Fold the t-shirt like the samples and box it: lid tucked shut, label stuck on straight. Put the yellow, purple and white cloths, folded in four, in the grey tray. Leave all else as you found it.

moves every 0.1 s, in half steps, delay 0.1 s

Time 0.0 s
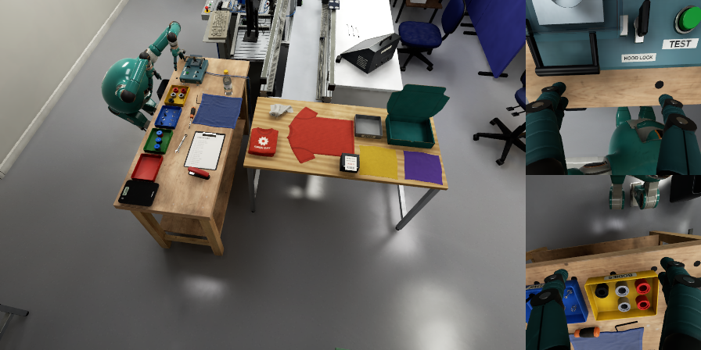C557 R292889702500600500522500598126t500425646i512574647m488574647e269859636 L322903780500600500479500402126t500575645i512426647m488426647e310866851

hold
B496500500
B487500500
B474500500
B461500499
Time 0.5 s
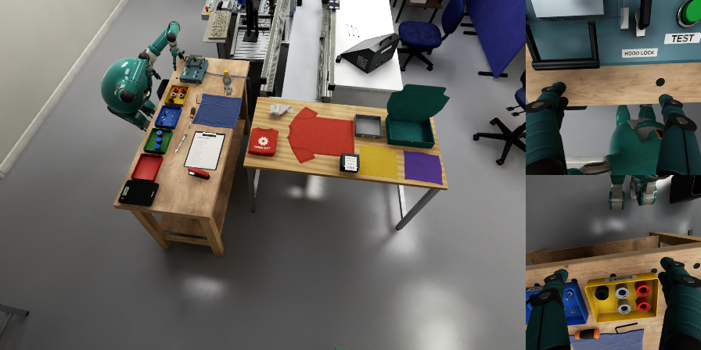C557 R289889702500600500522500598126t500425646i512574647m488574647e266859637 L319903780500600500479500402126t500575645i512426647m488426647e307867851

B451500499
B444500499
B439500500
B437500500
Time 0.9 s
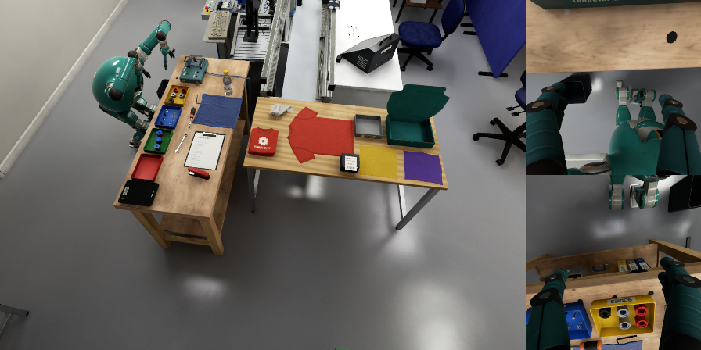C557 R263889708500600500522500598126t500425646i512574647m488574647e239859642 L294903786500600500478500402126t500575645i512426647m488426647e281867857

B439500499
B443500499
B451500499
B460500500
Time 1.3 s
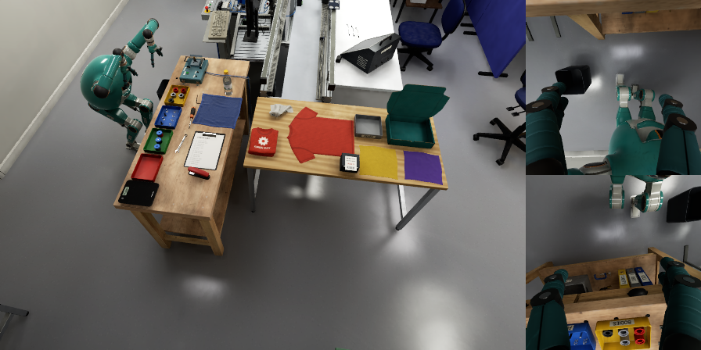C557 R240889713500600500522500598126t500425646i512574647m488574647e220859647 L271903790500600500478500402126t500575645i512426647m488426647e262866861

B472500500
B485500500
B496500499
B502498496
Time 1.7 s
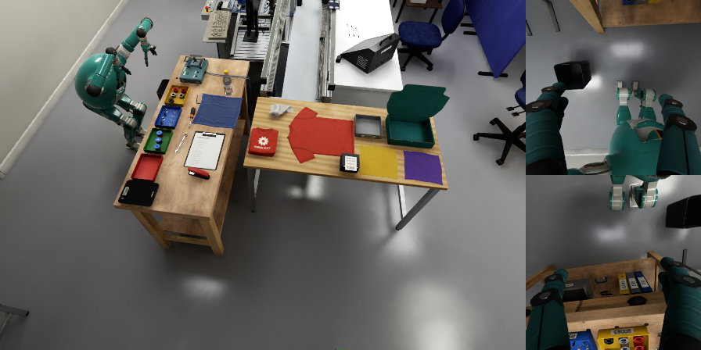C557 R230889715500600500522500598126t500425646i512574647m488574647e206859649 L260903793500600500478500402126t500575645i512426647m488426647e249867864

B503494491
B503491487
B503488482
B504485478
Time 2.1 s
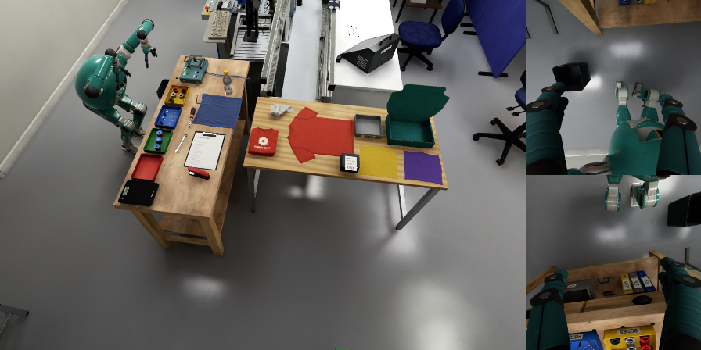C557 R229889708500600500526500597126t500425646i512574647m488574647e203859644 L262903785500600500474500403126t500575645i512426647m488426647e253867856

B505483473
B506480469
B507477465
B507475462
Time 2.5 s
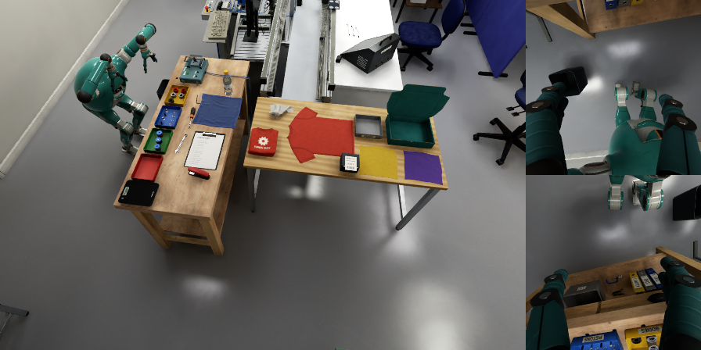C557 R223889693500600500535500594126t500425646i512574647m488574647e192859631 L264903766500600500465500406126t500575645i512426647m488426647e261867838

B508473458
B509470454
B509468451
B509466449
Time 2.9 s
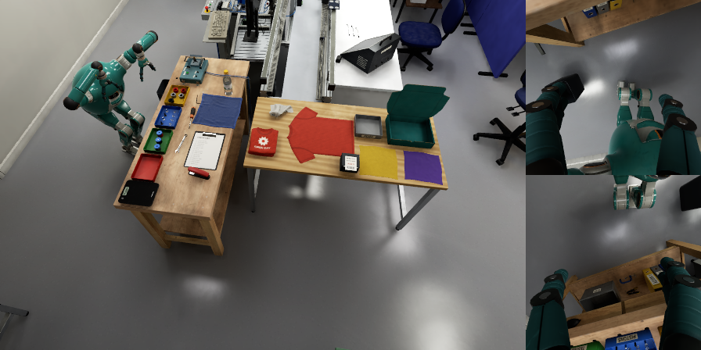C557 R213889670500600500547500588126t500425646i512574647m488574647e173859613 L263903737500600500453500412126t500575645i512426647m488426647e271867809

B510465447
B511464445
B511463443
B511461441
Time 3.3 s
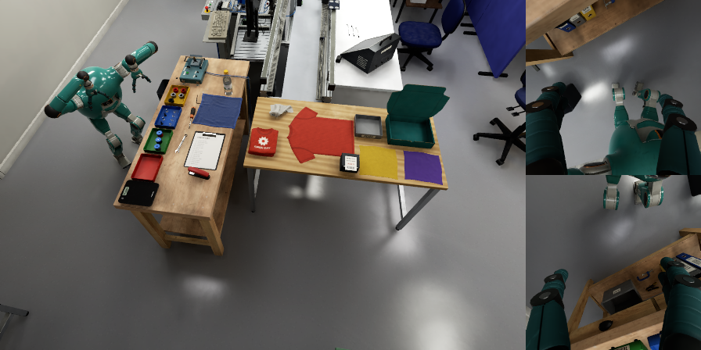C557 R199889648500600500560500580126t500425646i512574647m488574647e154859600 L258903707500600500440500420126t500575645i512426647m488426647e275866782

B511461440
B511460439
B511460439
B511460439
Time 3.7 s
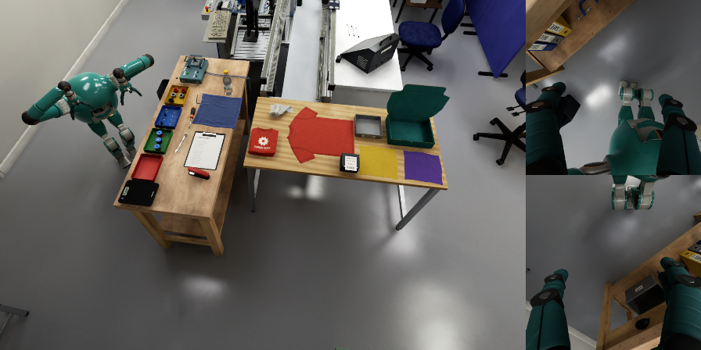C557 R176889624500600500573500568126t500425646i512574647m488574647e124859585 L246903670500600500427500432126t500575645i512426647m488426647e276866741

B511461440
B511461441
B510462442
B510463443
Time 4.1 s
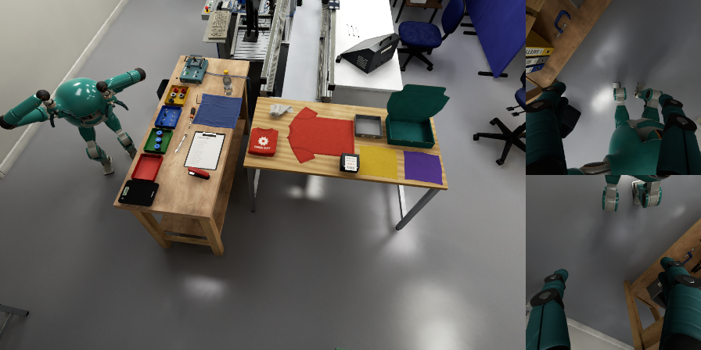C557 R146889602500600500586500551126t500425646i512574647m488574647e083859574 L224903633500600500414500449126t500575645i512426647m488426647e267866691

B510464445
B510466448
B510467450
B509469453
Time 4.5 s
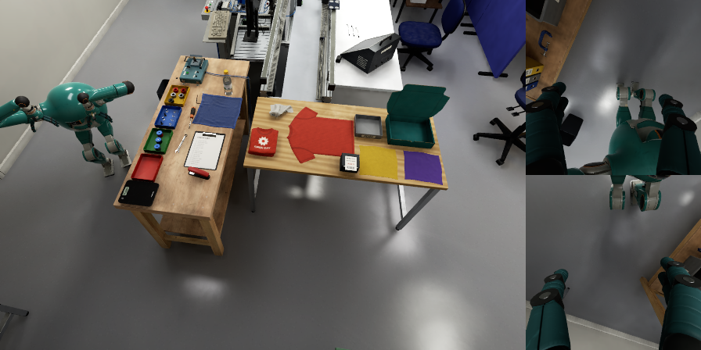C557 R123889591500600500592500539126t500425646i512574647m488574647e060859572 L204903611500600500408500461126t500575645i512426647m488426647e257866666

B508471456
B508474459
B508476463
B507479467
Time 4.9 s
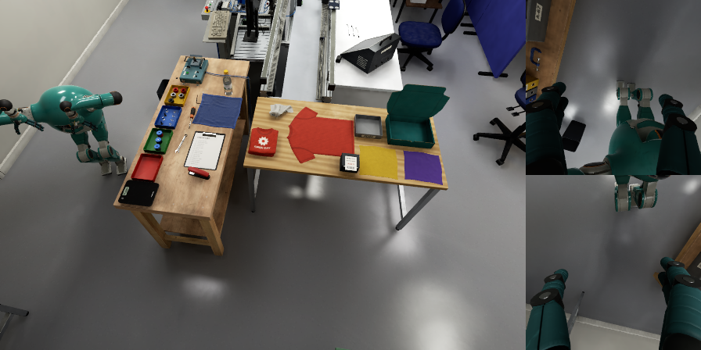C557 R098889583500600500597500525126t500425646i512574647m488574647e029859574 L181903591500600500403500475126t500575645i512426647m488426647e239866634

B506481471
B505484475
B504487479
B503490484
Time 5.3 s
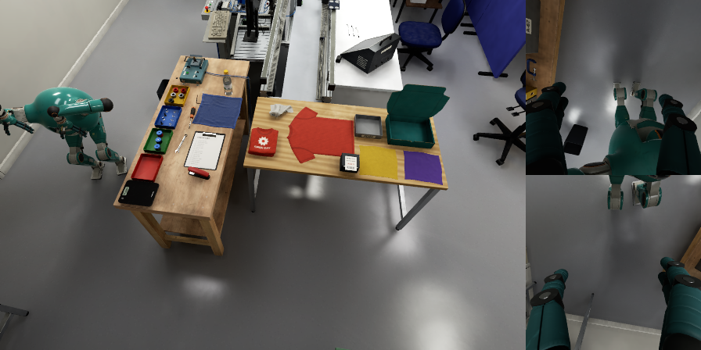C557 R084889580500600500599500517126t500425646i512574647m488574647e015859577 L168903582500600500401500483126t500575645i512426647m488426647e229866620

B502492489
B501495494
hold
hold
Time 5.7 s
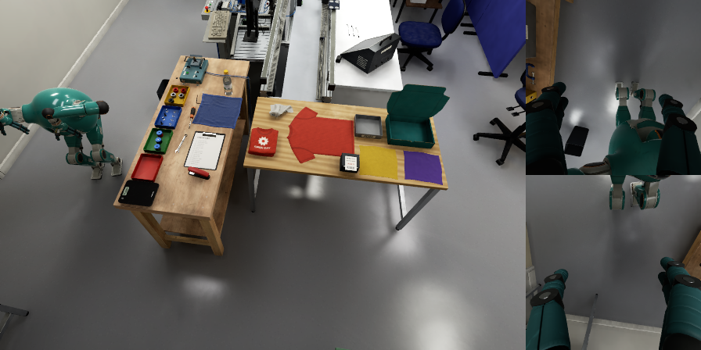C557 R080889580500600500599500515126t500425646i512574647m488574647e011859578 L164903579500600500401500485126t500575645i512426647m488426647e226866616

hold
R500496500e503502493 L500494500
R498484501e509504484 L498484501e500504486
R499470503e513498479 L499472503e502504477
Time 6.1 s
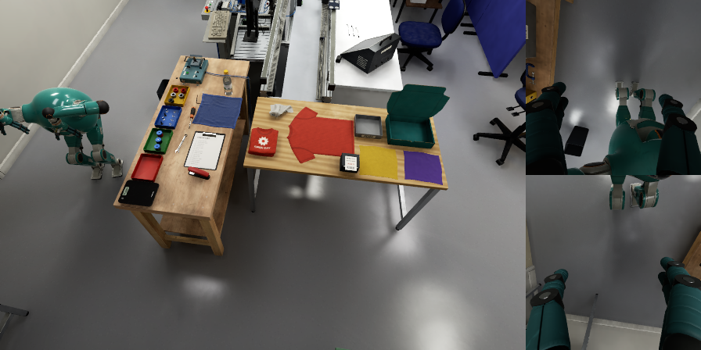C557 R080887580500600500599500515126t500425646i512574647m488574647e012859576 L164901580500600500401500485126t500575645i512426647m488426647e226867615

R501460502e514486481 L501460502e498492479
R501450502498500501500e516478484 L500450500497500499500e495480482
R500446500e515472490 L500446500e493478483
R500454500e508468497 L500452500e494474487
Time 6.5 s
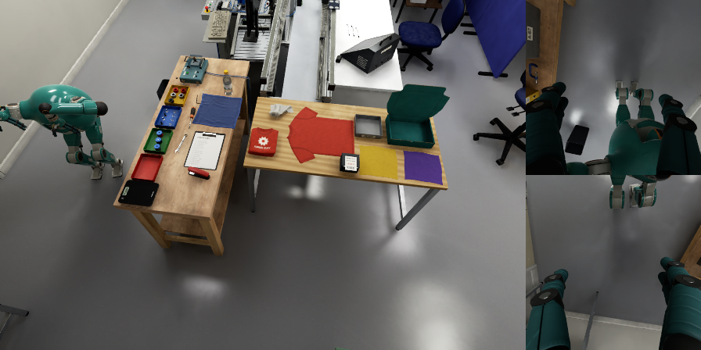C557 R080876580500600499599500515126t500425646i512574647m488574647e015855573 L164890580500600499401500485126t500575645i512426647m488426647e225863611

R500456500500500500500e501462504 L502456499e494472492
R500458500e498460508 L500458500e494472492
R500458500e498460508 L500458500e494472492
R500460500e498460508 L499460498e496472493
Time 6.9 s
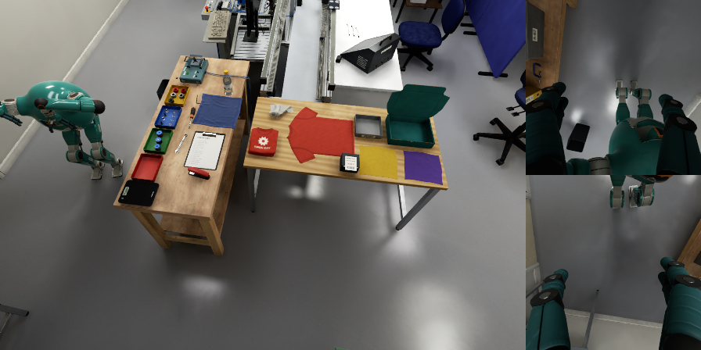C557 R080867580500600499599500515126t500425646i512574647m488574647e015846574 L164881580500600499401500485126t500575645i512426647m488426647e224857610

R500460500e498460508 L500462500e495470496
R500462500e499462506 L500462500e497466502
R500462500e499462506 L500462500e498462504
R500462500e497460507 L500462500e498460504
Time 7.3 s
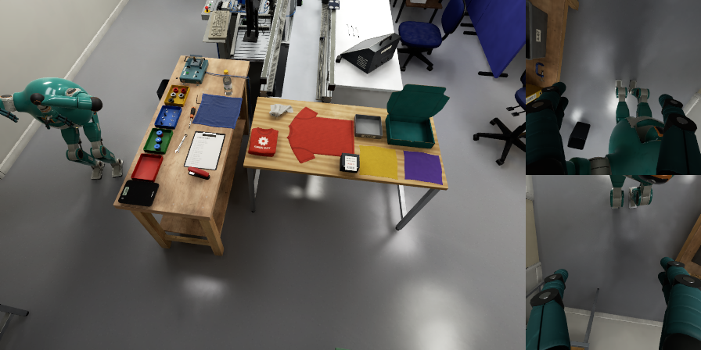C557 R080858580500600499599500515126t500425646i512574647m488574647e015837576 L164872580500600499401500485126t500575645i512426647m488426647e223850610

R502462499e496458508 L500462500e498460504
R501466497e494460509 L501468497e499462506
R501480497e494472506 L501480497e501474504
R501494497 L501494497503500501500e500490500
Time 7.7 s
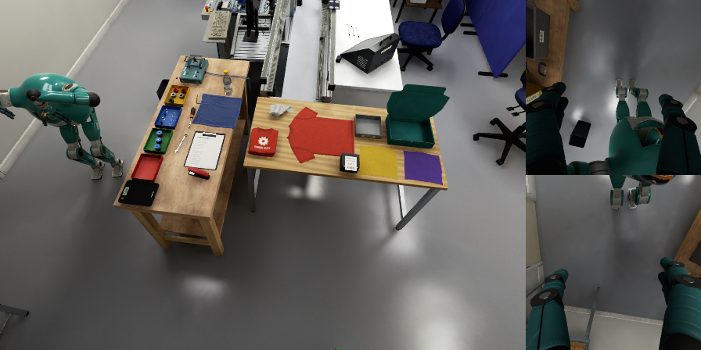C557 R080851580500600499599500515126t500425646i512574647m488574647e015829578 L164865579500600499401500485126t500575645i512426647m488426647e223842611

hold
hold
hold
hold
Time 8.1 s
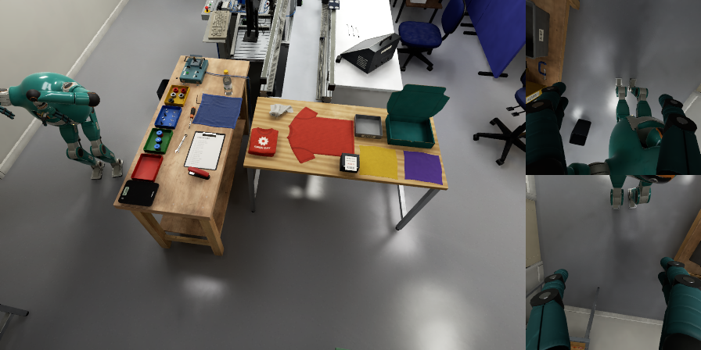C557 R080851580500600499599500515126t500425646i512574647m488574647e014829578 L164866579500600500401500485126t500575645i512426647m488426647e223842610

R500498500502500499500
B502500500
R500500500500500500500 B507500500
B513500500
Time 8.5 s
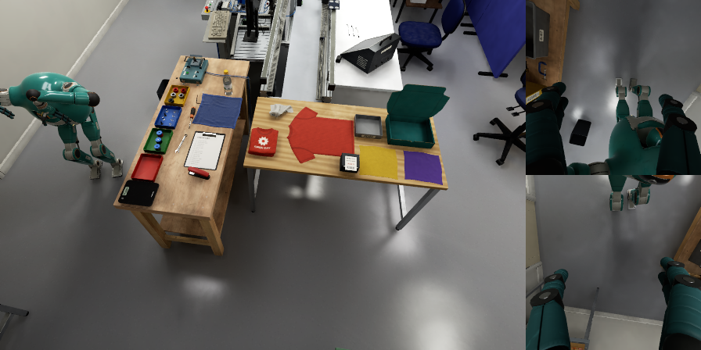C557 R081851579500600500599500515126t500425646i512574647m488574647e014829576 L164865579500600500401500485126t500575645i512426647m488426647e223842609

B519500500
B524500500
B529500499
B534500499
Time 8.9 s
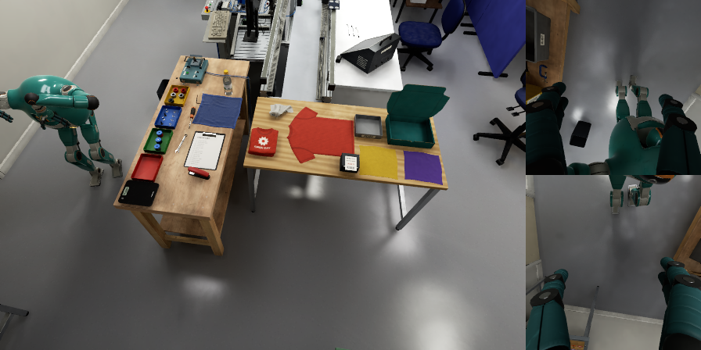C557 R082851569500600500599500515126t500425646i512574647m488574647e016829566 L166865568500600500401500486126t500575645i512426647m488426647e224842599

B538500500
B543500500
B547500500
B551500500
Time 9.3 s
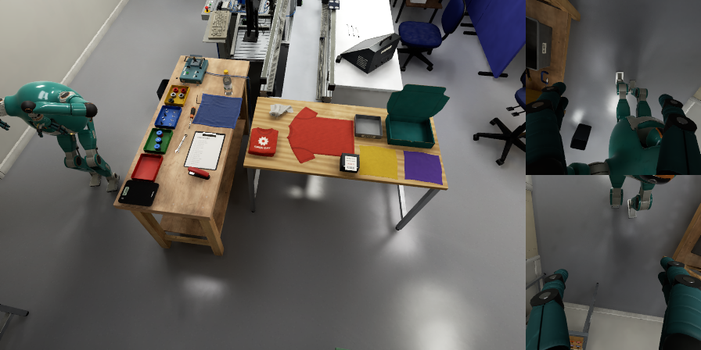C557 R085851551500600500599500515126t500425646i512574647m488574647e019829548 L168865550500600500401500486126t500575645i512426647m488426647e227842581

R499500498 B555500500
B559500500
B562500500
B565500500
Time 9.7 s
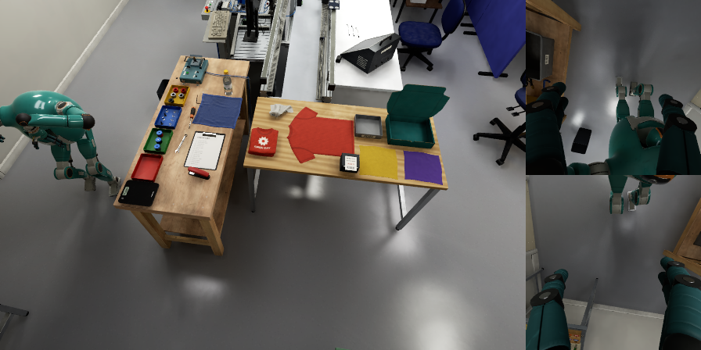C557 R089851525500600500599500515126t500425646i512574647m488574647e022829523 L172865524500600500401500486126t500575645i512426647m488426647e231842556

B567500500
B569500500
B571500500
B572500500
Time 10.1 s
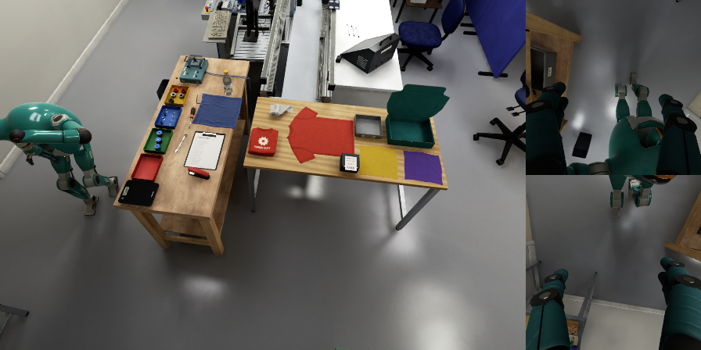C557 R092851499500600500599500515126t500425646i512574647m488574647e026829501 L176865498500600500401500486126t500575645i512426647m488426647e234842533

B573500500
B573499499
B573499499
B573500500
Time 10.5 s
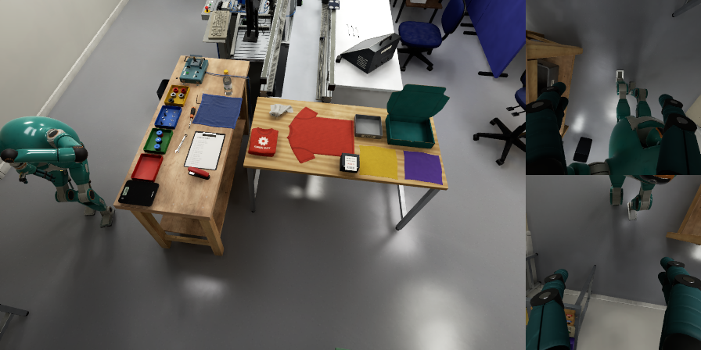C557 R097851463500600500599500515126t500425646i512574647m488574647e031829461 L181865462500600500401500486126t500575645i512426647m488426647e240842493

B572501500
B571500500
B569500500
B567500500
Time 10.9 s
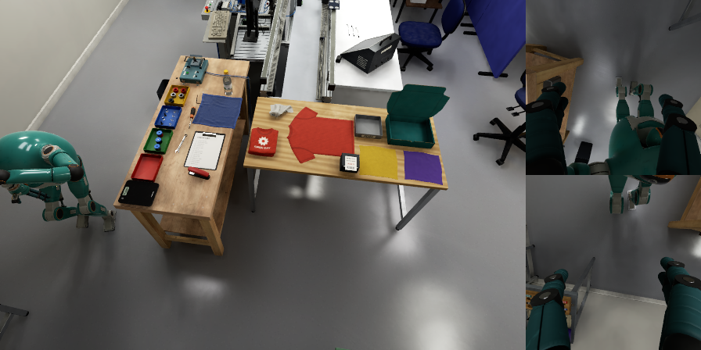C557 R102851432500600500599500515126t500425646i512574647m488574647e036829430 L186865431500600500401500486126t500575645i512426647m488426647e245842462

B565500500
B562500500
B559500500
B555500500
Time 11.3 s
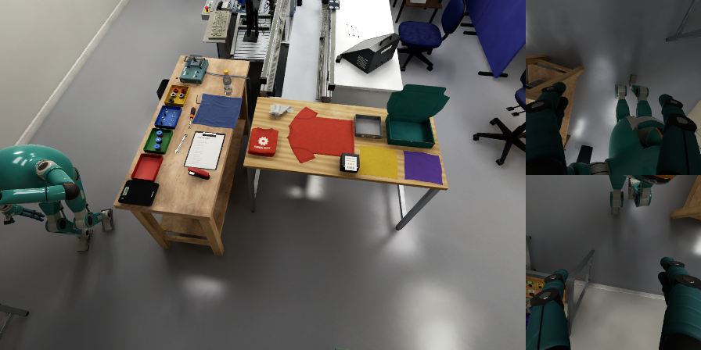C557 R107851404500600500599500515126t500425646i512574647m488574647e040829403 L190865403500600500401500486126t500575645i512426647m488426647e249842435

B552500500
B548500500
B543500500
B539500500
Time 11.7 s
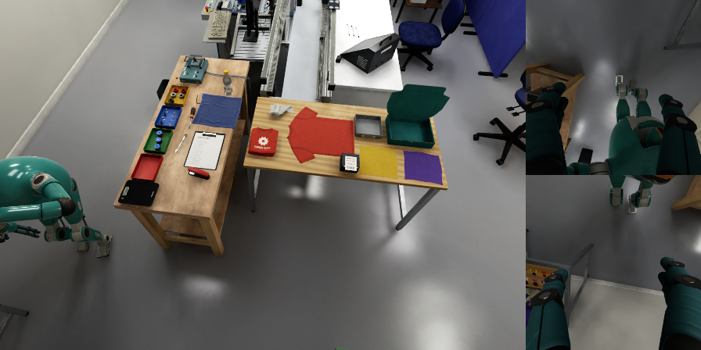C557 R110851383500600500599500515126t500425646i512574647m488574647e043829381 L193865382500600500401500486126t500575645i512426647m488426647e252842414

B534500499
B529500499
B523500500
B518500500
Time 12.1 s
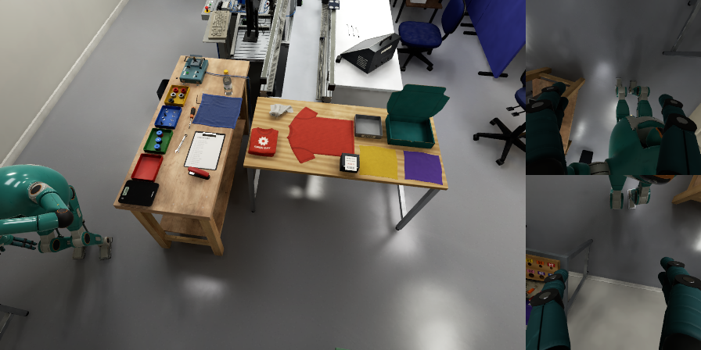C557 R111851370500600500599500514126t500425646i512574647m488574647e045829369 L195865369500600500401500486126t500575645i512426647m488426647e254842400

B513500500
B508500500
B504500501
B504500504
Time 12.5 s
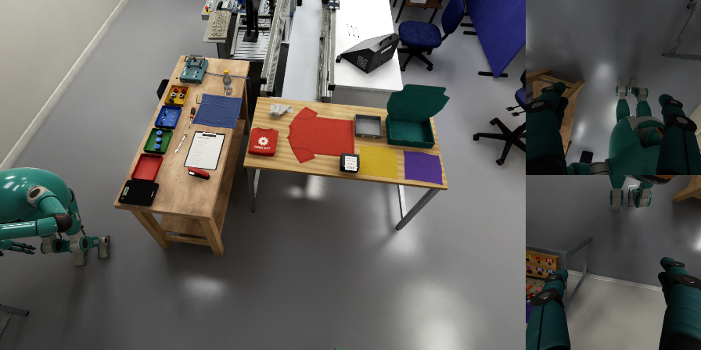C557 R112851366500600500599500515126t500425646i512574647m488574647e046829365 L196865365500600500401500486126t500575645i512426647m488426647e255842397

B509500509
B516500516
B522500522
B528501527
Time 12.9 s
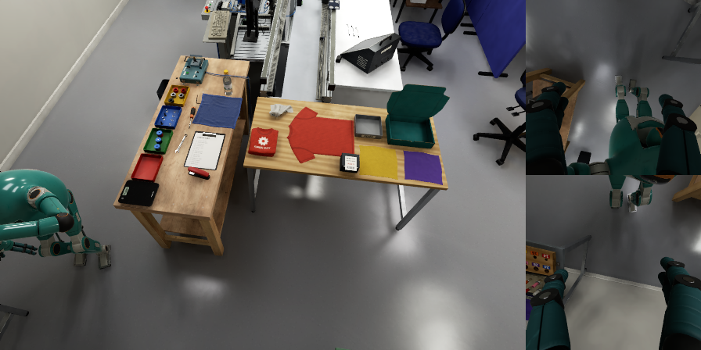C557 R117851360500600500598500519126t500425646i512574647m488574647e051829355 L201865363500600500402500481126t500575645i512426647m488426647e258842396

B533501532
B539501538
B544502543
B548502547
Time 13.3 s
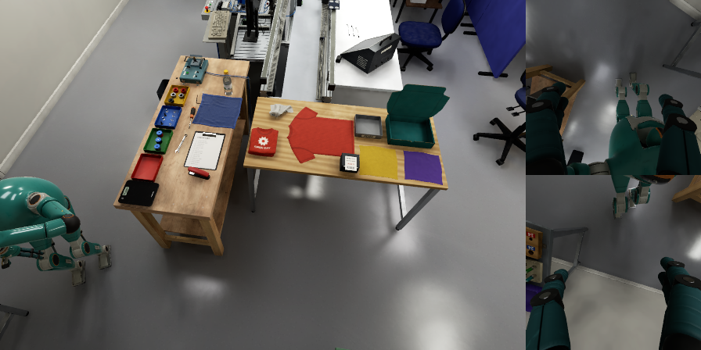C557 R129851345500600499596500528126t500425646i512574647m488574647e062829337 L212865356500600500404500472126t500575645i512426647m488426647e265842395

B552502551
B556503556
B560504560
B564504563
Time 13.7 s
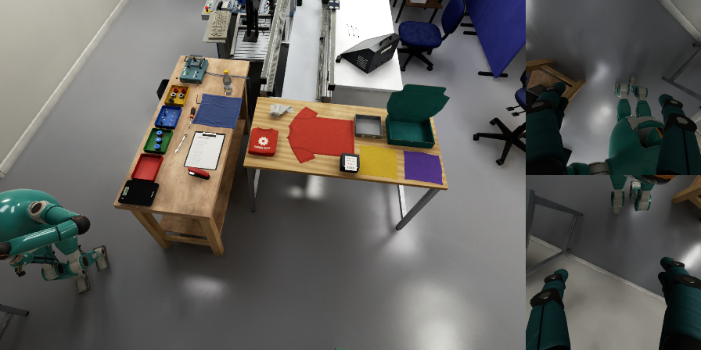C557 R156851320500600500589500546126t500425646i512574647m488574647e095829296 L236865346500600500411500455126t500575645i512426647m488426647e282842394

B566504565
B568504567
B570504569
B572505570
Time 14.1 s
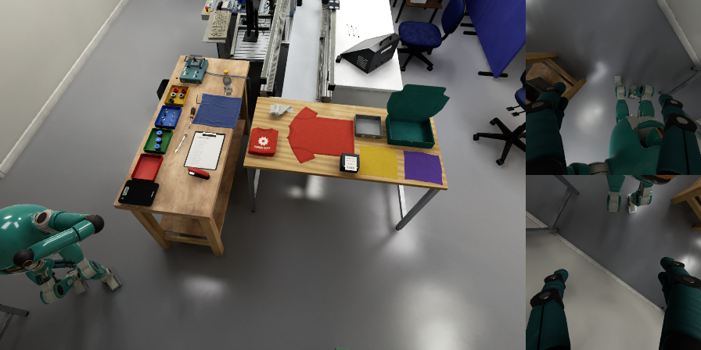C557 R187851300500600500579500561126t500425646i512574647m488574647e124829271 L260865340500600500420500440126t500575645i512426647m488426647e295842395

B572505571
B573505572
B572505572
B571505571
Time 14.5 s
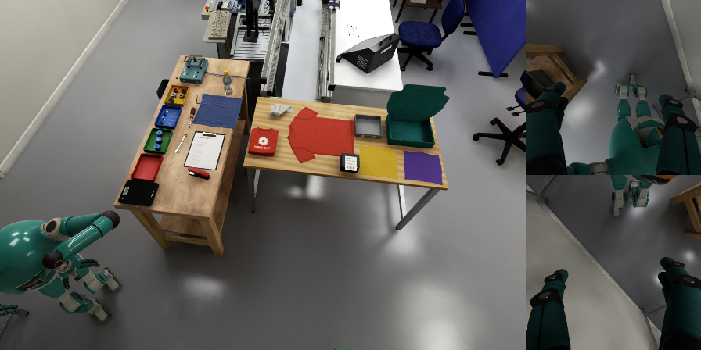C557 R233851283500600500562500578126t500425646i512574647m488574647e186829237 L295865340500600500438500422126t500575645i512426647m488426647e317842403

B570504570
B569504568
B567504565
B564504562
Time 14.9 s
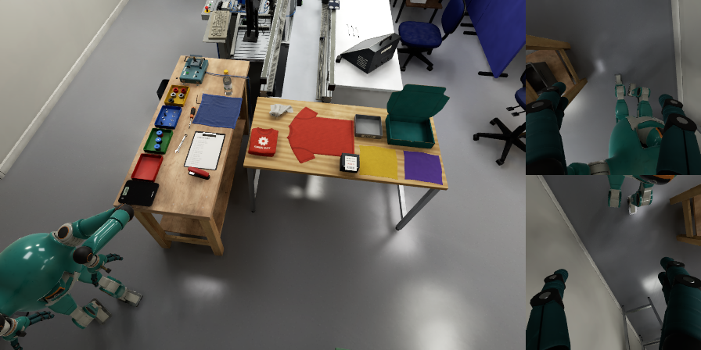C557 R275851278500600500545500590126t500425646i512574647m488574647e239829223 L323865346500600500455500411126t500575645i512426647m488426647e331842413

B561503560
B557503557
B553503553
B549502549
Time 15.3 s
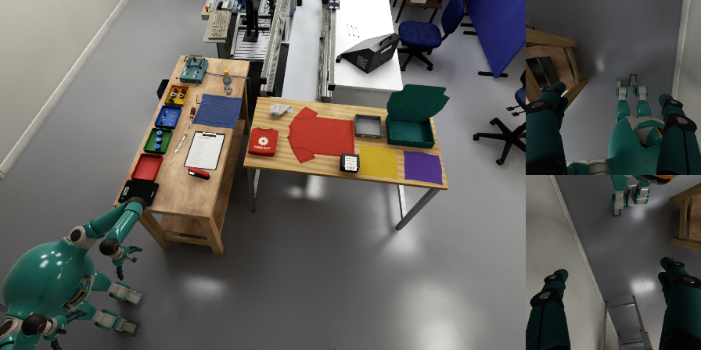C557 R310851281500600500528500596126t500425646i512574647m488574647e284829220 L346865357500600500472500404126t500575645i512426647m488426647e342842423

B545502544
B540501539
B534501534
B528501529
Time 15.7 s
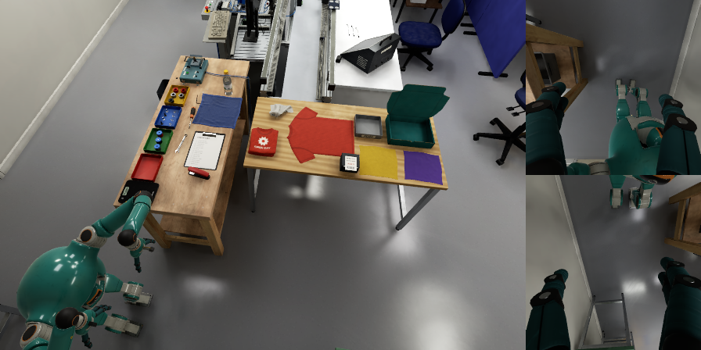C557 R334851287500600500516500599126t500425646i512574647m488574647e316829223 L361865366500600500484500401126t500575645i512426647m488426647e348842432

B523501523
B517500517
B511500511
B506500505
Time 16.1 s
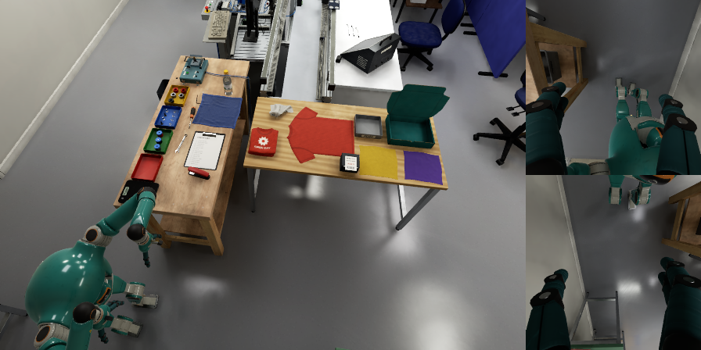C557 R344851290500600500511500599126t500425646i512574647m488574647e328829225 L366865371500600500489500401126t500575645i512426647m488426647e350842435

hold
hold
hold
hold
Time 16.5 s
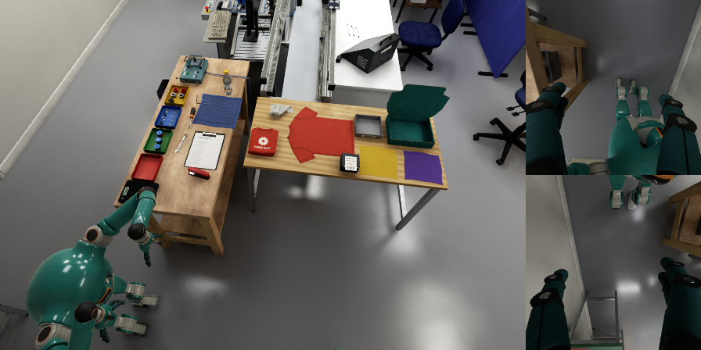C557 R345851290500600500510500599126t500425646i512574647m488574647e330829226 L366865371500600500489500401126t500575645i512426647m488426647e351842436

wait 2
B505500500
B511500500
B519500500
B526500500
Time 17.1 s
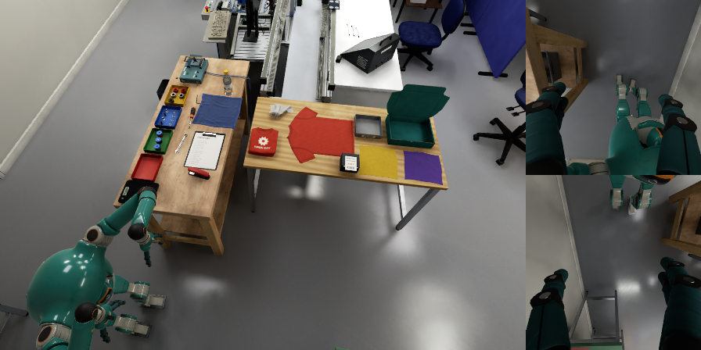C557 R346851290501600500510500599126t500425646i512574647m488574647e333829226 L368865371500600500489500401126t500575645i512426647m488426647e353842436

B533500500
B539500500
B545500500
B550500500
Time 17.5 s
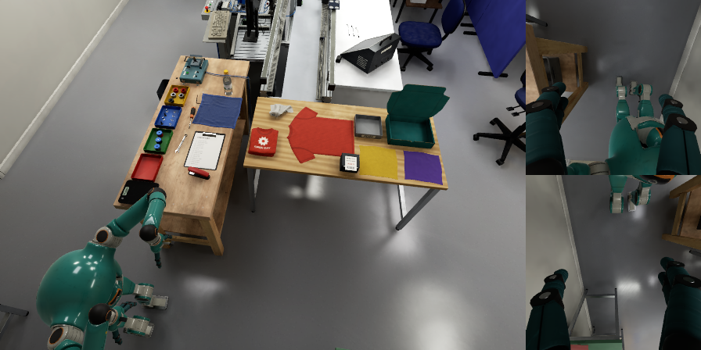C557 R363851289501600500510500599126t500425646i512574647m488574647e351829224 L384865369500600500489500401126t500575645i512426647m488426647e372842434

B555500500
B559500500
B563500500
B566500500
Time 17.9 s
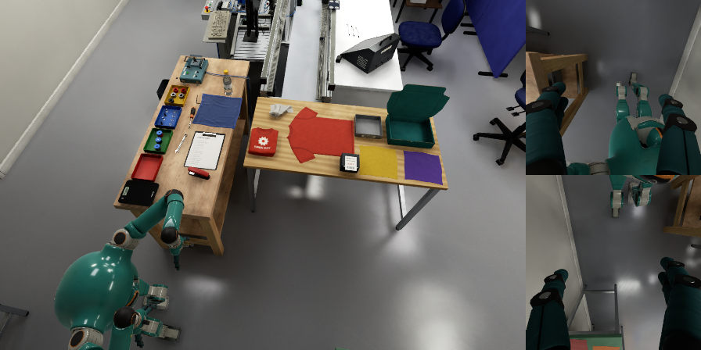C557 R388851286500600500510500599126t500425646i512574647m488574647e377829221 L409865367500600500489500401126t500575645i512426647m488426647e398842431

B568500500
B570500500
B571500500
B571500500
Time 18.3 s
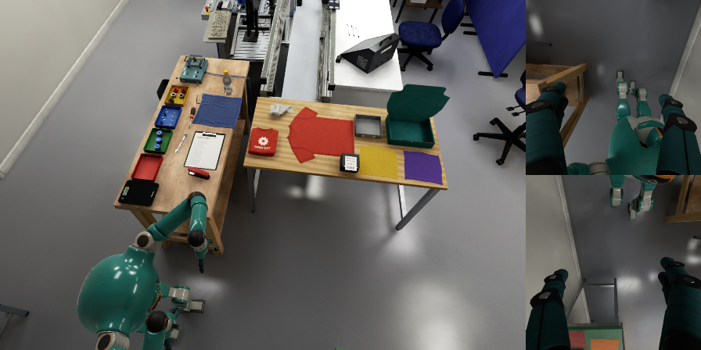C557 R414851283500600500510500599126t500425646i512574647m488574647e400829219 L436865364500600500489500401126t500575645i512426647m488426647e420842429

B570500500
B569500500
B568500500
B565500500
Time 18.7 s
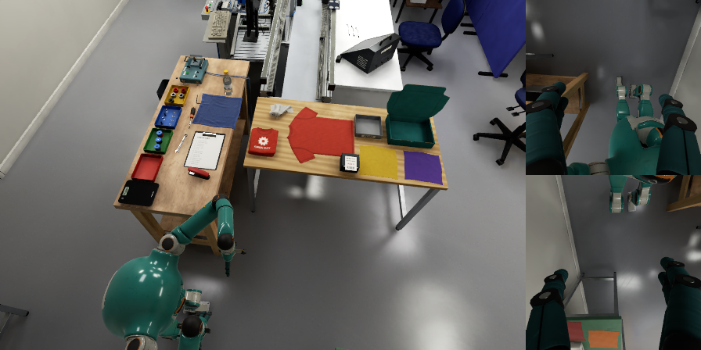C557 R449851280500600500510500599126t500425646i512574647m488574647e438829215 L471865361500600500489500401126t500575645i512426647m488426647e459842425

B561500500
B558500500
B553500500
B548500500
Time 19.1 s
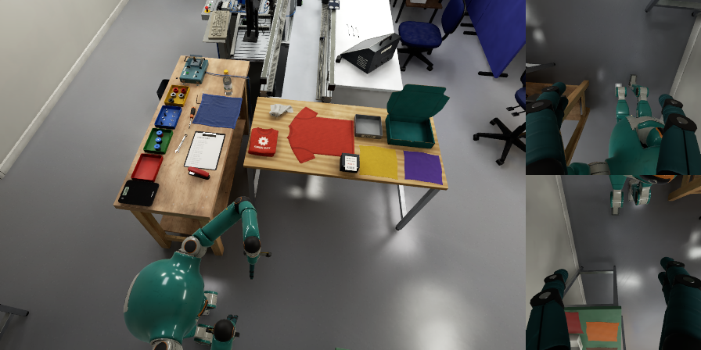C557 R476851277500600500510500599126t500425646i512574647m488574647e464829212 L497865358500600500489500401126t500575645i512426647m488426647e484842422

B542500500
B536500500
B530500500
B523500500
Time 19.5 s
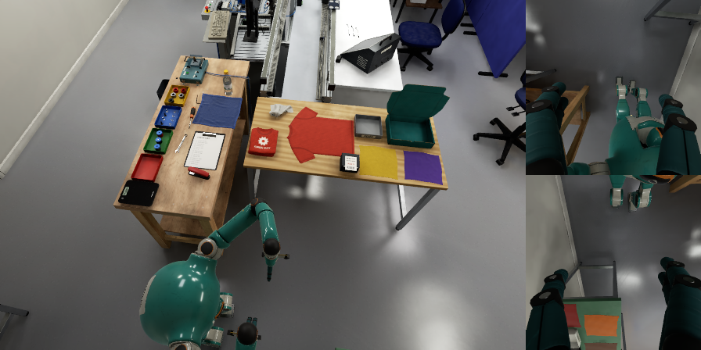C557 R494851275500600500510500599126t500425646i512574647m488574647e480829211 L515865356500600500489500401126t500575645i512426647m488426647e501842421

B516500500
B509500500
B504500500
B505500504
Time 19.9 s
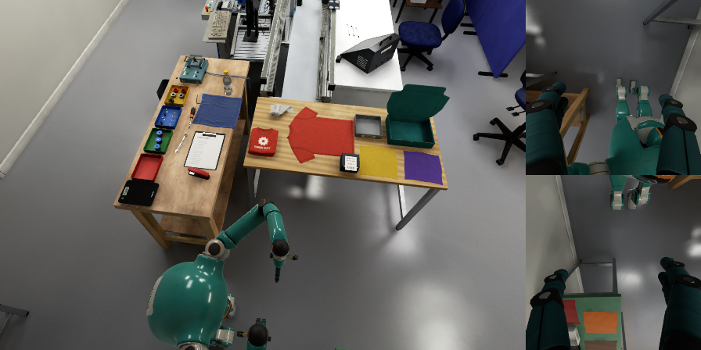C557 R500851275500600500510500599126t500425646i512574647m488574647e485829210 L521865355500600500489500401126t500575645i512426647m488426647e506842420

B510499511
B516499518
B522499524
B528500530
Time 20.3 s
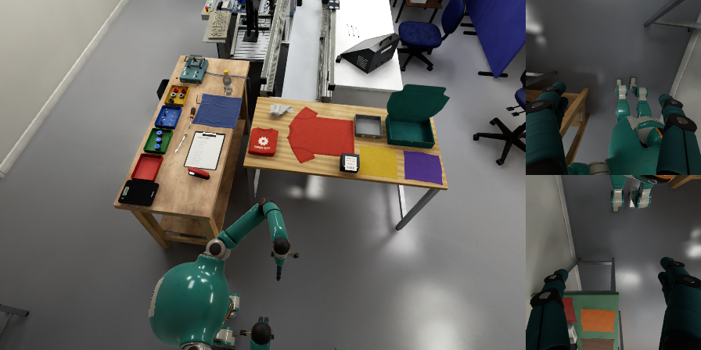C557 R506851277500600500506500600126t500425646i512574647m488574647e497829213 L524865359500600500493500400126t500575645i512426647m488426647e507842424

B534500537
B539500542
B543499548
B547499552
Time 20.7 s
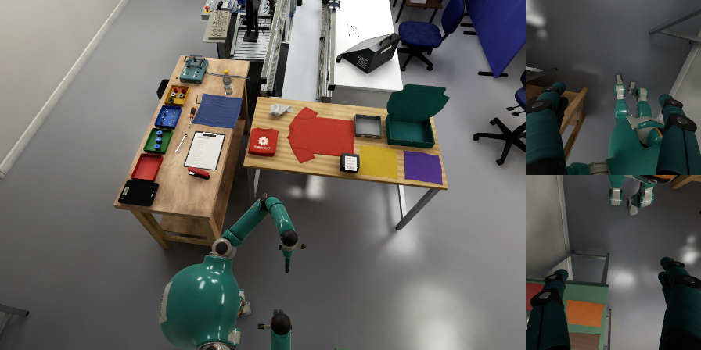C557 R526851286500600500495500600126t500425646i512574647m488574647e526829222 L534865370500600500505500400126t500575645i512426647m488426647e509842433

B552500557
B556501562
B560501566
B563501569
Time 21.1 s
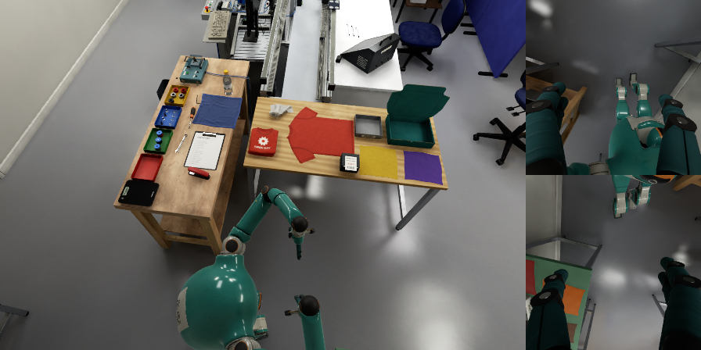C557 R553851305500600500477500597126t500425646i512574647m488574647e566829243 L546865388500600500523500403126t500575645i512426647m488426647e510842446

B566501573
B568501575
B570502577
B571502579
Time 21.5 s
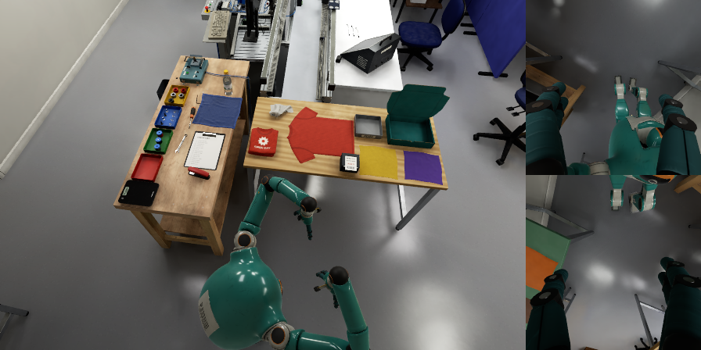C557 R582851334500600500456500590126t500425646i512574647m488574647e609829277 L557865414500600500544500410126t500575645i512426647m488426647e509842463

B572502579
B573502580
B573502581
B572501580
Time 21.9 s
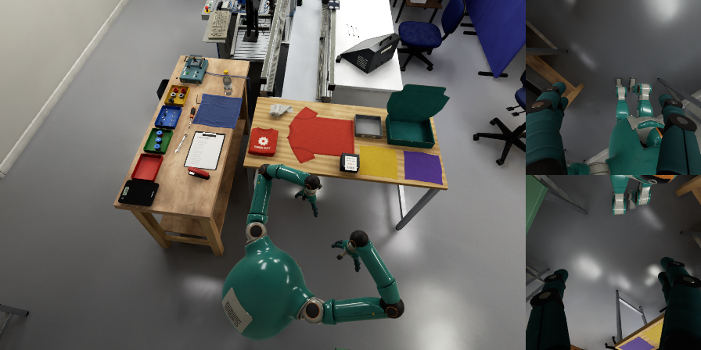C557 R605851373500600500435500576126t500425646i512574647m488574647e645829325 L561865444500600500565500424126t500575645i512426647m488426647e502842480

B571501578
B570502577
B568502575
B565501572
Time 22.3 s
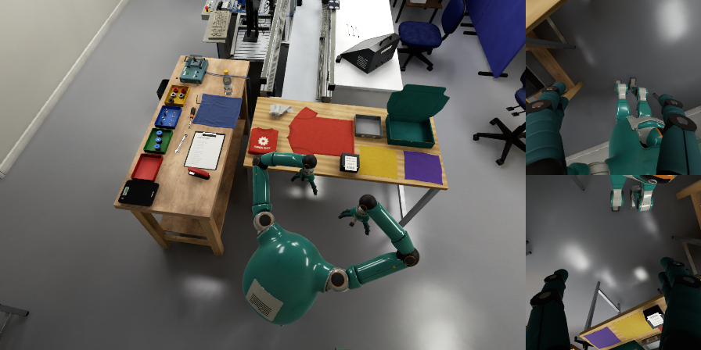C557 R618851415500600500419500558126t500425646i512574647m488574647e668829377 L558865474500600500581500441126t500575645i512426647m488426647e492842495

B562501569
B559501565
B555500561
B551500557
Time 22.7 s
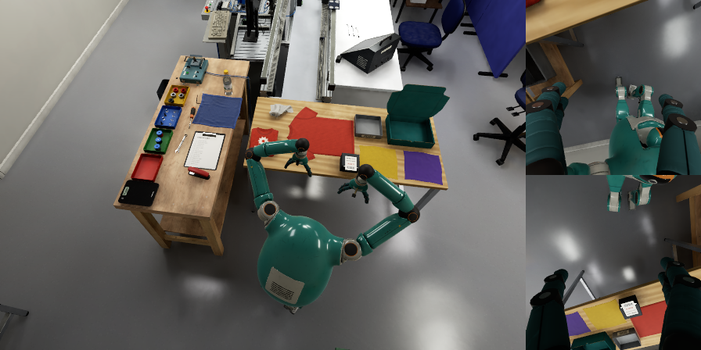C557 R620851453500600500409500540126t500425646i512574647m488574647e677829425 L550865499500600500591500459126t500575645i512426647m488426647e482842505

B547500552
B542500546
B537499541
B532499536
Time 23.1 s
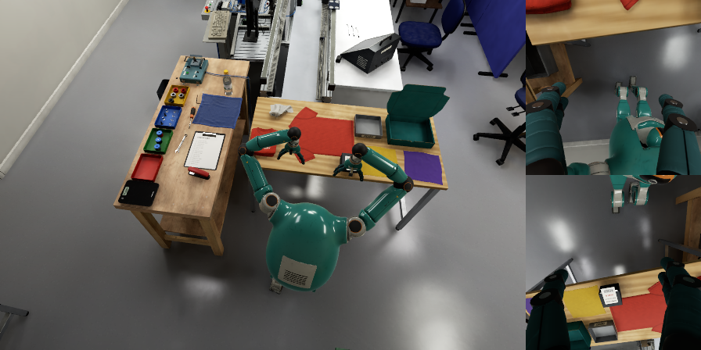C557 R617851479500600500404500527126t500425646i512574647m488574647e678829453 L541865514500600500596500472126t500575645i512426647m488426647e474842509

B527499530
B521499523
B515500517
B510500510
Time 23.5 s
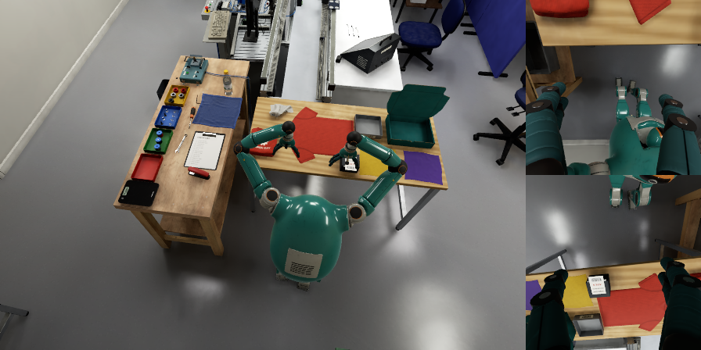C557 R613851497500600500402500518126t500425646i512574647m488574647e676829478 L534865524500600500598500482126t500575645i512426647m488426647e468842513

hold
hold
hold
hold
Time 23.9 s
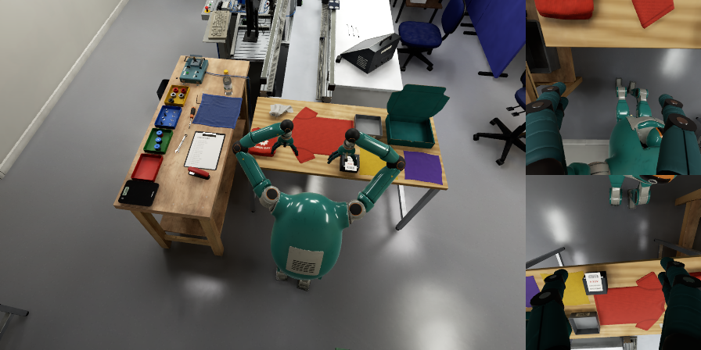C557 R612851498500600500401500516126t500425646i512574647m488574647e676829480 L533865525500600500599500483126t500575645i512426647m488426647e467842513

hold
hold
hold
hold
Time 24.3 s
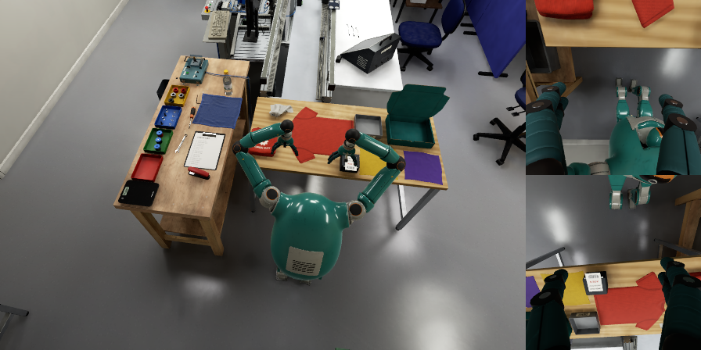C557 R612851498500600500401500516126t500425646i512574647m488574647e676829480 L533865525500600500599500483126t500575645i512426647m488426647e467842513

B503499500
B511497501
B524493502
B536490503
B546487503
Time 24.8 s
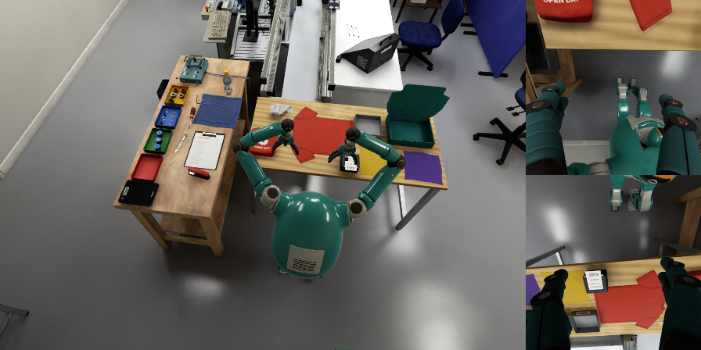C557 R615851504500600501401500516126t500425646i512574647m488574647e680829489 L535865530501600500599499484126t500575645i512426647m488426647e471842522

B553485504
B558483505
B560483505
B559483504
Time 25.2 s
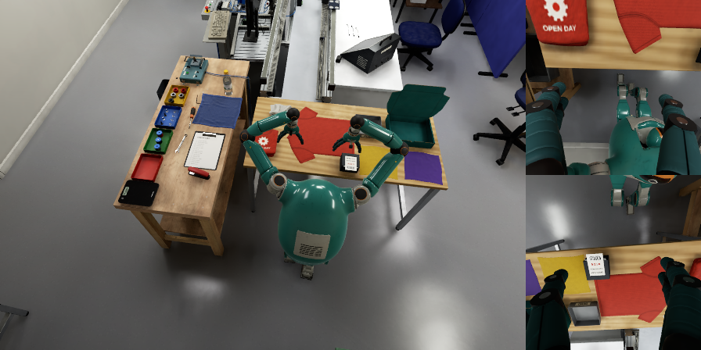C557 R624851528500600500401500515126t500425646i512574647m488574647e690829514 L545865553500600500599500485126t500575645i512426647m488426647e481842544

B556484504
B550486504
B541489504
B530491503
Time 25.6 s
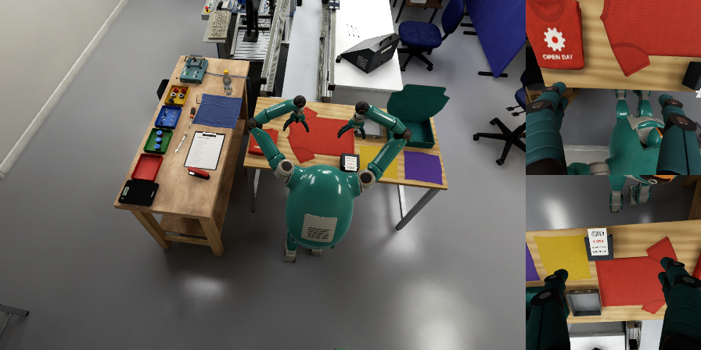C557 R633851550500600500401500514126t500425646i512574647m488574647e697829533 L553865574500600500599500486126t500575645i512426647m488426647e487842560

B518495501
hold
hold
hold
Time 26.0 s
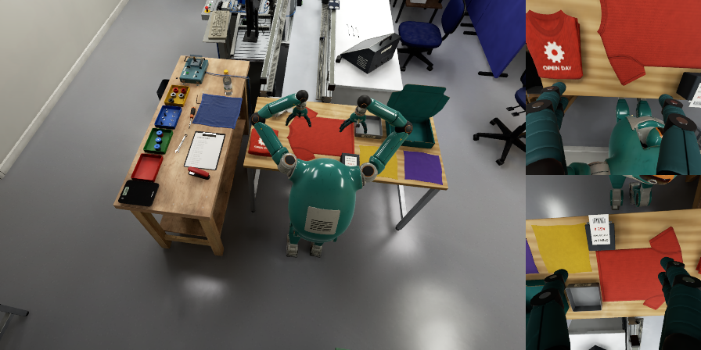C557 R636851558500600500401500513126t500425646i512574647m488574647e700829542 L556865582500600500599500486126t500575645i512426647m488426647e491842568

hold
hold
hold
hold
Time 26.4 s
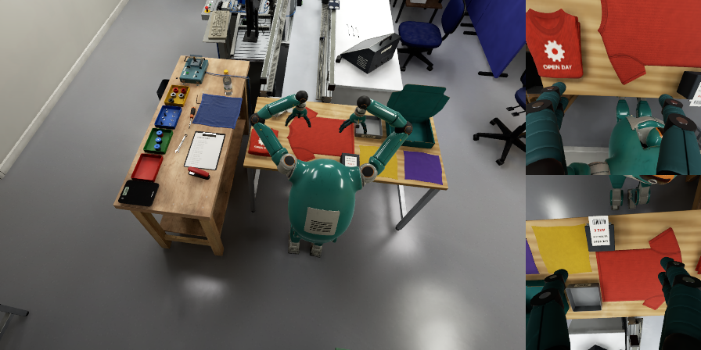C557 R636851558500600500401500513126t500425646i512574647m488574647e700829541 L556865582500600500599500486126t500575645i512426647m488426647e491842568

R501500502500502500500t500501500i500499500m500499500 L501500497500498500500t500499500i500501500m500501500
R511508512500512500500t500509500i500491500m500491500e509496489 L505504497500488500500t500491500i500509500m500509500e498490494
R520516523500524500500t500512500i500488500m500488500e518494476 L510510493500476500500t500488500i500512500m500512500e495480489
R524520525500528500500t500511500i500489500m500489500e520492472 L510512491500470500500t500489500i500511500m500511500e494478485
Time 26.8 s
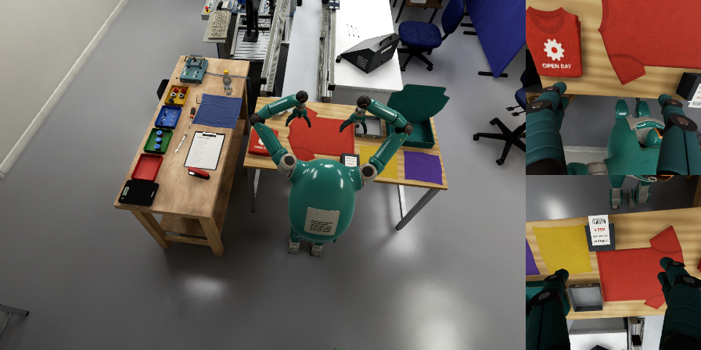C557 R637852560500600500402500520121t500430646i512568647m488568647e702828539 L556866581500600500600500493122t500570646i512431647m488431647e490840567

R524522525500530500500t500508499i500490499m500490499e518496476 L509514489500470500500t500491500i500511500m500511500e495480486
R521522524500530500500t500507500i500489500m500489500e516502484 L510516491500470500500t500493500i500511500m500511500e497486492
R521526524500530500500t500506500i500489500m500489500e515508490 L510520491500470500500t500494500i500511500m500511500
R521530524500530500500t500506500i500488500m500488500 L512522492500470500500t500494500i500511500m500511500
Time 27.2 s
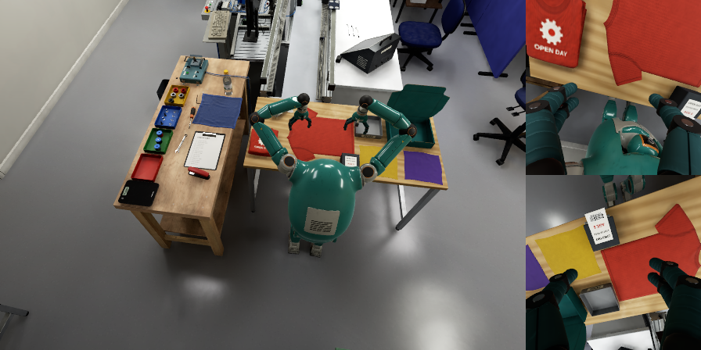C557 R642857565500600500409500541096t500441646i512555647m488555647e706828535 L559869579500600500599500516096t500558646i512445647m488445647e490837565

R519532521500530500500t500507500i500489500m500489500 L509522492500470500500t500494500i500511500m500511500
R518532519502528499500t500508500i500489500m500489500 L509524492500470500500t500493500i500511500m500511500
R518534519500528500500t500508500i500488500m500488500 L509526492500472500500t500492500i500511500m500511500
R518534519501530502500t500508500i500488500m500488500 L510528491500472500500t500491500i500512500m500512500
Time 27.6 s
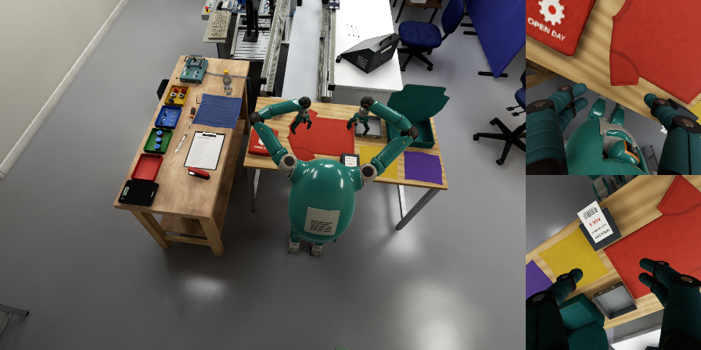C557 R646864569501600500419500558078t500448646i512543647m488543647e708831534 L561874577500600500593500535079t500552646i512456647m488456647e490838565

R517536518500530500500t500509500i500488500m500488500 L509530492500470500500t500491500i500512500m500512500
R516538516500530500500t500509500i500494500m500494500 L509530492500470500500t500491500i500511500m500511500
R515540514500530500500t500510500i500495500m500495500 L509532492500470500500t500491500i500506500m500506500
R515542514500528500500t500512500i500496500m500496500 L509532492500470500500t500489500i500504500m500504500
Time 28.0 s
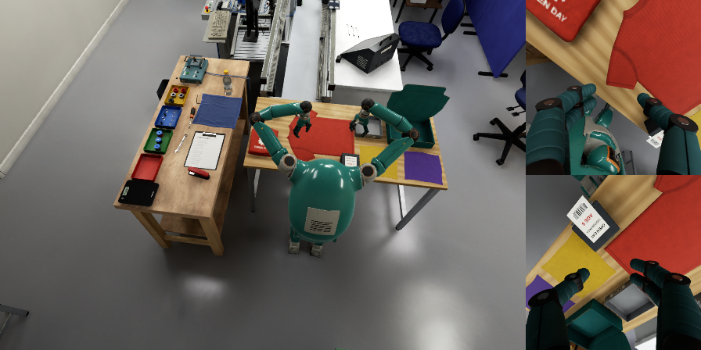C557 R650873574500600500437500577054t500460646i512530647m488530647e711835533 L563881575500600500582500558053t500541646i512471647m488471647e490839566

R515542512500528500500t500512500 L509532492500472500500t500488500e498502501
R512542511500530500500t500507499i500493499m500493499 L509534492500472500500t500496499i500505499m500505499
R511542509500530500500i500499500m500499500e510506491 L509534492500470500500t500488496i500511497m500511497
R510544508500530500500t500502500 L507536493500470500500t500497500i500500499m500501500
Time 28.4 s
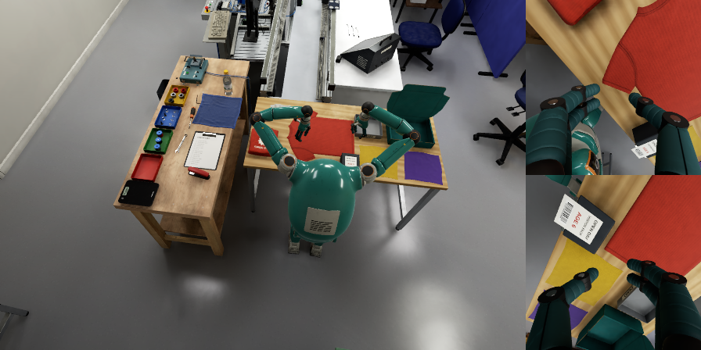C557 R653882576500600499455501589037t500471645i512525647m488525647e713837532 L565889573499600500567500574038t500530646i512475647m488475647e491840567

R509544506502528499500 L507536493502470499500i500497501m500497501
R508548504500526500500i500501500m500501500 L507538493500474500500
R508548504501524502500 L507540493500476500500t500501500m500497500
R509554503500522500500 L506544491500476500500i500499500
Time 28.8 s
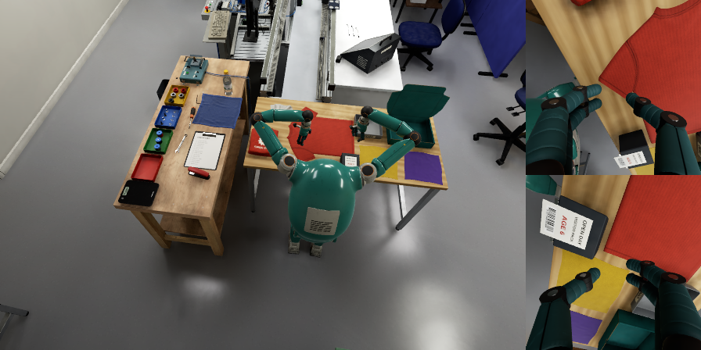C557 R655892578500600500475500597036t500473646i512526647m488526647e715841532 L566897571499600500549500587036t500527646i512474647m488475647e492842569

R508556502500522500500 L507546493500478500500
R507560503500522500500 L507550493500478500500
R507562503500522500500 L506554494502478499500
R506566501500522500500 L506558494501478497500
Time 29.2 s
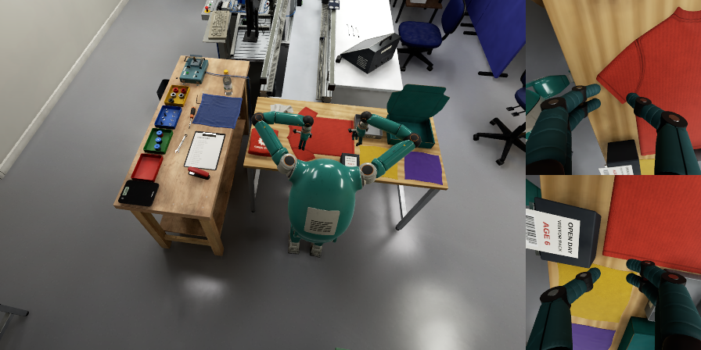C557 R657905578500600500492500600036t500473646i512526647m488526647e716845532 L568908569499600500533500594036t500527645i512474647m488474646e493846571

R504568502500522500500 L506558494499478498500
R504570502500522500500 L506560491500478500500
R503564501500522500500 L506556494500478500500
R502540499 L502534496500486500500
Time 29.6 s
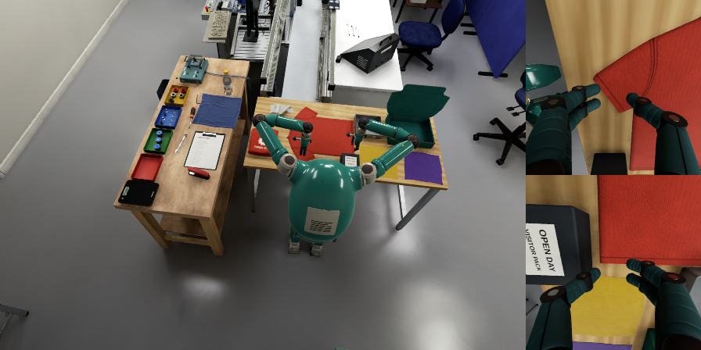C557 R658920579500600499509500600036t500473646i512526647m488526647e717851534 L569921568500600500517500599036t500527645i512474647m488474646e495853574

R500514500503504501500
L499500498
R502498499500500500500 L500500500
hold
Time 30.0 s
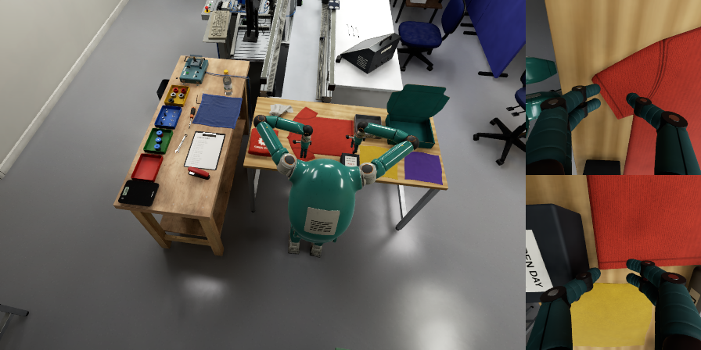C557 R658924579500600500513500599036t500473646i512526647m488526647e717852534 L569924567500600500513500599036t500527645i512474647m488474646e495854575

R500498500500498500500t500503500i500497500m500497500 Lt500497500i500503500m500503500
R498500501500488500500t500506498i500495499m500495499 Lt500494499i500505499m500505499
R498500501500476500500t500502500i500497500m500497500 Lt500497500i500503500m500503500
R500500500500470500500t500507498i500495499m500495499 Lt500492498i500506498m500506499
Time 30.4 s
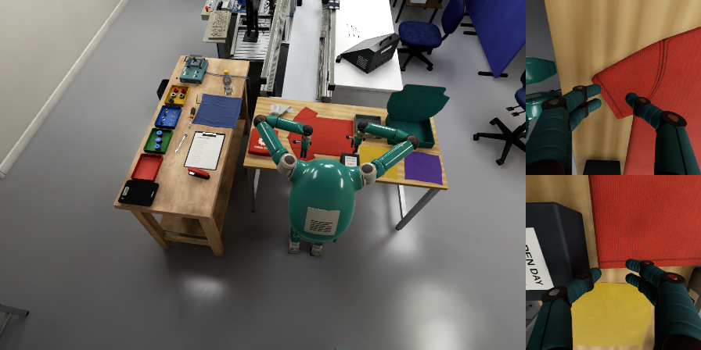C557 R658924579500600500507500600030t500476645i512523646m488523646e717852534 L569924567500600500513500599030t500524645i512477646m488477646e495854575

R500500500500468500500t500499500i500500501m500500501 Lt500501501i500500501m500500501
R499500498500468500500t500499500i500501500m500501500 L499502498
R499500498500470500500t500497501 Li500498501
R499500498500470500500i500501500m500501500 Li500499500
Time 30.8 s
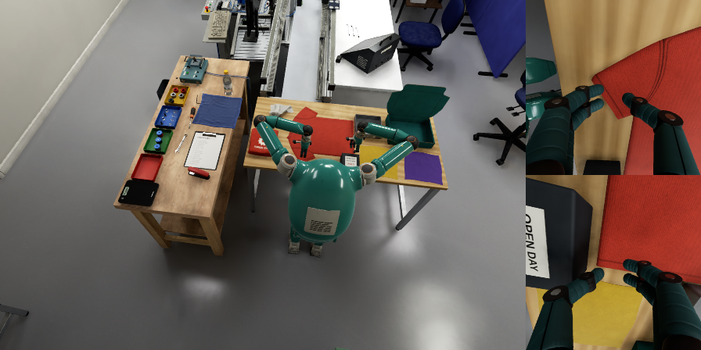C557 R658924579500600500483500599028t500477645i512522647m488522647e717853534 L569924567500600500513500599028t500523645i512478647m488478647e495854575

R497500499500470500500 L500502500m500499500
R497502499500470500500 L500504500
R497502499500470500500e497494502
R499500498500470500500 L499504498
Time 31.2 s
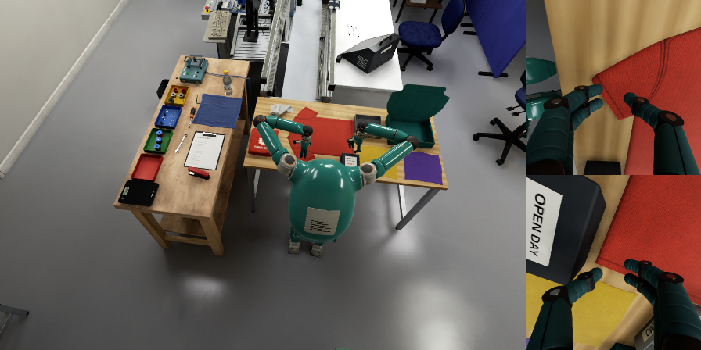C557 R658924578500600500464500593030t500476645i512523647m488523647e717853534 L569924567500600500513500599030t500524646i512477647m488477647e495854575

R499500498500470500500
R499502498500470500500 L498504501
R497500499500470500500 L498504501
R496500498500470500500 L499506498
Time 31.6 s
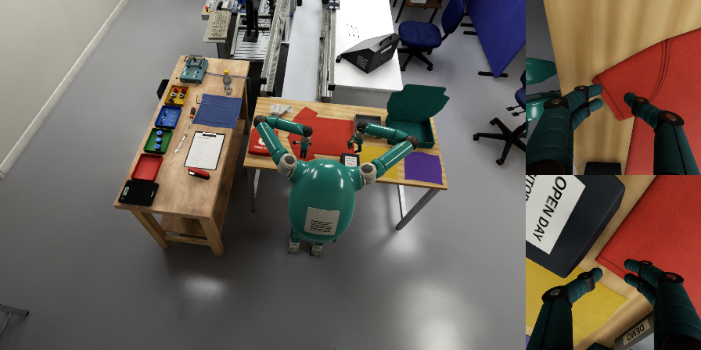C557 R657924578500600500441500580030t500476645i512523647m488523647e717853535 L569925567500600500513500599030t500524646i512477647m488477647e495855575

R496500498500470500500 L499506498
R498502497500470500500 L500506500
R498502497500470500500 L498506501
R498502497500470500500 L498506501
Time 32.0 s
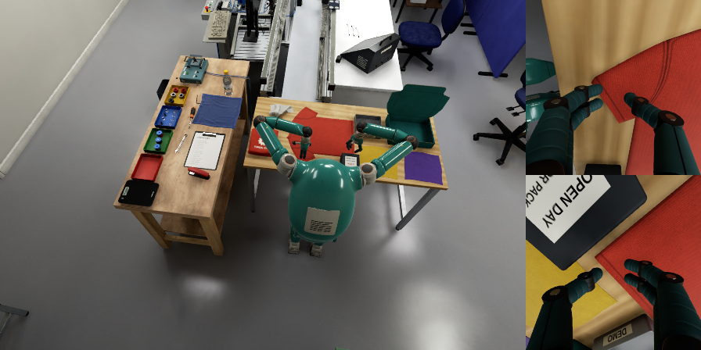C557 R656924577500600500424500565030t500476645i512523647m488523647e717853535 L569926567500600500513500599030t500524646i512477647m488477647e495855575

R496502498500470500500 L499506498
R497510495500470500500 L499510498
R496520491500470500500 L500516500
R493534486500470500500 L500522500
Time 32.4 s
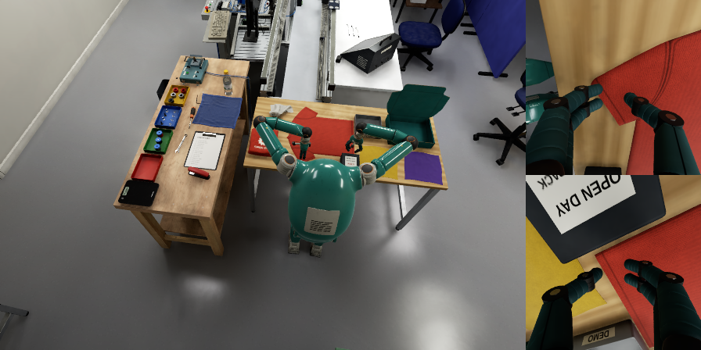C557 R656926577500600500411500545030t500476645i512523647m488523647e717855535 L568928567500600500513500599030t500524646i512477647m488477647e495857575

R493542486500472500500e499510506 L500526500
R496528491500482500500 L499516498
R499508496 L498506501
hold
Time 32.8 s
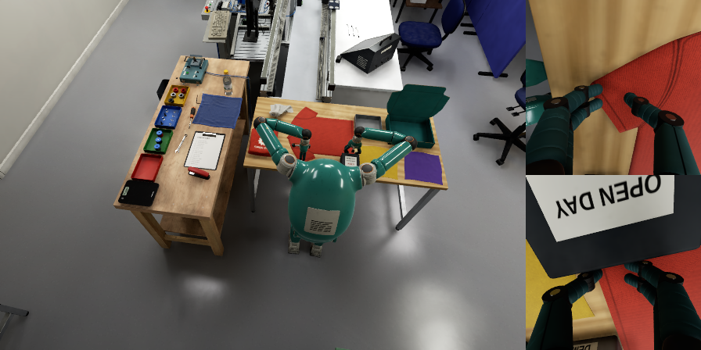C557 R655932574500600500405500530030t500476645i512523647m488523647e717856536 L568932567500600500513500599030t500524646i512477647m488477647e495859576

L500500500
hold
R500502500 L500502500
R500504500 L500504500
R500506500 L500506500
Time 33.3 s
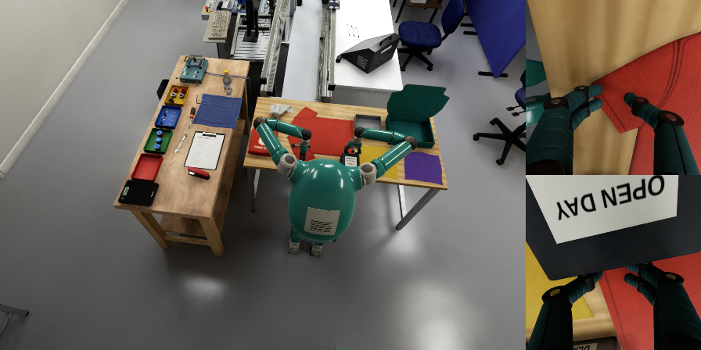C557 R655933574500600500405500530030t500476645i512523647m488523647e717856536 L568933567500600500513500599030t500524646i512477647m488477647e495859576

R500506500 L500506500
R500506500 L500506500
R500506500 L500504500
R500506500 L500504500
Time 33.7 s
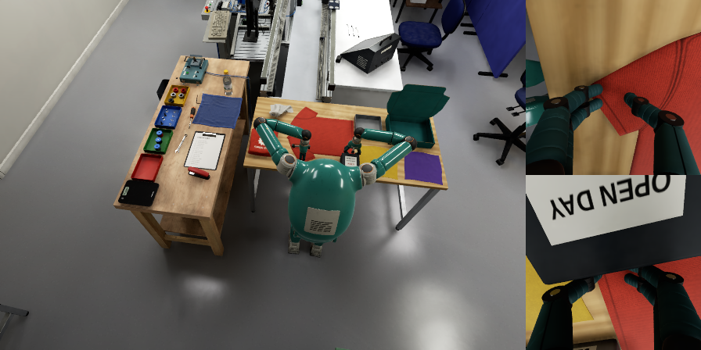C557 R655934574500600500405500530030t500476645i512523647m488523647e717857536 L568934567500600500513500599030t500524646i512477647m488477647e495860576

R500504500 L500506500
R500504500 L500506500
R500506500 L500506500
R500506500 L500506500
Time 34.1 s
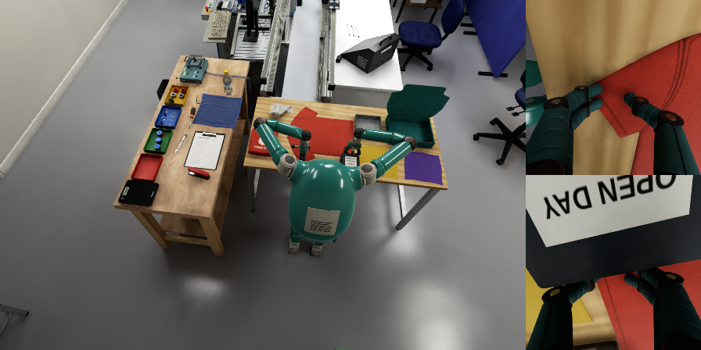C557 R655935574500600500405500530030t500476645i512523647m488523647e717858537 L568936567500600500513500599030t500524646i512477647m488477647e495861576

R500506500 L500506500
R500506500 L500504500
R500506500 L500506500
L500506500
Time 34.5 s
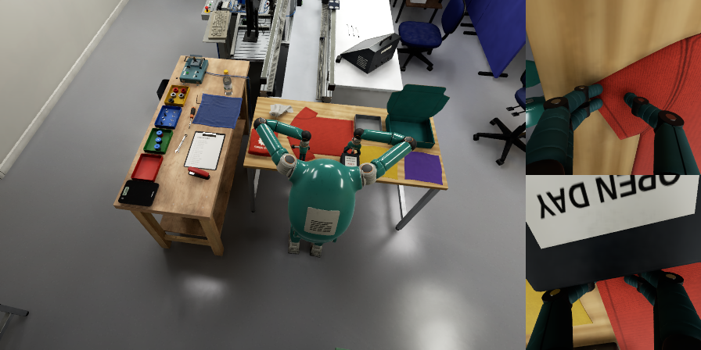C557 R655936574500600500405500530030t500476645i512523647m488523646e717858537 L568936567500600500513500599030t500524646i512477647m488477647e495861576

L500506500
hold
L500506500
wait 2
R500506500499500503500t500505500i500495500m500496500 L499506503498500501500t500495500i500505500m500505500
R498506501502500506500 L501504504494500502500
R496506501502500506500i500495500m500496500 L502504506493500500500t500495500
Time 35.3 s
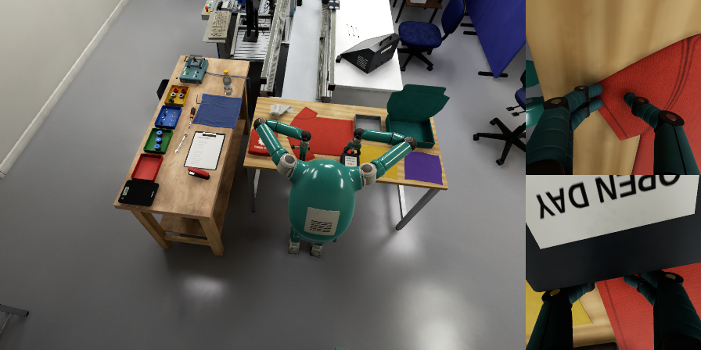C557 R655936574500600500405500530029t500476645i512522647m488522646e717858536 L568937567500600500513500599029t500523646i512478647m488478646e495862576

R494504502t500504500i500495500m500496500 L502506506496500501500t500495500i500505500m500505500
R492504503t500504500i500495500m500496500 L500506507t500495500i500505500m500504500
R492506503i500495500m500496500 L501504504t500496500i500505500m500505500
R492504503t500503501i500495500m500496501 L501504504t500496500i500505500m500505500
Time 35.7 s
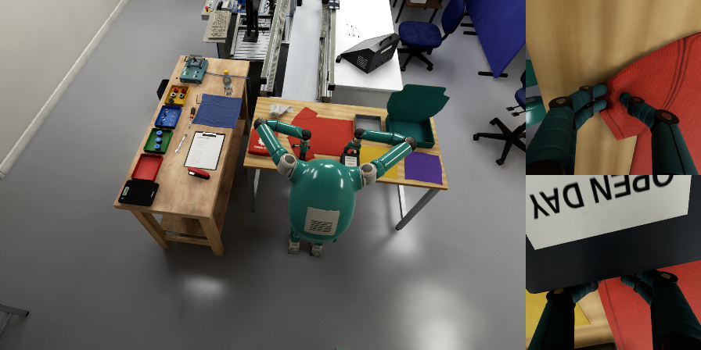C557 R653936575497600501405497530016t500483645i512515647m488516646e717858537 L568937569500600497513503599015t500516645i512485647m488484646e495862576

R494504502t500503501i500495500m500496501 L501506504t500496500i500505500m500505500
R494504502t500503501i500495500m500496500 L500506507t500496500i500505500m500505500
R492506503t500504500i500495500m500495500 Lt500497501i500505500m500505500
Rt500505500i500495500m500494500 L501504504t500497501i500505500m500505500
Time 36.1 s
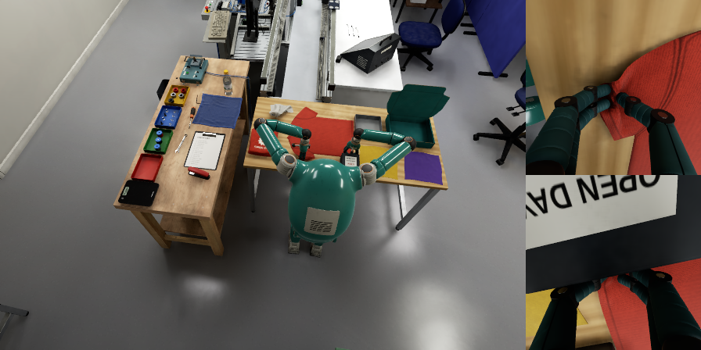C557 R652936575497600501405497530008t500486645i512510647m488512647e716859538 L568937570500600497513503599005t500511645i512490647m488489646e495862576

R497504502i500495500 Lt500497501i500505500m500505500
Rt500504501i500494500m500494500 L500506500t500496500i500506500m500505500
R500506500t500505500i500494499m500494499 Lt500495500i500506500m500505500
Rt500503500i500494499m500494499 Lt500500499i500506499m500505500
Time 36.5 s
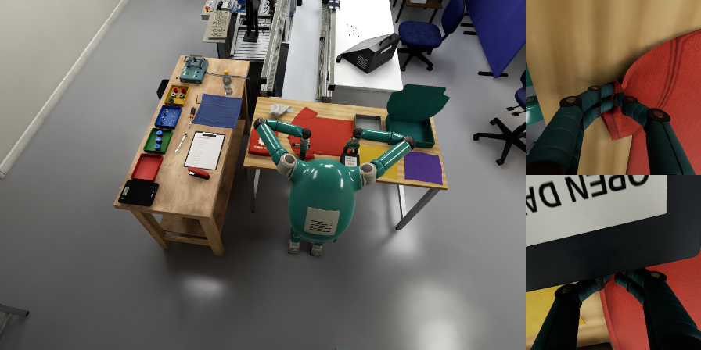C557 R651936575497600501405497530000t500490646i512506647m488508647e716859538 L569937570500600497513503599000t500508646i512494647m488494647e495862576

Rt500500499m500493499 L500506500t500500499m500506500
R500506500t500512494i500490495m500490495 Lt500488495i500510495m500509496
Rt500523488i500482490m500483491 Lt500477488i500517490m500516491
Rt500531481i500476486m500477486 L498504501t500469482i500524486m500521487
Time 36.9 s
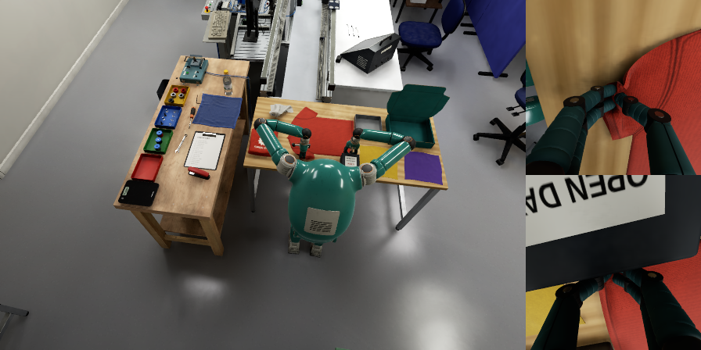C557 R651936575497600502405497530000t500490646i512503647m488504647e716859538 L569937570500600497513503599000t500509646i512496647m488497647e496862576

Rm500479488
Rt500529482i500477487
Lt500472482
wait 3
R500496500 L499490503
R501490502 L501478504
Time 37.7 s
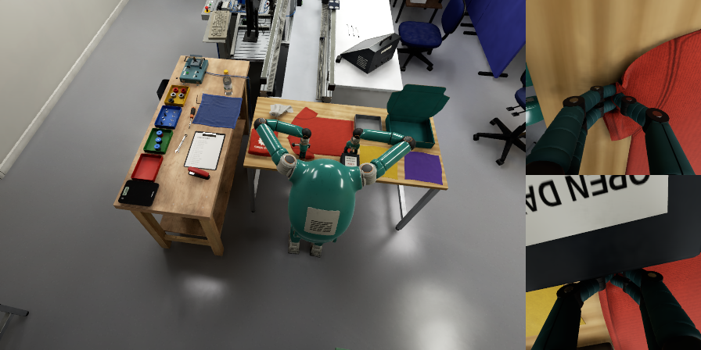C557 R651936575497600501405497530000t500492645i512503647m488502646e716858538 L568937570499600497513503599000t500507645i512496647m488497646e495862576

R502488503 L501472509
R502486503 L500470510
R502486503498500501500 L501472512
R502488506496500501500 L502474513497500499500
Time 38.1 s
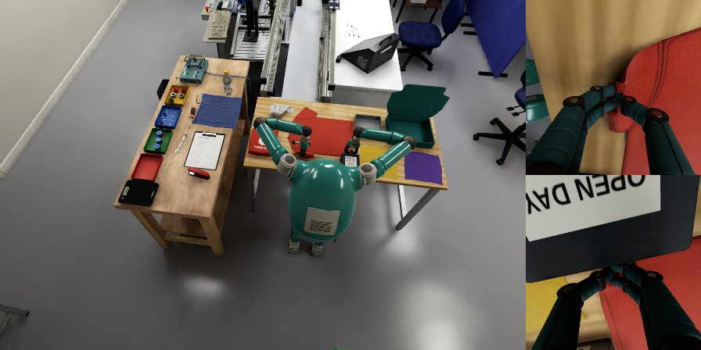C557 R652933576497600501405497530000t500492645i512503647m488502645e716857537 L569930572499600497513503599000t500507645i512496647m488497646e495858575

R503490508496500501500 L503476515
R501490509496500501500 L502476518498500501500
R501490509496500501500 L503476519498500501500
R502490511496500501500 L505478521496500501500
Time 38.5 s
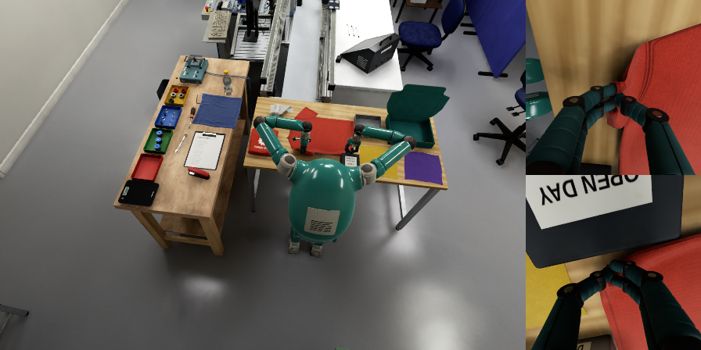C557 R652930577496600498405497530000t500492645i512503647m488502645e716857538 L569925576499600495513505599000t500507645i512496647m488497646e495856575

R504490509496500501500 L503480522
R504492509496500501500 L501482523
L501488516
hold
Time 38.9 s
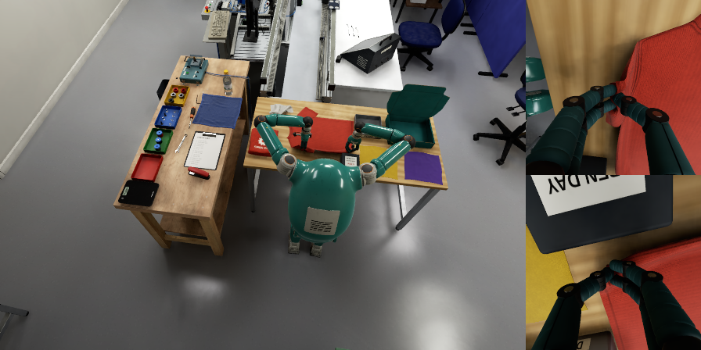C557 R653928579496600494405498530000t500492645i512503647m488502645e715856539 L570921581499600493513507599000t500507645i512496647m488497646e496855575

R500500500
hold
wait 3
R501494512496500501500 L503484515496500501500
R503488522490500500500 L504470531493500500500
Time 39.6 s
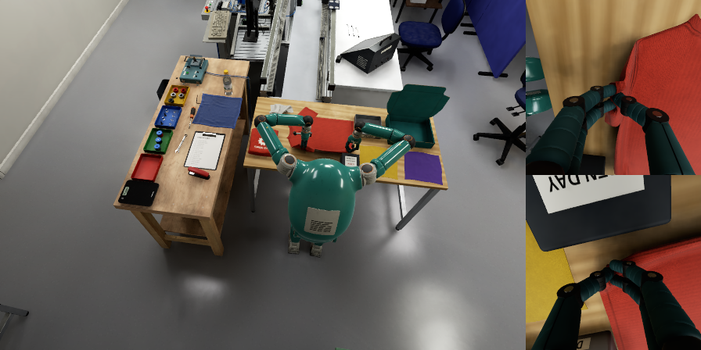C557 R653928580496600494405498530000t500492645i512503647m488502645e715856539 L570920581499600493513507599000t500507645i512496647m488497646e497855576

R506486527488500501500 L504468538493500500500
R506486527488500501500 L504474538494502502500
R503488527488500501500 L506476537496502501500e518490509
R502492525491500501500 L504480538496500501500e517490508
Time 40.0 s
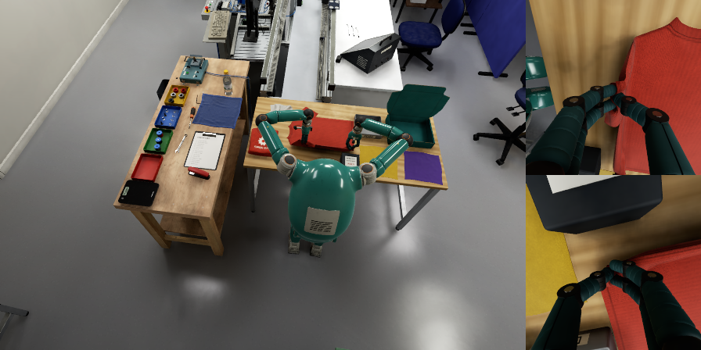C557 R654925584495599486405500530000t500492645i512503647m488502645e712857543 L571914589498599488513512598000t500507645i512496647m488497646e499854577

R504494524491500501500 L504486538494500502500
R504496524488500501500 L506492537493500500500
R504498524488500501500 L506496537494500499500
R504500524490500500500 L505500540496500501500
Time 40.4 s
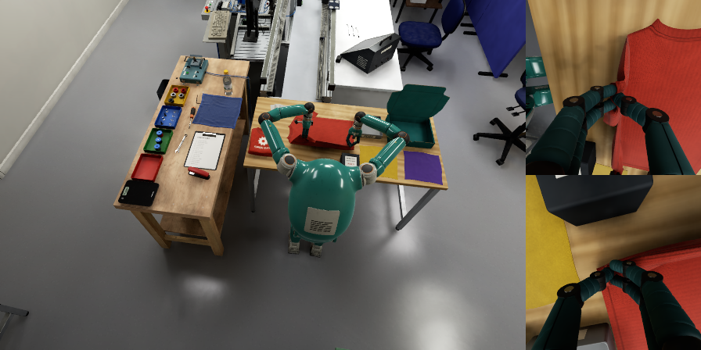C557 R655924590494597478405501530000t500492645i512503647m488502645e708858547 L572911597498599484513516598000t500507645i512496647m488497646e503853579

R504502524490500500500 L504506541494500502500
R504504524489500502500 L505512540493500500500
R504504524489500502500 L506516542493500500500
R503506522488500501500t500527483 L506518542494500502500
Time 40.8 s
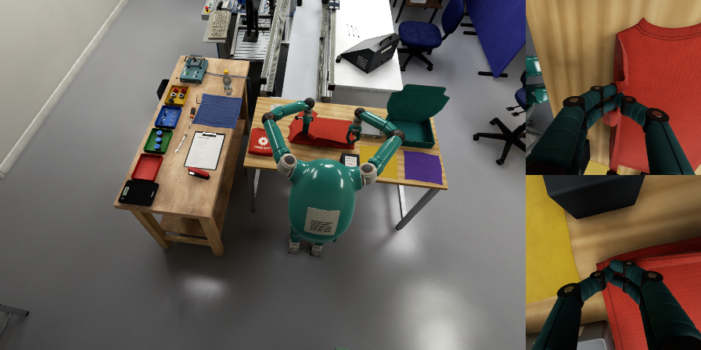C557 R655924595493595469405503530000t500493645i512503647m488502646e702860553 L573912607498598478513522597000t500507645i512496647m488497646e511856582

R505508521488500501500e473504521 L505520540494500502500
R505508521488500501500 L504522538493500500500
R503506522490500500500 L506524537493500500500
R502510521489500502500 L506524537494500502500
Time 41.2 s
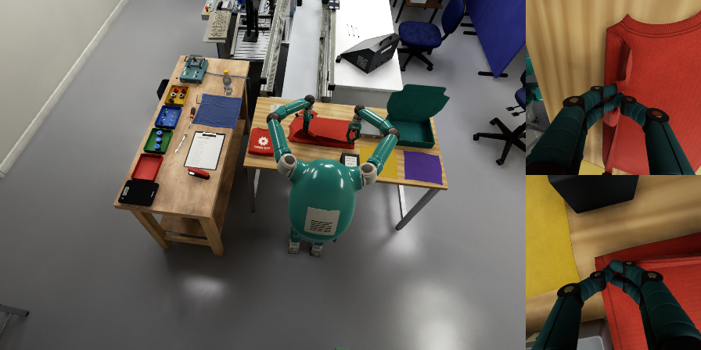C557 R656925600492591460405505530000t500493645i512503647m488502646e696862558 L574917616497596472513528595000t500507645i512496647m488497646e519860585

R503510519489500502500 L505526535494500502500
R505512518490500500500 L505528533493500500500
R503514519490500500500 L504530531493500500500
R503516519488500501500 L504532531494500502500
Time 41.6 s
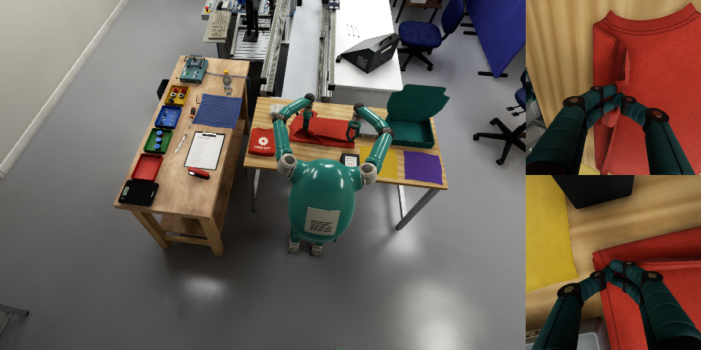C557 R657928604491588453405506529000t500493645i512503647m488502646e688866563 L575923623496594467512533594000t500507645i512496647m488497646e529865587

R504516517488500501500 L506534530494500502500
R503516515491500501500 L506532527496500501500
R501510509496500501500 L503520515497500499500
hold
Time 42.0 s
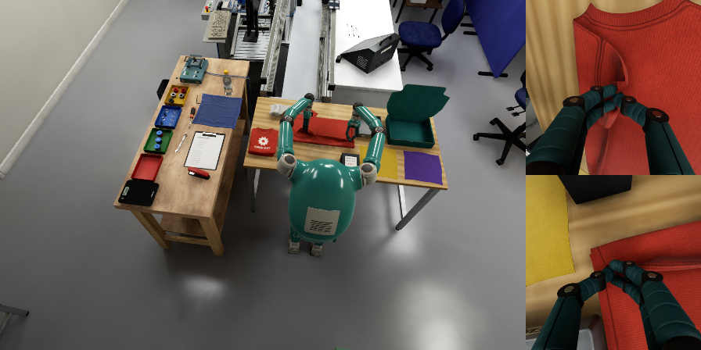C557 R657931607490584446405507529000t500493645i512503647m488502646e680871566 L576929629495593463512537592000t500507645i512496647m488497646e540870587

R500500500
hold
hold
R503504501498500501500i500478487m500481489 L500506507503500501500i500523487m500520488
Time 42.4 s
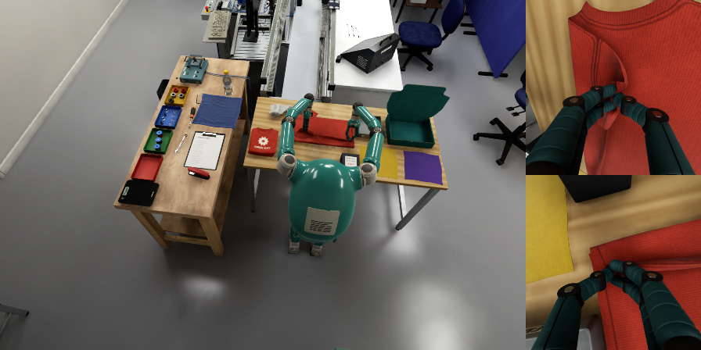C557 R657931607490584446405507529000t500493645i512503647m488502646e680871566 L576930629495593463512537592000t500507645i512496647m488497646e540870587

R504506502t500517489i500487492m500490493 L502512513507500500500t500482489i500514492m500511493
R504506502t500499498i500505498m500507499 L503512515509500499500t500501497i500495498m500494498
R505504504503500501500t500485501i500518500m500520501 L501506516512500499500t500515500i500482499m500481500
R506502506504500499500t500482501i500520500m500521501 L501502516513500498500t500518501i500480500m500479501
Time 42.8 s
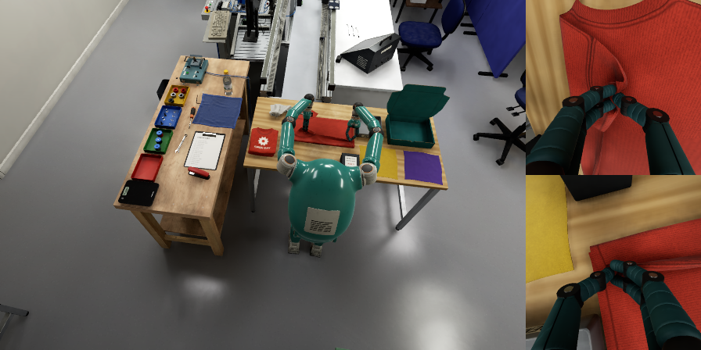C557 R658932608490583446405507529000t500493643i512505646m488505645e680872567 L576932632496595468513533594000t500508644i512494646m488495645e540870587

R506498508506500498500t500483502i500518501m500518502 L502500518513500498500t500517502i500482501m500482502
R504496509509500499500t500493501i500508501m500508501 L503500519513500498500t500507501i500492501m500492501
R502496511509500499500i500502500m500502500 L502500518513500498500i500498500m500498500
R502494511509500499500 L502498518513500498500i500501500m500501500
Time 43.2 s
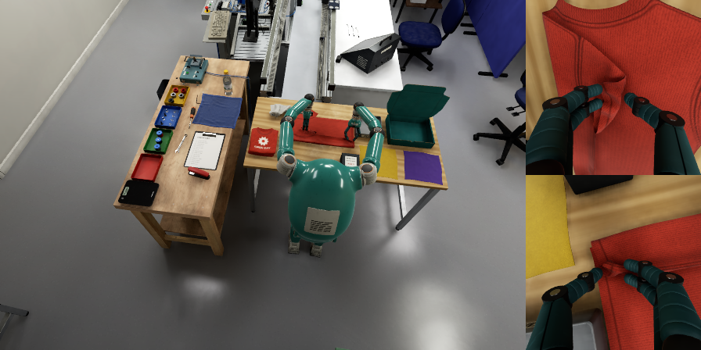C557 R659932609490586450405506529031t500475646i512524647m488524647e681871566 L577932636497597478513523597032t500525645i512476646m488476647e537869587

R501490512509500499500m500499500 L502494518512500499500
R500484510509500499500 L501490516509500499500
R500482510510500500500 L501488516509500499500
R500480510512500499500 L502484513511500498500
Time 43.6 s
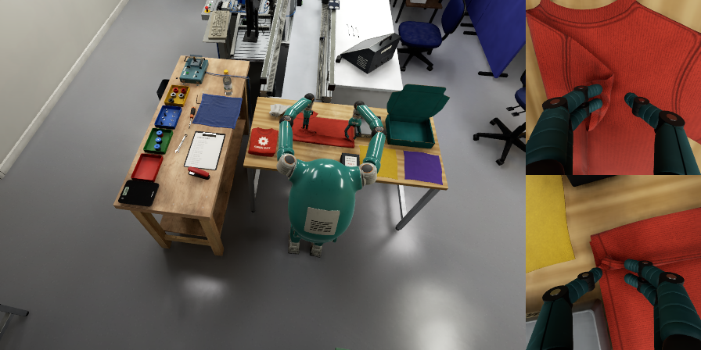C557 R659929612491590456405505530030t500476646i512523646m488523647e684868565 L577930640498599485513515598031t500525646i512477646m488477647e536867587

R498480508509500499500 L502484511511500498500
R497482509509500499500 L501484509509500499500
R497484509509500499500 L501484504
R500482507506500498500 L499484503504500499500
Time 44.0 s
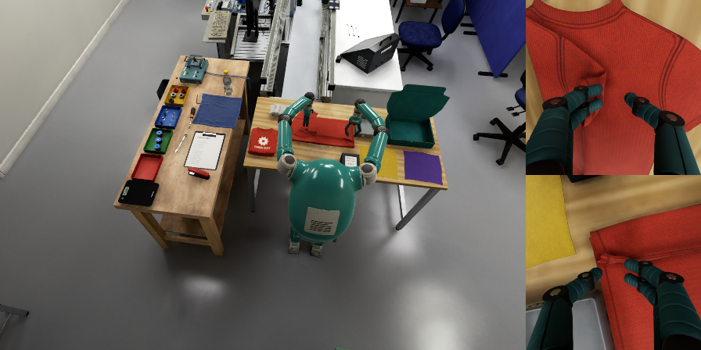C557 R659925614492593463405504530030t500476646i512523646m488523647e686865564 L578927642499600492514508599031t500525646i512477646m488477647e534865587

R500482507504500499500 L501484502504500499500
R497484507504500499500 L501482502504500499500
R497484507507500500500e505480497 L501480502504500499500
R499482506507500500500 L499480503
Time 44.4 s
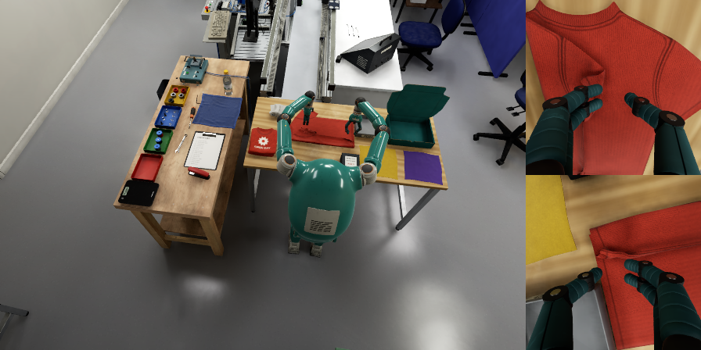C557 R659922616493594467405503530030t500476646i512523646m488523647e686862563 L578923643499600495514505599031t500525646i512477646m488477647e532862587

R498482504506500498500 L498480501503500501500
R496482505506500498500 L501480502504500499500
R498482504507500500500 L501478502504500499500
R498482504507500500500 L500476500504500499500
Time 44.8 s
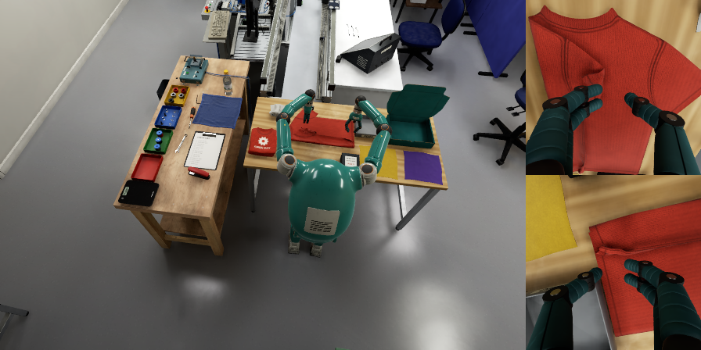C557 R658918617493596471405502530030t500476646i512523646m488523647e687859563 L578919643499600498514502599031t500525646i512477646m488477647e531861586

R498484504 L500478500
R499490503502500499500 L500488500502500499500
hold
R500500500
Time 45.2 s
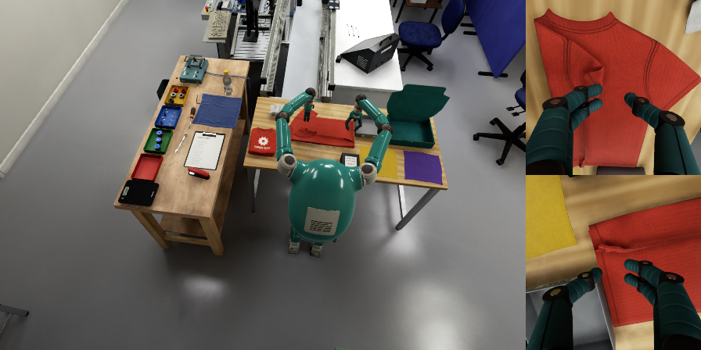C557 R658915618494597475405502530030t500476646i512523646m488523647e688857562 L578915643500600500514500599031t500525646i512477646m488477647e529858586

hold
L499500498
R496500498 L496500498 B501500499
R493500497500498500500 L491500494500498500500 B502501497
R491500497 L488502489500496500500 B504501495
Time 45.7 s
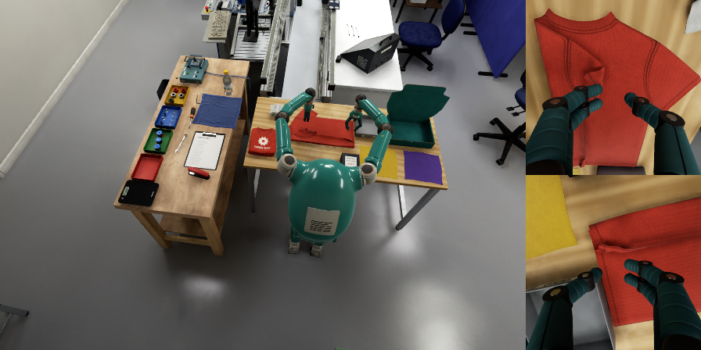C557 R658915617494597475405502530030t500476646i512523646m488523647e688857562 L578915643500600500514500599031t500525646i512477646m488477647e528858587

R486500493500496500500 L483500485 B507501493
R482500491500496500500 L480500482500496500500e467488494 B509502491
R480502492500496500500 L477500480 B510502489
R476502490500494500500 L472500476500494500500 B511502487
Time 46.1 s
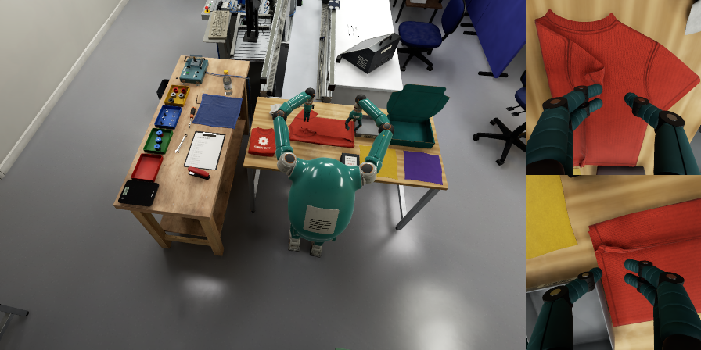C557 R658915618494597475405502530030t500476646i512523646m488523647e690857563 L578915643500600501513499599031t500525646i512477646m488477647e523856591

R474502486500494500500 L468502471498494501500 B513502486
R474500486501494502500 L467500469498494501500 B514503485
R471500486499494503500 L464500469500494500500 B515503484
R468500485498494501500 L462500465500494500500 B515503483
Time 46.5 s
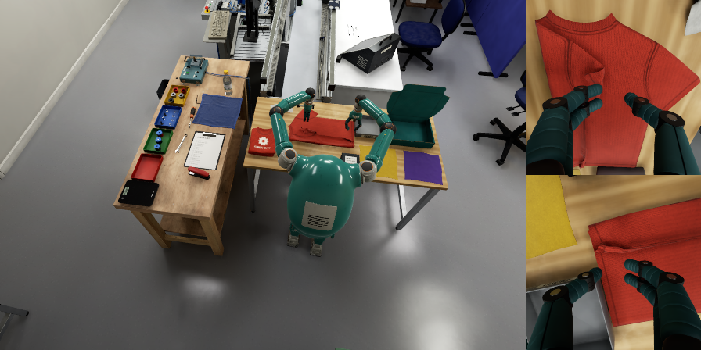C557 R658915618494597476404501530030t500476646i512523646m488523647e694857564 L578915643500600500513500599031t500525646i512477646m488477647e517855598

R467500484500494500500 L464500464500492500500 B515502483
R469500482500492500500 L464500464500492500500 B515502483
R470500484500492500500 L464498464498494501500 B516503483
R468500485500494500500 L463500467498494501500 B515503484
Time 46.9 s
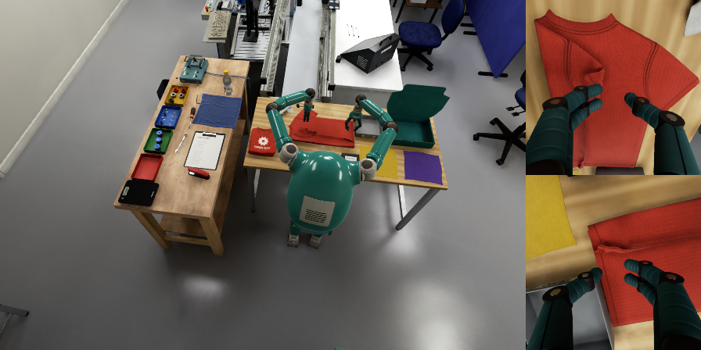C557 R658915617494597475404501529030t500476646i512523646m488523647e697856566 L578915643500600501513499599031t500525646i512477646m488477647e513853605

R469500487500494500500 L465502470500494500500 B514503485
R473500485498494501500e494490502 L469500468500494500500 B514503485
R477498487498494501500e492488503 L471498471500494500500 B513502486
R479500490500496500500e495496503 L474500476 B511502488
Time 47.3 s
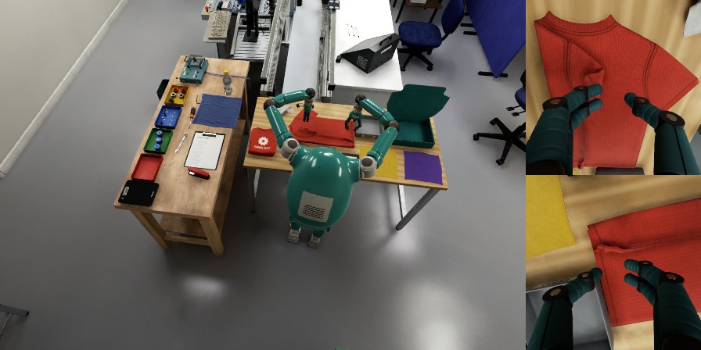C557 R658915618494597475405501530030t500476646i512523646m488523647e700855568 L578915643500600501513499599031t500525646i512477646m488477647e509853611

R481500489500496500500 L478500478498496501500 B509502490
R483500490 L480500482 B508501491
R487498495500498500500 L484498487500498500500 B506501493
R493500497500498500500 L492500491500498500500 B504501495
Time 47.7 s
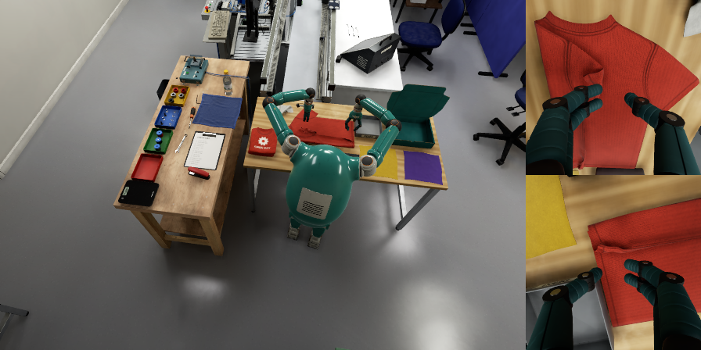C557 R658915618494597475405501530030t500476646i512523646m488523647e702855569 L578915643500600500513500599031t500525646i512477646m488477647e508852614

R495500496 L494500494 B502501498
hold
hold
hold
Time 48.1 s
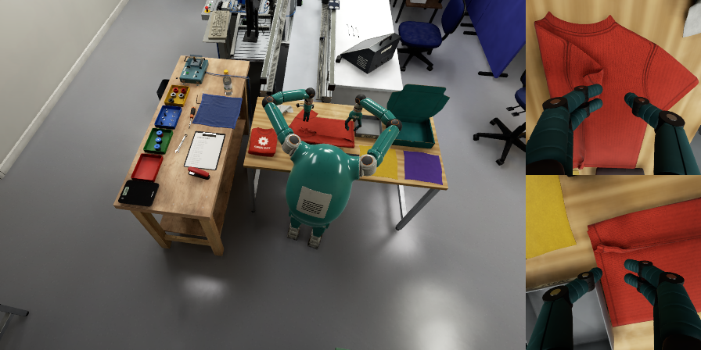C557 R657915618494597475405501530030t500476646i512523646m488523647e702855569 L577915643500600500513500599031t500525646i512477646m488477647e508852615

hold
R501500509501512497500t500502499m500499500 L502500513
R502500518504526495500t500508498i500496499m500495499 L505500525
R504500524506530494500t500503499i500499500m500498500 L507502532
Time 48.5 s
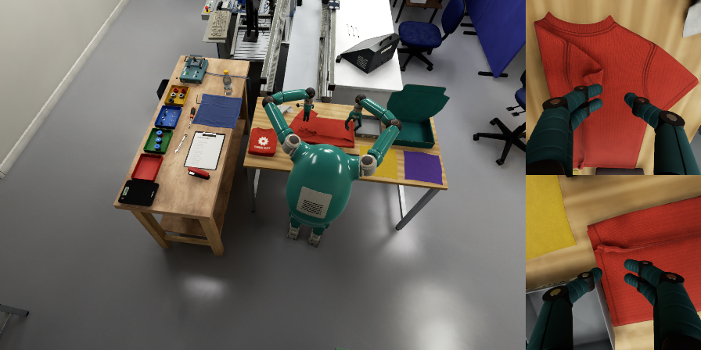C557 R657915619494597476407503536029t500476645i512523646m488523647e701855569 L578915645500600500513500599031t500525646i512477646m488477647e509852616

R507500524506530494500t500508498i500494499m500494499 L505502533
R506500523504530495500t500497501i500500501m500501500 L504502531
R504500524504530495500t500497501 L504502531
R505500525506530494500 L505502533
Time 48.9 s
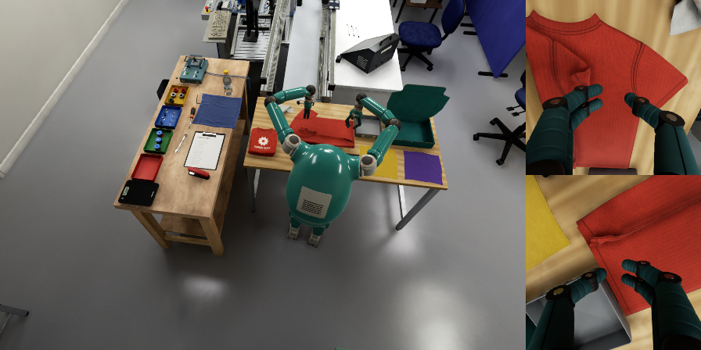C557 R659915624493598481418505557021t500481645i512520646m488519646e700854570 L579915652500600500513500599031t500525646i512477646m488477647e513854617

R505500525506530494500 L506502534
R505500525504530492500e489494505 L506504534
R507502524503530493500e486490507 L505504533
R505502525504530495500 L505504533
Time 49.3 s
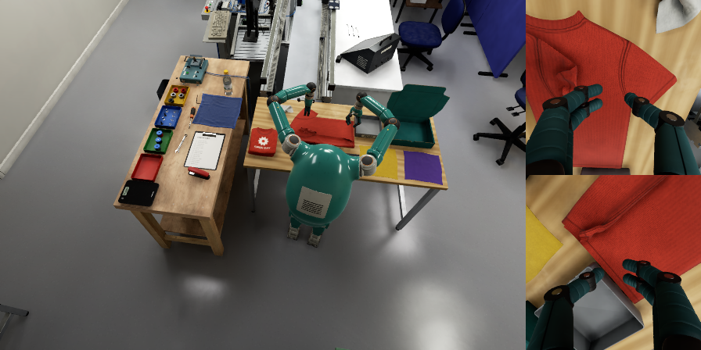C557 R660915629494599485431506572026t500478645i512521647m488521646e698854571 L580916659500600500513500599031t500525646i512477646m488477647e516855619

R506502527506530494500 L506504534
R508502526506530494500 L505506535
R506500527506530494500 L505506535
R505502528506528494500 L505506535
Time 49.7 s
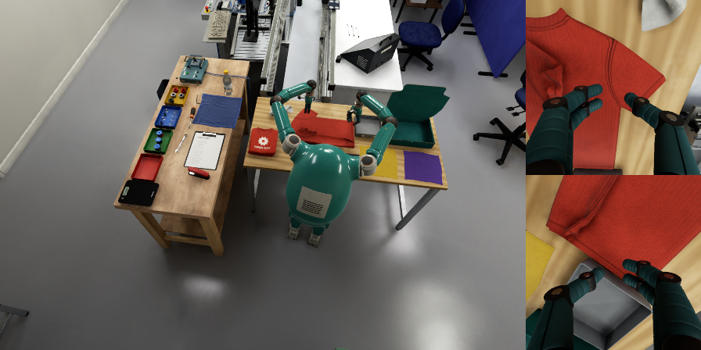C557 R661916635495599490450507586026t500478645i512521647m488521646e696853573 L581917666499600500513500599031t500525646i512477646m488477647e521856621

R506502527504528495500 L505506535499500498500
R507502529504530495500 L505506535
R507504529506530494500 L506508537
R507508529504530495500 L506512537
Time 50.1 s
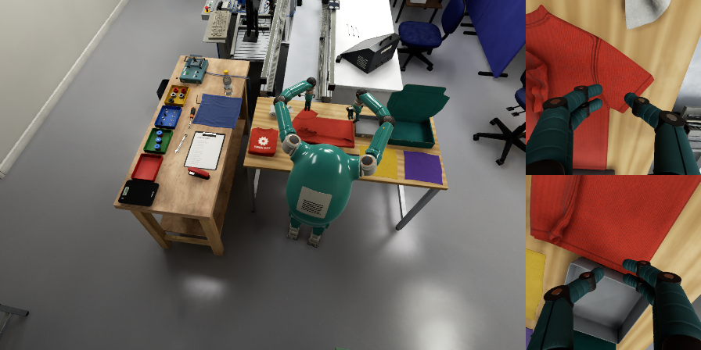C557 R663916641498600493471506595026t500478645i512521647m488521646e692854575 L582918674500600499513501599031t500525646i512477646m488477647e527858623

R507514529503530498500 L506518537
R508524530505530497500 L504524538
R510532532506530498500 L505530540
R510536532504530499500 L506534542
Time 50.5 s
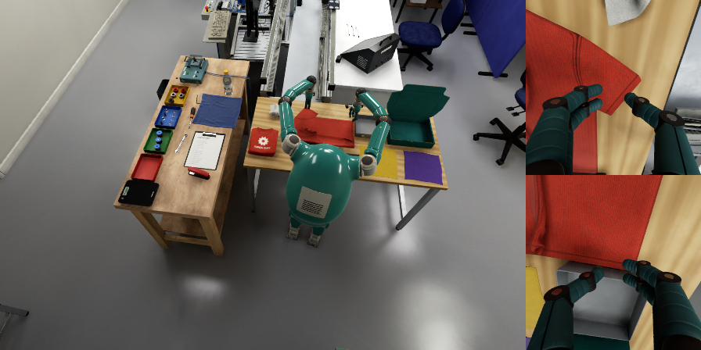C557 R665920649500600497496503600026t500478645i512521647m488521646e686858579 L583923684500600500513500599031t500525646i512477646m488477647e539863625

R508534530504528499500 L504532538
R505522521504518499500 L503520522
L500506507500500500500
L500500500
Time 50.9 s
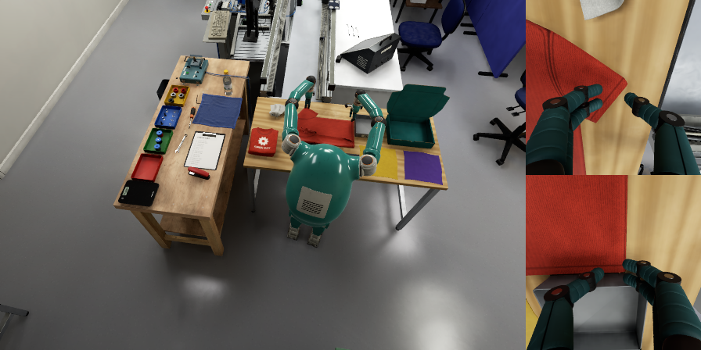C557 R666926654500600500514500599026t500478645i512521647m488521646e682862581 L584928690500600500513500599031t500525646i512477646m488477647e547867625

hold
R500500500 L500502500
R500510500e498496501 L498508501499500498500
R500518500502500499500 L496516501
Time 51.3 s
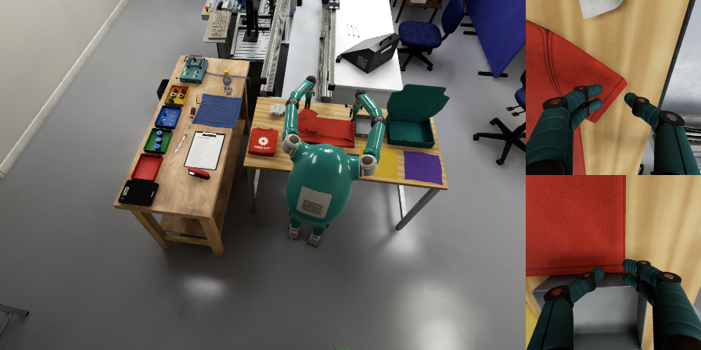C557 R666926654500600500513500599026t500478645i512521647m488521646e682862581 L584928690500600500513500599031t500525646i512477646m488477647e547867625

R498522501 L497522499497500499500
R500524500502500499500 L498520501
R500526500504500499500 L498520501498500501500
R500522500 L498518501
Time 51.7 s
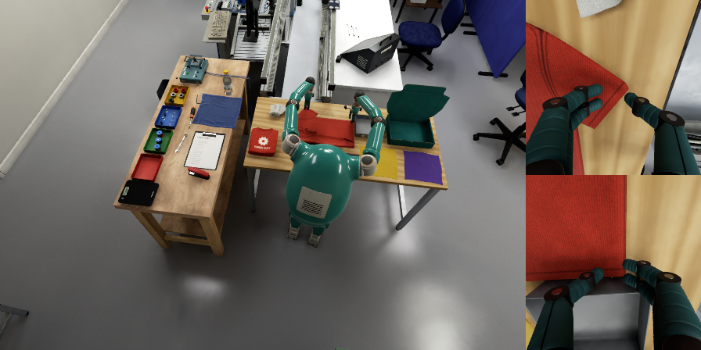C557 R666932654501600502513498599026t500478645i512521647m488521646e683863581 L583933690500600498513502599031t500525646i512477646m488477647e549870625

R500512500 L500512500
hold
hold
hold
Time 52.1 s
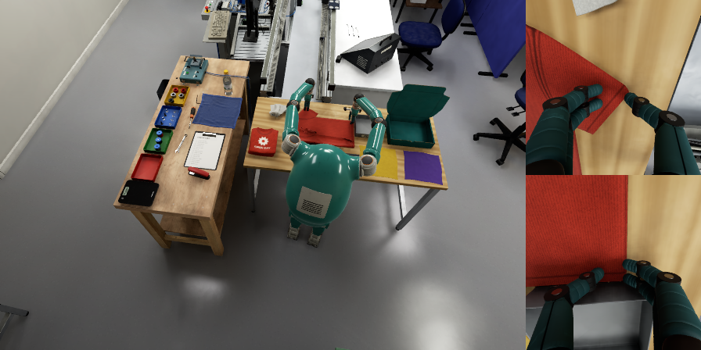C557 R666934654501600503513497599026t500478645i512521647m488521646e684864580 L583935690500600498513502599031t500525646i512477646m488477647e549871625

R500502500 L500502500
R500504500 L500504500
R500506500 L499506498
R500506500 L499508498
R500506500 L498508501
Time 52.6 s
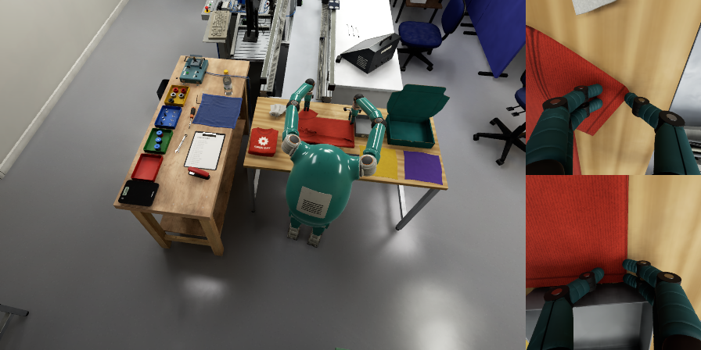C557 R666935654501600503513497599026t500478645i512521647m488521646e684865581 L583936690500600498513502599031t500525646i512477646m488477647e549871625

R501506502 L501506502
R501506502 L500506500
R500506500 L500508500
R500508500
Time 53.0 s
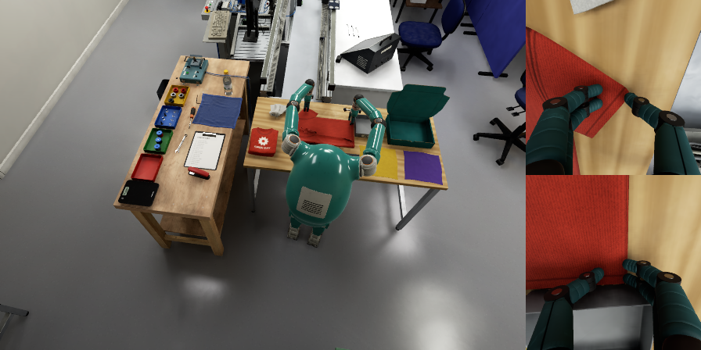C557 R666936654501600503513497599026t500478645i512521647m488521646e683865581 L583937690500600498513502599030t500524645i512477646m488477647e549872625

hold
L500508500497500499500
hold
Rt500499501
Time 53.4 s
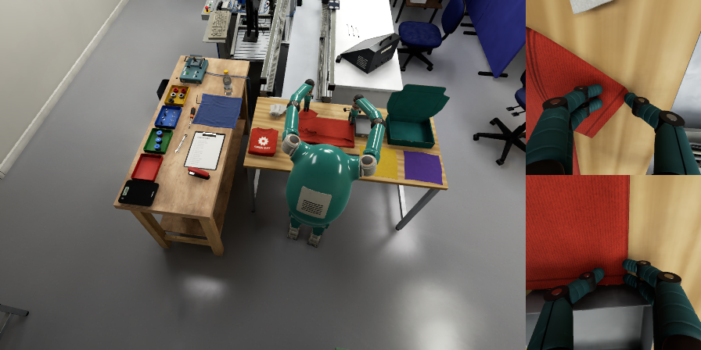C557 R666936654500600503513497599025t500478645i512521647m488521646e683866581 L583937690500600498513502599030t500524645i512477646m488477647e550872625

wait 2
R500508500t500504501i500495500m500496501 L501508497t500496500i500504500m500505500
R499508498t500504500m500496500 L499508496
R501508497t500504500i500494500m500495500 L500508493t500496500i500504500m500505500
R501508497t500505500i500494500m500494500 L498508494t500496500i500504500m500505500
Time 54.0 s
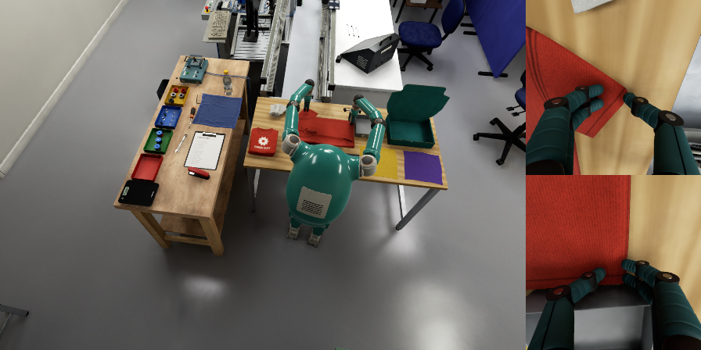C557 R666936654500600503513497599019t500482645i512517647m488518647e684865580 L583937689500600498513502599024t500521645i512480646m488480647e548872625

R499506496i500494500 L498506494t500496500i500504500m500505500
R499506496t500504501i500494500m500495500 L500508493t500496500m500505500
R499506496t500504501i500494500m500494500 L498508494t500496500i500504500m500505500
R501508494t500504501i500494500m500494500 L498506494t500496501i500503501m500504501
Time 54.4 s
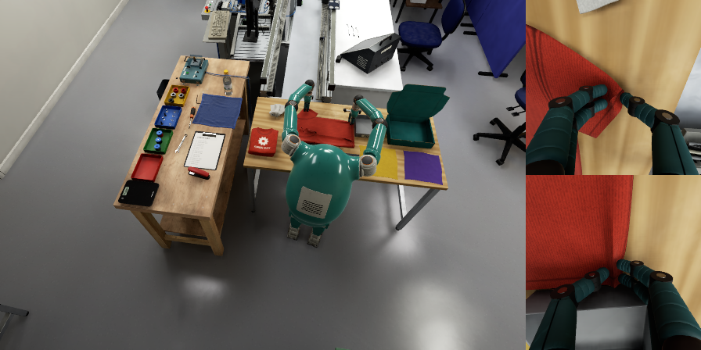C557 R666936653500600503513497599010t500486645i512512647m488514647e685865580 L583937688500600497513503599016t500517645i512484646m488485646e546871625

R501508494t500505500i500494500m500494500 L498508494t500496501i500503501m500504501
Rt500505500i500494500m500494500 L498508494t500496500i500503501m500505500
R501508497t500505500i500493499m500494499 Lt500495500i500504501m500505500
Rt500501500m500494499 L499510498t500495500i500504500m500505500
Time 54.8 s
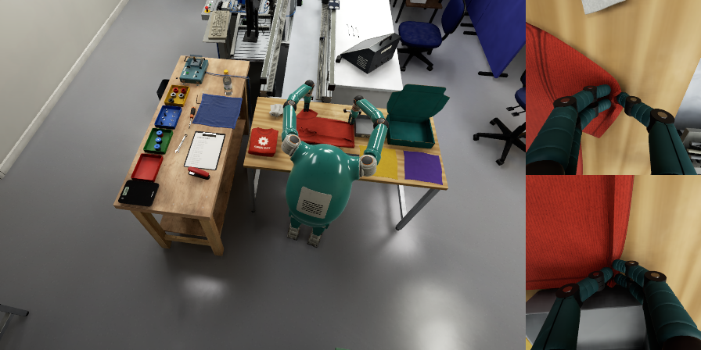C557 R666936652500600503513497599000t500491646i512506648m488508647e687864579 L583937687500600497513503599006t500513646i512489646m488490647e543871625

Rt500502499i500496498m500497499 Lt500495500i500504500m500505500
R500508500t500512494i500488494m500489495 L500508500t500495500i500505500m500505500
Rt500523487i500480489m500482490 Lt500495500m500505500
Rt500529482i500475486m500476487 Lt500494499i500505500m500501499
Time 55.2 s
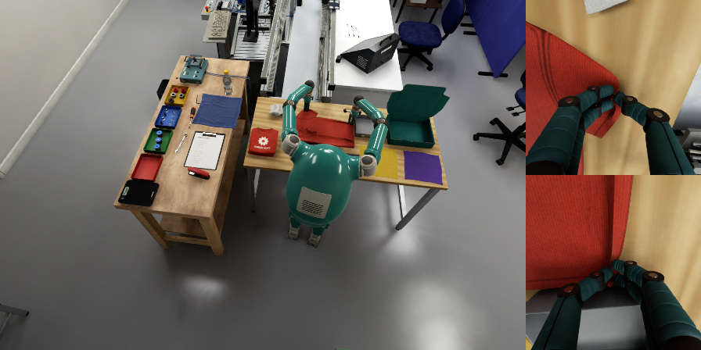C557 R666936651501600503513497599000t500492645i512504647m488505647e687864579 L583937686500600497513503599000t500509646i512493647m488494647e543871625

Lt500499499i500506500m500501499
R500508500
Lt500487494i500509496m500510496
Lt500476487i500516491m500518491
Lt500468480i500522486m500524487
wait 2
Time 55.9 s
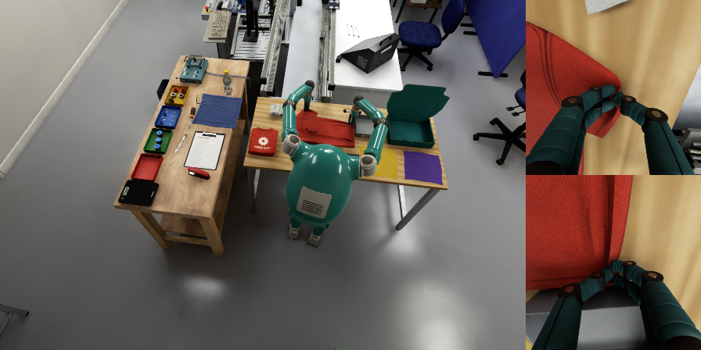C557 R666936651501600503513497599000t500493645i512503647m488504646e687864579 L583937686500600497513503599000t500507646i512495647m488495646e543871625

R500502500 L498492497
R501496497 L498478489
R499490496 L498468487
R499488496502500499500 L499466484503500501500
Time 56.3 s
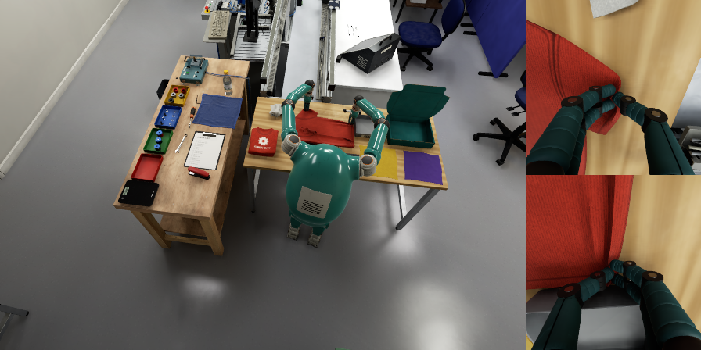C557 R666935651501600503513497599000t500492645i512503647m488504646e688863579 L582933685500600497513503599000t500507646i512495647m488496646e539868625

R501490494504500499500 L498466479
R500492493507500500500 L496470476503500501500
R500494493509500499500 L498472475504500499500
R499494491509500499500 L498474472504500499500
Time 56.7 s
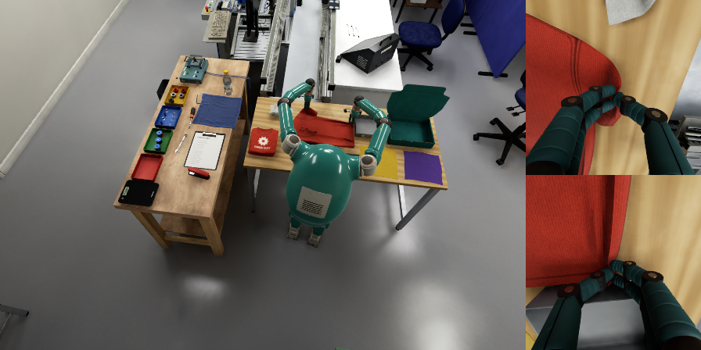C557 R666933650502600508513492599000t500492645i512503647m488504646e692861576 L582926680500600500513500599000t500507646i512495647m488496646e531863624

R497494492509500499500 L497474471503500501500
R499494491509498499500 L496476469503500501500
R499494491507498500500 L496482469504500499500
R499496491507500500500 L498484468504500499500
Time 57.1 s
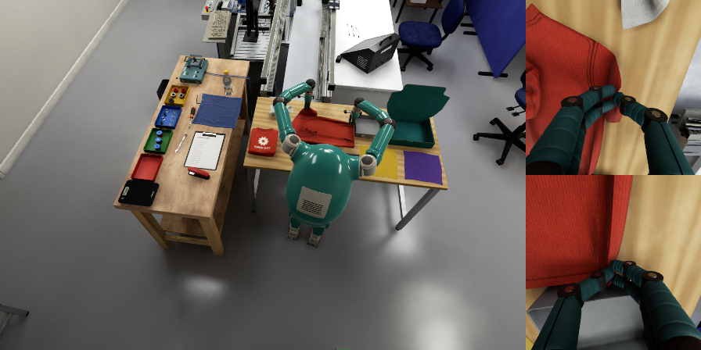C557 R665931648502599515512485598000t500492645i512503647m488504646e696858573 L581921673500600503513497599000t500507646i512495647m488496646e524860622

R499496491509500499500 L498486468504500499500
R499496488512500499500 L496488466504500499500
R499496488512500499500 L495488465506500498500
R498498487511500498500 L495490465507500500500
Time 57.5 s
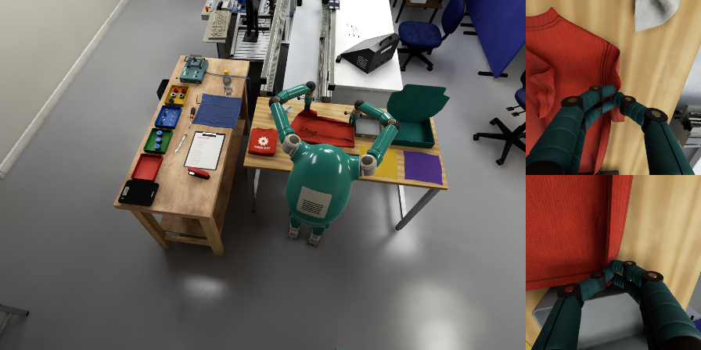C557 R665930646503597523512477597000t500492645i512503647m488504646e701856570 L580918665501600508513492599000t500507646i512495647m488496646e517857620

R498498487511500498500 L495492465507500500500
R498498487510500500500e518488483 L495494465504500499500
R498498487510500500500e514486485 L494494463504500499500
R498498487509500499500 L495496465506500498500
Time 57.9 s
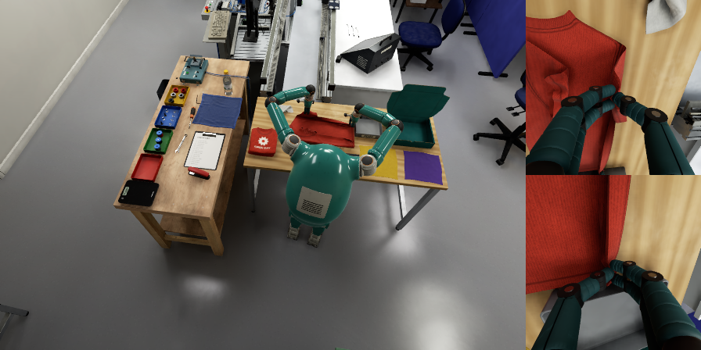C557 R665929644504595530512469594000t500492645i512503647m488503646e704853566 L579916658502599512513487598000t500507646i512495647m488496646e511855617

R496500491506500498500 L496500476
R499498498 L499500491500500500500
hold
hold
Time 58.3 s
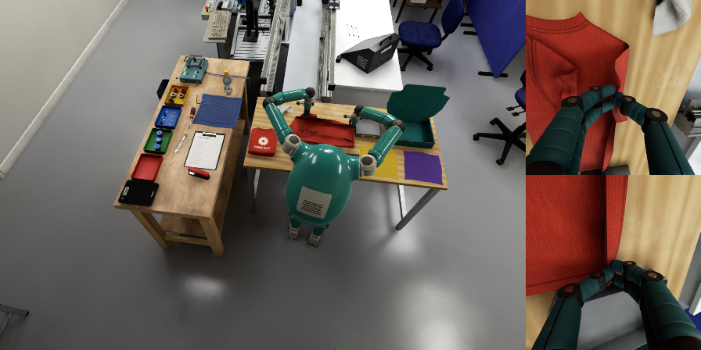C557 R664929642505594533512466593000t500492645i512503647m488503646e705853566 L579916654502599514513486598000t500507646i512495647m488496646e509855616

hold
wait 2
R499500496504500499500 L498502487503500501500
R498500489509500499500 L498504472504500499500
R498500487510500500500 L496506466506500498500e486490490
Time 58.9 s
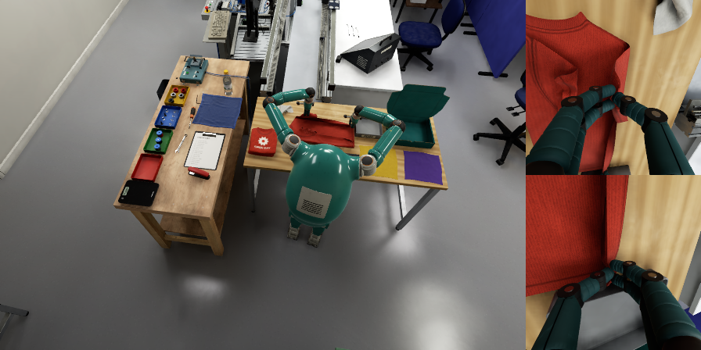C557 R665929642505593535512464593000t500492645i512503647m488503646e706852564 L579916653502599515513485598000t500507646i512495647m488496646e507855615

R498500487510500500500 L495508467506500501500
R499502488509500499500 L496508469504500499500
R499504488509500499500 L496512469504500499500
R499500488510500500500 L496510469504500499500
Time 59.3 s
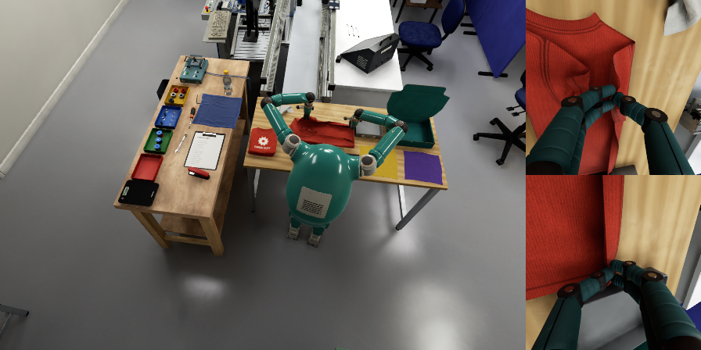C557 R664930640506591541512458590000t500492645i512503647m488503646e708852562 L578918646502598519513481597000t500507646i512495647m488496646e505853614

R498500487510500500500 L496510469504500499500
R497502488509500499500 L497510471504500499500
R498502489509500499500 L495512472
R499502488509500499500 L495514472503500501500
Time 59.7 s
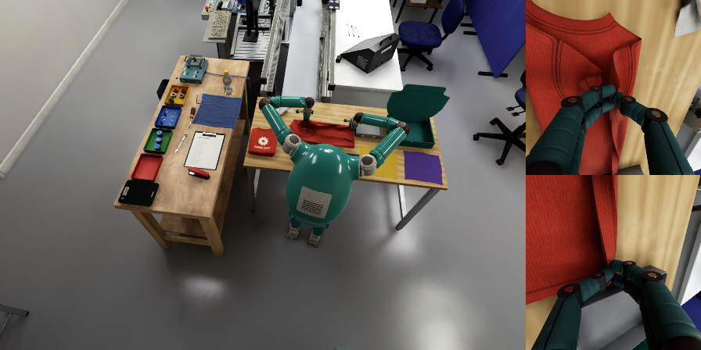C557 R664929637506588548512452587000t500492645i512503647m488503646e711852560 L577920639503597522513477597000t500507646i512495647m488496646e502854612

R498502487507500500500 L497514471
R499502488506500498500 L497516471502500499500
R498504489506500498500 L497516473502500499500
R498506489507500500500 L495518475503500501500
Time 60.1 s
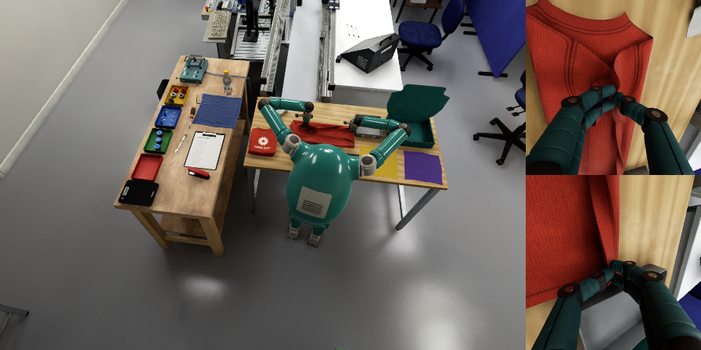C557 R664930635507584553511446584000t500492645i512503647m488503646e713853558 L577923633503597524513476596000t500507646i512495647m488496646e501855611

R499506488509500499500 L497518473
R499506488509500499500 L497520473
R498506489506500498500e502502499 L498520475502500499500
R498502494e500496500 L497512485e502498499
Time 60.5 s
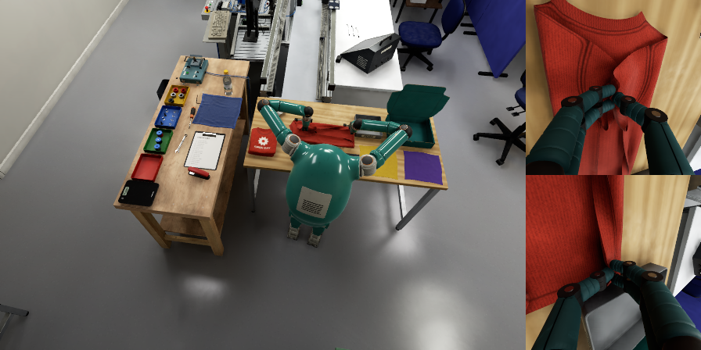C557 R663931633507581558511441580000t500492645i512503647m488503646e715855557 L576927627503597525513475596000t500507646i512495647m488496646e500856611

Le502496499
hold
L502504499
hold
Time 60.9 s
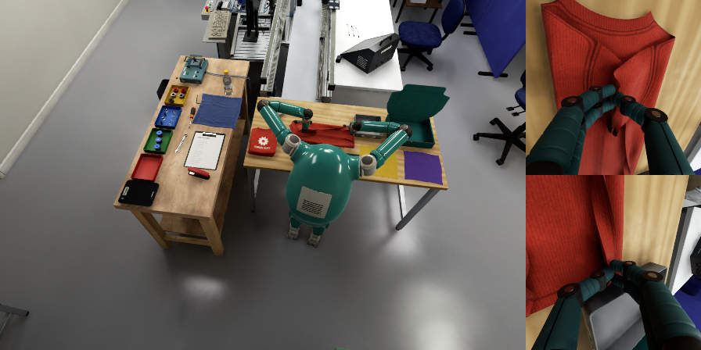C557 R663931632508580559510440580000t500492645i512503647m488503646e714854557 L575929625504596526513474596000t500507646i512495647m488496646e500856611

hold
hold
R499500496503500501500 L499502496497500502500
R499500491 L499504491494500502500
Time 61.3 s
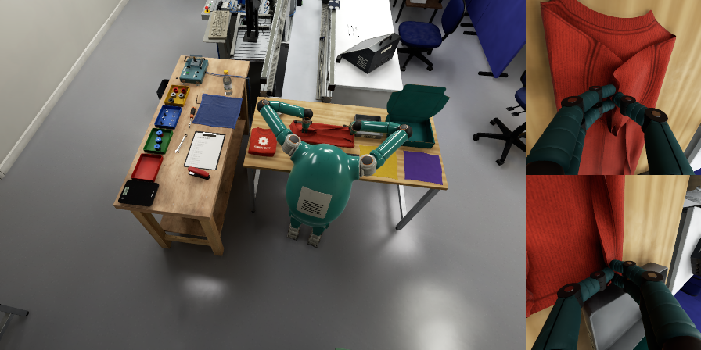C557 R663931632508580559510440579000t500492645i512503647m488503646e714854557 L575929625504597526513474596000t500507646i512495647m488496646e500856611

R498500487503502501500 L498506489493500500500
R498500487504502499500 L498506489493500500500
R498502487 L499506491491500501500
R499502488502500499500 L499506491492500503500
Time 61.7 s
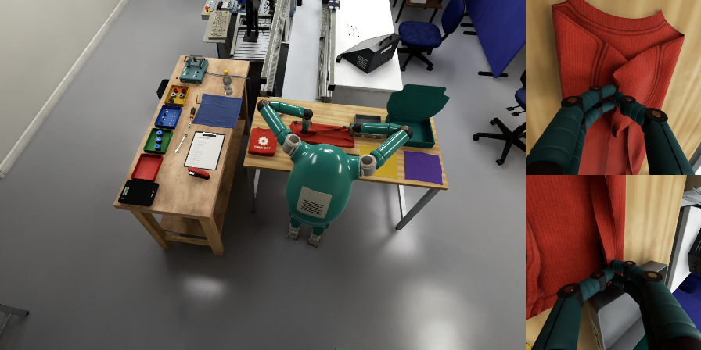C557 R663931629508578562511438578000t500492645i512503647m488503646e716855555 L575930622503598519513480597000t500507646i512495647m488496646e500857611

R500500493 L499504496496500501500
hold
hold
hold
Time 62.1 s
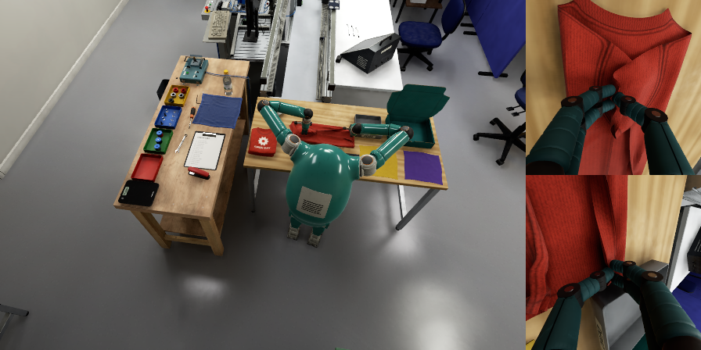C557 R663931628509578562511438577000t500492645i512503647m488503646e716855555 L575931622502598517513482598000t500507646i512495647m488496646e500857612

L500500500
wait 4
R497496492498498501500i500477487m500479488 L499502491496500501500t500471481i500522488
R496492483496498501500t500519488i500486491m500487492 L497502481491500501500t500479487i500514492m500515492
R497492481493500500500t500500497i500504498m500505498 L496500476491500501500t500499496i500497498m500497498
R497494481493500500500t500485500i500519500m500518500 L497498478491500501500t500515499i500483500m500483500
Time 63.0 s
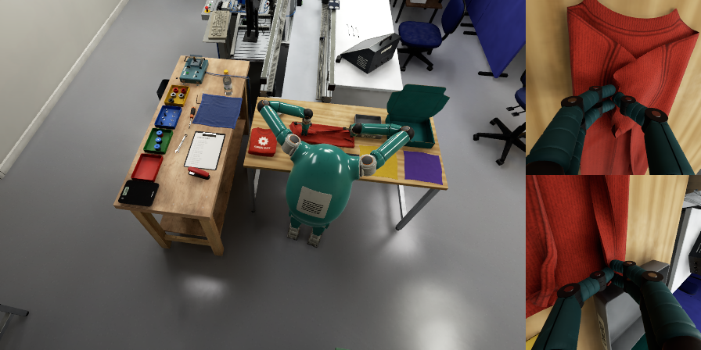C557 R662930625508580560511440579000t500492644i512504646m488504646e716854554 L574931618502599513513487598000t500507645i512494646m488495646e500857611

R497496481493500500500t500481501i500521501m500521501 L497498478489500502500t500519500i500481500m500480500
R498496482491500501500t500482502i500519501m500519501 L498496479488500501500t500519501i500482501m500481501
R501492487489500502500t500492501i500509501m500509501 L499490484491500501500t500509501i500492501m500491501
R500488490487500502500t500498500i500502500m500502500 L500486486494500502500t500502500
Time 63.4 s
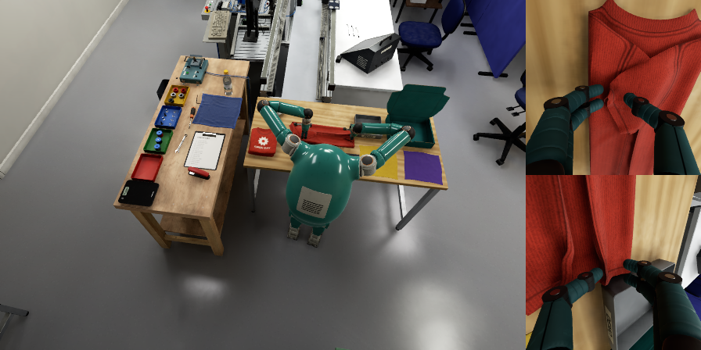C557 R662929621507584554511445583033t500474645i512524647m488525646e717852553 L574930614501600505513494599033t500526645i512476646m488476646e500857611

R500482493487500502500t500501500e492472498 L503482486494500502500
R499478496487500502500e493474497 L505478489493500500500t500499500i500501500m500501500e504484499
R501478497487500502500e493484500 L507478493
R500480500487500502500e496482498 L508480494497500499500
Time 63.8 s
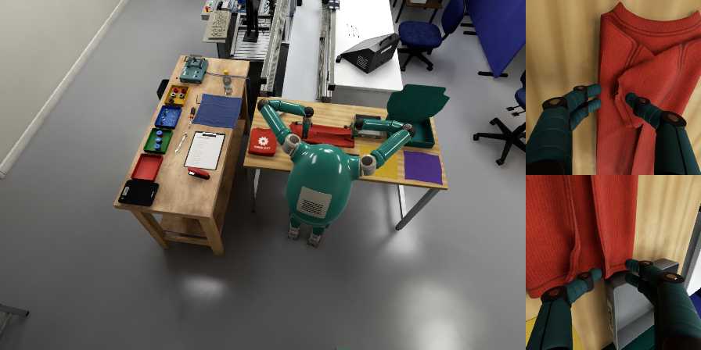C557 R661925620506589545511454588032t500475645i512524647m488524647e716847552 L575925612500600502513498599033t500525645i512476647m488475647e500854611

R499484503488500501500 L508482494
R499484503488500501500 L509484496498500501500
R501482504489500502500 L511482495
R502484506489500502500 L514484495
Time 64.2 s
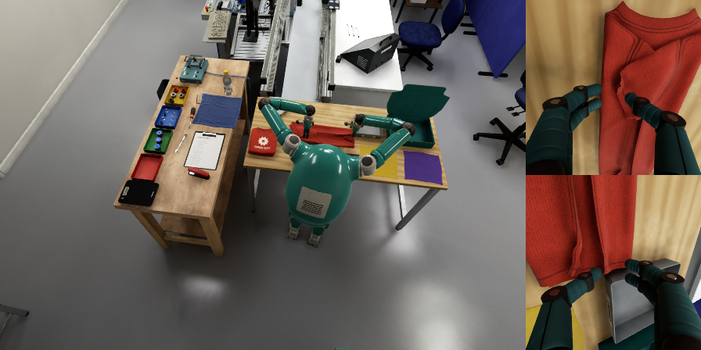C557 R661921620505593537512463592032t500475645i512524647m488524647e714844553 L577922610500600500513500599032t500525645i512476647m488476647e502853612

R501484509488500501500 L514486495
R501484509488500501500 L515486497
R501486509491500501500 L517486496
R502486511491500501500 L520486494
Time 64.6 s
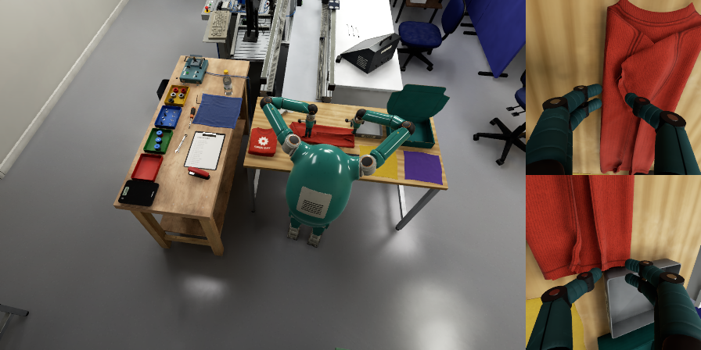C557 R662918622504596529512470595032t500475645i512524647m488524647e713843554 L580918609500600500513500599032t500525645i512476647m488476647e506852614

R503486515488500501500 L521488495
R502486518488500501500 L522488497
R502486518489500502500 L522488497
R502488518489500502500 L524488496
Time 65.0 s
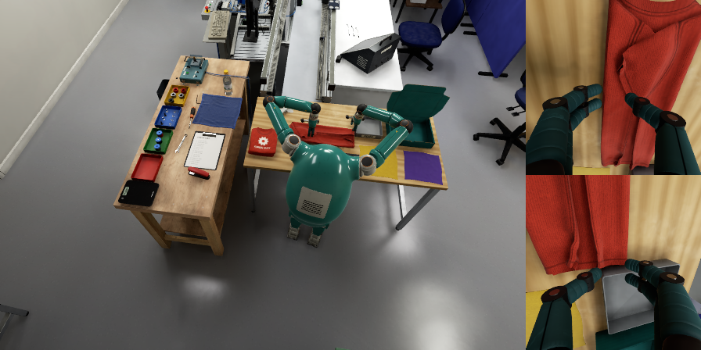C557 R662915625502598521513479597032t500475645i512524647m488524647e710843557 L585916609500600500513500599032t500525645i512476647m488476647e510851616

R503488519488500501500 L525490495
R503490519490500500500 L524492496
R502494513 L513494498
R501498504 L504498499
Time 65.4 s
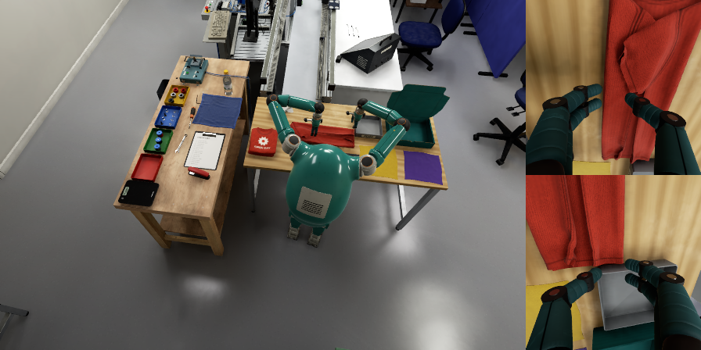C557 R663913628502599514513486598032t500475645i512524647m488524647e707843561 L590914608500600500513500599032t500525645i512476647m488476647e515851618

hold
hold
R499502503498502501500i500499500 L528500495i500501500e533494509
R502506506496502501500t500504499i500496499m500497499 L555502489t500497499i500504499m500503499e561496519
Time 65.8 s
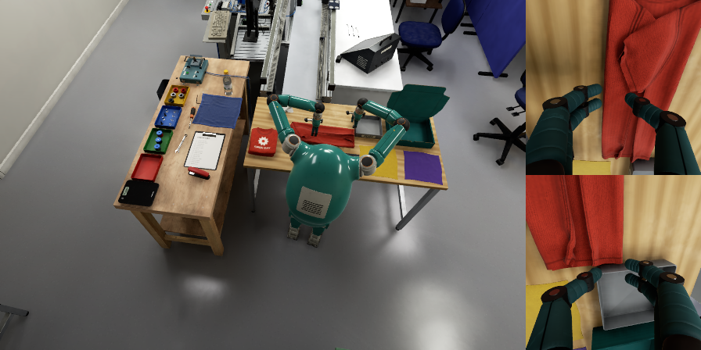C557 R662913628502599514513486598032t500475645i512524647m488524647e707843561 L590914608500600500513500599032t500525645i512476647m488476647e515851618

R504508507494500502500t500501500i500499500m500499500 L568502486t500501500i500501500m500501500e571496520
R502510506496500501500t500504499i500497499m500497499 L565502485t500496499i500504499m500503499
R501510504496500501500t500499500i500501500m500500501 L563502486t500500501i500499500m500500501
R501508504496500501500 L564502488
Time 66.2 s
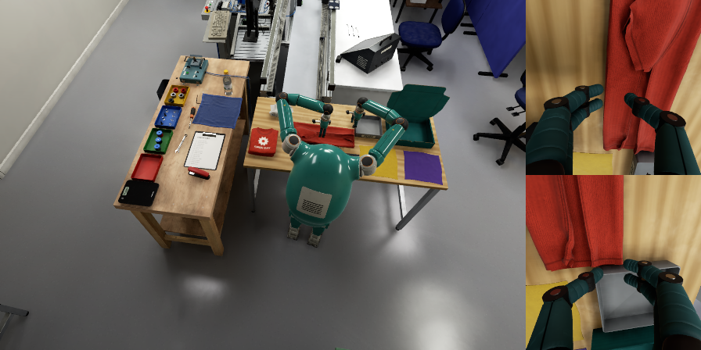C557 R663915630501599510513490599027t500478645i512522646m488522646e705845563 L606914604499600501513500599028t500523645i512479646m488478646e534850622

R502510506496500501500t500498501 L564504488
R502510506496500501500 L564504488
R501510504496500501500 L563504489499500498500
R501510504496500501500 L563506489m500500499
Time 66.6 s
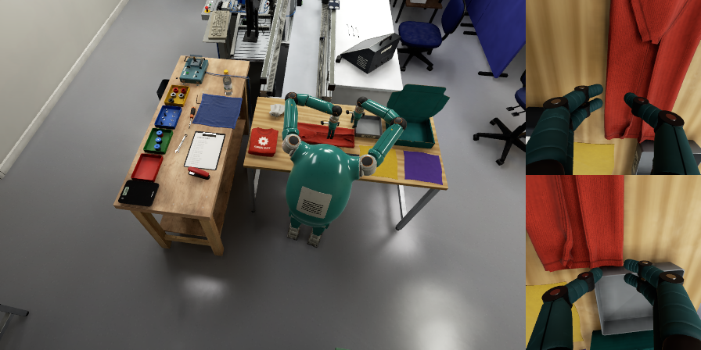C557 R663917630500600507513493599030t500476646i512523646m488523647e704846564 L619915602499600500513500599030t500524646i512477646m488477647e545851623

R501512504496500501500 L564506491
R501512504496500501500 L562506492
R502512503496500501500 L562510492502500499500
R501512504496500501500 L562512492
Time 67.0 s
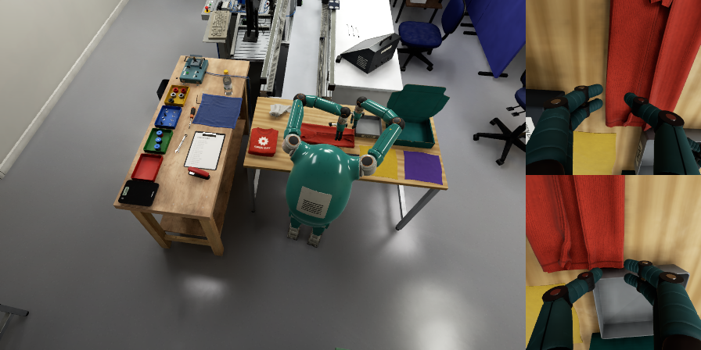C557 R663919631500600503513497599030t500476646i512523646m488523647e702848567 L634917599500600501513499599030t500524646i512477646m488477646e563853621

R501512504494500499500 L562516492503500498500
R501514504493500500500e486504512 L560520493
R501516502494500502500 L560522493503500498500
R499516503496500501500 L560524493
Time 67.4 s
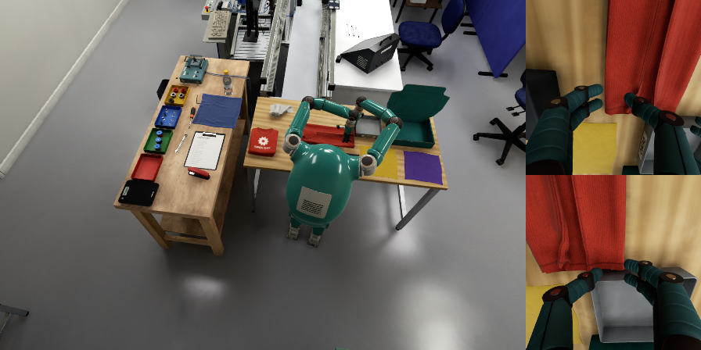C557 R663922632499600498513502599030t500476646i512523646m488523647e700850569 L648921598501600503513497599030t500524646i512477646m488477646e576856617

R502518503496500501500 L560528496504500499500
R501514504496500501500 L555526496
R499508503 L534516496
hold
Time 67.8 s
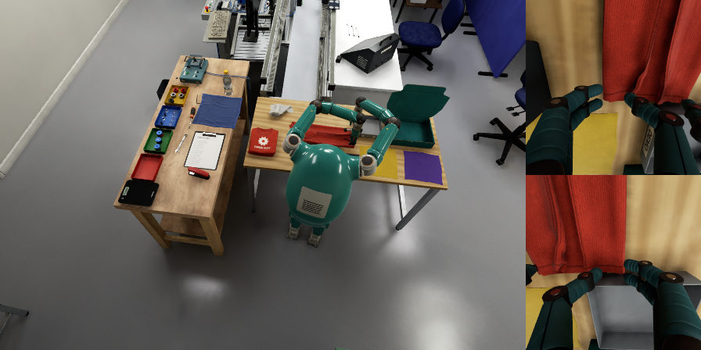C557 R663925633499600495513505599030t500476646i512523646m488523647e699852571 L659926597500600505513495599030t500524646i512477646m488477646e586859612

L500500500
hold
R502502499 L500502500
R502512499 L500510500
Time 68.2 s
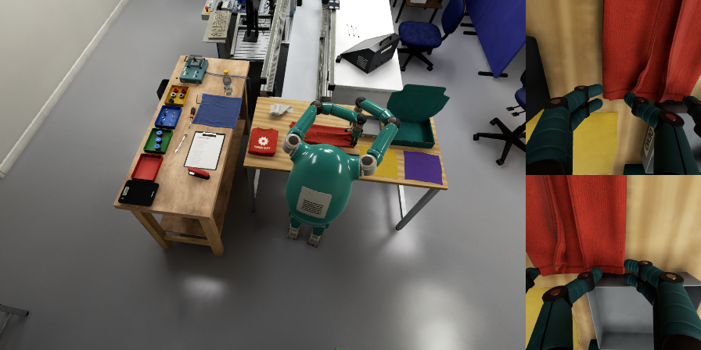C557 R663926633499600495513505599030t500476646i512523646m488523647e699852570 L659926597501600505513495599030t500524646i512477646m488477646e586859612

R499520498 L501520502
R499524498 L501524502
R500524500502500499500 L499524503498500501500
R502524499 L501522502
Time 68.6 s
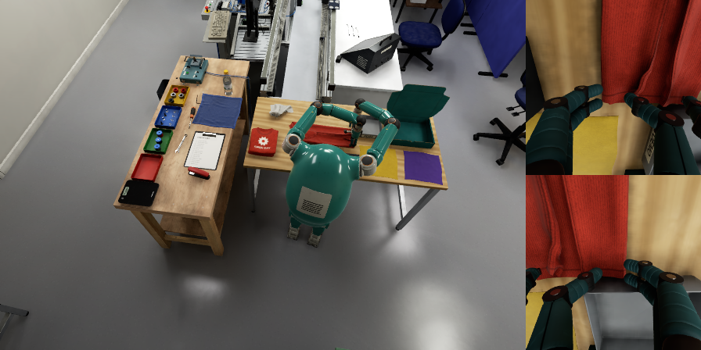C557 R663930632499600496513505599030t500476646i512523646m488523647e699855571 L659931597500600504513496599030t500524646i512477646m488477646e586862612

R502522499 L500522500
R500512500 L500514500
hold
R500500500
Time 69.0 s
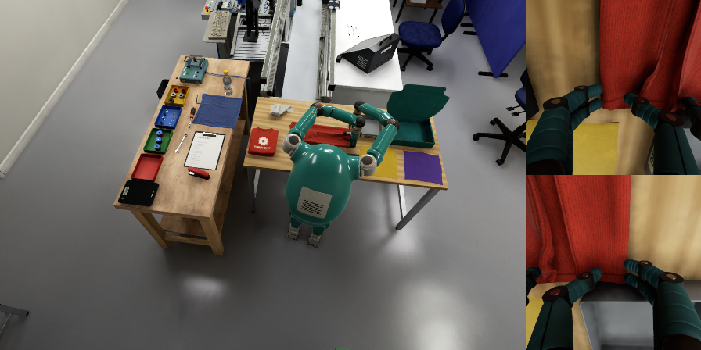C557 R664933632500600496513504599030t500476646i512523646m488523647e699856571 L659934597500600504513496599030t500524646i512477646m488477646e586864612

R500500500
hold
R500502500 L500502500
R500504500 L500506500
R500506500 L500508500
R500508500 L500508500
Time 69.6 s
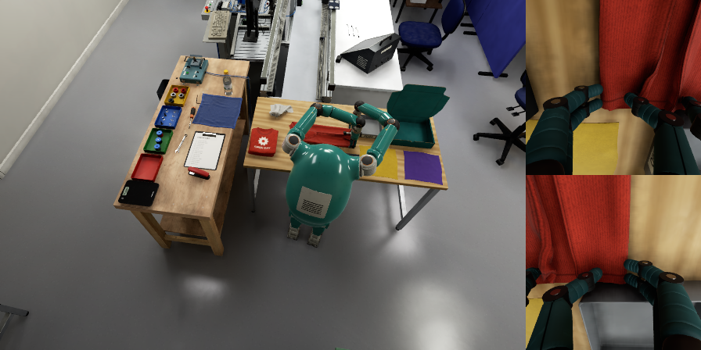C557 R664934632500600496513504599030t500476646i512523646m488523647e699857571 L659935597500600504513496599030t500524646i512477646m488477646e587864612

R499508498 L500506500
R499506498 L500506500
R500506500 L500508500
R500508500 L500508500
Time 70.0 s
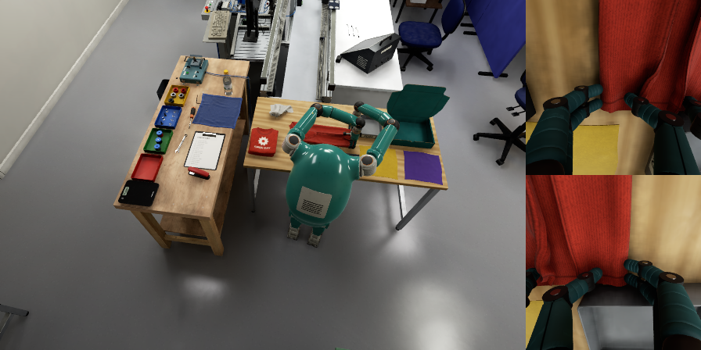C557 R663935632500600496513504599030t500476646i512523646m488523647e699857571 L659936597500600504513496599030t500524646i512477646m488477646e587865612

R500508500 L498508501
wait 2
Rm500500499 L500506500
hold
Ri500501501 Lt500501500
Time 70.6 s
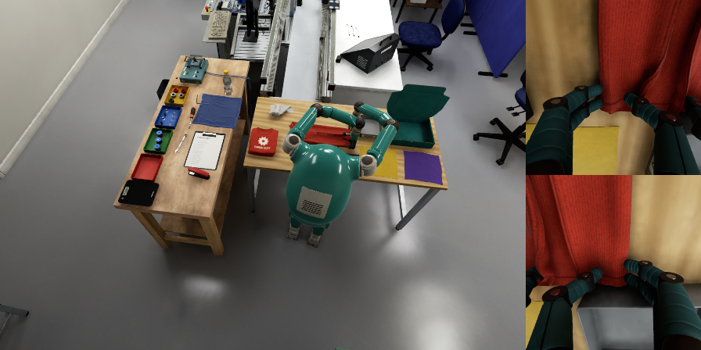C557 R663936632500600496513504599030t500476645i512523646m488523647e699858571 L659937597501600505513495599030t500524645i512477646m488477646e587865612

L498506501497500499500
hold
hold
Rt500504500i500496500m500497500 L500506500t500497500i500504500m500503500
R501506497498500501500t500505500i500495500m500496500 L499506503501500502500t500496500m500504500
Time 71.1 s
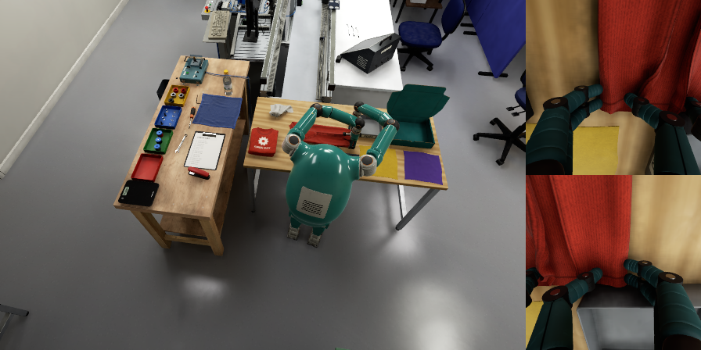C557 R663936632500600496513504599029t500476645i512522647m488523646e699858571 L659937597501600504513496599030t500524645i512477646m488477646e586865612

R499506496496500501500 L499506503504500499500i500505500
R501506497496500501500t500505500i500495500m500496500 L499506503504500499500t500496500i500505500m500504500
R501506497494500502500t500505500i500495500m500496500 L499506503504500499500i500505500m500504500
R499506496493500500500t500505500 L501506504506500501500t500497500i500505500m500504500
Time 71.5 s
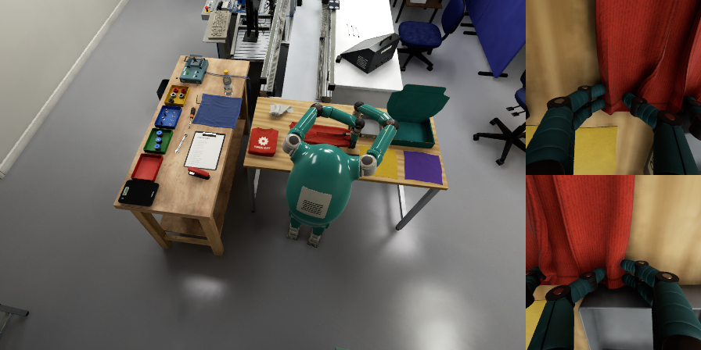C557 R663936631499600493513507599020t500481645i512517646m488518646e699858572 L659937598502600508513492599021t500520645i512483646m488481646e587865612

R499506496493500500500t500505500i500496500m500496500 L501506504506500501500t500497501i500505500m500504500
R499506496493500500500t500505500i500496501m500496501 L501506504506500498500t500497501i500505500m500504500
R501506497493500500500t500505500i500496501 L501506504506500498500t500497500i500504500m500504500
R502506496494500502500t500505500i500496500m500496500 L501506504504500499500t500496500i500504500m500504500
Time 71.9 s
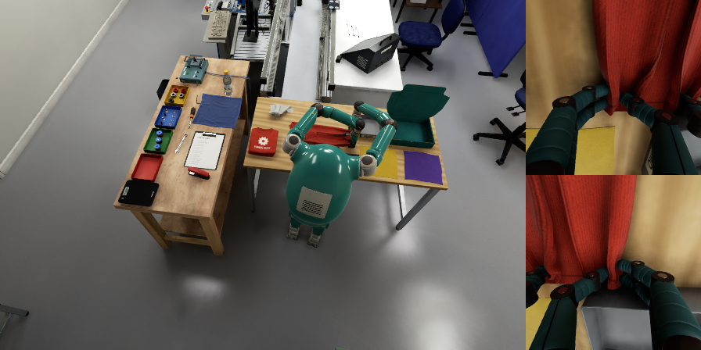C557 R663936631498599488513512598011t500485646i512512646m488515646e698859573 L659937599502599512513488598014t500517645i512488646m488485646e587864612

R501508494494500502500t500506500i500495500m500495500 L501506504504500499500t500496500i500505500m500504500
Rt500506500i500495500m500495500 Lt500497501m500504500
Rt500501499i500495500m500495500 Lt500497501i500505500m500504500
Rt500501499i500494500m500494500 Lt500496500i500506500m500505500
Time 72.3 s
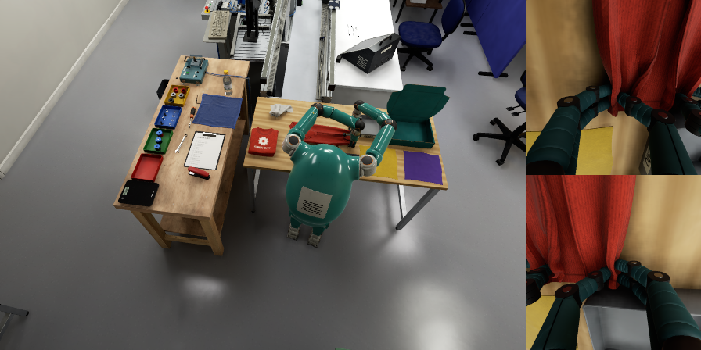C557 R663935630497599485513515598004t500489647i512509647m488511647e697860573 L659937600503599516513484598006t500513645i512492647m488489647e587863612

R502508499i500499499m500493499 Lt500501500m500505500
Rm500493499 Li500507499m500506500
R501506497m500493499 Lm500507499
Rm500493499 Li500506499m500507499
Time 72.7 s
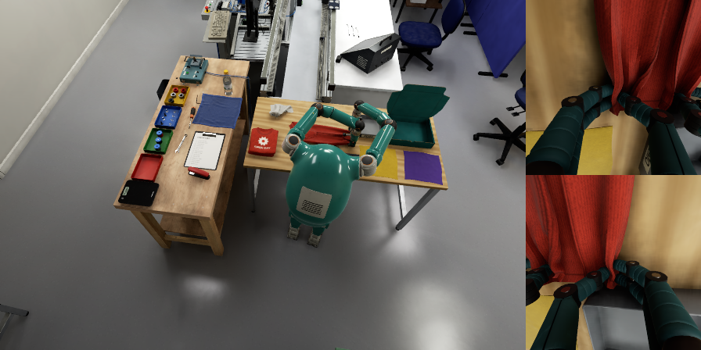C557 R663936630497599485513515598004t500487646i512508647m488508648e697860573 L659937600503599516513484598004t500515646i512495648m488493648e587863612

Rt500508497i500495498m500494497 Lt500494498i500506497m500506497
Rt500519491i500487494m500486493 Lt500482492i500514492m500513493
Rt500528484i500479490m500479488 Lt500472485i500522487m500520488
Rt500529482i500478488m500477486 Lt500470483i500524486m500522487
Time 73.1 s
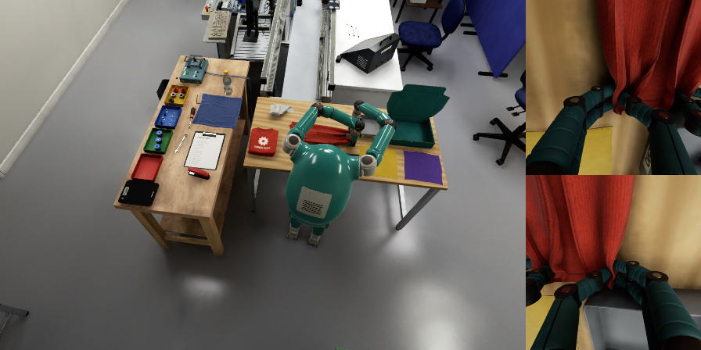C557 R663936630498599485513516598000t500490645i512506646m488506647e697860573 L659937600503599516513484598000t500513645i512497647m488497646e587863612

Ri500479489m500477487
hold
Lt500473485
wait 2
R498488501 L496486498
R498472504 L493468497
R493462504t500527484 L493460500
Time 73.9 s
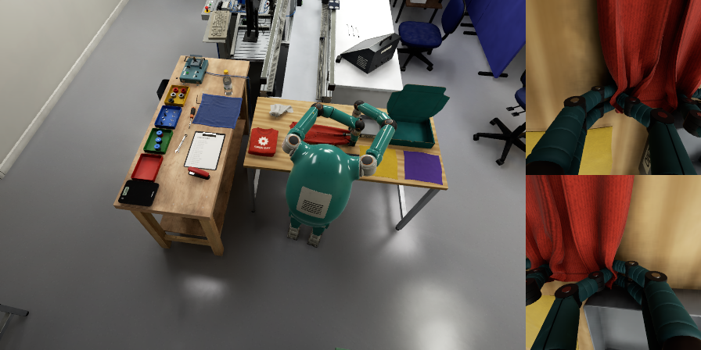C557 R663934630498599484513516598000t500491645i512505645m488505647e697858573 L659935600503599515513484598000t500511644i512497647m488497646e587861612

R489462502 L488460501
R485464503 L484460501
R479464505 L479462502
R473464503 L473464503501500502500
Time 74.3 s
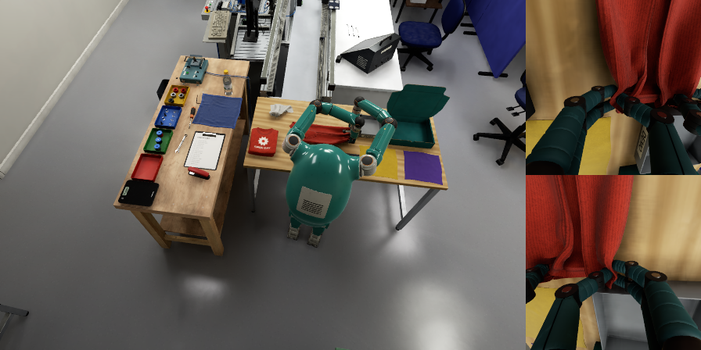C557 R660926631498599485513516598000t500491645i512505645m488505647e695855574 L656926600503599515513485598000t500511644i512497647m488497646e583856613

R473468503 L473468503
R482480502 L484482501
L494496502
hold
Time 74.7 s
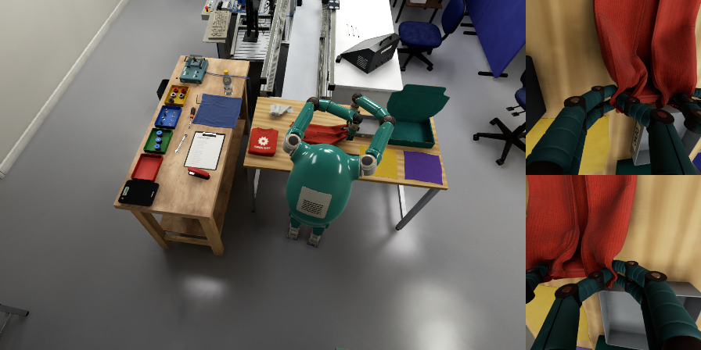C557 R656920631498599484513516598000t500491645i512505645m488505647e693853575 L652921600502599516513484598000t500511644i512497647m488497646e579853615

hold
L500500500
hold
R498498501 L500498500
R491486504502500499500 L490484500
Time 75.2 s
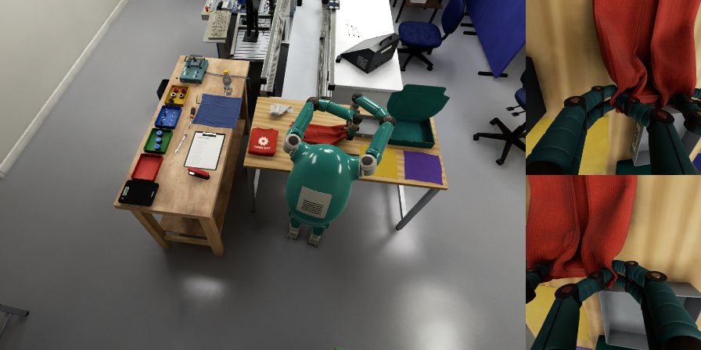C557 R656920631498599484513516598000t500491645i512505645m488505647e692853575 L652921601502599515513484598000t500511644i512497647m488497646e579853615

R482472505503500498500e487478502 L481470501497502499500
R477464506504500499500 L477464501494502499500
R476464507504500499500 L476464500494500502500
R477464508504500499500 L476466500495500503500
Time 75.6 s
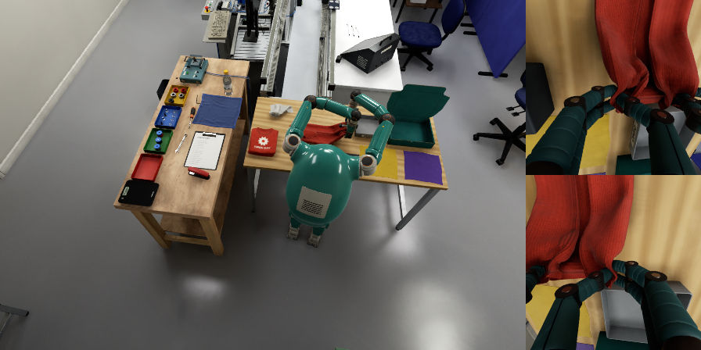C557 R651913633498599487513513598000t500491645i512505645m488505647e690849575 L647913601502599513513487598000t500511644i512497647m488497646e574850616

R480464509504500499500 L477466501496500501500
R477464508504500499500 L477464501496500501500
R478468507504500499500 L477466501496500501500
R488480503 L487480499
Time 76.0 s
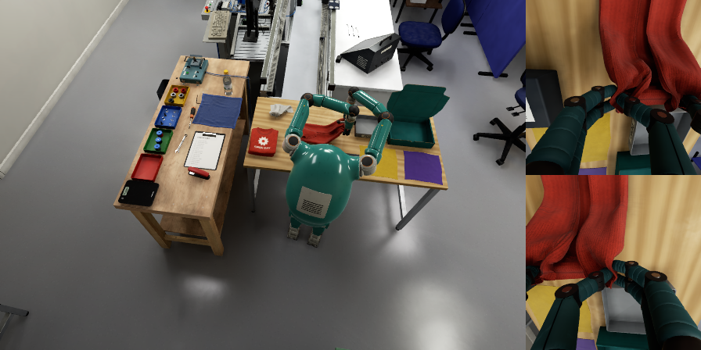C557 R647906634499600490513510599000t500491645i512505645m488505647e687846576 L642907601501600510514490599000t500511644i512497647m488497646e570847617

L496494501
hold
hold
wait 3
B499503500
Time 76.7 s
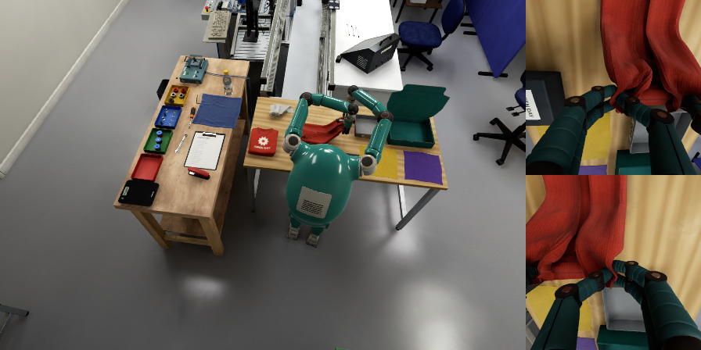C557 R646905634499600491513509599000t500491645i512505645m488505647e686845576 L641905601502600509513491599000t500511644i512497647m488497646e568846618

B498508500
B497516500
B495523500
B494528500
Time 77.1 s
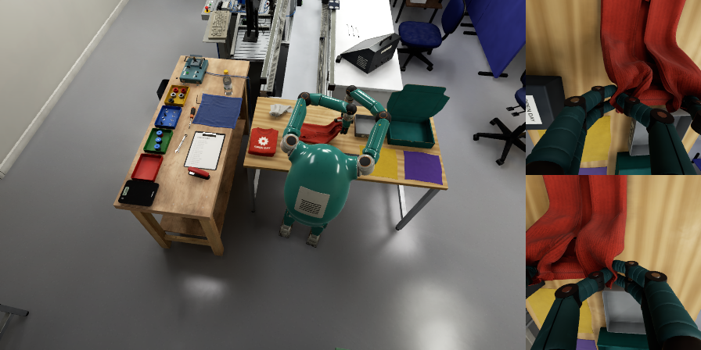C557 R640905635499600491513509599000t500491645i512505645m488505647e680845576 L635905602501600509513491599000t500511644i512497647m488497646e562846618

B493531500
R498500501 B493532500
B493531500
B493529500
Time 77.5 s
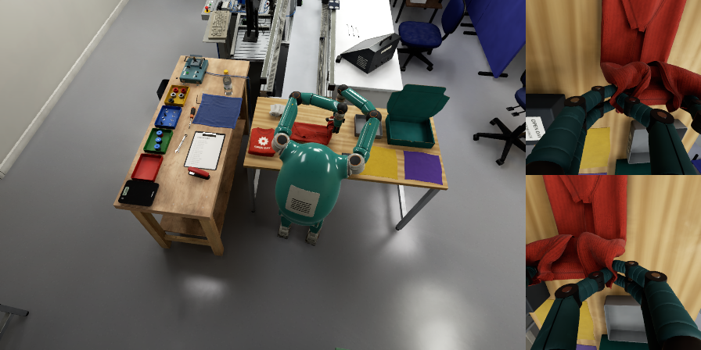C557 R625905637499600491513509599000t500491645i512505645m488505647e665845578 L621905603502600509513491599000t500511644i512497647m488497646e548846620

L502500499 B494525500
B496519500
B497512500
hold
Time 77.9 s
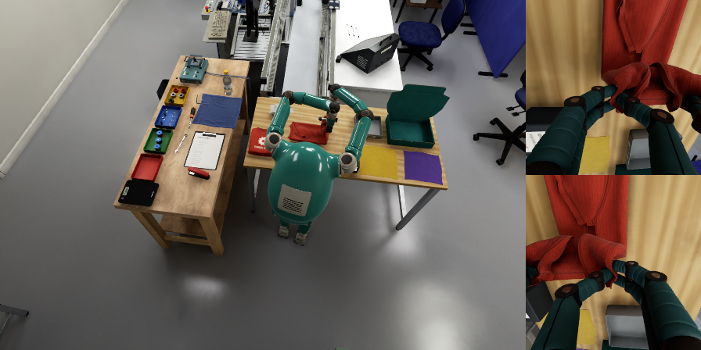C557 R616905638499600491513509599000t500491645i512505645m488505647e656845579 L612905604502600509513491599000t500511644i512497647m488497646e539846621

hold
B500500500
B500502500
B500504500
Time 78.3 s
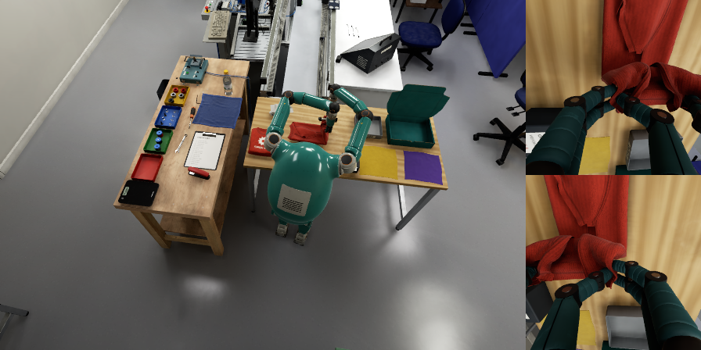C557 R616905638499600491513509599000t500491645i512505645m488505647e656845579 L612905604501600509513491599000t500511644i512497647m488497646e539846621

B499505500
B498505500
B498505500
B499506500
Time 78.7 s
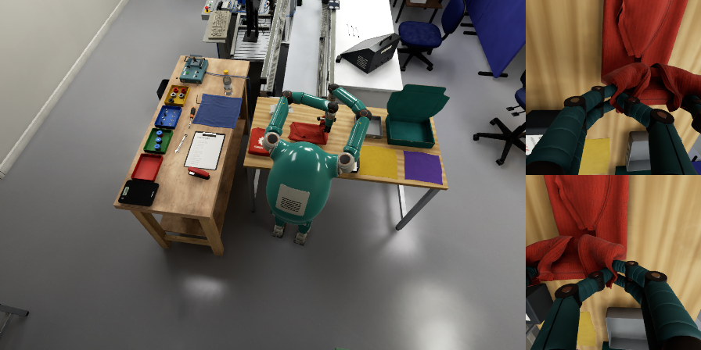C557 R614905638499600491513509599000t500491645i512505645m488505647e654845579 L610905604501600509513491599000t500511644i512497647m488497646e537846621

B499507500
B498508500
B498509500
B498509500
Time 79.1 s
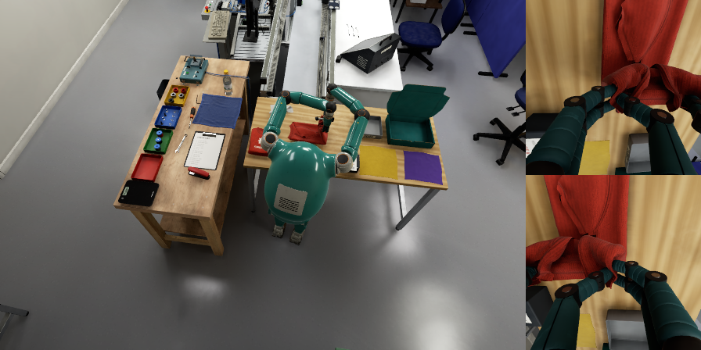C557 R611905639499600491513509599000t500491645i512505645m488505647e651845580 L607905605501600509513491599000t500511644i512497647m488497646e534846621

B498509500
B498510500
B498510500
B498510500
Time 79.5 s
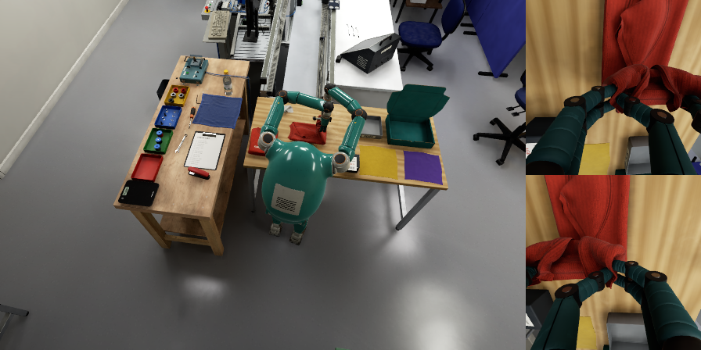C557 R606905639499600491513509599000t500491645i512505645m488505647e646845580 L602905605502600509513491599000t500511644i512497647m488497646e529846622

B498510501
B497510500
B497510500
B498511500
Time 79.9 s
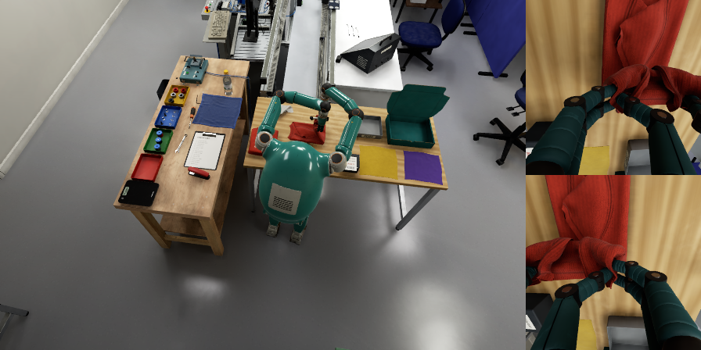C557 R602905640499600491513509599000t500491645i512505645m488505647e643845581 L598905606502600509513491599000t500511644i512497647m488497646e525846622

B498511500
B498510500
B498509500
B498509500
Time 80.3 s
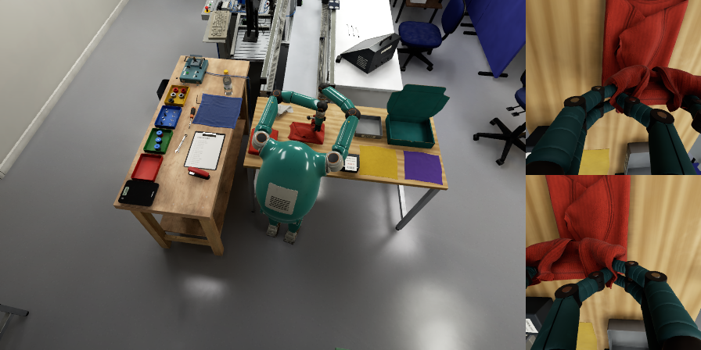C557 R597905640499600491513509599000t500491645i512505645m488505647e638845581 L593905607502600509513491599000t500511644i512497647m488497646e521846623

B498509500
B498508500
B498507500
B498507500
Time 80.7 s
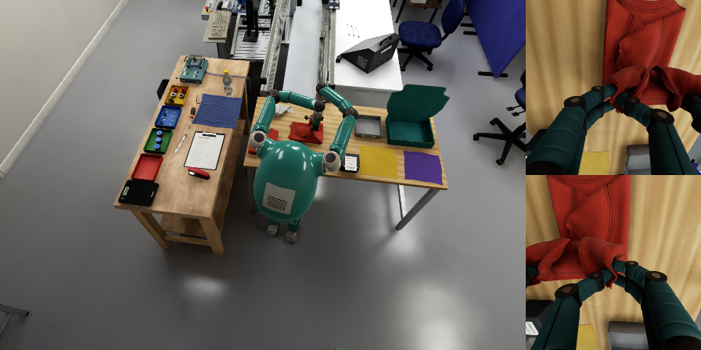C557 R593905641499600491513509599000t500491645i512505645m488505647e633845582 L589905607502600509513491599000t500511644i512497647m488497646e516846624

B499506500
B499505500
B499505500
B499504500
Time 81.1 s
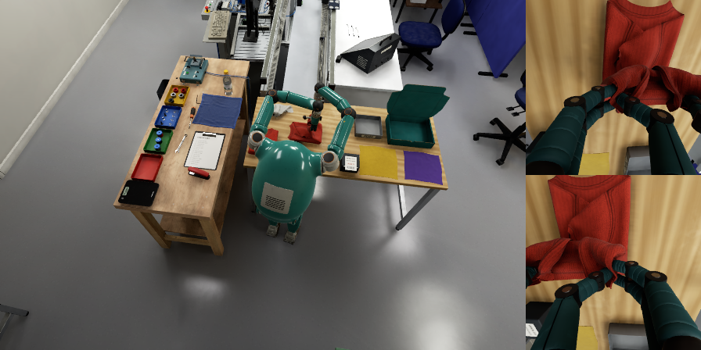C557 R591905641499600491513509599000t500491645i512505645m488505647e631845582 L586905607501600509513491599000t500511644i512497647m488497646e513846624

B499503500
hold
hold
hold
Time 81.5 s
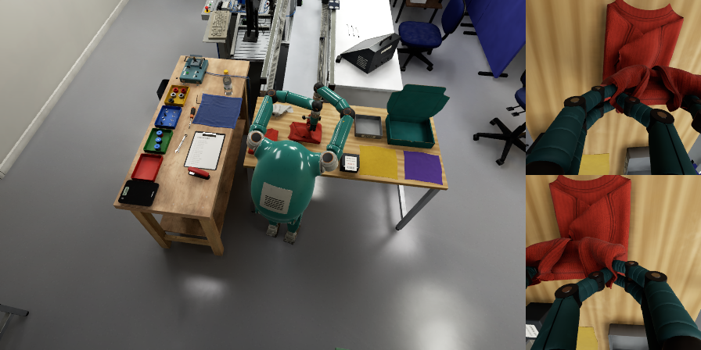C557 R590905641499600491513509599000t500491645i512505645m488505647e630845582 L585905607502600509513491599000t500511644i512497647m488497646e513846624

hold
hold
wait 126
R496500501 L496500501
R479502505502500492500 L479502505498500494500
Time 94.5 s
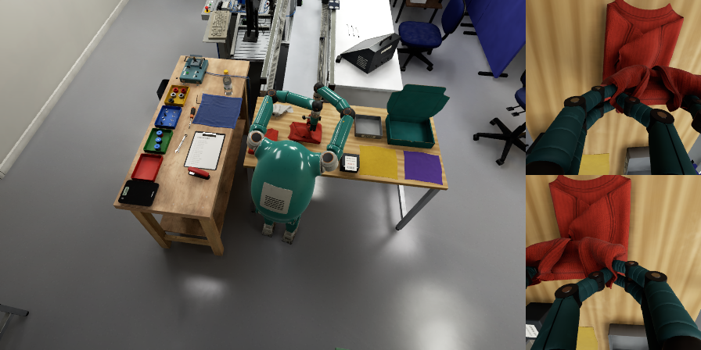C557 R590905641499600491513509599000t500491645i512505645m488505647e630845582 L585905607501600509513491599000t500511644i512497647m488497646e512846624

R461504510503500486500 L461506510498500487500
R453508512503500483500 L451510514496500483500
R455510511502500482500 L453510512496500483500
R456512510502500482500 L456512510496500483500
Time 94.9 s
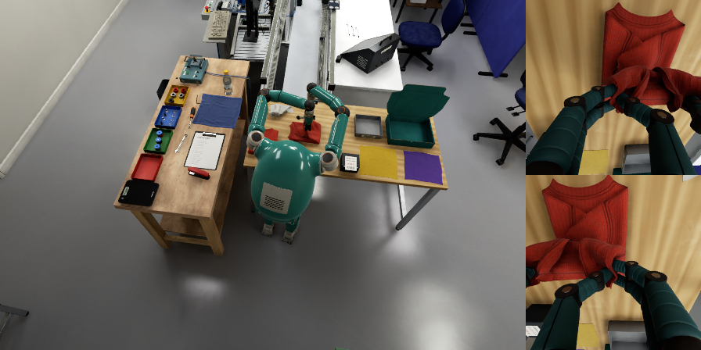C557 R581906643511599492514506599000t500491645i512505646m488505647e618845586 L576907610513599506512492599000t500511644i512497647m488497646e497849628

R456514510503500483500 L456516510496500483500
R456516510503498483500 L456518510497500485500
R459516511503498483500 L458518509497500485500
R461520510503500486500 L460520508497500488500
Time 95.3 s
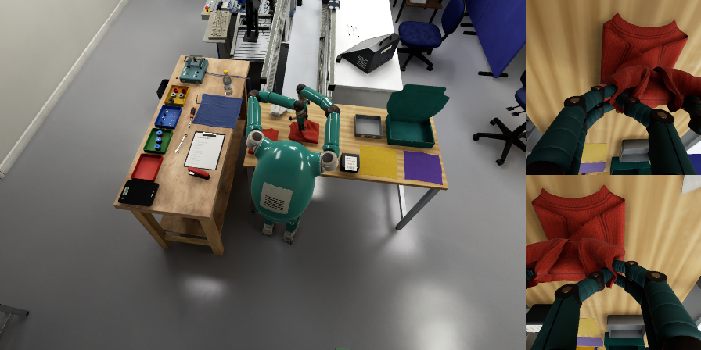C557 R572910645524597494514502599000t500491645i512505646m488505647e604847590 L567910612525597504512493599000t500511644i512497647m488497646e480854629

R461522510501500487500e434516506 L461522510498500489500
R462526509499500488500e430520504 L462526509499500488500
R462528509501498487500 L462530509498500487500e435516486
R462532509501498487500 L461532507498500489500
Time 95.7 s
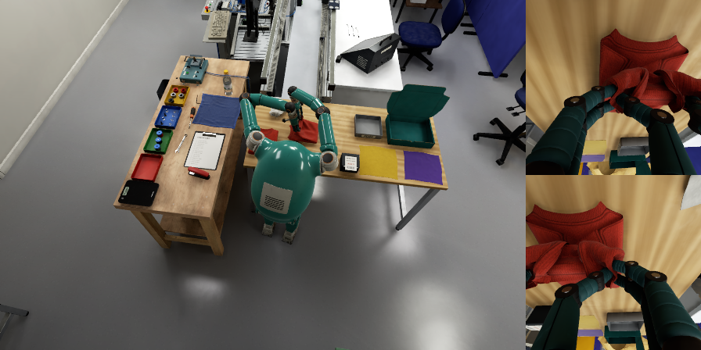C557 R563916647533594495514501599000t500491645i512505646m488505647e589852591 L559916614534594502511494599000t500511644i512498647m488497646e466858628

R463532510499500488500 L464532507499500488500
R467538508499500488500 L467538505498500489500
R470534508502500489500 L470534506498500489500
R481522503502498492500 L481524503500500493500
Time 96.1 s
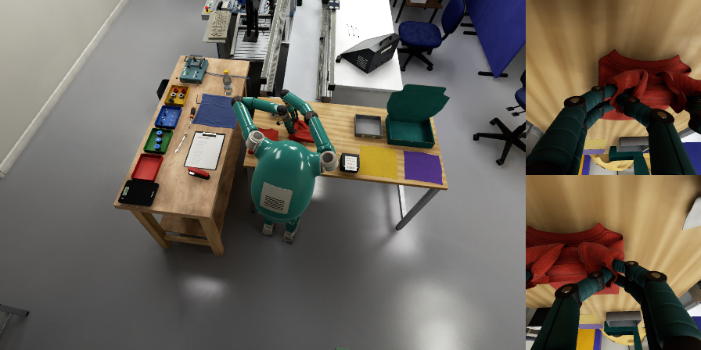C557 R556923649541591494514500599000t500491645i512505646m488505647e571864588 L552923615541591501510494599000t500511644i512498647m488497646e453862624

R493510500 L491510501
hold
hold
hold
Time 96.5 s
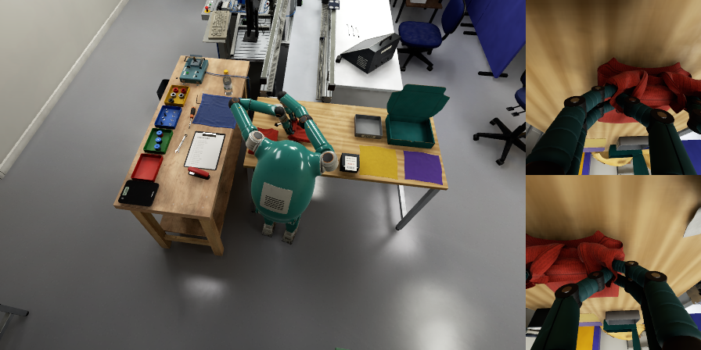C557 R555924649542591495513500599000t500491645i512505646m488505647e568866587 L551925615542591502510493599000t500511644i512498647m488497646e451863623

hold
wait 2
R501500502499502506500t500526485i500481490m500479488 L499500496501500502500t500475486i500521488m500519489
R502500503501502512500t500514492i500492495m500490494 L499500491502500503500t500485492i500509493m500508494
R504500502502500513500t500496499i500508500m500507499 L499498491502500506500t500502499i500491499m500490500
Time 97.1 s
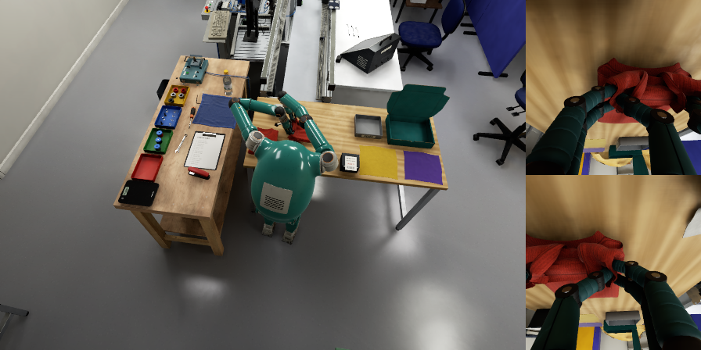C557 R555924649541591494513500599000t500491645i512505646m488505647e569866587 L550925615542591502510493599000t500511644i512498647m488497646e452863623

R506496501502500513500t500486501i500517501m500517500 L501496494501500509500t500512501i500480500m500480501
R506490501501502512500t500484501i500518501m500518500 L504490495502500511500t500515502i500479500m500480501
R507484500501500512500 L507484496502500511500t500513502i500484501m500485501
R509480499501500512500t500495500i500505500m500506500 L509480496501500512500t500505500i500494500m500494500
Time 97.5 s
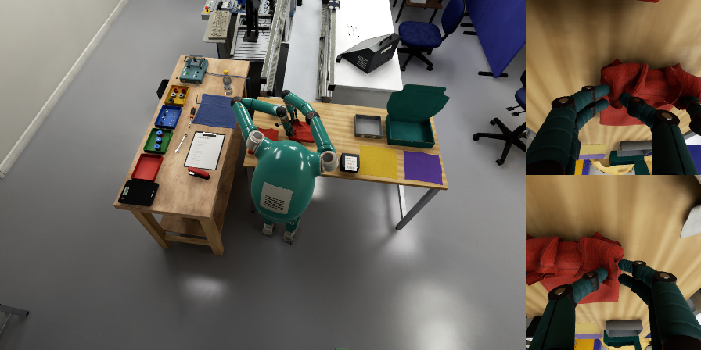C557 R556923649531595495514500599026t500478645i512520646m488520646e581859591 L551923613536593504511492599025t500522645i512480646m488480646e457861625

R509478499501500512500i500501500 L511478498501500512500t500501500m500499500
R509480499502500511500t500501500 L509480496501500509500t500499500i500501500
R509482499501500509500m500499500 L508482497501500509500
R509484499501500509500 L511482498501500509500
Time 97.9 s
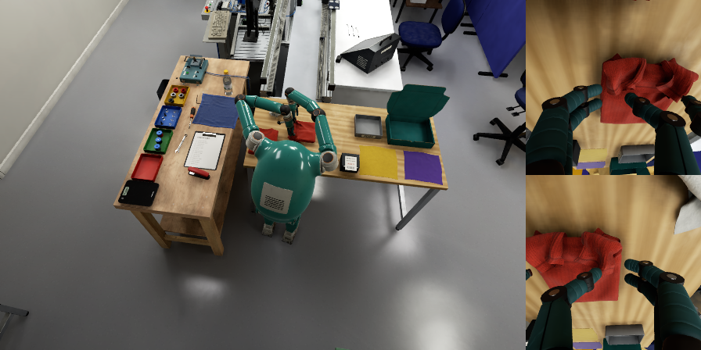C557 R558918649523597497514500599031t500475645i512523646m488524646e590854591 L553919612528596504511492599031t500525645i512477646m488476646e464858627

R511484498501500509500 L512484499500500510500
R513484498501500509500 L512484499500500510500
R512484499500500507500 L513484498501500509500
R512486499500500507500 L513484498501500509500
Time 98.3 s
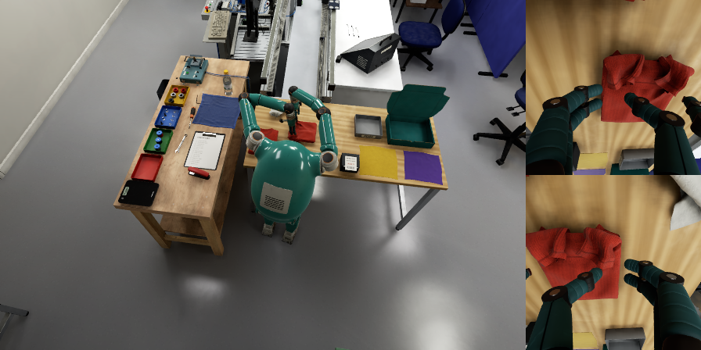C557 R560915649517599498514500599030t500476645i512523646m488523646e597851591 L555915612521598505512493599031t500524645i512477646m488477646e471855628

R513486498501500509500 L512486497500500510500
R515486497501500509500 L513486498501500509500
R513486498501500509500 L516486499500500507500
R513486498500500507500e528486495 L516486499500500507500
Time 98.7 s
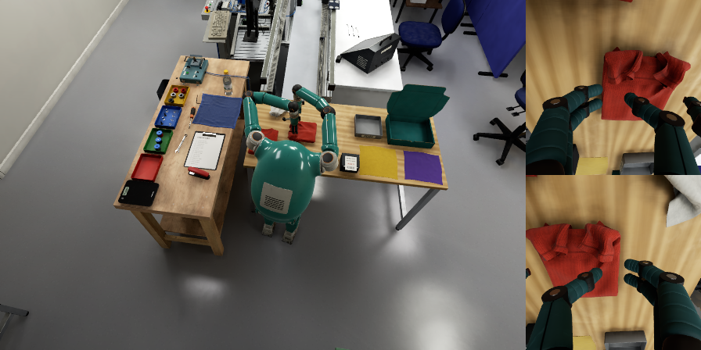C557 R563911649511599499514500599030t500476645i512523646m488523646e604849590 L558912612514599505512493599031t500524645i512477646m488477646e478853629

R515488497500500507500e525486495 L513488498501500509500
R509492499 L509492499
hold
hold
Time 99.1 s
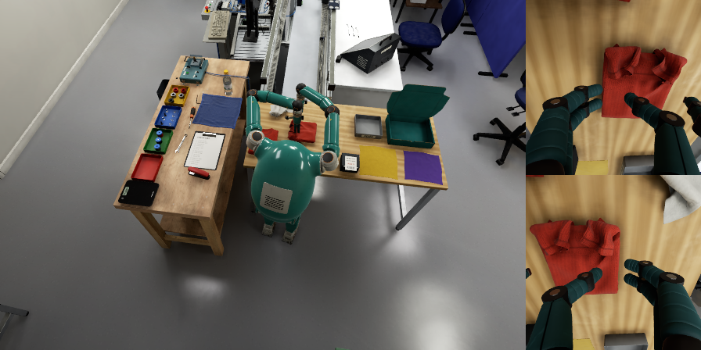C557 R566909648507600499514500599030t500476645i512523646m488523646e607847589 L560910612510599506513493599031t500524645i512477646m488477646e482851629

hold
R514508495499500506500t500504500i500496500m500497500 L516508502499500506500t500496500i500503500m500504500
R529516493498500511500i500495500m500496500 L530516501501500512500t500495500i500504500
R536520493497500514500t500504500 L537522501502500513500i500504500m500505500
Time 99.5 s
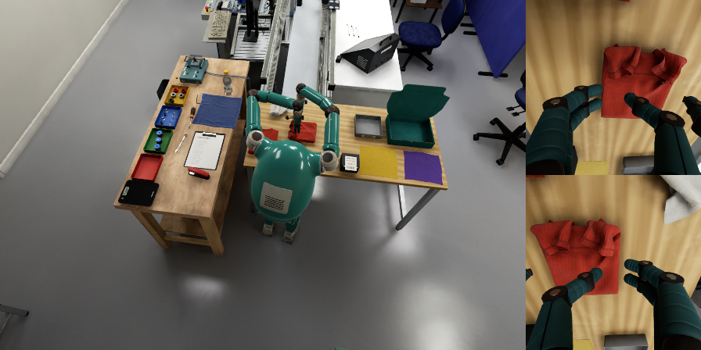C557 R567910648504600498514501599027t500477645i512522646m488522646e612848589 L562911612507600505513494599028t500523645i512478646m488478646e487851629

R530520492496500512500t500506498i500495499m500495499 L533522502502500513500t500496499
R524522493496500512500t500502500i500499500m500498500 L527524501502500513500t500489496i500508498m500508498
R522524493496500512500t500507498i500495499m500495499 L523524502503500512500t500497499i500502499m500502499
R520526494498500511500t500498501i500501501m500501501 L519526504502500511500t500502501i500500501m500499500
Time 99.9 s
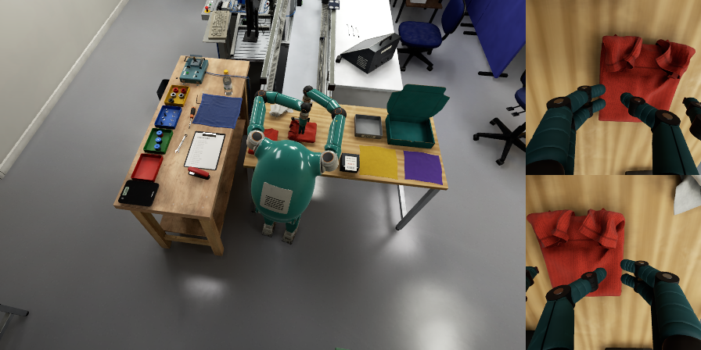C557 R573915646494600496513505599018t500482644i512518646m488517646e621852587 L568916612497600507513494599014t500514643i512484646m488484646e499853629

R515528494498500511500t500498501m500501501 L517528503502500511500m500497501
R510532493i500502501 L511532502i500498501
R507534493e510512500 L509534503
R506536494e509510499 L505536504500500500500e508516502
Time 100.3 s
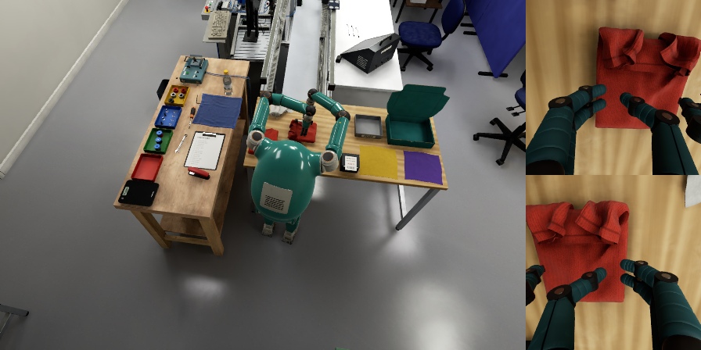C557 R576922645488599494513507599019t500481645i512518647m488518647e626856587 L572923613491599509514493599019t500518645i512482647m488482646e505857628

R504534495e507514500 L502536503e506512501
R499526498e499514503 L499526503
R490522500e492512506 L491522501
R477516501e483506507 L478514503
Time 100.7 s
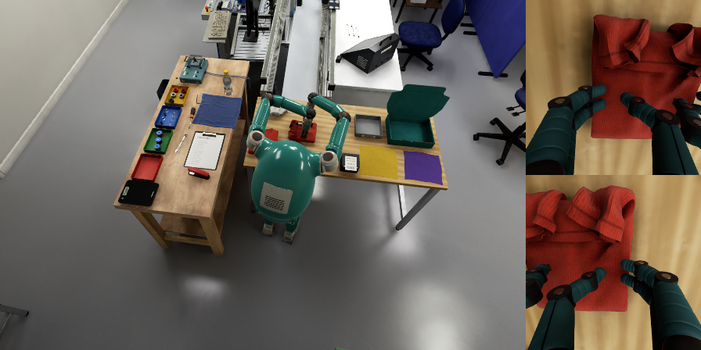C557 R577928644489599494513507599020t500481645i512518647m488518647e626858587 L572929614490599509514493599020t500519645i512482647m488482646e506859629

R467508505 L466508504
R464502507 L463504506
R466502506 L465502505
R467500505 L467500505
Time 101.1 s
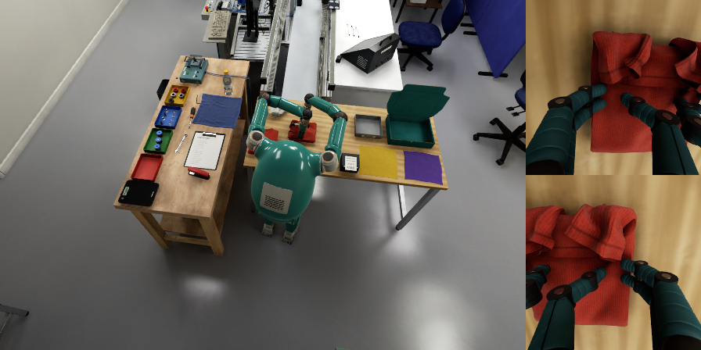C557 R569930645489599494513507599020t500481645i512518647m488518647e620860589 L565931615491599509514493599020t500519645i512482647m488482646e498859630

R467500505 L466500506
R466500506 L466500506
R466498506 L466498506
R465498505 L466498506
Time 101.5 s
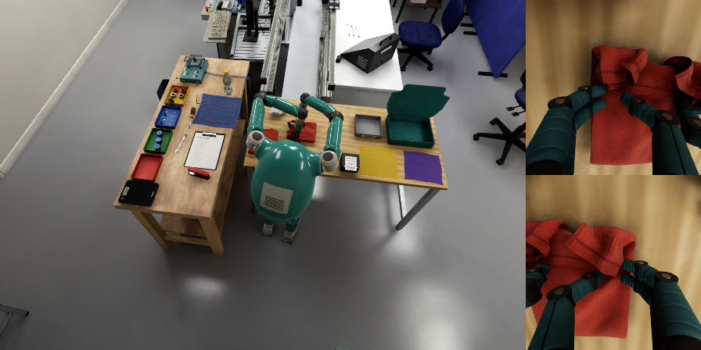C557 R562930646489599494513507599020t500481645i512518647m488518647e613861591 L557931616491599508514493599020t500519645i512482647m488482646e490859631

R467498505 L467500505
R479500505 L479500502
hold
hold
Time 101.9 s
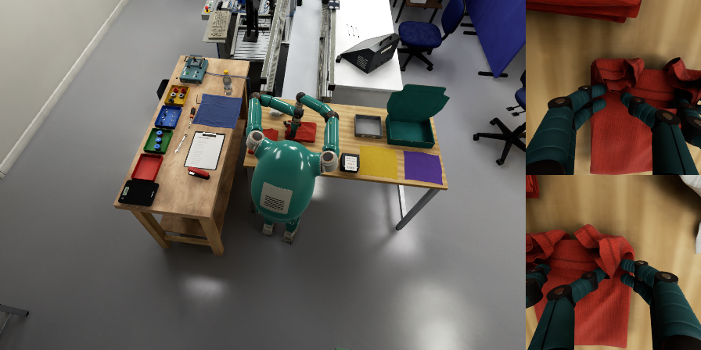C557 R556930647489599494513507599020t500481645i512518647m488518647e609862592 L552931617491599508514493599020t500519645i512482647m488482646e486859631

hold
hold
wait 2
R498500501 L498500501
R487500502 L487502502
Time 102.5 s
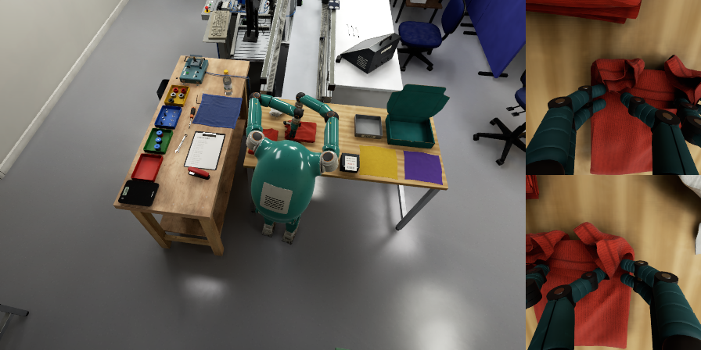C557 R557930647489599494513507599020t500481645i512518647m488518647e609862592 L552931617491599508514493599020t500519645i512482647m488482646e486859631

R472502502 L473502503
R465504505 L467502505
R465504505 L467504505
R466504504 L469506504
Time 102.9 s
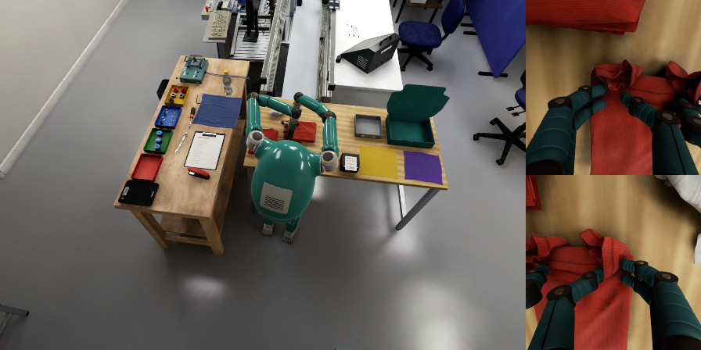C557 R552931648489599494513507599020t500481645i512518647m488518647e604863592 L547931617491599508514493599020t500519645i512482647m488482646e481859630

R466506504 L468506502
R462508504e458504499 L466506504
R462508504 L466508504
R467508505 L471508503
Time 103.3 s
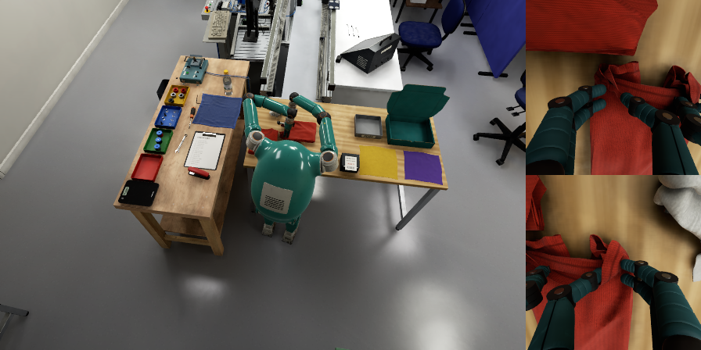C557 R543932649489599494513507599020t500481645i512518647m488518647e593865593 L539933618491599508514493599020t500519645i512482647m488482646e472859629

R473506503 L477504501
R482494502 L486494500
R489480502 L492482498e492484496
R494470502 L496470498e492478496
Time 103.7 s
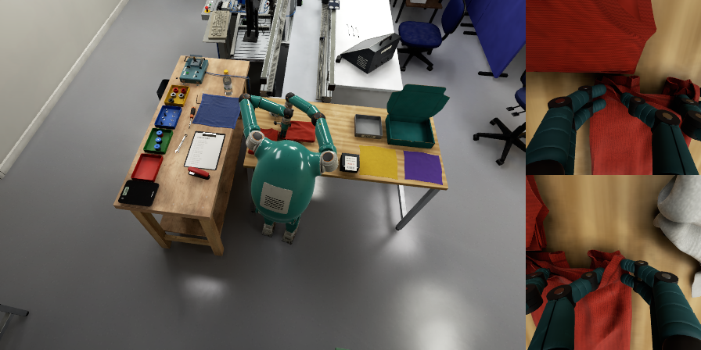C557 R538932649489599494513507599020t500481645i512518647m488518647e588865592 L535933619491599508514493599020t500519645i512482647m488482646e468858628

R497464502502498499500 L498464497e494474494
R502464503502498496500 L501464497501500497500e491478494
R506470501501500494500 L503470498499500496500
R509476499501500494500 L508474497499500496500
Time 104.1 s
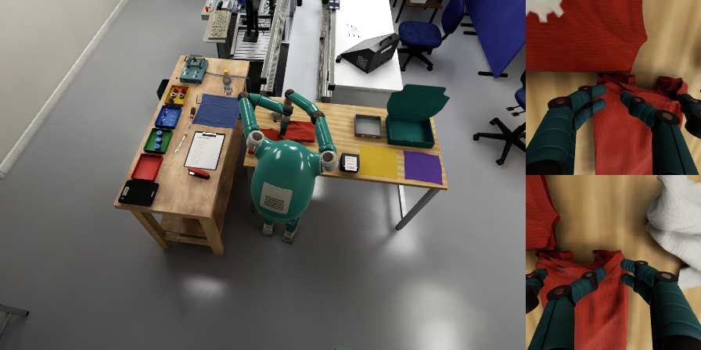C557 R538924650490599495512506599020t500481645i512518647m488518647e587861592 L534925618492599508514493599020t500519645i512482647m488482646e466854627

R513472501501500494500 L512472497499500496500
R519474499501500494500 L517474496499500496500
R523474499501500494500 L521476495498500494500
R528478498501500494500 L525476495498500494500
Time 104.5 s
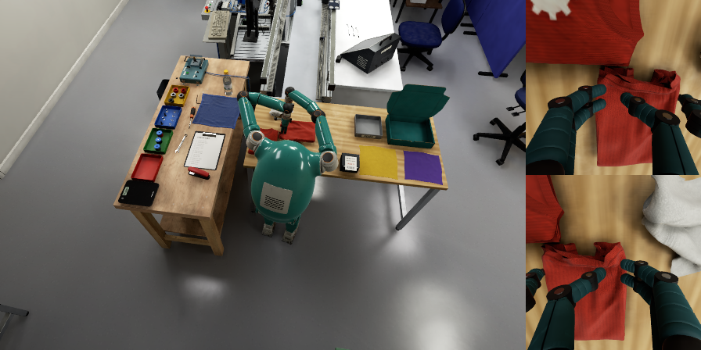C557 R541919650494600496513505599020t500481645i512518647m488518647e589857592 L537919617496600508514493599020t500519645i512482647m488482646e467851627

R531478496501500494500 L525478495499500496500
R535480495501500494500 L530480494499500496500
R537482497501500494500e528478498 L533482495499500496500
R523488499e515482497 L519488497
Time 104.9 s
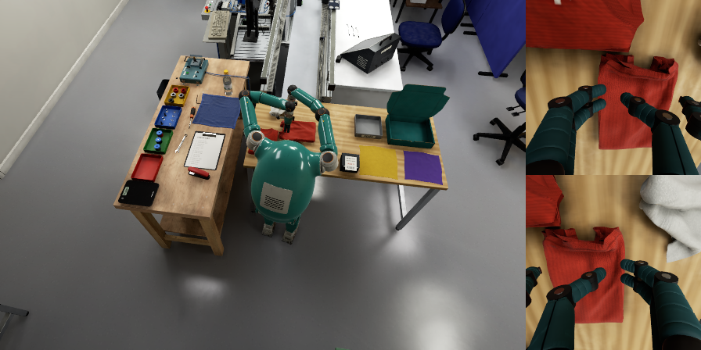C557 R547914649498600497513503599020t500481645i512518647m488518647e594854591 L543915616499600507513493599020t500519645i512482647m488482646e470850627

L506496498
hold
hold
R517500500500486500500t500496500i500504500m500504500 L515500494502514499500t500505500i500496500m500495500
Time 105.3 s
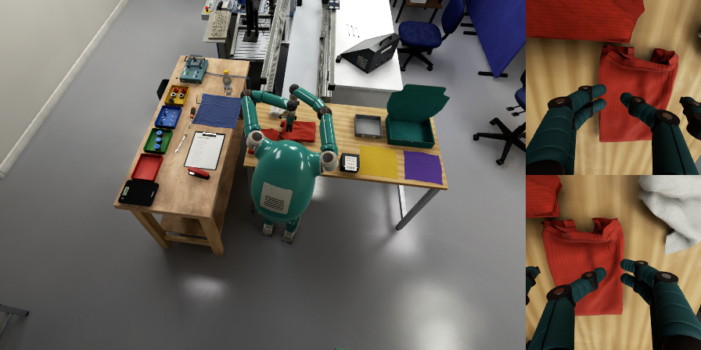C557 R550913649500600497513503599020t500481645i512518647m488518647e596852591 L546914616500600507513493599020t500519645i512482647m488482646e472849627

R535500498500474500500t500488500i500512500m500512500 L533500488503528501500t500512500i500488500m500488500
R542500498498470501500 L540500485505532504500
R540502499498468501500 L539500486505532504500t500508500
R538502499500468500500 L535500488502532503500
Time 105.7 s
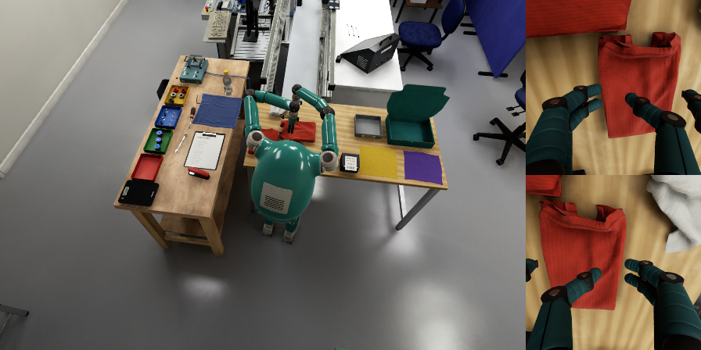C557 R557913649500600497494503600040t500471645i512528647m488527647e604852591 L552914613500600510532491594040t500529645i512472647m488472646e481850629

R535500498501468502500 L535500488502530503500
R535500498499470503500 L535500488504530502500
R537500497498470501500 L535500488504532502500e541492496
R535500498500468500500 L534500489504532502500
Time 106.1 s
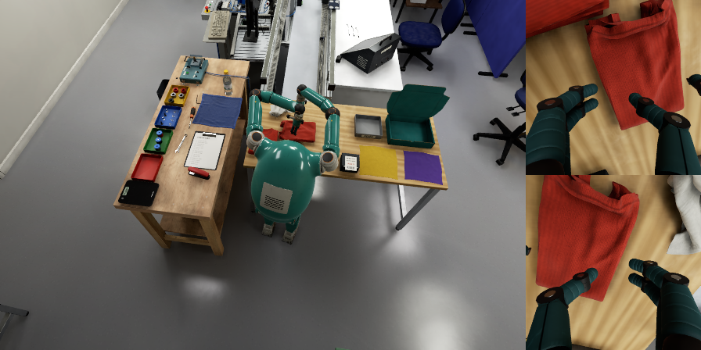C557 R564913648499600497473503596043t500469645i512530647m488530647e610852590 L559914611500599511551490585044t500531645i512470647m488470646e488850629

R534500496500468500500 L532500490504530502500
R532500498500470500500e524498496 L530500492504530502500
R532500498500470500500e524494493 L532500493504532502500
R531500496498470501500e523498494 L530500494504532502500
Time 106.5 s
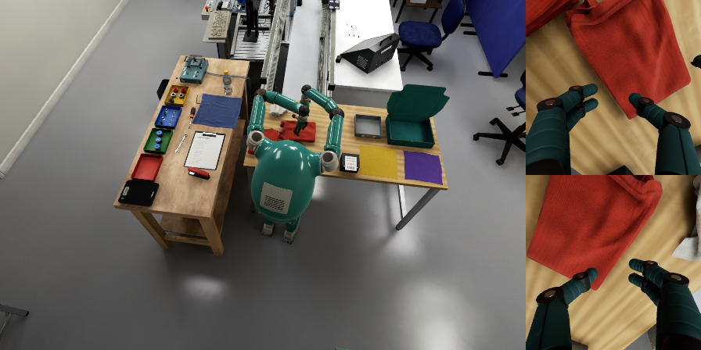C557 R572913648500600497449503586043t500469645i512530647m488530647e617852589 L567914608501599514572489568044t500531645i512470647m488470646e498849628

R531500496498470501500e524502493 L530500494505530504500
R528504495500468500500e526504492 L528502495503530505500
R528504495503468501500e528498491 L528504495501532504500
R528504495503468501500e526498492 L528504495501532504500
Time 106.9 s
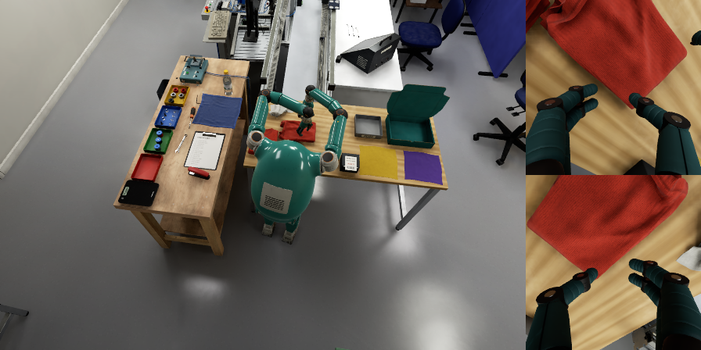C557 R578913647500600496432503573043t500469645i512530647m488530647e621852587 L573914607502599517585490551044t500531645i512470647m488470646e503849627

R527506497500468500500e522504493 L528506498501530504500
R525512495500470500500 L525512498501530504500
R524512493503470501500 L525512498501532504500
R524512493503468501500 L526512499501530504500
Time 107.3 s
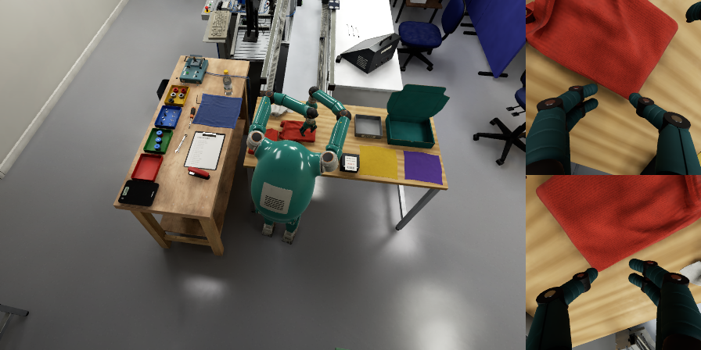C557 R585915646500600498415501552043t500469645i512530647m488530647e629853585 L580916607502599517596493527044t500531645i512470647m488470646e510851626

R524514493500468500500 L525516498501530504500
R523516494500470500500 L523516499501530504500
R523518494502468499500 L524516500502532506500
R522516493503468501500 L524518500502532506500
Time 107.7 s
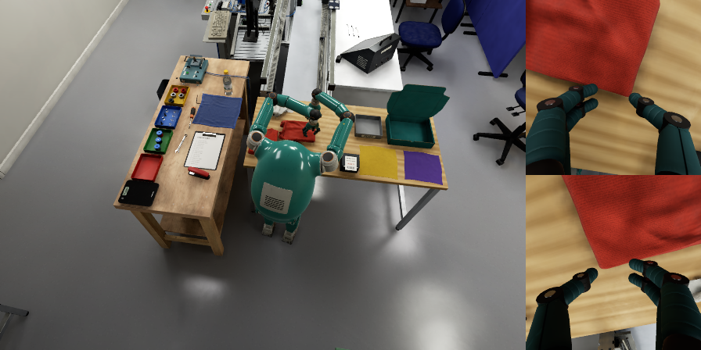C557 R590919644500600499405501530043t500469645i512530647m488530647e634856583 L585919606502599517600497503044t500531645i512470647m488470646e515854625

R519516492501472502500 L520518501501528504500
R512510497500482500500 L513510501499518503500
hold
hold
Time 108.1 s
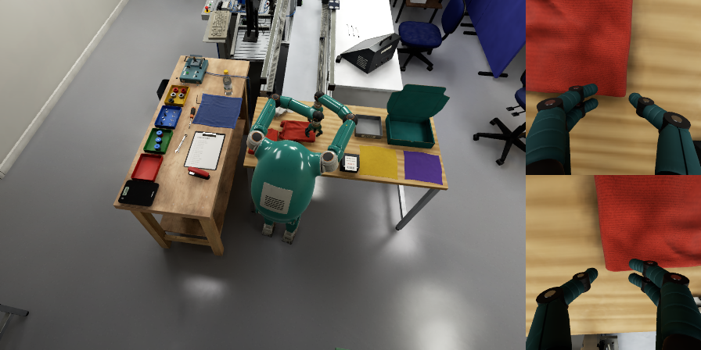C557 R594921644500600500401500513043t500469645i512530647m488530647e636857582 L589922607502599517599501486044t500531645i512470647m488470646e518856624

R499500498
hold
R500502500t500497500i500503500m500503500 L498502501t500503500i500497500m500497500
R493512504 L495512503
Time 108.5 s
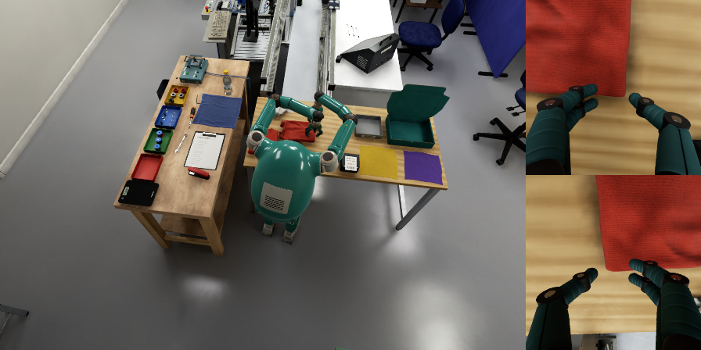C557 R594921643500600500401500513044t500469645i512530647m488530647e636857582 L589922607502599517599500486044t500531645i512470647m488470646e518856624

R487522506m500503500e489504505 L494522506
R486526505 L494526506
R491524504 L494526506
R496528501 L498528504
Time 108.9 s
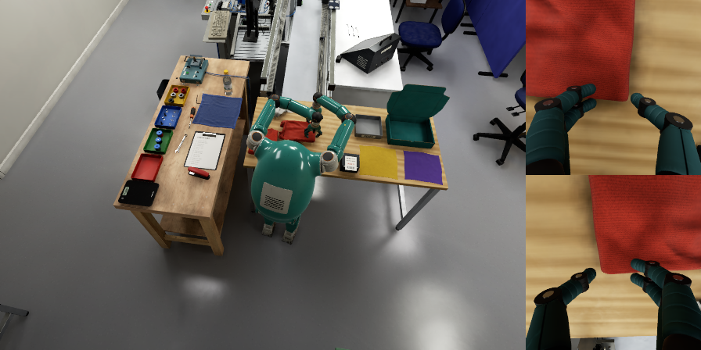C557 R591926644500600500401500513049t500466645i512532647m488532647e634859584 L588927608502599517599500486049t500534645i512468647m488468646e517859625

R497528499 L499528503
R498528501 L500526500
R500526500 L499524498
R502516499 L500516500
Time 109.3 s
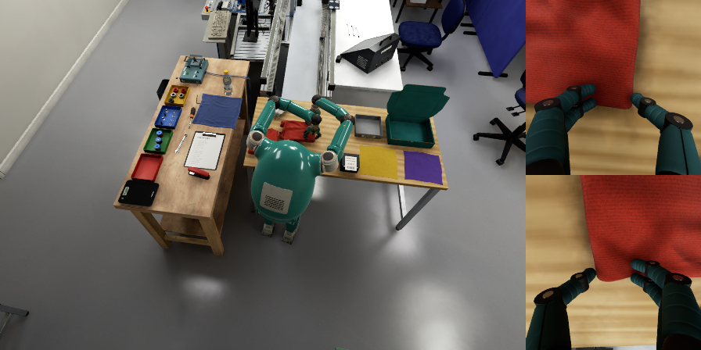C557 R591932645500600500401500514049t500466645i512532647m488533647e634862584 L587932608502599517599500486049t500534645i512467647m488468646e517862625

R500506500
hold
Lm500499500
hold
Rm500501500 Lm500499501
Rt500504500i500495500m500496500 Lt500496500i500504500m500503500
Rt500505500m500495500 Lt500495500i500505500m500505500
Ri500494500m500495500 Lm500505500
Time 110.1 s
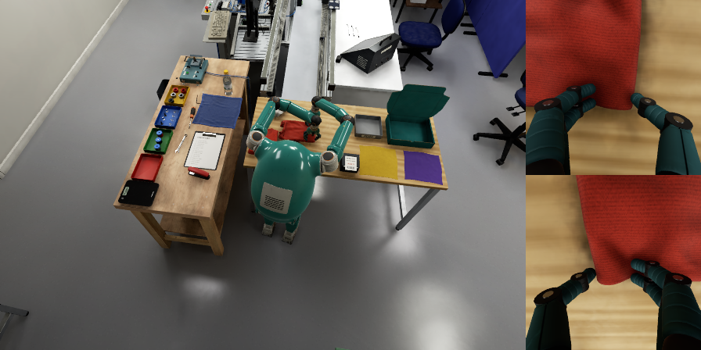C557 R591933644500600500401500514046t500468645i512531647m488531647e634863584 L587934608502599517599500486047t500532645i512469647m488468647e517862625

Rt500505500i500494500m500495500 Lt500495500i500505500m500505500
Rt500505500i500494500m500495500 Lt500495500i500505500m500505500
Rt500505500i500494500m500495500 Lt500495500i500505500m500505500
Rt500505500i500494500m500495500 Lt500495500i500505500m500505500
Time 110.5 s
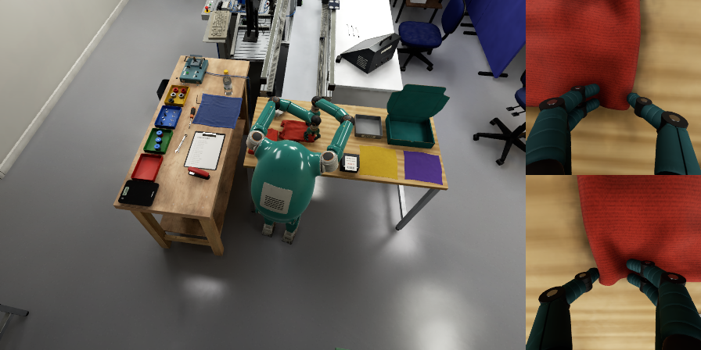C557 R591933644500600500401500514035t500474645i512525647m488526647e634863584 L587934608502599517599500486035t500526645i512474647m488474646e517862625

Rt500505500i500494500m500495500 Lt500495500i500505500m500505500
Rt500505500i500494500m500494500 Lt500495500i500505500m500505500
Rt500505500i500494500m500494500 Lt500495500i500505500m500505500
Rt500505500i500494500m500494500 Lt500495500i500505500m500505500
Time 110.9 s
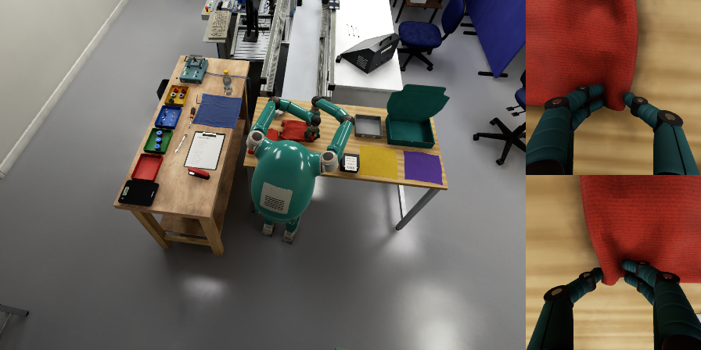C557 R591933644500600500401500513025t500478645i512519647m488523647e634863584 L587934608502599517599500486026t500521645i512479647m488479647e517862625

Rt500505500i500494499m500494499 Lt500495500i500505500m500505500
Rt500505500i500493499m500494499 Lt500495500i500505500m500505500
Rt500505500i500493500m500494500 Lt500495500i500505500m500505500
Rt500506500i500494500m500495500 Lt500495500i500506500m500506500
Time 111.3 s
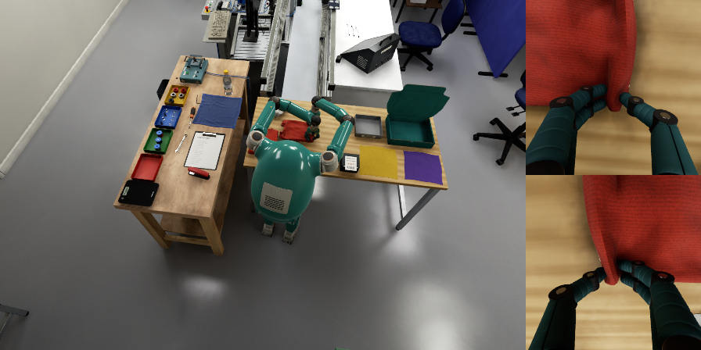C557 R591933644500600500401500514015t500483646i512514647m488517647e634863584 L587934608502599517599500486016t500516646i512484647m488483647e517862625

Rt500506500i500494500m500495500 Lt500494500i500506500m500506500
Rt500507499i500492498m500494499 Lt500493499i500507499m500507499
Rt500502499i500491499m500493500 Lt500493499i500507499m500507499
Ri500491498m500493499 Lt500493499i500507499m500507499
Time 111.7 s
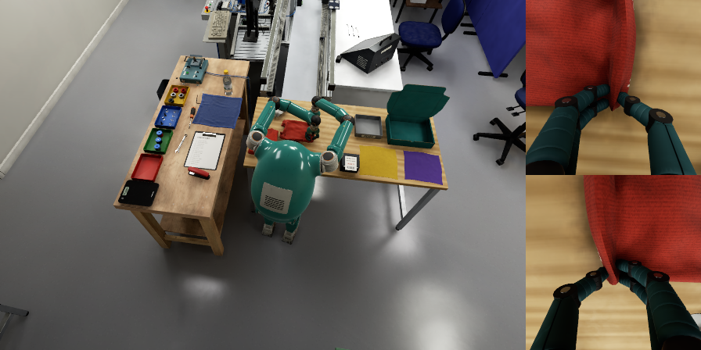C557 R591933644500600500401500514008t500486647i512511648m488513647e634863584 L587934608502599517599500486007t500512646i512488648m488488647e517862625

Ri500497498m500493499 Lt500498499i500507499m500507499
Ri500498498m500492499 Li500508499m500508499
Lt500490496i500508497m500508497
Rm500492499 Lt500478489i500515492m500515492
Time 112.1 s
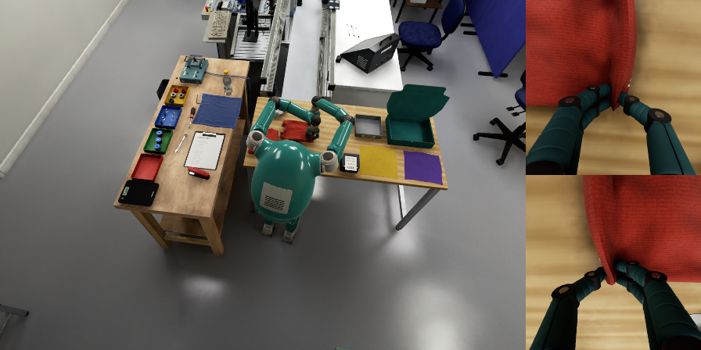C557 R591933644500600500401500514008t500484647i512509648m488508648e634863584 L587934608502599517599500486006t500514647i512491648m488491648e517862625

Rt500509496i500493497m500493496 Lt500468482i500522487m500522487
Rt500521491i500485493m500485492 Lt500467480i500525486m500524486
Rt500530484i500477489m500478487 Lm500524487
Rt500532482i500476487m500476486
hold
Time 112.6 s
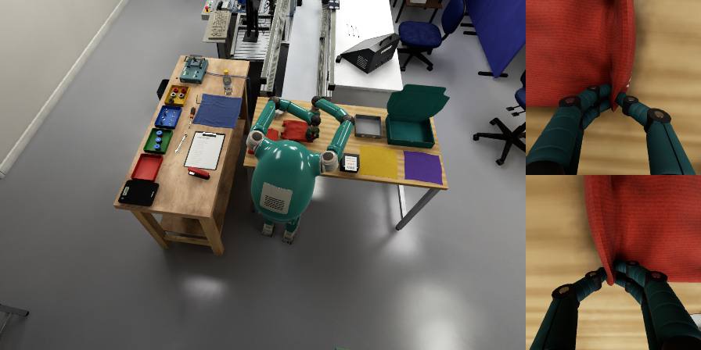C557 R591933644500600500401500513003t500486646i512506647m488506647e634863584 L587934608502599517599500486002t500510646i512491647m488491647e517862625

hold
Rm500476487
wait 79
R500486500 L500486500
R500470500 L500472500
R500464500 L499464498i500524487
R500464500 L499464498
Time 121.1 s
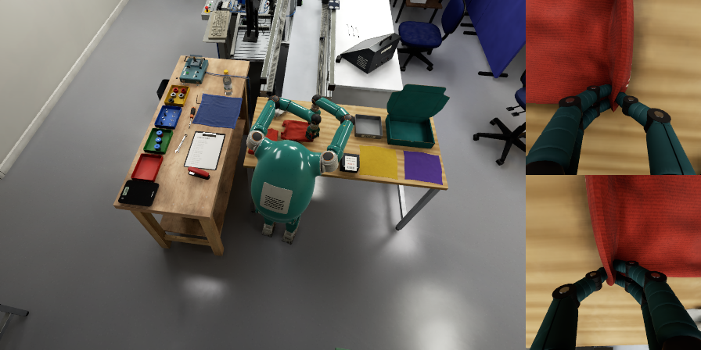C557 R591929644500600500401500513003t500486646i512506647m488506647e634861584 L587930608502599517599500486002t500510646i512491647m488492647e517861625

R500464500 L500464500
R500464500 L498464501
R498466501e496476498 L498464501
R498464501 L500464500e499474496
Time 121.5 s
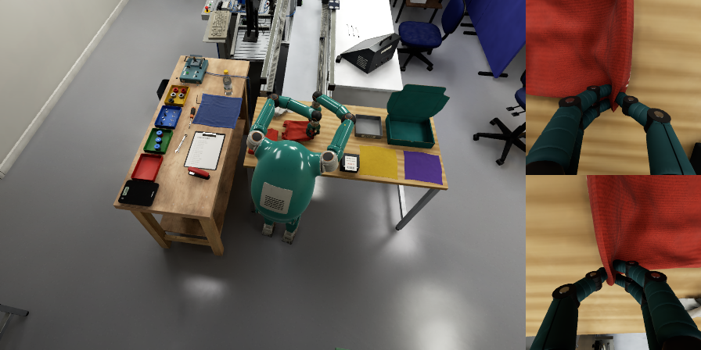C557 R591920644500600500401500513003t500486646i512506647m488506647e634856583 L587921608502599517599500486002t500510646i512491647m488492647e516855625

R498464501 L499466498
R500464500 L497464499
R500464500 L498464501
R498464501 L498464501
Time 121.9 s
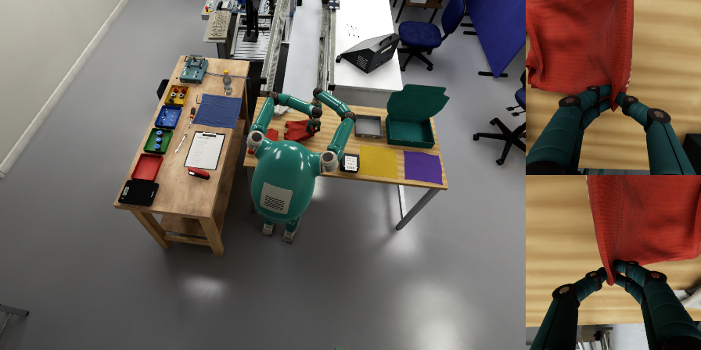C557 R590912644500600500401500513003t500486646i512506647m488506647e633852583 L587913608502599517599500486002t500510646i512491647m488492647e515850624

R498466501 L499466498
R500466500 L499466498
R500466500 L498466501
R498466501 L498468501
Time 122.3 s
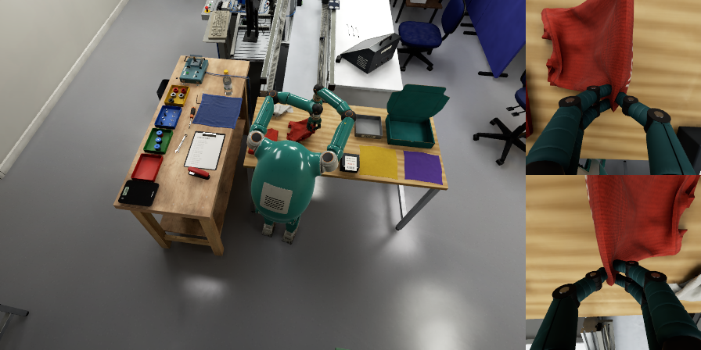C557 R590905644500600500401500513003t500486646i512506647m488506647e632849582 L586905608502599517599500486002t500510646i512491647m488492647e514847623

R498480501 L500480500
R500494500
L500500500
hold
hold
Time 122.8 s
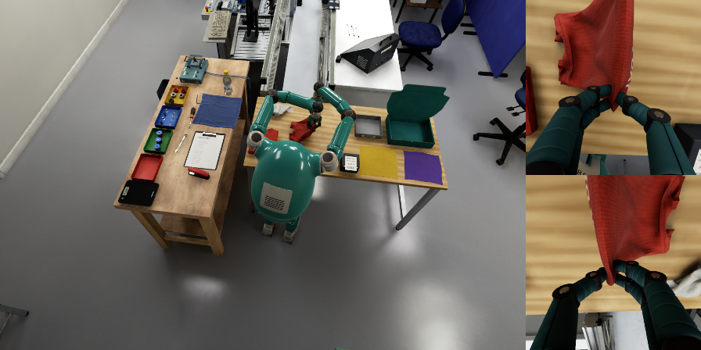C557 R590902644500600500401500513003t500486646i512506647m488506647e632848582 L586903608502599517599500486002t500510646i512491647m488492647e514845623

hold
R500484500 L497482499501500497500
R498466501501500497500e487476499 L497466499
R497458499501500494500 L496458501501500497500
R497460499 L496460501499500496500
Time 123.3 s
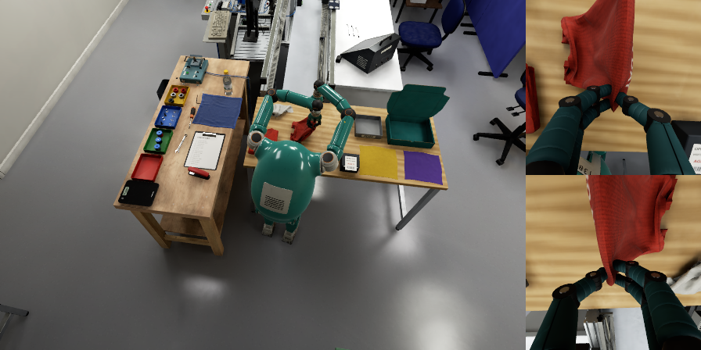C557 R590897645502600500401502513003t500486646i512506647m488506647e631846582 L586898608503598517599499486002t500510646i512491647m488492647e513844623

R498460501501500497500 L497460499501500494500
R500462500501500497500 L497460499
R500460500502500496500 L499460498501500497500
R500460500501500494500 L499460498499500496500
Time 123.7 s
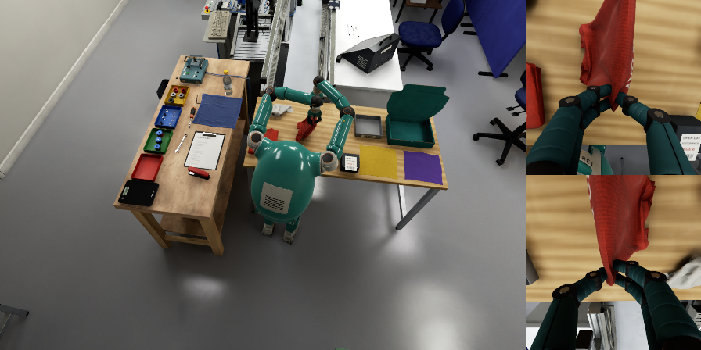C557 R590887644504600501401504513003t500486646i512506647m488506647e628840581 L585888608507598517599496486002t500510646i512491647m488492647e510839622

R498460501 L498460501499500496500
R500462500499500496500 L498460501502500496500
R501460502 L500460500502500496500
R500460500501500497500e482474495 L502460499499500496500
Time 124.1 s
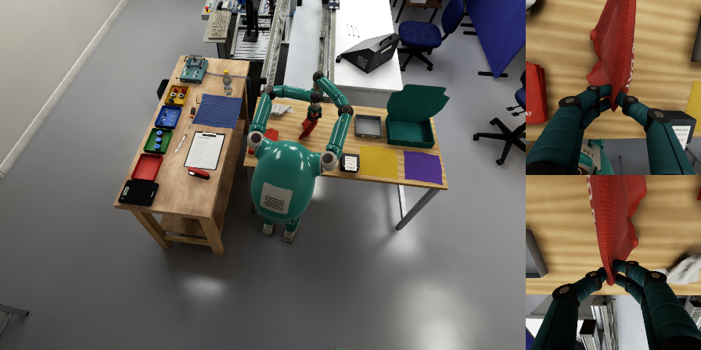C557 R590880644507600501401507513003t500486646i512506647m488506647e625837581 L585880608510598518599493486002t500510646i512491647m488492647e509836621

R502460499501500494500 L502462499499500496500
R503460501 L502460499
R503462501499500496500 L503460498501500497500
R506460501 L505460497499500496500
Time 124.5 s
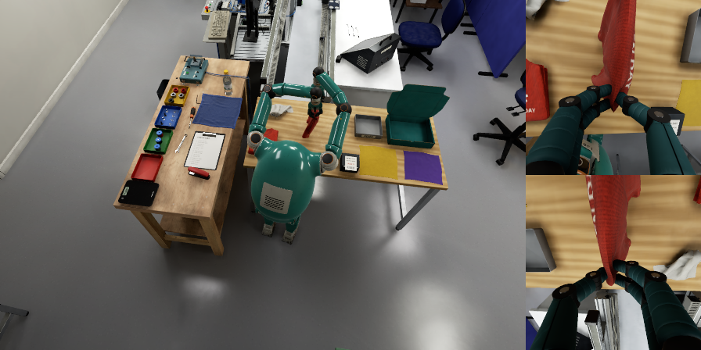C557 R590870644510599501401510513003t500486646i512506647m488506647e620832581 L586870608513598518599490487002t500510646i512492647m488492647e508831619

R507460500502500496500 L504462499501500494500
R506460498501500494500 L504462499
R506460498 L506460498501500497500
R507462500499500496500 L508462497501500497500
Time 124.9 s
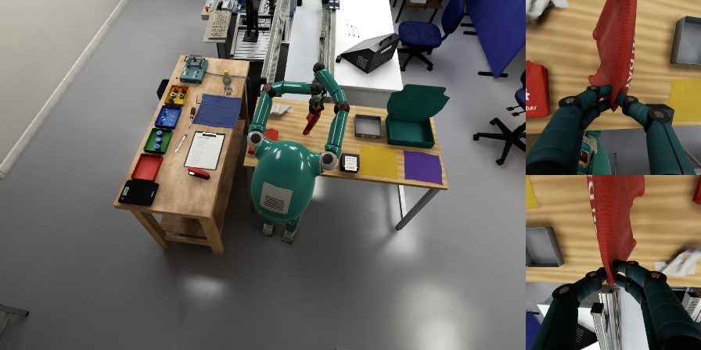C557 R592861644513599501402513513003t500486646i512506647m488506647e615828580 L587862608516597518598487487002t500510646i512492647m488492647e509827617

R506478501 L504478499501500497500
R502494499502500499500
hold
L500500500
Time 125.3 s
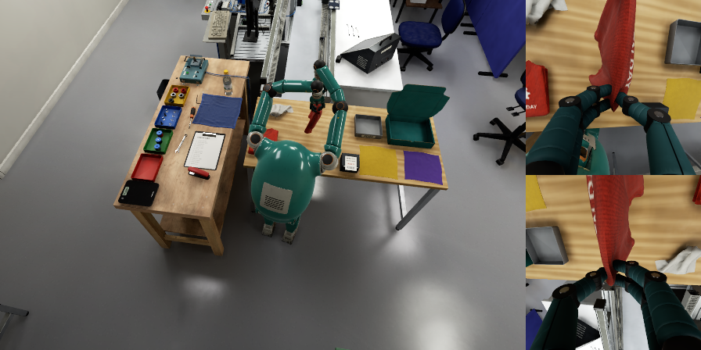C557 R593858644514599502402514514003t500486646i512506647m488506647e614827579 L588859608517597519598486487002t500510646i512492647m488492647e509826616

hold
R498500501
hold
hold
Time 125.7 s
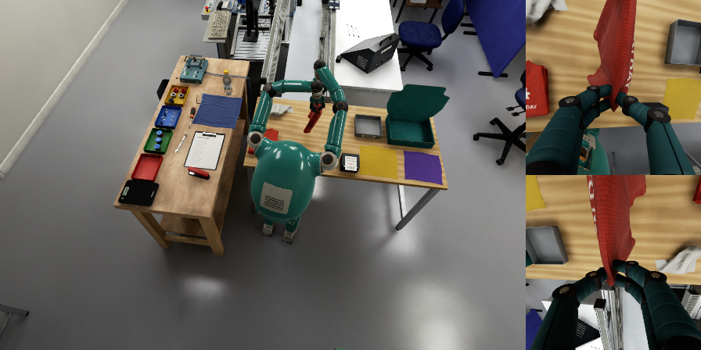C557 R592858644514599502402514514003t500486646i512506647m488506647e614827580 L588859608517597519598486487002t500510646i512492647m488492647e509826616

hold
hold
hold
hold
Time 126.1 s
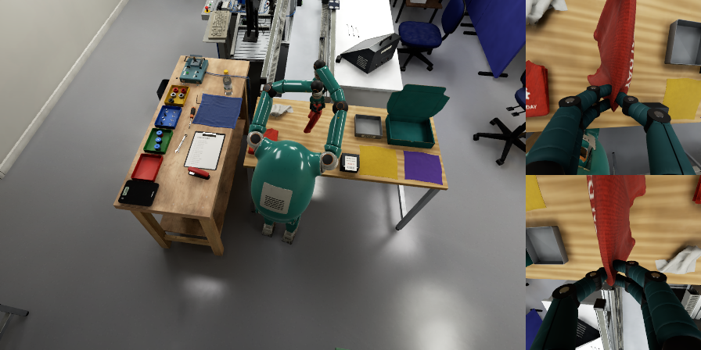C557 R592858644514599502402514514003t500486646i512506647m488506647e614827580 L588859608517597519598486487002t500510646i512492647m488492647e509826616

hold
hold
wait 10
B500498501
B499493502
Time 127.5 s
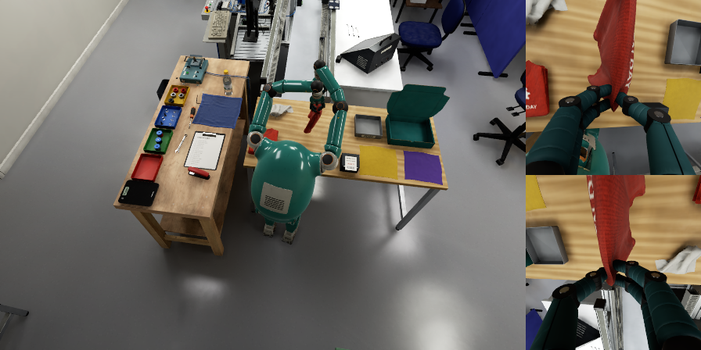C557 R592858644514599502402514514003t500486646i512506647m488506647e614827580 L588859608517597519598486487002t500510646i512492647m488492647e509826616

B497488503
B496483505
B496478506
B496474507
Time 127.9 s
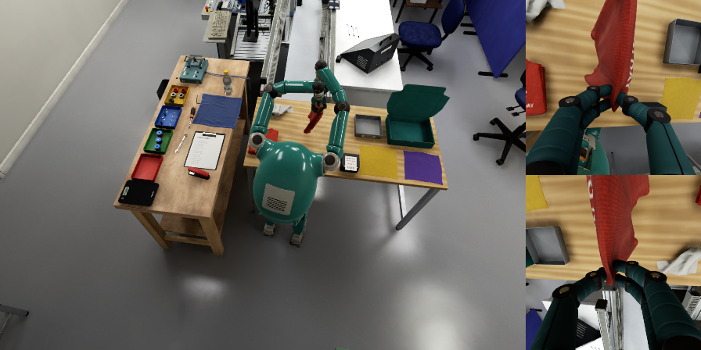C557 R596858642514599502402514512003t500486646i512506647m488506647e619827577 L591859605517597519598486488002t500510646i512492647m488492647e514826612

R503500501 B495471509
B494468510
B494466510
B493464510
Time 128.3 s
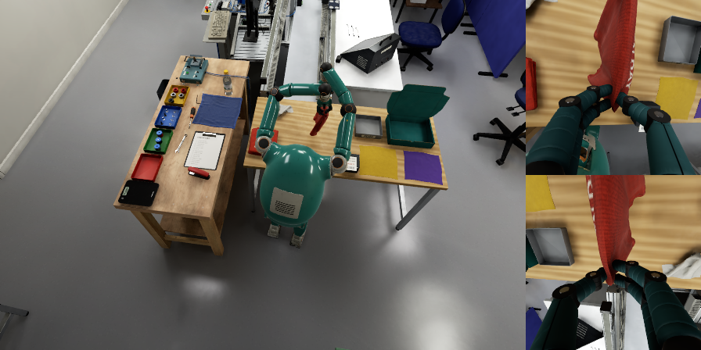C557 R604858637514599502401514510003t500486646i512506647m488506647e630827573 L601859601516597519599486491002t500510646i512492647m488492647e523826604

B493464510
B494464510
B494465510
B494466510
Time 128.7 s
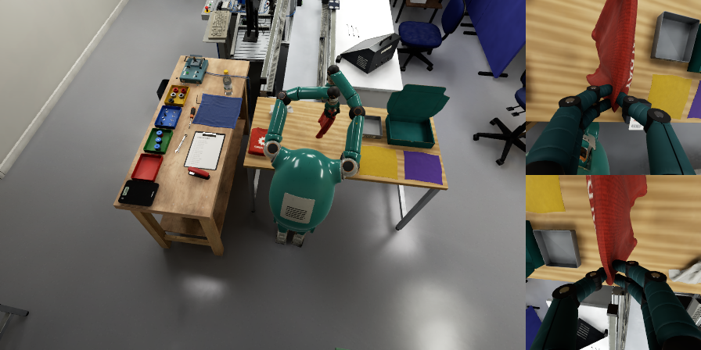C557 R614858631514599503401514507003t500486646i512506647m488506647e642827568 L612859595515597520599486494002t500510646i512492647m488492647e535826596

B494469509
B495472508
B496476507
B496480506
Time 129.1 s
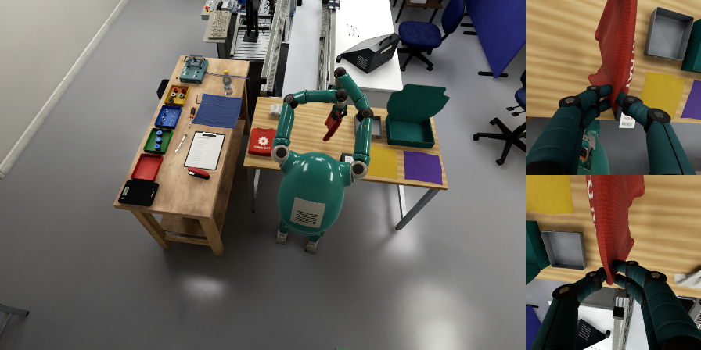C557 R623858626514599503401514504003t500486646i512506647m488506647e652827564 L622859590515597520599486496002t500510646i512492647m488492647e544826590

B497484505
B498489504
B499494502
hold
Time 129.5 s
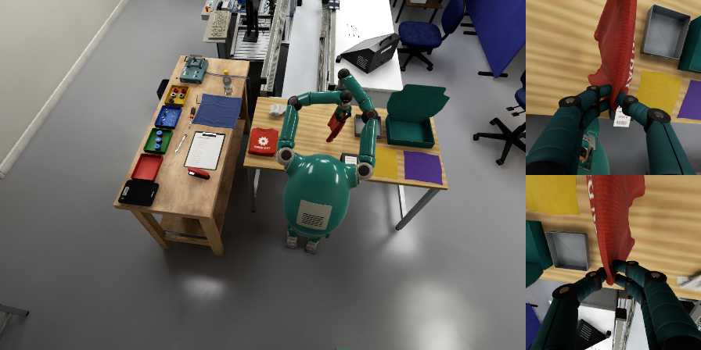C557 R627858624514599504401514503003t500486646i512506647m488506647e656827563 L626859588514597521599486498002t500510646i512492647m488492647e547826587

B500498500
B501494500
B501490500
B501486500
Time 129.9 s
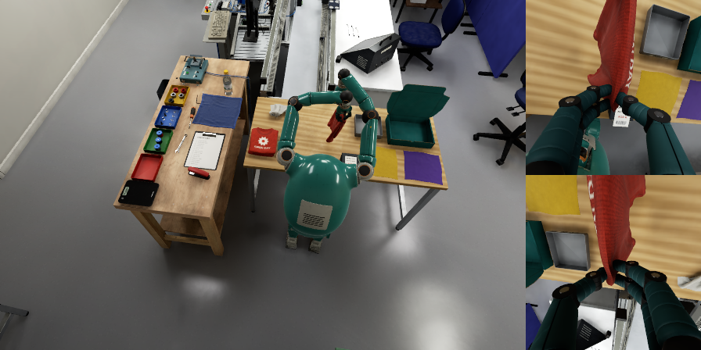C557 R628858624514599503401514503003t500486646i512506647m488506647e658827562 L627859588515597520599486498002t500510646i512492647m488492647e550826587

B501483500
B502481500
B502478499
B502476499
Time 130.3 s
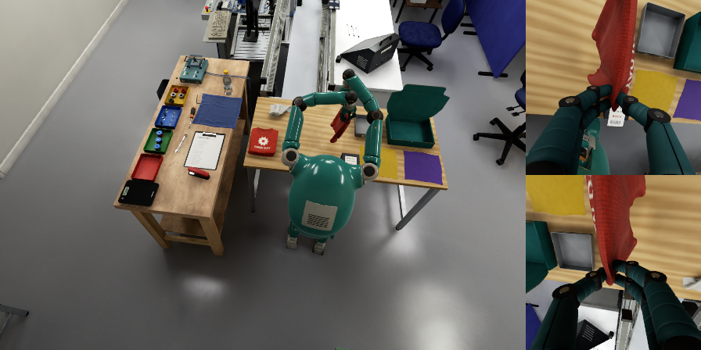C557 R636858623514599503401514503003t500486646i512506647m488506647e666827561 L635859587515597520599486498002t500510646i512492647m488492647e558826586

B502473500
B503471500
B503469500
B503467500
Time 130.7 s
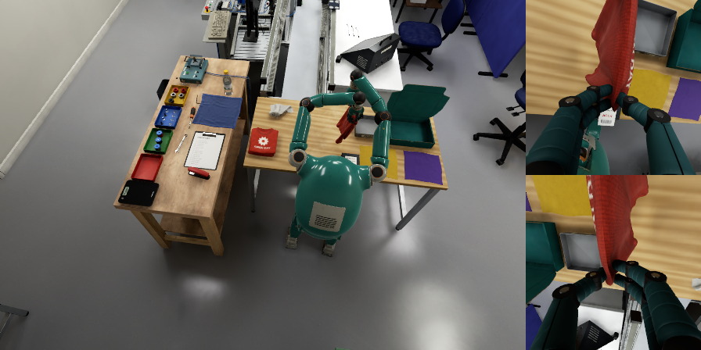C557 R648858621514599503401514503003t500486646i512506647m488506647e679827559 L648859585515597520599486497002t500510646i512492647m488492647e571826584

B503465500
B503464500
B503463500
B503462500
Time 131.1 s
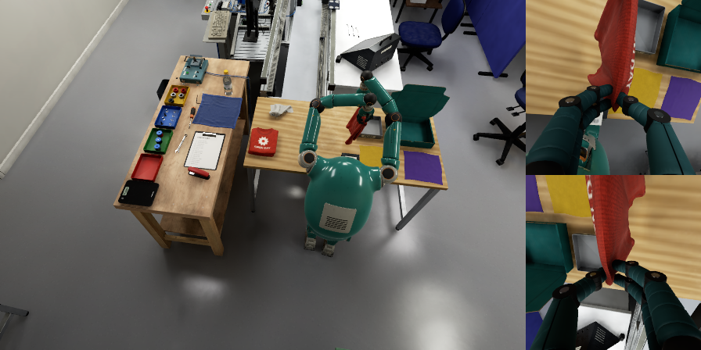C557 R664858619514599503401514503003t500486646i512506647m488506647e695827557 L663859583515597520599486497002t500510646i512492647m488492647e586826582

B504461500
B504461500
B504461499
B503462499
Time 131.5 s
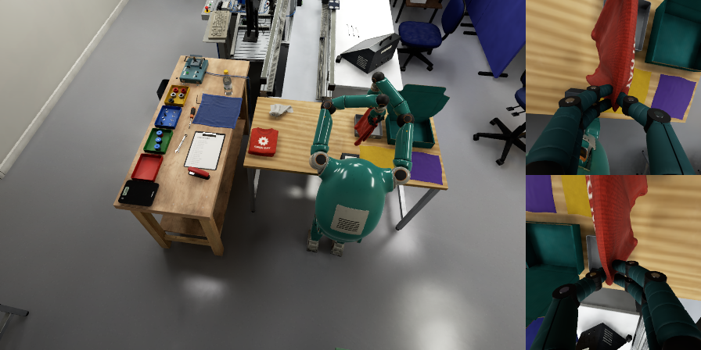C557 R679858617514599503401514503003t500486646i512506647m488506647e707827556 L678859581515597520599486497002t500510646i512492647m488492647e599826580

B503462500
B503463500
B503464500
B503466500
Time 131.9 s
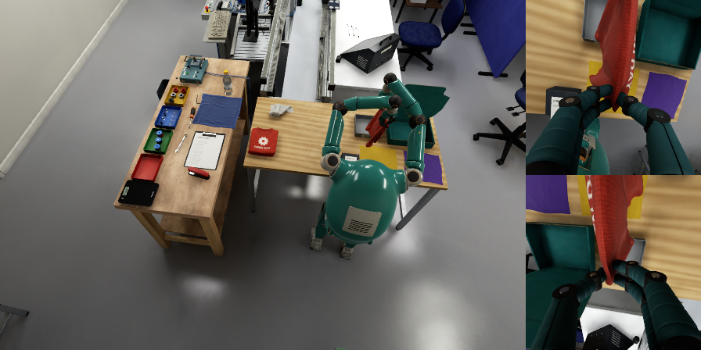C557 R696858615514599503401514503003t500486646i512506647m488506647e724827553 L695859578515597520599486497002t500510646i512492647m488492647e616826578

B503467500
B503469500
B503472500
B502474500
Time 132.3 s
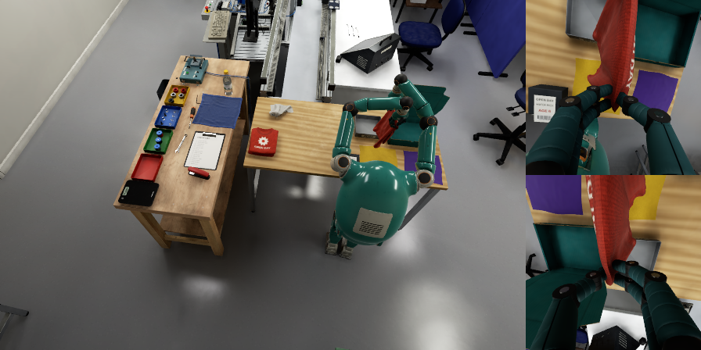C557 R710858613514599503401514503003t500486646i512506647m488506647e739827551 L710859576514597520599486497002t500510646i512492647m488492647e630826576

B502476500
B502479500
B502482500
B501485500
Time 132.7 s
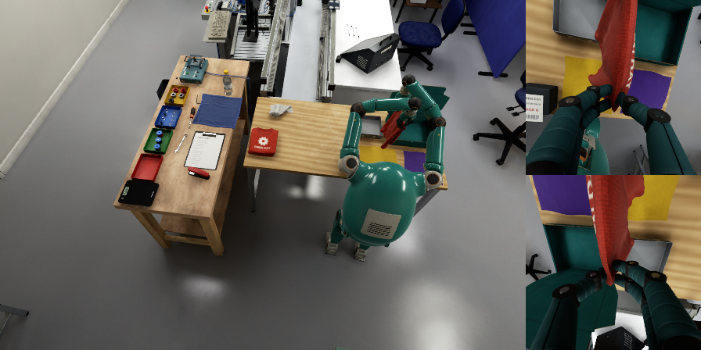C557 R722858611514599503401514503003t500486646i512506647m488506647e751827549 L721859575514597520599486497002t500510646i512492647m488492647e643826574

B501488500
B501491500
B501494500
hold
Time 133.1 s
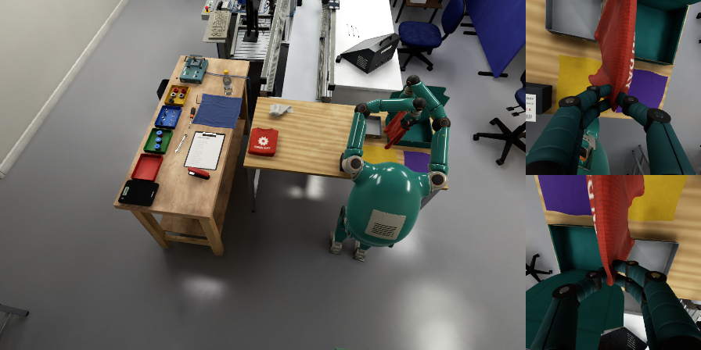C557 R727858611514599503401514503003t500486646i512506647m488506647e755827549 L726859574514597520599486497002t500510646i512492647m488492647e647826574

hold
hold
hold
hold
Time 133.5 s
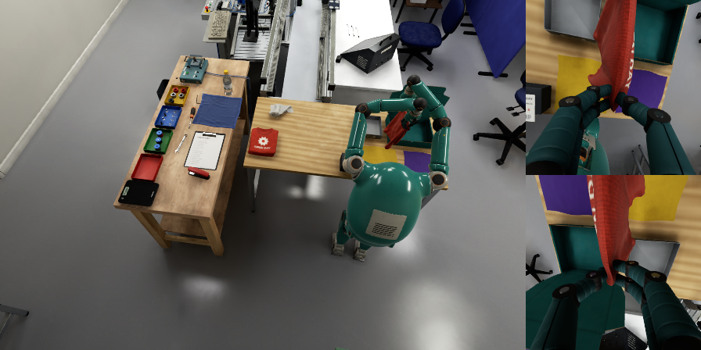C557 R727858611514599503401514503003t500486646i512506647m488506647e755827549 L726859574515597520599486497002t500510646i512492647m488492647e647826574

hold
hold
hold
hold
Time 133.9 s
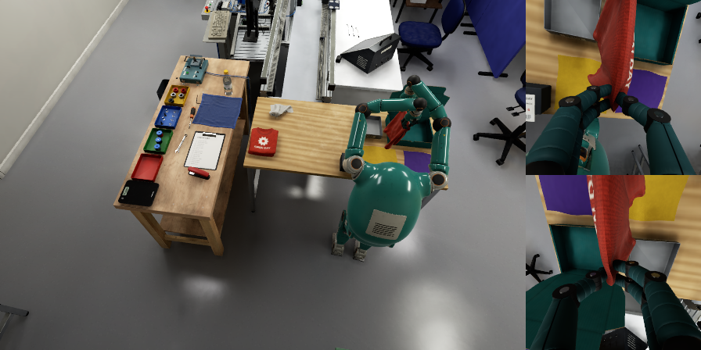C557 R727858611514599503401514503003t500486646i512506647m488506647e755827549 L726859574515597520599486497002t500510646i512492647m488492647e647826574

hold
hold
hold
hold
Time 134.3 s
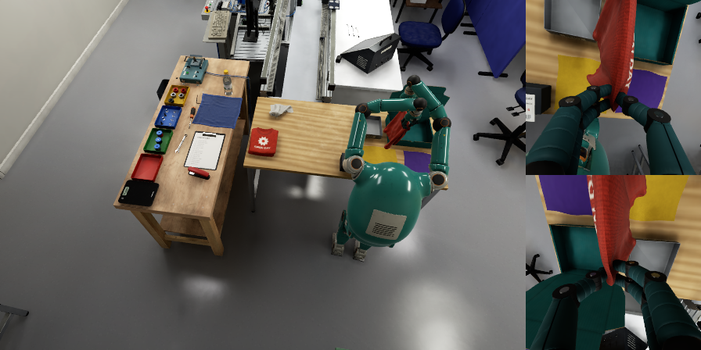C557 R727858611514599503401514503003t500486646i512506647m488506647e756827549 L726859574515597520599486497002t500510646i512492647m488492647e647826574

hold
hold
hold
hold
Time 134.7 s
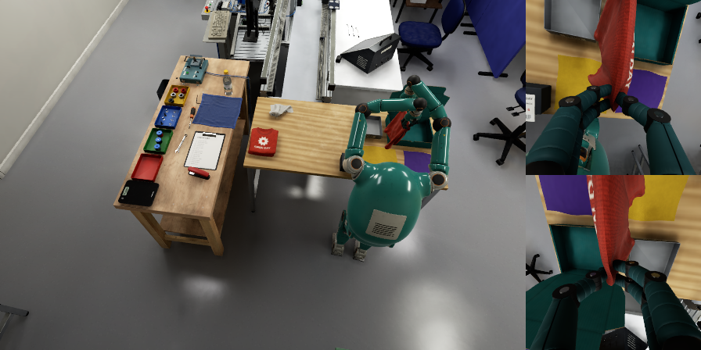C557 R727858611514599503401514503003t500486646i512506647m488506647e756827549 L726859574515597520599486497002t500510646i512492647m488492647e647826574

hold
hold
hold
hold
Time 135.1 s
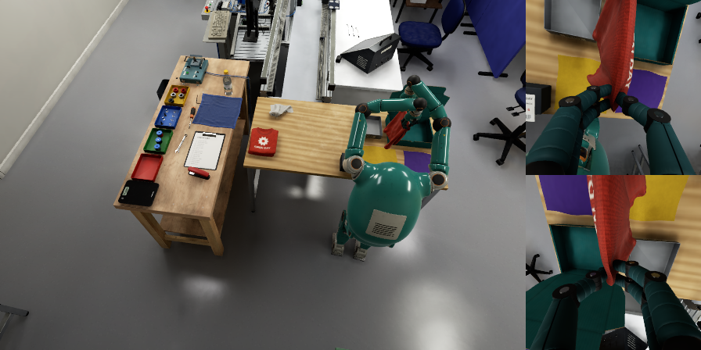C557 R727858611514599503401514503003t500486646i512506647m488506647e756827549 L726859574515597520599486497002t500510646i512492647m488492647e647826574

hold
hold
hold
B502498501
B506493502
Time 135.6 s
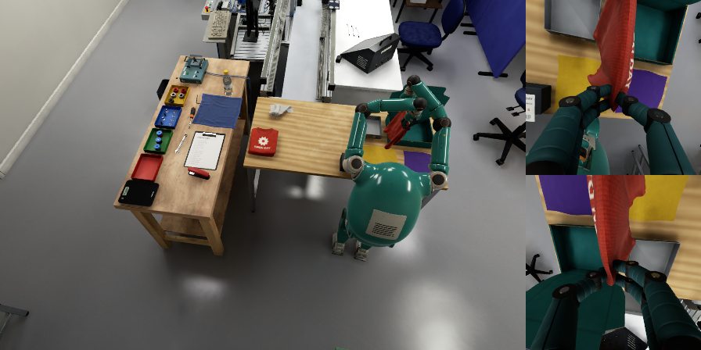C557 R727858611514599503401514503003t500486646i512506647m488506647e756827549 L726859574515597520599486497002t500510646i512492647m488492647e647826574

B512486504
B518479505
B522473507
B525469508
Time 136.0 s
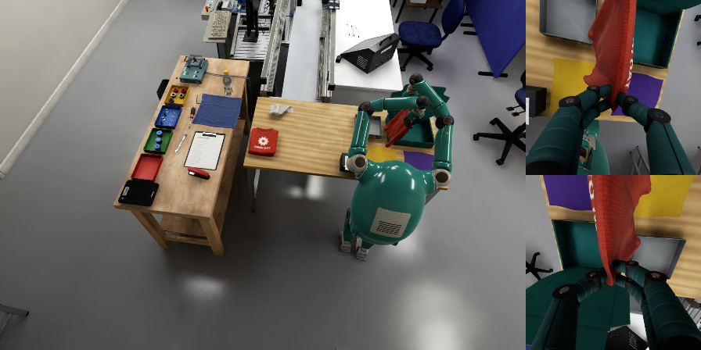C557 R735858617514599504401514501003t500486646i512506647m488506647e764827555 L734859580514597521599486499002t500510646i512492647m488492647e656826578

B527468509
B527468509
B525470508
B522473507
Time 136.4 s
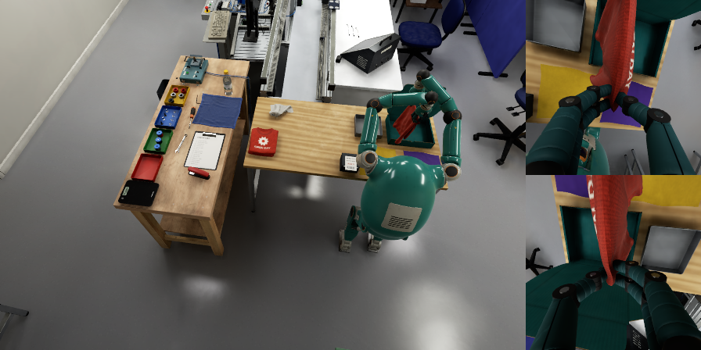C557 R747858626514599504401514499003t500486646i512506647m488506647e778827566 L748859590514597521599486502002t500510646i512492647m488492647e669826586

B518478506
B513485504
B507492502
hold
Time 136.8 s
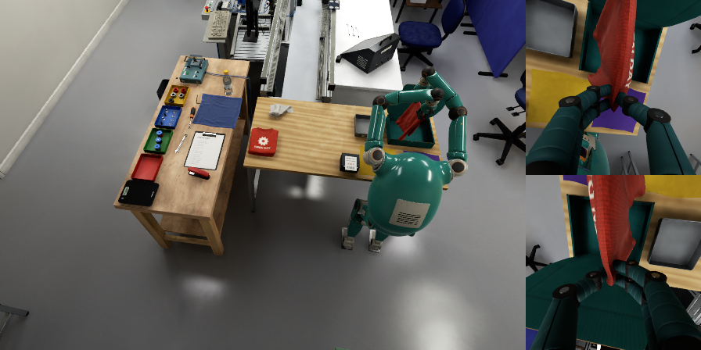C557 R754858632513599504401514497003t500486646i512506647m488506647e786827571 L755859595513597521599486503002t500510646i512492647m488492647e676826590

hold
hold
hold
hold
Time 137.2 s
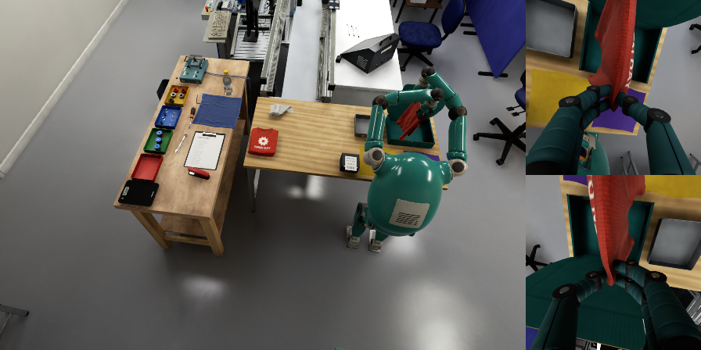C557 R753858631514599504401514497003t500486646i512506647m488506647e785827571 L755859595513597521599486503002t500510646i512492647m488492647e676826590

hold
hold
hold
hold
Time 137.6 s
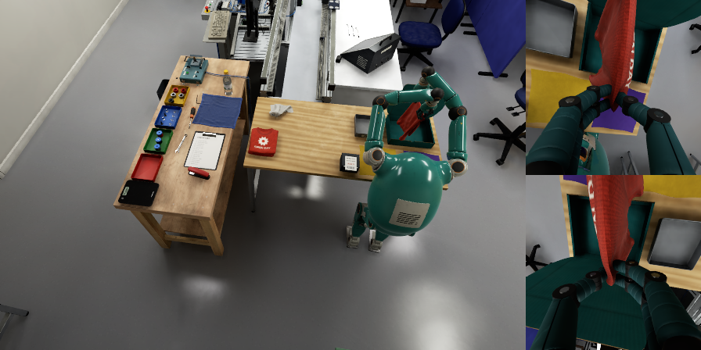C557 R753858631514599504401514497003t500486646i512506647m488506647e785827571 L755859595513597521599486503002t500510646i512492647m488492647e676826590

hold
R514500507502502499500 L513500508500502500500
R530500516501504497500 L524500518501506497500
R539500519501506497500 L531500520501506497500
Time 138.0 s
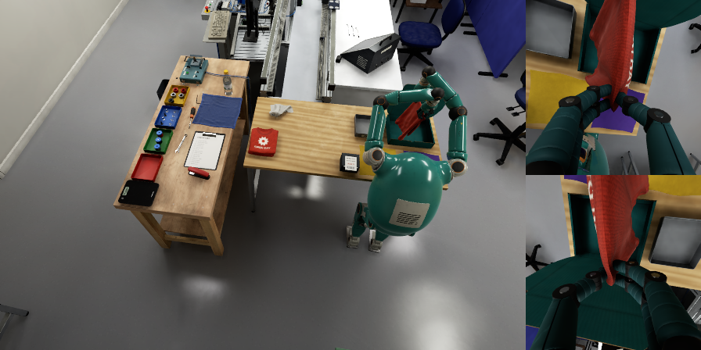C557 R757858633515599504401515499003t500486646i512506647m488506647e786827571 L757859597514597521599485501002t500510646i512492647m488492647e678827590

R537500519502506496500 L530500519501506497500
R537500516502506496500 L530500516502506496500
R537500516503506498500 L532500515502506496500
R539500515503506498500 L532500515502506496500
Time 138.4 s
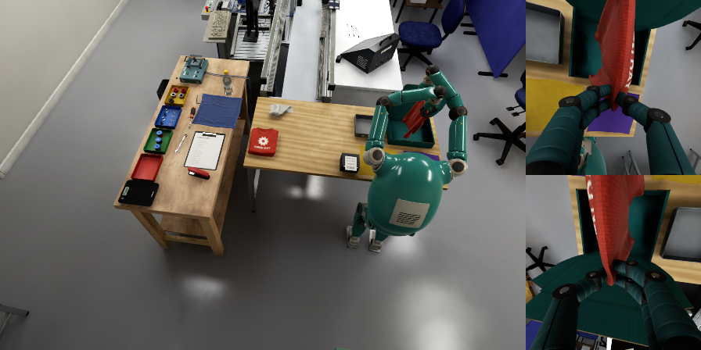C557 R765858636517598505401517504003t500486646i512506647m488506647e787828572 L764859600517596521598483496002t500510646i512492647m488492647e683828589

R538500513502506496500 L532500515501506497500
R537500511502506496500 L531500513501506497500
R537500511502506496500 L531500510502508496500
R538500510501506497500 L533500509502508496500
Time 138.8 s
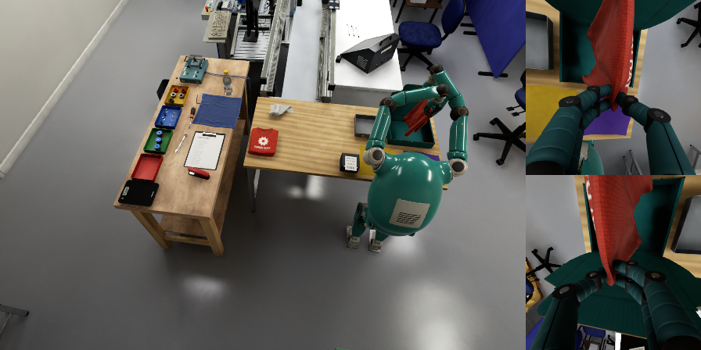C557 R773858639520598506402519509003t500486646i512506647m488506647e789829572 L771859603520596521598481491002t500510646i512492647m488492647e688829588

R537500509501506497500 L533500509501506497500
R538500506502506496500 L533500506501504497500
R538500503502506496500 L532500505502504496500
R538500503502502496500 L534500504502504496500
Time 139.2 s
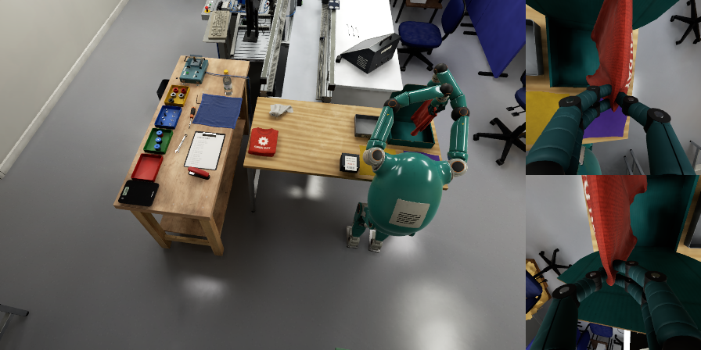C557 R782858641522597506403521514003t500486646i512506647m488506647e792829572 L778859605523595521597479487002t500510646i512492647m488492647e695830586

R537500504502500496500 L534500504502500496500
R538500503502500496500e520494494 L533500502501500494500
R538502503501500494500 L534502501503500493500
R539502500501500494500 L534502501
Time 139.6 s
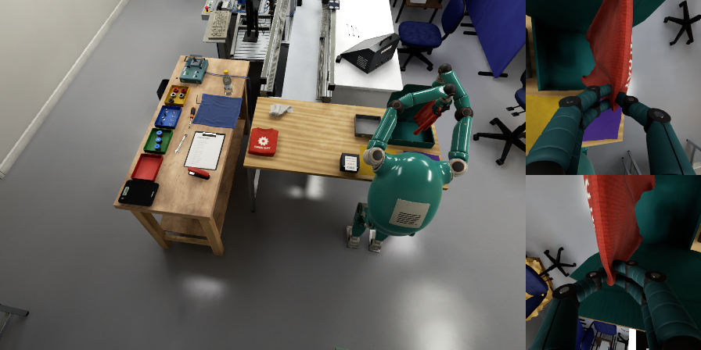C557 R790858641525597507404524514003t500486646i512506647m488506647e796829570 L786859606527594522596476486002t500510646i512492647m488492647e700830584

R539502500501498494500 L536502500502500496500
R540502499502498496500 L538502499501500494500
R537502497502500496500 L535502498501498494500
R523502499 L521500498
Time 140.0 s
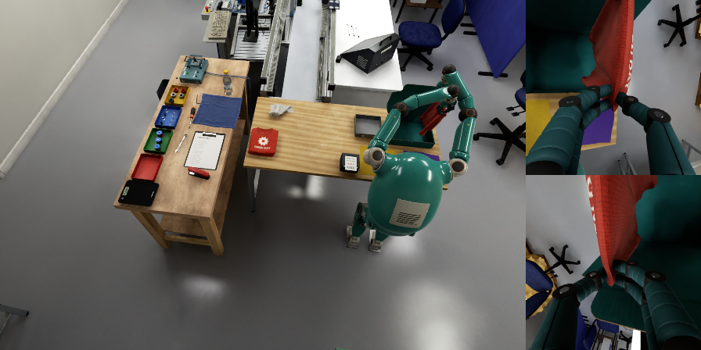C557 R799859641528596508405527513003t500486646i512506647m488506647e803829569 L794860606529593523595473487002t500510646i512492647m488492647e707831580

L506500498
hold
hold
hold
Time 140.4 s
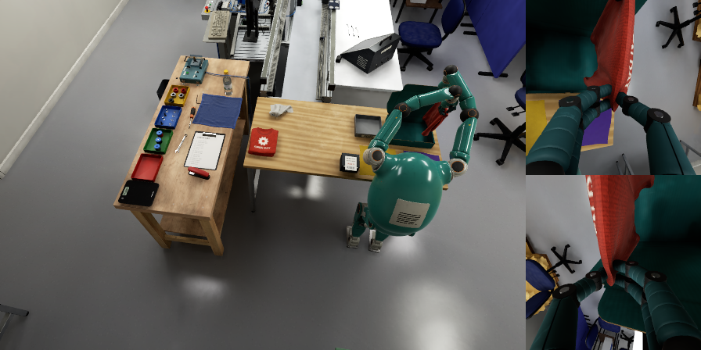C557 R800859641529595508405527514003t500486646i512506647m488506647e803829569 L795860605530593523595473487002t500510646i512492647m488492647e708831580

hold
hold
hold
hold
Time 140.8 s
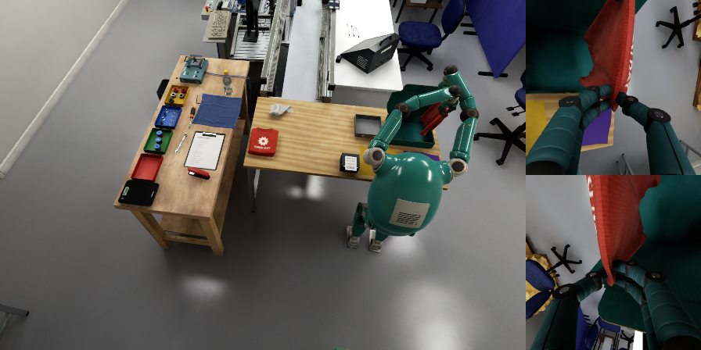C557 R800859641529595508405527514003t500486646i512506647m488506647e803829569 L795860605530593523595473487002t500510646i512492647m488492647e708831580

hold
hold
hold
hold
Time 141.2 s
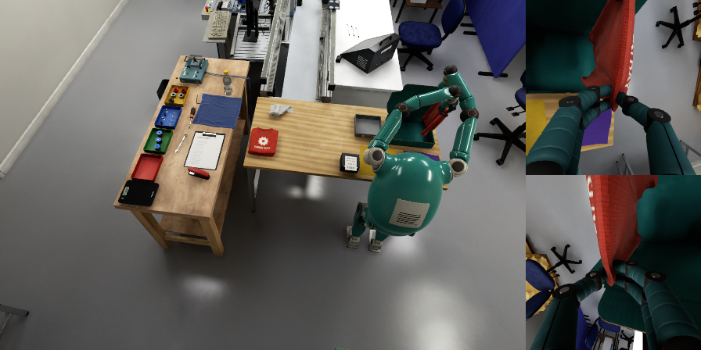C557 R800859641529595508405527514003t500486646i512506647m488506647e803829569 L795860605530593523595473487002t500510646i512492647m488492647e708831580

hold
hold
hold
hold
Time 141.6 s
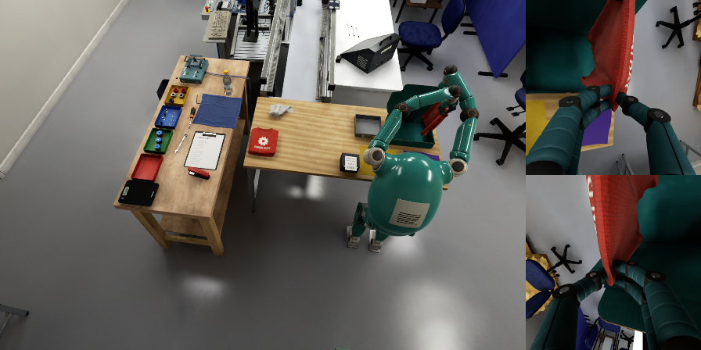C557 R800859641529595508405527514003t500486646i512506647m488506647e803829569 L795860605530593523595473487002t500510646i512492647m488492647e708831580

hold
hold
hold
hold
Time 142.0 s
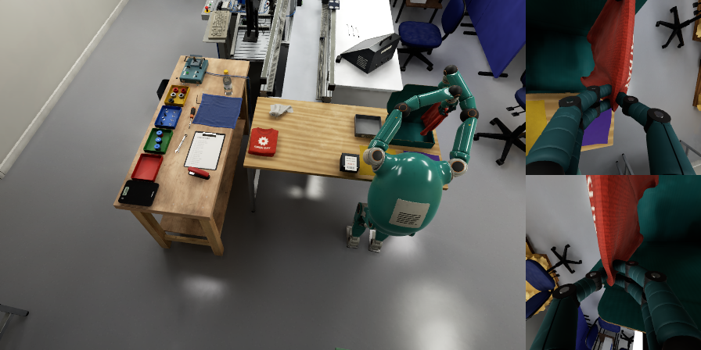C557 R800859641529595508405527514003t500486646i512506647m488506647e803829569 L795860605530593523595473487002t500510646i512492647m488492647e708831580

hold
hold
hold
hold
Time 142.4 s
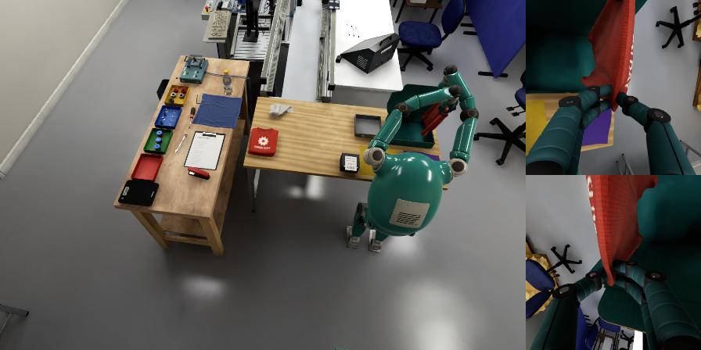C557 R800859641529595508405527514003t500486646i512506647m488506647e803829569 L795860605530593523595473487002t500510646i512492647m488492647e708831580

hold
hold
hold
hold
hold
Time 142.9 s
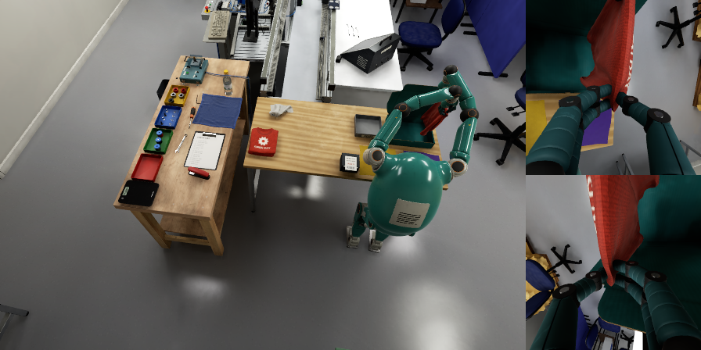C557 R800859641529595508405527514003t500486646i512506647m488506647e803829569 L795860605530593523595473487002t500510646i512492647m488492647e708831580

hold
hold
hold
hold
hold
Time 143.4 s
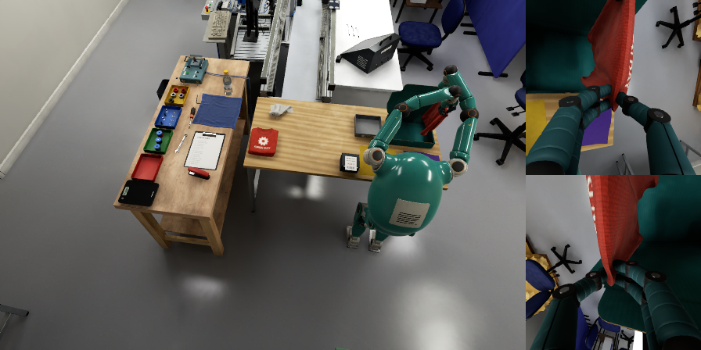C557 R800859641529595508405527514003t500486646i512506647m488506647e803829569 L795860605530593523595473487002t500510646i512492647m488492647e708831580

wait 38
R509512499 L508512502
R516526499 L518526502
R519534499 L519534504502500499500
R514532500 L516534502
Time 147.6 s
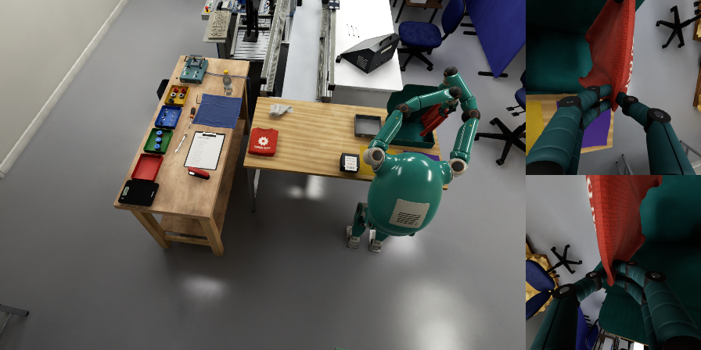C557 R803864641529595508405528514003t500486646i512506647m488506647e807831568 L798864606530592524595473487002t500510646i512492647m488492647e710834580

R507534500 L508532502
R503534501e516508499 L504534502
R500536500e515508497 L501536502
R500536500e514512500 L499536503
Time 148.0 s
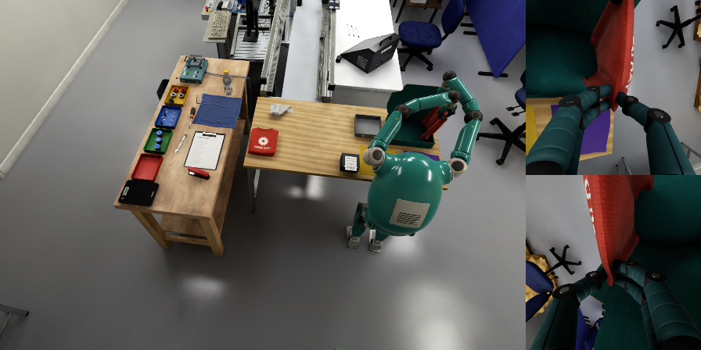C557 R803871641529595509405528514003t500486646i512506647m488506647e812834568 L799872606530592524595472487002t500510646i512492647m488492647e709837582

R499534498498500501500e513514501 L497532502
R496528501e507510500 L496528501
R487522502 L488522501498500501500
R479520502499500503500 L481518503
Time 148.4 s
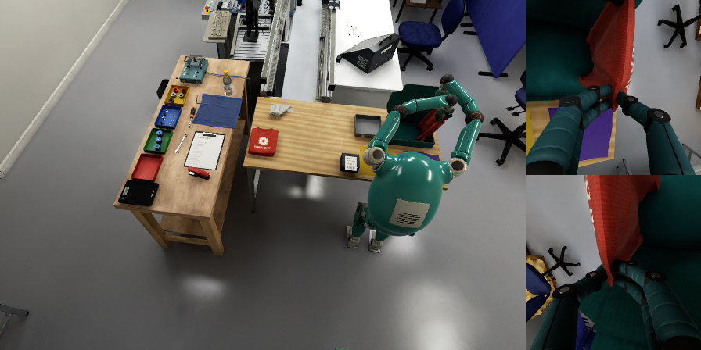C557 R803877641529596508405527514003t500486646i512506647m488506647e813836568 L798878606530592524595472487002t500510646i512492647m488492647e708840584

R472514505 L470514506499502503500
R465514505501500502500 L463514506
R460514505501500502500 L460512505499500503500
R460514505499500503500 L460512505
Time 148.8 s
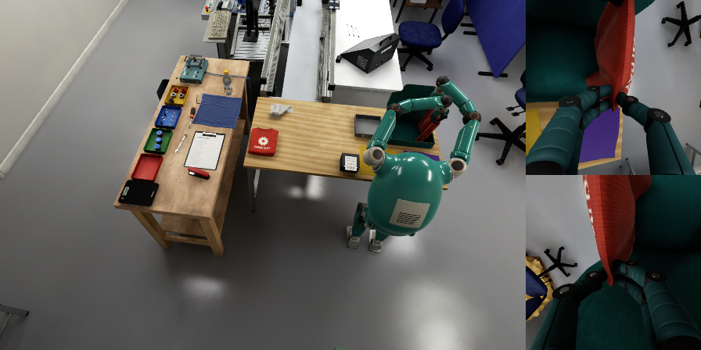C557 R795881642527596509404526514003t500486646i512506647m488506647e810838570 L790882608528593523596474486002t500510646i512492647m488492647e700841590

R463514506499500503500 L463514506499500503500
R467516505 L467516505
R469518504501500502500 L471518503499500503500
R471518503 L472520505498500504500
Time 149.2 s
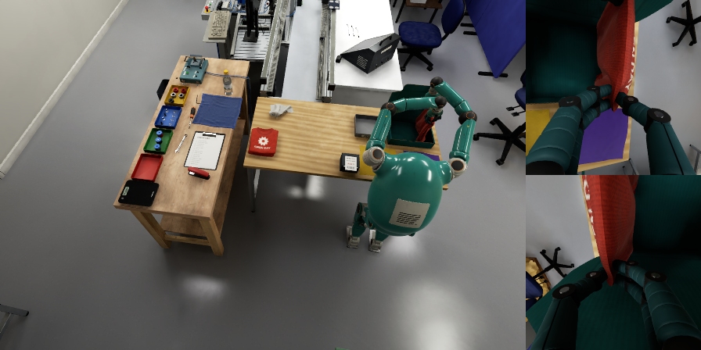C557 R787885643526596508404524514003t500486646i512506647m488506647e807839572 L782885609527594523596476486002t500510646i512492647m488492647e692843593

R472518505499500503500 L472520505
R473520503499500503500 L472520505
R473522503501500502500 L473520503
R473524503501500502500 L473522503499502503500
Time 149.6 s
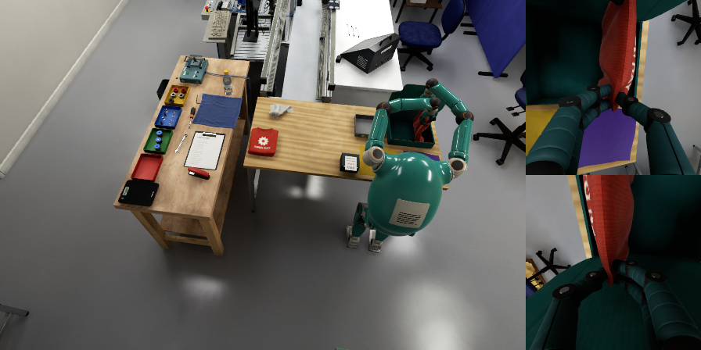C557 R782888644524597508404523514003t500486646i512506647m488506647e804841574 L777889610526594522596477487002t500510646i512492647m488492647e688845595

R473524503e486504505 L473524503
R475524505499500503500 L473524503499500503500
R473522503 L473524503
R478524503501500502500 L476524504
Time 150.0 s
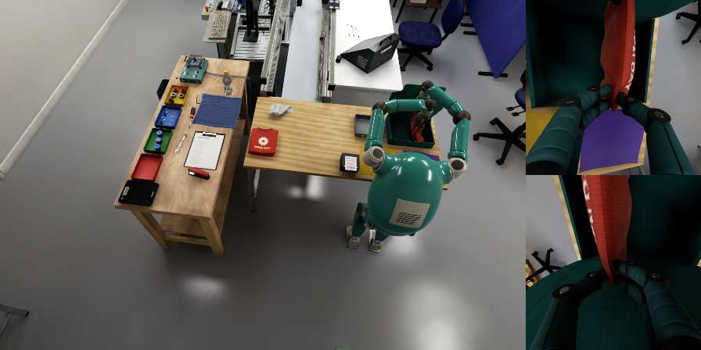C557 R775894645523597508403522514003t500486646i512506647m488506647e801843576 L770895610524595521597478486002t500510646i512492647m488492647e681848598

R485514503 L487514502
hold
R500500500 L500500500
hold
hold
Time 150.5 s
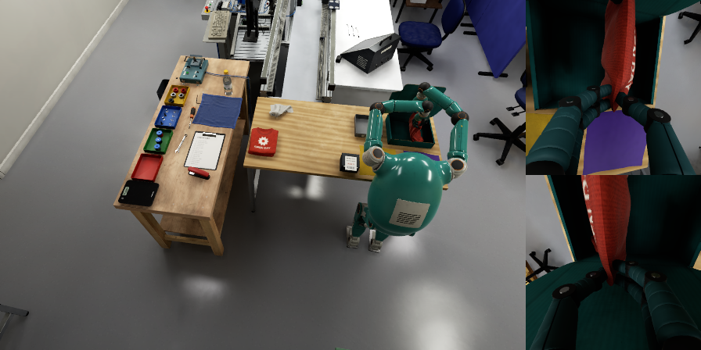C557 R773896645523597509403521514003t500486646i512506647m488506647e800845576 L769897611524595521597479486002t500510646i512492647m488492647e679849599

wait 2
R491508501499500503500 L490508500499500503500
R479518502 L479518502
R473524503 L475522505499500503500
R475522505499500503500 L475522505
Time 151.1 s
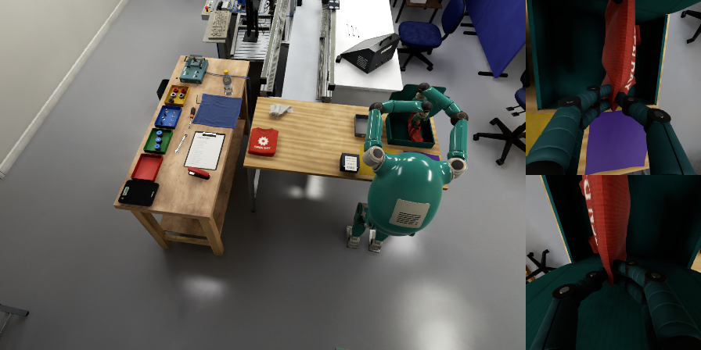C557 R771899646521597509403520514003t500486646i512506647m488506647e798846577 L766900611523595521597480486002t500510646i512492647m488492647e677850599

R476522504 L475522502499500503500
R478522503499500503500 L475522502498500504500
R475524502499500503500 L476522504
R476522504499500503500 L476522504499500503500
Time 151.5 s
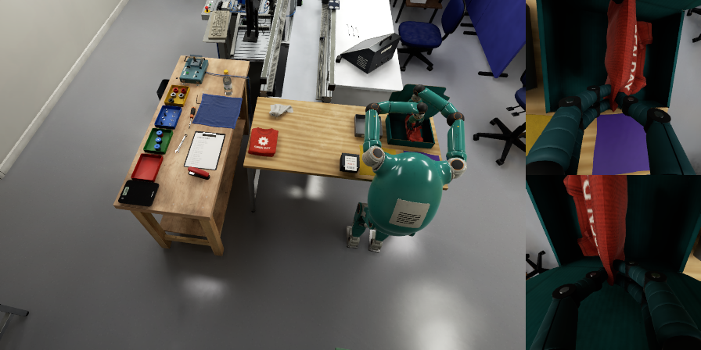C557 R765904646519598508403518514003t500486646i512506647m488506647e795849579 L760904612521596520597482486002t500510646i512492647m488492647e672852600

R476522504499500503500 L476522504499500503500
R478524503499500503500 L478522503499500503500
R478524503499500503500 L478524503499500503500
R476522504499500503500 L477524501499500503500
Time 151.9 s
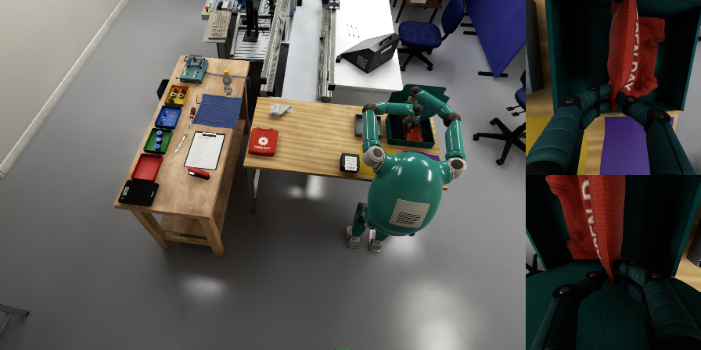C557 R761908647518598508402517514003t500486646i512506647m488506647e792852580 L756909613519596520598483486002t500510646i512492647m488492647e669854601

R476522504499500503500 L478524503499500503500
R478524503499500503500 L478524503499502503500
R478524503499500503500 L478524503499502506500
R476524504501500504500 L479524502
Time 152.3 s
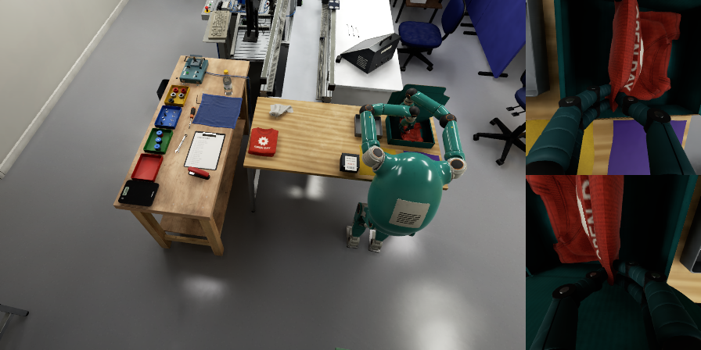C557 R756913648516598507402515514003t500486646i512506647m488506647e788855581 L751914613517597519598485486002t500510646i512492647m488492647e665857602

R478524503501500504500 L479524502499500503500
R479524502499500503500 L482522502e486502500
R487514502e487506502 L489514502
Re494494499 L496504501
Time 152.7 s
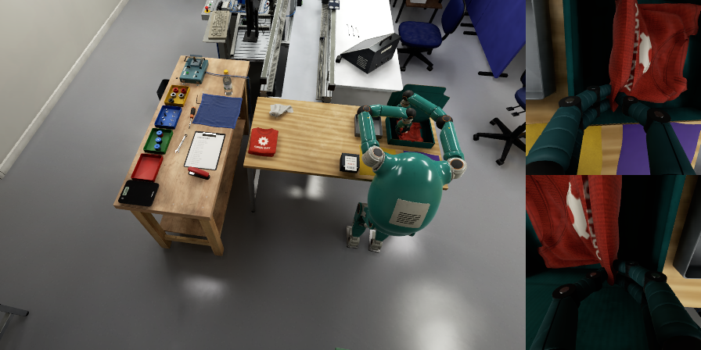C557 R750919648513599507402512514003t500486646i512506647m488506647e784859582 L746920614515597519598488486002t500510646i512492647m488492647e662858602

hold
hold
hold
hold
R500500500
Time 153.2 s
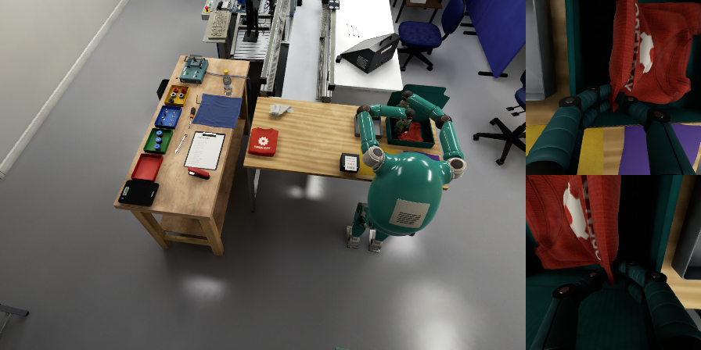C557 R750919649513599507402512514003t500486646i512506647m488506647e784858582 L746920614515597519598488486002t500510646i512492647m488492647e662858602

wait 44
R494498502498500497500 L493498500501500497500
R485496503499500491500 L486496500500500493500
R479496502499500488500 L481496503498498489500
R479496502499500488500 L482496502498498489500
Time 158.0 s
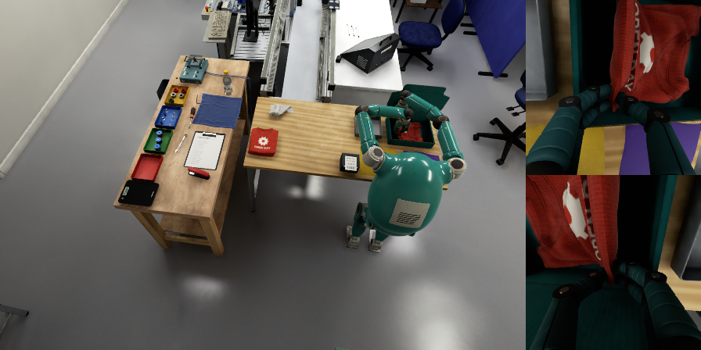C557 R748919649518598506402517514003t500486646i512506647m488506647e777859582 L743919614519596518598483487002t500510646i512492647m488492647e657859601

R482496502498500489500 L484494501498500489500
R485494503499500491500 L484496501499500491500
R491496501 L489498502
R497500499501500497500 L497498499501500497500
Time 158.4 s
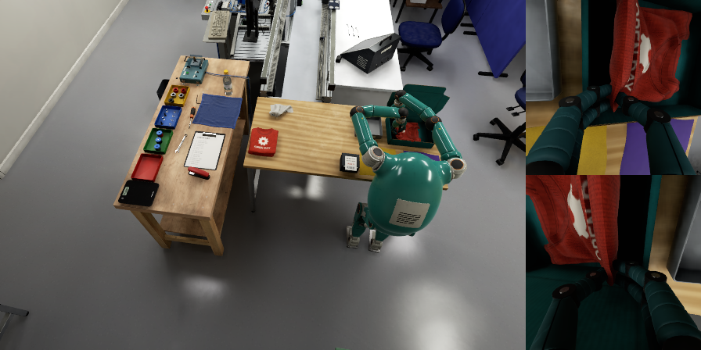C557 R745918649524597505404523513003t500486646i512506647m488506647e769860581 L740919614525595517596477487002t500510646i512492647m488492647e651859601

hold
R500500500 L500500500
hold
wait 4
R493492500501500504500t500530483i500478488m500477487 L492494503499502503500t500469481m500523488
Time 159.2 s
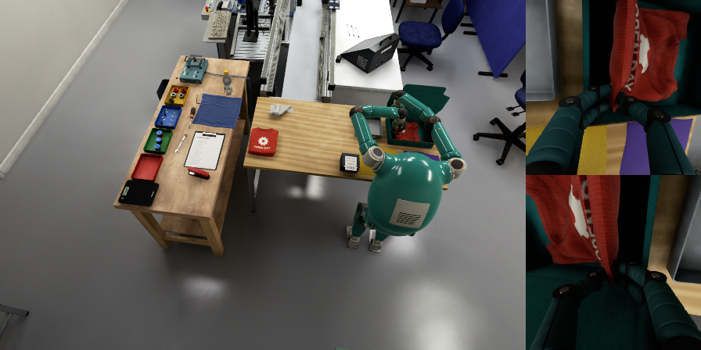C557 R745918649525597505404524514003t500486646i512506647m488506647e767860581 L740919614526595518596476487002t500510646i512492647m488492647e650860600

R484486498500500507500t500521489i500487492m500487492 L483488504500502507500t500479488i500514492m500514492
R484480498501500509500t500502497i500505498m500505498 L483482504501500509500t500500497i500497498m500496498
R487476499502500511500t500488500i500518500m500519500 L489478502500500510500t500515499i500484499m500484499
R493472500502500511500t500485500i500519500m500520500 L496476501500502510500t500518500i500482500m500482500
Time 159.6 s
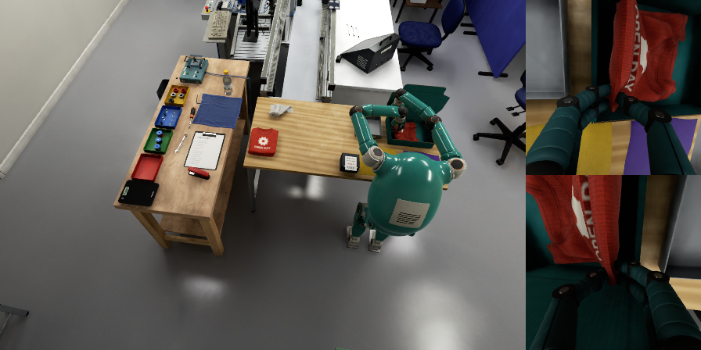C557 R742914649519598505403518514010t500485644i512512646m488512646e769858581 L737915615520596519597482486008t500513645i512488646m488487646e650856600

R494472499502500511500t500484501i500518501m500519500 L498476501500502510500t500518501i500483501m500484501
R499472498504500509500t500493500i500508500m500508500 L502474499498500511500t500508500i500493500m500493500
R502472496502500511500t500499500i500502500m500502500 L504474499499500513500t500501500m500498500
R505472497501500509500m500498500 L509474499499500513500i500501500
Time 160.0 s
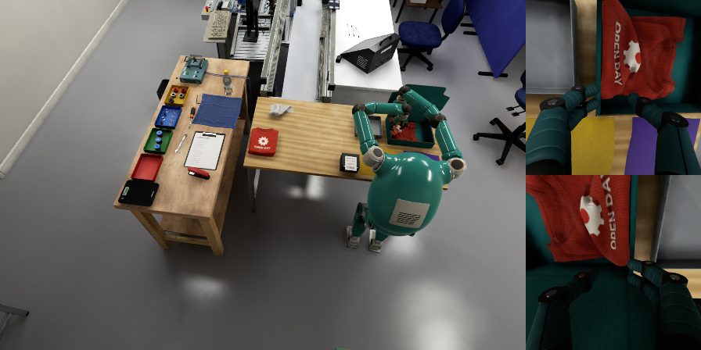C557 R742908649511599507401510514039t500471645i512528646m488528646e775855581 L737909615513597520598490486038t500529645i512473646m488473646e654852600

R508472497501500509500 L509474496498500511500
R509474496502500511500i500499500 L512478497498502511500
R512476497504500509500 L514480495498502511500
R512482497502500506500 L515486497500500510500
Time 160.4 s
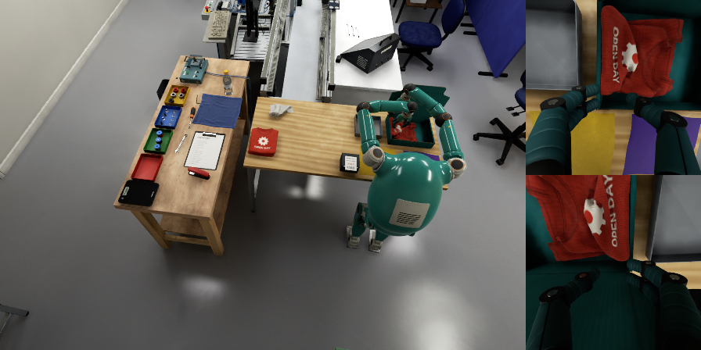C557 R743903648504600508401503514037t500472645i512527646m488526646e781852581 L739904614507598520599496486037t500527645i512474647m488473646e659849600

R512486497501500504500e523484494 L514490500
R514488495 L516492499498502504500
R517488496 L516492499
R519492497 L521496498
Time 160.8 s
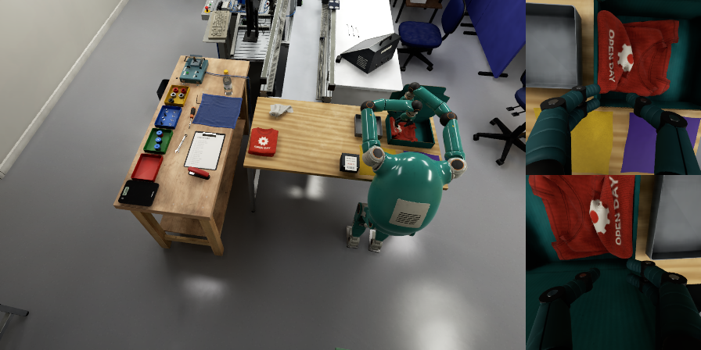C557 R747900647501600508401499513037t500473645i512526646m488526646e787849580 L742901614503598521599500486037t500527645i512474647m488473646e665846599

R522492497 L522494497
R524492496 L525496498
R525492495 L525496498
R525494495 L528498498
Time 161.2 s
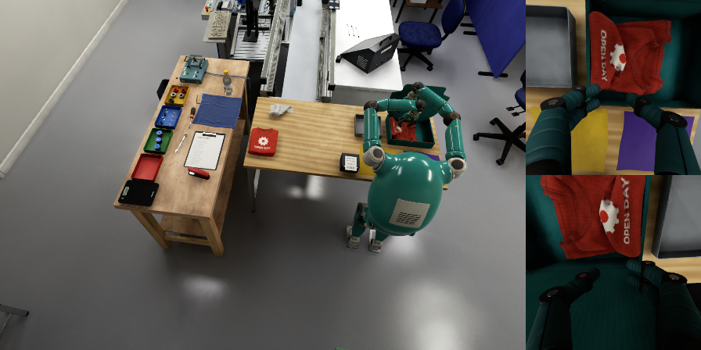C557 R752899647501600508401499513037t500473645i512526646m488526646e791849579 L747899613503598521599500486037t500527645i512474647m488473646e669846599

R528496495 L529498497
R532496493 L531500496
R530498494 L529500497
R519498497 L519502499
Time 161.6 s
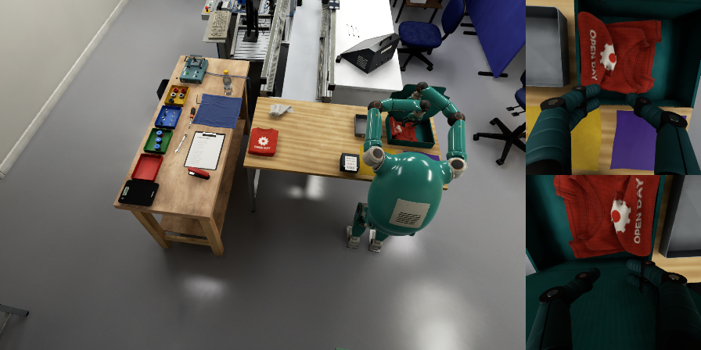C557 R758898646501600508401500514037t500473645i512526646m488526646e797848578 L753899612503598522599500486037t500527645i512474647m488473646e676845598

hold
hold
hold
R503500498500508500500t500496500i500504500m500505500 L485500486
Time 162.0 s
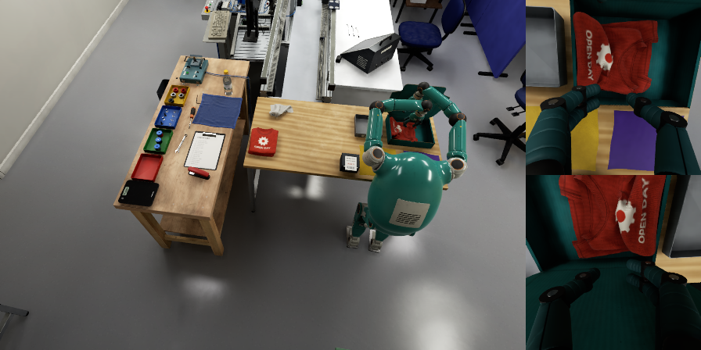C557 R760898646501600508401500514037t500473645i512526646m488526646e799848578 L755899612503598522599500486037t500527645i512474647m488473646e678845598

R507500496500518500500t500487500i500513500m500513500 L469496472497500499500
R509502496500520500500t500479500i500521500m500521500 L463492467502500499500
R508504494498520501500t500474500i500526500m500526500 L464492469
R508504494498520501500t500472500i500527500m500527500 L470492474
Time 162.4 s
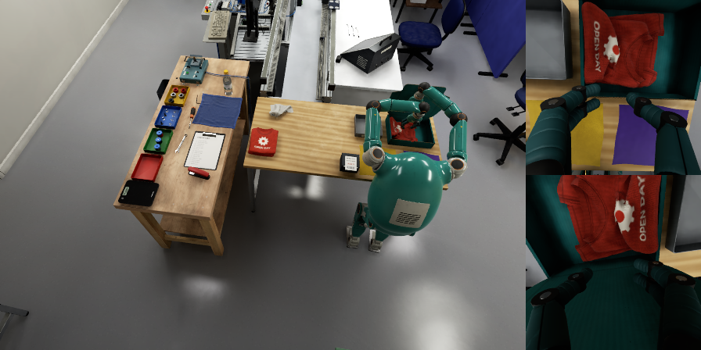C557 R761898645502600507404500527074t500454646i512545647m488545647e800848577 L748897605504597522599500486037t500527645i512474647m488473646e671844598

R507504496498520501500t500475500i500527499m500523500 L473494482500498500500
R506504494499520503500t500485500i500519499m500516500e508494497 L474494486e487498499
R504504492499522503500t500492500m500511499 L475494488e478488496
R506504491498522501500t500494499 L475494488e477484494
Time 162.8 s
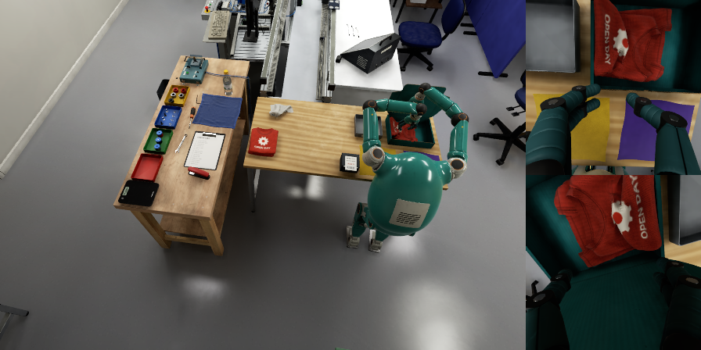C557 R763899643501600507409498542123t500430646i512571646m488569647e802848577 L742896602503597522599500486037t500527645i512474647m488473646e665842598

R505506489498522501500t500496499 L476492490e479494497
R507508488498522501500t500498499 L479494490500500500500e482496498
R507508488498522501500m500501500 L480494492e482498498
R505508487498522501500 L480494492e481494496
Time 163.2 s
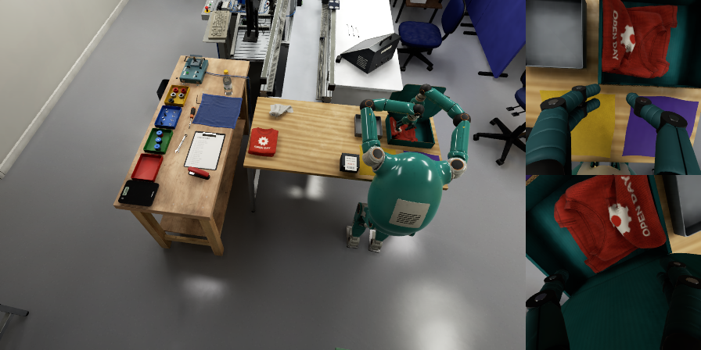C557 R764900641502600505418498557126t500427645i512572646m488571646e805847576 L737894600504597523599499486037t500527645i512474647m488473646e661841597

R503508486498522501500 L478494493e483496497
R503506486498522501500 L479492495
R503512486498522501500 L481496493
R504512485498522501500 L481496493
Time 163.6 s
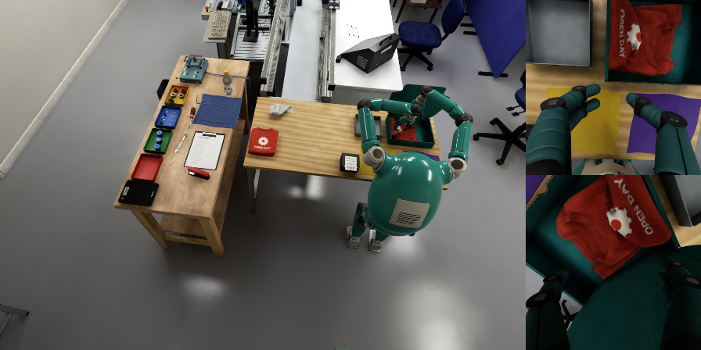C557 R765903638502600504429499570126t500427645i512572646m488572646e808848575 L733893598504597522599499486037t500527645i512474647m488473646e656840597

R504510485498520501500 L482494495
R502510484498520501500 L482494495
R503510486499522503500 L483494497
R503510486499522503500 L484494498
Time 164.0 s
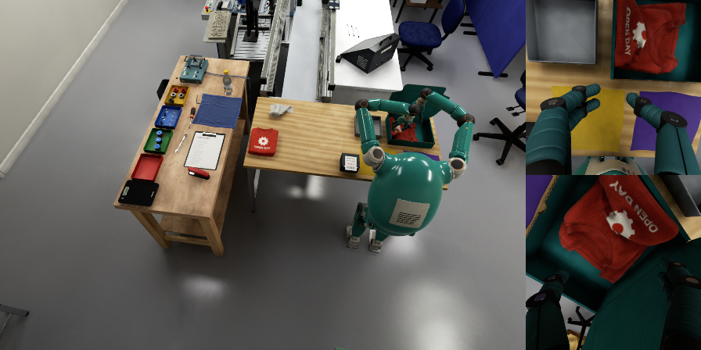C557 R765905635501600503441498581126t500427645i512572646m488572646e811848574 L729892597504597522599499486037t500527645i512474647m488473646e652839596

R503510486498522501500 L484494498
R502512489498522501500 L484494498
R502512489498522501500 L486494500
R503512491498522501500 L487494502
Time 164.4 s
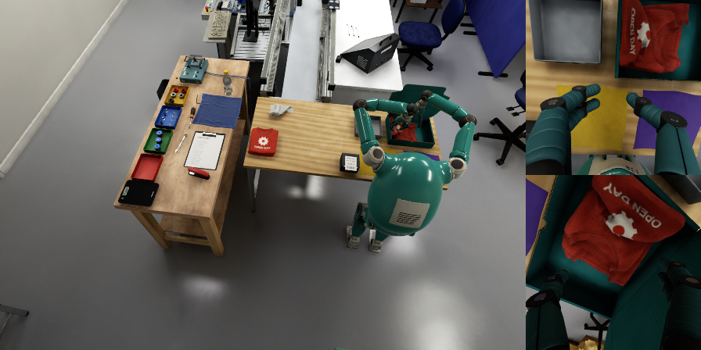C557 R766907632501600502454498589126t500427645i512572646m488572646e813849573 L726891597504597522599499486037t500527645i512474647m488473646e650839595

R503512491498522501500 L487494502
R502512492500522500500e508498497 L487494502
R500514490500522500500e507494496 L487494502
R500514490500522500500 L487494502
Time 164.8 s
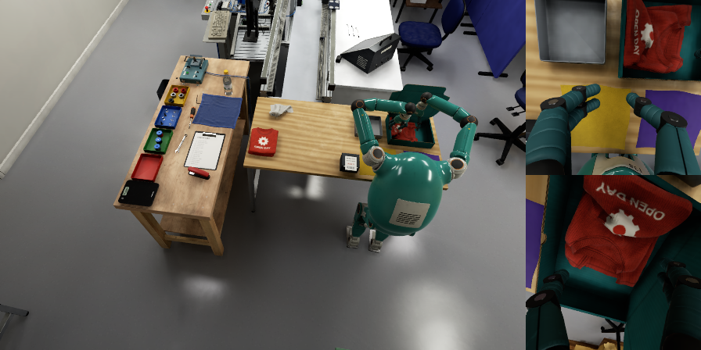C557 R766909630501600502469499595126t500427645i512572646m488572646e815849572 L723889597504597522599499486037t500527645i512474647m488473646e647839594

R502516492500522500500 L487494502
R503516493501520502500 L489494502
R503516493499522503500 L489494502
R502518492498522501500 L488494501
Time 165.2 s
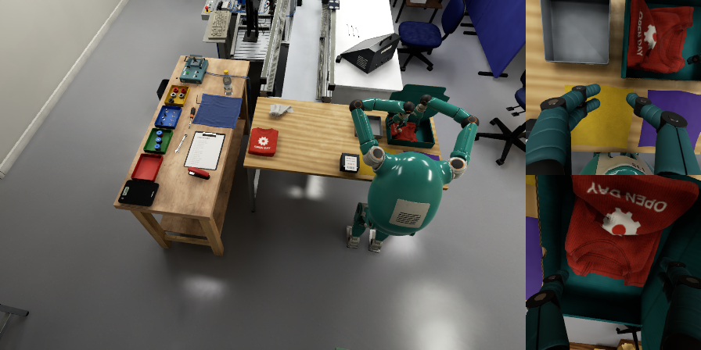C557 R767913628500600502488499599126t500427645i512572646m488572646e817850571 L720888598504597522599499486037t500527645i512474647m488473646e643838593

R502518492500522500500 L488494501
R502518492500522500500 L489494502
R500518493500522500500 L491492501
R501518494500522500500 L491492501
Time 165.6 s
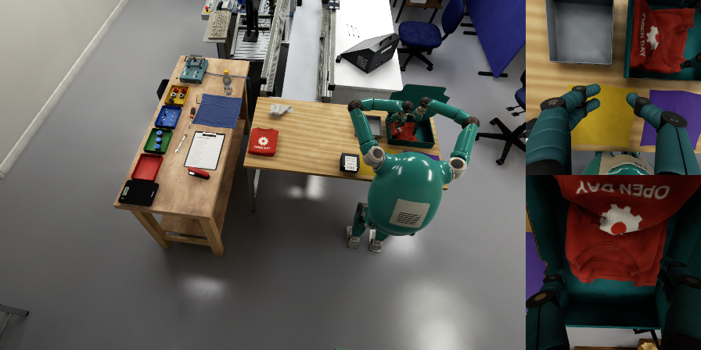C557 R767917626500600501505499600126t500427645i512572646m488572646e818851571 L718886598504597522599499486037t500527645i512474647m488473646e641838592

R501518494500520500500 L491494501
R501512497500512500500
L498498501
R500500500
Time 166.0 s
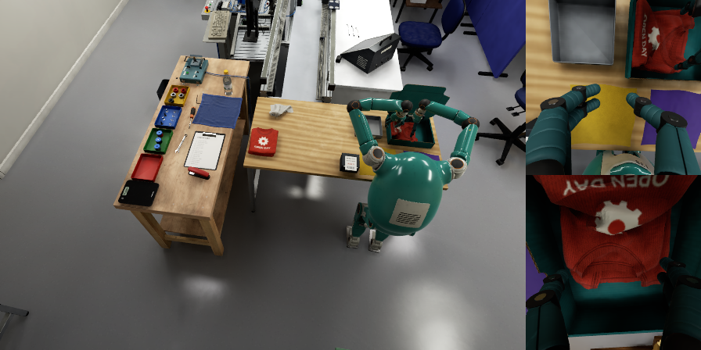C557 R767920626501600501514499599126t500427645i512572646m488572646e818852571 L717885598504597522599499486037t500527645i512474647m488473646e640838592

L500500500
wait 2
R497510499
R496520501
R496524501e495502503
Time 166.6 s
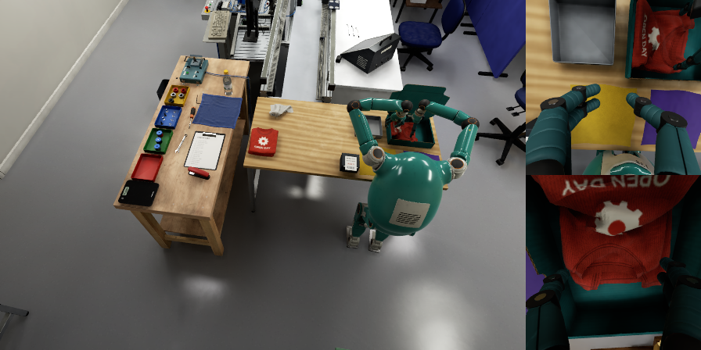C557 R767922626501600501514499599126t500427645i512572646m488572646e818853571 L717885598504597522599499486037t500527645i512474647m488473646e640838592

R496522501e498504501
R497520499e501512502
R498520501e498512504
R500526500e496512505
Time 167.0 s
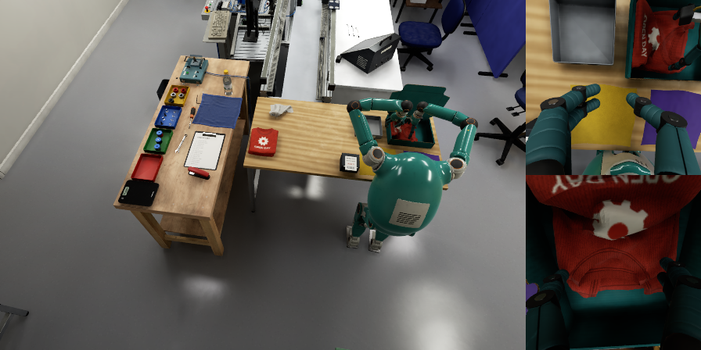C557 R766927626501600501514499599126t500427645i512572646m488572646e817855572 L717885598504597522599499486037t500527645i512474647m488473646e640838592

R500522500e498510504
R500522500e499512503
R500522500e499512503
R500512500e500504500 Le501494497
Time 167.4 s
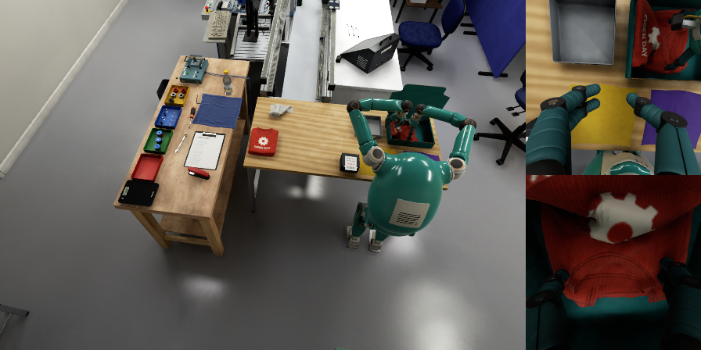C557 R766932626501600501514499599126t500427645i512572646m488572646e817857573 L717885598504597522599499486037t500527645i512474647m488473646e640838592

R500506500
hold
hold
hold
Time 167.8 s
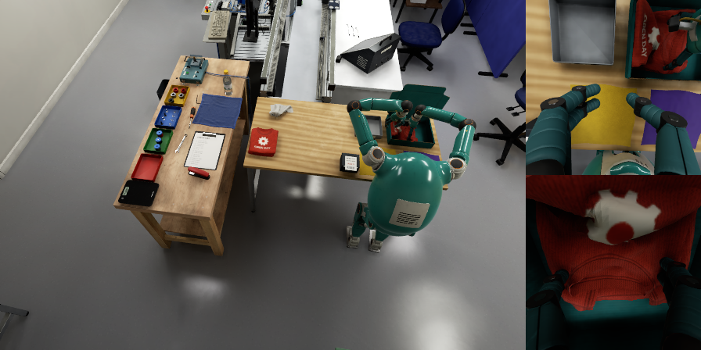C557 R766933626501600501514499599126t500427645i512572646m488572646e817857573 L717885598504597522599499486037t500527645i512474647m488473646e640838592

R507498500
R513500498
R516500499
R516500499
R516500499
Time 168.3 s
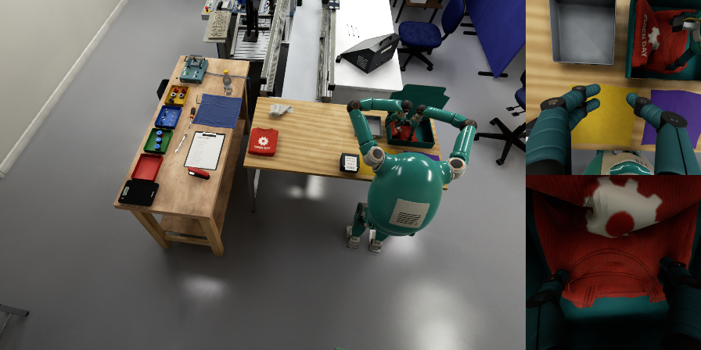C557 R769932626501600501514499599126t500427645i512572646m488572646e819857572 L717885598504597522599499486037t500527645i512474647m488473646e640838592

R516500499
R516500499
R515500497
R515500497
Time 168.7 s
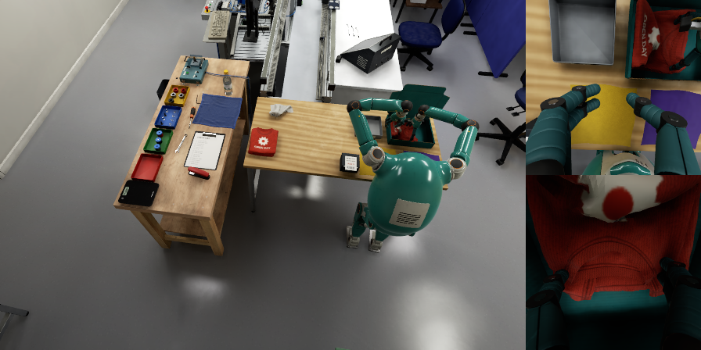C557 R772932625501600501514499599126t500427645i512572646m488572646e821857571 L717885598504597522599499486037t500527645i512474647m488473646e640838592

R516500499
R516502499
R516502499
R516500499t500500501
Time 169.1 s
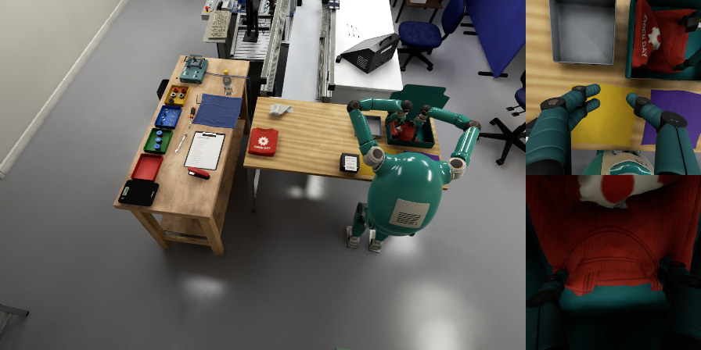C557 R775933625501600501514499599126t500427645i512572646m488572646e824858569 L717885598504597522599499486037t500527645i512474647m488473646e640838592

R514500500
R509500499t500501501
hold
hold
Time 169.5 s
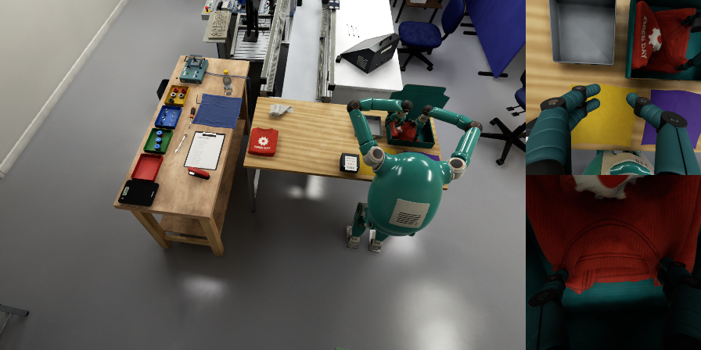C557 R778933625501600501514499599126t500426646i512572646m488572646e825858568 L717885598504597522599499486037t500527645i512474647m488473646e640838592

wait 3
R501502502t500501500
hold
R500504500
hold
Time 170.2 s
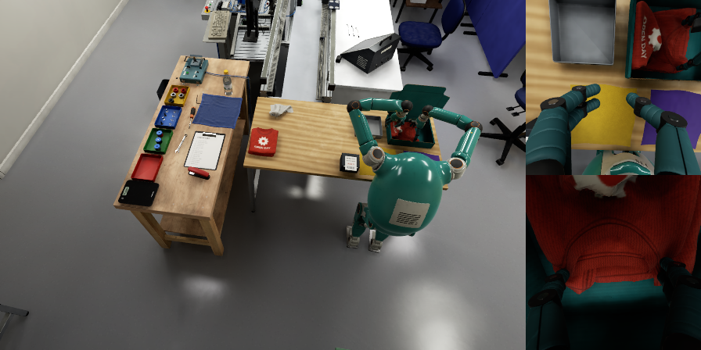C557 R778933625501600501514499599126t500427646i512572646m488572646e825858568 L717885598504597522599499486037t500527645i512474647m488473646e640838592

R500504500
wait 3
R500502500
R503502501
R509502499
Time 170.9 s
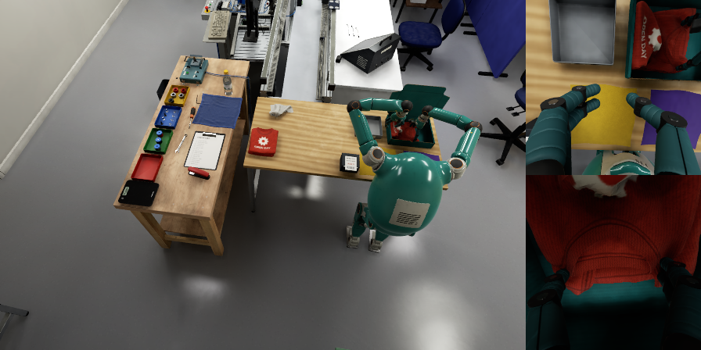C557 R778933625501600501514499599126t500427646i512572646m488572646e825858568 L717885598504597522599499486037t500527645i512474647m488473646e640838592

R513502498t500500499
R515502497
R514502495
R512502497
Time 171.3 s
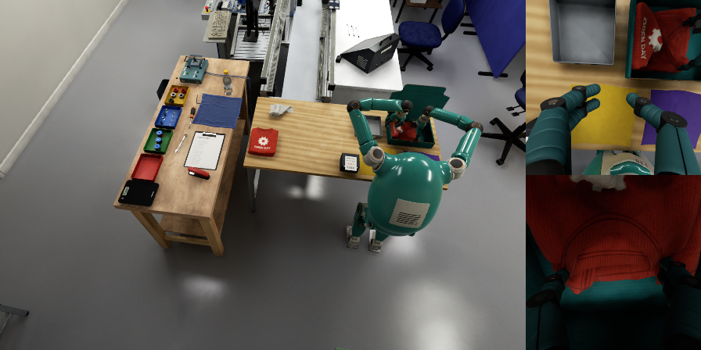C557 R781934624501600501514499599126t500427645i512572646m488572646e827858567 L717885598504597522599499486037t500527645i512474647m488473646e640838592

R513502498
R513502498t500500501
R513502498
R512502497
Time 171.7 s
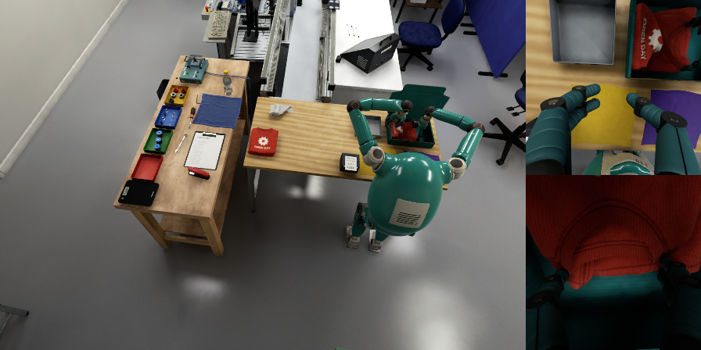C557 R784934624501600501514499599126t500427645i512572646m488572646e829858566 L717885598504597522599499486037t500527645i512474647m488473646e640838592

R514502495
R515502497
R513502498
R512502499
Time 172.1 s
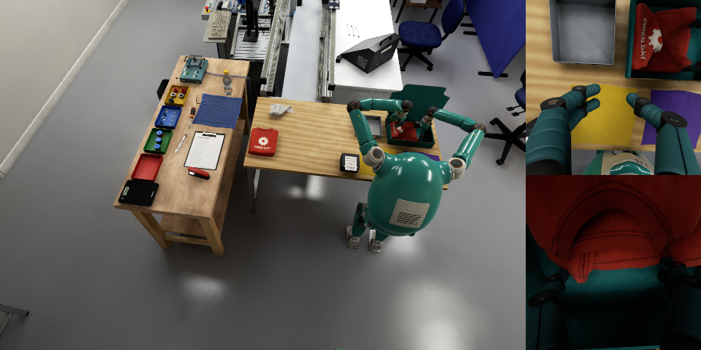C557 R786935623501600501514499599126t500427645i512572646m488572646e831859564 L717885598504597522599499486037t500527645i512474647m488473646e640838592

R513504498
R515504497
R511502498
hold
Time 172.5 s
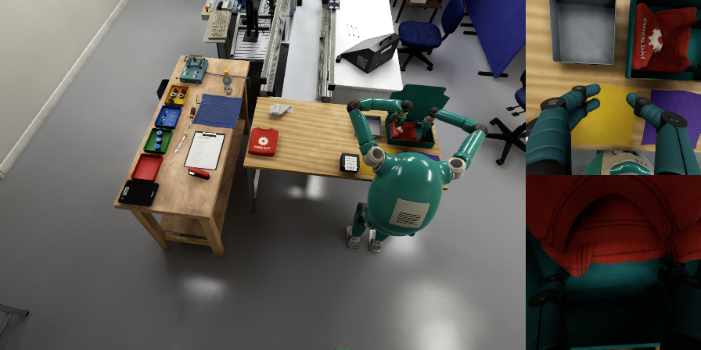C557 R790935623501600501514499599126t500427646i512572646m488572646e833859563 L717885598504597522599499486037t500527645i512474647m488473646e640838592

hold
R496484501t500504500i500495500m500495500
R493470500t500512500i500487500m500487500
R493464500i500487500
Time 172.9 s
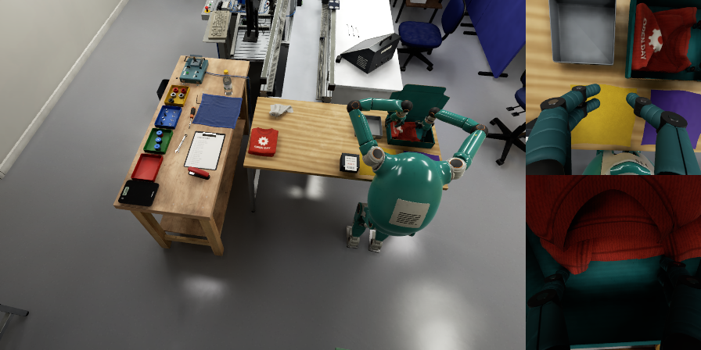C557 R789933623501600501514499599123t500429646i512569646m488569647e832858563 L717885598504597522599499486037t500527645i512474647m488473646e640838592

R493466500t500510500i500488500m500488500
R492468503t500506500i500488500m500488500
R492472503t500505500i500487500m500488500
R491476501t500505499i500487500m500488500
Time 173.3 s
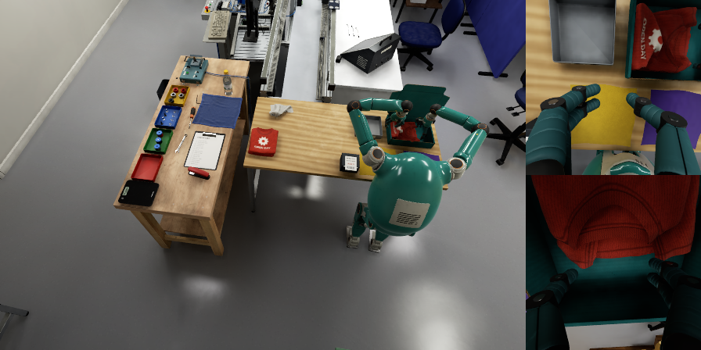C557 R788926623501600501514498599095t500442646i512553646m488553647e832855563 L717885598504597522599499486037t500527645i512474647m488473646e640838592

R493480500500498500500t500507499i500488500m500488500
R491484501500488500500t500508500i500488500m500488500
R491486501500480500500t500509500i500488500m500488500
R489488502498476501500t500510500i500488500m500488500
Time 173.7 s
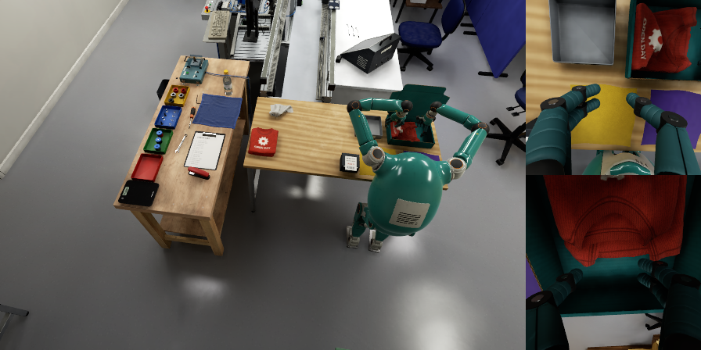C557 R786922623501600501510498599076t500448645i512540646m488541647e831854563 L717885598504597522599499486037t500527645i512474647m488473646e640838592

R489488502498476501500t500510500i500495500m500494500
R489490502500476500500t500509500i500495500m500495500e492492506
R489490502500476500500t500512500i500497500m500496500e492488506
R489490502500476500500t500508500i500499500m500499500e492494506
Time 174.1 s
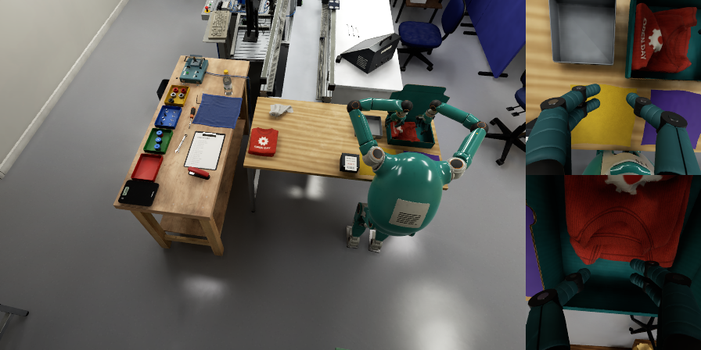C557 R783919623500600501490499599053t500461646i512530646m488531647e829852564 L717885598504597522599499486037t500527645i512474647m488473646e640838592

R491490504500476500500t500507499i500493499m500493499
R491492504500476500500t500503500i500499500m500499500
R489494502500476500500t500507499i500495499m500495499
R491496501500476500500t500516496i500489497m500489497
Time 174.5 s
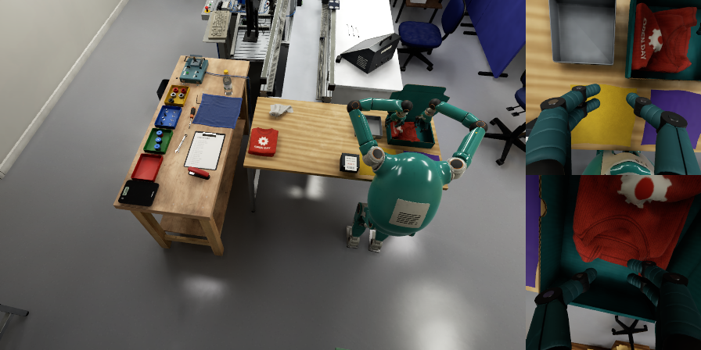C557 R781917624500600501474499597041t500468645i512526646m488527646e828852565 L717885598504597522599499486037t500527645i512474647m488473646e640838592

R494496502500476500500t500502500i500499500m500499500
R495496503499476498500t500497501i500504501m500504501
R494498502497476499500
R496500501498476501500
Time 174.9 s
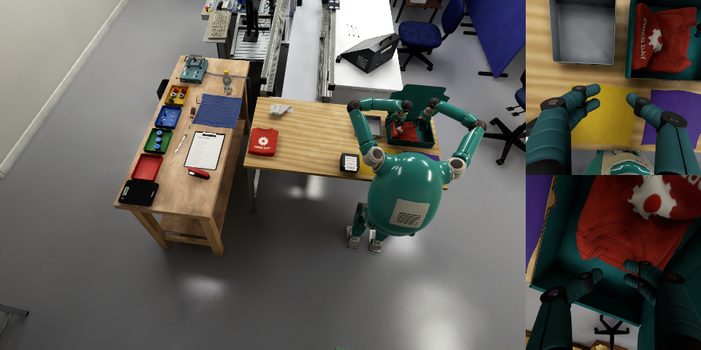C557 R780916624500600500457500590032t500475644i512523646m488523646e827852566 L717885598504597522599499486037t500527645i512474647m488473646e640838592

R497502499501476502500
R498502501502476499500
R497502499500476500500
R496502501500476500500
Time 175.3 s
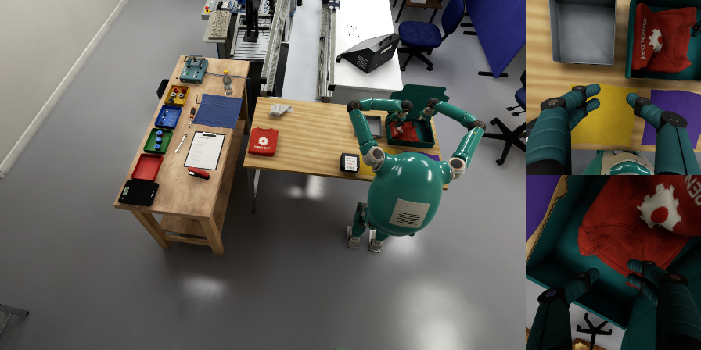C557 R779916625500600500439500579039t500471645i512527646m488528646e827854566 L717885598504597522599499486037t500527645i512474647m488473646e640838592

R497502502500476500500
R497502502500476500500e499496498
R498504501501476502500
R497506499501478502500
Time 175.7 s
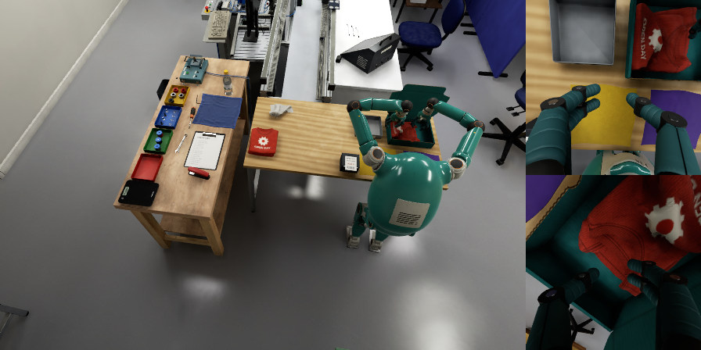C557 R778917625500600500427500568039t500471645i512527646m488528646e826854567 L717885598504597522599499486037t500527645i512474647m488473646e640837592

R499508498500478500500
R498504501500476500500
R498506501500476500500
R498508501500476500500
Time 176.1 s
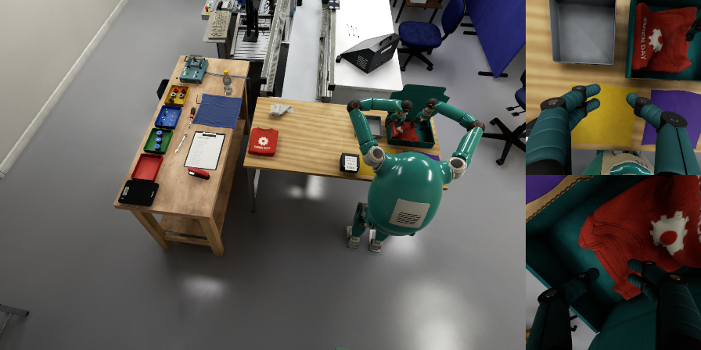C557 R778918625499600500416499554039t500471645i512527646m488528646e826855567 L717885598504597522599499486037t500527645i512474647m488473646e640837592

R498508501500476500500
R498510501500476500500
R499510498500476500500
R499512498501476502500
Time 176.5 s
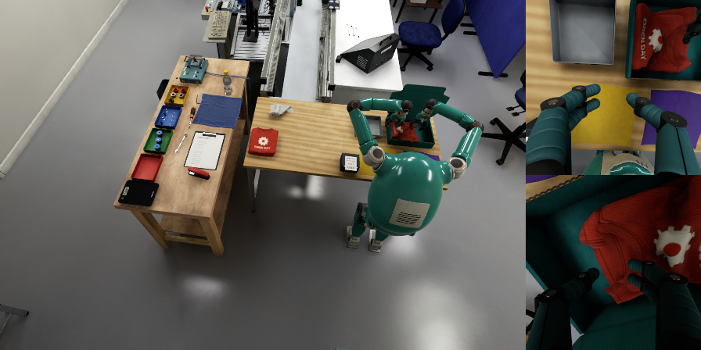C557 R777920625499600500407499536039t500471645i512527646m488528646e826857567 L717885598504597522599499486037t500527645i512474647m488473646e640837592

R500512500501476502500
R501514502500476500500
R498514501500478500500e498500501
R498508501500486500500
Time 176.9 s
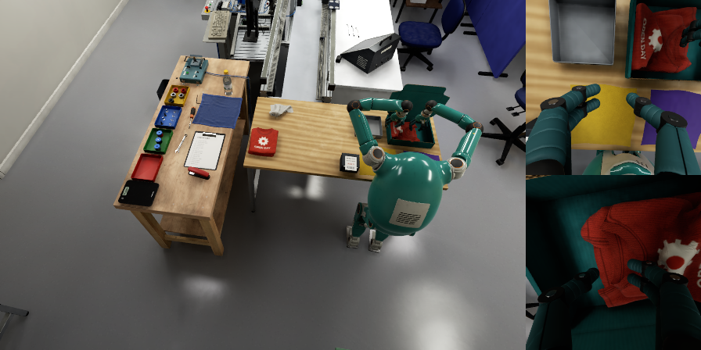C557 R777923625498600500402498518039t500471645i512527646m488528646e826858567 L717885598504597522599499486037t500527645i512474647m488473646e640837592

R500500500
hold
hold
R502514499t500497500i500503500m500503500
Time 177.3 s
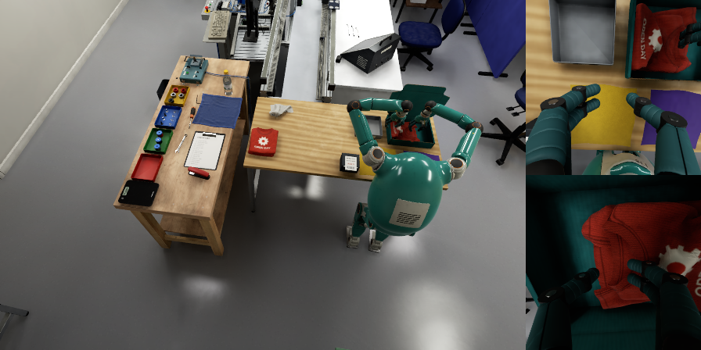C557 R777924625498600500401498514039t500471645i512527646m488528646e826858567 L717885598504597522599499486037t500527645i512474647m488473646e640837592

R503526498
R505530497
R503530498
R503530498
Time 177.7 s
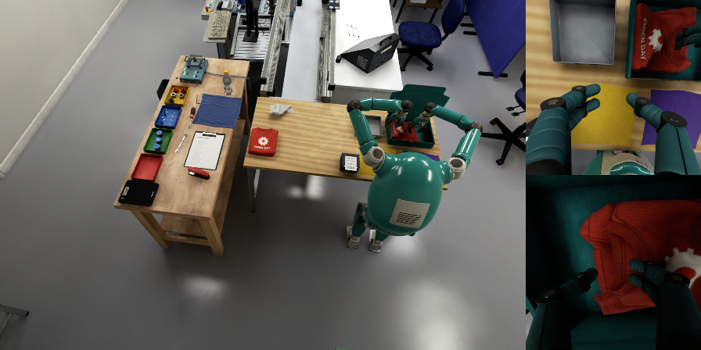C557 R778928625498600500401498514044t500469645i512530646m488530646e827860567 L717885598504597522599499486037t500527645i512474647m488473646e640837592

R503528498
R503518498
hold
hold
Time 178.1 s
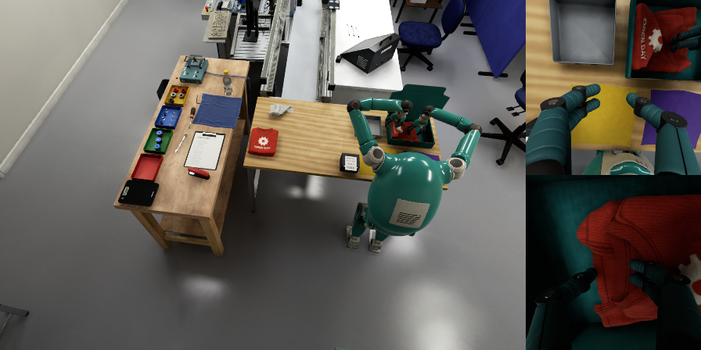C557 R779934624498600500401498514045t500469645i512530646m488530646e827863567 L717885598504597522599499486037t500527645i512474647m488473646e640837592

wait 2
R501502502
R498506501
R498506501
R500506500
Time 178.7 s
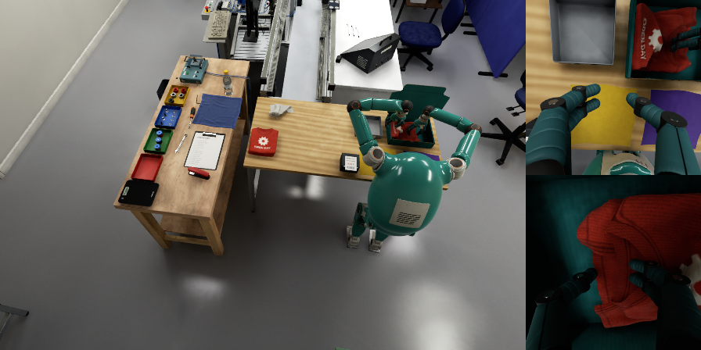C557 R779934624498600500401498514045t500469645i512530646m488530646e827863567 L717885598504597522599499486037t500527645i512474647m488473646e640837592

R500506500
R500506500
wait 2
R502506499i500501501
hold
Rm500501501
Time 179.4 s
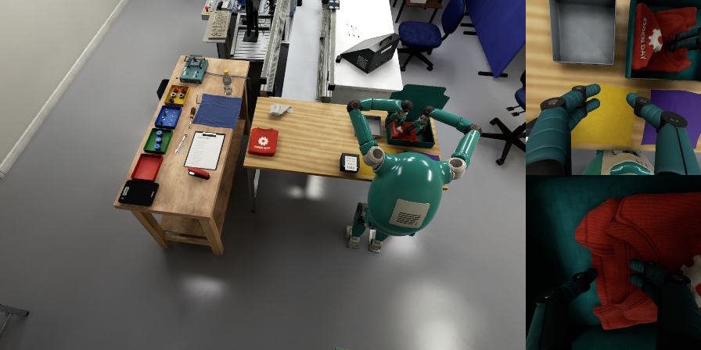C557 R779935624498600500401498514044t500469645i512530646m488530647e827864567 L717885598504597522599499486037t500527645i512474647m488473646e640837592

Ri500502501
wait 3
R498506501t500504500i500495500m500495500
R496506501
R496506501t500505500i500495500m500495500
R496506501t500504500i500495500m500495500
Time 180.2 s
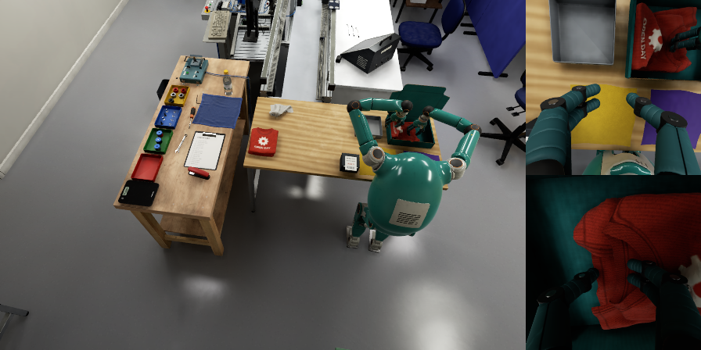C557 R778935625497600500401497514037t500472645i512526646m488526647e827864568 L716885598504597522599499486037t500527645i512474647m488473646e640837592

R496506501t500504500i500495500m500495500
R496506501t500504500i500495500m500495500
R497506499t500504500i500496500m500495500
R497506499t500504500i500496500m500496500
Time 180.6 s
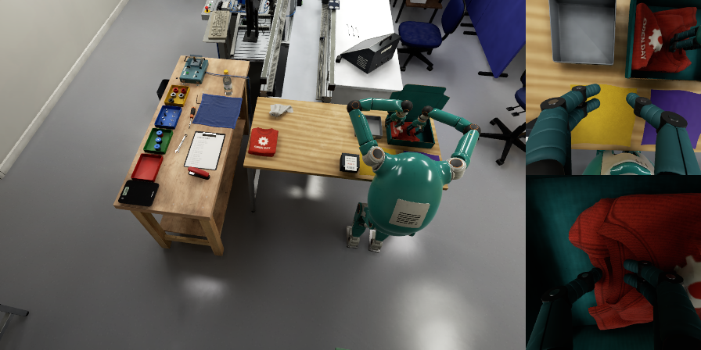C557 R776935625497600500401497514027t500477645i512521646m488521646e826864568 L716885598504597522599499486037t500527645i512474647m488473646e640837592

R497506499t500504500i500496500m500496500
R496506501t500504500i500496500m500496500
R496506501t500504500m500496500
R496506501t500504501i500497501m500496501
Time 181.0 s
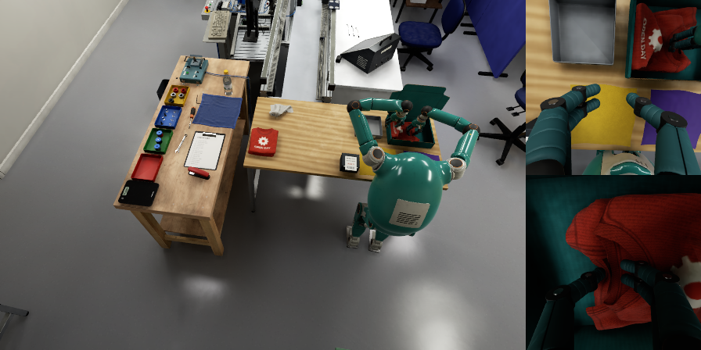C557 R775935625498600500401498514018t500481645i512516646m488517646e825864569 L716885598504597522599499486037t500527645i512474647m488473646e640837592

Rt500504500i500497501m500497501
R496506501t500505500i500497501m500496501
Rt500506499i500496500m500495500
R500506500t500505500i500496500m500495500
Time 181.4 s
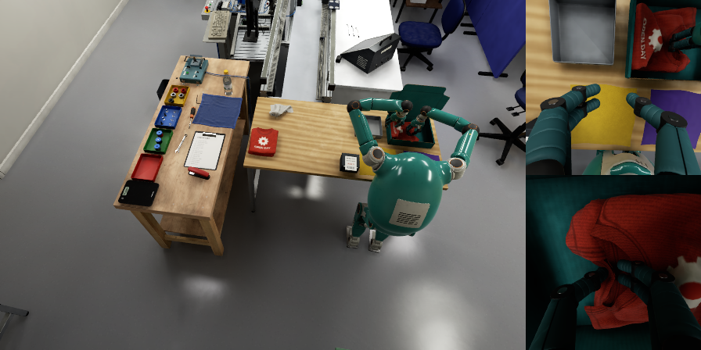C557 R774935625498600500401498514010t500485646i512513646m488512646e825864569 L717885598504597522599499486037t500527645i512474647m488473646e640837592

Rt500505500i500496500m500495500
Rt500505500
Rt500506500i500496500m500495500
Rt500506499i500496500m500495500
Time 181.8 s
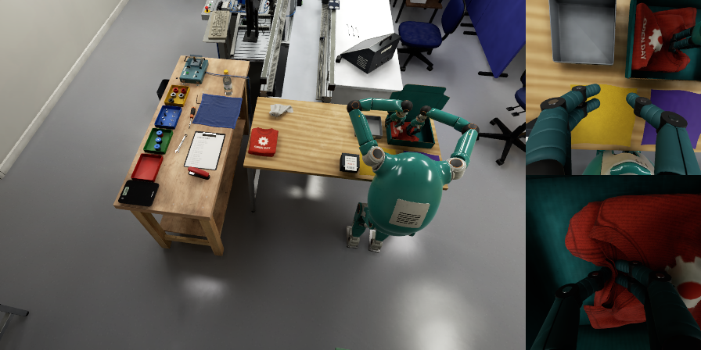C557 R774935625498600500401498514003t500490646i512510646m488509647e824864569 L716885598504597522599499486037t500527645i512474647m488473646e640837592

Rt500502499i500495500m500499500
Ri500494500
Rt500504498i500498499m500497499
Rt500515494i500491496m500489496
Rt500525487i500483491m500481491
Rt500531481i500477488m500476487
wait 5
R504494499
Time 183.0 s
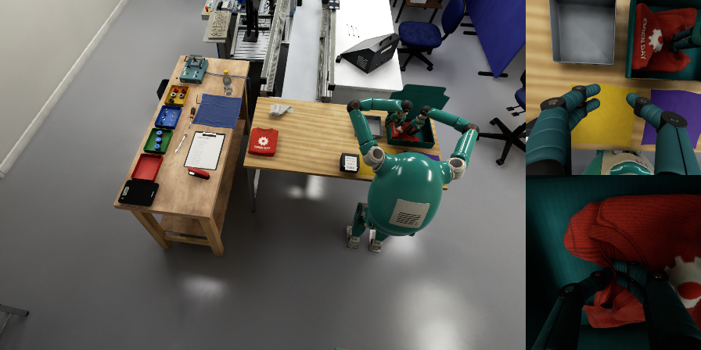C557 R774935625498600500401498514000t500492646i512508646m488508647e824864569 L716885598504597522599499486037t500527645i512474647m488473646e640837592

R509490499
R511488498
R511490498
R512492499
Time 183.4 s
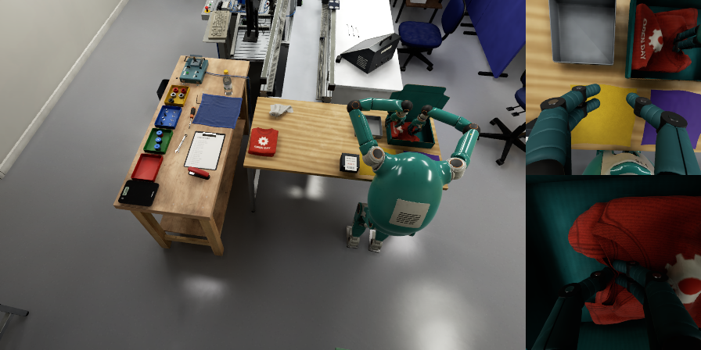C557 R776933625498600500401498514000t500493645i512507646m488508647e825863569 L717885598504597522599499486037t500527645i512474647m488473646e640837592

R513496498
R515496497
R515496497
R518498498
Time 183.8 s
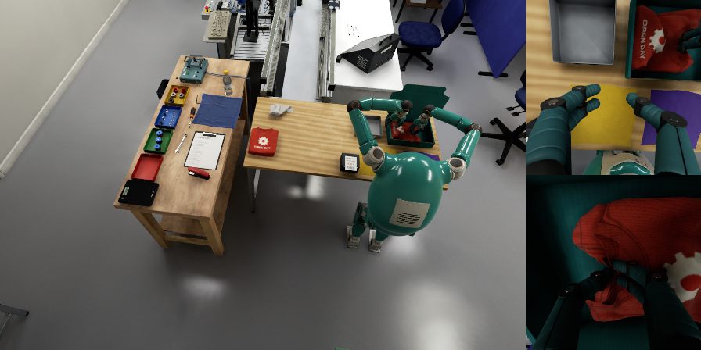C557 R779931624498600500401498514000t500493645i512507646m488508647e828862567 L717885598504597522599499486037t500527645i512474647m488473646e640837592

R519498497
R521498498
R521498498
R522500497
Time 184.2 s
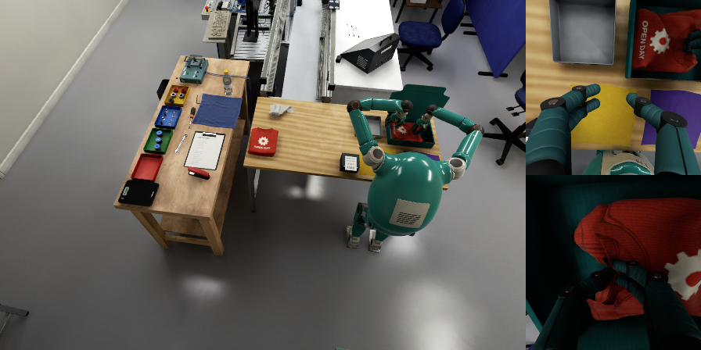C557 R783931624498600500401498514000t500493645i512507646m488508647e830862565 L717885598504597522599499486037t500527645i512474647m488473646e640837592

R524500496
R515500497
hold
hold
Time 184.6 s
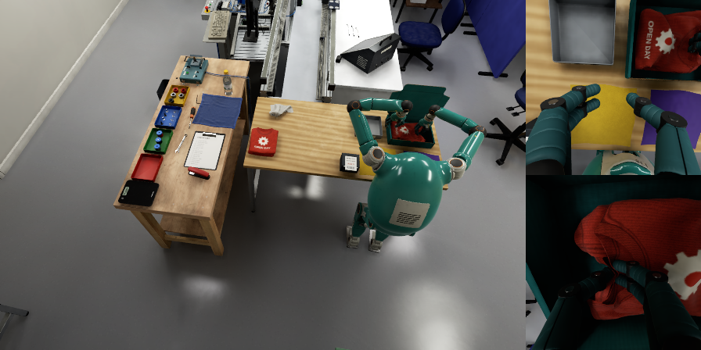C557 R787931623498600500401498514000t500493645i512507646m488508647e832862563 L717885598504597522599499486037t500527645i512474647m488473646e640837592

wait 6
R504500499500500493500
R509500499497500485500
R512500499498500482500
R512500499498500482500
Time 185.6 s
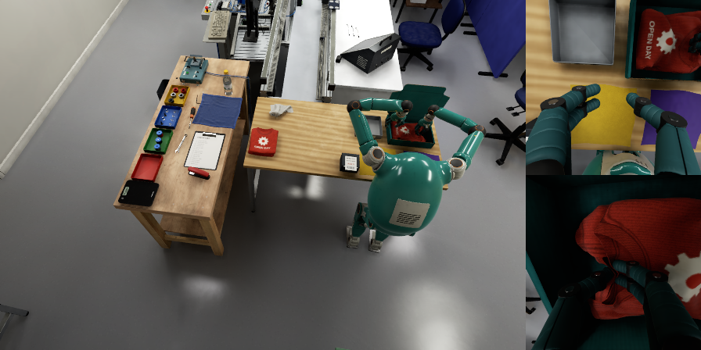C557 R788931623505600499401505514000t500493645i512507646m488508647e830861565 L717885598504597522599499486037t500527645i512474647m488473646e640837592

R511500498498500482500
R511500498498500482500e482490512
R512502499498500482500e484488508
R510500500499500484500
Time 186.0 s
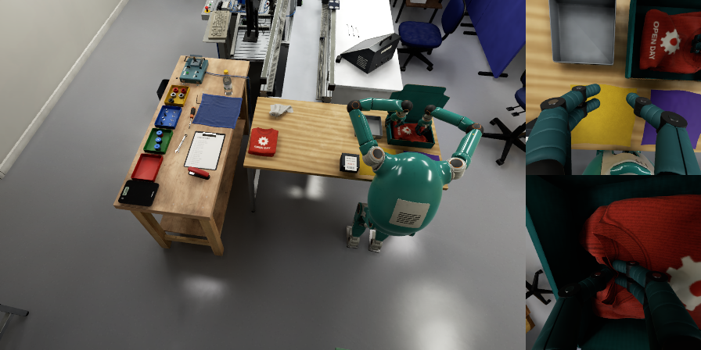C557 R790931622517599497402517514000t500493646i512507646m488508647e828860567 L717885598504597522599499486037t500527645i512474647m488473646e640837592

R506500498
R502502499499500496500
hold
R500500500
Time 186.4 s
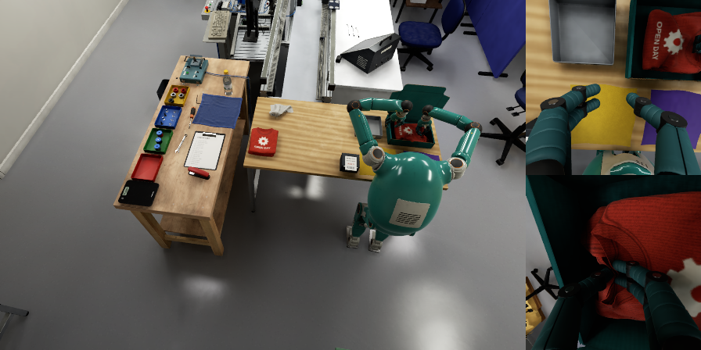C557 R792931622524597497404525513000t500493646i512507646m488508646e825859568 L717885598504597522599499486037t500527645i512474647m488473646e640837592

hold
hold
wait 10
L507500507497486499500t500498500i500503500m500502500
L517502515495472496500t500497499i500503499
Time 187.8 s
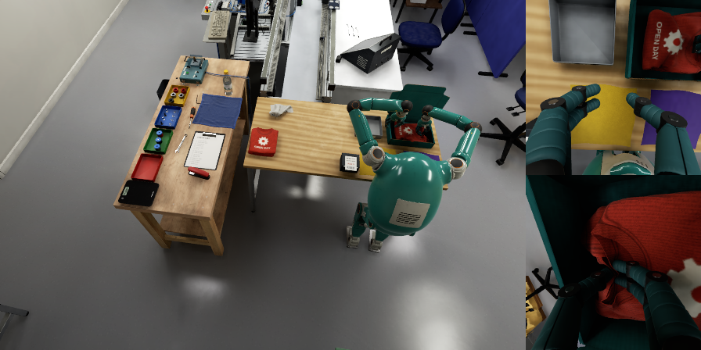C557 R792931622525597497404525514000t500493646i512507646m488508646e825859568 L717885599503598522600499490036t500527645i512474647m488474646e641837592

L522504519492466496500t500488496i500510497m500509498
L521504520492466496500t500497500i500502500m500501500
L520506518492468496500t500490497i500508498m500508498
L521508517492468496500t500505502i500497501m500498501
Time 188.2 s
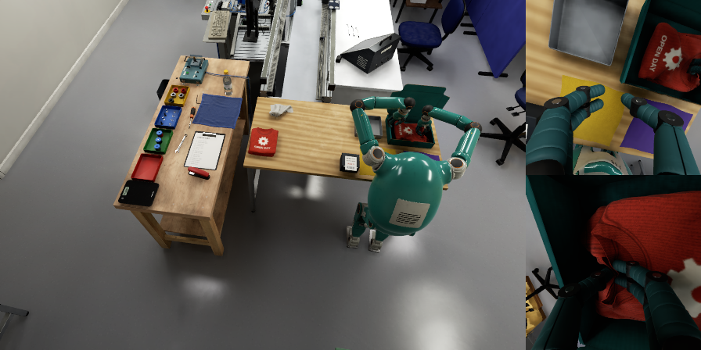C557 R792931622525597497404525514000t500493646i512507646m488508646e825859568 L721886603501599517599496513024t500520644i512480645m488478645e645838593

L522510519494466494500i500497501
L521510520494466494500
L521512520492466496500
L521514520492468496500
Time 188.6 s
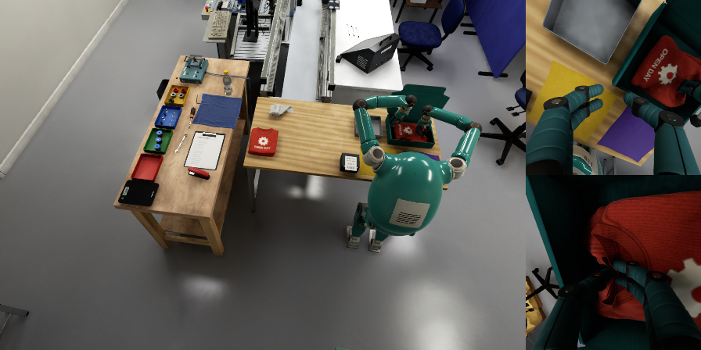C557 R792931622525597497404525513000t500493646i512507646m488508646e825859568 L726889607501599511591494541030t500524645i512478646m488477646e651839596

L521516520494468494500
L521516520494466494500
L523518520492466496500
L523518520492468496500
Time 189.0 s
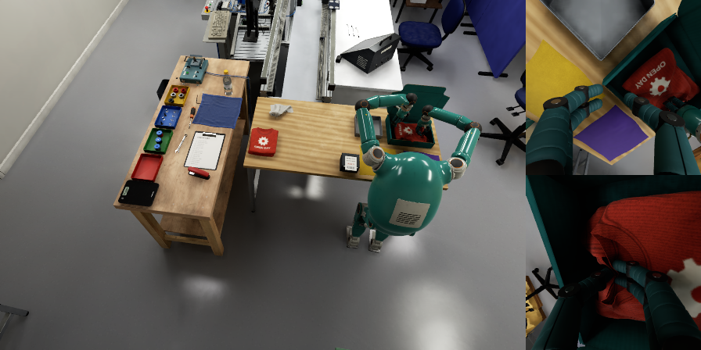C557 R792931622525597497404525513000t500493646i512507646m488508646e825859568 L730892611502600507579494561030t500524645i512477646m488477646e654841597

L522520522492468496500
L521522520494466494500
L521524520494466494500
L522522522492468496500
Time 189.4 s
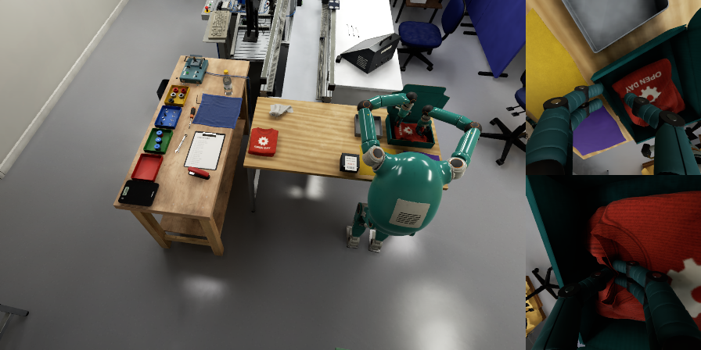C557 R792931622525597497404525513000t500493646i512507646m488508646e825859568 L736897616505600501559496581030t500524645i512477646m488477646e659845599

L523524520492468496500e519510504
L523526520492468496500e519510504
L522526522494466494500
L522528522494466494500
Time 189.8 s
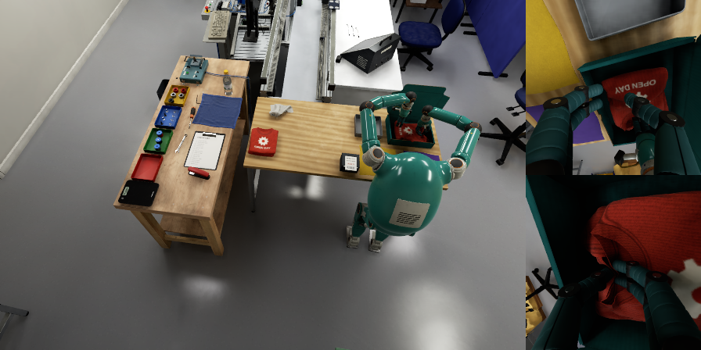C557 R792931622524597497404525513000t500493646i512507646m488508646e825860568 L740902620508600497540499592030t500524645i512477646m488477646e663847599

L523530523492468496500
L523532523492470496500
L526536524496478498500
L527544525499490498500
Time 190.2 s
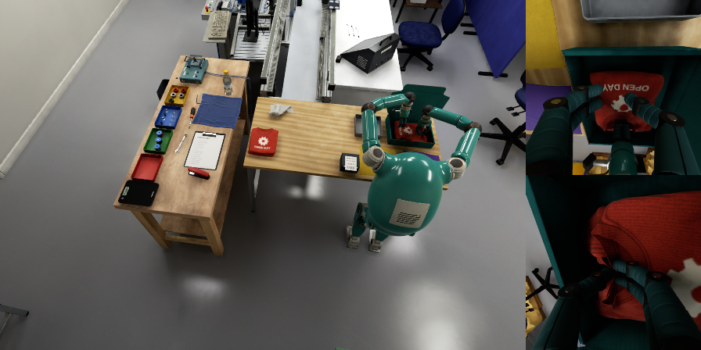C557 R792931622525597497404525514000t500493646i512507646m488508646e825860568 L746910625512599494516504599030t500524645i512477646m488477646e669853601

L527556525
L523564523
L513568513500500500500
L506562506
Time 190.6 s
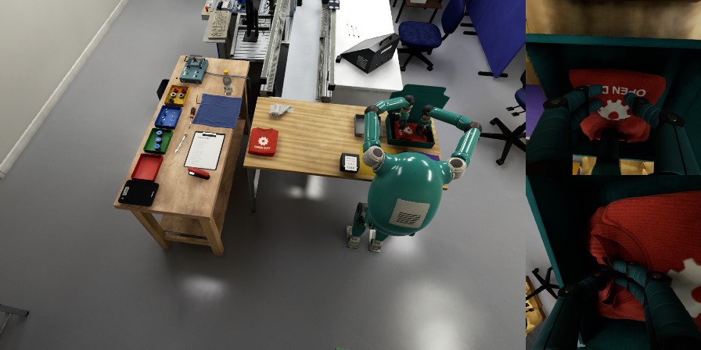C557 R792931622524597497404525514000t500493646i512507646m488508646e825860568 L751923630513599494515504599030t500524645i512477646m488477646e675861601

L500540500
hold
hold
hold
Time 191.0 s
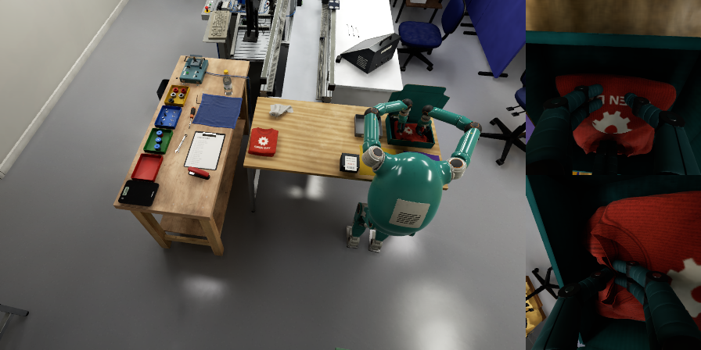C557 R792931622524597497404525513000t500493646i512507646m488508646e825859568 L751928630513599494515504599030t500524645i512477646m488477646e675863602

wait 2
L501500502
L501502502
L500504500
hold
L500504500
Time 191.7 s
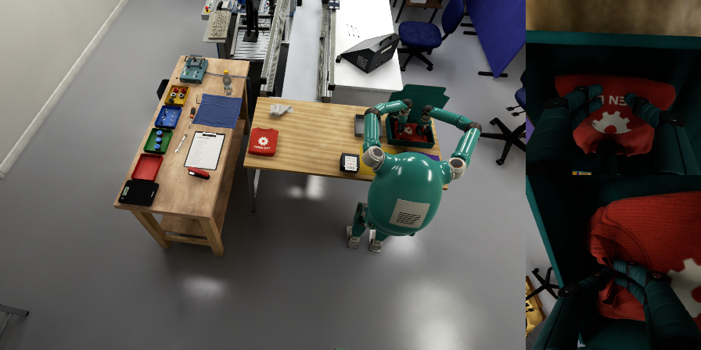C557 R792931622524597497404525514000t500493646i512507646m488508646e825860568 L751929630513599494515504599030t500524645i512477646m488477646e676864602

hold
L502504499
hold
L500504500
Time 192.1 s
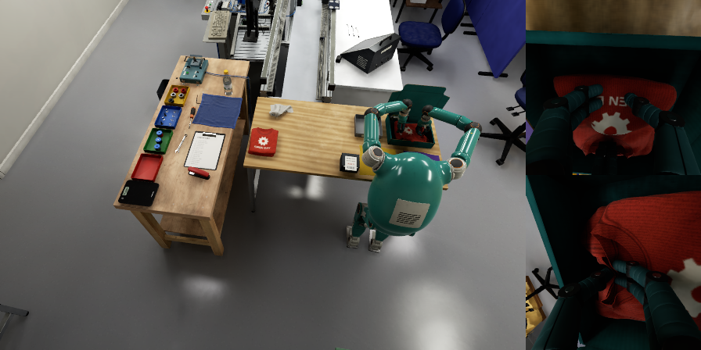C557 R792931622524597497404525514000t500493646i512507646m488508646e825860568 L751930630513599495515504599030t500524645i512477646m488477646e676864602

hold
L500504500
hold
L502504499
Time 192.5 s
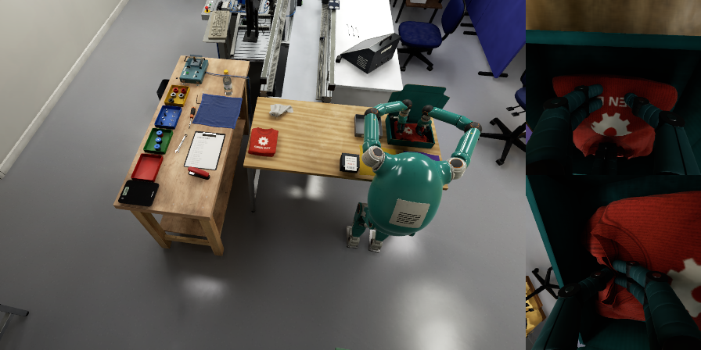C557 R792931622524597497404525514000t500493646i512507646m488508646e825860568 L751930630513599494515504599030t500524645i512477646m488477646e676864602

hold
L500502500
L500502500
L497504499
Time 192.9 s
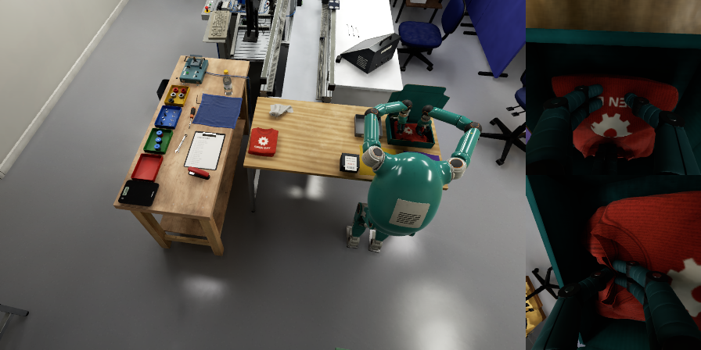C557 R792931622524597497404525513000t500493646i512507646m488508646e825860568 L751931630513599495515504599030t500524645i512477646m488477646e676865602

L493504500
L491502501
L491502501
L491504501
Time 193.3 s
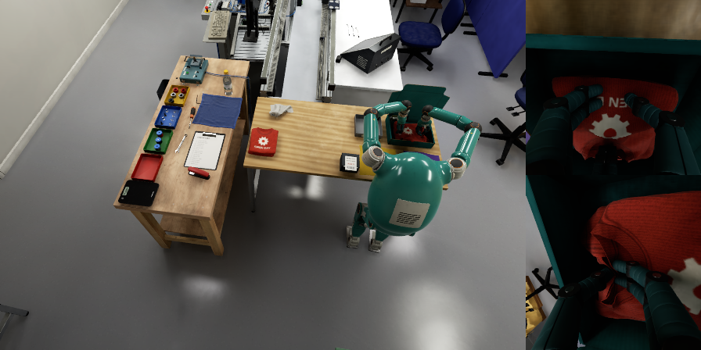C557 R792931622524597497404525513000t500493646i512507646m488508646e825860568 L750931630513599495515504599030t500524645i512477646m488477646e675865602

L493504500
L493502500
L493502500
L492502503
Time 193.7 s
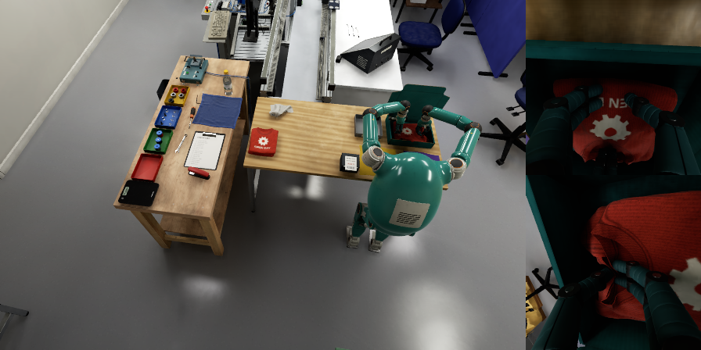C557 R792931622524597497404525513000t500493646i512507646m488508646e825860568 L748932630513599494515504599030t500524645i512477646m488477646e673865602

L492502503
L491502501
L493504500
L496504501
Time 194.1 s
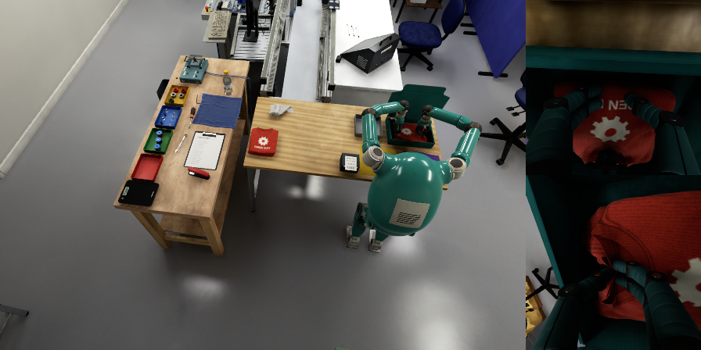C557 R792931622524597497404525513000t500493646i512507646m488508646e825860568 L747933630513599494515504599030t500524645i512477646m488477646e671865602

hold
L500502500
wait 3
Rt500525484i500482490m500479489 Li500499500
Rt500511493i500494496m500492495
Rt500494499i500507500m500506499
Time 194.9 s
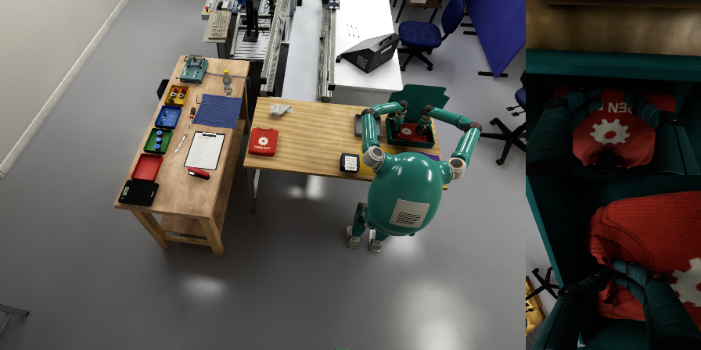C557 R792931622524597497404525514000t500492645i512507646m488508646e825860568 L746933630513599494515504599030t500524645i512477646m488477646e671866602

R503500501t500488500i500512501m500511500
Rt500486501i500513501m500512501
R500500500t500490501i500509501
Rt500496500i500503500m500503500
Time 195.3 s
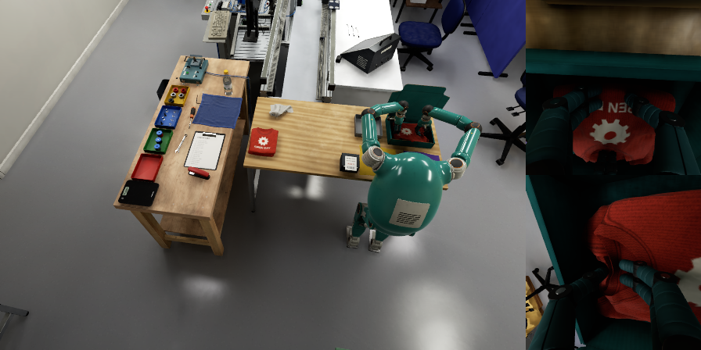C557 R792931622525597497404525514022t500480646i512519646m488519646e826860568 L746933630513599494515504599030t500524645i512477646m488477646e671866602

Rt500501500
R500500500t500501500m500499500
hold
R502500499
hold
R503500501
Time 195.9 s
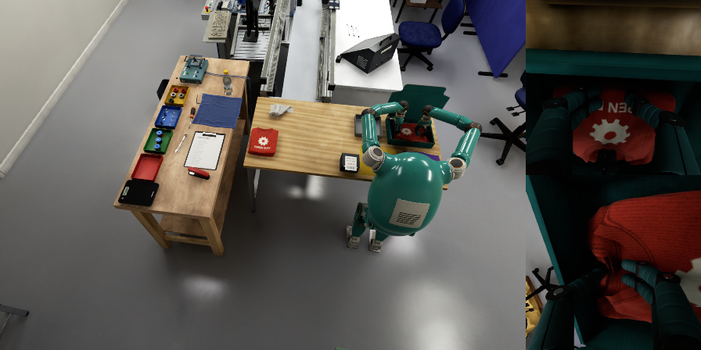C557 R792931622525597497404525514022t500480645i512520646m488519646e826859568 L746933630513599494515504599030t500524645i512477646m488477646e671866602

hold
R503498501
R504492499
R504488499 L502494499
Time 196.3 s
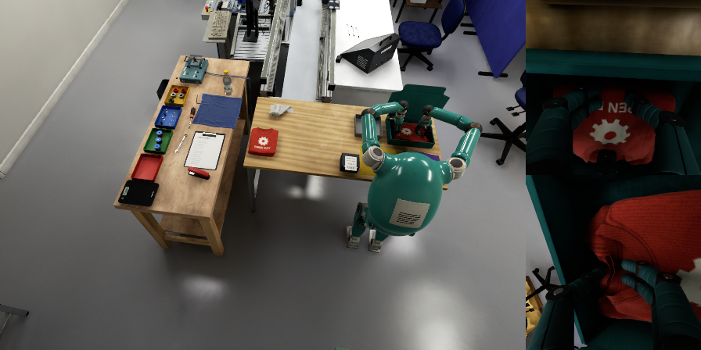C557 R793930622525597497404525514022t500480645i512520646m488519646e826859568 L746933630513599494515504599030t500524645i512477646m488477646e671866602

R504486499 L502486499
R504488499 L503478501
R504488499 L503476501
R504488499 L502478499
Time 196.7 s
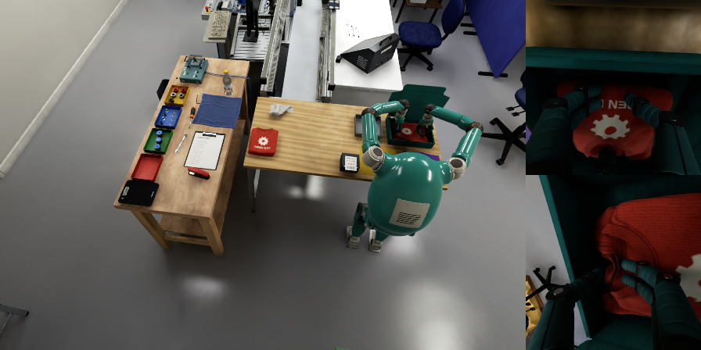C557 R794928622525597497404525513022t500480645i512520646m488519646e827858567 L747929630513599494515504599030t500524645i512477646m488477646e671863602

R504486499 L502478499
R500476500 L498464497
R496456501 L489442491
R493442500e495466496 L483430485
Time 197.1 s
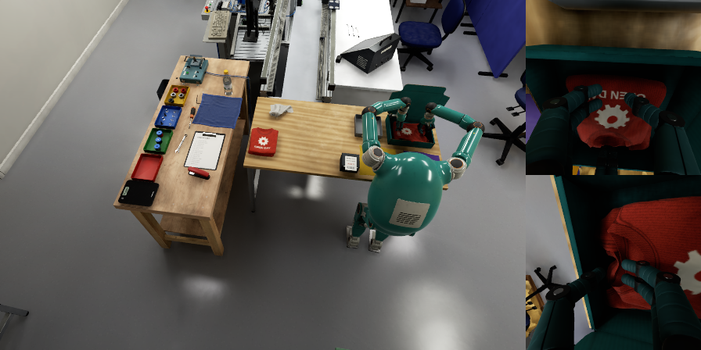C557 R794922622524597497404525514022t500480645i512520646m488519646e827855566 L746921629513599495515504599030t500524645i512477646m488477646e670859602

R491442501 L482432483
R491448501501502502500 L481440486503504501500
R491452501504504502500 L483450490504508499500
R494456499506508506500 L483456490508516497500
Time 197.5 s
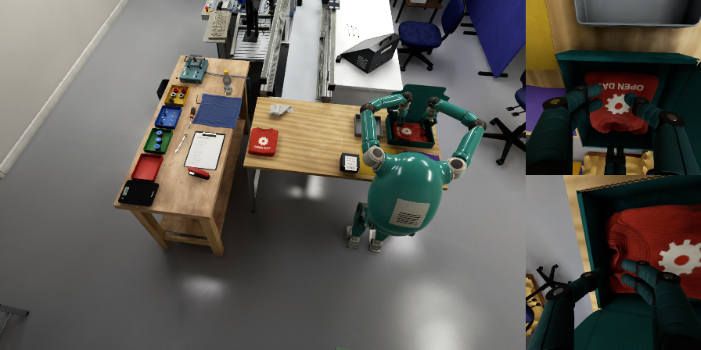C557 R792910622524597498404524515022t500480645i512520646m488519646e826849565 L742907626513599496518502598030t500524645i512477646m488477646e664852601

R493458497510512508500 L483460490512522497500
R493462497511516509500 L483464490515526497500
R493464497511516509500 L484466491515528497500
R495466496511516509500 L484468494515528497500
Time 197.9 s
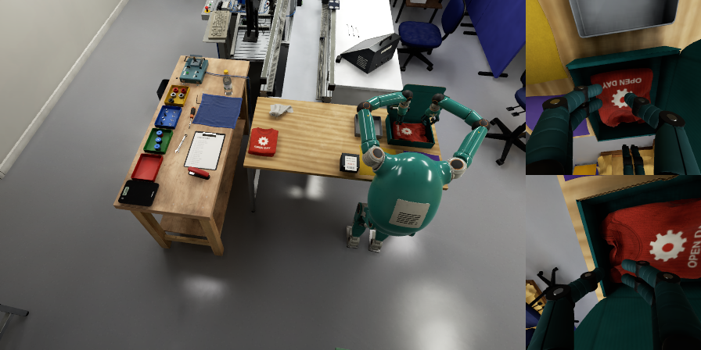C557 R791901622517598503405516527022t500480645i512520646m488519646e829846562 L738899624516599504536491593030t500524645i512477646m488477646e658848599

R495468496513514508500 L482474495515528497500
R495472496513514508500 L482480495514528495500
R494476494511516509500 L483486497514528495500
R495482496508512509500 L487492499511520498500
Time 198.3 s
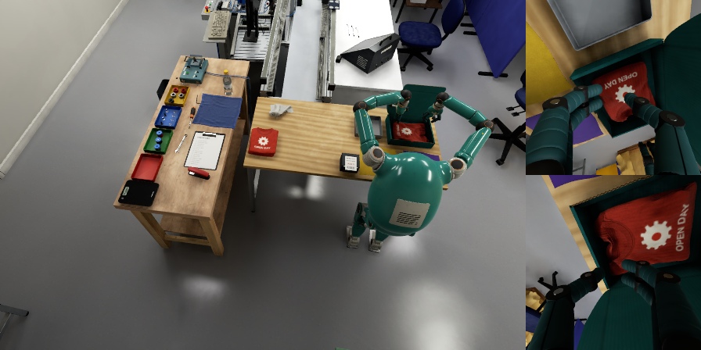C557 R789895621511599511408506539022t500480645i512520646m488519646e832844558 L735894624520597511554480581030t500524645i512477646m488477646e651846598

L494496499504510499500
hold
hold
R497484499505510504500t500496500i500504500m500505500e503486491 L491494501509510503500t500505500i500495500m500495500
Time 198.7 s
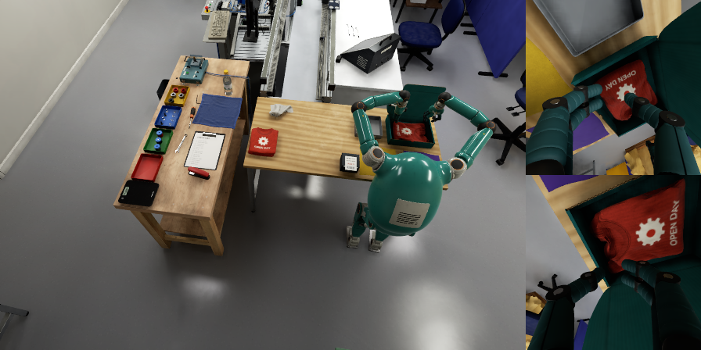C557 R789894621510599513409504541022t500480645i512520646m488519646e833844558 L734894624521597512558478578030t500524645i512477646m488477646e649846597

R494468499510518508500t500487500i500512500m500513500 L482488502519522504500t500510500i500490500m500490500
R494462499513520508500t500487500i500513500m500514500 L479484502524526503500i500491500
R493464500511520509500t500490500m500510500 L478486503522526504500e469486487
R494464502512520511500 L479484505522526504500
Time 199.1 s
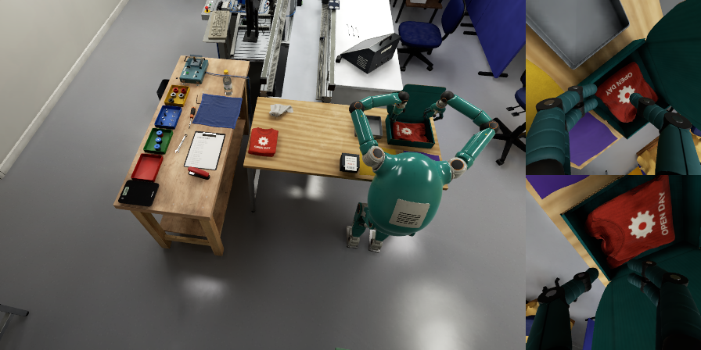C557 R788886621506598520416494554047t500468646i512531647m488531647e834840555 L730891624521595523572468562049t500533645i512468647m488468646e644843595

R494464502512520511500 L479484505522526504500
R491462501511520509500 L481486503522526504500
R491464501511520509500 L479486505522526504500
R492466503511520509500 L479486505521524503500
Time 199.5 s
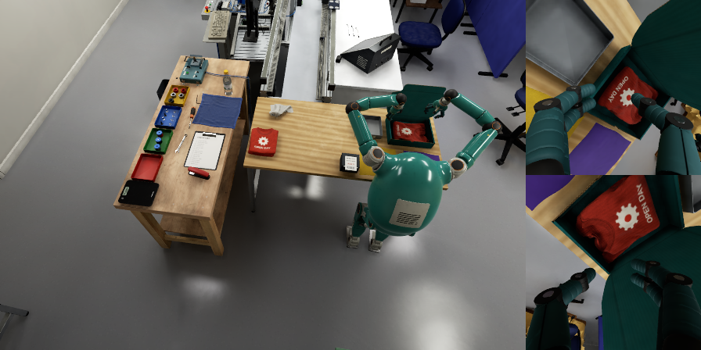C557 R786878622502596528426483565050t500466646i512533647m488533647e836838552 L725887626524591535583462541050t500534645i512467647m488467646e637842593

R492464503512520511500 L482486505521524503500
R491464501514518510500 L482488505522526504500
R491466501513520508500 L480488506523526506500
R492466503511520509500e499484491 L480486506522526504500
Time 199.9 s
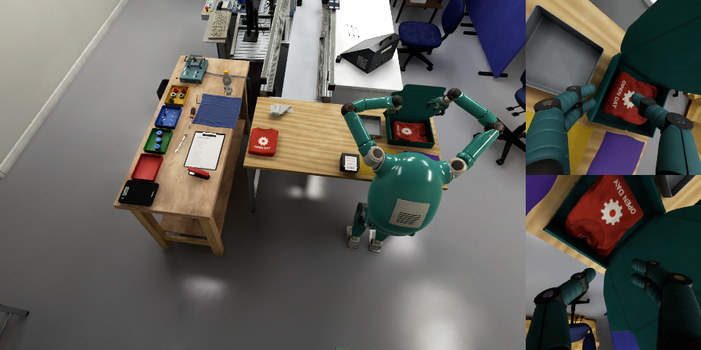C557 R784871622500593536436472572050t500466646i512533647m488533647e836836550 L722885627529585543589460520050t500534645i512467647m488467646e632842590

R492466503511520509500e498480489 L482486505522526504500
R492466503512520511500 L483488507522526504500
R491466504512520511500 L483488507521526505500
R491466504511520509500 L482486510521526505500
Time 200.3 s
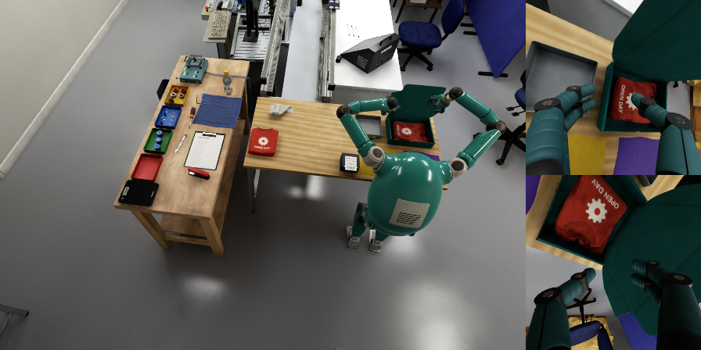C557 R782863623499589545453460578050t500466646i512533647m488533647e836832548 L718881628537578551592462492050t500534645i512467647m488467646e622843585

R489466505511518509500 L482488510521526503500
R490466507511518509500 L484488508521526503500
R491466508511520509500 L485486510522526504500
R490468509512520511500 L485488513522526504500
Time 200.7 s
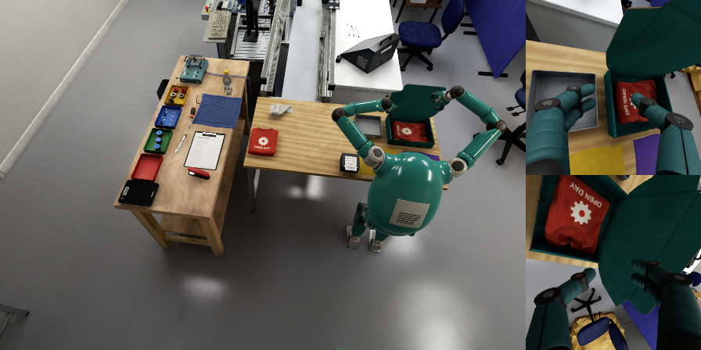C557 R780855625500585553468450581050t500466646i512533647m488533647e834830548 L714878631545570555589468468050t500534645i512467647m488467646e615845580

R491468511514520510500 L485488513522526504500
R491468511513520508500 L486488515522526504500e473502475
R489466512511520509500 L486486515522526504500e472500473
R489466512511520509500 L484486516521526503500
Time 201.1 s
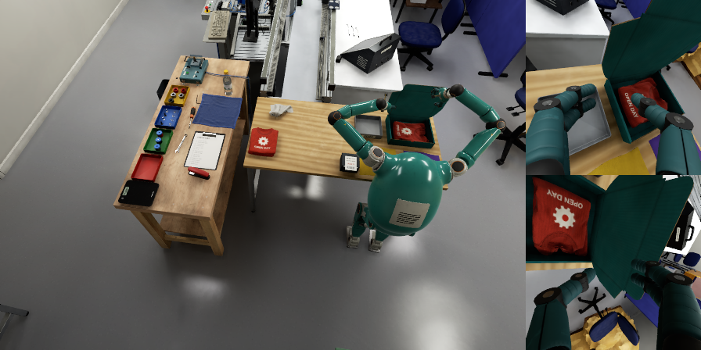C557 R778848627503580560484441579050t500466646i512533647m488533647e832827549 L711875634554562557581478446050t500534645i512467647m488467646e609846575

R490468514511520509500 L487488516521526503500
R490470514512520511500 L488490518522526504500
R491468516514520510500 L488490518522526504500
R490468517513520508500 L488490518522526504500
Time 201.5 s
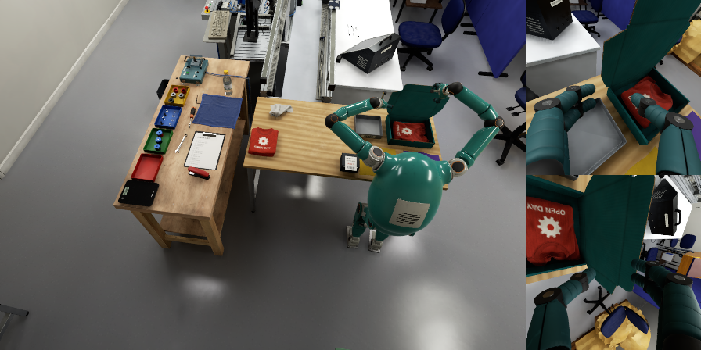C557 R776840631507574567501433574050t500466646i512533647m488533647e828825550 L708872638564554555569491428050t500534645i512467647m488467646e605848571

R488470515511518509500 L487488516521524503500
R494482509 L492492510514516503500
R498494501503504501500e495492496
hold
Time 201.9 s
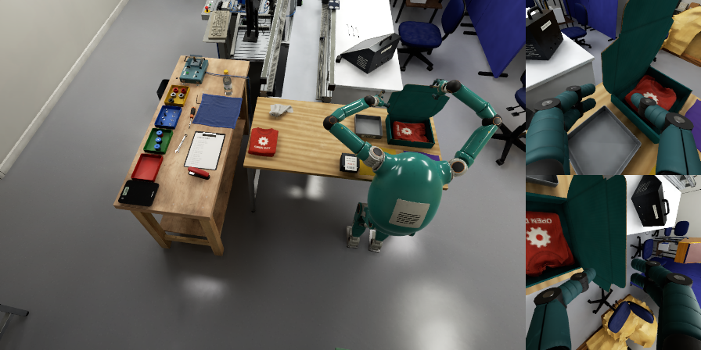C557 R775836633510571570510430570050t500466646i512533647m488533647e825823551 L707870640569550552560500420050t500534645i512467647m488467646e603849569

R500500500500500500500
hold
R501504504t500503500i500497500m500497500
R499512520498500501500t500507498i500495499m500495499
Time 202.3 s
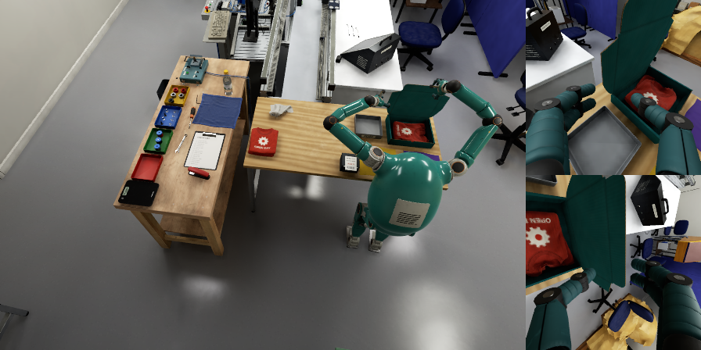C557 R774836633510571570510430570050t500466646i512533647m488533647e825823551 L707870640569550552560500420050t500534645i512467647m488467646e603849569

R499522537494500502500t500503500i500497500m500497500
R498526547491498501500t500508498i500494499m500494499
R499528549493498500500t500498501i500501501m500501501
R498526547494500502500
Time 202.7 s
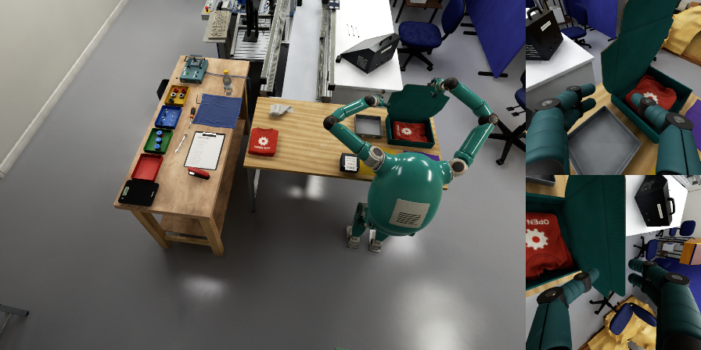C557 R774841641509574566510433574038t500473644i512528646m488528646e822825555 L707870640569550552560500420050t500534645i512467647m488467646e603849569

R499524542494500502500t500496501
R499514527i500501500m500501500
hold
hold
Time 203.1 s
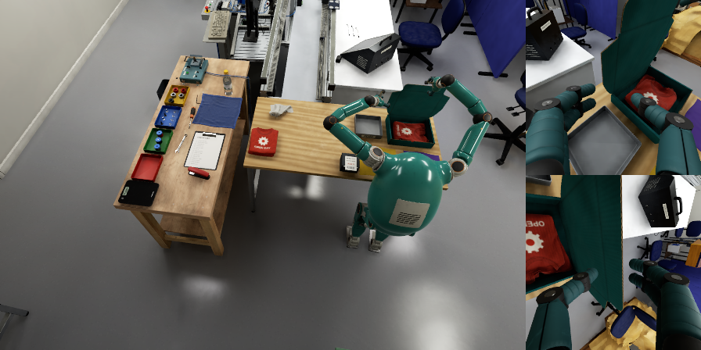C557 R774845648508577564511436576044t500469645i512530647m488530647e818827560 L707870640569550552560500420050t500534645i512467647m488467646e603849569

hold
hold
R501510509t500504500i500496500m500496500
R502520518497500499500t500505500i500495500m500495500
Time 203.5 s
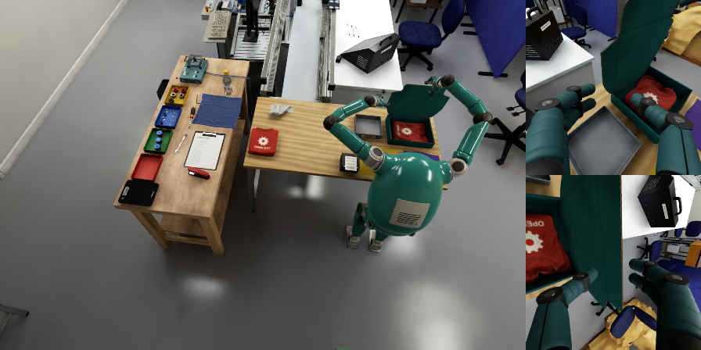C557 R774846649508577564511436576043t500470645i512529647m488529647e818828561 L707870640569550552560500420050t500534645i512467647m488467646e603849569

R503524522t500505500i500495500m500495500e490502509
R503522522497500499500t500501500i500499500m500499500e490504509
R502522521497500499500t500508498i500494499m500494499
R503522519496502501500t500502500i500498500m500498500
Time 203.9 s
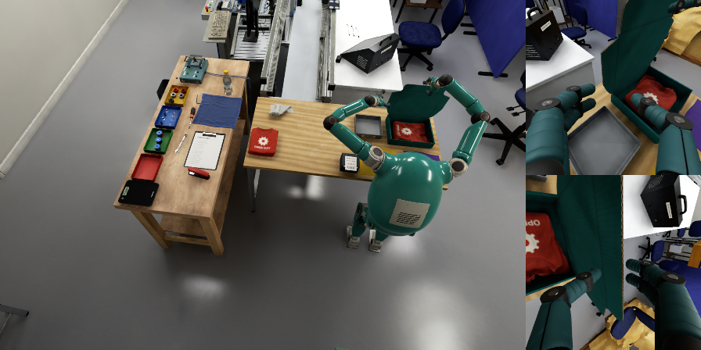C557 R775851653509578562510438578033t500475645i512525647m488525647e816830563 L707871640569550552560500420050t500534645i512467647m488467646e603849569

R502512513t500508498i500494498m500494498
Rt500498501i500500501m500500501
Rt500498501
Ri500502501m500502501
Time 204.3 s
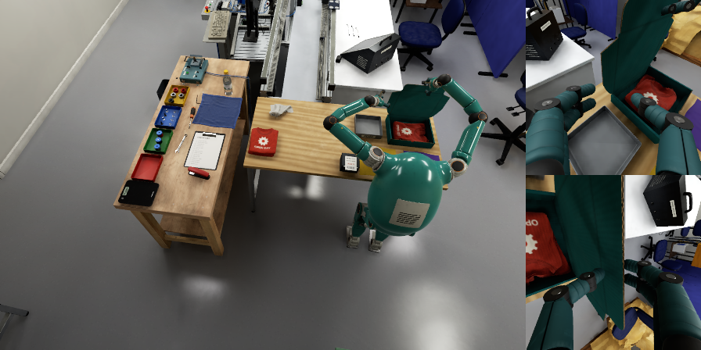C557 R775853655509579561511439578029t500477645i512523647m488523647e815830564 L707870640569550552560500420050t500534645i512467647m488467646e603849569

Rt500503501i500496500m500496500
Rt500505500i500494500m500494500
Rt500505500
Rt500506500i500494500m500494500
Rt500505500i500494500m500494500
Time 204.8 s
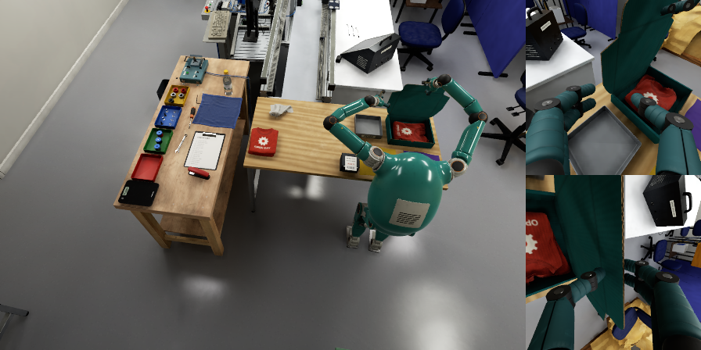C557 R775853655509579561511439578021t500480646i512518647m488518647e815830564 L707870640569550552560500420050t500534645i512467647m488467646e603849569

Rt500505500i500494500m500494500
Rt500506500i500494500m500494500
Rt500505500i500494500m500494500
Rt500505500i500494500m500494500
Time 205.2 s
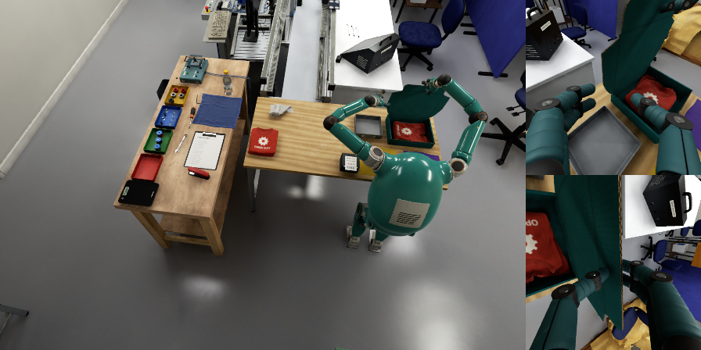C557 R775853655509579561511439578007t500488646i512511647m488511647e815830564 L707870640569550552560500420050t500534645i512467647m488467646e603849569

Rt500501499i500494499m500496499
Rt500504498i500496498m500496498
Rt500508496i500494497m500494497
Rt500512495i500493496m500492496
hold
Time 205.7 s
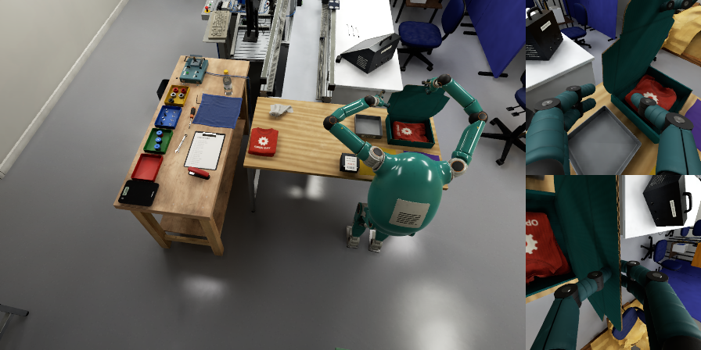C557 R775853655509579561511439578002t500489645i512508647m488508647e815830564 L707870640569550552560500420050t500534645i512467647m488467646e603849569

Ri500492496
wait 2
R501500497
hold
R501500497
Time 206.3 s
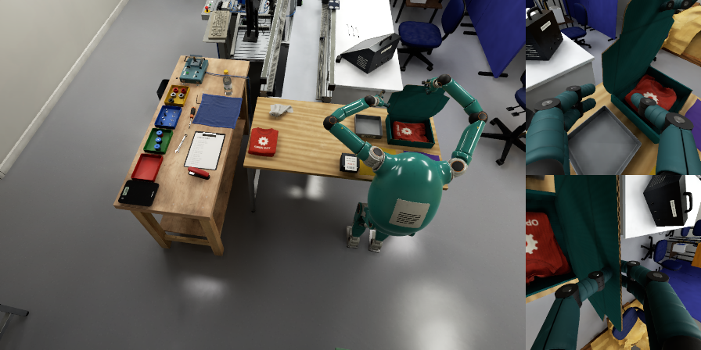C557 R775853655509579561511439578001t500490645i512508646m488508647e815830564 L707870640569550552560500420050t500534645i512467647m488467646e603849569

R501500497
R499500496
hold
R501500497
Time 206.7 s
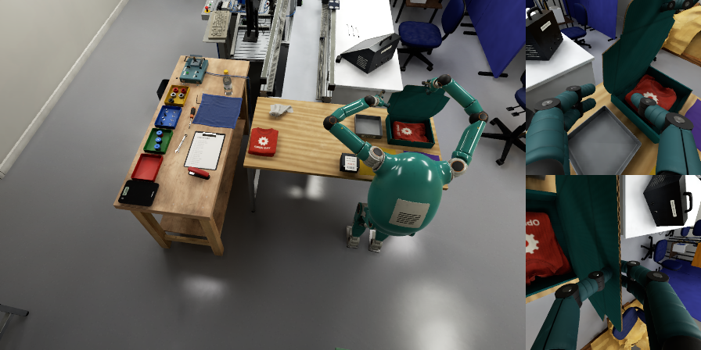C557 R775853654509579561511439578001t500490645i512508646m488508647e816830564 L707870640569550552560500420050t500534645i512467647m488467646e603849569

R501500497
R499500496
hold
R501500497
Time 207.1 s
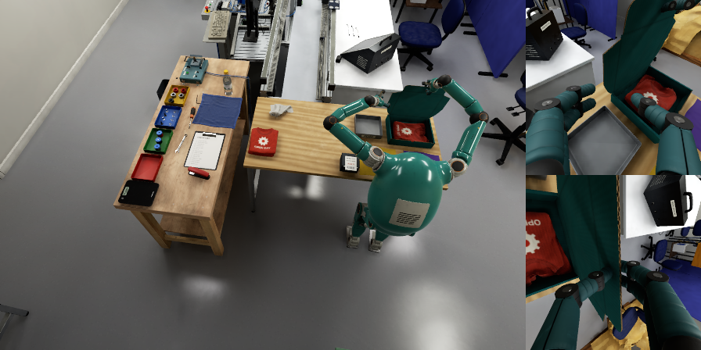C557 R775853653509579561511439578001t500490645i512508646m488508647e816830563 L707870640569550552560500420050t500534645i512467647m488467646e603849569

R501500497
hold
hold
hold
hold
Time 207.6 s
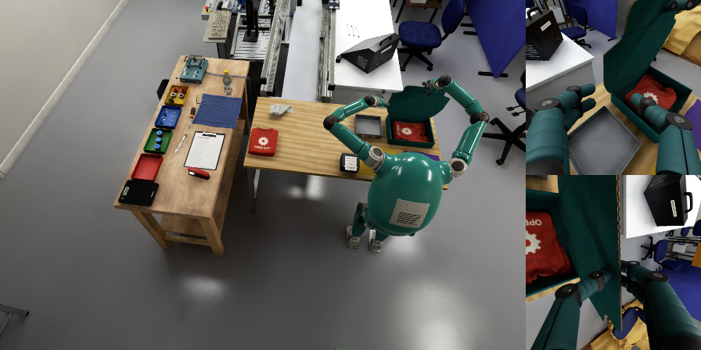C557 R775853653509579561511439578001t500490645i512508646m488508647e816830563 L707870640569550552560500420050t500534645i512467647m488467646e603849569

hold
R498502494509498499500
R497506488518498498500
R498508487519498499500
R497508488518500498500
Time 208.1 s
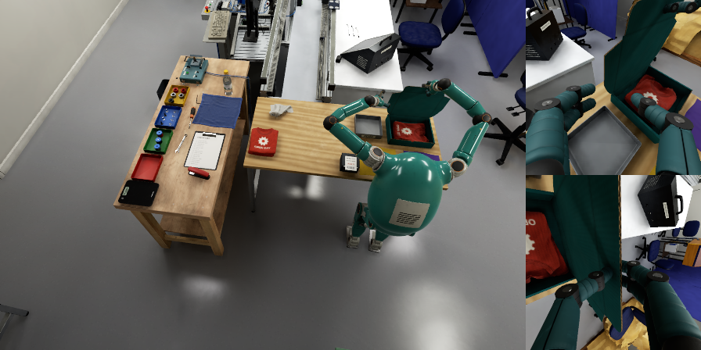C557 R775853652509574567510432573001t500491645i512508647m488509647e820831561 L707870640569550552560500420050t500534645i512467647m488467646e603849569

R496510491518500498500
R497512492518500498500
R497512492518500498500i500490496m500490496
R497514492518498498500
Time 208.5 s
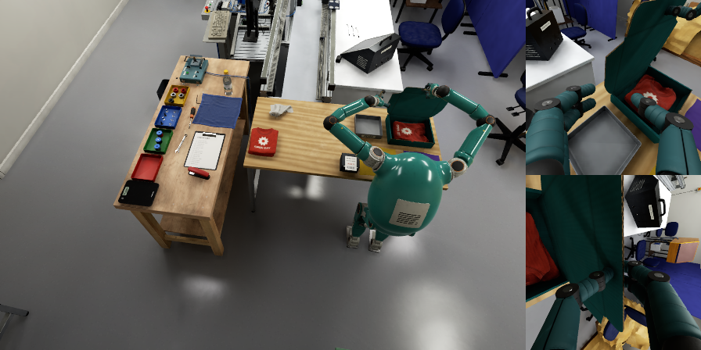C557 R774854649511562578509421561001t500492644i512510647m488510647e826832558 L707870640569550552560500420050t500534645i512467647m488467646e603849569

R498514494518498498500e517504489
R498516494516500499500t500507497i500488495m500488495
R497516495516500499500
R498518497517500496500
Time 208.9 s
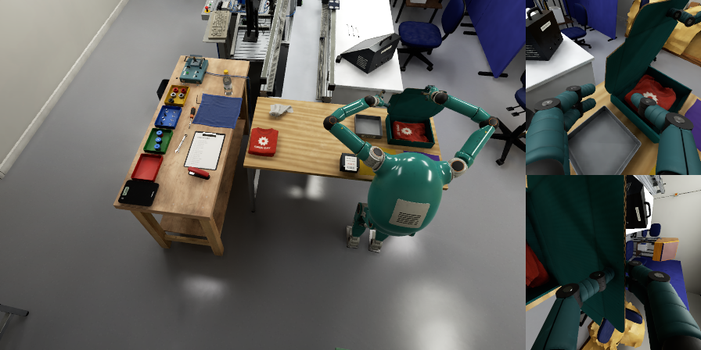C557 R774855648511550586507414550001t500493644i512511647m488511647e829833555 L707870640569550552560500420050t500534645i512467647m488467646e603849569

R498522497517500496500
R498522497518500498500t500505499
R497524499518500498500
R497524499515500497500t500504499i500485494m500486494
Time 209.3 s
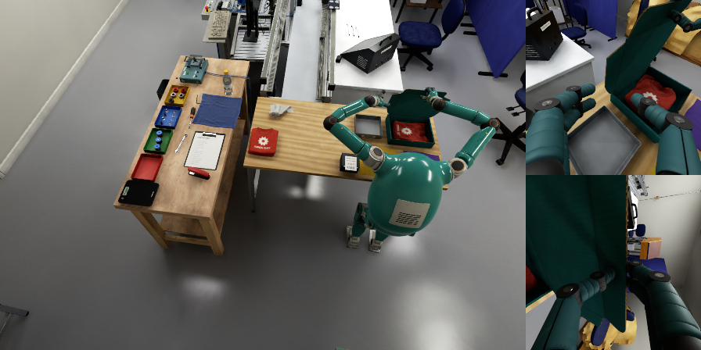C557 R774856646513537592505407537001t500494643i512512648m488512648e832836555 L707870640569550552560500420050t500534645i512467647m488467646e603849569

R498522501509500499500
hold
hold
hold
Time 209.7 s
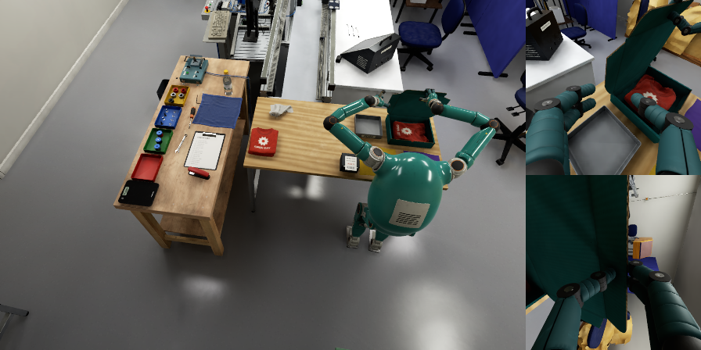C557 R774856646513532594505405532000t500495643i512512648m488512648e833837555 L707870640569550552560500420050t500534645i512467647m488467646e603849569

Rt500507498i500480491m500480491
Rt500511495i500477489m500477489
Ri500476488m500476488
hold
R497520507503500498500
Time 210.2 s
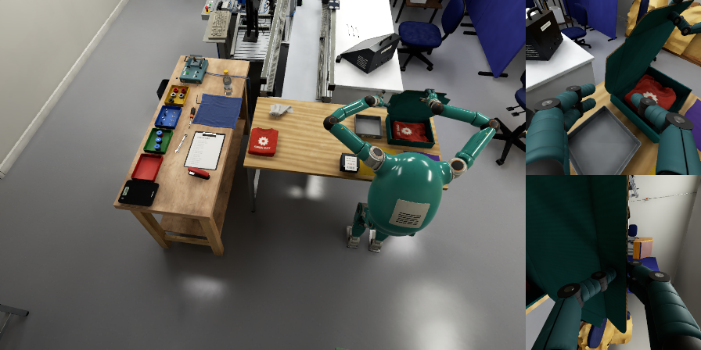C557 R774856646513533594505405532000t500495643i512511647m488511647e833837555 L707870640569550552560500420050t500534645i512467647m488467646e603849569

R497522507509500496500
R497524507514500495500
R498526508515500497500e501518509
R497528507513500498500e501518509
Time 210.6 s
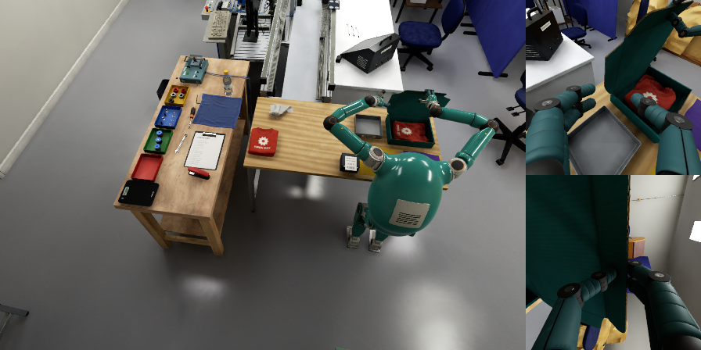C557 R774857646514522597503402521000t500496643i512511647m488511647e833840556 L707870640569550552560500420050t500534645i512467647m488467646e603849569

R497528507512500497500e500518510
R496528508512500497500e498518511
R496528508512500497500t500509496
hold
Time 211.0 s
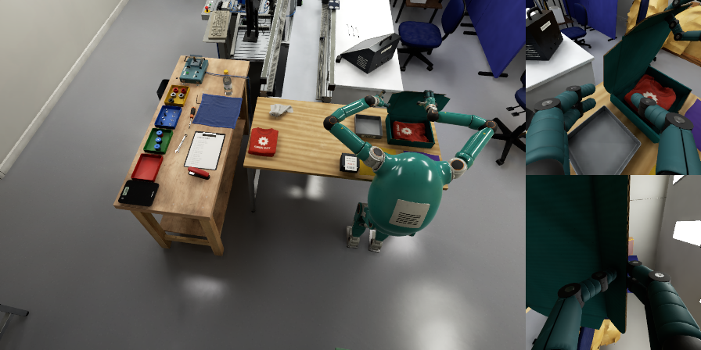C557 R774858646514511598502401511000t500496642i512511647m488511647e833842557 L707870639569550552560500420050t500534645i512467647m488467646e603849569

R496520505499498498500
hold
hold
hold
hold
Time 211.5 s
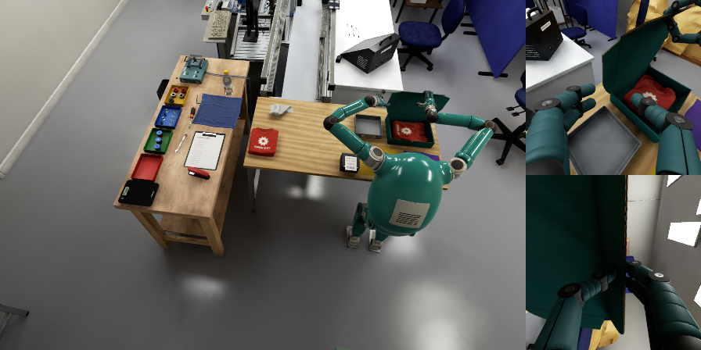C557 R774859647514508599501400508000t500496643i512510647m488510647e833843557 L707870640569550552560500420050t500534645i512467647m488467646e603849569

Rt500508497i500477488
R498518504499500498500
R498522504502500499500
R497526502506500498500
R497528502508500497500
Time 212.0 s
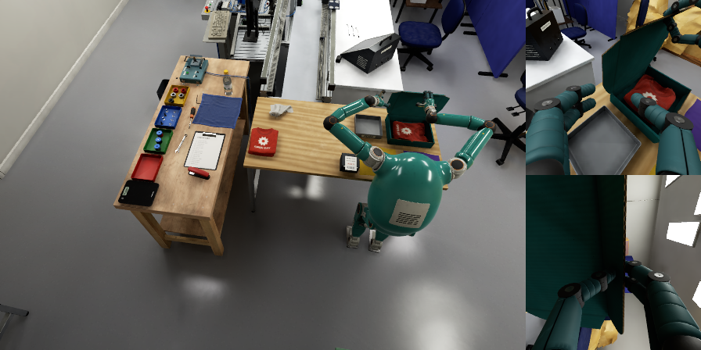C557 R774860646514506599501400506000t500495644i512510647m488509647e833845558 L707870640569550552560500420050t500534645i512467647m488467646e603849569

R495528503509500499500
R495526503509500499500
R496524501509500499500t500511495i500479489
R497524502509500499500
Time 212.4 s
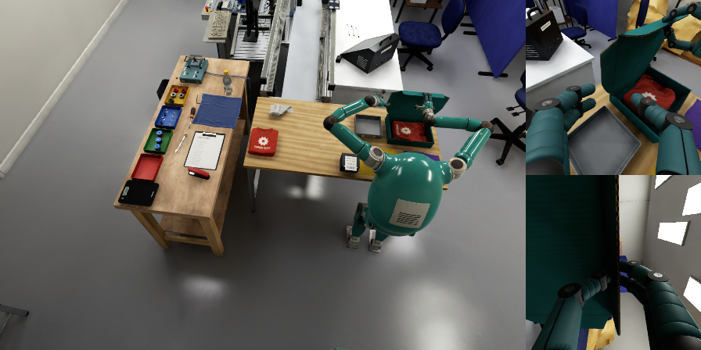C557 R773862646514497599500400497000t500494644i512508646m488508646e833849560 L707870640569550552560500420050t500534645i512467647m488467646e603849569

R498524504511500498500
R498524504511500498500
R498524504512500497500
R499524506512500497500e497518509
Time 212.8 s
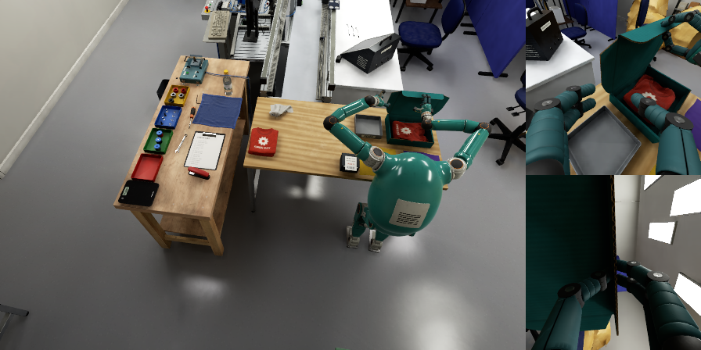C557 R773865646514487598499401487000t500493645i512508646m488508646e832854562 L707870640569550552560500420050t500534645i512467647m488467646e603849569

R499524506511500498500e492516510 Le503496501
R499522506511500498500t500512494i500481490m500482491
R500522507512500497500
R498526508512500497500
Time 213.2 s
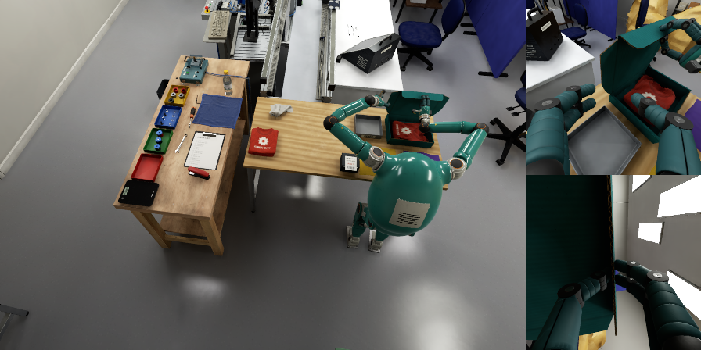C557 R773867646514477596497403477000t500493645i512508646m488507646e831857564 L707870640569550552560500420050t500534645i512467647m488467646e603848569

R498522508511500498500
R498518504
hold
hold
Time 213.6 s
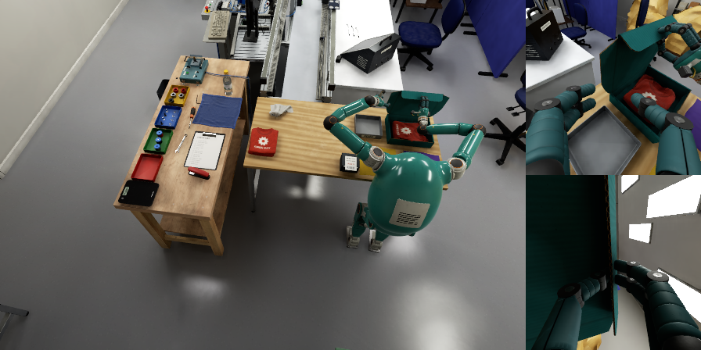C557 R773868647514469594496405470000t500493645i512508646m488507646e830860565 L707870640569550552560500420050t500534645i512467647m488467646e603848569

R498512504
R499500503500500500500t500514493
hold
hold
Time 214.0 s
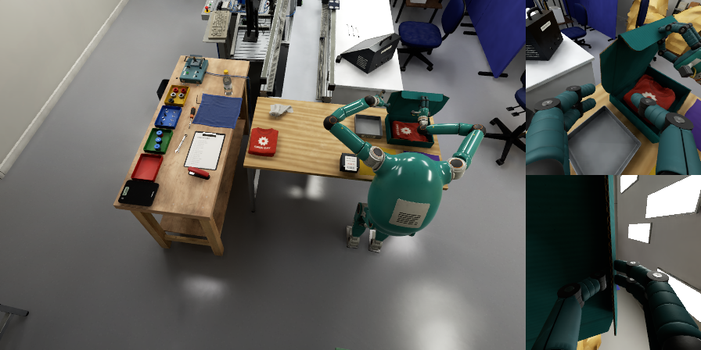C557 R773868647514469594496405469000t500493645i512507646m488507646e831860564 L707870640569550552560500420050t500534645i512467647m488467646e603848569

hold
R500500500500500500500
hold
hold
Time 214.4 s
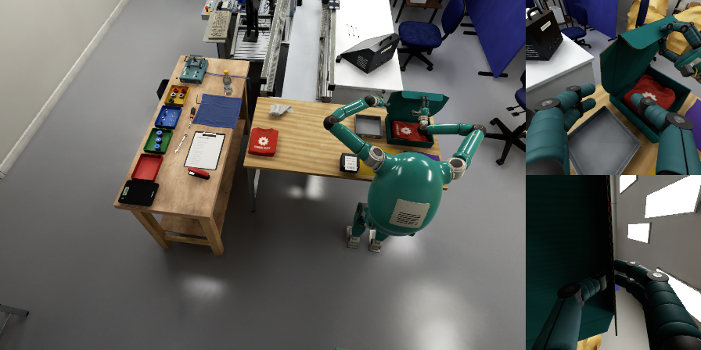C557 R773867647514468594497405468000t500493645i512507646m488507646e831860564 L707870640569550552560500420050t500534645i512467647m488467646e603848569

hold
R499506503t500512494i500484492m500486493
R501512504497500499500t500505497i500493497m500494497
R499520506496500498500t500499500i500501500m500501500
R498522504495500496500t500498500i500502500m500502500
R498516504t500496500i500502499m500502499
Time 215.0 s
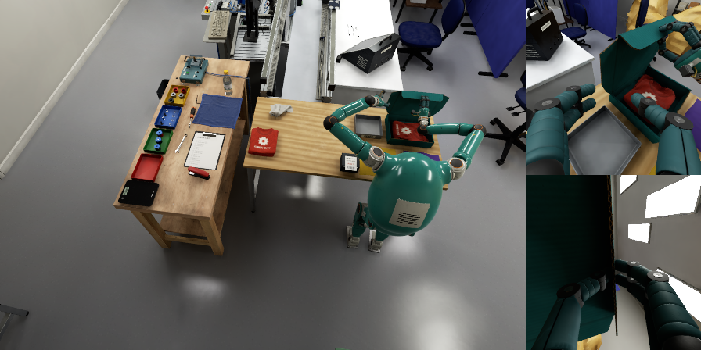C557 R773868647513469594496405469001t500492645i512510647m488510647e831861564 L707870640569550552560500420050t500534645i512467647m488467646e603848569

Rt500495500i500501499m500501499
Rt500489501i500507499m500507499
Rt500482501i500516499m500516499
Ri500516498m500517498
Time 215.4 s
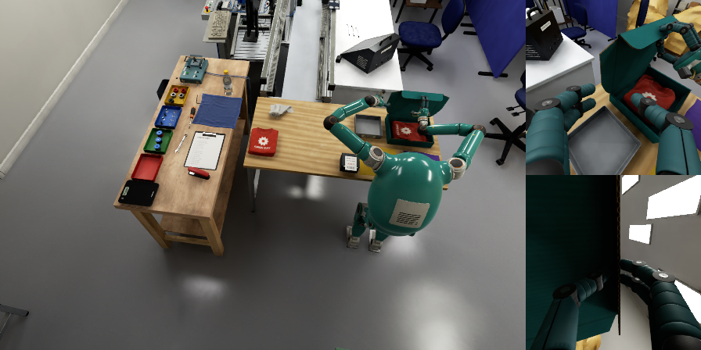C557 R773869647513470594495405470018t500484645i512519647m488519647e831861564 L707870640569550552560500420050t500534645i512467647m488467646e603848569

Ri500513498m500514498
Ri500507498
hold
Ri500499499m500499500
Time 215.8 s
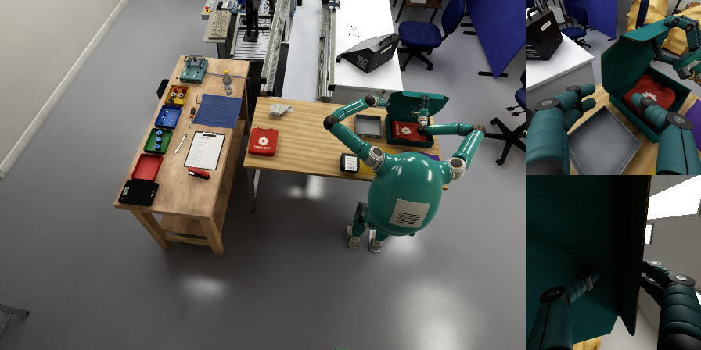C557 R773870647513470595495405471048t500471646i512536645m488536645e831861565 L707870640569550552560500420050t500534645i512467647m488467646e603848569

Ri500496500m500497500
Ri500494501m500495501
Ri500493501m500494501
Ri500492501m500492501
Ri500491500m500492500
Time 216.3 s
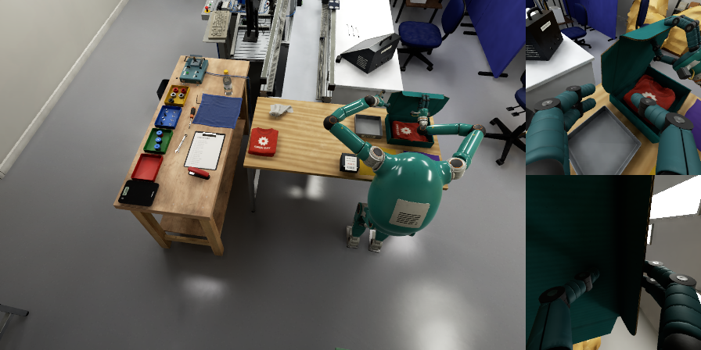C557 R773869647513470595495405471047t500471646i512535646m488535646e831861565 L707870640569550552560500420050t500534645i512467647m488467646e603848569

Ri500491500m500492500
Ri500492499m500493499
Ri500492499m500493500
hold
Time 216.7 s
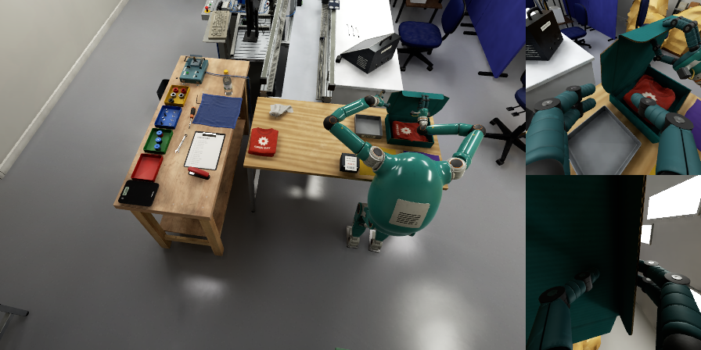C557 R773869647513470595495405470041t500471646i512530647m488530647e831861565 L707870640569550552560500420050t500534645i512467647m488467646e603848569

hold
R500502500i500494499m500495499
hold
Rm500496499
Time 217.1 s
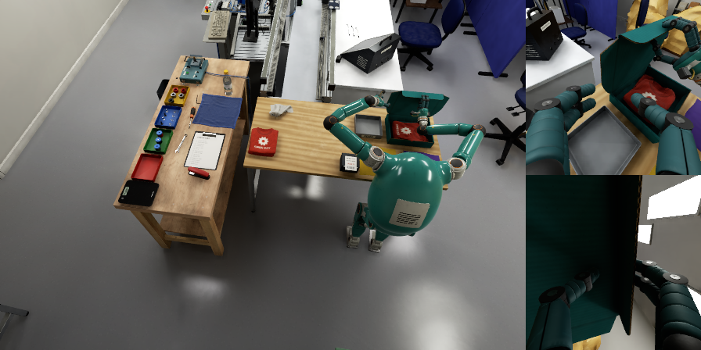C557 R773869647513470595495405471039t500471646i512528647m488528647e831861565 L707870640569550552560500420050t500534645i512467647m488467646e603848569

R502502499m500497499
Ri500496499
R500502500
R500502500m500498499
Ri500497499
Rm500499499
R500500500
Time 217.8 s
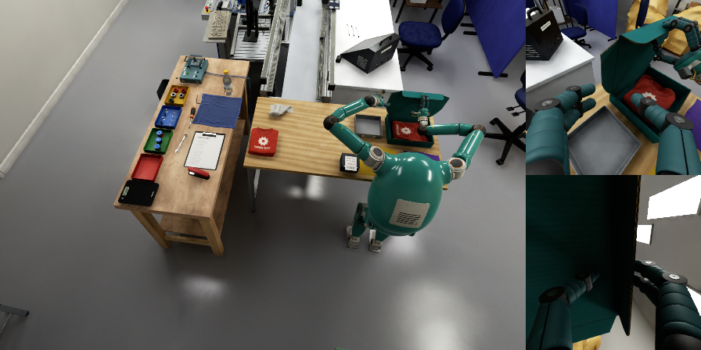C557 R773869647513470595495405471039t500471646i512527647m488527646e831861564 L707870640569550552560500420050t500534645i512467647m488467646e603848569

Ri500498499
Rm500499500
Ri500498499
hold
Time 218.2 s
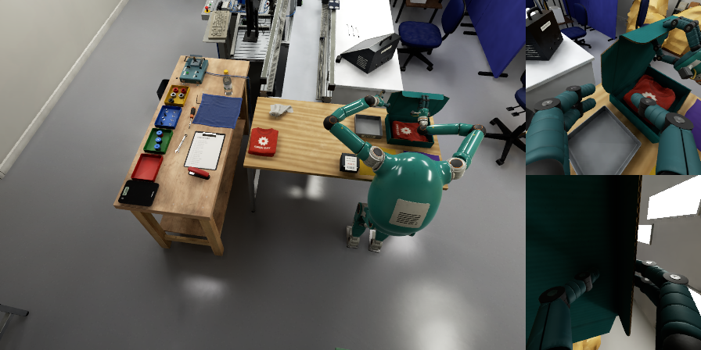C557 R773869647513470595495405471039t500471646i512528646m488528646e831861564 L707870640569550552560500420050t500534645i512467647m488467646e603848569

Rm500499500
Rt500503500i500499500
R501502497t500506499i500500501m500501500
hold
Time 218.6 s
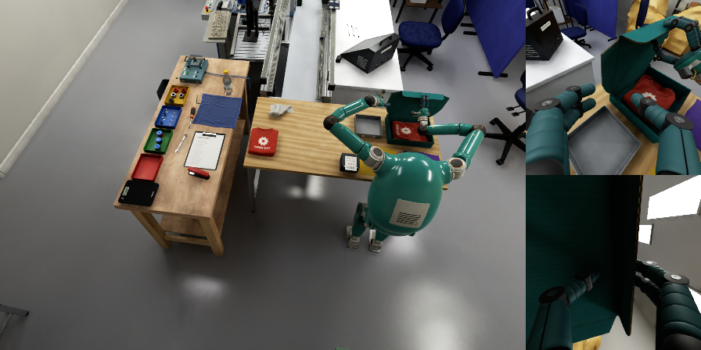C557 R773869647513470595495405471039t500473646i512529646m488528647e831861564 L707870640569550552560500420050t500534645i512467647m488467646e603848569

R499502496t500506500
R499502496501502502500t500504500i500499499
R499500496t500504500m500499500
R499500496t500505500
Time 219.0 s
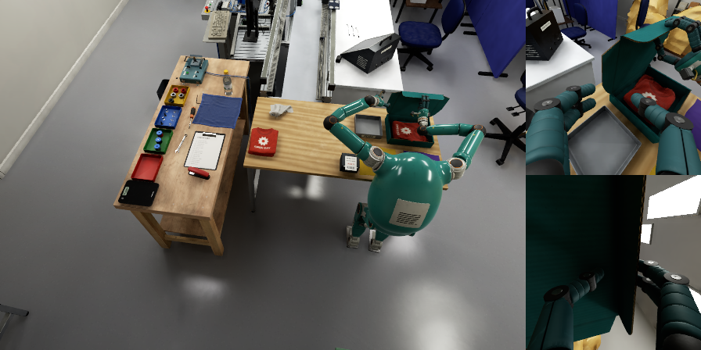C557 R773869646514470594496405470035t500479645i512531647m488531647e831861565 L707870640569550552560500420050t500534645i512467647m488467646e603848569

R499500496t500505500i500499500m500499500
R499500496t500504500i500499500m500499500
R499500496t500505500
R499500496t500505500i500499500
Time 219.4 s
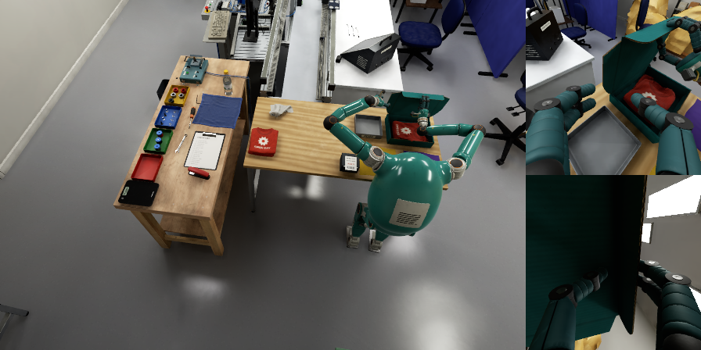C557 R773869644514470594496405470030t500484645i512532647m488531647e831861564 L707870640569550552560500420050t500534645i512467647m488467646e603848569

R499500496
R499500496t500505500
R499502496502500499500t500505500
R498502497
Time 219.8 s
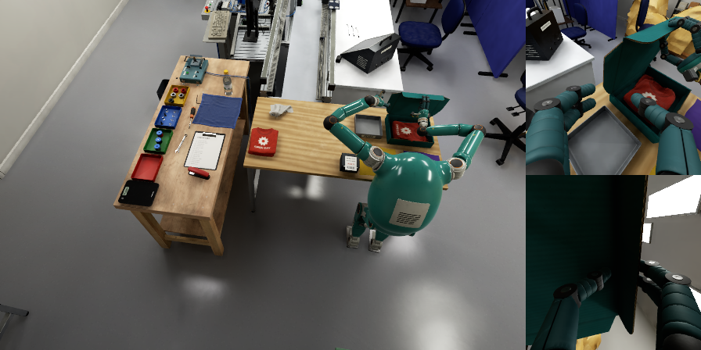C557 R773869644514470594496405470025t500489645i512532647m488531647e831861564 L707870640569550552560500420050t500534645i512467647m488467646e603848569

R498502497t500501500
Rt500504498i500495499m500494499
Rt500509495i500490498m500490498
Rt500514492i500485496m500485496
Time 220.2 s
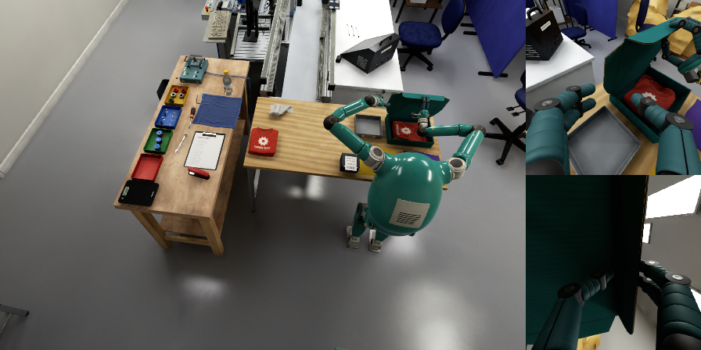C557 R772869643514469594495405470022t500493645i512532647m488531647e831861564 L707870640569550552560500420050t500534645i512467647m488467646e603848569

hold
Rt500508496i500488497m500488497
Rt500504499m500491498
Rt500503500
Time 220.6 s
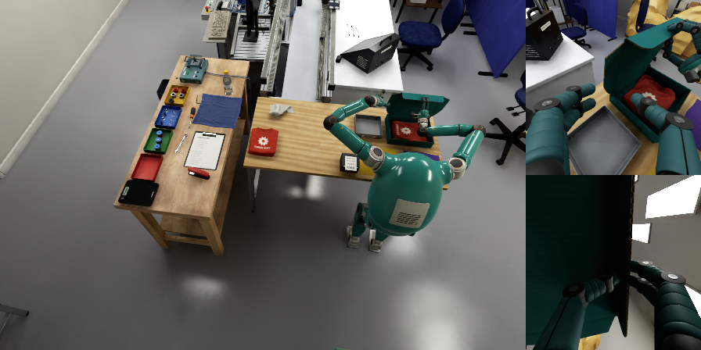C557 R772869643514469594495405469000t500506638i512521645m488521645e831861564 L707870640569550552560500420050t500534645i512467647m488467646e603848569

Rt500504499i500492498m500492498
R501506504503500501500t500505498i500491498m500491498e493498504
R501510504507500500500
R500514507509500499500t500505498i500490498m500490498
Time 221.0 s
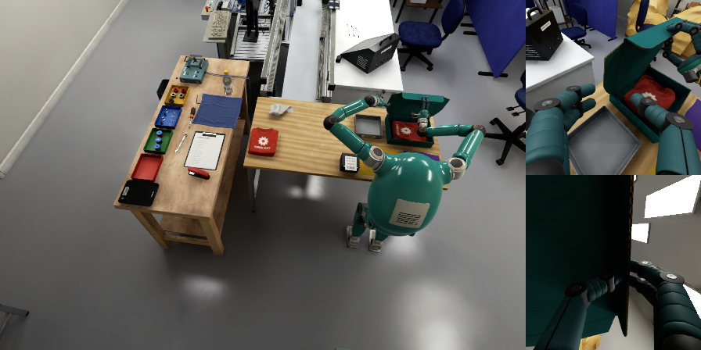C557 R772869643514466593495406466000t500506639i512521645m488521645e830861565 L707870640569550552560500420050t500534645i512467647m488467646e603848569

R500516507509498499500m500489497
R500516507508498497500t500506497i500489497
R500516507506500498500
R501516509507500500500m500488496
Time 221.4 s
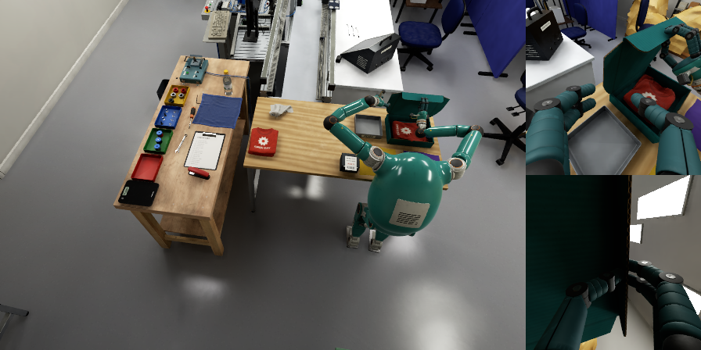C557 R773871644513460591495408460000t500506640i512522646m488521646e829865566 L707870640569550552560500420050t500534645i512467647m488467646e603848569

R501516509509500499500t500507496
R501516509508500497500
R501516512506500498500
R501516512506500498500
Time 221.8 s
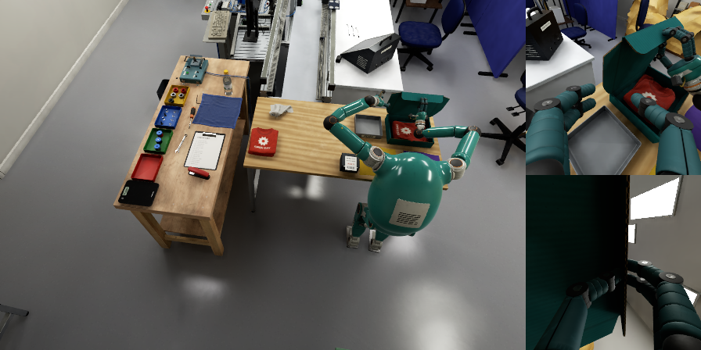C557 R773872646513453588494412454000t500506640i512522646m488521646e828868567 L707870640569550552560500420050t500534645i512467647m488467646e603848569

R501516509508500497500
R501518509509500499500
R501518512507500500500
hold
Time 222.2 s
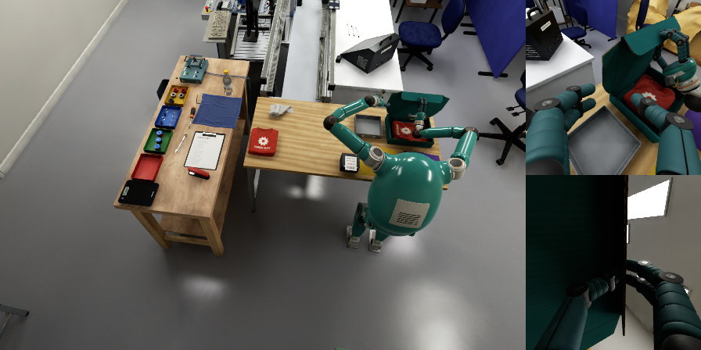C557 R773873648512447584493415447000t500506641i512522646m488522646e826871569 L707870640569550552560500420050t500534645i512467647m488467646e603848569

R501512504
hold
Rt500508495
hold
R501512504
R501514504
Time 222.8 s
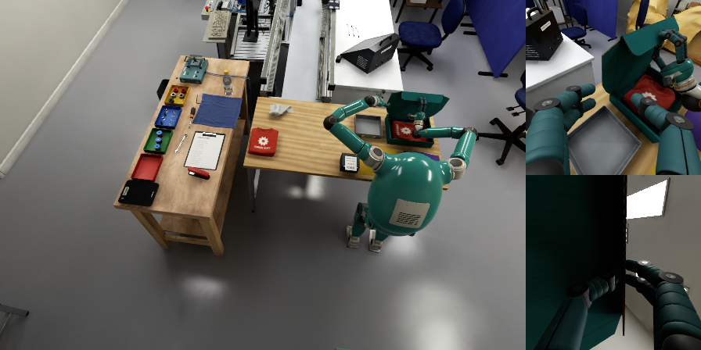C557 R773874648512447584493415447000t500506641i512522646m488522646e826871569 L707870640569550552560500420050t500534645i512467647m488467646e603848569

R502516506
R502516506
R502516506e495500503
R502516506
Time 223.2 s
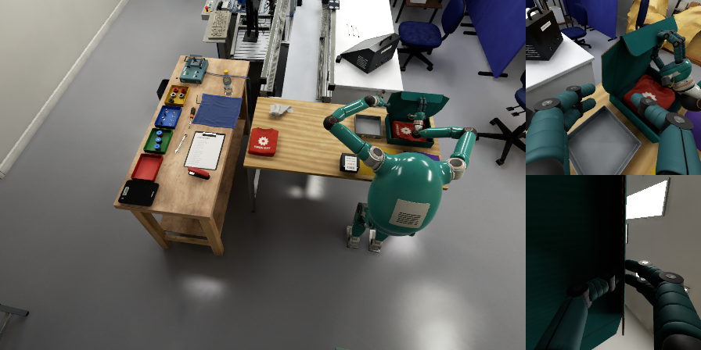C557 R773874649512447584493416447000t500506641i512523646m488522646e825871569 L707870640569550552560500420050t500534645i512467647m488467646e603848569

R500516507t500509494m500487496
R500516507
R502516506
R502518506
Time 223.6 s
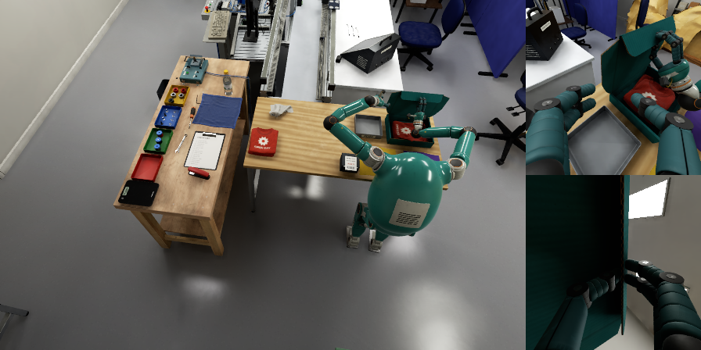C557 R773875650512446583493416447000t500506641i512523646m488523646e825871569 L707870640569550552560500420050t500534645i512467647m488467646e603848569

hold
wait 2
Rm500487496
R501516504t500510493
R502518506
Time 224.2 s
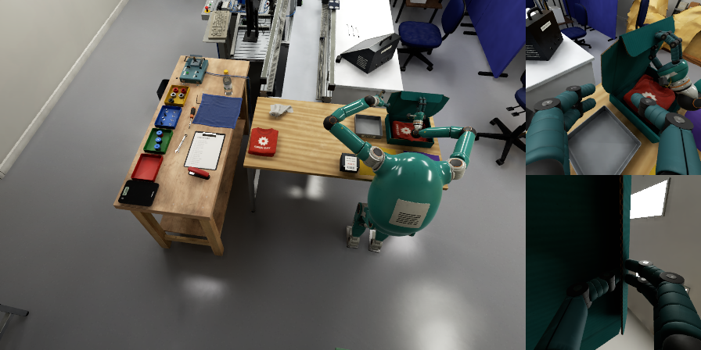C557 R773875650512446583493416447000t500506641i512523646m488523646e825872570 L707870640569550552560500420050t500534645i512467647m488467646e603848569

R502520506
R502520506
R502520506i500486496
R502520506
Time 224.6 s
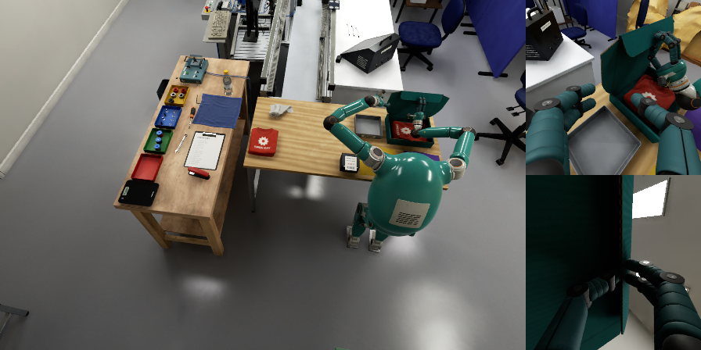C557 R773876651512446583493416447001t500506641i512524646m488524646e824873570 L707870640569550552560500420050t500534645i512467647m488467646e603848569

hold
hold
hold
R501512497490500500500
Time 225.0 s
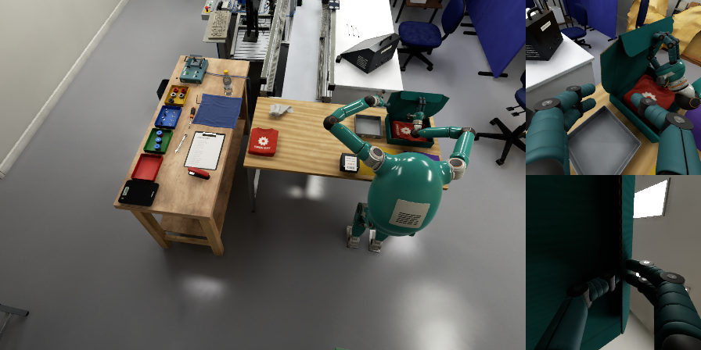C557 R773876651512446583493416446001t500506641i512524647m488524647e824873570 L707870640569550552560500420050t500534645i512467647m488467646e603848569

R499508491483500500500
R498504487478500500500
R498504487478500500500
R499502488479500502500
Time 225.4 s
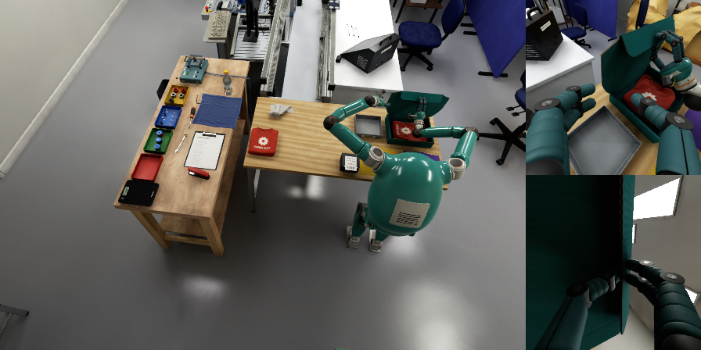C557 R773875649513457589494410457001t500506641i512524647m488524646e827869568 L707870640569550552560500420050t500534645i512467647m488467646e603848569

R499500488479500502500e509474492
R498496489479500502500
R499496491479500502500
R499496491479500502500
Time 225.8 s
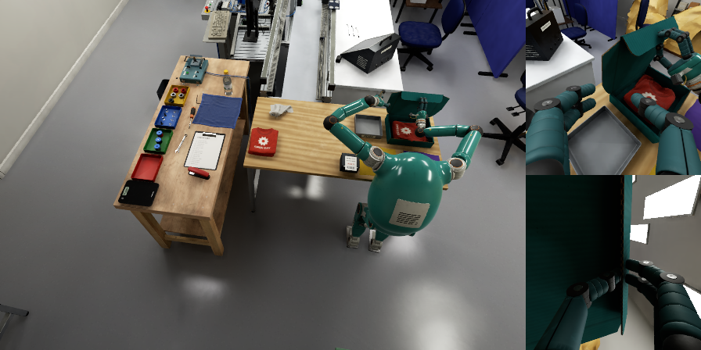C557 R773874647513470594495405470000t500506641i512524646m488523646e830863565 L707870640569550552560500420050t500534645i512467647m488467646e603848569

R500494493479500502500
R499498496
hold
R498506501497500499500
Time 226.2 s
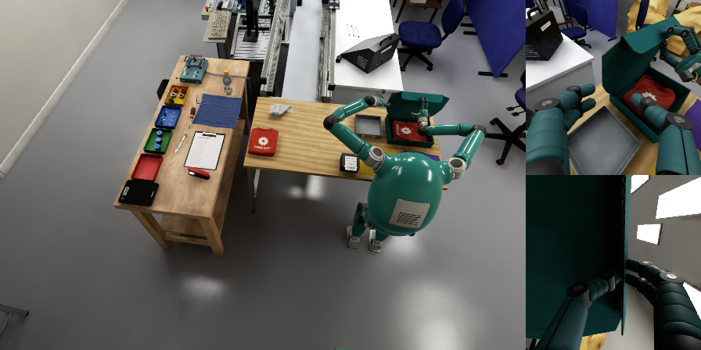C557 R773872646513478597496402478000t500507641i512524646m488523646e831860564 L707870640569550552560500420050t500534645i512467647m488467646e603848569

hold
R500504500t500508495i500490498m500490498
R500502500t500503498i500497499m500497499
R500500500496500501500t500499500i500501500m500501500
R500498500t500498500i500502500m500502500
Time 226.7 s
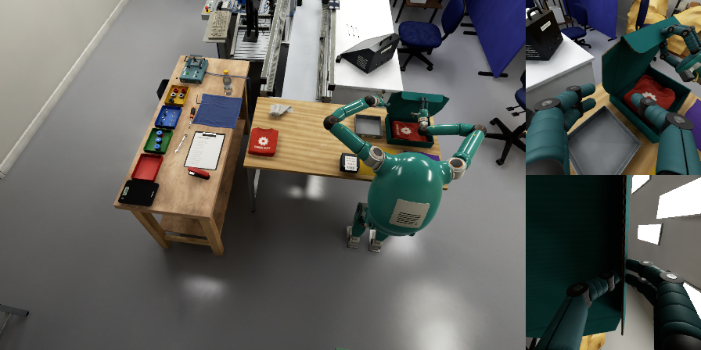C557 R773872645513479597496402480002t500506641i512525647m488524647e832860564 L707870640569550552560500420050t500534645i512467647m488467646e603848569

R500496500496500501500t500496500i500503500m500503500
R500496500496500501500t500495500i500503500m500503500
R499494498496500501500t500476503i500511500m500512500
R499494498t500471504i500516499m500516499
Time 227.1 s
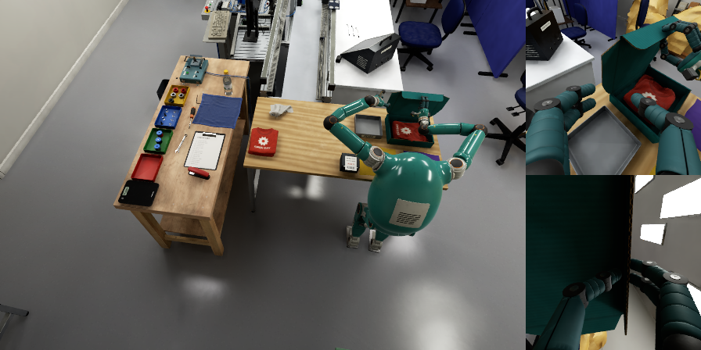C557 R773871645513482597497402483015t500498642i512531647m488530647e832858563 L707870640569550552560500420050t500534645i512467647m488467646e603848569

R500494500498500501500t500473504i500516499m500516499
R500494500498500501500i500509499m500506499
R499492498496500501500t500492501i500499500m500498500
R499492498i500494500m500493500
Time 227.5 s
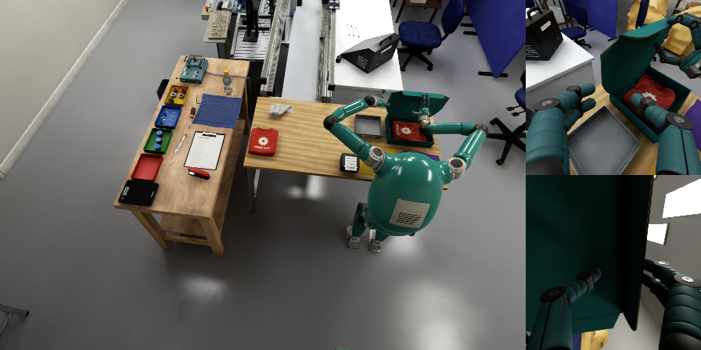C557 R772870645514485598497401485054t500472646i512544646m488542646e832857563 L707870640569550552560500420050t500534645i512467647m488467646e603848569

R499494498498500501500t500498500i500492501m500493501e497488499
R501496497498500501500i500492501m500494501
R501496497496500501500i500493500m500494500
R500494500i500494500m500495500
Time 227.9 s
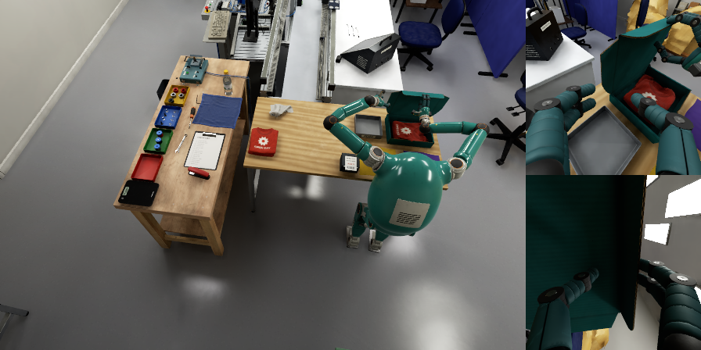C557 R772869644513487598498401487049t500470646i512536647m488536647e832855562 L707870640569550552560500420050t500534645i512467647m488467646e603848569

R500494500498500501500m500496500
R502494499498500501500i500496500m500498500
R501494497496500501500i500499500m500501500
Rm500500499
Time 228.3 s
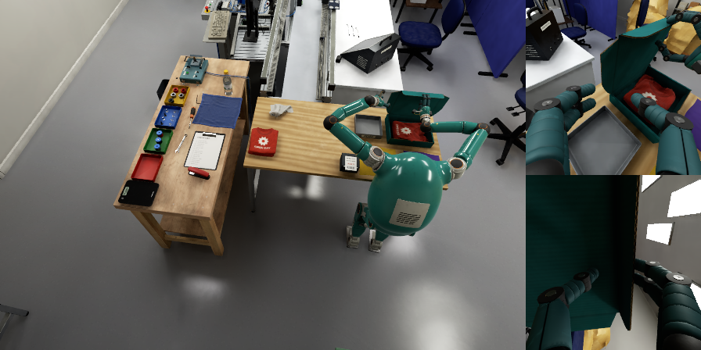C557 R772867644514489598499401489045t500470646i512532647m488533647e833854561 L707870640569550552560500420050t500534645i512467647m488467646e603848569

Rm500498500
Ri500499500m500496500
Rm500496500
R498500494t500496500i500502500m500501500
R494502456i500503500m500502500
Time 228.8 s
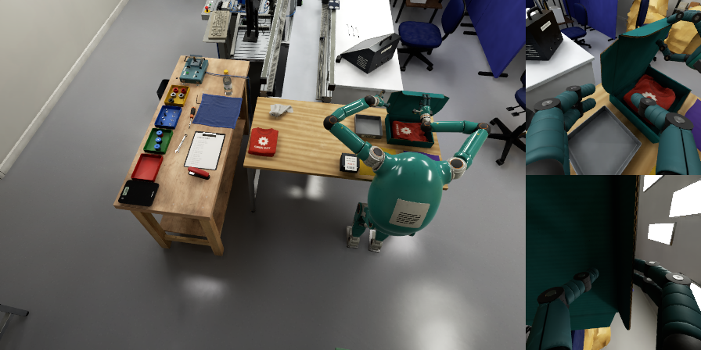C557 R772867644513489599499401489045t500469646i512532647m488531647e833854561 L707870640569550552560500420050t500534645i512467647m488467646e603848569

R493504418i500502500m500503500e510496491
R497504420498500504500i500500499e512492489
R502500443494500509500i500499500m500501500
R511500463491498518500
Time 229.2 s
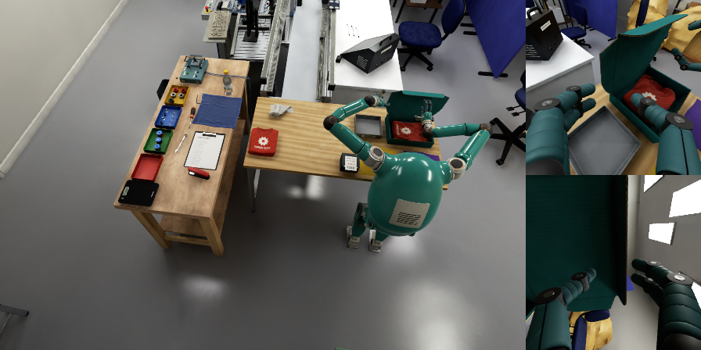C557 R771868628513492599502400492050t500466646i512533646m488534647e835853559 L707870640569550552560500420050t500534645i512467647m488467646e603848569

R519502475485496524500m500499500
R526500478481494530500
R531500479481494530500
R540500480481494530500
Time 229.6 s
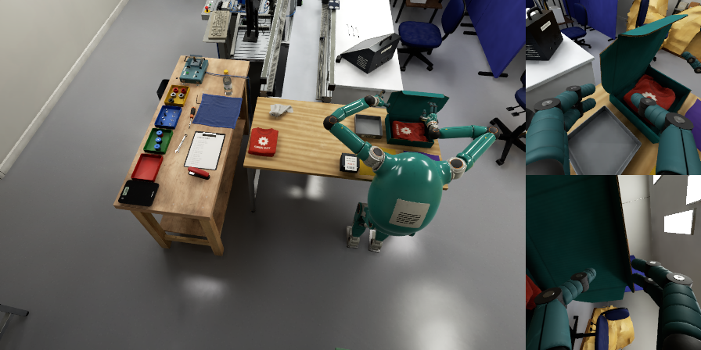C557 R776868624510505599520402503050t500466646i512533647m488533647e841852552 L707870640569550552560500420050t500534645i512467647m488467646e603848569

R542500484481494530500e551506425
R546500483481494530500e549518419
R549502484480494528500e544510412
R552500487480494528500e534486404
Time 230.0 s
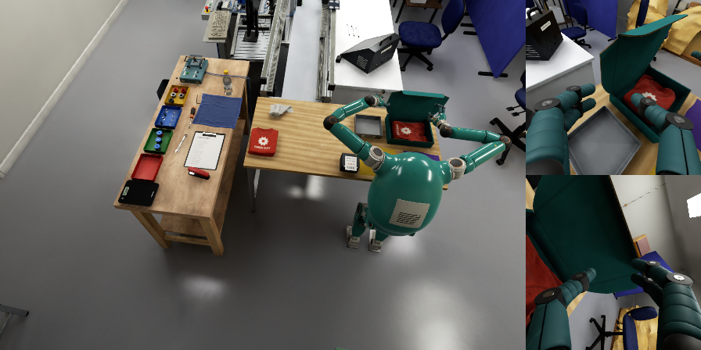C557 R787869619502522597543412519049t500466646i512533647m488533647e854853531 L707870640569550552560500420050t500534645i512467647m488467646e603848569

R553500489481494530500
R551500490481496530500
R551500490481496530500
R549500494481494530500
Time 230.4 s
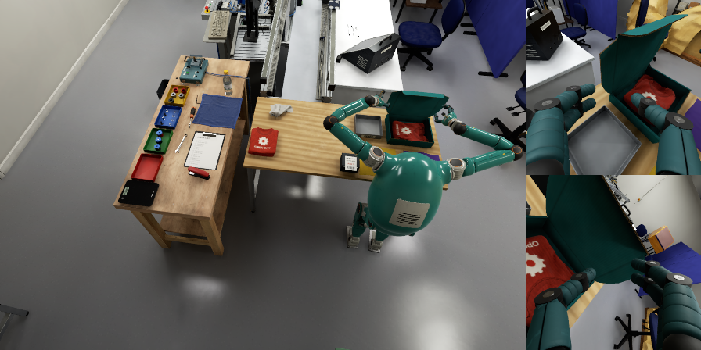C557 R798869617492535593560427533049t500466646i512533647m488533647e858848511 L707870640569550552560500420050t500534645i512467647m488467646e603848569

R547500495481494530500
R548500499481494530500
R548500504481494530500
R551502507481494530500
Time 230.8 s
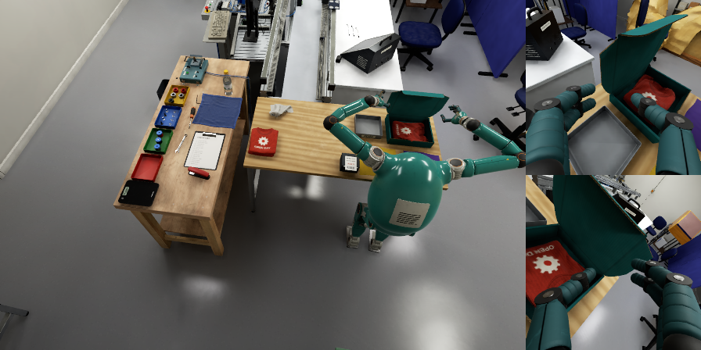C557 R808869616478544587572447545049t500466646i512533647m488533647e858846500 L707870640569550552560500420050t500534645i512467647m488467646e603848569

R550502510481496530500
R552502513481496530500
R552502516481494530500
R553504517481494530500
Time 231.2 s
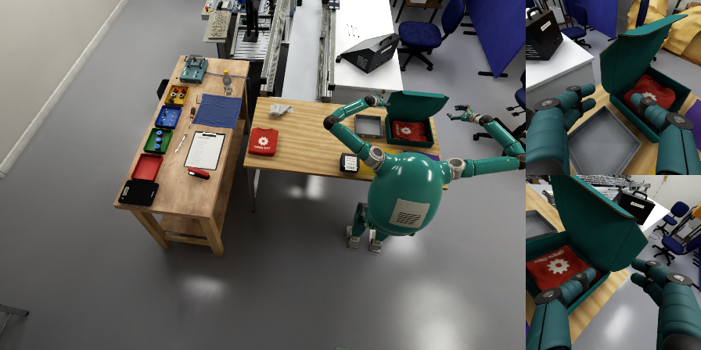C557 R819870619464550579579472554049t500466646i512533647m488533647e858847500 L707870640569550552560500420050t500534645i512467647m488467646e603848569

R552502520481494530500
R552502523481494530500
R549502522482494527500
R531502513490498517500
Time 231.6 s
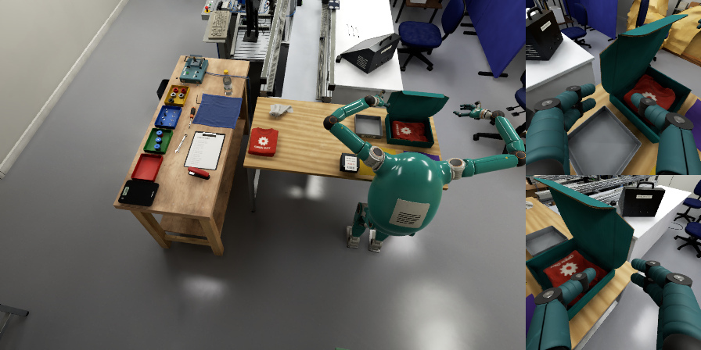C557 R830870623449551570580497560049t500466646i512533647m488533647e859849507 L707870640569550552560500420050t500534645i512467647m488467646e603848569

hold
hold
R500498500500500500500
hold
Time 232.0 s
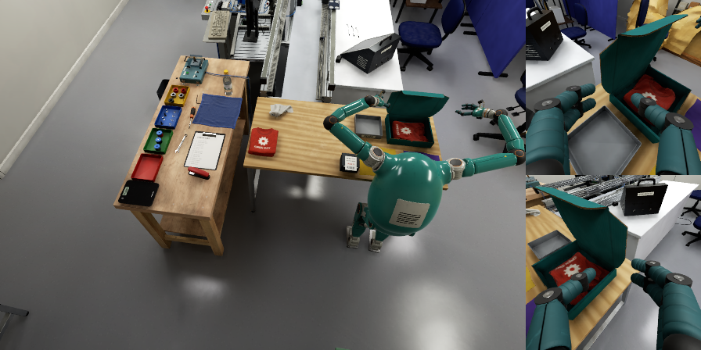C557 R831870623448550569580500560049t500466646i512533647m488533647e859849508 L707870640569550552560500420050t500534645i512467647m488467646e603848569

R498500501
R497502502t500503500i500497500m500497500 L502502503t500497500i500503500m500503500
R493506519502494499500t500505499i500496499m500496499 L512508518500506500500t500493499i500505499m500505499
R488512539502488499500t500502500i500497500m500498500 L524516535502510499500t500497500i500503500m500503500
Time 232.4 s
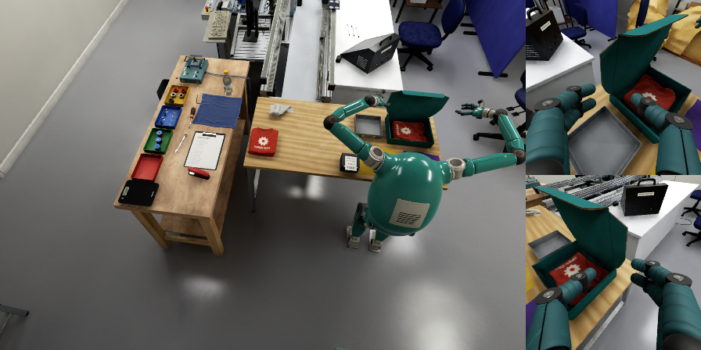C557 R831871625447550569579500561046t500468645i512531647m488531647e858849510 L708871641570550551559500419046t500532645i512469646m488469646e604849571

R486516551502486499500t500506499i500495499m500495499 L530520545502512499500t500491498i500507499m500507499
R486514551503486498500t500499500i500500501m500500501 L530518545503512501500t500502501i500500501m500500501
R485512546504486499500i500501500e487510559 L529516543504512499500t500502501
R485512546503486501500e484514562 L528518541504512499500m500497501
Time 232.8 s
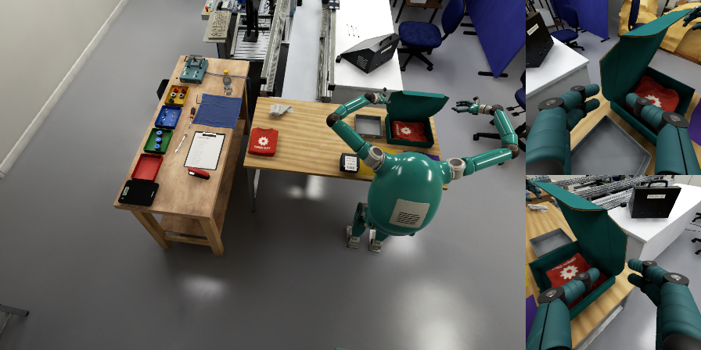C557 R827874636440549563572498570042t500470645i512529647m488529647e857853524 L715875651574549546551502414041t500529645i512472647m488472646e611853579

R486512548503488498500i500501500m500501500e483522564 L529518543503510501500
R487516545503488498500e481524558 L525518541502510499500
R493508529e487514538 L517510525
R497502509500498500500e495508511
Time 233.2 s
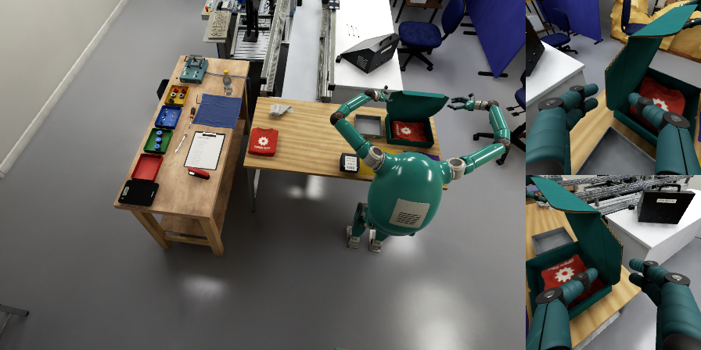C557 R825877645435548559566496575044t500469645i512530647m488530647e853857536 L720879659578548541545503411043t500531646i512471647m488470647e617858586

R501498497
hold
hold
hold
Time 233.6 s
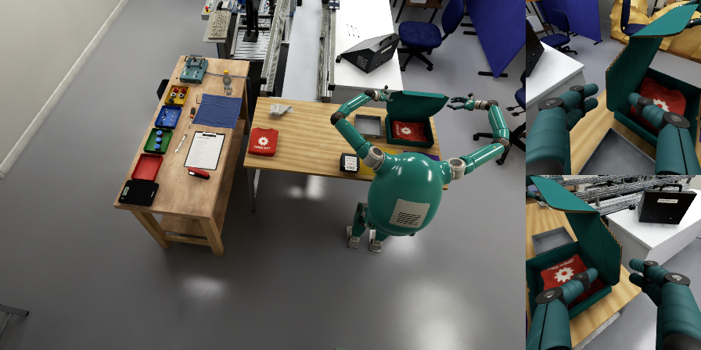C557 R825876644435548559566496575044t500469645i512530647m488530647e853858536 L720879659578548541546503411043t500531646i512471647m488470647e617858586

R490506509t500504501i500495500m500494500 L510506508t500495500i500506500m500505500
R481512518e497516517 L521512513
R478518522t500505500i500495500 L527518515501502502500t500495500i500506500m500505500
R480516521t500505500i500495500m500495500 L526518516t500499500i500501500m500501500
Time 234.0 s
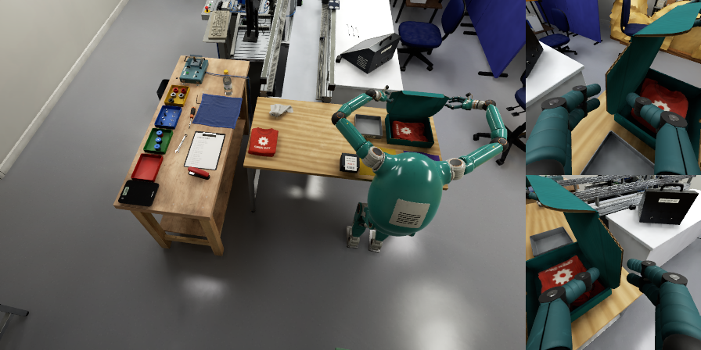C557 R822879647435548559566496575037t500472646i512526647m488526647e852859538 L723881660578548541545503411035t500527646i512475647m488474647e619859588

R477512520t500505498i500497499m500496499 L526514514t500492498i500506498m500506499
R479516519t500503500i500497500m500498500 L523516513t500498500i500502500m500503500
R488512511t500506499i500496499m500495499 L514510510t500494499i500506499m500505499
R498504504t500500501i500499500m500500501 Lt500501501i500499501m500500501e507492503
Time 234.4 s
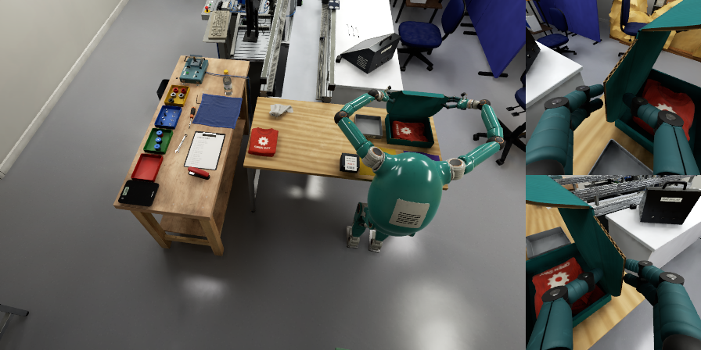C557 R818882651435548559566496575027t500478645i512522646m488522646e850862542 L729884664578548541545504411026t500522645i512479646m488478646e625861592

Rm500501500
Rm500502500 L499498498m500499500
Rt500499500
L500500500t500501500i500499500
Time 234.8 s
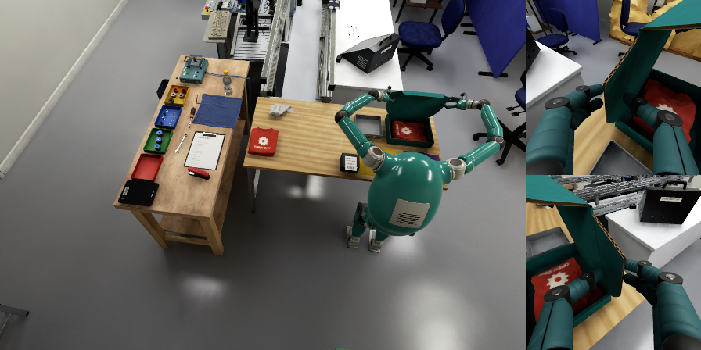C557 R818882651435548559566496575028t500477646i512521646m488522646e850861542 L728884663578548541545504411027t500522646i512479647m488478647e625860591

Rt500505500i500496501m500495500 Lt500495500i500506500m500505500
hold
Rt500505500i500496500 Lt500495500
Rt500505500i500494500m500495500 Lt500495500i500506500m500505500
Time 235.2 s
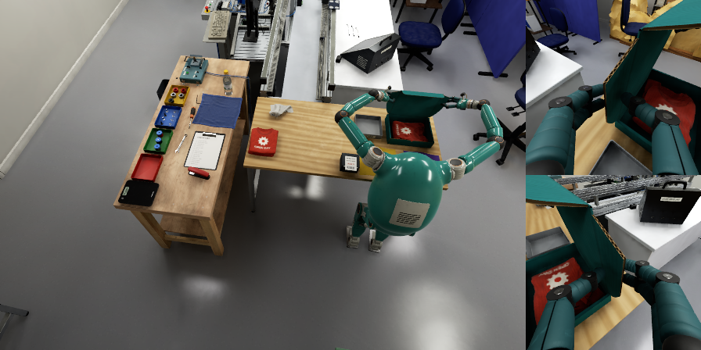C557 R818882651435548559566496575020t500481646i512519647m488518646e850861542 L728884663578548541545504411019t500519646i512483647m488482647e625860591

Rt500505500i500494500m500495500 Lt500495500i500506500m500505500
Rt500505500m500495500 Lt500495500i500506500m500505500
Rt500505500i500494500m500495500 Lt500495500i500506500m500505500
Rt500505500i500494500m500500499 Lt500499500i500506500m500505500
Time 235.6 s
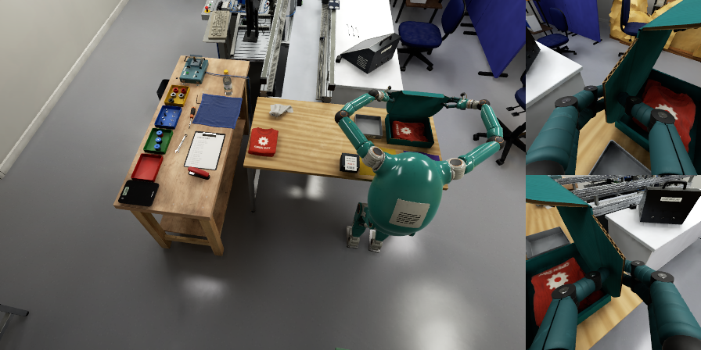C557 R818882651435548559566496575010t500487646i512513647m488514647e850861542 L729884663578548541545504411009t500514646i512489647m488487647e625860591

Rt500505500i500494500m500501500 Lt500501500i500506500m500502500
Rt500500499i500494500 Lt500492496i500505497m500506497
Rt500504498i500497498m500495499 Lt500483492i500510494m500511495
Rt500511495i500492496m500488496 Lt500478489i500513492m500516492
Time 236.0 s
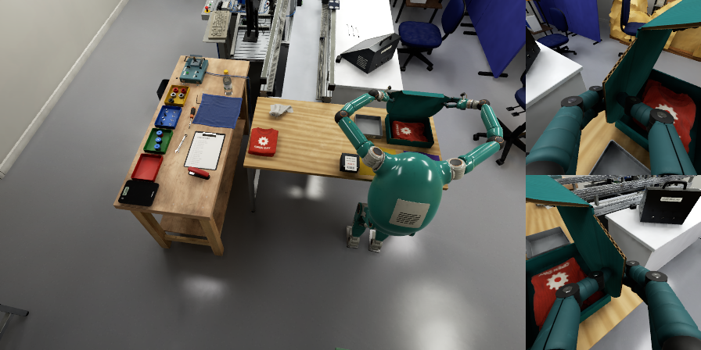C557 R818882651435548559566496575004t500489645i512507647m488514647e850861542 L729884663578548541545504411001t500511645i512496645m488489646e625860591

Rt500519490i500487492m500484493
Rt500520489i500486492m500485493 Lt500482491m500516493
Ri500486493m500485494
Rt500518490
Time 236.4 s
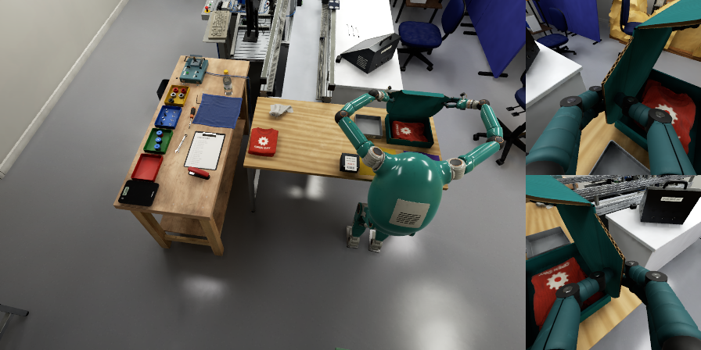C557 R817882651435548559565496576000t500492644i512506646m488511646e850861542 L729884663578548541545504411000t500509644i512496645m488490646e625860591

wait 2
R502498499
L499500498
R502498496
L499500496
R502500496
R499500496 L498500497
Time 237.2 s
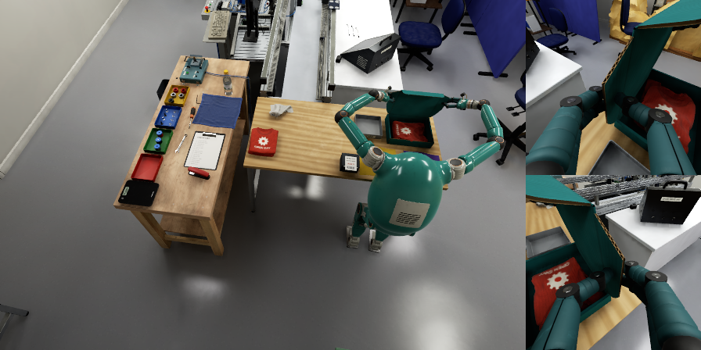C557 R817882651435548559565496576000t500492644i512505646m488511646e850861542 L729884663578548541545504411000t500509644i512496645m488490646e625860591

R499498496 L498500497499498498500
R501498494 L499500496
hold
hold
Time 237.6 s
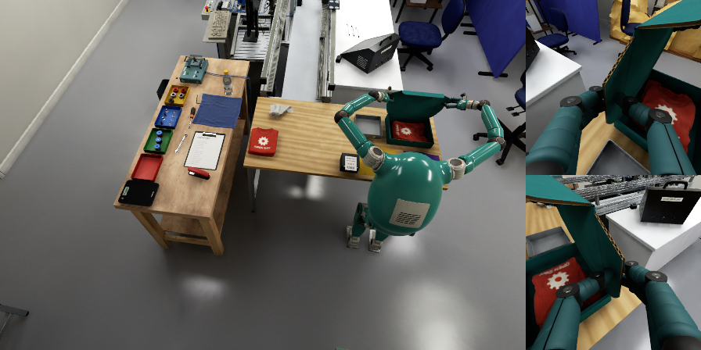C557 R817882650435548559565496576000t500492644i512505646m488511646e851861540 L729884662578548541545503411000t500509644i512496645m488490646e625860591

hold
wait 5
R499500498499506503500t500518491m500485493 L500500500500494500500
R498500497499514503500 L499500498500488500500
R498500494501518502500 L501500497500484500500
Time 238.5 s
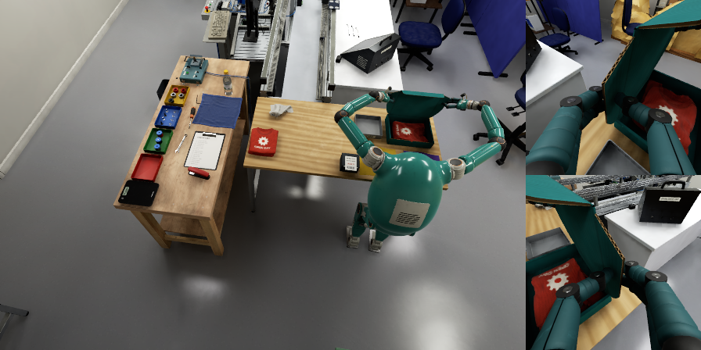C557 R817882650437548562569497572000t500492644i512506646m488511646e852860538 L729884662576548544549503413000t500509644i512496645m488490646e624858591

R498500494501520502500 L501500497500482500500
R498500497499520503500 L501500497500480500500
R498500497498520501500 L499500498499480498500
R497500495500520500500 L499500498499482498500e502486496
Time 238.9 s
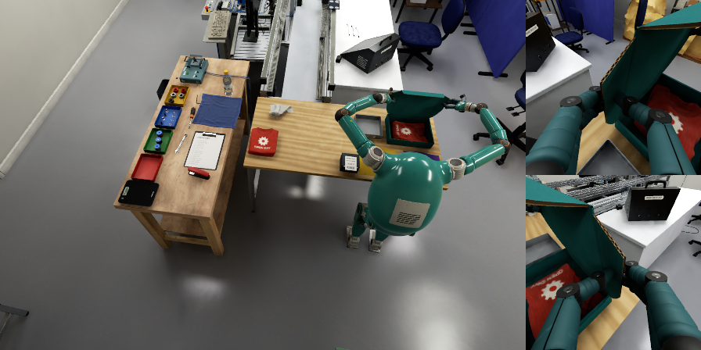C557 R817882649445547569578498563000t500493644i512506646m488512646e854858534 L729884661570547553558504419000t500509644i512496645m488490646e624854590

R497500495501520502500 L499500498500482500500
R498500497499520503500t500517491m500482492 L499500498500480500500
R498500497500520500500 L501500497499480498500m500517491
R497500495500520500500 L499500496499480498500
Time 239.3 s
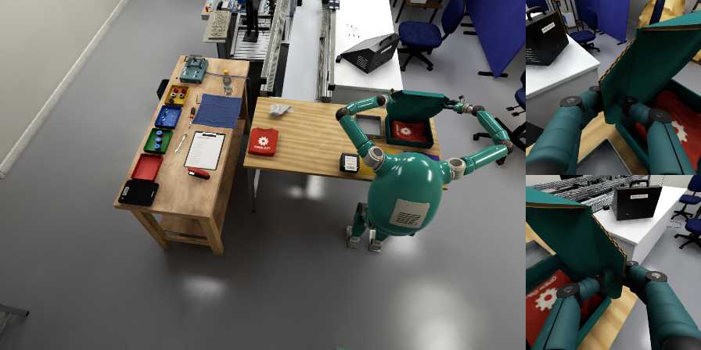C557 R816882648457547577587498549000t500493644i512506646m488513647e855854529 L729884661562547562569503428000t500509644i512495645m488489647e626853590

R498500494499520503500 L499500496499478498500
R498500494499520503500 L501500494499478498500
R498502494499522503500 L501500494499478498500
R496502493499522503500 L501500494501478497500
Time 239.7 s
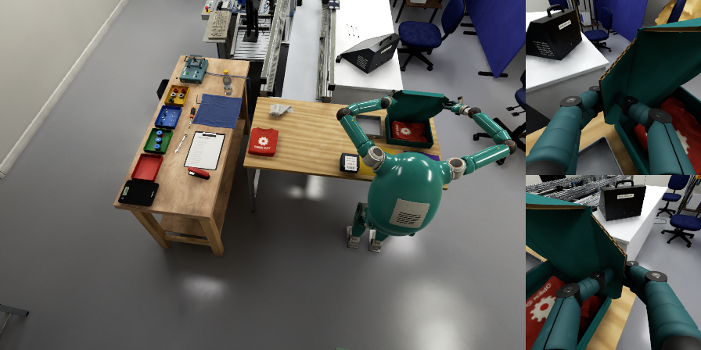C557 R816882647467547582592498538000t500492644i512506646m488513647e855851527 L729884660554547570578502438000t500509644i512496645m488489647e627854591

R496502493499520503500 L499500496501478497500
R497502495498520501500 L501500494499478498500
R497502495498522501500 L502500496500478500500
R497502495499522503500 L502500496500478500500
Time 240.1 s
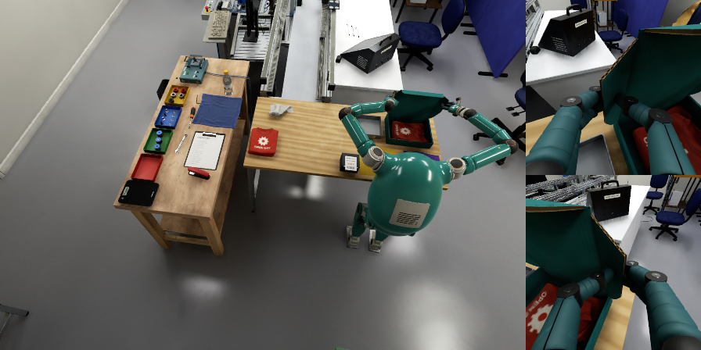C557 R815882646481547586597499522000t500492644i512506646m488513647e855849526 L730884658542547578588502452000t500509644i512496645m488488647e632855594

R497504495499522503500 L503500493499478498500
R497504495498522501500 L503500493499478498500
R497504495498522501500 L504500492499478498500
R495504496499522503500e495496513 L504500492499478498500m500519491
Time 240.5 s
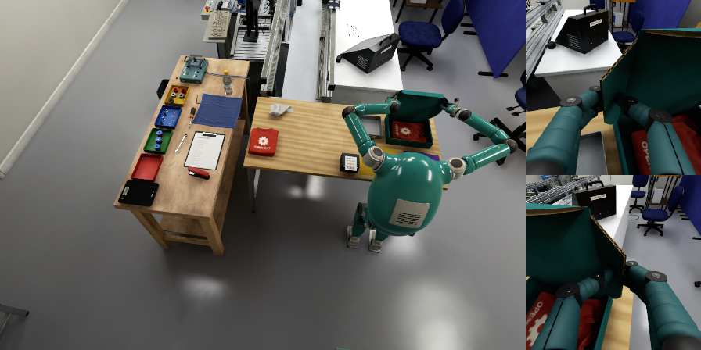C557 R814882645494547588600499508000t500492644i512506646m488513647e854849528 L731884657530547583594501465000t500509644i512496645m488488647e638856597

R495504496501522502500i500487493m500481490 L506500494500478500500
R498502497500518500500 L504500495500484500500
R500502500498510501500
hold
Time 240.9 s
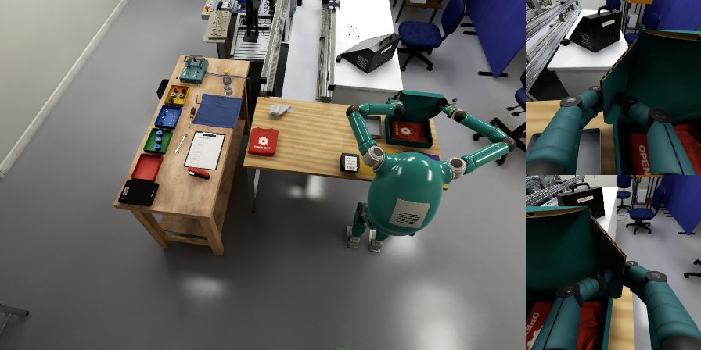C557 R813882644503546589600500497000t500492644i512506646m488513646e853849530 L731884656522547586597501475000t500509644i512496645m488488647e644855598

R503502501
hold
R502504499498506501500 L502502499500494500500
R496504498498510501500 L505502497499490498500
R493504497498514501500 L508502494499488498500
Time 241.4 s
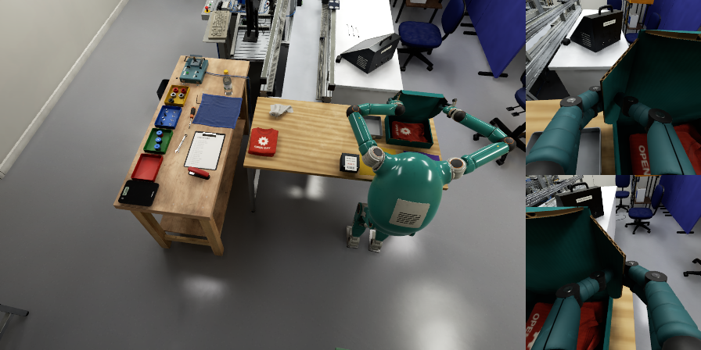C557 R813882644504546589600500496000t500492644i512506646m488513646e853849531 L731884656520546586597501476000t500509644i512496645m488488647e644855598

R492506496498514501500 L512502492499486498500
R489506495498514501500 L512504492501486497500t500484492m500520490
R488506496498512501500t500516492m500480490 L514504493502488499500
R486506497498512501500 L515502494500488500500
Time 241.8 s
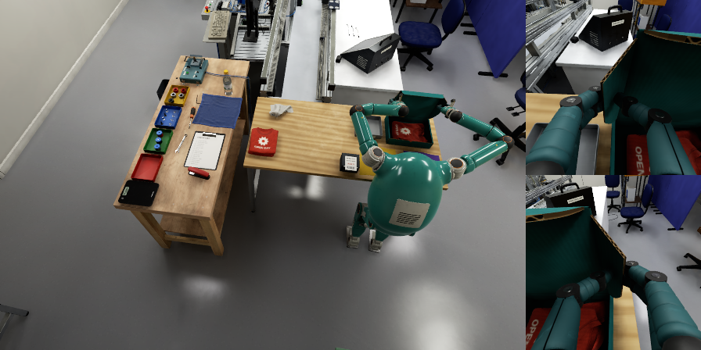C557 R811882643513546588599500485000t500493644i512506646m488513646e852849535 L733884654512546588599500487000t500508644i512495645m488489646e652855600

R484506498499510503500 L515502494499490498500
R484506501499510503500 L518502495499492498500
R482504502498508501500e489516527 L518502495500492500500m500517492e533492502
R481504503498508501500e493526526 L518502495500492500500
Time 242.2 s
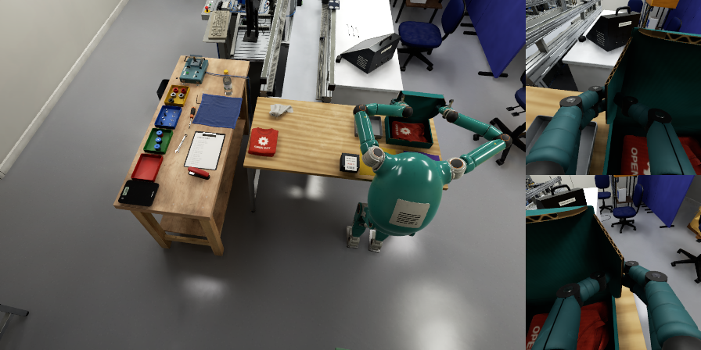C557 R809882642519546587597501478000t500493644i512506646m488512645e850849538 L735884653505546589600500494000t500508644i512495645m488491645e656855601

R482504502498508501500e492528527 L518502495499492498500
R481504503500506500500i500486493m500483492e489522527 L518502498499494498500
R482504505500504500500e491520523 L518502498500496500500i500514493m500514494
R483504507498504501500e490516524 L519502499500498500500
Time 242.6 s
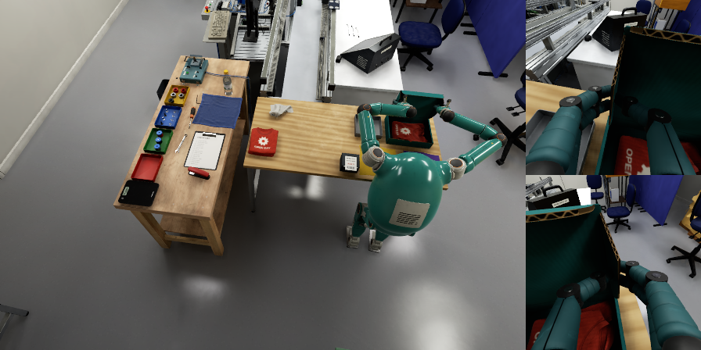C557 R807882642525546585596501471000t500493644i512506646m488509644e848855544 L737884653499546589600499502000t500509644i512495645m488493644e663854601

R483504507i500485493m500486494e488512522 L521502498499498498500
R481504508498500501500e488512518 L519504499i500515493m500511495
R481504508498500501500e489514519 L521504498498500501500
R483504507498500501500e491510516 L521504498
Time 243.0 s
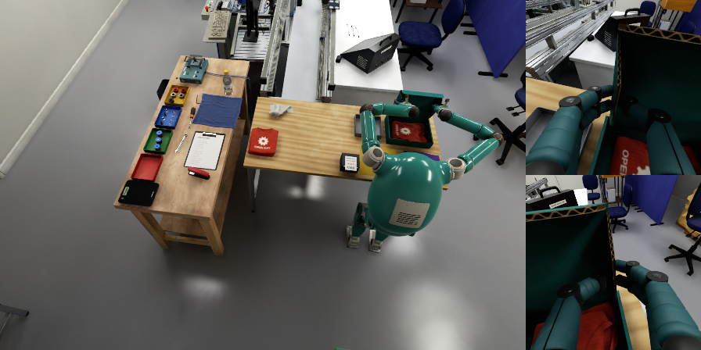C557 R804882643528546584595501468000t500493644i512507646m488508644e846858547 L739884653496546589600499505000t500509644i512494645m488494644e667854601

Ri500483492m500489495e493510512
Li500517492m500509496
hold
hold
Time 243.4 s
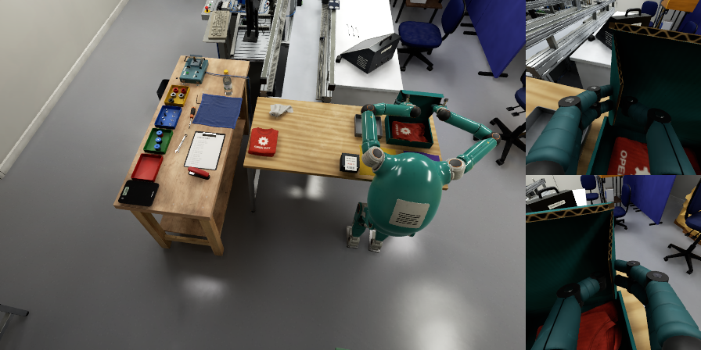C557 R804882643529547584594501467000t500493645i512507646m488507644e846859548 L740884653495546589600499506000t500509645i512493646m488494644e668855601

R489504502t500517491m500490496 L512504497
R485506503500496500500 L517504496500504500500
R481506503502494499500 L519506497500506500500t500484491i500518491
R479506505502494499500 L521506495500508500500
R477506506502494499500 L523506494500508500500
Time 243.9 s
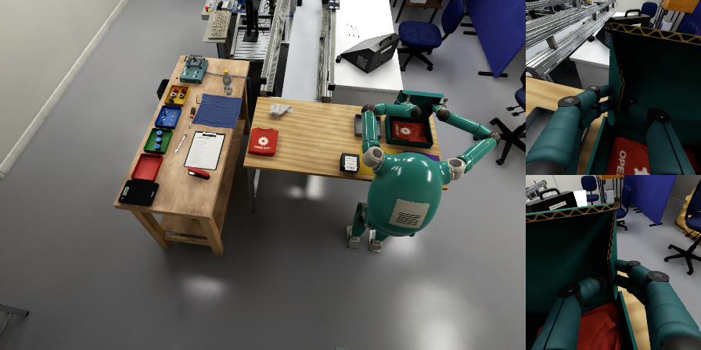C557 R803882644529545585594501467000t500493645i512508646m488507644e846860549 L741884653496545589600499506000t500508645i512492646m488494644e669855601

R476508504i500480491m500492497e495514511 L524508493502508499500
R480508499502492499500e497520507 L522508490502508499500m500508497
R484510494502490499500i500481492e505518497 L517510486503510501500
R487510492502490499500e506514494 L513510484503510501500
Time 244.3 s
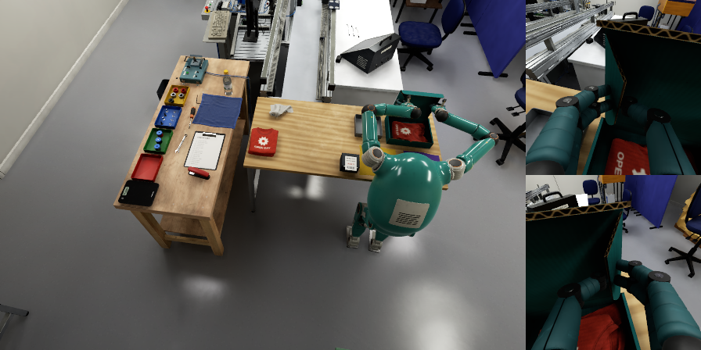C557 R801882644528542586595501468000t500493645i512510647m488507644e846863549 L742884653497543590600498504000t500508644i512490646m488493645e669856601

R487510492502490499500e506516494 L510512486503510501500
R490512492502492499500i500479491e509518492 L510512486503508501500t500485492i500524488
R492512491502492499500e509514489 L507512486503508501500
R492512491503492501500i500478490e508516490 L507512486503508501500
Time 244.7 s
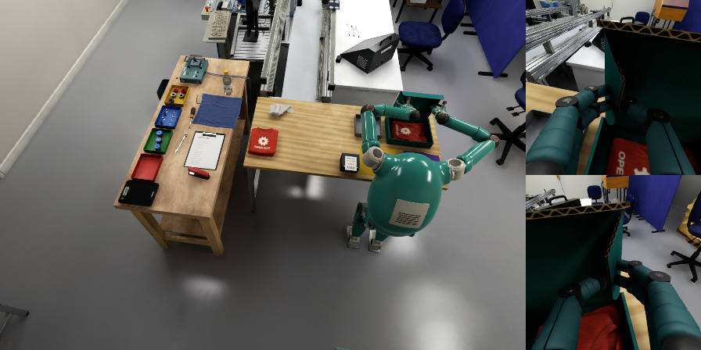C557 R802883641527539588596501470000t500493645i512510647m488507644e848866547 L742885651499539592600498502000t500508644i512490646m488493645e667856601

R493512493503492501500e508516490 L507512488503508501500e493498500
R493512490503492498500i500478489m500493497e508518490 L505512487503508501500e492492498
R493512493503492498500e508518490 L505512487503508501500e493492497
R493512493502494499500e506518491 L505512489503508501500e496494501
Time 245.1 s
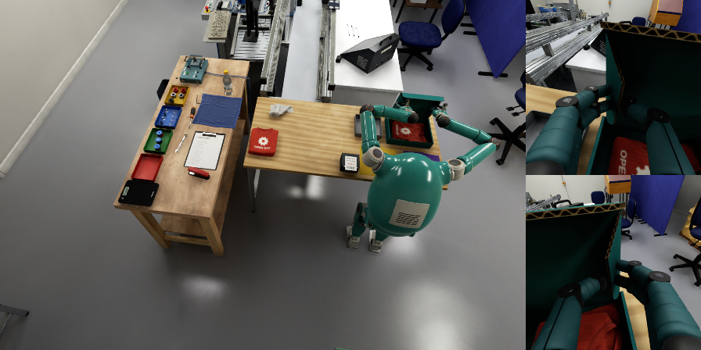C557 R802884639525535591596502473000t500493645i512509646m488506644e850869544 L741885648502535594600498499000t500508644i512491646m488493645e665855601

R494512492503494498500e506520491 L505512489504506499500e497494499
R494514492503494498500e506522491 L504514488504506499500e501494497
R494514492503494498500e503524493 L504514488506506501500e502494496
R494514494503496498500t500517490m500494498e504524492 L503514491506504501500e501496502
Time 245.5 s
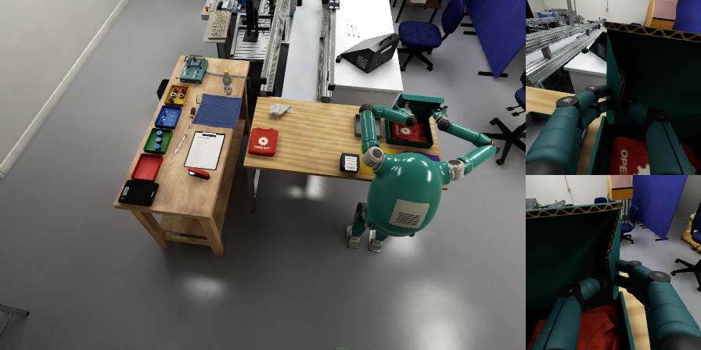C557 R802885637523531592597502475000t500493645i512509646m488506644e851873542 L740886646504531595600497497000t500508644i512491646m488493645e665853601

R494514494504496499500e504526492 L505514489504504502500e504498499
R494514492504494499500e503526491 L505516489504506502500e504496499
R494514492505494497500e503526491 L504516488506506501500e504496499
R496514493505496497500e503524491 L503516491504504499500e504496499
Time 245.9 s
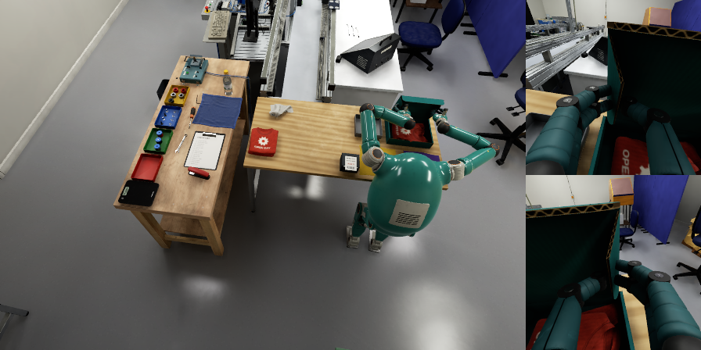C557 R802886634522525594597503476000t500493645i512509646m488507644e853878539 L739887644505526597600497496000t500508644i512491646m488494645e665852601

R495514496504496499500e503522491 L503514491504504499500e506496498
R494514494504496499500e503522491 L502516489506504501500e506498498
R494514492505496497500e504526488 L503516491506504501500e507498500
R496514493505496497500e502526489 L502514492506504501500m500508497e507496500
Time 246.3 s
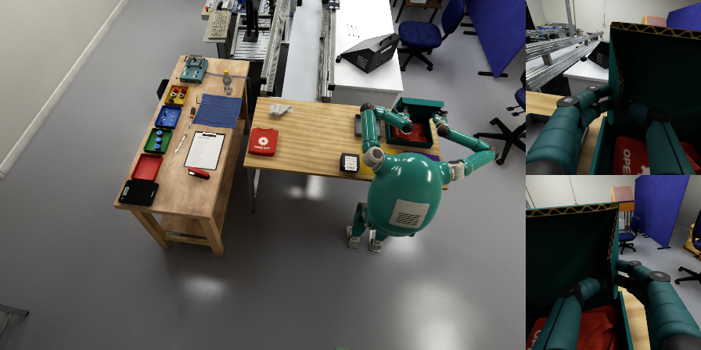C557 R803887632522520595597503477000t500493645i512509646m488507644e853883537 L738889642506520598600496494000t500508644i512492645m488493645e666851600

R495512496503496498500e502518492 L503514493e504498499
R494510499500496500500
hold
hold
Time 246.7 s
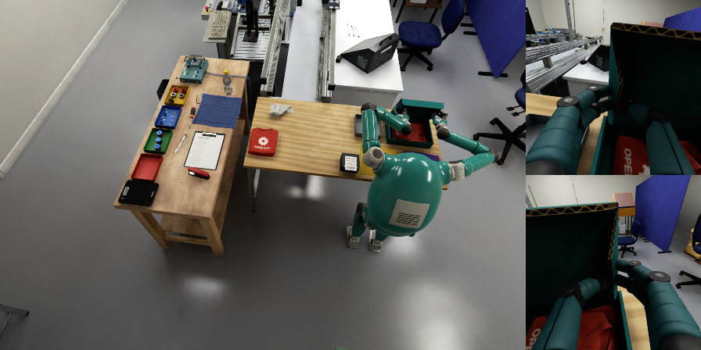C557 R803888631521517596598503478000t500493644i512509646m488507644e854885535 L738889641507517598600496494000t500508644i512492645m488493645e666850600

R494510502500498500500 L504512499501502502500
R494512499502498499500e498522497 L502514496504502502500
R495514496503498498500e498530494 L501518494504502502500e510500500
R497516495506498498500e499530491 L501520494506502501500e514500500
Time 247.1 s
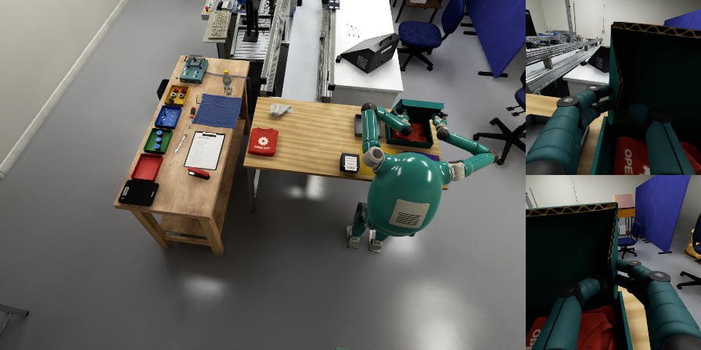C557 R803888631521515597598503478000t500493644i512509646m488507644e854886535 L738890640507515599600497494000t500508644i512492645m488493645e667851600

R497516495506498498500e498530489 L501520494506502501500e514504500
R495516496504498499500e496530491 L501520494506500501500e514504500
R494512494504498499500e496528491 L501516494504500499500e514504500
R496514493506498498500e496528491 L500518493504502499500e514504500
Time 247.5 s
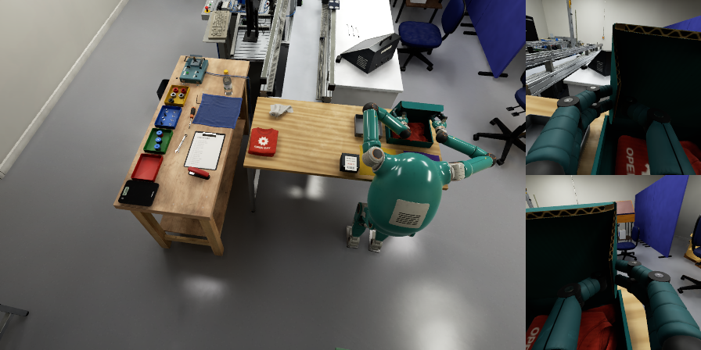C557 R803890629522510597597504478000t500493644i512509646m488508644e853894532 L737892638506509599600496494000t500508644i512492645m488493645e670851600

R496512493507498500500e495530489 L500518493506502501500e518498498
R494512494507498500500e495530489 L500518493506500501500e524494496
R497510495506500498500e496526491 L501518494506500501500e525490495
R497510495506500498500e496524491 L501518494506500501500e525492495
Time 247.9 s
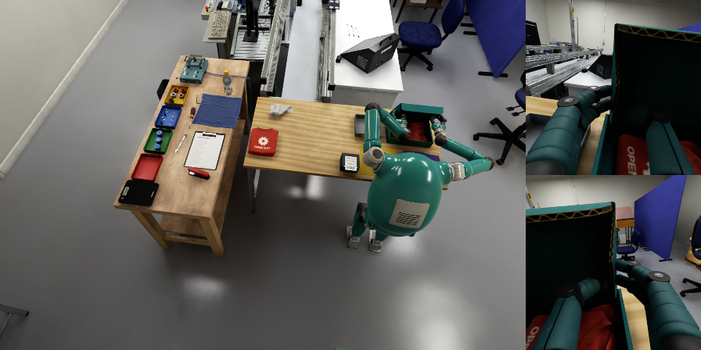C557 R803892627522504598597505478000t500493644i512508646m488508645e853900529 L736894636506503600600496494000t500507644i512493645m488493645e675849599

R497510495506498498500e494526487 L500518493506500501500e524496496
R497510495506498498500e494528485 L498518494504500499500e524498496
R496510493506500498500e494530487 L498518494504500499500e524498496
R496510493506500498500e493530486 L498518494506500501500e524502496
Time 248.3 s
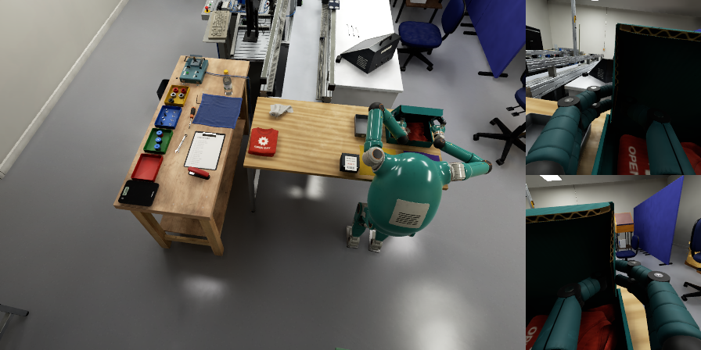C557 R803894625522499597597505478000t500493644i512508646m488508645e852905526 L735895635505498600600495494000t500507644i512493645m488493645e680848598

R497510495507498500500e492530484 L499518496506500501500e522504497
R497510495507498500500e492530484 L499518496504500499500e522506497
R497512495506500498500e492530484 L501520494504500499500e525504495
R497510495506500498500e489532483 L503522493506502501500e538496489
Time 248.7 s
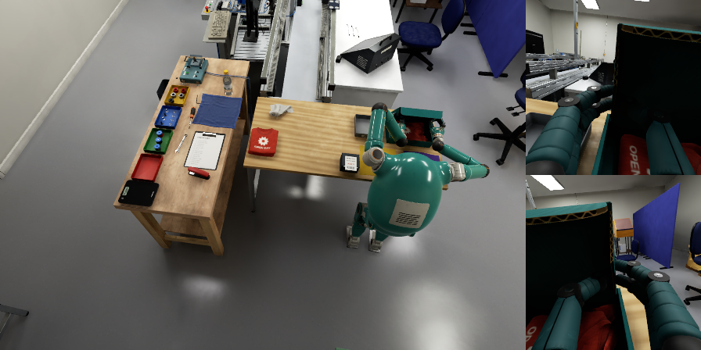C557 R803896623523493597597507478000t500494644i512508646m488508645e850911523 L735897633505493600600494495000t500507644i512493645m488493645e685848597

R498510497506498498500e488532482 L503522493506502501500e550486481
R498510497508498497500e487532480 L502518492504500499500e555482477
R498508494509500499500e485532481 L500516493504500499500i500521488e554484476
R497508495507500500500e484534480 L500518493506500501500e553490474
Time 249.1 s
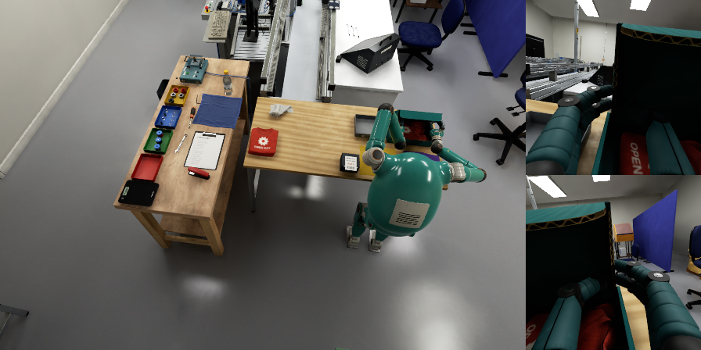C557 R803898622523489597597507478000t500494644i512508645m488509645e848917519 L734899632505488599600494494000t500507644i512493645m488492646e693846594

R497510495506498498500e483534478 L500518493506500501500e551496475
R498510494506500498500e483532478 L500516493504500499500e548498475
R498510494506500498500e480534477 L500516493504500499500e545500474
R497508495509500499500e477536477 L500516493504498499500e544504475
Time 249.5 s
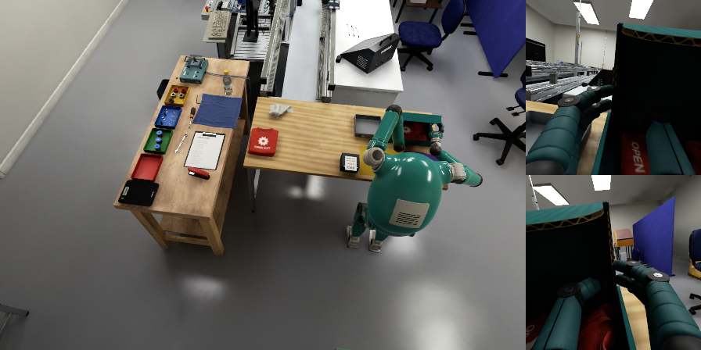C557 R803900620523483596597508478000t500494644i512507645m488509645e843925514 L734902630505481598600493494000t500507644i512493645m488492646e706844587

R498510494509500499500e474536476 L500516493504498499500e544508475
R498510494506500498500e476534475 L500514493506500501500e539510476
R499506496e483522482 Le525508483
R499502498e493508493 L501506497500500500500
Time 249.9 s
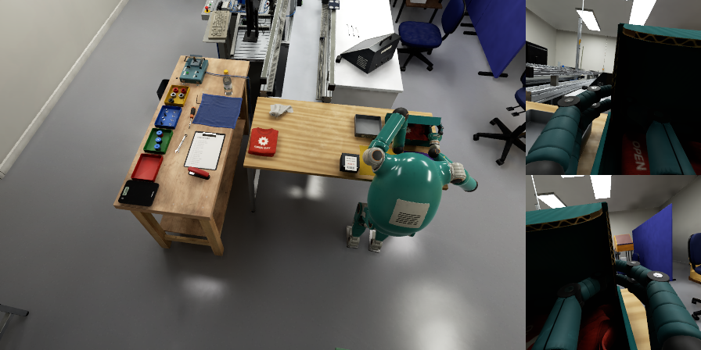C557 R803902619523478595597508478000t500494644i512507645m488509645e838932509 L733904629504476597600493494000t500507644i512493645m488492646e713845583

Re499500498
hold
L502506499t500488494i500517491m500507497
Lt500495498i500507497m500503499
Lt500501500i500499500m500499500
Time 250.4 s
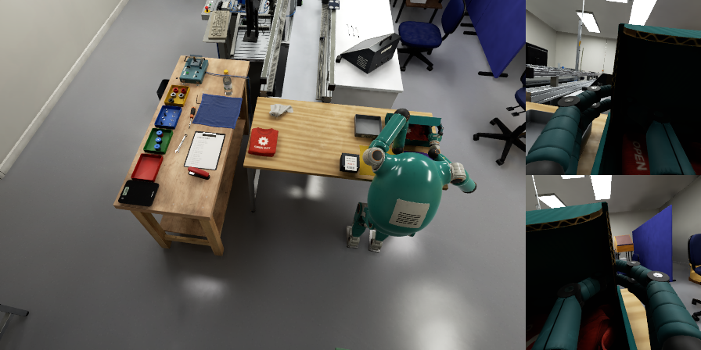C557 R803902619523477595597508478000t500494644i512507645m488509645e838932509 L733904629504476597600492494000t500508644i512493645m488492646e713846583

Lt500502500i500498500m500498500
Lt500503500i500497500m500497500
Lt500504500i500497500m500497500
Lt500511501i500489500m500490500
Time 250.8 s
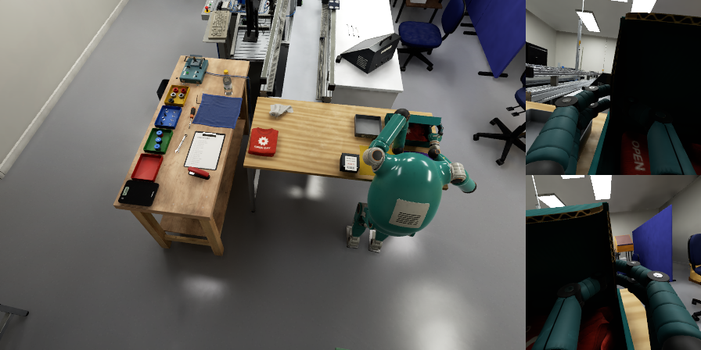C557 R803902619523477595597508478000t500494644i512507645m488509645e838932509 L733904629504476597600493494005t500511644i512489646m488488646e713846583

Lt500510501i500488500m500489500
Lt500508500m500489499
Lt500504500i500496500
Lm500499500
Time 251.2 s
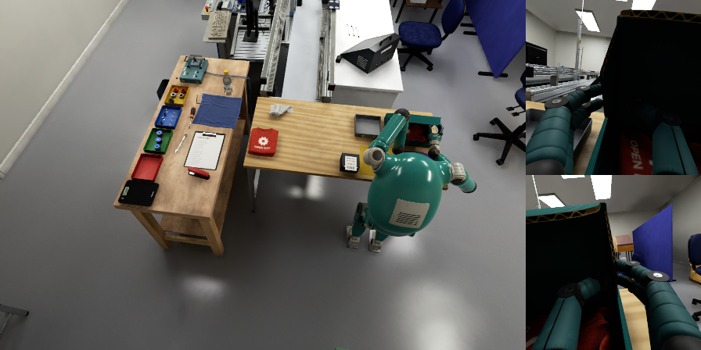C557 R803902619523478595597508478000t500494644i512507645m488509645e838932509 L734904629504477597600493494027t500521645i512478646m488476646e713846583

Li500501501m500502501
Lm500503501
hold
Lt500501500
L499500491497500502500m500501500e506490491
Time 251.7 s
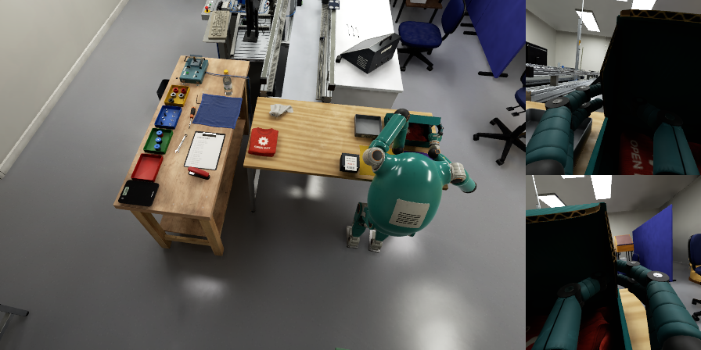C557 R803902619523478595597508478000t500494644i512507645m488509645e838932509 L733904629504477597600493494026t500521645i512479647m488478647e713846583

L497500481493500504500e512486485
L495502475492500506500e512486485
L493500476493502504500e514480481
L493506476492502506500e514486481
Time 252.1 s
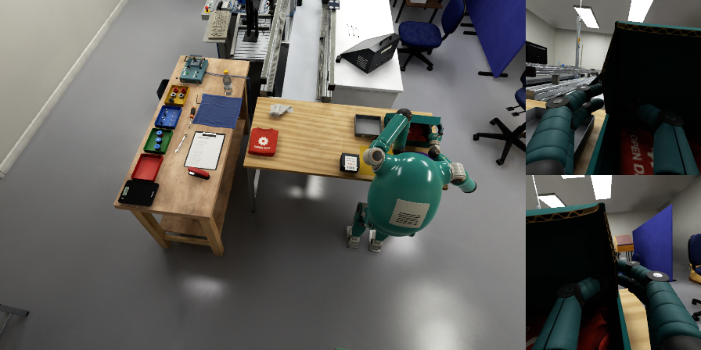C557 R803901619523477595597508478000t500494644i512507645m488510645e838932509 L733904625505481598600495494026t500522645i512479647m488479647e716842579

L496502476492500506500e510484483
L496500476491500504500e511482481
L494502477492500503500e514484478
R500502500 L497502485495500503500e508494487
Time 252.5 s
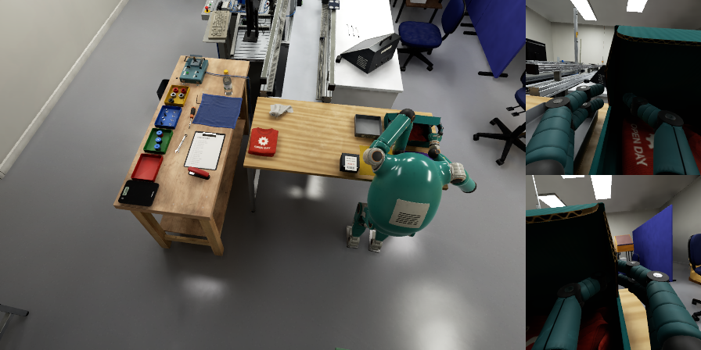C557 R803902619523477595597508478000t500494644i512507645m488510645e838932509 L731905620507488599600499493026t500522645i512479647m488479647e719839575

L499500496
hold
hold
L462496497494490499500
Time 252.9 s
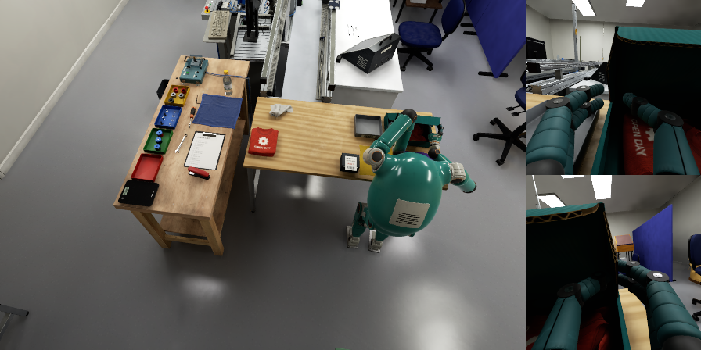C557 R803902619523478595597508478000t500494644i512507645m488510645e838932509 L731905618507489599600500493026t500522645i512479647m488479647e719838574

L423492494489482498500
L409490501487480499500
L410488513487480502500
L425480524478486503500
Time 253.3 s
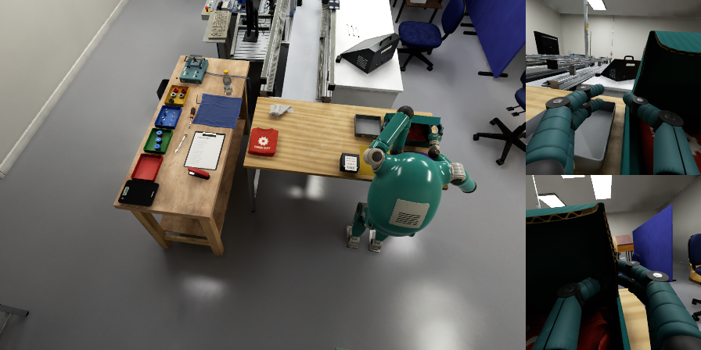C557 R803902619523478595597508478000t500494644i512507645m488510645e838932509 L715904618494497600600499506026t500522645i512479647m488479647e708832580

L442472532469492504500
L457466536465496505500e382406490
L470462537465498505500e356420491
L482462524469494494500e366450491
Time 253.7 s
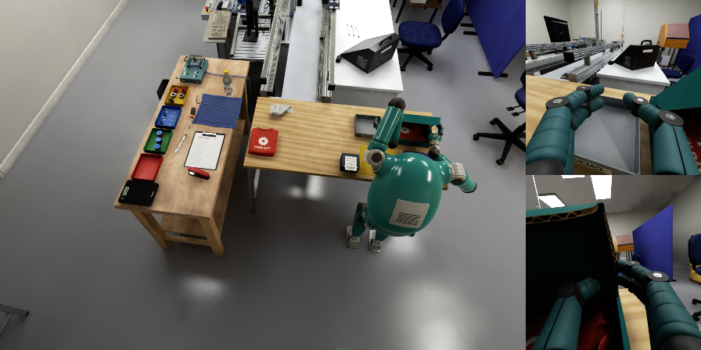C557 R803902619523478595597508478000t500494644i512507645m488510645e838932509 L703898625488520597599505511026t500522645i512479647m488479647e683814579

L496464508478486481500e395474494
L504464502482482476500e412494502
L504468502483480475500e417510510
L501468502485478474500e426518512
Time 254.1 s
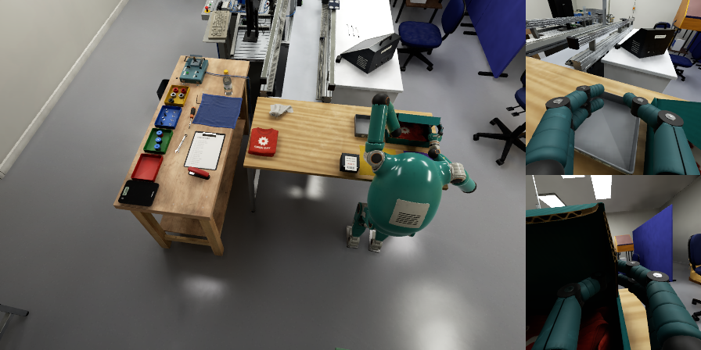C557 R803902619523478595597508478000t500494644i512507645m488510645e838932509 L702890627482538591597494522026t500522645i512479647m488479647e662811579

L500468500485478474500e433524511
L502468499484480472500e442526510
L504470499485480471500e453528512
L508470497487478473500e465530516
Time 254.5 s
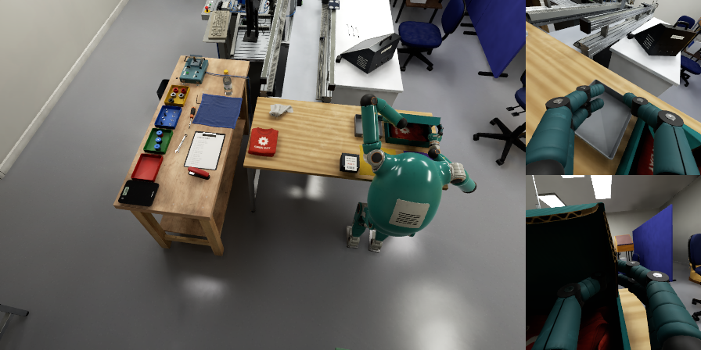C557 R803902619523478595597508478000t500494644i512507645m488510645e838932509 L702884627478553582590478539026t500522645i512479647m488479647e649817581

L509470496485478474500e475520510
L513470494485480474500
L513474494486482476500
L509484496490488485500
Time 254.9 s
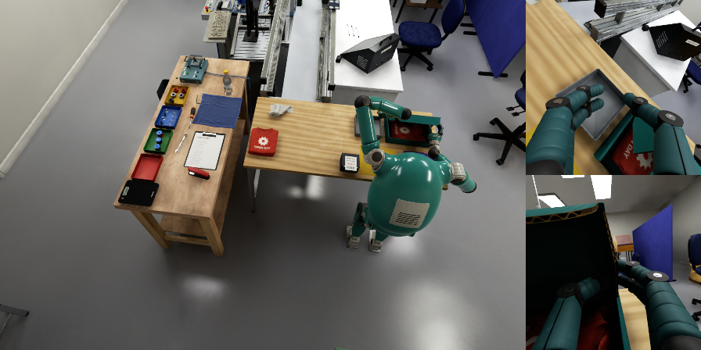C557 R803902619523478595597508478000t500494644i512507645m488510645e838932509 L705878625477566571577467555026t500522645i512479647m488479647e645819582

L503496498497496495500
hold
hold
L506484494495492489500t500504500i500495500m500496500
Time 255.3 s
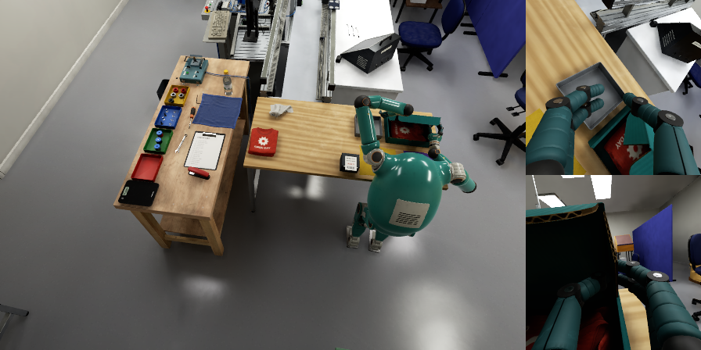C557 R803902619523478595597508478000t500494644i512507645m488510645e838932509 L705876625478570568573465559026t500522645i512479647m488479647e645819582

L513468487488484479500t500513500i500487500m500487500
Ri500482491m500490496 L520464484485480474500t500520501i500479500m500479500
L524470486485480474500t500525500i500475500m500475500
L529474485485480474500
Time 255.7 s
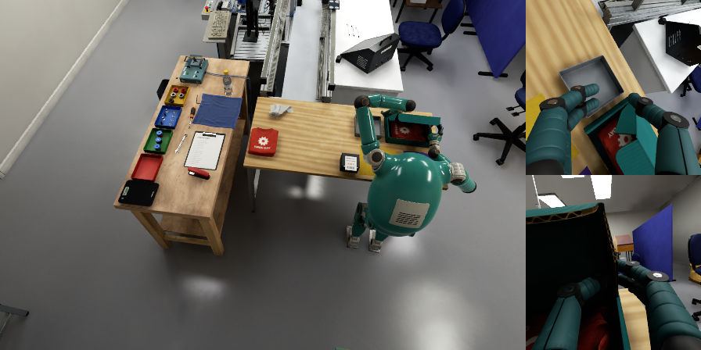C557 R803902619523478595597508478000t500494644i512507645m488510645e838932509 L708871622481577561562461568047t500533646i512469647m488469647e645817581

L533478485485480474500i500489499
L537484487486480476500
L540488488486480476500
L543492488485480474500
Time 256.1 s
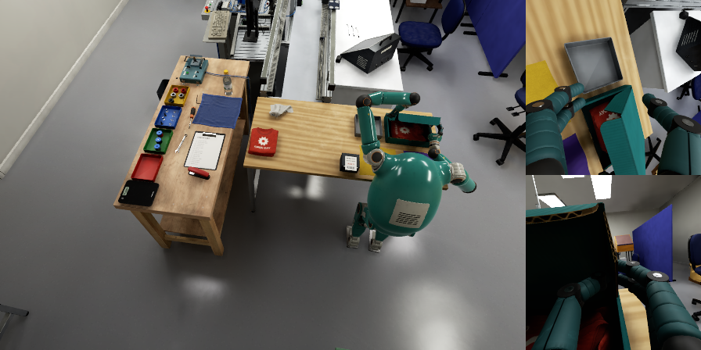C557 R803902619523478595597508478000t500494644i512507646m488510645e838932509 L717866618489587548540459582083t500551645i512450647m488451647e649817581

L545494489485482474500e519498504
L548496492485482474500e521498503
L549496494486482476500
L553502493490488485500
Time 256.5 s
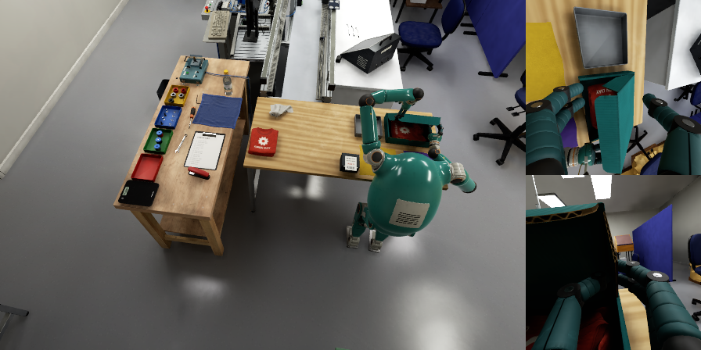C557 R803902619523478595597508478000t500494644i512507646m488510645e838932509 L726865616499592538522463590084t500551645i512450646m488451647e652816582

L559506491496494493500
L567514491
L574520491501500497500
L581526491
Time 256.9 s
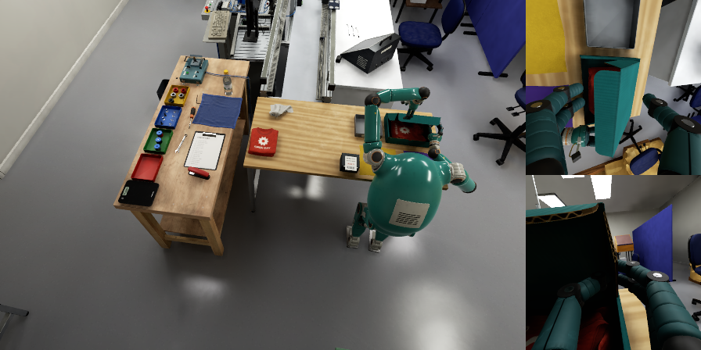C557 R803902619523478595597508478000t500494644i512507646m488510645e838932509 L741867614504594534513466593084t500551645i512450646m488451647e666817584

L585532491500500500500
L590538490
L586538492
L553524496
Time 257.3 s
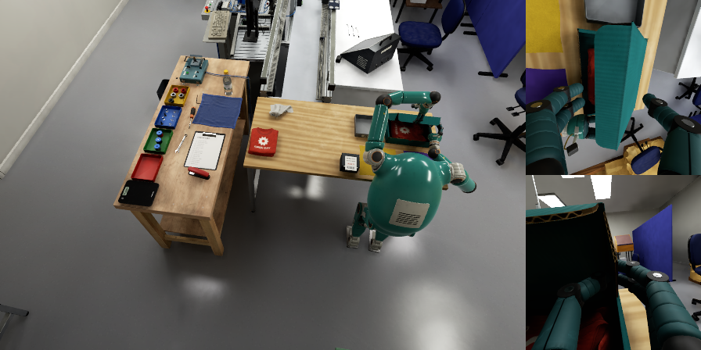C557 R803902619523478595597508478000t500494644i512507646m488510645e838932509 L757873612504594534513466593084t500551645i512450646m488451647e680820584

L516508499
hold
hold
L501510502
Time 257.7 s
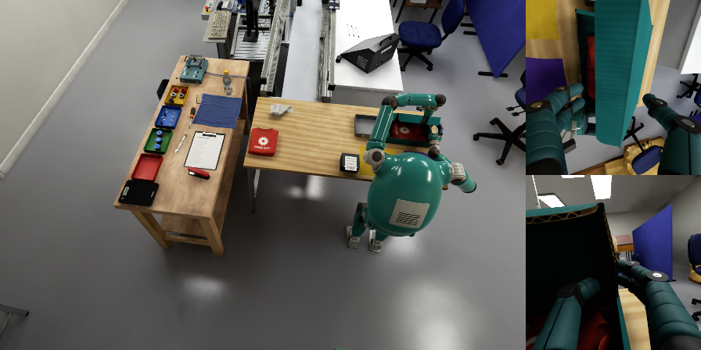C557 R803902619523478595597508478000t500494644i512507646m488510645e838932509 L764876611504594534513466593084t500551645i512450646m488451647e687822584

L501520504500502500500
L502524506
L502522506499502498500e498504504
L501522504
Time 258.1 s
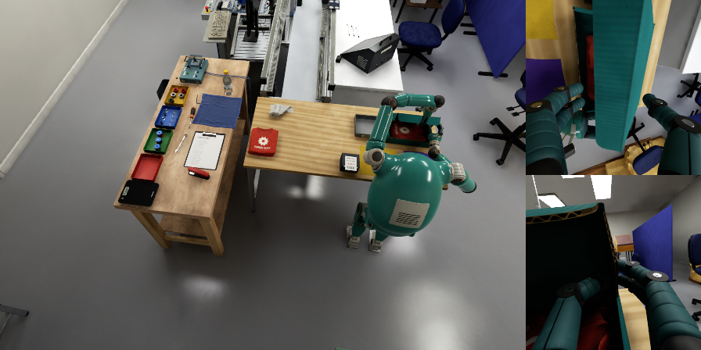C557 R803902619523478595597508478000t500494644i512507646m488510645e838932509 L764881612505594534514466593084t500551645i512450646m488451647e687824585

L501522504500502500500
L501524504500502500500
L501522504500502500500
L501514504500502500500
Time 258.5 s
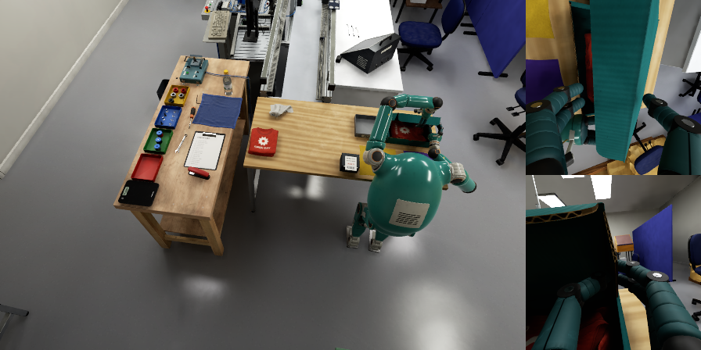C557 R803902619523478595597508478000t500494644i512507646m488510645e838932509 L765886613505594534515466593084t500551645i512450646m488451647e687825587

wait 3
Rt500508496i500491496m500495498
Rt500499500i500499500m500499500
Rt500499500i500501500m500501500
Rt500498500i500503500m500503500
Rt500497500i500504500m500504500
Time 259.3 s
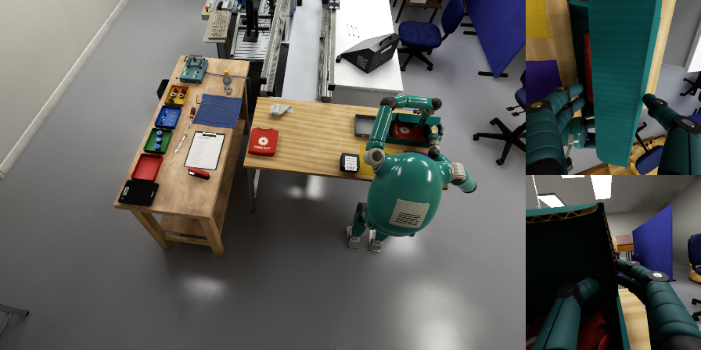C557 R803902619523478595597508478001t500491645i512508646m488511646e838932509 L765887613506594534516466593084t500551645i512450646m488451647e687826587

Rt500490500i500509500m500509500
Rt500488500i500511500m500510500
Rt500490501m500507501
Rm500503501 Lt500499500
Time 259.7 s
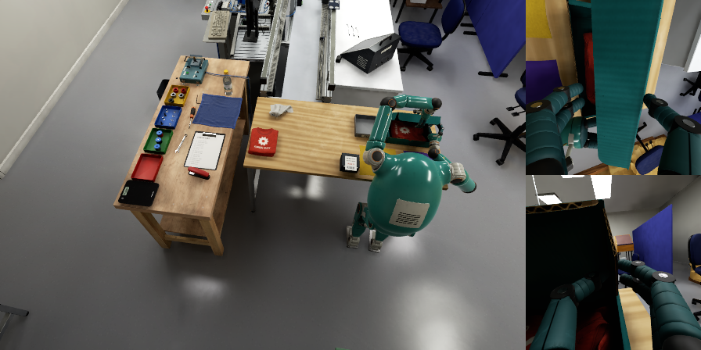C557 R803902619523478595597508478016t500484645i512515646m488518646e838932509 L765887613506594534516466593085t500552645i512450646m488451647e687826587

hold
hold
Rt500499500
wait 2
R499502496500498500500
R500508486494496499500e505498479 Lt500498501
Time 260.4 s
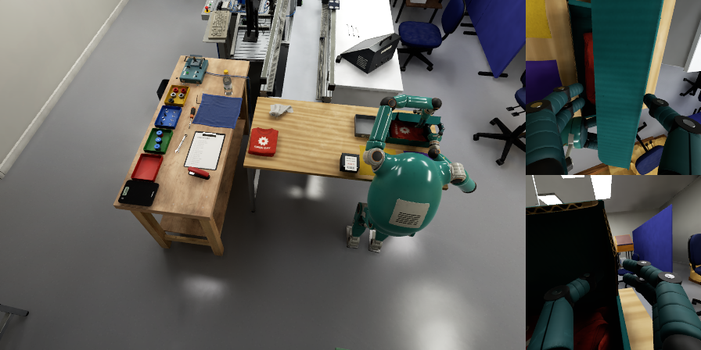C557 R803902619523478595597508478026t500478645i512521646m488521647e838932509 L765887613506594534516466593084t500552645i512450646m488451647e687826587

R500512478491496497500e507498471
R500514478491494497500e508496468
R500512478492494496500e509494470
R500512478492494496500e509494470 Lt500498500
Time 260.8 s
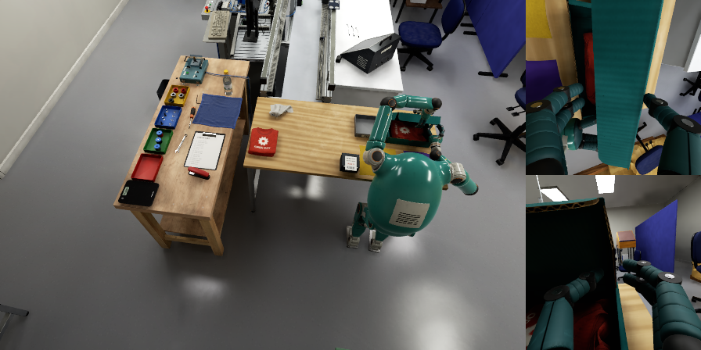C557 R803905615519483597598505482026t500478645i512521646m488521647e840931502 L765887613506594534516466593084t500551646i512450646m488451647e687826587

R500512478491494497500e507494471
R500512478491494497500e507492471
R508508480492492498500e514482464
R525502483492484498500e527466450
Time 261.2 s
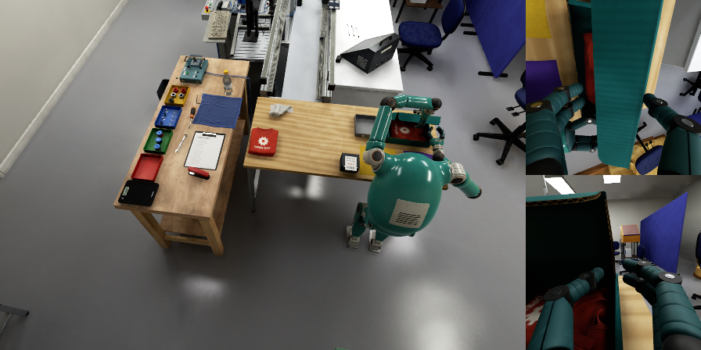C557 R803907610515488598599501486026t500478645i512521646m488521647e841930497 L765887613506594534516466593084t500551646i512450646m488451647e687826587

R536498485492480498500e534454443
R543498488493478500500e532446444
R547494490491480501500e532440452 Lt500498499
R548490492488486501500e533436463
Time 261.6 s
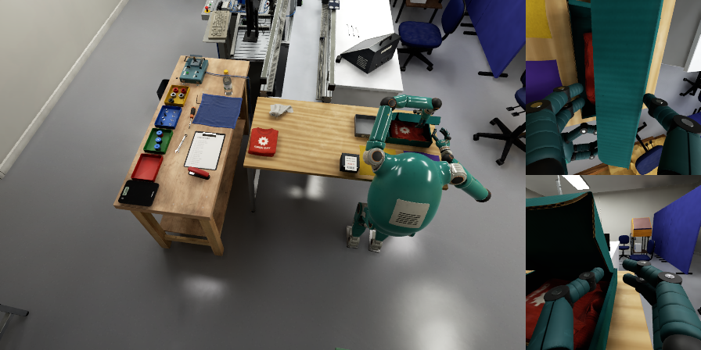C557 R810907607501494600600500499026t500478645i512521646m488521647e848921485 L765887613506594534516466593084t500551646i512450646m488451647e687826587

R550486495487490502500e531432474
R554484497487490502500e530426477
R558482500487490502500e529420478
R559478501485490503500e526412485
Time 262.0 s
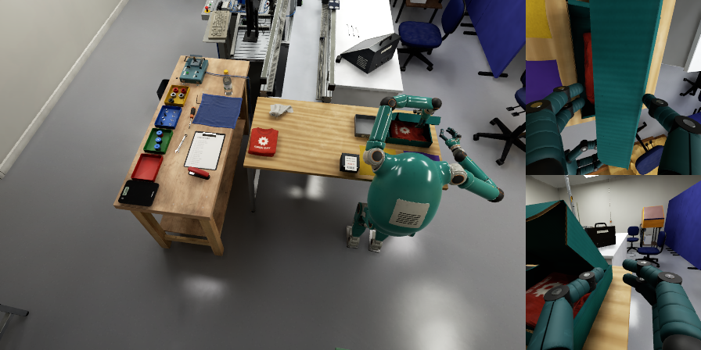C557 R822904606490505599599502510026t500478645i512521646m488521647e856901478 L765887613506594534516466593083t500550645i512450646m488451647e687826587

R547480502489492502500e518428490 Lt500499501
R522490500496496501500e506466498
hold
hold
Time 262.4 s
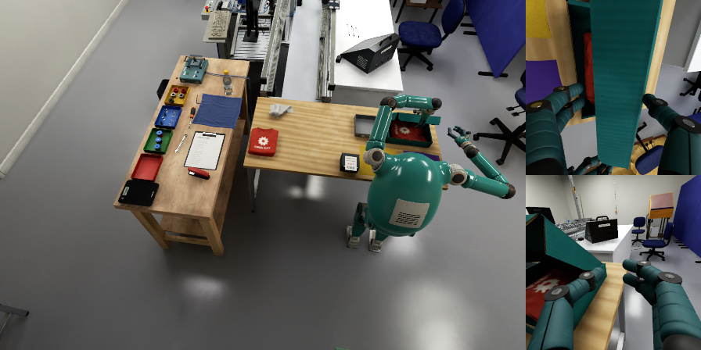C557 R830900606485511598599504515026t500478645i512521646m488521647e859891476 L765887613506594534516466593083t500551646i512450646m488451647e687826587

hold
L499504498t500499500
L499506496502500499500t500499500
L498510494503500498500t500499500
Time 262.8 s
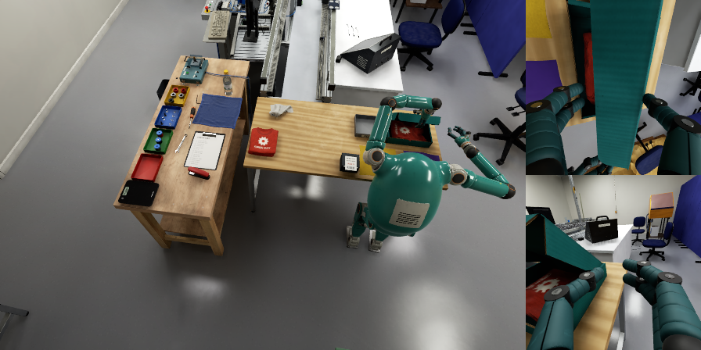C557 R830901606485511598599504515026t500478645i512521646m488521647e859891476 L765887613506594534516466593084t500551646i512450646m488451647e686826587

L499510491504500499500t500499500
L500510493t500499500
L500510493503500501500
L498512494
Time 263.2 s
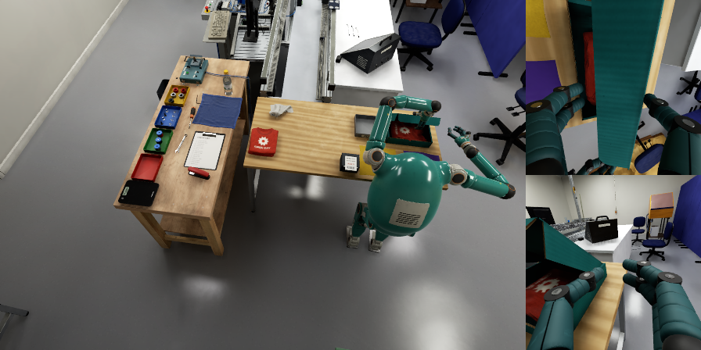C557 R830901606485511598599504515026t500478645i512521646m488521647e859891476 L764888612507593536516463592085t500552645i512450646m488451647e686825587

L498510494502500499500
L498510494502500499500
L498510494504500499500
L500512493
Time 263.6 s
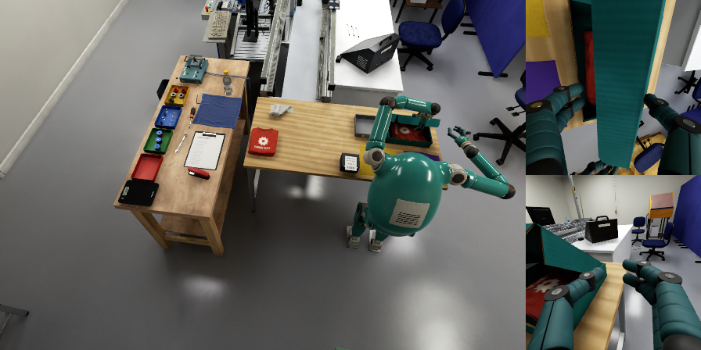C557 R830901606485511598599504515026t500478645i512521646m488521647e859891476 L764891610507592539516460591085t500552645i512450646m488451647e686825586

L500510493503498501500t500497501
L500510493503498501500
L498510494502500499500
L498512494502500499500t500497500
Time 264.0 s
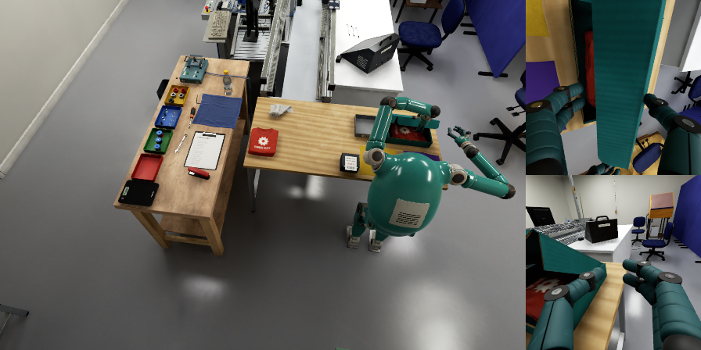C557 R830901606485511598599504515026t500478645i512521646m488521647e859891476 L764893609507591542515458589084t500551646i512450646m488451647e686825586

L498512494504500499500
L498512494
L498510494503500501500
L499510496503500501500
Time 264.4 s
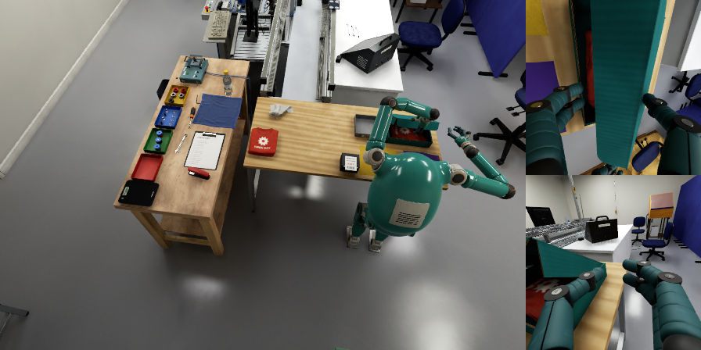C557 R830901606485511598599504515026t500478645i512521646m488521647e859891476 L764895607508590544515456588083t500551646i512450646m488451647e686824586

L499510496503500498500
L498512494503500498500t500499500
L498512494
L498510494503500501500
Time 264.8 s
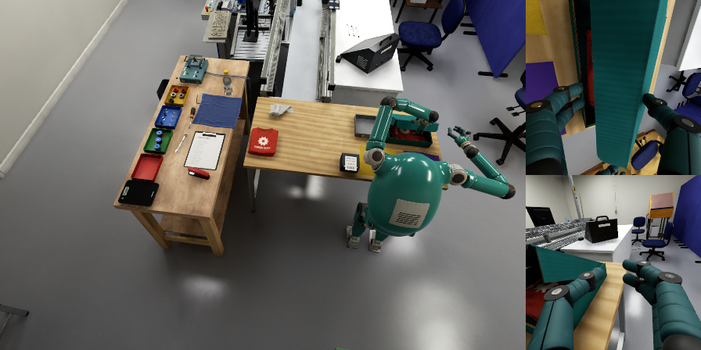C557 R830901606485511598599504515026t500478645i512521646m488521647e859891476 L764897606508588546514453587083t500550646i512450646m488451647e687824586

L499512496503500501500
L499512496504500499500
L499510496
L498510494503500501500
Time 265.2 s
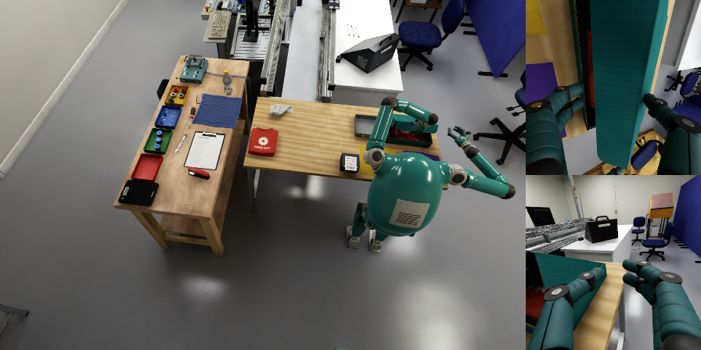C557 R830901606485511598599504515026t500478645i512521646m488521647e859891476 L763899605509587549514451586084t500551646i512450646m488451647e688825586

L498512494504500499500
L499512496
L499510496502500499500
L499512496504500499500t500499500
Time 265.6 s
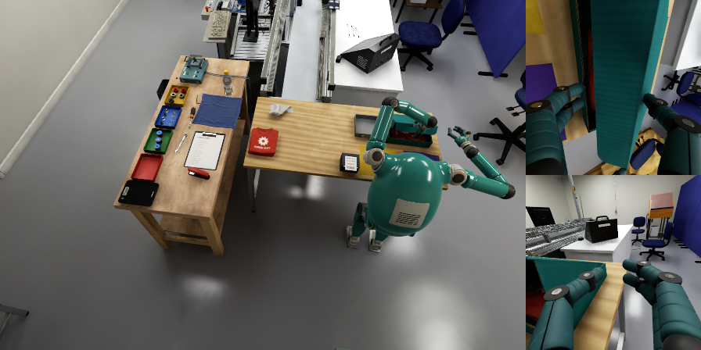C557 R830901606485511598599504515026t500478645i512521646m488521647e859891476 L763901604509585551514448584084t500551646i512450646m488451647e689825586

L499512496504498499500
L499512496504500499500
L499512496
L501512497502500499500t500498500
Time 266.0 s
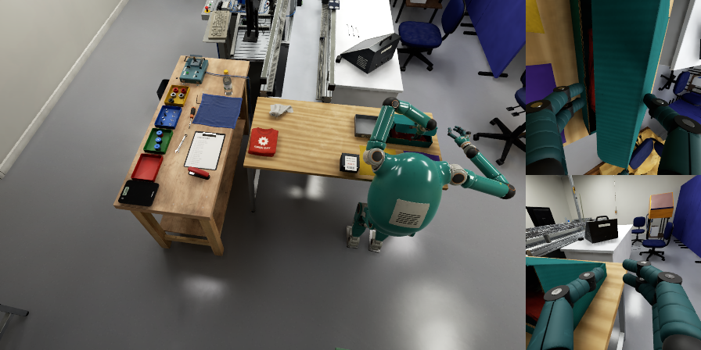C557 R830901606485511598599504515026t500478645i512521646m488521647e859891476 L763904603509584554514445582084t500552645i512450646m488451647e690825585

L501512497503498498500e508498494
L499512496504500499500
L499512496504500499500
L498512497504500499500t500498500
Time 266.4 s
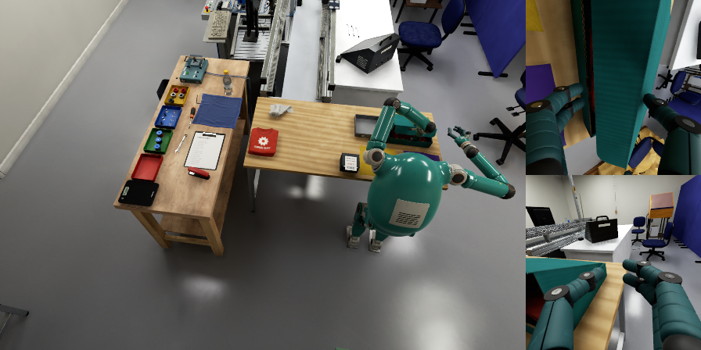C557 R830901606485511598599504515026t500478645i512521646m488521647e859891476 L763906602510582557514442581084t500551645i512450646m488451647e692825584

L498512497
L501512497503500501500
L499512496504500499500
L499512496504500499500t500498500
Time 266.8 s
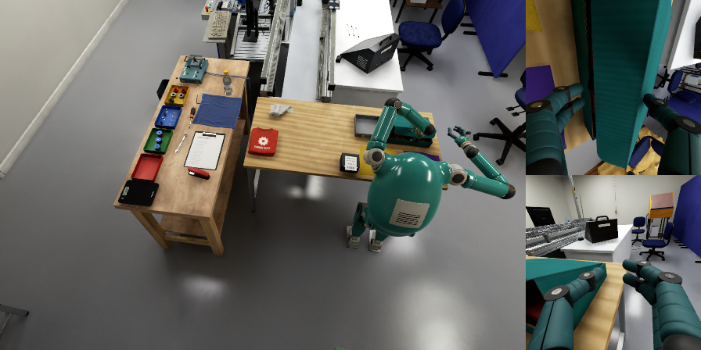C557 R830901606485511598599504515026t500478645i512521646m488521647e859891476 L763908602510580559513440579084t500551645i512450646m488451647e693825584

L501508497
L499506498
hold
Lt500497500
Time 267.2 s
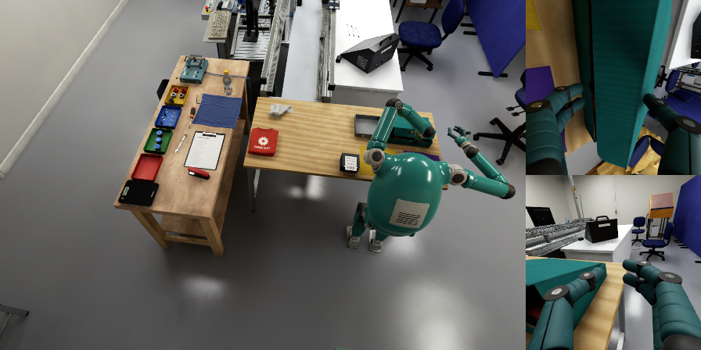C557 R830901606485511598599504515026t500478645i512521646m488521647e859891476 L763910601510579560513439578084t500551645i512450646m488451647e694826584

hold
hold
R501500502e496516501
Re492532498 L500500500t500498501
R500498500e490534500
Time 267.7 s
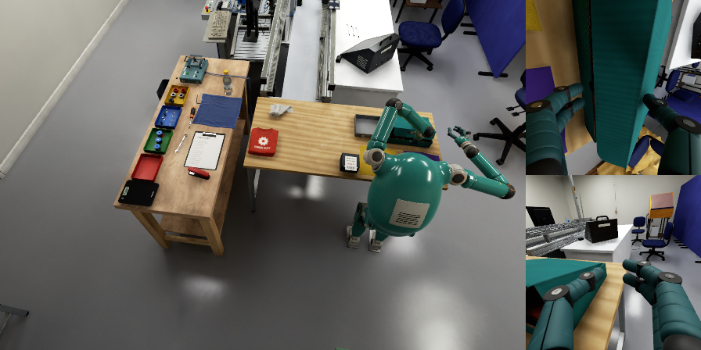C557 R830901606485511598599504515026t500478645i512521646m488521647e858895476 L763910601510579560513439578084t500551645i512450646m488451647e694826584

Re490534500
R500498500e488538501
Re486542500
R501498502e482546502
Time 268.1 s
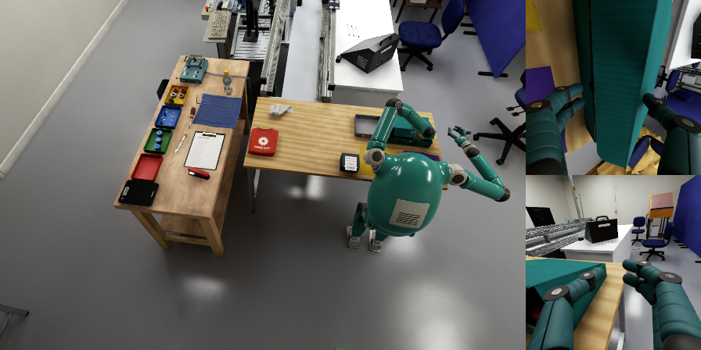C557 R830901606485511598599504515026t500478645i512521646m488521647e855903476 L763910601510579560513439578084t500551646i512450646m488451647e694826584

R501498502502502499500e479554505 Lt500498500
Re473562506
Re466568511
R503492508493500500500t500505500i500496500m500495500e476550528 Lt500499500
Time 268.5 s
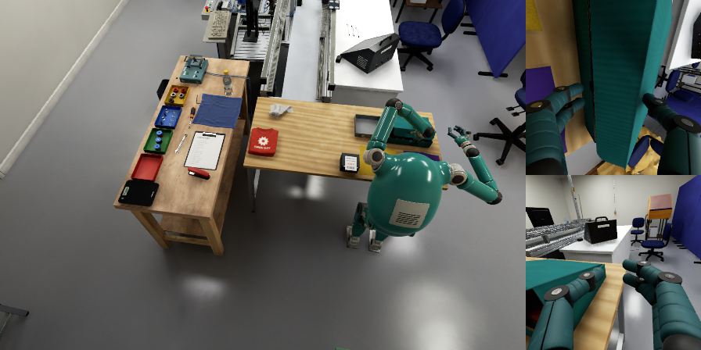C557 R830901606485511598599504514026t500478645i512521646m488521647e851912477 L763910601510579560513439578083t500550646i512450646m488451647e694826584

R506480523478504500500
R509472535469508501500t500505500m500495500
R511472541467510501500t500505500i500496500m500495500
R510476544464508500500t500505500i500496500m500495500 Lt500500499
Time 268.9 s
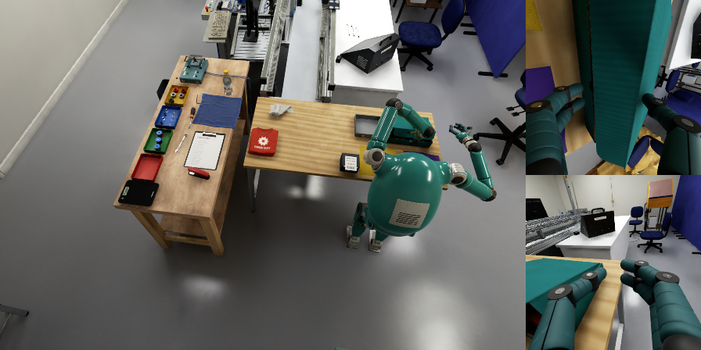C557 R831897611488527596599507510017t500483645i512517646m488516647e854911492 L763910601510579560513439578083t500550646i512450646m488451647e694826584

R510482547464508500500t500505500m500495500
R510486551466510499500i500496500m500496500
R510490554467510501500t500502500i500496500
R505496557467508501500i500499500
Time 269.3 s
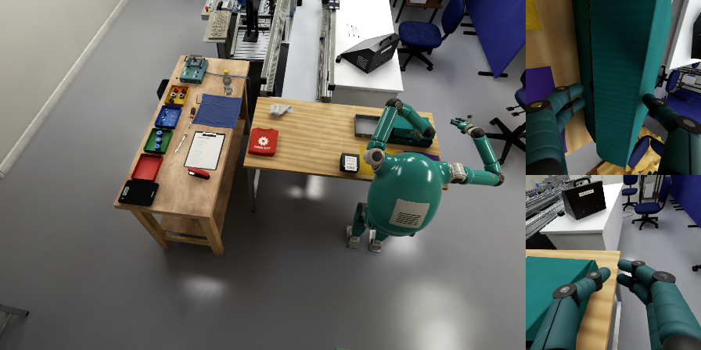C557 R833894620493548587600509503008t500488645i512514646m488511647e859897505 L763910601510579560513439578083t500551645i512450646m488451647e694826584

R495500564468506500500t500507498i500496499m500495498e485464602 Lt500500501
R482502573473506499500t500501499i500499500m500499499e464494621
R464510582471504500500t500499500m500501500e447500632
R448512588470504499500t500497501i500500501m500502501
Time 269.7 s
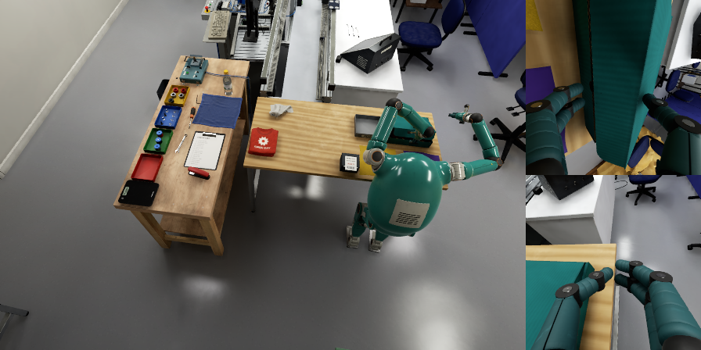C557 R832894634497568574599510496000t500492644i512510646m488508646e856889528 L763910601510579560513439578084t500551645i512450646m488451647e694826584

R441514584470504499500
R436514572473504499500
R435516558477504498500
R436518545483504497500
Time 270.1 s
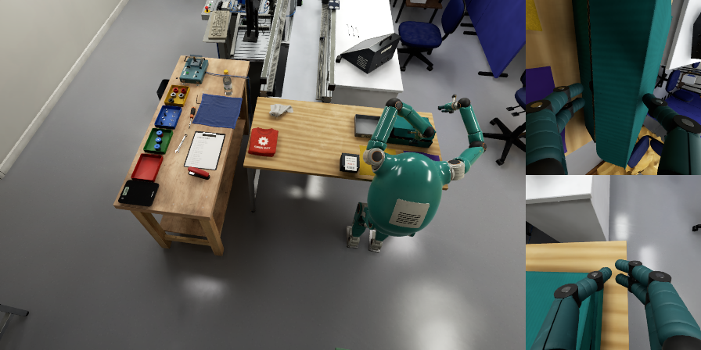C557 R817899653498584554599508491004t500489645i512511647m488510647e836884560 L763910601510579560513439578084t500551646i512450646m488451647e694826584

R435522539486504497500
R431524537489502498500
R425526536491502497500
R421526534491502497500
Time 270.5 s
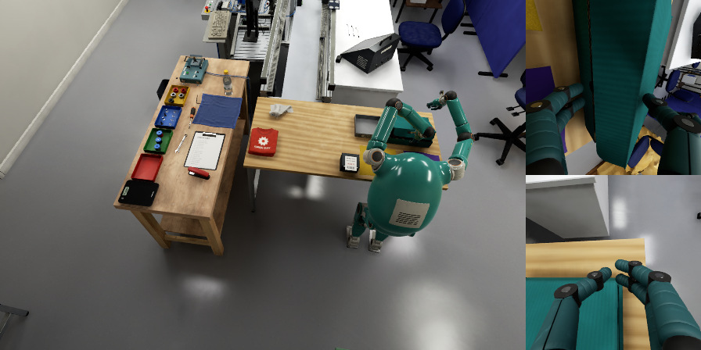C557 R804903660501589545599505489004t500489645i512510647m488510647e825882569 L763910601510579560513439578084t500551646i512450646m488451647e694826584

R418528529491502497500 Lt500500499
R414530527492502498500
R412534523490502500500
R420530518491502497500e422482524
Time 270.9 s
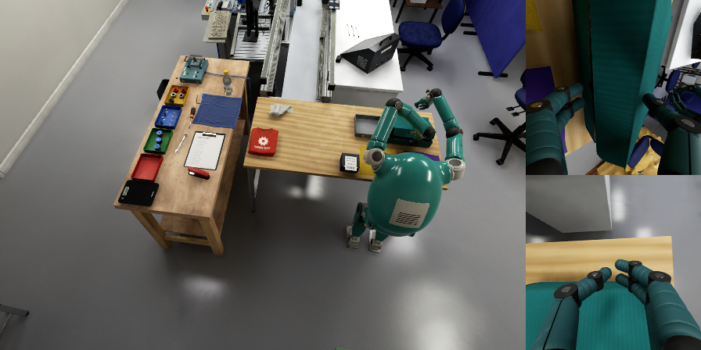C557 R784911667503593537599502487004t500489645i512510647m488510647e803880579 L763910601510579560513439578084t500551645i512450646m488451647e694826584

R455516509 Lt500500501
R487502502
hold
R501500502
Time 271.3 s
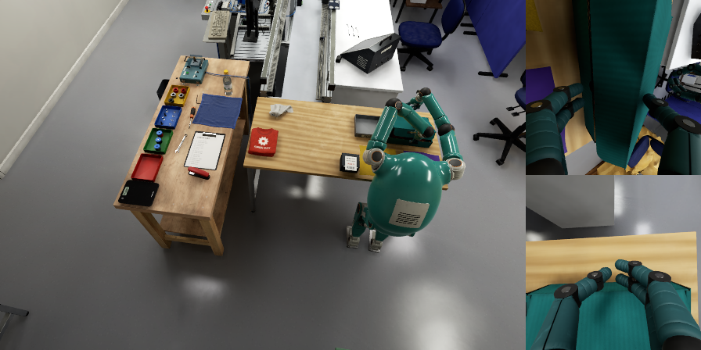C557 R776914669505594534599500486004t500489645i512510647m488510647e798878581 L763910601510579560513439578084t500552646i512450646m488451647e694826584

hold
hold
R490510500
R480520499 Lt500499499
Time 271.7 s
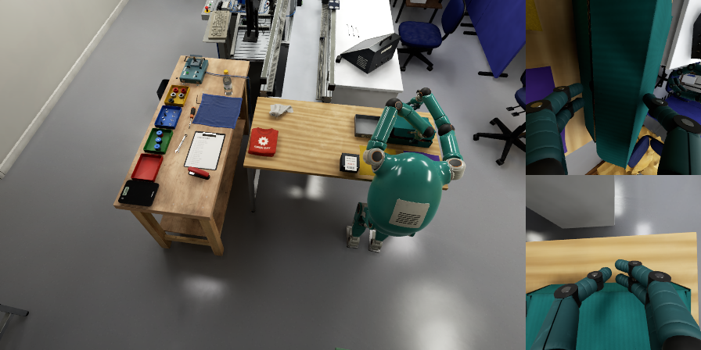C557 R775914669505594534599500486004t500489645i512510647m488510647e797878581 L763910601510579560513439578084t500551646i512450646m488451647e694826584

R476524500
R479524497
R482526495
R484526494
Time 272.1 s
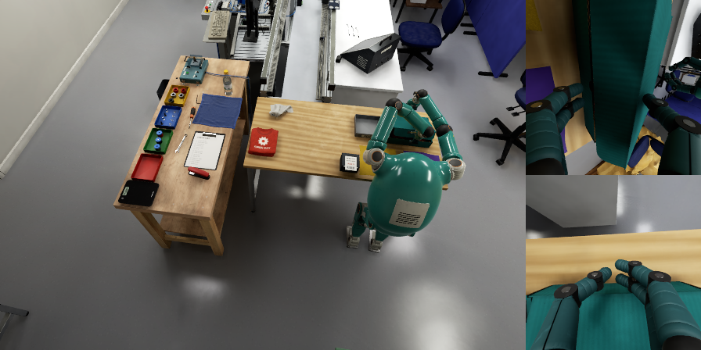C557 R771919668505594534599500486004t500489645i512510647m488510647e795882581 L763910601510579560513439578084t500551645i512450646m488451647e694826584

R486526493501500502500 Lt500500501
R489526491
R494514492
hold
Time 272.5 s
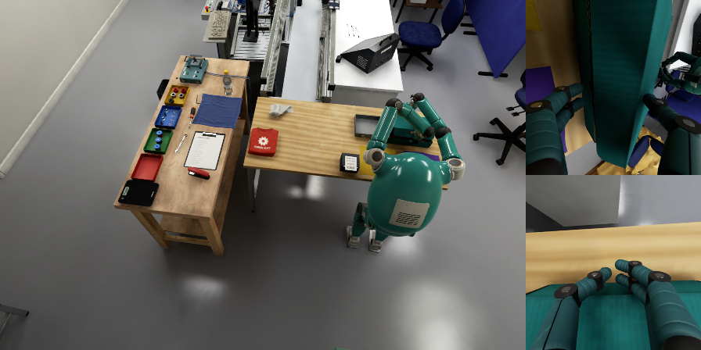C557 R768924667504594534599500486004t500489645i512510647m488510647e796885580 L763910601510579560513439578084t500551645i512450646m488451647e694826584

R500500500
hold
hold
L499498498496500501500
L498498497488500501500
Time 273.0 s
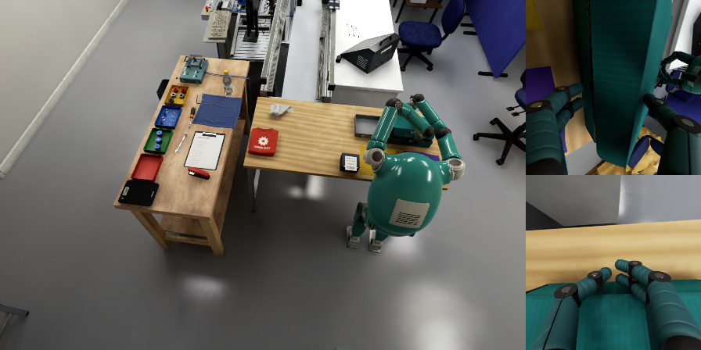C557 R768925667504594534599501486004t500489645i512510647m488510647e796886580 L763910601510579560513439578084t500551646i512450646m488451647e694826584

L498498497485500503500
L498498497485500503500t500499499
L498498497485500503500
L496498498485500503500
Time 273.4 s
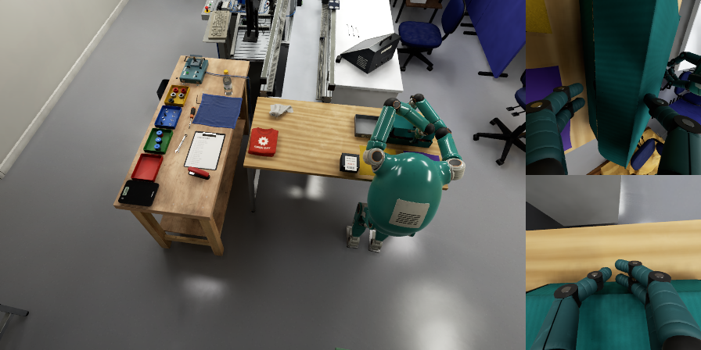C557 R768925667504594534599501486004t500489645i512510647m488510647e796886580 L762909600509585552514448584086t500553645i512450646m488451647e691827586

L496498498485500503500t500497500
L498498497487500502500
L499500498491500501500t500496501
hold
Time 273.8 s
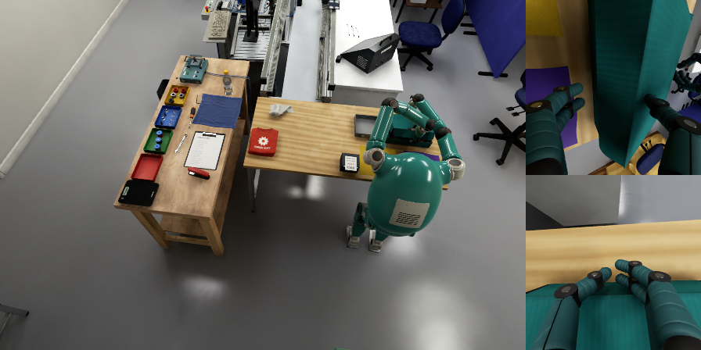C557 R768925667504594534599501486004t500489645i512510647m488510647e796886580 L762909599507590543515456588085t500553645i512450646m488451647e689828587

hold
L499500498
Lt500497500i500509500m500508500
Li500514500m500515500
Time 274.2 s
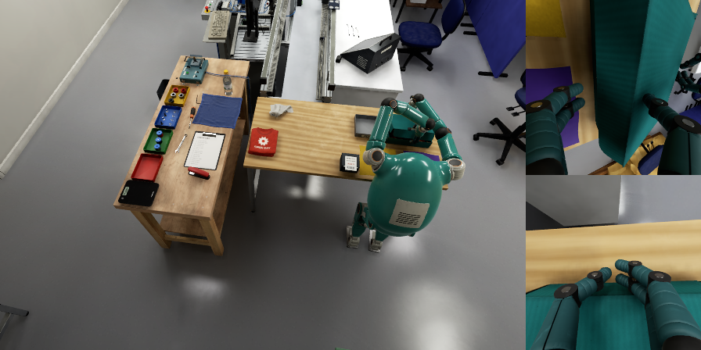C557 R768925667504594534599501486004t500489645i512510647m488510647e796886580 L762909599507590542515457589083t500551646i512451646m488452647e689828588

Li500515499m500515499
Li500515498m500515498
Li500514498m500515498
Li500512499m500513498
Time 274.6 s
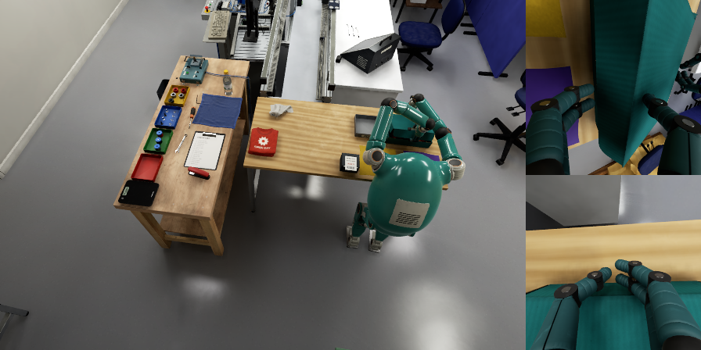C557 R768925667504594534599501486004t500489645i512510647m488510647e796886580 L762909599507590542515457589064t500551645i512470645m488470645e689828588

Li500511499m500511498
Li500510499m500511498
Li500510499m500510499
Li500510499m500509499
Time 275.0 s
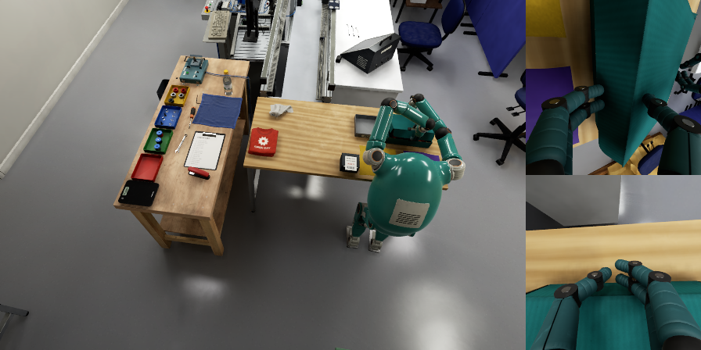C557 R768925667504594534599501486004t500489645i512510647m488510647e796886580 L762909599507590542515457589053t500551645i512480644m488482644e689828588

Li500510498m500510498
Li500510498m500510498
Li500511497m500510498
Li500511496m500510497
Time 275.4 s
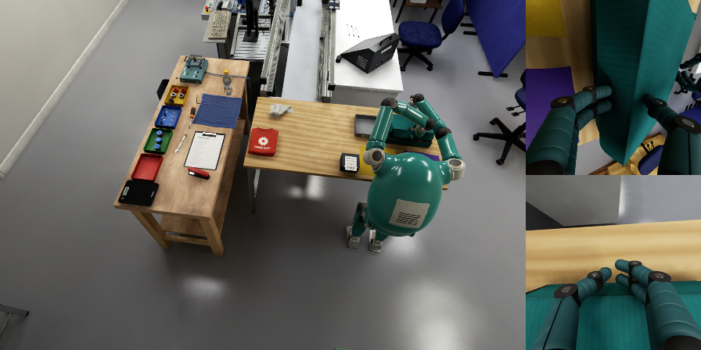C557 R768925667504594534599501486004t500489645i512510647m488510647e796886580 L762909599507590542515457589041t500551645i512492642m488493642e689828588

Li500511496m500510497
Li500511496m500511496
Li500510496m500511495
hold
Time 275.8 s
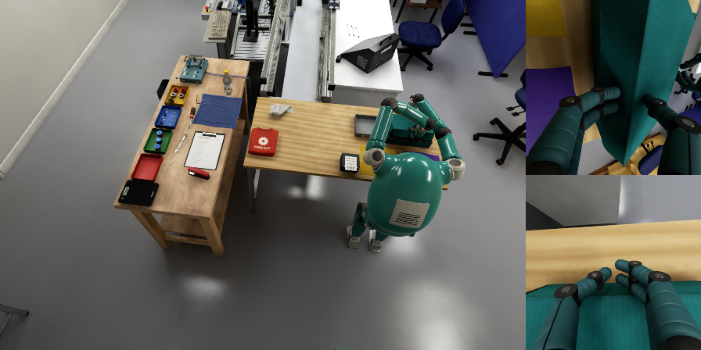C557 R768925666504594534599501486004t500489645i512510647m488510647e796886580 L762909599507590542515457589030t500551645i512503638m488503639e689828588

hold
L501502502
L499506503502500499500
L501510504504500499500
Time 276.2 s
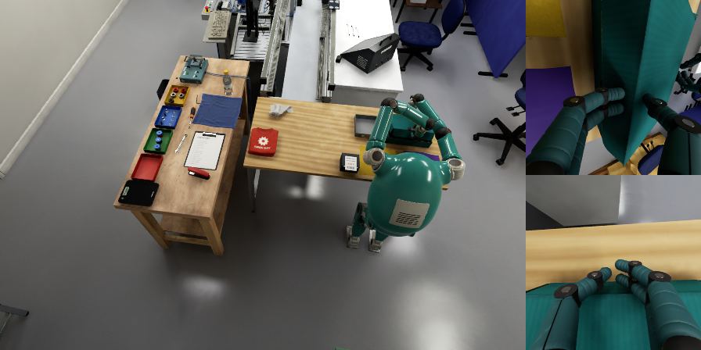C557 R768925666504594534599501486004t500489645i512510647m488510647e796886580 L762909599508590543515457589027t500551645i512507637m488507637e689828588

L501510504504500499500
L501510504504500499500
L501510504506500498500
L502510506506498498500
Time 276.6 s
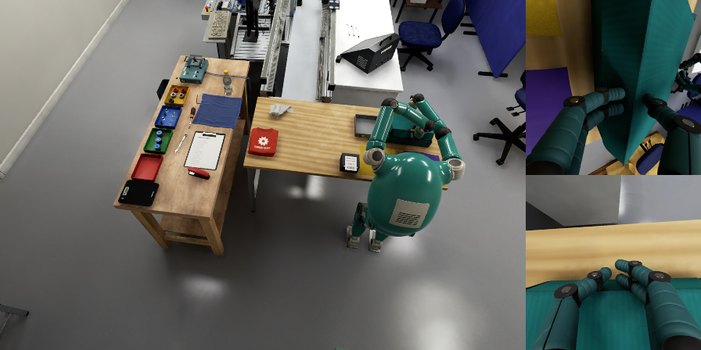C557 R768925667504594534599501486004t500489645i512510647m488510647e796886580 L762911600508588546515453587027t500551645i512507637m488507636e690829587

L502508506504500499500
L502510506504500499500
L501512504504500499500i500492504m500491504e508496494
L500510507504500499500i500489505m500489505e507498496
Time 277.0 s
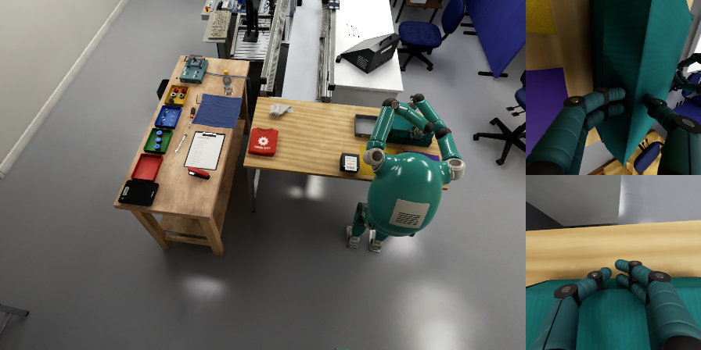C557 R768925667504594534599500486004t500489645i512510647m488510647e796886580 L762913600509586550514450585027t500550645i512506637m488506637e691828587

Li500488505m500488506
Li500490504m500495502
Rm500499500 Li500496502m500502499
L500502500i500504499m500509496
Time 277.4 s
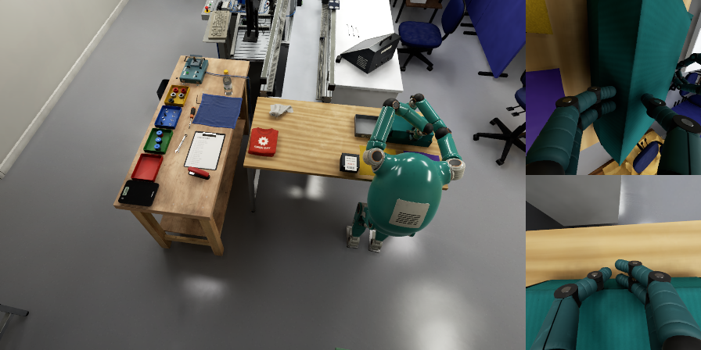C557 R768925667504594534599500486004t500489645i512510647m488510647e796886580 L762914601509586551514449585037t500549645i512494642m488497641e692829587

Li500508497m500511495
L501500502m500511494
L501496502i500505498m500511494
L501494504m500511493
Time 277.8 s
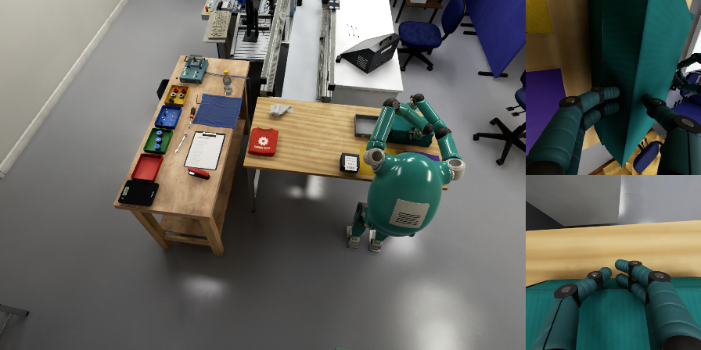C557 R768925667504594534599500486004t500489645i512510647m488510647e796886580 L762913601509586550514449585031t500550645i512501640m488503638e692829587

Rm500499499 L501492504
L501492504m500507496
L501494504m500503499
L502494506m500499501
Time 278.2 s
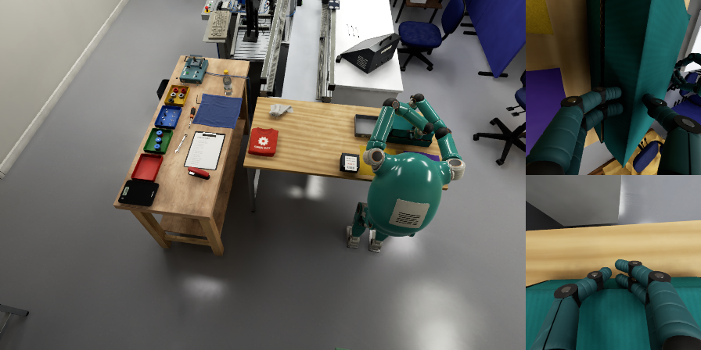C557 R768925667504594534599500486004t500489645i512510647m488510646e796886580 L762912601509586550514449585029t500550645i512502639m488506637e691828586

L501496509
L501496509m500496502
L501498509m500495503
L501498512i500501499m500494504
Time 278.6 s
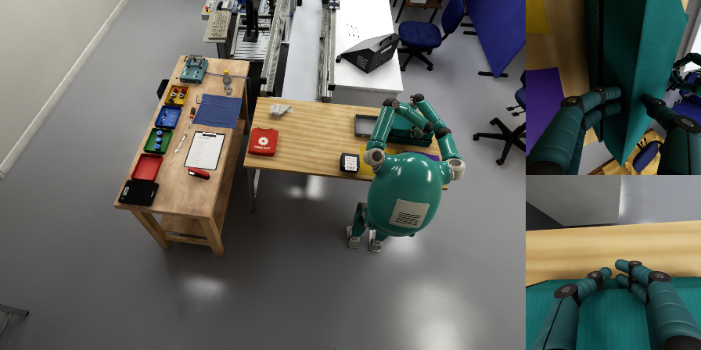C557 R768925667504594534599500486004t500489645i512510647m488510646e796886580 L762911602509586550514449585030t500549645i512501640m488502638e691828587

L501500512i500502498
L502500511i500505496m500499501
Li500507496m500503499
Li500508496m500504498
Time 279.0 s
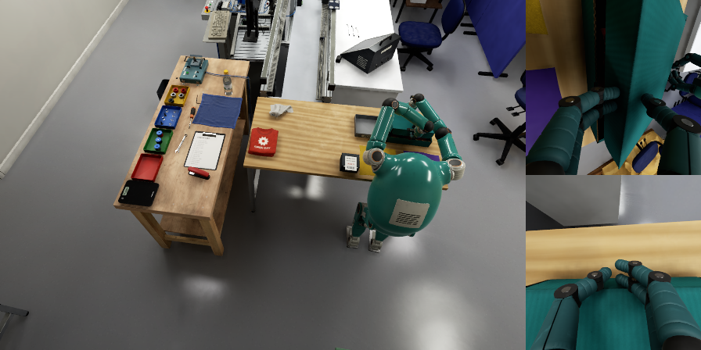C557 R768925667504594534599500486004t500489645i512510647m488510646e796886580 L762911603509586550514449585032t500549645i512501638m488499641e690828587

Rm500500501 L501500504i500509497
Li500508499m500502498
Li500506500
Rm500499500 Li500504501
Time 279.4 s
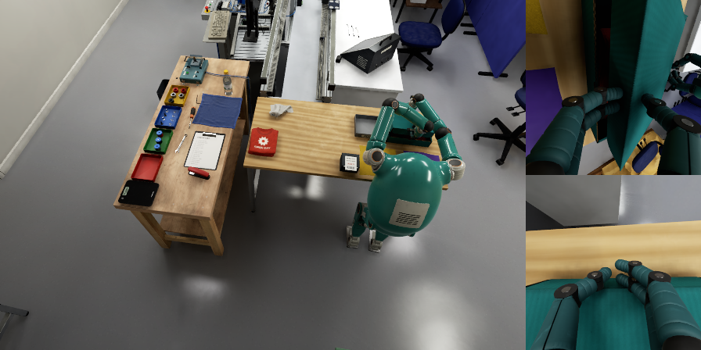C557 R768925667504594534599500486004t500489645i512510647m488511647e796886580 L762911603509586550514449585028t500549645i512505639m488502639e690828587

Li500501501
Rm500499499 Li500498500
Li500495499
Rm500499499 L501506504504500499500i500493500
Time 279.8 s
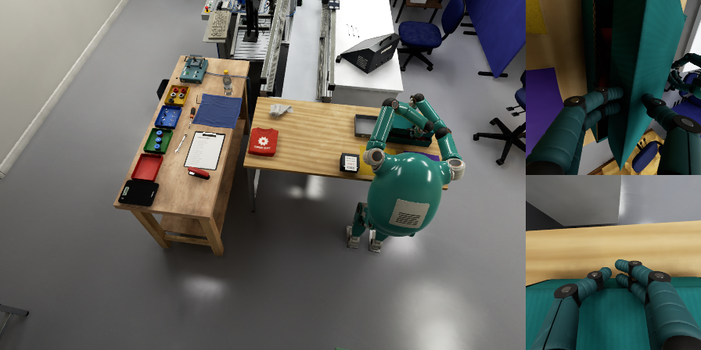C557 R768925667504594534599500486004t500489645i512510647m488510647e796886580 L762911603509586550514449585029t500549645i512503639m488503639e690828587

L501510502i500494499
L500512500504500499500i500497500
L500514500506500498500i500502500m500501501
L500514500506500498500m500502501
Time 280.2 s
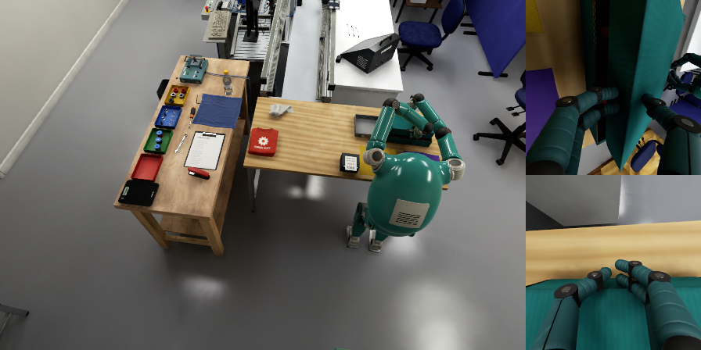C557 R768925667504594534599500486004t500489645i512510647m488510647e796886580 L762913603510584554514445583032t500549645i512499639m488501639e692829587

L500514500504500499500i500504500m500503500
L500512500504500499500m500504500
L501512502504500499500m500505499
L501514502504498499500
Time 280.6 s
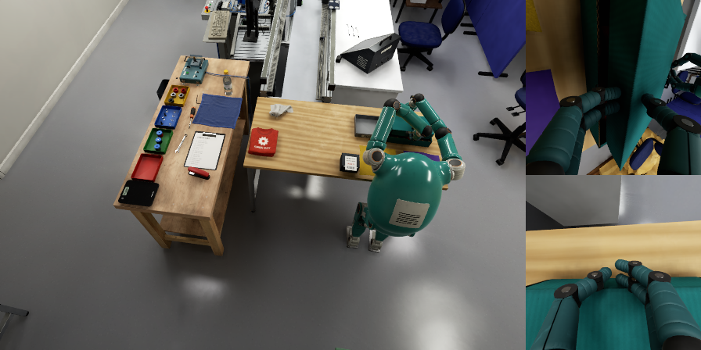C557 R768925667504594534599500486004t500489645i512510647m488510647e796886580 L762915603510582557514442581030t500549645i512502639m488503640e693829586

L501514502506498498500
L501514502507500500500
L501512502506500501500
L500512500504500499500
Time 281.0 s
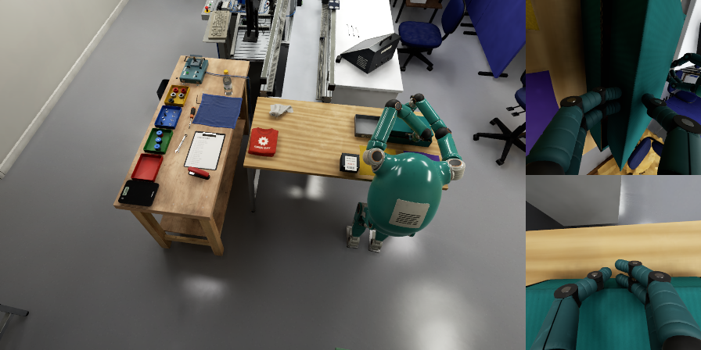C557 R768925667504594534599500486004t500489645i512510647m488510647e796886580 L762917602510579560513439578030t500549645i512503639m488504640e696830586

Rm500499500 L500514500504500499500
L500514500504500499500
L500514500504500499500
L500514500504500499500
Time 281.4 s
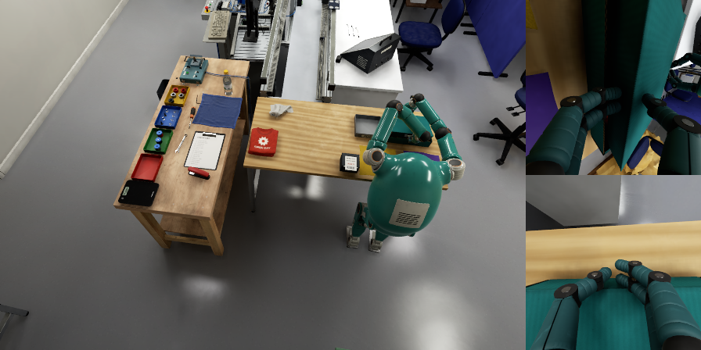C557 R768925667504594534599500486004t500489645i512510647m488510647e796886580 L762920602511577563513436576030t500550645i512503639m488504640e698832586

L500512500504498499500
hold
hold
Lm500498499
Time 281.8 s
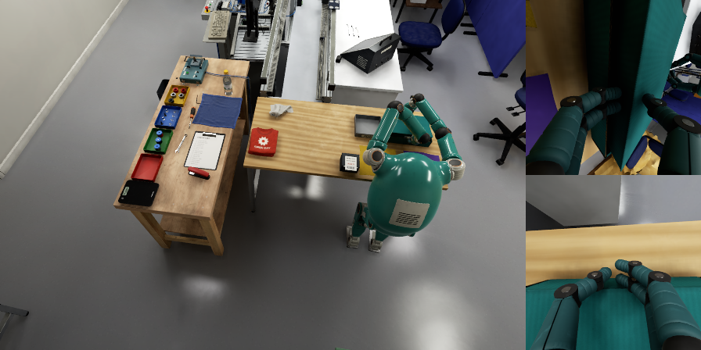C557 R768925667504594534599500486004t500489645i512510647m488510647e796886580 L762921602511576565512435575030t500550645i512503639m488504640e699832586

Rm500499499 L500500500494500502500t500499500m500499500e496496501
L499496498489500502500t500501500m500501500e488494503
L499492498487500502500t500502500i500498500m500500501
L498494497485502503500t500503500i500497500m500499500
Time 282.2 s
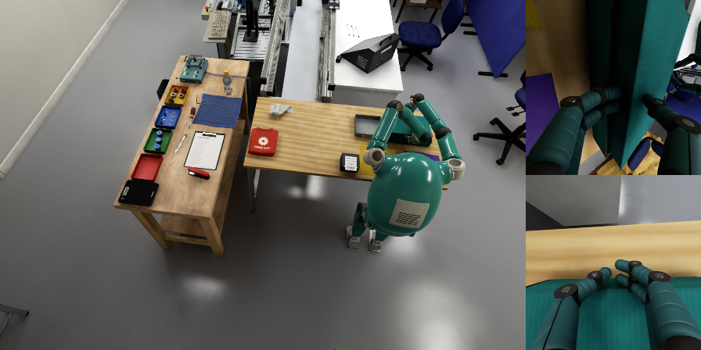C557 R768925667504594534599500486004t500489645i512510647m488509646e796885580 L762921601510579561513439578032t500551645i512502639m488502641e698832586

L498494497485502503500t500504500i500495501m500498500
L499492496485500503500t500508500i500482505m500483503
L499492496485500503500t500516500i500468507m500462505
Rm500500501 L499494496485500503500t500510500i500460507m500456505
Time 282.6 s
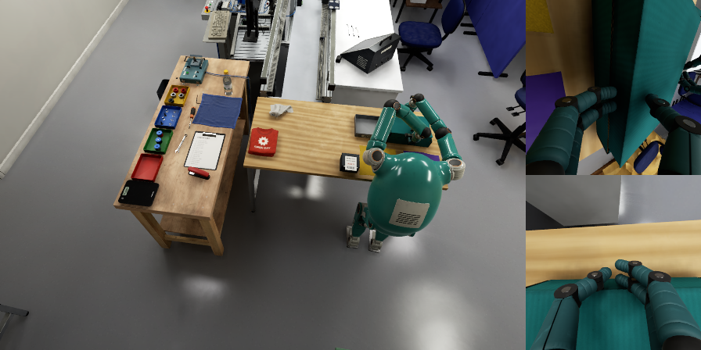C557 R768925667504594534599500486004t500489645i512510647m488509646e796886580 L762919600509585551515448584047t500557645i512492641m488493642e694832587

L499494496485500503500t500506500i500466504m500464503e488498503
L499494496485502503500t500499500i500477501
L498492494487502502500t500496500m500490500
L499492496487500502500t500494500
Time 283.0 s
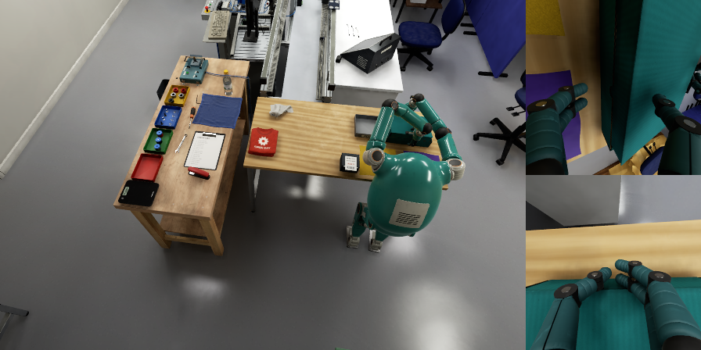C557 R768925667504594534599500486004t500489645i512510647m488510647e796886580 L761918599507591540517459590095t500564646i512453647m488452647e691832589

L501496497491500501500t500493500i500497500
Lt500493500
Lt500494500
Lt500493500
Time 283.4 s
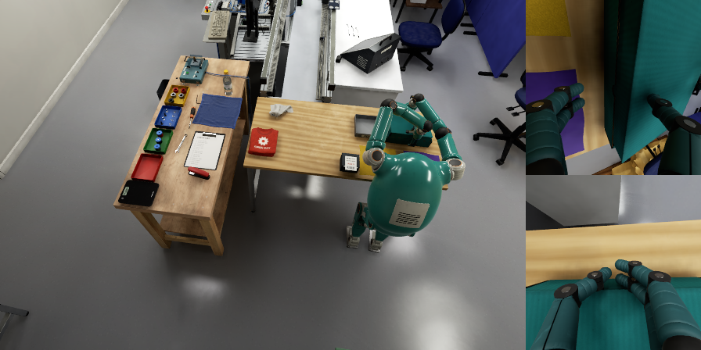C557 R768925667504594534599500486004t500489645i512510647m488510647e796886580 L761917598507593537517463591089t500556646i512450647m488450647e690833590

Rm500500499
L500504500
L499508498
L499510498t500498500
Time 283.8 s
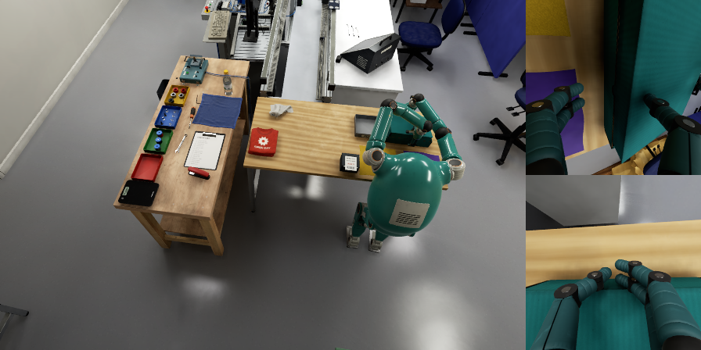C557 R768925667504594534599500486004t500489645i512510647m488510646e796886580 L761918598507593537517462591085t500553645i512450647m488450647e690833590

L500510500
L500510500t500497500
L500510500
Rm500501501 L499510498
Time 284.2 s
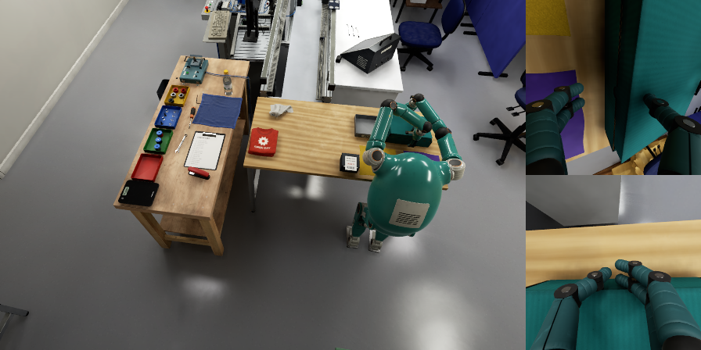C557 R768925667504594534599500486004t500489645i512510647m488510646e796886580 L761919598507593537517462591084t500552645i512450647m488450647e690833590

L499510498
L500510500
L500510500
L500508500
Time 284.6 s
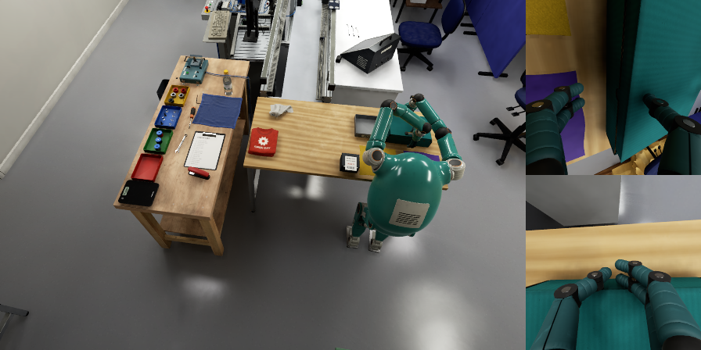C557 R768925667504594534599500486004t500489645i512510647m488510647e796886580 L761922598507593537517462591084t500551645i512450647m488450647e691835590

L500508500
L500510500t500498501
L500510500
L500510500
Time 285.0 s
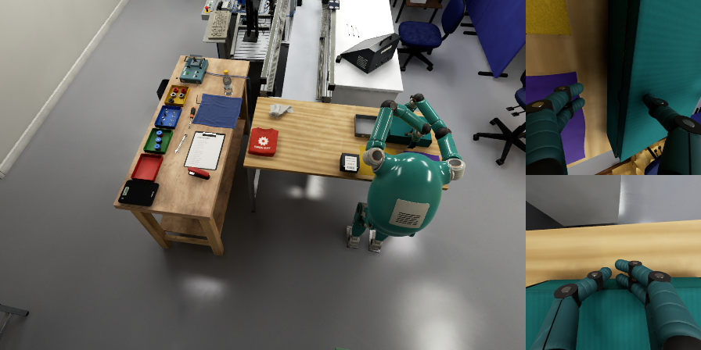C557 R768925667504594534599500486004t500489645i512510647m488510647e796886580 L761923598507593537517462591084t500551646i512450647m488450647e691836591

L500508500t500498500
L500508500
L500510500
L500510500
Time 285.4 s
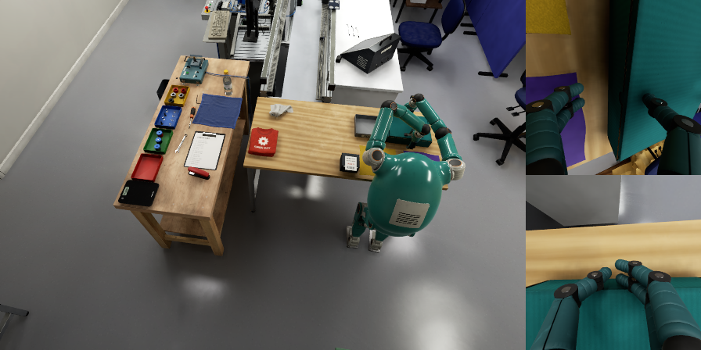C557 R768925667504594534599500486004t500489645i512510647m488510647e796886580 L761925598507593537517462591083t500551646i512450647m488450647e692836591

L500510500
L499510498
Rm500499500 L499510498
L500510500
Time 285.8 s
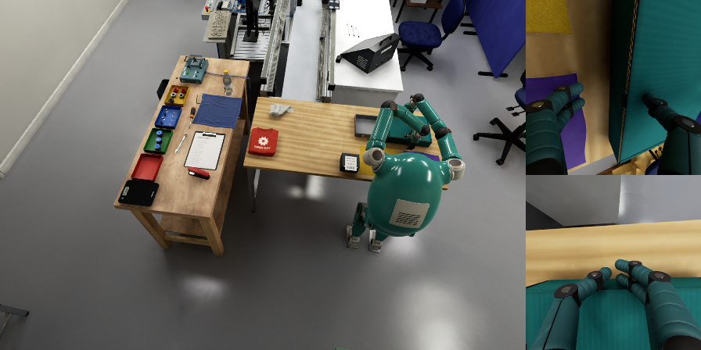C557 R768925667504594534599500486004t500489645i512510647m488510647e796886580 L761927598507592537517462591084t500551646i512450647m488450647e692837591

L500510500t500498500
L500508500
hold
hold
R501466509t500492500i500508500m500509499 L499464498t500490500i500507500m500508500e492474491
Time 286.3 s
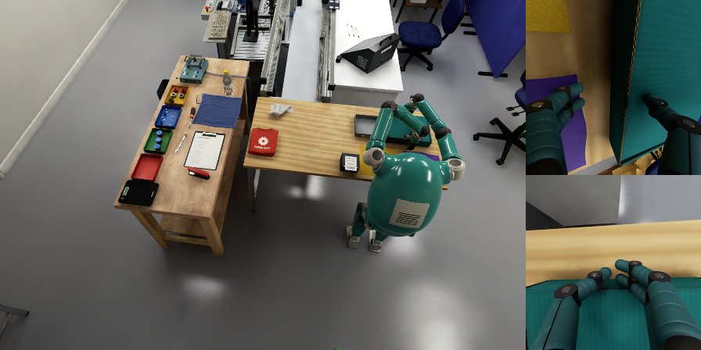C557 R768925667504594534599500486004t500489645i512510647m488510647e796886580 L761928598507592538517462591084t500551645i512450647m488450647e692838591

R502432513499498498500t500487500i500513500m500516499 L497428495t500487500i500511500m500512500
R499424506501488494500m500514500 L490418492500506500500i500511500
R497440492499478488500i500507500m500508500 L479430490501512502500t500494500i500512500m500512500
R499448481500470486500m500502500 L463440491501514502500t500493500i500512500m500512500
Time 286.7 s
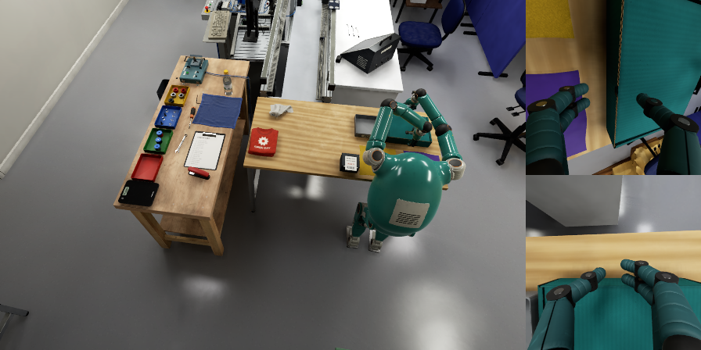C557 R768912668505594534600498492027t500477645i512521647m488523646e794877582 L759914596508592537519462590062t500540645i512460647m488461647e686829589

R497452471500466486500 L446446491499516503500t500489500i500512500m500512500
R496458462500466486500e538490491 L430450489499518503500t500488500i500512500m500511500
R494462458500466483500e534488494 L421456490501516502500t500490500i500506500m500506500
R493466457500466483500e530490492 L421462493501516502500t500495500i500505500m500504500e406476486
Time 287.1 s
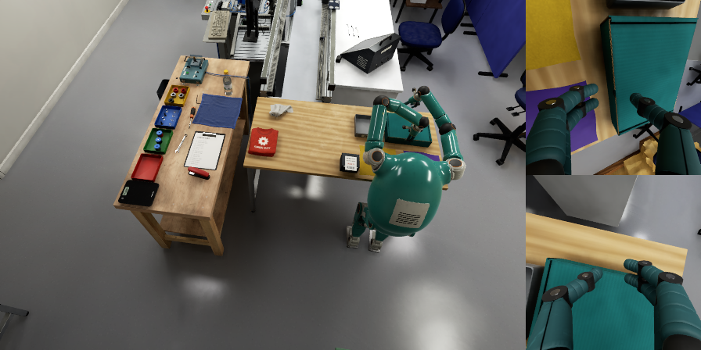C557 R767902661507593536598486517030t500476645i512523647m488523646e801874580 L747902594511592536531462587038t500529645i512474647m488474647e668822588

R493468457499466484500 L423468494499516503500i500503499m500503499
R494470458499468484500 L429472495499514503500t500493498i500508498m500507498
R492476460499468484500 L433478497501514502500t500499500i500501500m500501500
R490476461500466486500e524486493 L434478499501512502500
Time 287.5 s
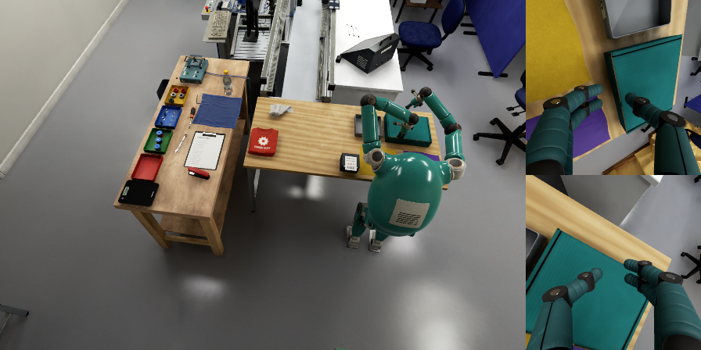C557 R766895652509592539588474541030t500476645i512523647m488523646e807873578 L730895593515592535541462583026t500523645i512479646m488479646e648821584

R488476457500466486500e528470491 L434480499499512503500t500502501
R485476457497466485500e528456488 L432480500499512503500e417526481
R484476455499466484500e524458489 L431482501501512502500i500499500
R484484455499468484500e523462487 L428488500501512502500
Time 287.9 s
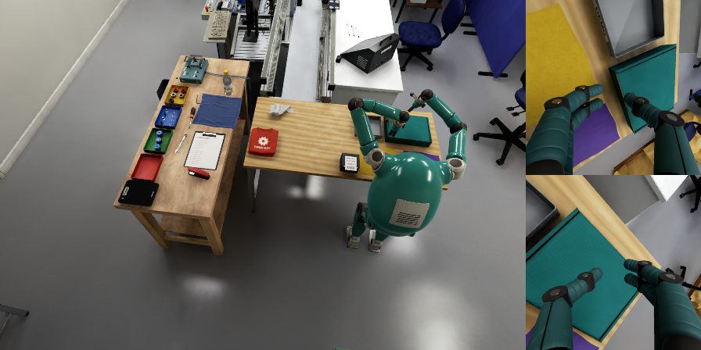C557 R763889644509591541573466560030t500476645i512523647m488523646e811867577 L718891593517592534549462579029t500524645i512478647m488478647e634823581

R481484455500468486500e518460488 L429488502499514503500
R480486453498466487500e515458487 L429492502501512504500
R481490455498468487500e512468489 L433496504499512503500
R488494472499482491500 L461498502
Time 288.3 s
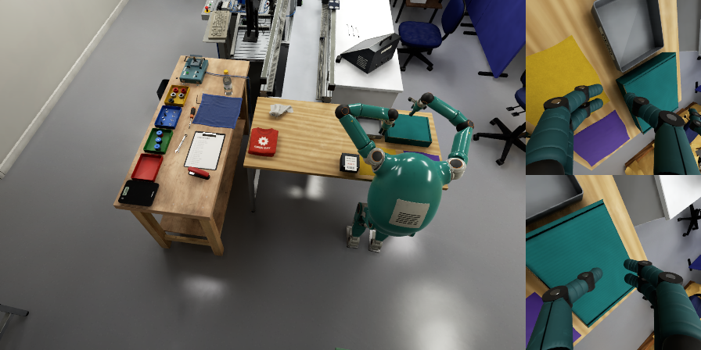C557 R759885633509590544548458577030t500476645i512523647m488523646e817857573 L700888593519592533558462573030t500524645i512477647m488478647e612831569

L486500500
L500498500501500502500
L503500501
hold
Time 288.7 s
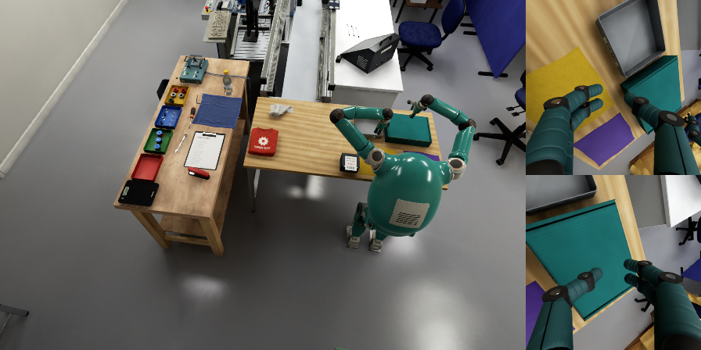C557 R758885630509589544543457579030t500476645i512523647m488523646e817857573 L697888593520593532559463571030t500524645i512477647m488478647e610832568

hold
R500500500 B496502500
B490507500
B482512501
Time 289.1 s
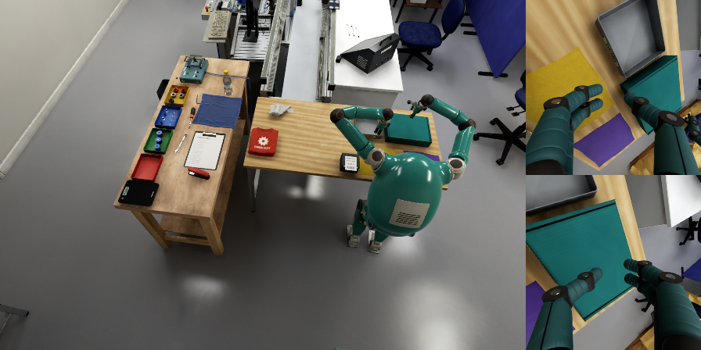C557 R757886630509590543543457580030t500476645i512523647m488523646e815857571 L696888593519593532559463571030t500524645i512477647m488478647e609832567

B474516501
B468520502
B462523502
B457527502
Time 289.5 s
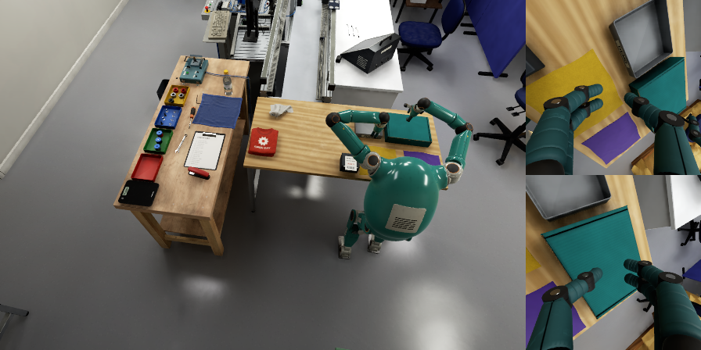C557 R747885619508590544543457580030t500476645i512523647m488523646e804857560 L686888582519593532559463572030t500524645i512477647m488478647e598832554

B452530502
B448532502
B444534502
B442536502
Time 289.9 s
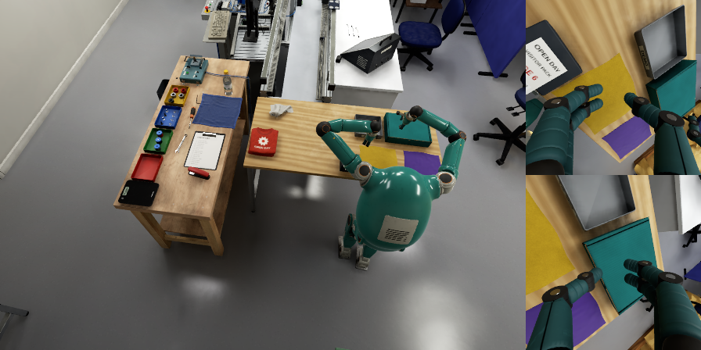C557 R729885600508590544542457580030t500476645i512523647m488523646e786857541 L669888563519593532558463572030t500524645i512477647m488478647e580832533

B442536502
B442536503
B442536503
B443535502
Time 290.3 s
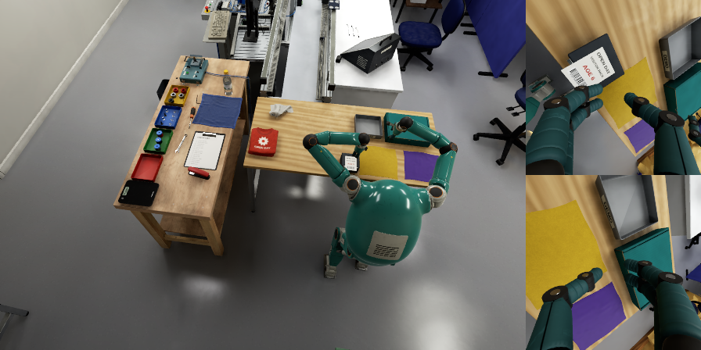C557 R711885580508590544542457580030t500476645i512523647m488523646e771857524 L650888542519593533558463572030t500524645i512477647m488478647e565832516

B446534502
B450531502
B455528502
B460525502
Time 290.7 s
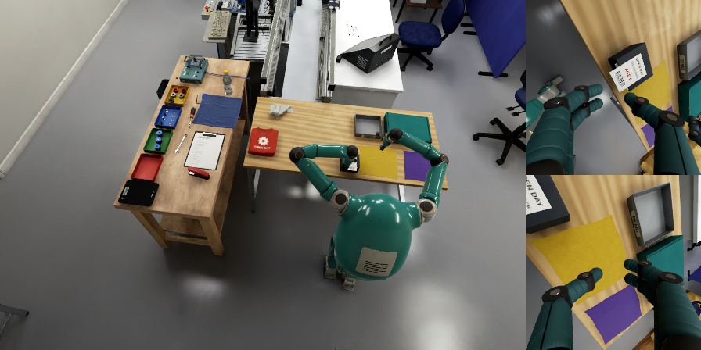C557 R689885556508589544541457580030t500476645i512523647m488523646e748857499 L629888518519593533557462573030t500524645i512477647m488478647e542832489

B465522501
B471518501
B478514501
B485509501
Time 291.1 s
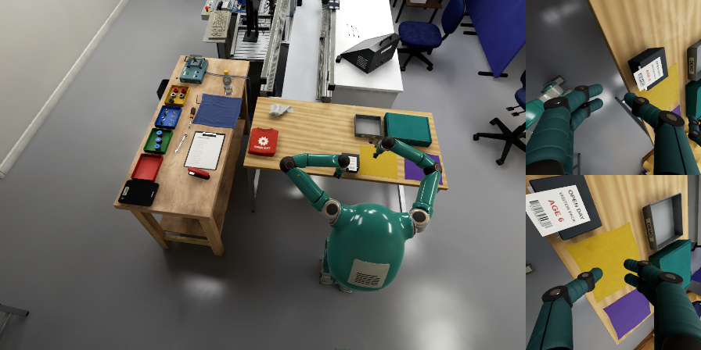C557 R677885543508589544541457581030t500476645i512523647m488523646e737857487 L617888505519593533557462573030t500524645i512477647m488478647e531832476

B493504500
hold
hold
hold
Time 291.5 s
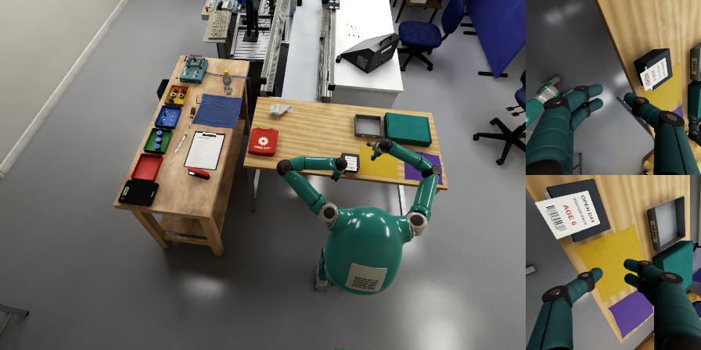C557 R676885541508589544541457581030t500476645i512523647m488523646e736857486 L616888502518593533557463573030t500524645i512477647m488478647e530832475

hold
R496500493502500499500t500501500i500499500 L497500499
R483506471511498495500t500502499i500498499m500499500 L488500501
R467512447520494491500t500509498i500493498m500494499e501486497 L478500503
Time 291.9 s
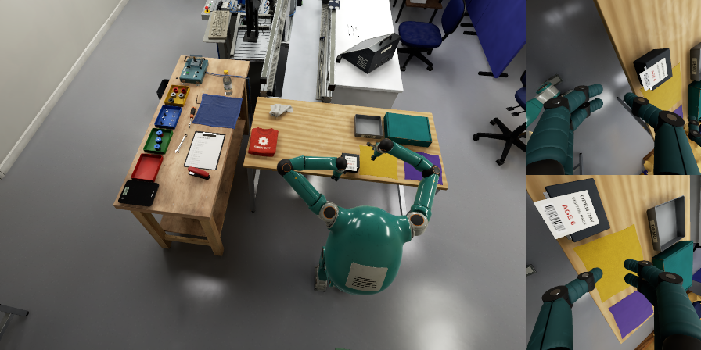C557 R675885540508589545540455580029t500476645i512522647m488523646e736857486 L615888503518593533557463573030t500524645i512477647m488478647e529833474

R460518438525492490500t500502500i500498500m500499500e498478497 L471500503
R461520439527494489500t500508497i500493498m500494498e486470500 L471500503
R461526446524494489500t500498501i500501501m500500501e473470503 L472500505
R460528452524494489500e461472510 L472502505
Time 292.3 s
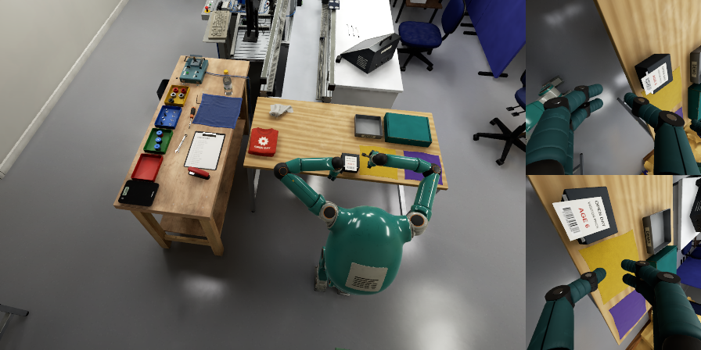C557 R667889528512577562532437571018t500483644i512517645m488519645e733851486 L609888503519593533557463573030t500524645i512477647m488478647e524836469

R461530461524494489500t500496502e449470510 L472502505
R463530470525494488500e440470511 L473500503
R465534477527494489500i500501500e436478512 L473498503
R466536482525494490500e431486513 L472500505
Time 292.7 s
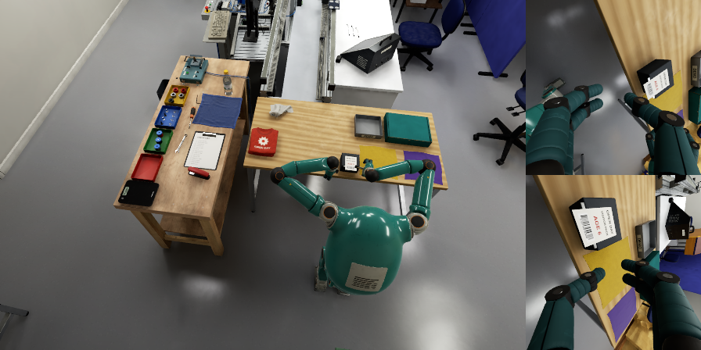C557 R659894521515564575524424560023t500480645i512519646m488520647e724846488 L604888504519593533557463573030t500524645i512477647m488478647e521839465

R465542487524492489500e419484509 L471502503
R464544490524492489500e405478502 L472500505
R466550492524494489500e395486498 L472500505
R468552495527494489500e396512500 L473498503
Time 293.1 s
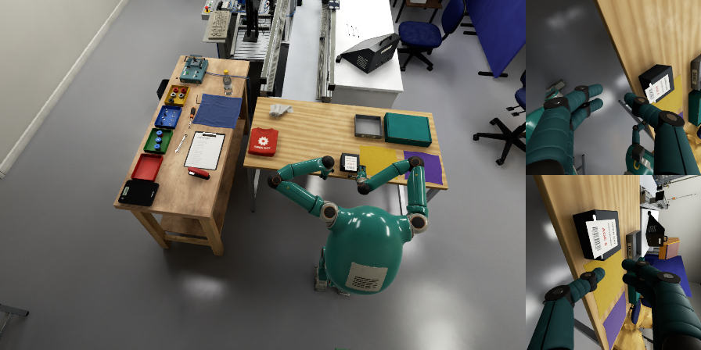C557 R650904518515545588513411543024t500479645i512520646m488521647e700842490 L597888505519593533557463573030t500524645i512477647m488478647e516843459

R467558498527494489500e407546505 L472500502
R468556500522494490500e423556504 L473500503
R479536502513496494500 L485500503
L496500501
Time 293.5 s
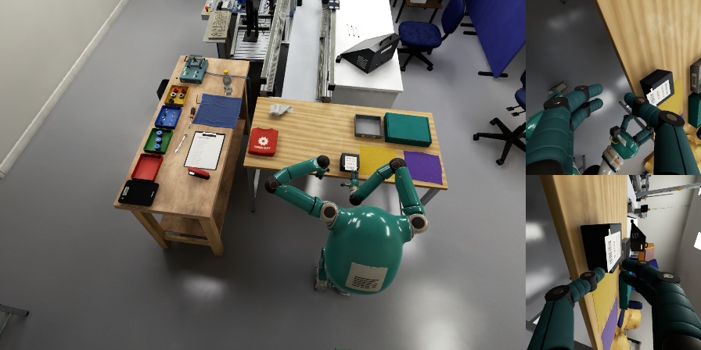C557 R643916517514527595504404526024t500479645i512520646m488520647e684851490 L591888506519593533557463573030t500524645i512477647m488478647e513846454

R502500499500500500500
R502500499500500500500
L500500500
hold
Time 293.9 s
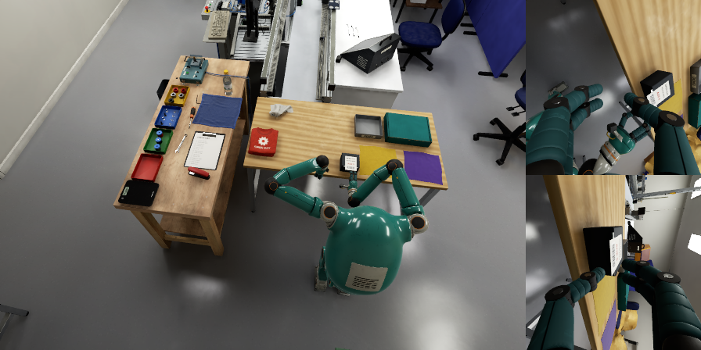C557 R643916518514526596504403525024t500479645i512520646m488520647e683851490 L591888506518593533557463573030t500524645i512477647m488478647e513845454

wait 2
R501500502 L501498502
hold
L501500502
hold
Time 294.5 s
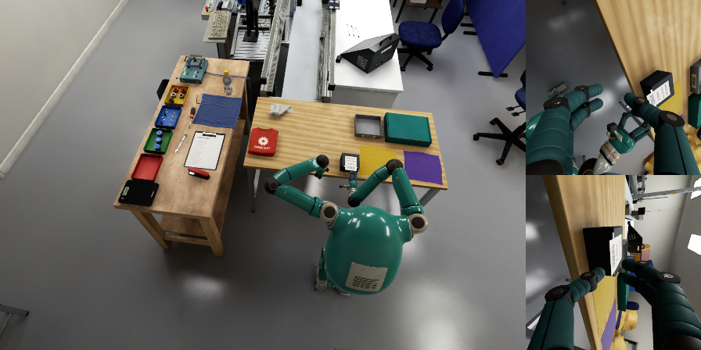C557 R643916518514526596504403525024t500479645i512520646m488520647e684851490 L591888506518593533557463573030t500524645i512477647m488478647e513845455

hold
R502506511t500501500i500499500m500498500
R503510522502500499500t500508497i500494498m500493498
R503510527504500499500t500502500i500499500m500498500
R502508528t500509497i500493498m500493498
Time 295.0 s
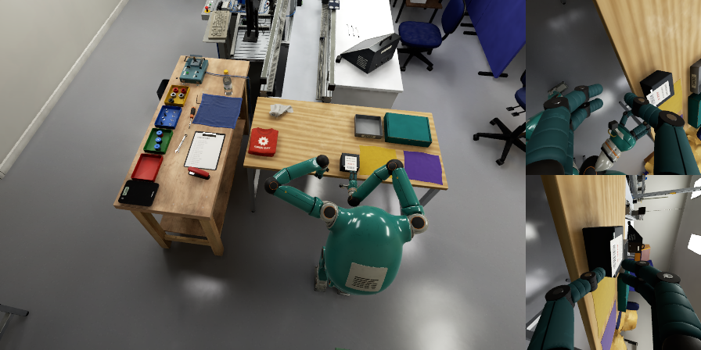C557 R643917520514525596503403525020t500481645i512519646m488519646e684852490 L591888506518593533557463573030t500524645i512477647m488478647e513845455

R503510527503500501500t500499502i500499501m500500501
R503510527t500504499i500496499m500496499e500504500
R503508527502500499500t500497502i500501501m500501501e503498501
R502506525e506500501
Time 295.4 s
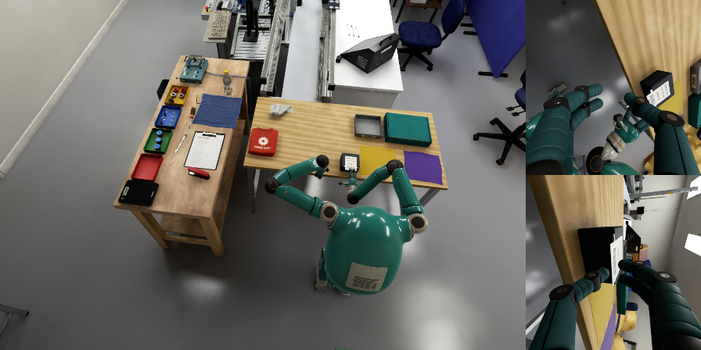C557 R644919527514523596503403522012t500486644i512514646m488514646e685853491 L591888506518593533557463573030t500524645i512477647m488478647e513845455

R503506527i500502501e506500501
R505506525
R503504515t500499500m500501500
hold
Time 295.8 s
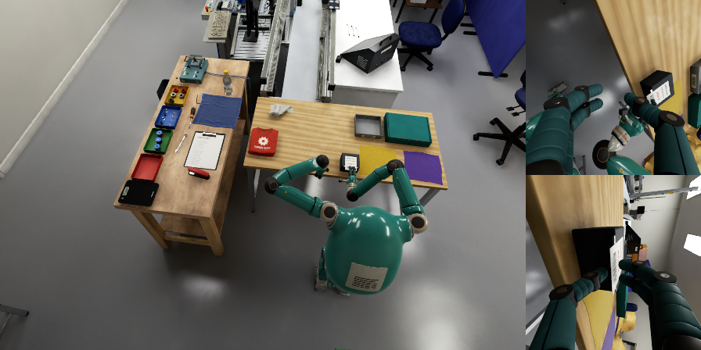C557 R645920532515522596503403522015t500484645i512516646m488515646e687853491 L591888506518593533557463573030t500524645i512477647m488478647e513845455

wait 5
R499500498
hold
hold
hold
Rt500505500i500496500m500495500
hold
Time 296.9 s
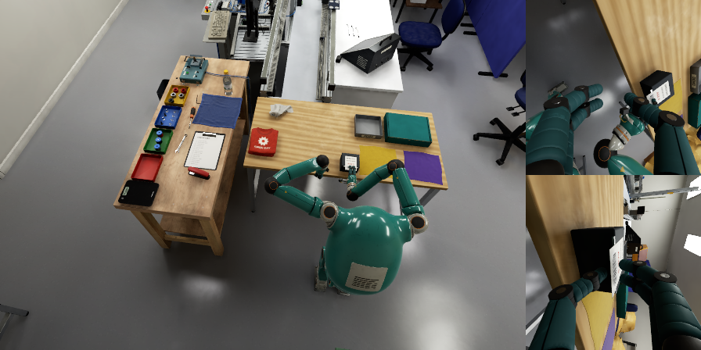C557 R645921532514522596503403522016t500483645i512516646m488516646e687853491 L591888506518593533557463573030t500524645i512477647m488478647e513845455

Rt500505500i500495500
Rt500505500i500495500m500495500
Rt500505500i500495500m500495500
Rt500505500i500495500m500495500
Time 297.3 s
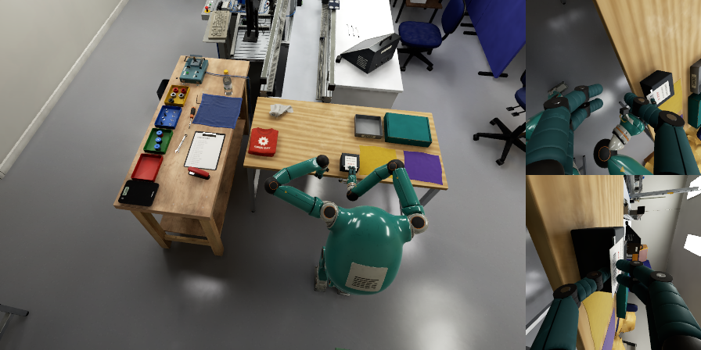C557 R645921532514522596503403522004t500489645i512510647m488510647e687853491 L591888506518593533557463573030t500524645i512477647m488478647e513845455

Rt500505500i500495500m500495500
Rt500502499i500499499m500499499
Rt500506497i500495498m500495498
Rt500511494i500492496m500492496 L500500500
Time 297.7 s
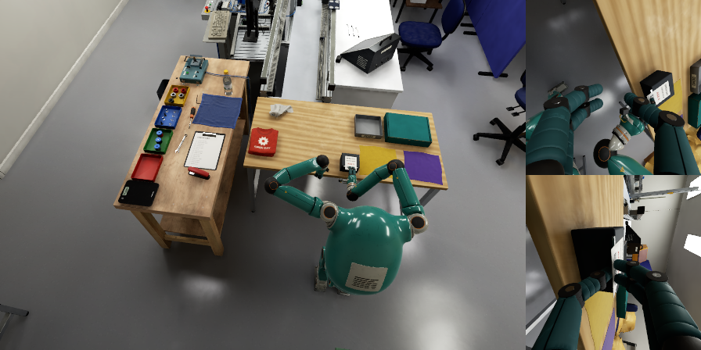C557 R645920532514522596503403522000t500492646i512508647m488508647e687853491 L591888506518593533557462573030t500524645i512477647m488478647e513845455

Rt500512494i500491496m500490496
Rt500512494i500490496
Rm500490496
hold
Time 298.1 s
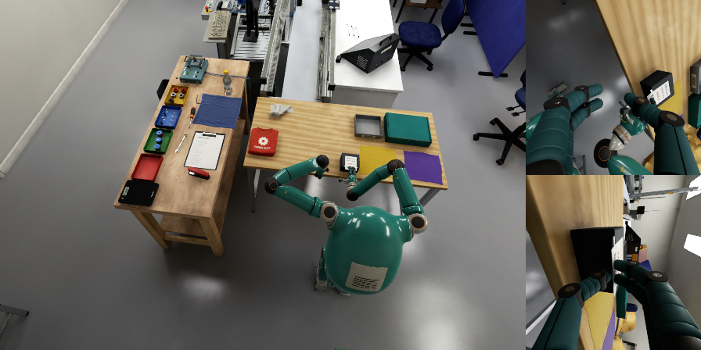C557 R645920532514522596503402522000t500493645i512507646m488507646e687853491 L591888506518593533557463573030t500524645i512477647m488478647e513845455

hold
hold
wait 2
R499500498
R499496496
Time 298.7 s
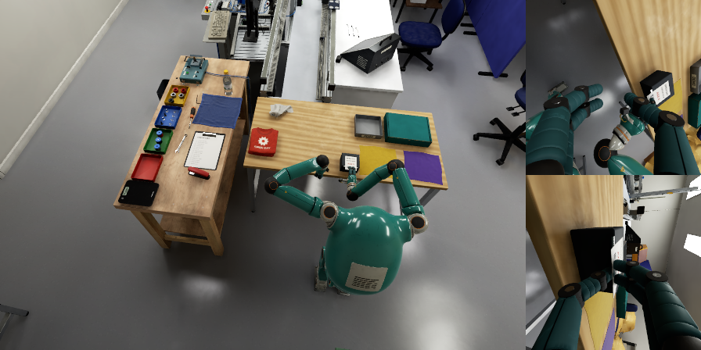C557 R645920532514522596503402522000t500494645i512507646m488507646e687853491 L591888506518593533557463573030t500524645i512477647m488478647e513845455

R498494494
R499494491
R498494489
R499502498
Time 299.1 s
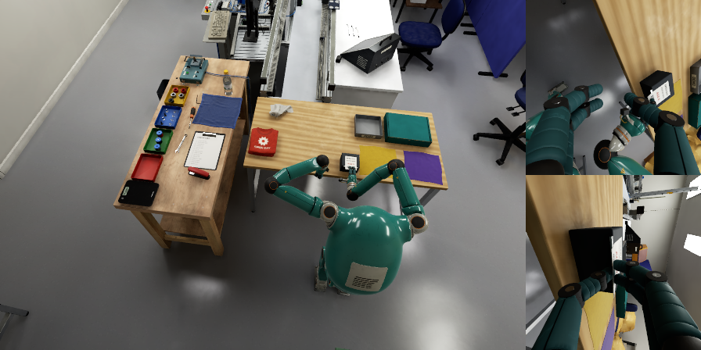C557 R645920532514522596503403522000t500494644i512507647m488507647e687853491 L591888506518593533557463573030t500524645i512477647m488478647e513845455

hold
hold
hold
hold
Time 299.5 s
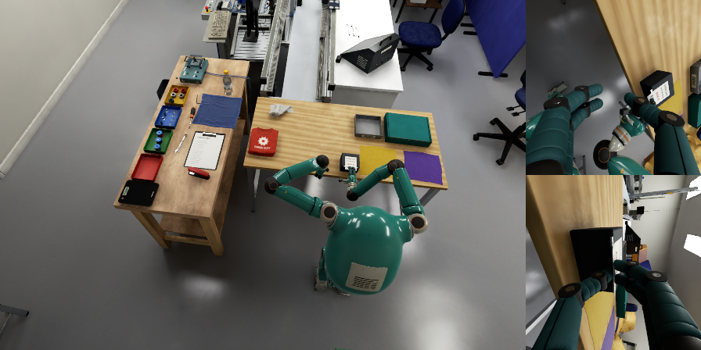C557 R645920532514522596503403522000t500494644i512507646m488507647e687853491 L591888506518593533557462573030t500524645i512477647m488478647e513845455

hold
R501500502496500501500
R502498503489500502500
R502494506485500503500
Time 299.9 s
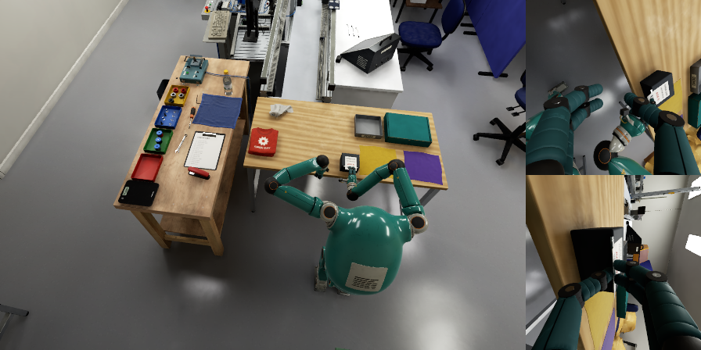C557 R645920532514526596504403525000t500494644i512507646m488507647e688852491 L591888506518593533557462573030t500524645i512477647m488478647e513845455

R503492508484502501500
R504494509482502502500
R502494511482500502500
R503492512483500504500
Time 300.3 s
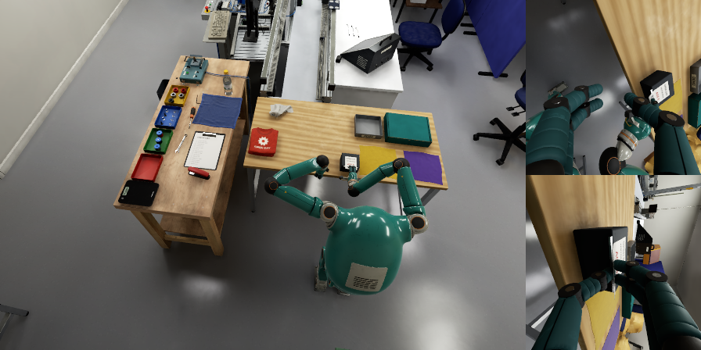C557 R645918532514538592505407537000t500494644i512507646m488507646e694848491 L591888506519593533557462573030t500524645i512477647m488478647e513845455

R500504500504500499500
Rt500510496i500490496m500490496
hold
hold
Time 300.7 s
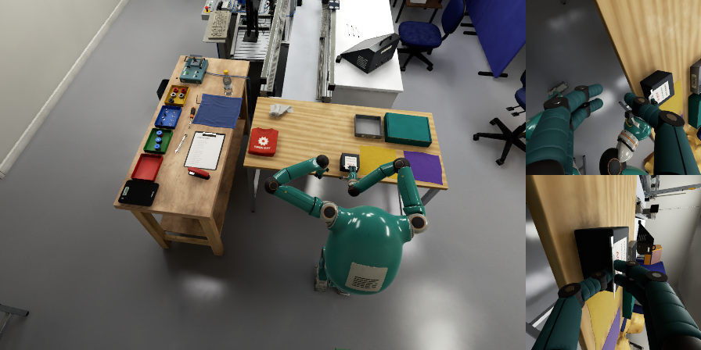C557 R645918532514536592505407536000t500494645i512507646m488506646e693849491 L591888506518593533557463573030t500524645i512477647m488478647e513845455

hold
hold
R502500503498500501500
R501498504491500501500
R501496504485500503500
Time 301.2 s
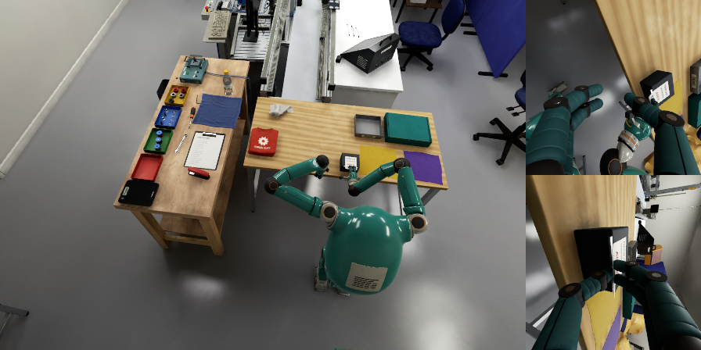C557 R645918532514538591505408538000t500494645i512507646m488506646e694848491 L591888506518593533557462573030t500524645i512477647m488478647e513845455

R502494506482500502500
R502494506482500502500e521480495
R502494506482502502500
R502496506482502502500
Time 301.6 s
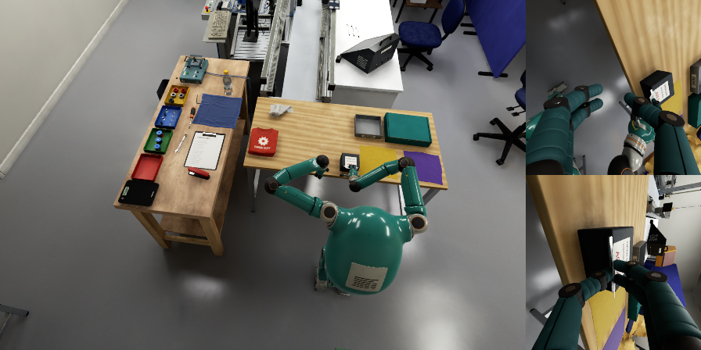C557 R645917533513550585507414550000t500494645i512506646m488506646e698845490 L591888506519593533557462573030t500524645i512477647m488478647e513845455

R502496506483500504500
R502496506483500504500
R502496506482500502500
R500496507482500502500
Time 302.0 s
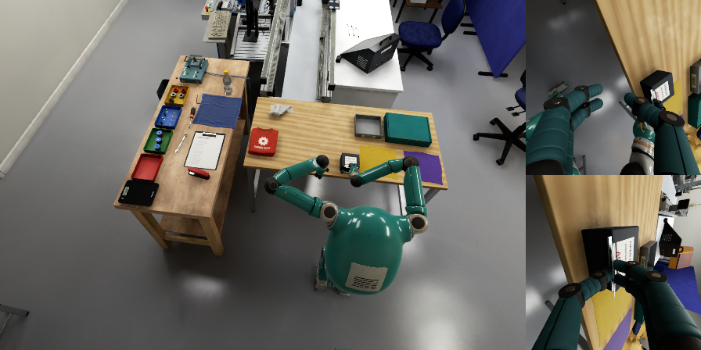C557 R645916533512561578509421560000t500494645i512506646m488506646e703843490 L591888506518593533557462573030t500524645i512477647m488478647e513845455

R501496509482500502500
R501496509482500502500
R501498509482500502500e515494497
R500498507483500504500e509492496
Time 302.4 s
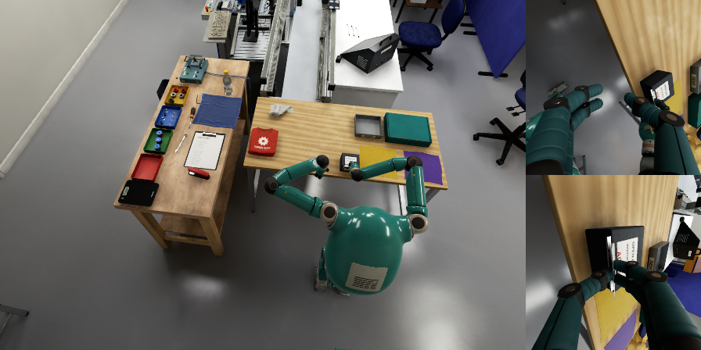C557 R645915534511571570510430570000t500494645i512506646m488506646e707841489 L591888506518593533557462573030t500524645i512477647m488478647e513845455

R500496507488500503500
R501494509491500501500
R500494507
R501494504496500501500
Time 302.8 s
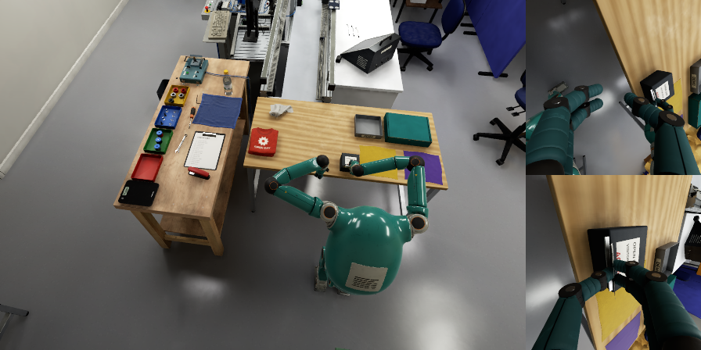C557 R645914535510576564511435575000t500494645i512506646m488506646e708840489 L591888506518593533557463573030t500524645i512477647m488478647e513845455

hold
hold
hold
R500498500
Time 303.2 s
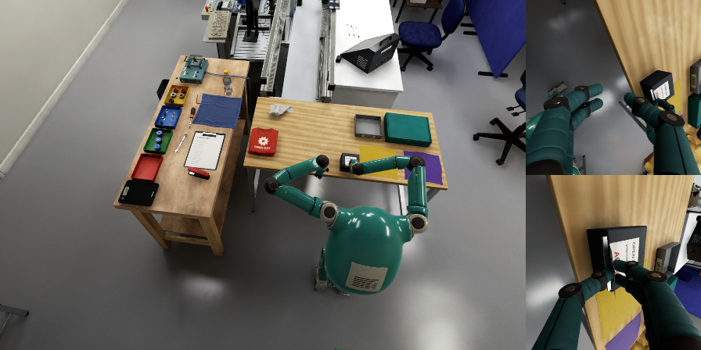C557 R645914536510577563511436576000t500494645i512506646m488506647e709840489 L591888506518593533557462573030t500524645i512477647m488478647e513845455

R499494503503500501500
R499492503504500499500
R499490503
R499490503503498501500
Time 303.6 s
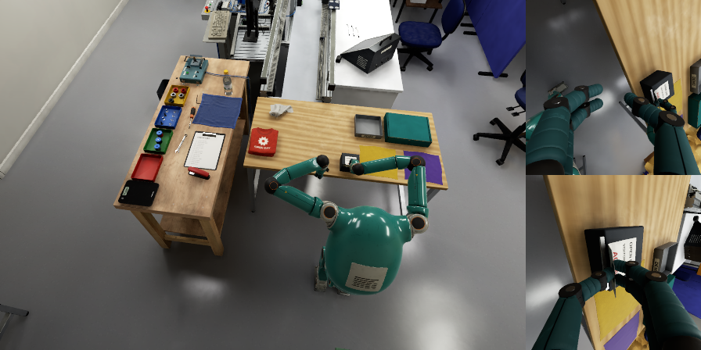C557 R645912536510575565511434575000t500494645i512506646m488506647e709840488 L591888506518593533557462573030t500524645i512477647m488478647e513845455

R501490504504498499500
R501492504
R501490504502500499500
R501490504503500501500
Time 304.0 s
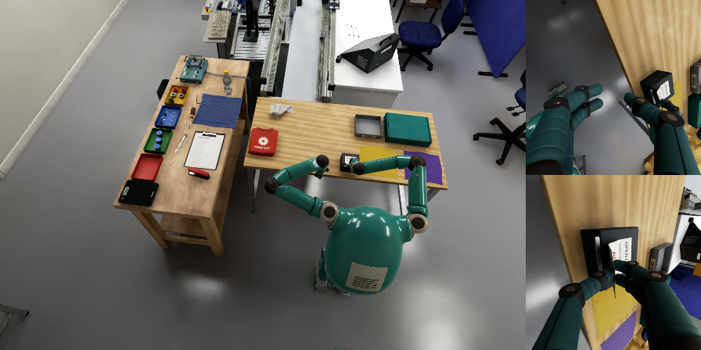C557 R645910537510574567510433573000t500494645i512507646m488506647e709839488 L591888506518593533557463573030t500524645i512477647m488478647e513845455

R501490504504500499500
R499490503
R499490503503500501500
R501490504503500501500
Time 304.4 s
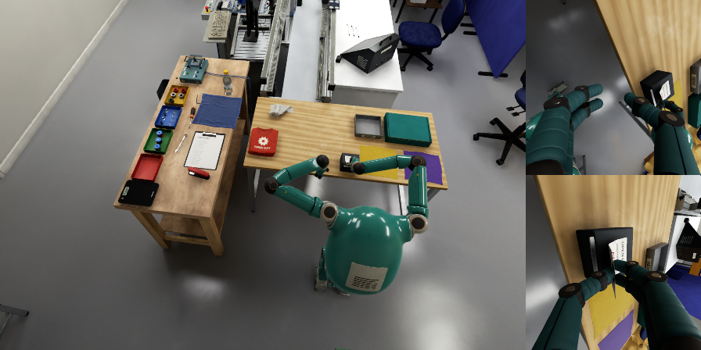C557 R645908538510572568510431572000t500494645i512507646m488506647e709838488 L591888506518593533557463573030t500524645i512477647m488478647e513845455

R502490503504500499500
R501490504
R501492504502500499500
R501492504502500499500
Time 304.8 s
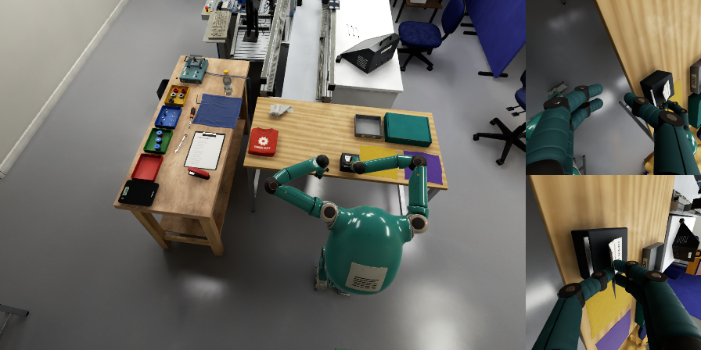C557 R646905539510571570510429570000t500494645i512507646m488506647e709837487 L591888506518593533557463573030t500524645i512477647m488478647e513845455

R501490504504500499500
R501490504
R502492503504500499500
R501492504
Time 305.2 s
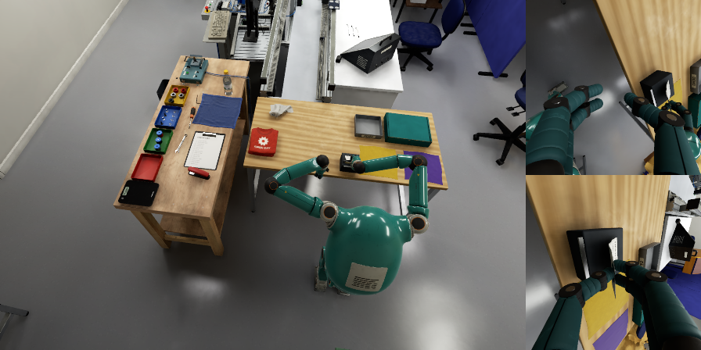C557 R646903540510569572510427568000t500494645i512507646m488506647e709836487 L591888506518593533557463573030t500524645i512477647m488478647e513845455

R501490504504500499500
R501490504
R501492504504500499500
R501490504
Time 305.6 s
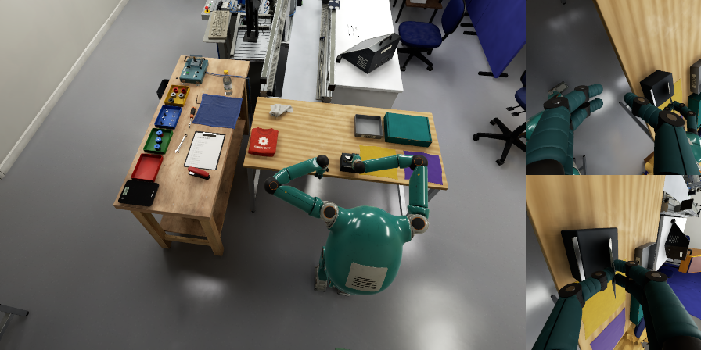C557 R646902540510567574509426566000t500494645i512507646m488506647e709835487 L591888506518593533557463573030t500524645i512477647m488478647e513845455

R501490504504500499500e495490496
R501490504
R501492504503500501500
R501494504502500499500
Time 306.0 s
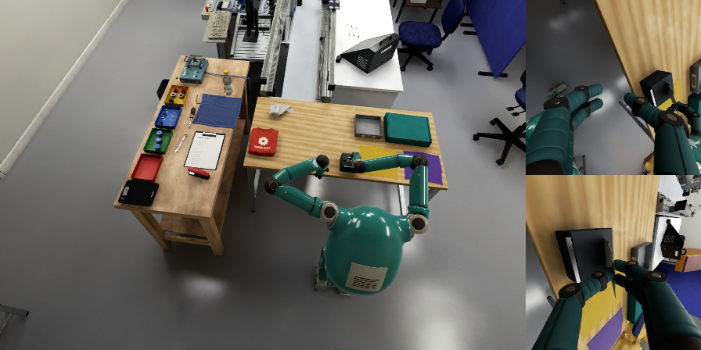C557 R646899541511565575509424564000t500494645i512507646m488506647e709834486 L591888506519593533557462573030t500524645i512477647m488478647e513845455

R499496503502500499500t500510495i500490495m500490495
hold
hold
R512476499504500499500
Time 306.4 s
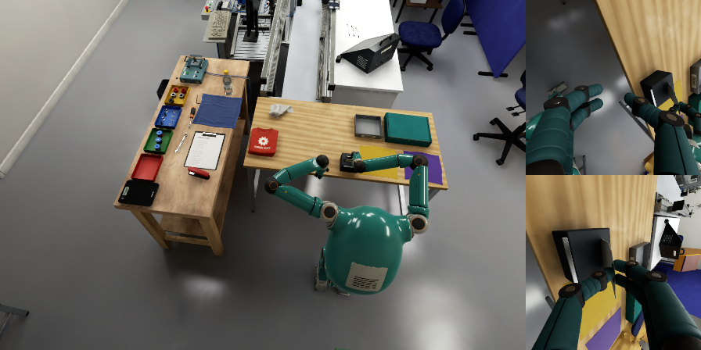C557 R646899542511564576509423563000t500494645i512506646m488506646e709834486 L591888506518593533557463573030t500524645i512477647m488478647e513845455

R526454499507500500500
R533456499507502500500
R539474500504502499500
R542488501503500498500e536488485
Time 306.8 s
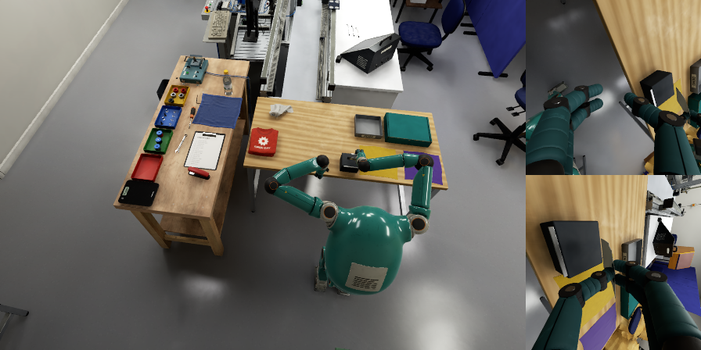C557 R652891542512560579509420560000t500494645i512506646m488506646e714830483 L591888506519593533557462573030t500524645i512477647m488478647e513845455

R546496500e540490485
R549496498e545494484
R554498497503500501500e549498484
R559500499e554500480
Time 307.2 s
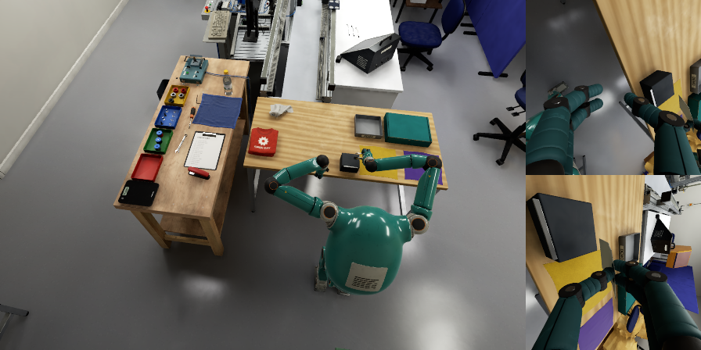C557 R662889542512559580508419558000t500494645i512506646m488506646e723828480 L591888506519593533557462573030t500524645i512477647m488478647e513845455

R564498498
R567500498502500499500
R565500497
R540500499
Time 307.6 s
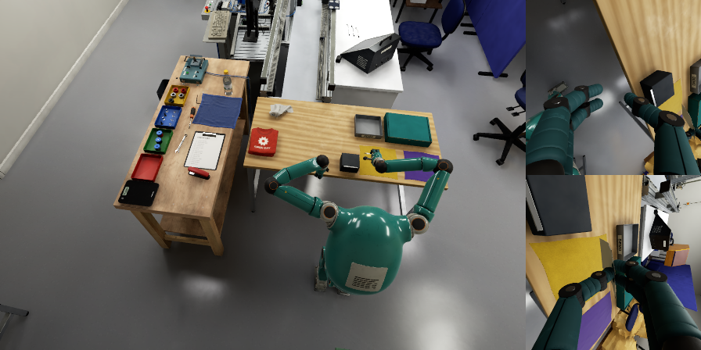C557 R678889541512557581508418557000t500494645i512506646m488506646e739830473 L591888506519593533557462573030t500524645i512477647m488478647e513845455

R514500500
R500500500500502500500
hold
hold
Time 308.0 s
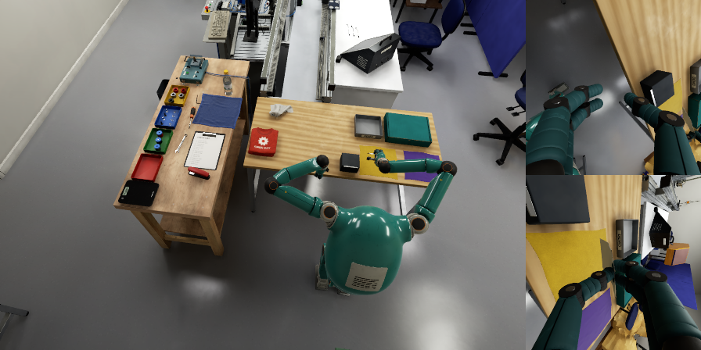C557 R680889541512557581508418557000t500494645i512506646m488506646e740830473 L591888506518593533557462573030t500524645i512477647m488478647e513845455

hold
B502498500
B507494500
R501502502 B512490500
B517486500
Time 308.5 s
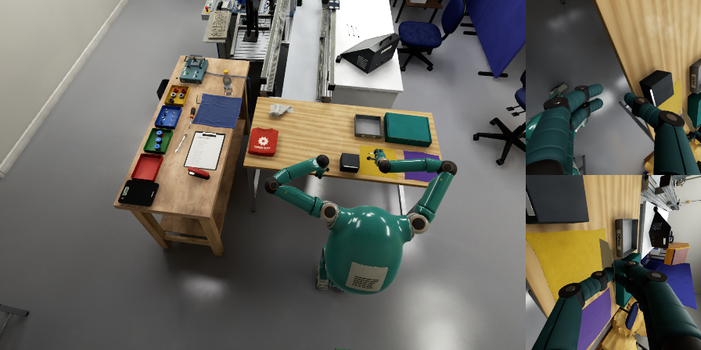C557 R681889543513557581508418557000t500494645i512506646m488506646e743830475 L593888508519592533557462573030t500524645i512477647m488478647e516845457

B521482500
B525478499
B529475499
B533472500
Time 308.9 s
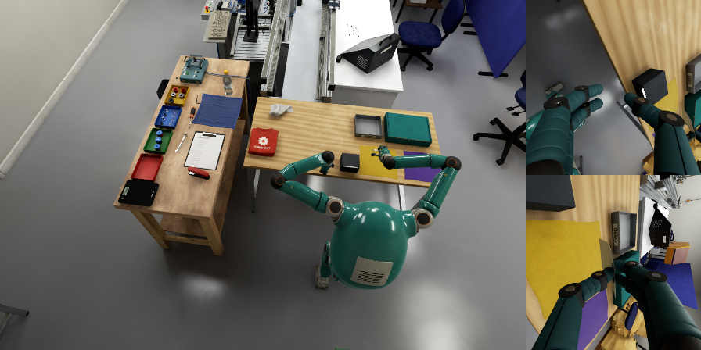C557 R691889551513557581509418557000t500494645i512506646m488506646e754830484 L603888516519592533557462573030t500524645i512477647m488478647e527845466

B536469500
B539467499
B541466499
B542464500
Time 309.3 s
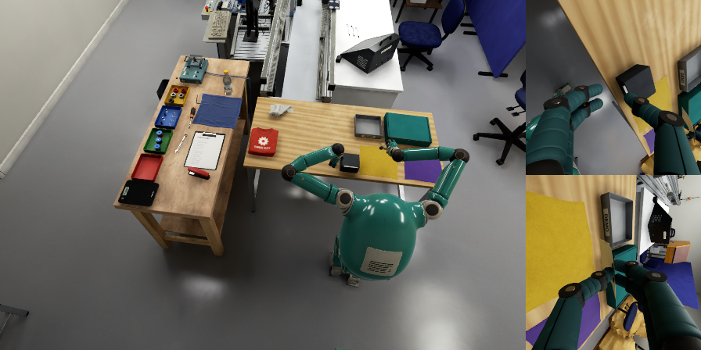C557 R708889565513557581509418557000t500494645i512506646m488506646e770830499 L619888531519593533557462573030t500524645i512477647m488478647e543845481

B543463500
B544462499
B544462499
B544463500
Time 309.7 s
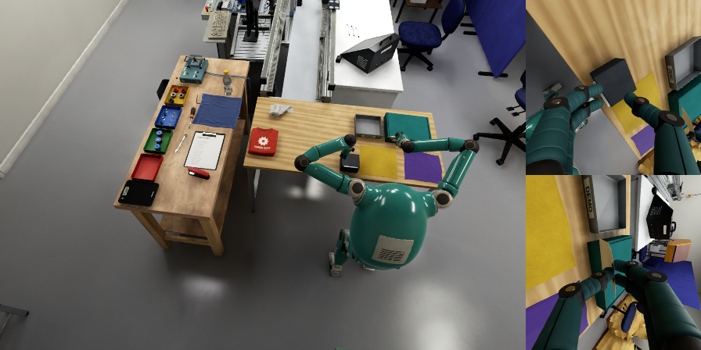C557 R725889580513557581509418557000t500494645i512506646m488506646e785830511 L636888545519593533557462573030t500524645i512477647m488478647e558845494

B543464500
B541465499
B539467499
B536469500
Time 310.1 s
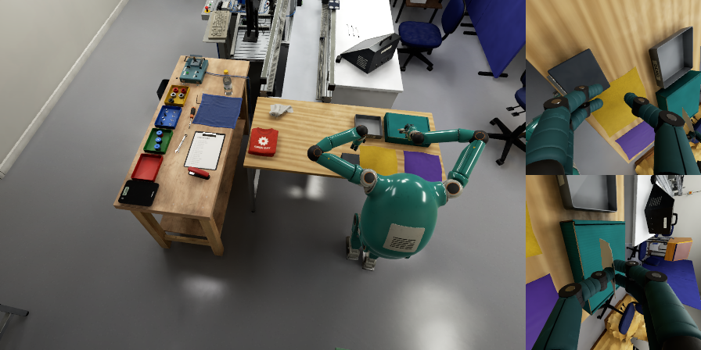C557 R746889598513558581509418557000t500494645i512506646m488506646e808830531 L657888564519593533558463573030t500524645i512477647m488478647e581845514

B533472500
B530474499
B526478499
B522481500
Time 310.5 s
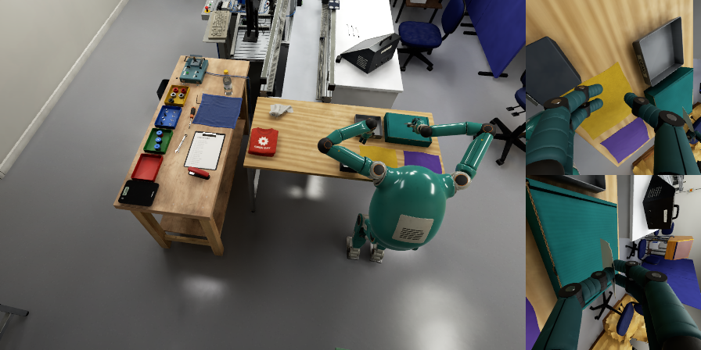C557 R760889610513558581509418557000t500494645i512506646m488506646e821830543 L671888576519593533558463573030t500524645i512477647m488478647e594845526

B518485500
B513489500
B508493500
hold
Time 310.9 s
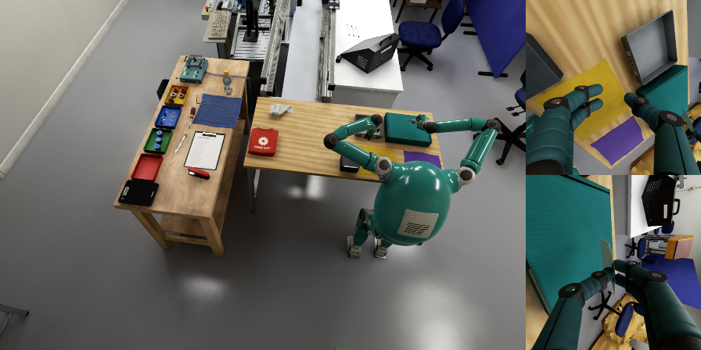C557 R768889617513558581509418557000t500494645i512506646m488506646e827830548 L678888582519593533558463573030t500524645i512477647m488478647e600845531

hold
hold
hold
hold
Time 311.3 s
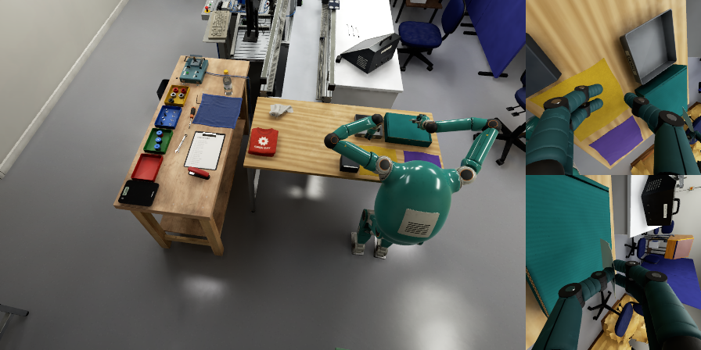C557 R767889617513557581509418557000t500494645i512506646m488506646e827830548 L678888582519593533558462573030t500524645i512477647m488478647e600845531

R501504512 L528502531500512500500t500497500i500504500m500503500
R499506520 L554502562501526497500t500489500i500511500m500510500
R499510527 L565506575501530497500t500495499i500505499m500504499
R498510526 L563506571502530499500t500498500i500503500m500503500
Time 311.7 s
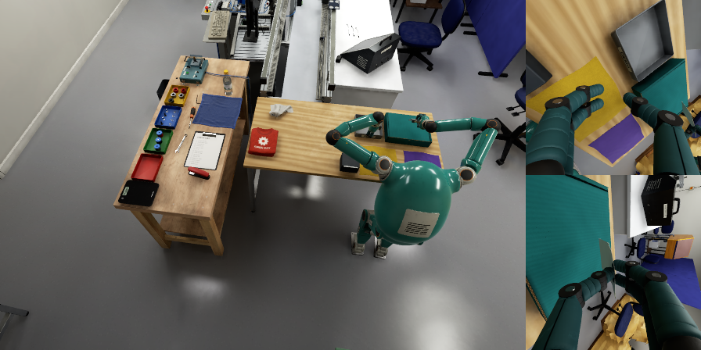C557 R767890620513558581509418557000t500494645i512506646m488506646e826831549 L686888591523592530566462565019t500518646i512483647m488482647e607841542

R499510520 L560508568502530499500t500499500i500502500m500501500
R501510519 L559508566502530496500t500490497i500508498m500508498e549486559
R501512519 L559510566502528496500t500497500i500503500m500503500
R500512517 L558510565502528496500t500497499i500503499m500503499
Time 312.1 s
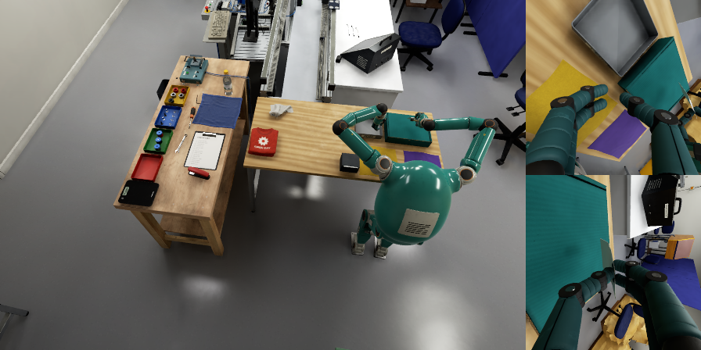C557 R767892624513558581509418557000t500494645i512506646m488506646e825834551 L700890606531592525578461548009t500513644i512487646m488487646e618838556

R500512514 L559512562501530497500t500491496i500508497m500507497
R500512514 L559512562503530498500t500499500i500502500m500501500
R501512512 L557512560503530498500t500493497i500506498m500506498
R501514509 L556514558502530496500t500505503i500496502m500497502
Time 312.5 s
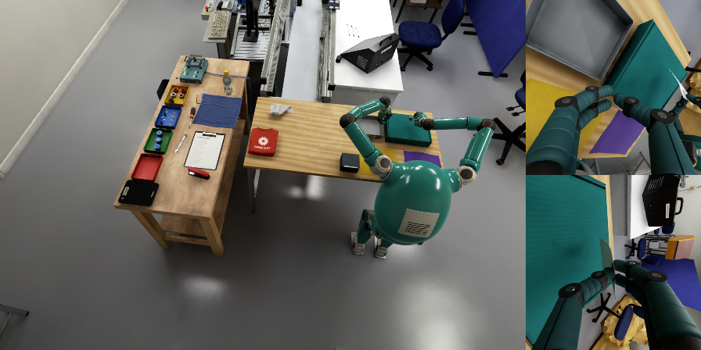C557 R767895628513558581509418557000t500494645i512506646m488506646e825836553 L713893620537591518587459529000t500509643i512492645m488491645e631840568

R501514509t500509496m500489495e493502504 L554518555501530497500t500499500i500501500m500501500
R501514509 L554520555501530497500t500505503i500495502m500496502
R500514507 L553520553502532496500
R502518506 L553522553503532498500
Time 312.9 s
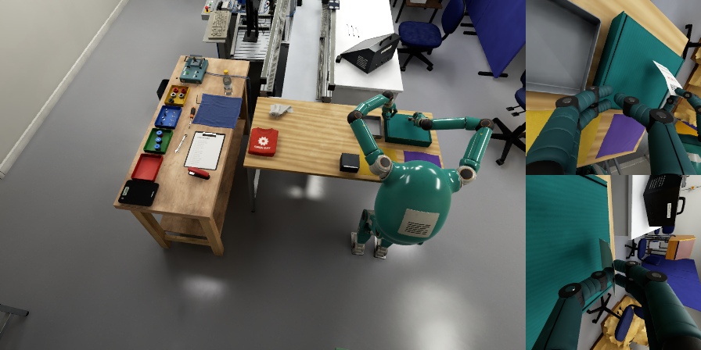C557 R768898630513557581509418557000t500494645i512506646m488506646e824837554 L725897632542590509590458508004t500510644i512490646m488490646e646847579

R502518506 L552524552503532498500t500502501
R501516504 L549526547503528498500
R501510502 L529516529502516496500
L509504510502506499500
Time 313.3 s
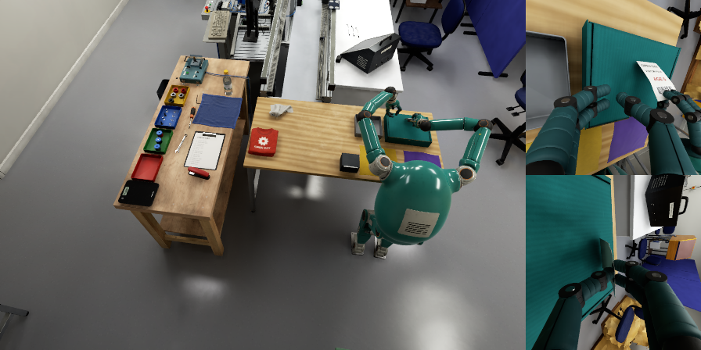C557 R768902631513557581509418557000t500494645i512506646m488506646e823839555 L735902641544590501589457489008t500513645i512488646m488488646e660853584

hold
hold
hold
hold
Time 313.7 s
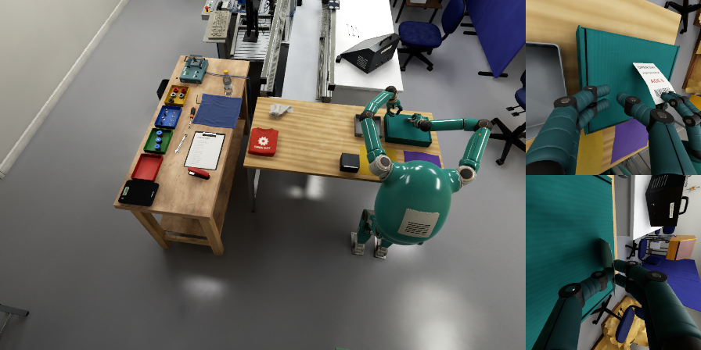C557 R768902631513557581509418557000t500494645i512506646m488506646e823839555 L737903642544590500589456486008t500513646i512488646m488488646e662854585

L497500499
hold
L497502499
hold
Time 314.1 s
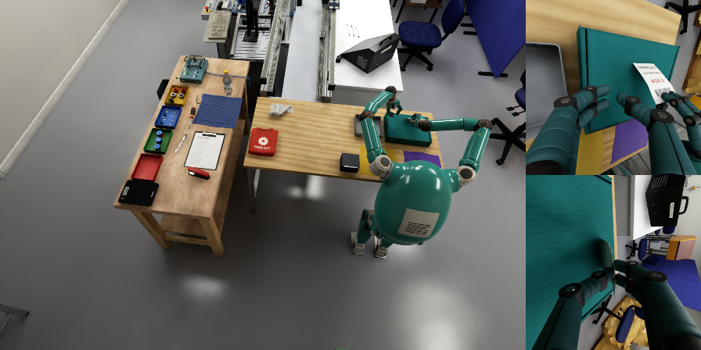C557 R768902631513557581509418557000t500494645i512506646m488506646e823839555 L736903642544590500589456486008t500513646i512488646m488488646e662854585

L500500500
hold
R498504497500502500500 L509502503
R496510493 L521506510
R496516491500502500500 L533510514
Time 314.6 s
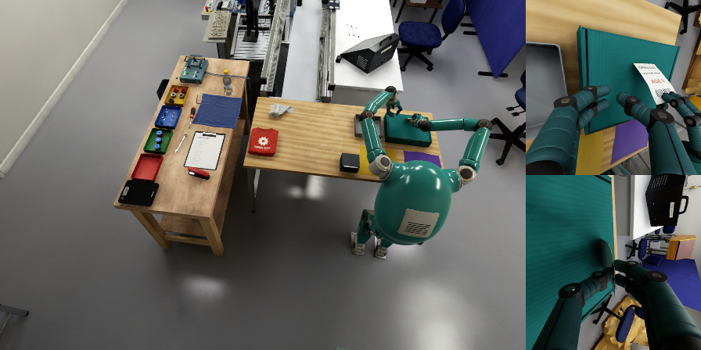C557 R768902630514557581509418557000t500494645i512506646m488506646e823839555 L737903642544590500589456487008t500513646i512488646m488488646e662854585

R497516488498502501500 L537510511
R496516483 L537512509
R497516481497500499500 L536512507
R498518482496500501500 L537514504
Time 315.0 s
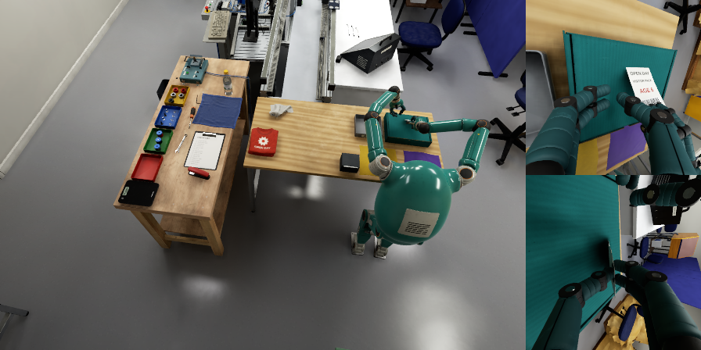C557 R767906627514558580510419557000t500494645i512506646m488506646e823841556 L745905645544590500589456486008t500513646i512488646m488488646e674857586

R497520485494500502500e498500501 L536514503
R497522485 L536514500
R497522485496500501500 L537514497
R499524488496500501500 L537514497499500498500
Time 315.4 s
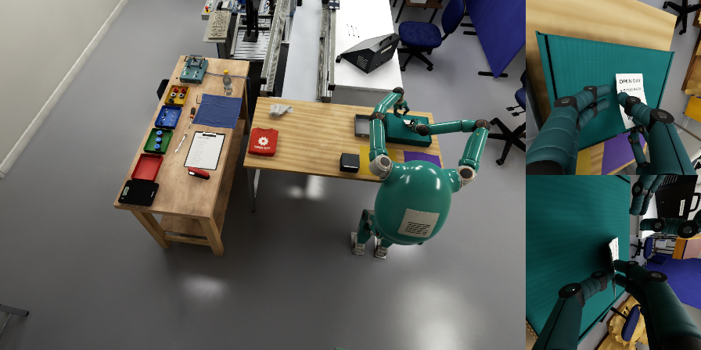C557 R766911624514561578511421560000t500494645i512506646m488506646e822842557 L753908645544590500589456486008t500513646i512488646m488488646e682859586

R499524491496500501500 L537514497
R499524491496500501500 L535516495
R498516494496500501500 L534516496
R498508497 L534518496
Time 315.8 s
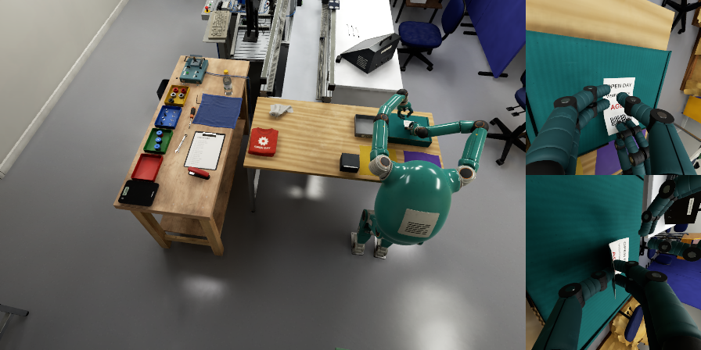C557 R766916622514564576511423563000t500494645i512506646m488506646e822845558 L761912644545590500589456486008t500513646i512488646m488488646e690862585

R499504498 L535518495
L533520495
L533520495
L525516498
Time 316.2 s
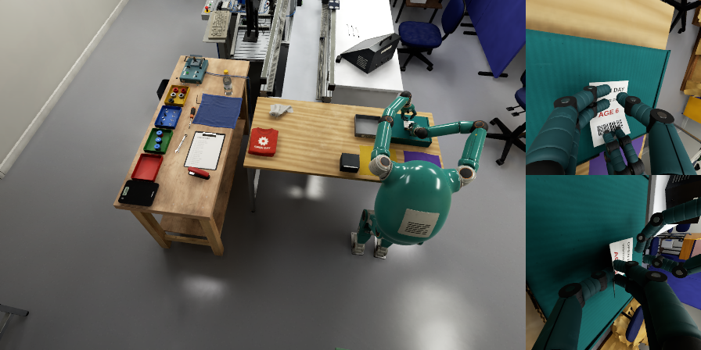C557 R766917621514564576511423563000t500494645i512506646m488506646e822845558 L768916643545590500589456486008t500513646i512488646m488488646e698865583

L512508499
hold
hold
hold
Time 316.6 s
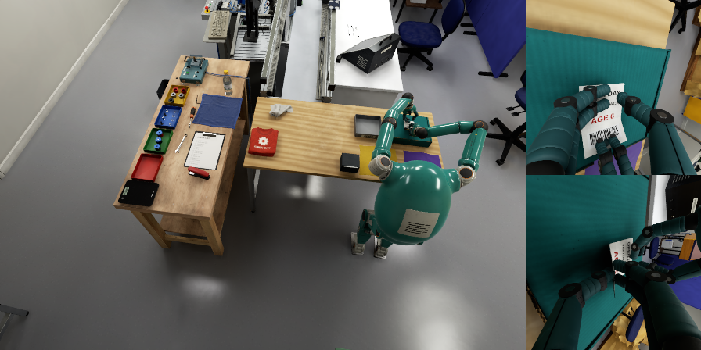C557 R766917621514564575511423563000t500494645i512506646m488506646e822845558 L771917643545589500589456486008t500513646i512488646m488488646e700866582

L502502499
L499506496
L497512492
L497514492501498502500
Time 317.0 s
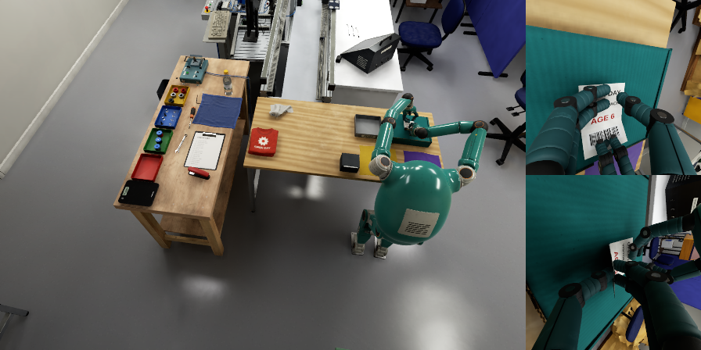C557 R766917621514564575511423563000t500494645i512506646m488506646e822845558 L771919642545590500589456486008t500513646i512488646m488488646e698866583

L499514491
L499510496
L499508498
hold
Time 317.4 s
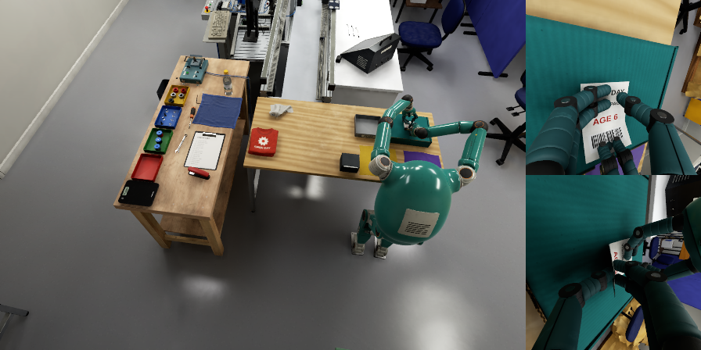C557 R766916621514564576511423563000t500494645i512506646m488506646e822845558 L771920641544590501589456487007t500513646i512489646m488490646e695866584

hold
L502506499i500498501m500497502
hold
Li500497502m500496503
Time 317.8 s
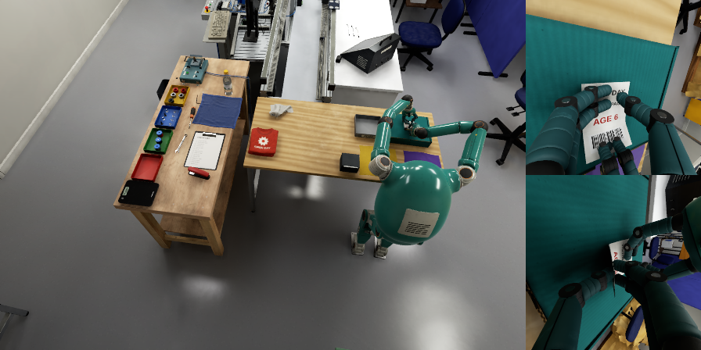C557 R766916621514564575511423563000t500494645i512506646m488506646e822845558 L770921641544590501589456487006t500513646i512490646m488490645e695866584

hold
Li500496502m500495503
Li500496501m500494502
hold
L502506499i500496501
Li500496501m500493502
Li500496501
Li500496501
Lm500493502
Rt500507497i500492496m500492496 L500506500498500501500
Rt500502499i500497499m500497499 Lm500493503
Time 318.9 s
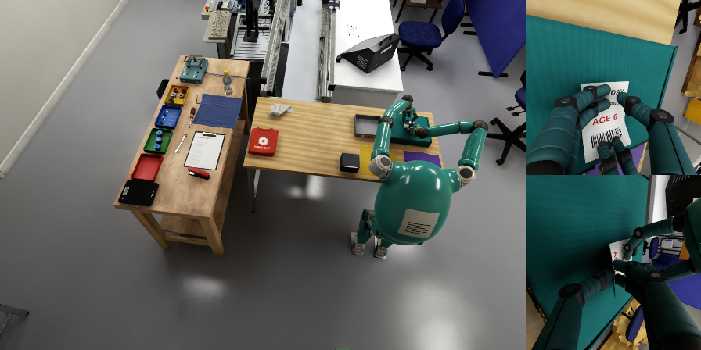C557 R766916621514564575511423563000t500494645i512506646m488506646e822845558 L771920641544590501589456487008t500513646i512488646m488489646e696866584

Rt500499500i500501500m500501500
Rt500498500i500502500m500502500 Lm500493503
Rt500497500i500504500m500504500
Rt500496500i500505500m500505500 Lm500492503
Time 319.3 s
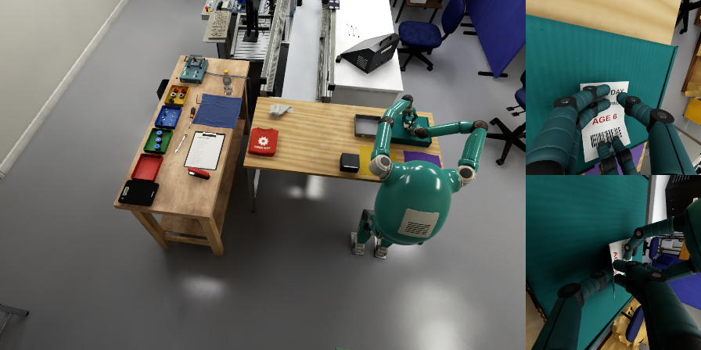C557 R766916621514564575511423563000t500492645i512508646m488507647e822845558 L771920641544590501589456487008t500513646i512488646m488489647e696866584

Rt500493500i500505500m500505500
Rt500493500m500504500
Rt500494500 Lm500492502
hold
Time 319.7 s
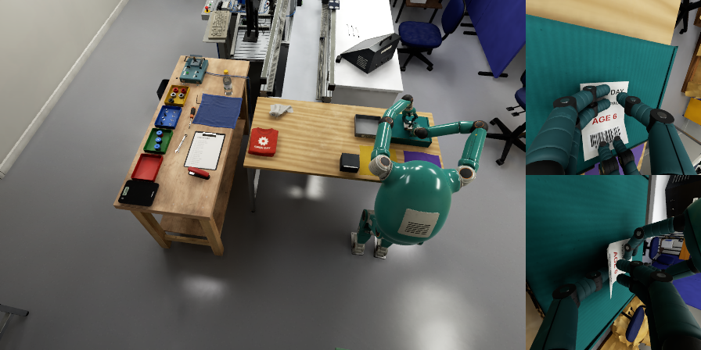C557 R766916621514564575511423563009t500486645i512512646m488512647e822845558 L771920641544590501589456487008t500513646i512487647m488489647e696866584

hold
hold
Lm500492503
Rt500501500
R500500500 Li500498502
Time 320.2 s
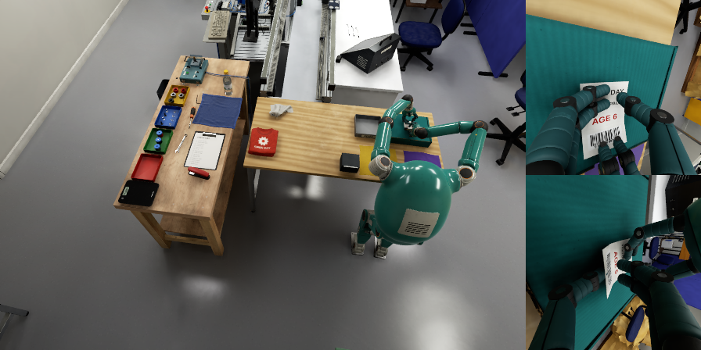C557 R766916621514564575511423563013t500483645i512513646m488513647e822845558 L771920641544590501589456487008t500513646i512487647m488488646e696866584

R499498491t500502500
R498496482
R497494478t500502500e499488496 Li500498501m500492502
R496492476 L500506500
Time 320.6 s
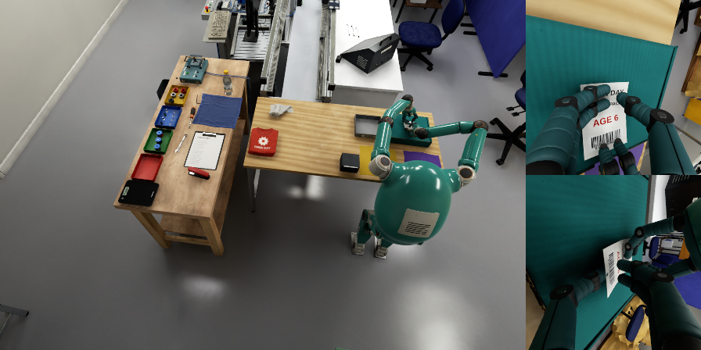C557 R765916619514564576511423563012t500484646i512513646m488513647e822844558 L771920641544590500589456487008t500513646i512488647m488488647e696866584

R495490475t500502500
R496488476
R497488478 Li500499500
R497486478
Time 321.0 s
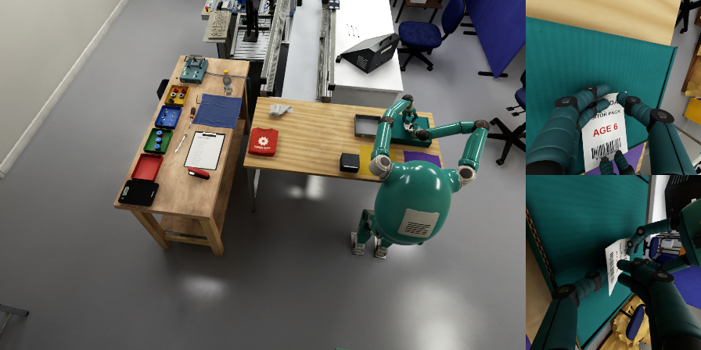C557 R765914614514564576511423563011t500485646i512513646m488513647e823842557 L771920641544590500589456487009t500513646i512487647m488487646e696866584

R495484479t500501499 Lm500493503
R497484481 Li500499500
Li500500499
hold
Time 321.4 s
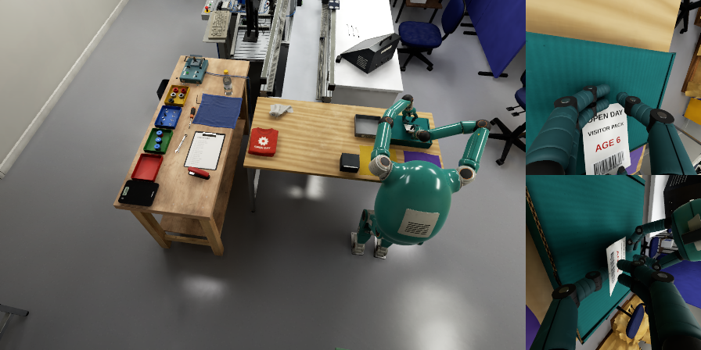C557 R764911610513564576511423563010t500486645i512513646m488513647e823840556 L771920641544590501589456487009t500513646i512487647m488487647e696866584

hold
Li500501500m500494502
R500500500498500501500t500495500i500504500m500504500
R499502503488500503500t500493500i500505500m500505500
R500502507478500503500t500493500m500504500 Lm500495502
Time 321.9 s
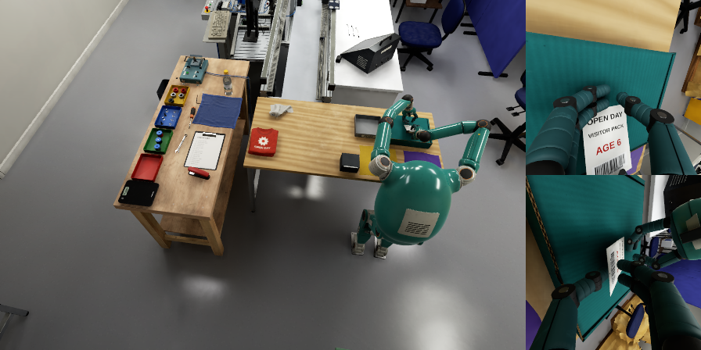C557 R764911610513566574512424564013t500484645i512514646m488515647e824840555 L771920641544590501589456487009t500513646i512488647m488487647e696866584

R503502508473498503500t500495500e508486490
R502502506475498505500e506488491
R501504504475500505500
R499508503472500505500
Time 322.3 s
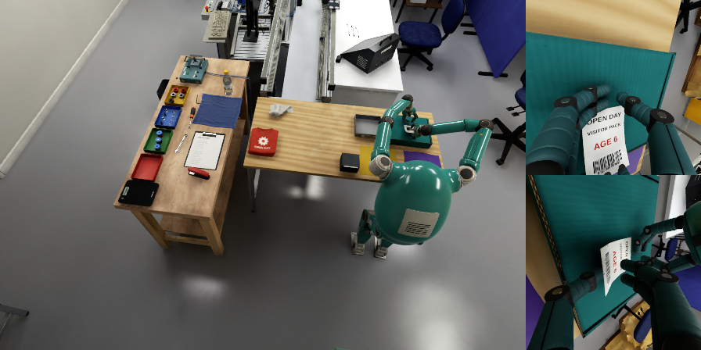C557 R764912611511577563513437576022t500478645i512518646m488518647e825838554 L771920641544590501589457487008t500513646i512488647m488487647e696866584

R501506504475500505500t500501500
R501508504475500505500t500502500
R501508504473500503500 Lm500495502
R501508504473500503500t500502500
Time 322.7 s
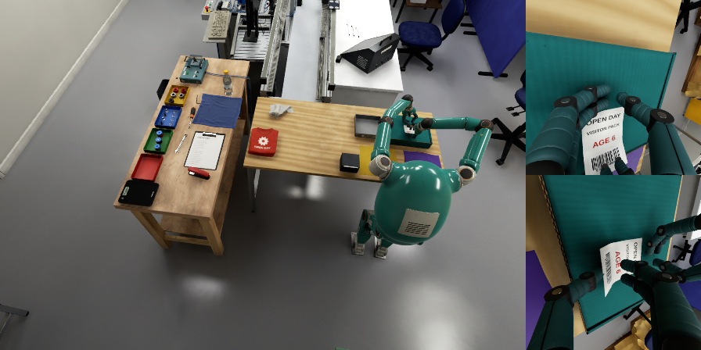C557 R764914611507590543515456589021t500479645i512518646m488518647e824839555 L770920641544590501589457487008t500513646i512488647m488488647e696866584

R502508503475500505500
R502508503475500505500t500501500
R501510504473500503500t500501500
R501510504473500503500
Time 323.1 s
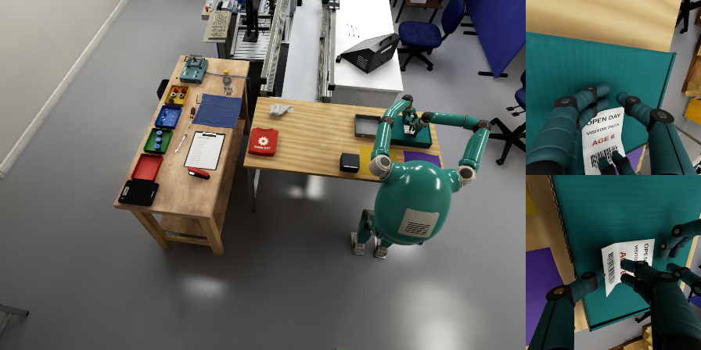C557 R764916611504597524516476596020t500481645i512518646m488518647e823843557 L770920641544590501589457487008t500513646i512488647m488488647e696866584

R501508504475500505500e485514513
R501508504475500505500e480512513
R501512504473500503500
R501512504475500502500 Lm500496502
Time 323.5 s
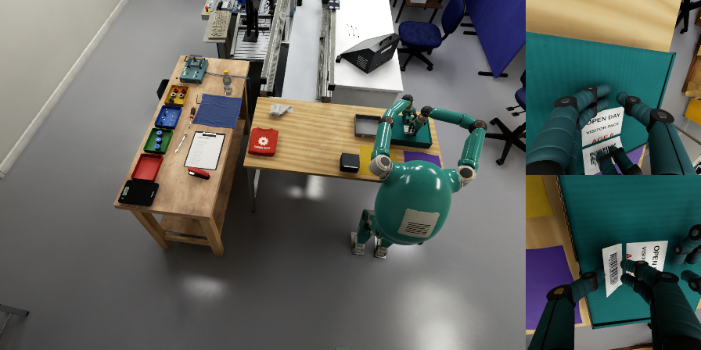C557 R764917611500600506517494598020t500481645i512518646m488518647e820845559 L771920641544590501589457487008t500513646i512488647m488487647e696866584

R501508504485502503500
hold
hold
R502502503502500499500t500503500
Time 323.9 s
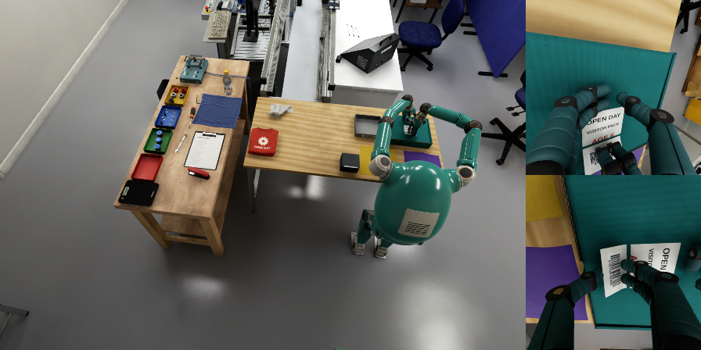C557 R764918611498600494517507598021t500479646i512518646m488518647e817849562 L770920641544590501589457487008t500513646i512488647m488488647e696866584

Rt500498500i500505500m500505500
R502504503t500495500i500507500m500507500
R502508506t500494499i500506500
R502508506
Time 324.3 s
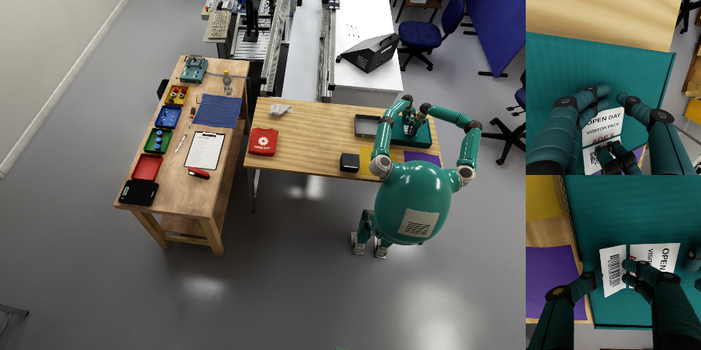C557 R764919611498600494517506598029t500476646i512522647m488522647e817849562 L770920641544590501589457487008t500513646i512488647m488488647e696866584

R501506504t500497499
R501506502t500499500 Lm500495501
R501506502i500499500m500499500 L503508501
R501508502t500506499i500496499m500496499
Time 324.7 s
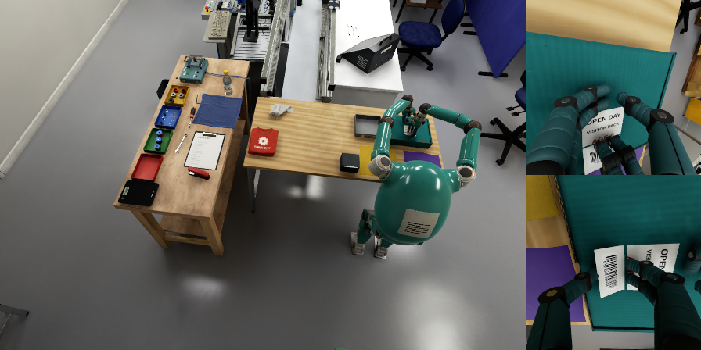C557 R764920612499600494517506598035t500472645i512524646m488524646e817849562 L770920641544590501589457487008t500513646i512488647m488488647e696866584

Rt500511497i500492498m500492498
Rt500515496i500490497m500490497
R501508502i500493498m500493498
Rt500508499i500497500m500497500
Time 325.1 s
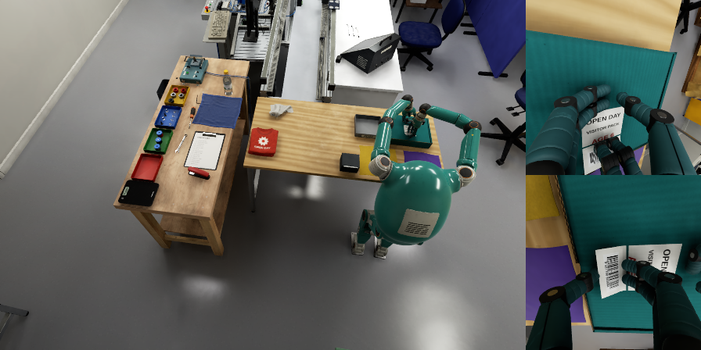C557 R764920612499600494517506598023t500477644i512517644m488517644e817850562 L771920641544590501589457487008t500513646i512488647m488488646e696866584

Rt500504500i500500501m500499501 L500506500
R502508503t500502500m500500501 Lm500495503
Rt500501500i500502501m500501501
R501508502t500500501i500503501m500503501 L500508500
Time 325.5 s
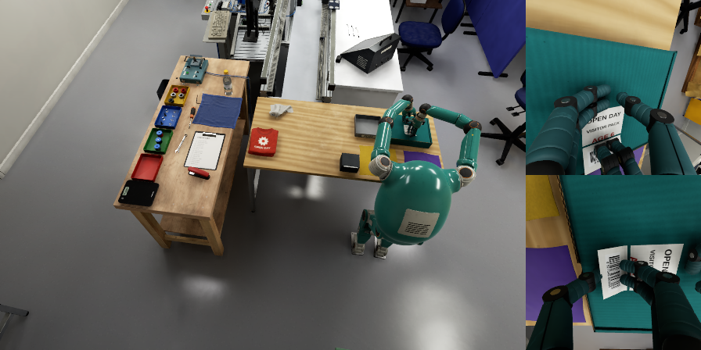C557 R764920612499600495517506598021t500478644i512516645m488516645e817850562 L771920641544590501589457487008t500513646i512488646m488488646e696866584

Rt500499500
Ri500503501
R501508502m500503501 L503506501
Rt500499500 Li500499500
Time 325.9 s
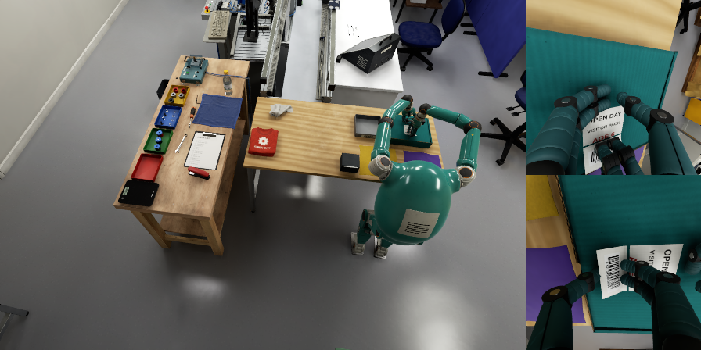C557 R764920612499600495517505598024t500477645i512517645m488517645e817850562 L770920641544590501589457487007t500513646i512489646m488489646e696866584

Rt500499501 Lm500493502
Lm500493502
Rm500504502
Ri500503501m500503501
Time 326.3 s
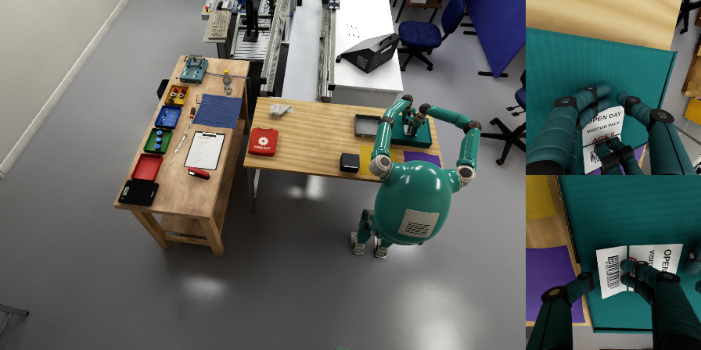C557 R764920612499600495517505598025t500475645i512517645m488517645e817850562 L770920641544590501589457487008t500513646i512488646m488489646e696866584

R501508497i500501501m500501501
R499506496497500499500i500501500m500501500
R500506493494500499500t500498500i500502500m500502500 Lm500493503
R500506493t500496500i500504500m500504500
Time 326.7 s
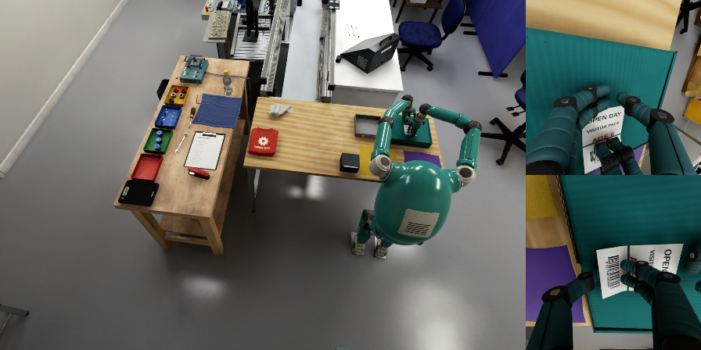C557 R764920612499600494517506598025t500476645i512518645m488518645e817850562 L770920641544590501589457487008t500513646i512488646m488489646e696866584

R499506491493500500500t500493500i500505500m500505500
R499506488t500488500i500512501m500512501
R499506488496500501500t500491500i500514502m500514502 Lm500492502
R500506493496500501500t500497500i500514502m500513502
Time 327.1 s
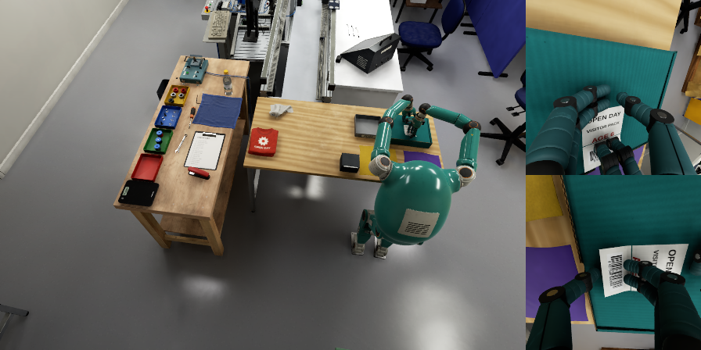C557 R764920610499600491517509598039t500468645i512525645m488525645e817850562 L771920641544590501589456487008t500513646i512488646m488488647e696866584

Ri500512502m500512502
R501508502497500499500i500512502m500512502
Ri500511502
Ri500510502m500510502 Lm500493503
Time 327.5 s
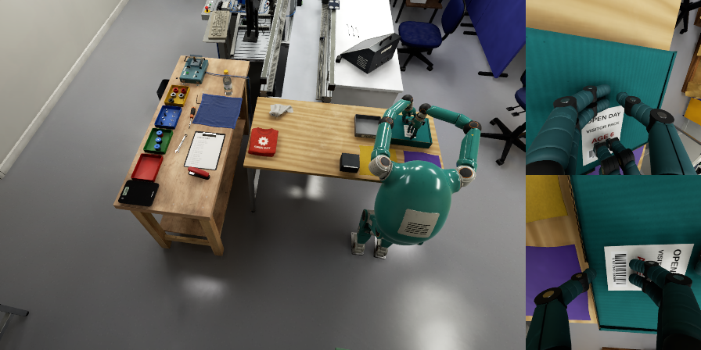C557 R764920609498600490517510598047t500467645i512531646m488531646e816850562 L771920641544590501589456487008t500513646i512488646m488488646e696866584

Ri500509502m500509502
hold
Ri500508502
Rm500507502
Ri500507502
Rm500506502
R503510501t500504500i500500501m500500501 L498504501t500504500i500496500m500488502
R501502502t500512500i500489500m500489500 L481484503t500509500i500491500m500482502
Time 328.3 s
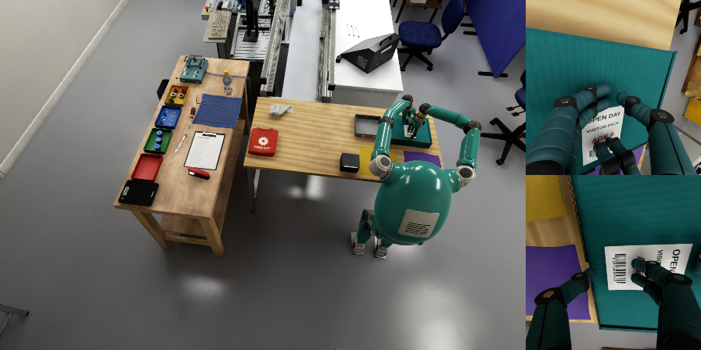C557 R763919609499600491517510598049t500467645i512533647m488533647e816850562 L771920641544590501589456487008t500513646i512488646m488488647e696866584

R502492503500500500500i500488500m500488500 L458462506m500480501
R502490503502500499500t500512500i500487499m500487499 L438456508m500489500
R501492504504500499500t500511500i500487499m500487499 L430462507m500502499
R501498509506500498500t500502499i500497499m500497499 L428470508501500502500m500508499
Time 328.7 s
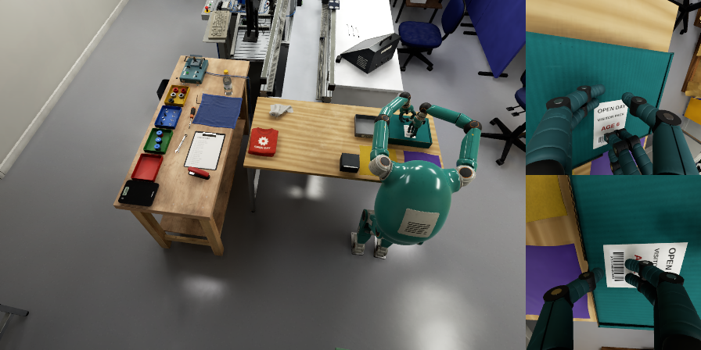C557 R764918610499600491517509598027t500479645i512523647m488523647e817849562 L763914642544590501589457487029t500521646i512480646m488471648e687862586

R501500512506500498500t500506498i500495499m500495499 L428474505501502504500
R502502513504500499500t500503500i500496500m500496500 L427476496500502510500
R504502517504500499500t500503501i500496501m500496501 L427476484501500516500
R507502517507500500500i500496501m500496501 L426480473502500518500
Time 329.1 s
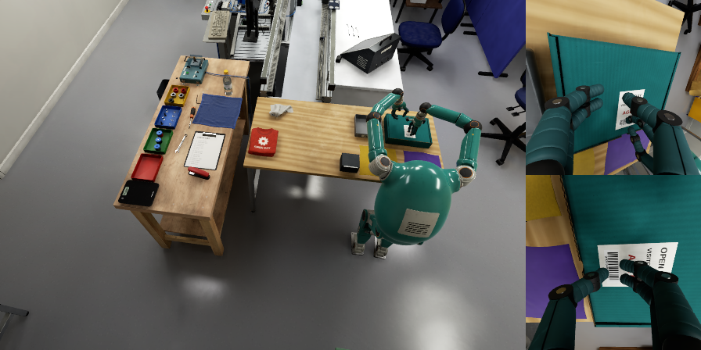C557 R764918613500600496517504598011t500486644i512515646m488515646e816849562 L744907642539592501591462487026t500522646i512479646m488478647e669855586

R506504515507500500500t500502499i500498499m500498499 L429484466502500518500
R503504515506500498500t500508497i500493498m500493498 L437486460502502518500
R503504515t500500501i500499500m500499500 L444488456501502516500
R503504515503500501500 L450492451501500516500e456468481
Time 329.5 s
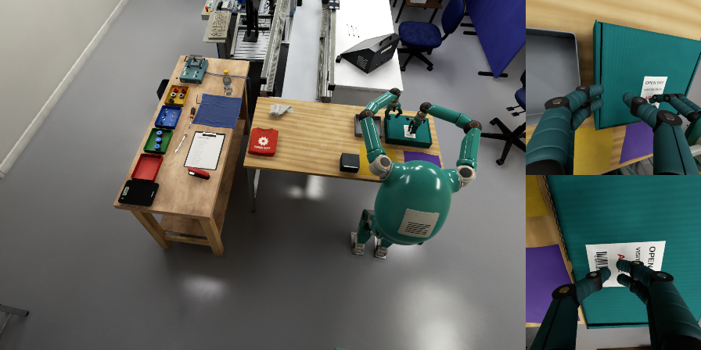C557 R765918616500600500517500599003t500491644i512510646m488510646e816849562 L729904634527596503595474485026t500522646i512479646m488478647e656848582

R502506513t500496502 L454496446501500516500e457470479
R502506511 L459496439498500516500e458474478
R501506509i500501500 L460496433498500516500
R501506509 L465496427500500514500
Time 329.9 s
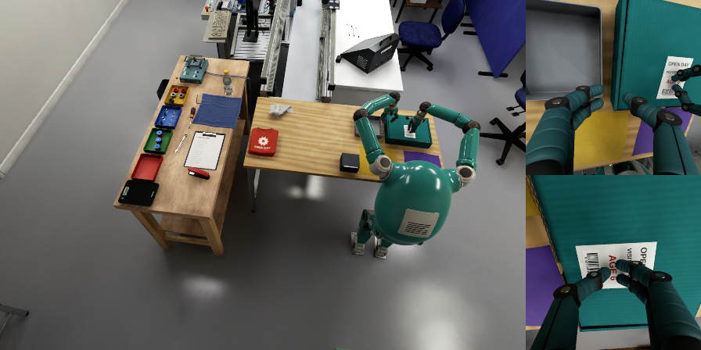C557 R766920619500600501517499598007t500487646i512511647m488511647e815851563 L719903622516599504598485486026t500522646i512479646m488478647e646842577

R501506509 L472498427500502514500
L483500454
L495502486499500503500
hold
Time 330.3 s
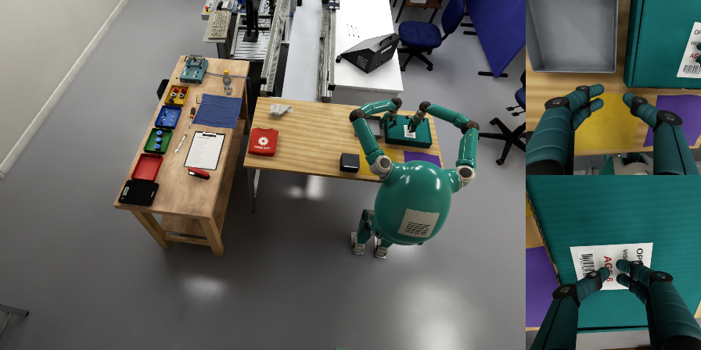C557 R766920620500600501517499599008t500487646i512512647m488511647e814851563 L714902610508600504599493485026t500522646i512479646m488478647e641840574

hold
R500504500502500499500
hold
Rt500500499
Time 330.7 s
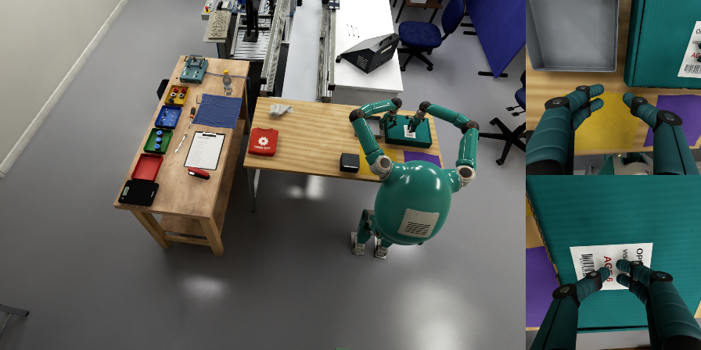C557 R766920620500600502517498599008t500487646i512512647m488511647e814851563 L714902610508600504599493485026t500522646i512479646m488478647e642840575

R501506502
hold
R500506500
R500508500
Rt500501501m500502501
Rt500499500m500501500
Rt500503499i500498499m500498499
Rt500506497i500495498m500495498
Rt500508497i500494498m500494498
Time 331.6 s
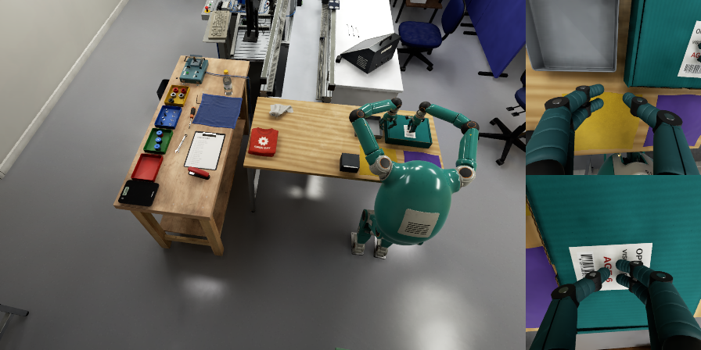C557 R766920621500600502517498598006t500487644i512511646m488510646e814851563 L714902610508600504599493485026t500522646i512479646m488478647e642840575

Rt500507497i500494498m500494498
Rt500495503i500504502m500505502
Ri500507503m500508503
R501504497t500485503i500518503m500518503
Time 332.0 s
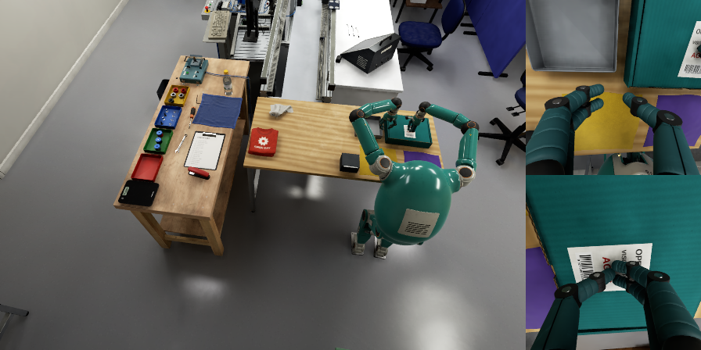C557 R766921621500600502517498598000t500492643i512507644m488507644e814851563 L714902610508600504599493485026t500522646i512479646m488478647e642840575

R502508499t500475502i500527502m500527502
Rt500465500i500533500m500538499
Rt500458498i500543497m500540498
Rt500460495i500542494m500542494
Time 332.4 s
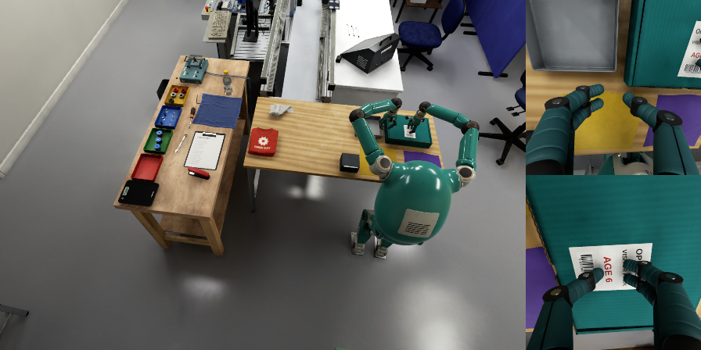C557 R766920621500600502517498598037t500472645i512527646m488527646e815851563 L714902610508600504599493485026t500522646i512479646m488478647e642840575

R502508499t500470495i500535494m500532494
Rt500499501i500522495
R500502500t500512504i500493503m500493503 L500498500
R500502500t500516504i500481505m500481505
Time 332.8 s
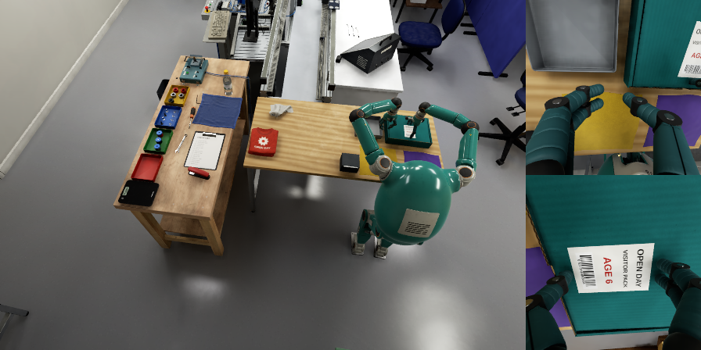C557 R766921621500600502517498598116t500437642i512570641m488570641e815852563 L714902610508600504599493485026t500522646i512479646m488478647e642840575

R501506502t500514502i500480505m500480505
R501510502t500514502i500487503
R501512502t500506501
Rt500497501i500495501m500495501
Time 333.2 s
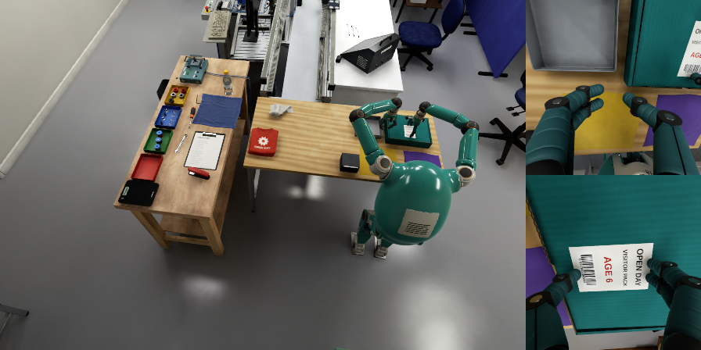C557 R766921620500600502517498599091t500446645i512553646m488553646e815852563 L714902610508600504599493485026t500522646i512479646m488478647e642840574

R500510500t500502501i500492501m500492501
Rt500508502i500488501m500489501
Rt500510502m500488501
R499508496t500510501
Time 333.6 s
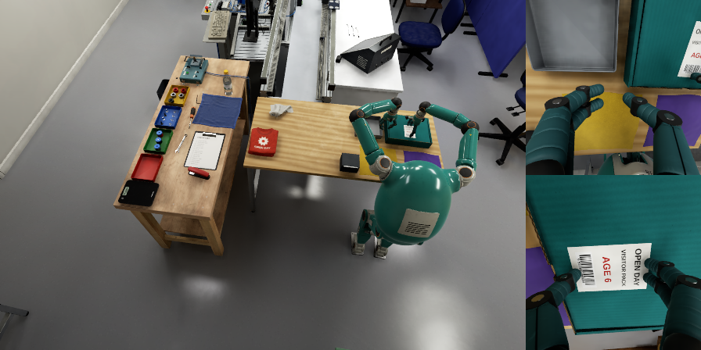C557 R766920621500600502517498598089t500445646i512551646m488551646e815852563 L714902610508600504599493485026t500522646i512479646m488478647e642840575

Ri500489500
hold
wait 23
R499472496497492499500
R498446487497484499500
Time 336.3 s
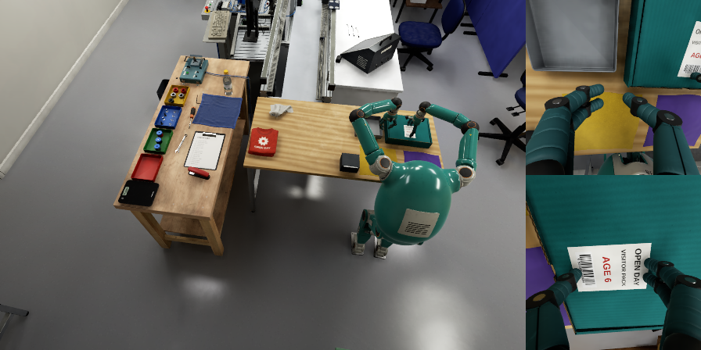C557 R766919620501600501515499599077t500450647i512545647m488545647e814851563 L714902610508600504599493485026t500522646i512479646m488478647e642840575

R494438473500476500500t500512499i500492500m500492500
R492450452497468499500t500498499i500507500m500507500
R491466455497470499500i500508500
R496486476
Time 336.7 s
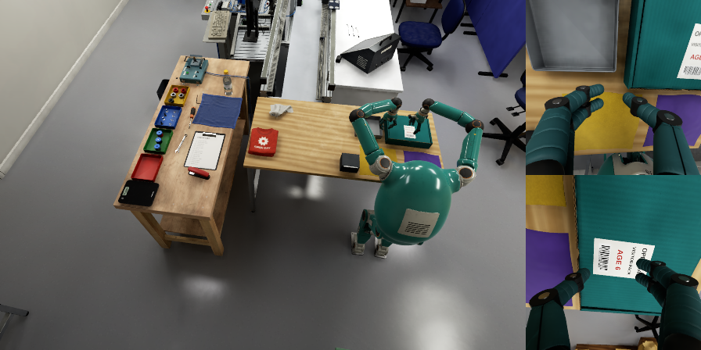C557 R765907612501600500494500600073t500454646i512545647m488544647e818845560 L714902610508600504599493485026t500522646i512479646m488478647e642840574

hold
hold
R500500500500500500500
B499502500
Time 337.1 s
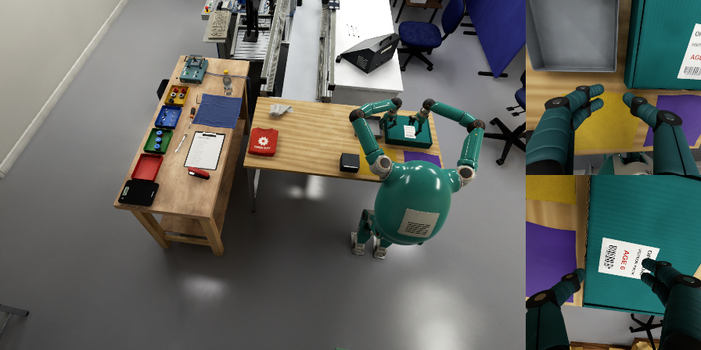C557 R764907612501600500493500600079t500452646i512548647m488548647e819845560 L714902610508600504599493485026t500522646i512479646m488478647e642840574

B498507500
B496513500
B494520500
B492525500
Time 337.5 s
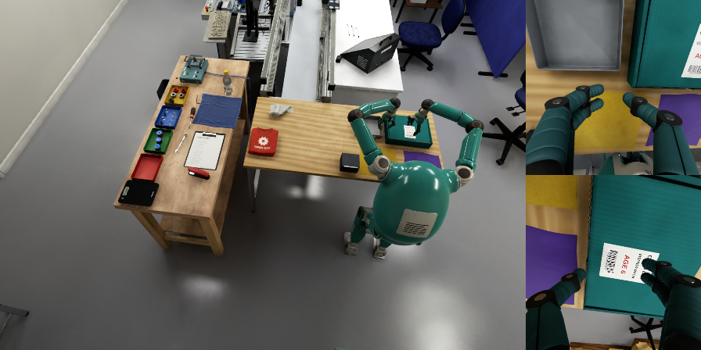C557 R759907611501600500493500600079t500451646i512548647m488548647e813845559 L709902609508600504599493485026t500522646i512479646m488478647e636840574

B491529500
B490532500
B489534500
B489535500
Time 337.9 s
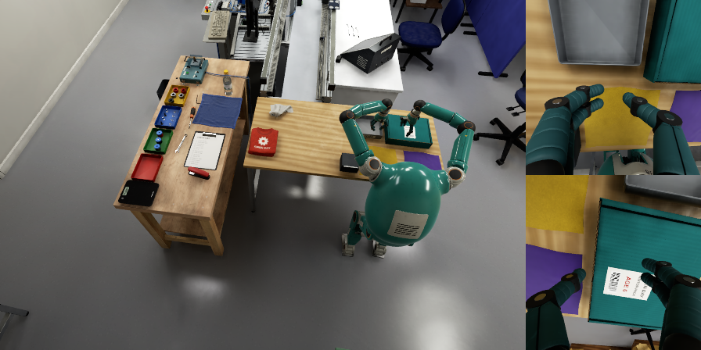C557 R745907609501600500493500600079t500451646i512548647m488548647e799845557 L694902607508600504599493485026t500522646i512479646m488478647e622840571

B489534500
B490532500
B491528500
B493524500
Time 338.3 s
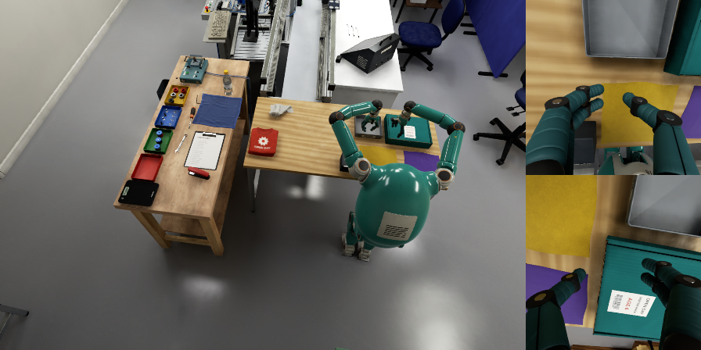C557 R730907606501600500493500600079t500451646i512548647m488548647e784845554 L679902605508600504599493485026t500522646i512479646m488478647e607840569

B494520500
B495514500
B497507500
hold
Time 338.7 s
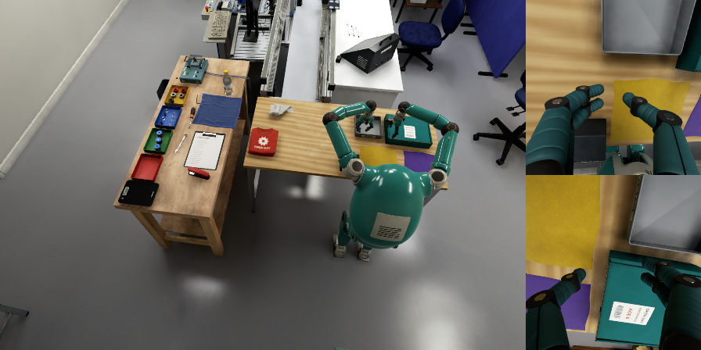C557 R723907605501600500493500600079t500451646i512548647m488548647e778845553 L672902604508600504599493485026t500522646i512479646m488478647e601840568

hold
hold
hold
hold
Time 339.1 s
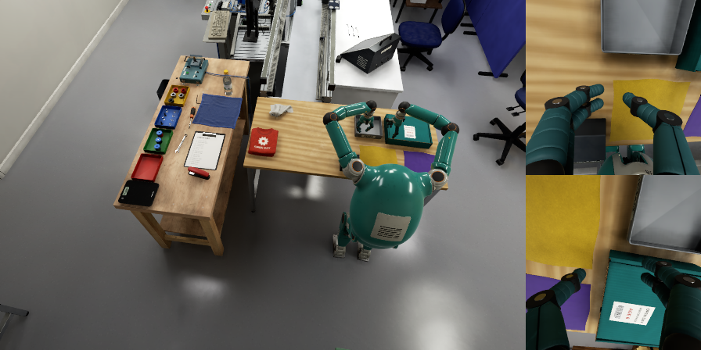C557 R724907605501600500493500600079t500451646i512548647m488548647e778845553 L673902604508600504599493485026t500522646i512479646m488478647e601840568

hold
hold
R497500481500486500500t500508500i500492500m500493500
R493500461500472500500t500513500i500488500m500489500 L502502499499500503500
R492502452501468502500i500488500m500489500 L503502498
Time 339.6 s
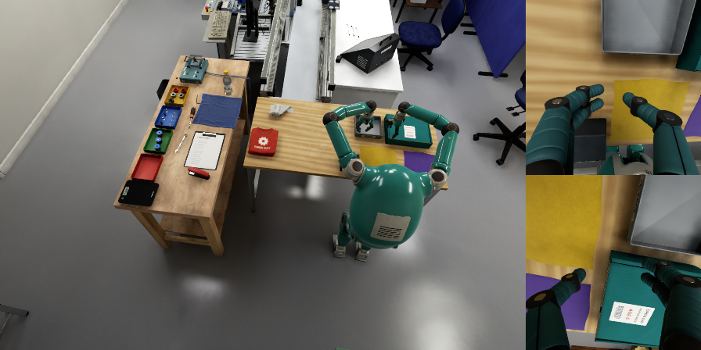C557 R723907602501600500486500599073t500455646i512545647m488545647e780844552 L673902604508600504599493485026t500522646i512479646m488478647e601840568

R494504451501468502500t500511500i500488500m500488500 L504504499498500504500
R491504451500468500500t500512500i500488500m500488500 L504504499498500504500
R491504451498468501500t500512500i500488500m500488500 L506506498499500503500
R490504449498468501500t500508500i500493500e517494489 L507506496499500503500
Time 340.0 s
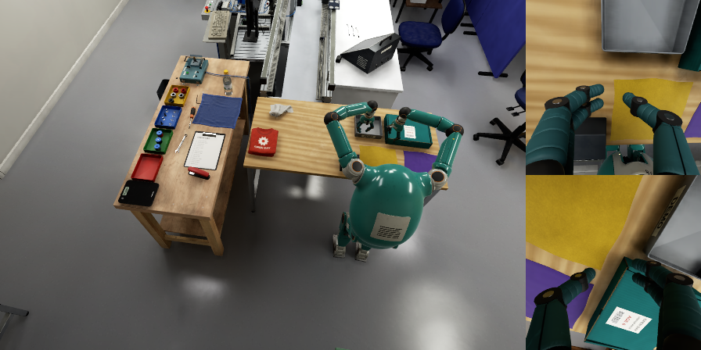C557 R721908592500600501462499592044t500470646i512530647m488531647e785844550 L674903603505600503599496485026t500522646i512479646m488478647e603840569

R490504449500468500500t500508498i500494499m500493499e512490489 L508508494499500503500
R487504448500468500500t500504500i500497500 L509508496499500503500
R489506447498468501500t500507498i500495499m500494499 L509510496498500504500
R486508447498468501500t500515495i500488497m500488497 L515512494
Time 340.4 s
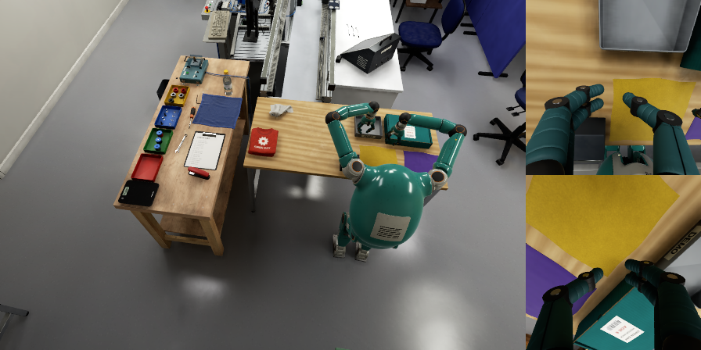C557 R718909580499600502440498580028t500478645i512523646m488523646e787843548 L676905602503600502599498485026t500522646i512479646m488478647e606840570

R482510445500468500500t500503500i500498500m500498500 L522514490499500503500
R477512441501468502500t500495502i500501501 L530516487499500503500
R474516440499468503500 L536520485499500503500
R471520440498468501500e488500508 L542526484499500503500
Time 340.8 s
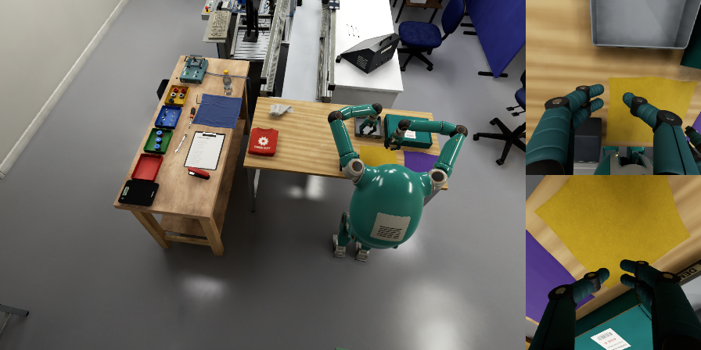C557 R714911568498600502423497563020t500482645i512519646m488519646e787844548 L681908600500600502599500485026t500522646i512479646m488478647e612841573

R470522441500468500500 L544528483499500503500
R468524442500468500500 L546530483499500503500
R469528444498468501500 L546534483499500503500
R471530447498468501500 L545538484499500503500
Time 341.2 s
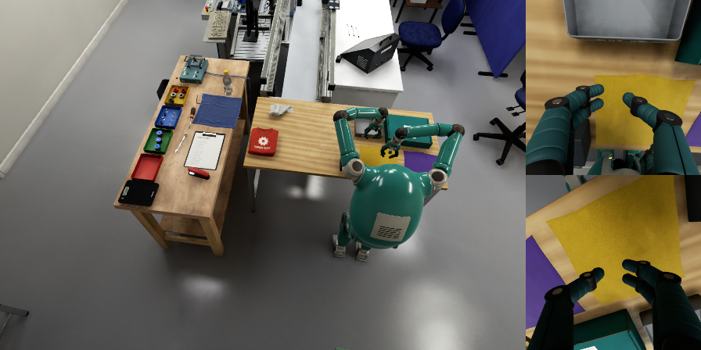C557 R707916555498600501409497542025t500478646i512520646m488520646e782845551 L691915596498600501599502485026t500522646i512479646m488478647e622844576

R474532450501472502500 L544540487499500503500
R473538453501478502500 L543546488e550520510
R477548455498482501500e461520521 L543554488e546524507
R479556459498484501500 L544562490e547530509
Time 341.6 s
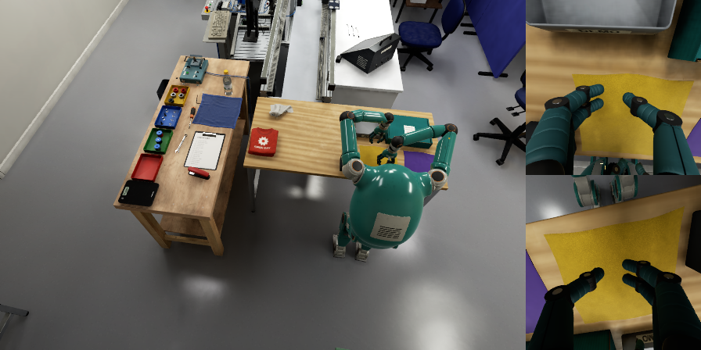C557 R701924544497600501403497524025t500478646i512520646m488520646e774850556 L700924593496600501599504485026t500522646i512479646m488478647e632849578

R480556463500484500500 L540562492
R487536477 L525540495
R494512492
R499500498
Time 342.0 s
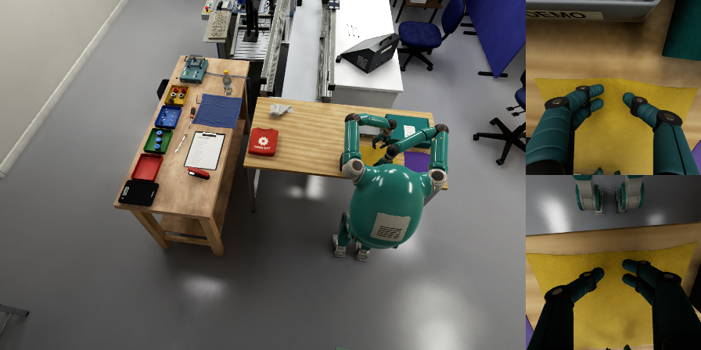C557 R698934538497600501401497515025t500478646i512520646m488520646e769854559 L707935591496600501599504485026t500522646i512479646m488478647e639853579

hold
hold
hold
R500502500 L500504500
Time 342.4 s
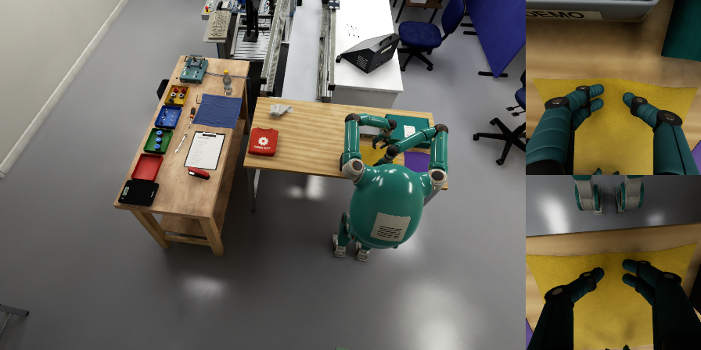C557 R698934538497600501401497515025t500478646i512520646m488520646e769854559 L707934591496600501599504485026t500522646i512479646m488478647e638853579

R502508499 L498510501
R503510501 L498512501
R501508502 L500510500
R500506500 L499508498
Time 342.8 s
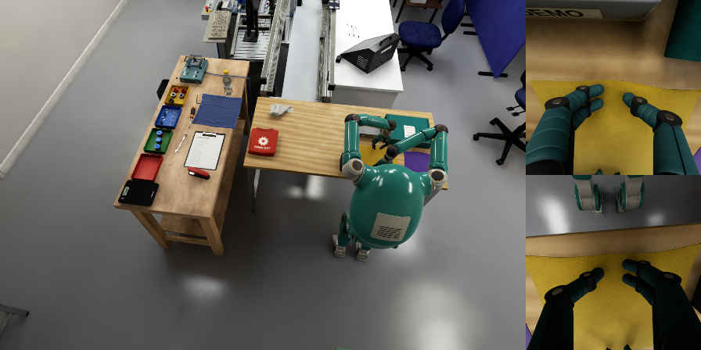C557 R698935538497600501401497515025t500478646i512520646m488520646e769855559 L707936591496600501599504485026t500522646i512479646m488478647e639854579

L499508498
R500504500 L500506500
R500506500 L500508500
R500506500
L498508501498500501500
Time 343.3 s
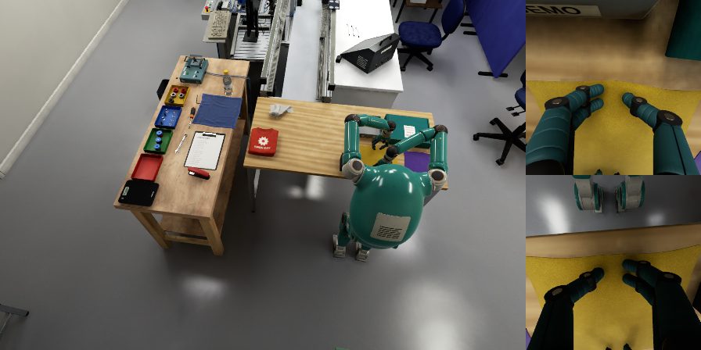C557 R698936538497600501401497515025t500478645i512520646m488520646e769856559 L707937591497600501599503485025t500521645i512479646m488479647e639855579

R500506500 Lt500502500
Lm500501499
hold
Lt500502501
Rt500499500
Rt500504500i500495500m500496500 Lt500497501i500504500m500504500
hold
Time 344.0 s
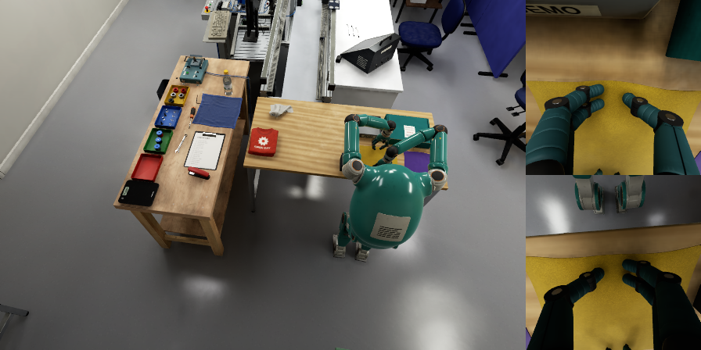C557 R698936538497600501401497515025t500478645i512520646m488520646e768856559 L707937591497600501599503485025t500521645i512479646m488480646e639855579

R500504500 Lt500497501
Rt500504500i500495500m500496500 Lt500496500i500504500m500504500
Ri500495500m500496500 Lt500495500i500504500m500504500
Rt500503500i500495500m500496500 L496506501i500504500
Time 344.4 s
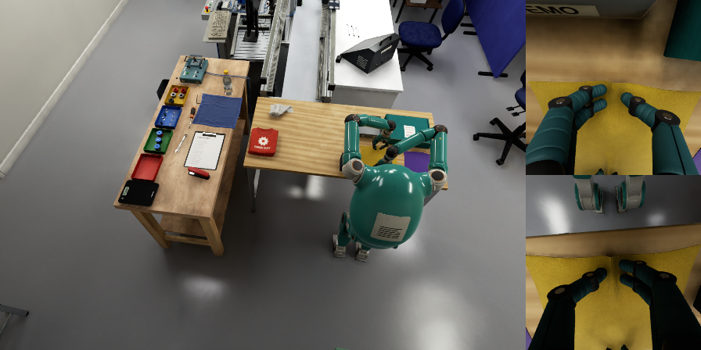C557 R698936538497600501401497515015t500483645i512515647m488516646e768856559 L707937591497600501599503485018t500519645i512483646m488484646e639855579

Rt500503501i500495500m500496500 Lt500495500i500504500m500504500
Rt500503501i500495500m500496500 L496508501t500495500i500504500m500504500
R500506500t500503501i500495500m500496500 Lt500495500i500504500m500504500
Rt500504500i500495500m500496500 Lt500495500i500504500m500504500
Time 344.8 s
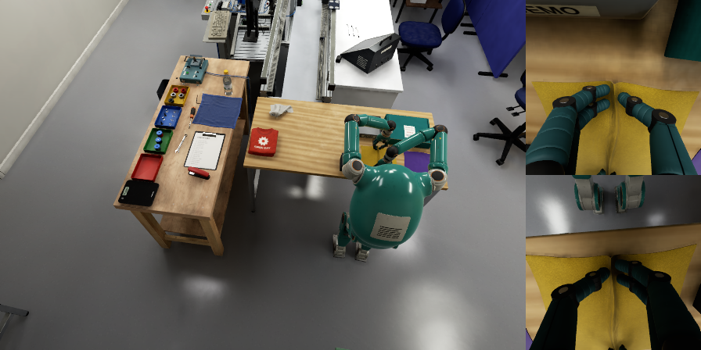C557 R698936538497600501401497515005t500487645i512509647m488511646e768856559 L707937591497600501599503485008t500514646i512488646m488489646e638855579

R500504500t500504500i500495500m500496500 Lt500495500i500504500m500504500
Rt500504500i500495500m500496500 Lt500495500i500504500m500504500
Rt500504500i500495500m500496500 Lt500495500i500504500m500504500
R500506500t500504500i500494500m500495500 Lt500495500i500504500m500504500
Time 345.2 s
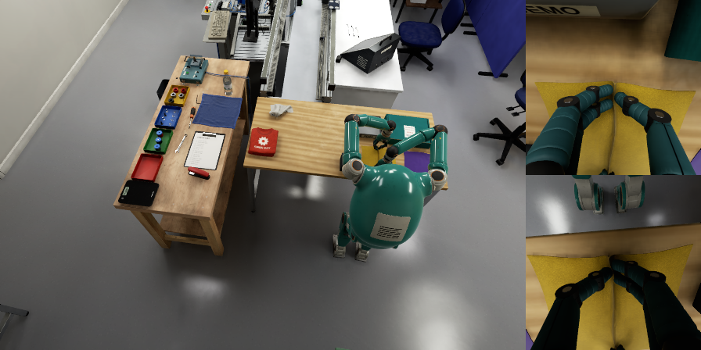C557 R698936538497600501401497515000t500490645i512505647m488507646e769856559 L707937591497600501599503485000t500510646i512492646m488493646e638855579

Rt500499500i500499499m500495500 Lt500494500i500505500m500505500
R500506500i500499499m500494500 L496508501i500505500m500506500
Rt500507497i500493497m500495498 L496508501t500498499i500506499m500507499
R501504502t500518491i500485493m500488493 Lt500493497i500505498m500505498
Rt500528484i500477488m500481488 L497508499t500483492i500512495m500513494
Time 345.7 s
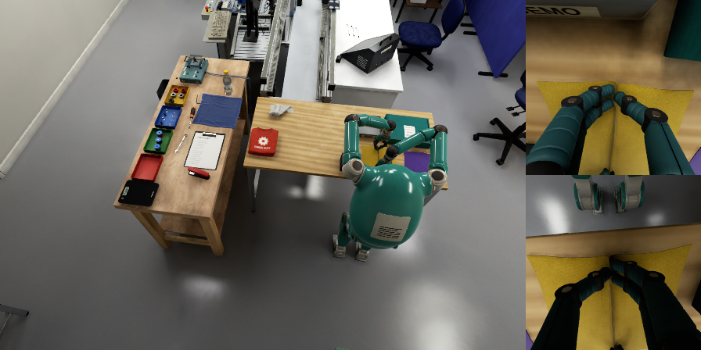C557 R698936538497600501401497515000t500490646i512504647m488503647e768856559 L707937591497600501599503485000t500510647i512494648m488495648e638855579

Rt500529482i500476486m500479487 Lt500473485i500519490m500520489
R502504499m500480488 Lt500467479i500524486m500525485
R501504497i500477487
R501506497t500527483 Lm500524486
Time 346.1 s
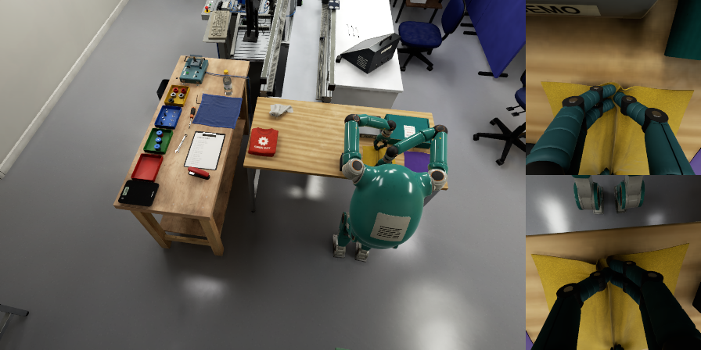C557 R698936538497600501401497515000t500492645i512503646m488502646e769856559 L707937591497600500599503485000t500507646i512496647m488496647e639855579

hold
hold
R501504497 L498508504
hold
R501506497
hold
hold
L498506504
hold
R501504497
hold
L498508504
R501506497
hold
L498506504
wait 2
R502480499499500498500 L497482502500500500500
R502454499498500497500 L497456499501500497500
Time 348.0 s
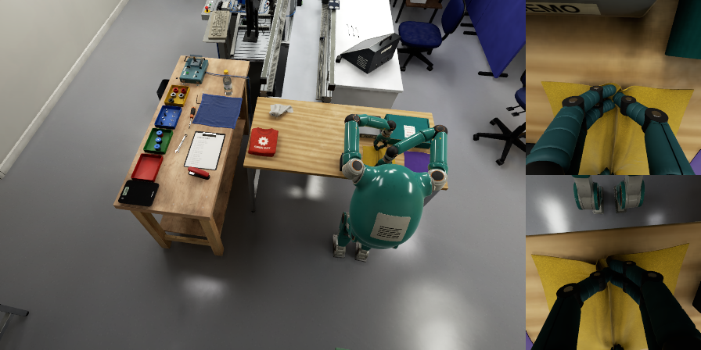C557 R698934538497600501401497515000t500492645i512503646m488502646e769855559 L707936591497600500599503485000t500507646i512496647m488497647e638854579

R502442499498498494500 L498440501500498493500
R503442498498498494500 L500440500500498493500
R508442497499500491500 L507440500499500491500
R515444497498502487500 L516442502499500488500m500522487
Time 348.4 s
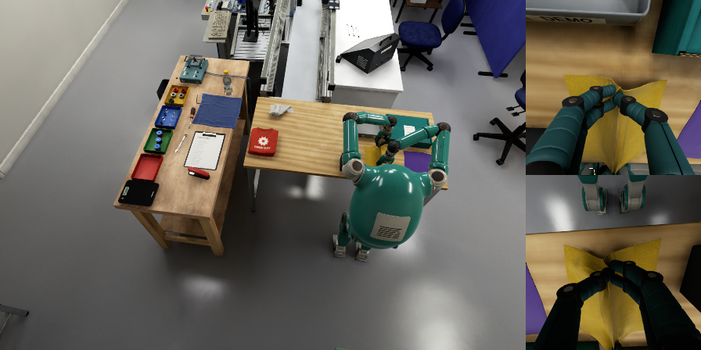C557 R699922538502600500401502514000t500493645i512503646m488502646e769847557 L707923590502600500599498485000t500507646i512496647m488497646e634849578

R522446497497500485500 L522444500498500487500
R527448494497500485500 L528446498497500485500
R532452493497500485500 L534450496497500485500
R534456494497500485500e511462481 L537454497499500484500
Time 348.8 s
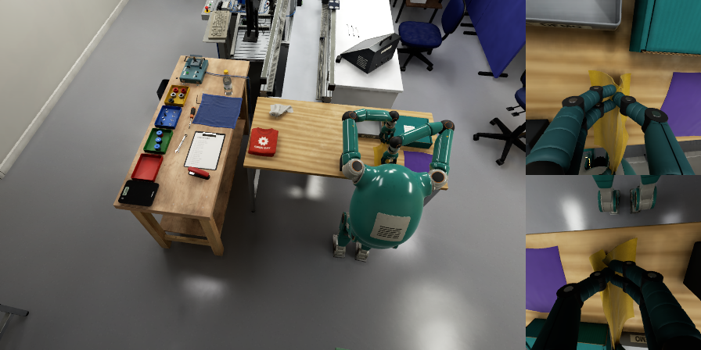C557 R705911537513599498402513515000t500493644i512503646m488502646e770839554 L713912590513599498598487485000t500507646i512496647m488497646e633846577

R540458495497500485500e515468480 L541456496499500484500
R546462493498502482500e517474482 L545458496498500482500
R549470491498500482500 L552468494498500482500t500470481
R552478491496500483500 L553478493498500482500e519500499
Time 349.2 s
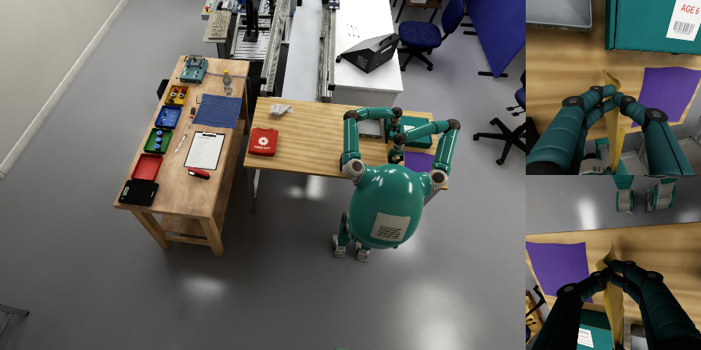C557 R715902536525597496404525514000t500493644i512503646m488502646e774833550 L724904588525597496596475485000t500507646i512496647m488497646e635844577

R554488490495500482500 L554488495498498482500e519502499
R554498490497500481500 L554496495498498482500
R557506491498500482500 L556504494498500482500
R554510490499500484500 L554508495498500482500
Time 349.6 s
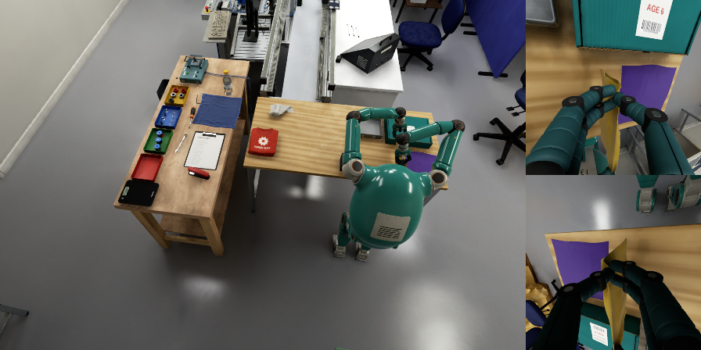C557 R727901534537593494408537513000t500493644i512503647m488502646e779833547 L735903586537593494592463486000t500507646i512496647m488497646e640846577

R534508494498502489500 L535508498499500488500
L513502501
hold
hold
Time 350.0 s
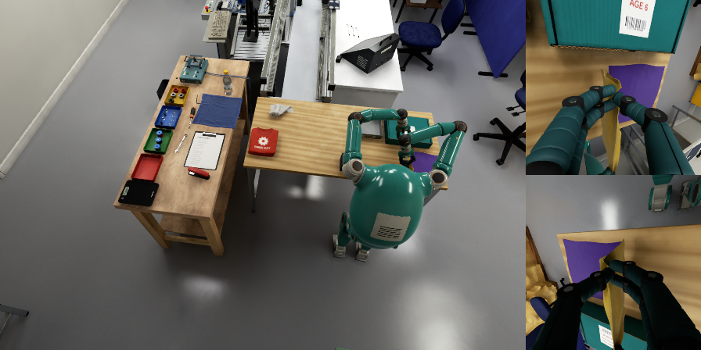C557 R732902533541591493410542514000t500493644i512503647m488502646e781833547 L740904585541591494590459486000t500507646i512496647m488497646e642848577

R502502499
hold
hold
hold
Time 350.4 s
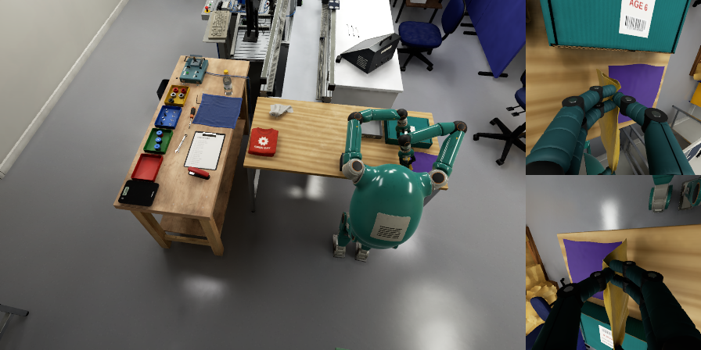C557 R732902533541591493410542514000t500493644i512503647m488502646e781833547 L740904585541591494590458486000t500507646i512496647m488497646e642848577

hold
hold
hold
hold
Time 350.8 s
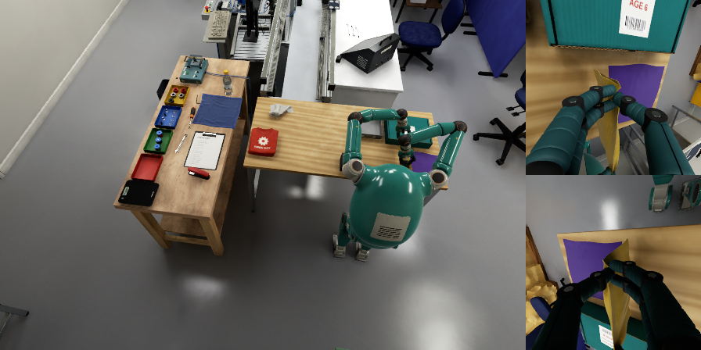C557 R732902533541591493410542514000t500493644i512503647m488502646e781833547 L740904585541591494590458486000t500507646i512496647m488497646e642848577

hold
hold
hold
hold
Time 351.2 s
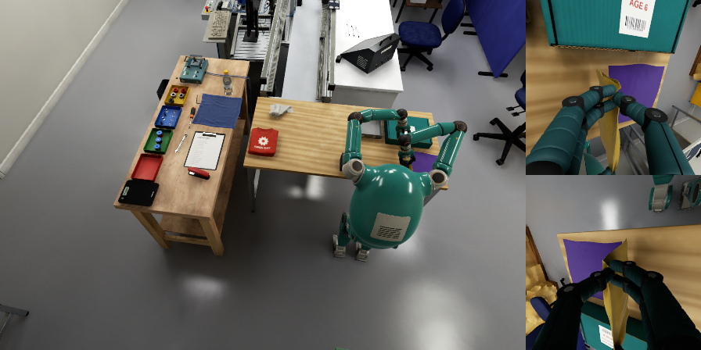C557 R732902533541591493410542514000t500493644i512503647m488502646e781834547 L740904585541591494590458486000t500507646i512496647m488497646e642848577

hold
hold
hold
hold
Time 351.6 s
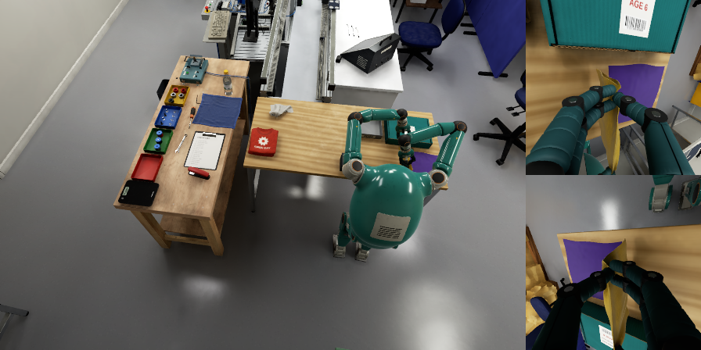C557 R732902533541591493410542514000t500493644i512503647m488502646e781834547 L740904585541591494590458486000t500507646i512496647m488497646e642848577

hold
hold
hold
hold
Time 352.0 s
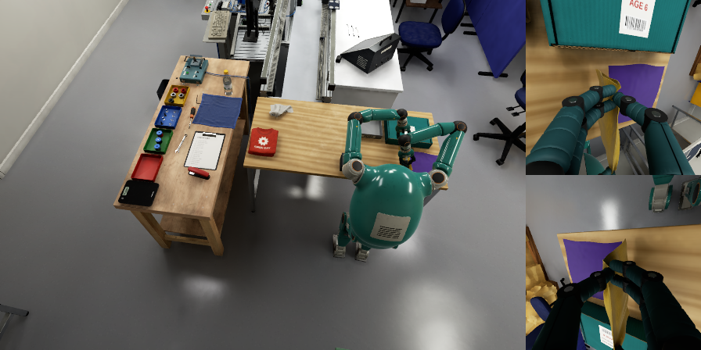C557 R732902533541591493410542514000t500493644i512503647m488502646e781834547 L740904585541591494590458486000t500507646i512496647m488497646e642848577

hold
hold
hold
hold
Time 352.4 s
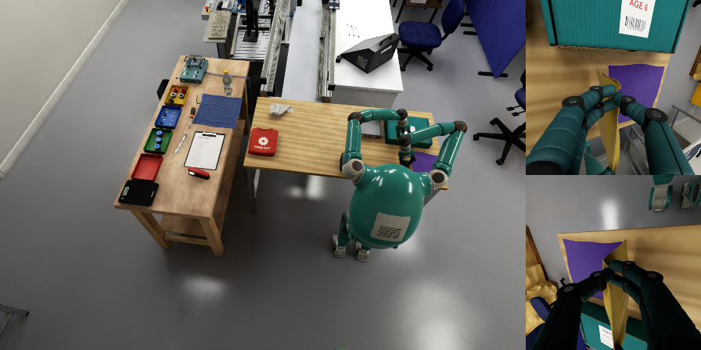C557 R732902533541591493410542514000t500493644i512503647m488502646e781834547 L740904585541591494590458486000t500507646i512496647m488497646e642848577

hold
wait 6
R488516501501500497500 L486512505499498496500
R476530504501500494500 L473526506500498493500
R467536505500500493500 L464532507500498493500
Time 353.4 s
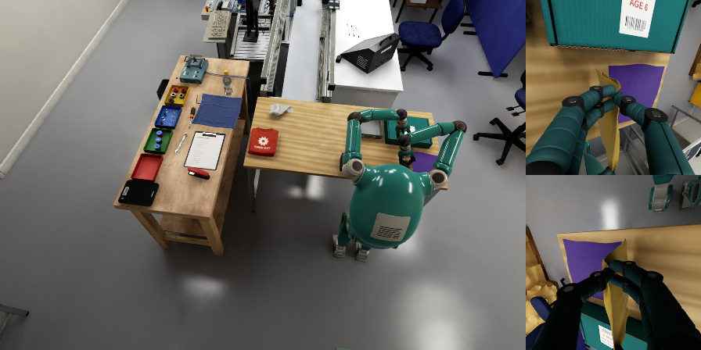C557 R731903533542591493410542514000t500493644i512503647m488502646e779834548 L739904585542590494589457486000t500507646i512496647m488497646e640849578

R467534505500500493500e443512526 L464532507500500493500
R467532505500500493500e444512524 L466530506498500494500
R465530505499500496500e444516521 L464528507498500494500
R465530505499500496500t500526484 L462530509501500494500
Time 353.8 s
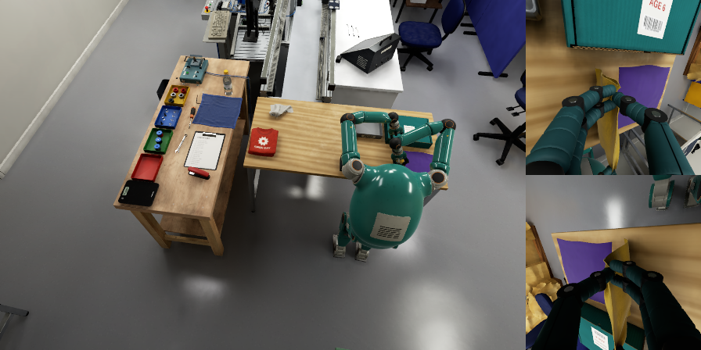C557 R723911535548588493413548513000t500493644i512503647m488502646e764838555 L731912587547588493587452487000t500507646i512495647m488497646e628855579

R463530506499500496500 L464528507501500494500
R462530504498500494500 L464528507498500494500
R462530504500500493500 L464526507498498494500
R463530506501500494500 L464528507498498494500
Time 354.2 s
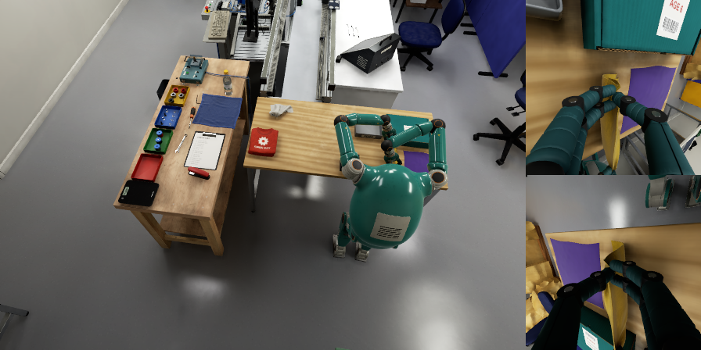C557 R715917536551585492415552513000t500493644i512503647m488502646e753843558 L723918588551586492585448487000t500507646i512495647m488497646e619859579

R463528506499500496500 L462528509500500493500
R462528504498500494500 L464526507500500493500
R462528504498500494500 L463526506498500494500
R463528506501500494500 L462528509498500494500
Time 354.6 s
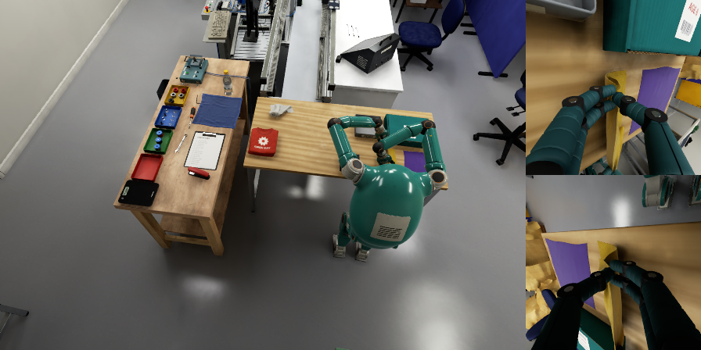C557 R707923537555583492418556512000t500493644i512503647m488502646e742848560 L715924589555583492582444488000t500507646i512495647m488497646e609864577

R463530506501500494500 L462528509500500493500e461514488
R462530504498500494500 L463526506500500493500
R462528504499500496500 L463524506499500496500
R462526504499500496500e452522494 L464526507499500496500
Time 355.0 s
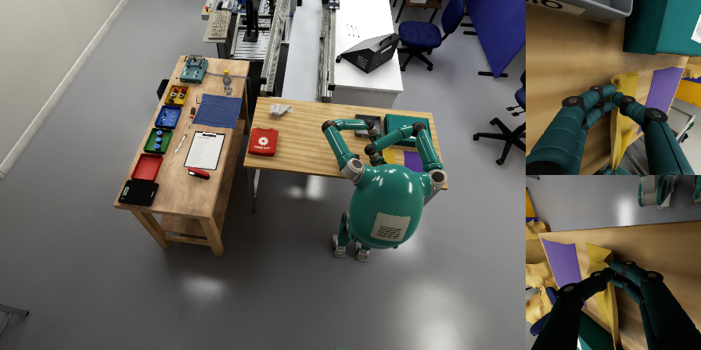C557 R701929538559580491421560512000t500493644i512503647m488502646e734853560 L708929590559580491580441488000t500507646i512495647m488497646e603867575

R463526506499500496500e453516491 L467524508499500496500
R476516504e469514494 L479514505499500496500
L492504503
R499502498 L500500500
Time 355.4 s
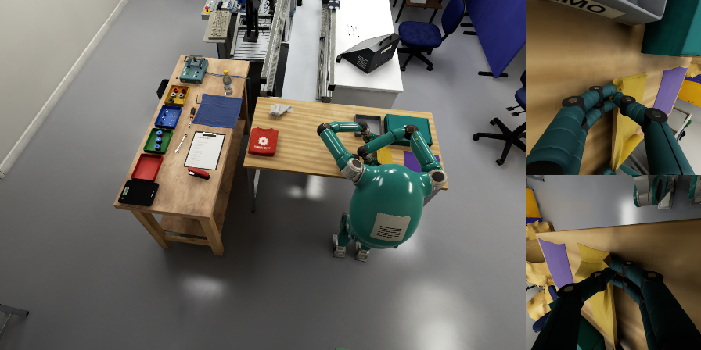C557 R694933539561578490423562512000t500493644i512503647m488502646e725857559 L701934591562578491577438488000t500507646i512495647m488497646e596870573

hold
hold
hold
Rt500517490i500486492m500489493 Lt500480488i500514492m500513492
Rt500499498i500504498m500506499 Lt500499496i500497498m500495498
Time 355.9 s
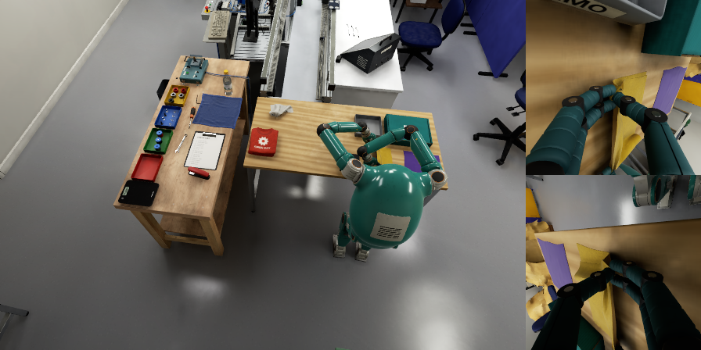C557 R694933539561579491422562512000t500493644i512503647m488503646e725857559 L701934591561578491578438488000t500507646i512495647m488497646e596870573

Rt500486501i500516500m500517501 Lt500514500i500485500m500483500
Rt500483502i500518500m500518501 Lt500517500i500483500m500481500
Rt500484502i500517501m500516501 Lt500516501i500484501m500483501
Rt500493501i500508500m500507500 Lt500507501i500493501m500493501
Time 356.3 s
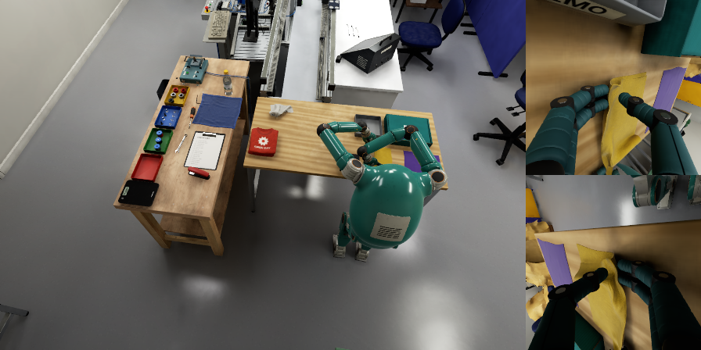C557 R693933539561579491422562512023t500479645i512519646m488519646e725857559 L701934592561578491577438488024t500521645i512480646m488480646e596870573

Rt500499500i500502500m500502500
Lt500499500i500501500
Lt500499500m500501500
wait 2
R498498501 L498498501
R489486502 L489486502
R481474503501500502500 L479472502499500503500
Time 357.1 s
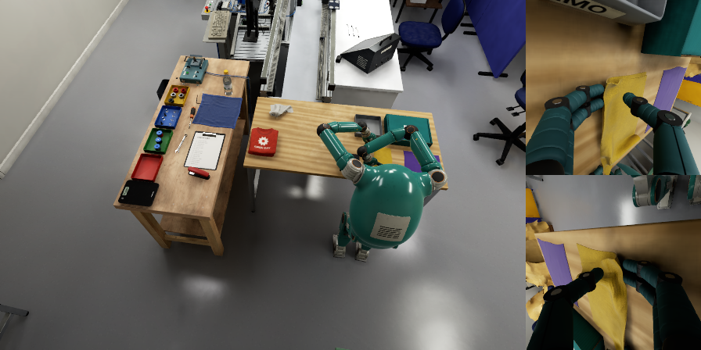C557 R693933539561579491422562512027t500477645i512521646m488521646e725856559 L701934592561578491577438488027t500522646i512479647m488479647e596870572

R487466502502500511500 L484466498502500513500
R498464501503500522500 L498464497503500522500
R508464502503500527500 L504466495503500527500
R510466500503498527500 L503468493505500528500
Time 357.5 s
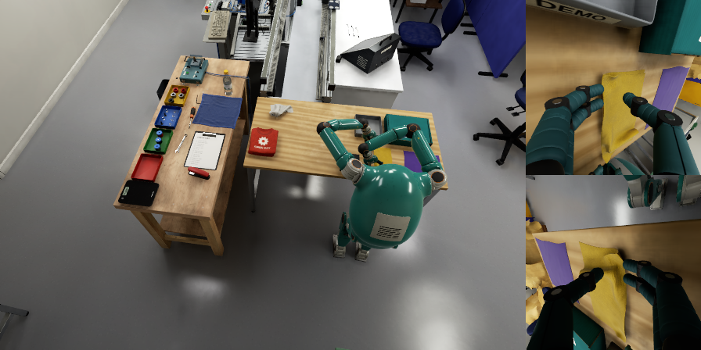C557 R691926540552585492416552513027t500477645i512521646m488521646e732850559 L698926591552585492584447488027t500522646i512479646m488479647e599862573

R509472499502494525500 L501470494502494525500
R511476498500490522500 L503474493500488522500
R515480497497486521500 L506478494497486521500
R521480495497484521500e561484497 L509478492496484519500
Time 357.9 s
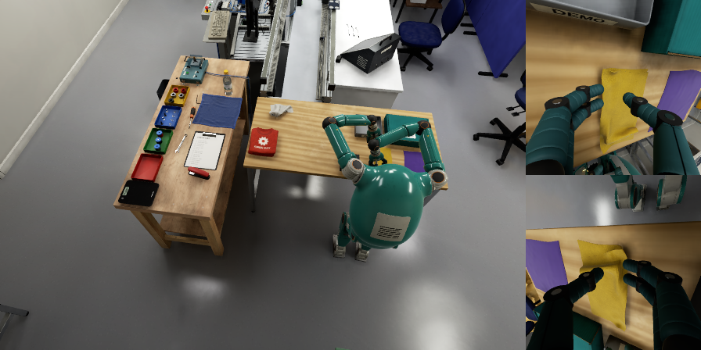C557 R693920540538593496408538510027t500477645i512521646m488521646e741847560 L698921590538592496592462491027t500522646i512479646m488479647e604855574

R525482495497482521500 L512480492498482518500
R528484495497482521500 L512482492498484518500
R533488495496482519500 L513486491496484519500
R533490495498484518500 L513486491497484517500
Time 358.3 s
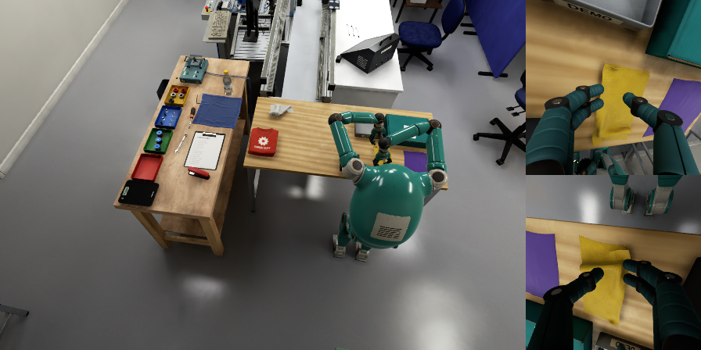C557 R698916539521598498402520495027t500477645i512521646m488521646e760845558 L700916588523597498597477505027t500522646i512479646m488479647e615848576

R521496495499490513500 L508492494498490511500
hold
R498500501
hold
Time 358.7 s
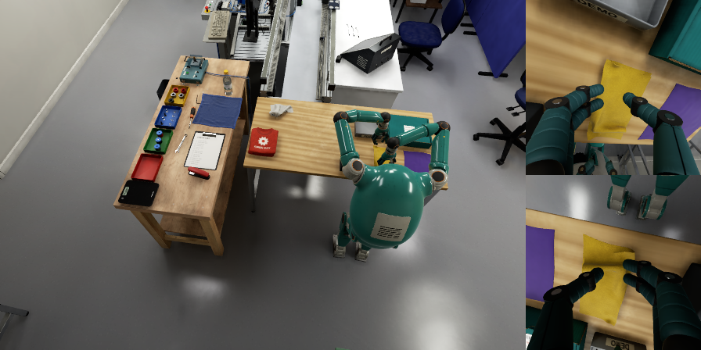C557 R702915538513599499401513489027t500477645i512521646m488521646e766846557 L702915588517599498598484511027t500522646i512479646m488479647e619846576

R504500502499498498500 L500500500500498500500
R521500503499486503500 L496500493498486501500
R538500503499472506500 L489500488497472502500
R545502506500466507500 L490502485494466502500
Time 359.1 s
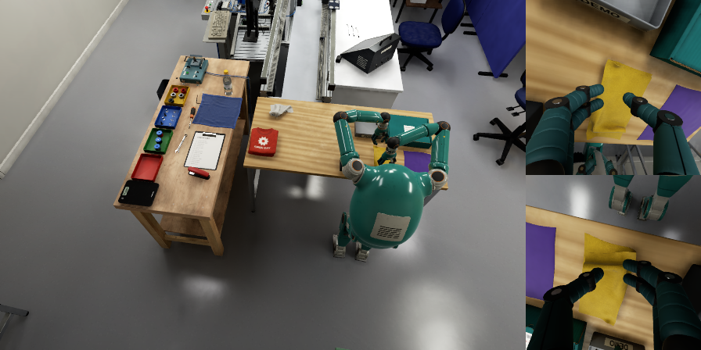C557 R705915539512599499402512481027t500477645i512521646m488521646e772847556 L701915587516599498597484519027t500522646i512479646m488479647e618846576

R544502509500466507500 L492502484494466502500e494488494
R539502512497466507500 L490502485495466503500e496484493
R535500513497466507500 L490502482495466503500
R532502515500466507500 L493502483495466503500
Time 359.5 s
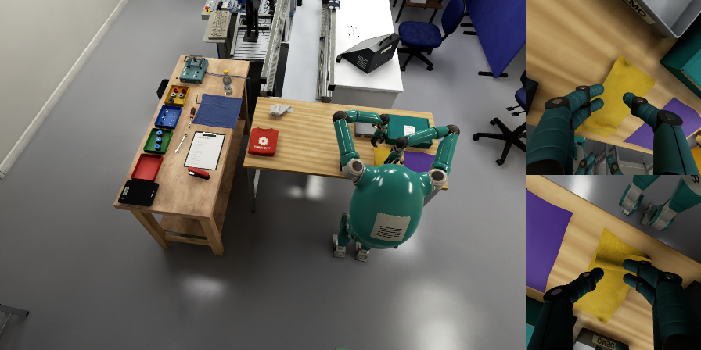C557 R714916541507600500410506456027t500477645i512521646m488521646e786851551 L699915583515599498589487544027t500522646i512479646m488479647e616843574

R526504516500466507500 L494506480495466503500
R521502520499466506500 L497506481496466501500
R516504520499466506500 L497504481496468501500
R514506524502464506500e527508482 L497506478495466503500
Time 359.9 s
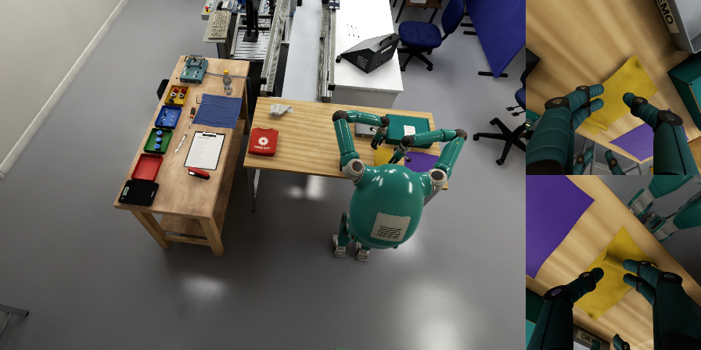C557 R719916545501600501424501435027t500477645i512521646m488521646e794854546 L698916579514599498575490566027t500522646i512479646m488479647e616841574

R512508528502464506500 L499510474495466503500
R511512531502466506500 L501514473495466503500
R510514532503466505500 L502516474496466505500
R510516532503466505500 L503520476498466504500e519490499
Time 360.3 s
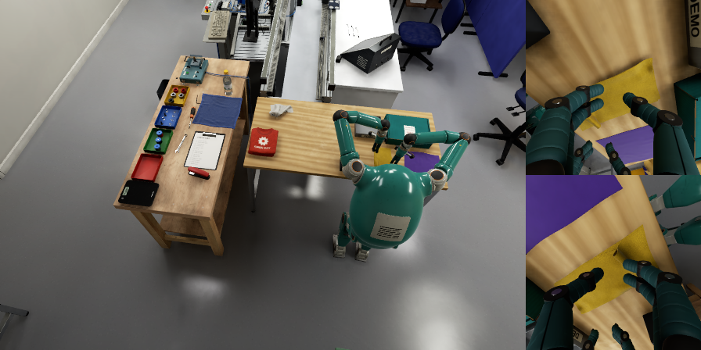C557 R722918551496600501444499417027t500477645i512521646m488521646e799857543 L697919573512599498555495583027t500522646i512479646m488479647e618840574

R508520530503466505500 L505522475497466502500e517492500
R505526528502466506500 L505528475495466503500e519500504
R501532523501466504500 L507534481493466504500e522508507
R497548521499466503500 L508550483492468506500e529520511
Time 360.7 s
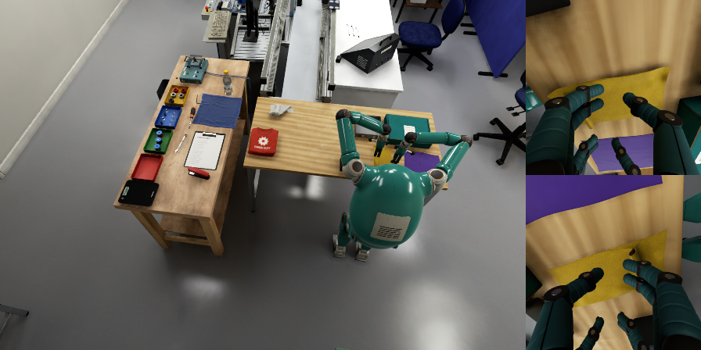C557 R723923557492600501467498405027t500477645i512521646m488521646e802862542 L698924568510599499532498595027t500522646i512479646m488479647e623840574

R492556517498468501500 L512558485492470503500e532524512
R493540512498482501500 L508540490496482501500e522516507
R498514504500494500500 L502512496498494501500e507506503
R499500498
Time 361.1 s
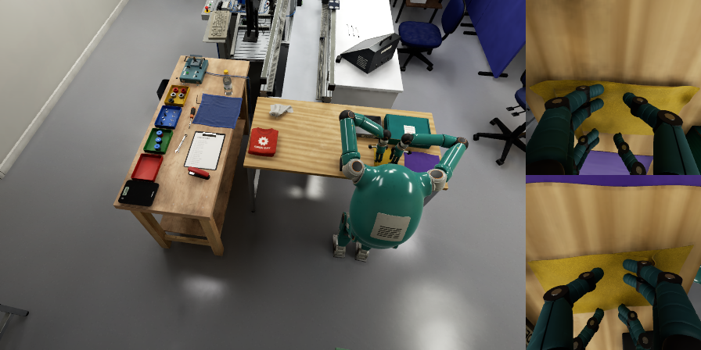C557 R722933561491600498485497401027t500477645i512521646m488521646e800867544 L700934565508600496515503599027t500522646i512479646m488479647e627843576

hold
hold
hold
R500504500 L498506501
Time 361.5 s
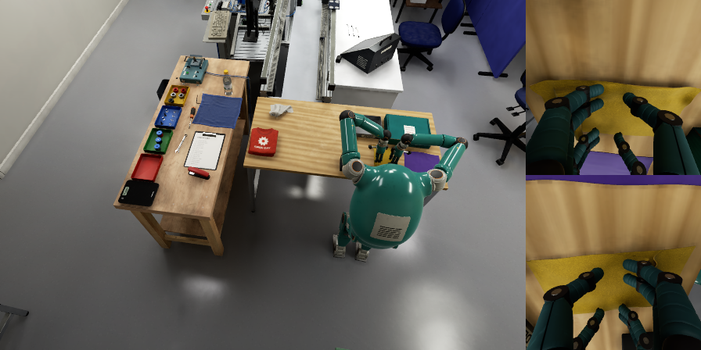C557 R722933560491600499485497401027t500477645i512521646m488521646e800867544 L700934565508600495515503599027t500522646i512479646m488479647e627843576

R503510501 L498514501
R504514502 L500516500
R502510503 L500512500
R500506500 L500508500
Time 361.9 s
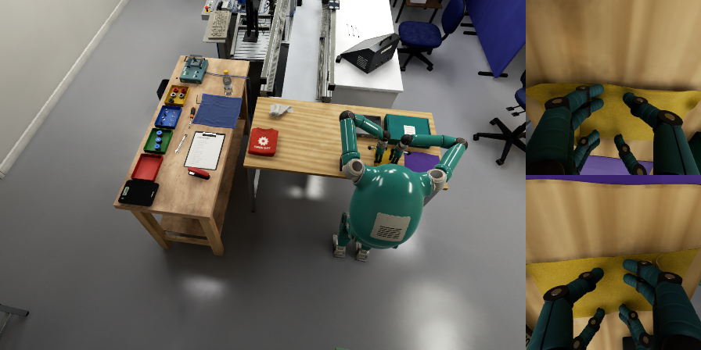C557 R723935561491600499485497401027t500477645i512521646m488521646e800869544 L699936565508600496515503599027t500522646i512479646m488479647e628845577

R499506498 L502506499
R499506498 L502508499
R500506500 L500508500
R500508500
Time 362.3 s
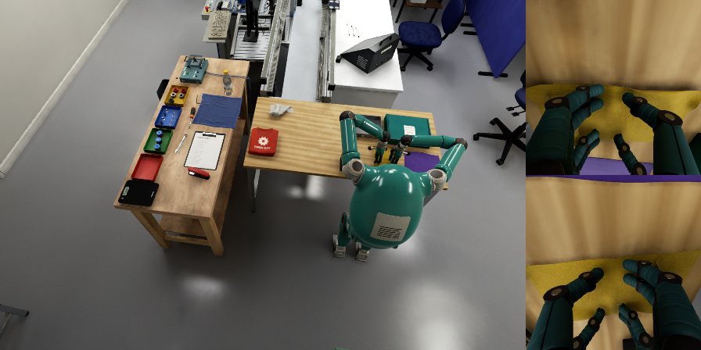C557 R722936561491600499485498401026t500478645i512521646m488521646e800869544 L700937565508600496515503599026t500521645i512479646m488479647e628845577

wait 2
Rt500502500i500499500m500498500
Rt500506498i500496499m500496499 Lt500501501
Rt500509497i500494498m500493498 Lt500502501
Ri500494499 Li500500501
Rt500503499i500497500m500497499
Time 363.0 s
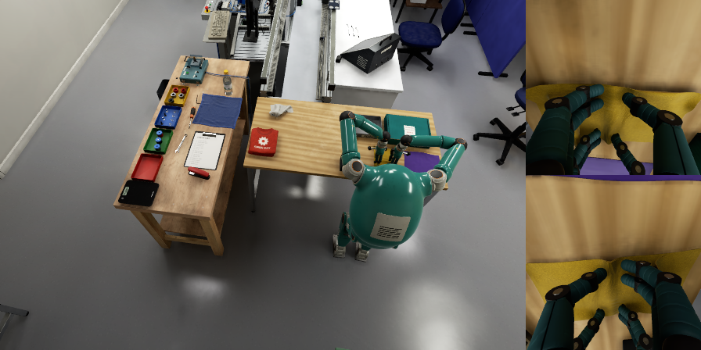C557 R722936560491600499485497401014t500485643i512517644m488516645e800869544 L700937565508600496515503599026t500521645i512479646m488479647e628845577

Rt500499501i500500501m500500501
Rt500501500i500498500m500499500 Lt500496500i500505500m500505500
R501504502t500511496i500491498m500491497 L500508500
R501506502t500521490i500483494m500483493 Lt500495500i500505500m500505500
Rt500521489i500482493m500482492 Lt500496500i500505500m500505500
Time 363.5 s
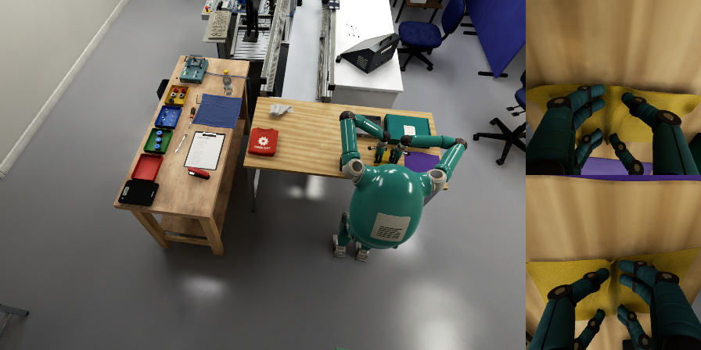C557 R722936560491600498485497401004t500490641i512512644m488511644e800870544 L700937565508600496515503599019t500519645i512482646m488482647e628845577

Rt500517491i500484493m500486494 Lt500496500i500505500m500505500
R501506502i500484494m500486495 Lt500496500m500505500
Lt500496500i500504500m500505500
Rt500515492m500486494 Lt500496501i500504501m500505500
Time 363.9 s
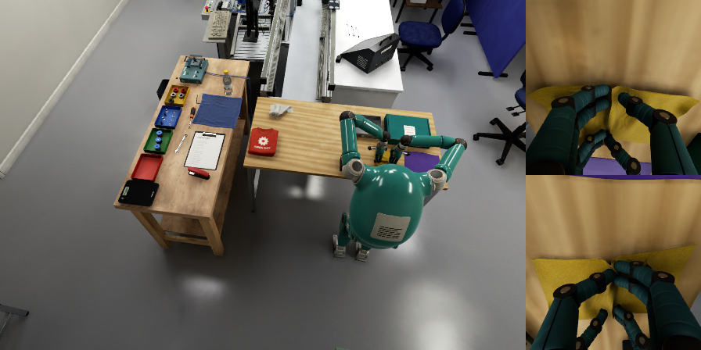C557 R722936560491600499485497401000t500495640i512509643m488508643e800870544 L700937565508600496515503599010t500514645i512487646m488487647e628845577

R504508502t500516492i500485494m500486494 Lt500496501m500505500
Rm500485493 Lt500496501i500504501m500506500
R504506502t500517491i500484493 Lt500495500i500505500m500506500
Lt500494500i500505500m500506500
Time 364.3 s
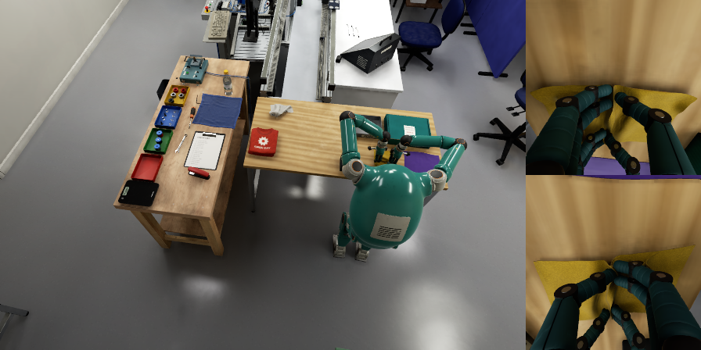C557 R722936560491600499485497401000t500495641i512508644m488508644e800870544 L700937565508600496515503599002t500510646i512491647m488492647e628845577

Rm500484493 Lt500499499i500506500m500507499
Rt500517490 L497508499t500491496i500506497m500508496
Lt500480489i500515492m500517491
Ri500483493 L498506501t500470482i500522488m500524486
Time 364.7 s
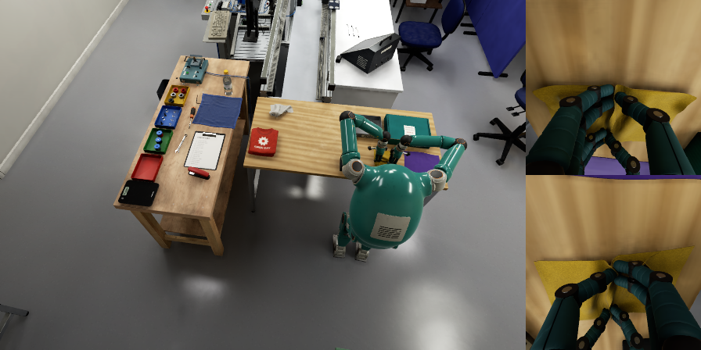C557 R722936560491600499485497401000t500495641i512508644m488508644e800870544 L700937565508600496515503599000t500510646i512493647m488494648e628845577

L498506501t500470481i500522488m500525486
R503506501 L498506501
Rt500518490m500483492 L498508501
Ri500483492
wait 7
L500508500
hold
hold
R504486502 L497486499500500500500
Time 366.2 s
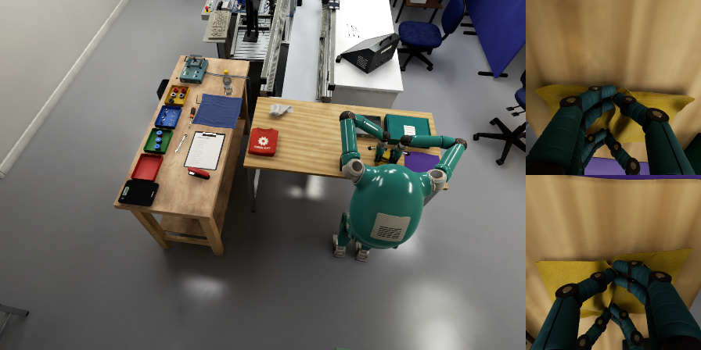C557 R722936560491600499485497401000t500495641i512508644m488508644e800870544 L700937565508600496515503599000t500507645i512495645m488495647e628845577

R504464502502500499500 L497464499
R503450501t500519489i500483492 L500452500503500501500
R500448500503502501500 L497450499
R500448500503502501500m500482491 L499448498503500501500
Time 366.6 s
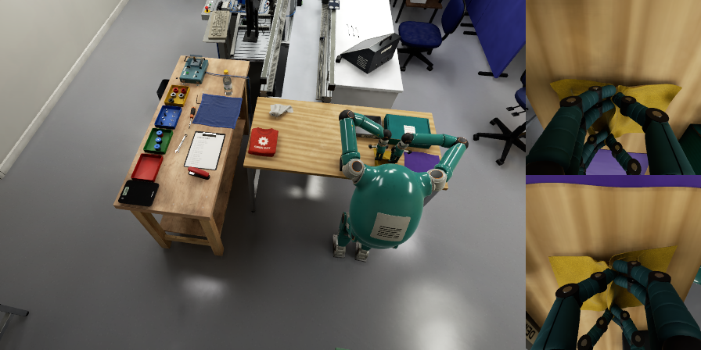C557 R722928561491600500485498401000t500495642i512508645m488508645e801864543 L700929565508600497515502599000t500507645i512495645m488495647e626840575

R501448502i500482491 L497448499
R501448502 L497448499
R501448502 L499448498500500500500
R501448502e498466494 L498446501e492470484
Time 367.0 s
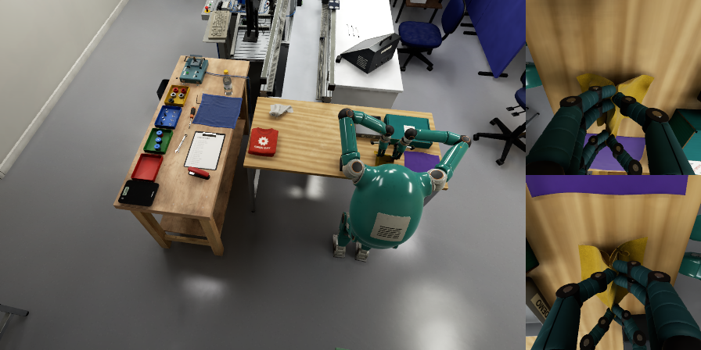C557 R722916561491600501484499401000t500495642i512507645m488508645e801859542 L700918565508600498515501599000t500507645i512495645m488495647e623835572

R501448502 L499448503
R502450503502500499500 L499450503
R501452504 L499452503
R500456510502500499500 L498458508503500501500
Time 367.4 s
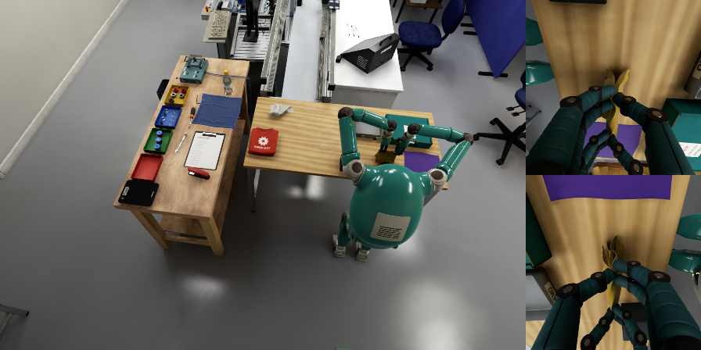C557 R722905561491600502485500401000t500495642i512507645m488508645e800852541 L700906565509600498515500599000t500507645i512495645m488495647e621830569

R498460516504500499500 L497462517507500500500
R496464527507500500500 L495464528507500500500
R496468537509500499500 L493466536506498498500
R494470548508502497500 L493470546506498498500
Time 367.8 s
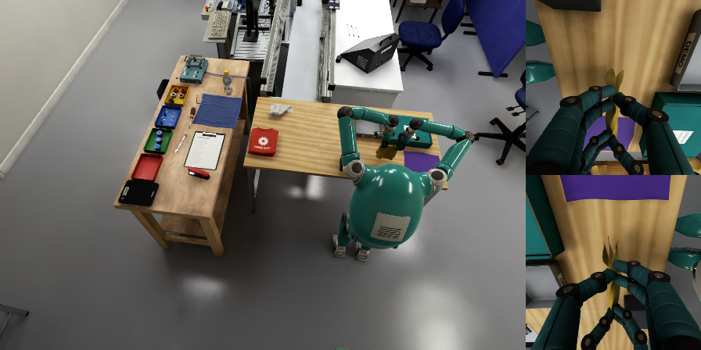C557 R722896566492600505485504401000t500495642i512507645m488508645e798849542 L699898570509600503515496599000t500507645i512495645m488495647e619827567

R492474549508502497500 L490474550507500500500
R495486532 L494484533
hold
R501500502
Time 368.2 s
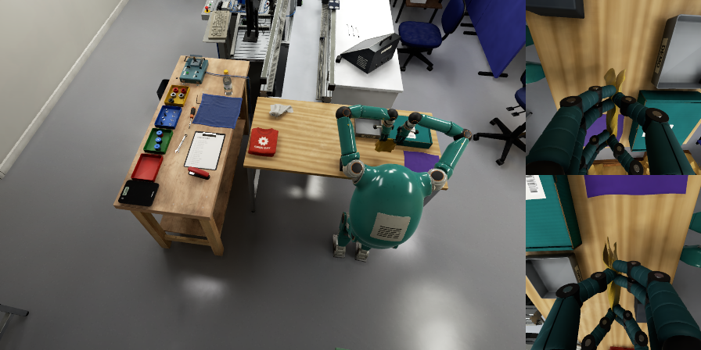C557 R720892574493599509484508402000t500495642i512507645m488508645e795848544 L698893578509599506515492599000t500507645i512495645m488495647e618827567

hold
hold
hold
hold
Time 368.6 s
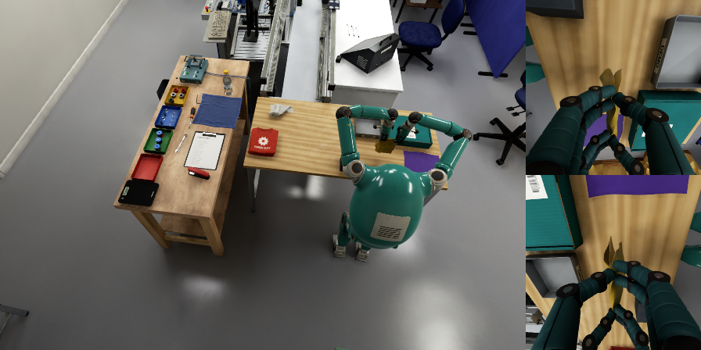C557 R720892574493599510484508402000t500495642i512507645m488508645e795848544 L698893578509599506515492599000t500507645i512495645m488495647e618827567

hold
hold
hold
hold
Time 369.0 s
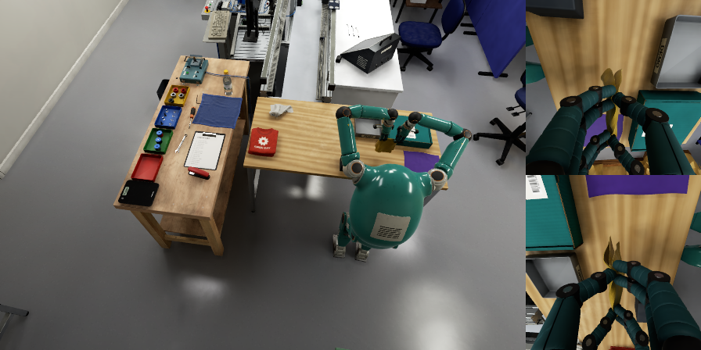C557 R720892574493599510484508402000t500495642i512507645m488508645e795848544 L698893578509599506515492599000t500507645i512495645m488495647e618827567

hold
hold
hold
hold
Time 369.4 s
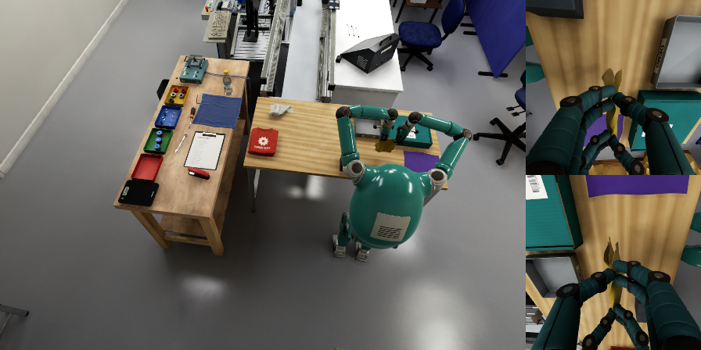C557 R720892574493599510484508402000t500495642i512507645m488508645e795848544 L698893578509599506515492599000t500507645i512495645m488495647e618827567

hold
hold
hold
hold
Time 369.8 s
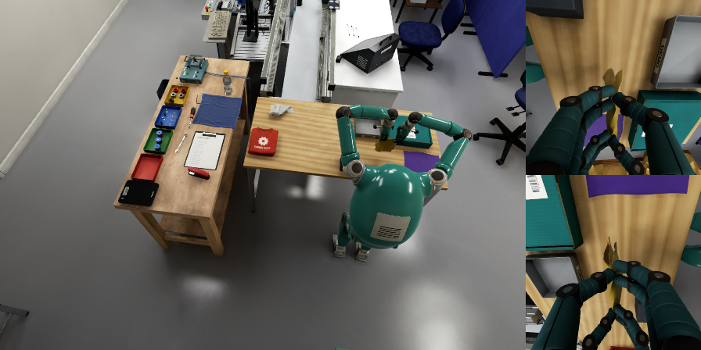C557 R720892574493599510484508402000t500495642i512507645m488508645e795848544 L698893578509599506515492599000t500507645i512495645m488495647e618827567

hold
hold
hold
R490498528504500499500e488496508 L490498528506498498500
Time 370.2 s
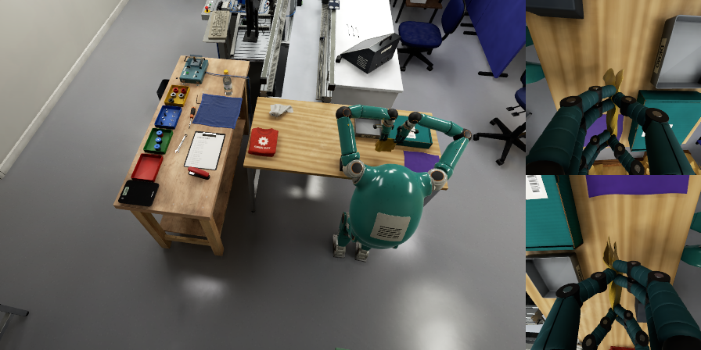C557 R720892574493599510484508402000t500495642i512507645m488508645e795848544 L698893578509599506515492599000t500507645i512495645m488495647e618827567

R480496557509500499500e472490516 L480496557511498498500
R477496569512500499500e466494521 L477496569511498498500
R477496569513500498500 L478498568511498498500
R479496569513500498500 L481496568513498498500
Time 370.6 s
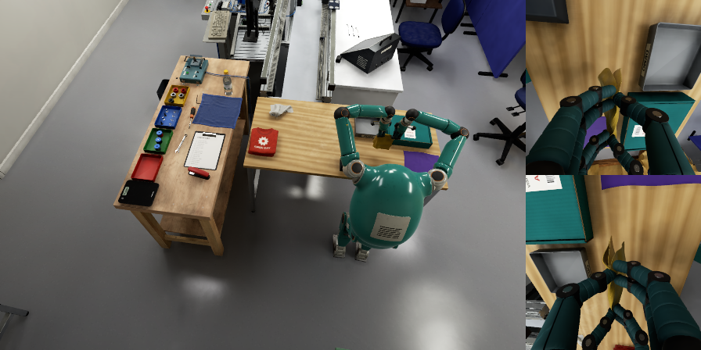C557 R716891586494599516484514402000t500495642i512507645m488508645e788846549 L694892590511599513513485598000t500507645i512495645m488495647e614828567

R481500568512500499500 L483498567513500498500e490504500
R482500570512502499500 L483498567512500497500
R482500570513502498500 L484498569511498498500
R484502569513500498500 L485502568512498499500
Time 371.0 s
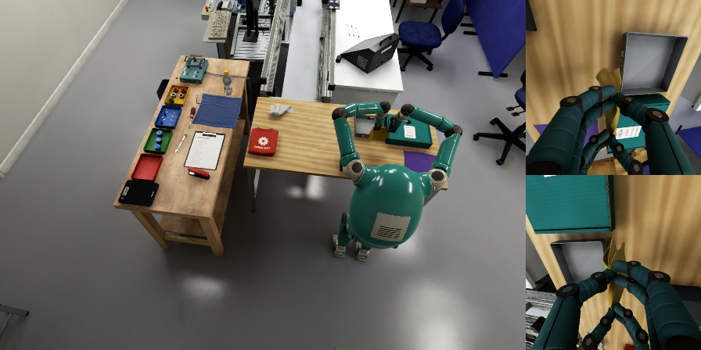C557 R713890601495597524483523404000t500495642i512507645m488508645e780847553 L690891605512597522512476596000t500507645i512495645m488495647e612830568

R485504571513500498500 L485504568512498499500
R488504571512502497500 L487506569511498498500
R488506571511502498500 L488506568512500497500
R489506570512500499500e466502511 L491508569513500498500
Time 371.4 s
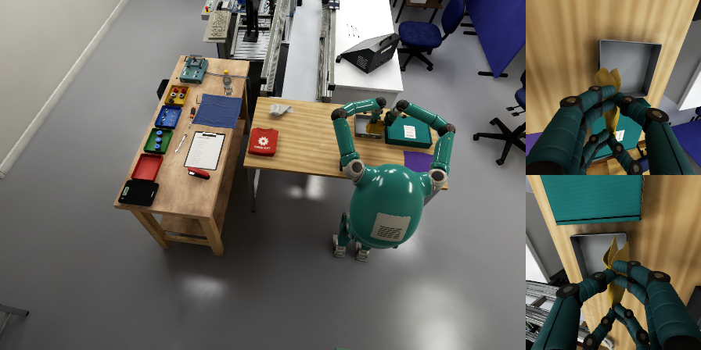C557 R709891616497595532483531406000t500495642i512507645m488508645e772849557 L687892620513595530511469594000t500507645i512495645m488495647e612834570

R495508568513500498500 L495508568512498499500e516510509
R500508568513500498500 L500510568511498498500e522510512
R503512568512500499500 L503510568511498498500
R504520570512502499500 L504522570511498498500
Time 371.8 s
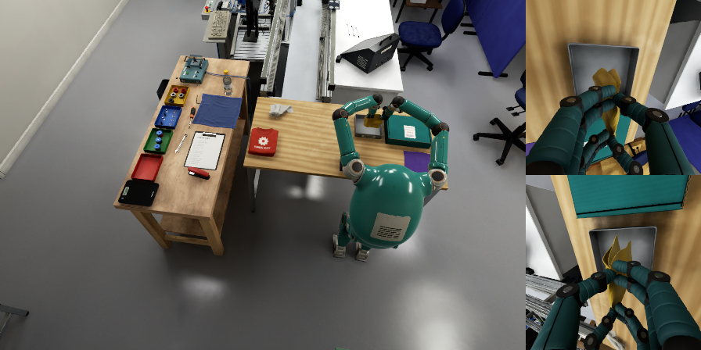C557 R709893631498592539483539409000t500495642i512507645m488508645e764851559 L686894636514592538510461591000t500507645i512495645m488495647e617837572

R507522570512502499500 L507522570511500498500
R508528565511500498500 L506528563511500498500
R508532558511500498500 L508532558511498498500
R506542552509500499500 L506544552509498499500
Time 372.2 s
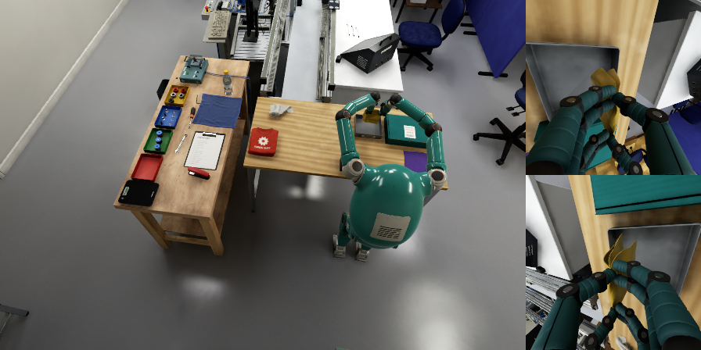C557 R710897645499589545483544412000t500495642i512507645m488508645e758855561 L688898649515589543509455589000t500507645i512495645m488495647e621842575

R505548543506500498500 L505548543
R505532525 L504534524503500501500
hold
L500498500
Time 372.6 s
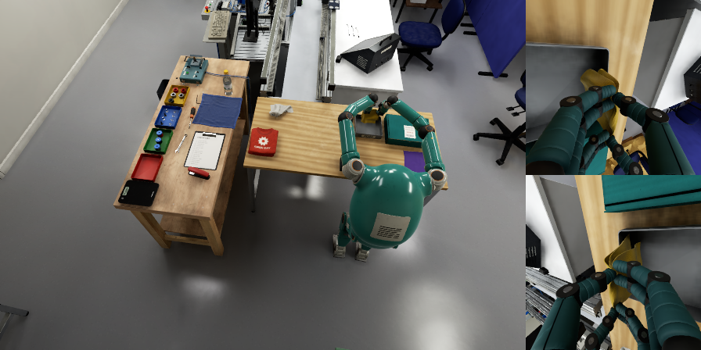C557 R711906654500587549484548414000t500495642i512507645m488508645e752861563 L689907658515587547509451587000t500507645i512495645m488495647e627849578

R499500498
hold
hold
hold
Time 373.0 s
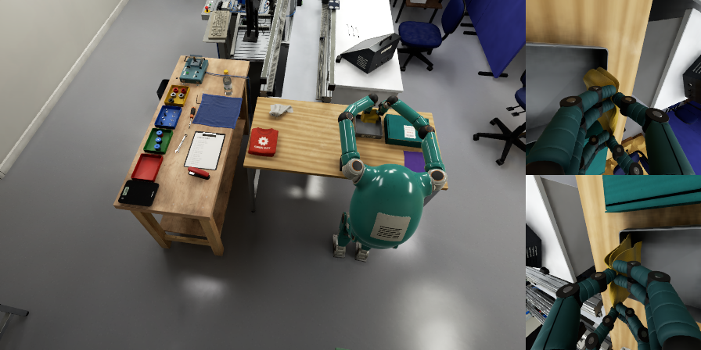C557 R711906654500587549483548414000t500495642i512507645m488508645e752861563 L689907658515587547509451587000t500507645i512495645m488495647e627849578

hold
hold
hold
R498510489 L498510489
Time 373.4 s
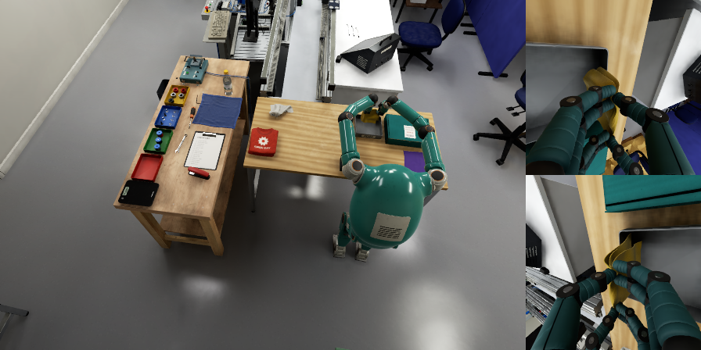C557 R711906654500587549484548414000t500495642i512507645m488508645e752861563 L689907658515587547509451587000t500507645i512495645m488495647e627849578

R496522476498502501500 L497520478497500499500
R495528472497502502500 L495524475496500501500
R497526473 L495524475
R497526473497500502500 L497524473497500499500
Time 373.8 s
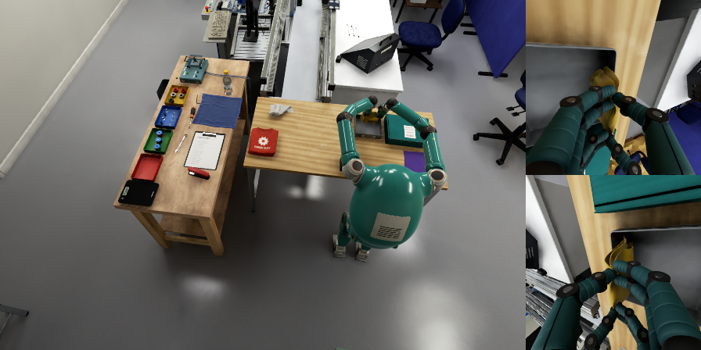C557 R710910649500588548482547414000t500495642i512507645m488508645e758863562 L688911654515588546509453588000t500507645i512495645m488495647e623849577

R497524473 L497524473496500501500
R495522472497500499500e518500498 L497524473
R497524471496500501500e518500498 L497522473e486494497
R495524472 L494522473497502499500e489494498
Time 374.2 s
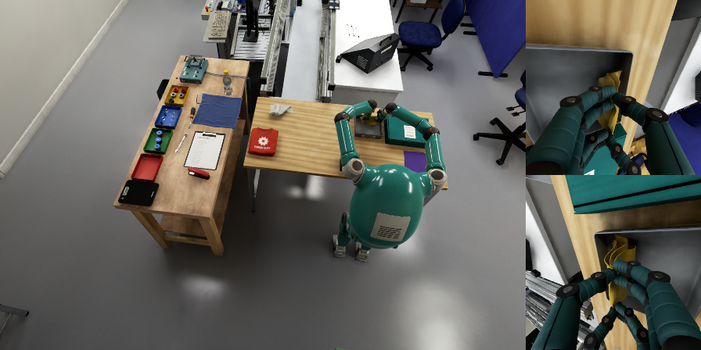C557 R709916643499589546482546413000t500495642i512507645m488508645e762864562 L687917648514589544509454589000t500507645i512495645m488495647e620849577

R497524473497500499500 L495522472496502501500
R497524473497500499500 L497524473
R495524472497500502500 L497524473498500501500
R495524472 L495524472498500501500
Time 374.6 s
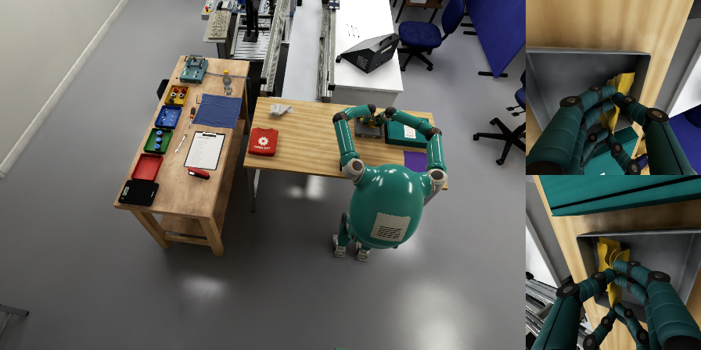C557 R708921637499589545482544412000t500495642i512507645m488508645e766865561 L686922642515589542510456589000t500507645i512495645m488495647e617849576

R495522472497498499500 L495522472497500499500
R495524472 L497522473
R497522473 L496522476498500501500
R499514484498500501500 L497514485498500501500
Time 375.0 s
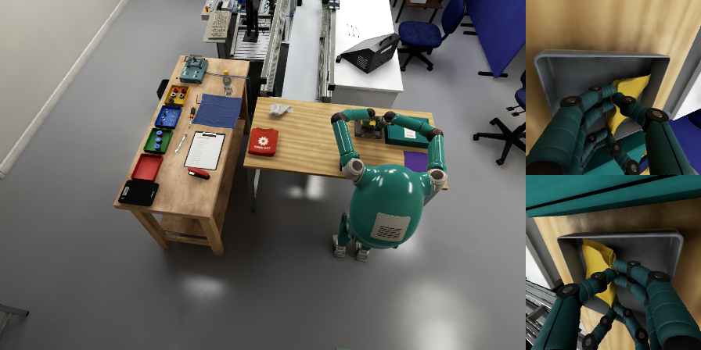C557 R707926631498590544483543411000t500495642i512507645m488508645e769867560 L685927635515590541510457590000t500507645i512495645m488495647e615849576

hold
hold
hold
hold
hold
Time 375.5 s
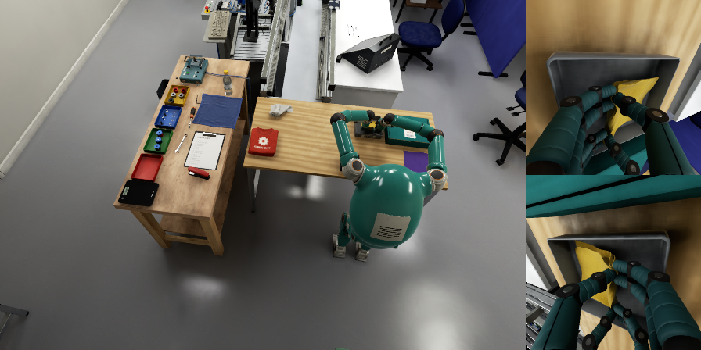C557 R707927630498590543482542411000t500495642i512507645m488508645e769868560 L685928634514590540510458590000t500507645i512495645m488495647e615850576

L502500499
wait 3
R500498500t500516490i500485492m500484492 L501498502t500475485i500517491m500521488
R501494502t500504497i500496497m500495497 L499496503t500490493i500505496m500507494
R499494503t500489503i500508501m500508501 L499494503t500508500i500490501m500491499
R499496503t500484504i500512502m500512502 L499494503t500514501i500485502m500486500
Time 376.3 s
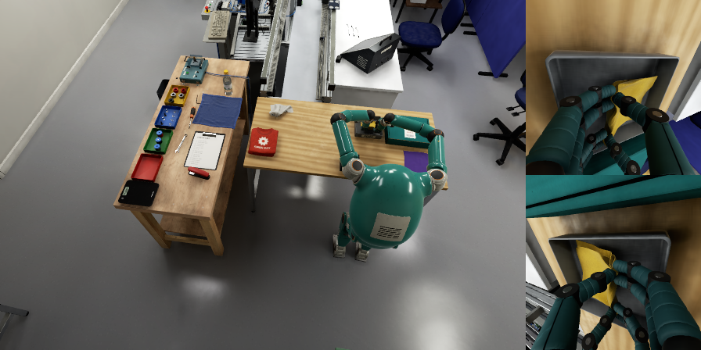C557 R707926630498590543482542411000t500494642i512509645m488508645e769867560 L685927634514590540510458590000t500507644i512493645m488493646e615849576

R500496500t500482504i500513502m500514502 L501496502t500517502i500484502m500484501
R502492499t500490502i500508501m500508501 L501494497t500511501i500490501m500490501
R499478491 L498478489t500504500i500496500m500496500
R499460481t500501500 L496460483
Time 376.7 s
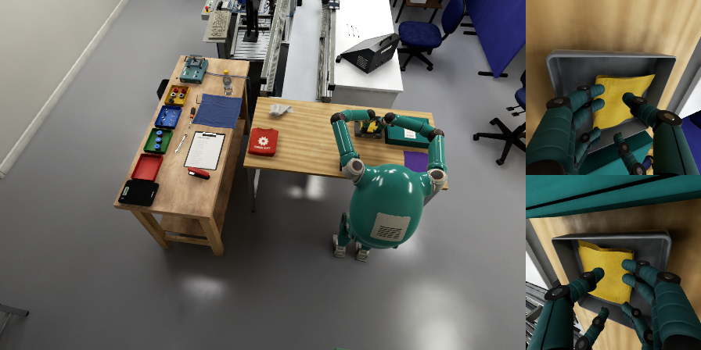C557 R707924629498590543482542411025t500478645i512520646m488520646e769866560 L685925634514590540510458590026t500522646i512479647m488480647e614848575

R503450479493500500500t500501500 L498450482494500502500t500499500i500501500
R510450483484500501500 L500450483485502503500
R517452486479498502500i500499500 L505454487481502503500
R523454487479498502500e506470494 L508456487478502503500
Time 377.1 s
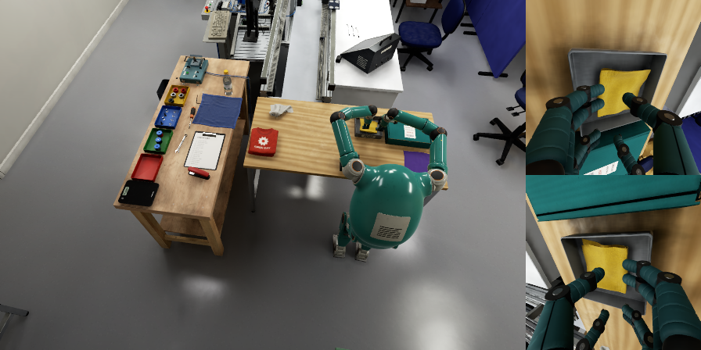C557 R709913625497594534483533407024t500479646i512521646m488520646e771861559 L685914630513594532511466593025t500521645i512480647m488480647e614844574

R529454485479498502500 L513456487478502503500
R530456487482498502500 L515458490482502502500
R520472494489498502500 L511476495489502502500
hold
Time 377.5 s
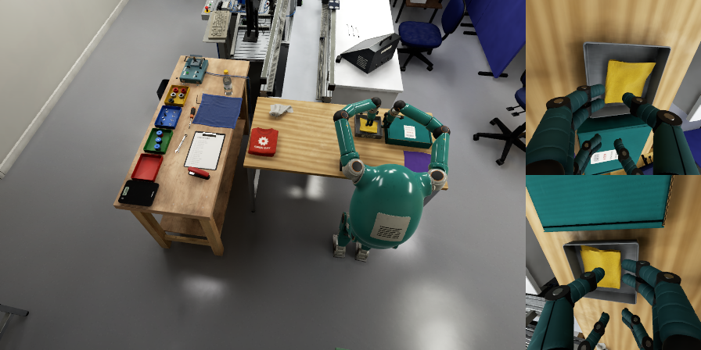C557 R715905622495597523484521404024t500479646i512520646m488520646e773856558 L688906628512597520513479597025t500521645i512480647m488480647e619842574

hold
L498500501
hold
hold
R533502480497500499500t500498500i500502500m500501500 L521500481498500501500t500501500i500498500m500499500e516488499
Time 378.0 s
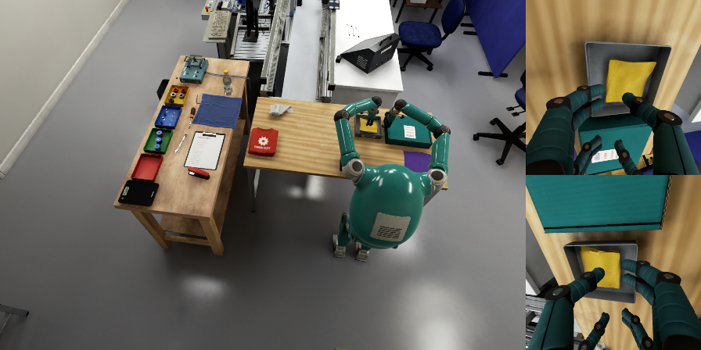C557 R715905622495597522484521404024t500479646i512520646m488520646e772856558 L688906628511597520513479597025t500521645i512480647m488480647e619842574

R567502460494500499500 L542500459497500502500
R581500452494500499500 L553500450495500503500
R577502450494500499500 L551500451494500502500
R573502451494500499500 L548500453494500502500
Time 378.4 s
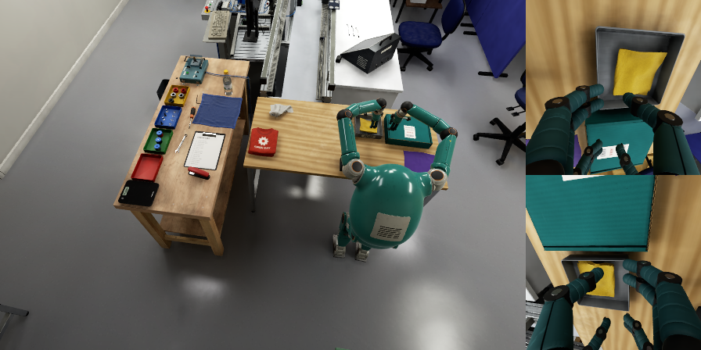C557 R728905614495598519484518403027t500477646i512521646m488521646e788856551 L697906619510598517513482597027t500522645i512478647m488479647e625839574

R573502451494500499500e566496455 L548502453
R573502451493500500500e562490453 L550502452496502501500
R572502449493500500500 L549500450494502502500
R569502449494500499500 L549502450495500503500
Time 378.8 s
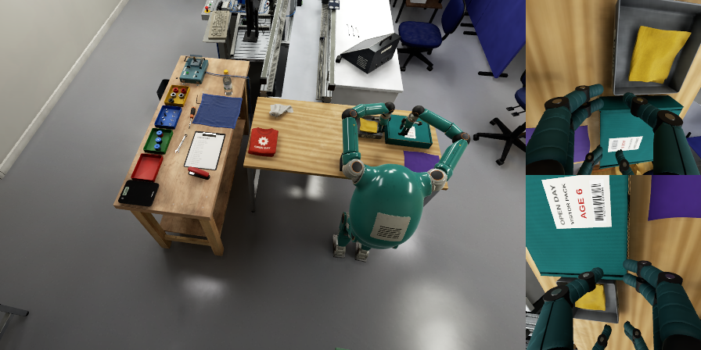C557 R744905603496599516484515402027t500477646i512522646m488521646e802855540 L707907609509599513514486598027t500522645i512478647m488479647e633838574

R569504449494500499500 L549502450495500503500
R568504447493500500500 L549502450494500502500
R567504445493500500500 L549502450494500502500
R567504445493500497500 L549504450494502502500
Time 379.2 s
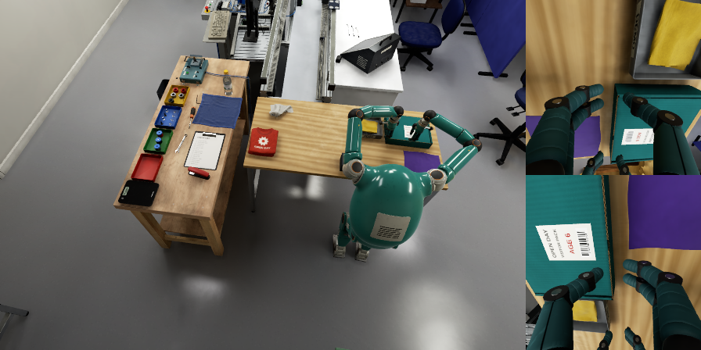C557 R760906591496599512484511402027t500477646i512522646m488521646e813855527 L718907597507599509514490598027t500522645i512478647m488479647e643838573

R567506445493502497500 L549506450495502503500
R566510444492502498500 L550510449495502503500
R566514441492502498500e529488432 L552514448495502503500
R565518439492502498500 L552518445493502504500
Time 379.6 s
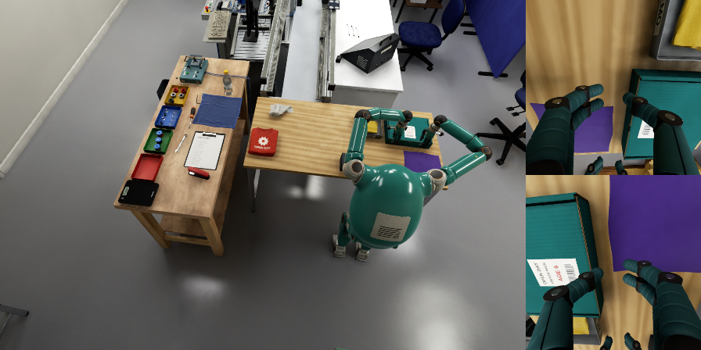C557 R774908579497600506483506402027t500477646i512522646m488521646e821854512 L729909586505600505516494599027t500522645i512478647m488479647e654839571

R564522437492502498500 L552522445492502503500
R562528439492502498500 L549528448492504503500
R559528441493502497500 L547528449493504504500
R555532441493502497500 L543532449495502503500
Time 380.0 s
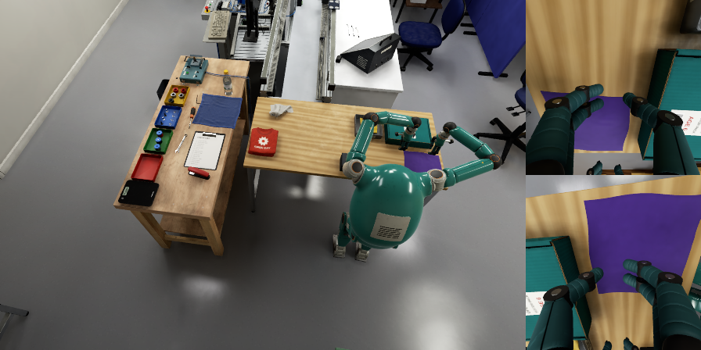C557 R788913565499600501481501402027t500477646i512522646m488521646e825852496 L740914574502600500518500598027t500522645i512478647m488479647e667843568

R550536445493502500500 L540536452495502503500
R543542449494502499500 L535544455
R539550454 L531552457498500501500
R533564456 L528564459
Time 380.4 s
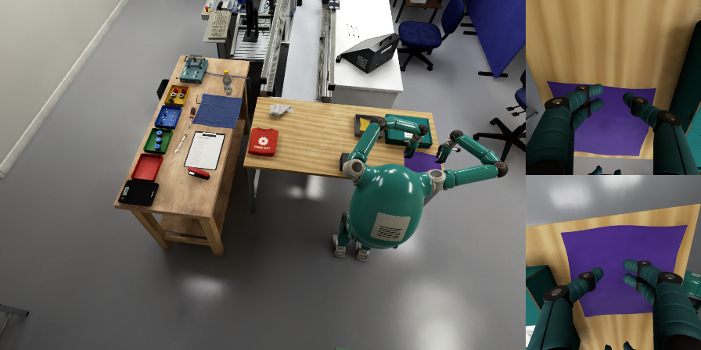C557 R799922553500600497480497402027t500477646i512522646m488521646e826850485 L748923563499600497519503598027t500522645i512478647m488479647e676849564

R526568460 L524568464
R516546477 L514544478e518516490
L503514493
hold
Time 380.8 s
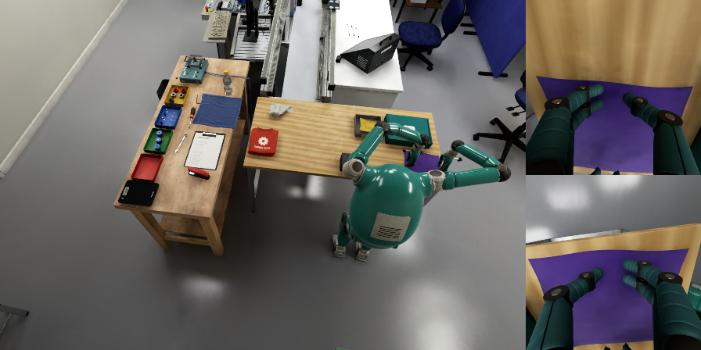C557 R804933546500600497480497402027t500477646i512522646m488521646e826850481 L752934557499600497519503598027t500522645i512478647m488479647e681853562

hold
R500500500 L503502501
R506506501 L504508502
R514512503 L504514502
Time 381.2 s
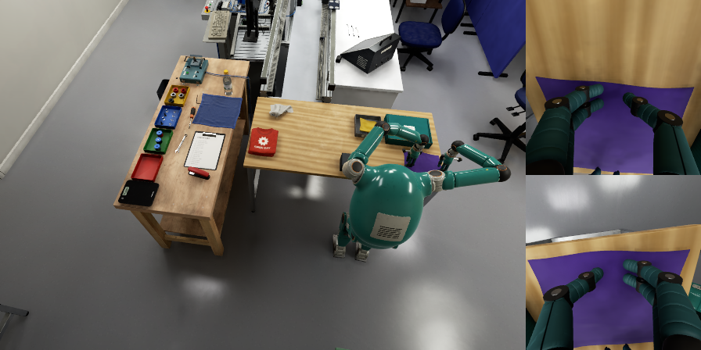C557 R804933547500600497480497402027t500477646i512522646m488521646e826850481 L752934557499600497519503598027t500522645i512478647m488479647e681853562

R511510502 L504514502
R503508501 L501510502
R500506500 L500506500
R500506500 L500506500
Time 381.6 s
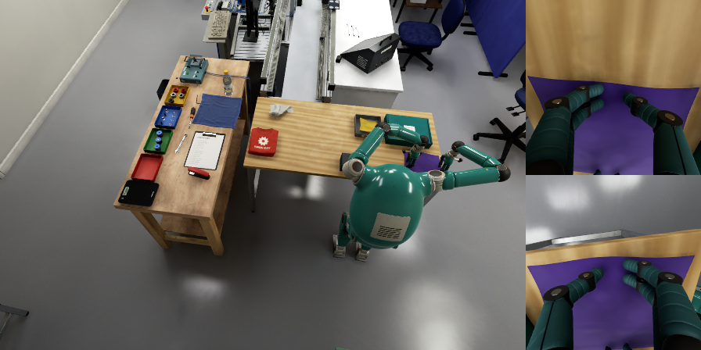C557 R805935547500600497480497402027t500477646i512522646m488521646e826850481 L753937558499600497519503598027t500522645i512478647m488479647e682855562

R500504500 L500508500
R500504500 L499510498t500501500
R500506500 L499508498
Lt500502501
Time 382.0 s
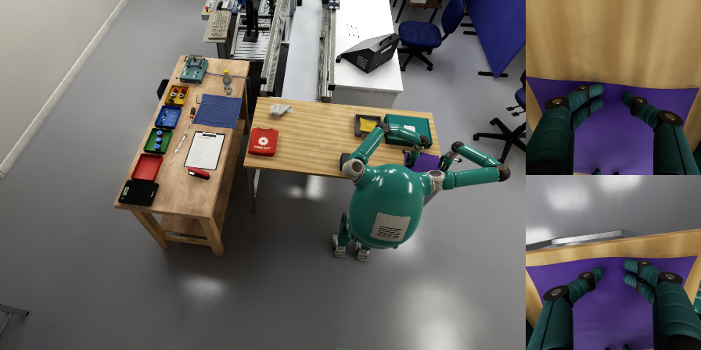C557 R805936547500600497480497402027t500477645i512522646m488521646e826851482 L753937558500600498519502598026t500522645i512478647m488479647e682855562

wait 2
Rt500504500i500496500m500495500 L499506498t500497501i500505500m500505500
hold
Ri500496500 Lt500496501i500505500m500505500
Rt500504500i500496500m500495500 Lt500496500i500506500m500505500
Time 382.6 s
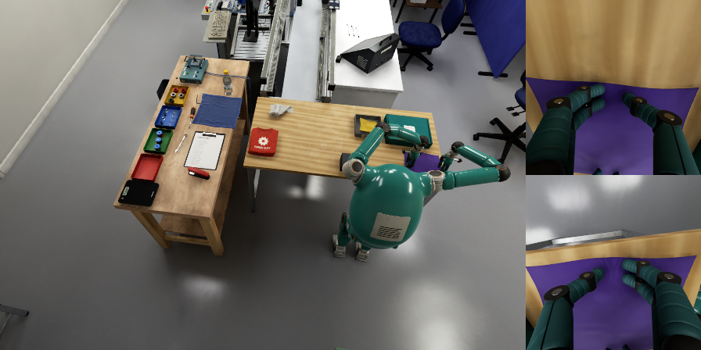C557 R806936547500600498480498402022t500479645i512519646m488518646e826851482 L753937558500600498519502598021t500520645i512482647m488483647e682855562

Rt500504500i500496500m500495500 Lt500496500i500506500m500505500
R501506497t500504500i500496500 Lt500495500i500506500m500505500
Rt500505500i500496500m500495500 Li500506500m500505500
Ri500496500m500495500 Lt500496501i500506500m500505500
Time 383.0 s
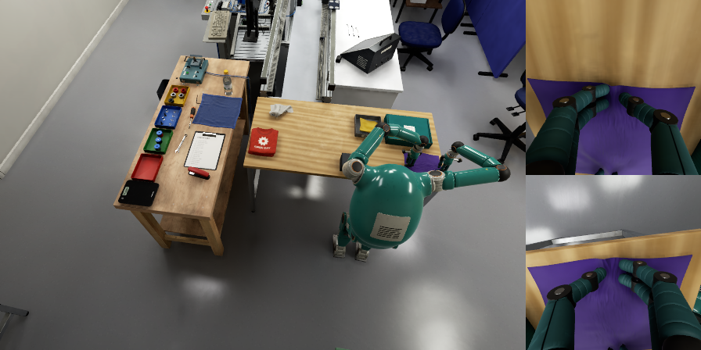C557 R806936547500600498480498402015t500482645i512515646m488513647e826851481 L753937558500600498519502598010t500515645i512488647m488488647e682855562

Rt500505500i500496500m500495500 Lt500496501i500506500m500505500
Rt500505500i500496500m500495500 Lt500496501i500506500m500505500
Rt500505500i500496500m500495500 Lt500495500i500506500m500506500
R501504497t500505500i500496500m500495500 Lt500494500i500506500m500506500
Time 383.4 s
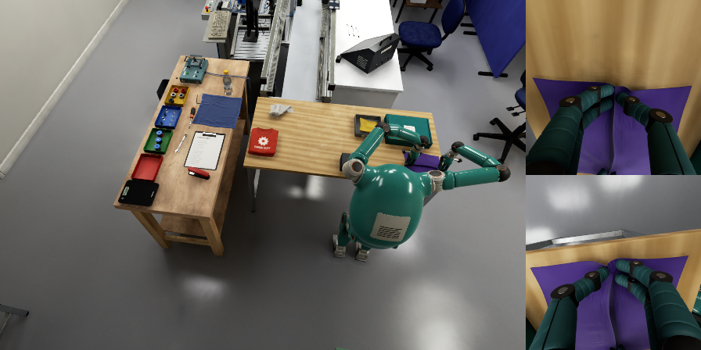C557 R805936547500600498480498402006t500486646i512510646m488508647e826851481 L753937558500600498519502598000t500511646i512494647m488493647e682855562

Rt500505500i500496500m500495500 Lt500499499m500506499
R500506500498500501500t500505500i500496500m500495500 Lt500492496i500506497m500506497
Rt500506500i500495501m500494500 Lt500480490i500515492m500515492
Rt500506499i500495500 Lt500470483i500522487m500522487
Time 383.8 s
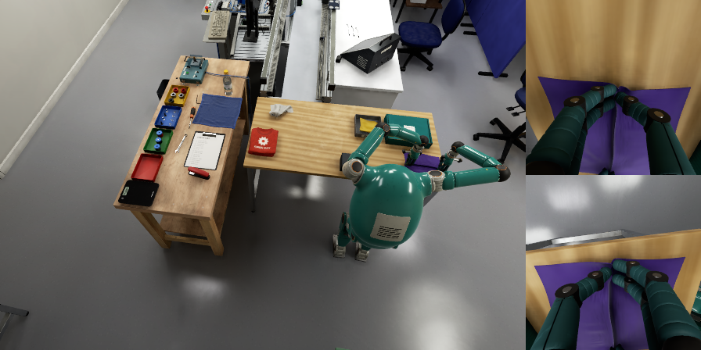C557 R805936547500600497480497402000t500489646i512507647m488505647e826851481 L753937557500600498519503598000t500511646i512496647m488496647e682855562

Rt500501499i500494500m500498499 Lt500469482i500523487m500523487
R501506497t500509496i500493497m500492496
Rt500521490i500486493m500484492
Rt500530483i500479488m500476487
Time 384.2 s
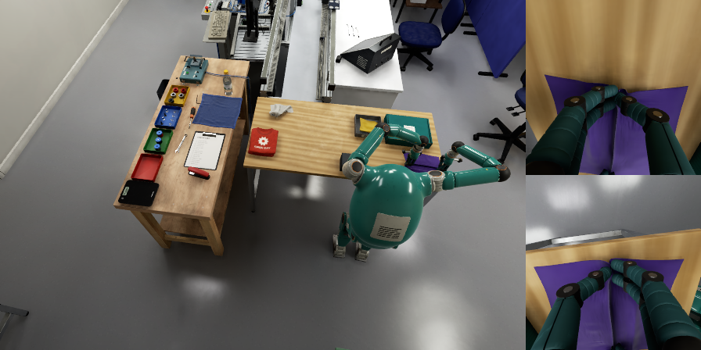C557 R805936547500600497480497402000t500489647i512504647m488504648e826851481 L753937558500600497519503598000t500508645i512498646m488496647e682855562

R500504500t500531481i500480488m500475486
hold
Ri500487491 L497508499
R503506501i500488492
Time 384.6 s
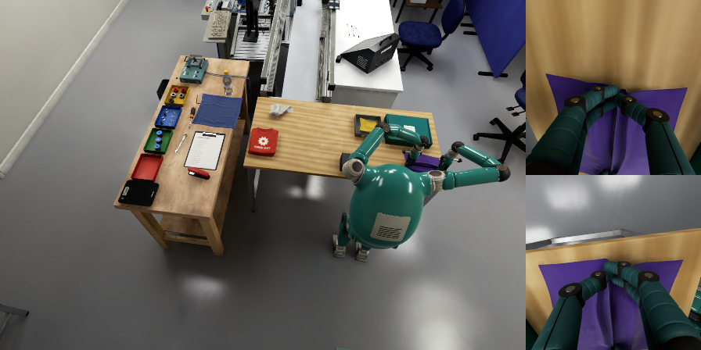C557 R805936547499600497480497402000t500493646i512495642m488504647e826851481 L753937558500600497519503598000t500508645i512498646m488497647e682855562

hold
L500508500498500501500
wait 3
L499506498
hold
hold
R500482500 L500482500
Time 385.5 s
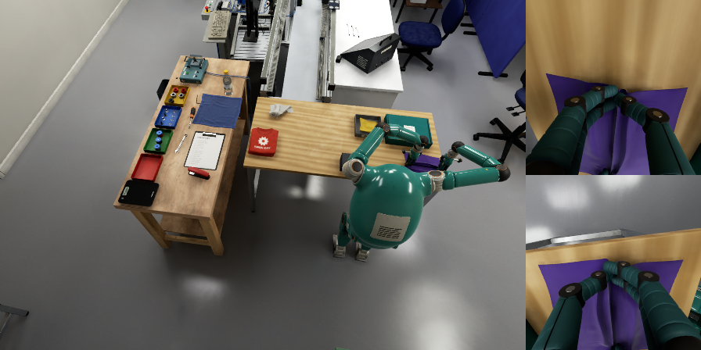C557 R805936547499600497480497402000t500493646i512495642m488504647e826851482 L753937557500600497519503598000t500508645i512498646m488497647e682855562

R500458500502500499500 L500458500500502500500
R500444500 L500444500503502501500
R500442500502500499500 L501442497
R500444500502500499500 L499442498
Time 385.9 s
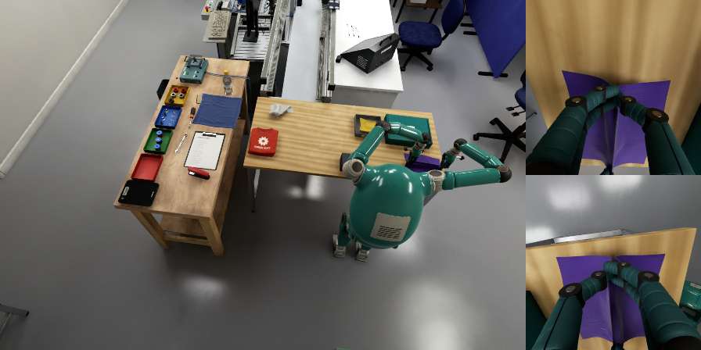C557 R805927547500600498480498402000t500494645i512495642m488504647e826849479 L753928557499600498520502598000t500507645i512500646m488496647e681851562

R498446501502500499500 L498442501502500499500
R499444503 L498444501
R498442501503500501500 L497444499503502501500
R497444499503502501500 L497444502
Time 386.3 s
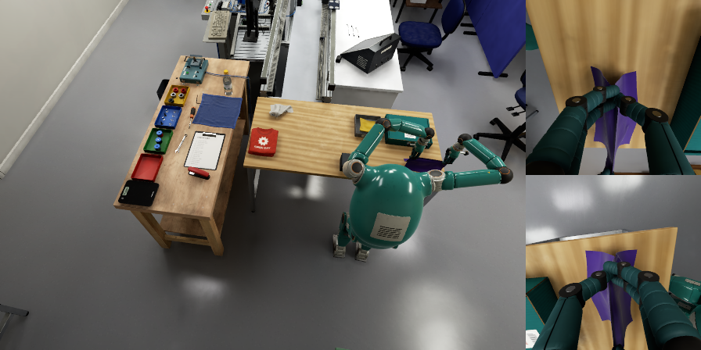C557 R805913547500600500480500402000t500494645i512495642m488504647e825846475 L753914557500600500520500598000t500506645i512500646m488496647e679842560

R496444501500506500500 L494442506500504500500
R489446502500506500500 L491444511500506500500
R485448503500508500500 L488448518500508500500
R479454502500514500500 L484454523500514500500
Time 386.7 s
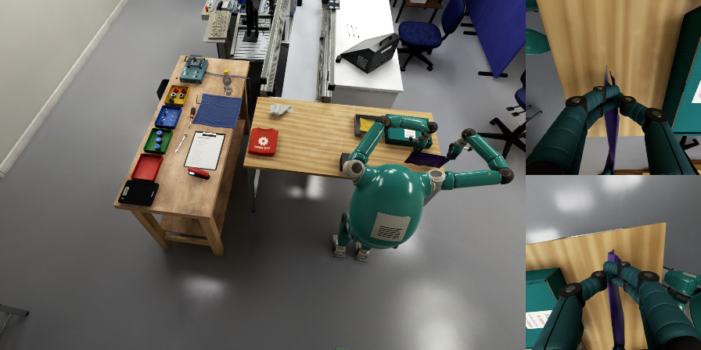C557 R802900547500600501476501403000t500494645i512495642m488504647e824846475 L751902560500600500524500597000t500506645i512500646m488496647e676837560

R472460502497518499500 L479460529500520500500
R462466501497522499500 L474466537500522500500
R456472499500524500500 L471472543500524500500
R450478498500526500500 L470480545500526500500
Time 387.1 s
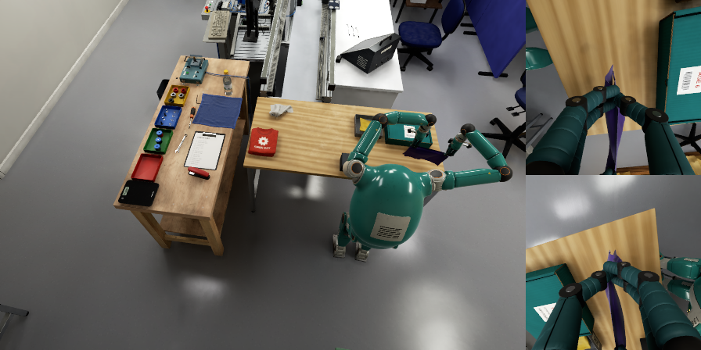C557 R795892547501600500461500408000t500494645i512495642m488504647e825846480 L746894568500600500540500592000t500506645i512500646m488496647e671835562

R449484496500526500500 L471484543500526500500
R449492496498528501500 L472490541500528500500
R448496494498528501500 L474494540500528500500
R446496495501528502500 L475498538500528500500
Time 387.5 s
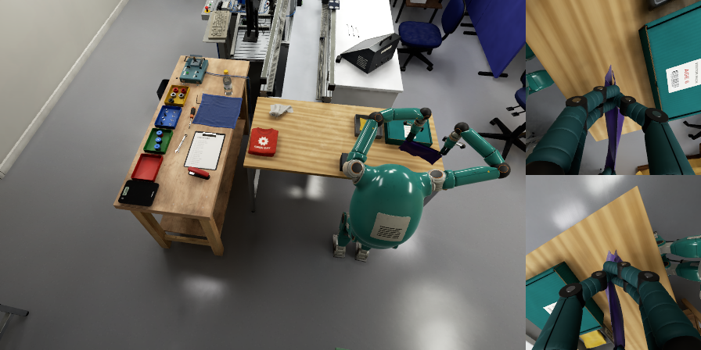C557 R783890546501600500442500418000t500494645i512495643m488504647e825847486 L740891577500600500558500582000t500506645i512501646m488496647e665836565

R445498494501530502500 L479498536500528500500
R445500494500530500500e495498539 L481500532502530499500
R447500493499528498500 L483500528502530499500
R446500491502528499500 L485500527503528498500
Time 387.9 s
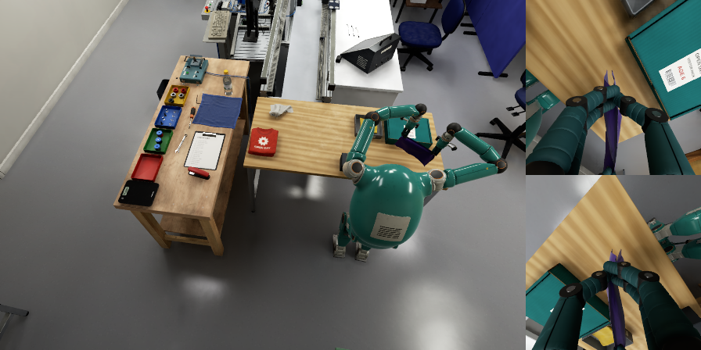C557 R771889545501600500426501433000t500494645i512495643m488504647e824847495 L735891584500600500575500567000t500506645i512501646m488496647e662837568

R446502491502528499500 L485502524503526498500
R447502490502528499500 L487502521502528496500
R450504490502530496500 L492504517502528496500
R452504489503528493500 L496504512504526492500
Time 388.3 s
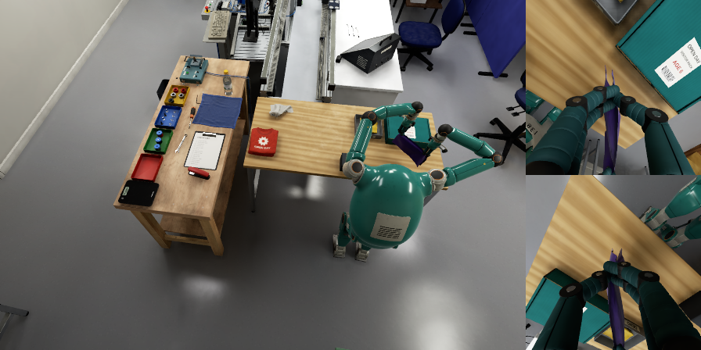C557 R761890543503600502415504448000t500495645i512495643m488504647e822847503 L733891588503600501586497552000t500506645i512501646m488496647e659838570

R455506487503526491500m500475486 L498506508505526489500
R455508487505526489500e467484561 L499508506504526488500
R458508487504526488500 L501508504505526487500
R461508488504526488500 L502508503505524487500
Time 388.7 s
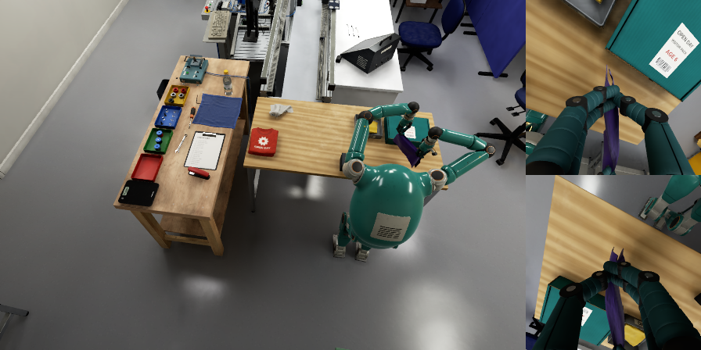C557 R751891541512599504407512466000t500495645i512495643m488503647e817845517 L733893590511599503594489534000t500506645i512500646m488496647e654840572

R462512487504526488500 L501510502504524488500
R465512487503524486500 L504510499503524486500
R468512488502524484500 L505514497503524483500
R468514488502524484500 L508516494502524482500e471516510
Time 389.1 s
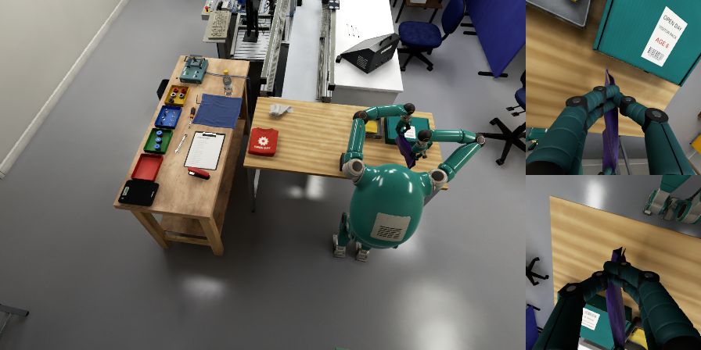C557 R742894538524597503404525486000t500495645i512495643m488503647e803841534 L734895590523597503596476513000t500506645i512500646m488496647e646844575

R468516488502524484500t500526483 L512516492502522482500
R469518487502524484500e435484544 L513518491502522484500
R471522489500524486500e438474533 L512520489502524484500
R471528489500524486500e438476530 L514528488499524484500
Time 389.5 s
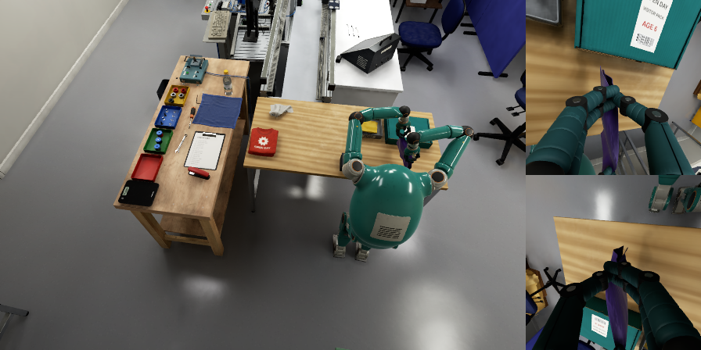C557 R735898535536593498407536504000t500496645i512495643m488503647e789838544 L737899587535594499593465496000t500506645i512500646m488496647e642849577

R474528491498524487500e441490528 L514530488499522484500
R486518493499514491500e466498518 L509520492499514491500
R496506498
hold
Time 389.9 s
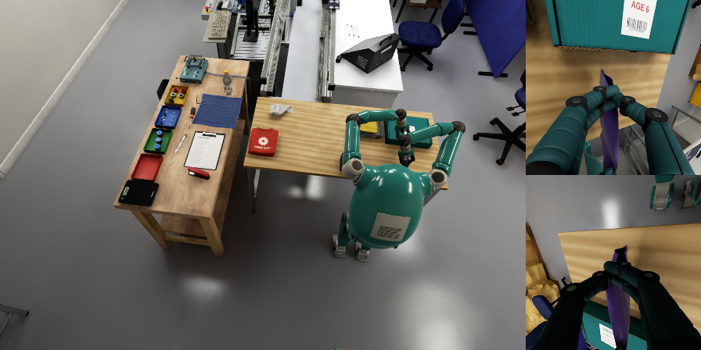C557 R732902534542590494411543514000t500496644i512495643m488504647e780836548 L739903586542591494590458486000t500506645i512500646m488496647e640854579

hold
hold
hold
hold
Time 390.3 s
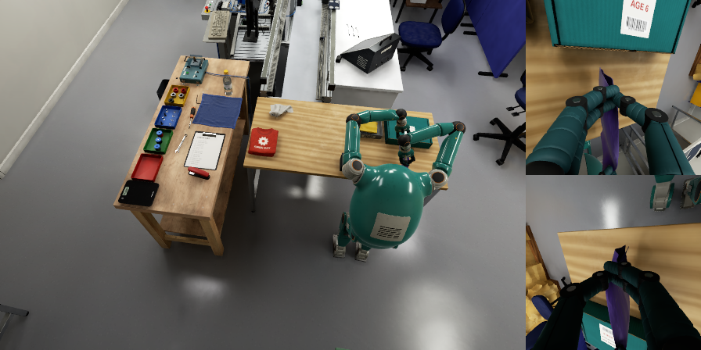C557 R732902534542590494411543513000t500496644i512495643m488504647e781836548 L739903585541591494590458486000t500506645i512500646m488496647e640854579

hold
hold
hold
hold
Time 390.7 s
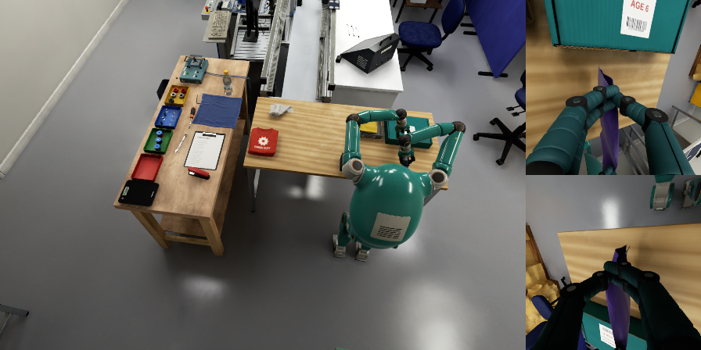C557 R732902534542591494410543513000t500496644i512495643m488504647e781836548 L739903585541591494590458486000t500506645i512500646m488496647e640854579

hold
hold
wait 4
R497502499 L498502501
R486514500499502498500 L489514502501500497500
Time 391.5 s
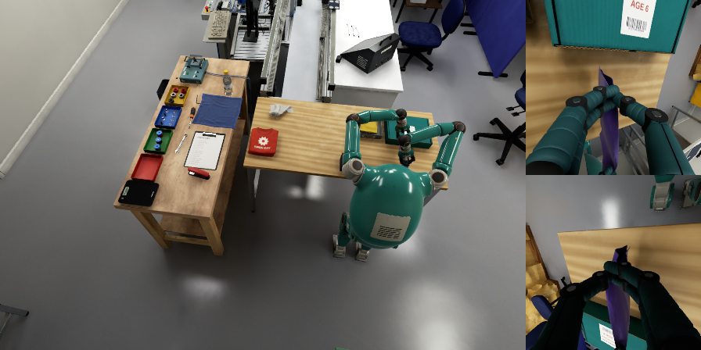C557 R732902534542591494410542513000t500496644i512495643m488504647e781836548 L739903585541591494590458486000t500506645i512500646m488496647e640854579

R473528503 L477526506499500496500
R467532505499500496500 L470532506498500494500
R467532505499500496500 L468532507498500494500
R466530504499500496500 L467530505498500494500
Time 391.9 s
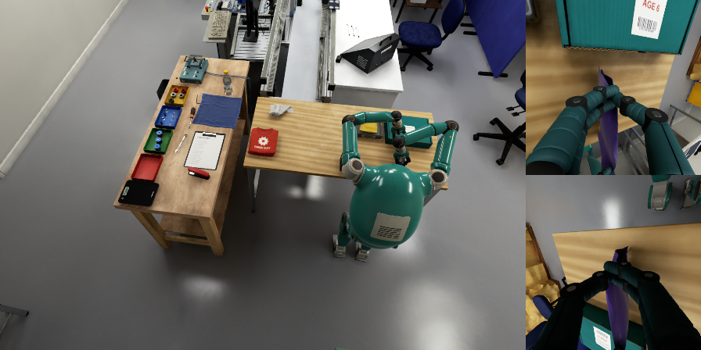C557 R725909534545589493412545514000t500496644i512495643m488504647e771840554 L733910587545589493588455487000t500506645i512500646m488496647e633858580

R465528505498500494500 L467528505498500494500
R465528505498500494500 L466528506500500493500
R465528505501500494500 L463528506500500493500
R463528506501500494500 L463528506499500496500
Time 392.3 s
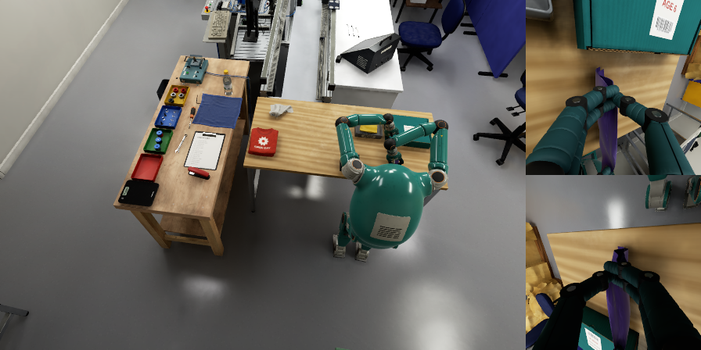C557 R718915536549587492414549513000t500496644i512495643m488504647e759844558 L726916588549587492586450487000t500506645i512500646m488496647e623863580

R463528506499500496500 L463528506499500496500
R465528505499500496500 L463528506498500494500
R465528505498500494500 L463528506498500494500
R463528506498500494500e447516504 L463528506500500493500
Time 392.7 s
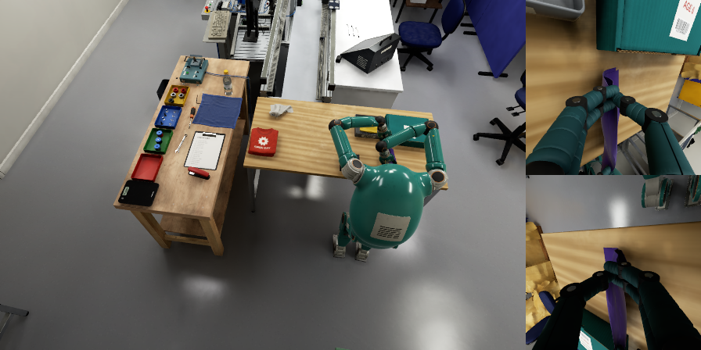C557 R710921537553584491417554513000t500496644i512495643m488504647e748849561 L718922589553584491583446488000t500506645i512500646m488496647e613868578

R463528506499500496500 L464528507500500493500
R463526506501500494500 L463526506498500494500
R465526505500500493500 L465526505498500494500
R465526505498500494500 L463526506500500493500
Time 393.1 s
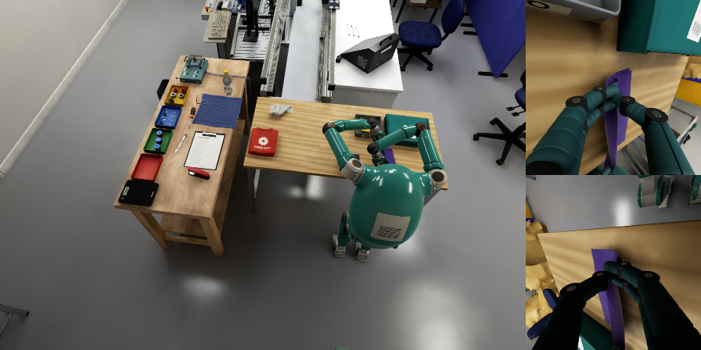C557 R702927538557582491419558513000t500496644i512495643m488504647e737854561 L710928590557581491581442488000t500506645i512500646m488496647e604873576

R463526506499500496500e448506491 L461526507
R463526506499500496500e442492486 L463526506499500496500
R466524506499500496500 L467524505498500494500e468512485
R479516505 L478518503
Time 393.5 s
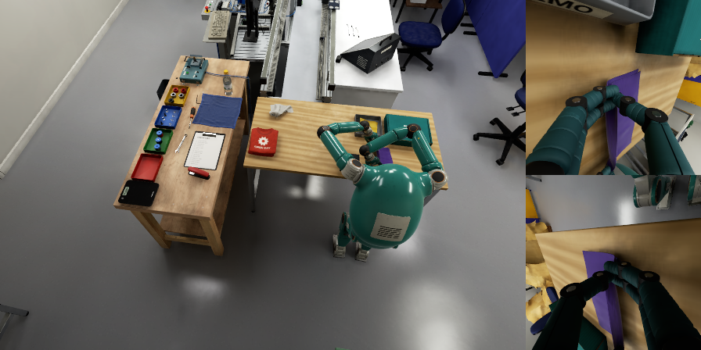C557 R694933539561579490422561512000t500496644i512495643m488504647e726855559 L702934591561579490578439488000t500506645i512500646m488496647e596876572

hold
hold
hold
hold
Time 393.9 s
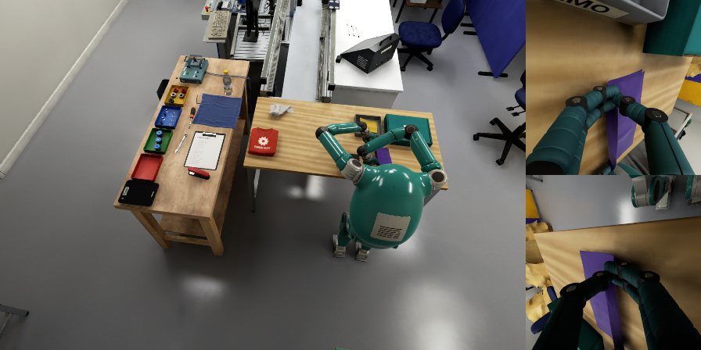C557 R693933539560579490422561512000t500496644i512495643m488504648e725856559 L701934591561579491578438488000t500506645i512500646m488496647e595876572

R499500498
Rt500524484 Lt500474483
R497500499t500515490i500496497m500484491 L498500501t500483489i500511492m500514491
R494500502t500497498i500513502m500503497 L494500502t500501497i500493498m500496497
R492500503t500483501i500524504m500515499 L492500503t500515501i500481501m500484500
R493500500t500481502i500522504m500517499 L493500500t500518502i500479502m500482501
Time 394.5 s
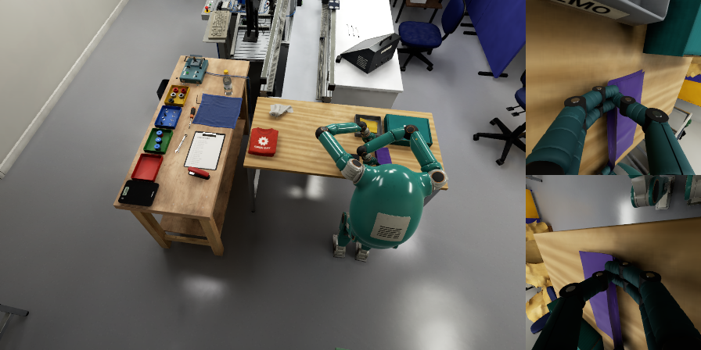C557 R692933540560579490422561512000t500495643i512499642m488506647e724856558 L700934592561579491578438488000t500506643i512496645m488494645e594876571

R493500500t500482502i500518503m500516500 L493502500t500517502i500482501
R494498502t500493501i500508501m500508500 L493498500t500507500i500492500m500493500
R489482502501500502500t500499500m500502500 L489482502502500503500t500501500i500498500m500498500
R487464502503500508500 L487466502501500509500
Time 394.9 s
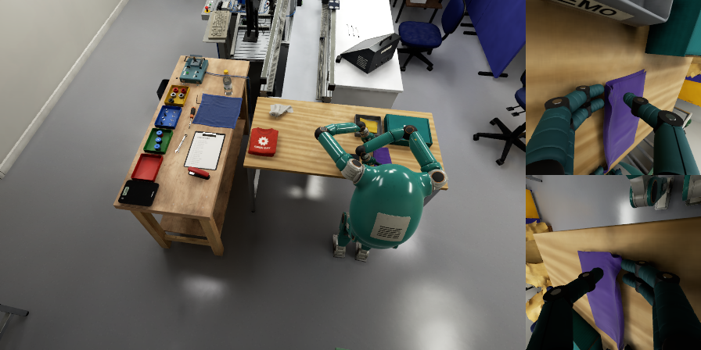C557 R690933540560579490422561512027t500476645i512520646m488522646e723855558 L698934592561579491578439488028t500523645i512478646m488478647e593875571

R496456501504500517500 L492456498502500518500i500501500m500501500
R506456498505498525500 L500456493503500527500
R513460498503496529500 L507462493503498529500
R516468499502494528500 L507466493502494528500
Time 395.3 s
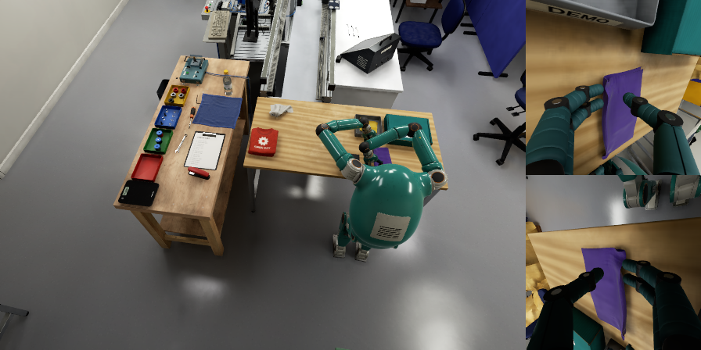C557 R690924540548587494414549513026t500478645i512521647m488521646e733847559 L697925591548587493586451487027t500522645i512478646m488479647e598866573

R519474499501488526500 L507472493501488526500
R522478497497484524500 L509476492498484523500
R529482497497480524500 L510478491497482521500
R535486498497480524500 L510482491496480522500
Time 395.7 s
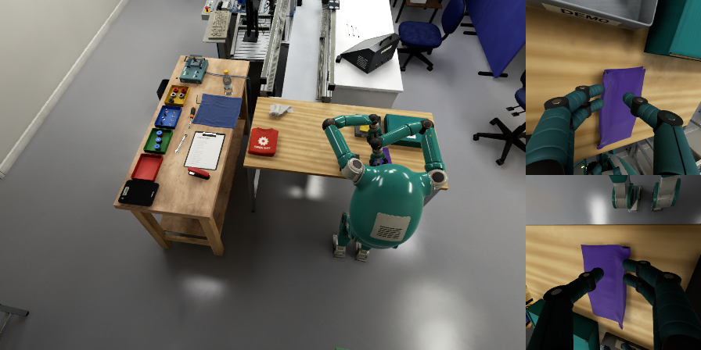C557 R694918540530595497405530504026t500478645i512521647m488521646e750845559 L698919590532595496595468496027t500522645i512478646m488479647e607858576

R539490498497480524500e588500491 L513486491496480522500
R539492498497482521500e586502488 L513490491496482519500
R526496499499490513500e557504491 L508494494499488513500
hold
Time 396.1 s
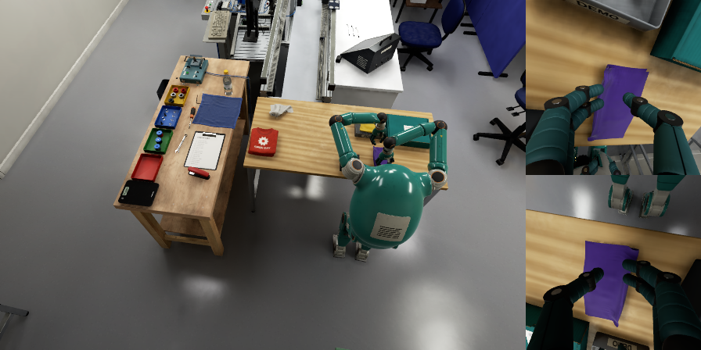C557 R702916539514599499401514490026t500478645i512521647m488521646e766845557 L701916588518598498598483511027t500522645i512478646m488479647e616854577

hold
hold
R518500502499484503500 L496502493497486499500
R538500503497468507500 L491502487494472502500e491488497
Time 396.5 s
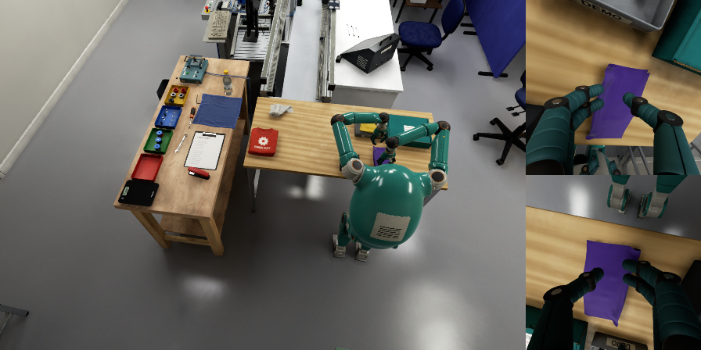C557 R702916539513599499401513489026t500478645i512521647m488521646e766845557 L700916588517599498598484511027t500522645i512478646m488479647e616854577

R543500507497464507500 L489500483494466502500
R540500509498464508500 L489500483495464503500
R537502511498464508500 L489502483495464503500
R532502512497466507500 L493502483495466503500
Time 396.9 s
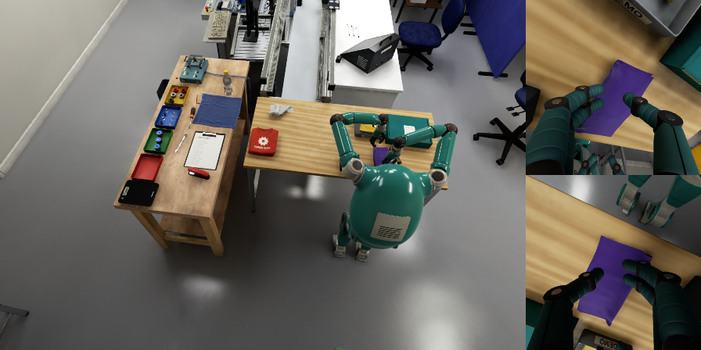C557 R711916541507600500408507461026t500478645i512521647m488521646e782849552 L698916584516599498591486539027t500522645i512478646m488479647e614851576

R527502515497466507500 L495502482494466502500
R522502519500464507500 L495502482494466502500
R516502520500464507500 L494502480495466503500
R513502523500464507500 L495504479495466503500
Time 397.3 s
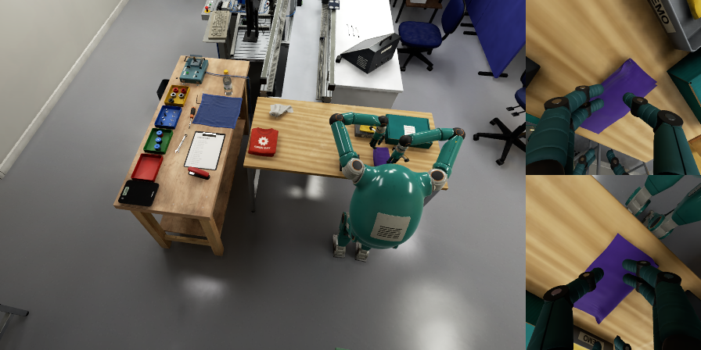C557 R717917544502600500419502441026t500478645i512521647m488521646e790852549 L697917581515599498580489559027t500522645i512478646m488479647e613851576

R511504527502464506500 L497506478496464501500
R508508530503464505500e519510489 L499508477496464501500
R508510533504464507500e518512488 L500512476495464503500
R511514534503464508500e520516487 L502516474495466503500
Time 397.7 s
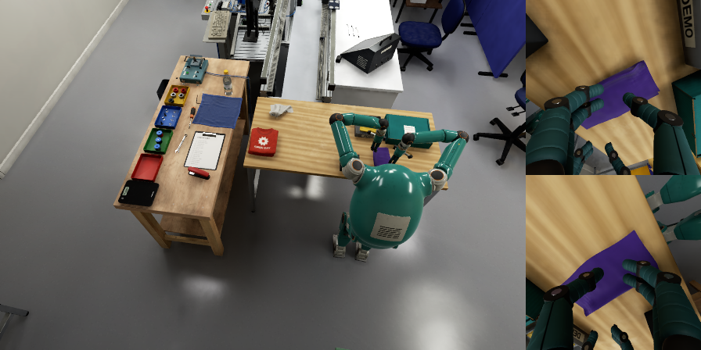C557 R719918551497600501441499419026t500478645i512521647m488521646e797856545 L696918575514599498559493580027t500522645i512478646m488479647e614849576

R509516535503464508500 L503518476496466501500
R507520532503464505500 L503522476496464501500e506496501
R504522531503464505500 L504526478495464503500
R502530528501464504500 L507532478493464504500
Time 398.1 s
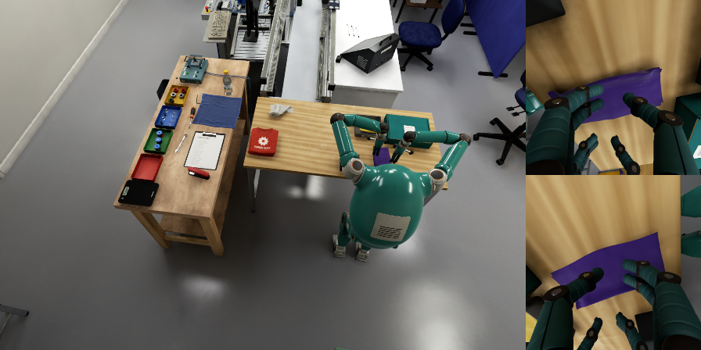C557 R721921558492600502462498408026t500478645i512521647m488521646e799859544 L696922570513599499539496592027t500522645i512478646m488479647e615849576

R493548526499464503500 L509548482492464503500
R486558522498466501500 L512560485492468503500
R489540512498478501500 L508542490495480503500
hold
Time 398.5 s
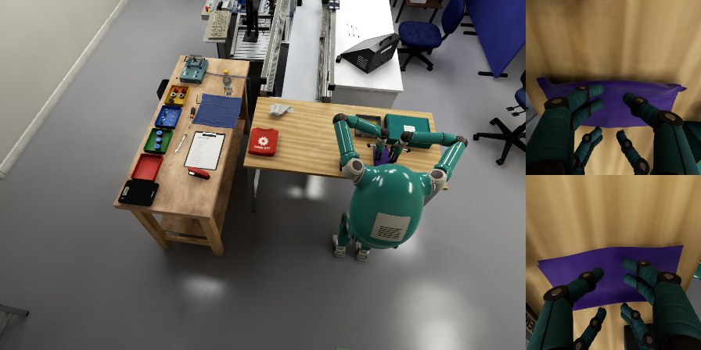C557 R719932563490599497490496401026t500478645i512521647m488521646e798867546 L698933566510599496512503599027t500522645i512478646m488479647e621854578

R500500500
hold
hold
R503508501 L502508499
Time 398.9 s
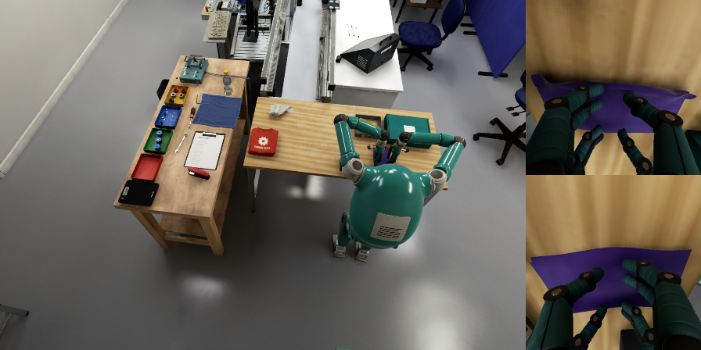C557 R719933564490599498491497400026t500478645i512521647m488521646e798867546 L699934565510599496510503599027t500522645i512478646m488479647e621854578

R504516502 L503516498
R504514502 L503516498
R500508500 L502510499
R500506500 L500508500
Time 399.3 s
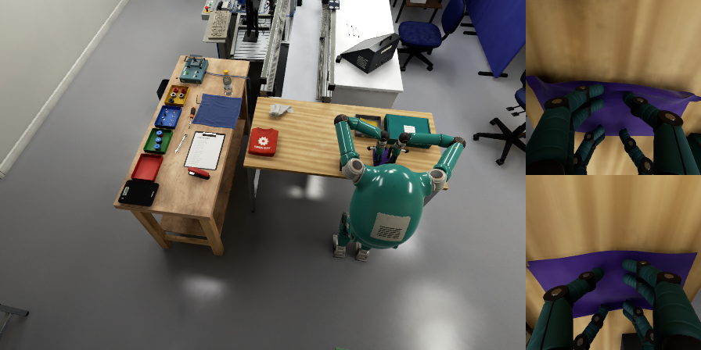C557 R720935564490599498491497400026t500478645i512521647m488521646e798869546 L699936565510599496511503599027t500522645i512478646m488479647e622856579

R500506500 L500508500
R500506500 L500508500
R499508498 L500508500
hold
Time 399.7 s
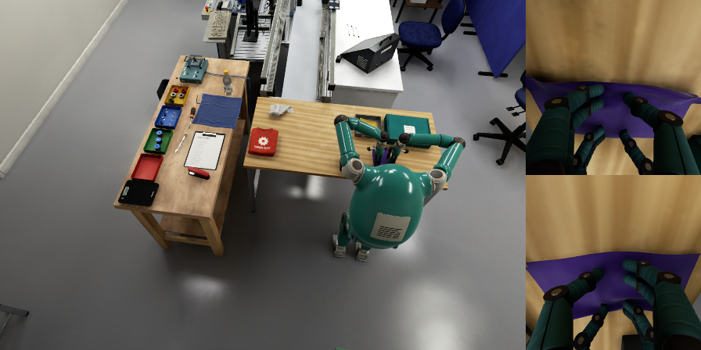C557 R720936564490599498491497400026t500478645i512521647m488521646e798869546 L699937565510599496511502599026t500522645i512479646m488479647e622856579

R500506500
Rt500500501 Li500501501
Ri500501500
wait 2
Rt500504500i500496500m500496500 Lt500496501i500504501m500505500
L500506500t500496500
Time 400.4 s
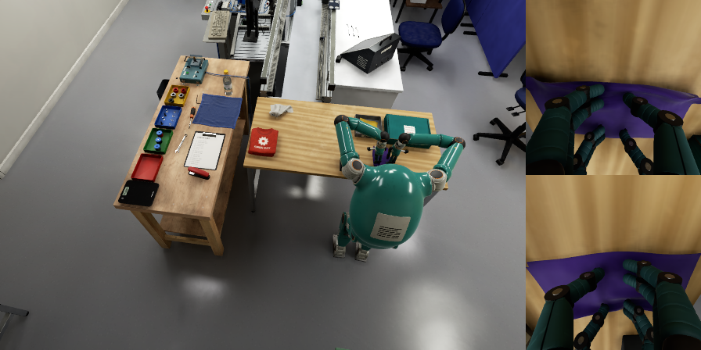C557 R720936564490599499491498400024t500479645i512521646m488520646e798869546 L699937565510599496511503599025t500522645i512480646m488480647e622856579

Rt500505500 Lt500495500i500504500m500505500
Rt500504500i500496500m500496500 Lt500495500i500505500m500505500
Rt500504500i500496500m500496500 Lt500495500i500505500m500505500
Rt500504500i500496500 Lt500495500m500505500
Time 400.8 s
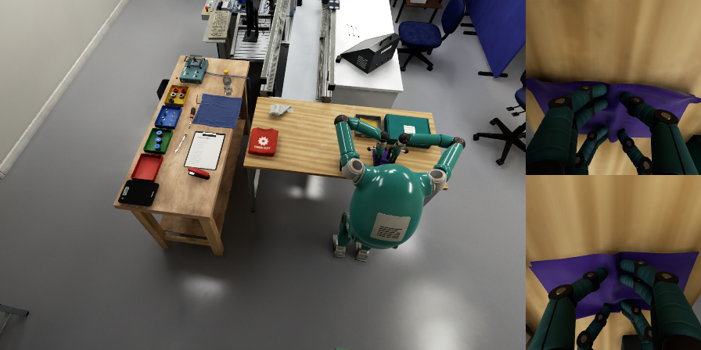C557 R719936564490599498491497400014t500485645i512516646m488516646e798869546 L699937565510599496511503599014t500516646i512484646m488486647e623856579

Ri500496500m500496500 Lt500495500i500504500m500505500
Rt500503501i500496501m500496501 Lt500495500i500504501m500505500
Rt500503501 Lt500495500m500506500
Rt500504500i500496500m500495500 L498508501t500495500i500504501m500506500
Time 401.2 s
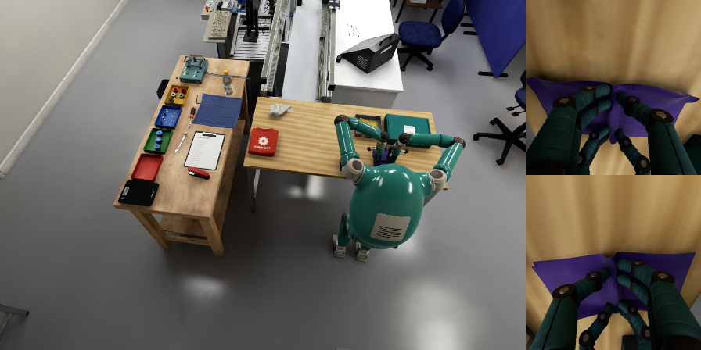C557 R719936564490599498491497400007t500488645i512512647m488512647e798869546 L699937565510599496511503599005t500511646i512488646m488491647e623856579

Rt500505500i500495500m500494500 L498508501t500494500i500505501m500506500
Rt500505500i500495500m500494499 Lt500494499i500505500m500506499
Rt500500501m500494499 Lt500498499i500501500m500507499
R502508499t500499500i500495500m500492499 L498508501t500486494i500509496m500511495
Ri500494500 Lt500476487i500517492m500519490
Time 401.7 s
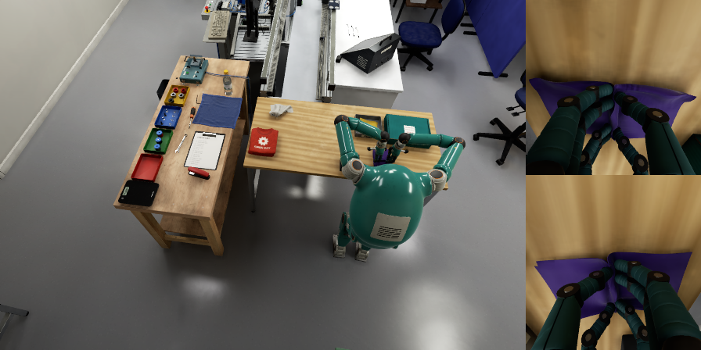C557 R719935564489599498491497400002t500490646i512509647m488509648e798869546 L699937565510599496511503599001t500510647i512491647m488494648e622856579

Ri500494499m500492498 Lt500469480i500523488m500524486
R501506502t500507497i500495498m500493497
Rt500519491i500488493m500485492
Rt500529484i500480489m500478487 Lt500470481
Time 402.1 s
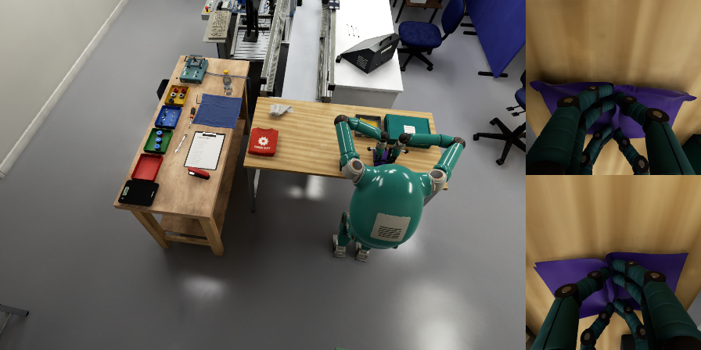C557 R719935564489599498491497400000t500489646i512506647m488506648e798869546 L700937565511599496511503599000t500509646i512491646m488495647e622856579

Rt500531482i500478488m500475486
Rt500529482m500477487
hold
R502508499
L498508501
hold
R503506501
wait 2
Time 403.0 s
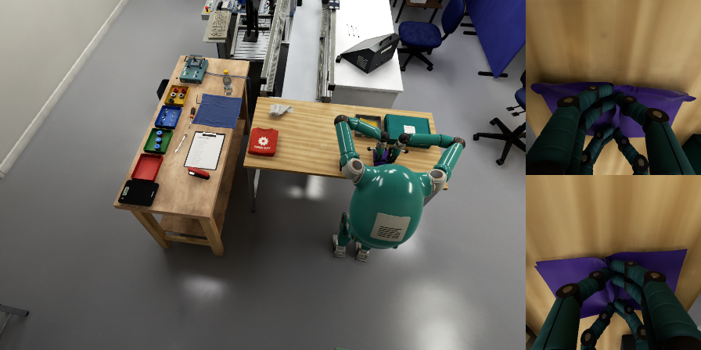C557 R719936564489599498491497400000t500491645i512505646m488504646e798869546 L700937565511599496511503599000t500509646i512491646m488495647e622856579

R502508499
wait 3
R502486499 L497486499
R502464499502502499500 L497464499
R500452500 L498450501503500501500
R500450500 L499448498
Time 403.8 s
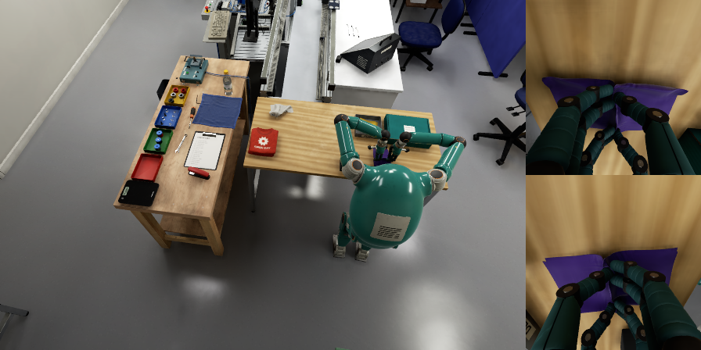C557 R719929564490599499490498400000t500492645i512504645m488503646e798866546 L699930565510599497511502599000t500508646i512492646m488495647e621853578

R500448500502500499500 L499450498503498501500
R501450502502502499500 L500450500
R500448500 L500448500
R500448500 L500446500
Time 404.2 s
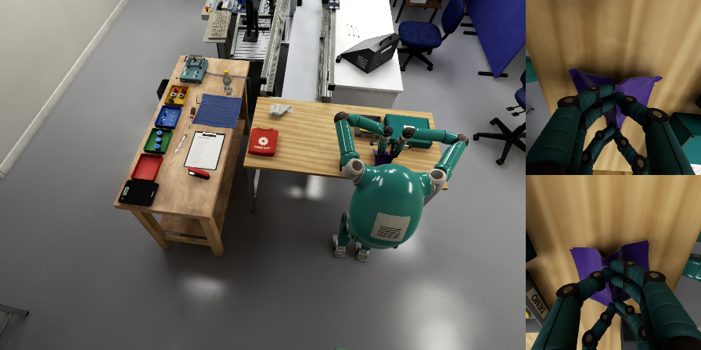C557 R719918564490599500490499401000t500492645i512504645m488503646e798860545 L700919565511599498510501600000t500508646i512492646m488495647e620847576

R501448502500500500500e498466494 L498448501e495470489
R501448502 L499448503e497468488
R500450500 L499450503
R499454503 L499454503
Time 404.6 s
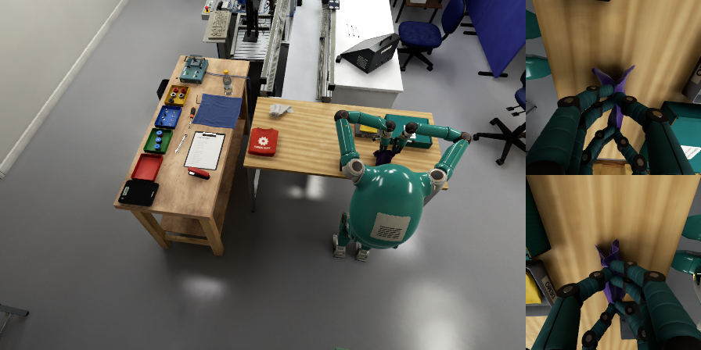C557 R719906564490599500490499401000t500492645i512504645m488503646e798853544 L699907565510599498509501600000t500508646i512492646m488495647e619840574

R500458507504502499500 L498456508503502501500
R499462513506502498500 L498462516507502500500
R496464522506504498500 L496464527507502500500
R494466533507504500500 L491468537507502500500
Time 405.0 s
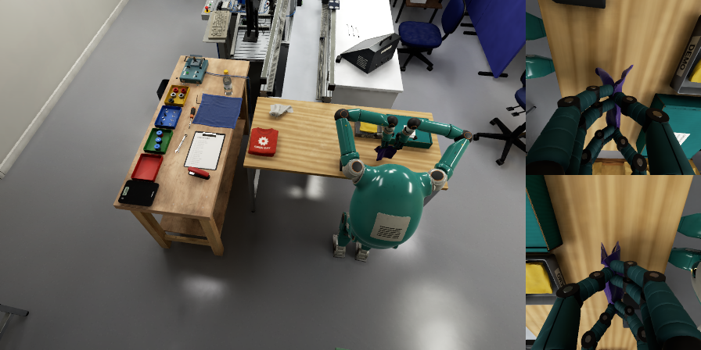C557 R719897567490599504488503401000t500492645i512504645m488503646e796849544 L699898569510599502511497599000t500508646i512492646m488495647e618837572

R492470542509504499500 L490470546509502499500
R490474543509504499500 L491474547507502500500
R495486528 L494484531504502499500
R500496510 L498496511
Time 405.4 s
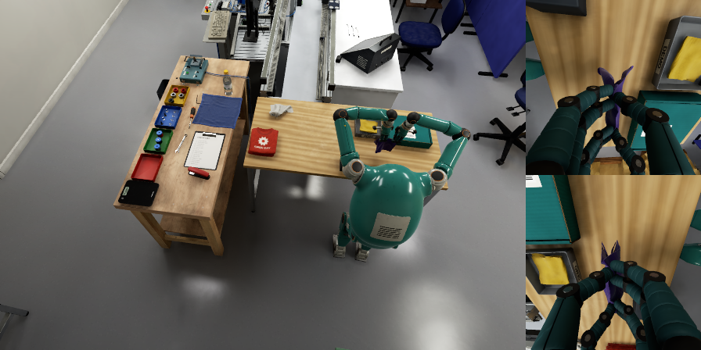C557 R717892575491599509486508401000t500492645i512504645m488503646e793847546 L697893578511599506512492599000t500508646i512492646m488495647e616836571

hold
hold
hold
hold
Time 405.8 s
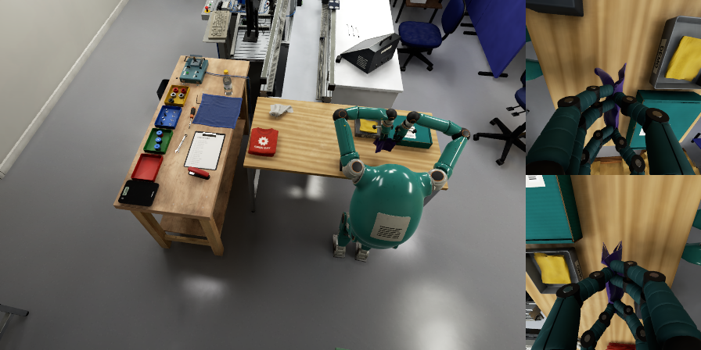C557 R717892575491599510486508401000t500492645i512504645m488503646e793847546 L698893578511599507512492599000t500508646i512492646m488495647e616836571

hold
hold
hold
L500500500
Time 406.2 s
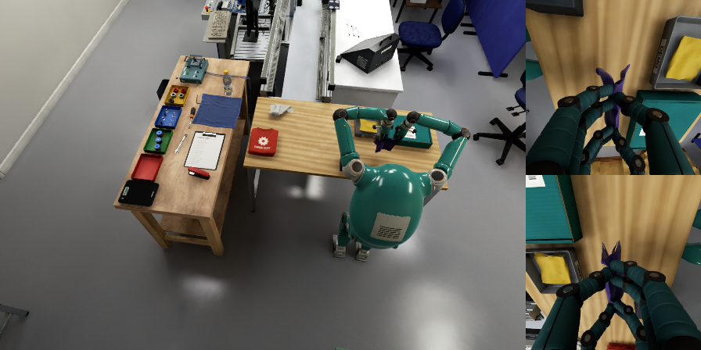C557 R717892575491599510486508401000t500492645i512504645m488503646e793847546 L698893578511599507512492599000t500508646i512492646m488495647e616836571

hold
hold
hold
hold
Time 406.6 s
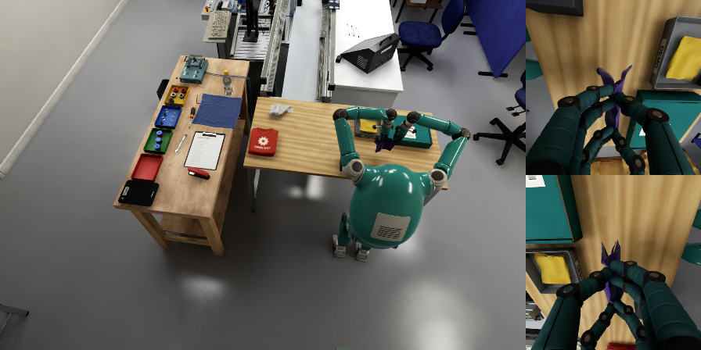C557 R717892575491599510486508401000t500492645i512504645m488503646e793847546 L698893578511599507512492599000t500508646i512492646m488495647e616836571

hold
hold
hold
hold
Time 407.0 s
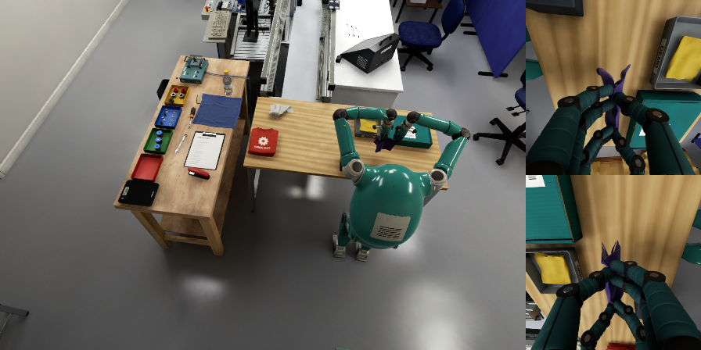C557 R717892575491599510486508401000t500492645i512504645m488503646e793847546 L698893578511599507512492599000t500508646i512492646m488495647e616836571

hold
hold
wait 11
R492496527504502499500 L492496527504500499500
R483494553509502499500e472494516 L485492553509500499500
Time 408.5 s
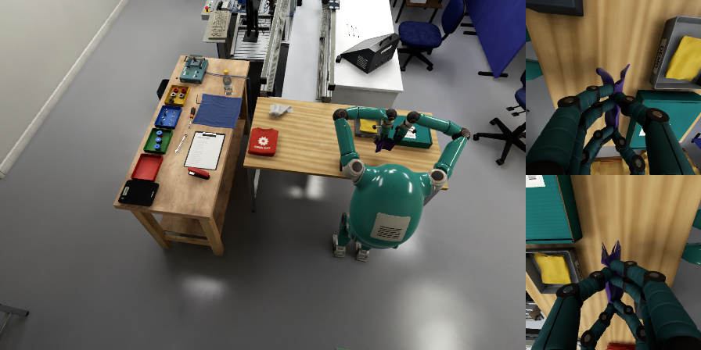C557 R717891577491599511485509402000t500492645i512504645m488502646e791847546 L697893580512599508513490599000t500508646i512492646m488495647e615836571

R479494562511502498500e468490517 L480494564511500498500
R480492564511502498500 L482494566511500498500
R484494562511502498500 L483494564511500498500
R485494563513502498500 L485496563512500499500e493498497
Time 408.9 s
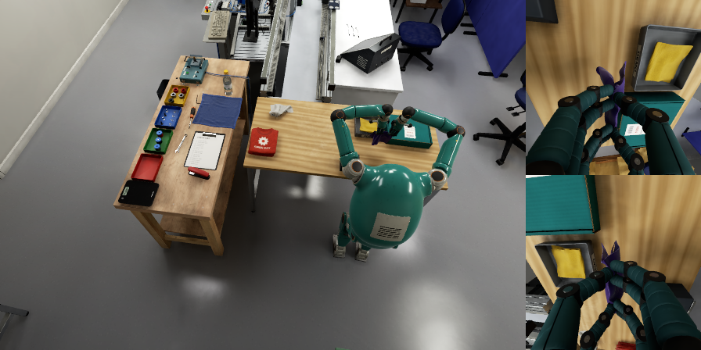C557 R712890591493598518484517403000t500492645i512504645m488502646e784846550 L693891595513598516512483598000t500508646i512492646m488495647e612838571

R485496563513502498500 L488498564512500499500
R485498563512502499500 L488496564511500498500
R485500563512502499500 L486500565511498498500
R486502565512502499500 L486502565512498499500t500475483m500513492
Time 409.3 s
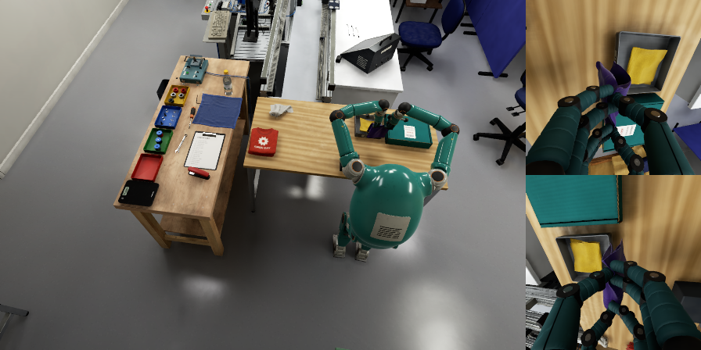C557 R709890605494596526483525405000t500492645i512504645m488502646e777847554 L690891609514596523512475596000t500504644i512492646m488506642e611839571

R487502567512500499500 L488502564512498499500
R487502567511500498500e466500511 L489502566511500498500
R490502567511502498500e462498511 L492504566511500498500
R492502566512502499500 L493504565511498498500
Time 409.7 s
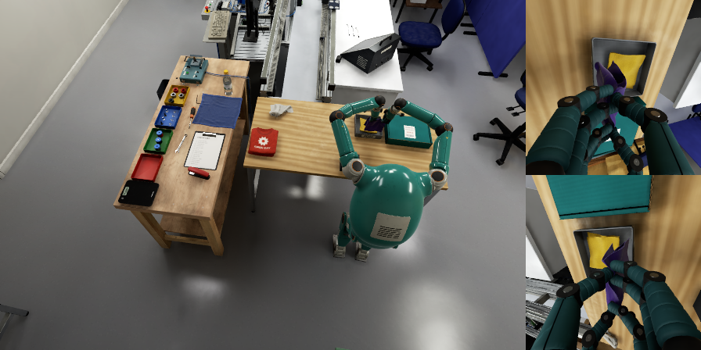C557 R706890620496594534482532407000t500492645i512504645m488502646e769847557 L688891624515594531511467594000t500504644i512492646m488506642e612841573

R498506564512500499500 L496506563511498498500
R500504565513500498500 L500504565512498499500
R502512564513502498500 L502512564512498499500
R503516565513502498500 L505518564512500497500
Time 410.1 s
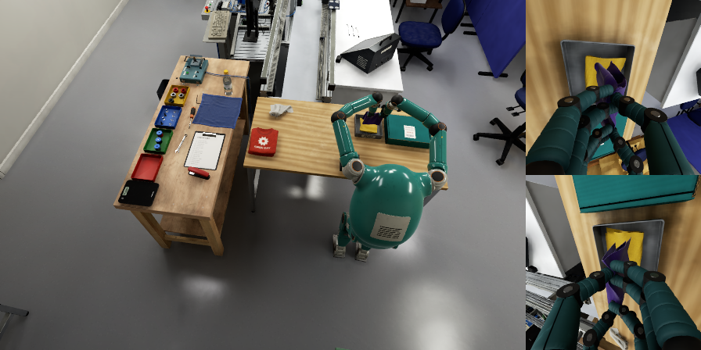C557 R706892635497591541482540410000t500492645i512504645m488502646e762850559 L688893638515591538509460591000t500504644i512492646m488506642e616845575

R505520564511500498500 L505522564512500497500e521516510
R507526560511500498500 L505526562512498499500
R508532555512502499500 L508534555512498499500
R508538548512502499500 L507540546509498499500
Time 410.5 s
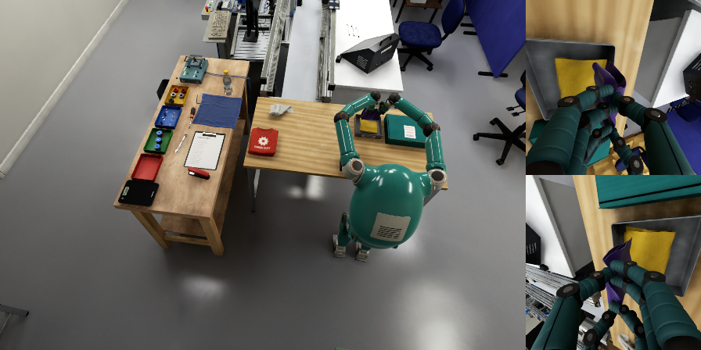C557 R708896646498588547482546413000t500492645i512504645m488502646e757854561 L689897650516588545508453588000t500504644i512492646m488506642e620848577

R503524529 L503524529
hold
L500498500502500499500
R502500499
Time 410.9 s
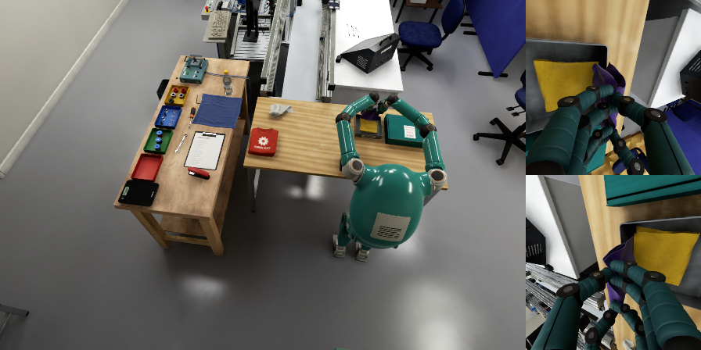C557 R708901652499586551482550415000t500492645i512504645m488502646e754858562 L689902656516586548508451587000t500504644i512492646m488506642e624852578

hold
hold
hold
hold
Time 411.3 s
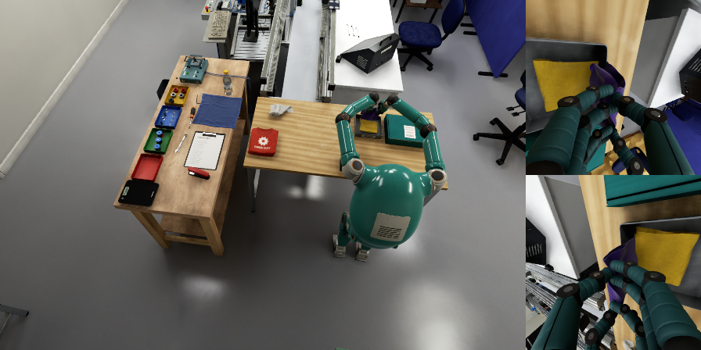C557 R708901652499586551482550415000t500492645i512504645m488502646e754858562 L690902656516586548508450586000t500504644i512492646m488506642e623852578

hold
hold
hold
hold
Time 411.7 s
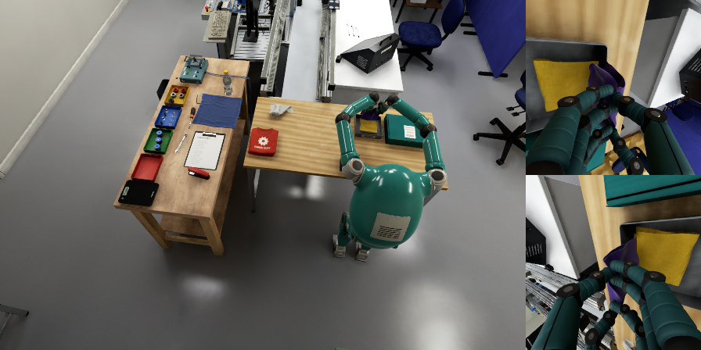C557 R708901652499586551482550415000t500492645i512504645m488502646e754858562 L690902656516586548508450586000t500504644i512492646m488506642e623852578

hold
hold
hold
hold
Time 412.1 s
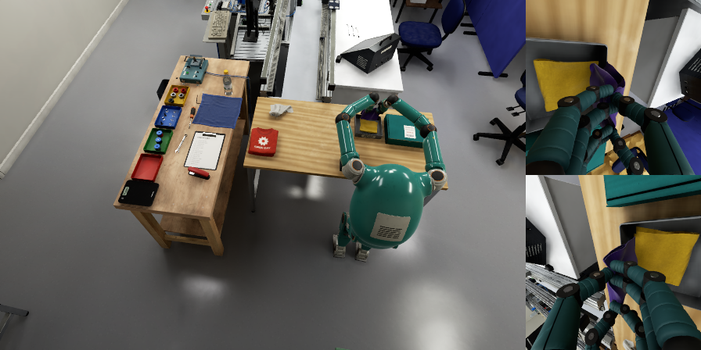C557 R708901652499586551482550415000t500492645i512504645m488502646e754858562 L690902655516586548508450586000t500504644i512492646m488506642e623852578

hold
hold
hold
hold
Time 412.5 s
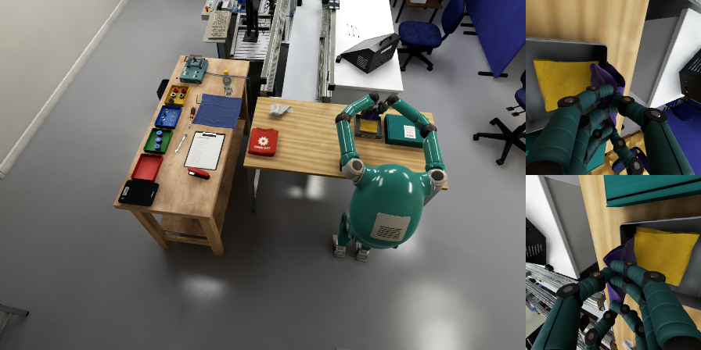C557 R708901652499586551482550415000t500492645i512504645m488502646e754858562 L690902655516586548508450586000t500504644i512492646m488506642e623852578

hold
hold
hold
hold
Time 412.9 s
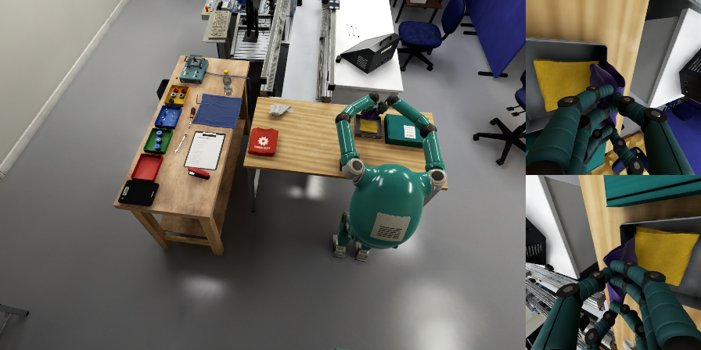C557 R708901652499586551482550415000t500492645i512504645m488502646e754858562 L690902655516586548508450586000t500504644i512492646m488506642e623852578

R500504500 L499502498
R499516496 L498516494
R499530488 L498530489
R499536484e520510501 L495536486
R497534481498500501500e517508500 L498534482
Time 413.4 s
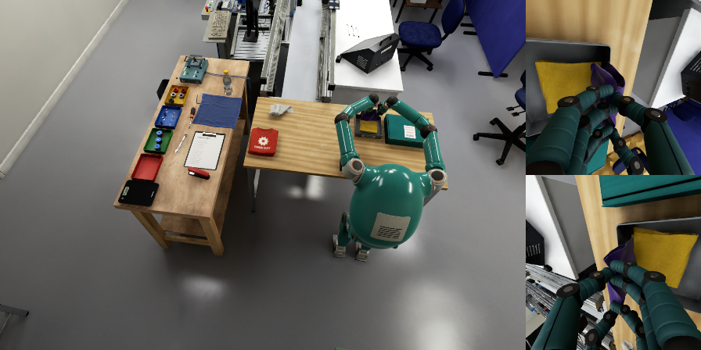C557 R708904651499586551482550415000t500492645i512504645m488502646e756859562 L689905654516586548508450587000t500504644i512492646m488506642e622853578

R496530476e521506498 L496530476498500501500
R497526473497498499500 L495526475
R497530471496498501500 L495530472496500501500
R497528471496500501500 L495528472
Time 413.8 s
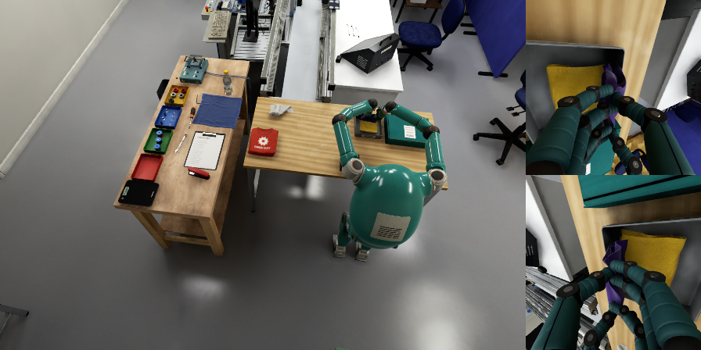C557 R707911646498587550482549415000t500492645i512504645m488502646e760861562 L688912649516587547508451587000t500504644i512492646m488506642e618855578

R495528472 L495526472496500501500
R495526472496500501500 L495526472
R497526471 L495526472496502501500
R497528471496500501500 L495526472
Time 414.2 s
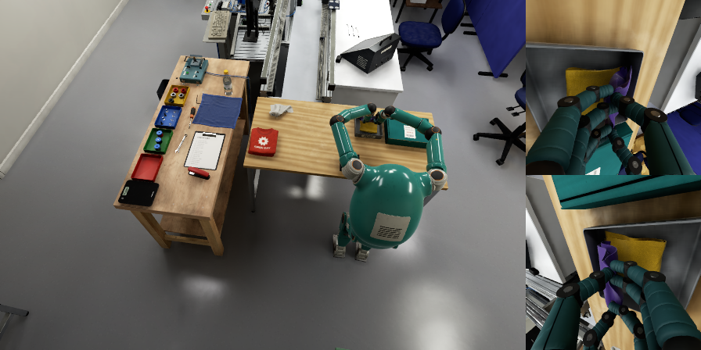C557 R706917639498588548482547413000t500492645i512504645m488502646e764863561 L687918643516588545508453588000t500504644i512492646m488506642e615856577

R495528472 L497528473497500502500
R497528473497500499500 L497528473
R497526473 L495526472497500499500e492500498
R497524473497500502500 L495524475
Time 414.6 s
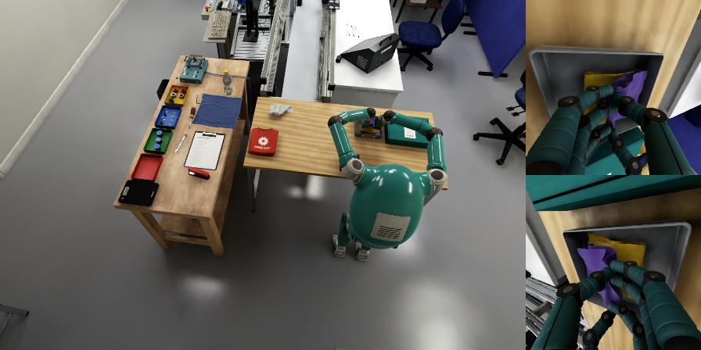C557 R706924632498589546482545412000t500492645i512504645m488502646e767866561 L687925636516589543509456589000t500504644i512492646m488506642e612857577

R498516482 L497514485
L501506494
hold
L500500500
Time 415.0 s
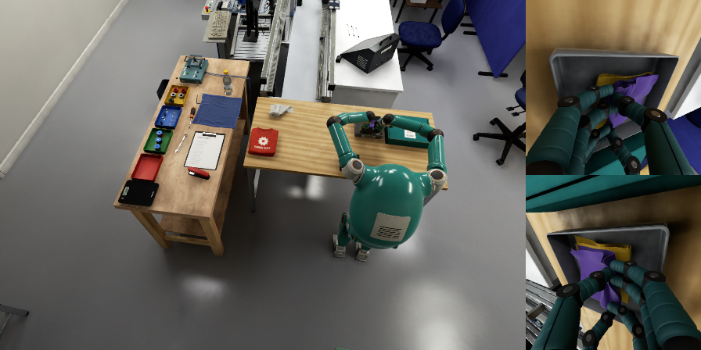C557 R705927629497589545481543412000t500492645i512504645m488502646e768867561 L686928633516589542509456589000t500504644i512492646m488506642e611858577

hold
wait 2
R500498500
hold
hold
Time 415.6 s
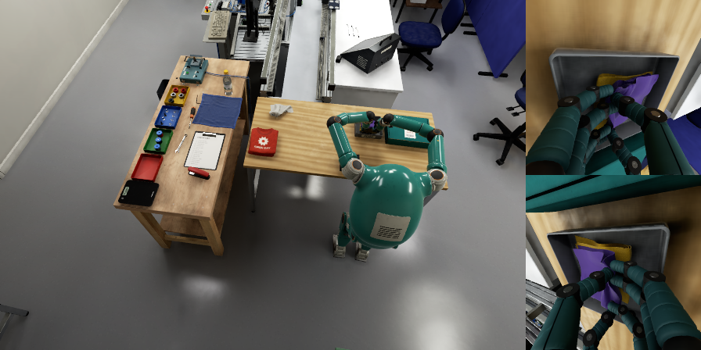C557 R705926629497589545481543412000t500492645i512504645m488502646e768867561 L686927633516589542509456590000t500504644i512492646m488506642e611858577

hold
R498500494502500499500 L498500494501500502500
R498500489 L498500489
R498502487502500499500 L497500488503500501500
R499502488502500499500 L498500489
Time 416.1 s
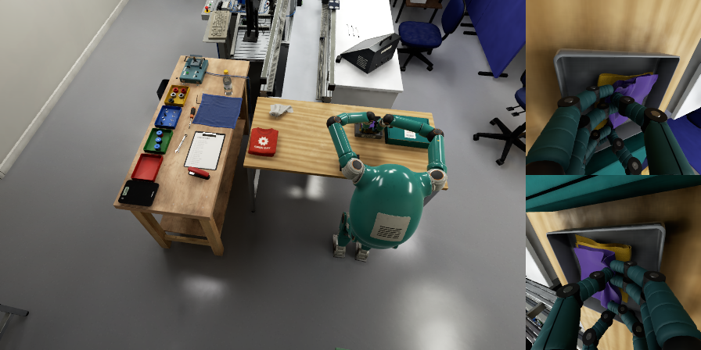C557 R705926628498589545482544412000t500492645i512504645m488502646e769867560 L686928632515589542509456589000t500504644i512492646m488506642e610857577

R500502493502500499500 L498500494
L499500498
hold
hold
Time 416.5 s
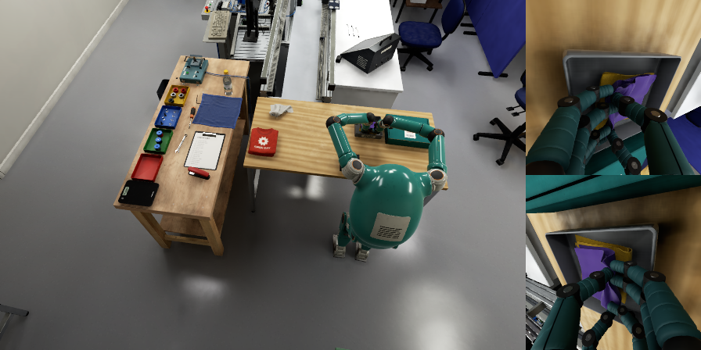C557 R705927627498589546482545413000t500492645i512504645m488502646e769866560 L685928631516589543509455589000t500504644i512492646m488506642e609857576

R500498500t500524485i500484491m500483490 L498498501t500478486i500519491m500508495
R501496502t500511493i500496496m500496496 L499496503t500492494i500508496m500496500
R499494503t500494499i500510500m500511500 L499494503t500509500i500494500m500483503
R499494503t500488501i500515501m500516501 L501494502t500516501i500489501m500477504
Rt500486502i500516502m500518502 Lt500518502i500487501m500478504
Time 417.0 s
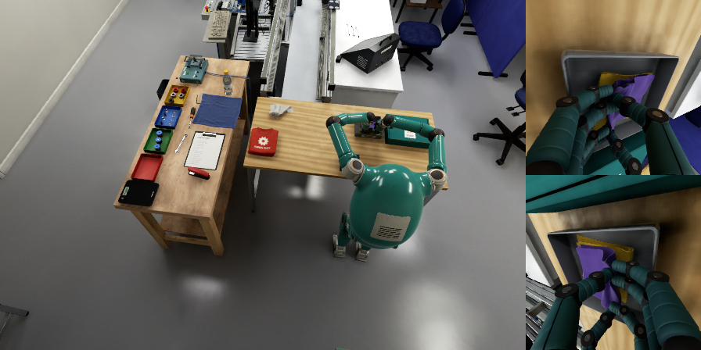C557 R705926627498589546482545413005t500488644i512511645m488510645e769866560 L685927631515589543509455589000t500510644i512488646m488496643e609857576

R501492497t500490502i500510502m500511502 L501494497t500512502i500491501m500485503
R499472488498498501500t500497501i500503501m500504501 L497472488498502501500t500504501i500497500
R500450478494498502500e508466494 L494448480494502502500
R503438476484500501500t500501500m500499500 L492440477484502501500t500499500
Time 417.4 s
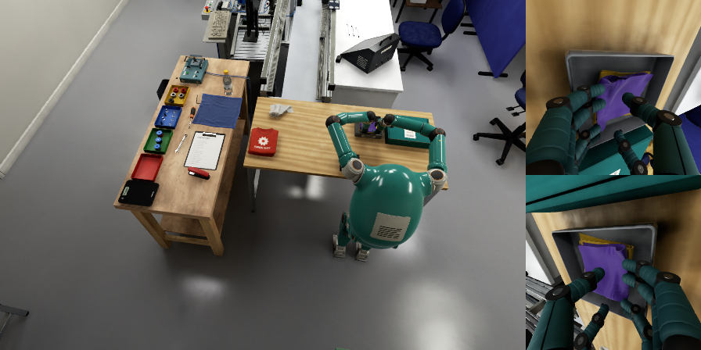C557 R705920625497589545482543412023t500479646i512520647m488520647e771862560 L685921629515590541510457590023t500521646i512480647m488481646e608854575

R507438478473498503500 L492440477473502503500
R510440479470496506500 L488442479469504504500
R512444482472496505500 L490444482471504503500
R507464488481498503500 L492466488481502501500
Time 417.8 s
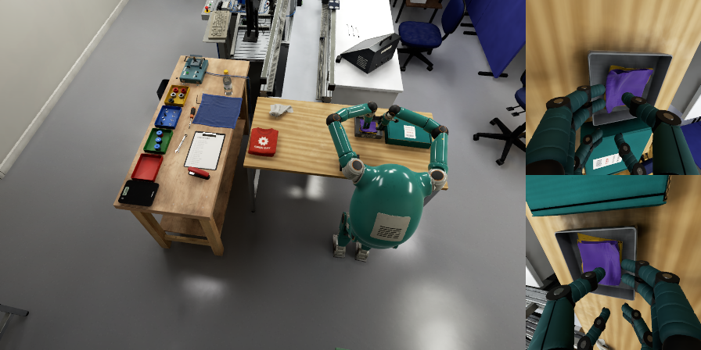C557 R707906620493596525484524404022t500480646i512519647m488519647e770856559 L682908624514597522512476596023t500520646i512480646m488481646e609848574

R501488494
L500500500
hold
hold
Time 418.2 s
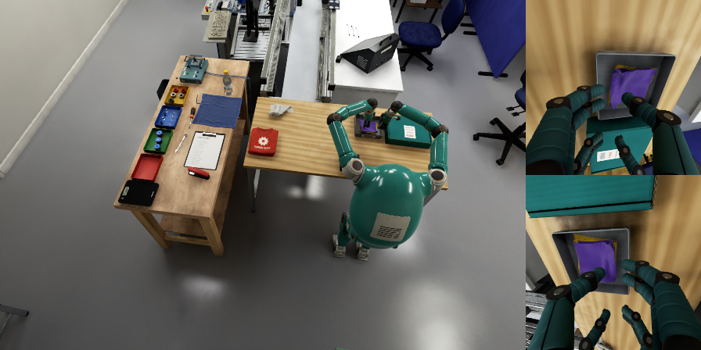C557 R707905619492597522484520404022t500480646i512519647m488519647e770856559 L682906623514597519513479597023t500520646i512480646m488481646e609848574

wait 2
B500503500
B500506500
B500510500
B500513500
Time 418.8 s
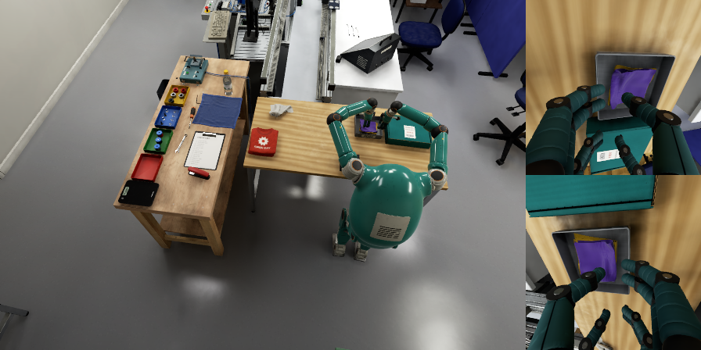C557 R705905619492597522484521404022t500480646i512519647m488519647e767856559 L681906624514597519513479597023t500520646i512480646m488481646e607848574

B500516500
B500520500
B500523500
B500525500
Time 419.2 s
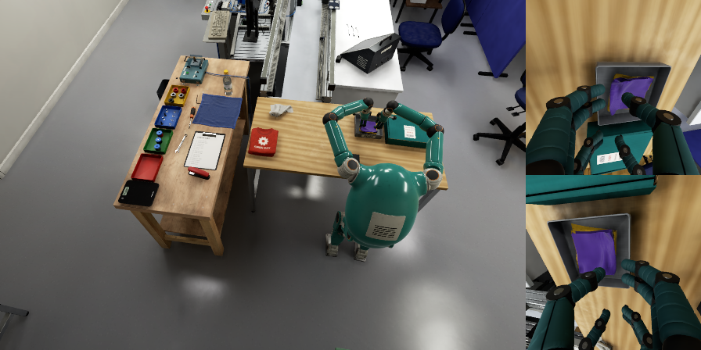C557 R698905620492597522484521404022t500480646i512519647m488519647e759856560 L673906625514597519513479597023t500520646i512480646m488481646e598848576

B500527500
B500529499
B500531499
B500533500
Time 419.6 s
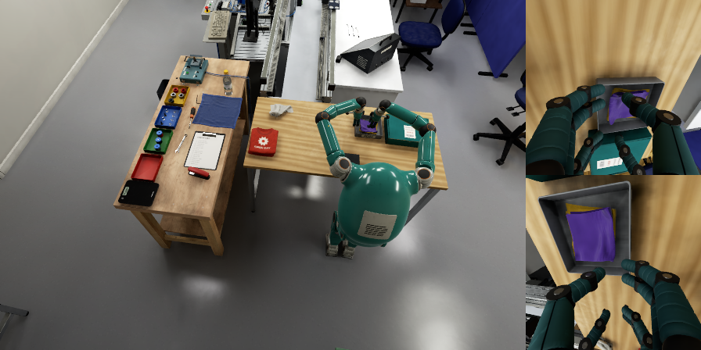C557 R686905622492597522483521404022t500480646i512519647m488519647e746856562 L661906627514597519513479597023t500520646i512480646m488481646e586848578

B500535500
B500537500
B500538500
B500538500
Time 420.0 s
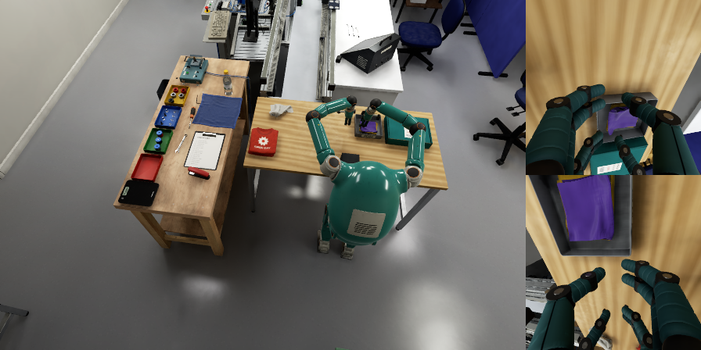C557 R670905624492597522483521404022t500480646i512519647m488519647e731856565 L645906629514597519513479597023t500520646i512480646m488481646e570848580

B500538500
L500500500 B500538499
B500539499
B500539500
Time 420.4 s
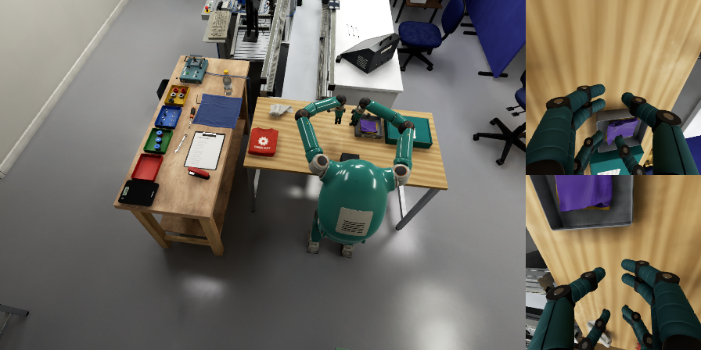C557 R654905627492597522483521404022t500480646i512519647m488519647e714856567 L629906632514597519513479597023t500520646i512480646m488481646e553848583

B500538500
B500536500
B500535500
B500533500
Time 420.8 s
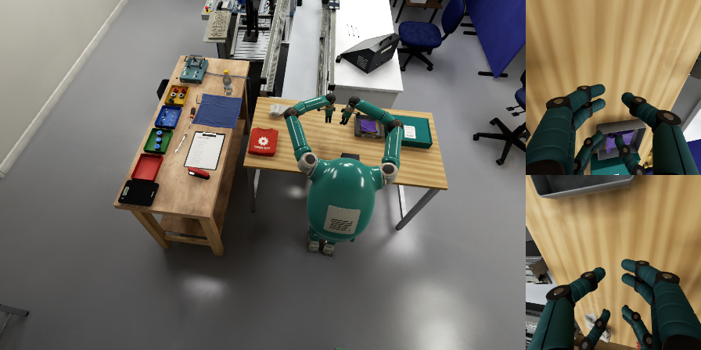C557 R639905629493597522483521404022t500480646i512519647m488519647e702856569 L614906634514597519513479597023t500520646i512480646m488481646e541848585

B500532500
B500530500
B500528499
B500525499
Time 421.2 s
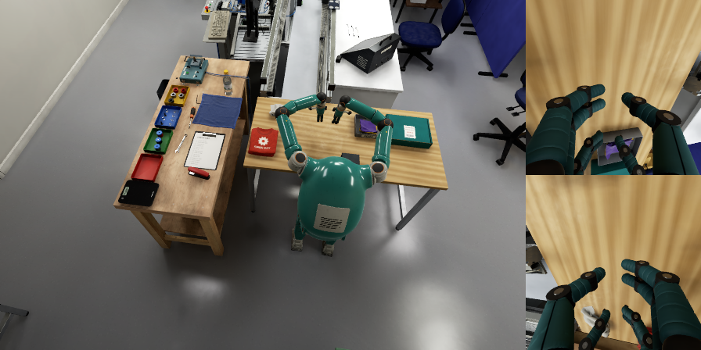C557 R623905631493597522483521404022t500480646i512519647m488519647e685856572 L599906636514597519513479597023t500520646i512480646m488481646e524848587

B500523500
B500520500
B500517500
B500514500
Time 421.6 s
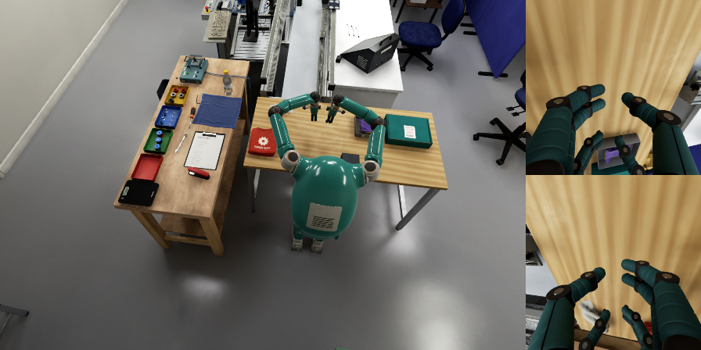C557 R614905633493597522483521404022t500480646i512519647m488519647e676856573 L589906638514597519513479597023t500520646i512480646m488481646e515848589

B500510500
B500507500
B500504500
B501502500
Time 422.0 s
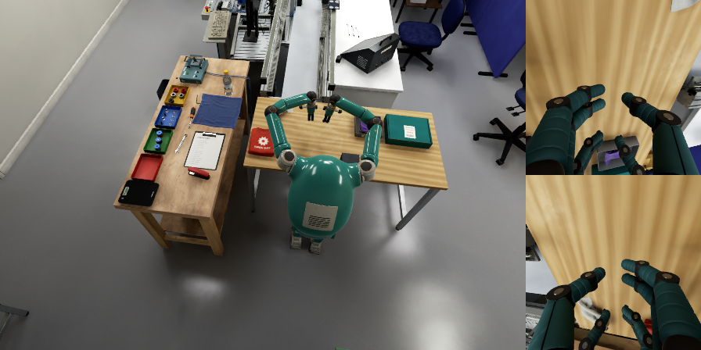C557 R610905634493597522483521404022t500480646i512519647m488519647e672856573 L585906638514597519513479597023t500520646i512480646m488481646e512848589

B502504500
B504510500
B506516500
B508521500
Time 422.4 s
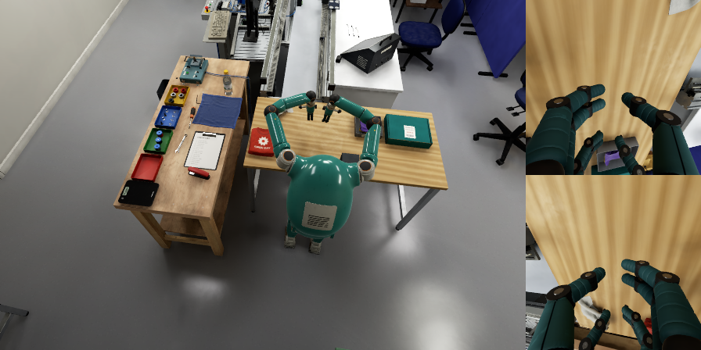C557 R608905635492597522483521404022t500480646i512519647m488519647e669856576 L583906640514597519513479597023t500520646i512480646m488481646e508848592

B510526500
B512530500
B513532500
B513534500
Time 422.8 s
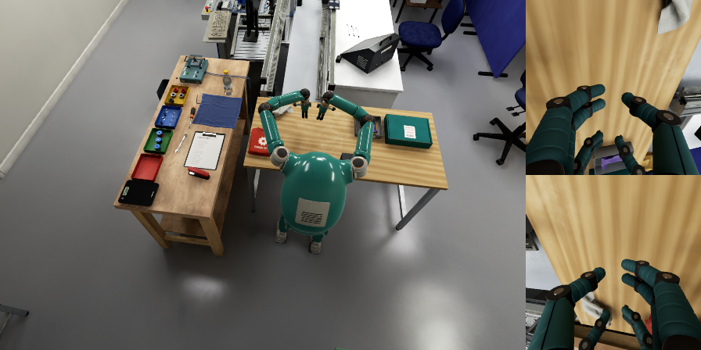C557 R597905641492597522483521404022t500480646i512519647m488519647e657856582 L572906646514597519513479597023t500520646i512480646m488481646e497848598

B513535500
B514536500
B514535501
B513533501
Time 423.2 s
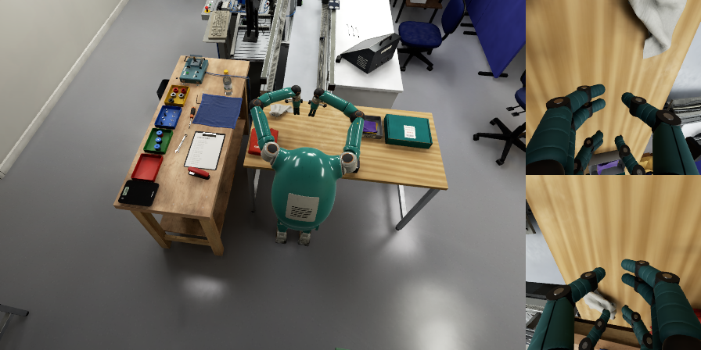C557 R584905649493597522483521404022t500480646i512519647m488519647e646856589 L559906653514597519513479597023t500520646i512480646m488481646e486848605

B512530500
B510527500
B509524500
B507519500
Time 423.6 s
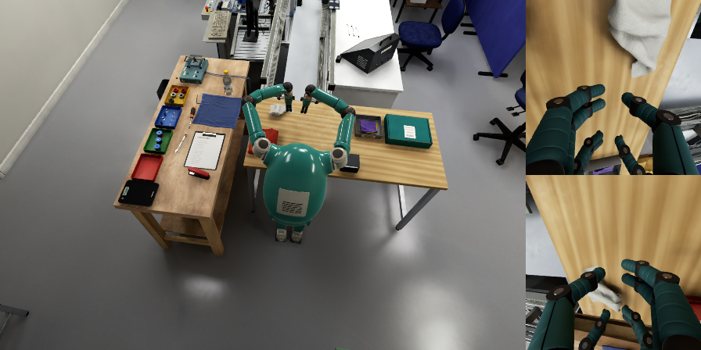C557 R570905657493597522483521404022t500480646i512519647m488519647e631856597 L545906662514597519513479597023t500520646i512480646m488481646e471848613

B506514500
B503508500
hold
hold
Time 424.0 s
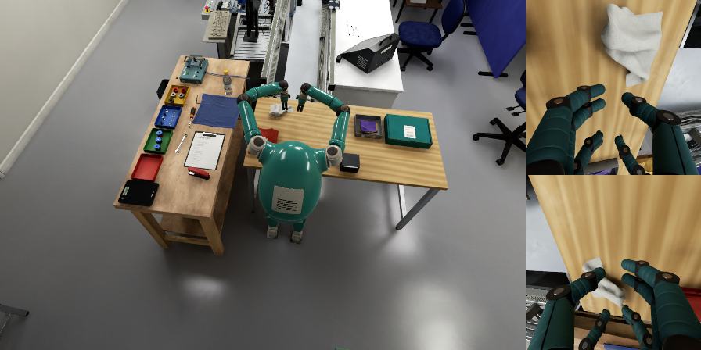C557 R565905660493597522483521404022t500480646i512519647m488519647e627856600 L540906665514597519513479597023t500520646i512480646m488481646e467848615

hold
hold
hold
hold
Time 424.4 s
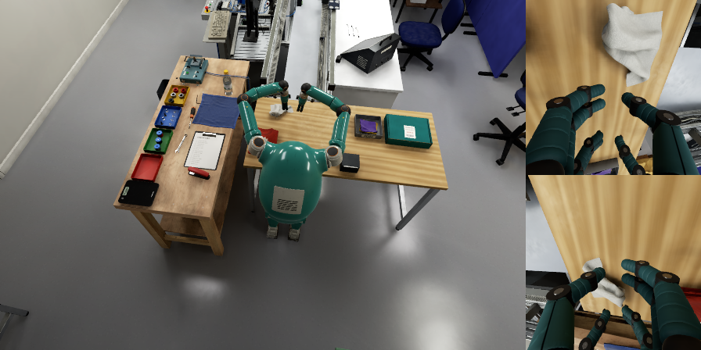C557 R565905660493597522483521404022t500480646i512519647m488519647e628856600 L540906664514597519513479597023t500520646i512480646m488481646e467848615

hold
B501501500
B506506500
B512513501
B517518501
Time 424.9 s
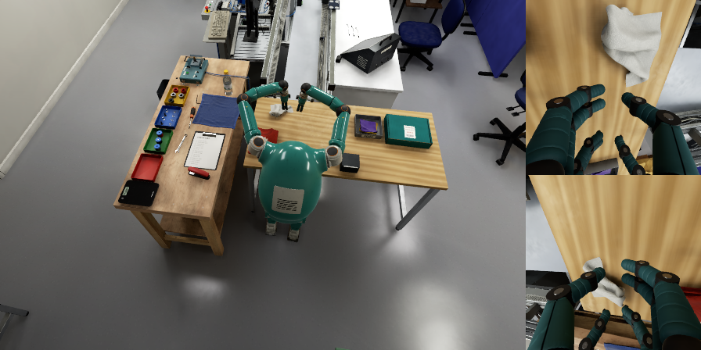C557 R565905660492597522483521404022t500480646i512519647m488519647e627856601 L540906665514597519513479597023t500520646i512480646m488481646e466848616

B516516500
B509509500
hold
hold
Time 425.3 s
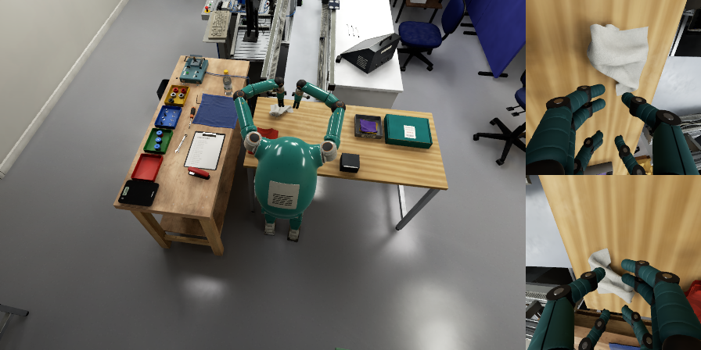C557 R558906668493597522484520403022t500480646i512519647m488519647e621856608 L533907673514597519513480597023t500520646i512480646m488481646e461848623

B496496500
B492492500
hold
hold
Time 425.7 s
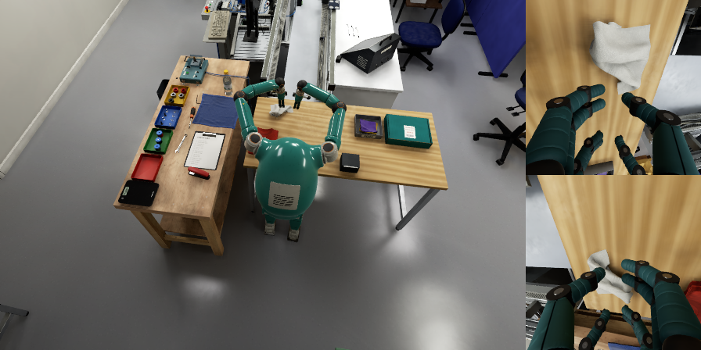C557 R560905666493597522483520404022t500480646i512519647m488519647e623856605 L535907670514597519513479597023t500520646i512480646m488481646e463848621

hold
L494506506
hold
hold
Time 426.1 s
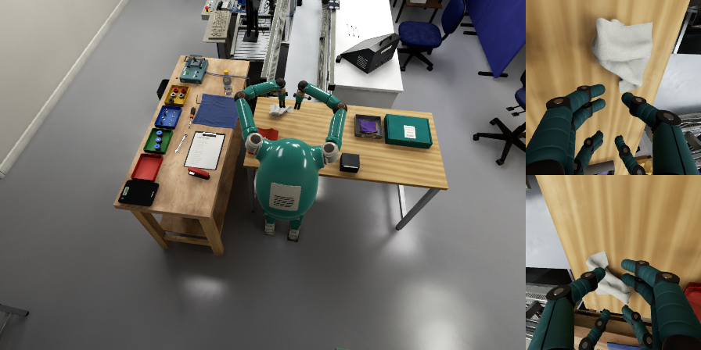C557 R560905665493597522483521404022t500480646i512519647m488519647e623856605 L535907670514597519513479597023t500520646i512480646m488481646e462848621

hold
hold
hold
hold
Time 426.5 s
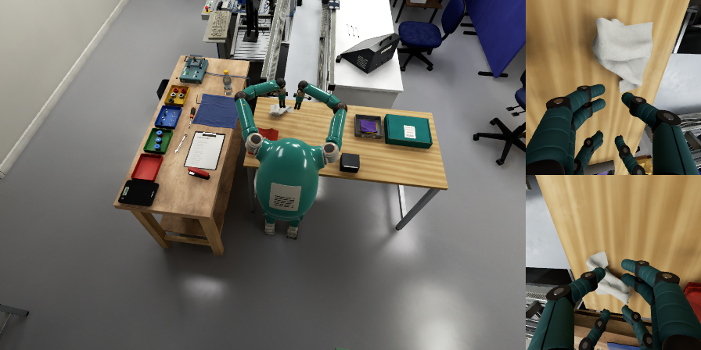C557 R560905665492597522483521404022t500480646i512519647m488519647e623856605 L536906670514597519513479597023t500520646i512480646m488481646e463848621

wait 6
B498498500
B496496500
B496496500
hold
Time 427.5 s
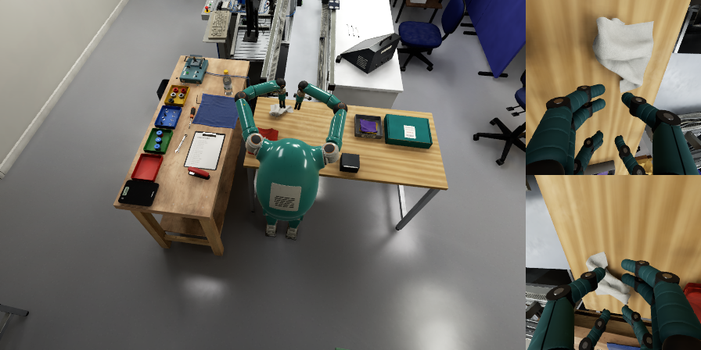C557 R561905664492597522483521404022t500480646i512519647m488519647e624856604 L536906669514597519513479597023t500520646i512480646m488481646e464848619

R499502506498508501500 L491502508498500501500 B502502500
R498504516498522504500 L480504523497498502500
R497504521496532505500 L474504532494496502500
R500504517494536506500 L474502530492496503500
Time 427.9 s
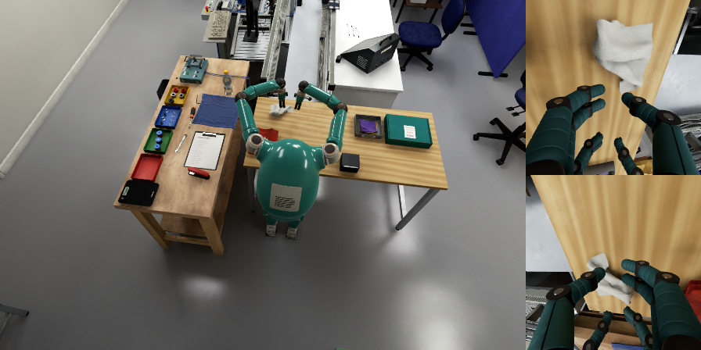C557 R561905666493597522476520405022t500480646i512519647m488519647e623856605 L534907671513597518512480597023t500520646i512480646m488481646e463848620

R498502516496536508500 L476500528495496503500
R496506519497536507500 L475506531495496503500
R496510522497536507500 L475510531495494503500
R495512521496536505500 L476510528495494503500
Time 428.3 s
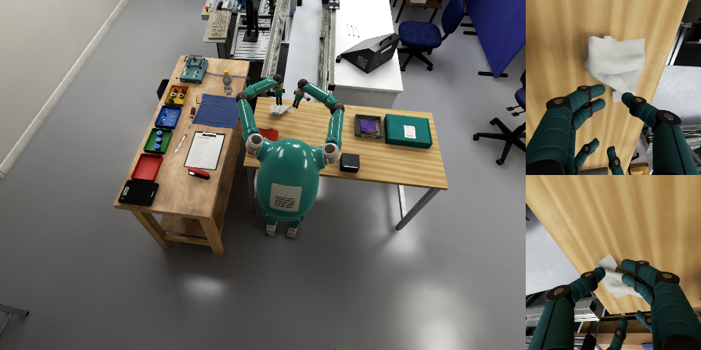C557 R560907670494598520447514416022t500480646i512519647m488519647e617858606 L528908679510599513509486599023t500520646i512480646m488481646e466851621

R493512519496536505500 L479508526493496504500
R492512520497536507500 L479510526493496504500
R493516522496534508500 L479512526495496503500
R493516519496534508500e472502505 L480512528495496503500
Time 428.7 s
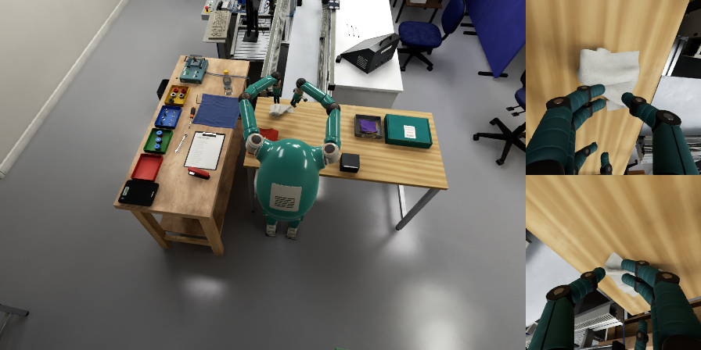C557 R559909675495598519426509434022t500480646i512519647m488519647e611860608 L523910685506599509506491599023t500520646i512480646m488481646e470853623

R491518518497536507500 L482518527495496503500
R490522521497536507500 L482526524493494504500
R490534521494536506500 L482534524493494504500
R488540522496534505500 L485540524493496504500
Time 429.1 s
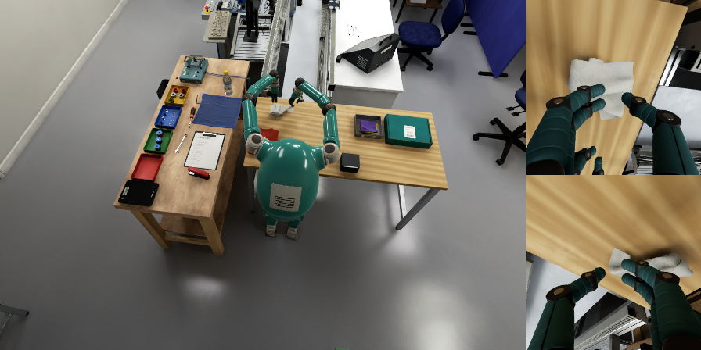C557 R557914679494598517410502456022t500480646i512519647m488519647e603862608 L519914690503600504502496600023t500520646i512480646m488481646e477857625

R486544522497534507500 L487548523492496503500
R486548522497536507500 L487554523492494503500
R490538517498528504500 L490544517495494503500
R494518506 L496520508
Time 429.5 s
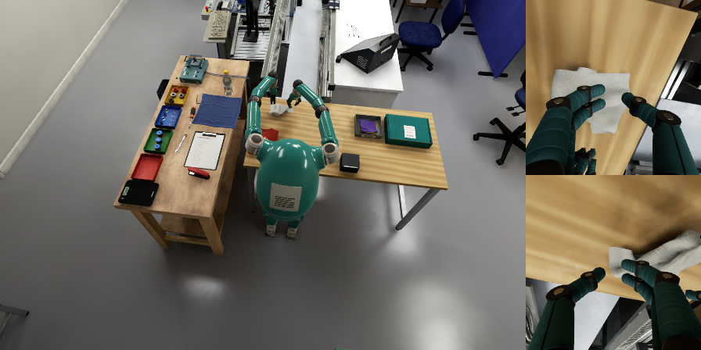C557 R554924683494599515402497481022t500480646i512519647m488519647e591868608 L515925695501600498498502600023t500520646i512480646m488481646e488865626

R498502501
R500500500500500500500 L500500500
hold
hold
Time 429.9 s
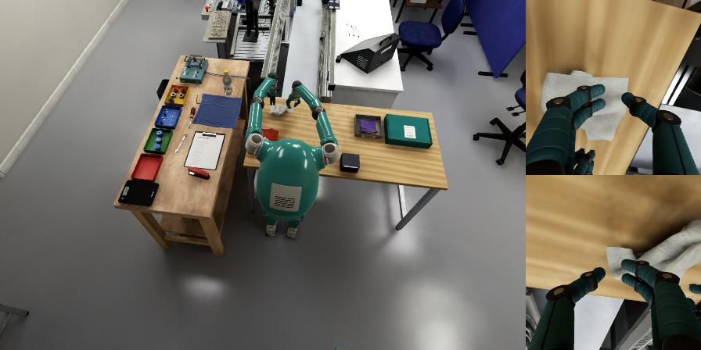C557 R554926684494599515401497484022t500480646i512519647m488519647e591868608 L515926695500600499498501600023t500520646i512480646m488481646e488866626

R496508501 L501510502
R494518502 L502522503500498500500
R494526502 L503528505
R495524503 L503524505500498500500
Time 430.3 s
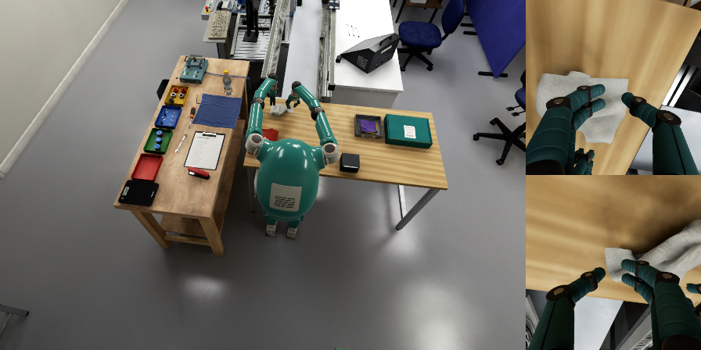C557 R553928684494599515401497484022t500480646i512519647m488519647e588870608 L515929696500600499497501600023t500520646i512480646m488481646e491868626

R494524502501500502500 L505524504501496502500
R494522502 L502524503
R498514501 L501516502
hold
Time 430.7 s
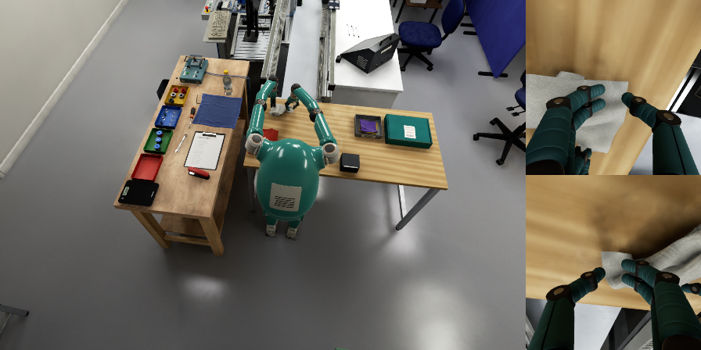C557 R552933684493599515401496484022t500480646i512519647m488519647e586873607 L516934697500600499495501600023t500520646i512480646m488481646e494871626

hold
hold
hold
R500504500 L500506500
R500510500 L500512500
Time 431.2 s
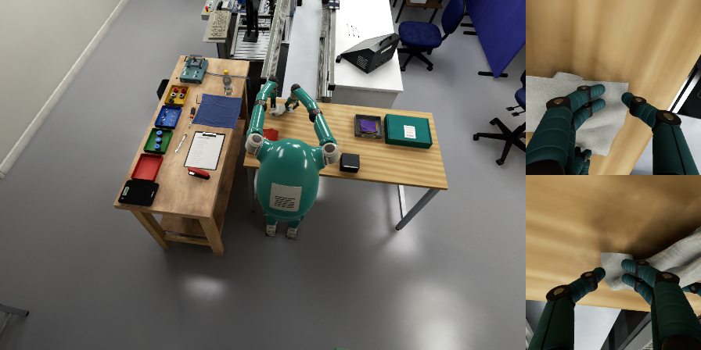C557 R552934684494599515401496484022t500480646i512519647m488519647e587873607 L516935697500600499495501600023t500520646i512480646m488481646e493872626

R500512500 L500512500
R498508501 L500508500
R500506500 L500506500
R500506500 L500508500
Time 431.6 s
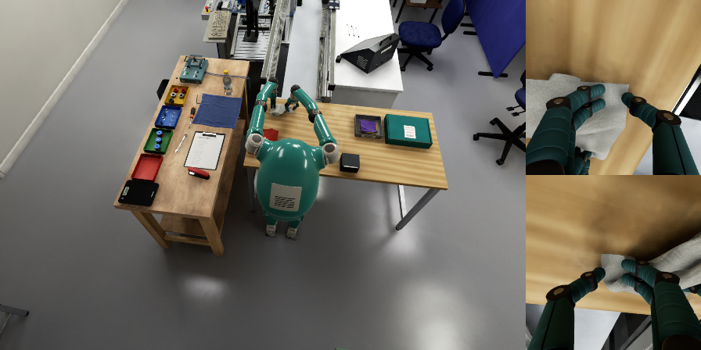C557 R552936684493599515401496483022t500480646i512519647m488519647e586874607 L516937697500600499495501600023t500520645i512480646m488481646e494872626

R501506502 L500510500
R500506500 Li500501500
hold
R501506502
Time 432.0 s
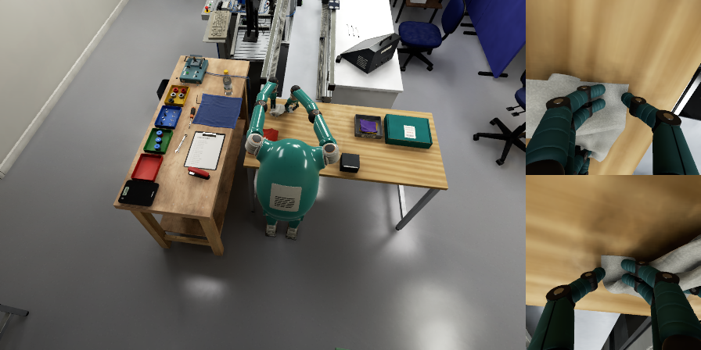C557 R552936684493599515401496484022t500480646i512519647m488519647e586875607 L516937697500600500495500600022t500520645i512481646m488481646e494873626

hold
Li500501501
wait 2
Rt500505500i500495500m500494500 Lt500495500i500505500m500504500
R498506501 L500508500
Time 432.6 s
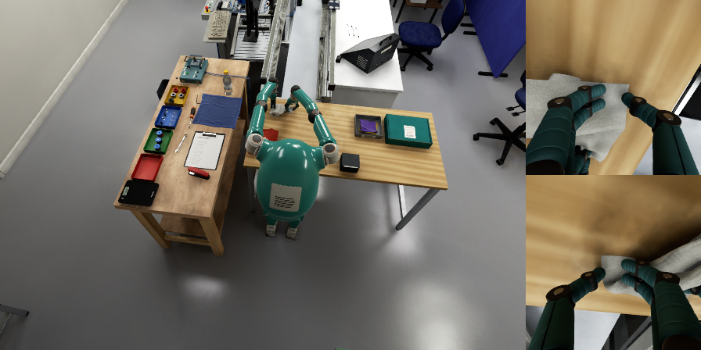C557 R552936684493599515401496484021t500481646i512519647m488518647e585875607 L516937697499600500495500600021t500520645i512482647m488482646e494873626

R496506501t500505500m500494500 L501508497i500505500m500505500
R496508501t500505500i500495500m500494500 Lt500495500i500505500m500505500
Rt500505500i500495500m500494499 L501508497t500495500i500504500m500505500
R498506501t500505500m500494500 L499508496t500495500i500504500m500505500
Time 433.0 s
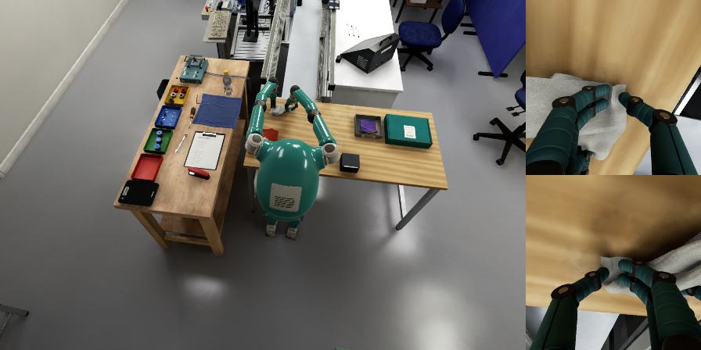C557 R551936684493599515401496484010t500486646i512514646m488512647e584875607 L516937696500600500495500600011t500515645i512487646m488487646e493872626

R498506501t500505500i500496501m500494500 Lt500495500i500504500m500505500
R496506501t500505500i500496500m500495500 L499510496t500495500i500504500m500505500
Rt500505500i500496501m500494500 Lt500495500i500504500m500505500
R501508502t500505500i500495500m500494500 Lt500495500i500504500m500505500
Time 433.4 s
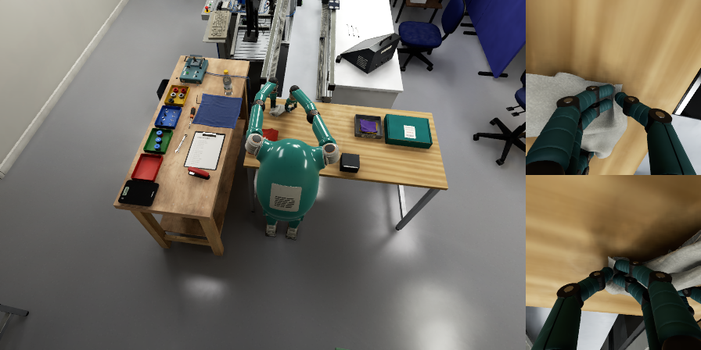C557 R550936684493599515401496484000t500493646i512510646m488505647e583875606 L516937696500600500495500600001t500510646i512492646m488493647e490872626

Rt500506500 Lt500495500i500504500m500505500
Ri500495500m500496499 L499510498t500494500i500505500m500506500
Ri500494500 Lt500493499i500505500m500506499
Lt500498499i500506500m500506499
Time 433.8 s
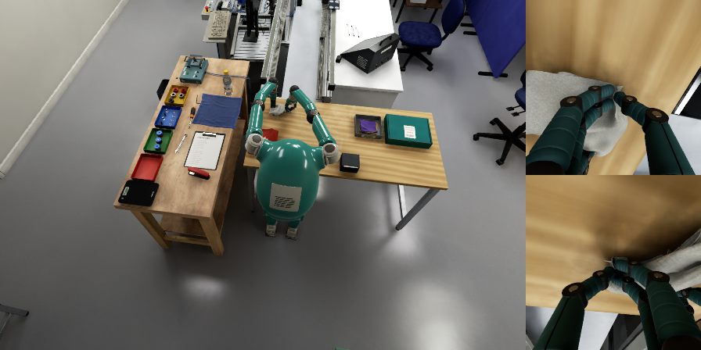C557 R550936684493599515401495484000t500495647i512510647m488503648e583875606 L516936696500600500495500600000t500509647i512494647m488494648e490871626

Ri500493499 Lt500490495i500506497m500508496
Ri500492499 Lt500479489i500515492m500516492
Rt500509496i500492497m500493497 Lt500469482i500521488m500523487
Rt500520489i500484492m500485492 Lt500467479i500524486m500525485
Rt500529481i500476487m500478487
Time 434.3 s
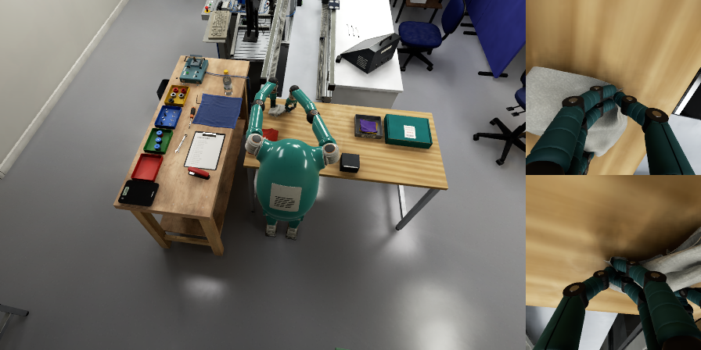C557 R549936684493599515401495484000t500496647i512509648m488501647e583874606 L516937696500600500495500600000t500508646i512496647m488496647e490871626

R504510502t500530479i500474485m500478486 Lt500468480m500525486
Ri500474486m500479487 Li500521488
hold
Rt500527481
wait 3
R504500502 L501502497
R504488502501500497500 L501490497497500499500
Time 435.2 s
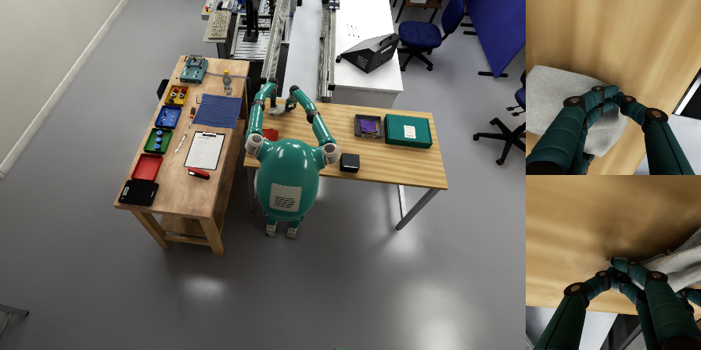C557 R550936684493599515401496484000t500499645i512508647m488497645e583874606 L516937696500600500495500600000t500508646i512498646m488496647e489871626

R503476501501498497500 L499478496
R503468498501496497500t500524484i500477488m500483490 L499470496
R504470495499490496500t500519488i500481491m500487493 L498470494502500499500
R506474494501484494500t500513493i500486494m500492496 L500472493504502499500
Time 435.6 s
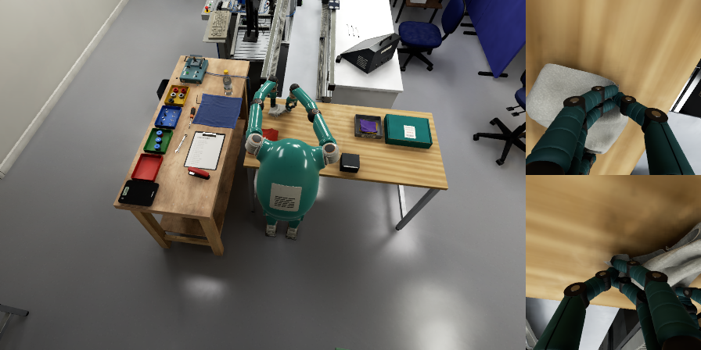C557 R550931684495599515402498481000t500499645i512508647m488497645e585871607 L516932695500600499495501600000t500507646i512498646m488496647e486868626

R508474490501482494500 L500474493504504499500
R511474488500482493500 L500474490504504499500
R512474489500482493500 L501474487504504499500
R511474488501482494500 L499474488504504499500
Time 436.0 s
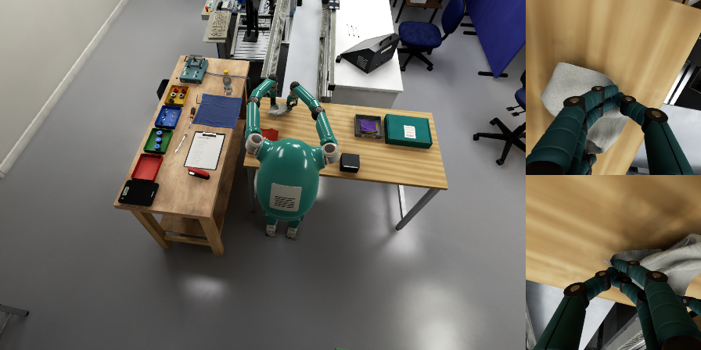C557 R552925682498599515405503468000t500499645i512508647m488499646e592868608 L516926693501600503498497600000t500507646i512498646m488496647e479863626

R510482491501488497500 L500482490503504501500
R507494496499496498500
hold
hold
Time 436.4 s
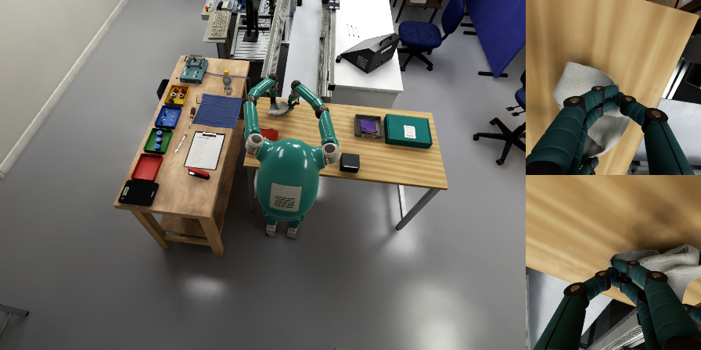C557 R554921680499599515408505461000t500499645i512508647m488499646e596866608 L516923691501600504500496600000t500507646i512498646m488496647e476861625

L500500500
hold
hold
hold
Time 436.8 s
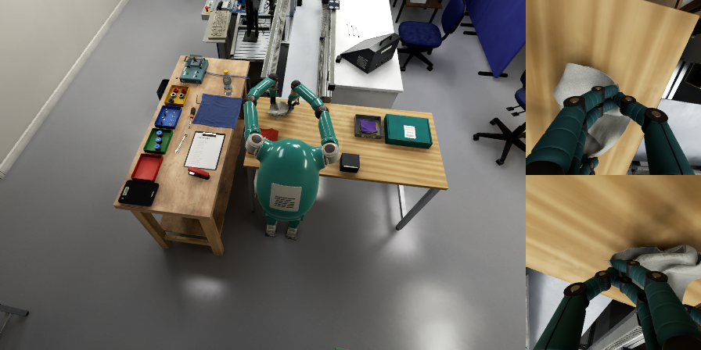C557 R554921680499599515408505462000t500499645i512508647m488499646e596866608 L516923691501600504500496600000t500507646i512498646m488496647e476861625

R499502498
hold
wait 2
R502498499502498499500 L501498497
R509484496502486496500 L503484493504502499500
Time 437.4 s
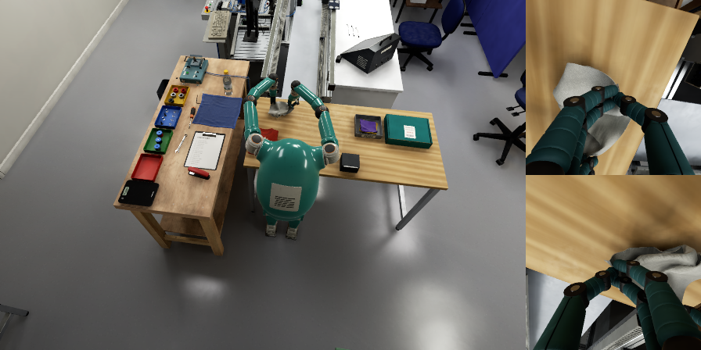C557 R554922680499599515408505461000t500499645i512508647m488499646e596866608 L516923691501600504500496600000t500507646i512498646m488496647e476861625

R516468492503476493500 L505468487509504499500
R518460488504472492500 L505460482511504498500
R519462485506472491500 L507460481509504499500
R520462484504472492500e543470495 L510460479510504500500
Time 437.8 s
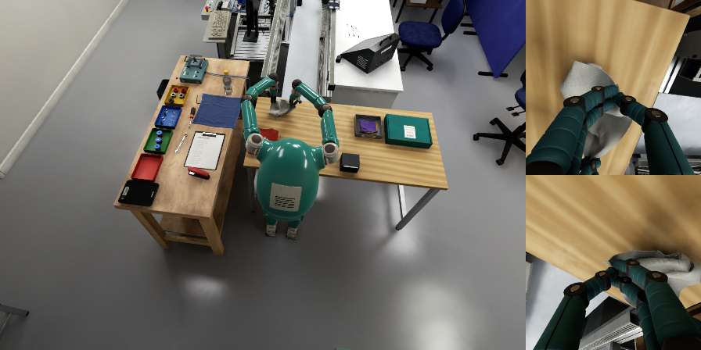C557 R557915678501598519416511446000t500499645i512508647m488499646e604862608 L517916688502599510502490599000t500507646i512498646m488496647e469855623

R524462482503472491500 L512462478510504500500
R524462479503472491500 L510462476509504499500
R522460478504472492500 L511462473509504499500
R523462477506474491500 L513462472511504498500
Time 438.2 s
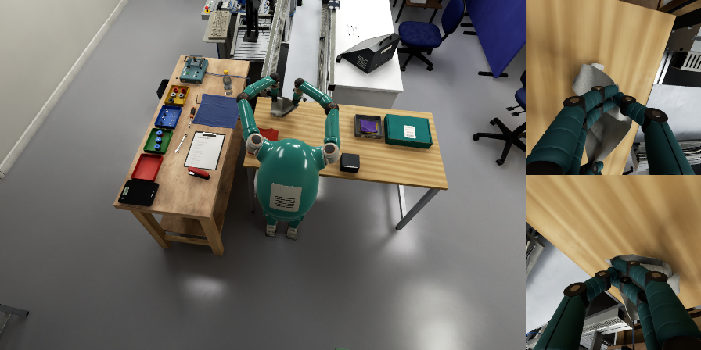C557 R562906674503597523431519430000t500499645i512508647m488499646e614856607 L520907684503598518505482598000t500507646i512498646m488496647e464850620

R526464475506476491500 L514462471512504499500
R527464472508478490500 L515462468512504499500
R528462469509478492500 L518462466513502498500
R529462464509478492500 L521460464514502500500e483470482
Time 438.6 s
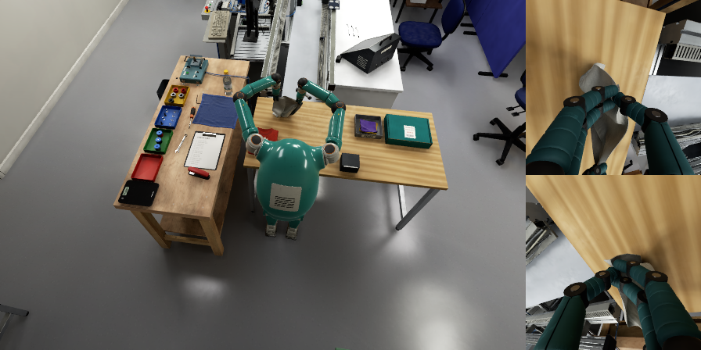C557 R567899669505596528444526421000t500499645i512508647m488499646e621852604 L523900678504597525508475596000t500507646i512498646m488496647e460846618

R532462462510480491500 L522462458514502500500e489468483
R531462460510480491500 L524464457513504498500
R530464458509480492500 L522466458512504499500
R530466458509480492500 L522464458513502498500
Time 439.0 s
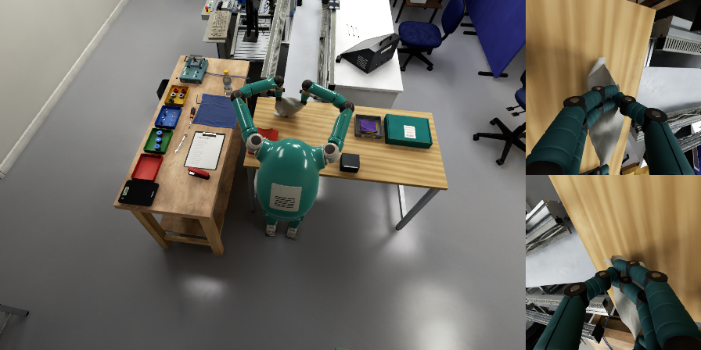C557 R575889660506592538462538416000t500499645i512508647m488499646e636846597 L528891668506593537509463592000t500507646i512498646m488496647e457839614

R530470458509482492500 L523468455513502498500
R530470458509486492500e541478468 L523468455512502499500
R527470458507490493500e536478468 L522470458510502500500
R527472458507494496500e534480468 L524472457508502502500
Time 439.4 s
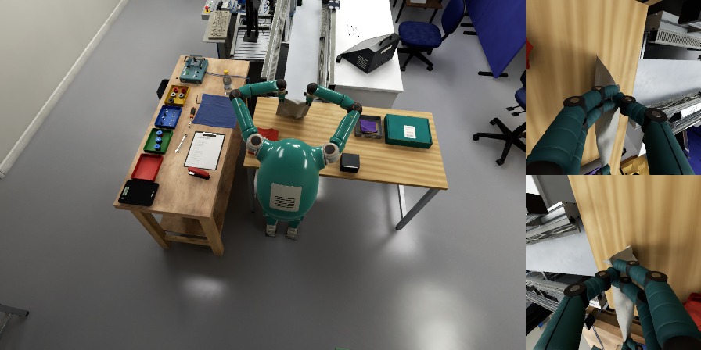C557 R581883652507589545474545415000t500499645i512508647m488499646e643843592 L533884660507589545510455589000t500507646i512498646m488496647e456836612

R527474455507494496500 L523474455507502500500
R527474455508494494500 L522472454509502499500
R526472453508494494500 L522472454509502499500
R528474452507494496500 L524476453509500499500
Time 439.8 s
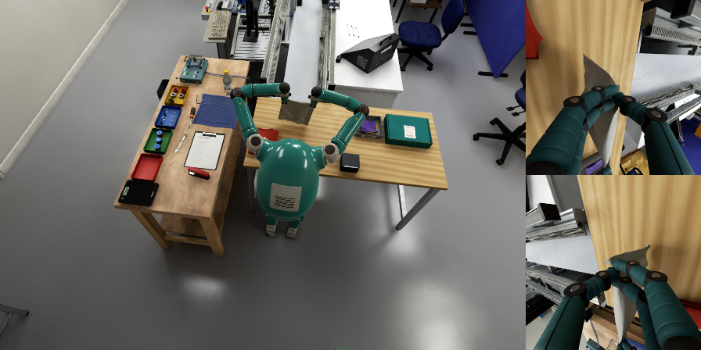C557 R587876641508585552481552417000t500499645i512508647m488499646e653839583 L538877649508585551512448585000t500507646i512498646m488496647e459830610

R528476452507494496500 L525478452510500500500
R527478450508494494500 L524478453508502502500
R524482453508494494500 L522480454507502500500e522472490
R514490471 L513488472
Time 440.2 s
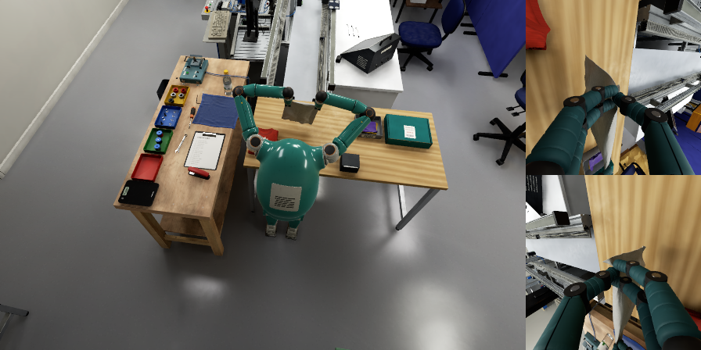C557 R593871632508582557486557419000t500499645i512508647m488499646e658837576 L543872640509582556512443581000t500507646i512498646m488495648e463826610

R505496489
L498502501500500500500
hold
hold
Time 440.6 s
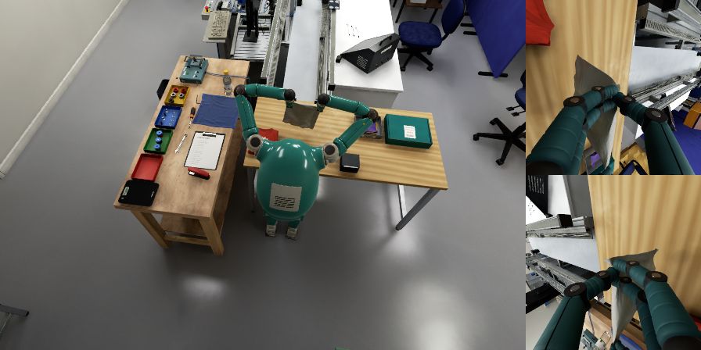C557 R594870628508581559488559420000t500499645i512508647m488499646e660837573 L545871636509581558512441580000t500507646i512498646m488495648e464824609

hold
hold
hold
hold
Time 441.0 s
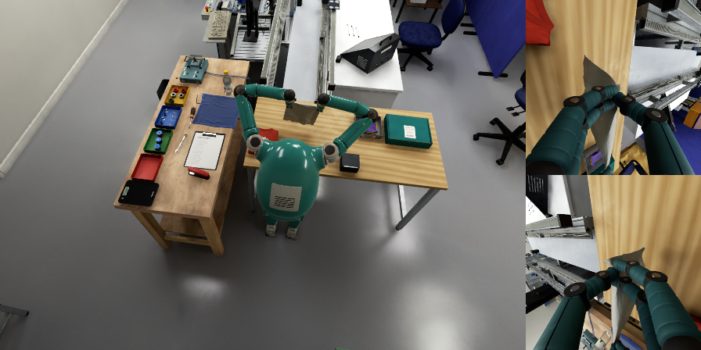C557 R594870628508581558488559420000t500499645i512508647m488499646e660837573 L545871636509581558512441580000t500507646i512498646m488495648e464824609

hold
hold
hold
hold
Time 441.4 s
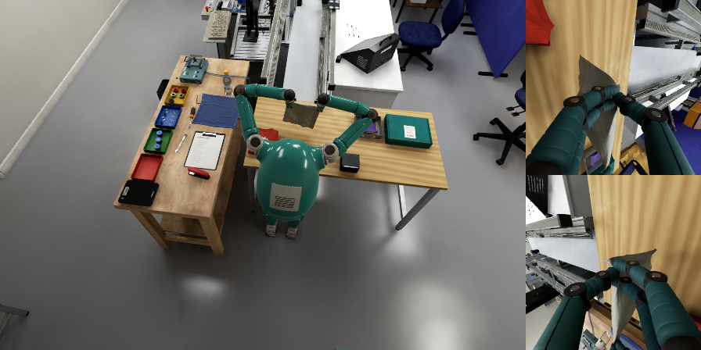C557 R594870628508581558488559420000t500499645i512508647m488499646e660837573 L545871636509581558512441580000t500507646i512498646m488495648e464824609

hold
hold
hold
hold
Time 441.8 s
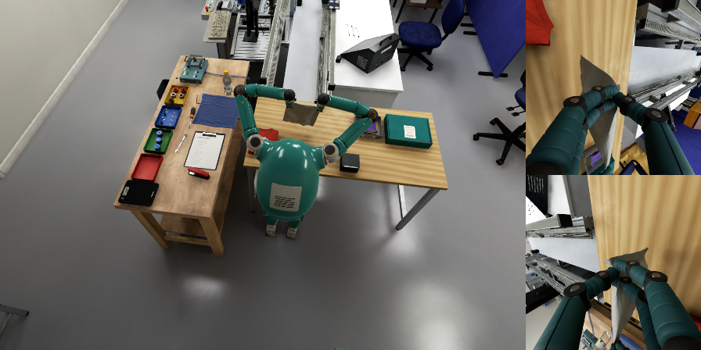C557 R594870628508581558488559420000t500499645i512508647m488499646e660837573 L545871636509581558512441580000t500507646i512498646m488495648e464824609

hold
hold
hold
hold
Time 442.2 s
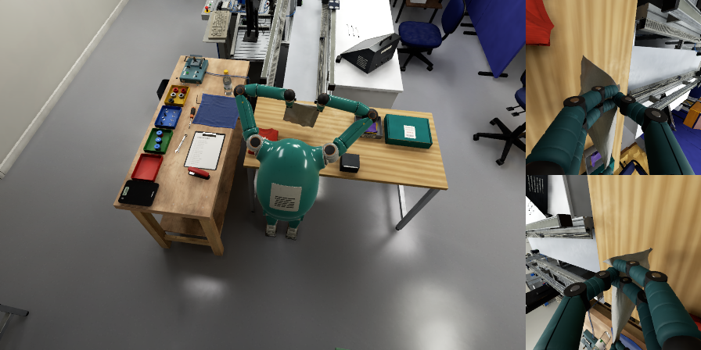C557 R594870628508581558488559420000t500499645i512508647m488499646e660837573 L545871636509581558512441580000t500507646i512498646m488495648e464824609

hold
hold
hold
hold
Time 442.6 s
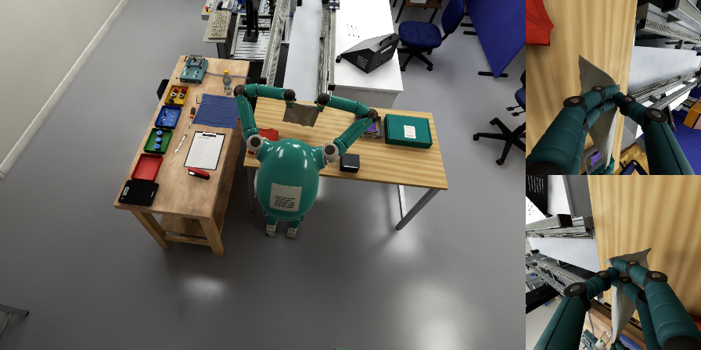C557 R594870628508581558488559420000t500499645i512508647m488499646e660837573 L545871636509581558512441580000t500507646i512498646m488495648e464824609

hold
hold
hold
hold
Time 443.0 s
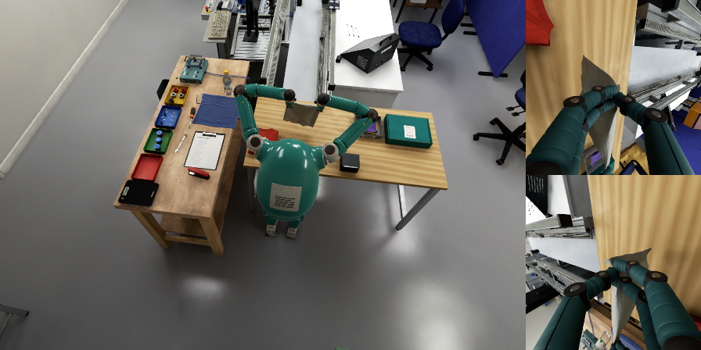C557 R594870628508581558488559420000t500499645i512508647m488499646e660837573 L545871636509581558512441580000t500507646i512498646m488495648e464824609

hold
hold
hold
hold
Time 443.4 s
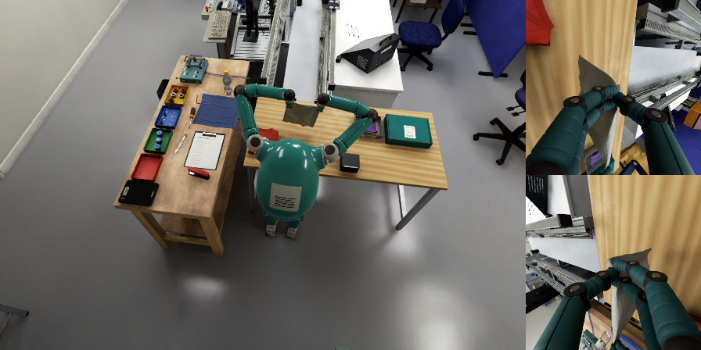C557 R594870628508581558488559420000t500499645i512508647m488499646e660837573 L545871636509581558512441580000t500507646i512498646m488495648e464824609

hold
hold
hold
R501500497499500498500 L501500497
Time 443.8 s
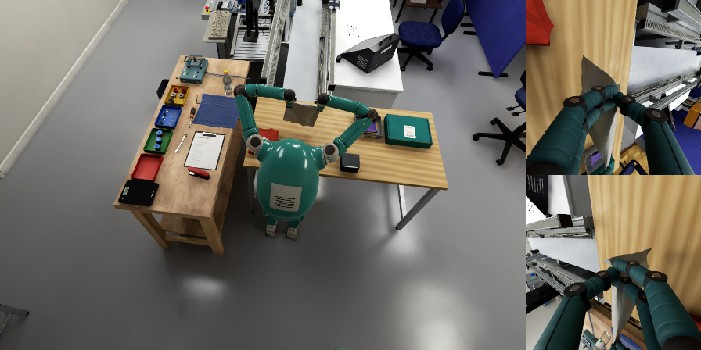C557 R594870628508581558488559420000t500499645i512508647m488499646e660837573 L545871636509581558512441580000t500507646i512498646m488495648e464824609

R503502483493500500500 L503500483494500502500
R508504468487502502500 L508502468487500502500
R513506465484502501500 L512506468485500503500
R514512471484500501500 L513512472485500503500
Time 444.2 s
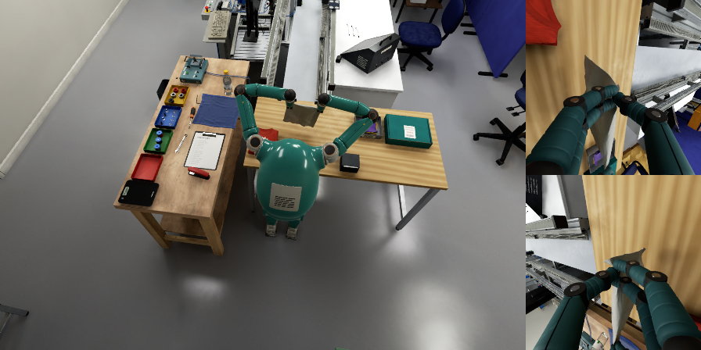C557 R595870625508584554487555417000t500499645i512508647m488499646e661836572 L546871632509584554513445583000t500507646i512498646m488495648e466823609

R514520481484500501500 L514520481485500503500
R512528489484500501500 L513528491485500503500
R512528507485500503500 L510528508487500502500
R510524525489500502500 L507524524488500501500
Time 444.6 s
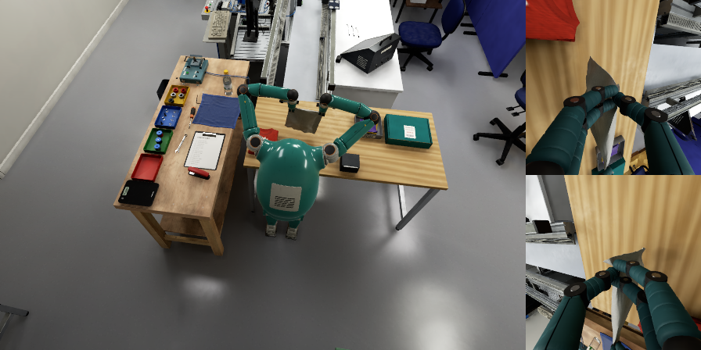C557 R598875620507590542487543411000t500499645i512508647m488499646e663839570 L549876628506590543514456589000t500507646i512498646m488495648e470825611

R508522533491500501500 L507522532489500502500
R506522537493500500500e493508514 L507520536491500501500
R506522534493500500500t500515492i500485494m500490495 L506522534493500500500
R505520533496500501500 L504522534496500501500
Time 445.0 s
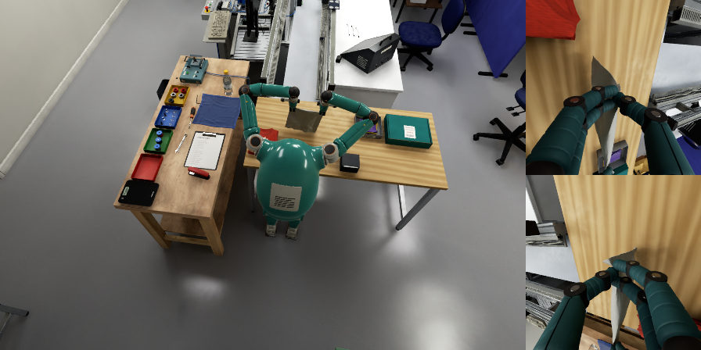C557 R600880627506593536486537408000t500499645i512508647m488499646e662841574 L550881635506593536514463592000t500507646i512498646m488496647e472830614

R504522531496500501500t500514493i500486494 L504522531496500501500
R506522530496500501500i500487494m500491496 L504522531496500501500
R507522532496500501500 L504522531496500501500e507510507
R505522533496500501500m500491495 L504522531496500501500
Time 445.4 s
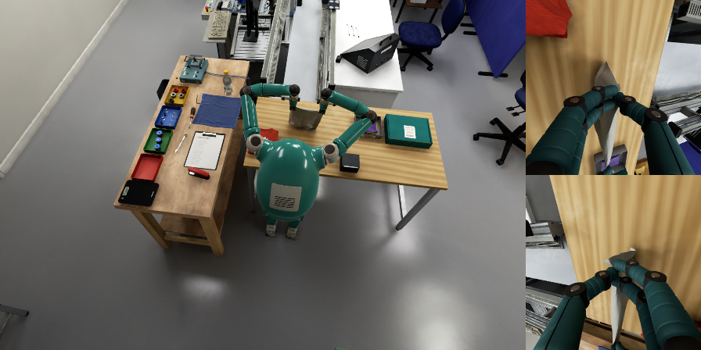C557 R601885634506594532486533407000t500499646i512508648m488499646e661844577 L551886642505594533515467593000t500507646i512498646m488496647e474833616

R504524531496500501500t500515491i500486493m500489494 L504524531496500501500
R506524530496500501500t500514493i500487494m500491495 L504524531496500501500
R506522530496500501500 L507522532496500501500
R506522530496500501500 L504522531496500501500
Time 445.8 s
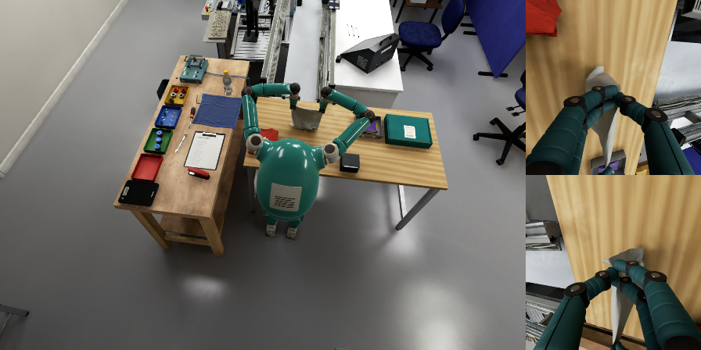C557 R602890641505596529486529405000t500499646i512508648m488499646e659847581 L552891648504596529515470594000t500507646i512498646m488496647e476837619

R504522531 L504522531496500501500
R504524531497500499500t500514492 L504524531496500501500
R507524532496500501500 L504524531496500501500
R506522530496500501500 L504522531496500501500
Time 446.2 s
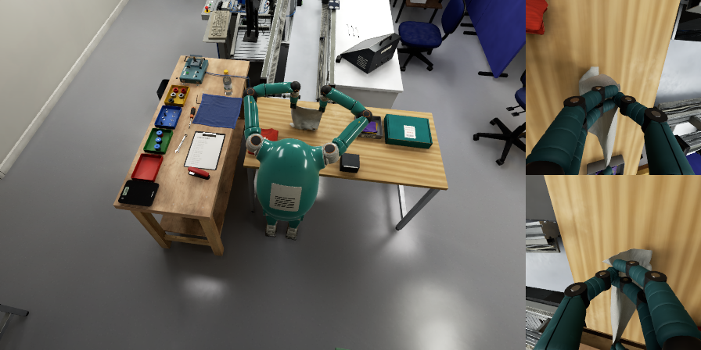C557 R603896647505597525485526404000t500499646i512508648m488499646e656850584 L553896655504597526515474595000t500507646i512498646m488496647e479841621

R506522530496500501500 L505524528
R504524531 L505524528497500499500
R506524530498500501500e489508512 L504524531497500499500
R505524528498500501500e486506515 L504524531496500501500
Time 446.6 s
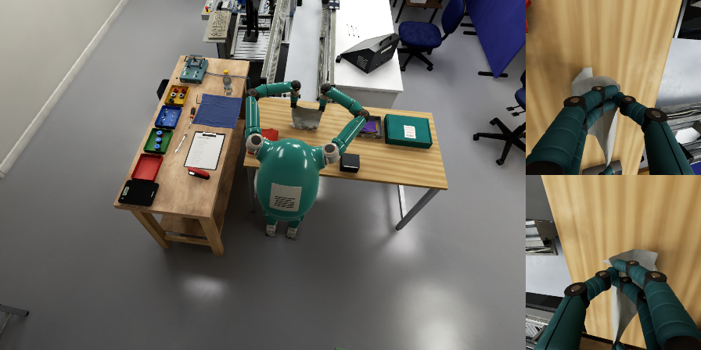C557 R604901654504597522485523404000t500499646i512508648m488499646e654853588 L554902662504597523515477596000t500507646i512498646m488496647e482845622

R506524530497500499500 L506524530
R505524528497500499500 L503526527498500501500
R502514518 L501512516
L501504504500500500500
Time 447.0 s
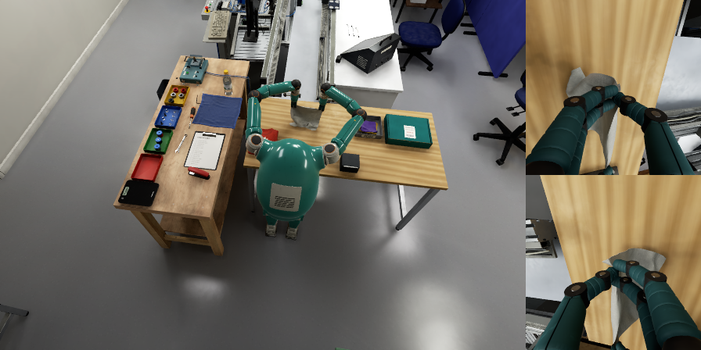C557 R605905659504598520485521403000t500499646i512508648m488499646e651854590 L555906667503598521515479597000t500507646i512498646m488496647e485848623

hold
hold
hold
hold
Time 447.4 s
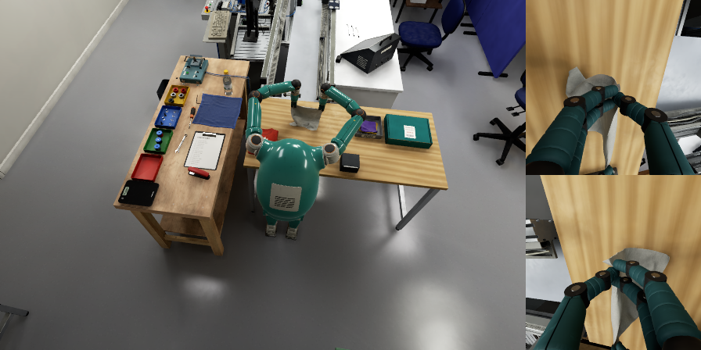C557 R605906660504598520485521403000t500499646i512508648m488499646e651855590 L556907668503598521515479597000t500507646i512498646m488496647e486849623

hold
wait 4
R501478494503500501500 L498478497502500499500
R500456490506500501500 L497458492504500499500
R498448487507500500500 L498448487507500500500
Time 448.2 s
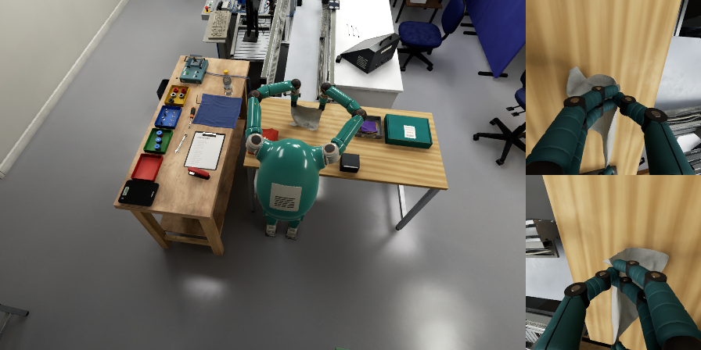C557 R605901659503597523485523404000t500499646i512508648m488499646e652853589 L555902667504597523515477596000t500507646i512498646m488496647e484846623

R498450487506500498500 L497450485507500500500
R498450487506500498500 L497450488509500499500
R499452484509500499500 L495452486509500499500
R498452482509500499500e509474482 L498452482509500499500e488466486
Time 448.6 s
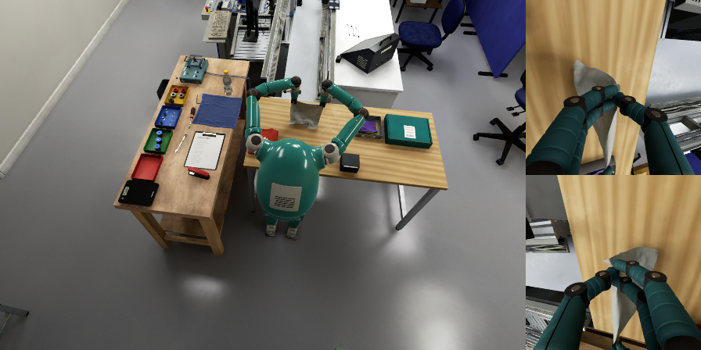C557 R604892657504596527485528405000t500499646i512508648m488499646e653850587 L555893665504596528515472595000t500507646i512498646m488496647e483842621

R498452482509500499500e508474483 L497452481509500499500
R498452479509500499500e508476483 L495454479509500499500
R497454478509500499500 L495456479509500499500
R496454476509500499500 L496454476509500499500
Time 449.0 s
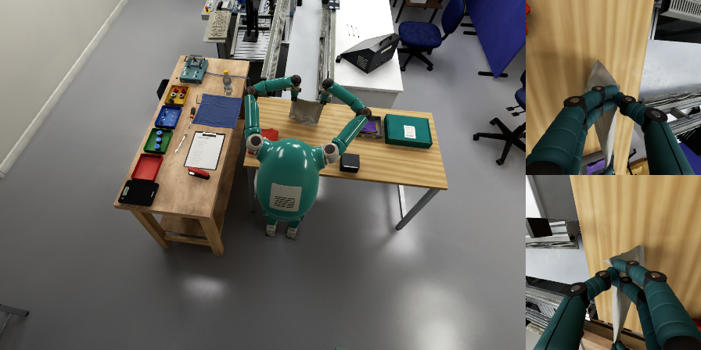C557 R604881652505594534486535407000t500499646i512508648m488499646e655844583 L554882660506594535515465593000t500507646i512498646m488496647e480835618

R498456475509500499500 L495456475507500500500
R497458473509500499500 L495456472507500500500
R497462473506500498500 L497462473509500499500
R498476482503500498500 L496476483
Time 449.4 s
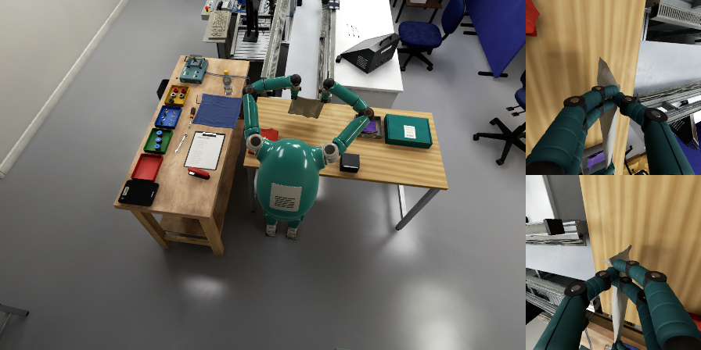C557 R603871647506591541486541410000t500499645i512508648m488499646e657841580 L553872655506591540514459590000t500507646i512498646m488496648e477830615

hold
hold
hold
hold
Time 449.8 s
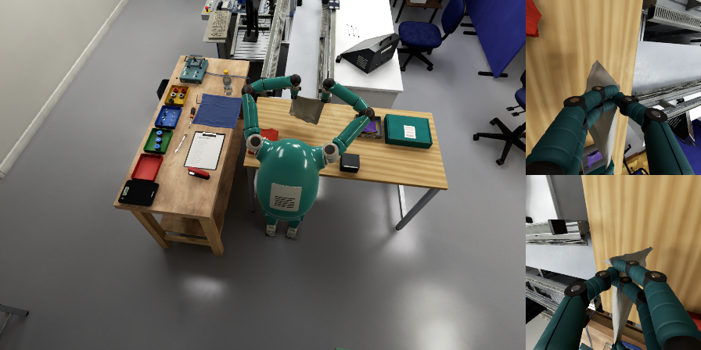C557 R603869646506591542486542410000t500499645i512508648m488499646e657839579 L553871654507591542514458589000t500507646i512498646m488495648e476828614

hold
L500500500
hold
hold
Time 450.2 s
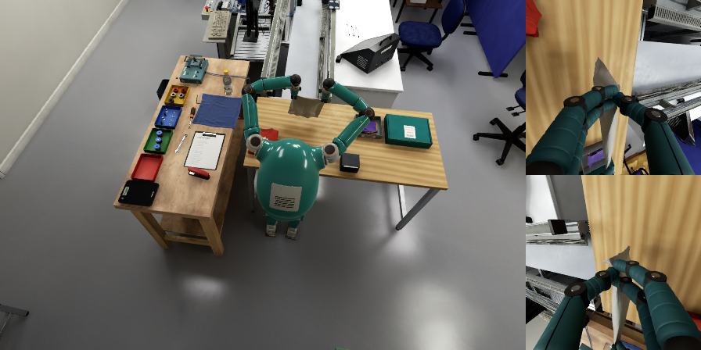C557 R603869646506591542486542410000t500499645i512508648m488499646e657839579 L553871653507591542514458589000t500507646i512498646m488496648e476828614

hold
hold
hold
hold
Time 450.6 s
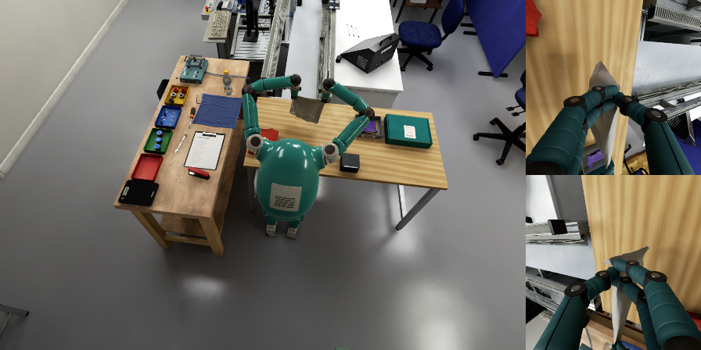C557 R603869646506591542486542410000t500499645i512508648m488499646e657839579 L553871653507591542514458589000t500507646i512498646m488496648e476828614

hold
hold
hold
hold
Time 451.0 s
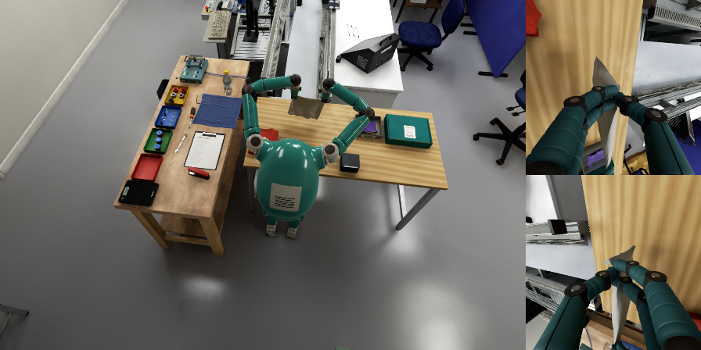C557 R603869646506591542486542410000t500499645i512508648m488499646e657839579 L553871653507591542514458589000t500507646i512498646m488496648e476828614

hold
hold
hold
hold
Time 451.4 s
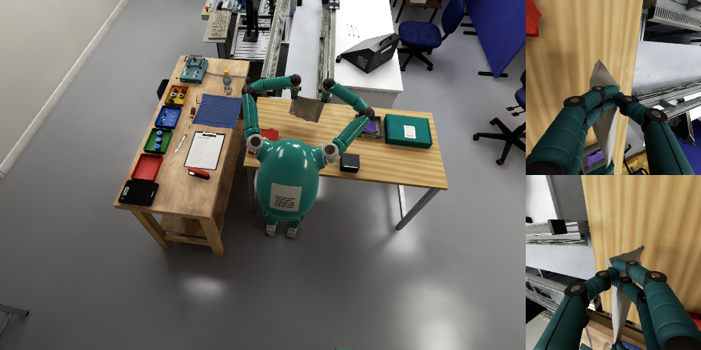C557 R603869646506591542486542410000t500499645i512508648m488499646e657839579 L553871653507591542514458589000t500507646i512498646m488496648e476828614

hold
hold
hold
hold
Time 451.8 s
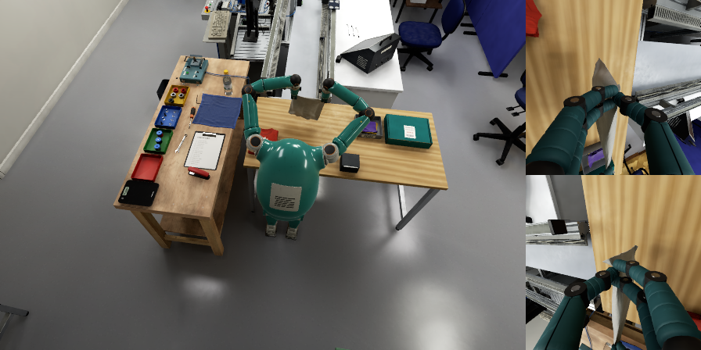C557 R603869646506591542486542410000t500499645i512508648m488499646e657839579 L553871653507591542514458589000t500507646i512498646m488496648e476828614

hold
hold
hold
hold
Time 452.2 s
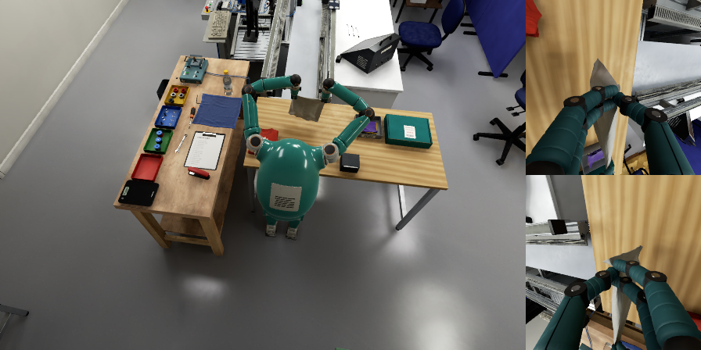C557 R603869646506591542486542410000t500499645i512508648m488499646e657839579 L553871653507591542514458589000t500507646i512498646m488496648e476828614

hold
hold
hold
hold
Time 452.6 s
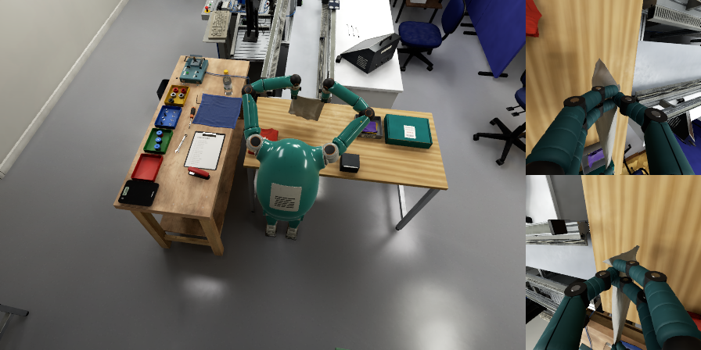C557 R603869646506591542486542410000t500499645i512508648m488499646e657839579 L553871653507591542514458589000t500507646i512498646m488496648e476828614

hold
hold
hold
hold
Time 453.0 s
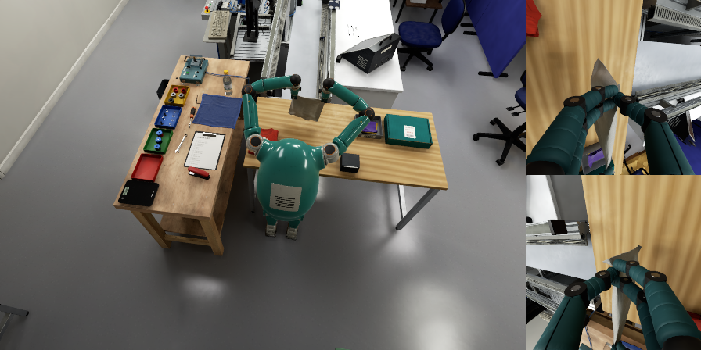C557 R603869646506591542486542410000t500499645i512508648m488499646e657839579 L553871653507591542514458589000t500507646i512498646m488496648e476828614

hold
hold
hold
hold
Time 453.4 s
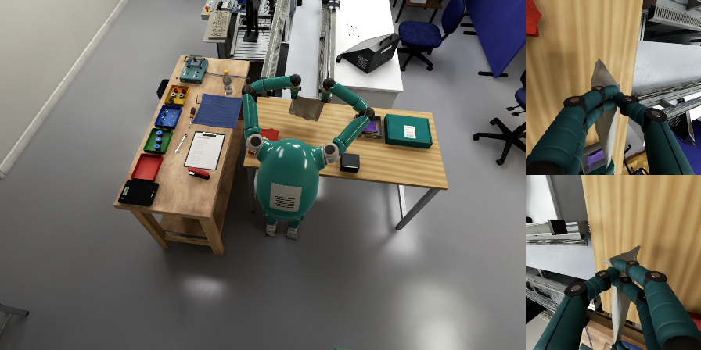C557 R603869646506591542486542410000t500499645i512508648m488499646e657839579 L553871653507591542514458589000t500507646i512498646m488496648e476828614

hold
R499520491496500501500 L499518491496498501500
R498538482489500502500 L499536484489498502500
R497542478488500503500 L498542479487500502500
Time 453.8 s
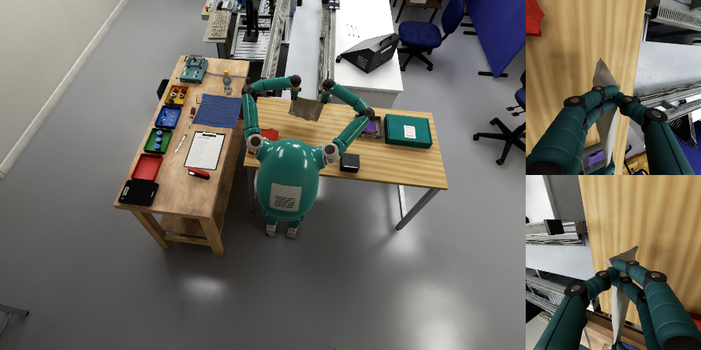C557 R603872644506592539486540409000t500499645i512508648m488499646e657840579 L553873652506592540514460591000t500507646i512498646m488496648e476828614

R496536476489502502500 L498536475487500502500
R494530470488500501500e506500494 L496528469488500501500
R494526463487500502500e506500494 L494524463489500502500
R494520458487500502500e509502492 L492522460489500502500
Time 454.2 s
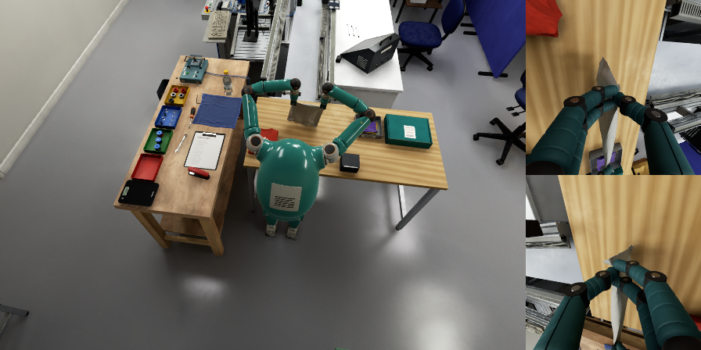C557 R601881637505595530485530406000t500499645i512508648m488499646e659842578 L552881645505595530514470594000t500507646i512498646m488496647e475832616

R495520457489500502500 L494520458489500502500
R494520456489500502500 L493520457487500502500
R493520457487500502500 L493518457487500502500
R494522458487500502500 L494522458488500503500e494500499
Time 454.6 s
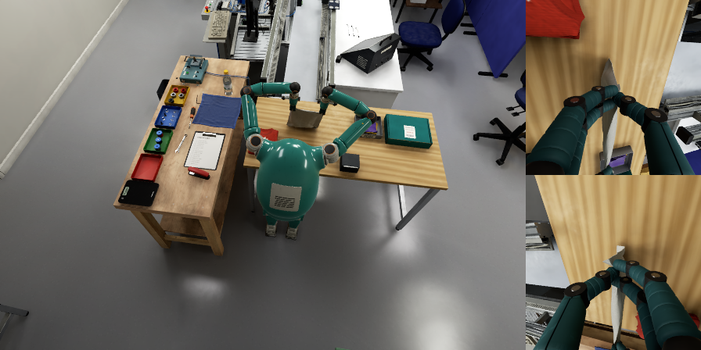C557 R600885627503598522485522404000t500499645i512508648m488499646e661843576 L550886635503598522515478596000t500507646i512498646m488496647e473833616

R495524460487500502500 L493524461488500503500
R495524460487500502500 L494524463487500502500
R494526463487500502500 L494526463488500501500
R494528463488500501500 L494528463487500502500
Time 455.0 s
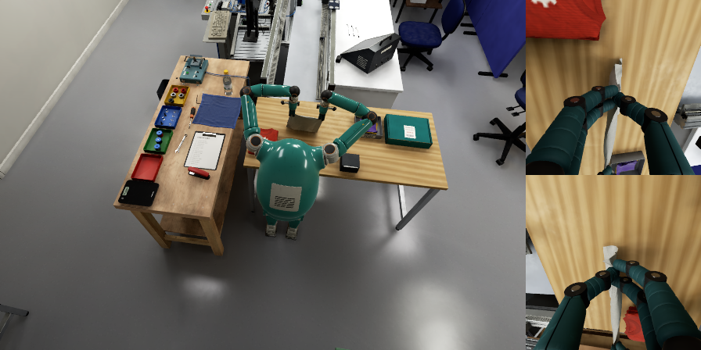C557 R598891618502599513484513402000t500499645i512508648m488499646e662845575 L549891626502599513515487598000t500507646i512498646m488496647e473834617

R494528463487500502500 L494528463487500502500
R494526463488500503500 L494528463488500503500
R494526463488500503500 L493528464488500503500
R496526462487500502500e504502495 L494526463487500502500
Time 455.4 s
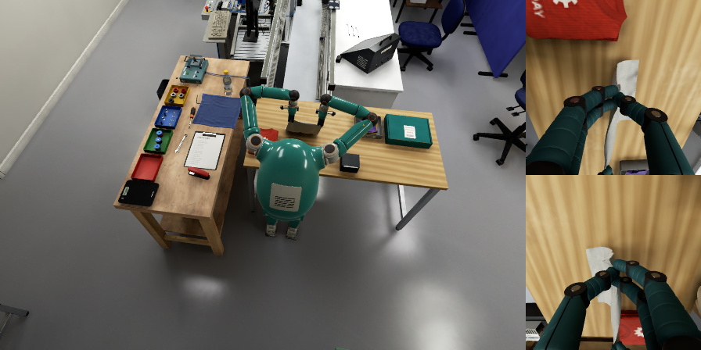C557 R597896611500600505484505401000t500499645i512508648m488499646e663846575 L548897619500600505515495599000t500507646i512499646m488496647e472836618

R496528462484500501500 L494526463486500500500
R494526463485500503500 L494528463485500503500
R494526463485500503500 L495526465485500503500
R496528462487500502500 L495526465485500503500
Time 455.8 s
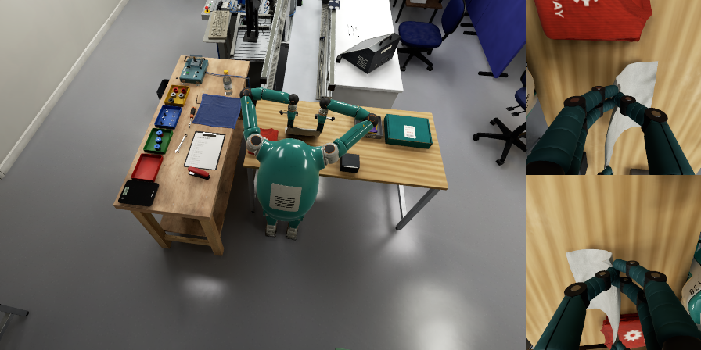C557 R596903601498600493484492402000t500499645i512508648m488499646e665848574 L547903609499600493515508599000t500507646i512499646m488496647e472840619

R495526465487500502500 L494526466487500502500
R495516479491500501500 L495516479491500501500
R498504494
L500500500
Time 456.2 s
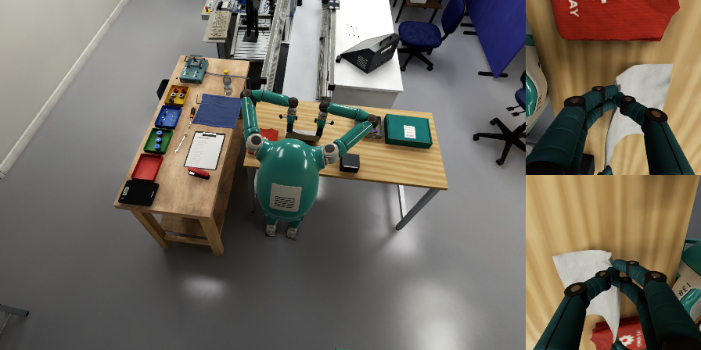C557 R595906596498599486484486402000t500499645i512508648m488499646e665850574 L546907604498599486515514598000t500507646i512499646m488496647e472843620

hold
hold
R501504516500498500500 L500504514e497498499
R502508535500496500500 L500508532500498500500e500500500
R502512542 L500510536
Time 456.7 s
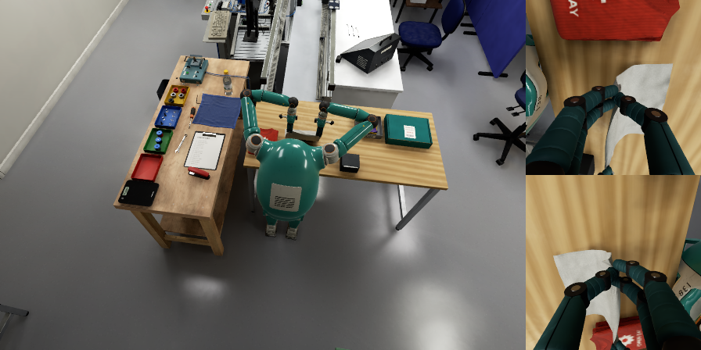C557 R595907599498599486485486402000t500499645i512508648m488499646e664851575 L546908606498599486515514598000t500507646i512499646m488496647e472843620

R501514540500496500500 L500514536500498500500
R501514538502496499500 L499516534503498501500
R500514536 L500516532504498499500
R500518536504498499500 L499516530504498499500
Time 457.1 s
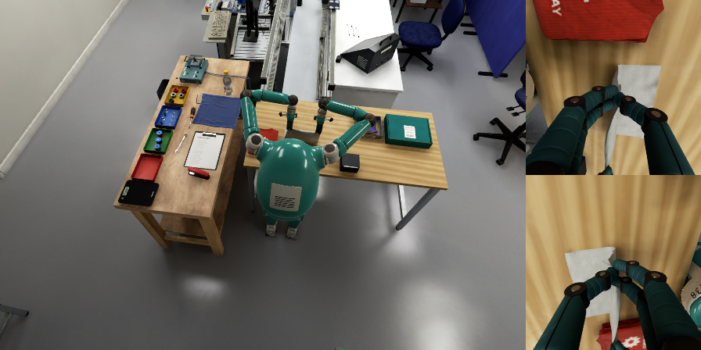C557 R595910608498599486488486402000t500499645i512508648m488499646e662853579 L546911614498599487513513598000t500507646i512499646m488496647e472845621

R499520534506498498500 L499520530504496499500
R501522533506498498500 L499522530506496498500
R501522533507498500500 L499524530507498500500
R500524532507498500500 L499524530507498500500
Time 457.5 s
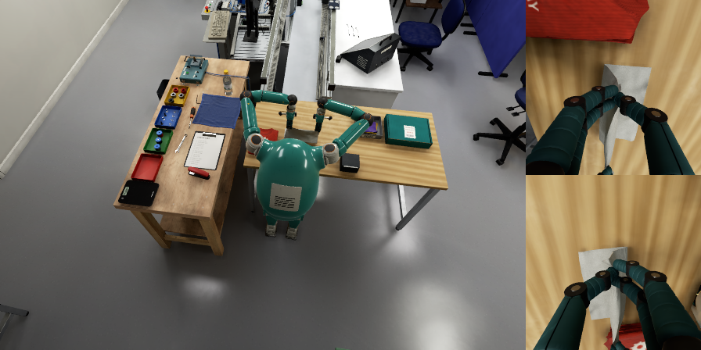C557 R595914615499599490489490401000t500499645i512508648m488499646e660856582 L545915621499600491511509599000t500507646i512499646m488496647e472848622

R500524532509498499500t500515491i500485493m500489494e494502509 L499524527507498500500
R499524530512498499500t500513493i500487494m500491495e494504506 L499524527509498499500e499510503
R499524530512498499500 L499526527512498499500e498504501
R500526529512498499500 L499526527513498498500
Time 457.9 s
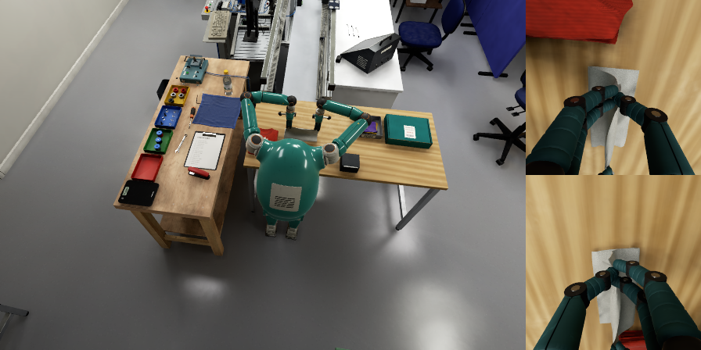C557 R595919622500600497490497401000t500499645i512508648m488499646e659858584 L545920627500600497510503599000t500507646i512499646m488496647e472850622

R500530529513498498500 L499528527513500498500
R500526529513498498500 L499526527513498498500
R500526524512498499500 L500526524512498499500
R500516514 L500516514507500500500
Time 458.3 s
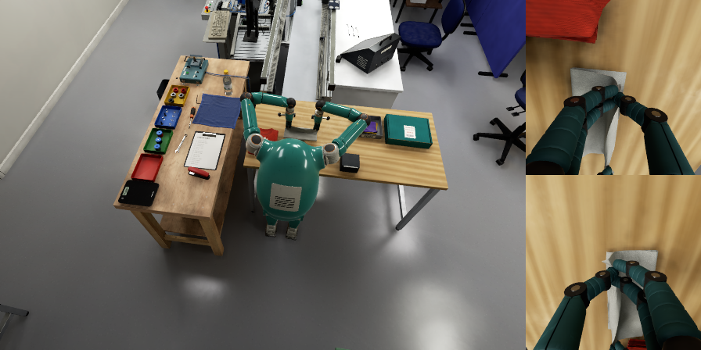C557 R595926629501600506492506401000t500499645i512508648m488499646e658861585 L545927633501600506509494599000t500507646i512499646m488496647e472852623

R501506504503500501500 L501506504
hold
hold
hold
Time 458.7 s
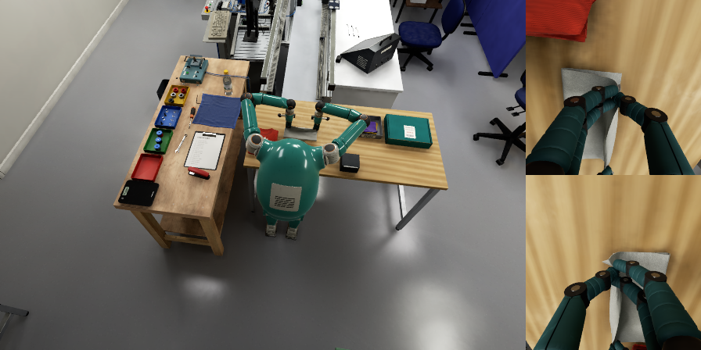C557 R595927630500600508492508401000t500499645i512508648m488499646e658862585 L545928635501600509509491599000t500507646i512499646m488496647e472853623

R498482489497502499500 L497482492497500499500
R495462479493502500500 L493462483493502500500
R495456475490502500500 L494456477491502501500
R495462472490504500500e499474496 L495462475491502501500
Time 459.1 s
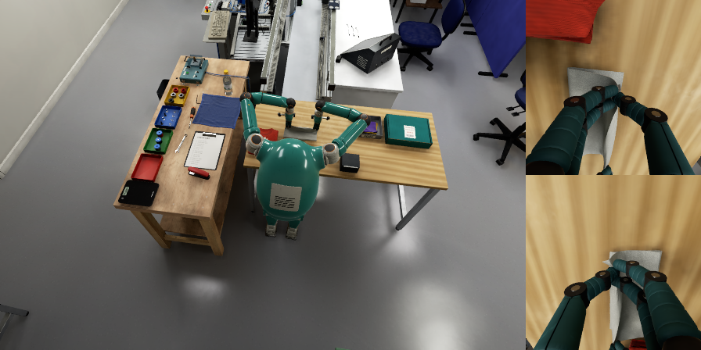C557 R595923628500600506491506401000t500499645i512508648m488499646e658860585 L545924633501600506509494599000t500507646i512499646m488496647e471851622

R496466469491504501500 L495466475491502501500
R496470466491502501500 L494468470491502501500
R494472463490502500500 L494472466489502502500
R495472460490502500500 L493474464489502502500
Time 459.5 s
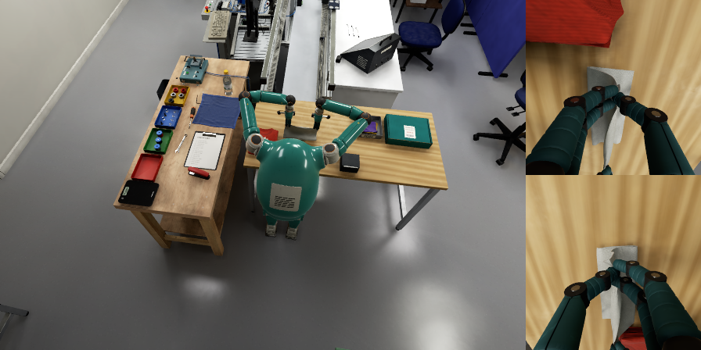C557 R593915620500600498489498401000t500499645i512508648m488499646e659855583 L544915626500600499511501599000t500507646i512499646m488496647e469847621

R494480458489502502500 L493480461491502501500
R494488456489502502500 L494486458491502501500
R493494454491502501500 L494494458491502501500
R493498454493502500500 L493500457491502501500
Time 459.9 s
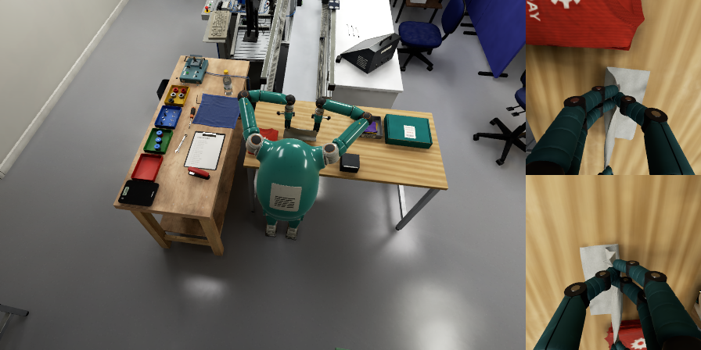C557 R592911612499600492487492401000t500499645i512508648m488499646e660854582 L542912618499600493512507599000t500507646i512499646m488496647e468845620

R492500452493502500500 L493500457494500502500
R494500456494500502500e508494490 L493500457494500502500
R497500473496500501500e501490494 L497500473
R499500491e501496497 L499502491e499494498
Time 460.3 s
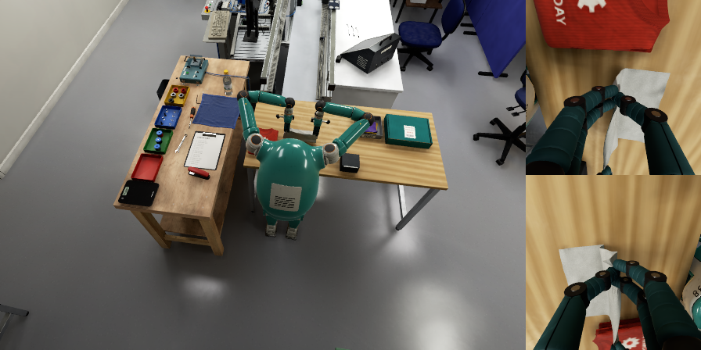C557 R590910601498599487486487402000t500499645i512508648m488499646e661852580 L541911607498599487513513598000t500507646i512499646m488496647e467845620

hold
hold
L500500500
hold
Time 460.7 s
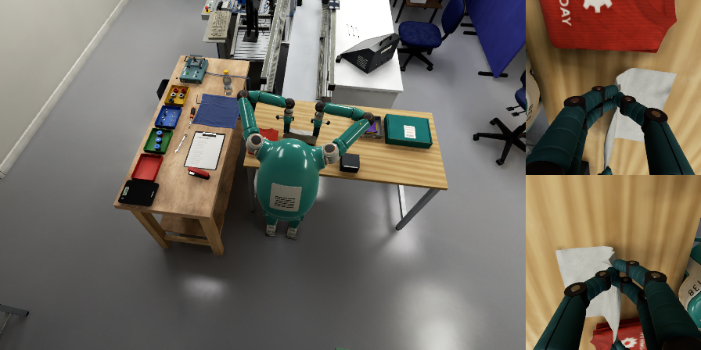C557 R590910600499599486486486402000t500499645i512508648m488499646e661852580 L541911607498599487513513598000t500507646i512499646m488496647e467844620

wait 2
R498508494 L499518491500502500500
R497514488500502500500 L497534485497504499500
R497514492 L496532491
R498508501501502502500 L497518502502502499500
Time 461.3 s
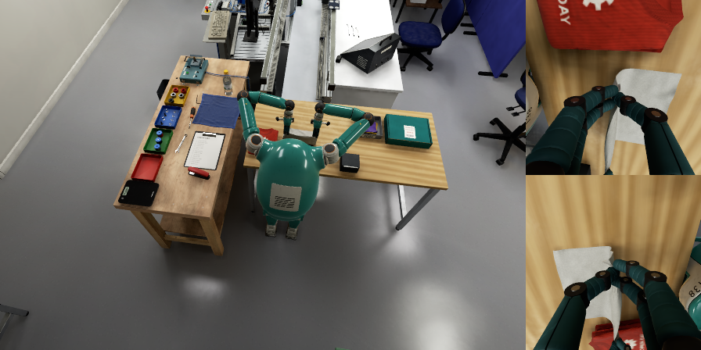C557 R590912599499599486486486402000t500499645i512508648m488499646e661853580 L540915605498599486515514598000t500507646i512499646m488496647e467846620

R500506514503500501500 L501508519504502499500
R503506527506500498500 L504502534504500499500
R505506533506500498500 L505504540507500500500
R505506533507500500500 L506504537509500499500
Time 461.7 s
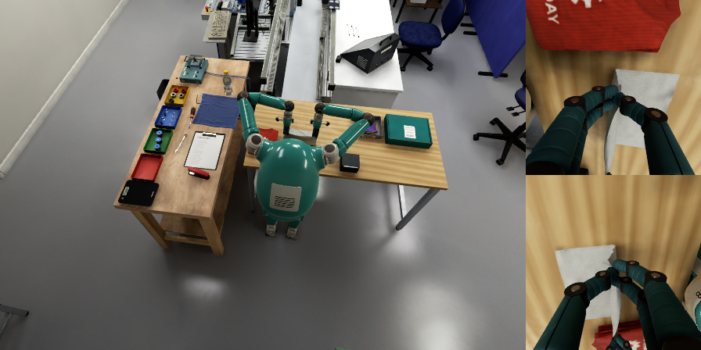C557 R590914603499599489485489402000t500499645i512508648m488499646e661854581 L541918610499599489515511598000t500507646i512499646m488496647e467848621

R504506531509500499500 L505506533511500498500
R505508533509500499500 L504506531511500498500
R505510533509500499500 L504508531513500498500
R504514531511500498500 L503510529516500499500
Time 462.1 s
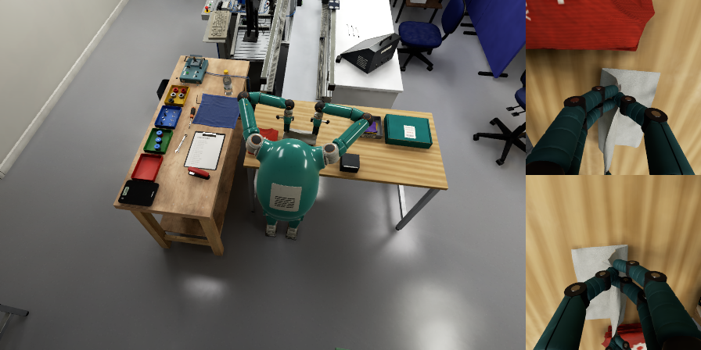C557 R591915609499600494485494401000t500499645i512508648m488499646e660855582 L542919617500600495516505599000t500507646i512499646m488496647e467848621

R504516531513500498500 L503512527518500498500
R506518530513500498500e498500501 L504514524518500498500
R505520528511500498500 L504516524518500498500
R503520527511500498500 L504516524518500498500
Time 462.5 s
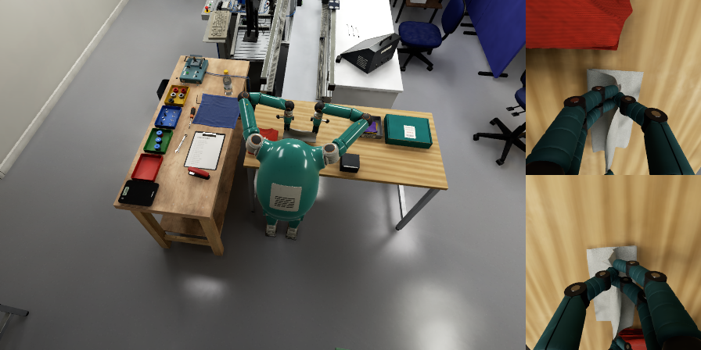C557 R592919616500600503485503401000t500499645i512508648m488499646e660856583 L543922623501600508516492598000t500507646i512499646m488496647e468849621

R504522524512500499500 L503518522518500498500e503496501
R504524524513500498500 L503520522519500497500
R503526522513498498500 L503522522519498497500
R503528519511498498500 L502524518518498498500
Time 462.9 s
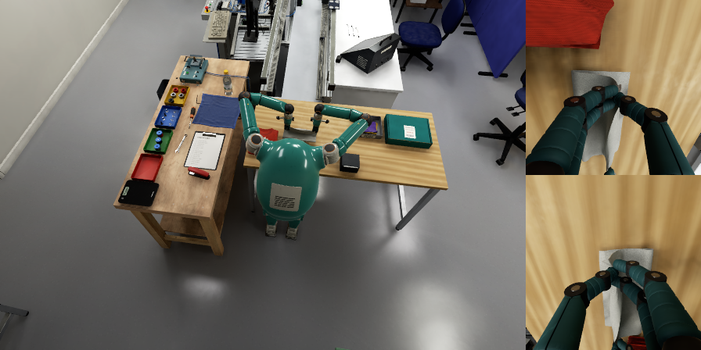C557 R593924623502599513485513402000t500499645i512508648m488499646e659859584 L544926629504597523516476596000t500507646i512498646m488496647e469849622

R503516512507500500500 L502514511512500497500
hold
hold
R499500498
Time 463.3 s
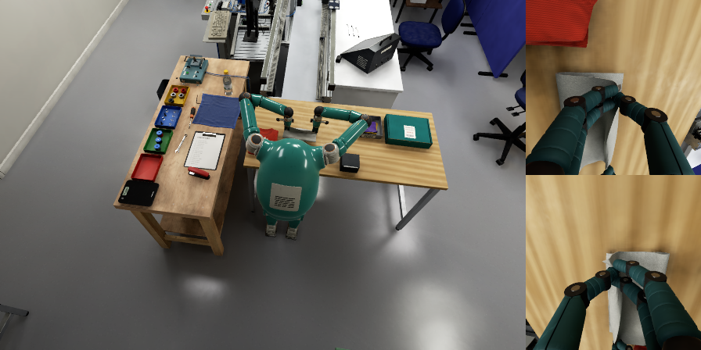C557 R593927625502598517485517403000t500499645i512508648m488499646e660860584 L544929631505595530515469594000t500507646i512498646m488496648e469851622

hold
hold
L498500501
R500500500
hold
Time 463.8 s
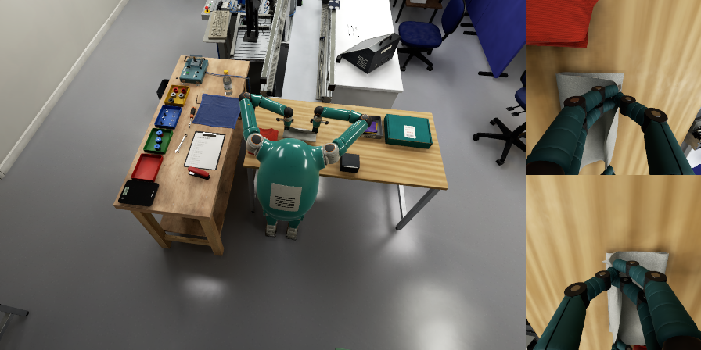C557 R593927625502599517485517403000t500499645i512508648m488499646e660860584 L544929631505595530515470594000t500507646i512498646m488496648e469851622

hold
R499506503 L499506503
R501512504499500498500 L499512506499500503500
R501516504497500499500 L499516506
R501514504 L499514506498500501500
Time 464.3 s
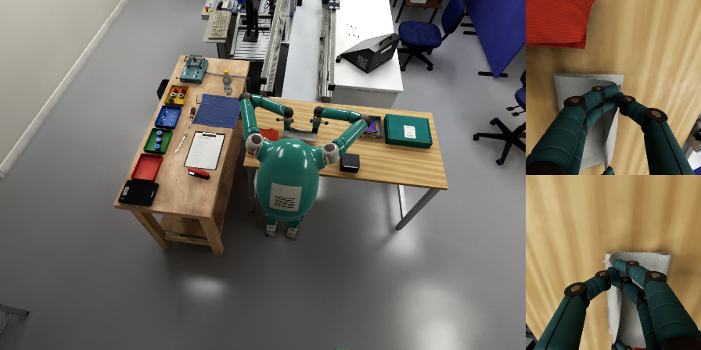C557 R593929626503599516485516402000t500499645i512508648m488499646e659861584 L544931632504595530515470594000t500507646i512498646m488496648e470852623

R499514503497500499500 L499514503497498499500
R500514500 L500514500496498501500
R500516500 L500514500496500501500
R500514500498500501500 L500512500496500501500
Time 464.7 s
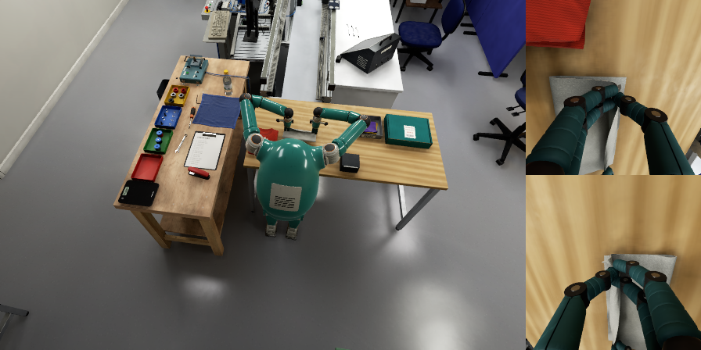C557 R593933626503599515485515402000t500499645i512508648m488499646e659863585 L544934632504596527515473595000t500507646i512498646m488496648e470854623

R500510500 L498508501
hold
hold
hold
R502498503t500510494i500489495m500493497 L499500503t500473483i500517490m500522488
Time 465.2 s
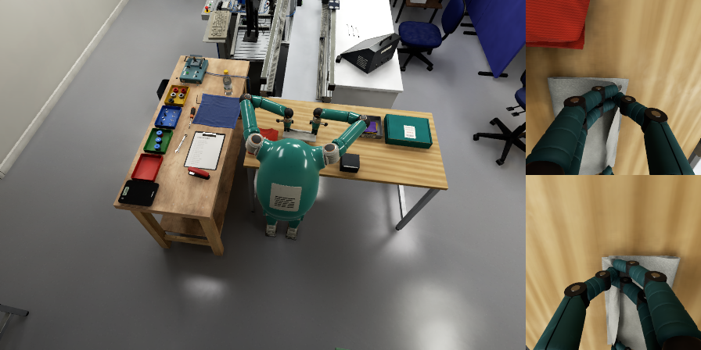C557 R593934626502599514485514402000t500499645i512508648m488499646e659864585 L544935633504597526515474595000t500507646i512498646m488496647e470855623

R502498506t500498498i500499497m500505499 L502500506t500489492i500503496m500507494
R501498509t500484500i500509499m500515500 L501500509t500508498i500487500m500490498
R500498507t500480500i500513499m500520500 L501498509t500515500i500481501m500484500
R502498506t500480501i500514500m500518502 L502498506t500518501i500480502m500482501
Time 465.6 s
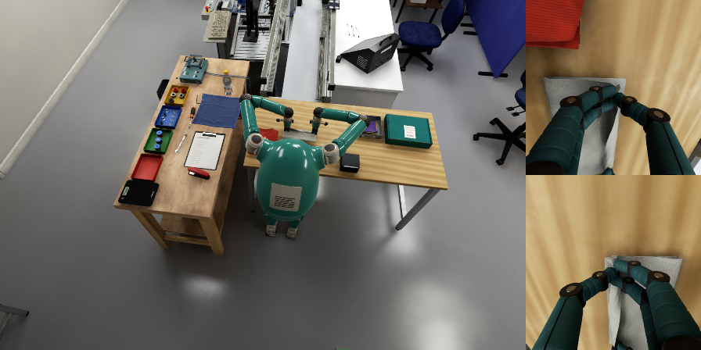C557 R593933628502599514485514402007t500488645i512513646m488509645e658864586 L544935634504597526515474595005t500512644i512490645m488489646e470855623

R502498506t500490500i500508500m500512501 L502498506t500512501i500488501m500488501
R501498509 L503498508t500504500i500496500m500496500
R500498510 L501498509
R501498512 L502498511
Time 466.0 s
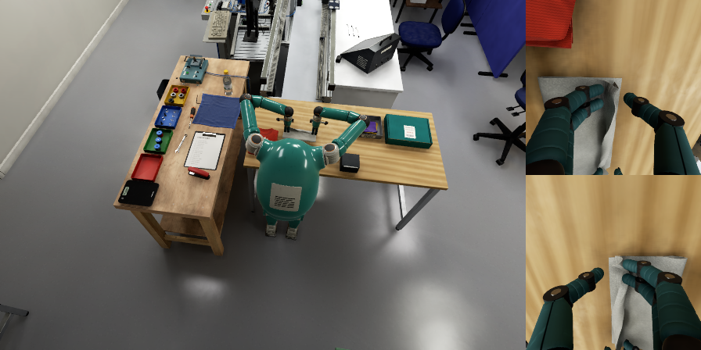C557 R594933629502599514485514402026t500478645i512521646m488520646e658864586 L544934635504597526515474595028t500523645i512478647m488478647e470855623

R502498513 L502498513
R503498515 L503498515
R502492513500502500500 L503492515497502499500
R496470498501508502500 L505472511487508502500
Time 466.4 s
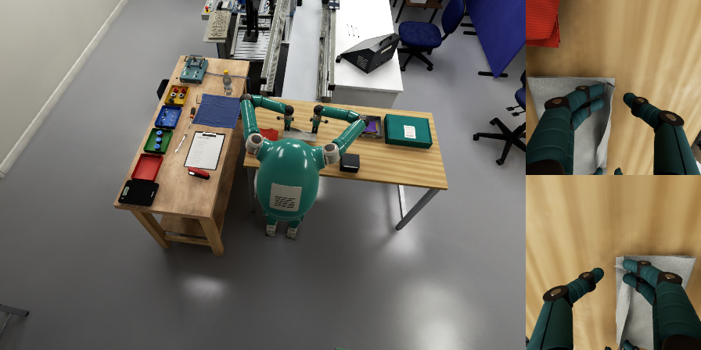C557 R594933632502599514485514402026t500478645i512521646m488521646e657864586 L544934638504597526515474595027t500523645i512479646m488479647e470855623

R489450481499514503500 L508450512478516503500
R487454470498522504500 L512452507481522501500
R483468468498528504500 L513468505487528499500
R480478467498532504500 L516478506493532500500e508494502
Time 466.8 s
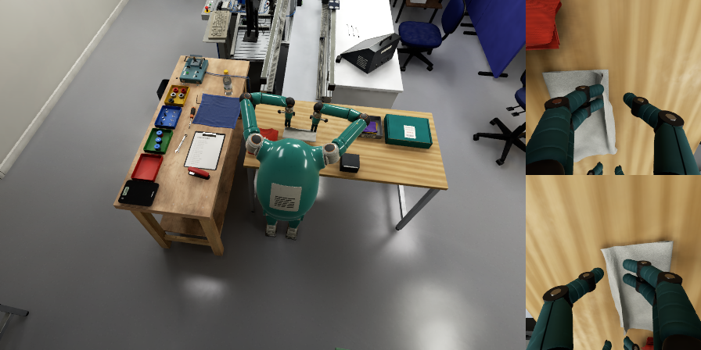C557 R592924628502599513472513405026t500478645i512521646m488521646e658860586 L547925640505599513528486595027t500523645i512479646m488479647e470852623

R479482469496532505500 L516482506494534502500e511494502
R476484468496534505500 L518484505496534501500e512498504
R474486469497534502500e490484509 L519486504494532499500e513500505
R474488472497532502500 L519488504494532499500
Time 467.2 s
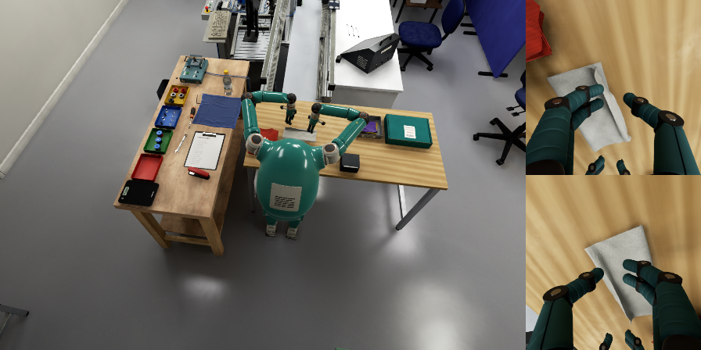C557 R586919620502599511446510416026t500478645i512521646m488521646e655857587 L551921641507600506553491584027t500523645i512479646m488479647e474852623

R473492475496532505500 L520492501496534501500
R475496478496532505500 L520494501496534501500
R476498482498532504500 L519498499496532501500
R476496485499534506500 L519498497496532501500
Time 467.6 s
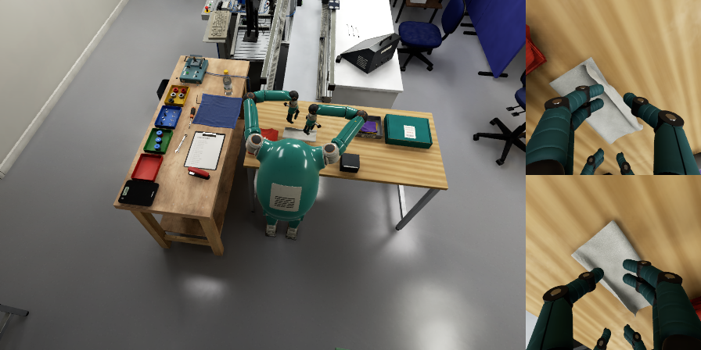C557 R581918615501600508427507432026t500478645i512521646m488521646e652856590 L555919641508600500573494568027t500523645i512479646m488479647e478853624

R477496487499534506500 L520498494497534502500
R478498488501532504500 L520498491497534502500
R476500490501532504500 L520498491497532502500
R476498492499532506500e481492511 L519498489497532502500
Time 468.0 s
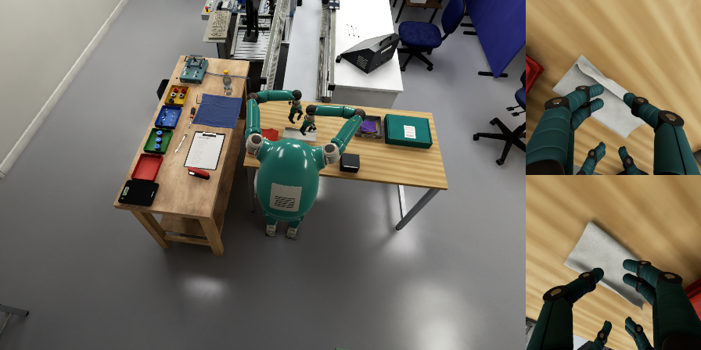C557 R575918612500600508412504453026t500478645i512521646m488521646e649856592 L560919640505600496588497548027t500523645i512479646m488479647e483855625

R477498494499532506500 L521498488497534502500
R479500495499532506500 L519498489497534502500
R482500498499532503500 L517500489497532502500
R481502501501532502500 L515502490498532501500
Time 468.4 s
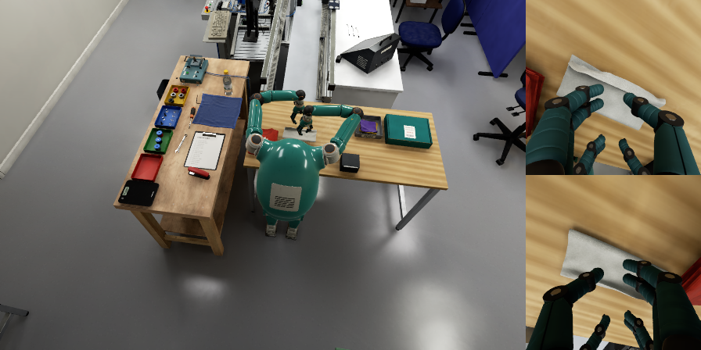C557 R571917611498600508404500472026t500478645i512521646m488521646e647855593 L563919637502600492596500527027t500523645i512479646m488479647e488855625

R482504502501534502500 L515504487497534499500
R484508501501534502500 L514508485497532499500
R487510502502534499500 L513510487499532498500
R487512502502532499500 L511512488500534500500
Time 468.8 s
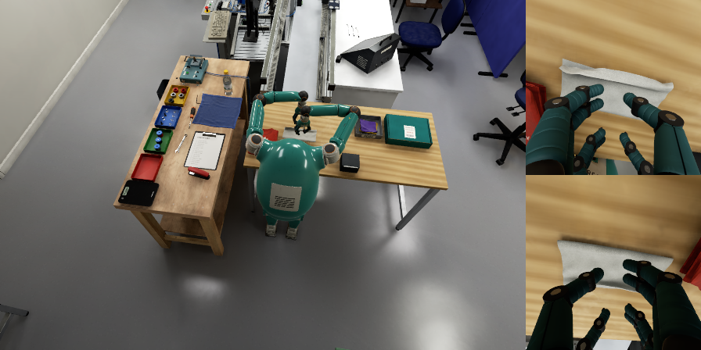C557 R567919611500600510400500501026t500478645i512521646m488521646e641855597 L567920634500600490600500499027t500523645i512479646m488479647e493858625

R487512502501530502500 L510514486498532501500
R493508500500520500500 L506510491498518501500
L502504496500506500500
L500500500
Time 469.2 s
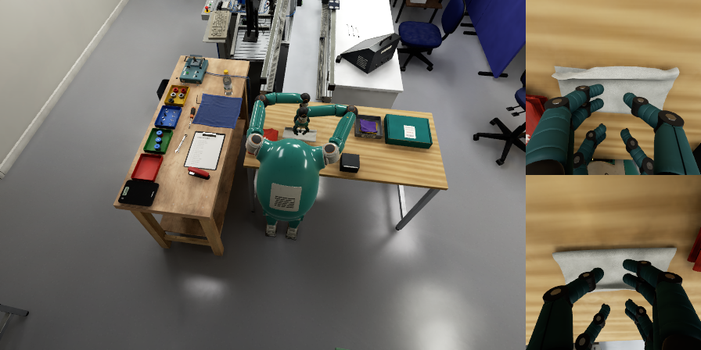C557 R565921612502599510401500516026t500478645i512521646m488521646e639856598 L568922632498599490599501484027t500523645i512479646m488479647e495859625

hold
R500504500 L500502500
R500518500501498502500e500504500 L500516500
R500532500501498504500 L502532499
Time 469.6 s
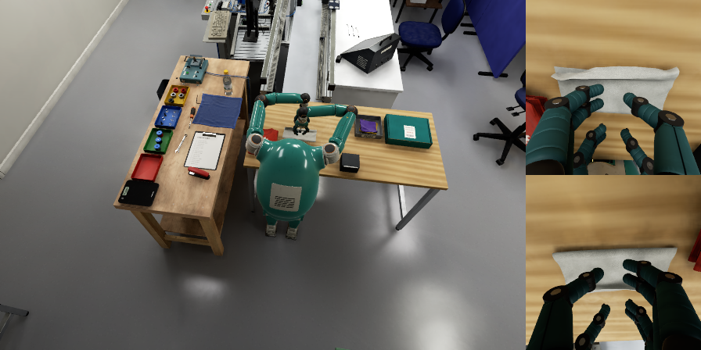C557 R565922612501599510401500516026t500478645i512521646m488521646e639856598 L568923632498599490599501484027t500523645i512479646m488479647e495860625

R500538500 L502538499499498503500
R500540500501500502500 L503538501
R500540500502498503500 L503538501
R500536500 L502536499501500502500
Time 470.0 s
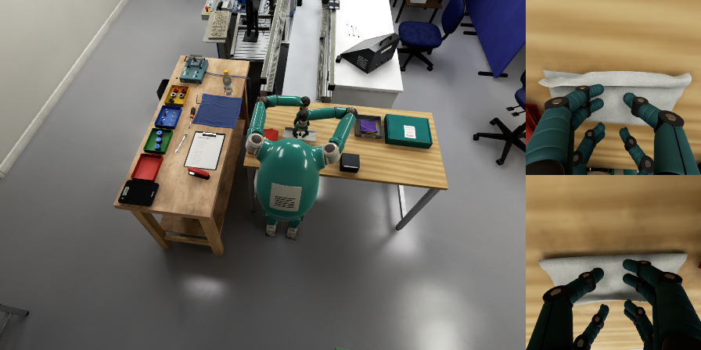C557 R565931612499599511401497515026t500478645i512521646m488521646e640861599 L569932632496599490599502485027t500523645i512479646m488479647e497864625

R500524500 L500524500
hold
R500500500
hold
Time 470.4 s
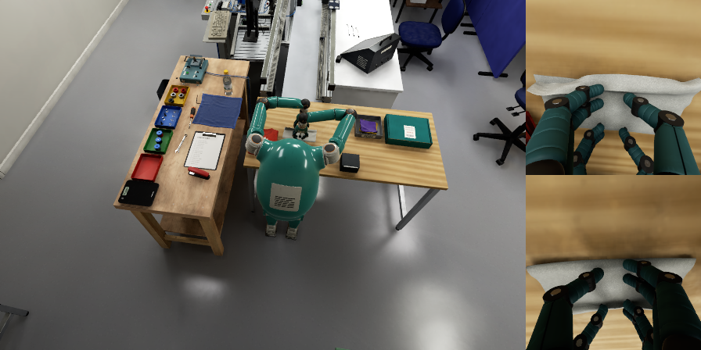C557 R565934612498599511401497514026t500478645i512521646m488521646e640863599 L569935632496599490599503485027t500523645i512479646m488479647e498866625

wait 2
R500504500 L500504500
R500510500 L500510500
R500512500 L500514500
R498508501 L500512500t500498500i500502500m500502500
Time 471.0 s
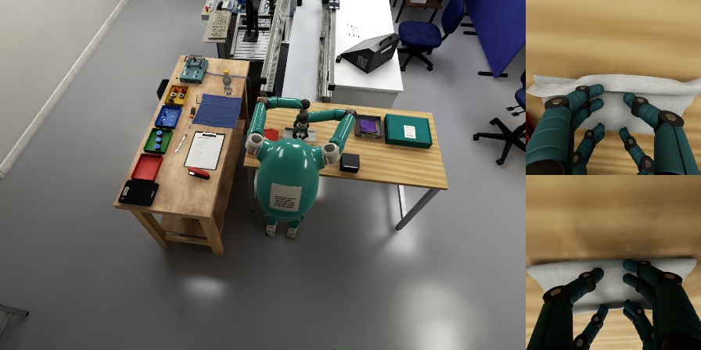C557 R565935612498599511401497514026t500478645i512521646m488521646e640864599 L569936632496599490599503485027t500523645i512479646m488479647e498867626

R500506500t500502500i500498500m500498500 L499510498t500495499i500504499m500505499
R500506500t500505499i500496499m500496499 L499510498t500491497i500507498m500507498
Rt500509497i500493498m500493498 Lt500493498i500506499
R501506502498500501500t500508498 L500508500498500501500t500497499i500503500m500502499
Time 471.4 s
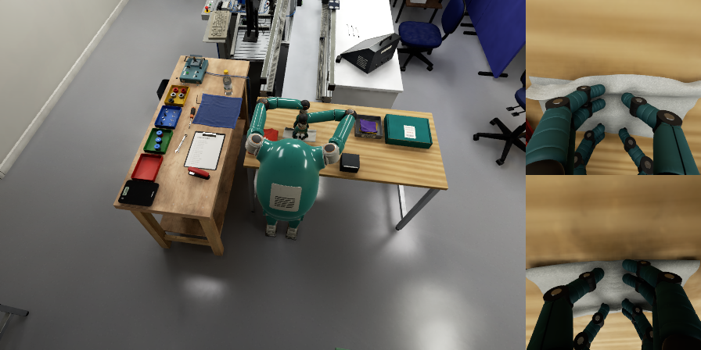C557 R565936612498599511401497514024t500479645i512520646m488520646e640865599 L568937632496599491599503485020t500519644i512482645m488482646e498867626

R501506502t500503500i500497500m500497500 L502508499t500501501i500500501
Rt500499501i500500501m500500501 L502508499t500503501m500499501
Lt500503502i500498502
Rt500498501 Lt500503502m500498501
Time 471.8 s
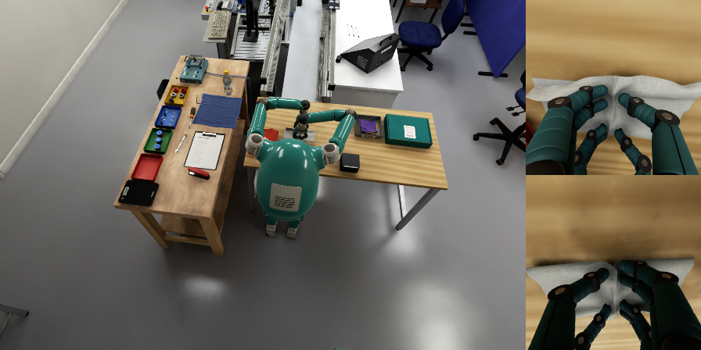C557 R565936612498599511401496514014t500485643i512515645m488516646e640865599 L569937632495599490599503485015t500516644i512484645m488483646e498867625

Rt500497501i500501501 Lt500503502
Rm500501500
Rt500497502i500502502
Rt500503500i500497500m500496499 Lt500497499i500503500m500505499
R503506501t500513495i500490497m500488496 Lt500487495i500511497m500512496
Rt500522489i500482493m500481492 Lt500478489i500518493m500520492
R502506499t500523488i500481492m500481492 Lt500478488i500519493m500519492
Ri500485494 Lt500482490i500515494m500516493
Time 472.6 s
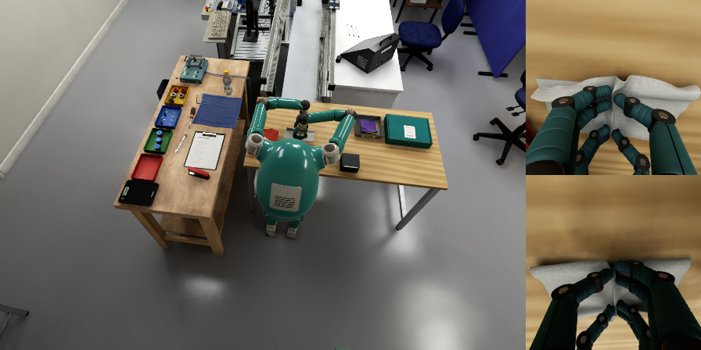C557 R565937612498599511401496515000t500493641i512508643m488508643e640865599 L568938632495599490599503485000t500508641i512491643m488491643e498867625

R502504499i500485494m500485494 Li500515494
R502506499t500518490 L500508500i500515494
Rm500484493 Lt500482490
L500510500
R502508499i500484493 Lm500516493
Li500516493
hold
Rt500519489m500484492 Lt500481490
R502506499 L500508500
hold
Lt500481489m500517492
Li500517493
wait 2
R504490499499502496500 L499492498498500497500
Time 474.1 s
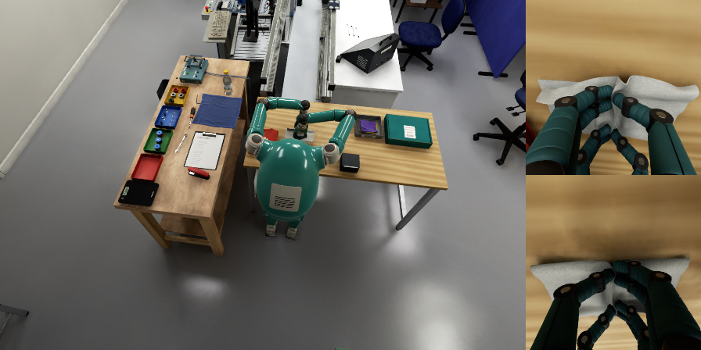C557 R565936612498599511401496515000t500493641i512507643m488507644e640865599 L568938632495599490599503485000t500507642i512492644m488492644e498867625

R504472499498502494500 L497474499498500494500t500480489
R500460500498500494500m500484492 L498462501
R499460498499500496500 L498456501501500497500i500516492
R499460498 L499456503t500481489m500517492
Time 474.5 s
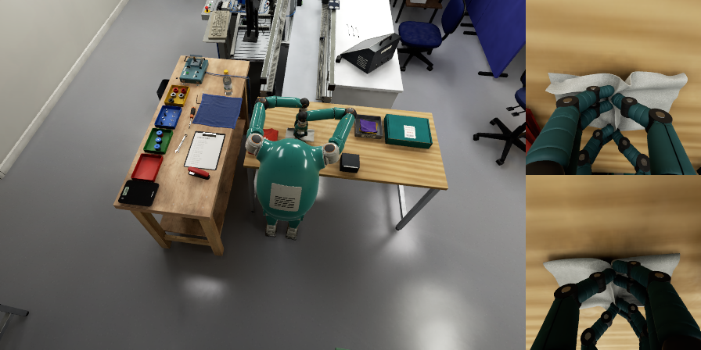C557 R565929612502599510401500515000t500494641i512507644m488506644e638861599 L568931631498599490599500485000t500506642i512493644m488493644e495864626

R502460499 L499458503
R502460499 L501458502
R500458500 L498456501i500517492
R500458500 L499458503
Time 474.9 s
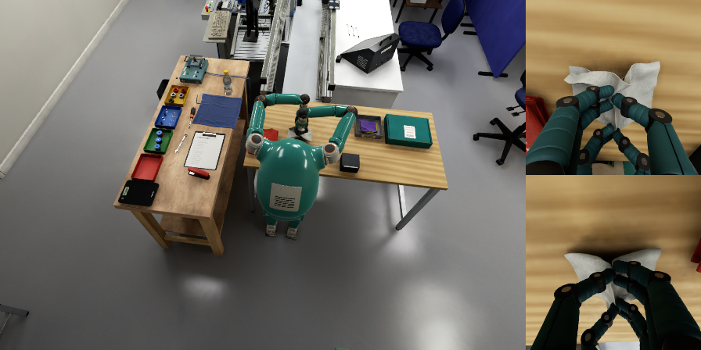C557 R565920612502599510401500515000t500494641i512507644m488506644e639856598 L568921631499599490599500485000t500506642i512493644m488493645e495859625

R500460500 L501458502
R500460500 L501456502t500480488m500517491
R499460498 L498456501
R499460498e497470492 L498458501
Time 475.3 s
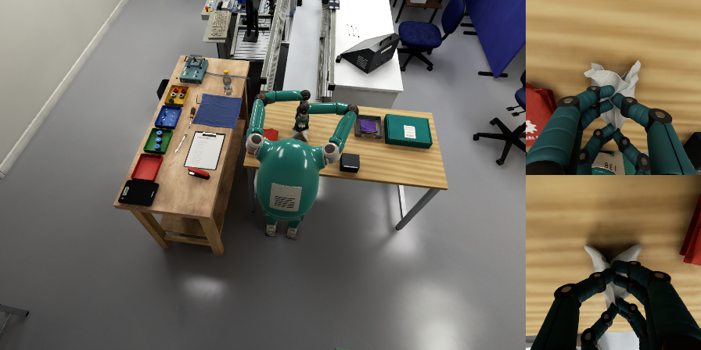C557 R565912612502599510401500515000t500494641i512507644m488506644e639852597 L568913631499599490599500485000t500506642i512494644m488494644e495856625

R500460500e496474493 L499458503
R500458500e500476493 L499456503
R500458500 L499456503
R500460500 L500456500
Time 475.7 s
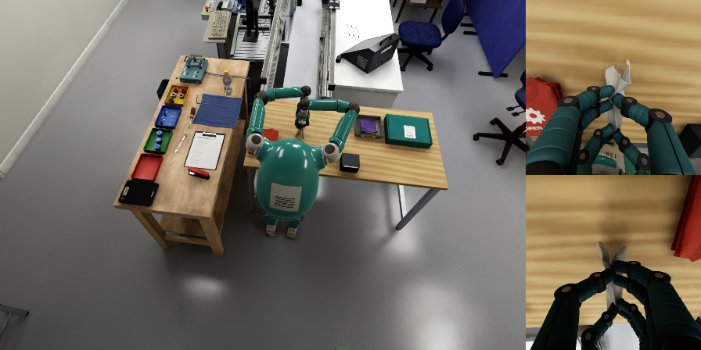C557 R565901612502599510401500515000t500494641i512507644m488506644e639845595 L568903632499599490599500485000t500506642i512494644m488494644e495850623

R500466500 L500462500
R500476500 L499474503
hold
hold
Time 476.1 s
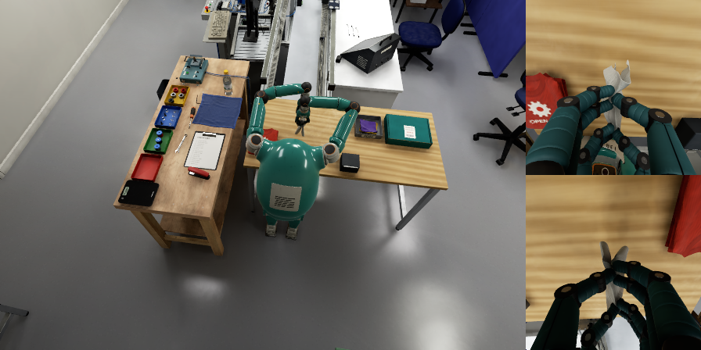C557 R565896612502599510401500515000t500494641i512507644m488506644e639843595 L568898631499599490599500485000t500506642i512494644m488494644e496848623

hold
hold
hold
hold
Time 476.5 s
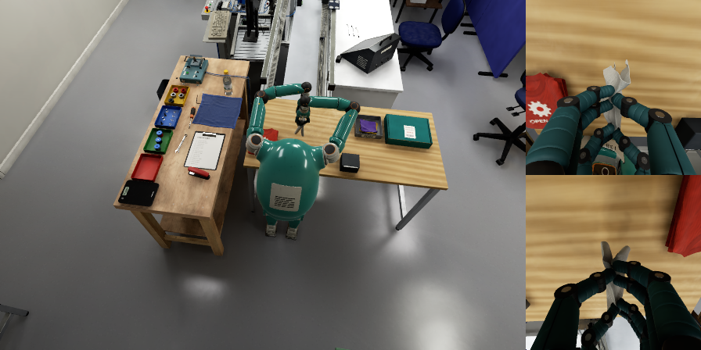C557 R565896612502599510401500515000t500494641i512507644m488506644e639843595 L568898632499599490599500485000t500506642i512494644m488494644e496848623

hold
hold
hold
hold
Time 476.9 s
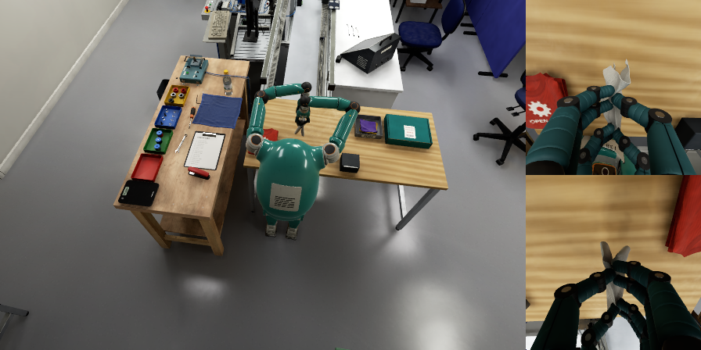C557 R565896612502599510401500515000t500494641i512507644m488506644e639843595 L568898632499599490599500485000t500506642i512494644m488494644e496848623

hold
hold
hold
hold
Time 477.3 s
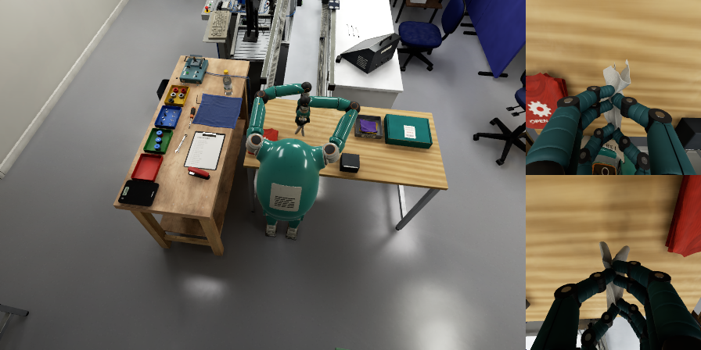C557 R565896612502599510401500515000t500494641i512507644m488506644e639843595 L568898632499599490599500485000t500506642i512494644m488494644e496848623

hold
hold
hold
hold
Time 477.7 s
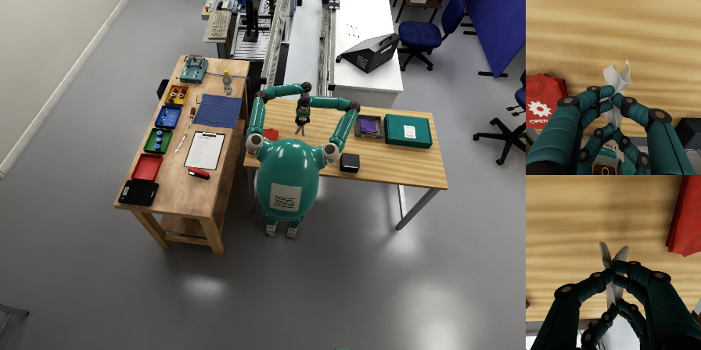C557 R565896612502599510401500515000t500494641i512507644m488506644e639843595 L568898632499599490599500485000t500506642i512494644m488494644e496848623

hold
hold
hold
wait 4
R503496505502488499500 L494494506499488498500
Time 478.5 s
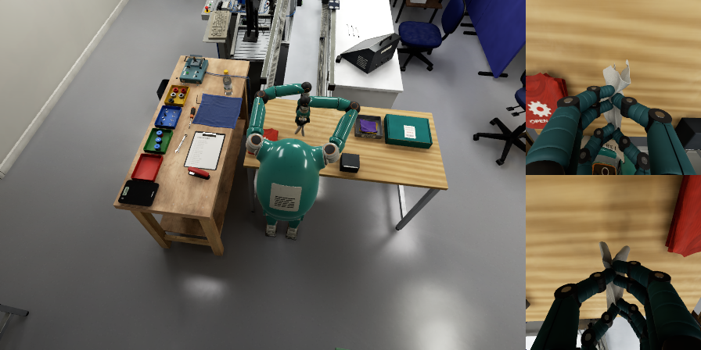C557 R565896612502599510401500515000t500494641i512507644m488506644e639843595 L568898632499599490599500485000t500506642i512494644m488494644e496848623

R508490509501474497500 L488488511499474498500
R509488510501468497500 L485486513501468497500
R509488513501468497500 L487486513501466497500
R507490514501468497500i500484492 L487488513501466497500
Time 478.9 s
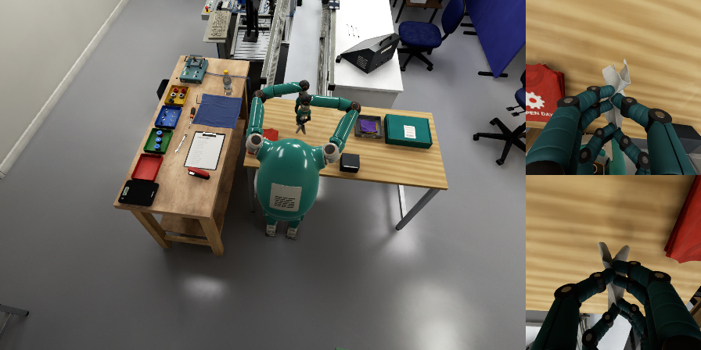C557 R567894615501599511400502494000t500494641i512507644m488506644e640844594 L566895634503599489600498507000t500506642i512494644m488494644e491846623

R506492515501468497500 L486490515501468497500
R505492518501468494500 L483490514501468497500
R503492519501468494500 L483490514502466496500
R503492519502468496500 L485492513502466496500
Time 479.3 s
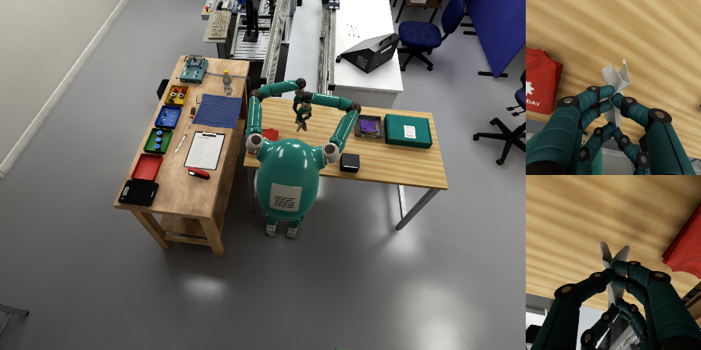C557 R568892619502599512405505470000t500494641i512507644m488506644e640844595 L563893637508599492595495531000t500505642i512494644m488494644e486845622

R505494521502468496500 L484492516502468496500e472488495
R503494522504468495500e497496499 L484494516502468496500
R502494525504468495500 L483494514502468496500
R504494524504468495500m500485493 L483492514502468496500
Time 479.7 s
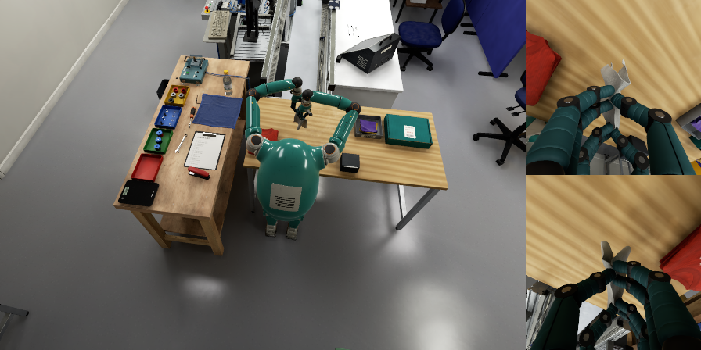C557 R569890623501599514415509449000t500495641i512507644m488506644e640844595 L559891640513599496585491553000t500505642i512494644m488494644e480843621

R505496525502470496500 L485492513502466496500
R505496525502470496500 L485494513505466497500
R505496525504468495500 L483496511505468497500
R502496525506468494500t500519489 L482496512505468497500
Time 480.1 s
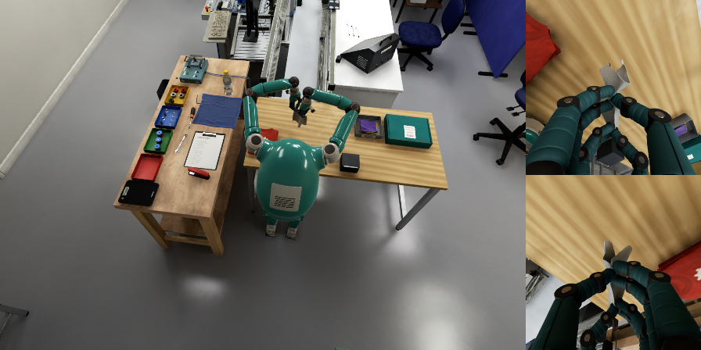C557 R570889629501599516429512430000t500494641i512507644m488505644e639846595 L557890642516599502569487572000t500505642i512494644m488494644e475841620

R502496525507470496500 L482496512503468498500
R501498526505470497500 L483496511505468497500
R501498526505470497500i500483492 L483496511506468498500
R499498527507468496500m500484492 L481496511506468498500
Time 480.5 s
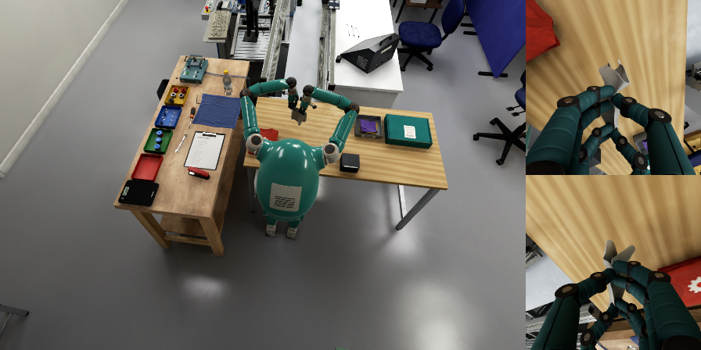C557 R569888635499598520447516417000t500495641i512507644m488506644e638847596 L553889645517598510550483585000t500505642i512494644m488494645e471840619

R497498528507468496500 L482498510506466498500
R496498529506470498500e497500502 L482498510506466498500e486484490
R494498531506470498500 L482498510506468498500e486484490
R494498531507470496500t500519489 L482498510506468498500e487488492
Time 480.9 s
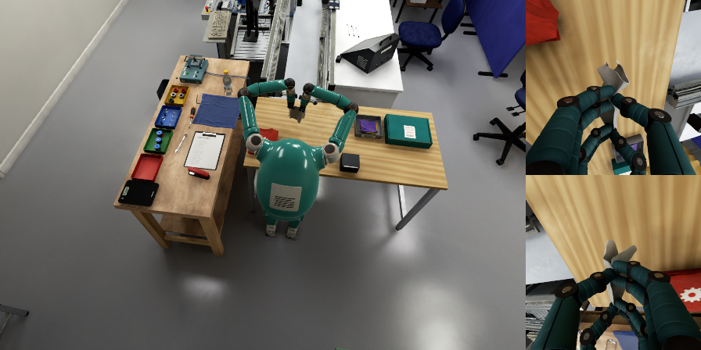C557 R568887641495597524469521407000t500495641i512507644m488505644e637847597 L550888647516597518527478594000t500505642i512494644m488494644e468837617

R495502528507472496500 L484500508503470498500
R498502518503482498500 L489500505502482499500
R501502509 L494500502
hold
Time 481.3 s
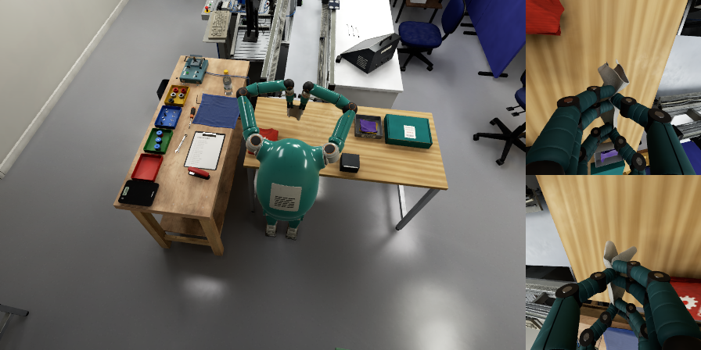C557 R566887645493597525482524404000t500495642i512507644m488505644e636848598 L548888648515596522513476596000t500505641i512494644m488494644e467836616

hold
hold
hold
hold
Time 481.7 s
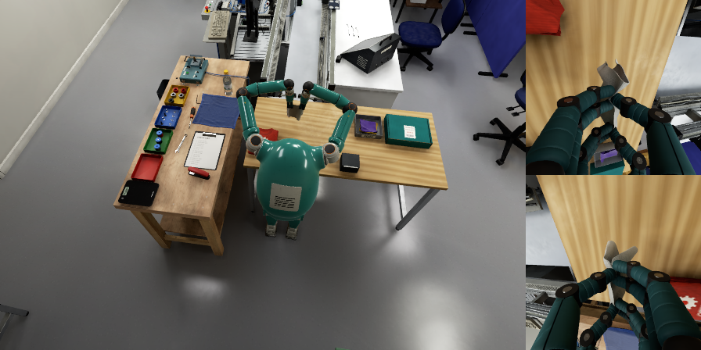C557 R566887645493597525482524405000t500495642i512507644m488505644e636848598 L548888648514596522513476596000t500505641i512494644m488494644e467836616

hold
hold
hold
hold
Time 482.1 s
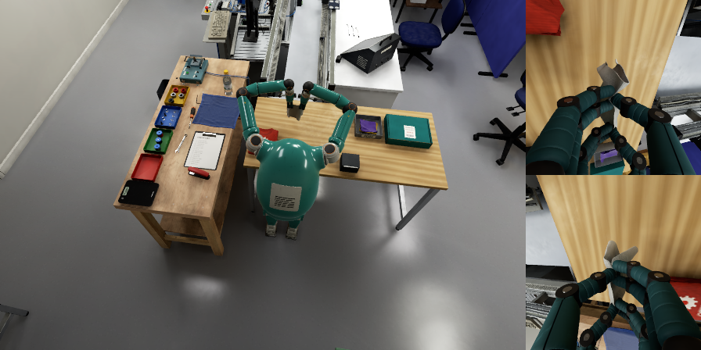C557 R566887645493597525482524405000t500495642i512507644m488505644e636848598 L548888648514596522513476596000t500505641i512494644m488494644e467836616

hold
hold
B499499500
B497496500
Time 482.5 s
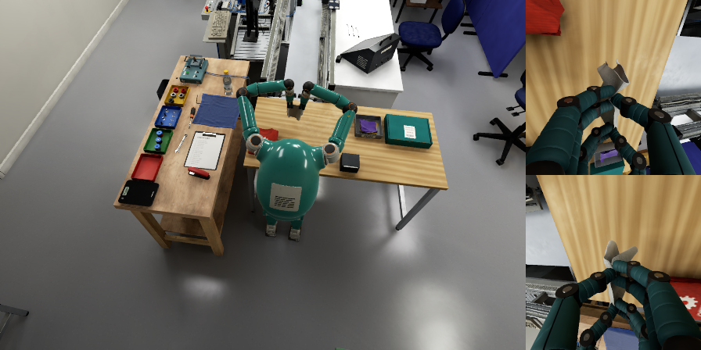C557 R566887645493597525482524405000t500495642i512507644m488505644e636848598 L548888648514596522513476596000t500505641i512494644m488494645e467836616

B494490500
B491484500
B488479500
B484474499
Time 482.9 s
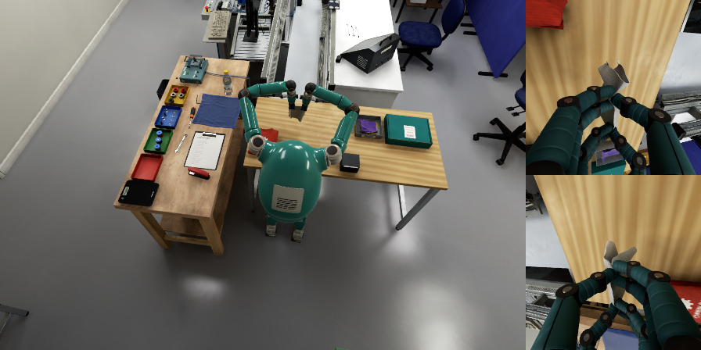C557 R572887640493597525482524404000t500495642i512507644m488505644e642848593 L554888644515596522513476596000t500505641i512494644m488494645e473836612

B482470499
B481467500
B480466500
B479466500
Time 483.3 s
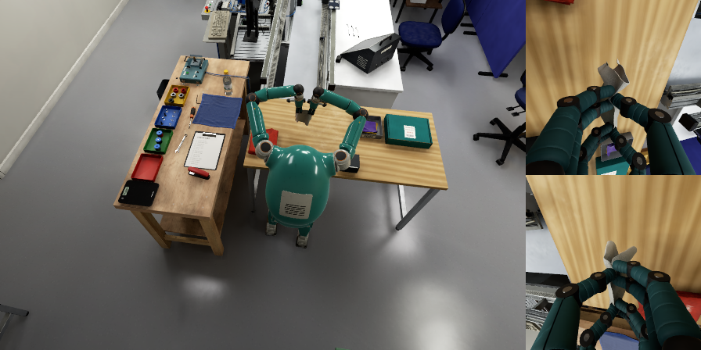C557 R585887630493597525482524405000t500495642i512507644m488505644e654848583 L567888633514596522514476596000t500505641i512494644m488494644e485836601

B480467499
B481469499
B483472500
B486476500
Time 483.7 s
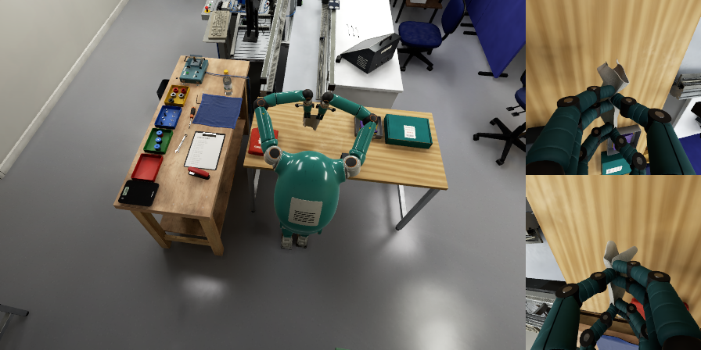C557 R596887620493596525482524405000t500495642i512507644m488505644e664848574 L578888623514596522514476596000t500505641i512494644m488494645e495836593

B489481500
B493487500
B496493500
hold
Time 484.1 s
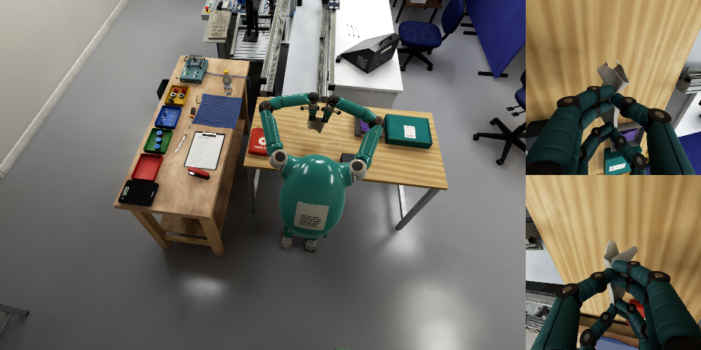C557 R603887615493596526482524405000t500495642i512507644m488505644e672848568 L585888618514596522514476596000t500505641i512494644m488494645e503836587

B500498500
B500494500
B500490500
B500486500
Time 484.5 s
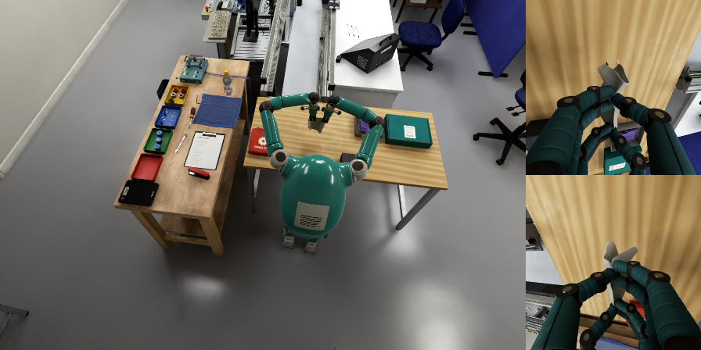C557 R604887615494597525482524405000t500495642i512507644m488505644e674848567 L586888618515596522514476596000t500505641i512494644m488494645e505836586

B500483500
B500480500
B500478500
B500475500
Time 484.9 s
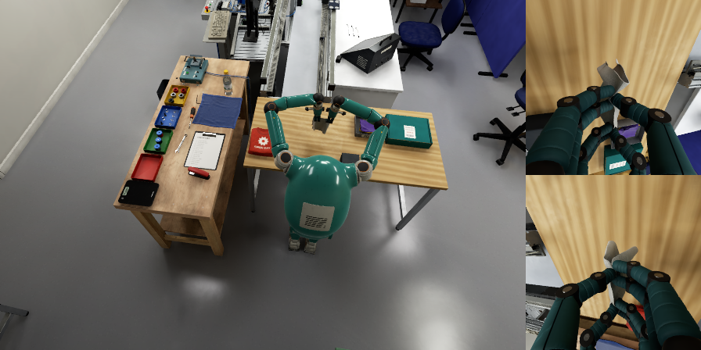C557 R612887613494597525482524405000t500495642i512507644m488505644e681848566 L594888617515596522514476596000t500505641i512494644m488494645e512836585

B500472500
B500470500
B500468501
B500467501
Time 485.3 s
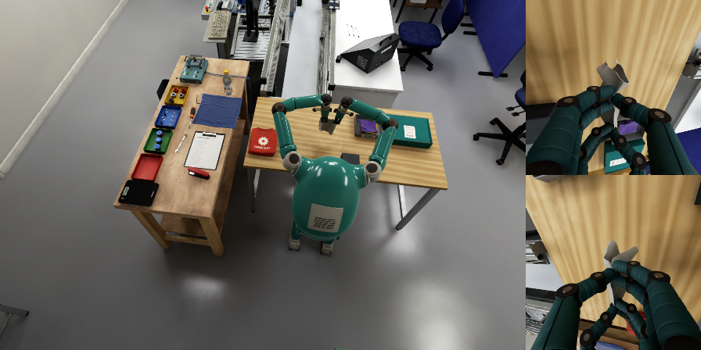C557 R626887611493597525482524405000t500495642i512507644m488505644e696848564 L608888614515596522514476596000t500505641i512494644m488494645e527836583

B500465500
B500464500
B500463500
B500462500
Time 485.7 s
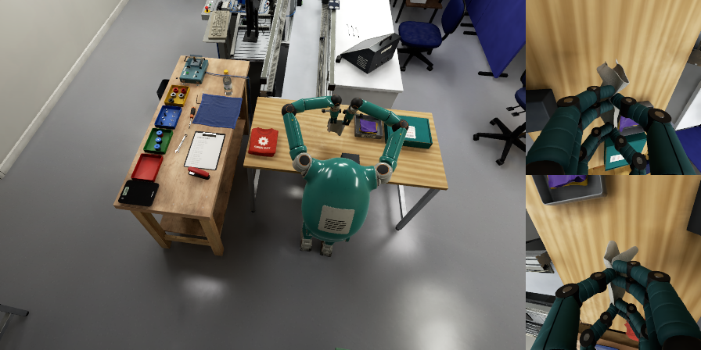C557 R642887609493597525482524405000t500495642i512507644m488505644e711848562 L624888612514596522514476596000t500505641i512494644m488494645e542836580

B500461500
B500461501
B500461501
B500462500
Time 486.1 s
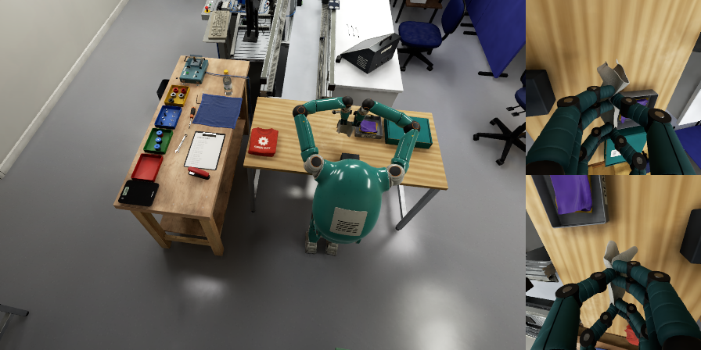C557 R659887606493597525482524405000t500495642i512507644m488505644e728848559 L641888609514596522513476596000t500505641i512494644m488494645e559836578

B500463500
B500464500
B500465500
B500467500
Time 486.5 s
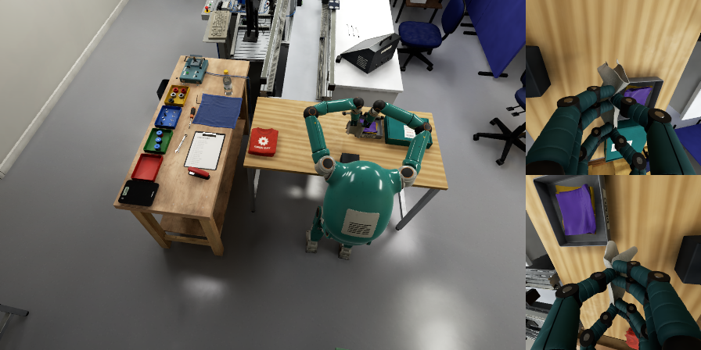C557 R675887604493597525482524405000t500495642i512507644m488505644e744848557 L657888607514596522513476596000t500505641i512494644m488494645e575836575

B500469501
B500471501
B500473500
B500476500
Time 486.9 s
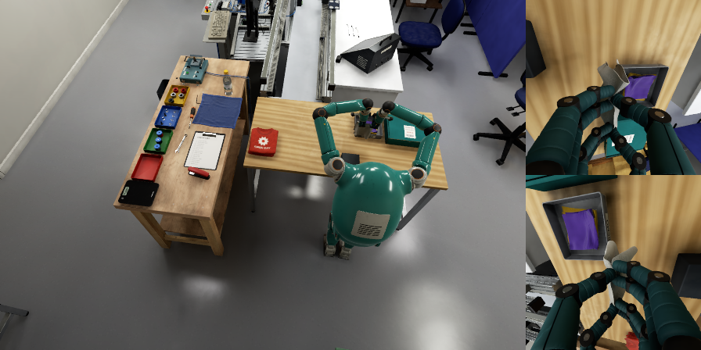C557 R687887602493597525482524404000t500495642i512507644m488505644e757848555 L669888605514596522513476596000t500505641i512494644m488494645e588836573

B500479500
B500482500
B500484500
B500487500
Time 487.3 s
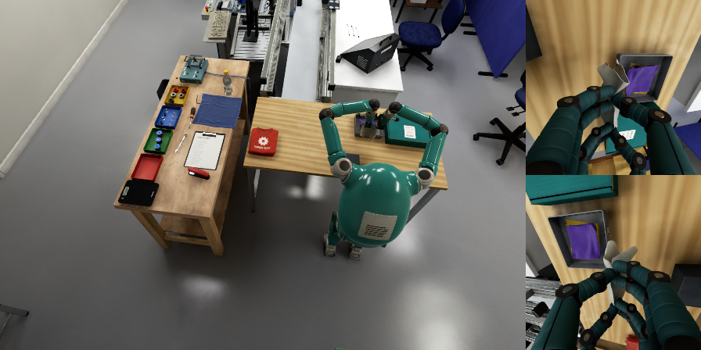C557 R696887600493597525482524404000t500495642i512507644m488505644e765848554 L677888604514596522513476596000t500505641i512494644m488494645e596836572

B500491500
B500495500
hold
hold
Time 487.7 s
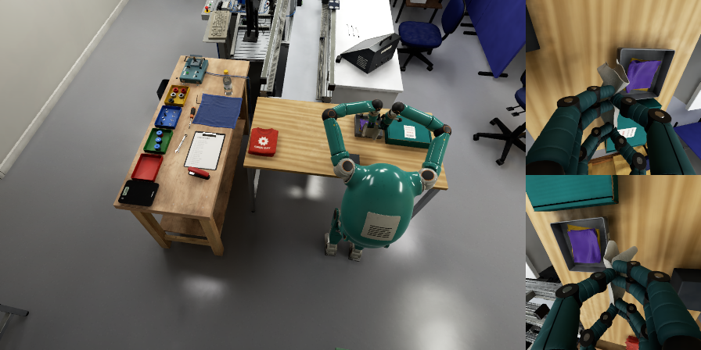C557 R698887600493597525482524404000t500495642i512507644m488505644e768848553 L680888603514596522513476596000t500505641i512494644m488494645e599836571

hold
hold
hold
R500500500500500500500 L500500500
R502500511502500499500 L502500511502500499500
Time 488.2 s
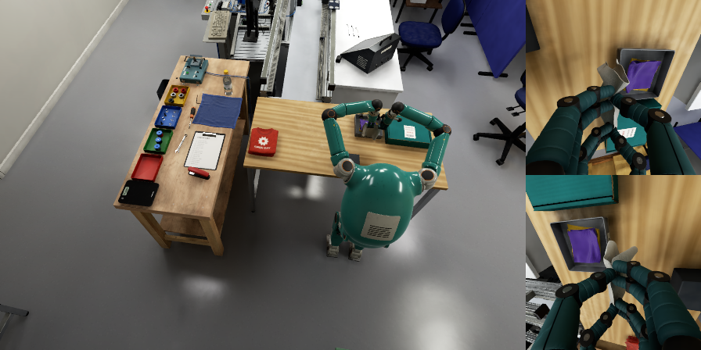C557 R698887600493597525482524404000t500495642i512507644m488505644e768848553 L680888603514596522513476596000t500505641i512494644m488494644e599836571

R509500535506502498500 L508500533506500498500
R514502553509502499500 L513502552509498499500
R516504559511502498500 L515504558510498500500m500517491
R515504558513502498500 L515504558512498499500
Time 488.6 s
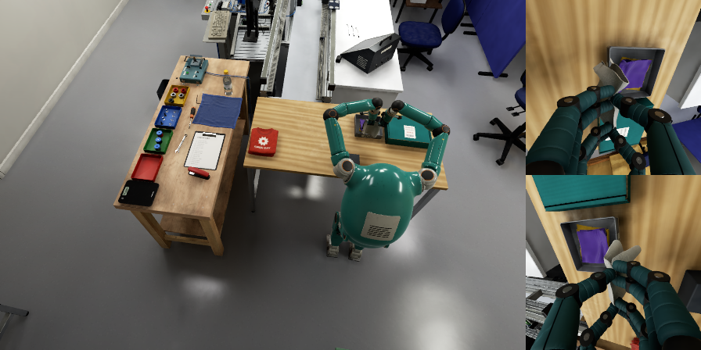C557 R700887610495595531482529406000t500495642i512507644m488505644e766849554 L683888613515595528512470595000t500505641i512494644m488494644e603837573

R515504558513500498500 L515504558511500498500
R513504559511500498500 L514504556511500498500
R513504559511502498500 L514504556511498498500
R515504558513502498500e489500505 L513504559511498498500
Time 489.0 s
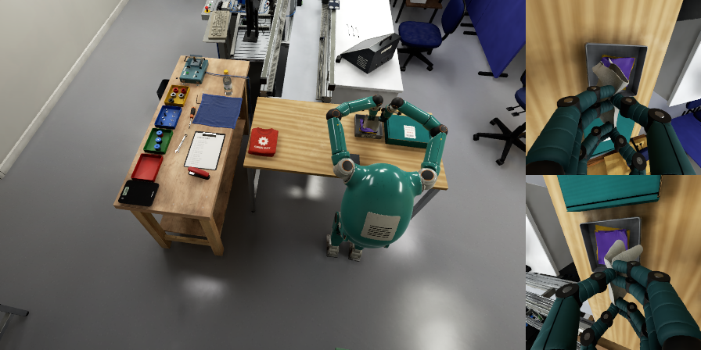C557 R703888623496592538482537409000t500495642i512507644m488505644e764851556 L686889626516592535511463592000t500505641i512494644m488494644e608840575

R514506556513502498500i500482491 L513506559512498499500
R514506556513502498500 L514508556513498498500
R515510558512502499500 L514510556513498498500
R513510559513500498500 L513510559512498497500
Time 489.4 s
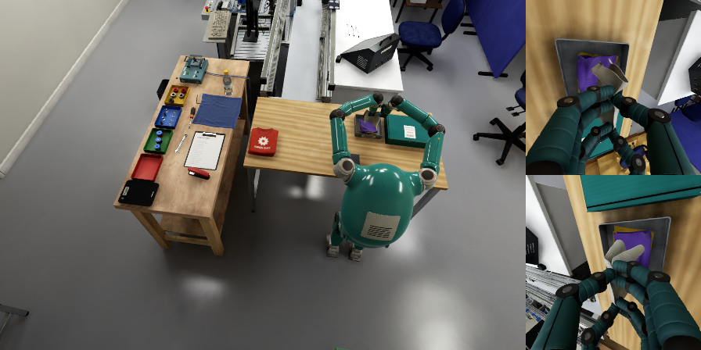C557 R706889634498589546481544412000t500495642i512507644m488505644e762852557 L688890637516589542510456589000t500505641i512494644m488494644e612842576

R512512557512500497500 L512514557512500497500
R513514554511502498500t500519489 L513516554513500498500
R511518553512502499500m500484492 L511518553512498499500
R509524549512500499500 L509526549511498498500
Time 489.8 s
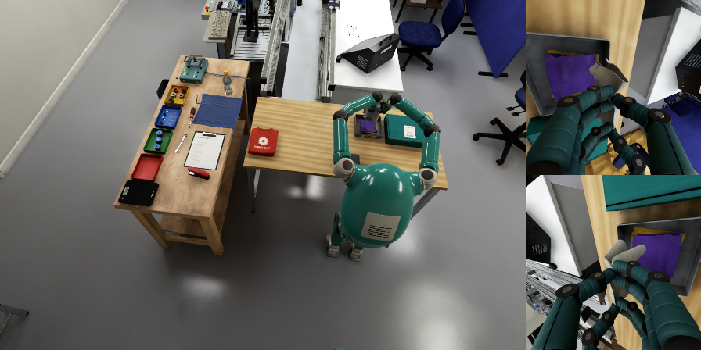C557 R709893648500585553481552417000t500495642i512507645m488505644e757856559 L692894651517584551508447585000t500505641i512494644m488494644e620847578

R510532547511500498500 L508534548511500498500
R507528539509500499500 L506530537
R503516519 L503516519
Rt500520488 L501502504502498499500
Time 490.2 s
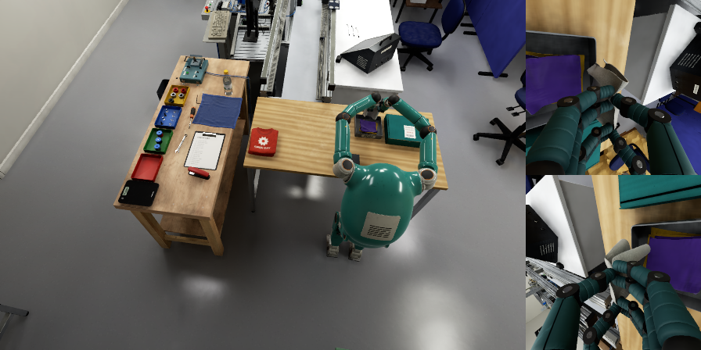C557 R711898656500582558481557420000t500495642i512507645m488505644e754860561 L693899659518582554508444582000t500505641i512494644m488494644e625852579

hold
hold
hold
hold
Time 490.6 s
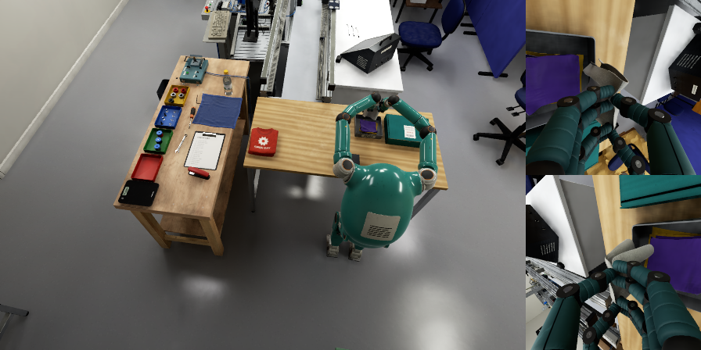C557 R710898656500581558481557420000t500495642i512507645m488505644e754860561 L693899659518582555507443582000t500505641i512494644m488494644e624852579

hold
hold
L498500501
hold
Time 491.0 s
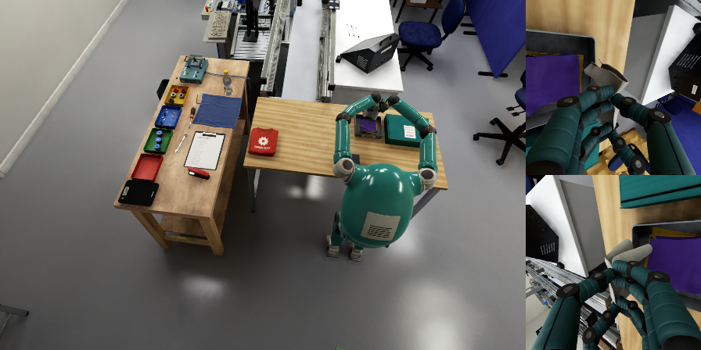C557 R710898655500581558481557420000t500495642i512507645m488505644e754860561 L693899659518582555507443582000t500505641i512494644m488494644e624852579

hold
L500500500
hold
hold
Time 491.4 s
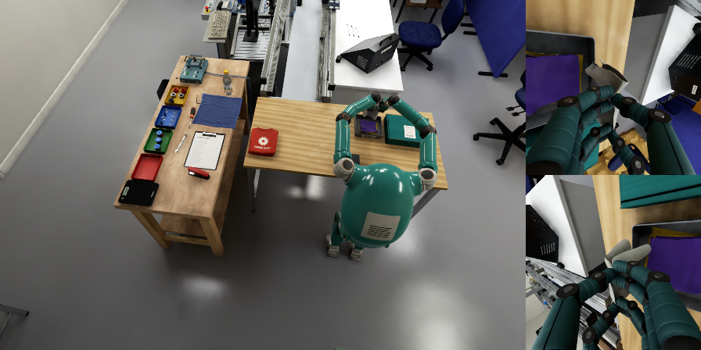C557 R710898655500581558481557420000t500495642i512507645m488505644e754860561 L693899659518582555507443582000t500505641i512494644m488494644e624852579

hold
hold
hold
hold
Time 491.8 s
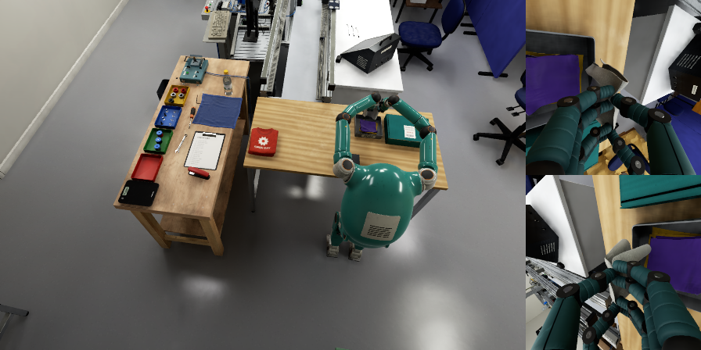C557 R710898655500581558481557420000t500495642i512507645m488505644e754860561 L693899659518582555507443582000t500505641i512494644m488494644e624852579

hold
hold
hold
hold
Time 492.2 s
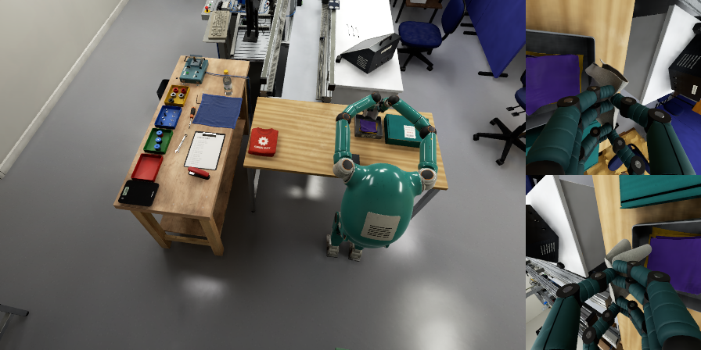C557 R710898655500581558481557420000t500495642i512507645m488505644e754860561 L693899659518582555507443582000t500505641i512494644m488494644e624852579

hold
hold
hold
hold
hold
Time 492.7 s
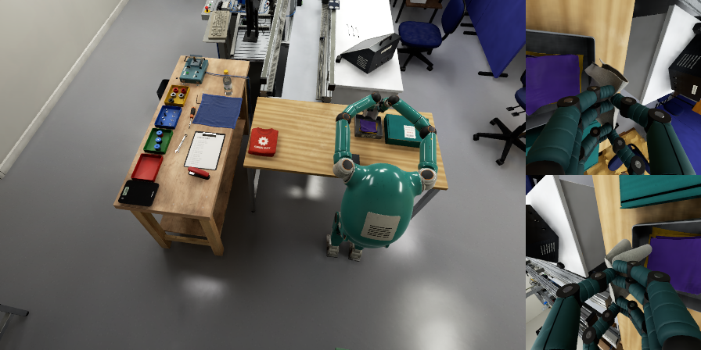C557 R710898655500581558481557420000t500495642i512507645m488505644e754860561 L693899659518582555507443582000t500505641i512494644m488494644e624852579

hold
R502512506499502498500 L501512504
R501526509 L501524509
R501532504 L499532506
R499526496e509506499 L498526497502500499500e490502500
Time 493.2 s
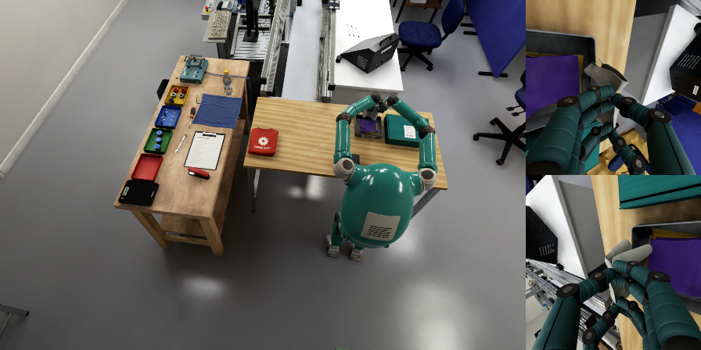C557 R711902657501582558481557420000t500495642i512507645m488505644e753862561 L693903660517582555507443582000t500505641i512494644m488494644e625855580

R498516482 L496516483
R497506471 L495504472
R498504468 L495500467
R495504467498500501500 L495502467
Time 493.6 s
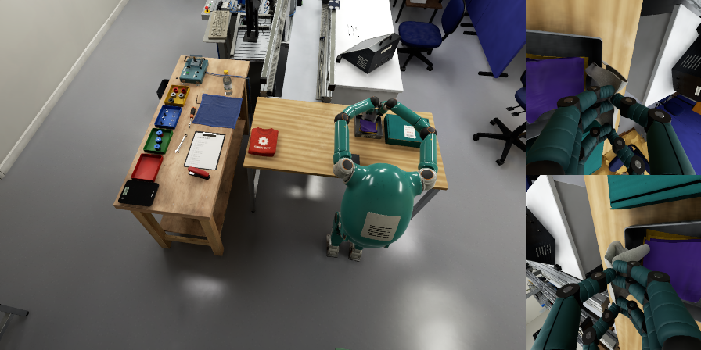C557 R710905652501581558481557420000t500495642i512507645m488505644e758862560 L692906656518581556507443582000t500505641i512494644m488494644e620852580

R495504467 L493504468498500501500
R496506469497500499500 L493506468
R497508471496500501500 L494508470497500502500
R497510471 L495508472496502501500
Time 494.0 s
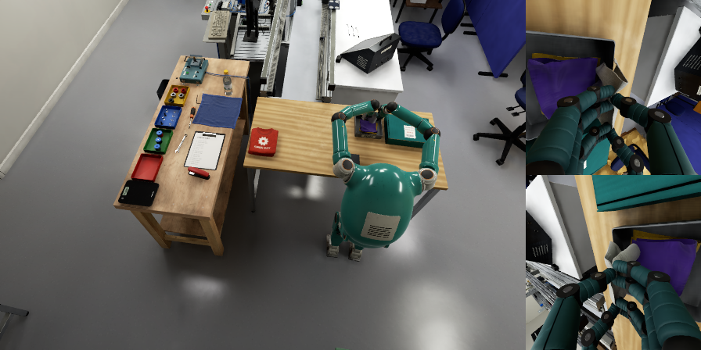C557 R709906646501582557481556420000t500495642i512507645m488505644e761862559 L691906649518582555507443582000t500505641i512494644m488494644e616851579

R497512471496500501500 L495510472
R495514472 L494514473496500501500
R497514473496500501500 L494516473
R498516475496500501500 L497516473496500501500
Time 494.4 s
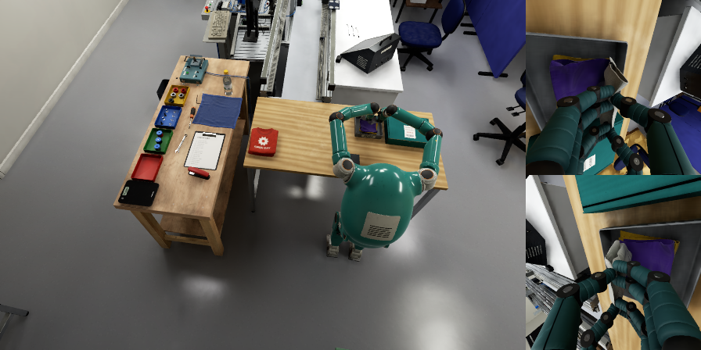C557 R708908639501584555481554418000t500495642i512507645m488505644e765863558 L690909642518583552508446584000t500505641i512494644m488494644e612851579

R498518475496500501500 L496518476496500501500
R495520475496498501500 L494520477496500501500
R496522476496498501500 L494522477496500501500
R497522478496500501500e508504497 L497522478496500501500
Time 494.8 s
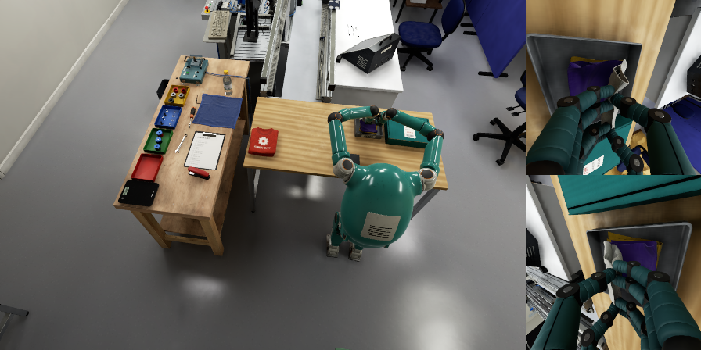C557 R707913633500585552481551416000t500495642i512507645m488505644e767864557 L689914637517585550508448585000t500505641i512494644m488494644e610852579

R498524479496500501500e508504497 L498522479496502501500
R498524479496500501500e506506498 L497522481496502501500
R497524481496500501500e505506497 L495524482496500501500
R498524482494500502500 L496526483496500501500
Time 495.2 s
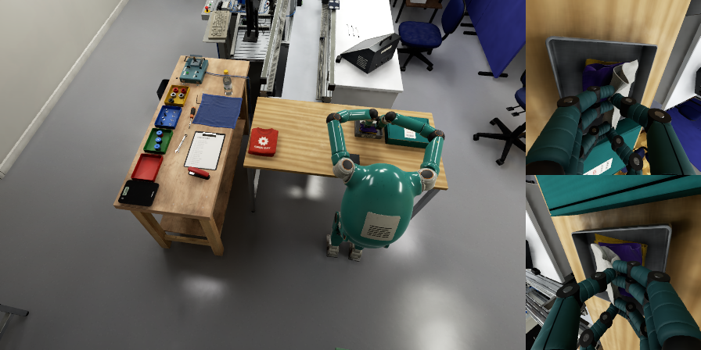C557 R706918629500587550481549415000t500495642i512507645m488505644e768865556 L689919632517587547509451587000t500505641i512494644m488494644e609853579

R497526485494500502500 L497526485496500501500
R498530487 L497530485494500502500
R500516493497498499500
L501504497
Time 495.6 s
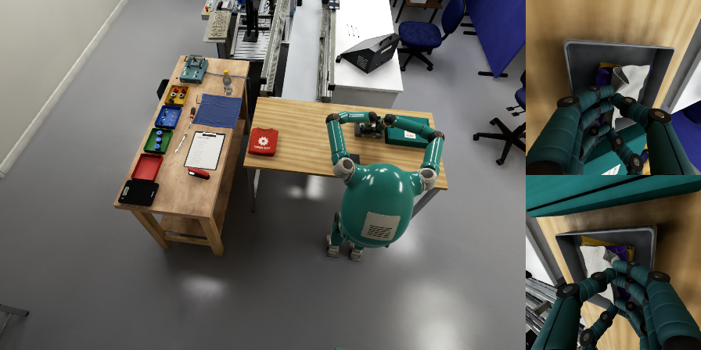C557 R706923626499588547481546413000t500495642i512507645m488505644e769867556 L688924629517588544509454588000t500505641i512494644m488494644e609855579

hold
hold
R499502496503502501500 L498502497503500501500
R499504491506502501500 L499504491504500499500
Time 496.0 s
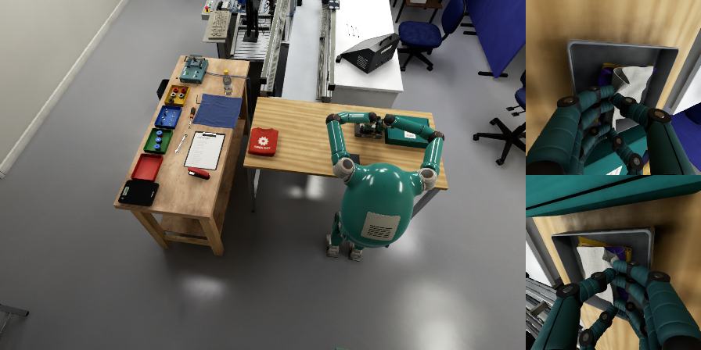C557 R706924625499588547481546413000t500495642i512507645m488505644e769868556 L688925628516588544510454588000t500505641i512494644m488494644e609855579

R499506488506500501500 L498506489504500499500
R498506489504500499500 L497506492504498499500
R499508491504500499500 L497508492504498499500
R499508491 L497508492
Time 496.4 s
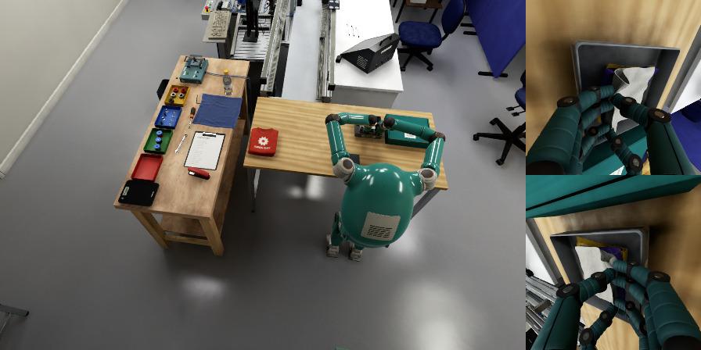C557 R705925623499586550481549415000t500495642i512507645m488505644e770869555 L688926626517586547509451587000t500505641i512494644m488494644e608855579

L498504494502500499500
hold
hold
hold
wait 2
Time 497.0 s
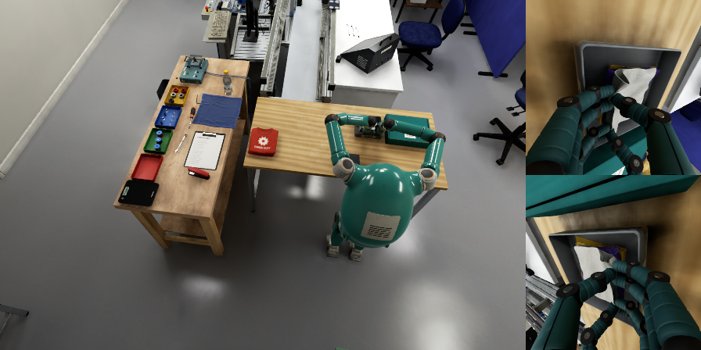C557 R705925623499586551481549415000t500495642i512507645m488505644e771869555 L687926626517586548508450586000t500505641i512494644m488494644e607856579

R501500502t500517490i500484492m500486493 L499496503t500484491i500514493m500515493
R502496503t500504497i500496497m500498498 L502494506t500496498i500503498m500503498
R502494506t500489502i500509501m500511501 L502492506t500511503i500490501m500490501
R502492506t500483503i500514502m500516502 L501494504t500517504i500486502m500485502
R501494504t500481504i500515502m500517502 L501494504t500519504i500485502m500485502
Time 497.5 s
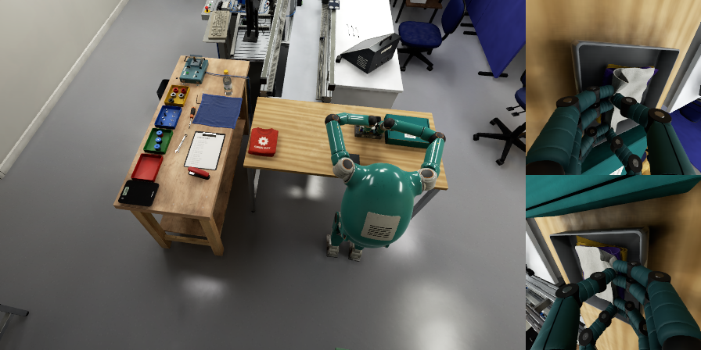C557 R705925623499586550481549415001t500491642i512510645m488509644e771868555 L688925627517586548508450586002t500509643i512490645m488490645e608855579

R501492504t500489503i500509502m500509502 L501494502498500501500t500511502i500491501m500491501
R499482496493500500500t500497501 L499482496492502503500t500503501i500496501m500497501
R499470491486498500500 L498470489485502503500
R500466493479498502500m500499500 L496466493478502503500t500499500
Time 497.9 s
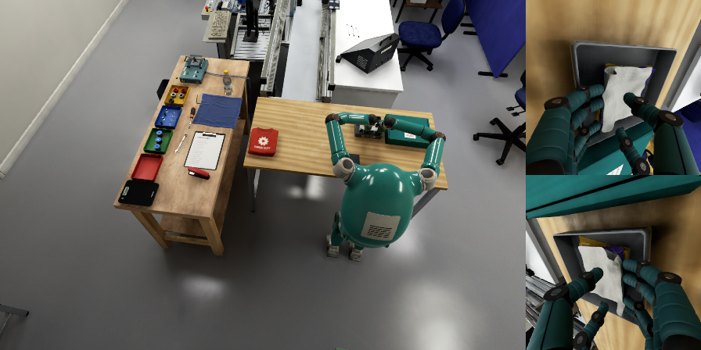C557 R706921623499588547481546413027t500477646i512522647m488522647e770866555 L688922626516588544510454588027t500523646i512478646m488478647e608853579

R503468498478498503500i500499500 L496468498476504504500i500501500
R504468502478498503500 L496470501476504504500
R507470503476498504500 L494470502476502504500
R507472503476498504500 L494472502476502504500
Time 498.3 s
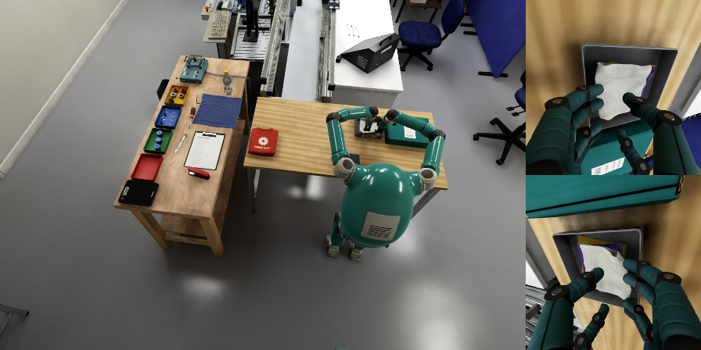C557 R706915622496595532482530407026t500478646i512521647m488521647e767863557 L686916626514595528512470595026t500522646i512479647m488479647e610851579

R507476503478498503500 L494476502478504503500
R504486499487498502500 L497486502486502500500
L498496501496500501500
R500500500500500500500 L500500500
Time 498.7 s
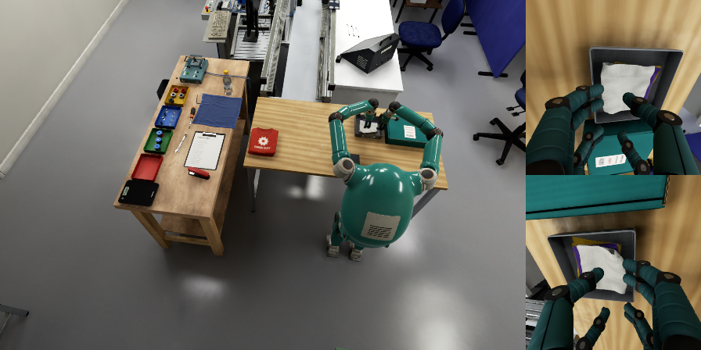C557 R707911622493598519483518403026t500478646i512521647m488521647e764861558 L685911626513598515514483597026t500522646i512479647m488479647e613851579

hold
R501502504 L499502503498500501500
R501510519492500498500 L501512516492500503500
R499520534482498498500 L501522531485502506500
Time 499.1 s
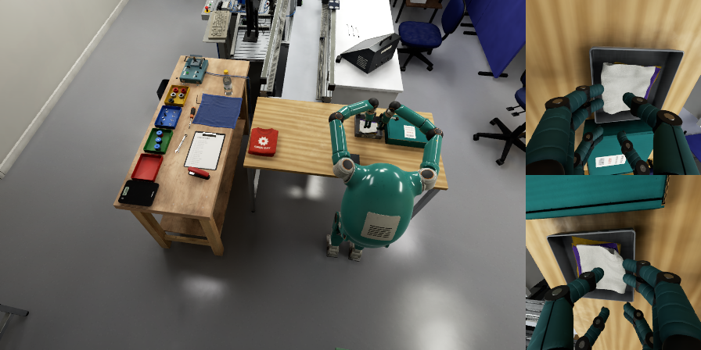C557 R707911623493598518483517403026t500478646i512521647m488521647e762862559 L685912626512598514514484598026t500522646i512479647m488479647e615852579

R497528538480498499500 L501530533481502508500
R498530533480498499500 L500532529481502508500
R500532522482500498500 L500532517483500507500
R499532513486500497500 L500534510487500506500
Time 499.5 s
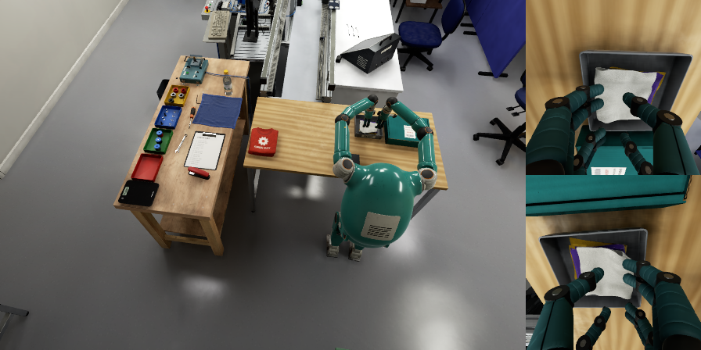C557 R707917629493600502484501401026t500478646i512521647m488521647e745865563 L685918633506600500516499599026t500522646i512479647m488479647e629859580

R500536507 L500536507
R501538504 L501538504498500501500
R502542503 L498542504
R499540503 L499540503
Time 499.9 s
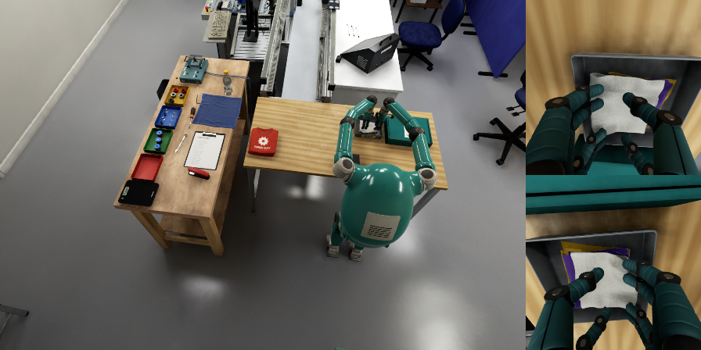C557 R707924630494600497484497401026t500478646i512521647m488521647e741868564 L685925634504600496516504599026t500522646i512479647m488479647e633863580

R500526500 L500524500
R500508500 L500508500
hold
hold
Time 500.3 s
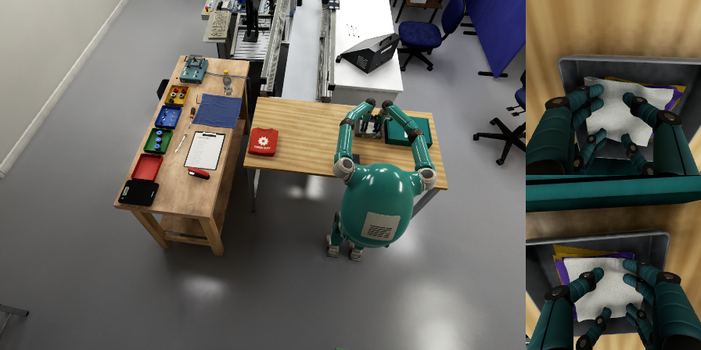C557 R707930631494600498484497401026t500478646i512521647m488521647e741871564 L685931634504600496516503599026t500522646i512479647m488479647e633866580

hold
hold
hold
R499498503
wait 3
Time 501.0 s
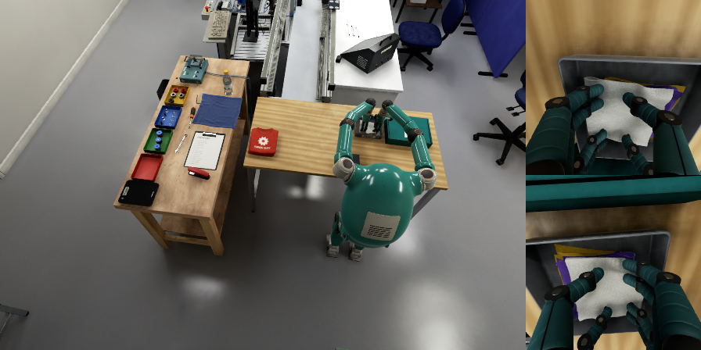C557 R706929631494600498484497401026t500478646i512521647m488521647e740871564 L685931634504600496516503599026t500522646i512479647m488479647e633866580

R500502500
L500504500
R499504498 L500506500
R499506498 L500506500
L500506500
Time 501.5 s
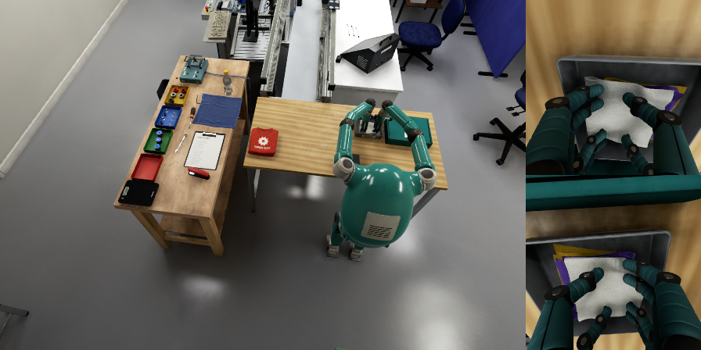C557 R706930631494600498484497401026t500478646i512521647m488521647e740871564 L685931634504600496516503599026t500522646i512479647m488479647e633867580

R500504500 L500506500
R500504500 L500506500
R500504500 L500506500
R500504500 L500506500
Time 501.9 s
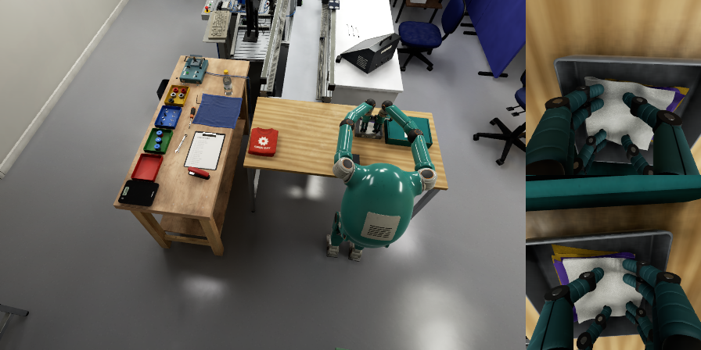C557 R706931631494600498484497401026t500478646i512521647m488521647e740872564 L685932634504600496516503599026t500522646i512479647m488479647e633867580

L500506500m500500499
R500504500 L500506500
L500506500
Ri500500499
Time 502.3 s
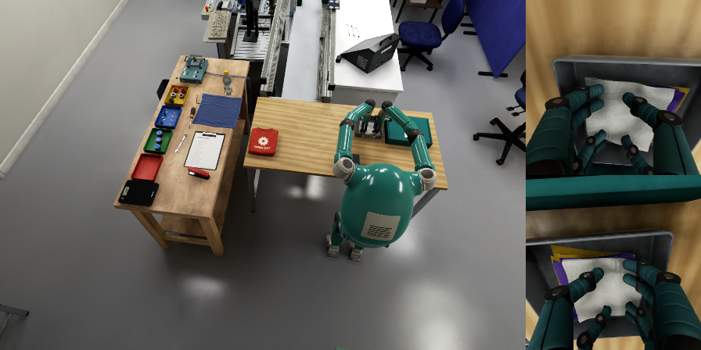C557 R706931631494600498484497401026t500478646i512521647m488521647e740872564 L685933634504600496516503599026t500522646i512479647m488479646e633868580

Lt500501500
Lm500500501
Ri500501500
hold
Lm500499501
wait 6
Lm500498501
hold
Rm500500499
R501490502t500492500i500508500m500508499 L500492500t500509500i500493500m500490500
R501464502t500484500i500516500m500519499 L500466500502500499500t500520500i500484500m500479500
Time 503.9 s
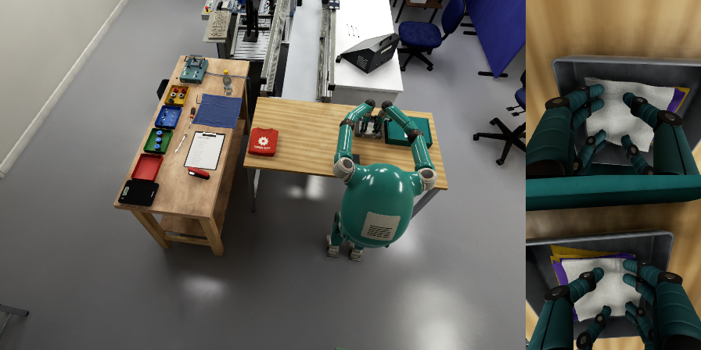C557 R706931631494600498484497401026t500478646i512521646m488521646e741872564 L685933634504600496516503599026t500522645i512479647m488479647e633868580

R501440497504500502500t500479500i500521500m500523500 L498442497505500497500t500526499i500479500m500470499
R500432490511500505500m500516500 L494432492510500493500t500516500m500483500
R505436482513500505500i500509500 L491436487512498492500t500506500m500494500
R507444478514502503500m500502500 L488440482512498492500m500502500
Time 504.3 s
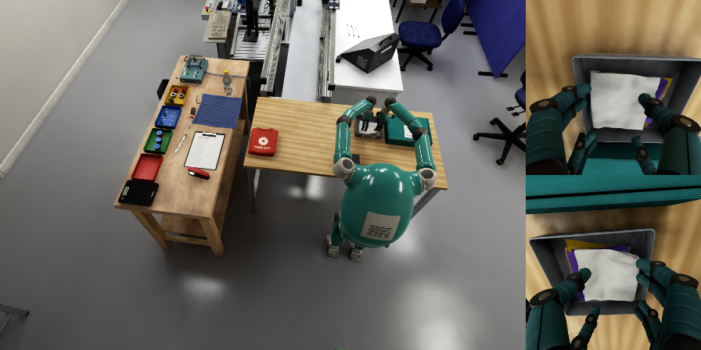C557 R707919630492600503484502401066t500458646i512541646m488542646e746867563 L684921633508600501516498599072t500545645i512460647m488454647e627861580

R509450474512502499500 L485448478512498492500
R512456468509500496500 L482454473511500495500t500499500
R518460462510500493500 L479460469511500498500
R523464455509500492500e552470477 L476462465512498499500
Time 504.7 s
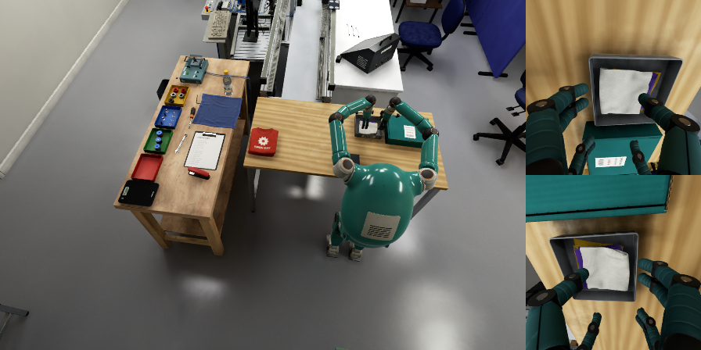C557 R709908624494599513484512402069t500456646i512542646m488543646e759862560 L681910628512599510515488598071t500545646i512458647m488456647e613853579

R527468450509500492500e553470474 L476464461511498498500
R531470445508500490500e551478473 L473468456509500499500
R532470444509500492500 L471468457509500499500
R535474445509500492500 L471474457512498499500
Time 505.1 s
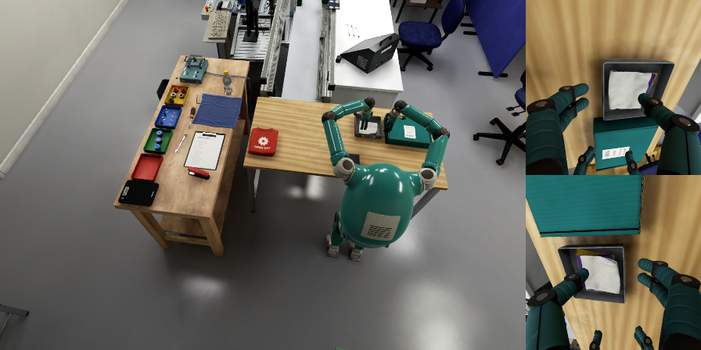C557 R717900611502598522485522404069t500456646i512542646m488543646e773856552 L674902618514597519514479597071t500544646i512458647m488456647e598846575

R535474448508500490500 L473472456512498499500
R532476447506500491500 L472476459509498499500
R533478449506500491500 L473476460509500499500
R534478450506500491500 L473478460507500500500
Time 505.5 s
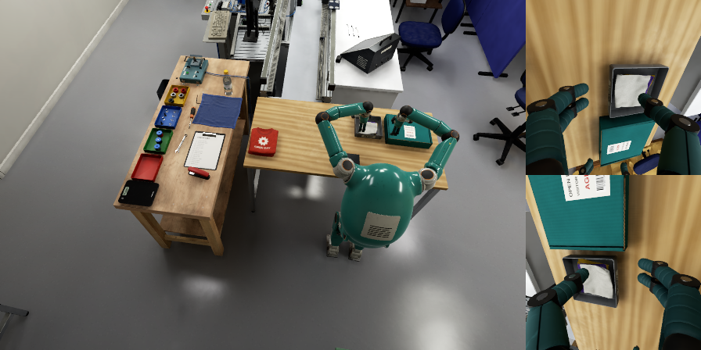C557 R724894600509596528487529405069t500456646i512542646m488543646e783852545 L668896609515595527512471595071t500544646i512457647m488456647e588842570

R532478452505500489500 L473478460506498498500
R532478452505500489500 L473478463506498498500
R534480453503498491500 L473480463507500500500e469480472
R537482451503498491500e534482460 L471482461507500500500
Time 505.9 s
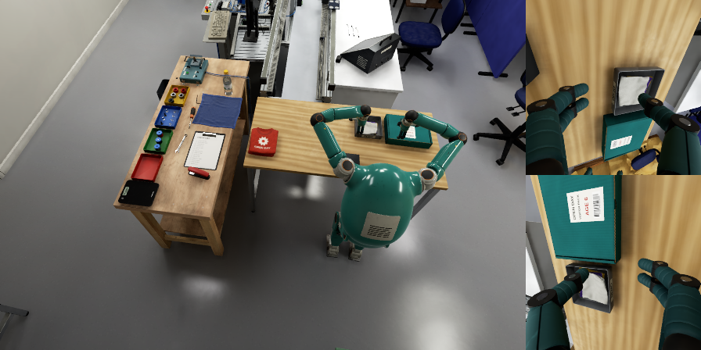C557 R732889589515593532490534407069t500456646i512542646m488543646e789849538 L662891600516593533511465593071t500544646i512457647m488456647e580838564

R539484450506500491500 L473482460507500500500
R537484451506500491500 L473482460507500500500
R537486451505500489500 L471486461506498498500
R539486450505500489500 L470488462506498498500
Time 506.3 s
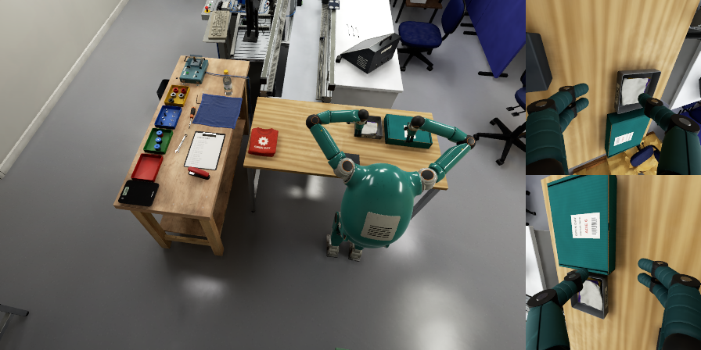C557 R740886578522590537493539408069t500456646i512542646m488543646e796846529 L656887592516591538510460591071t500544646i512457647m488456647e572836558

R532490459504500492500 L477490470
R515496480 L489494483503500501500
R503500498
hold
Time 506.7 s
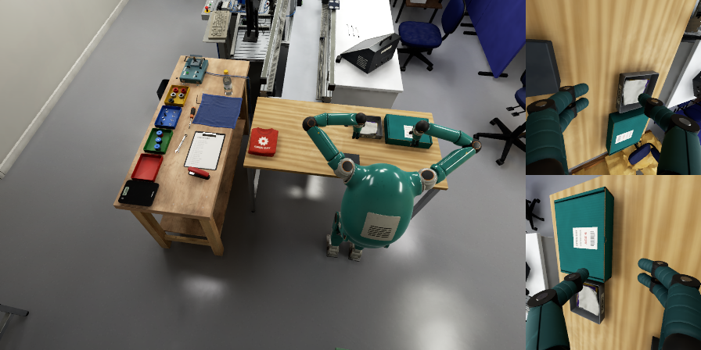C557 R745884573525589539494542409069t500456646i512542646m488543646e799845524 L653885587516590541510457590071t500544646i512457647m488456647e569836555

hold
hold
hold
hold
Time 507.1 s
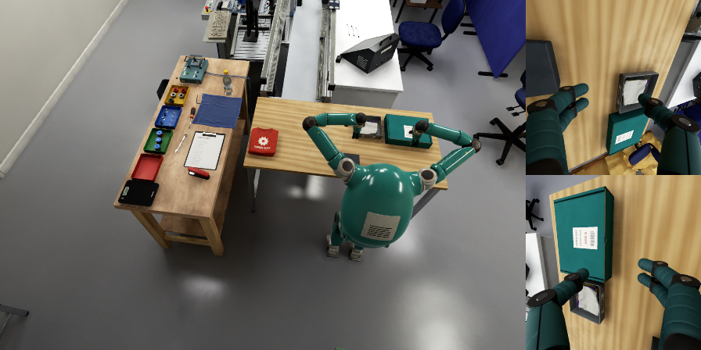C557 R745884573525589539494541409069t500456646i512542646m488543646e799845524 L653886588516590541510458590071t500544646i512457647m488456647e569836555

hold
hold
hold
hold
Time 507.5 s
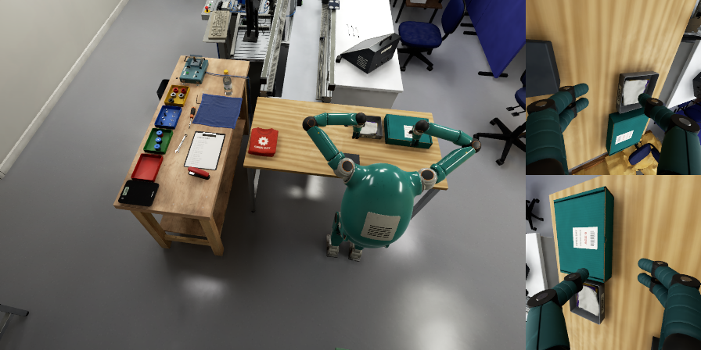C557 R745884573525589539494541409069t500456646i512542646m488543646e799845524 L653886588516590541510458590071t500544646i512457647m488456647e569836555

done
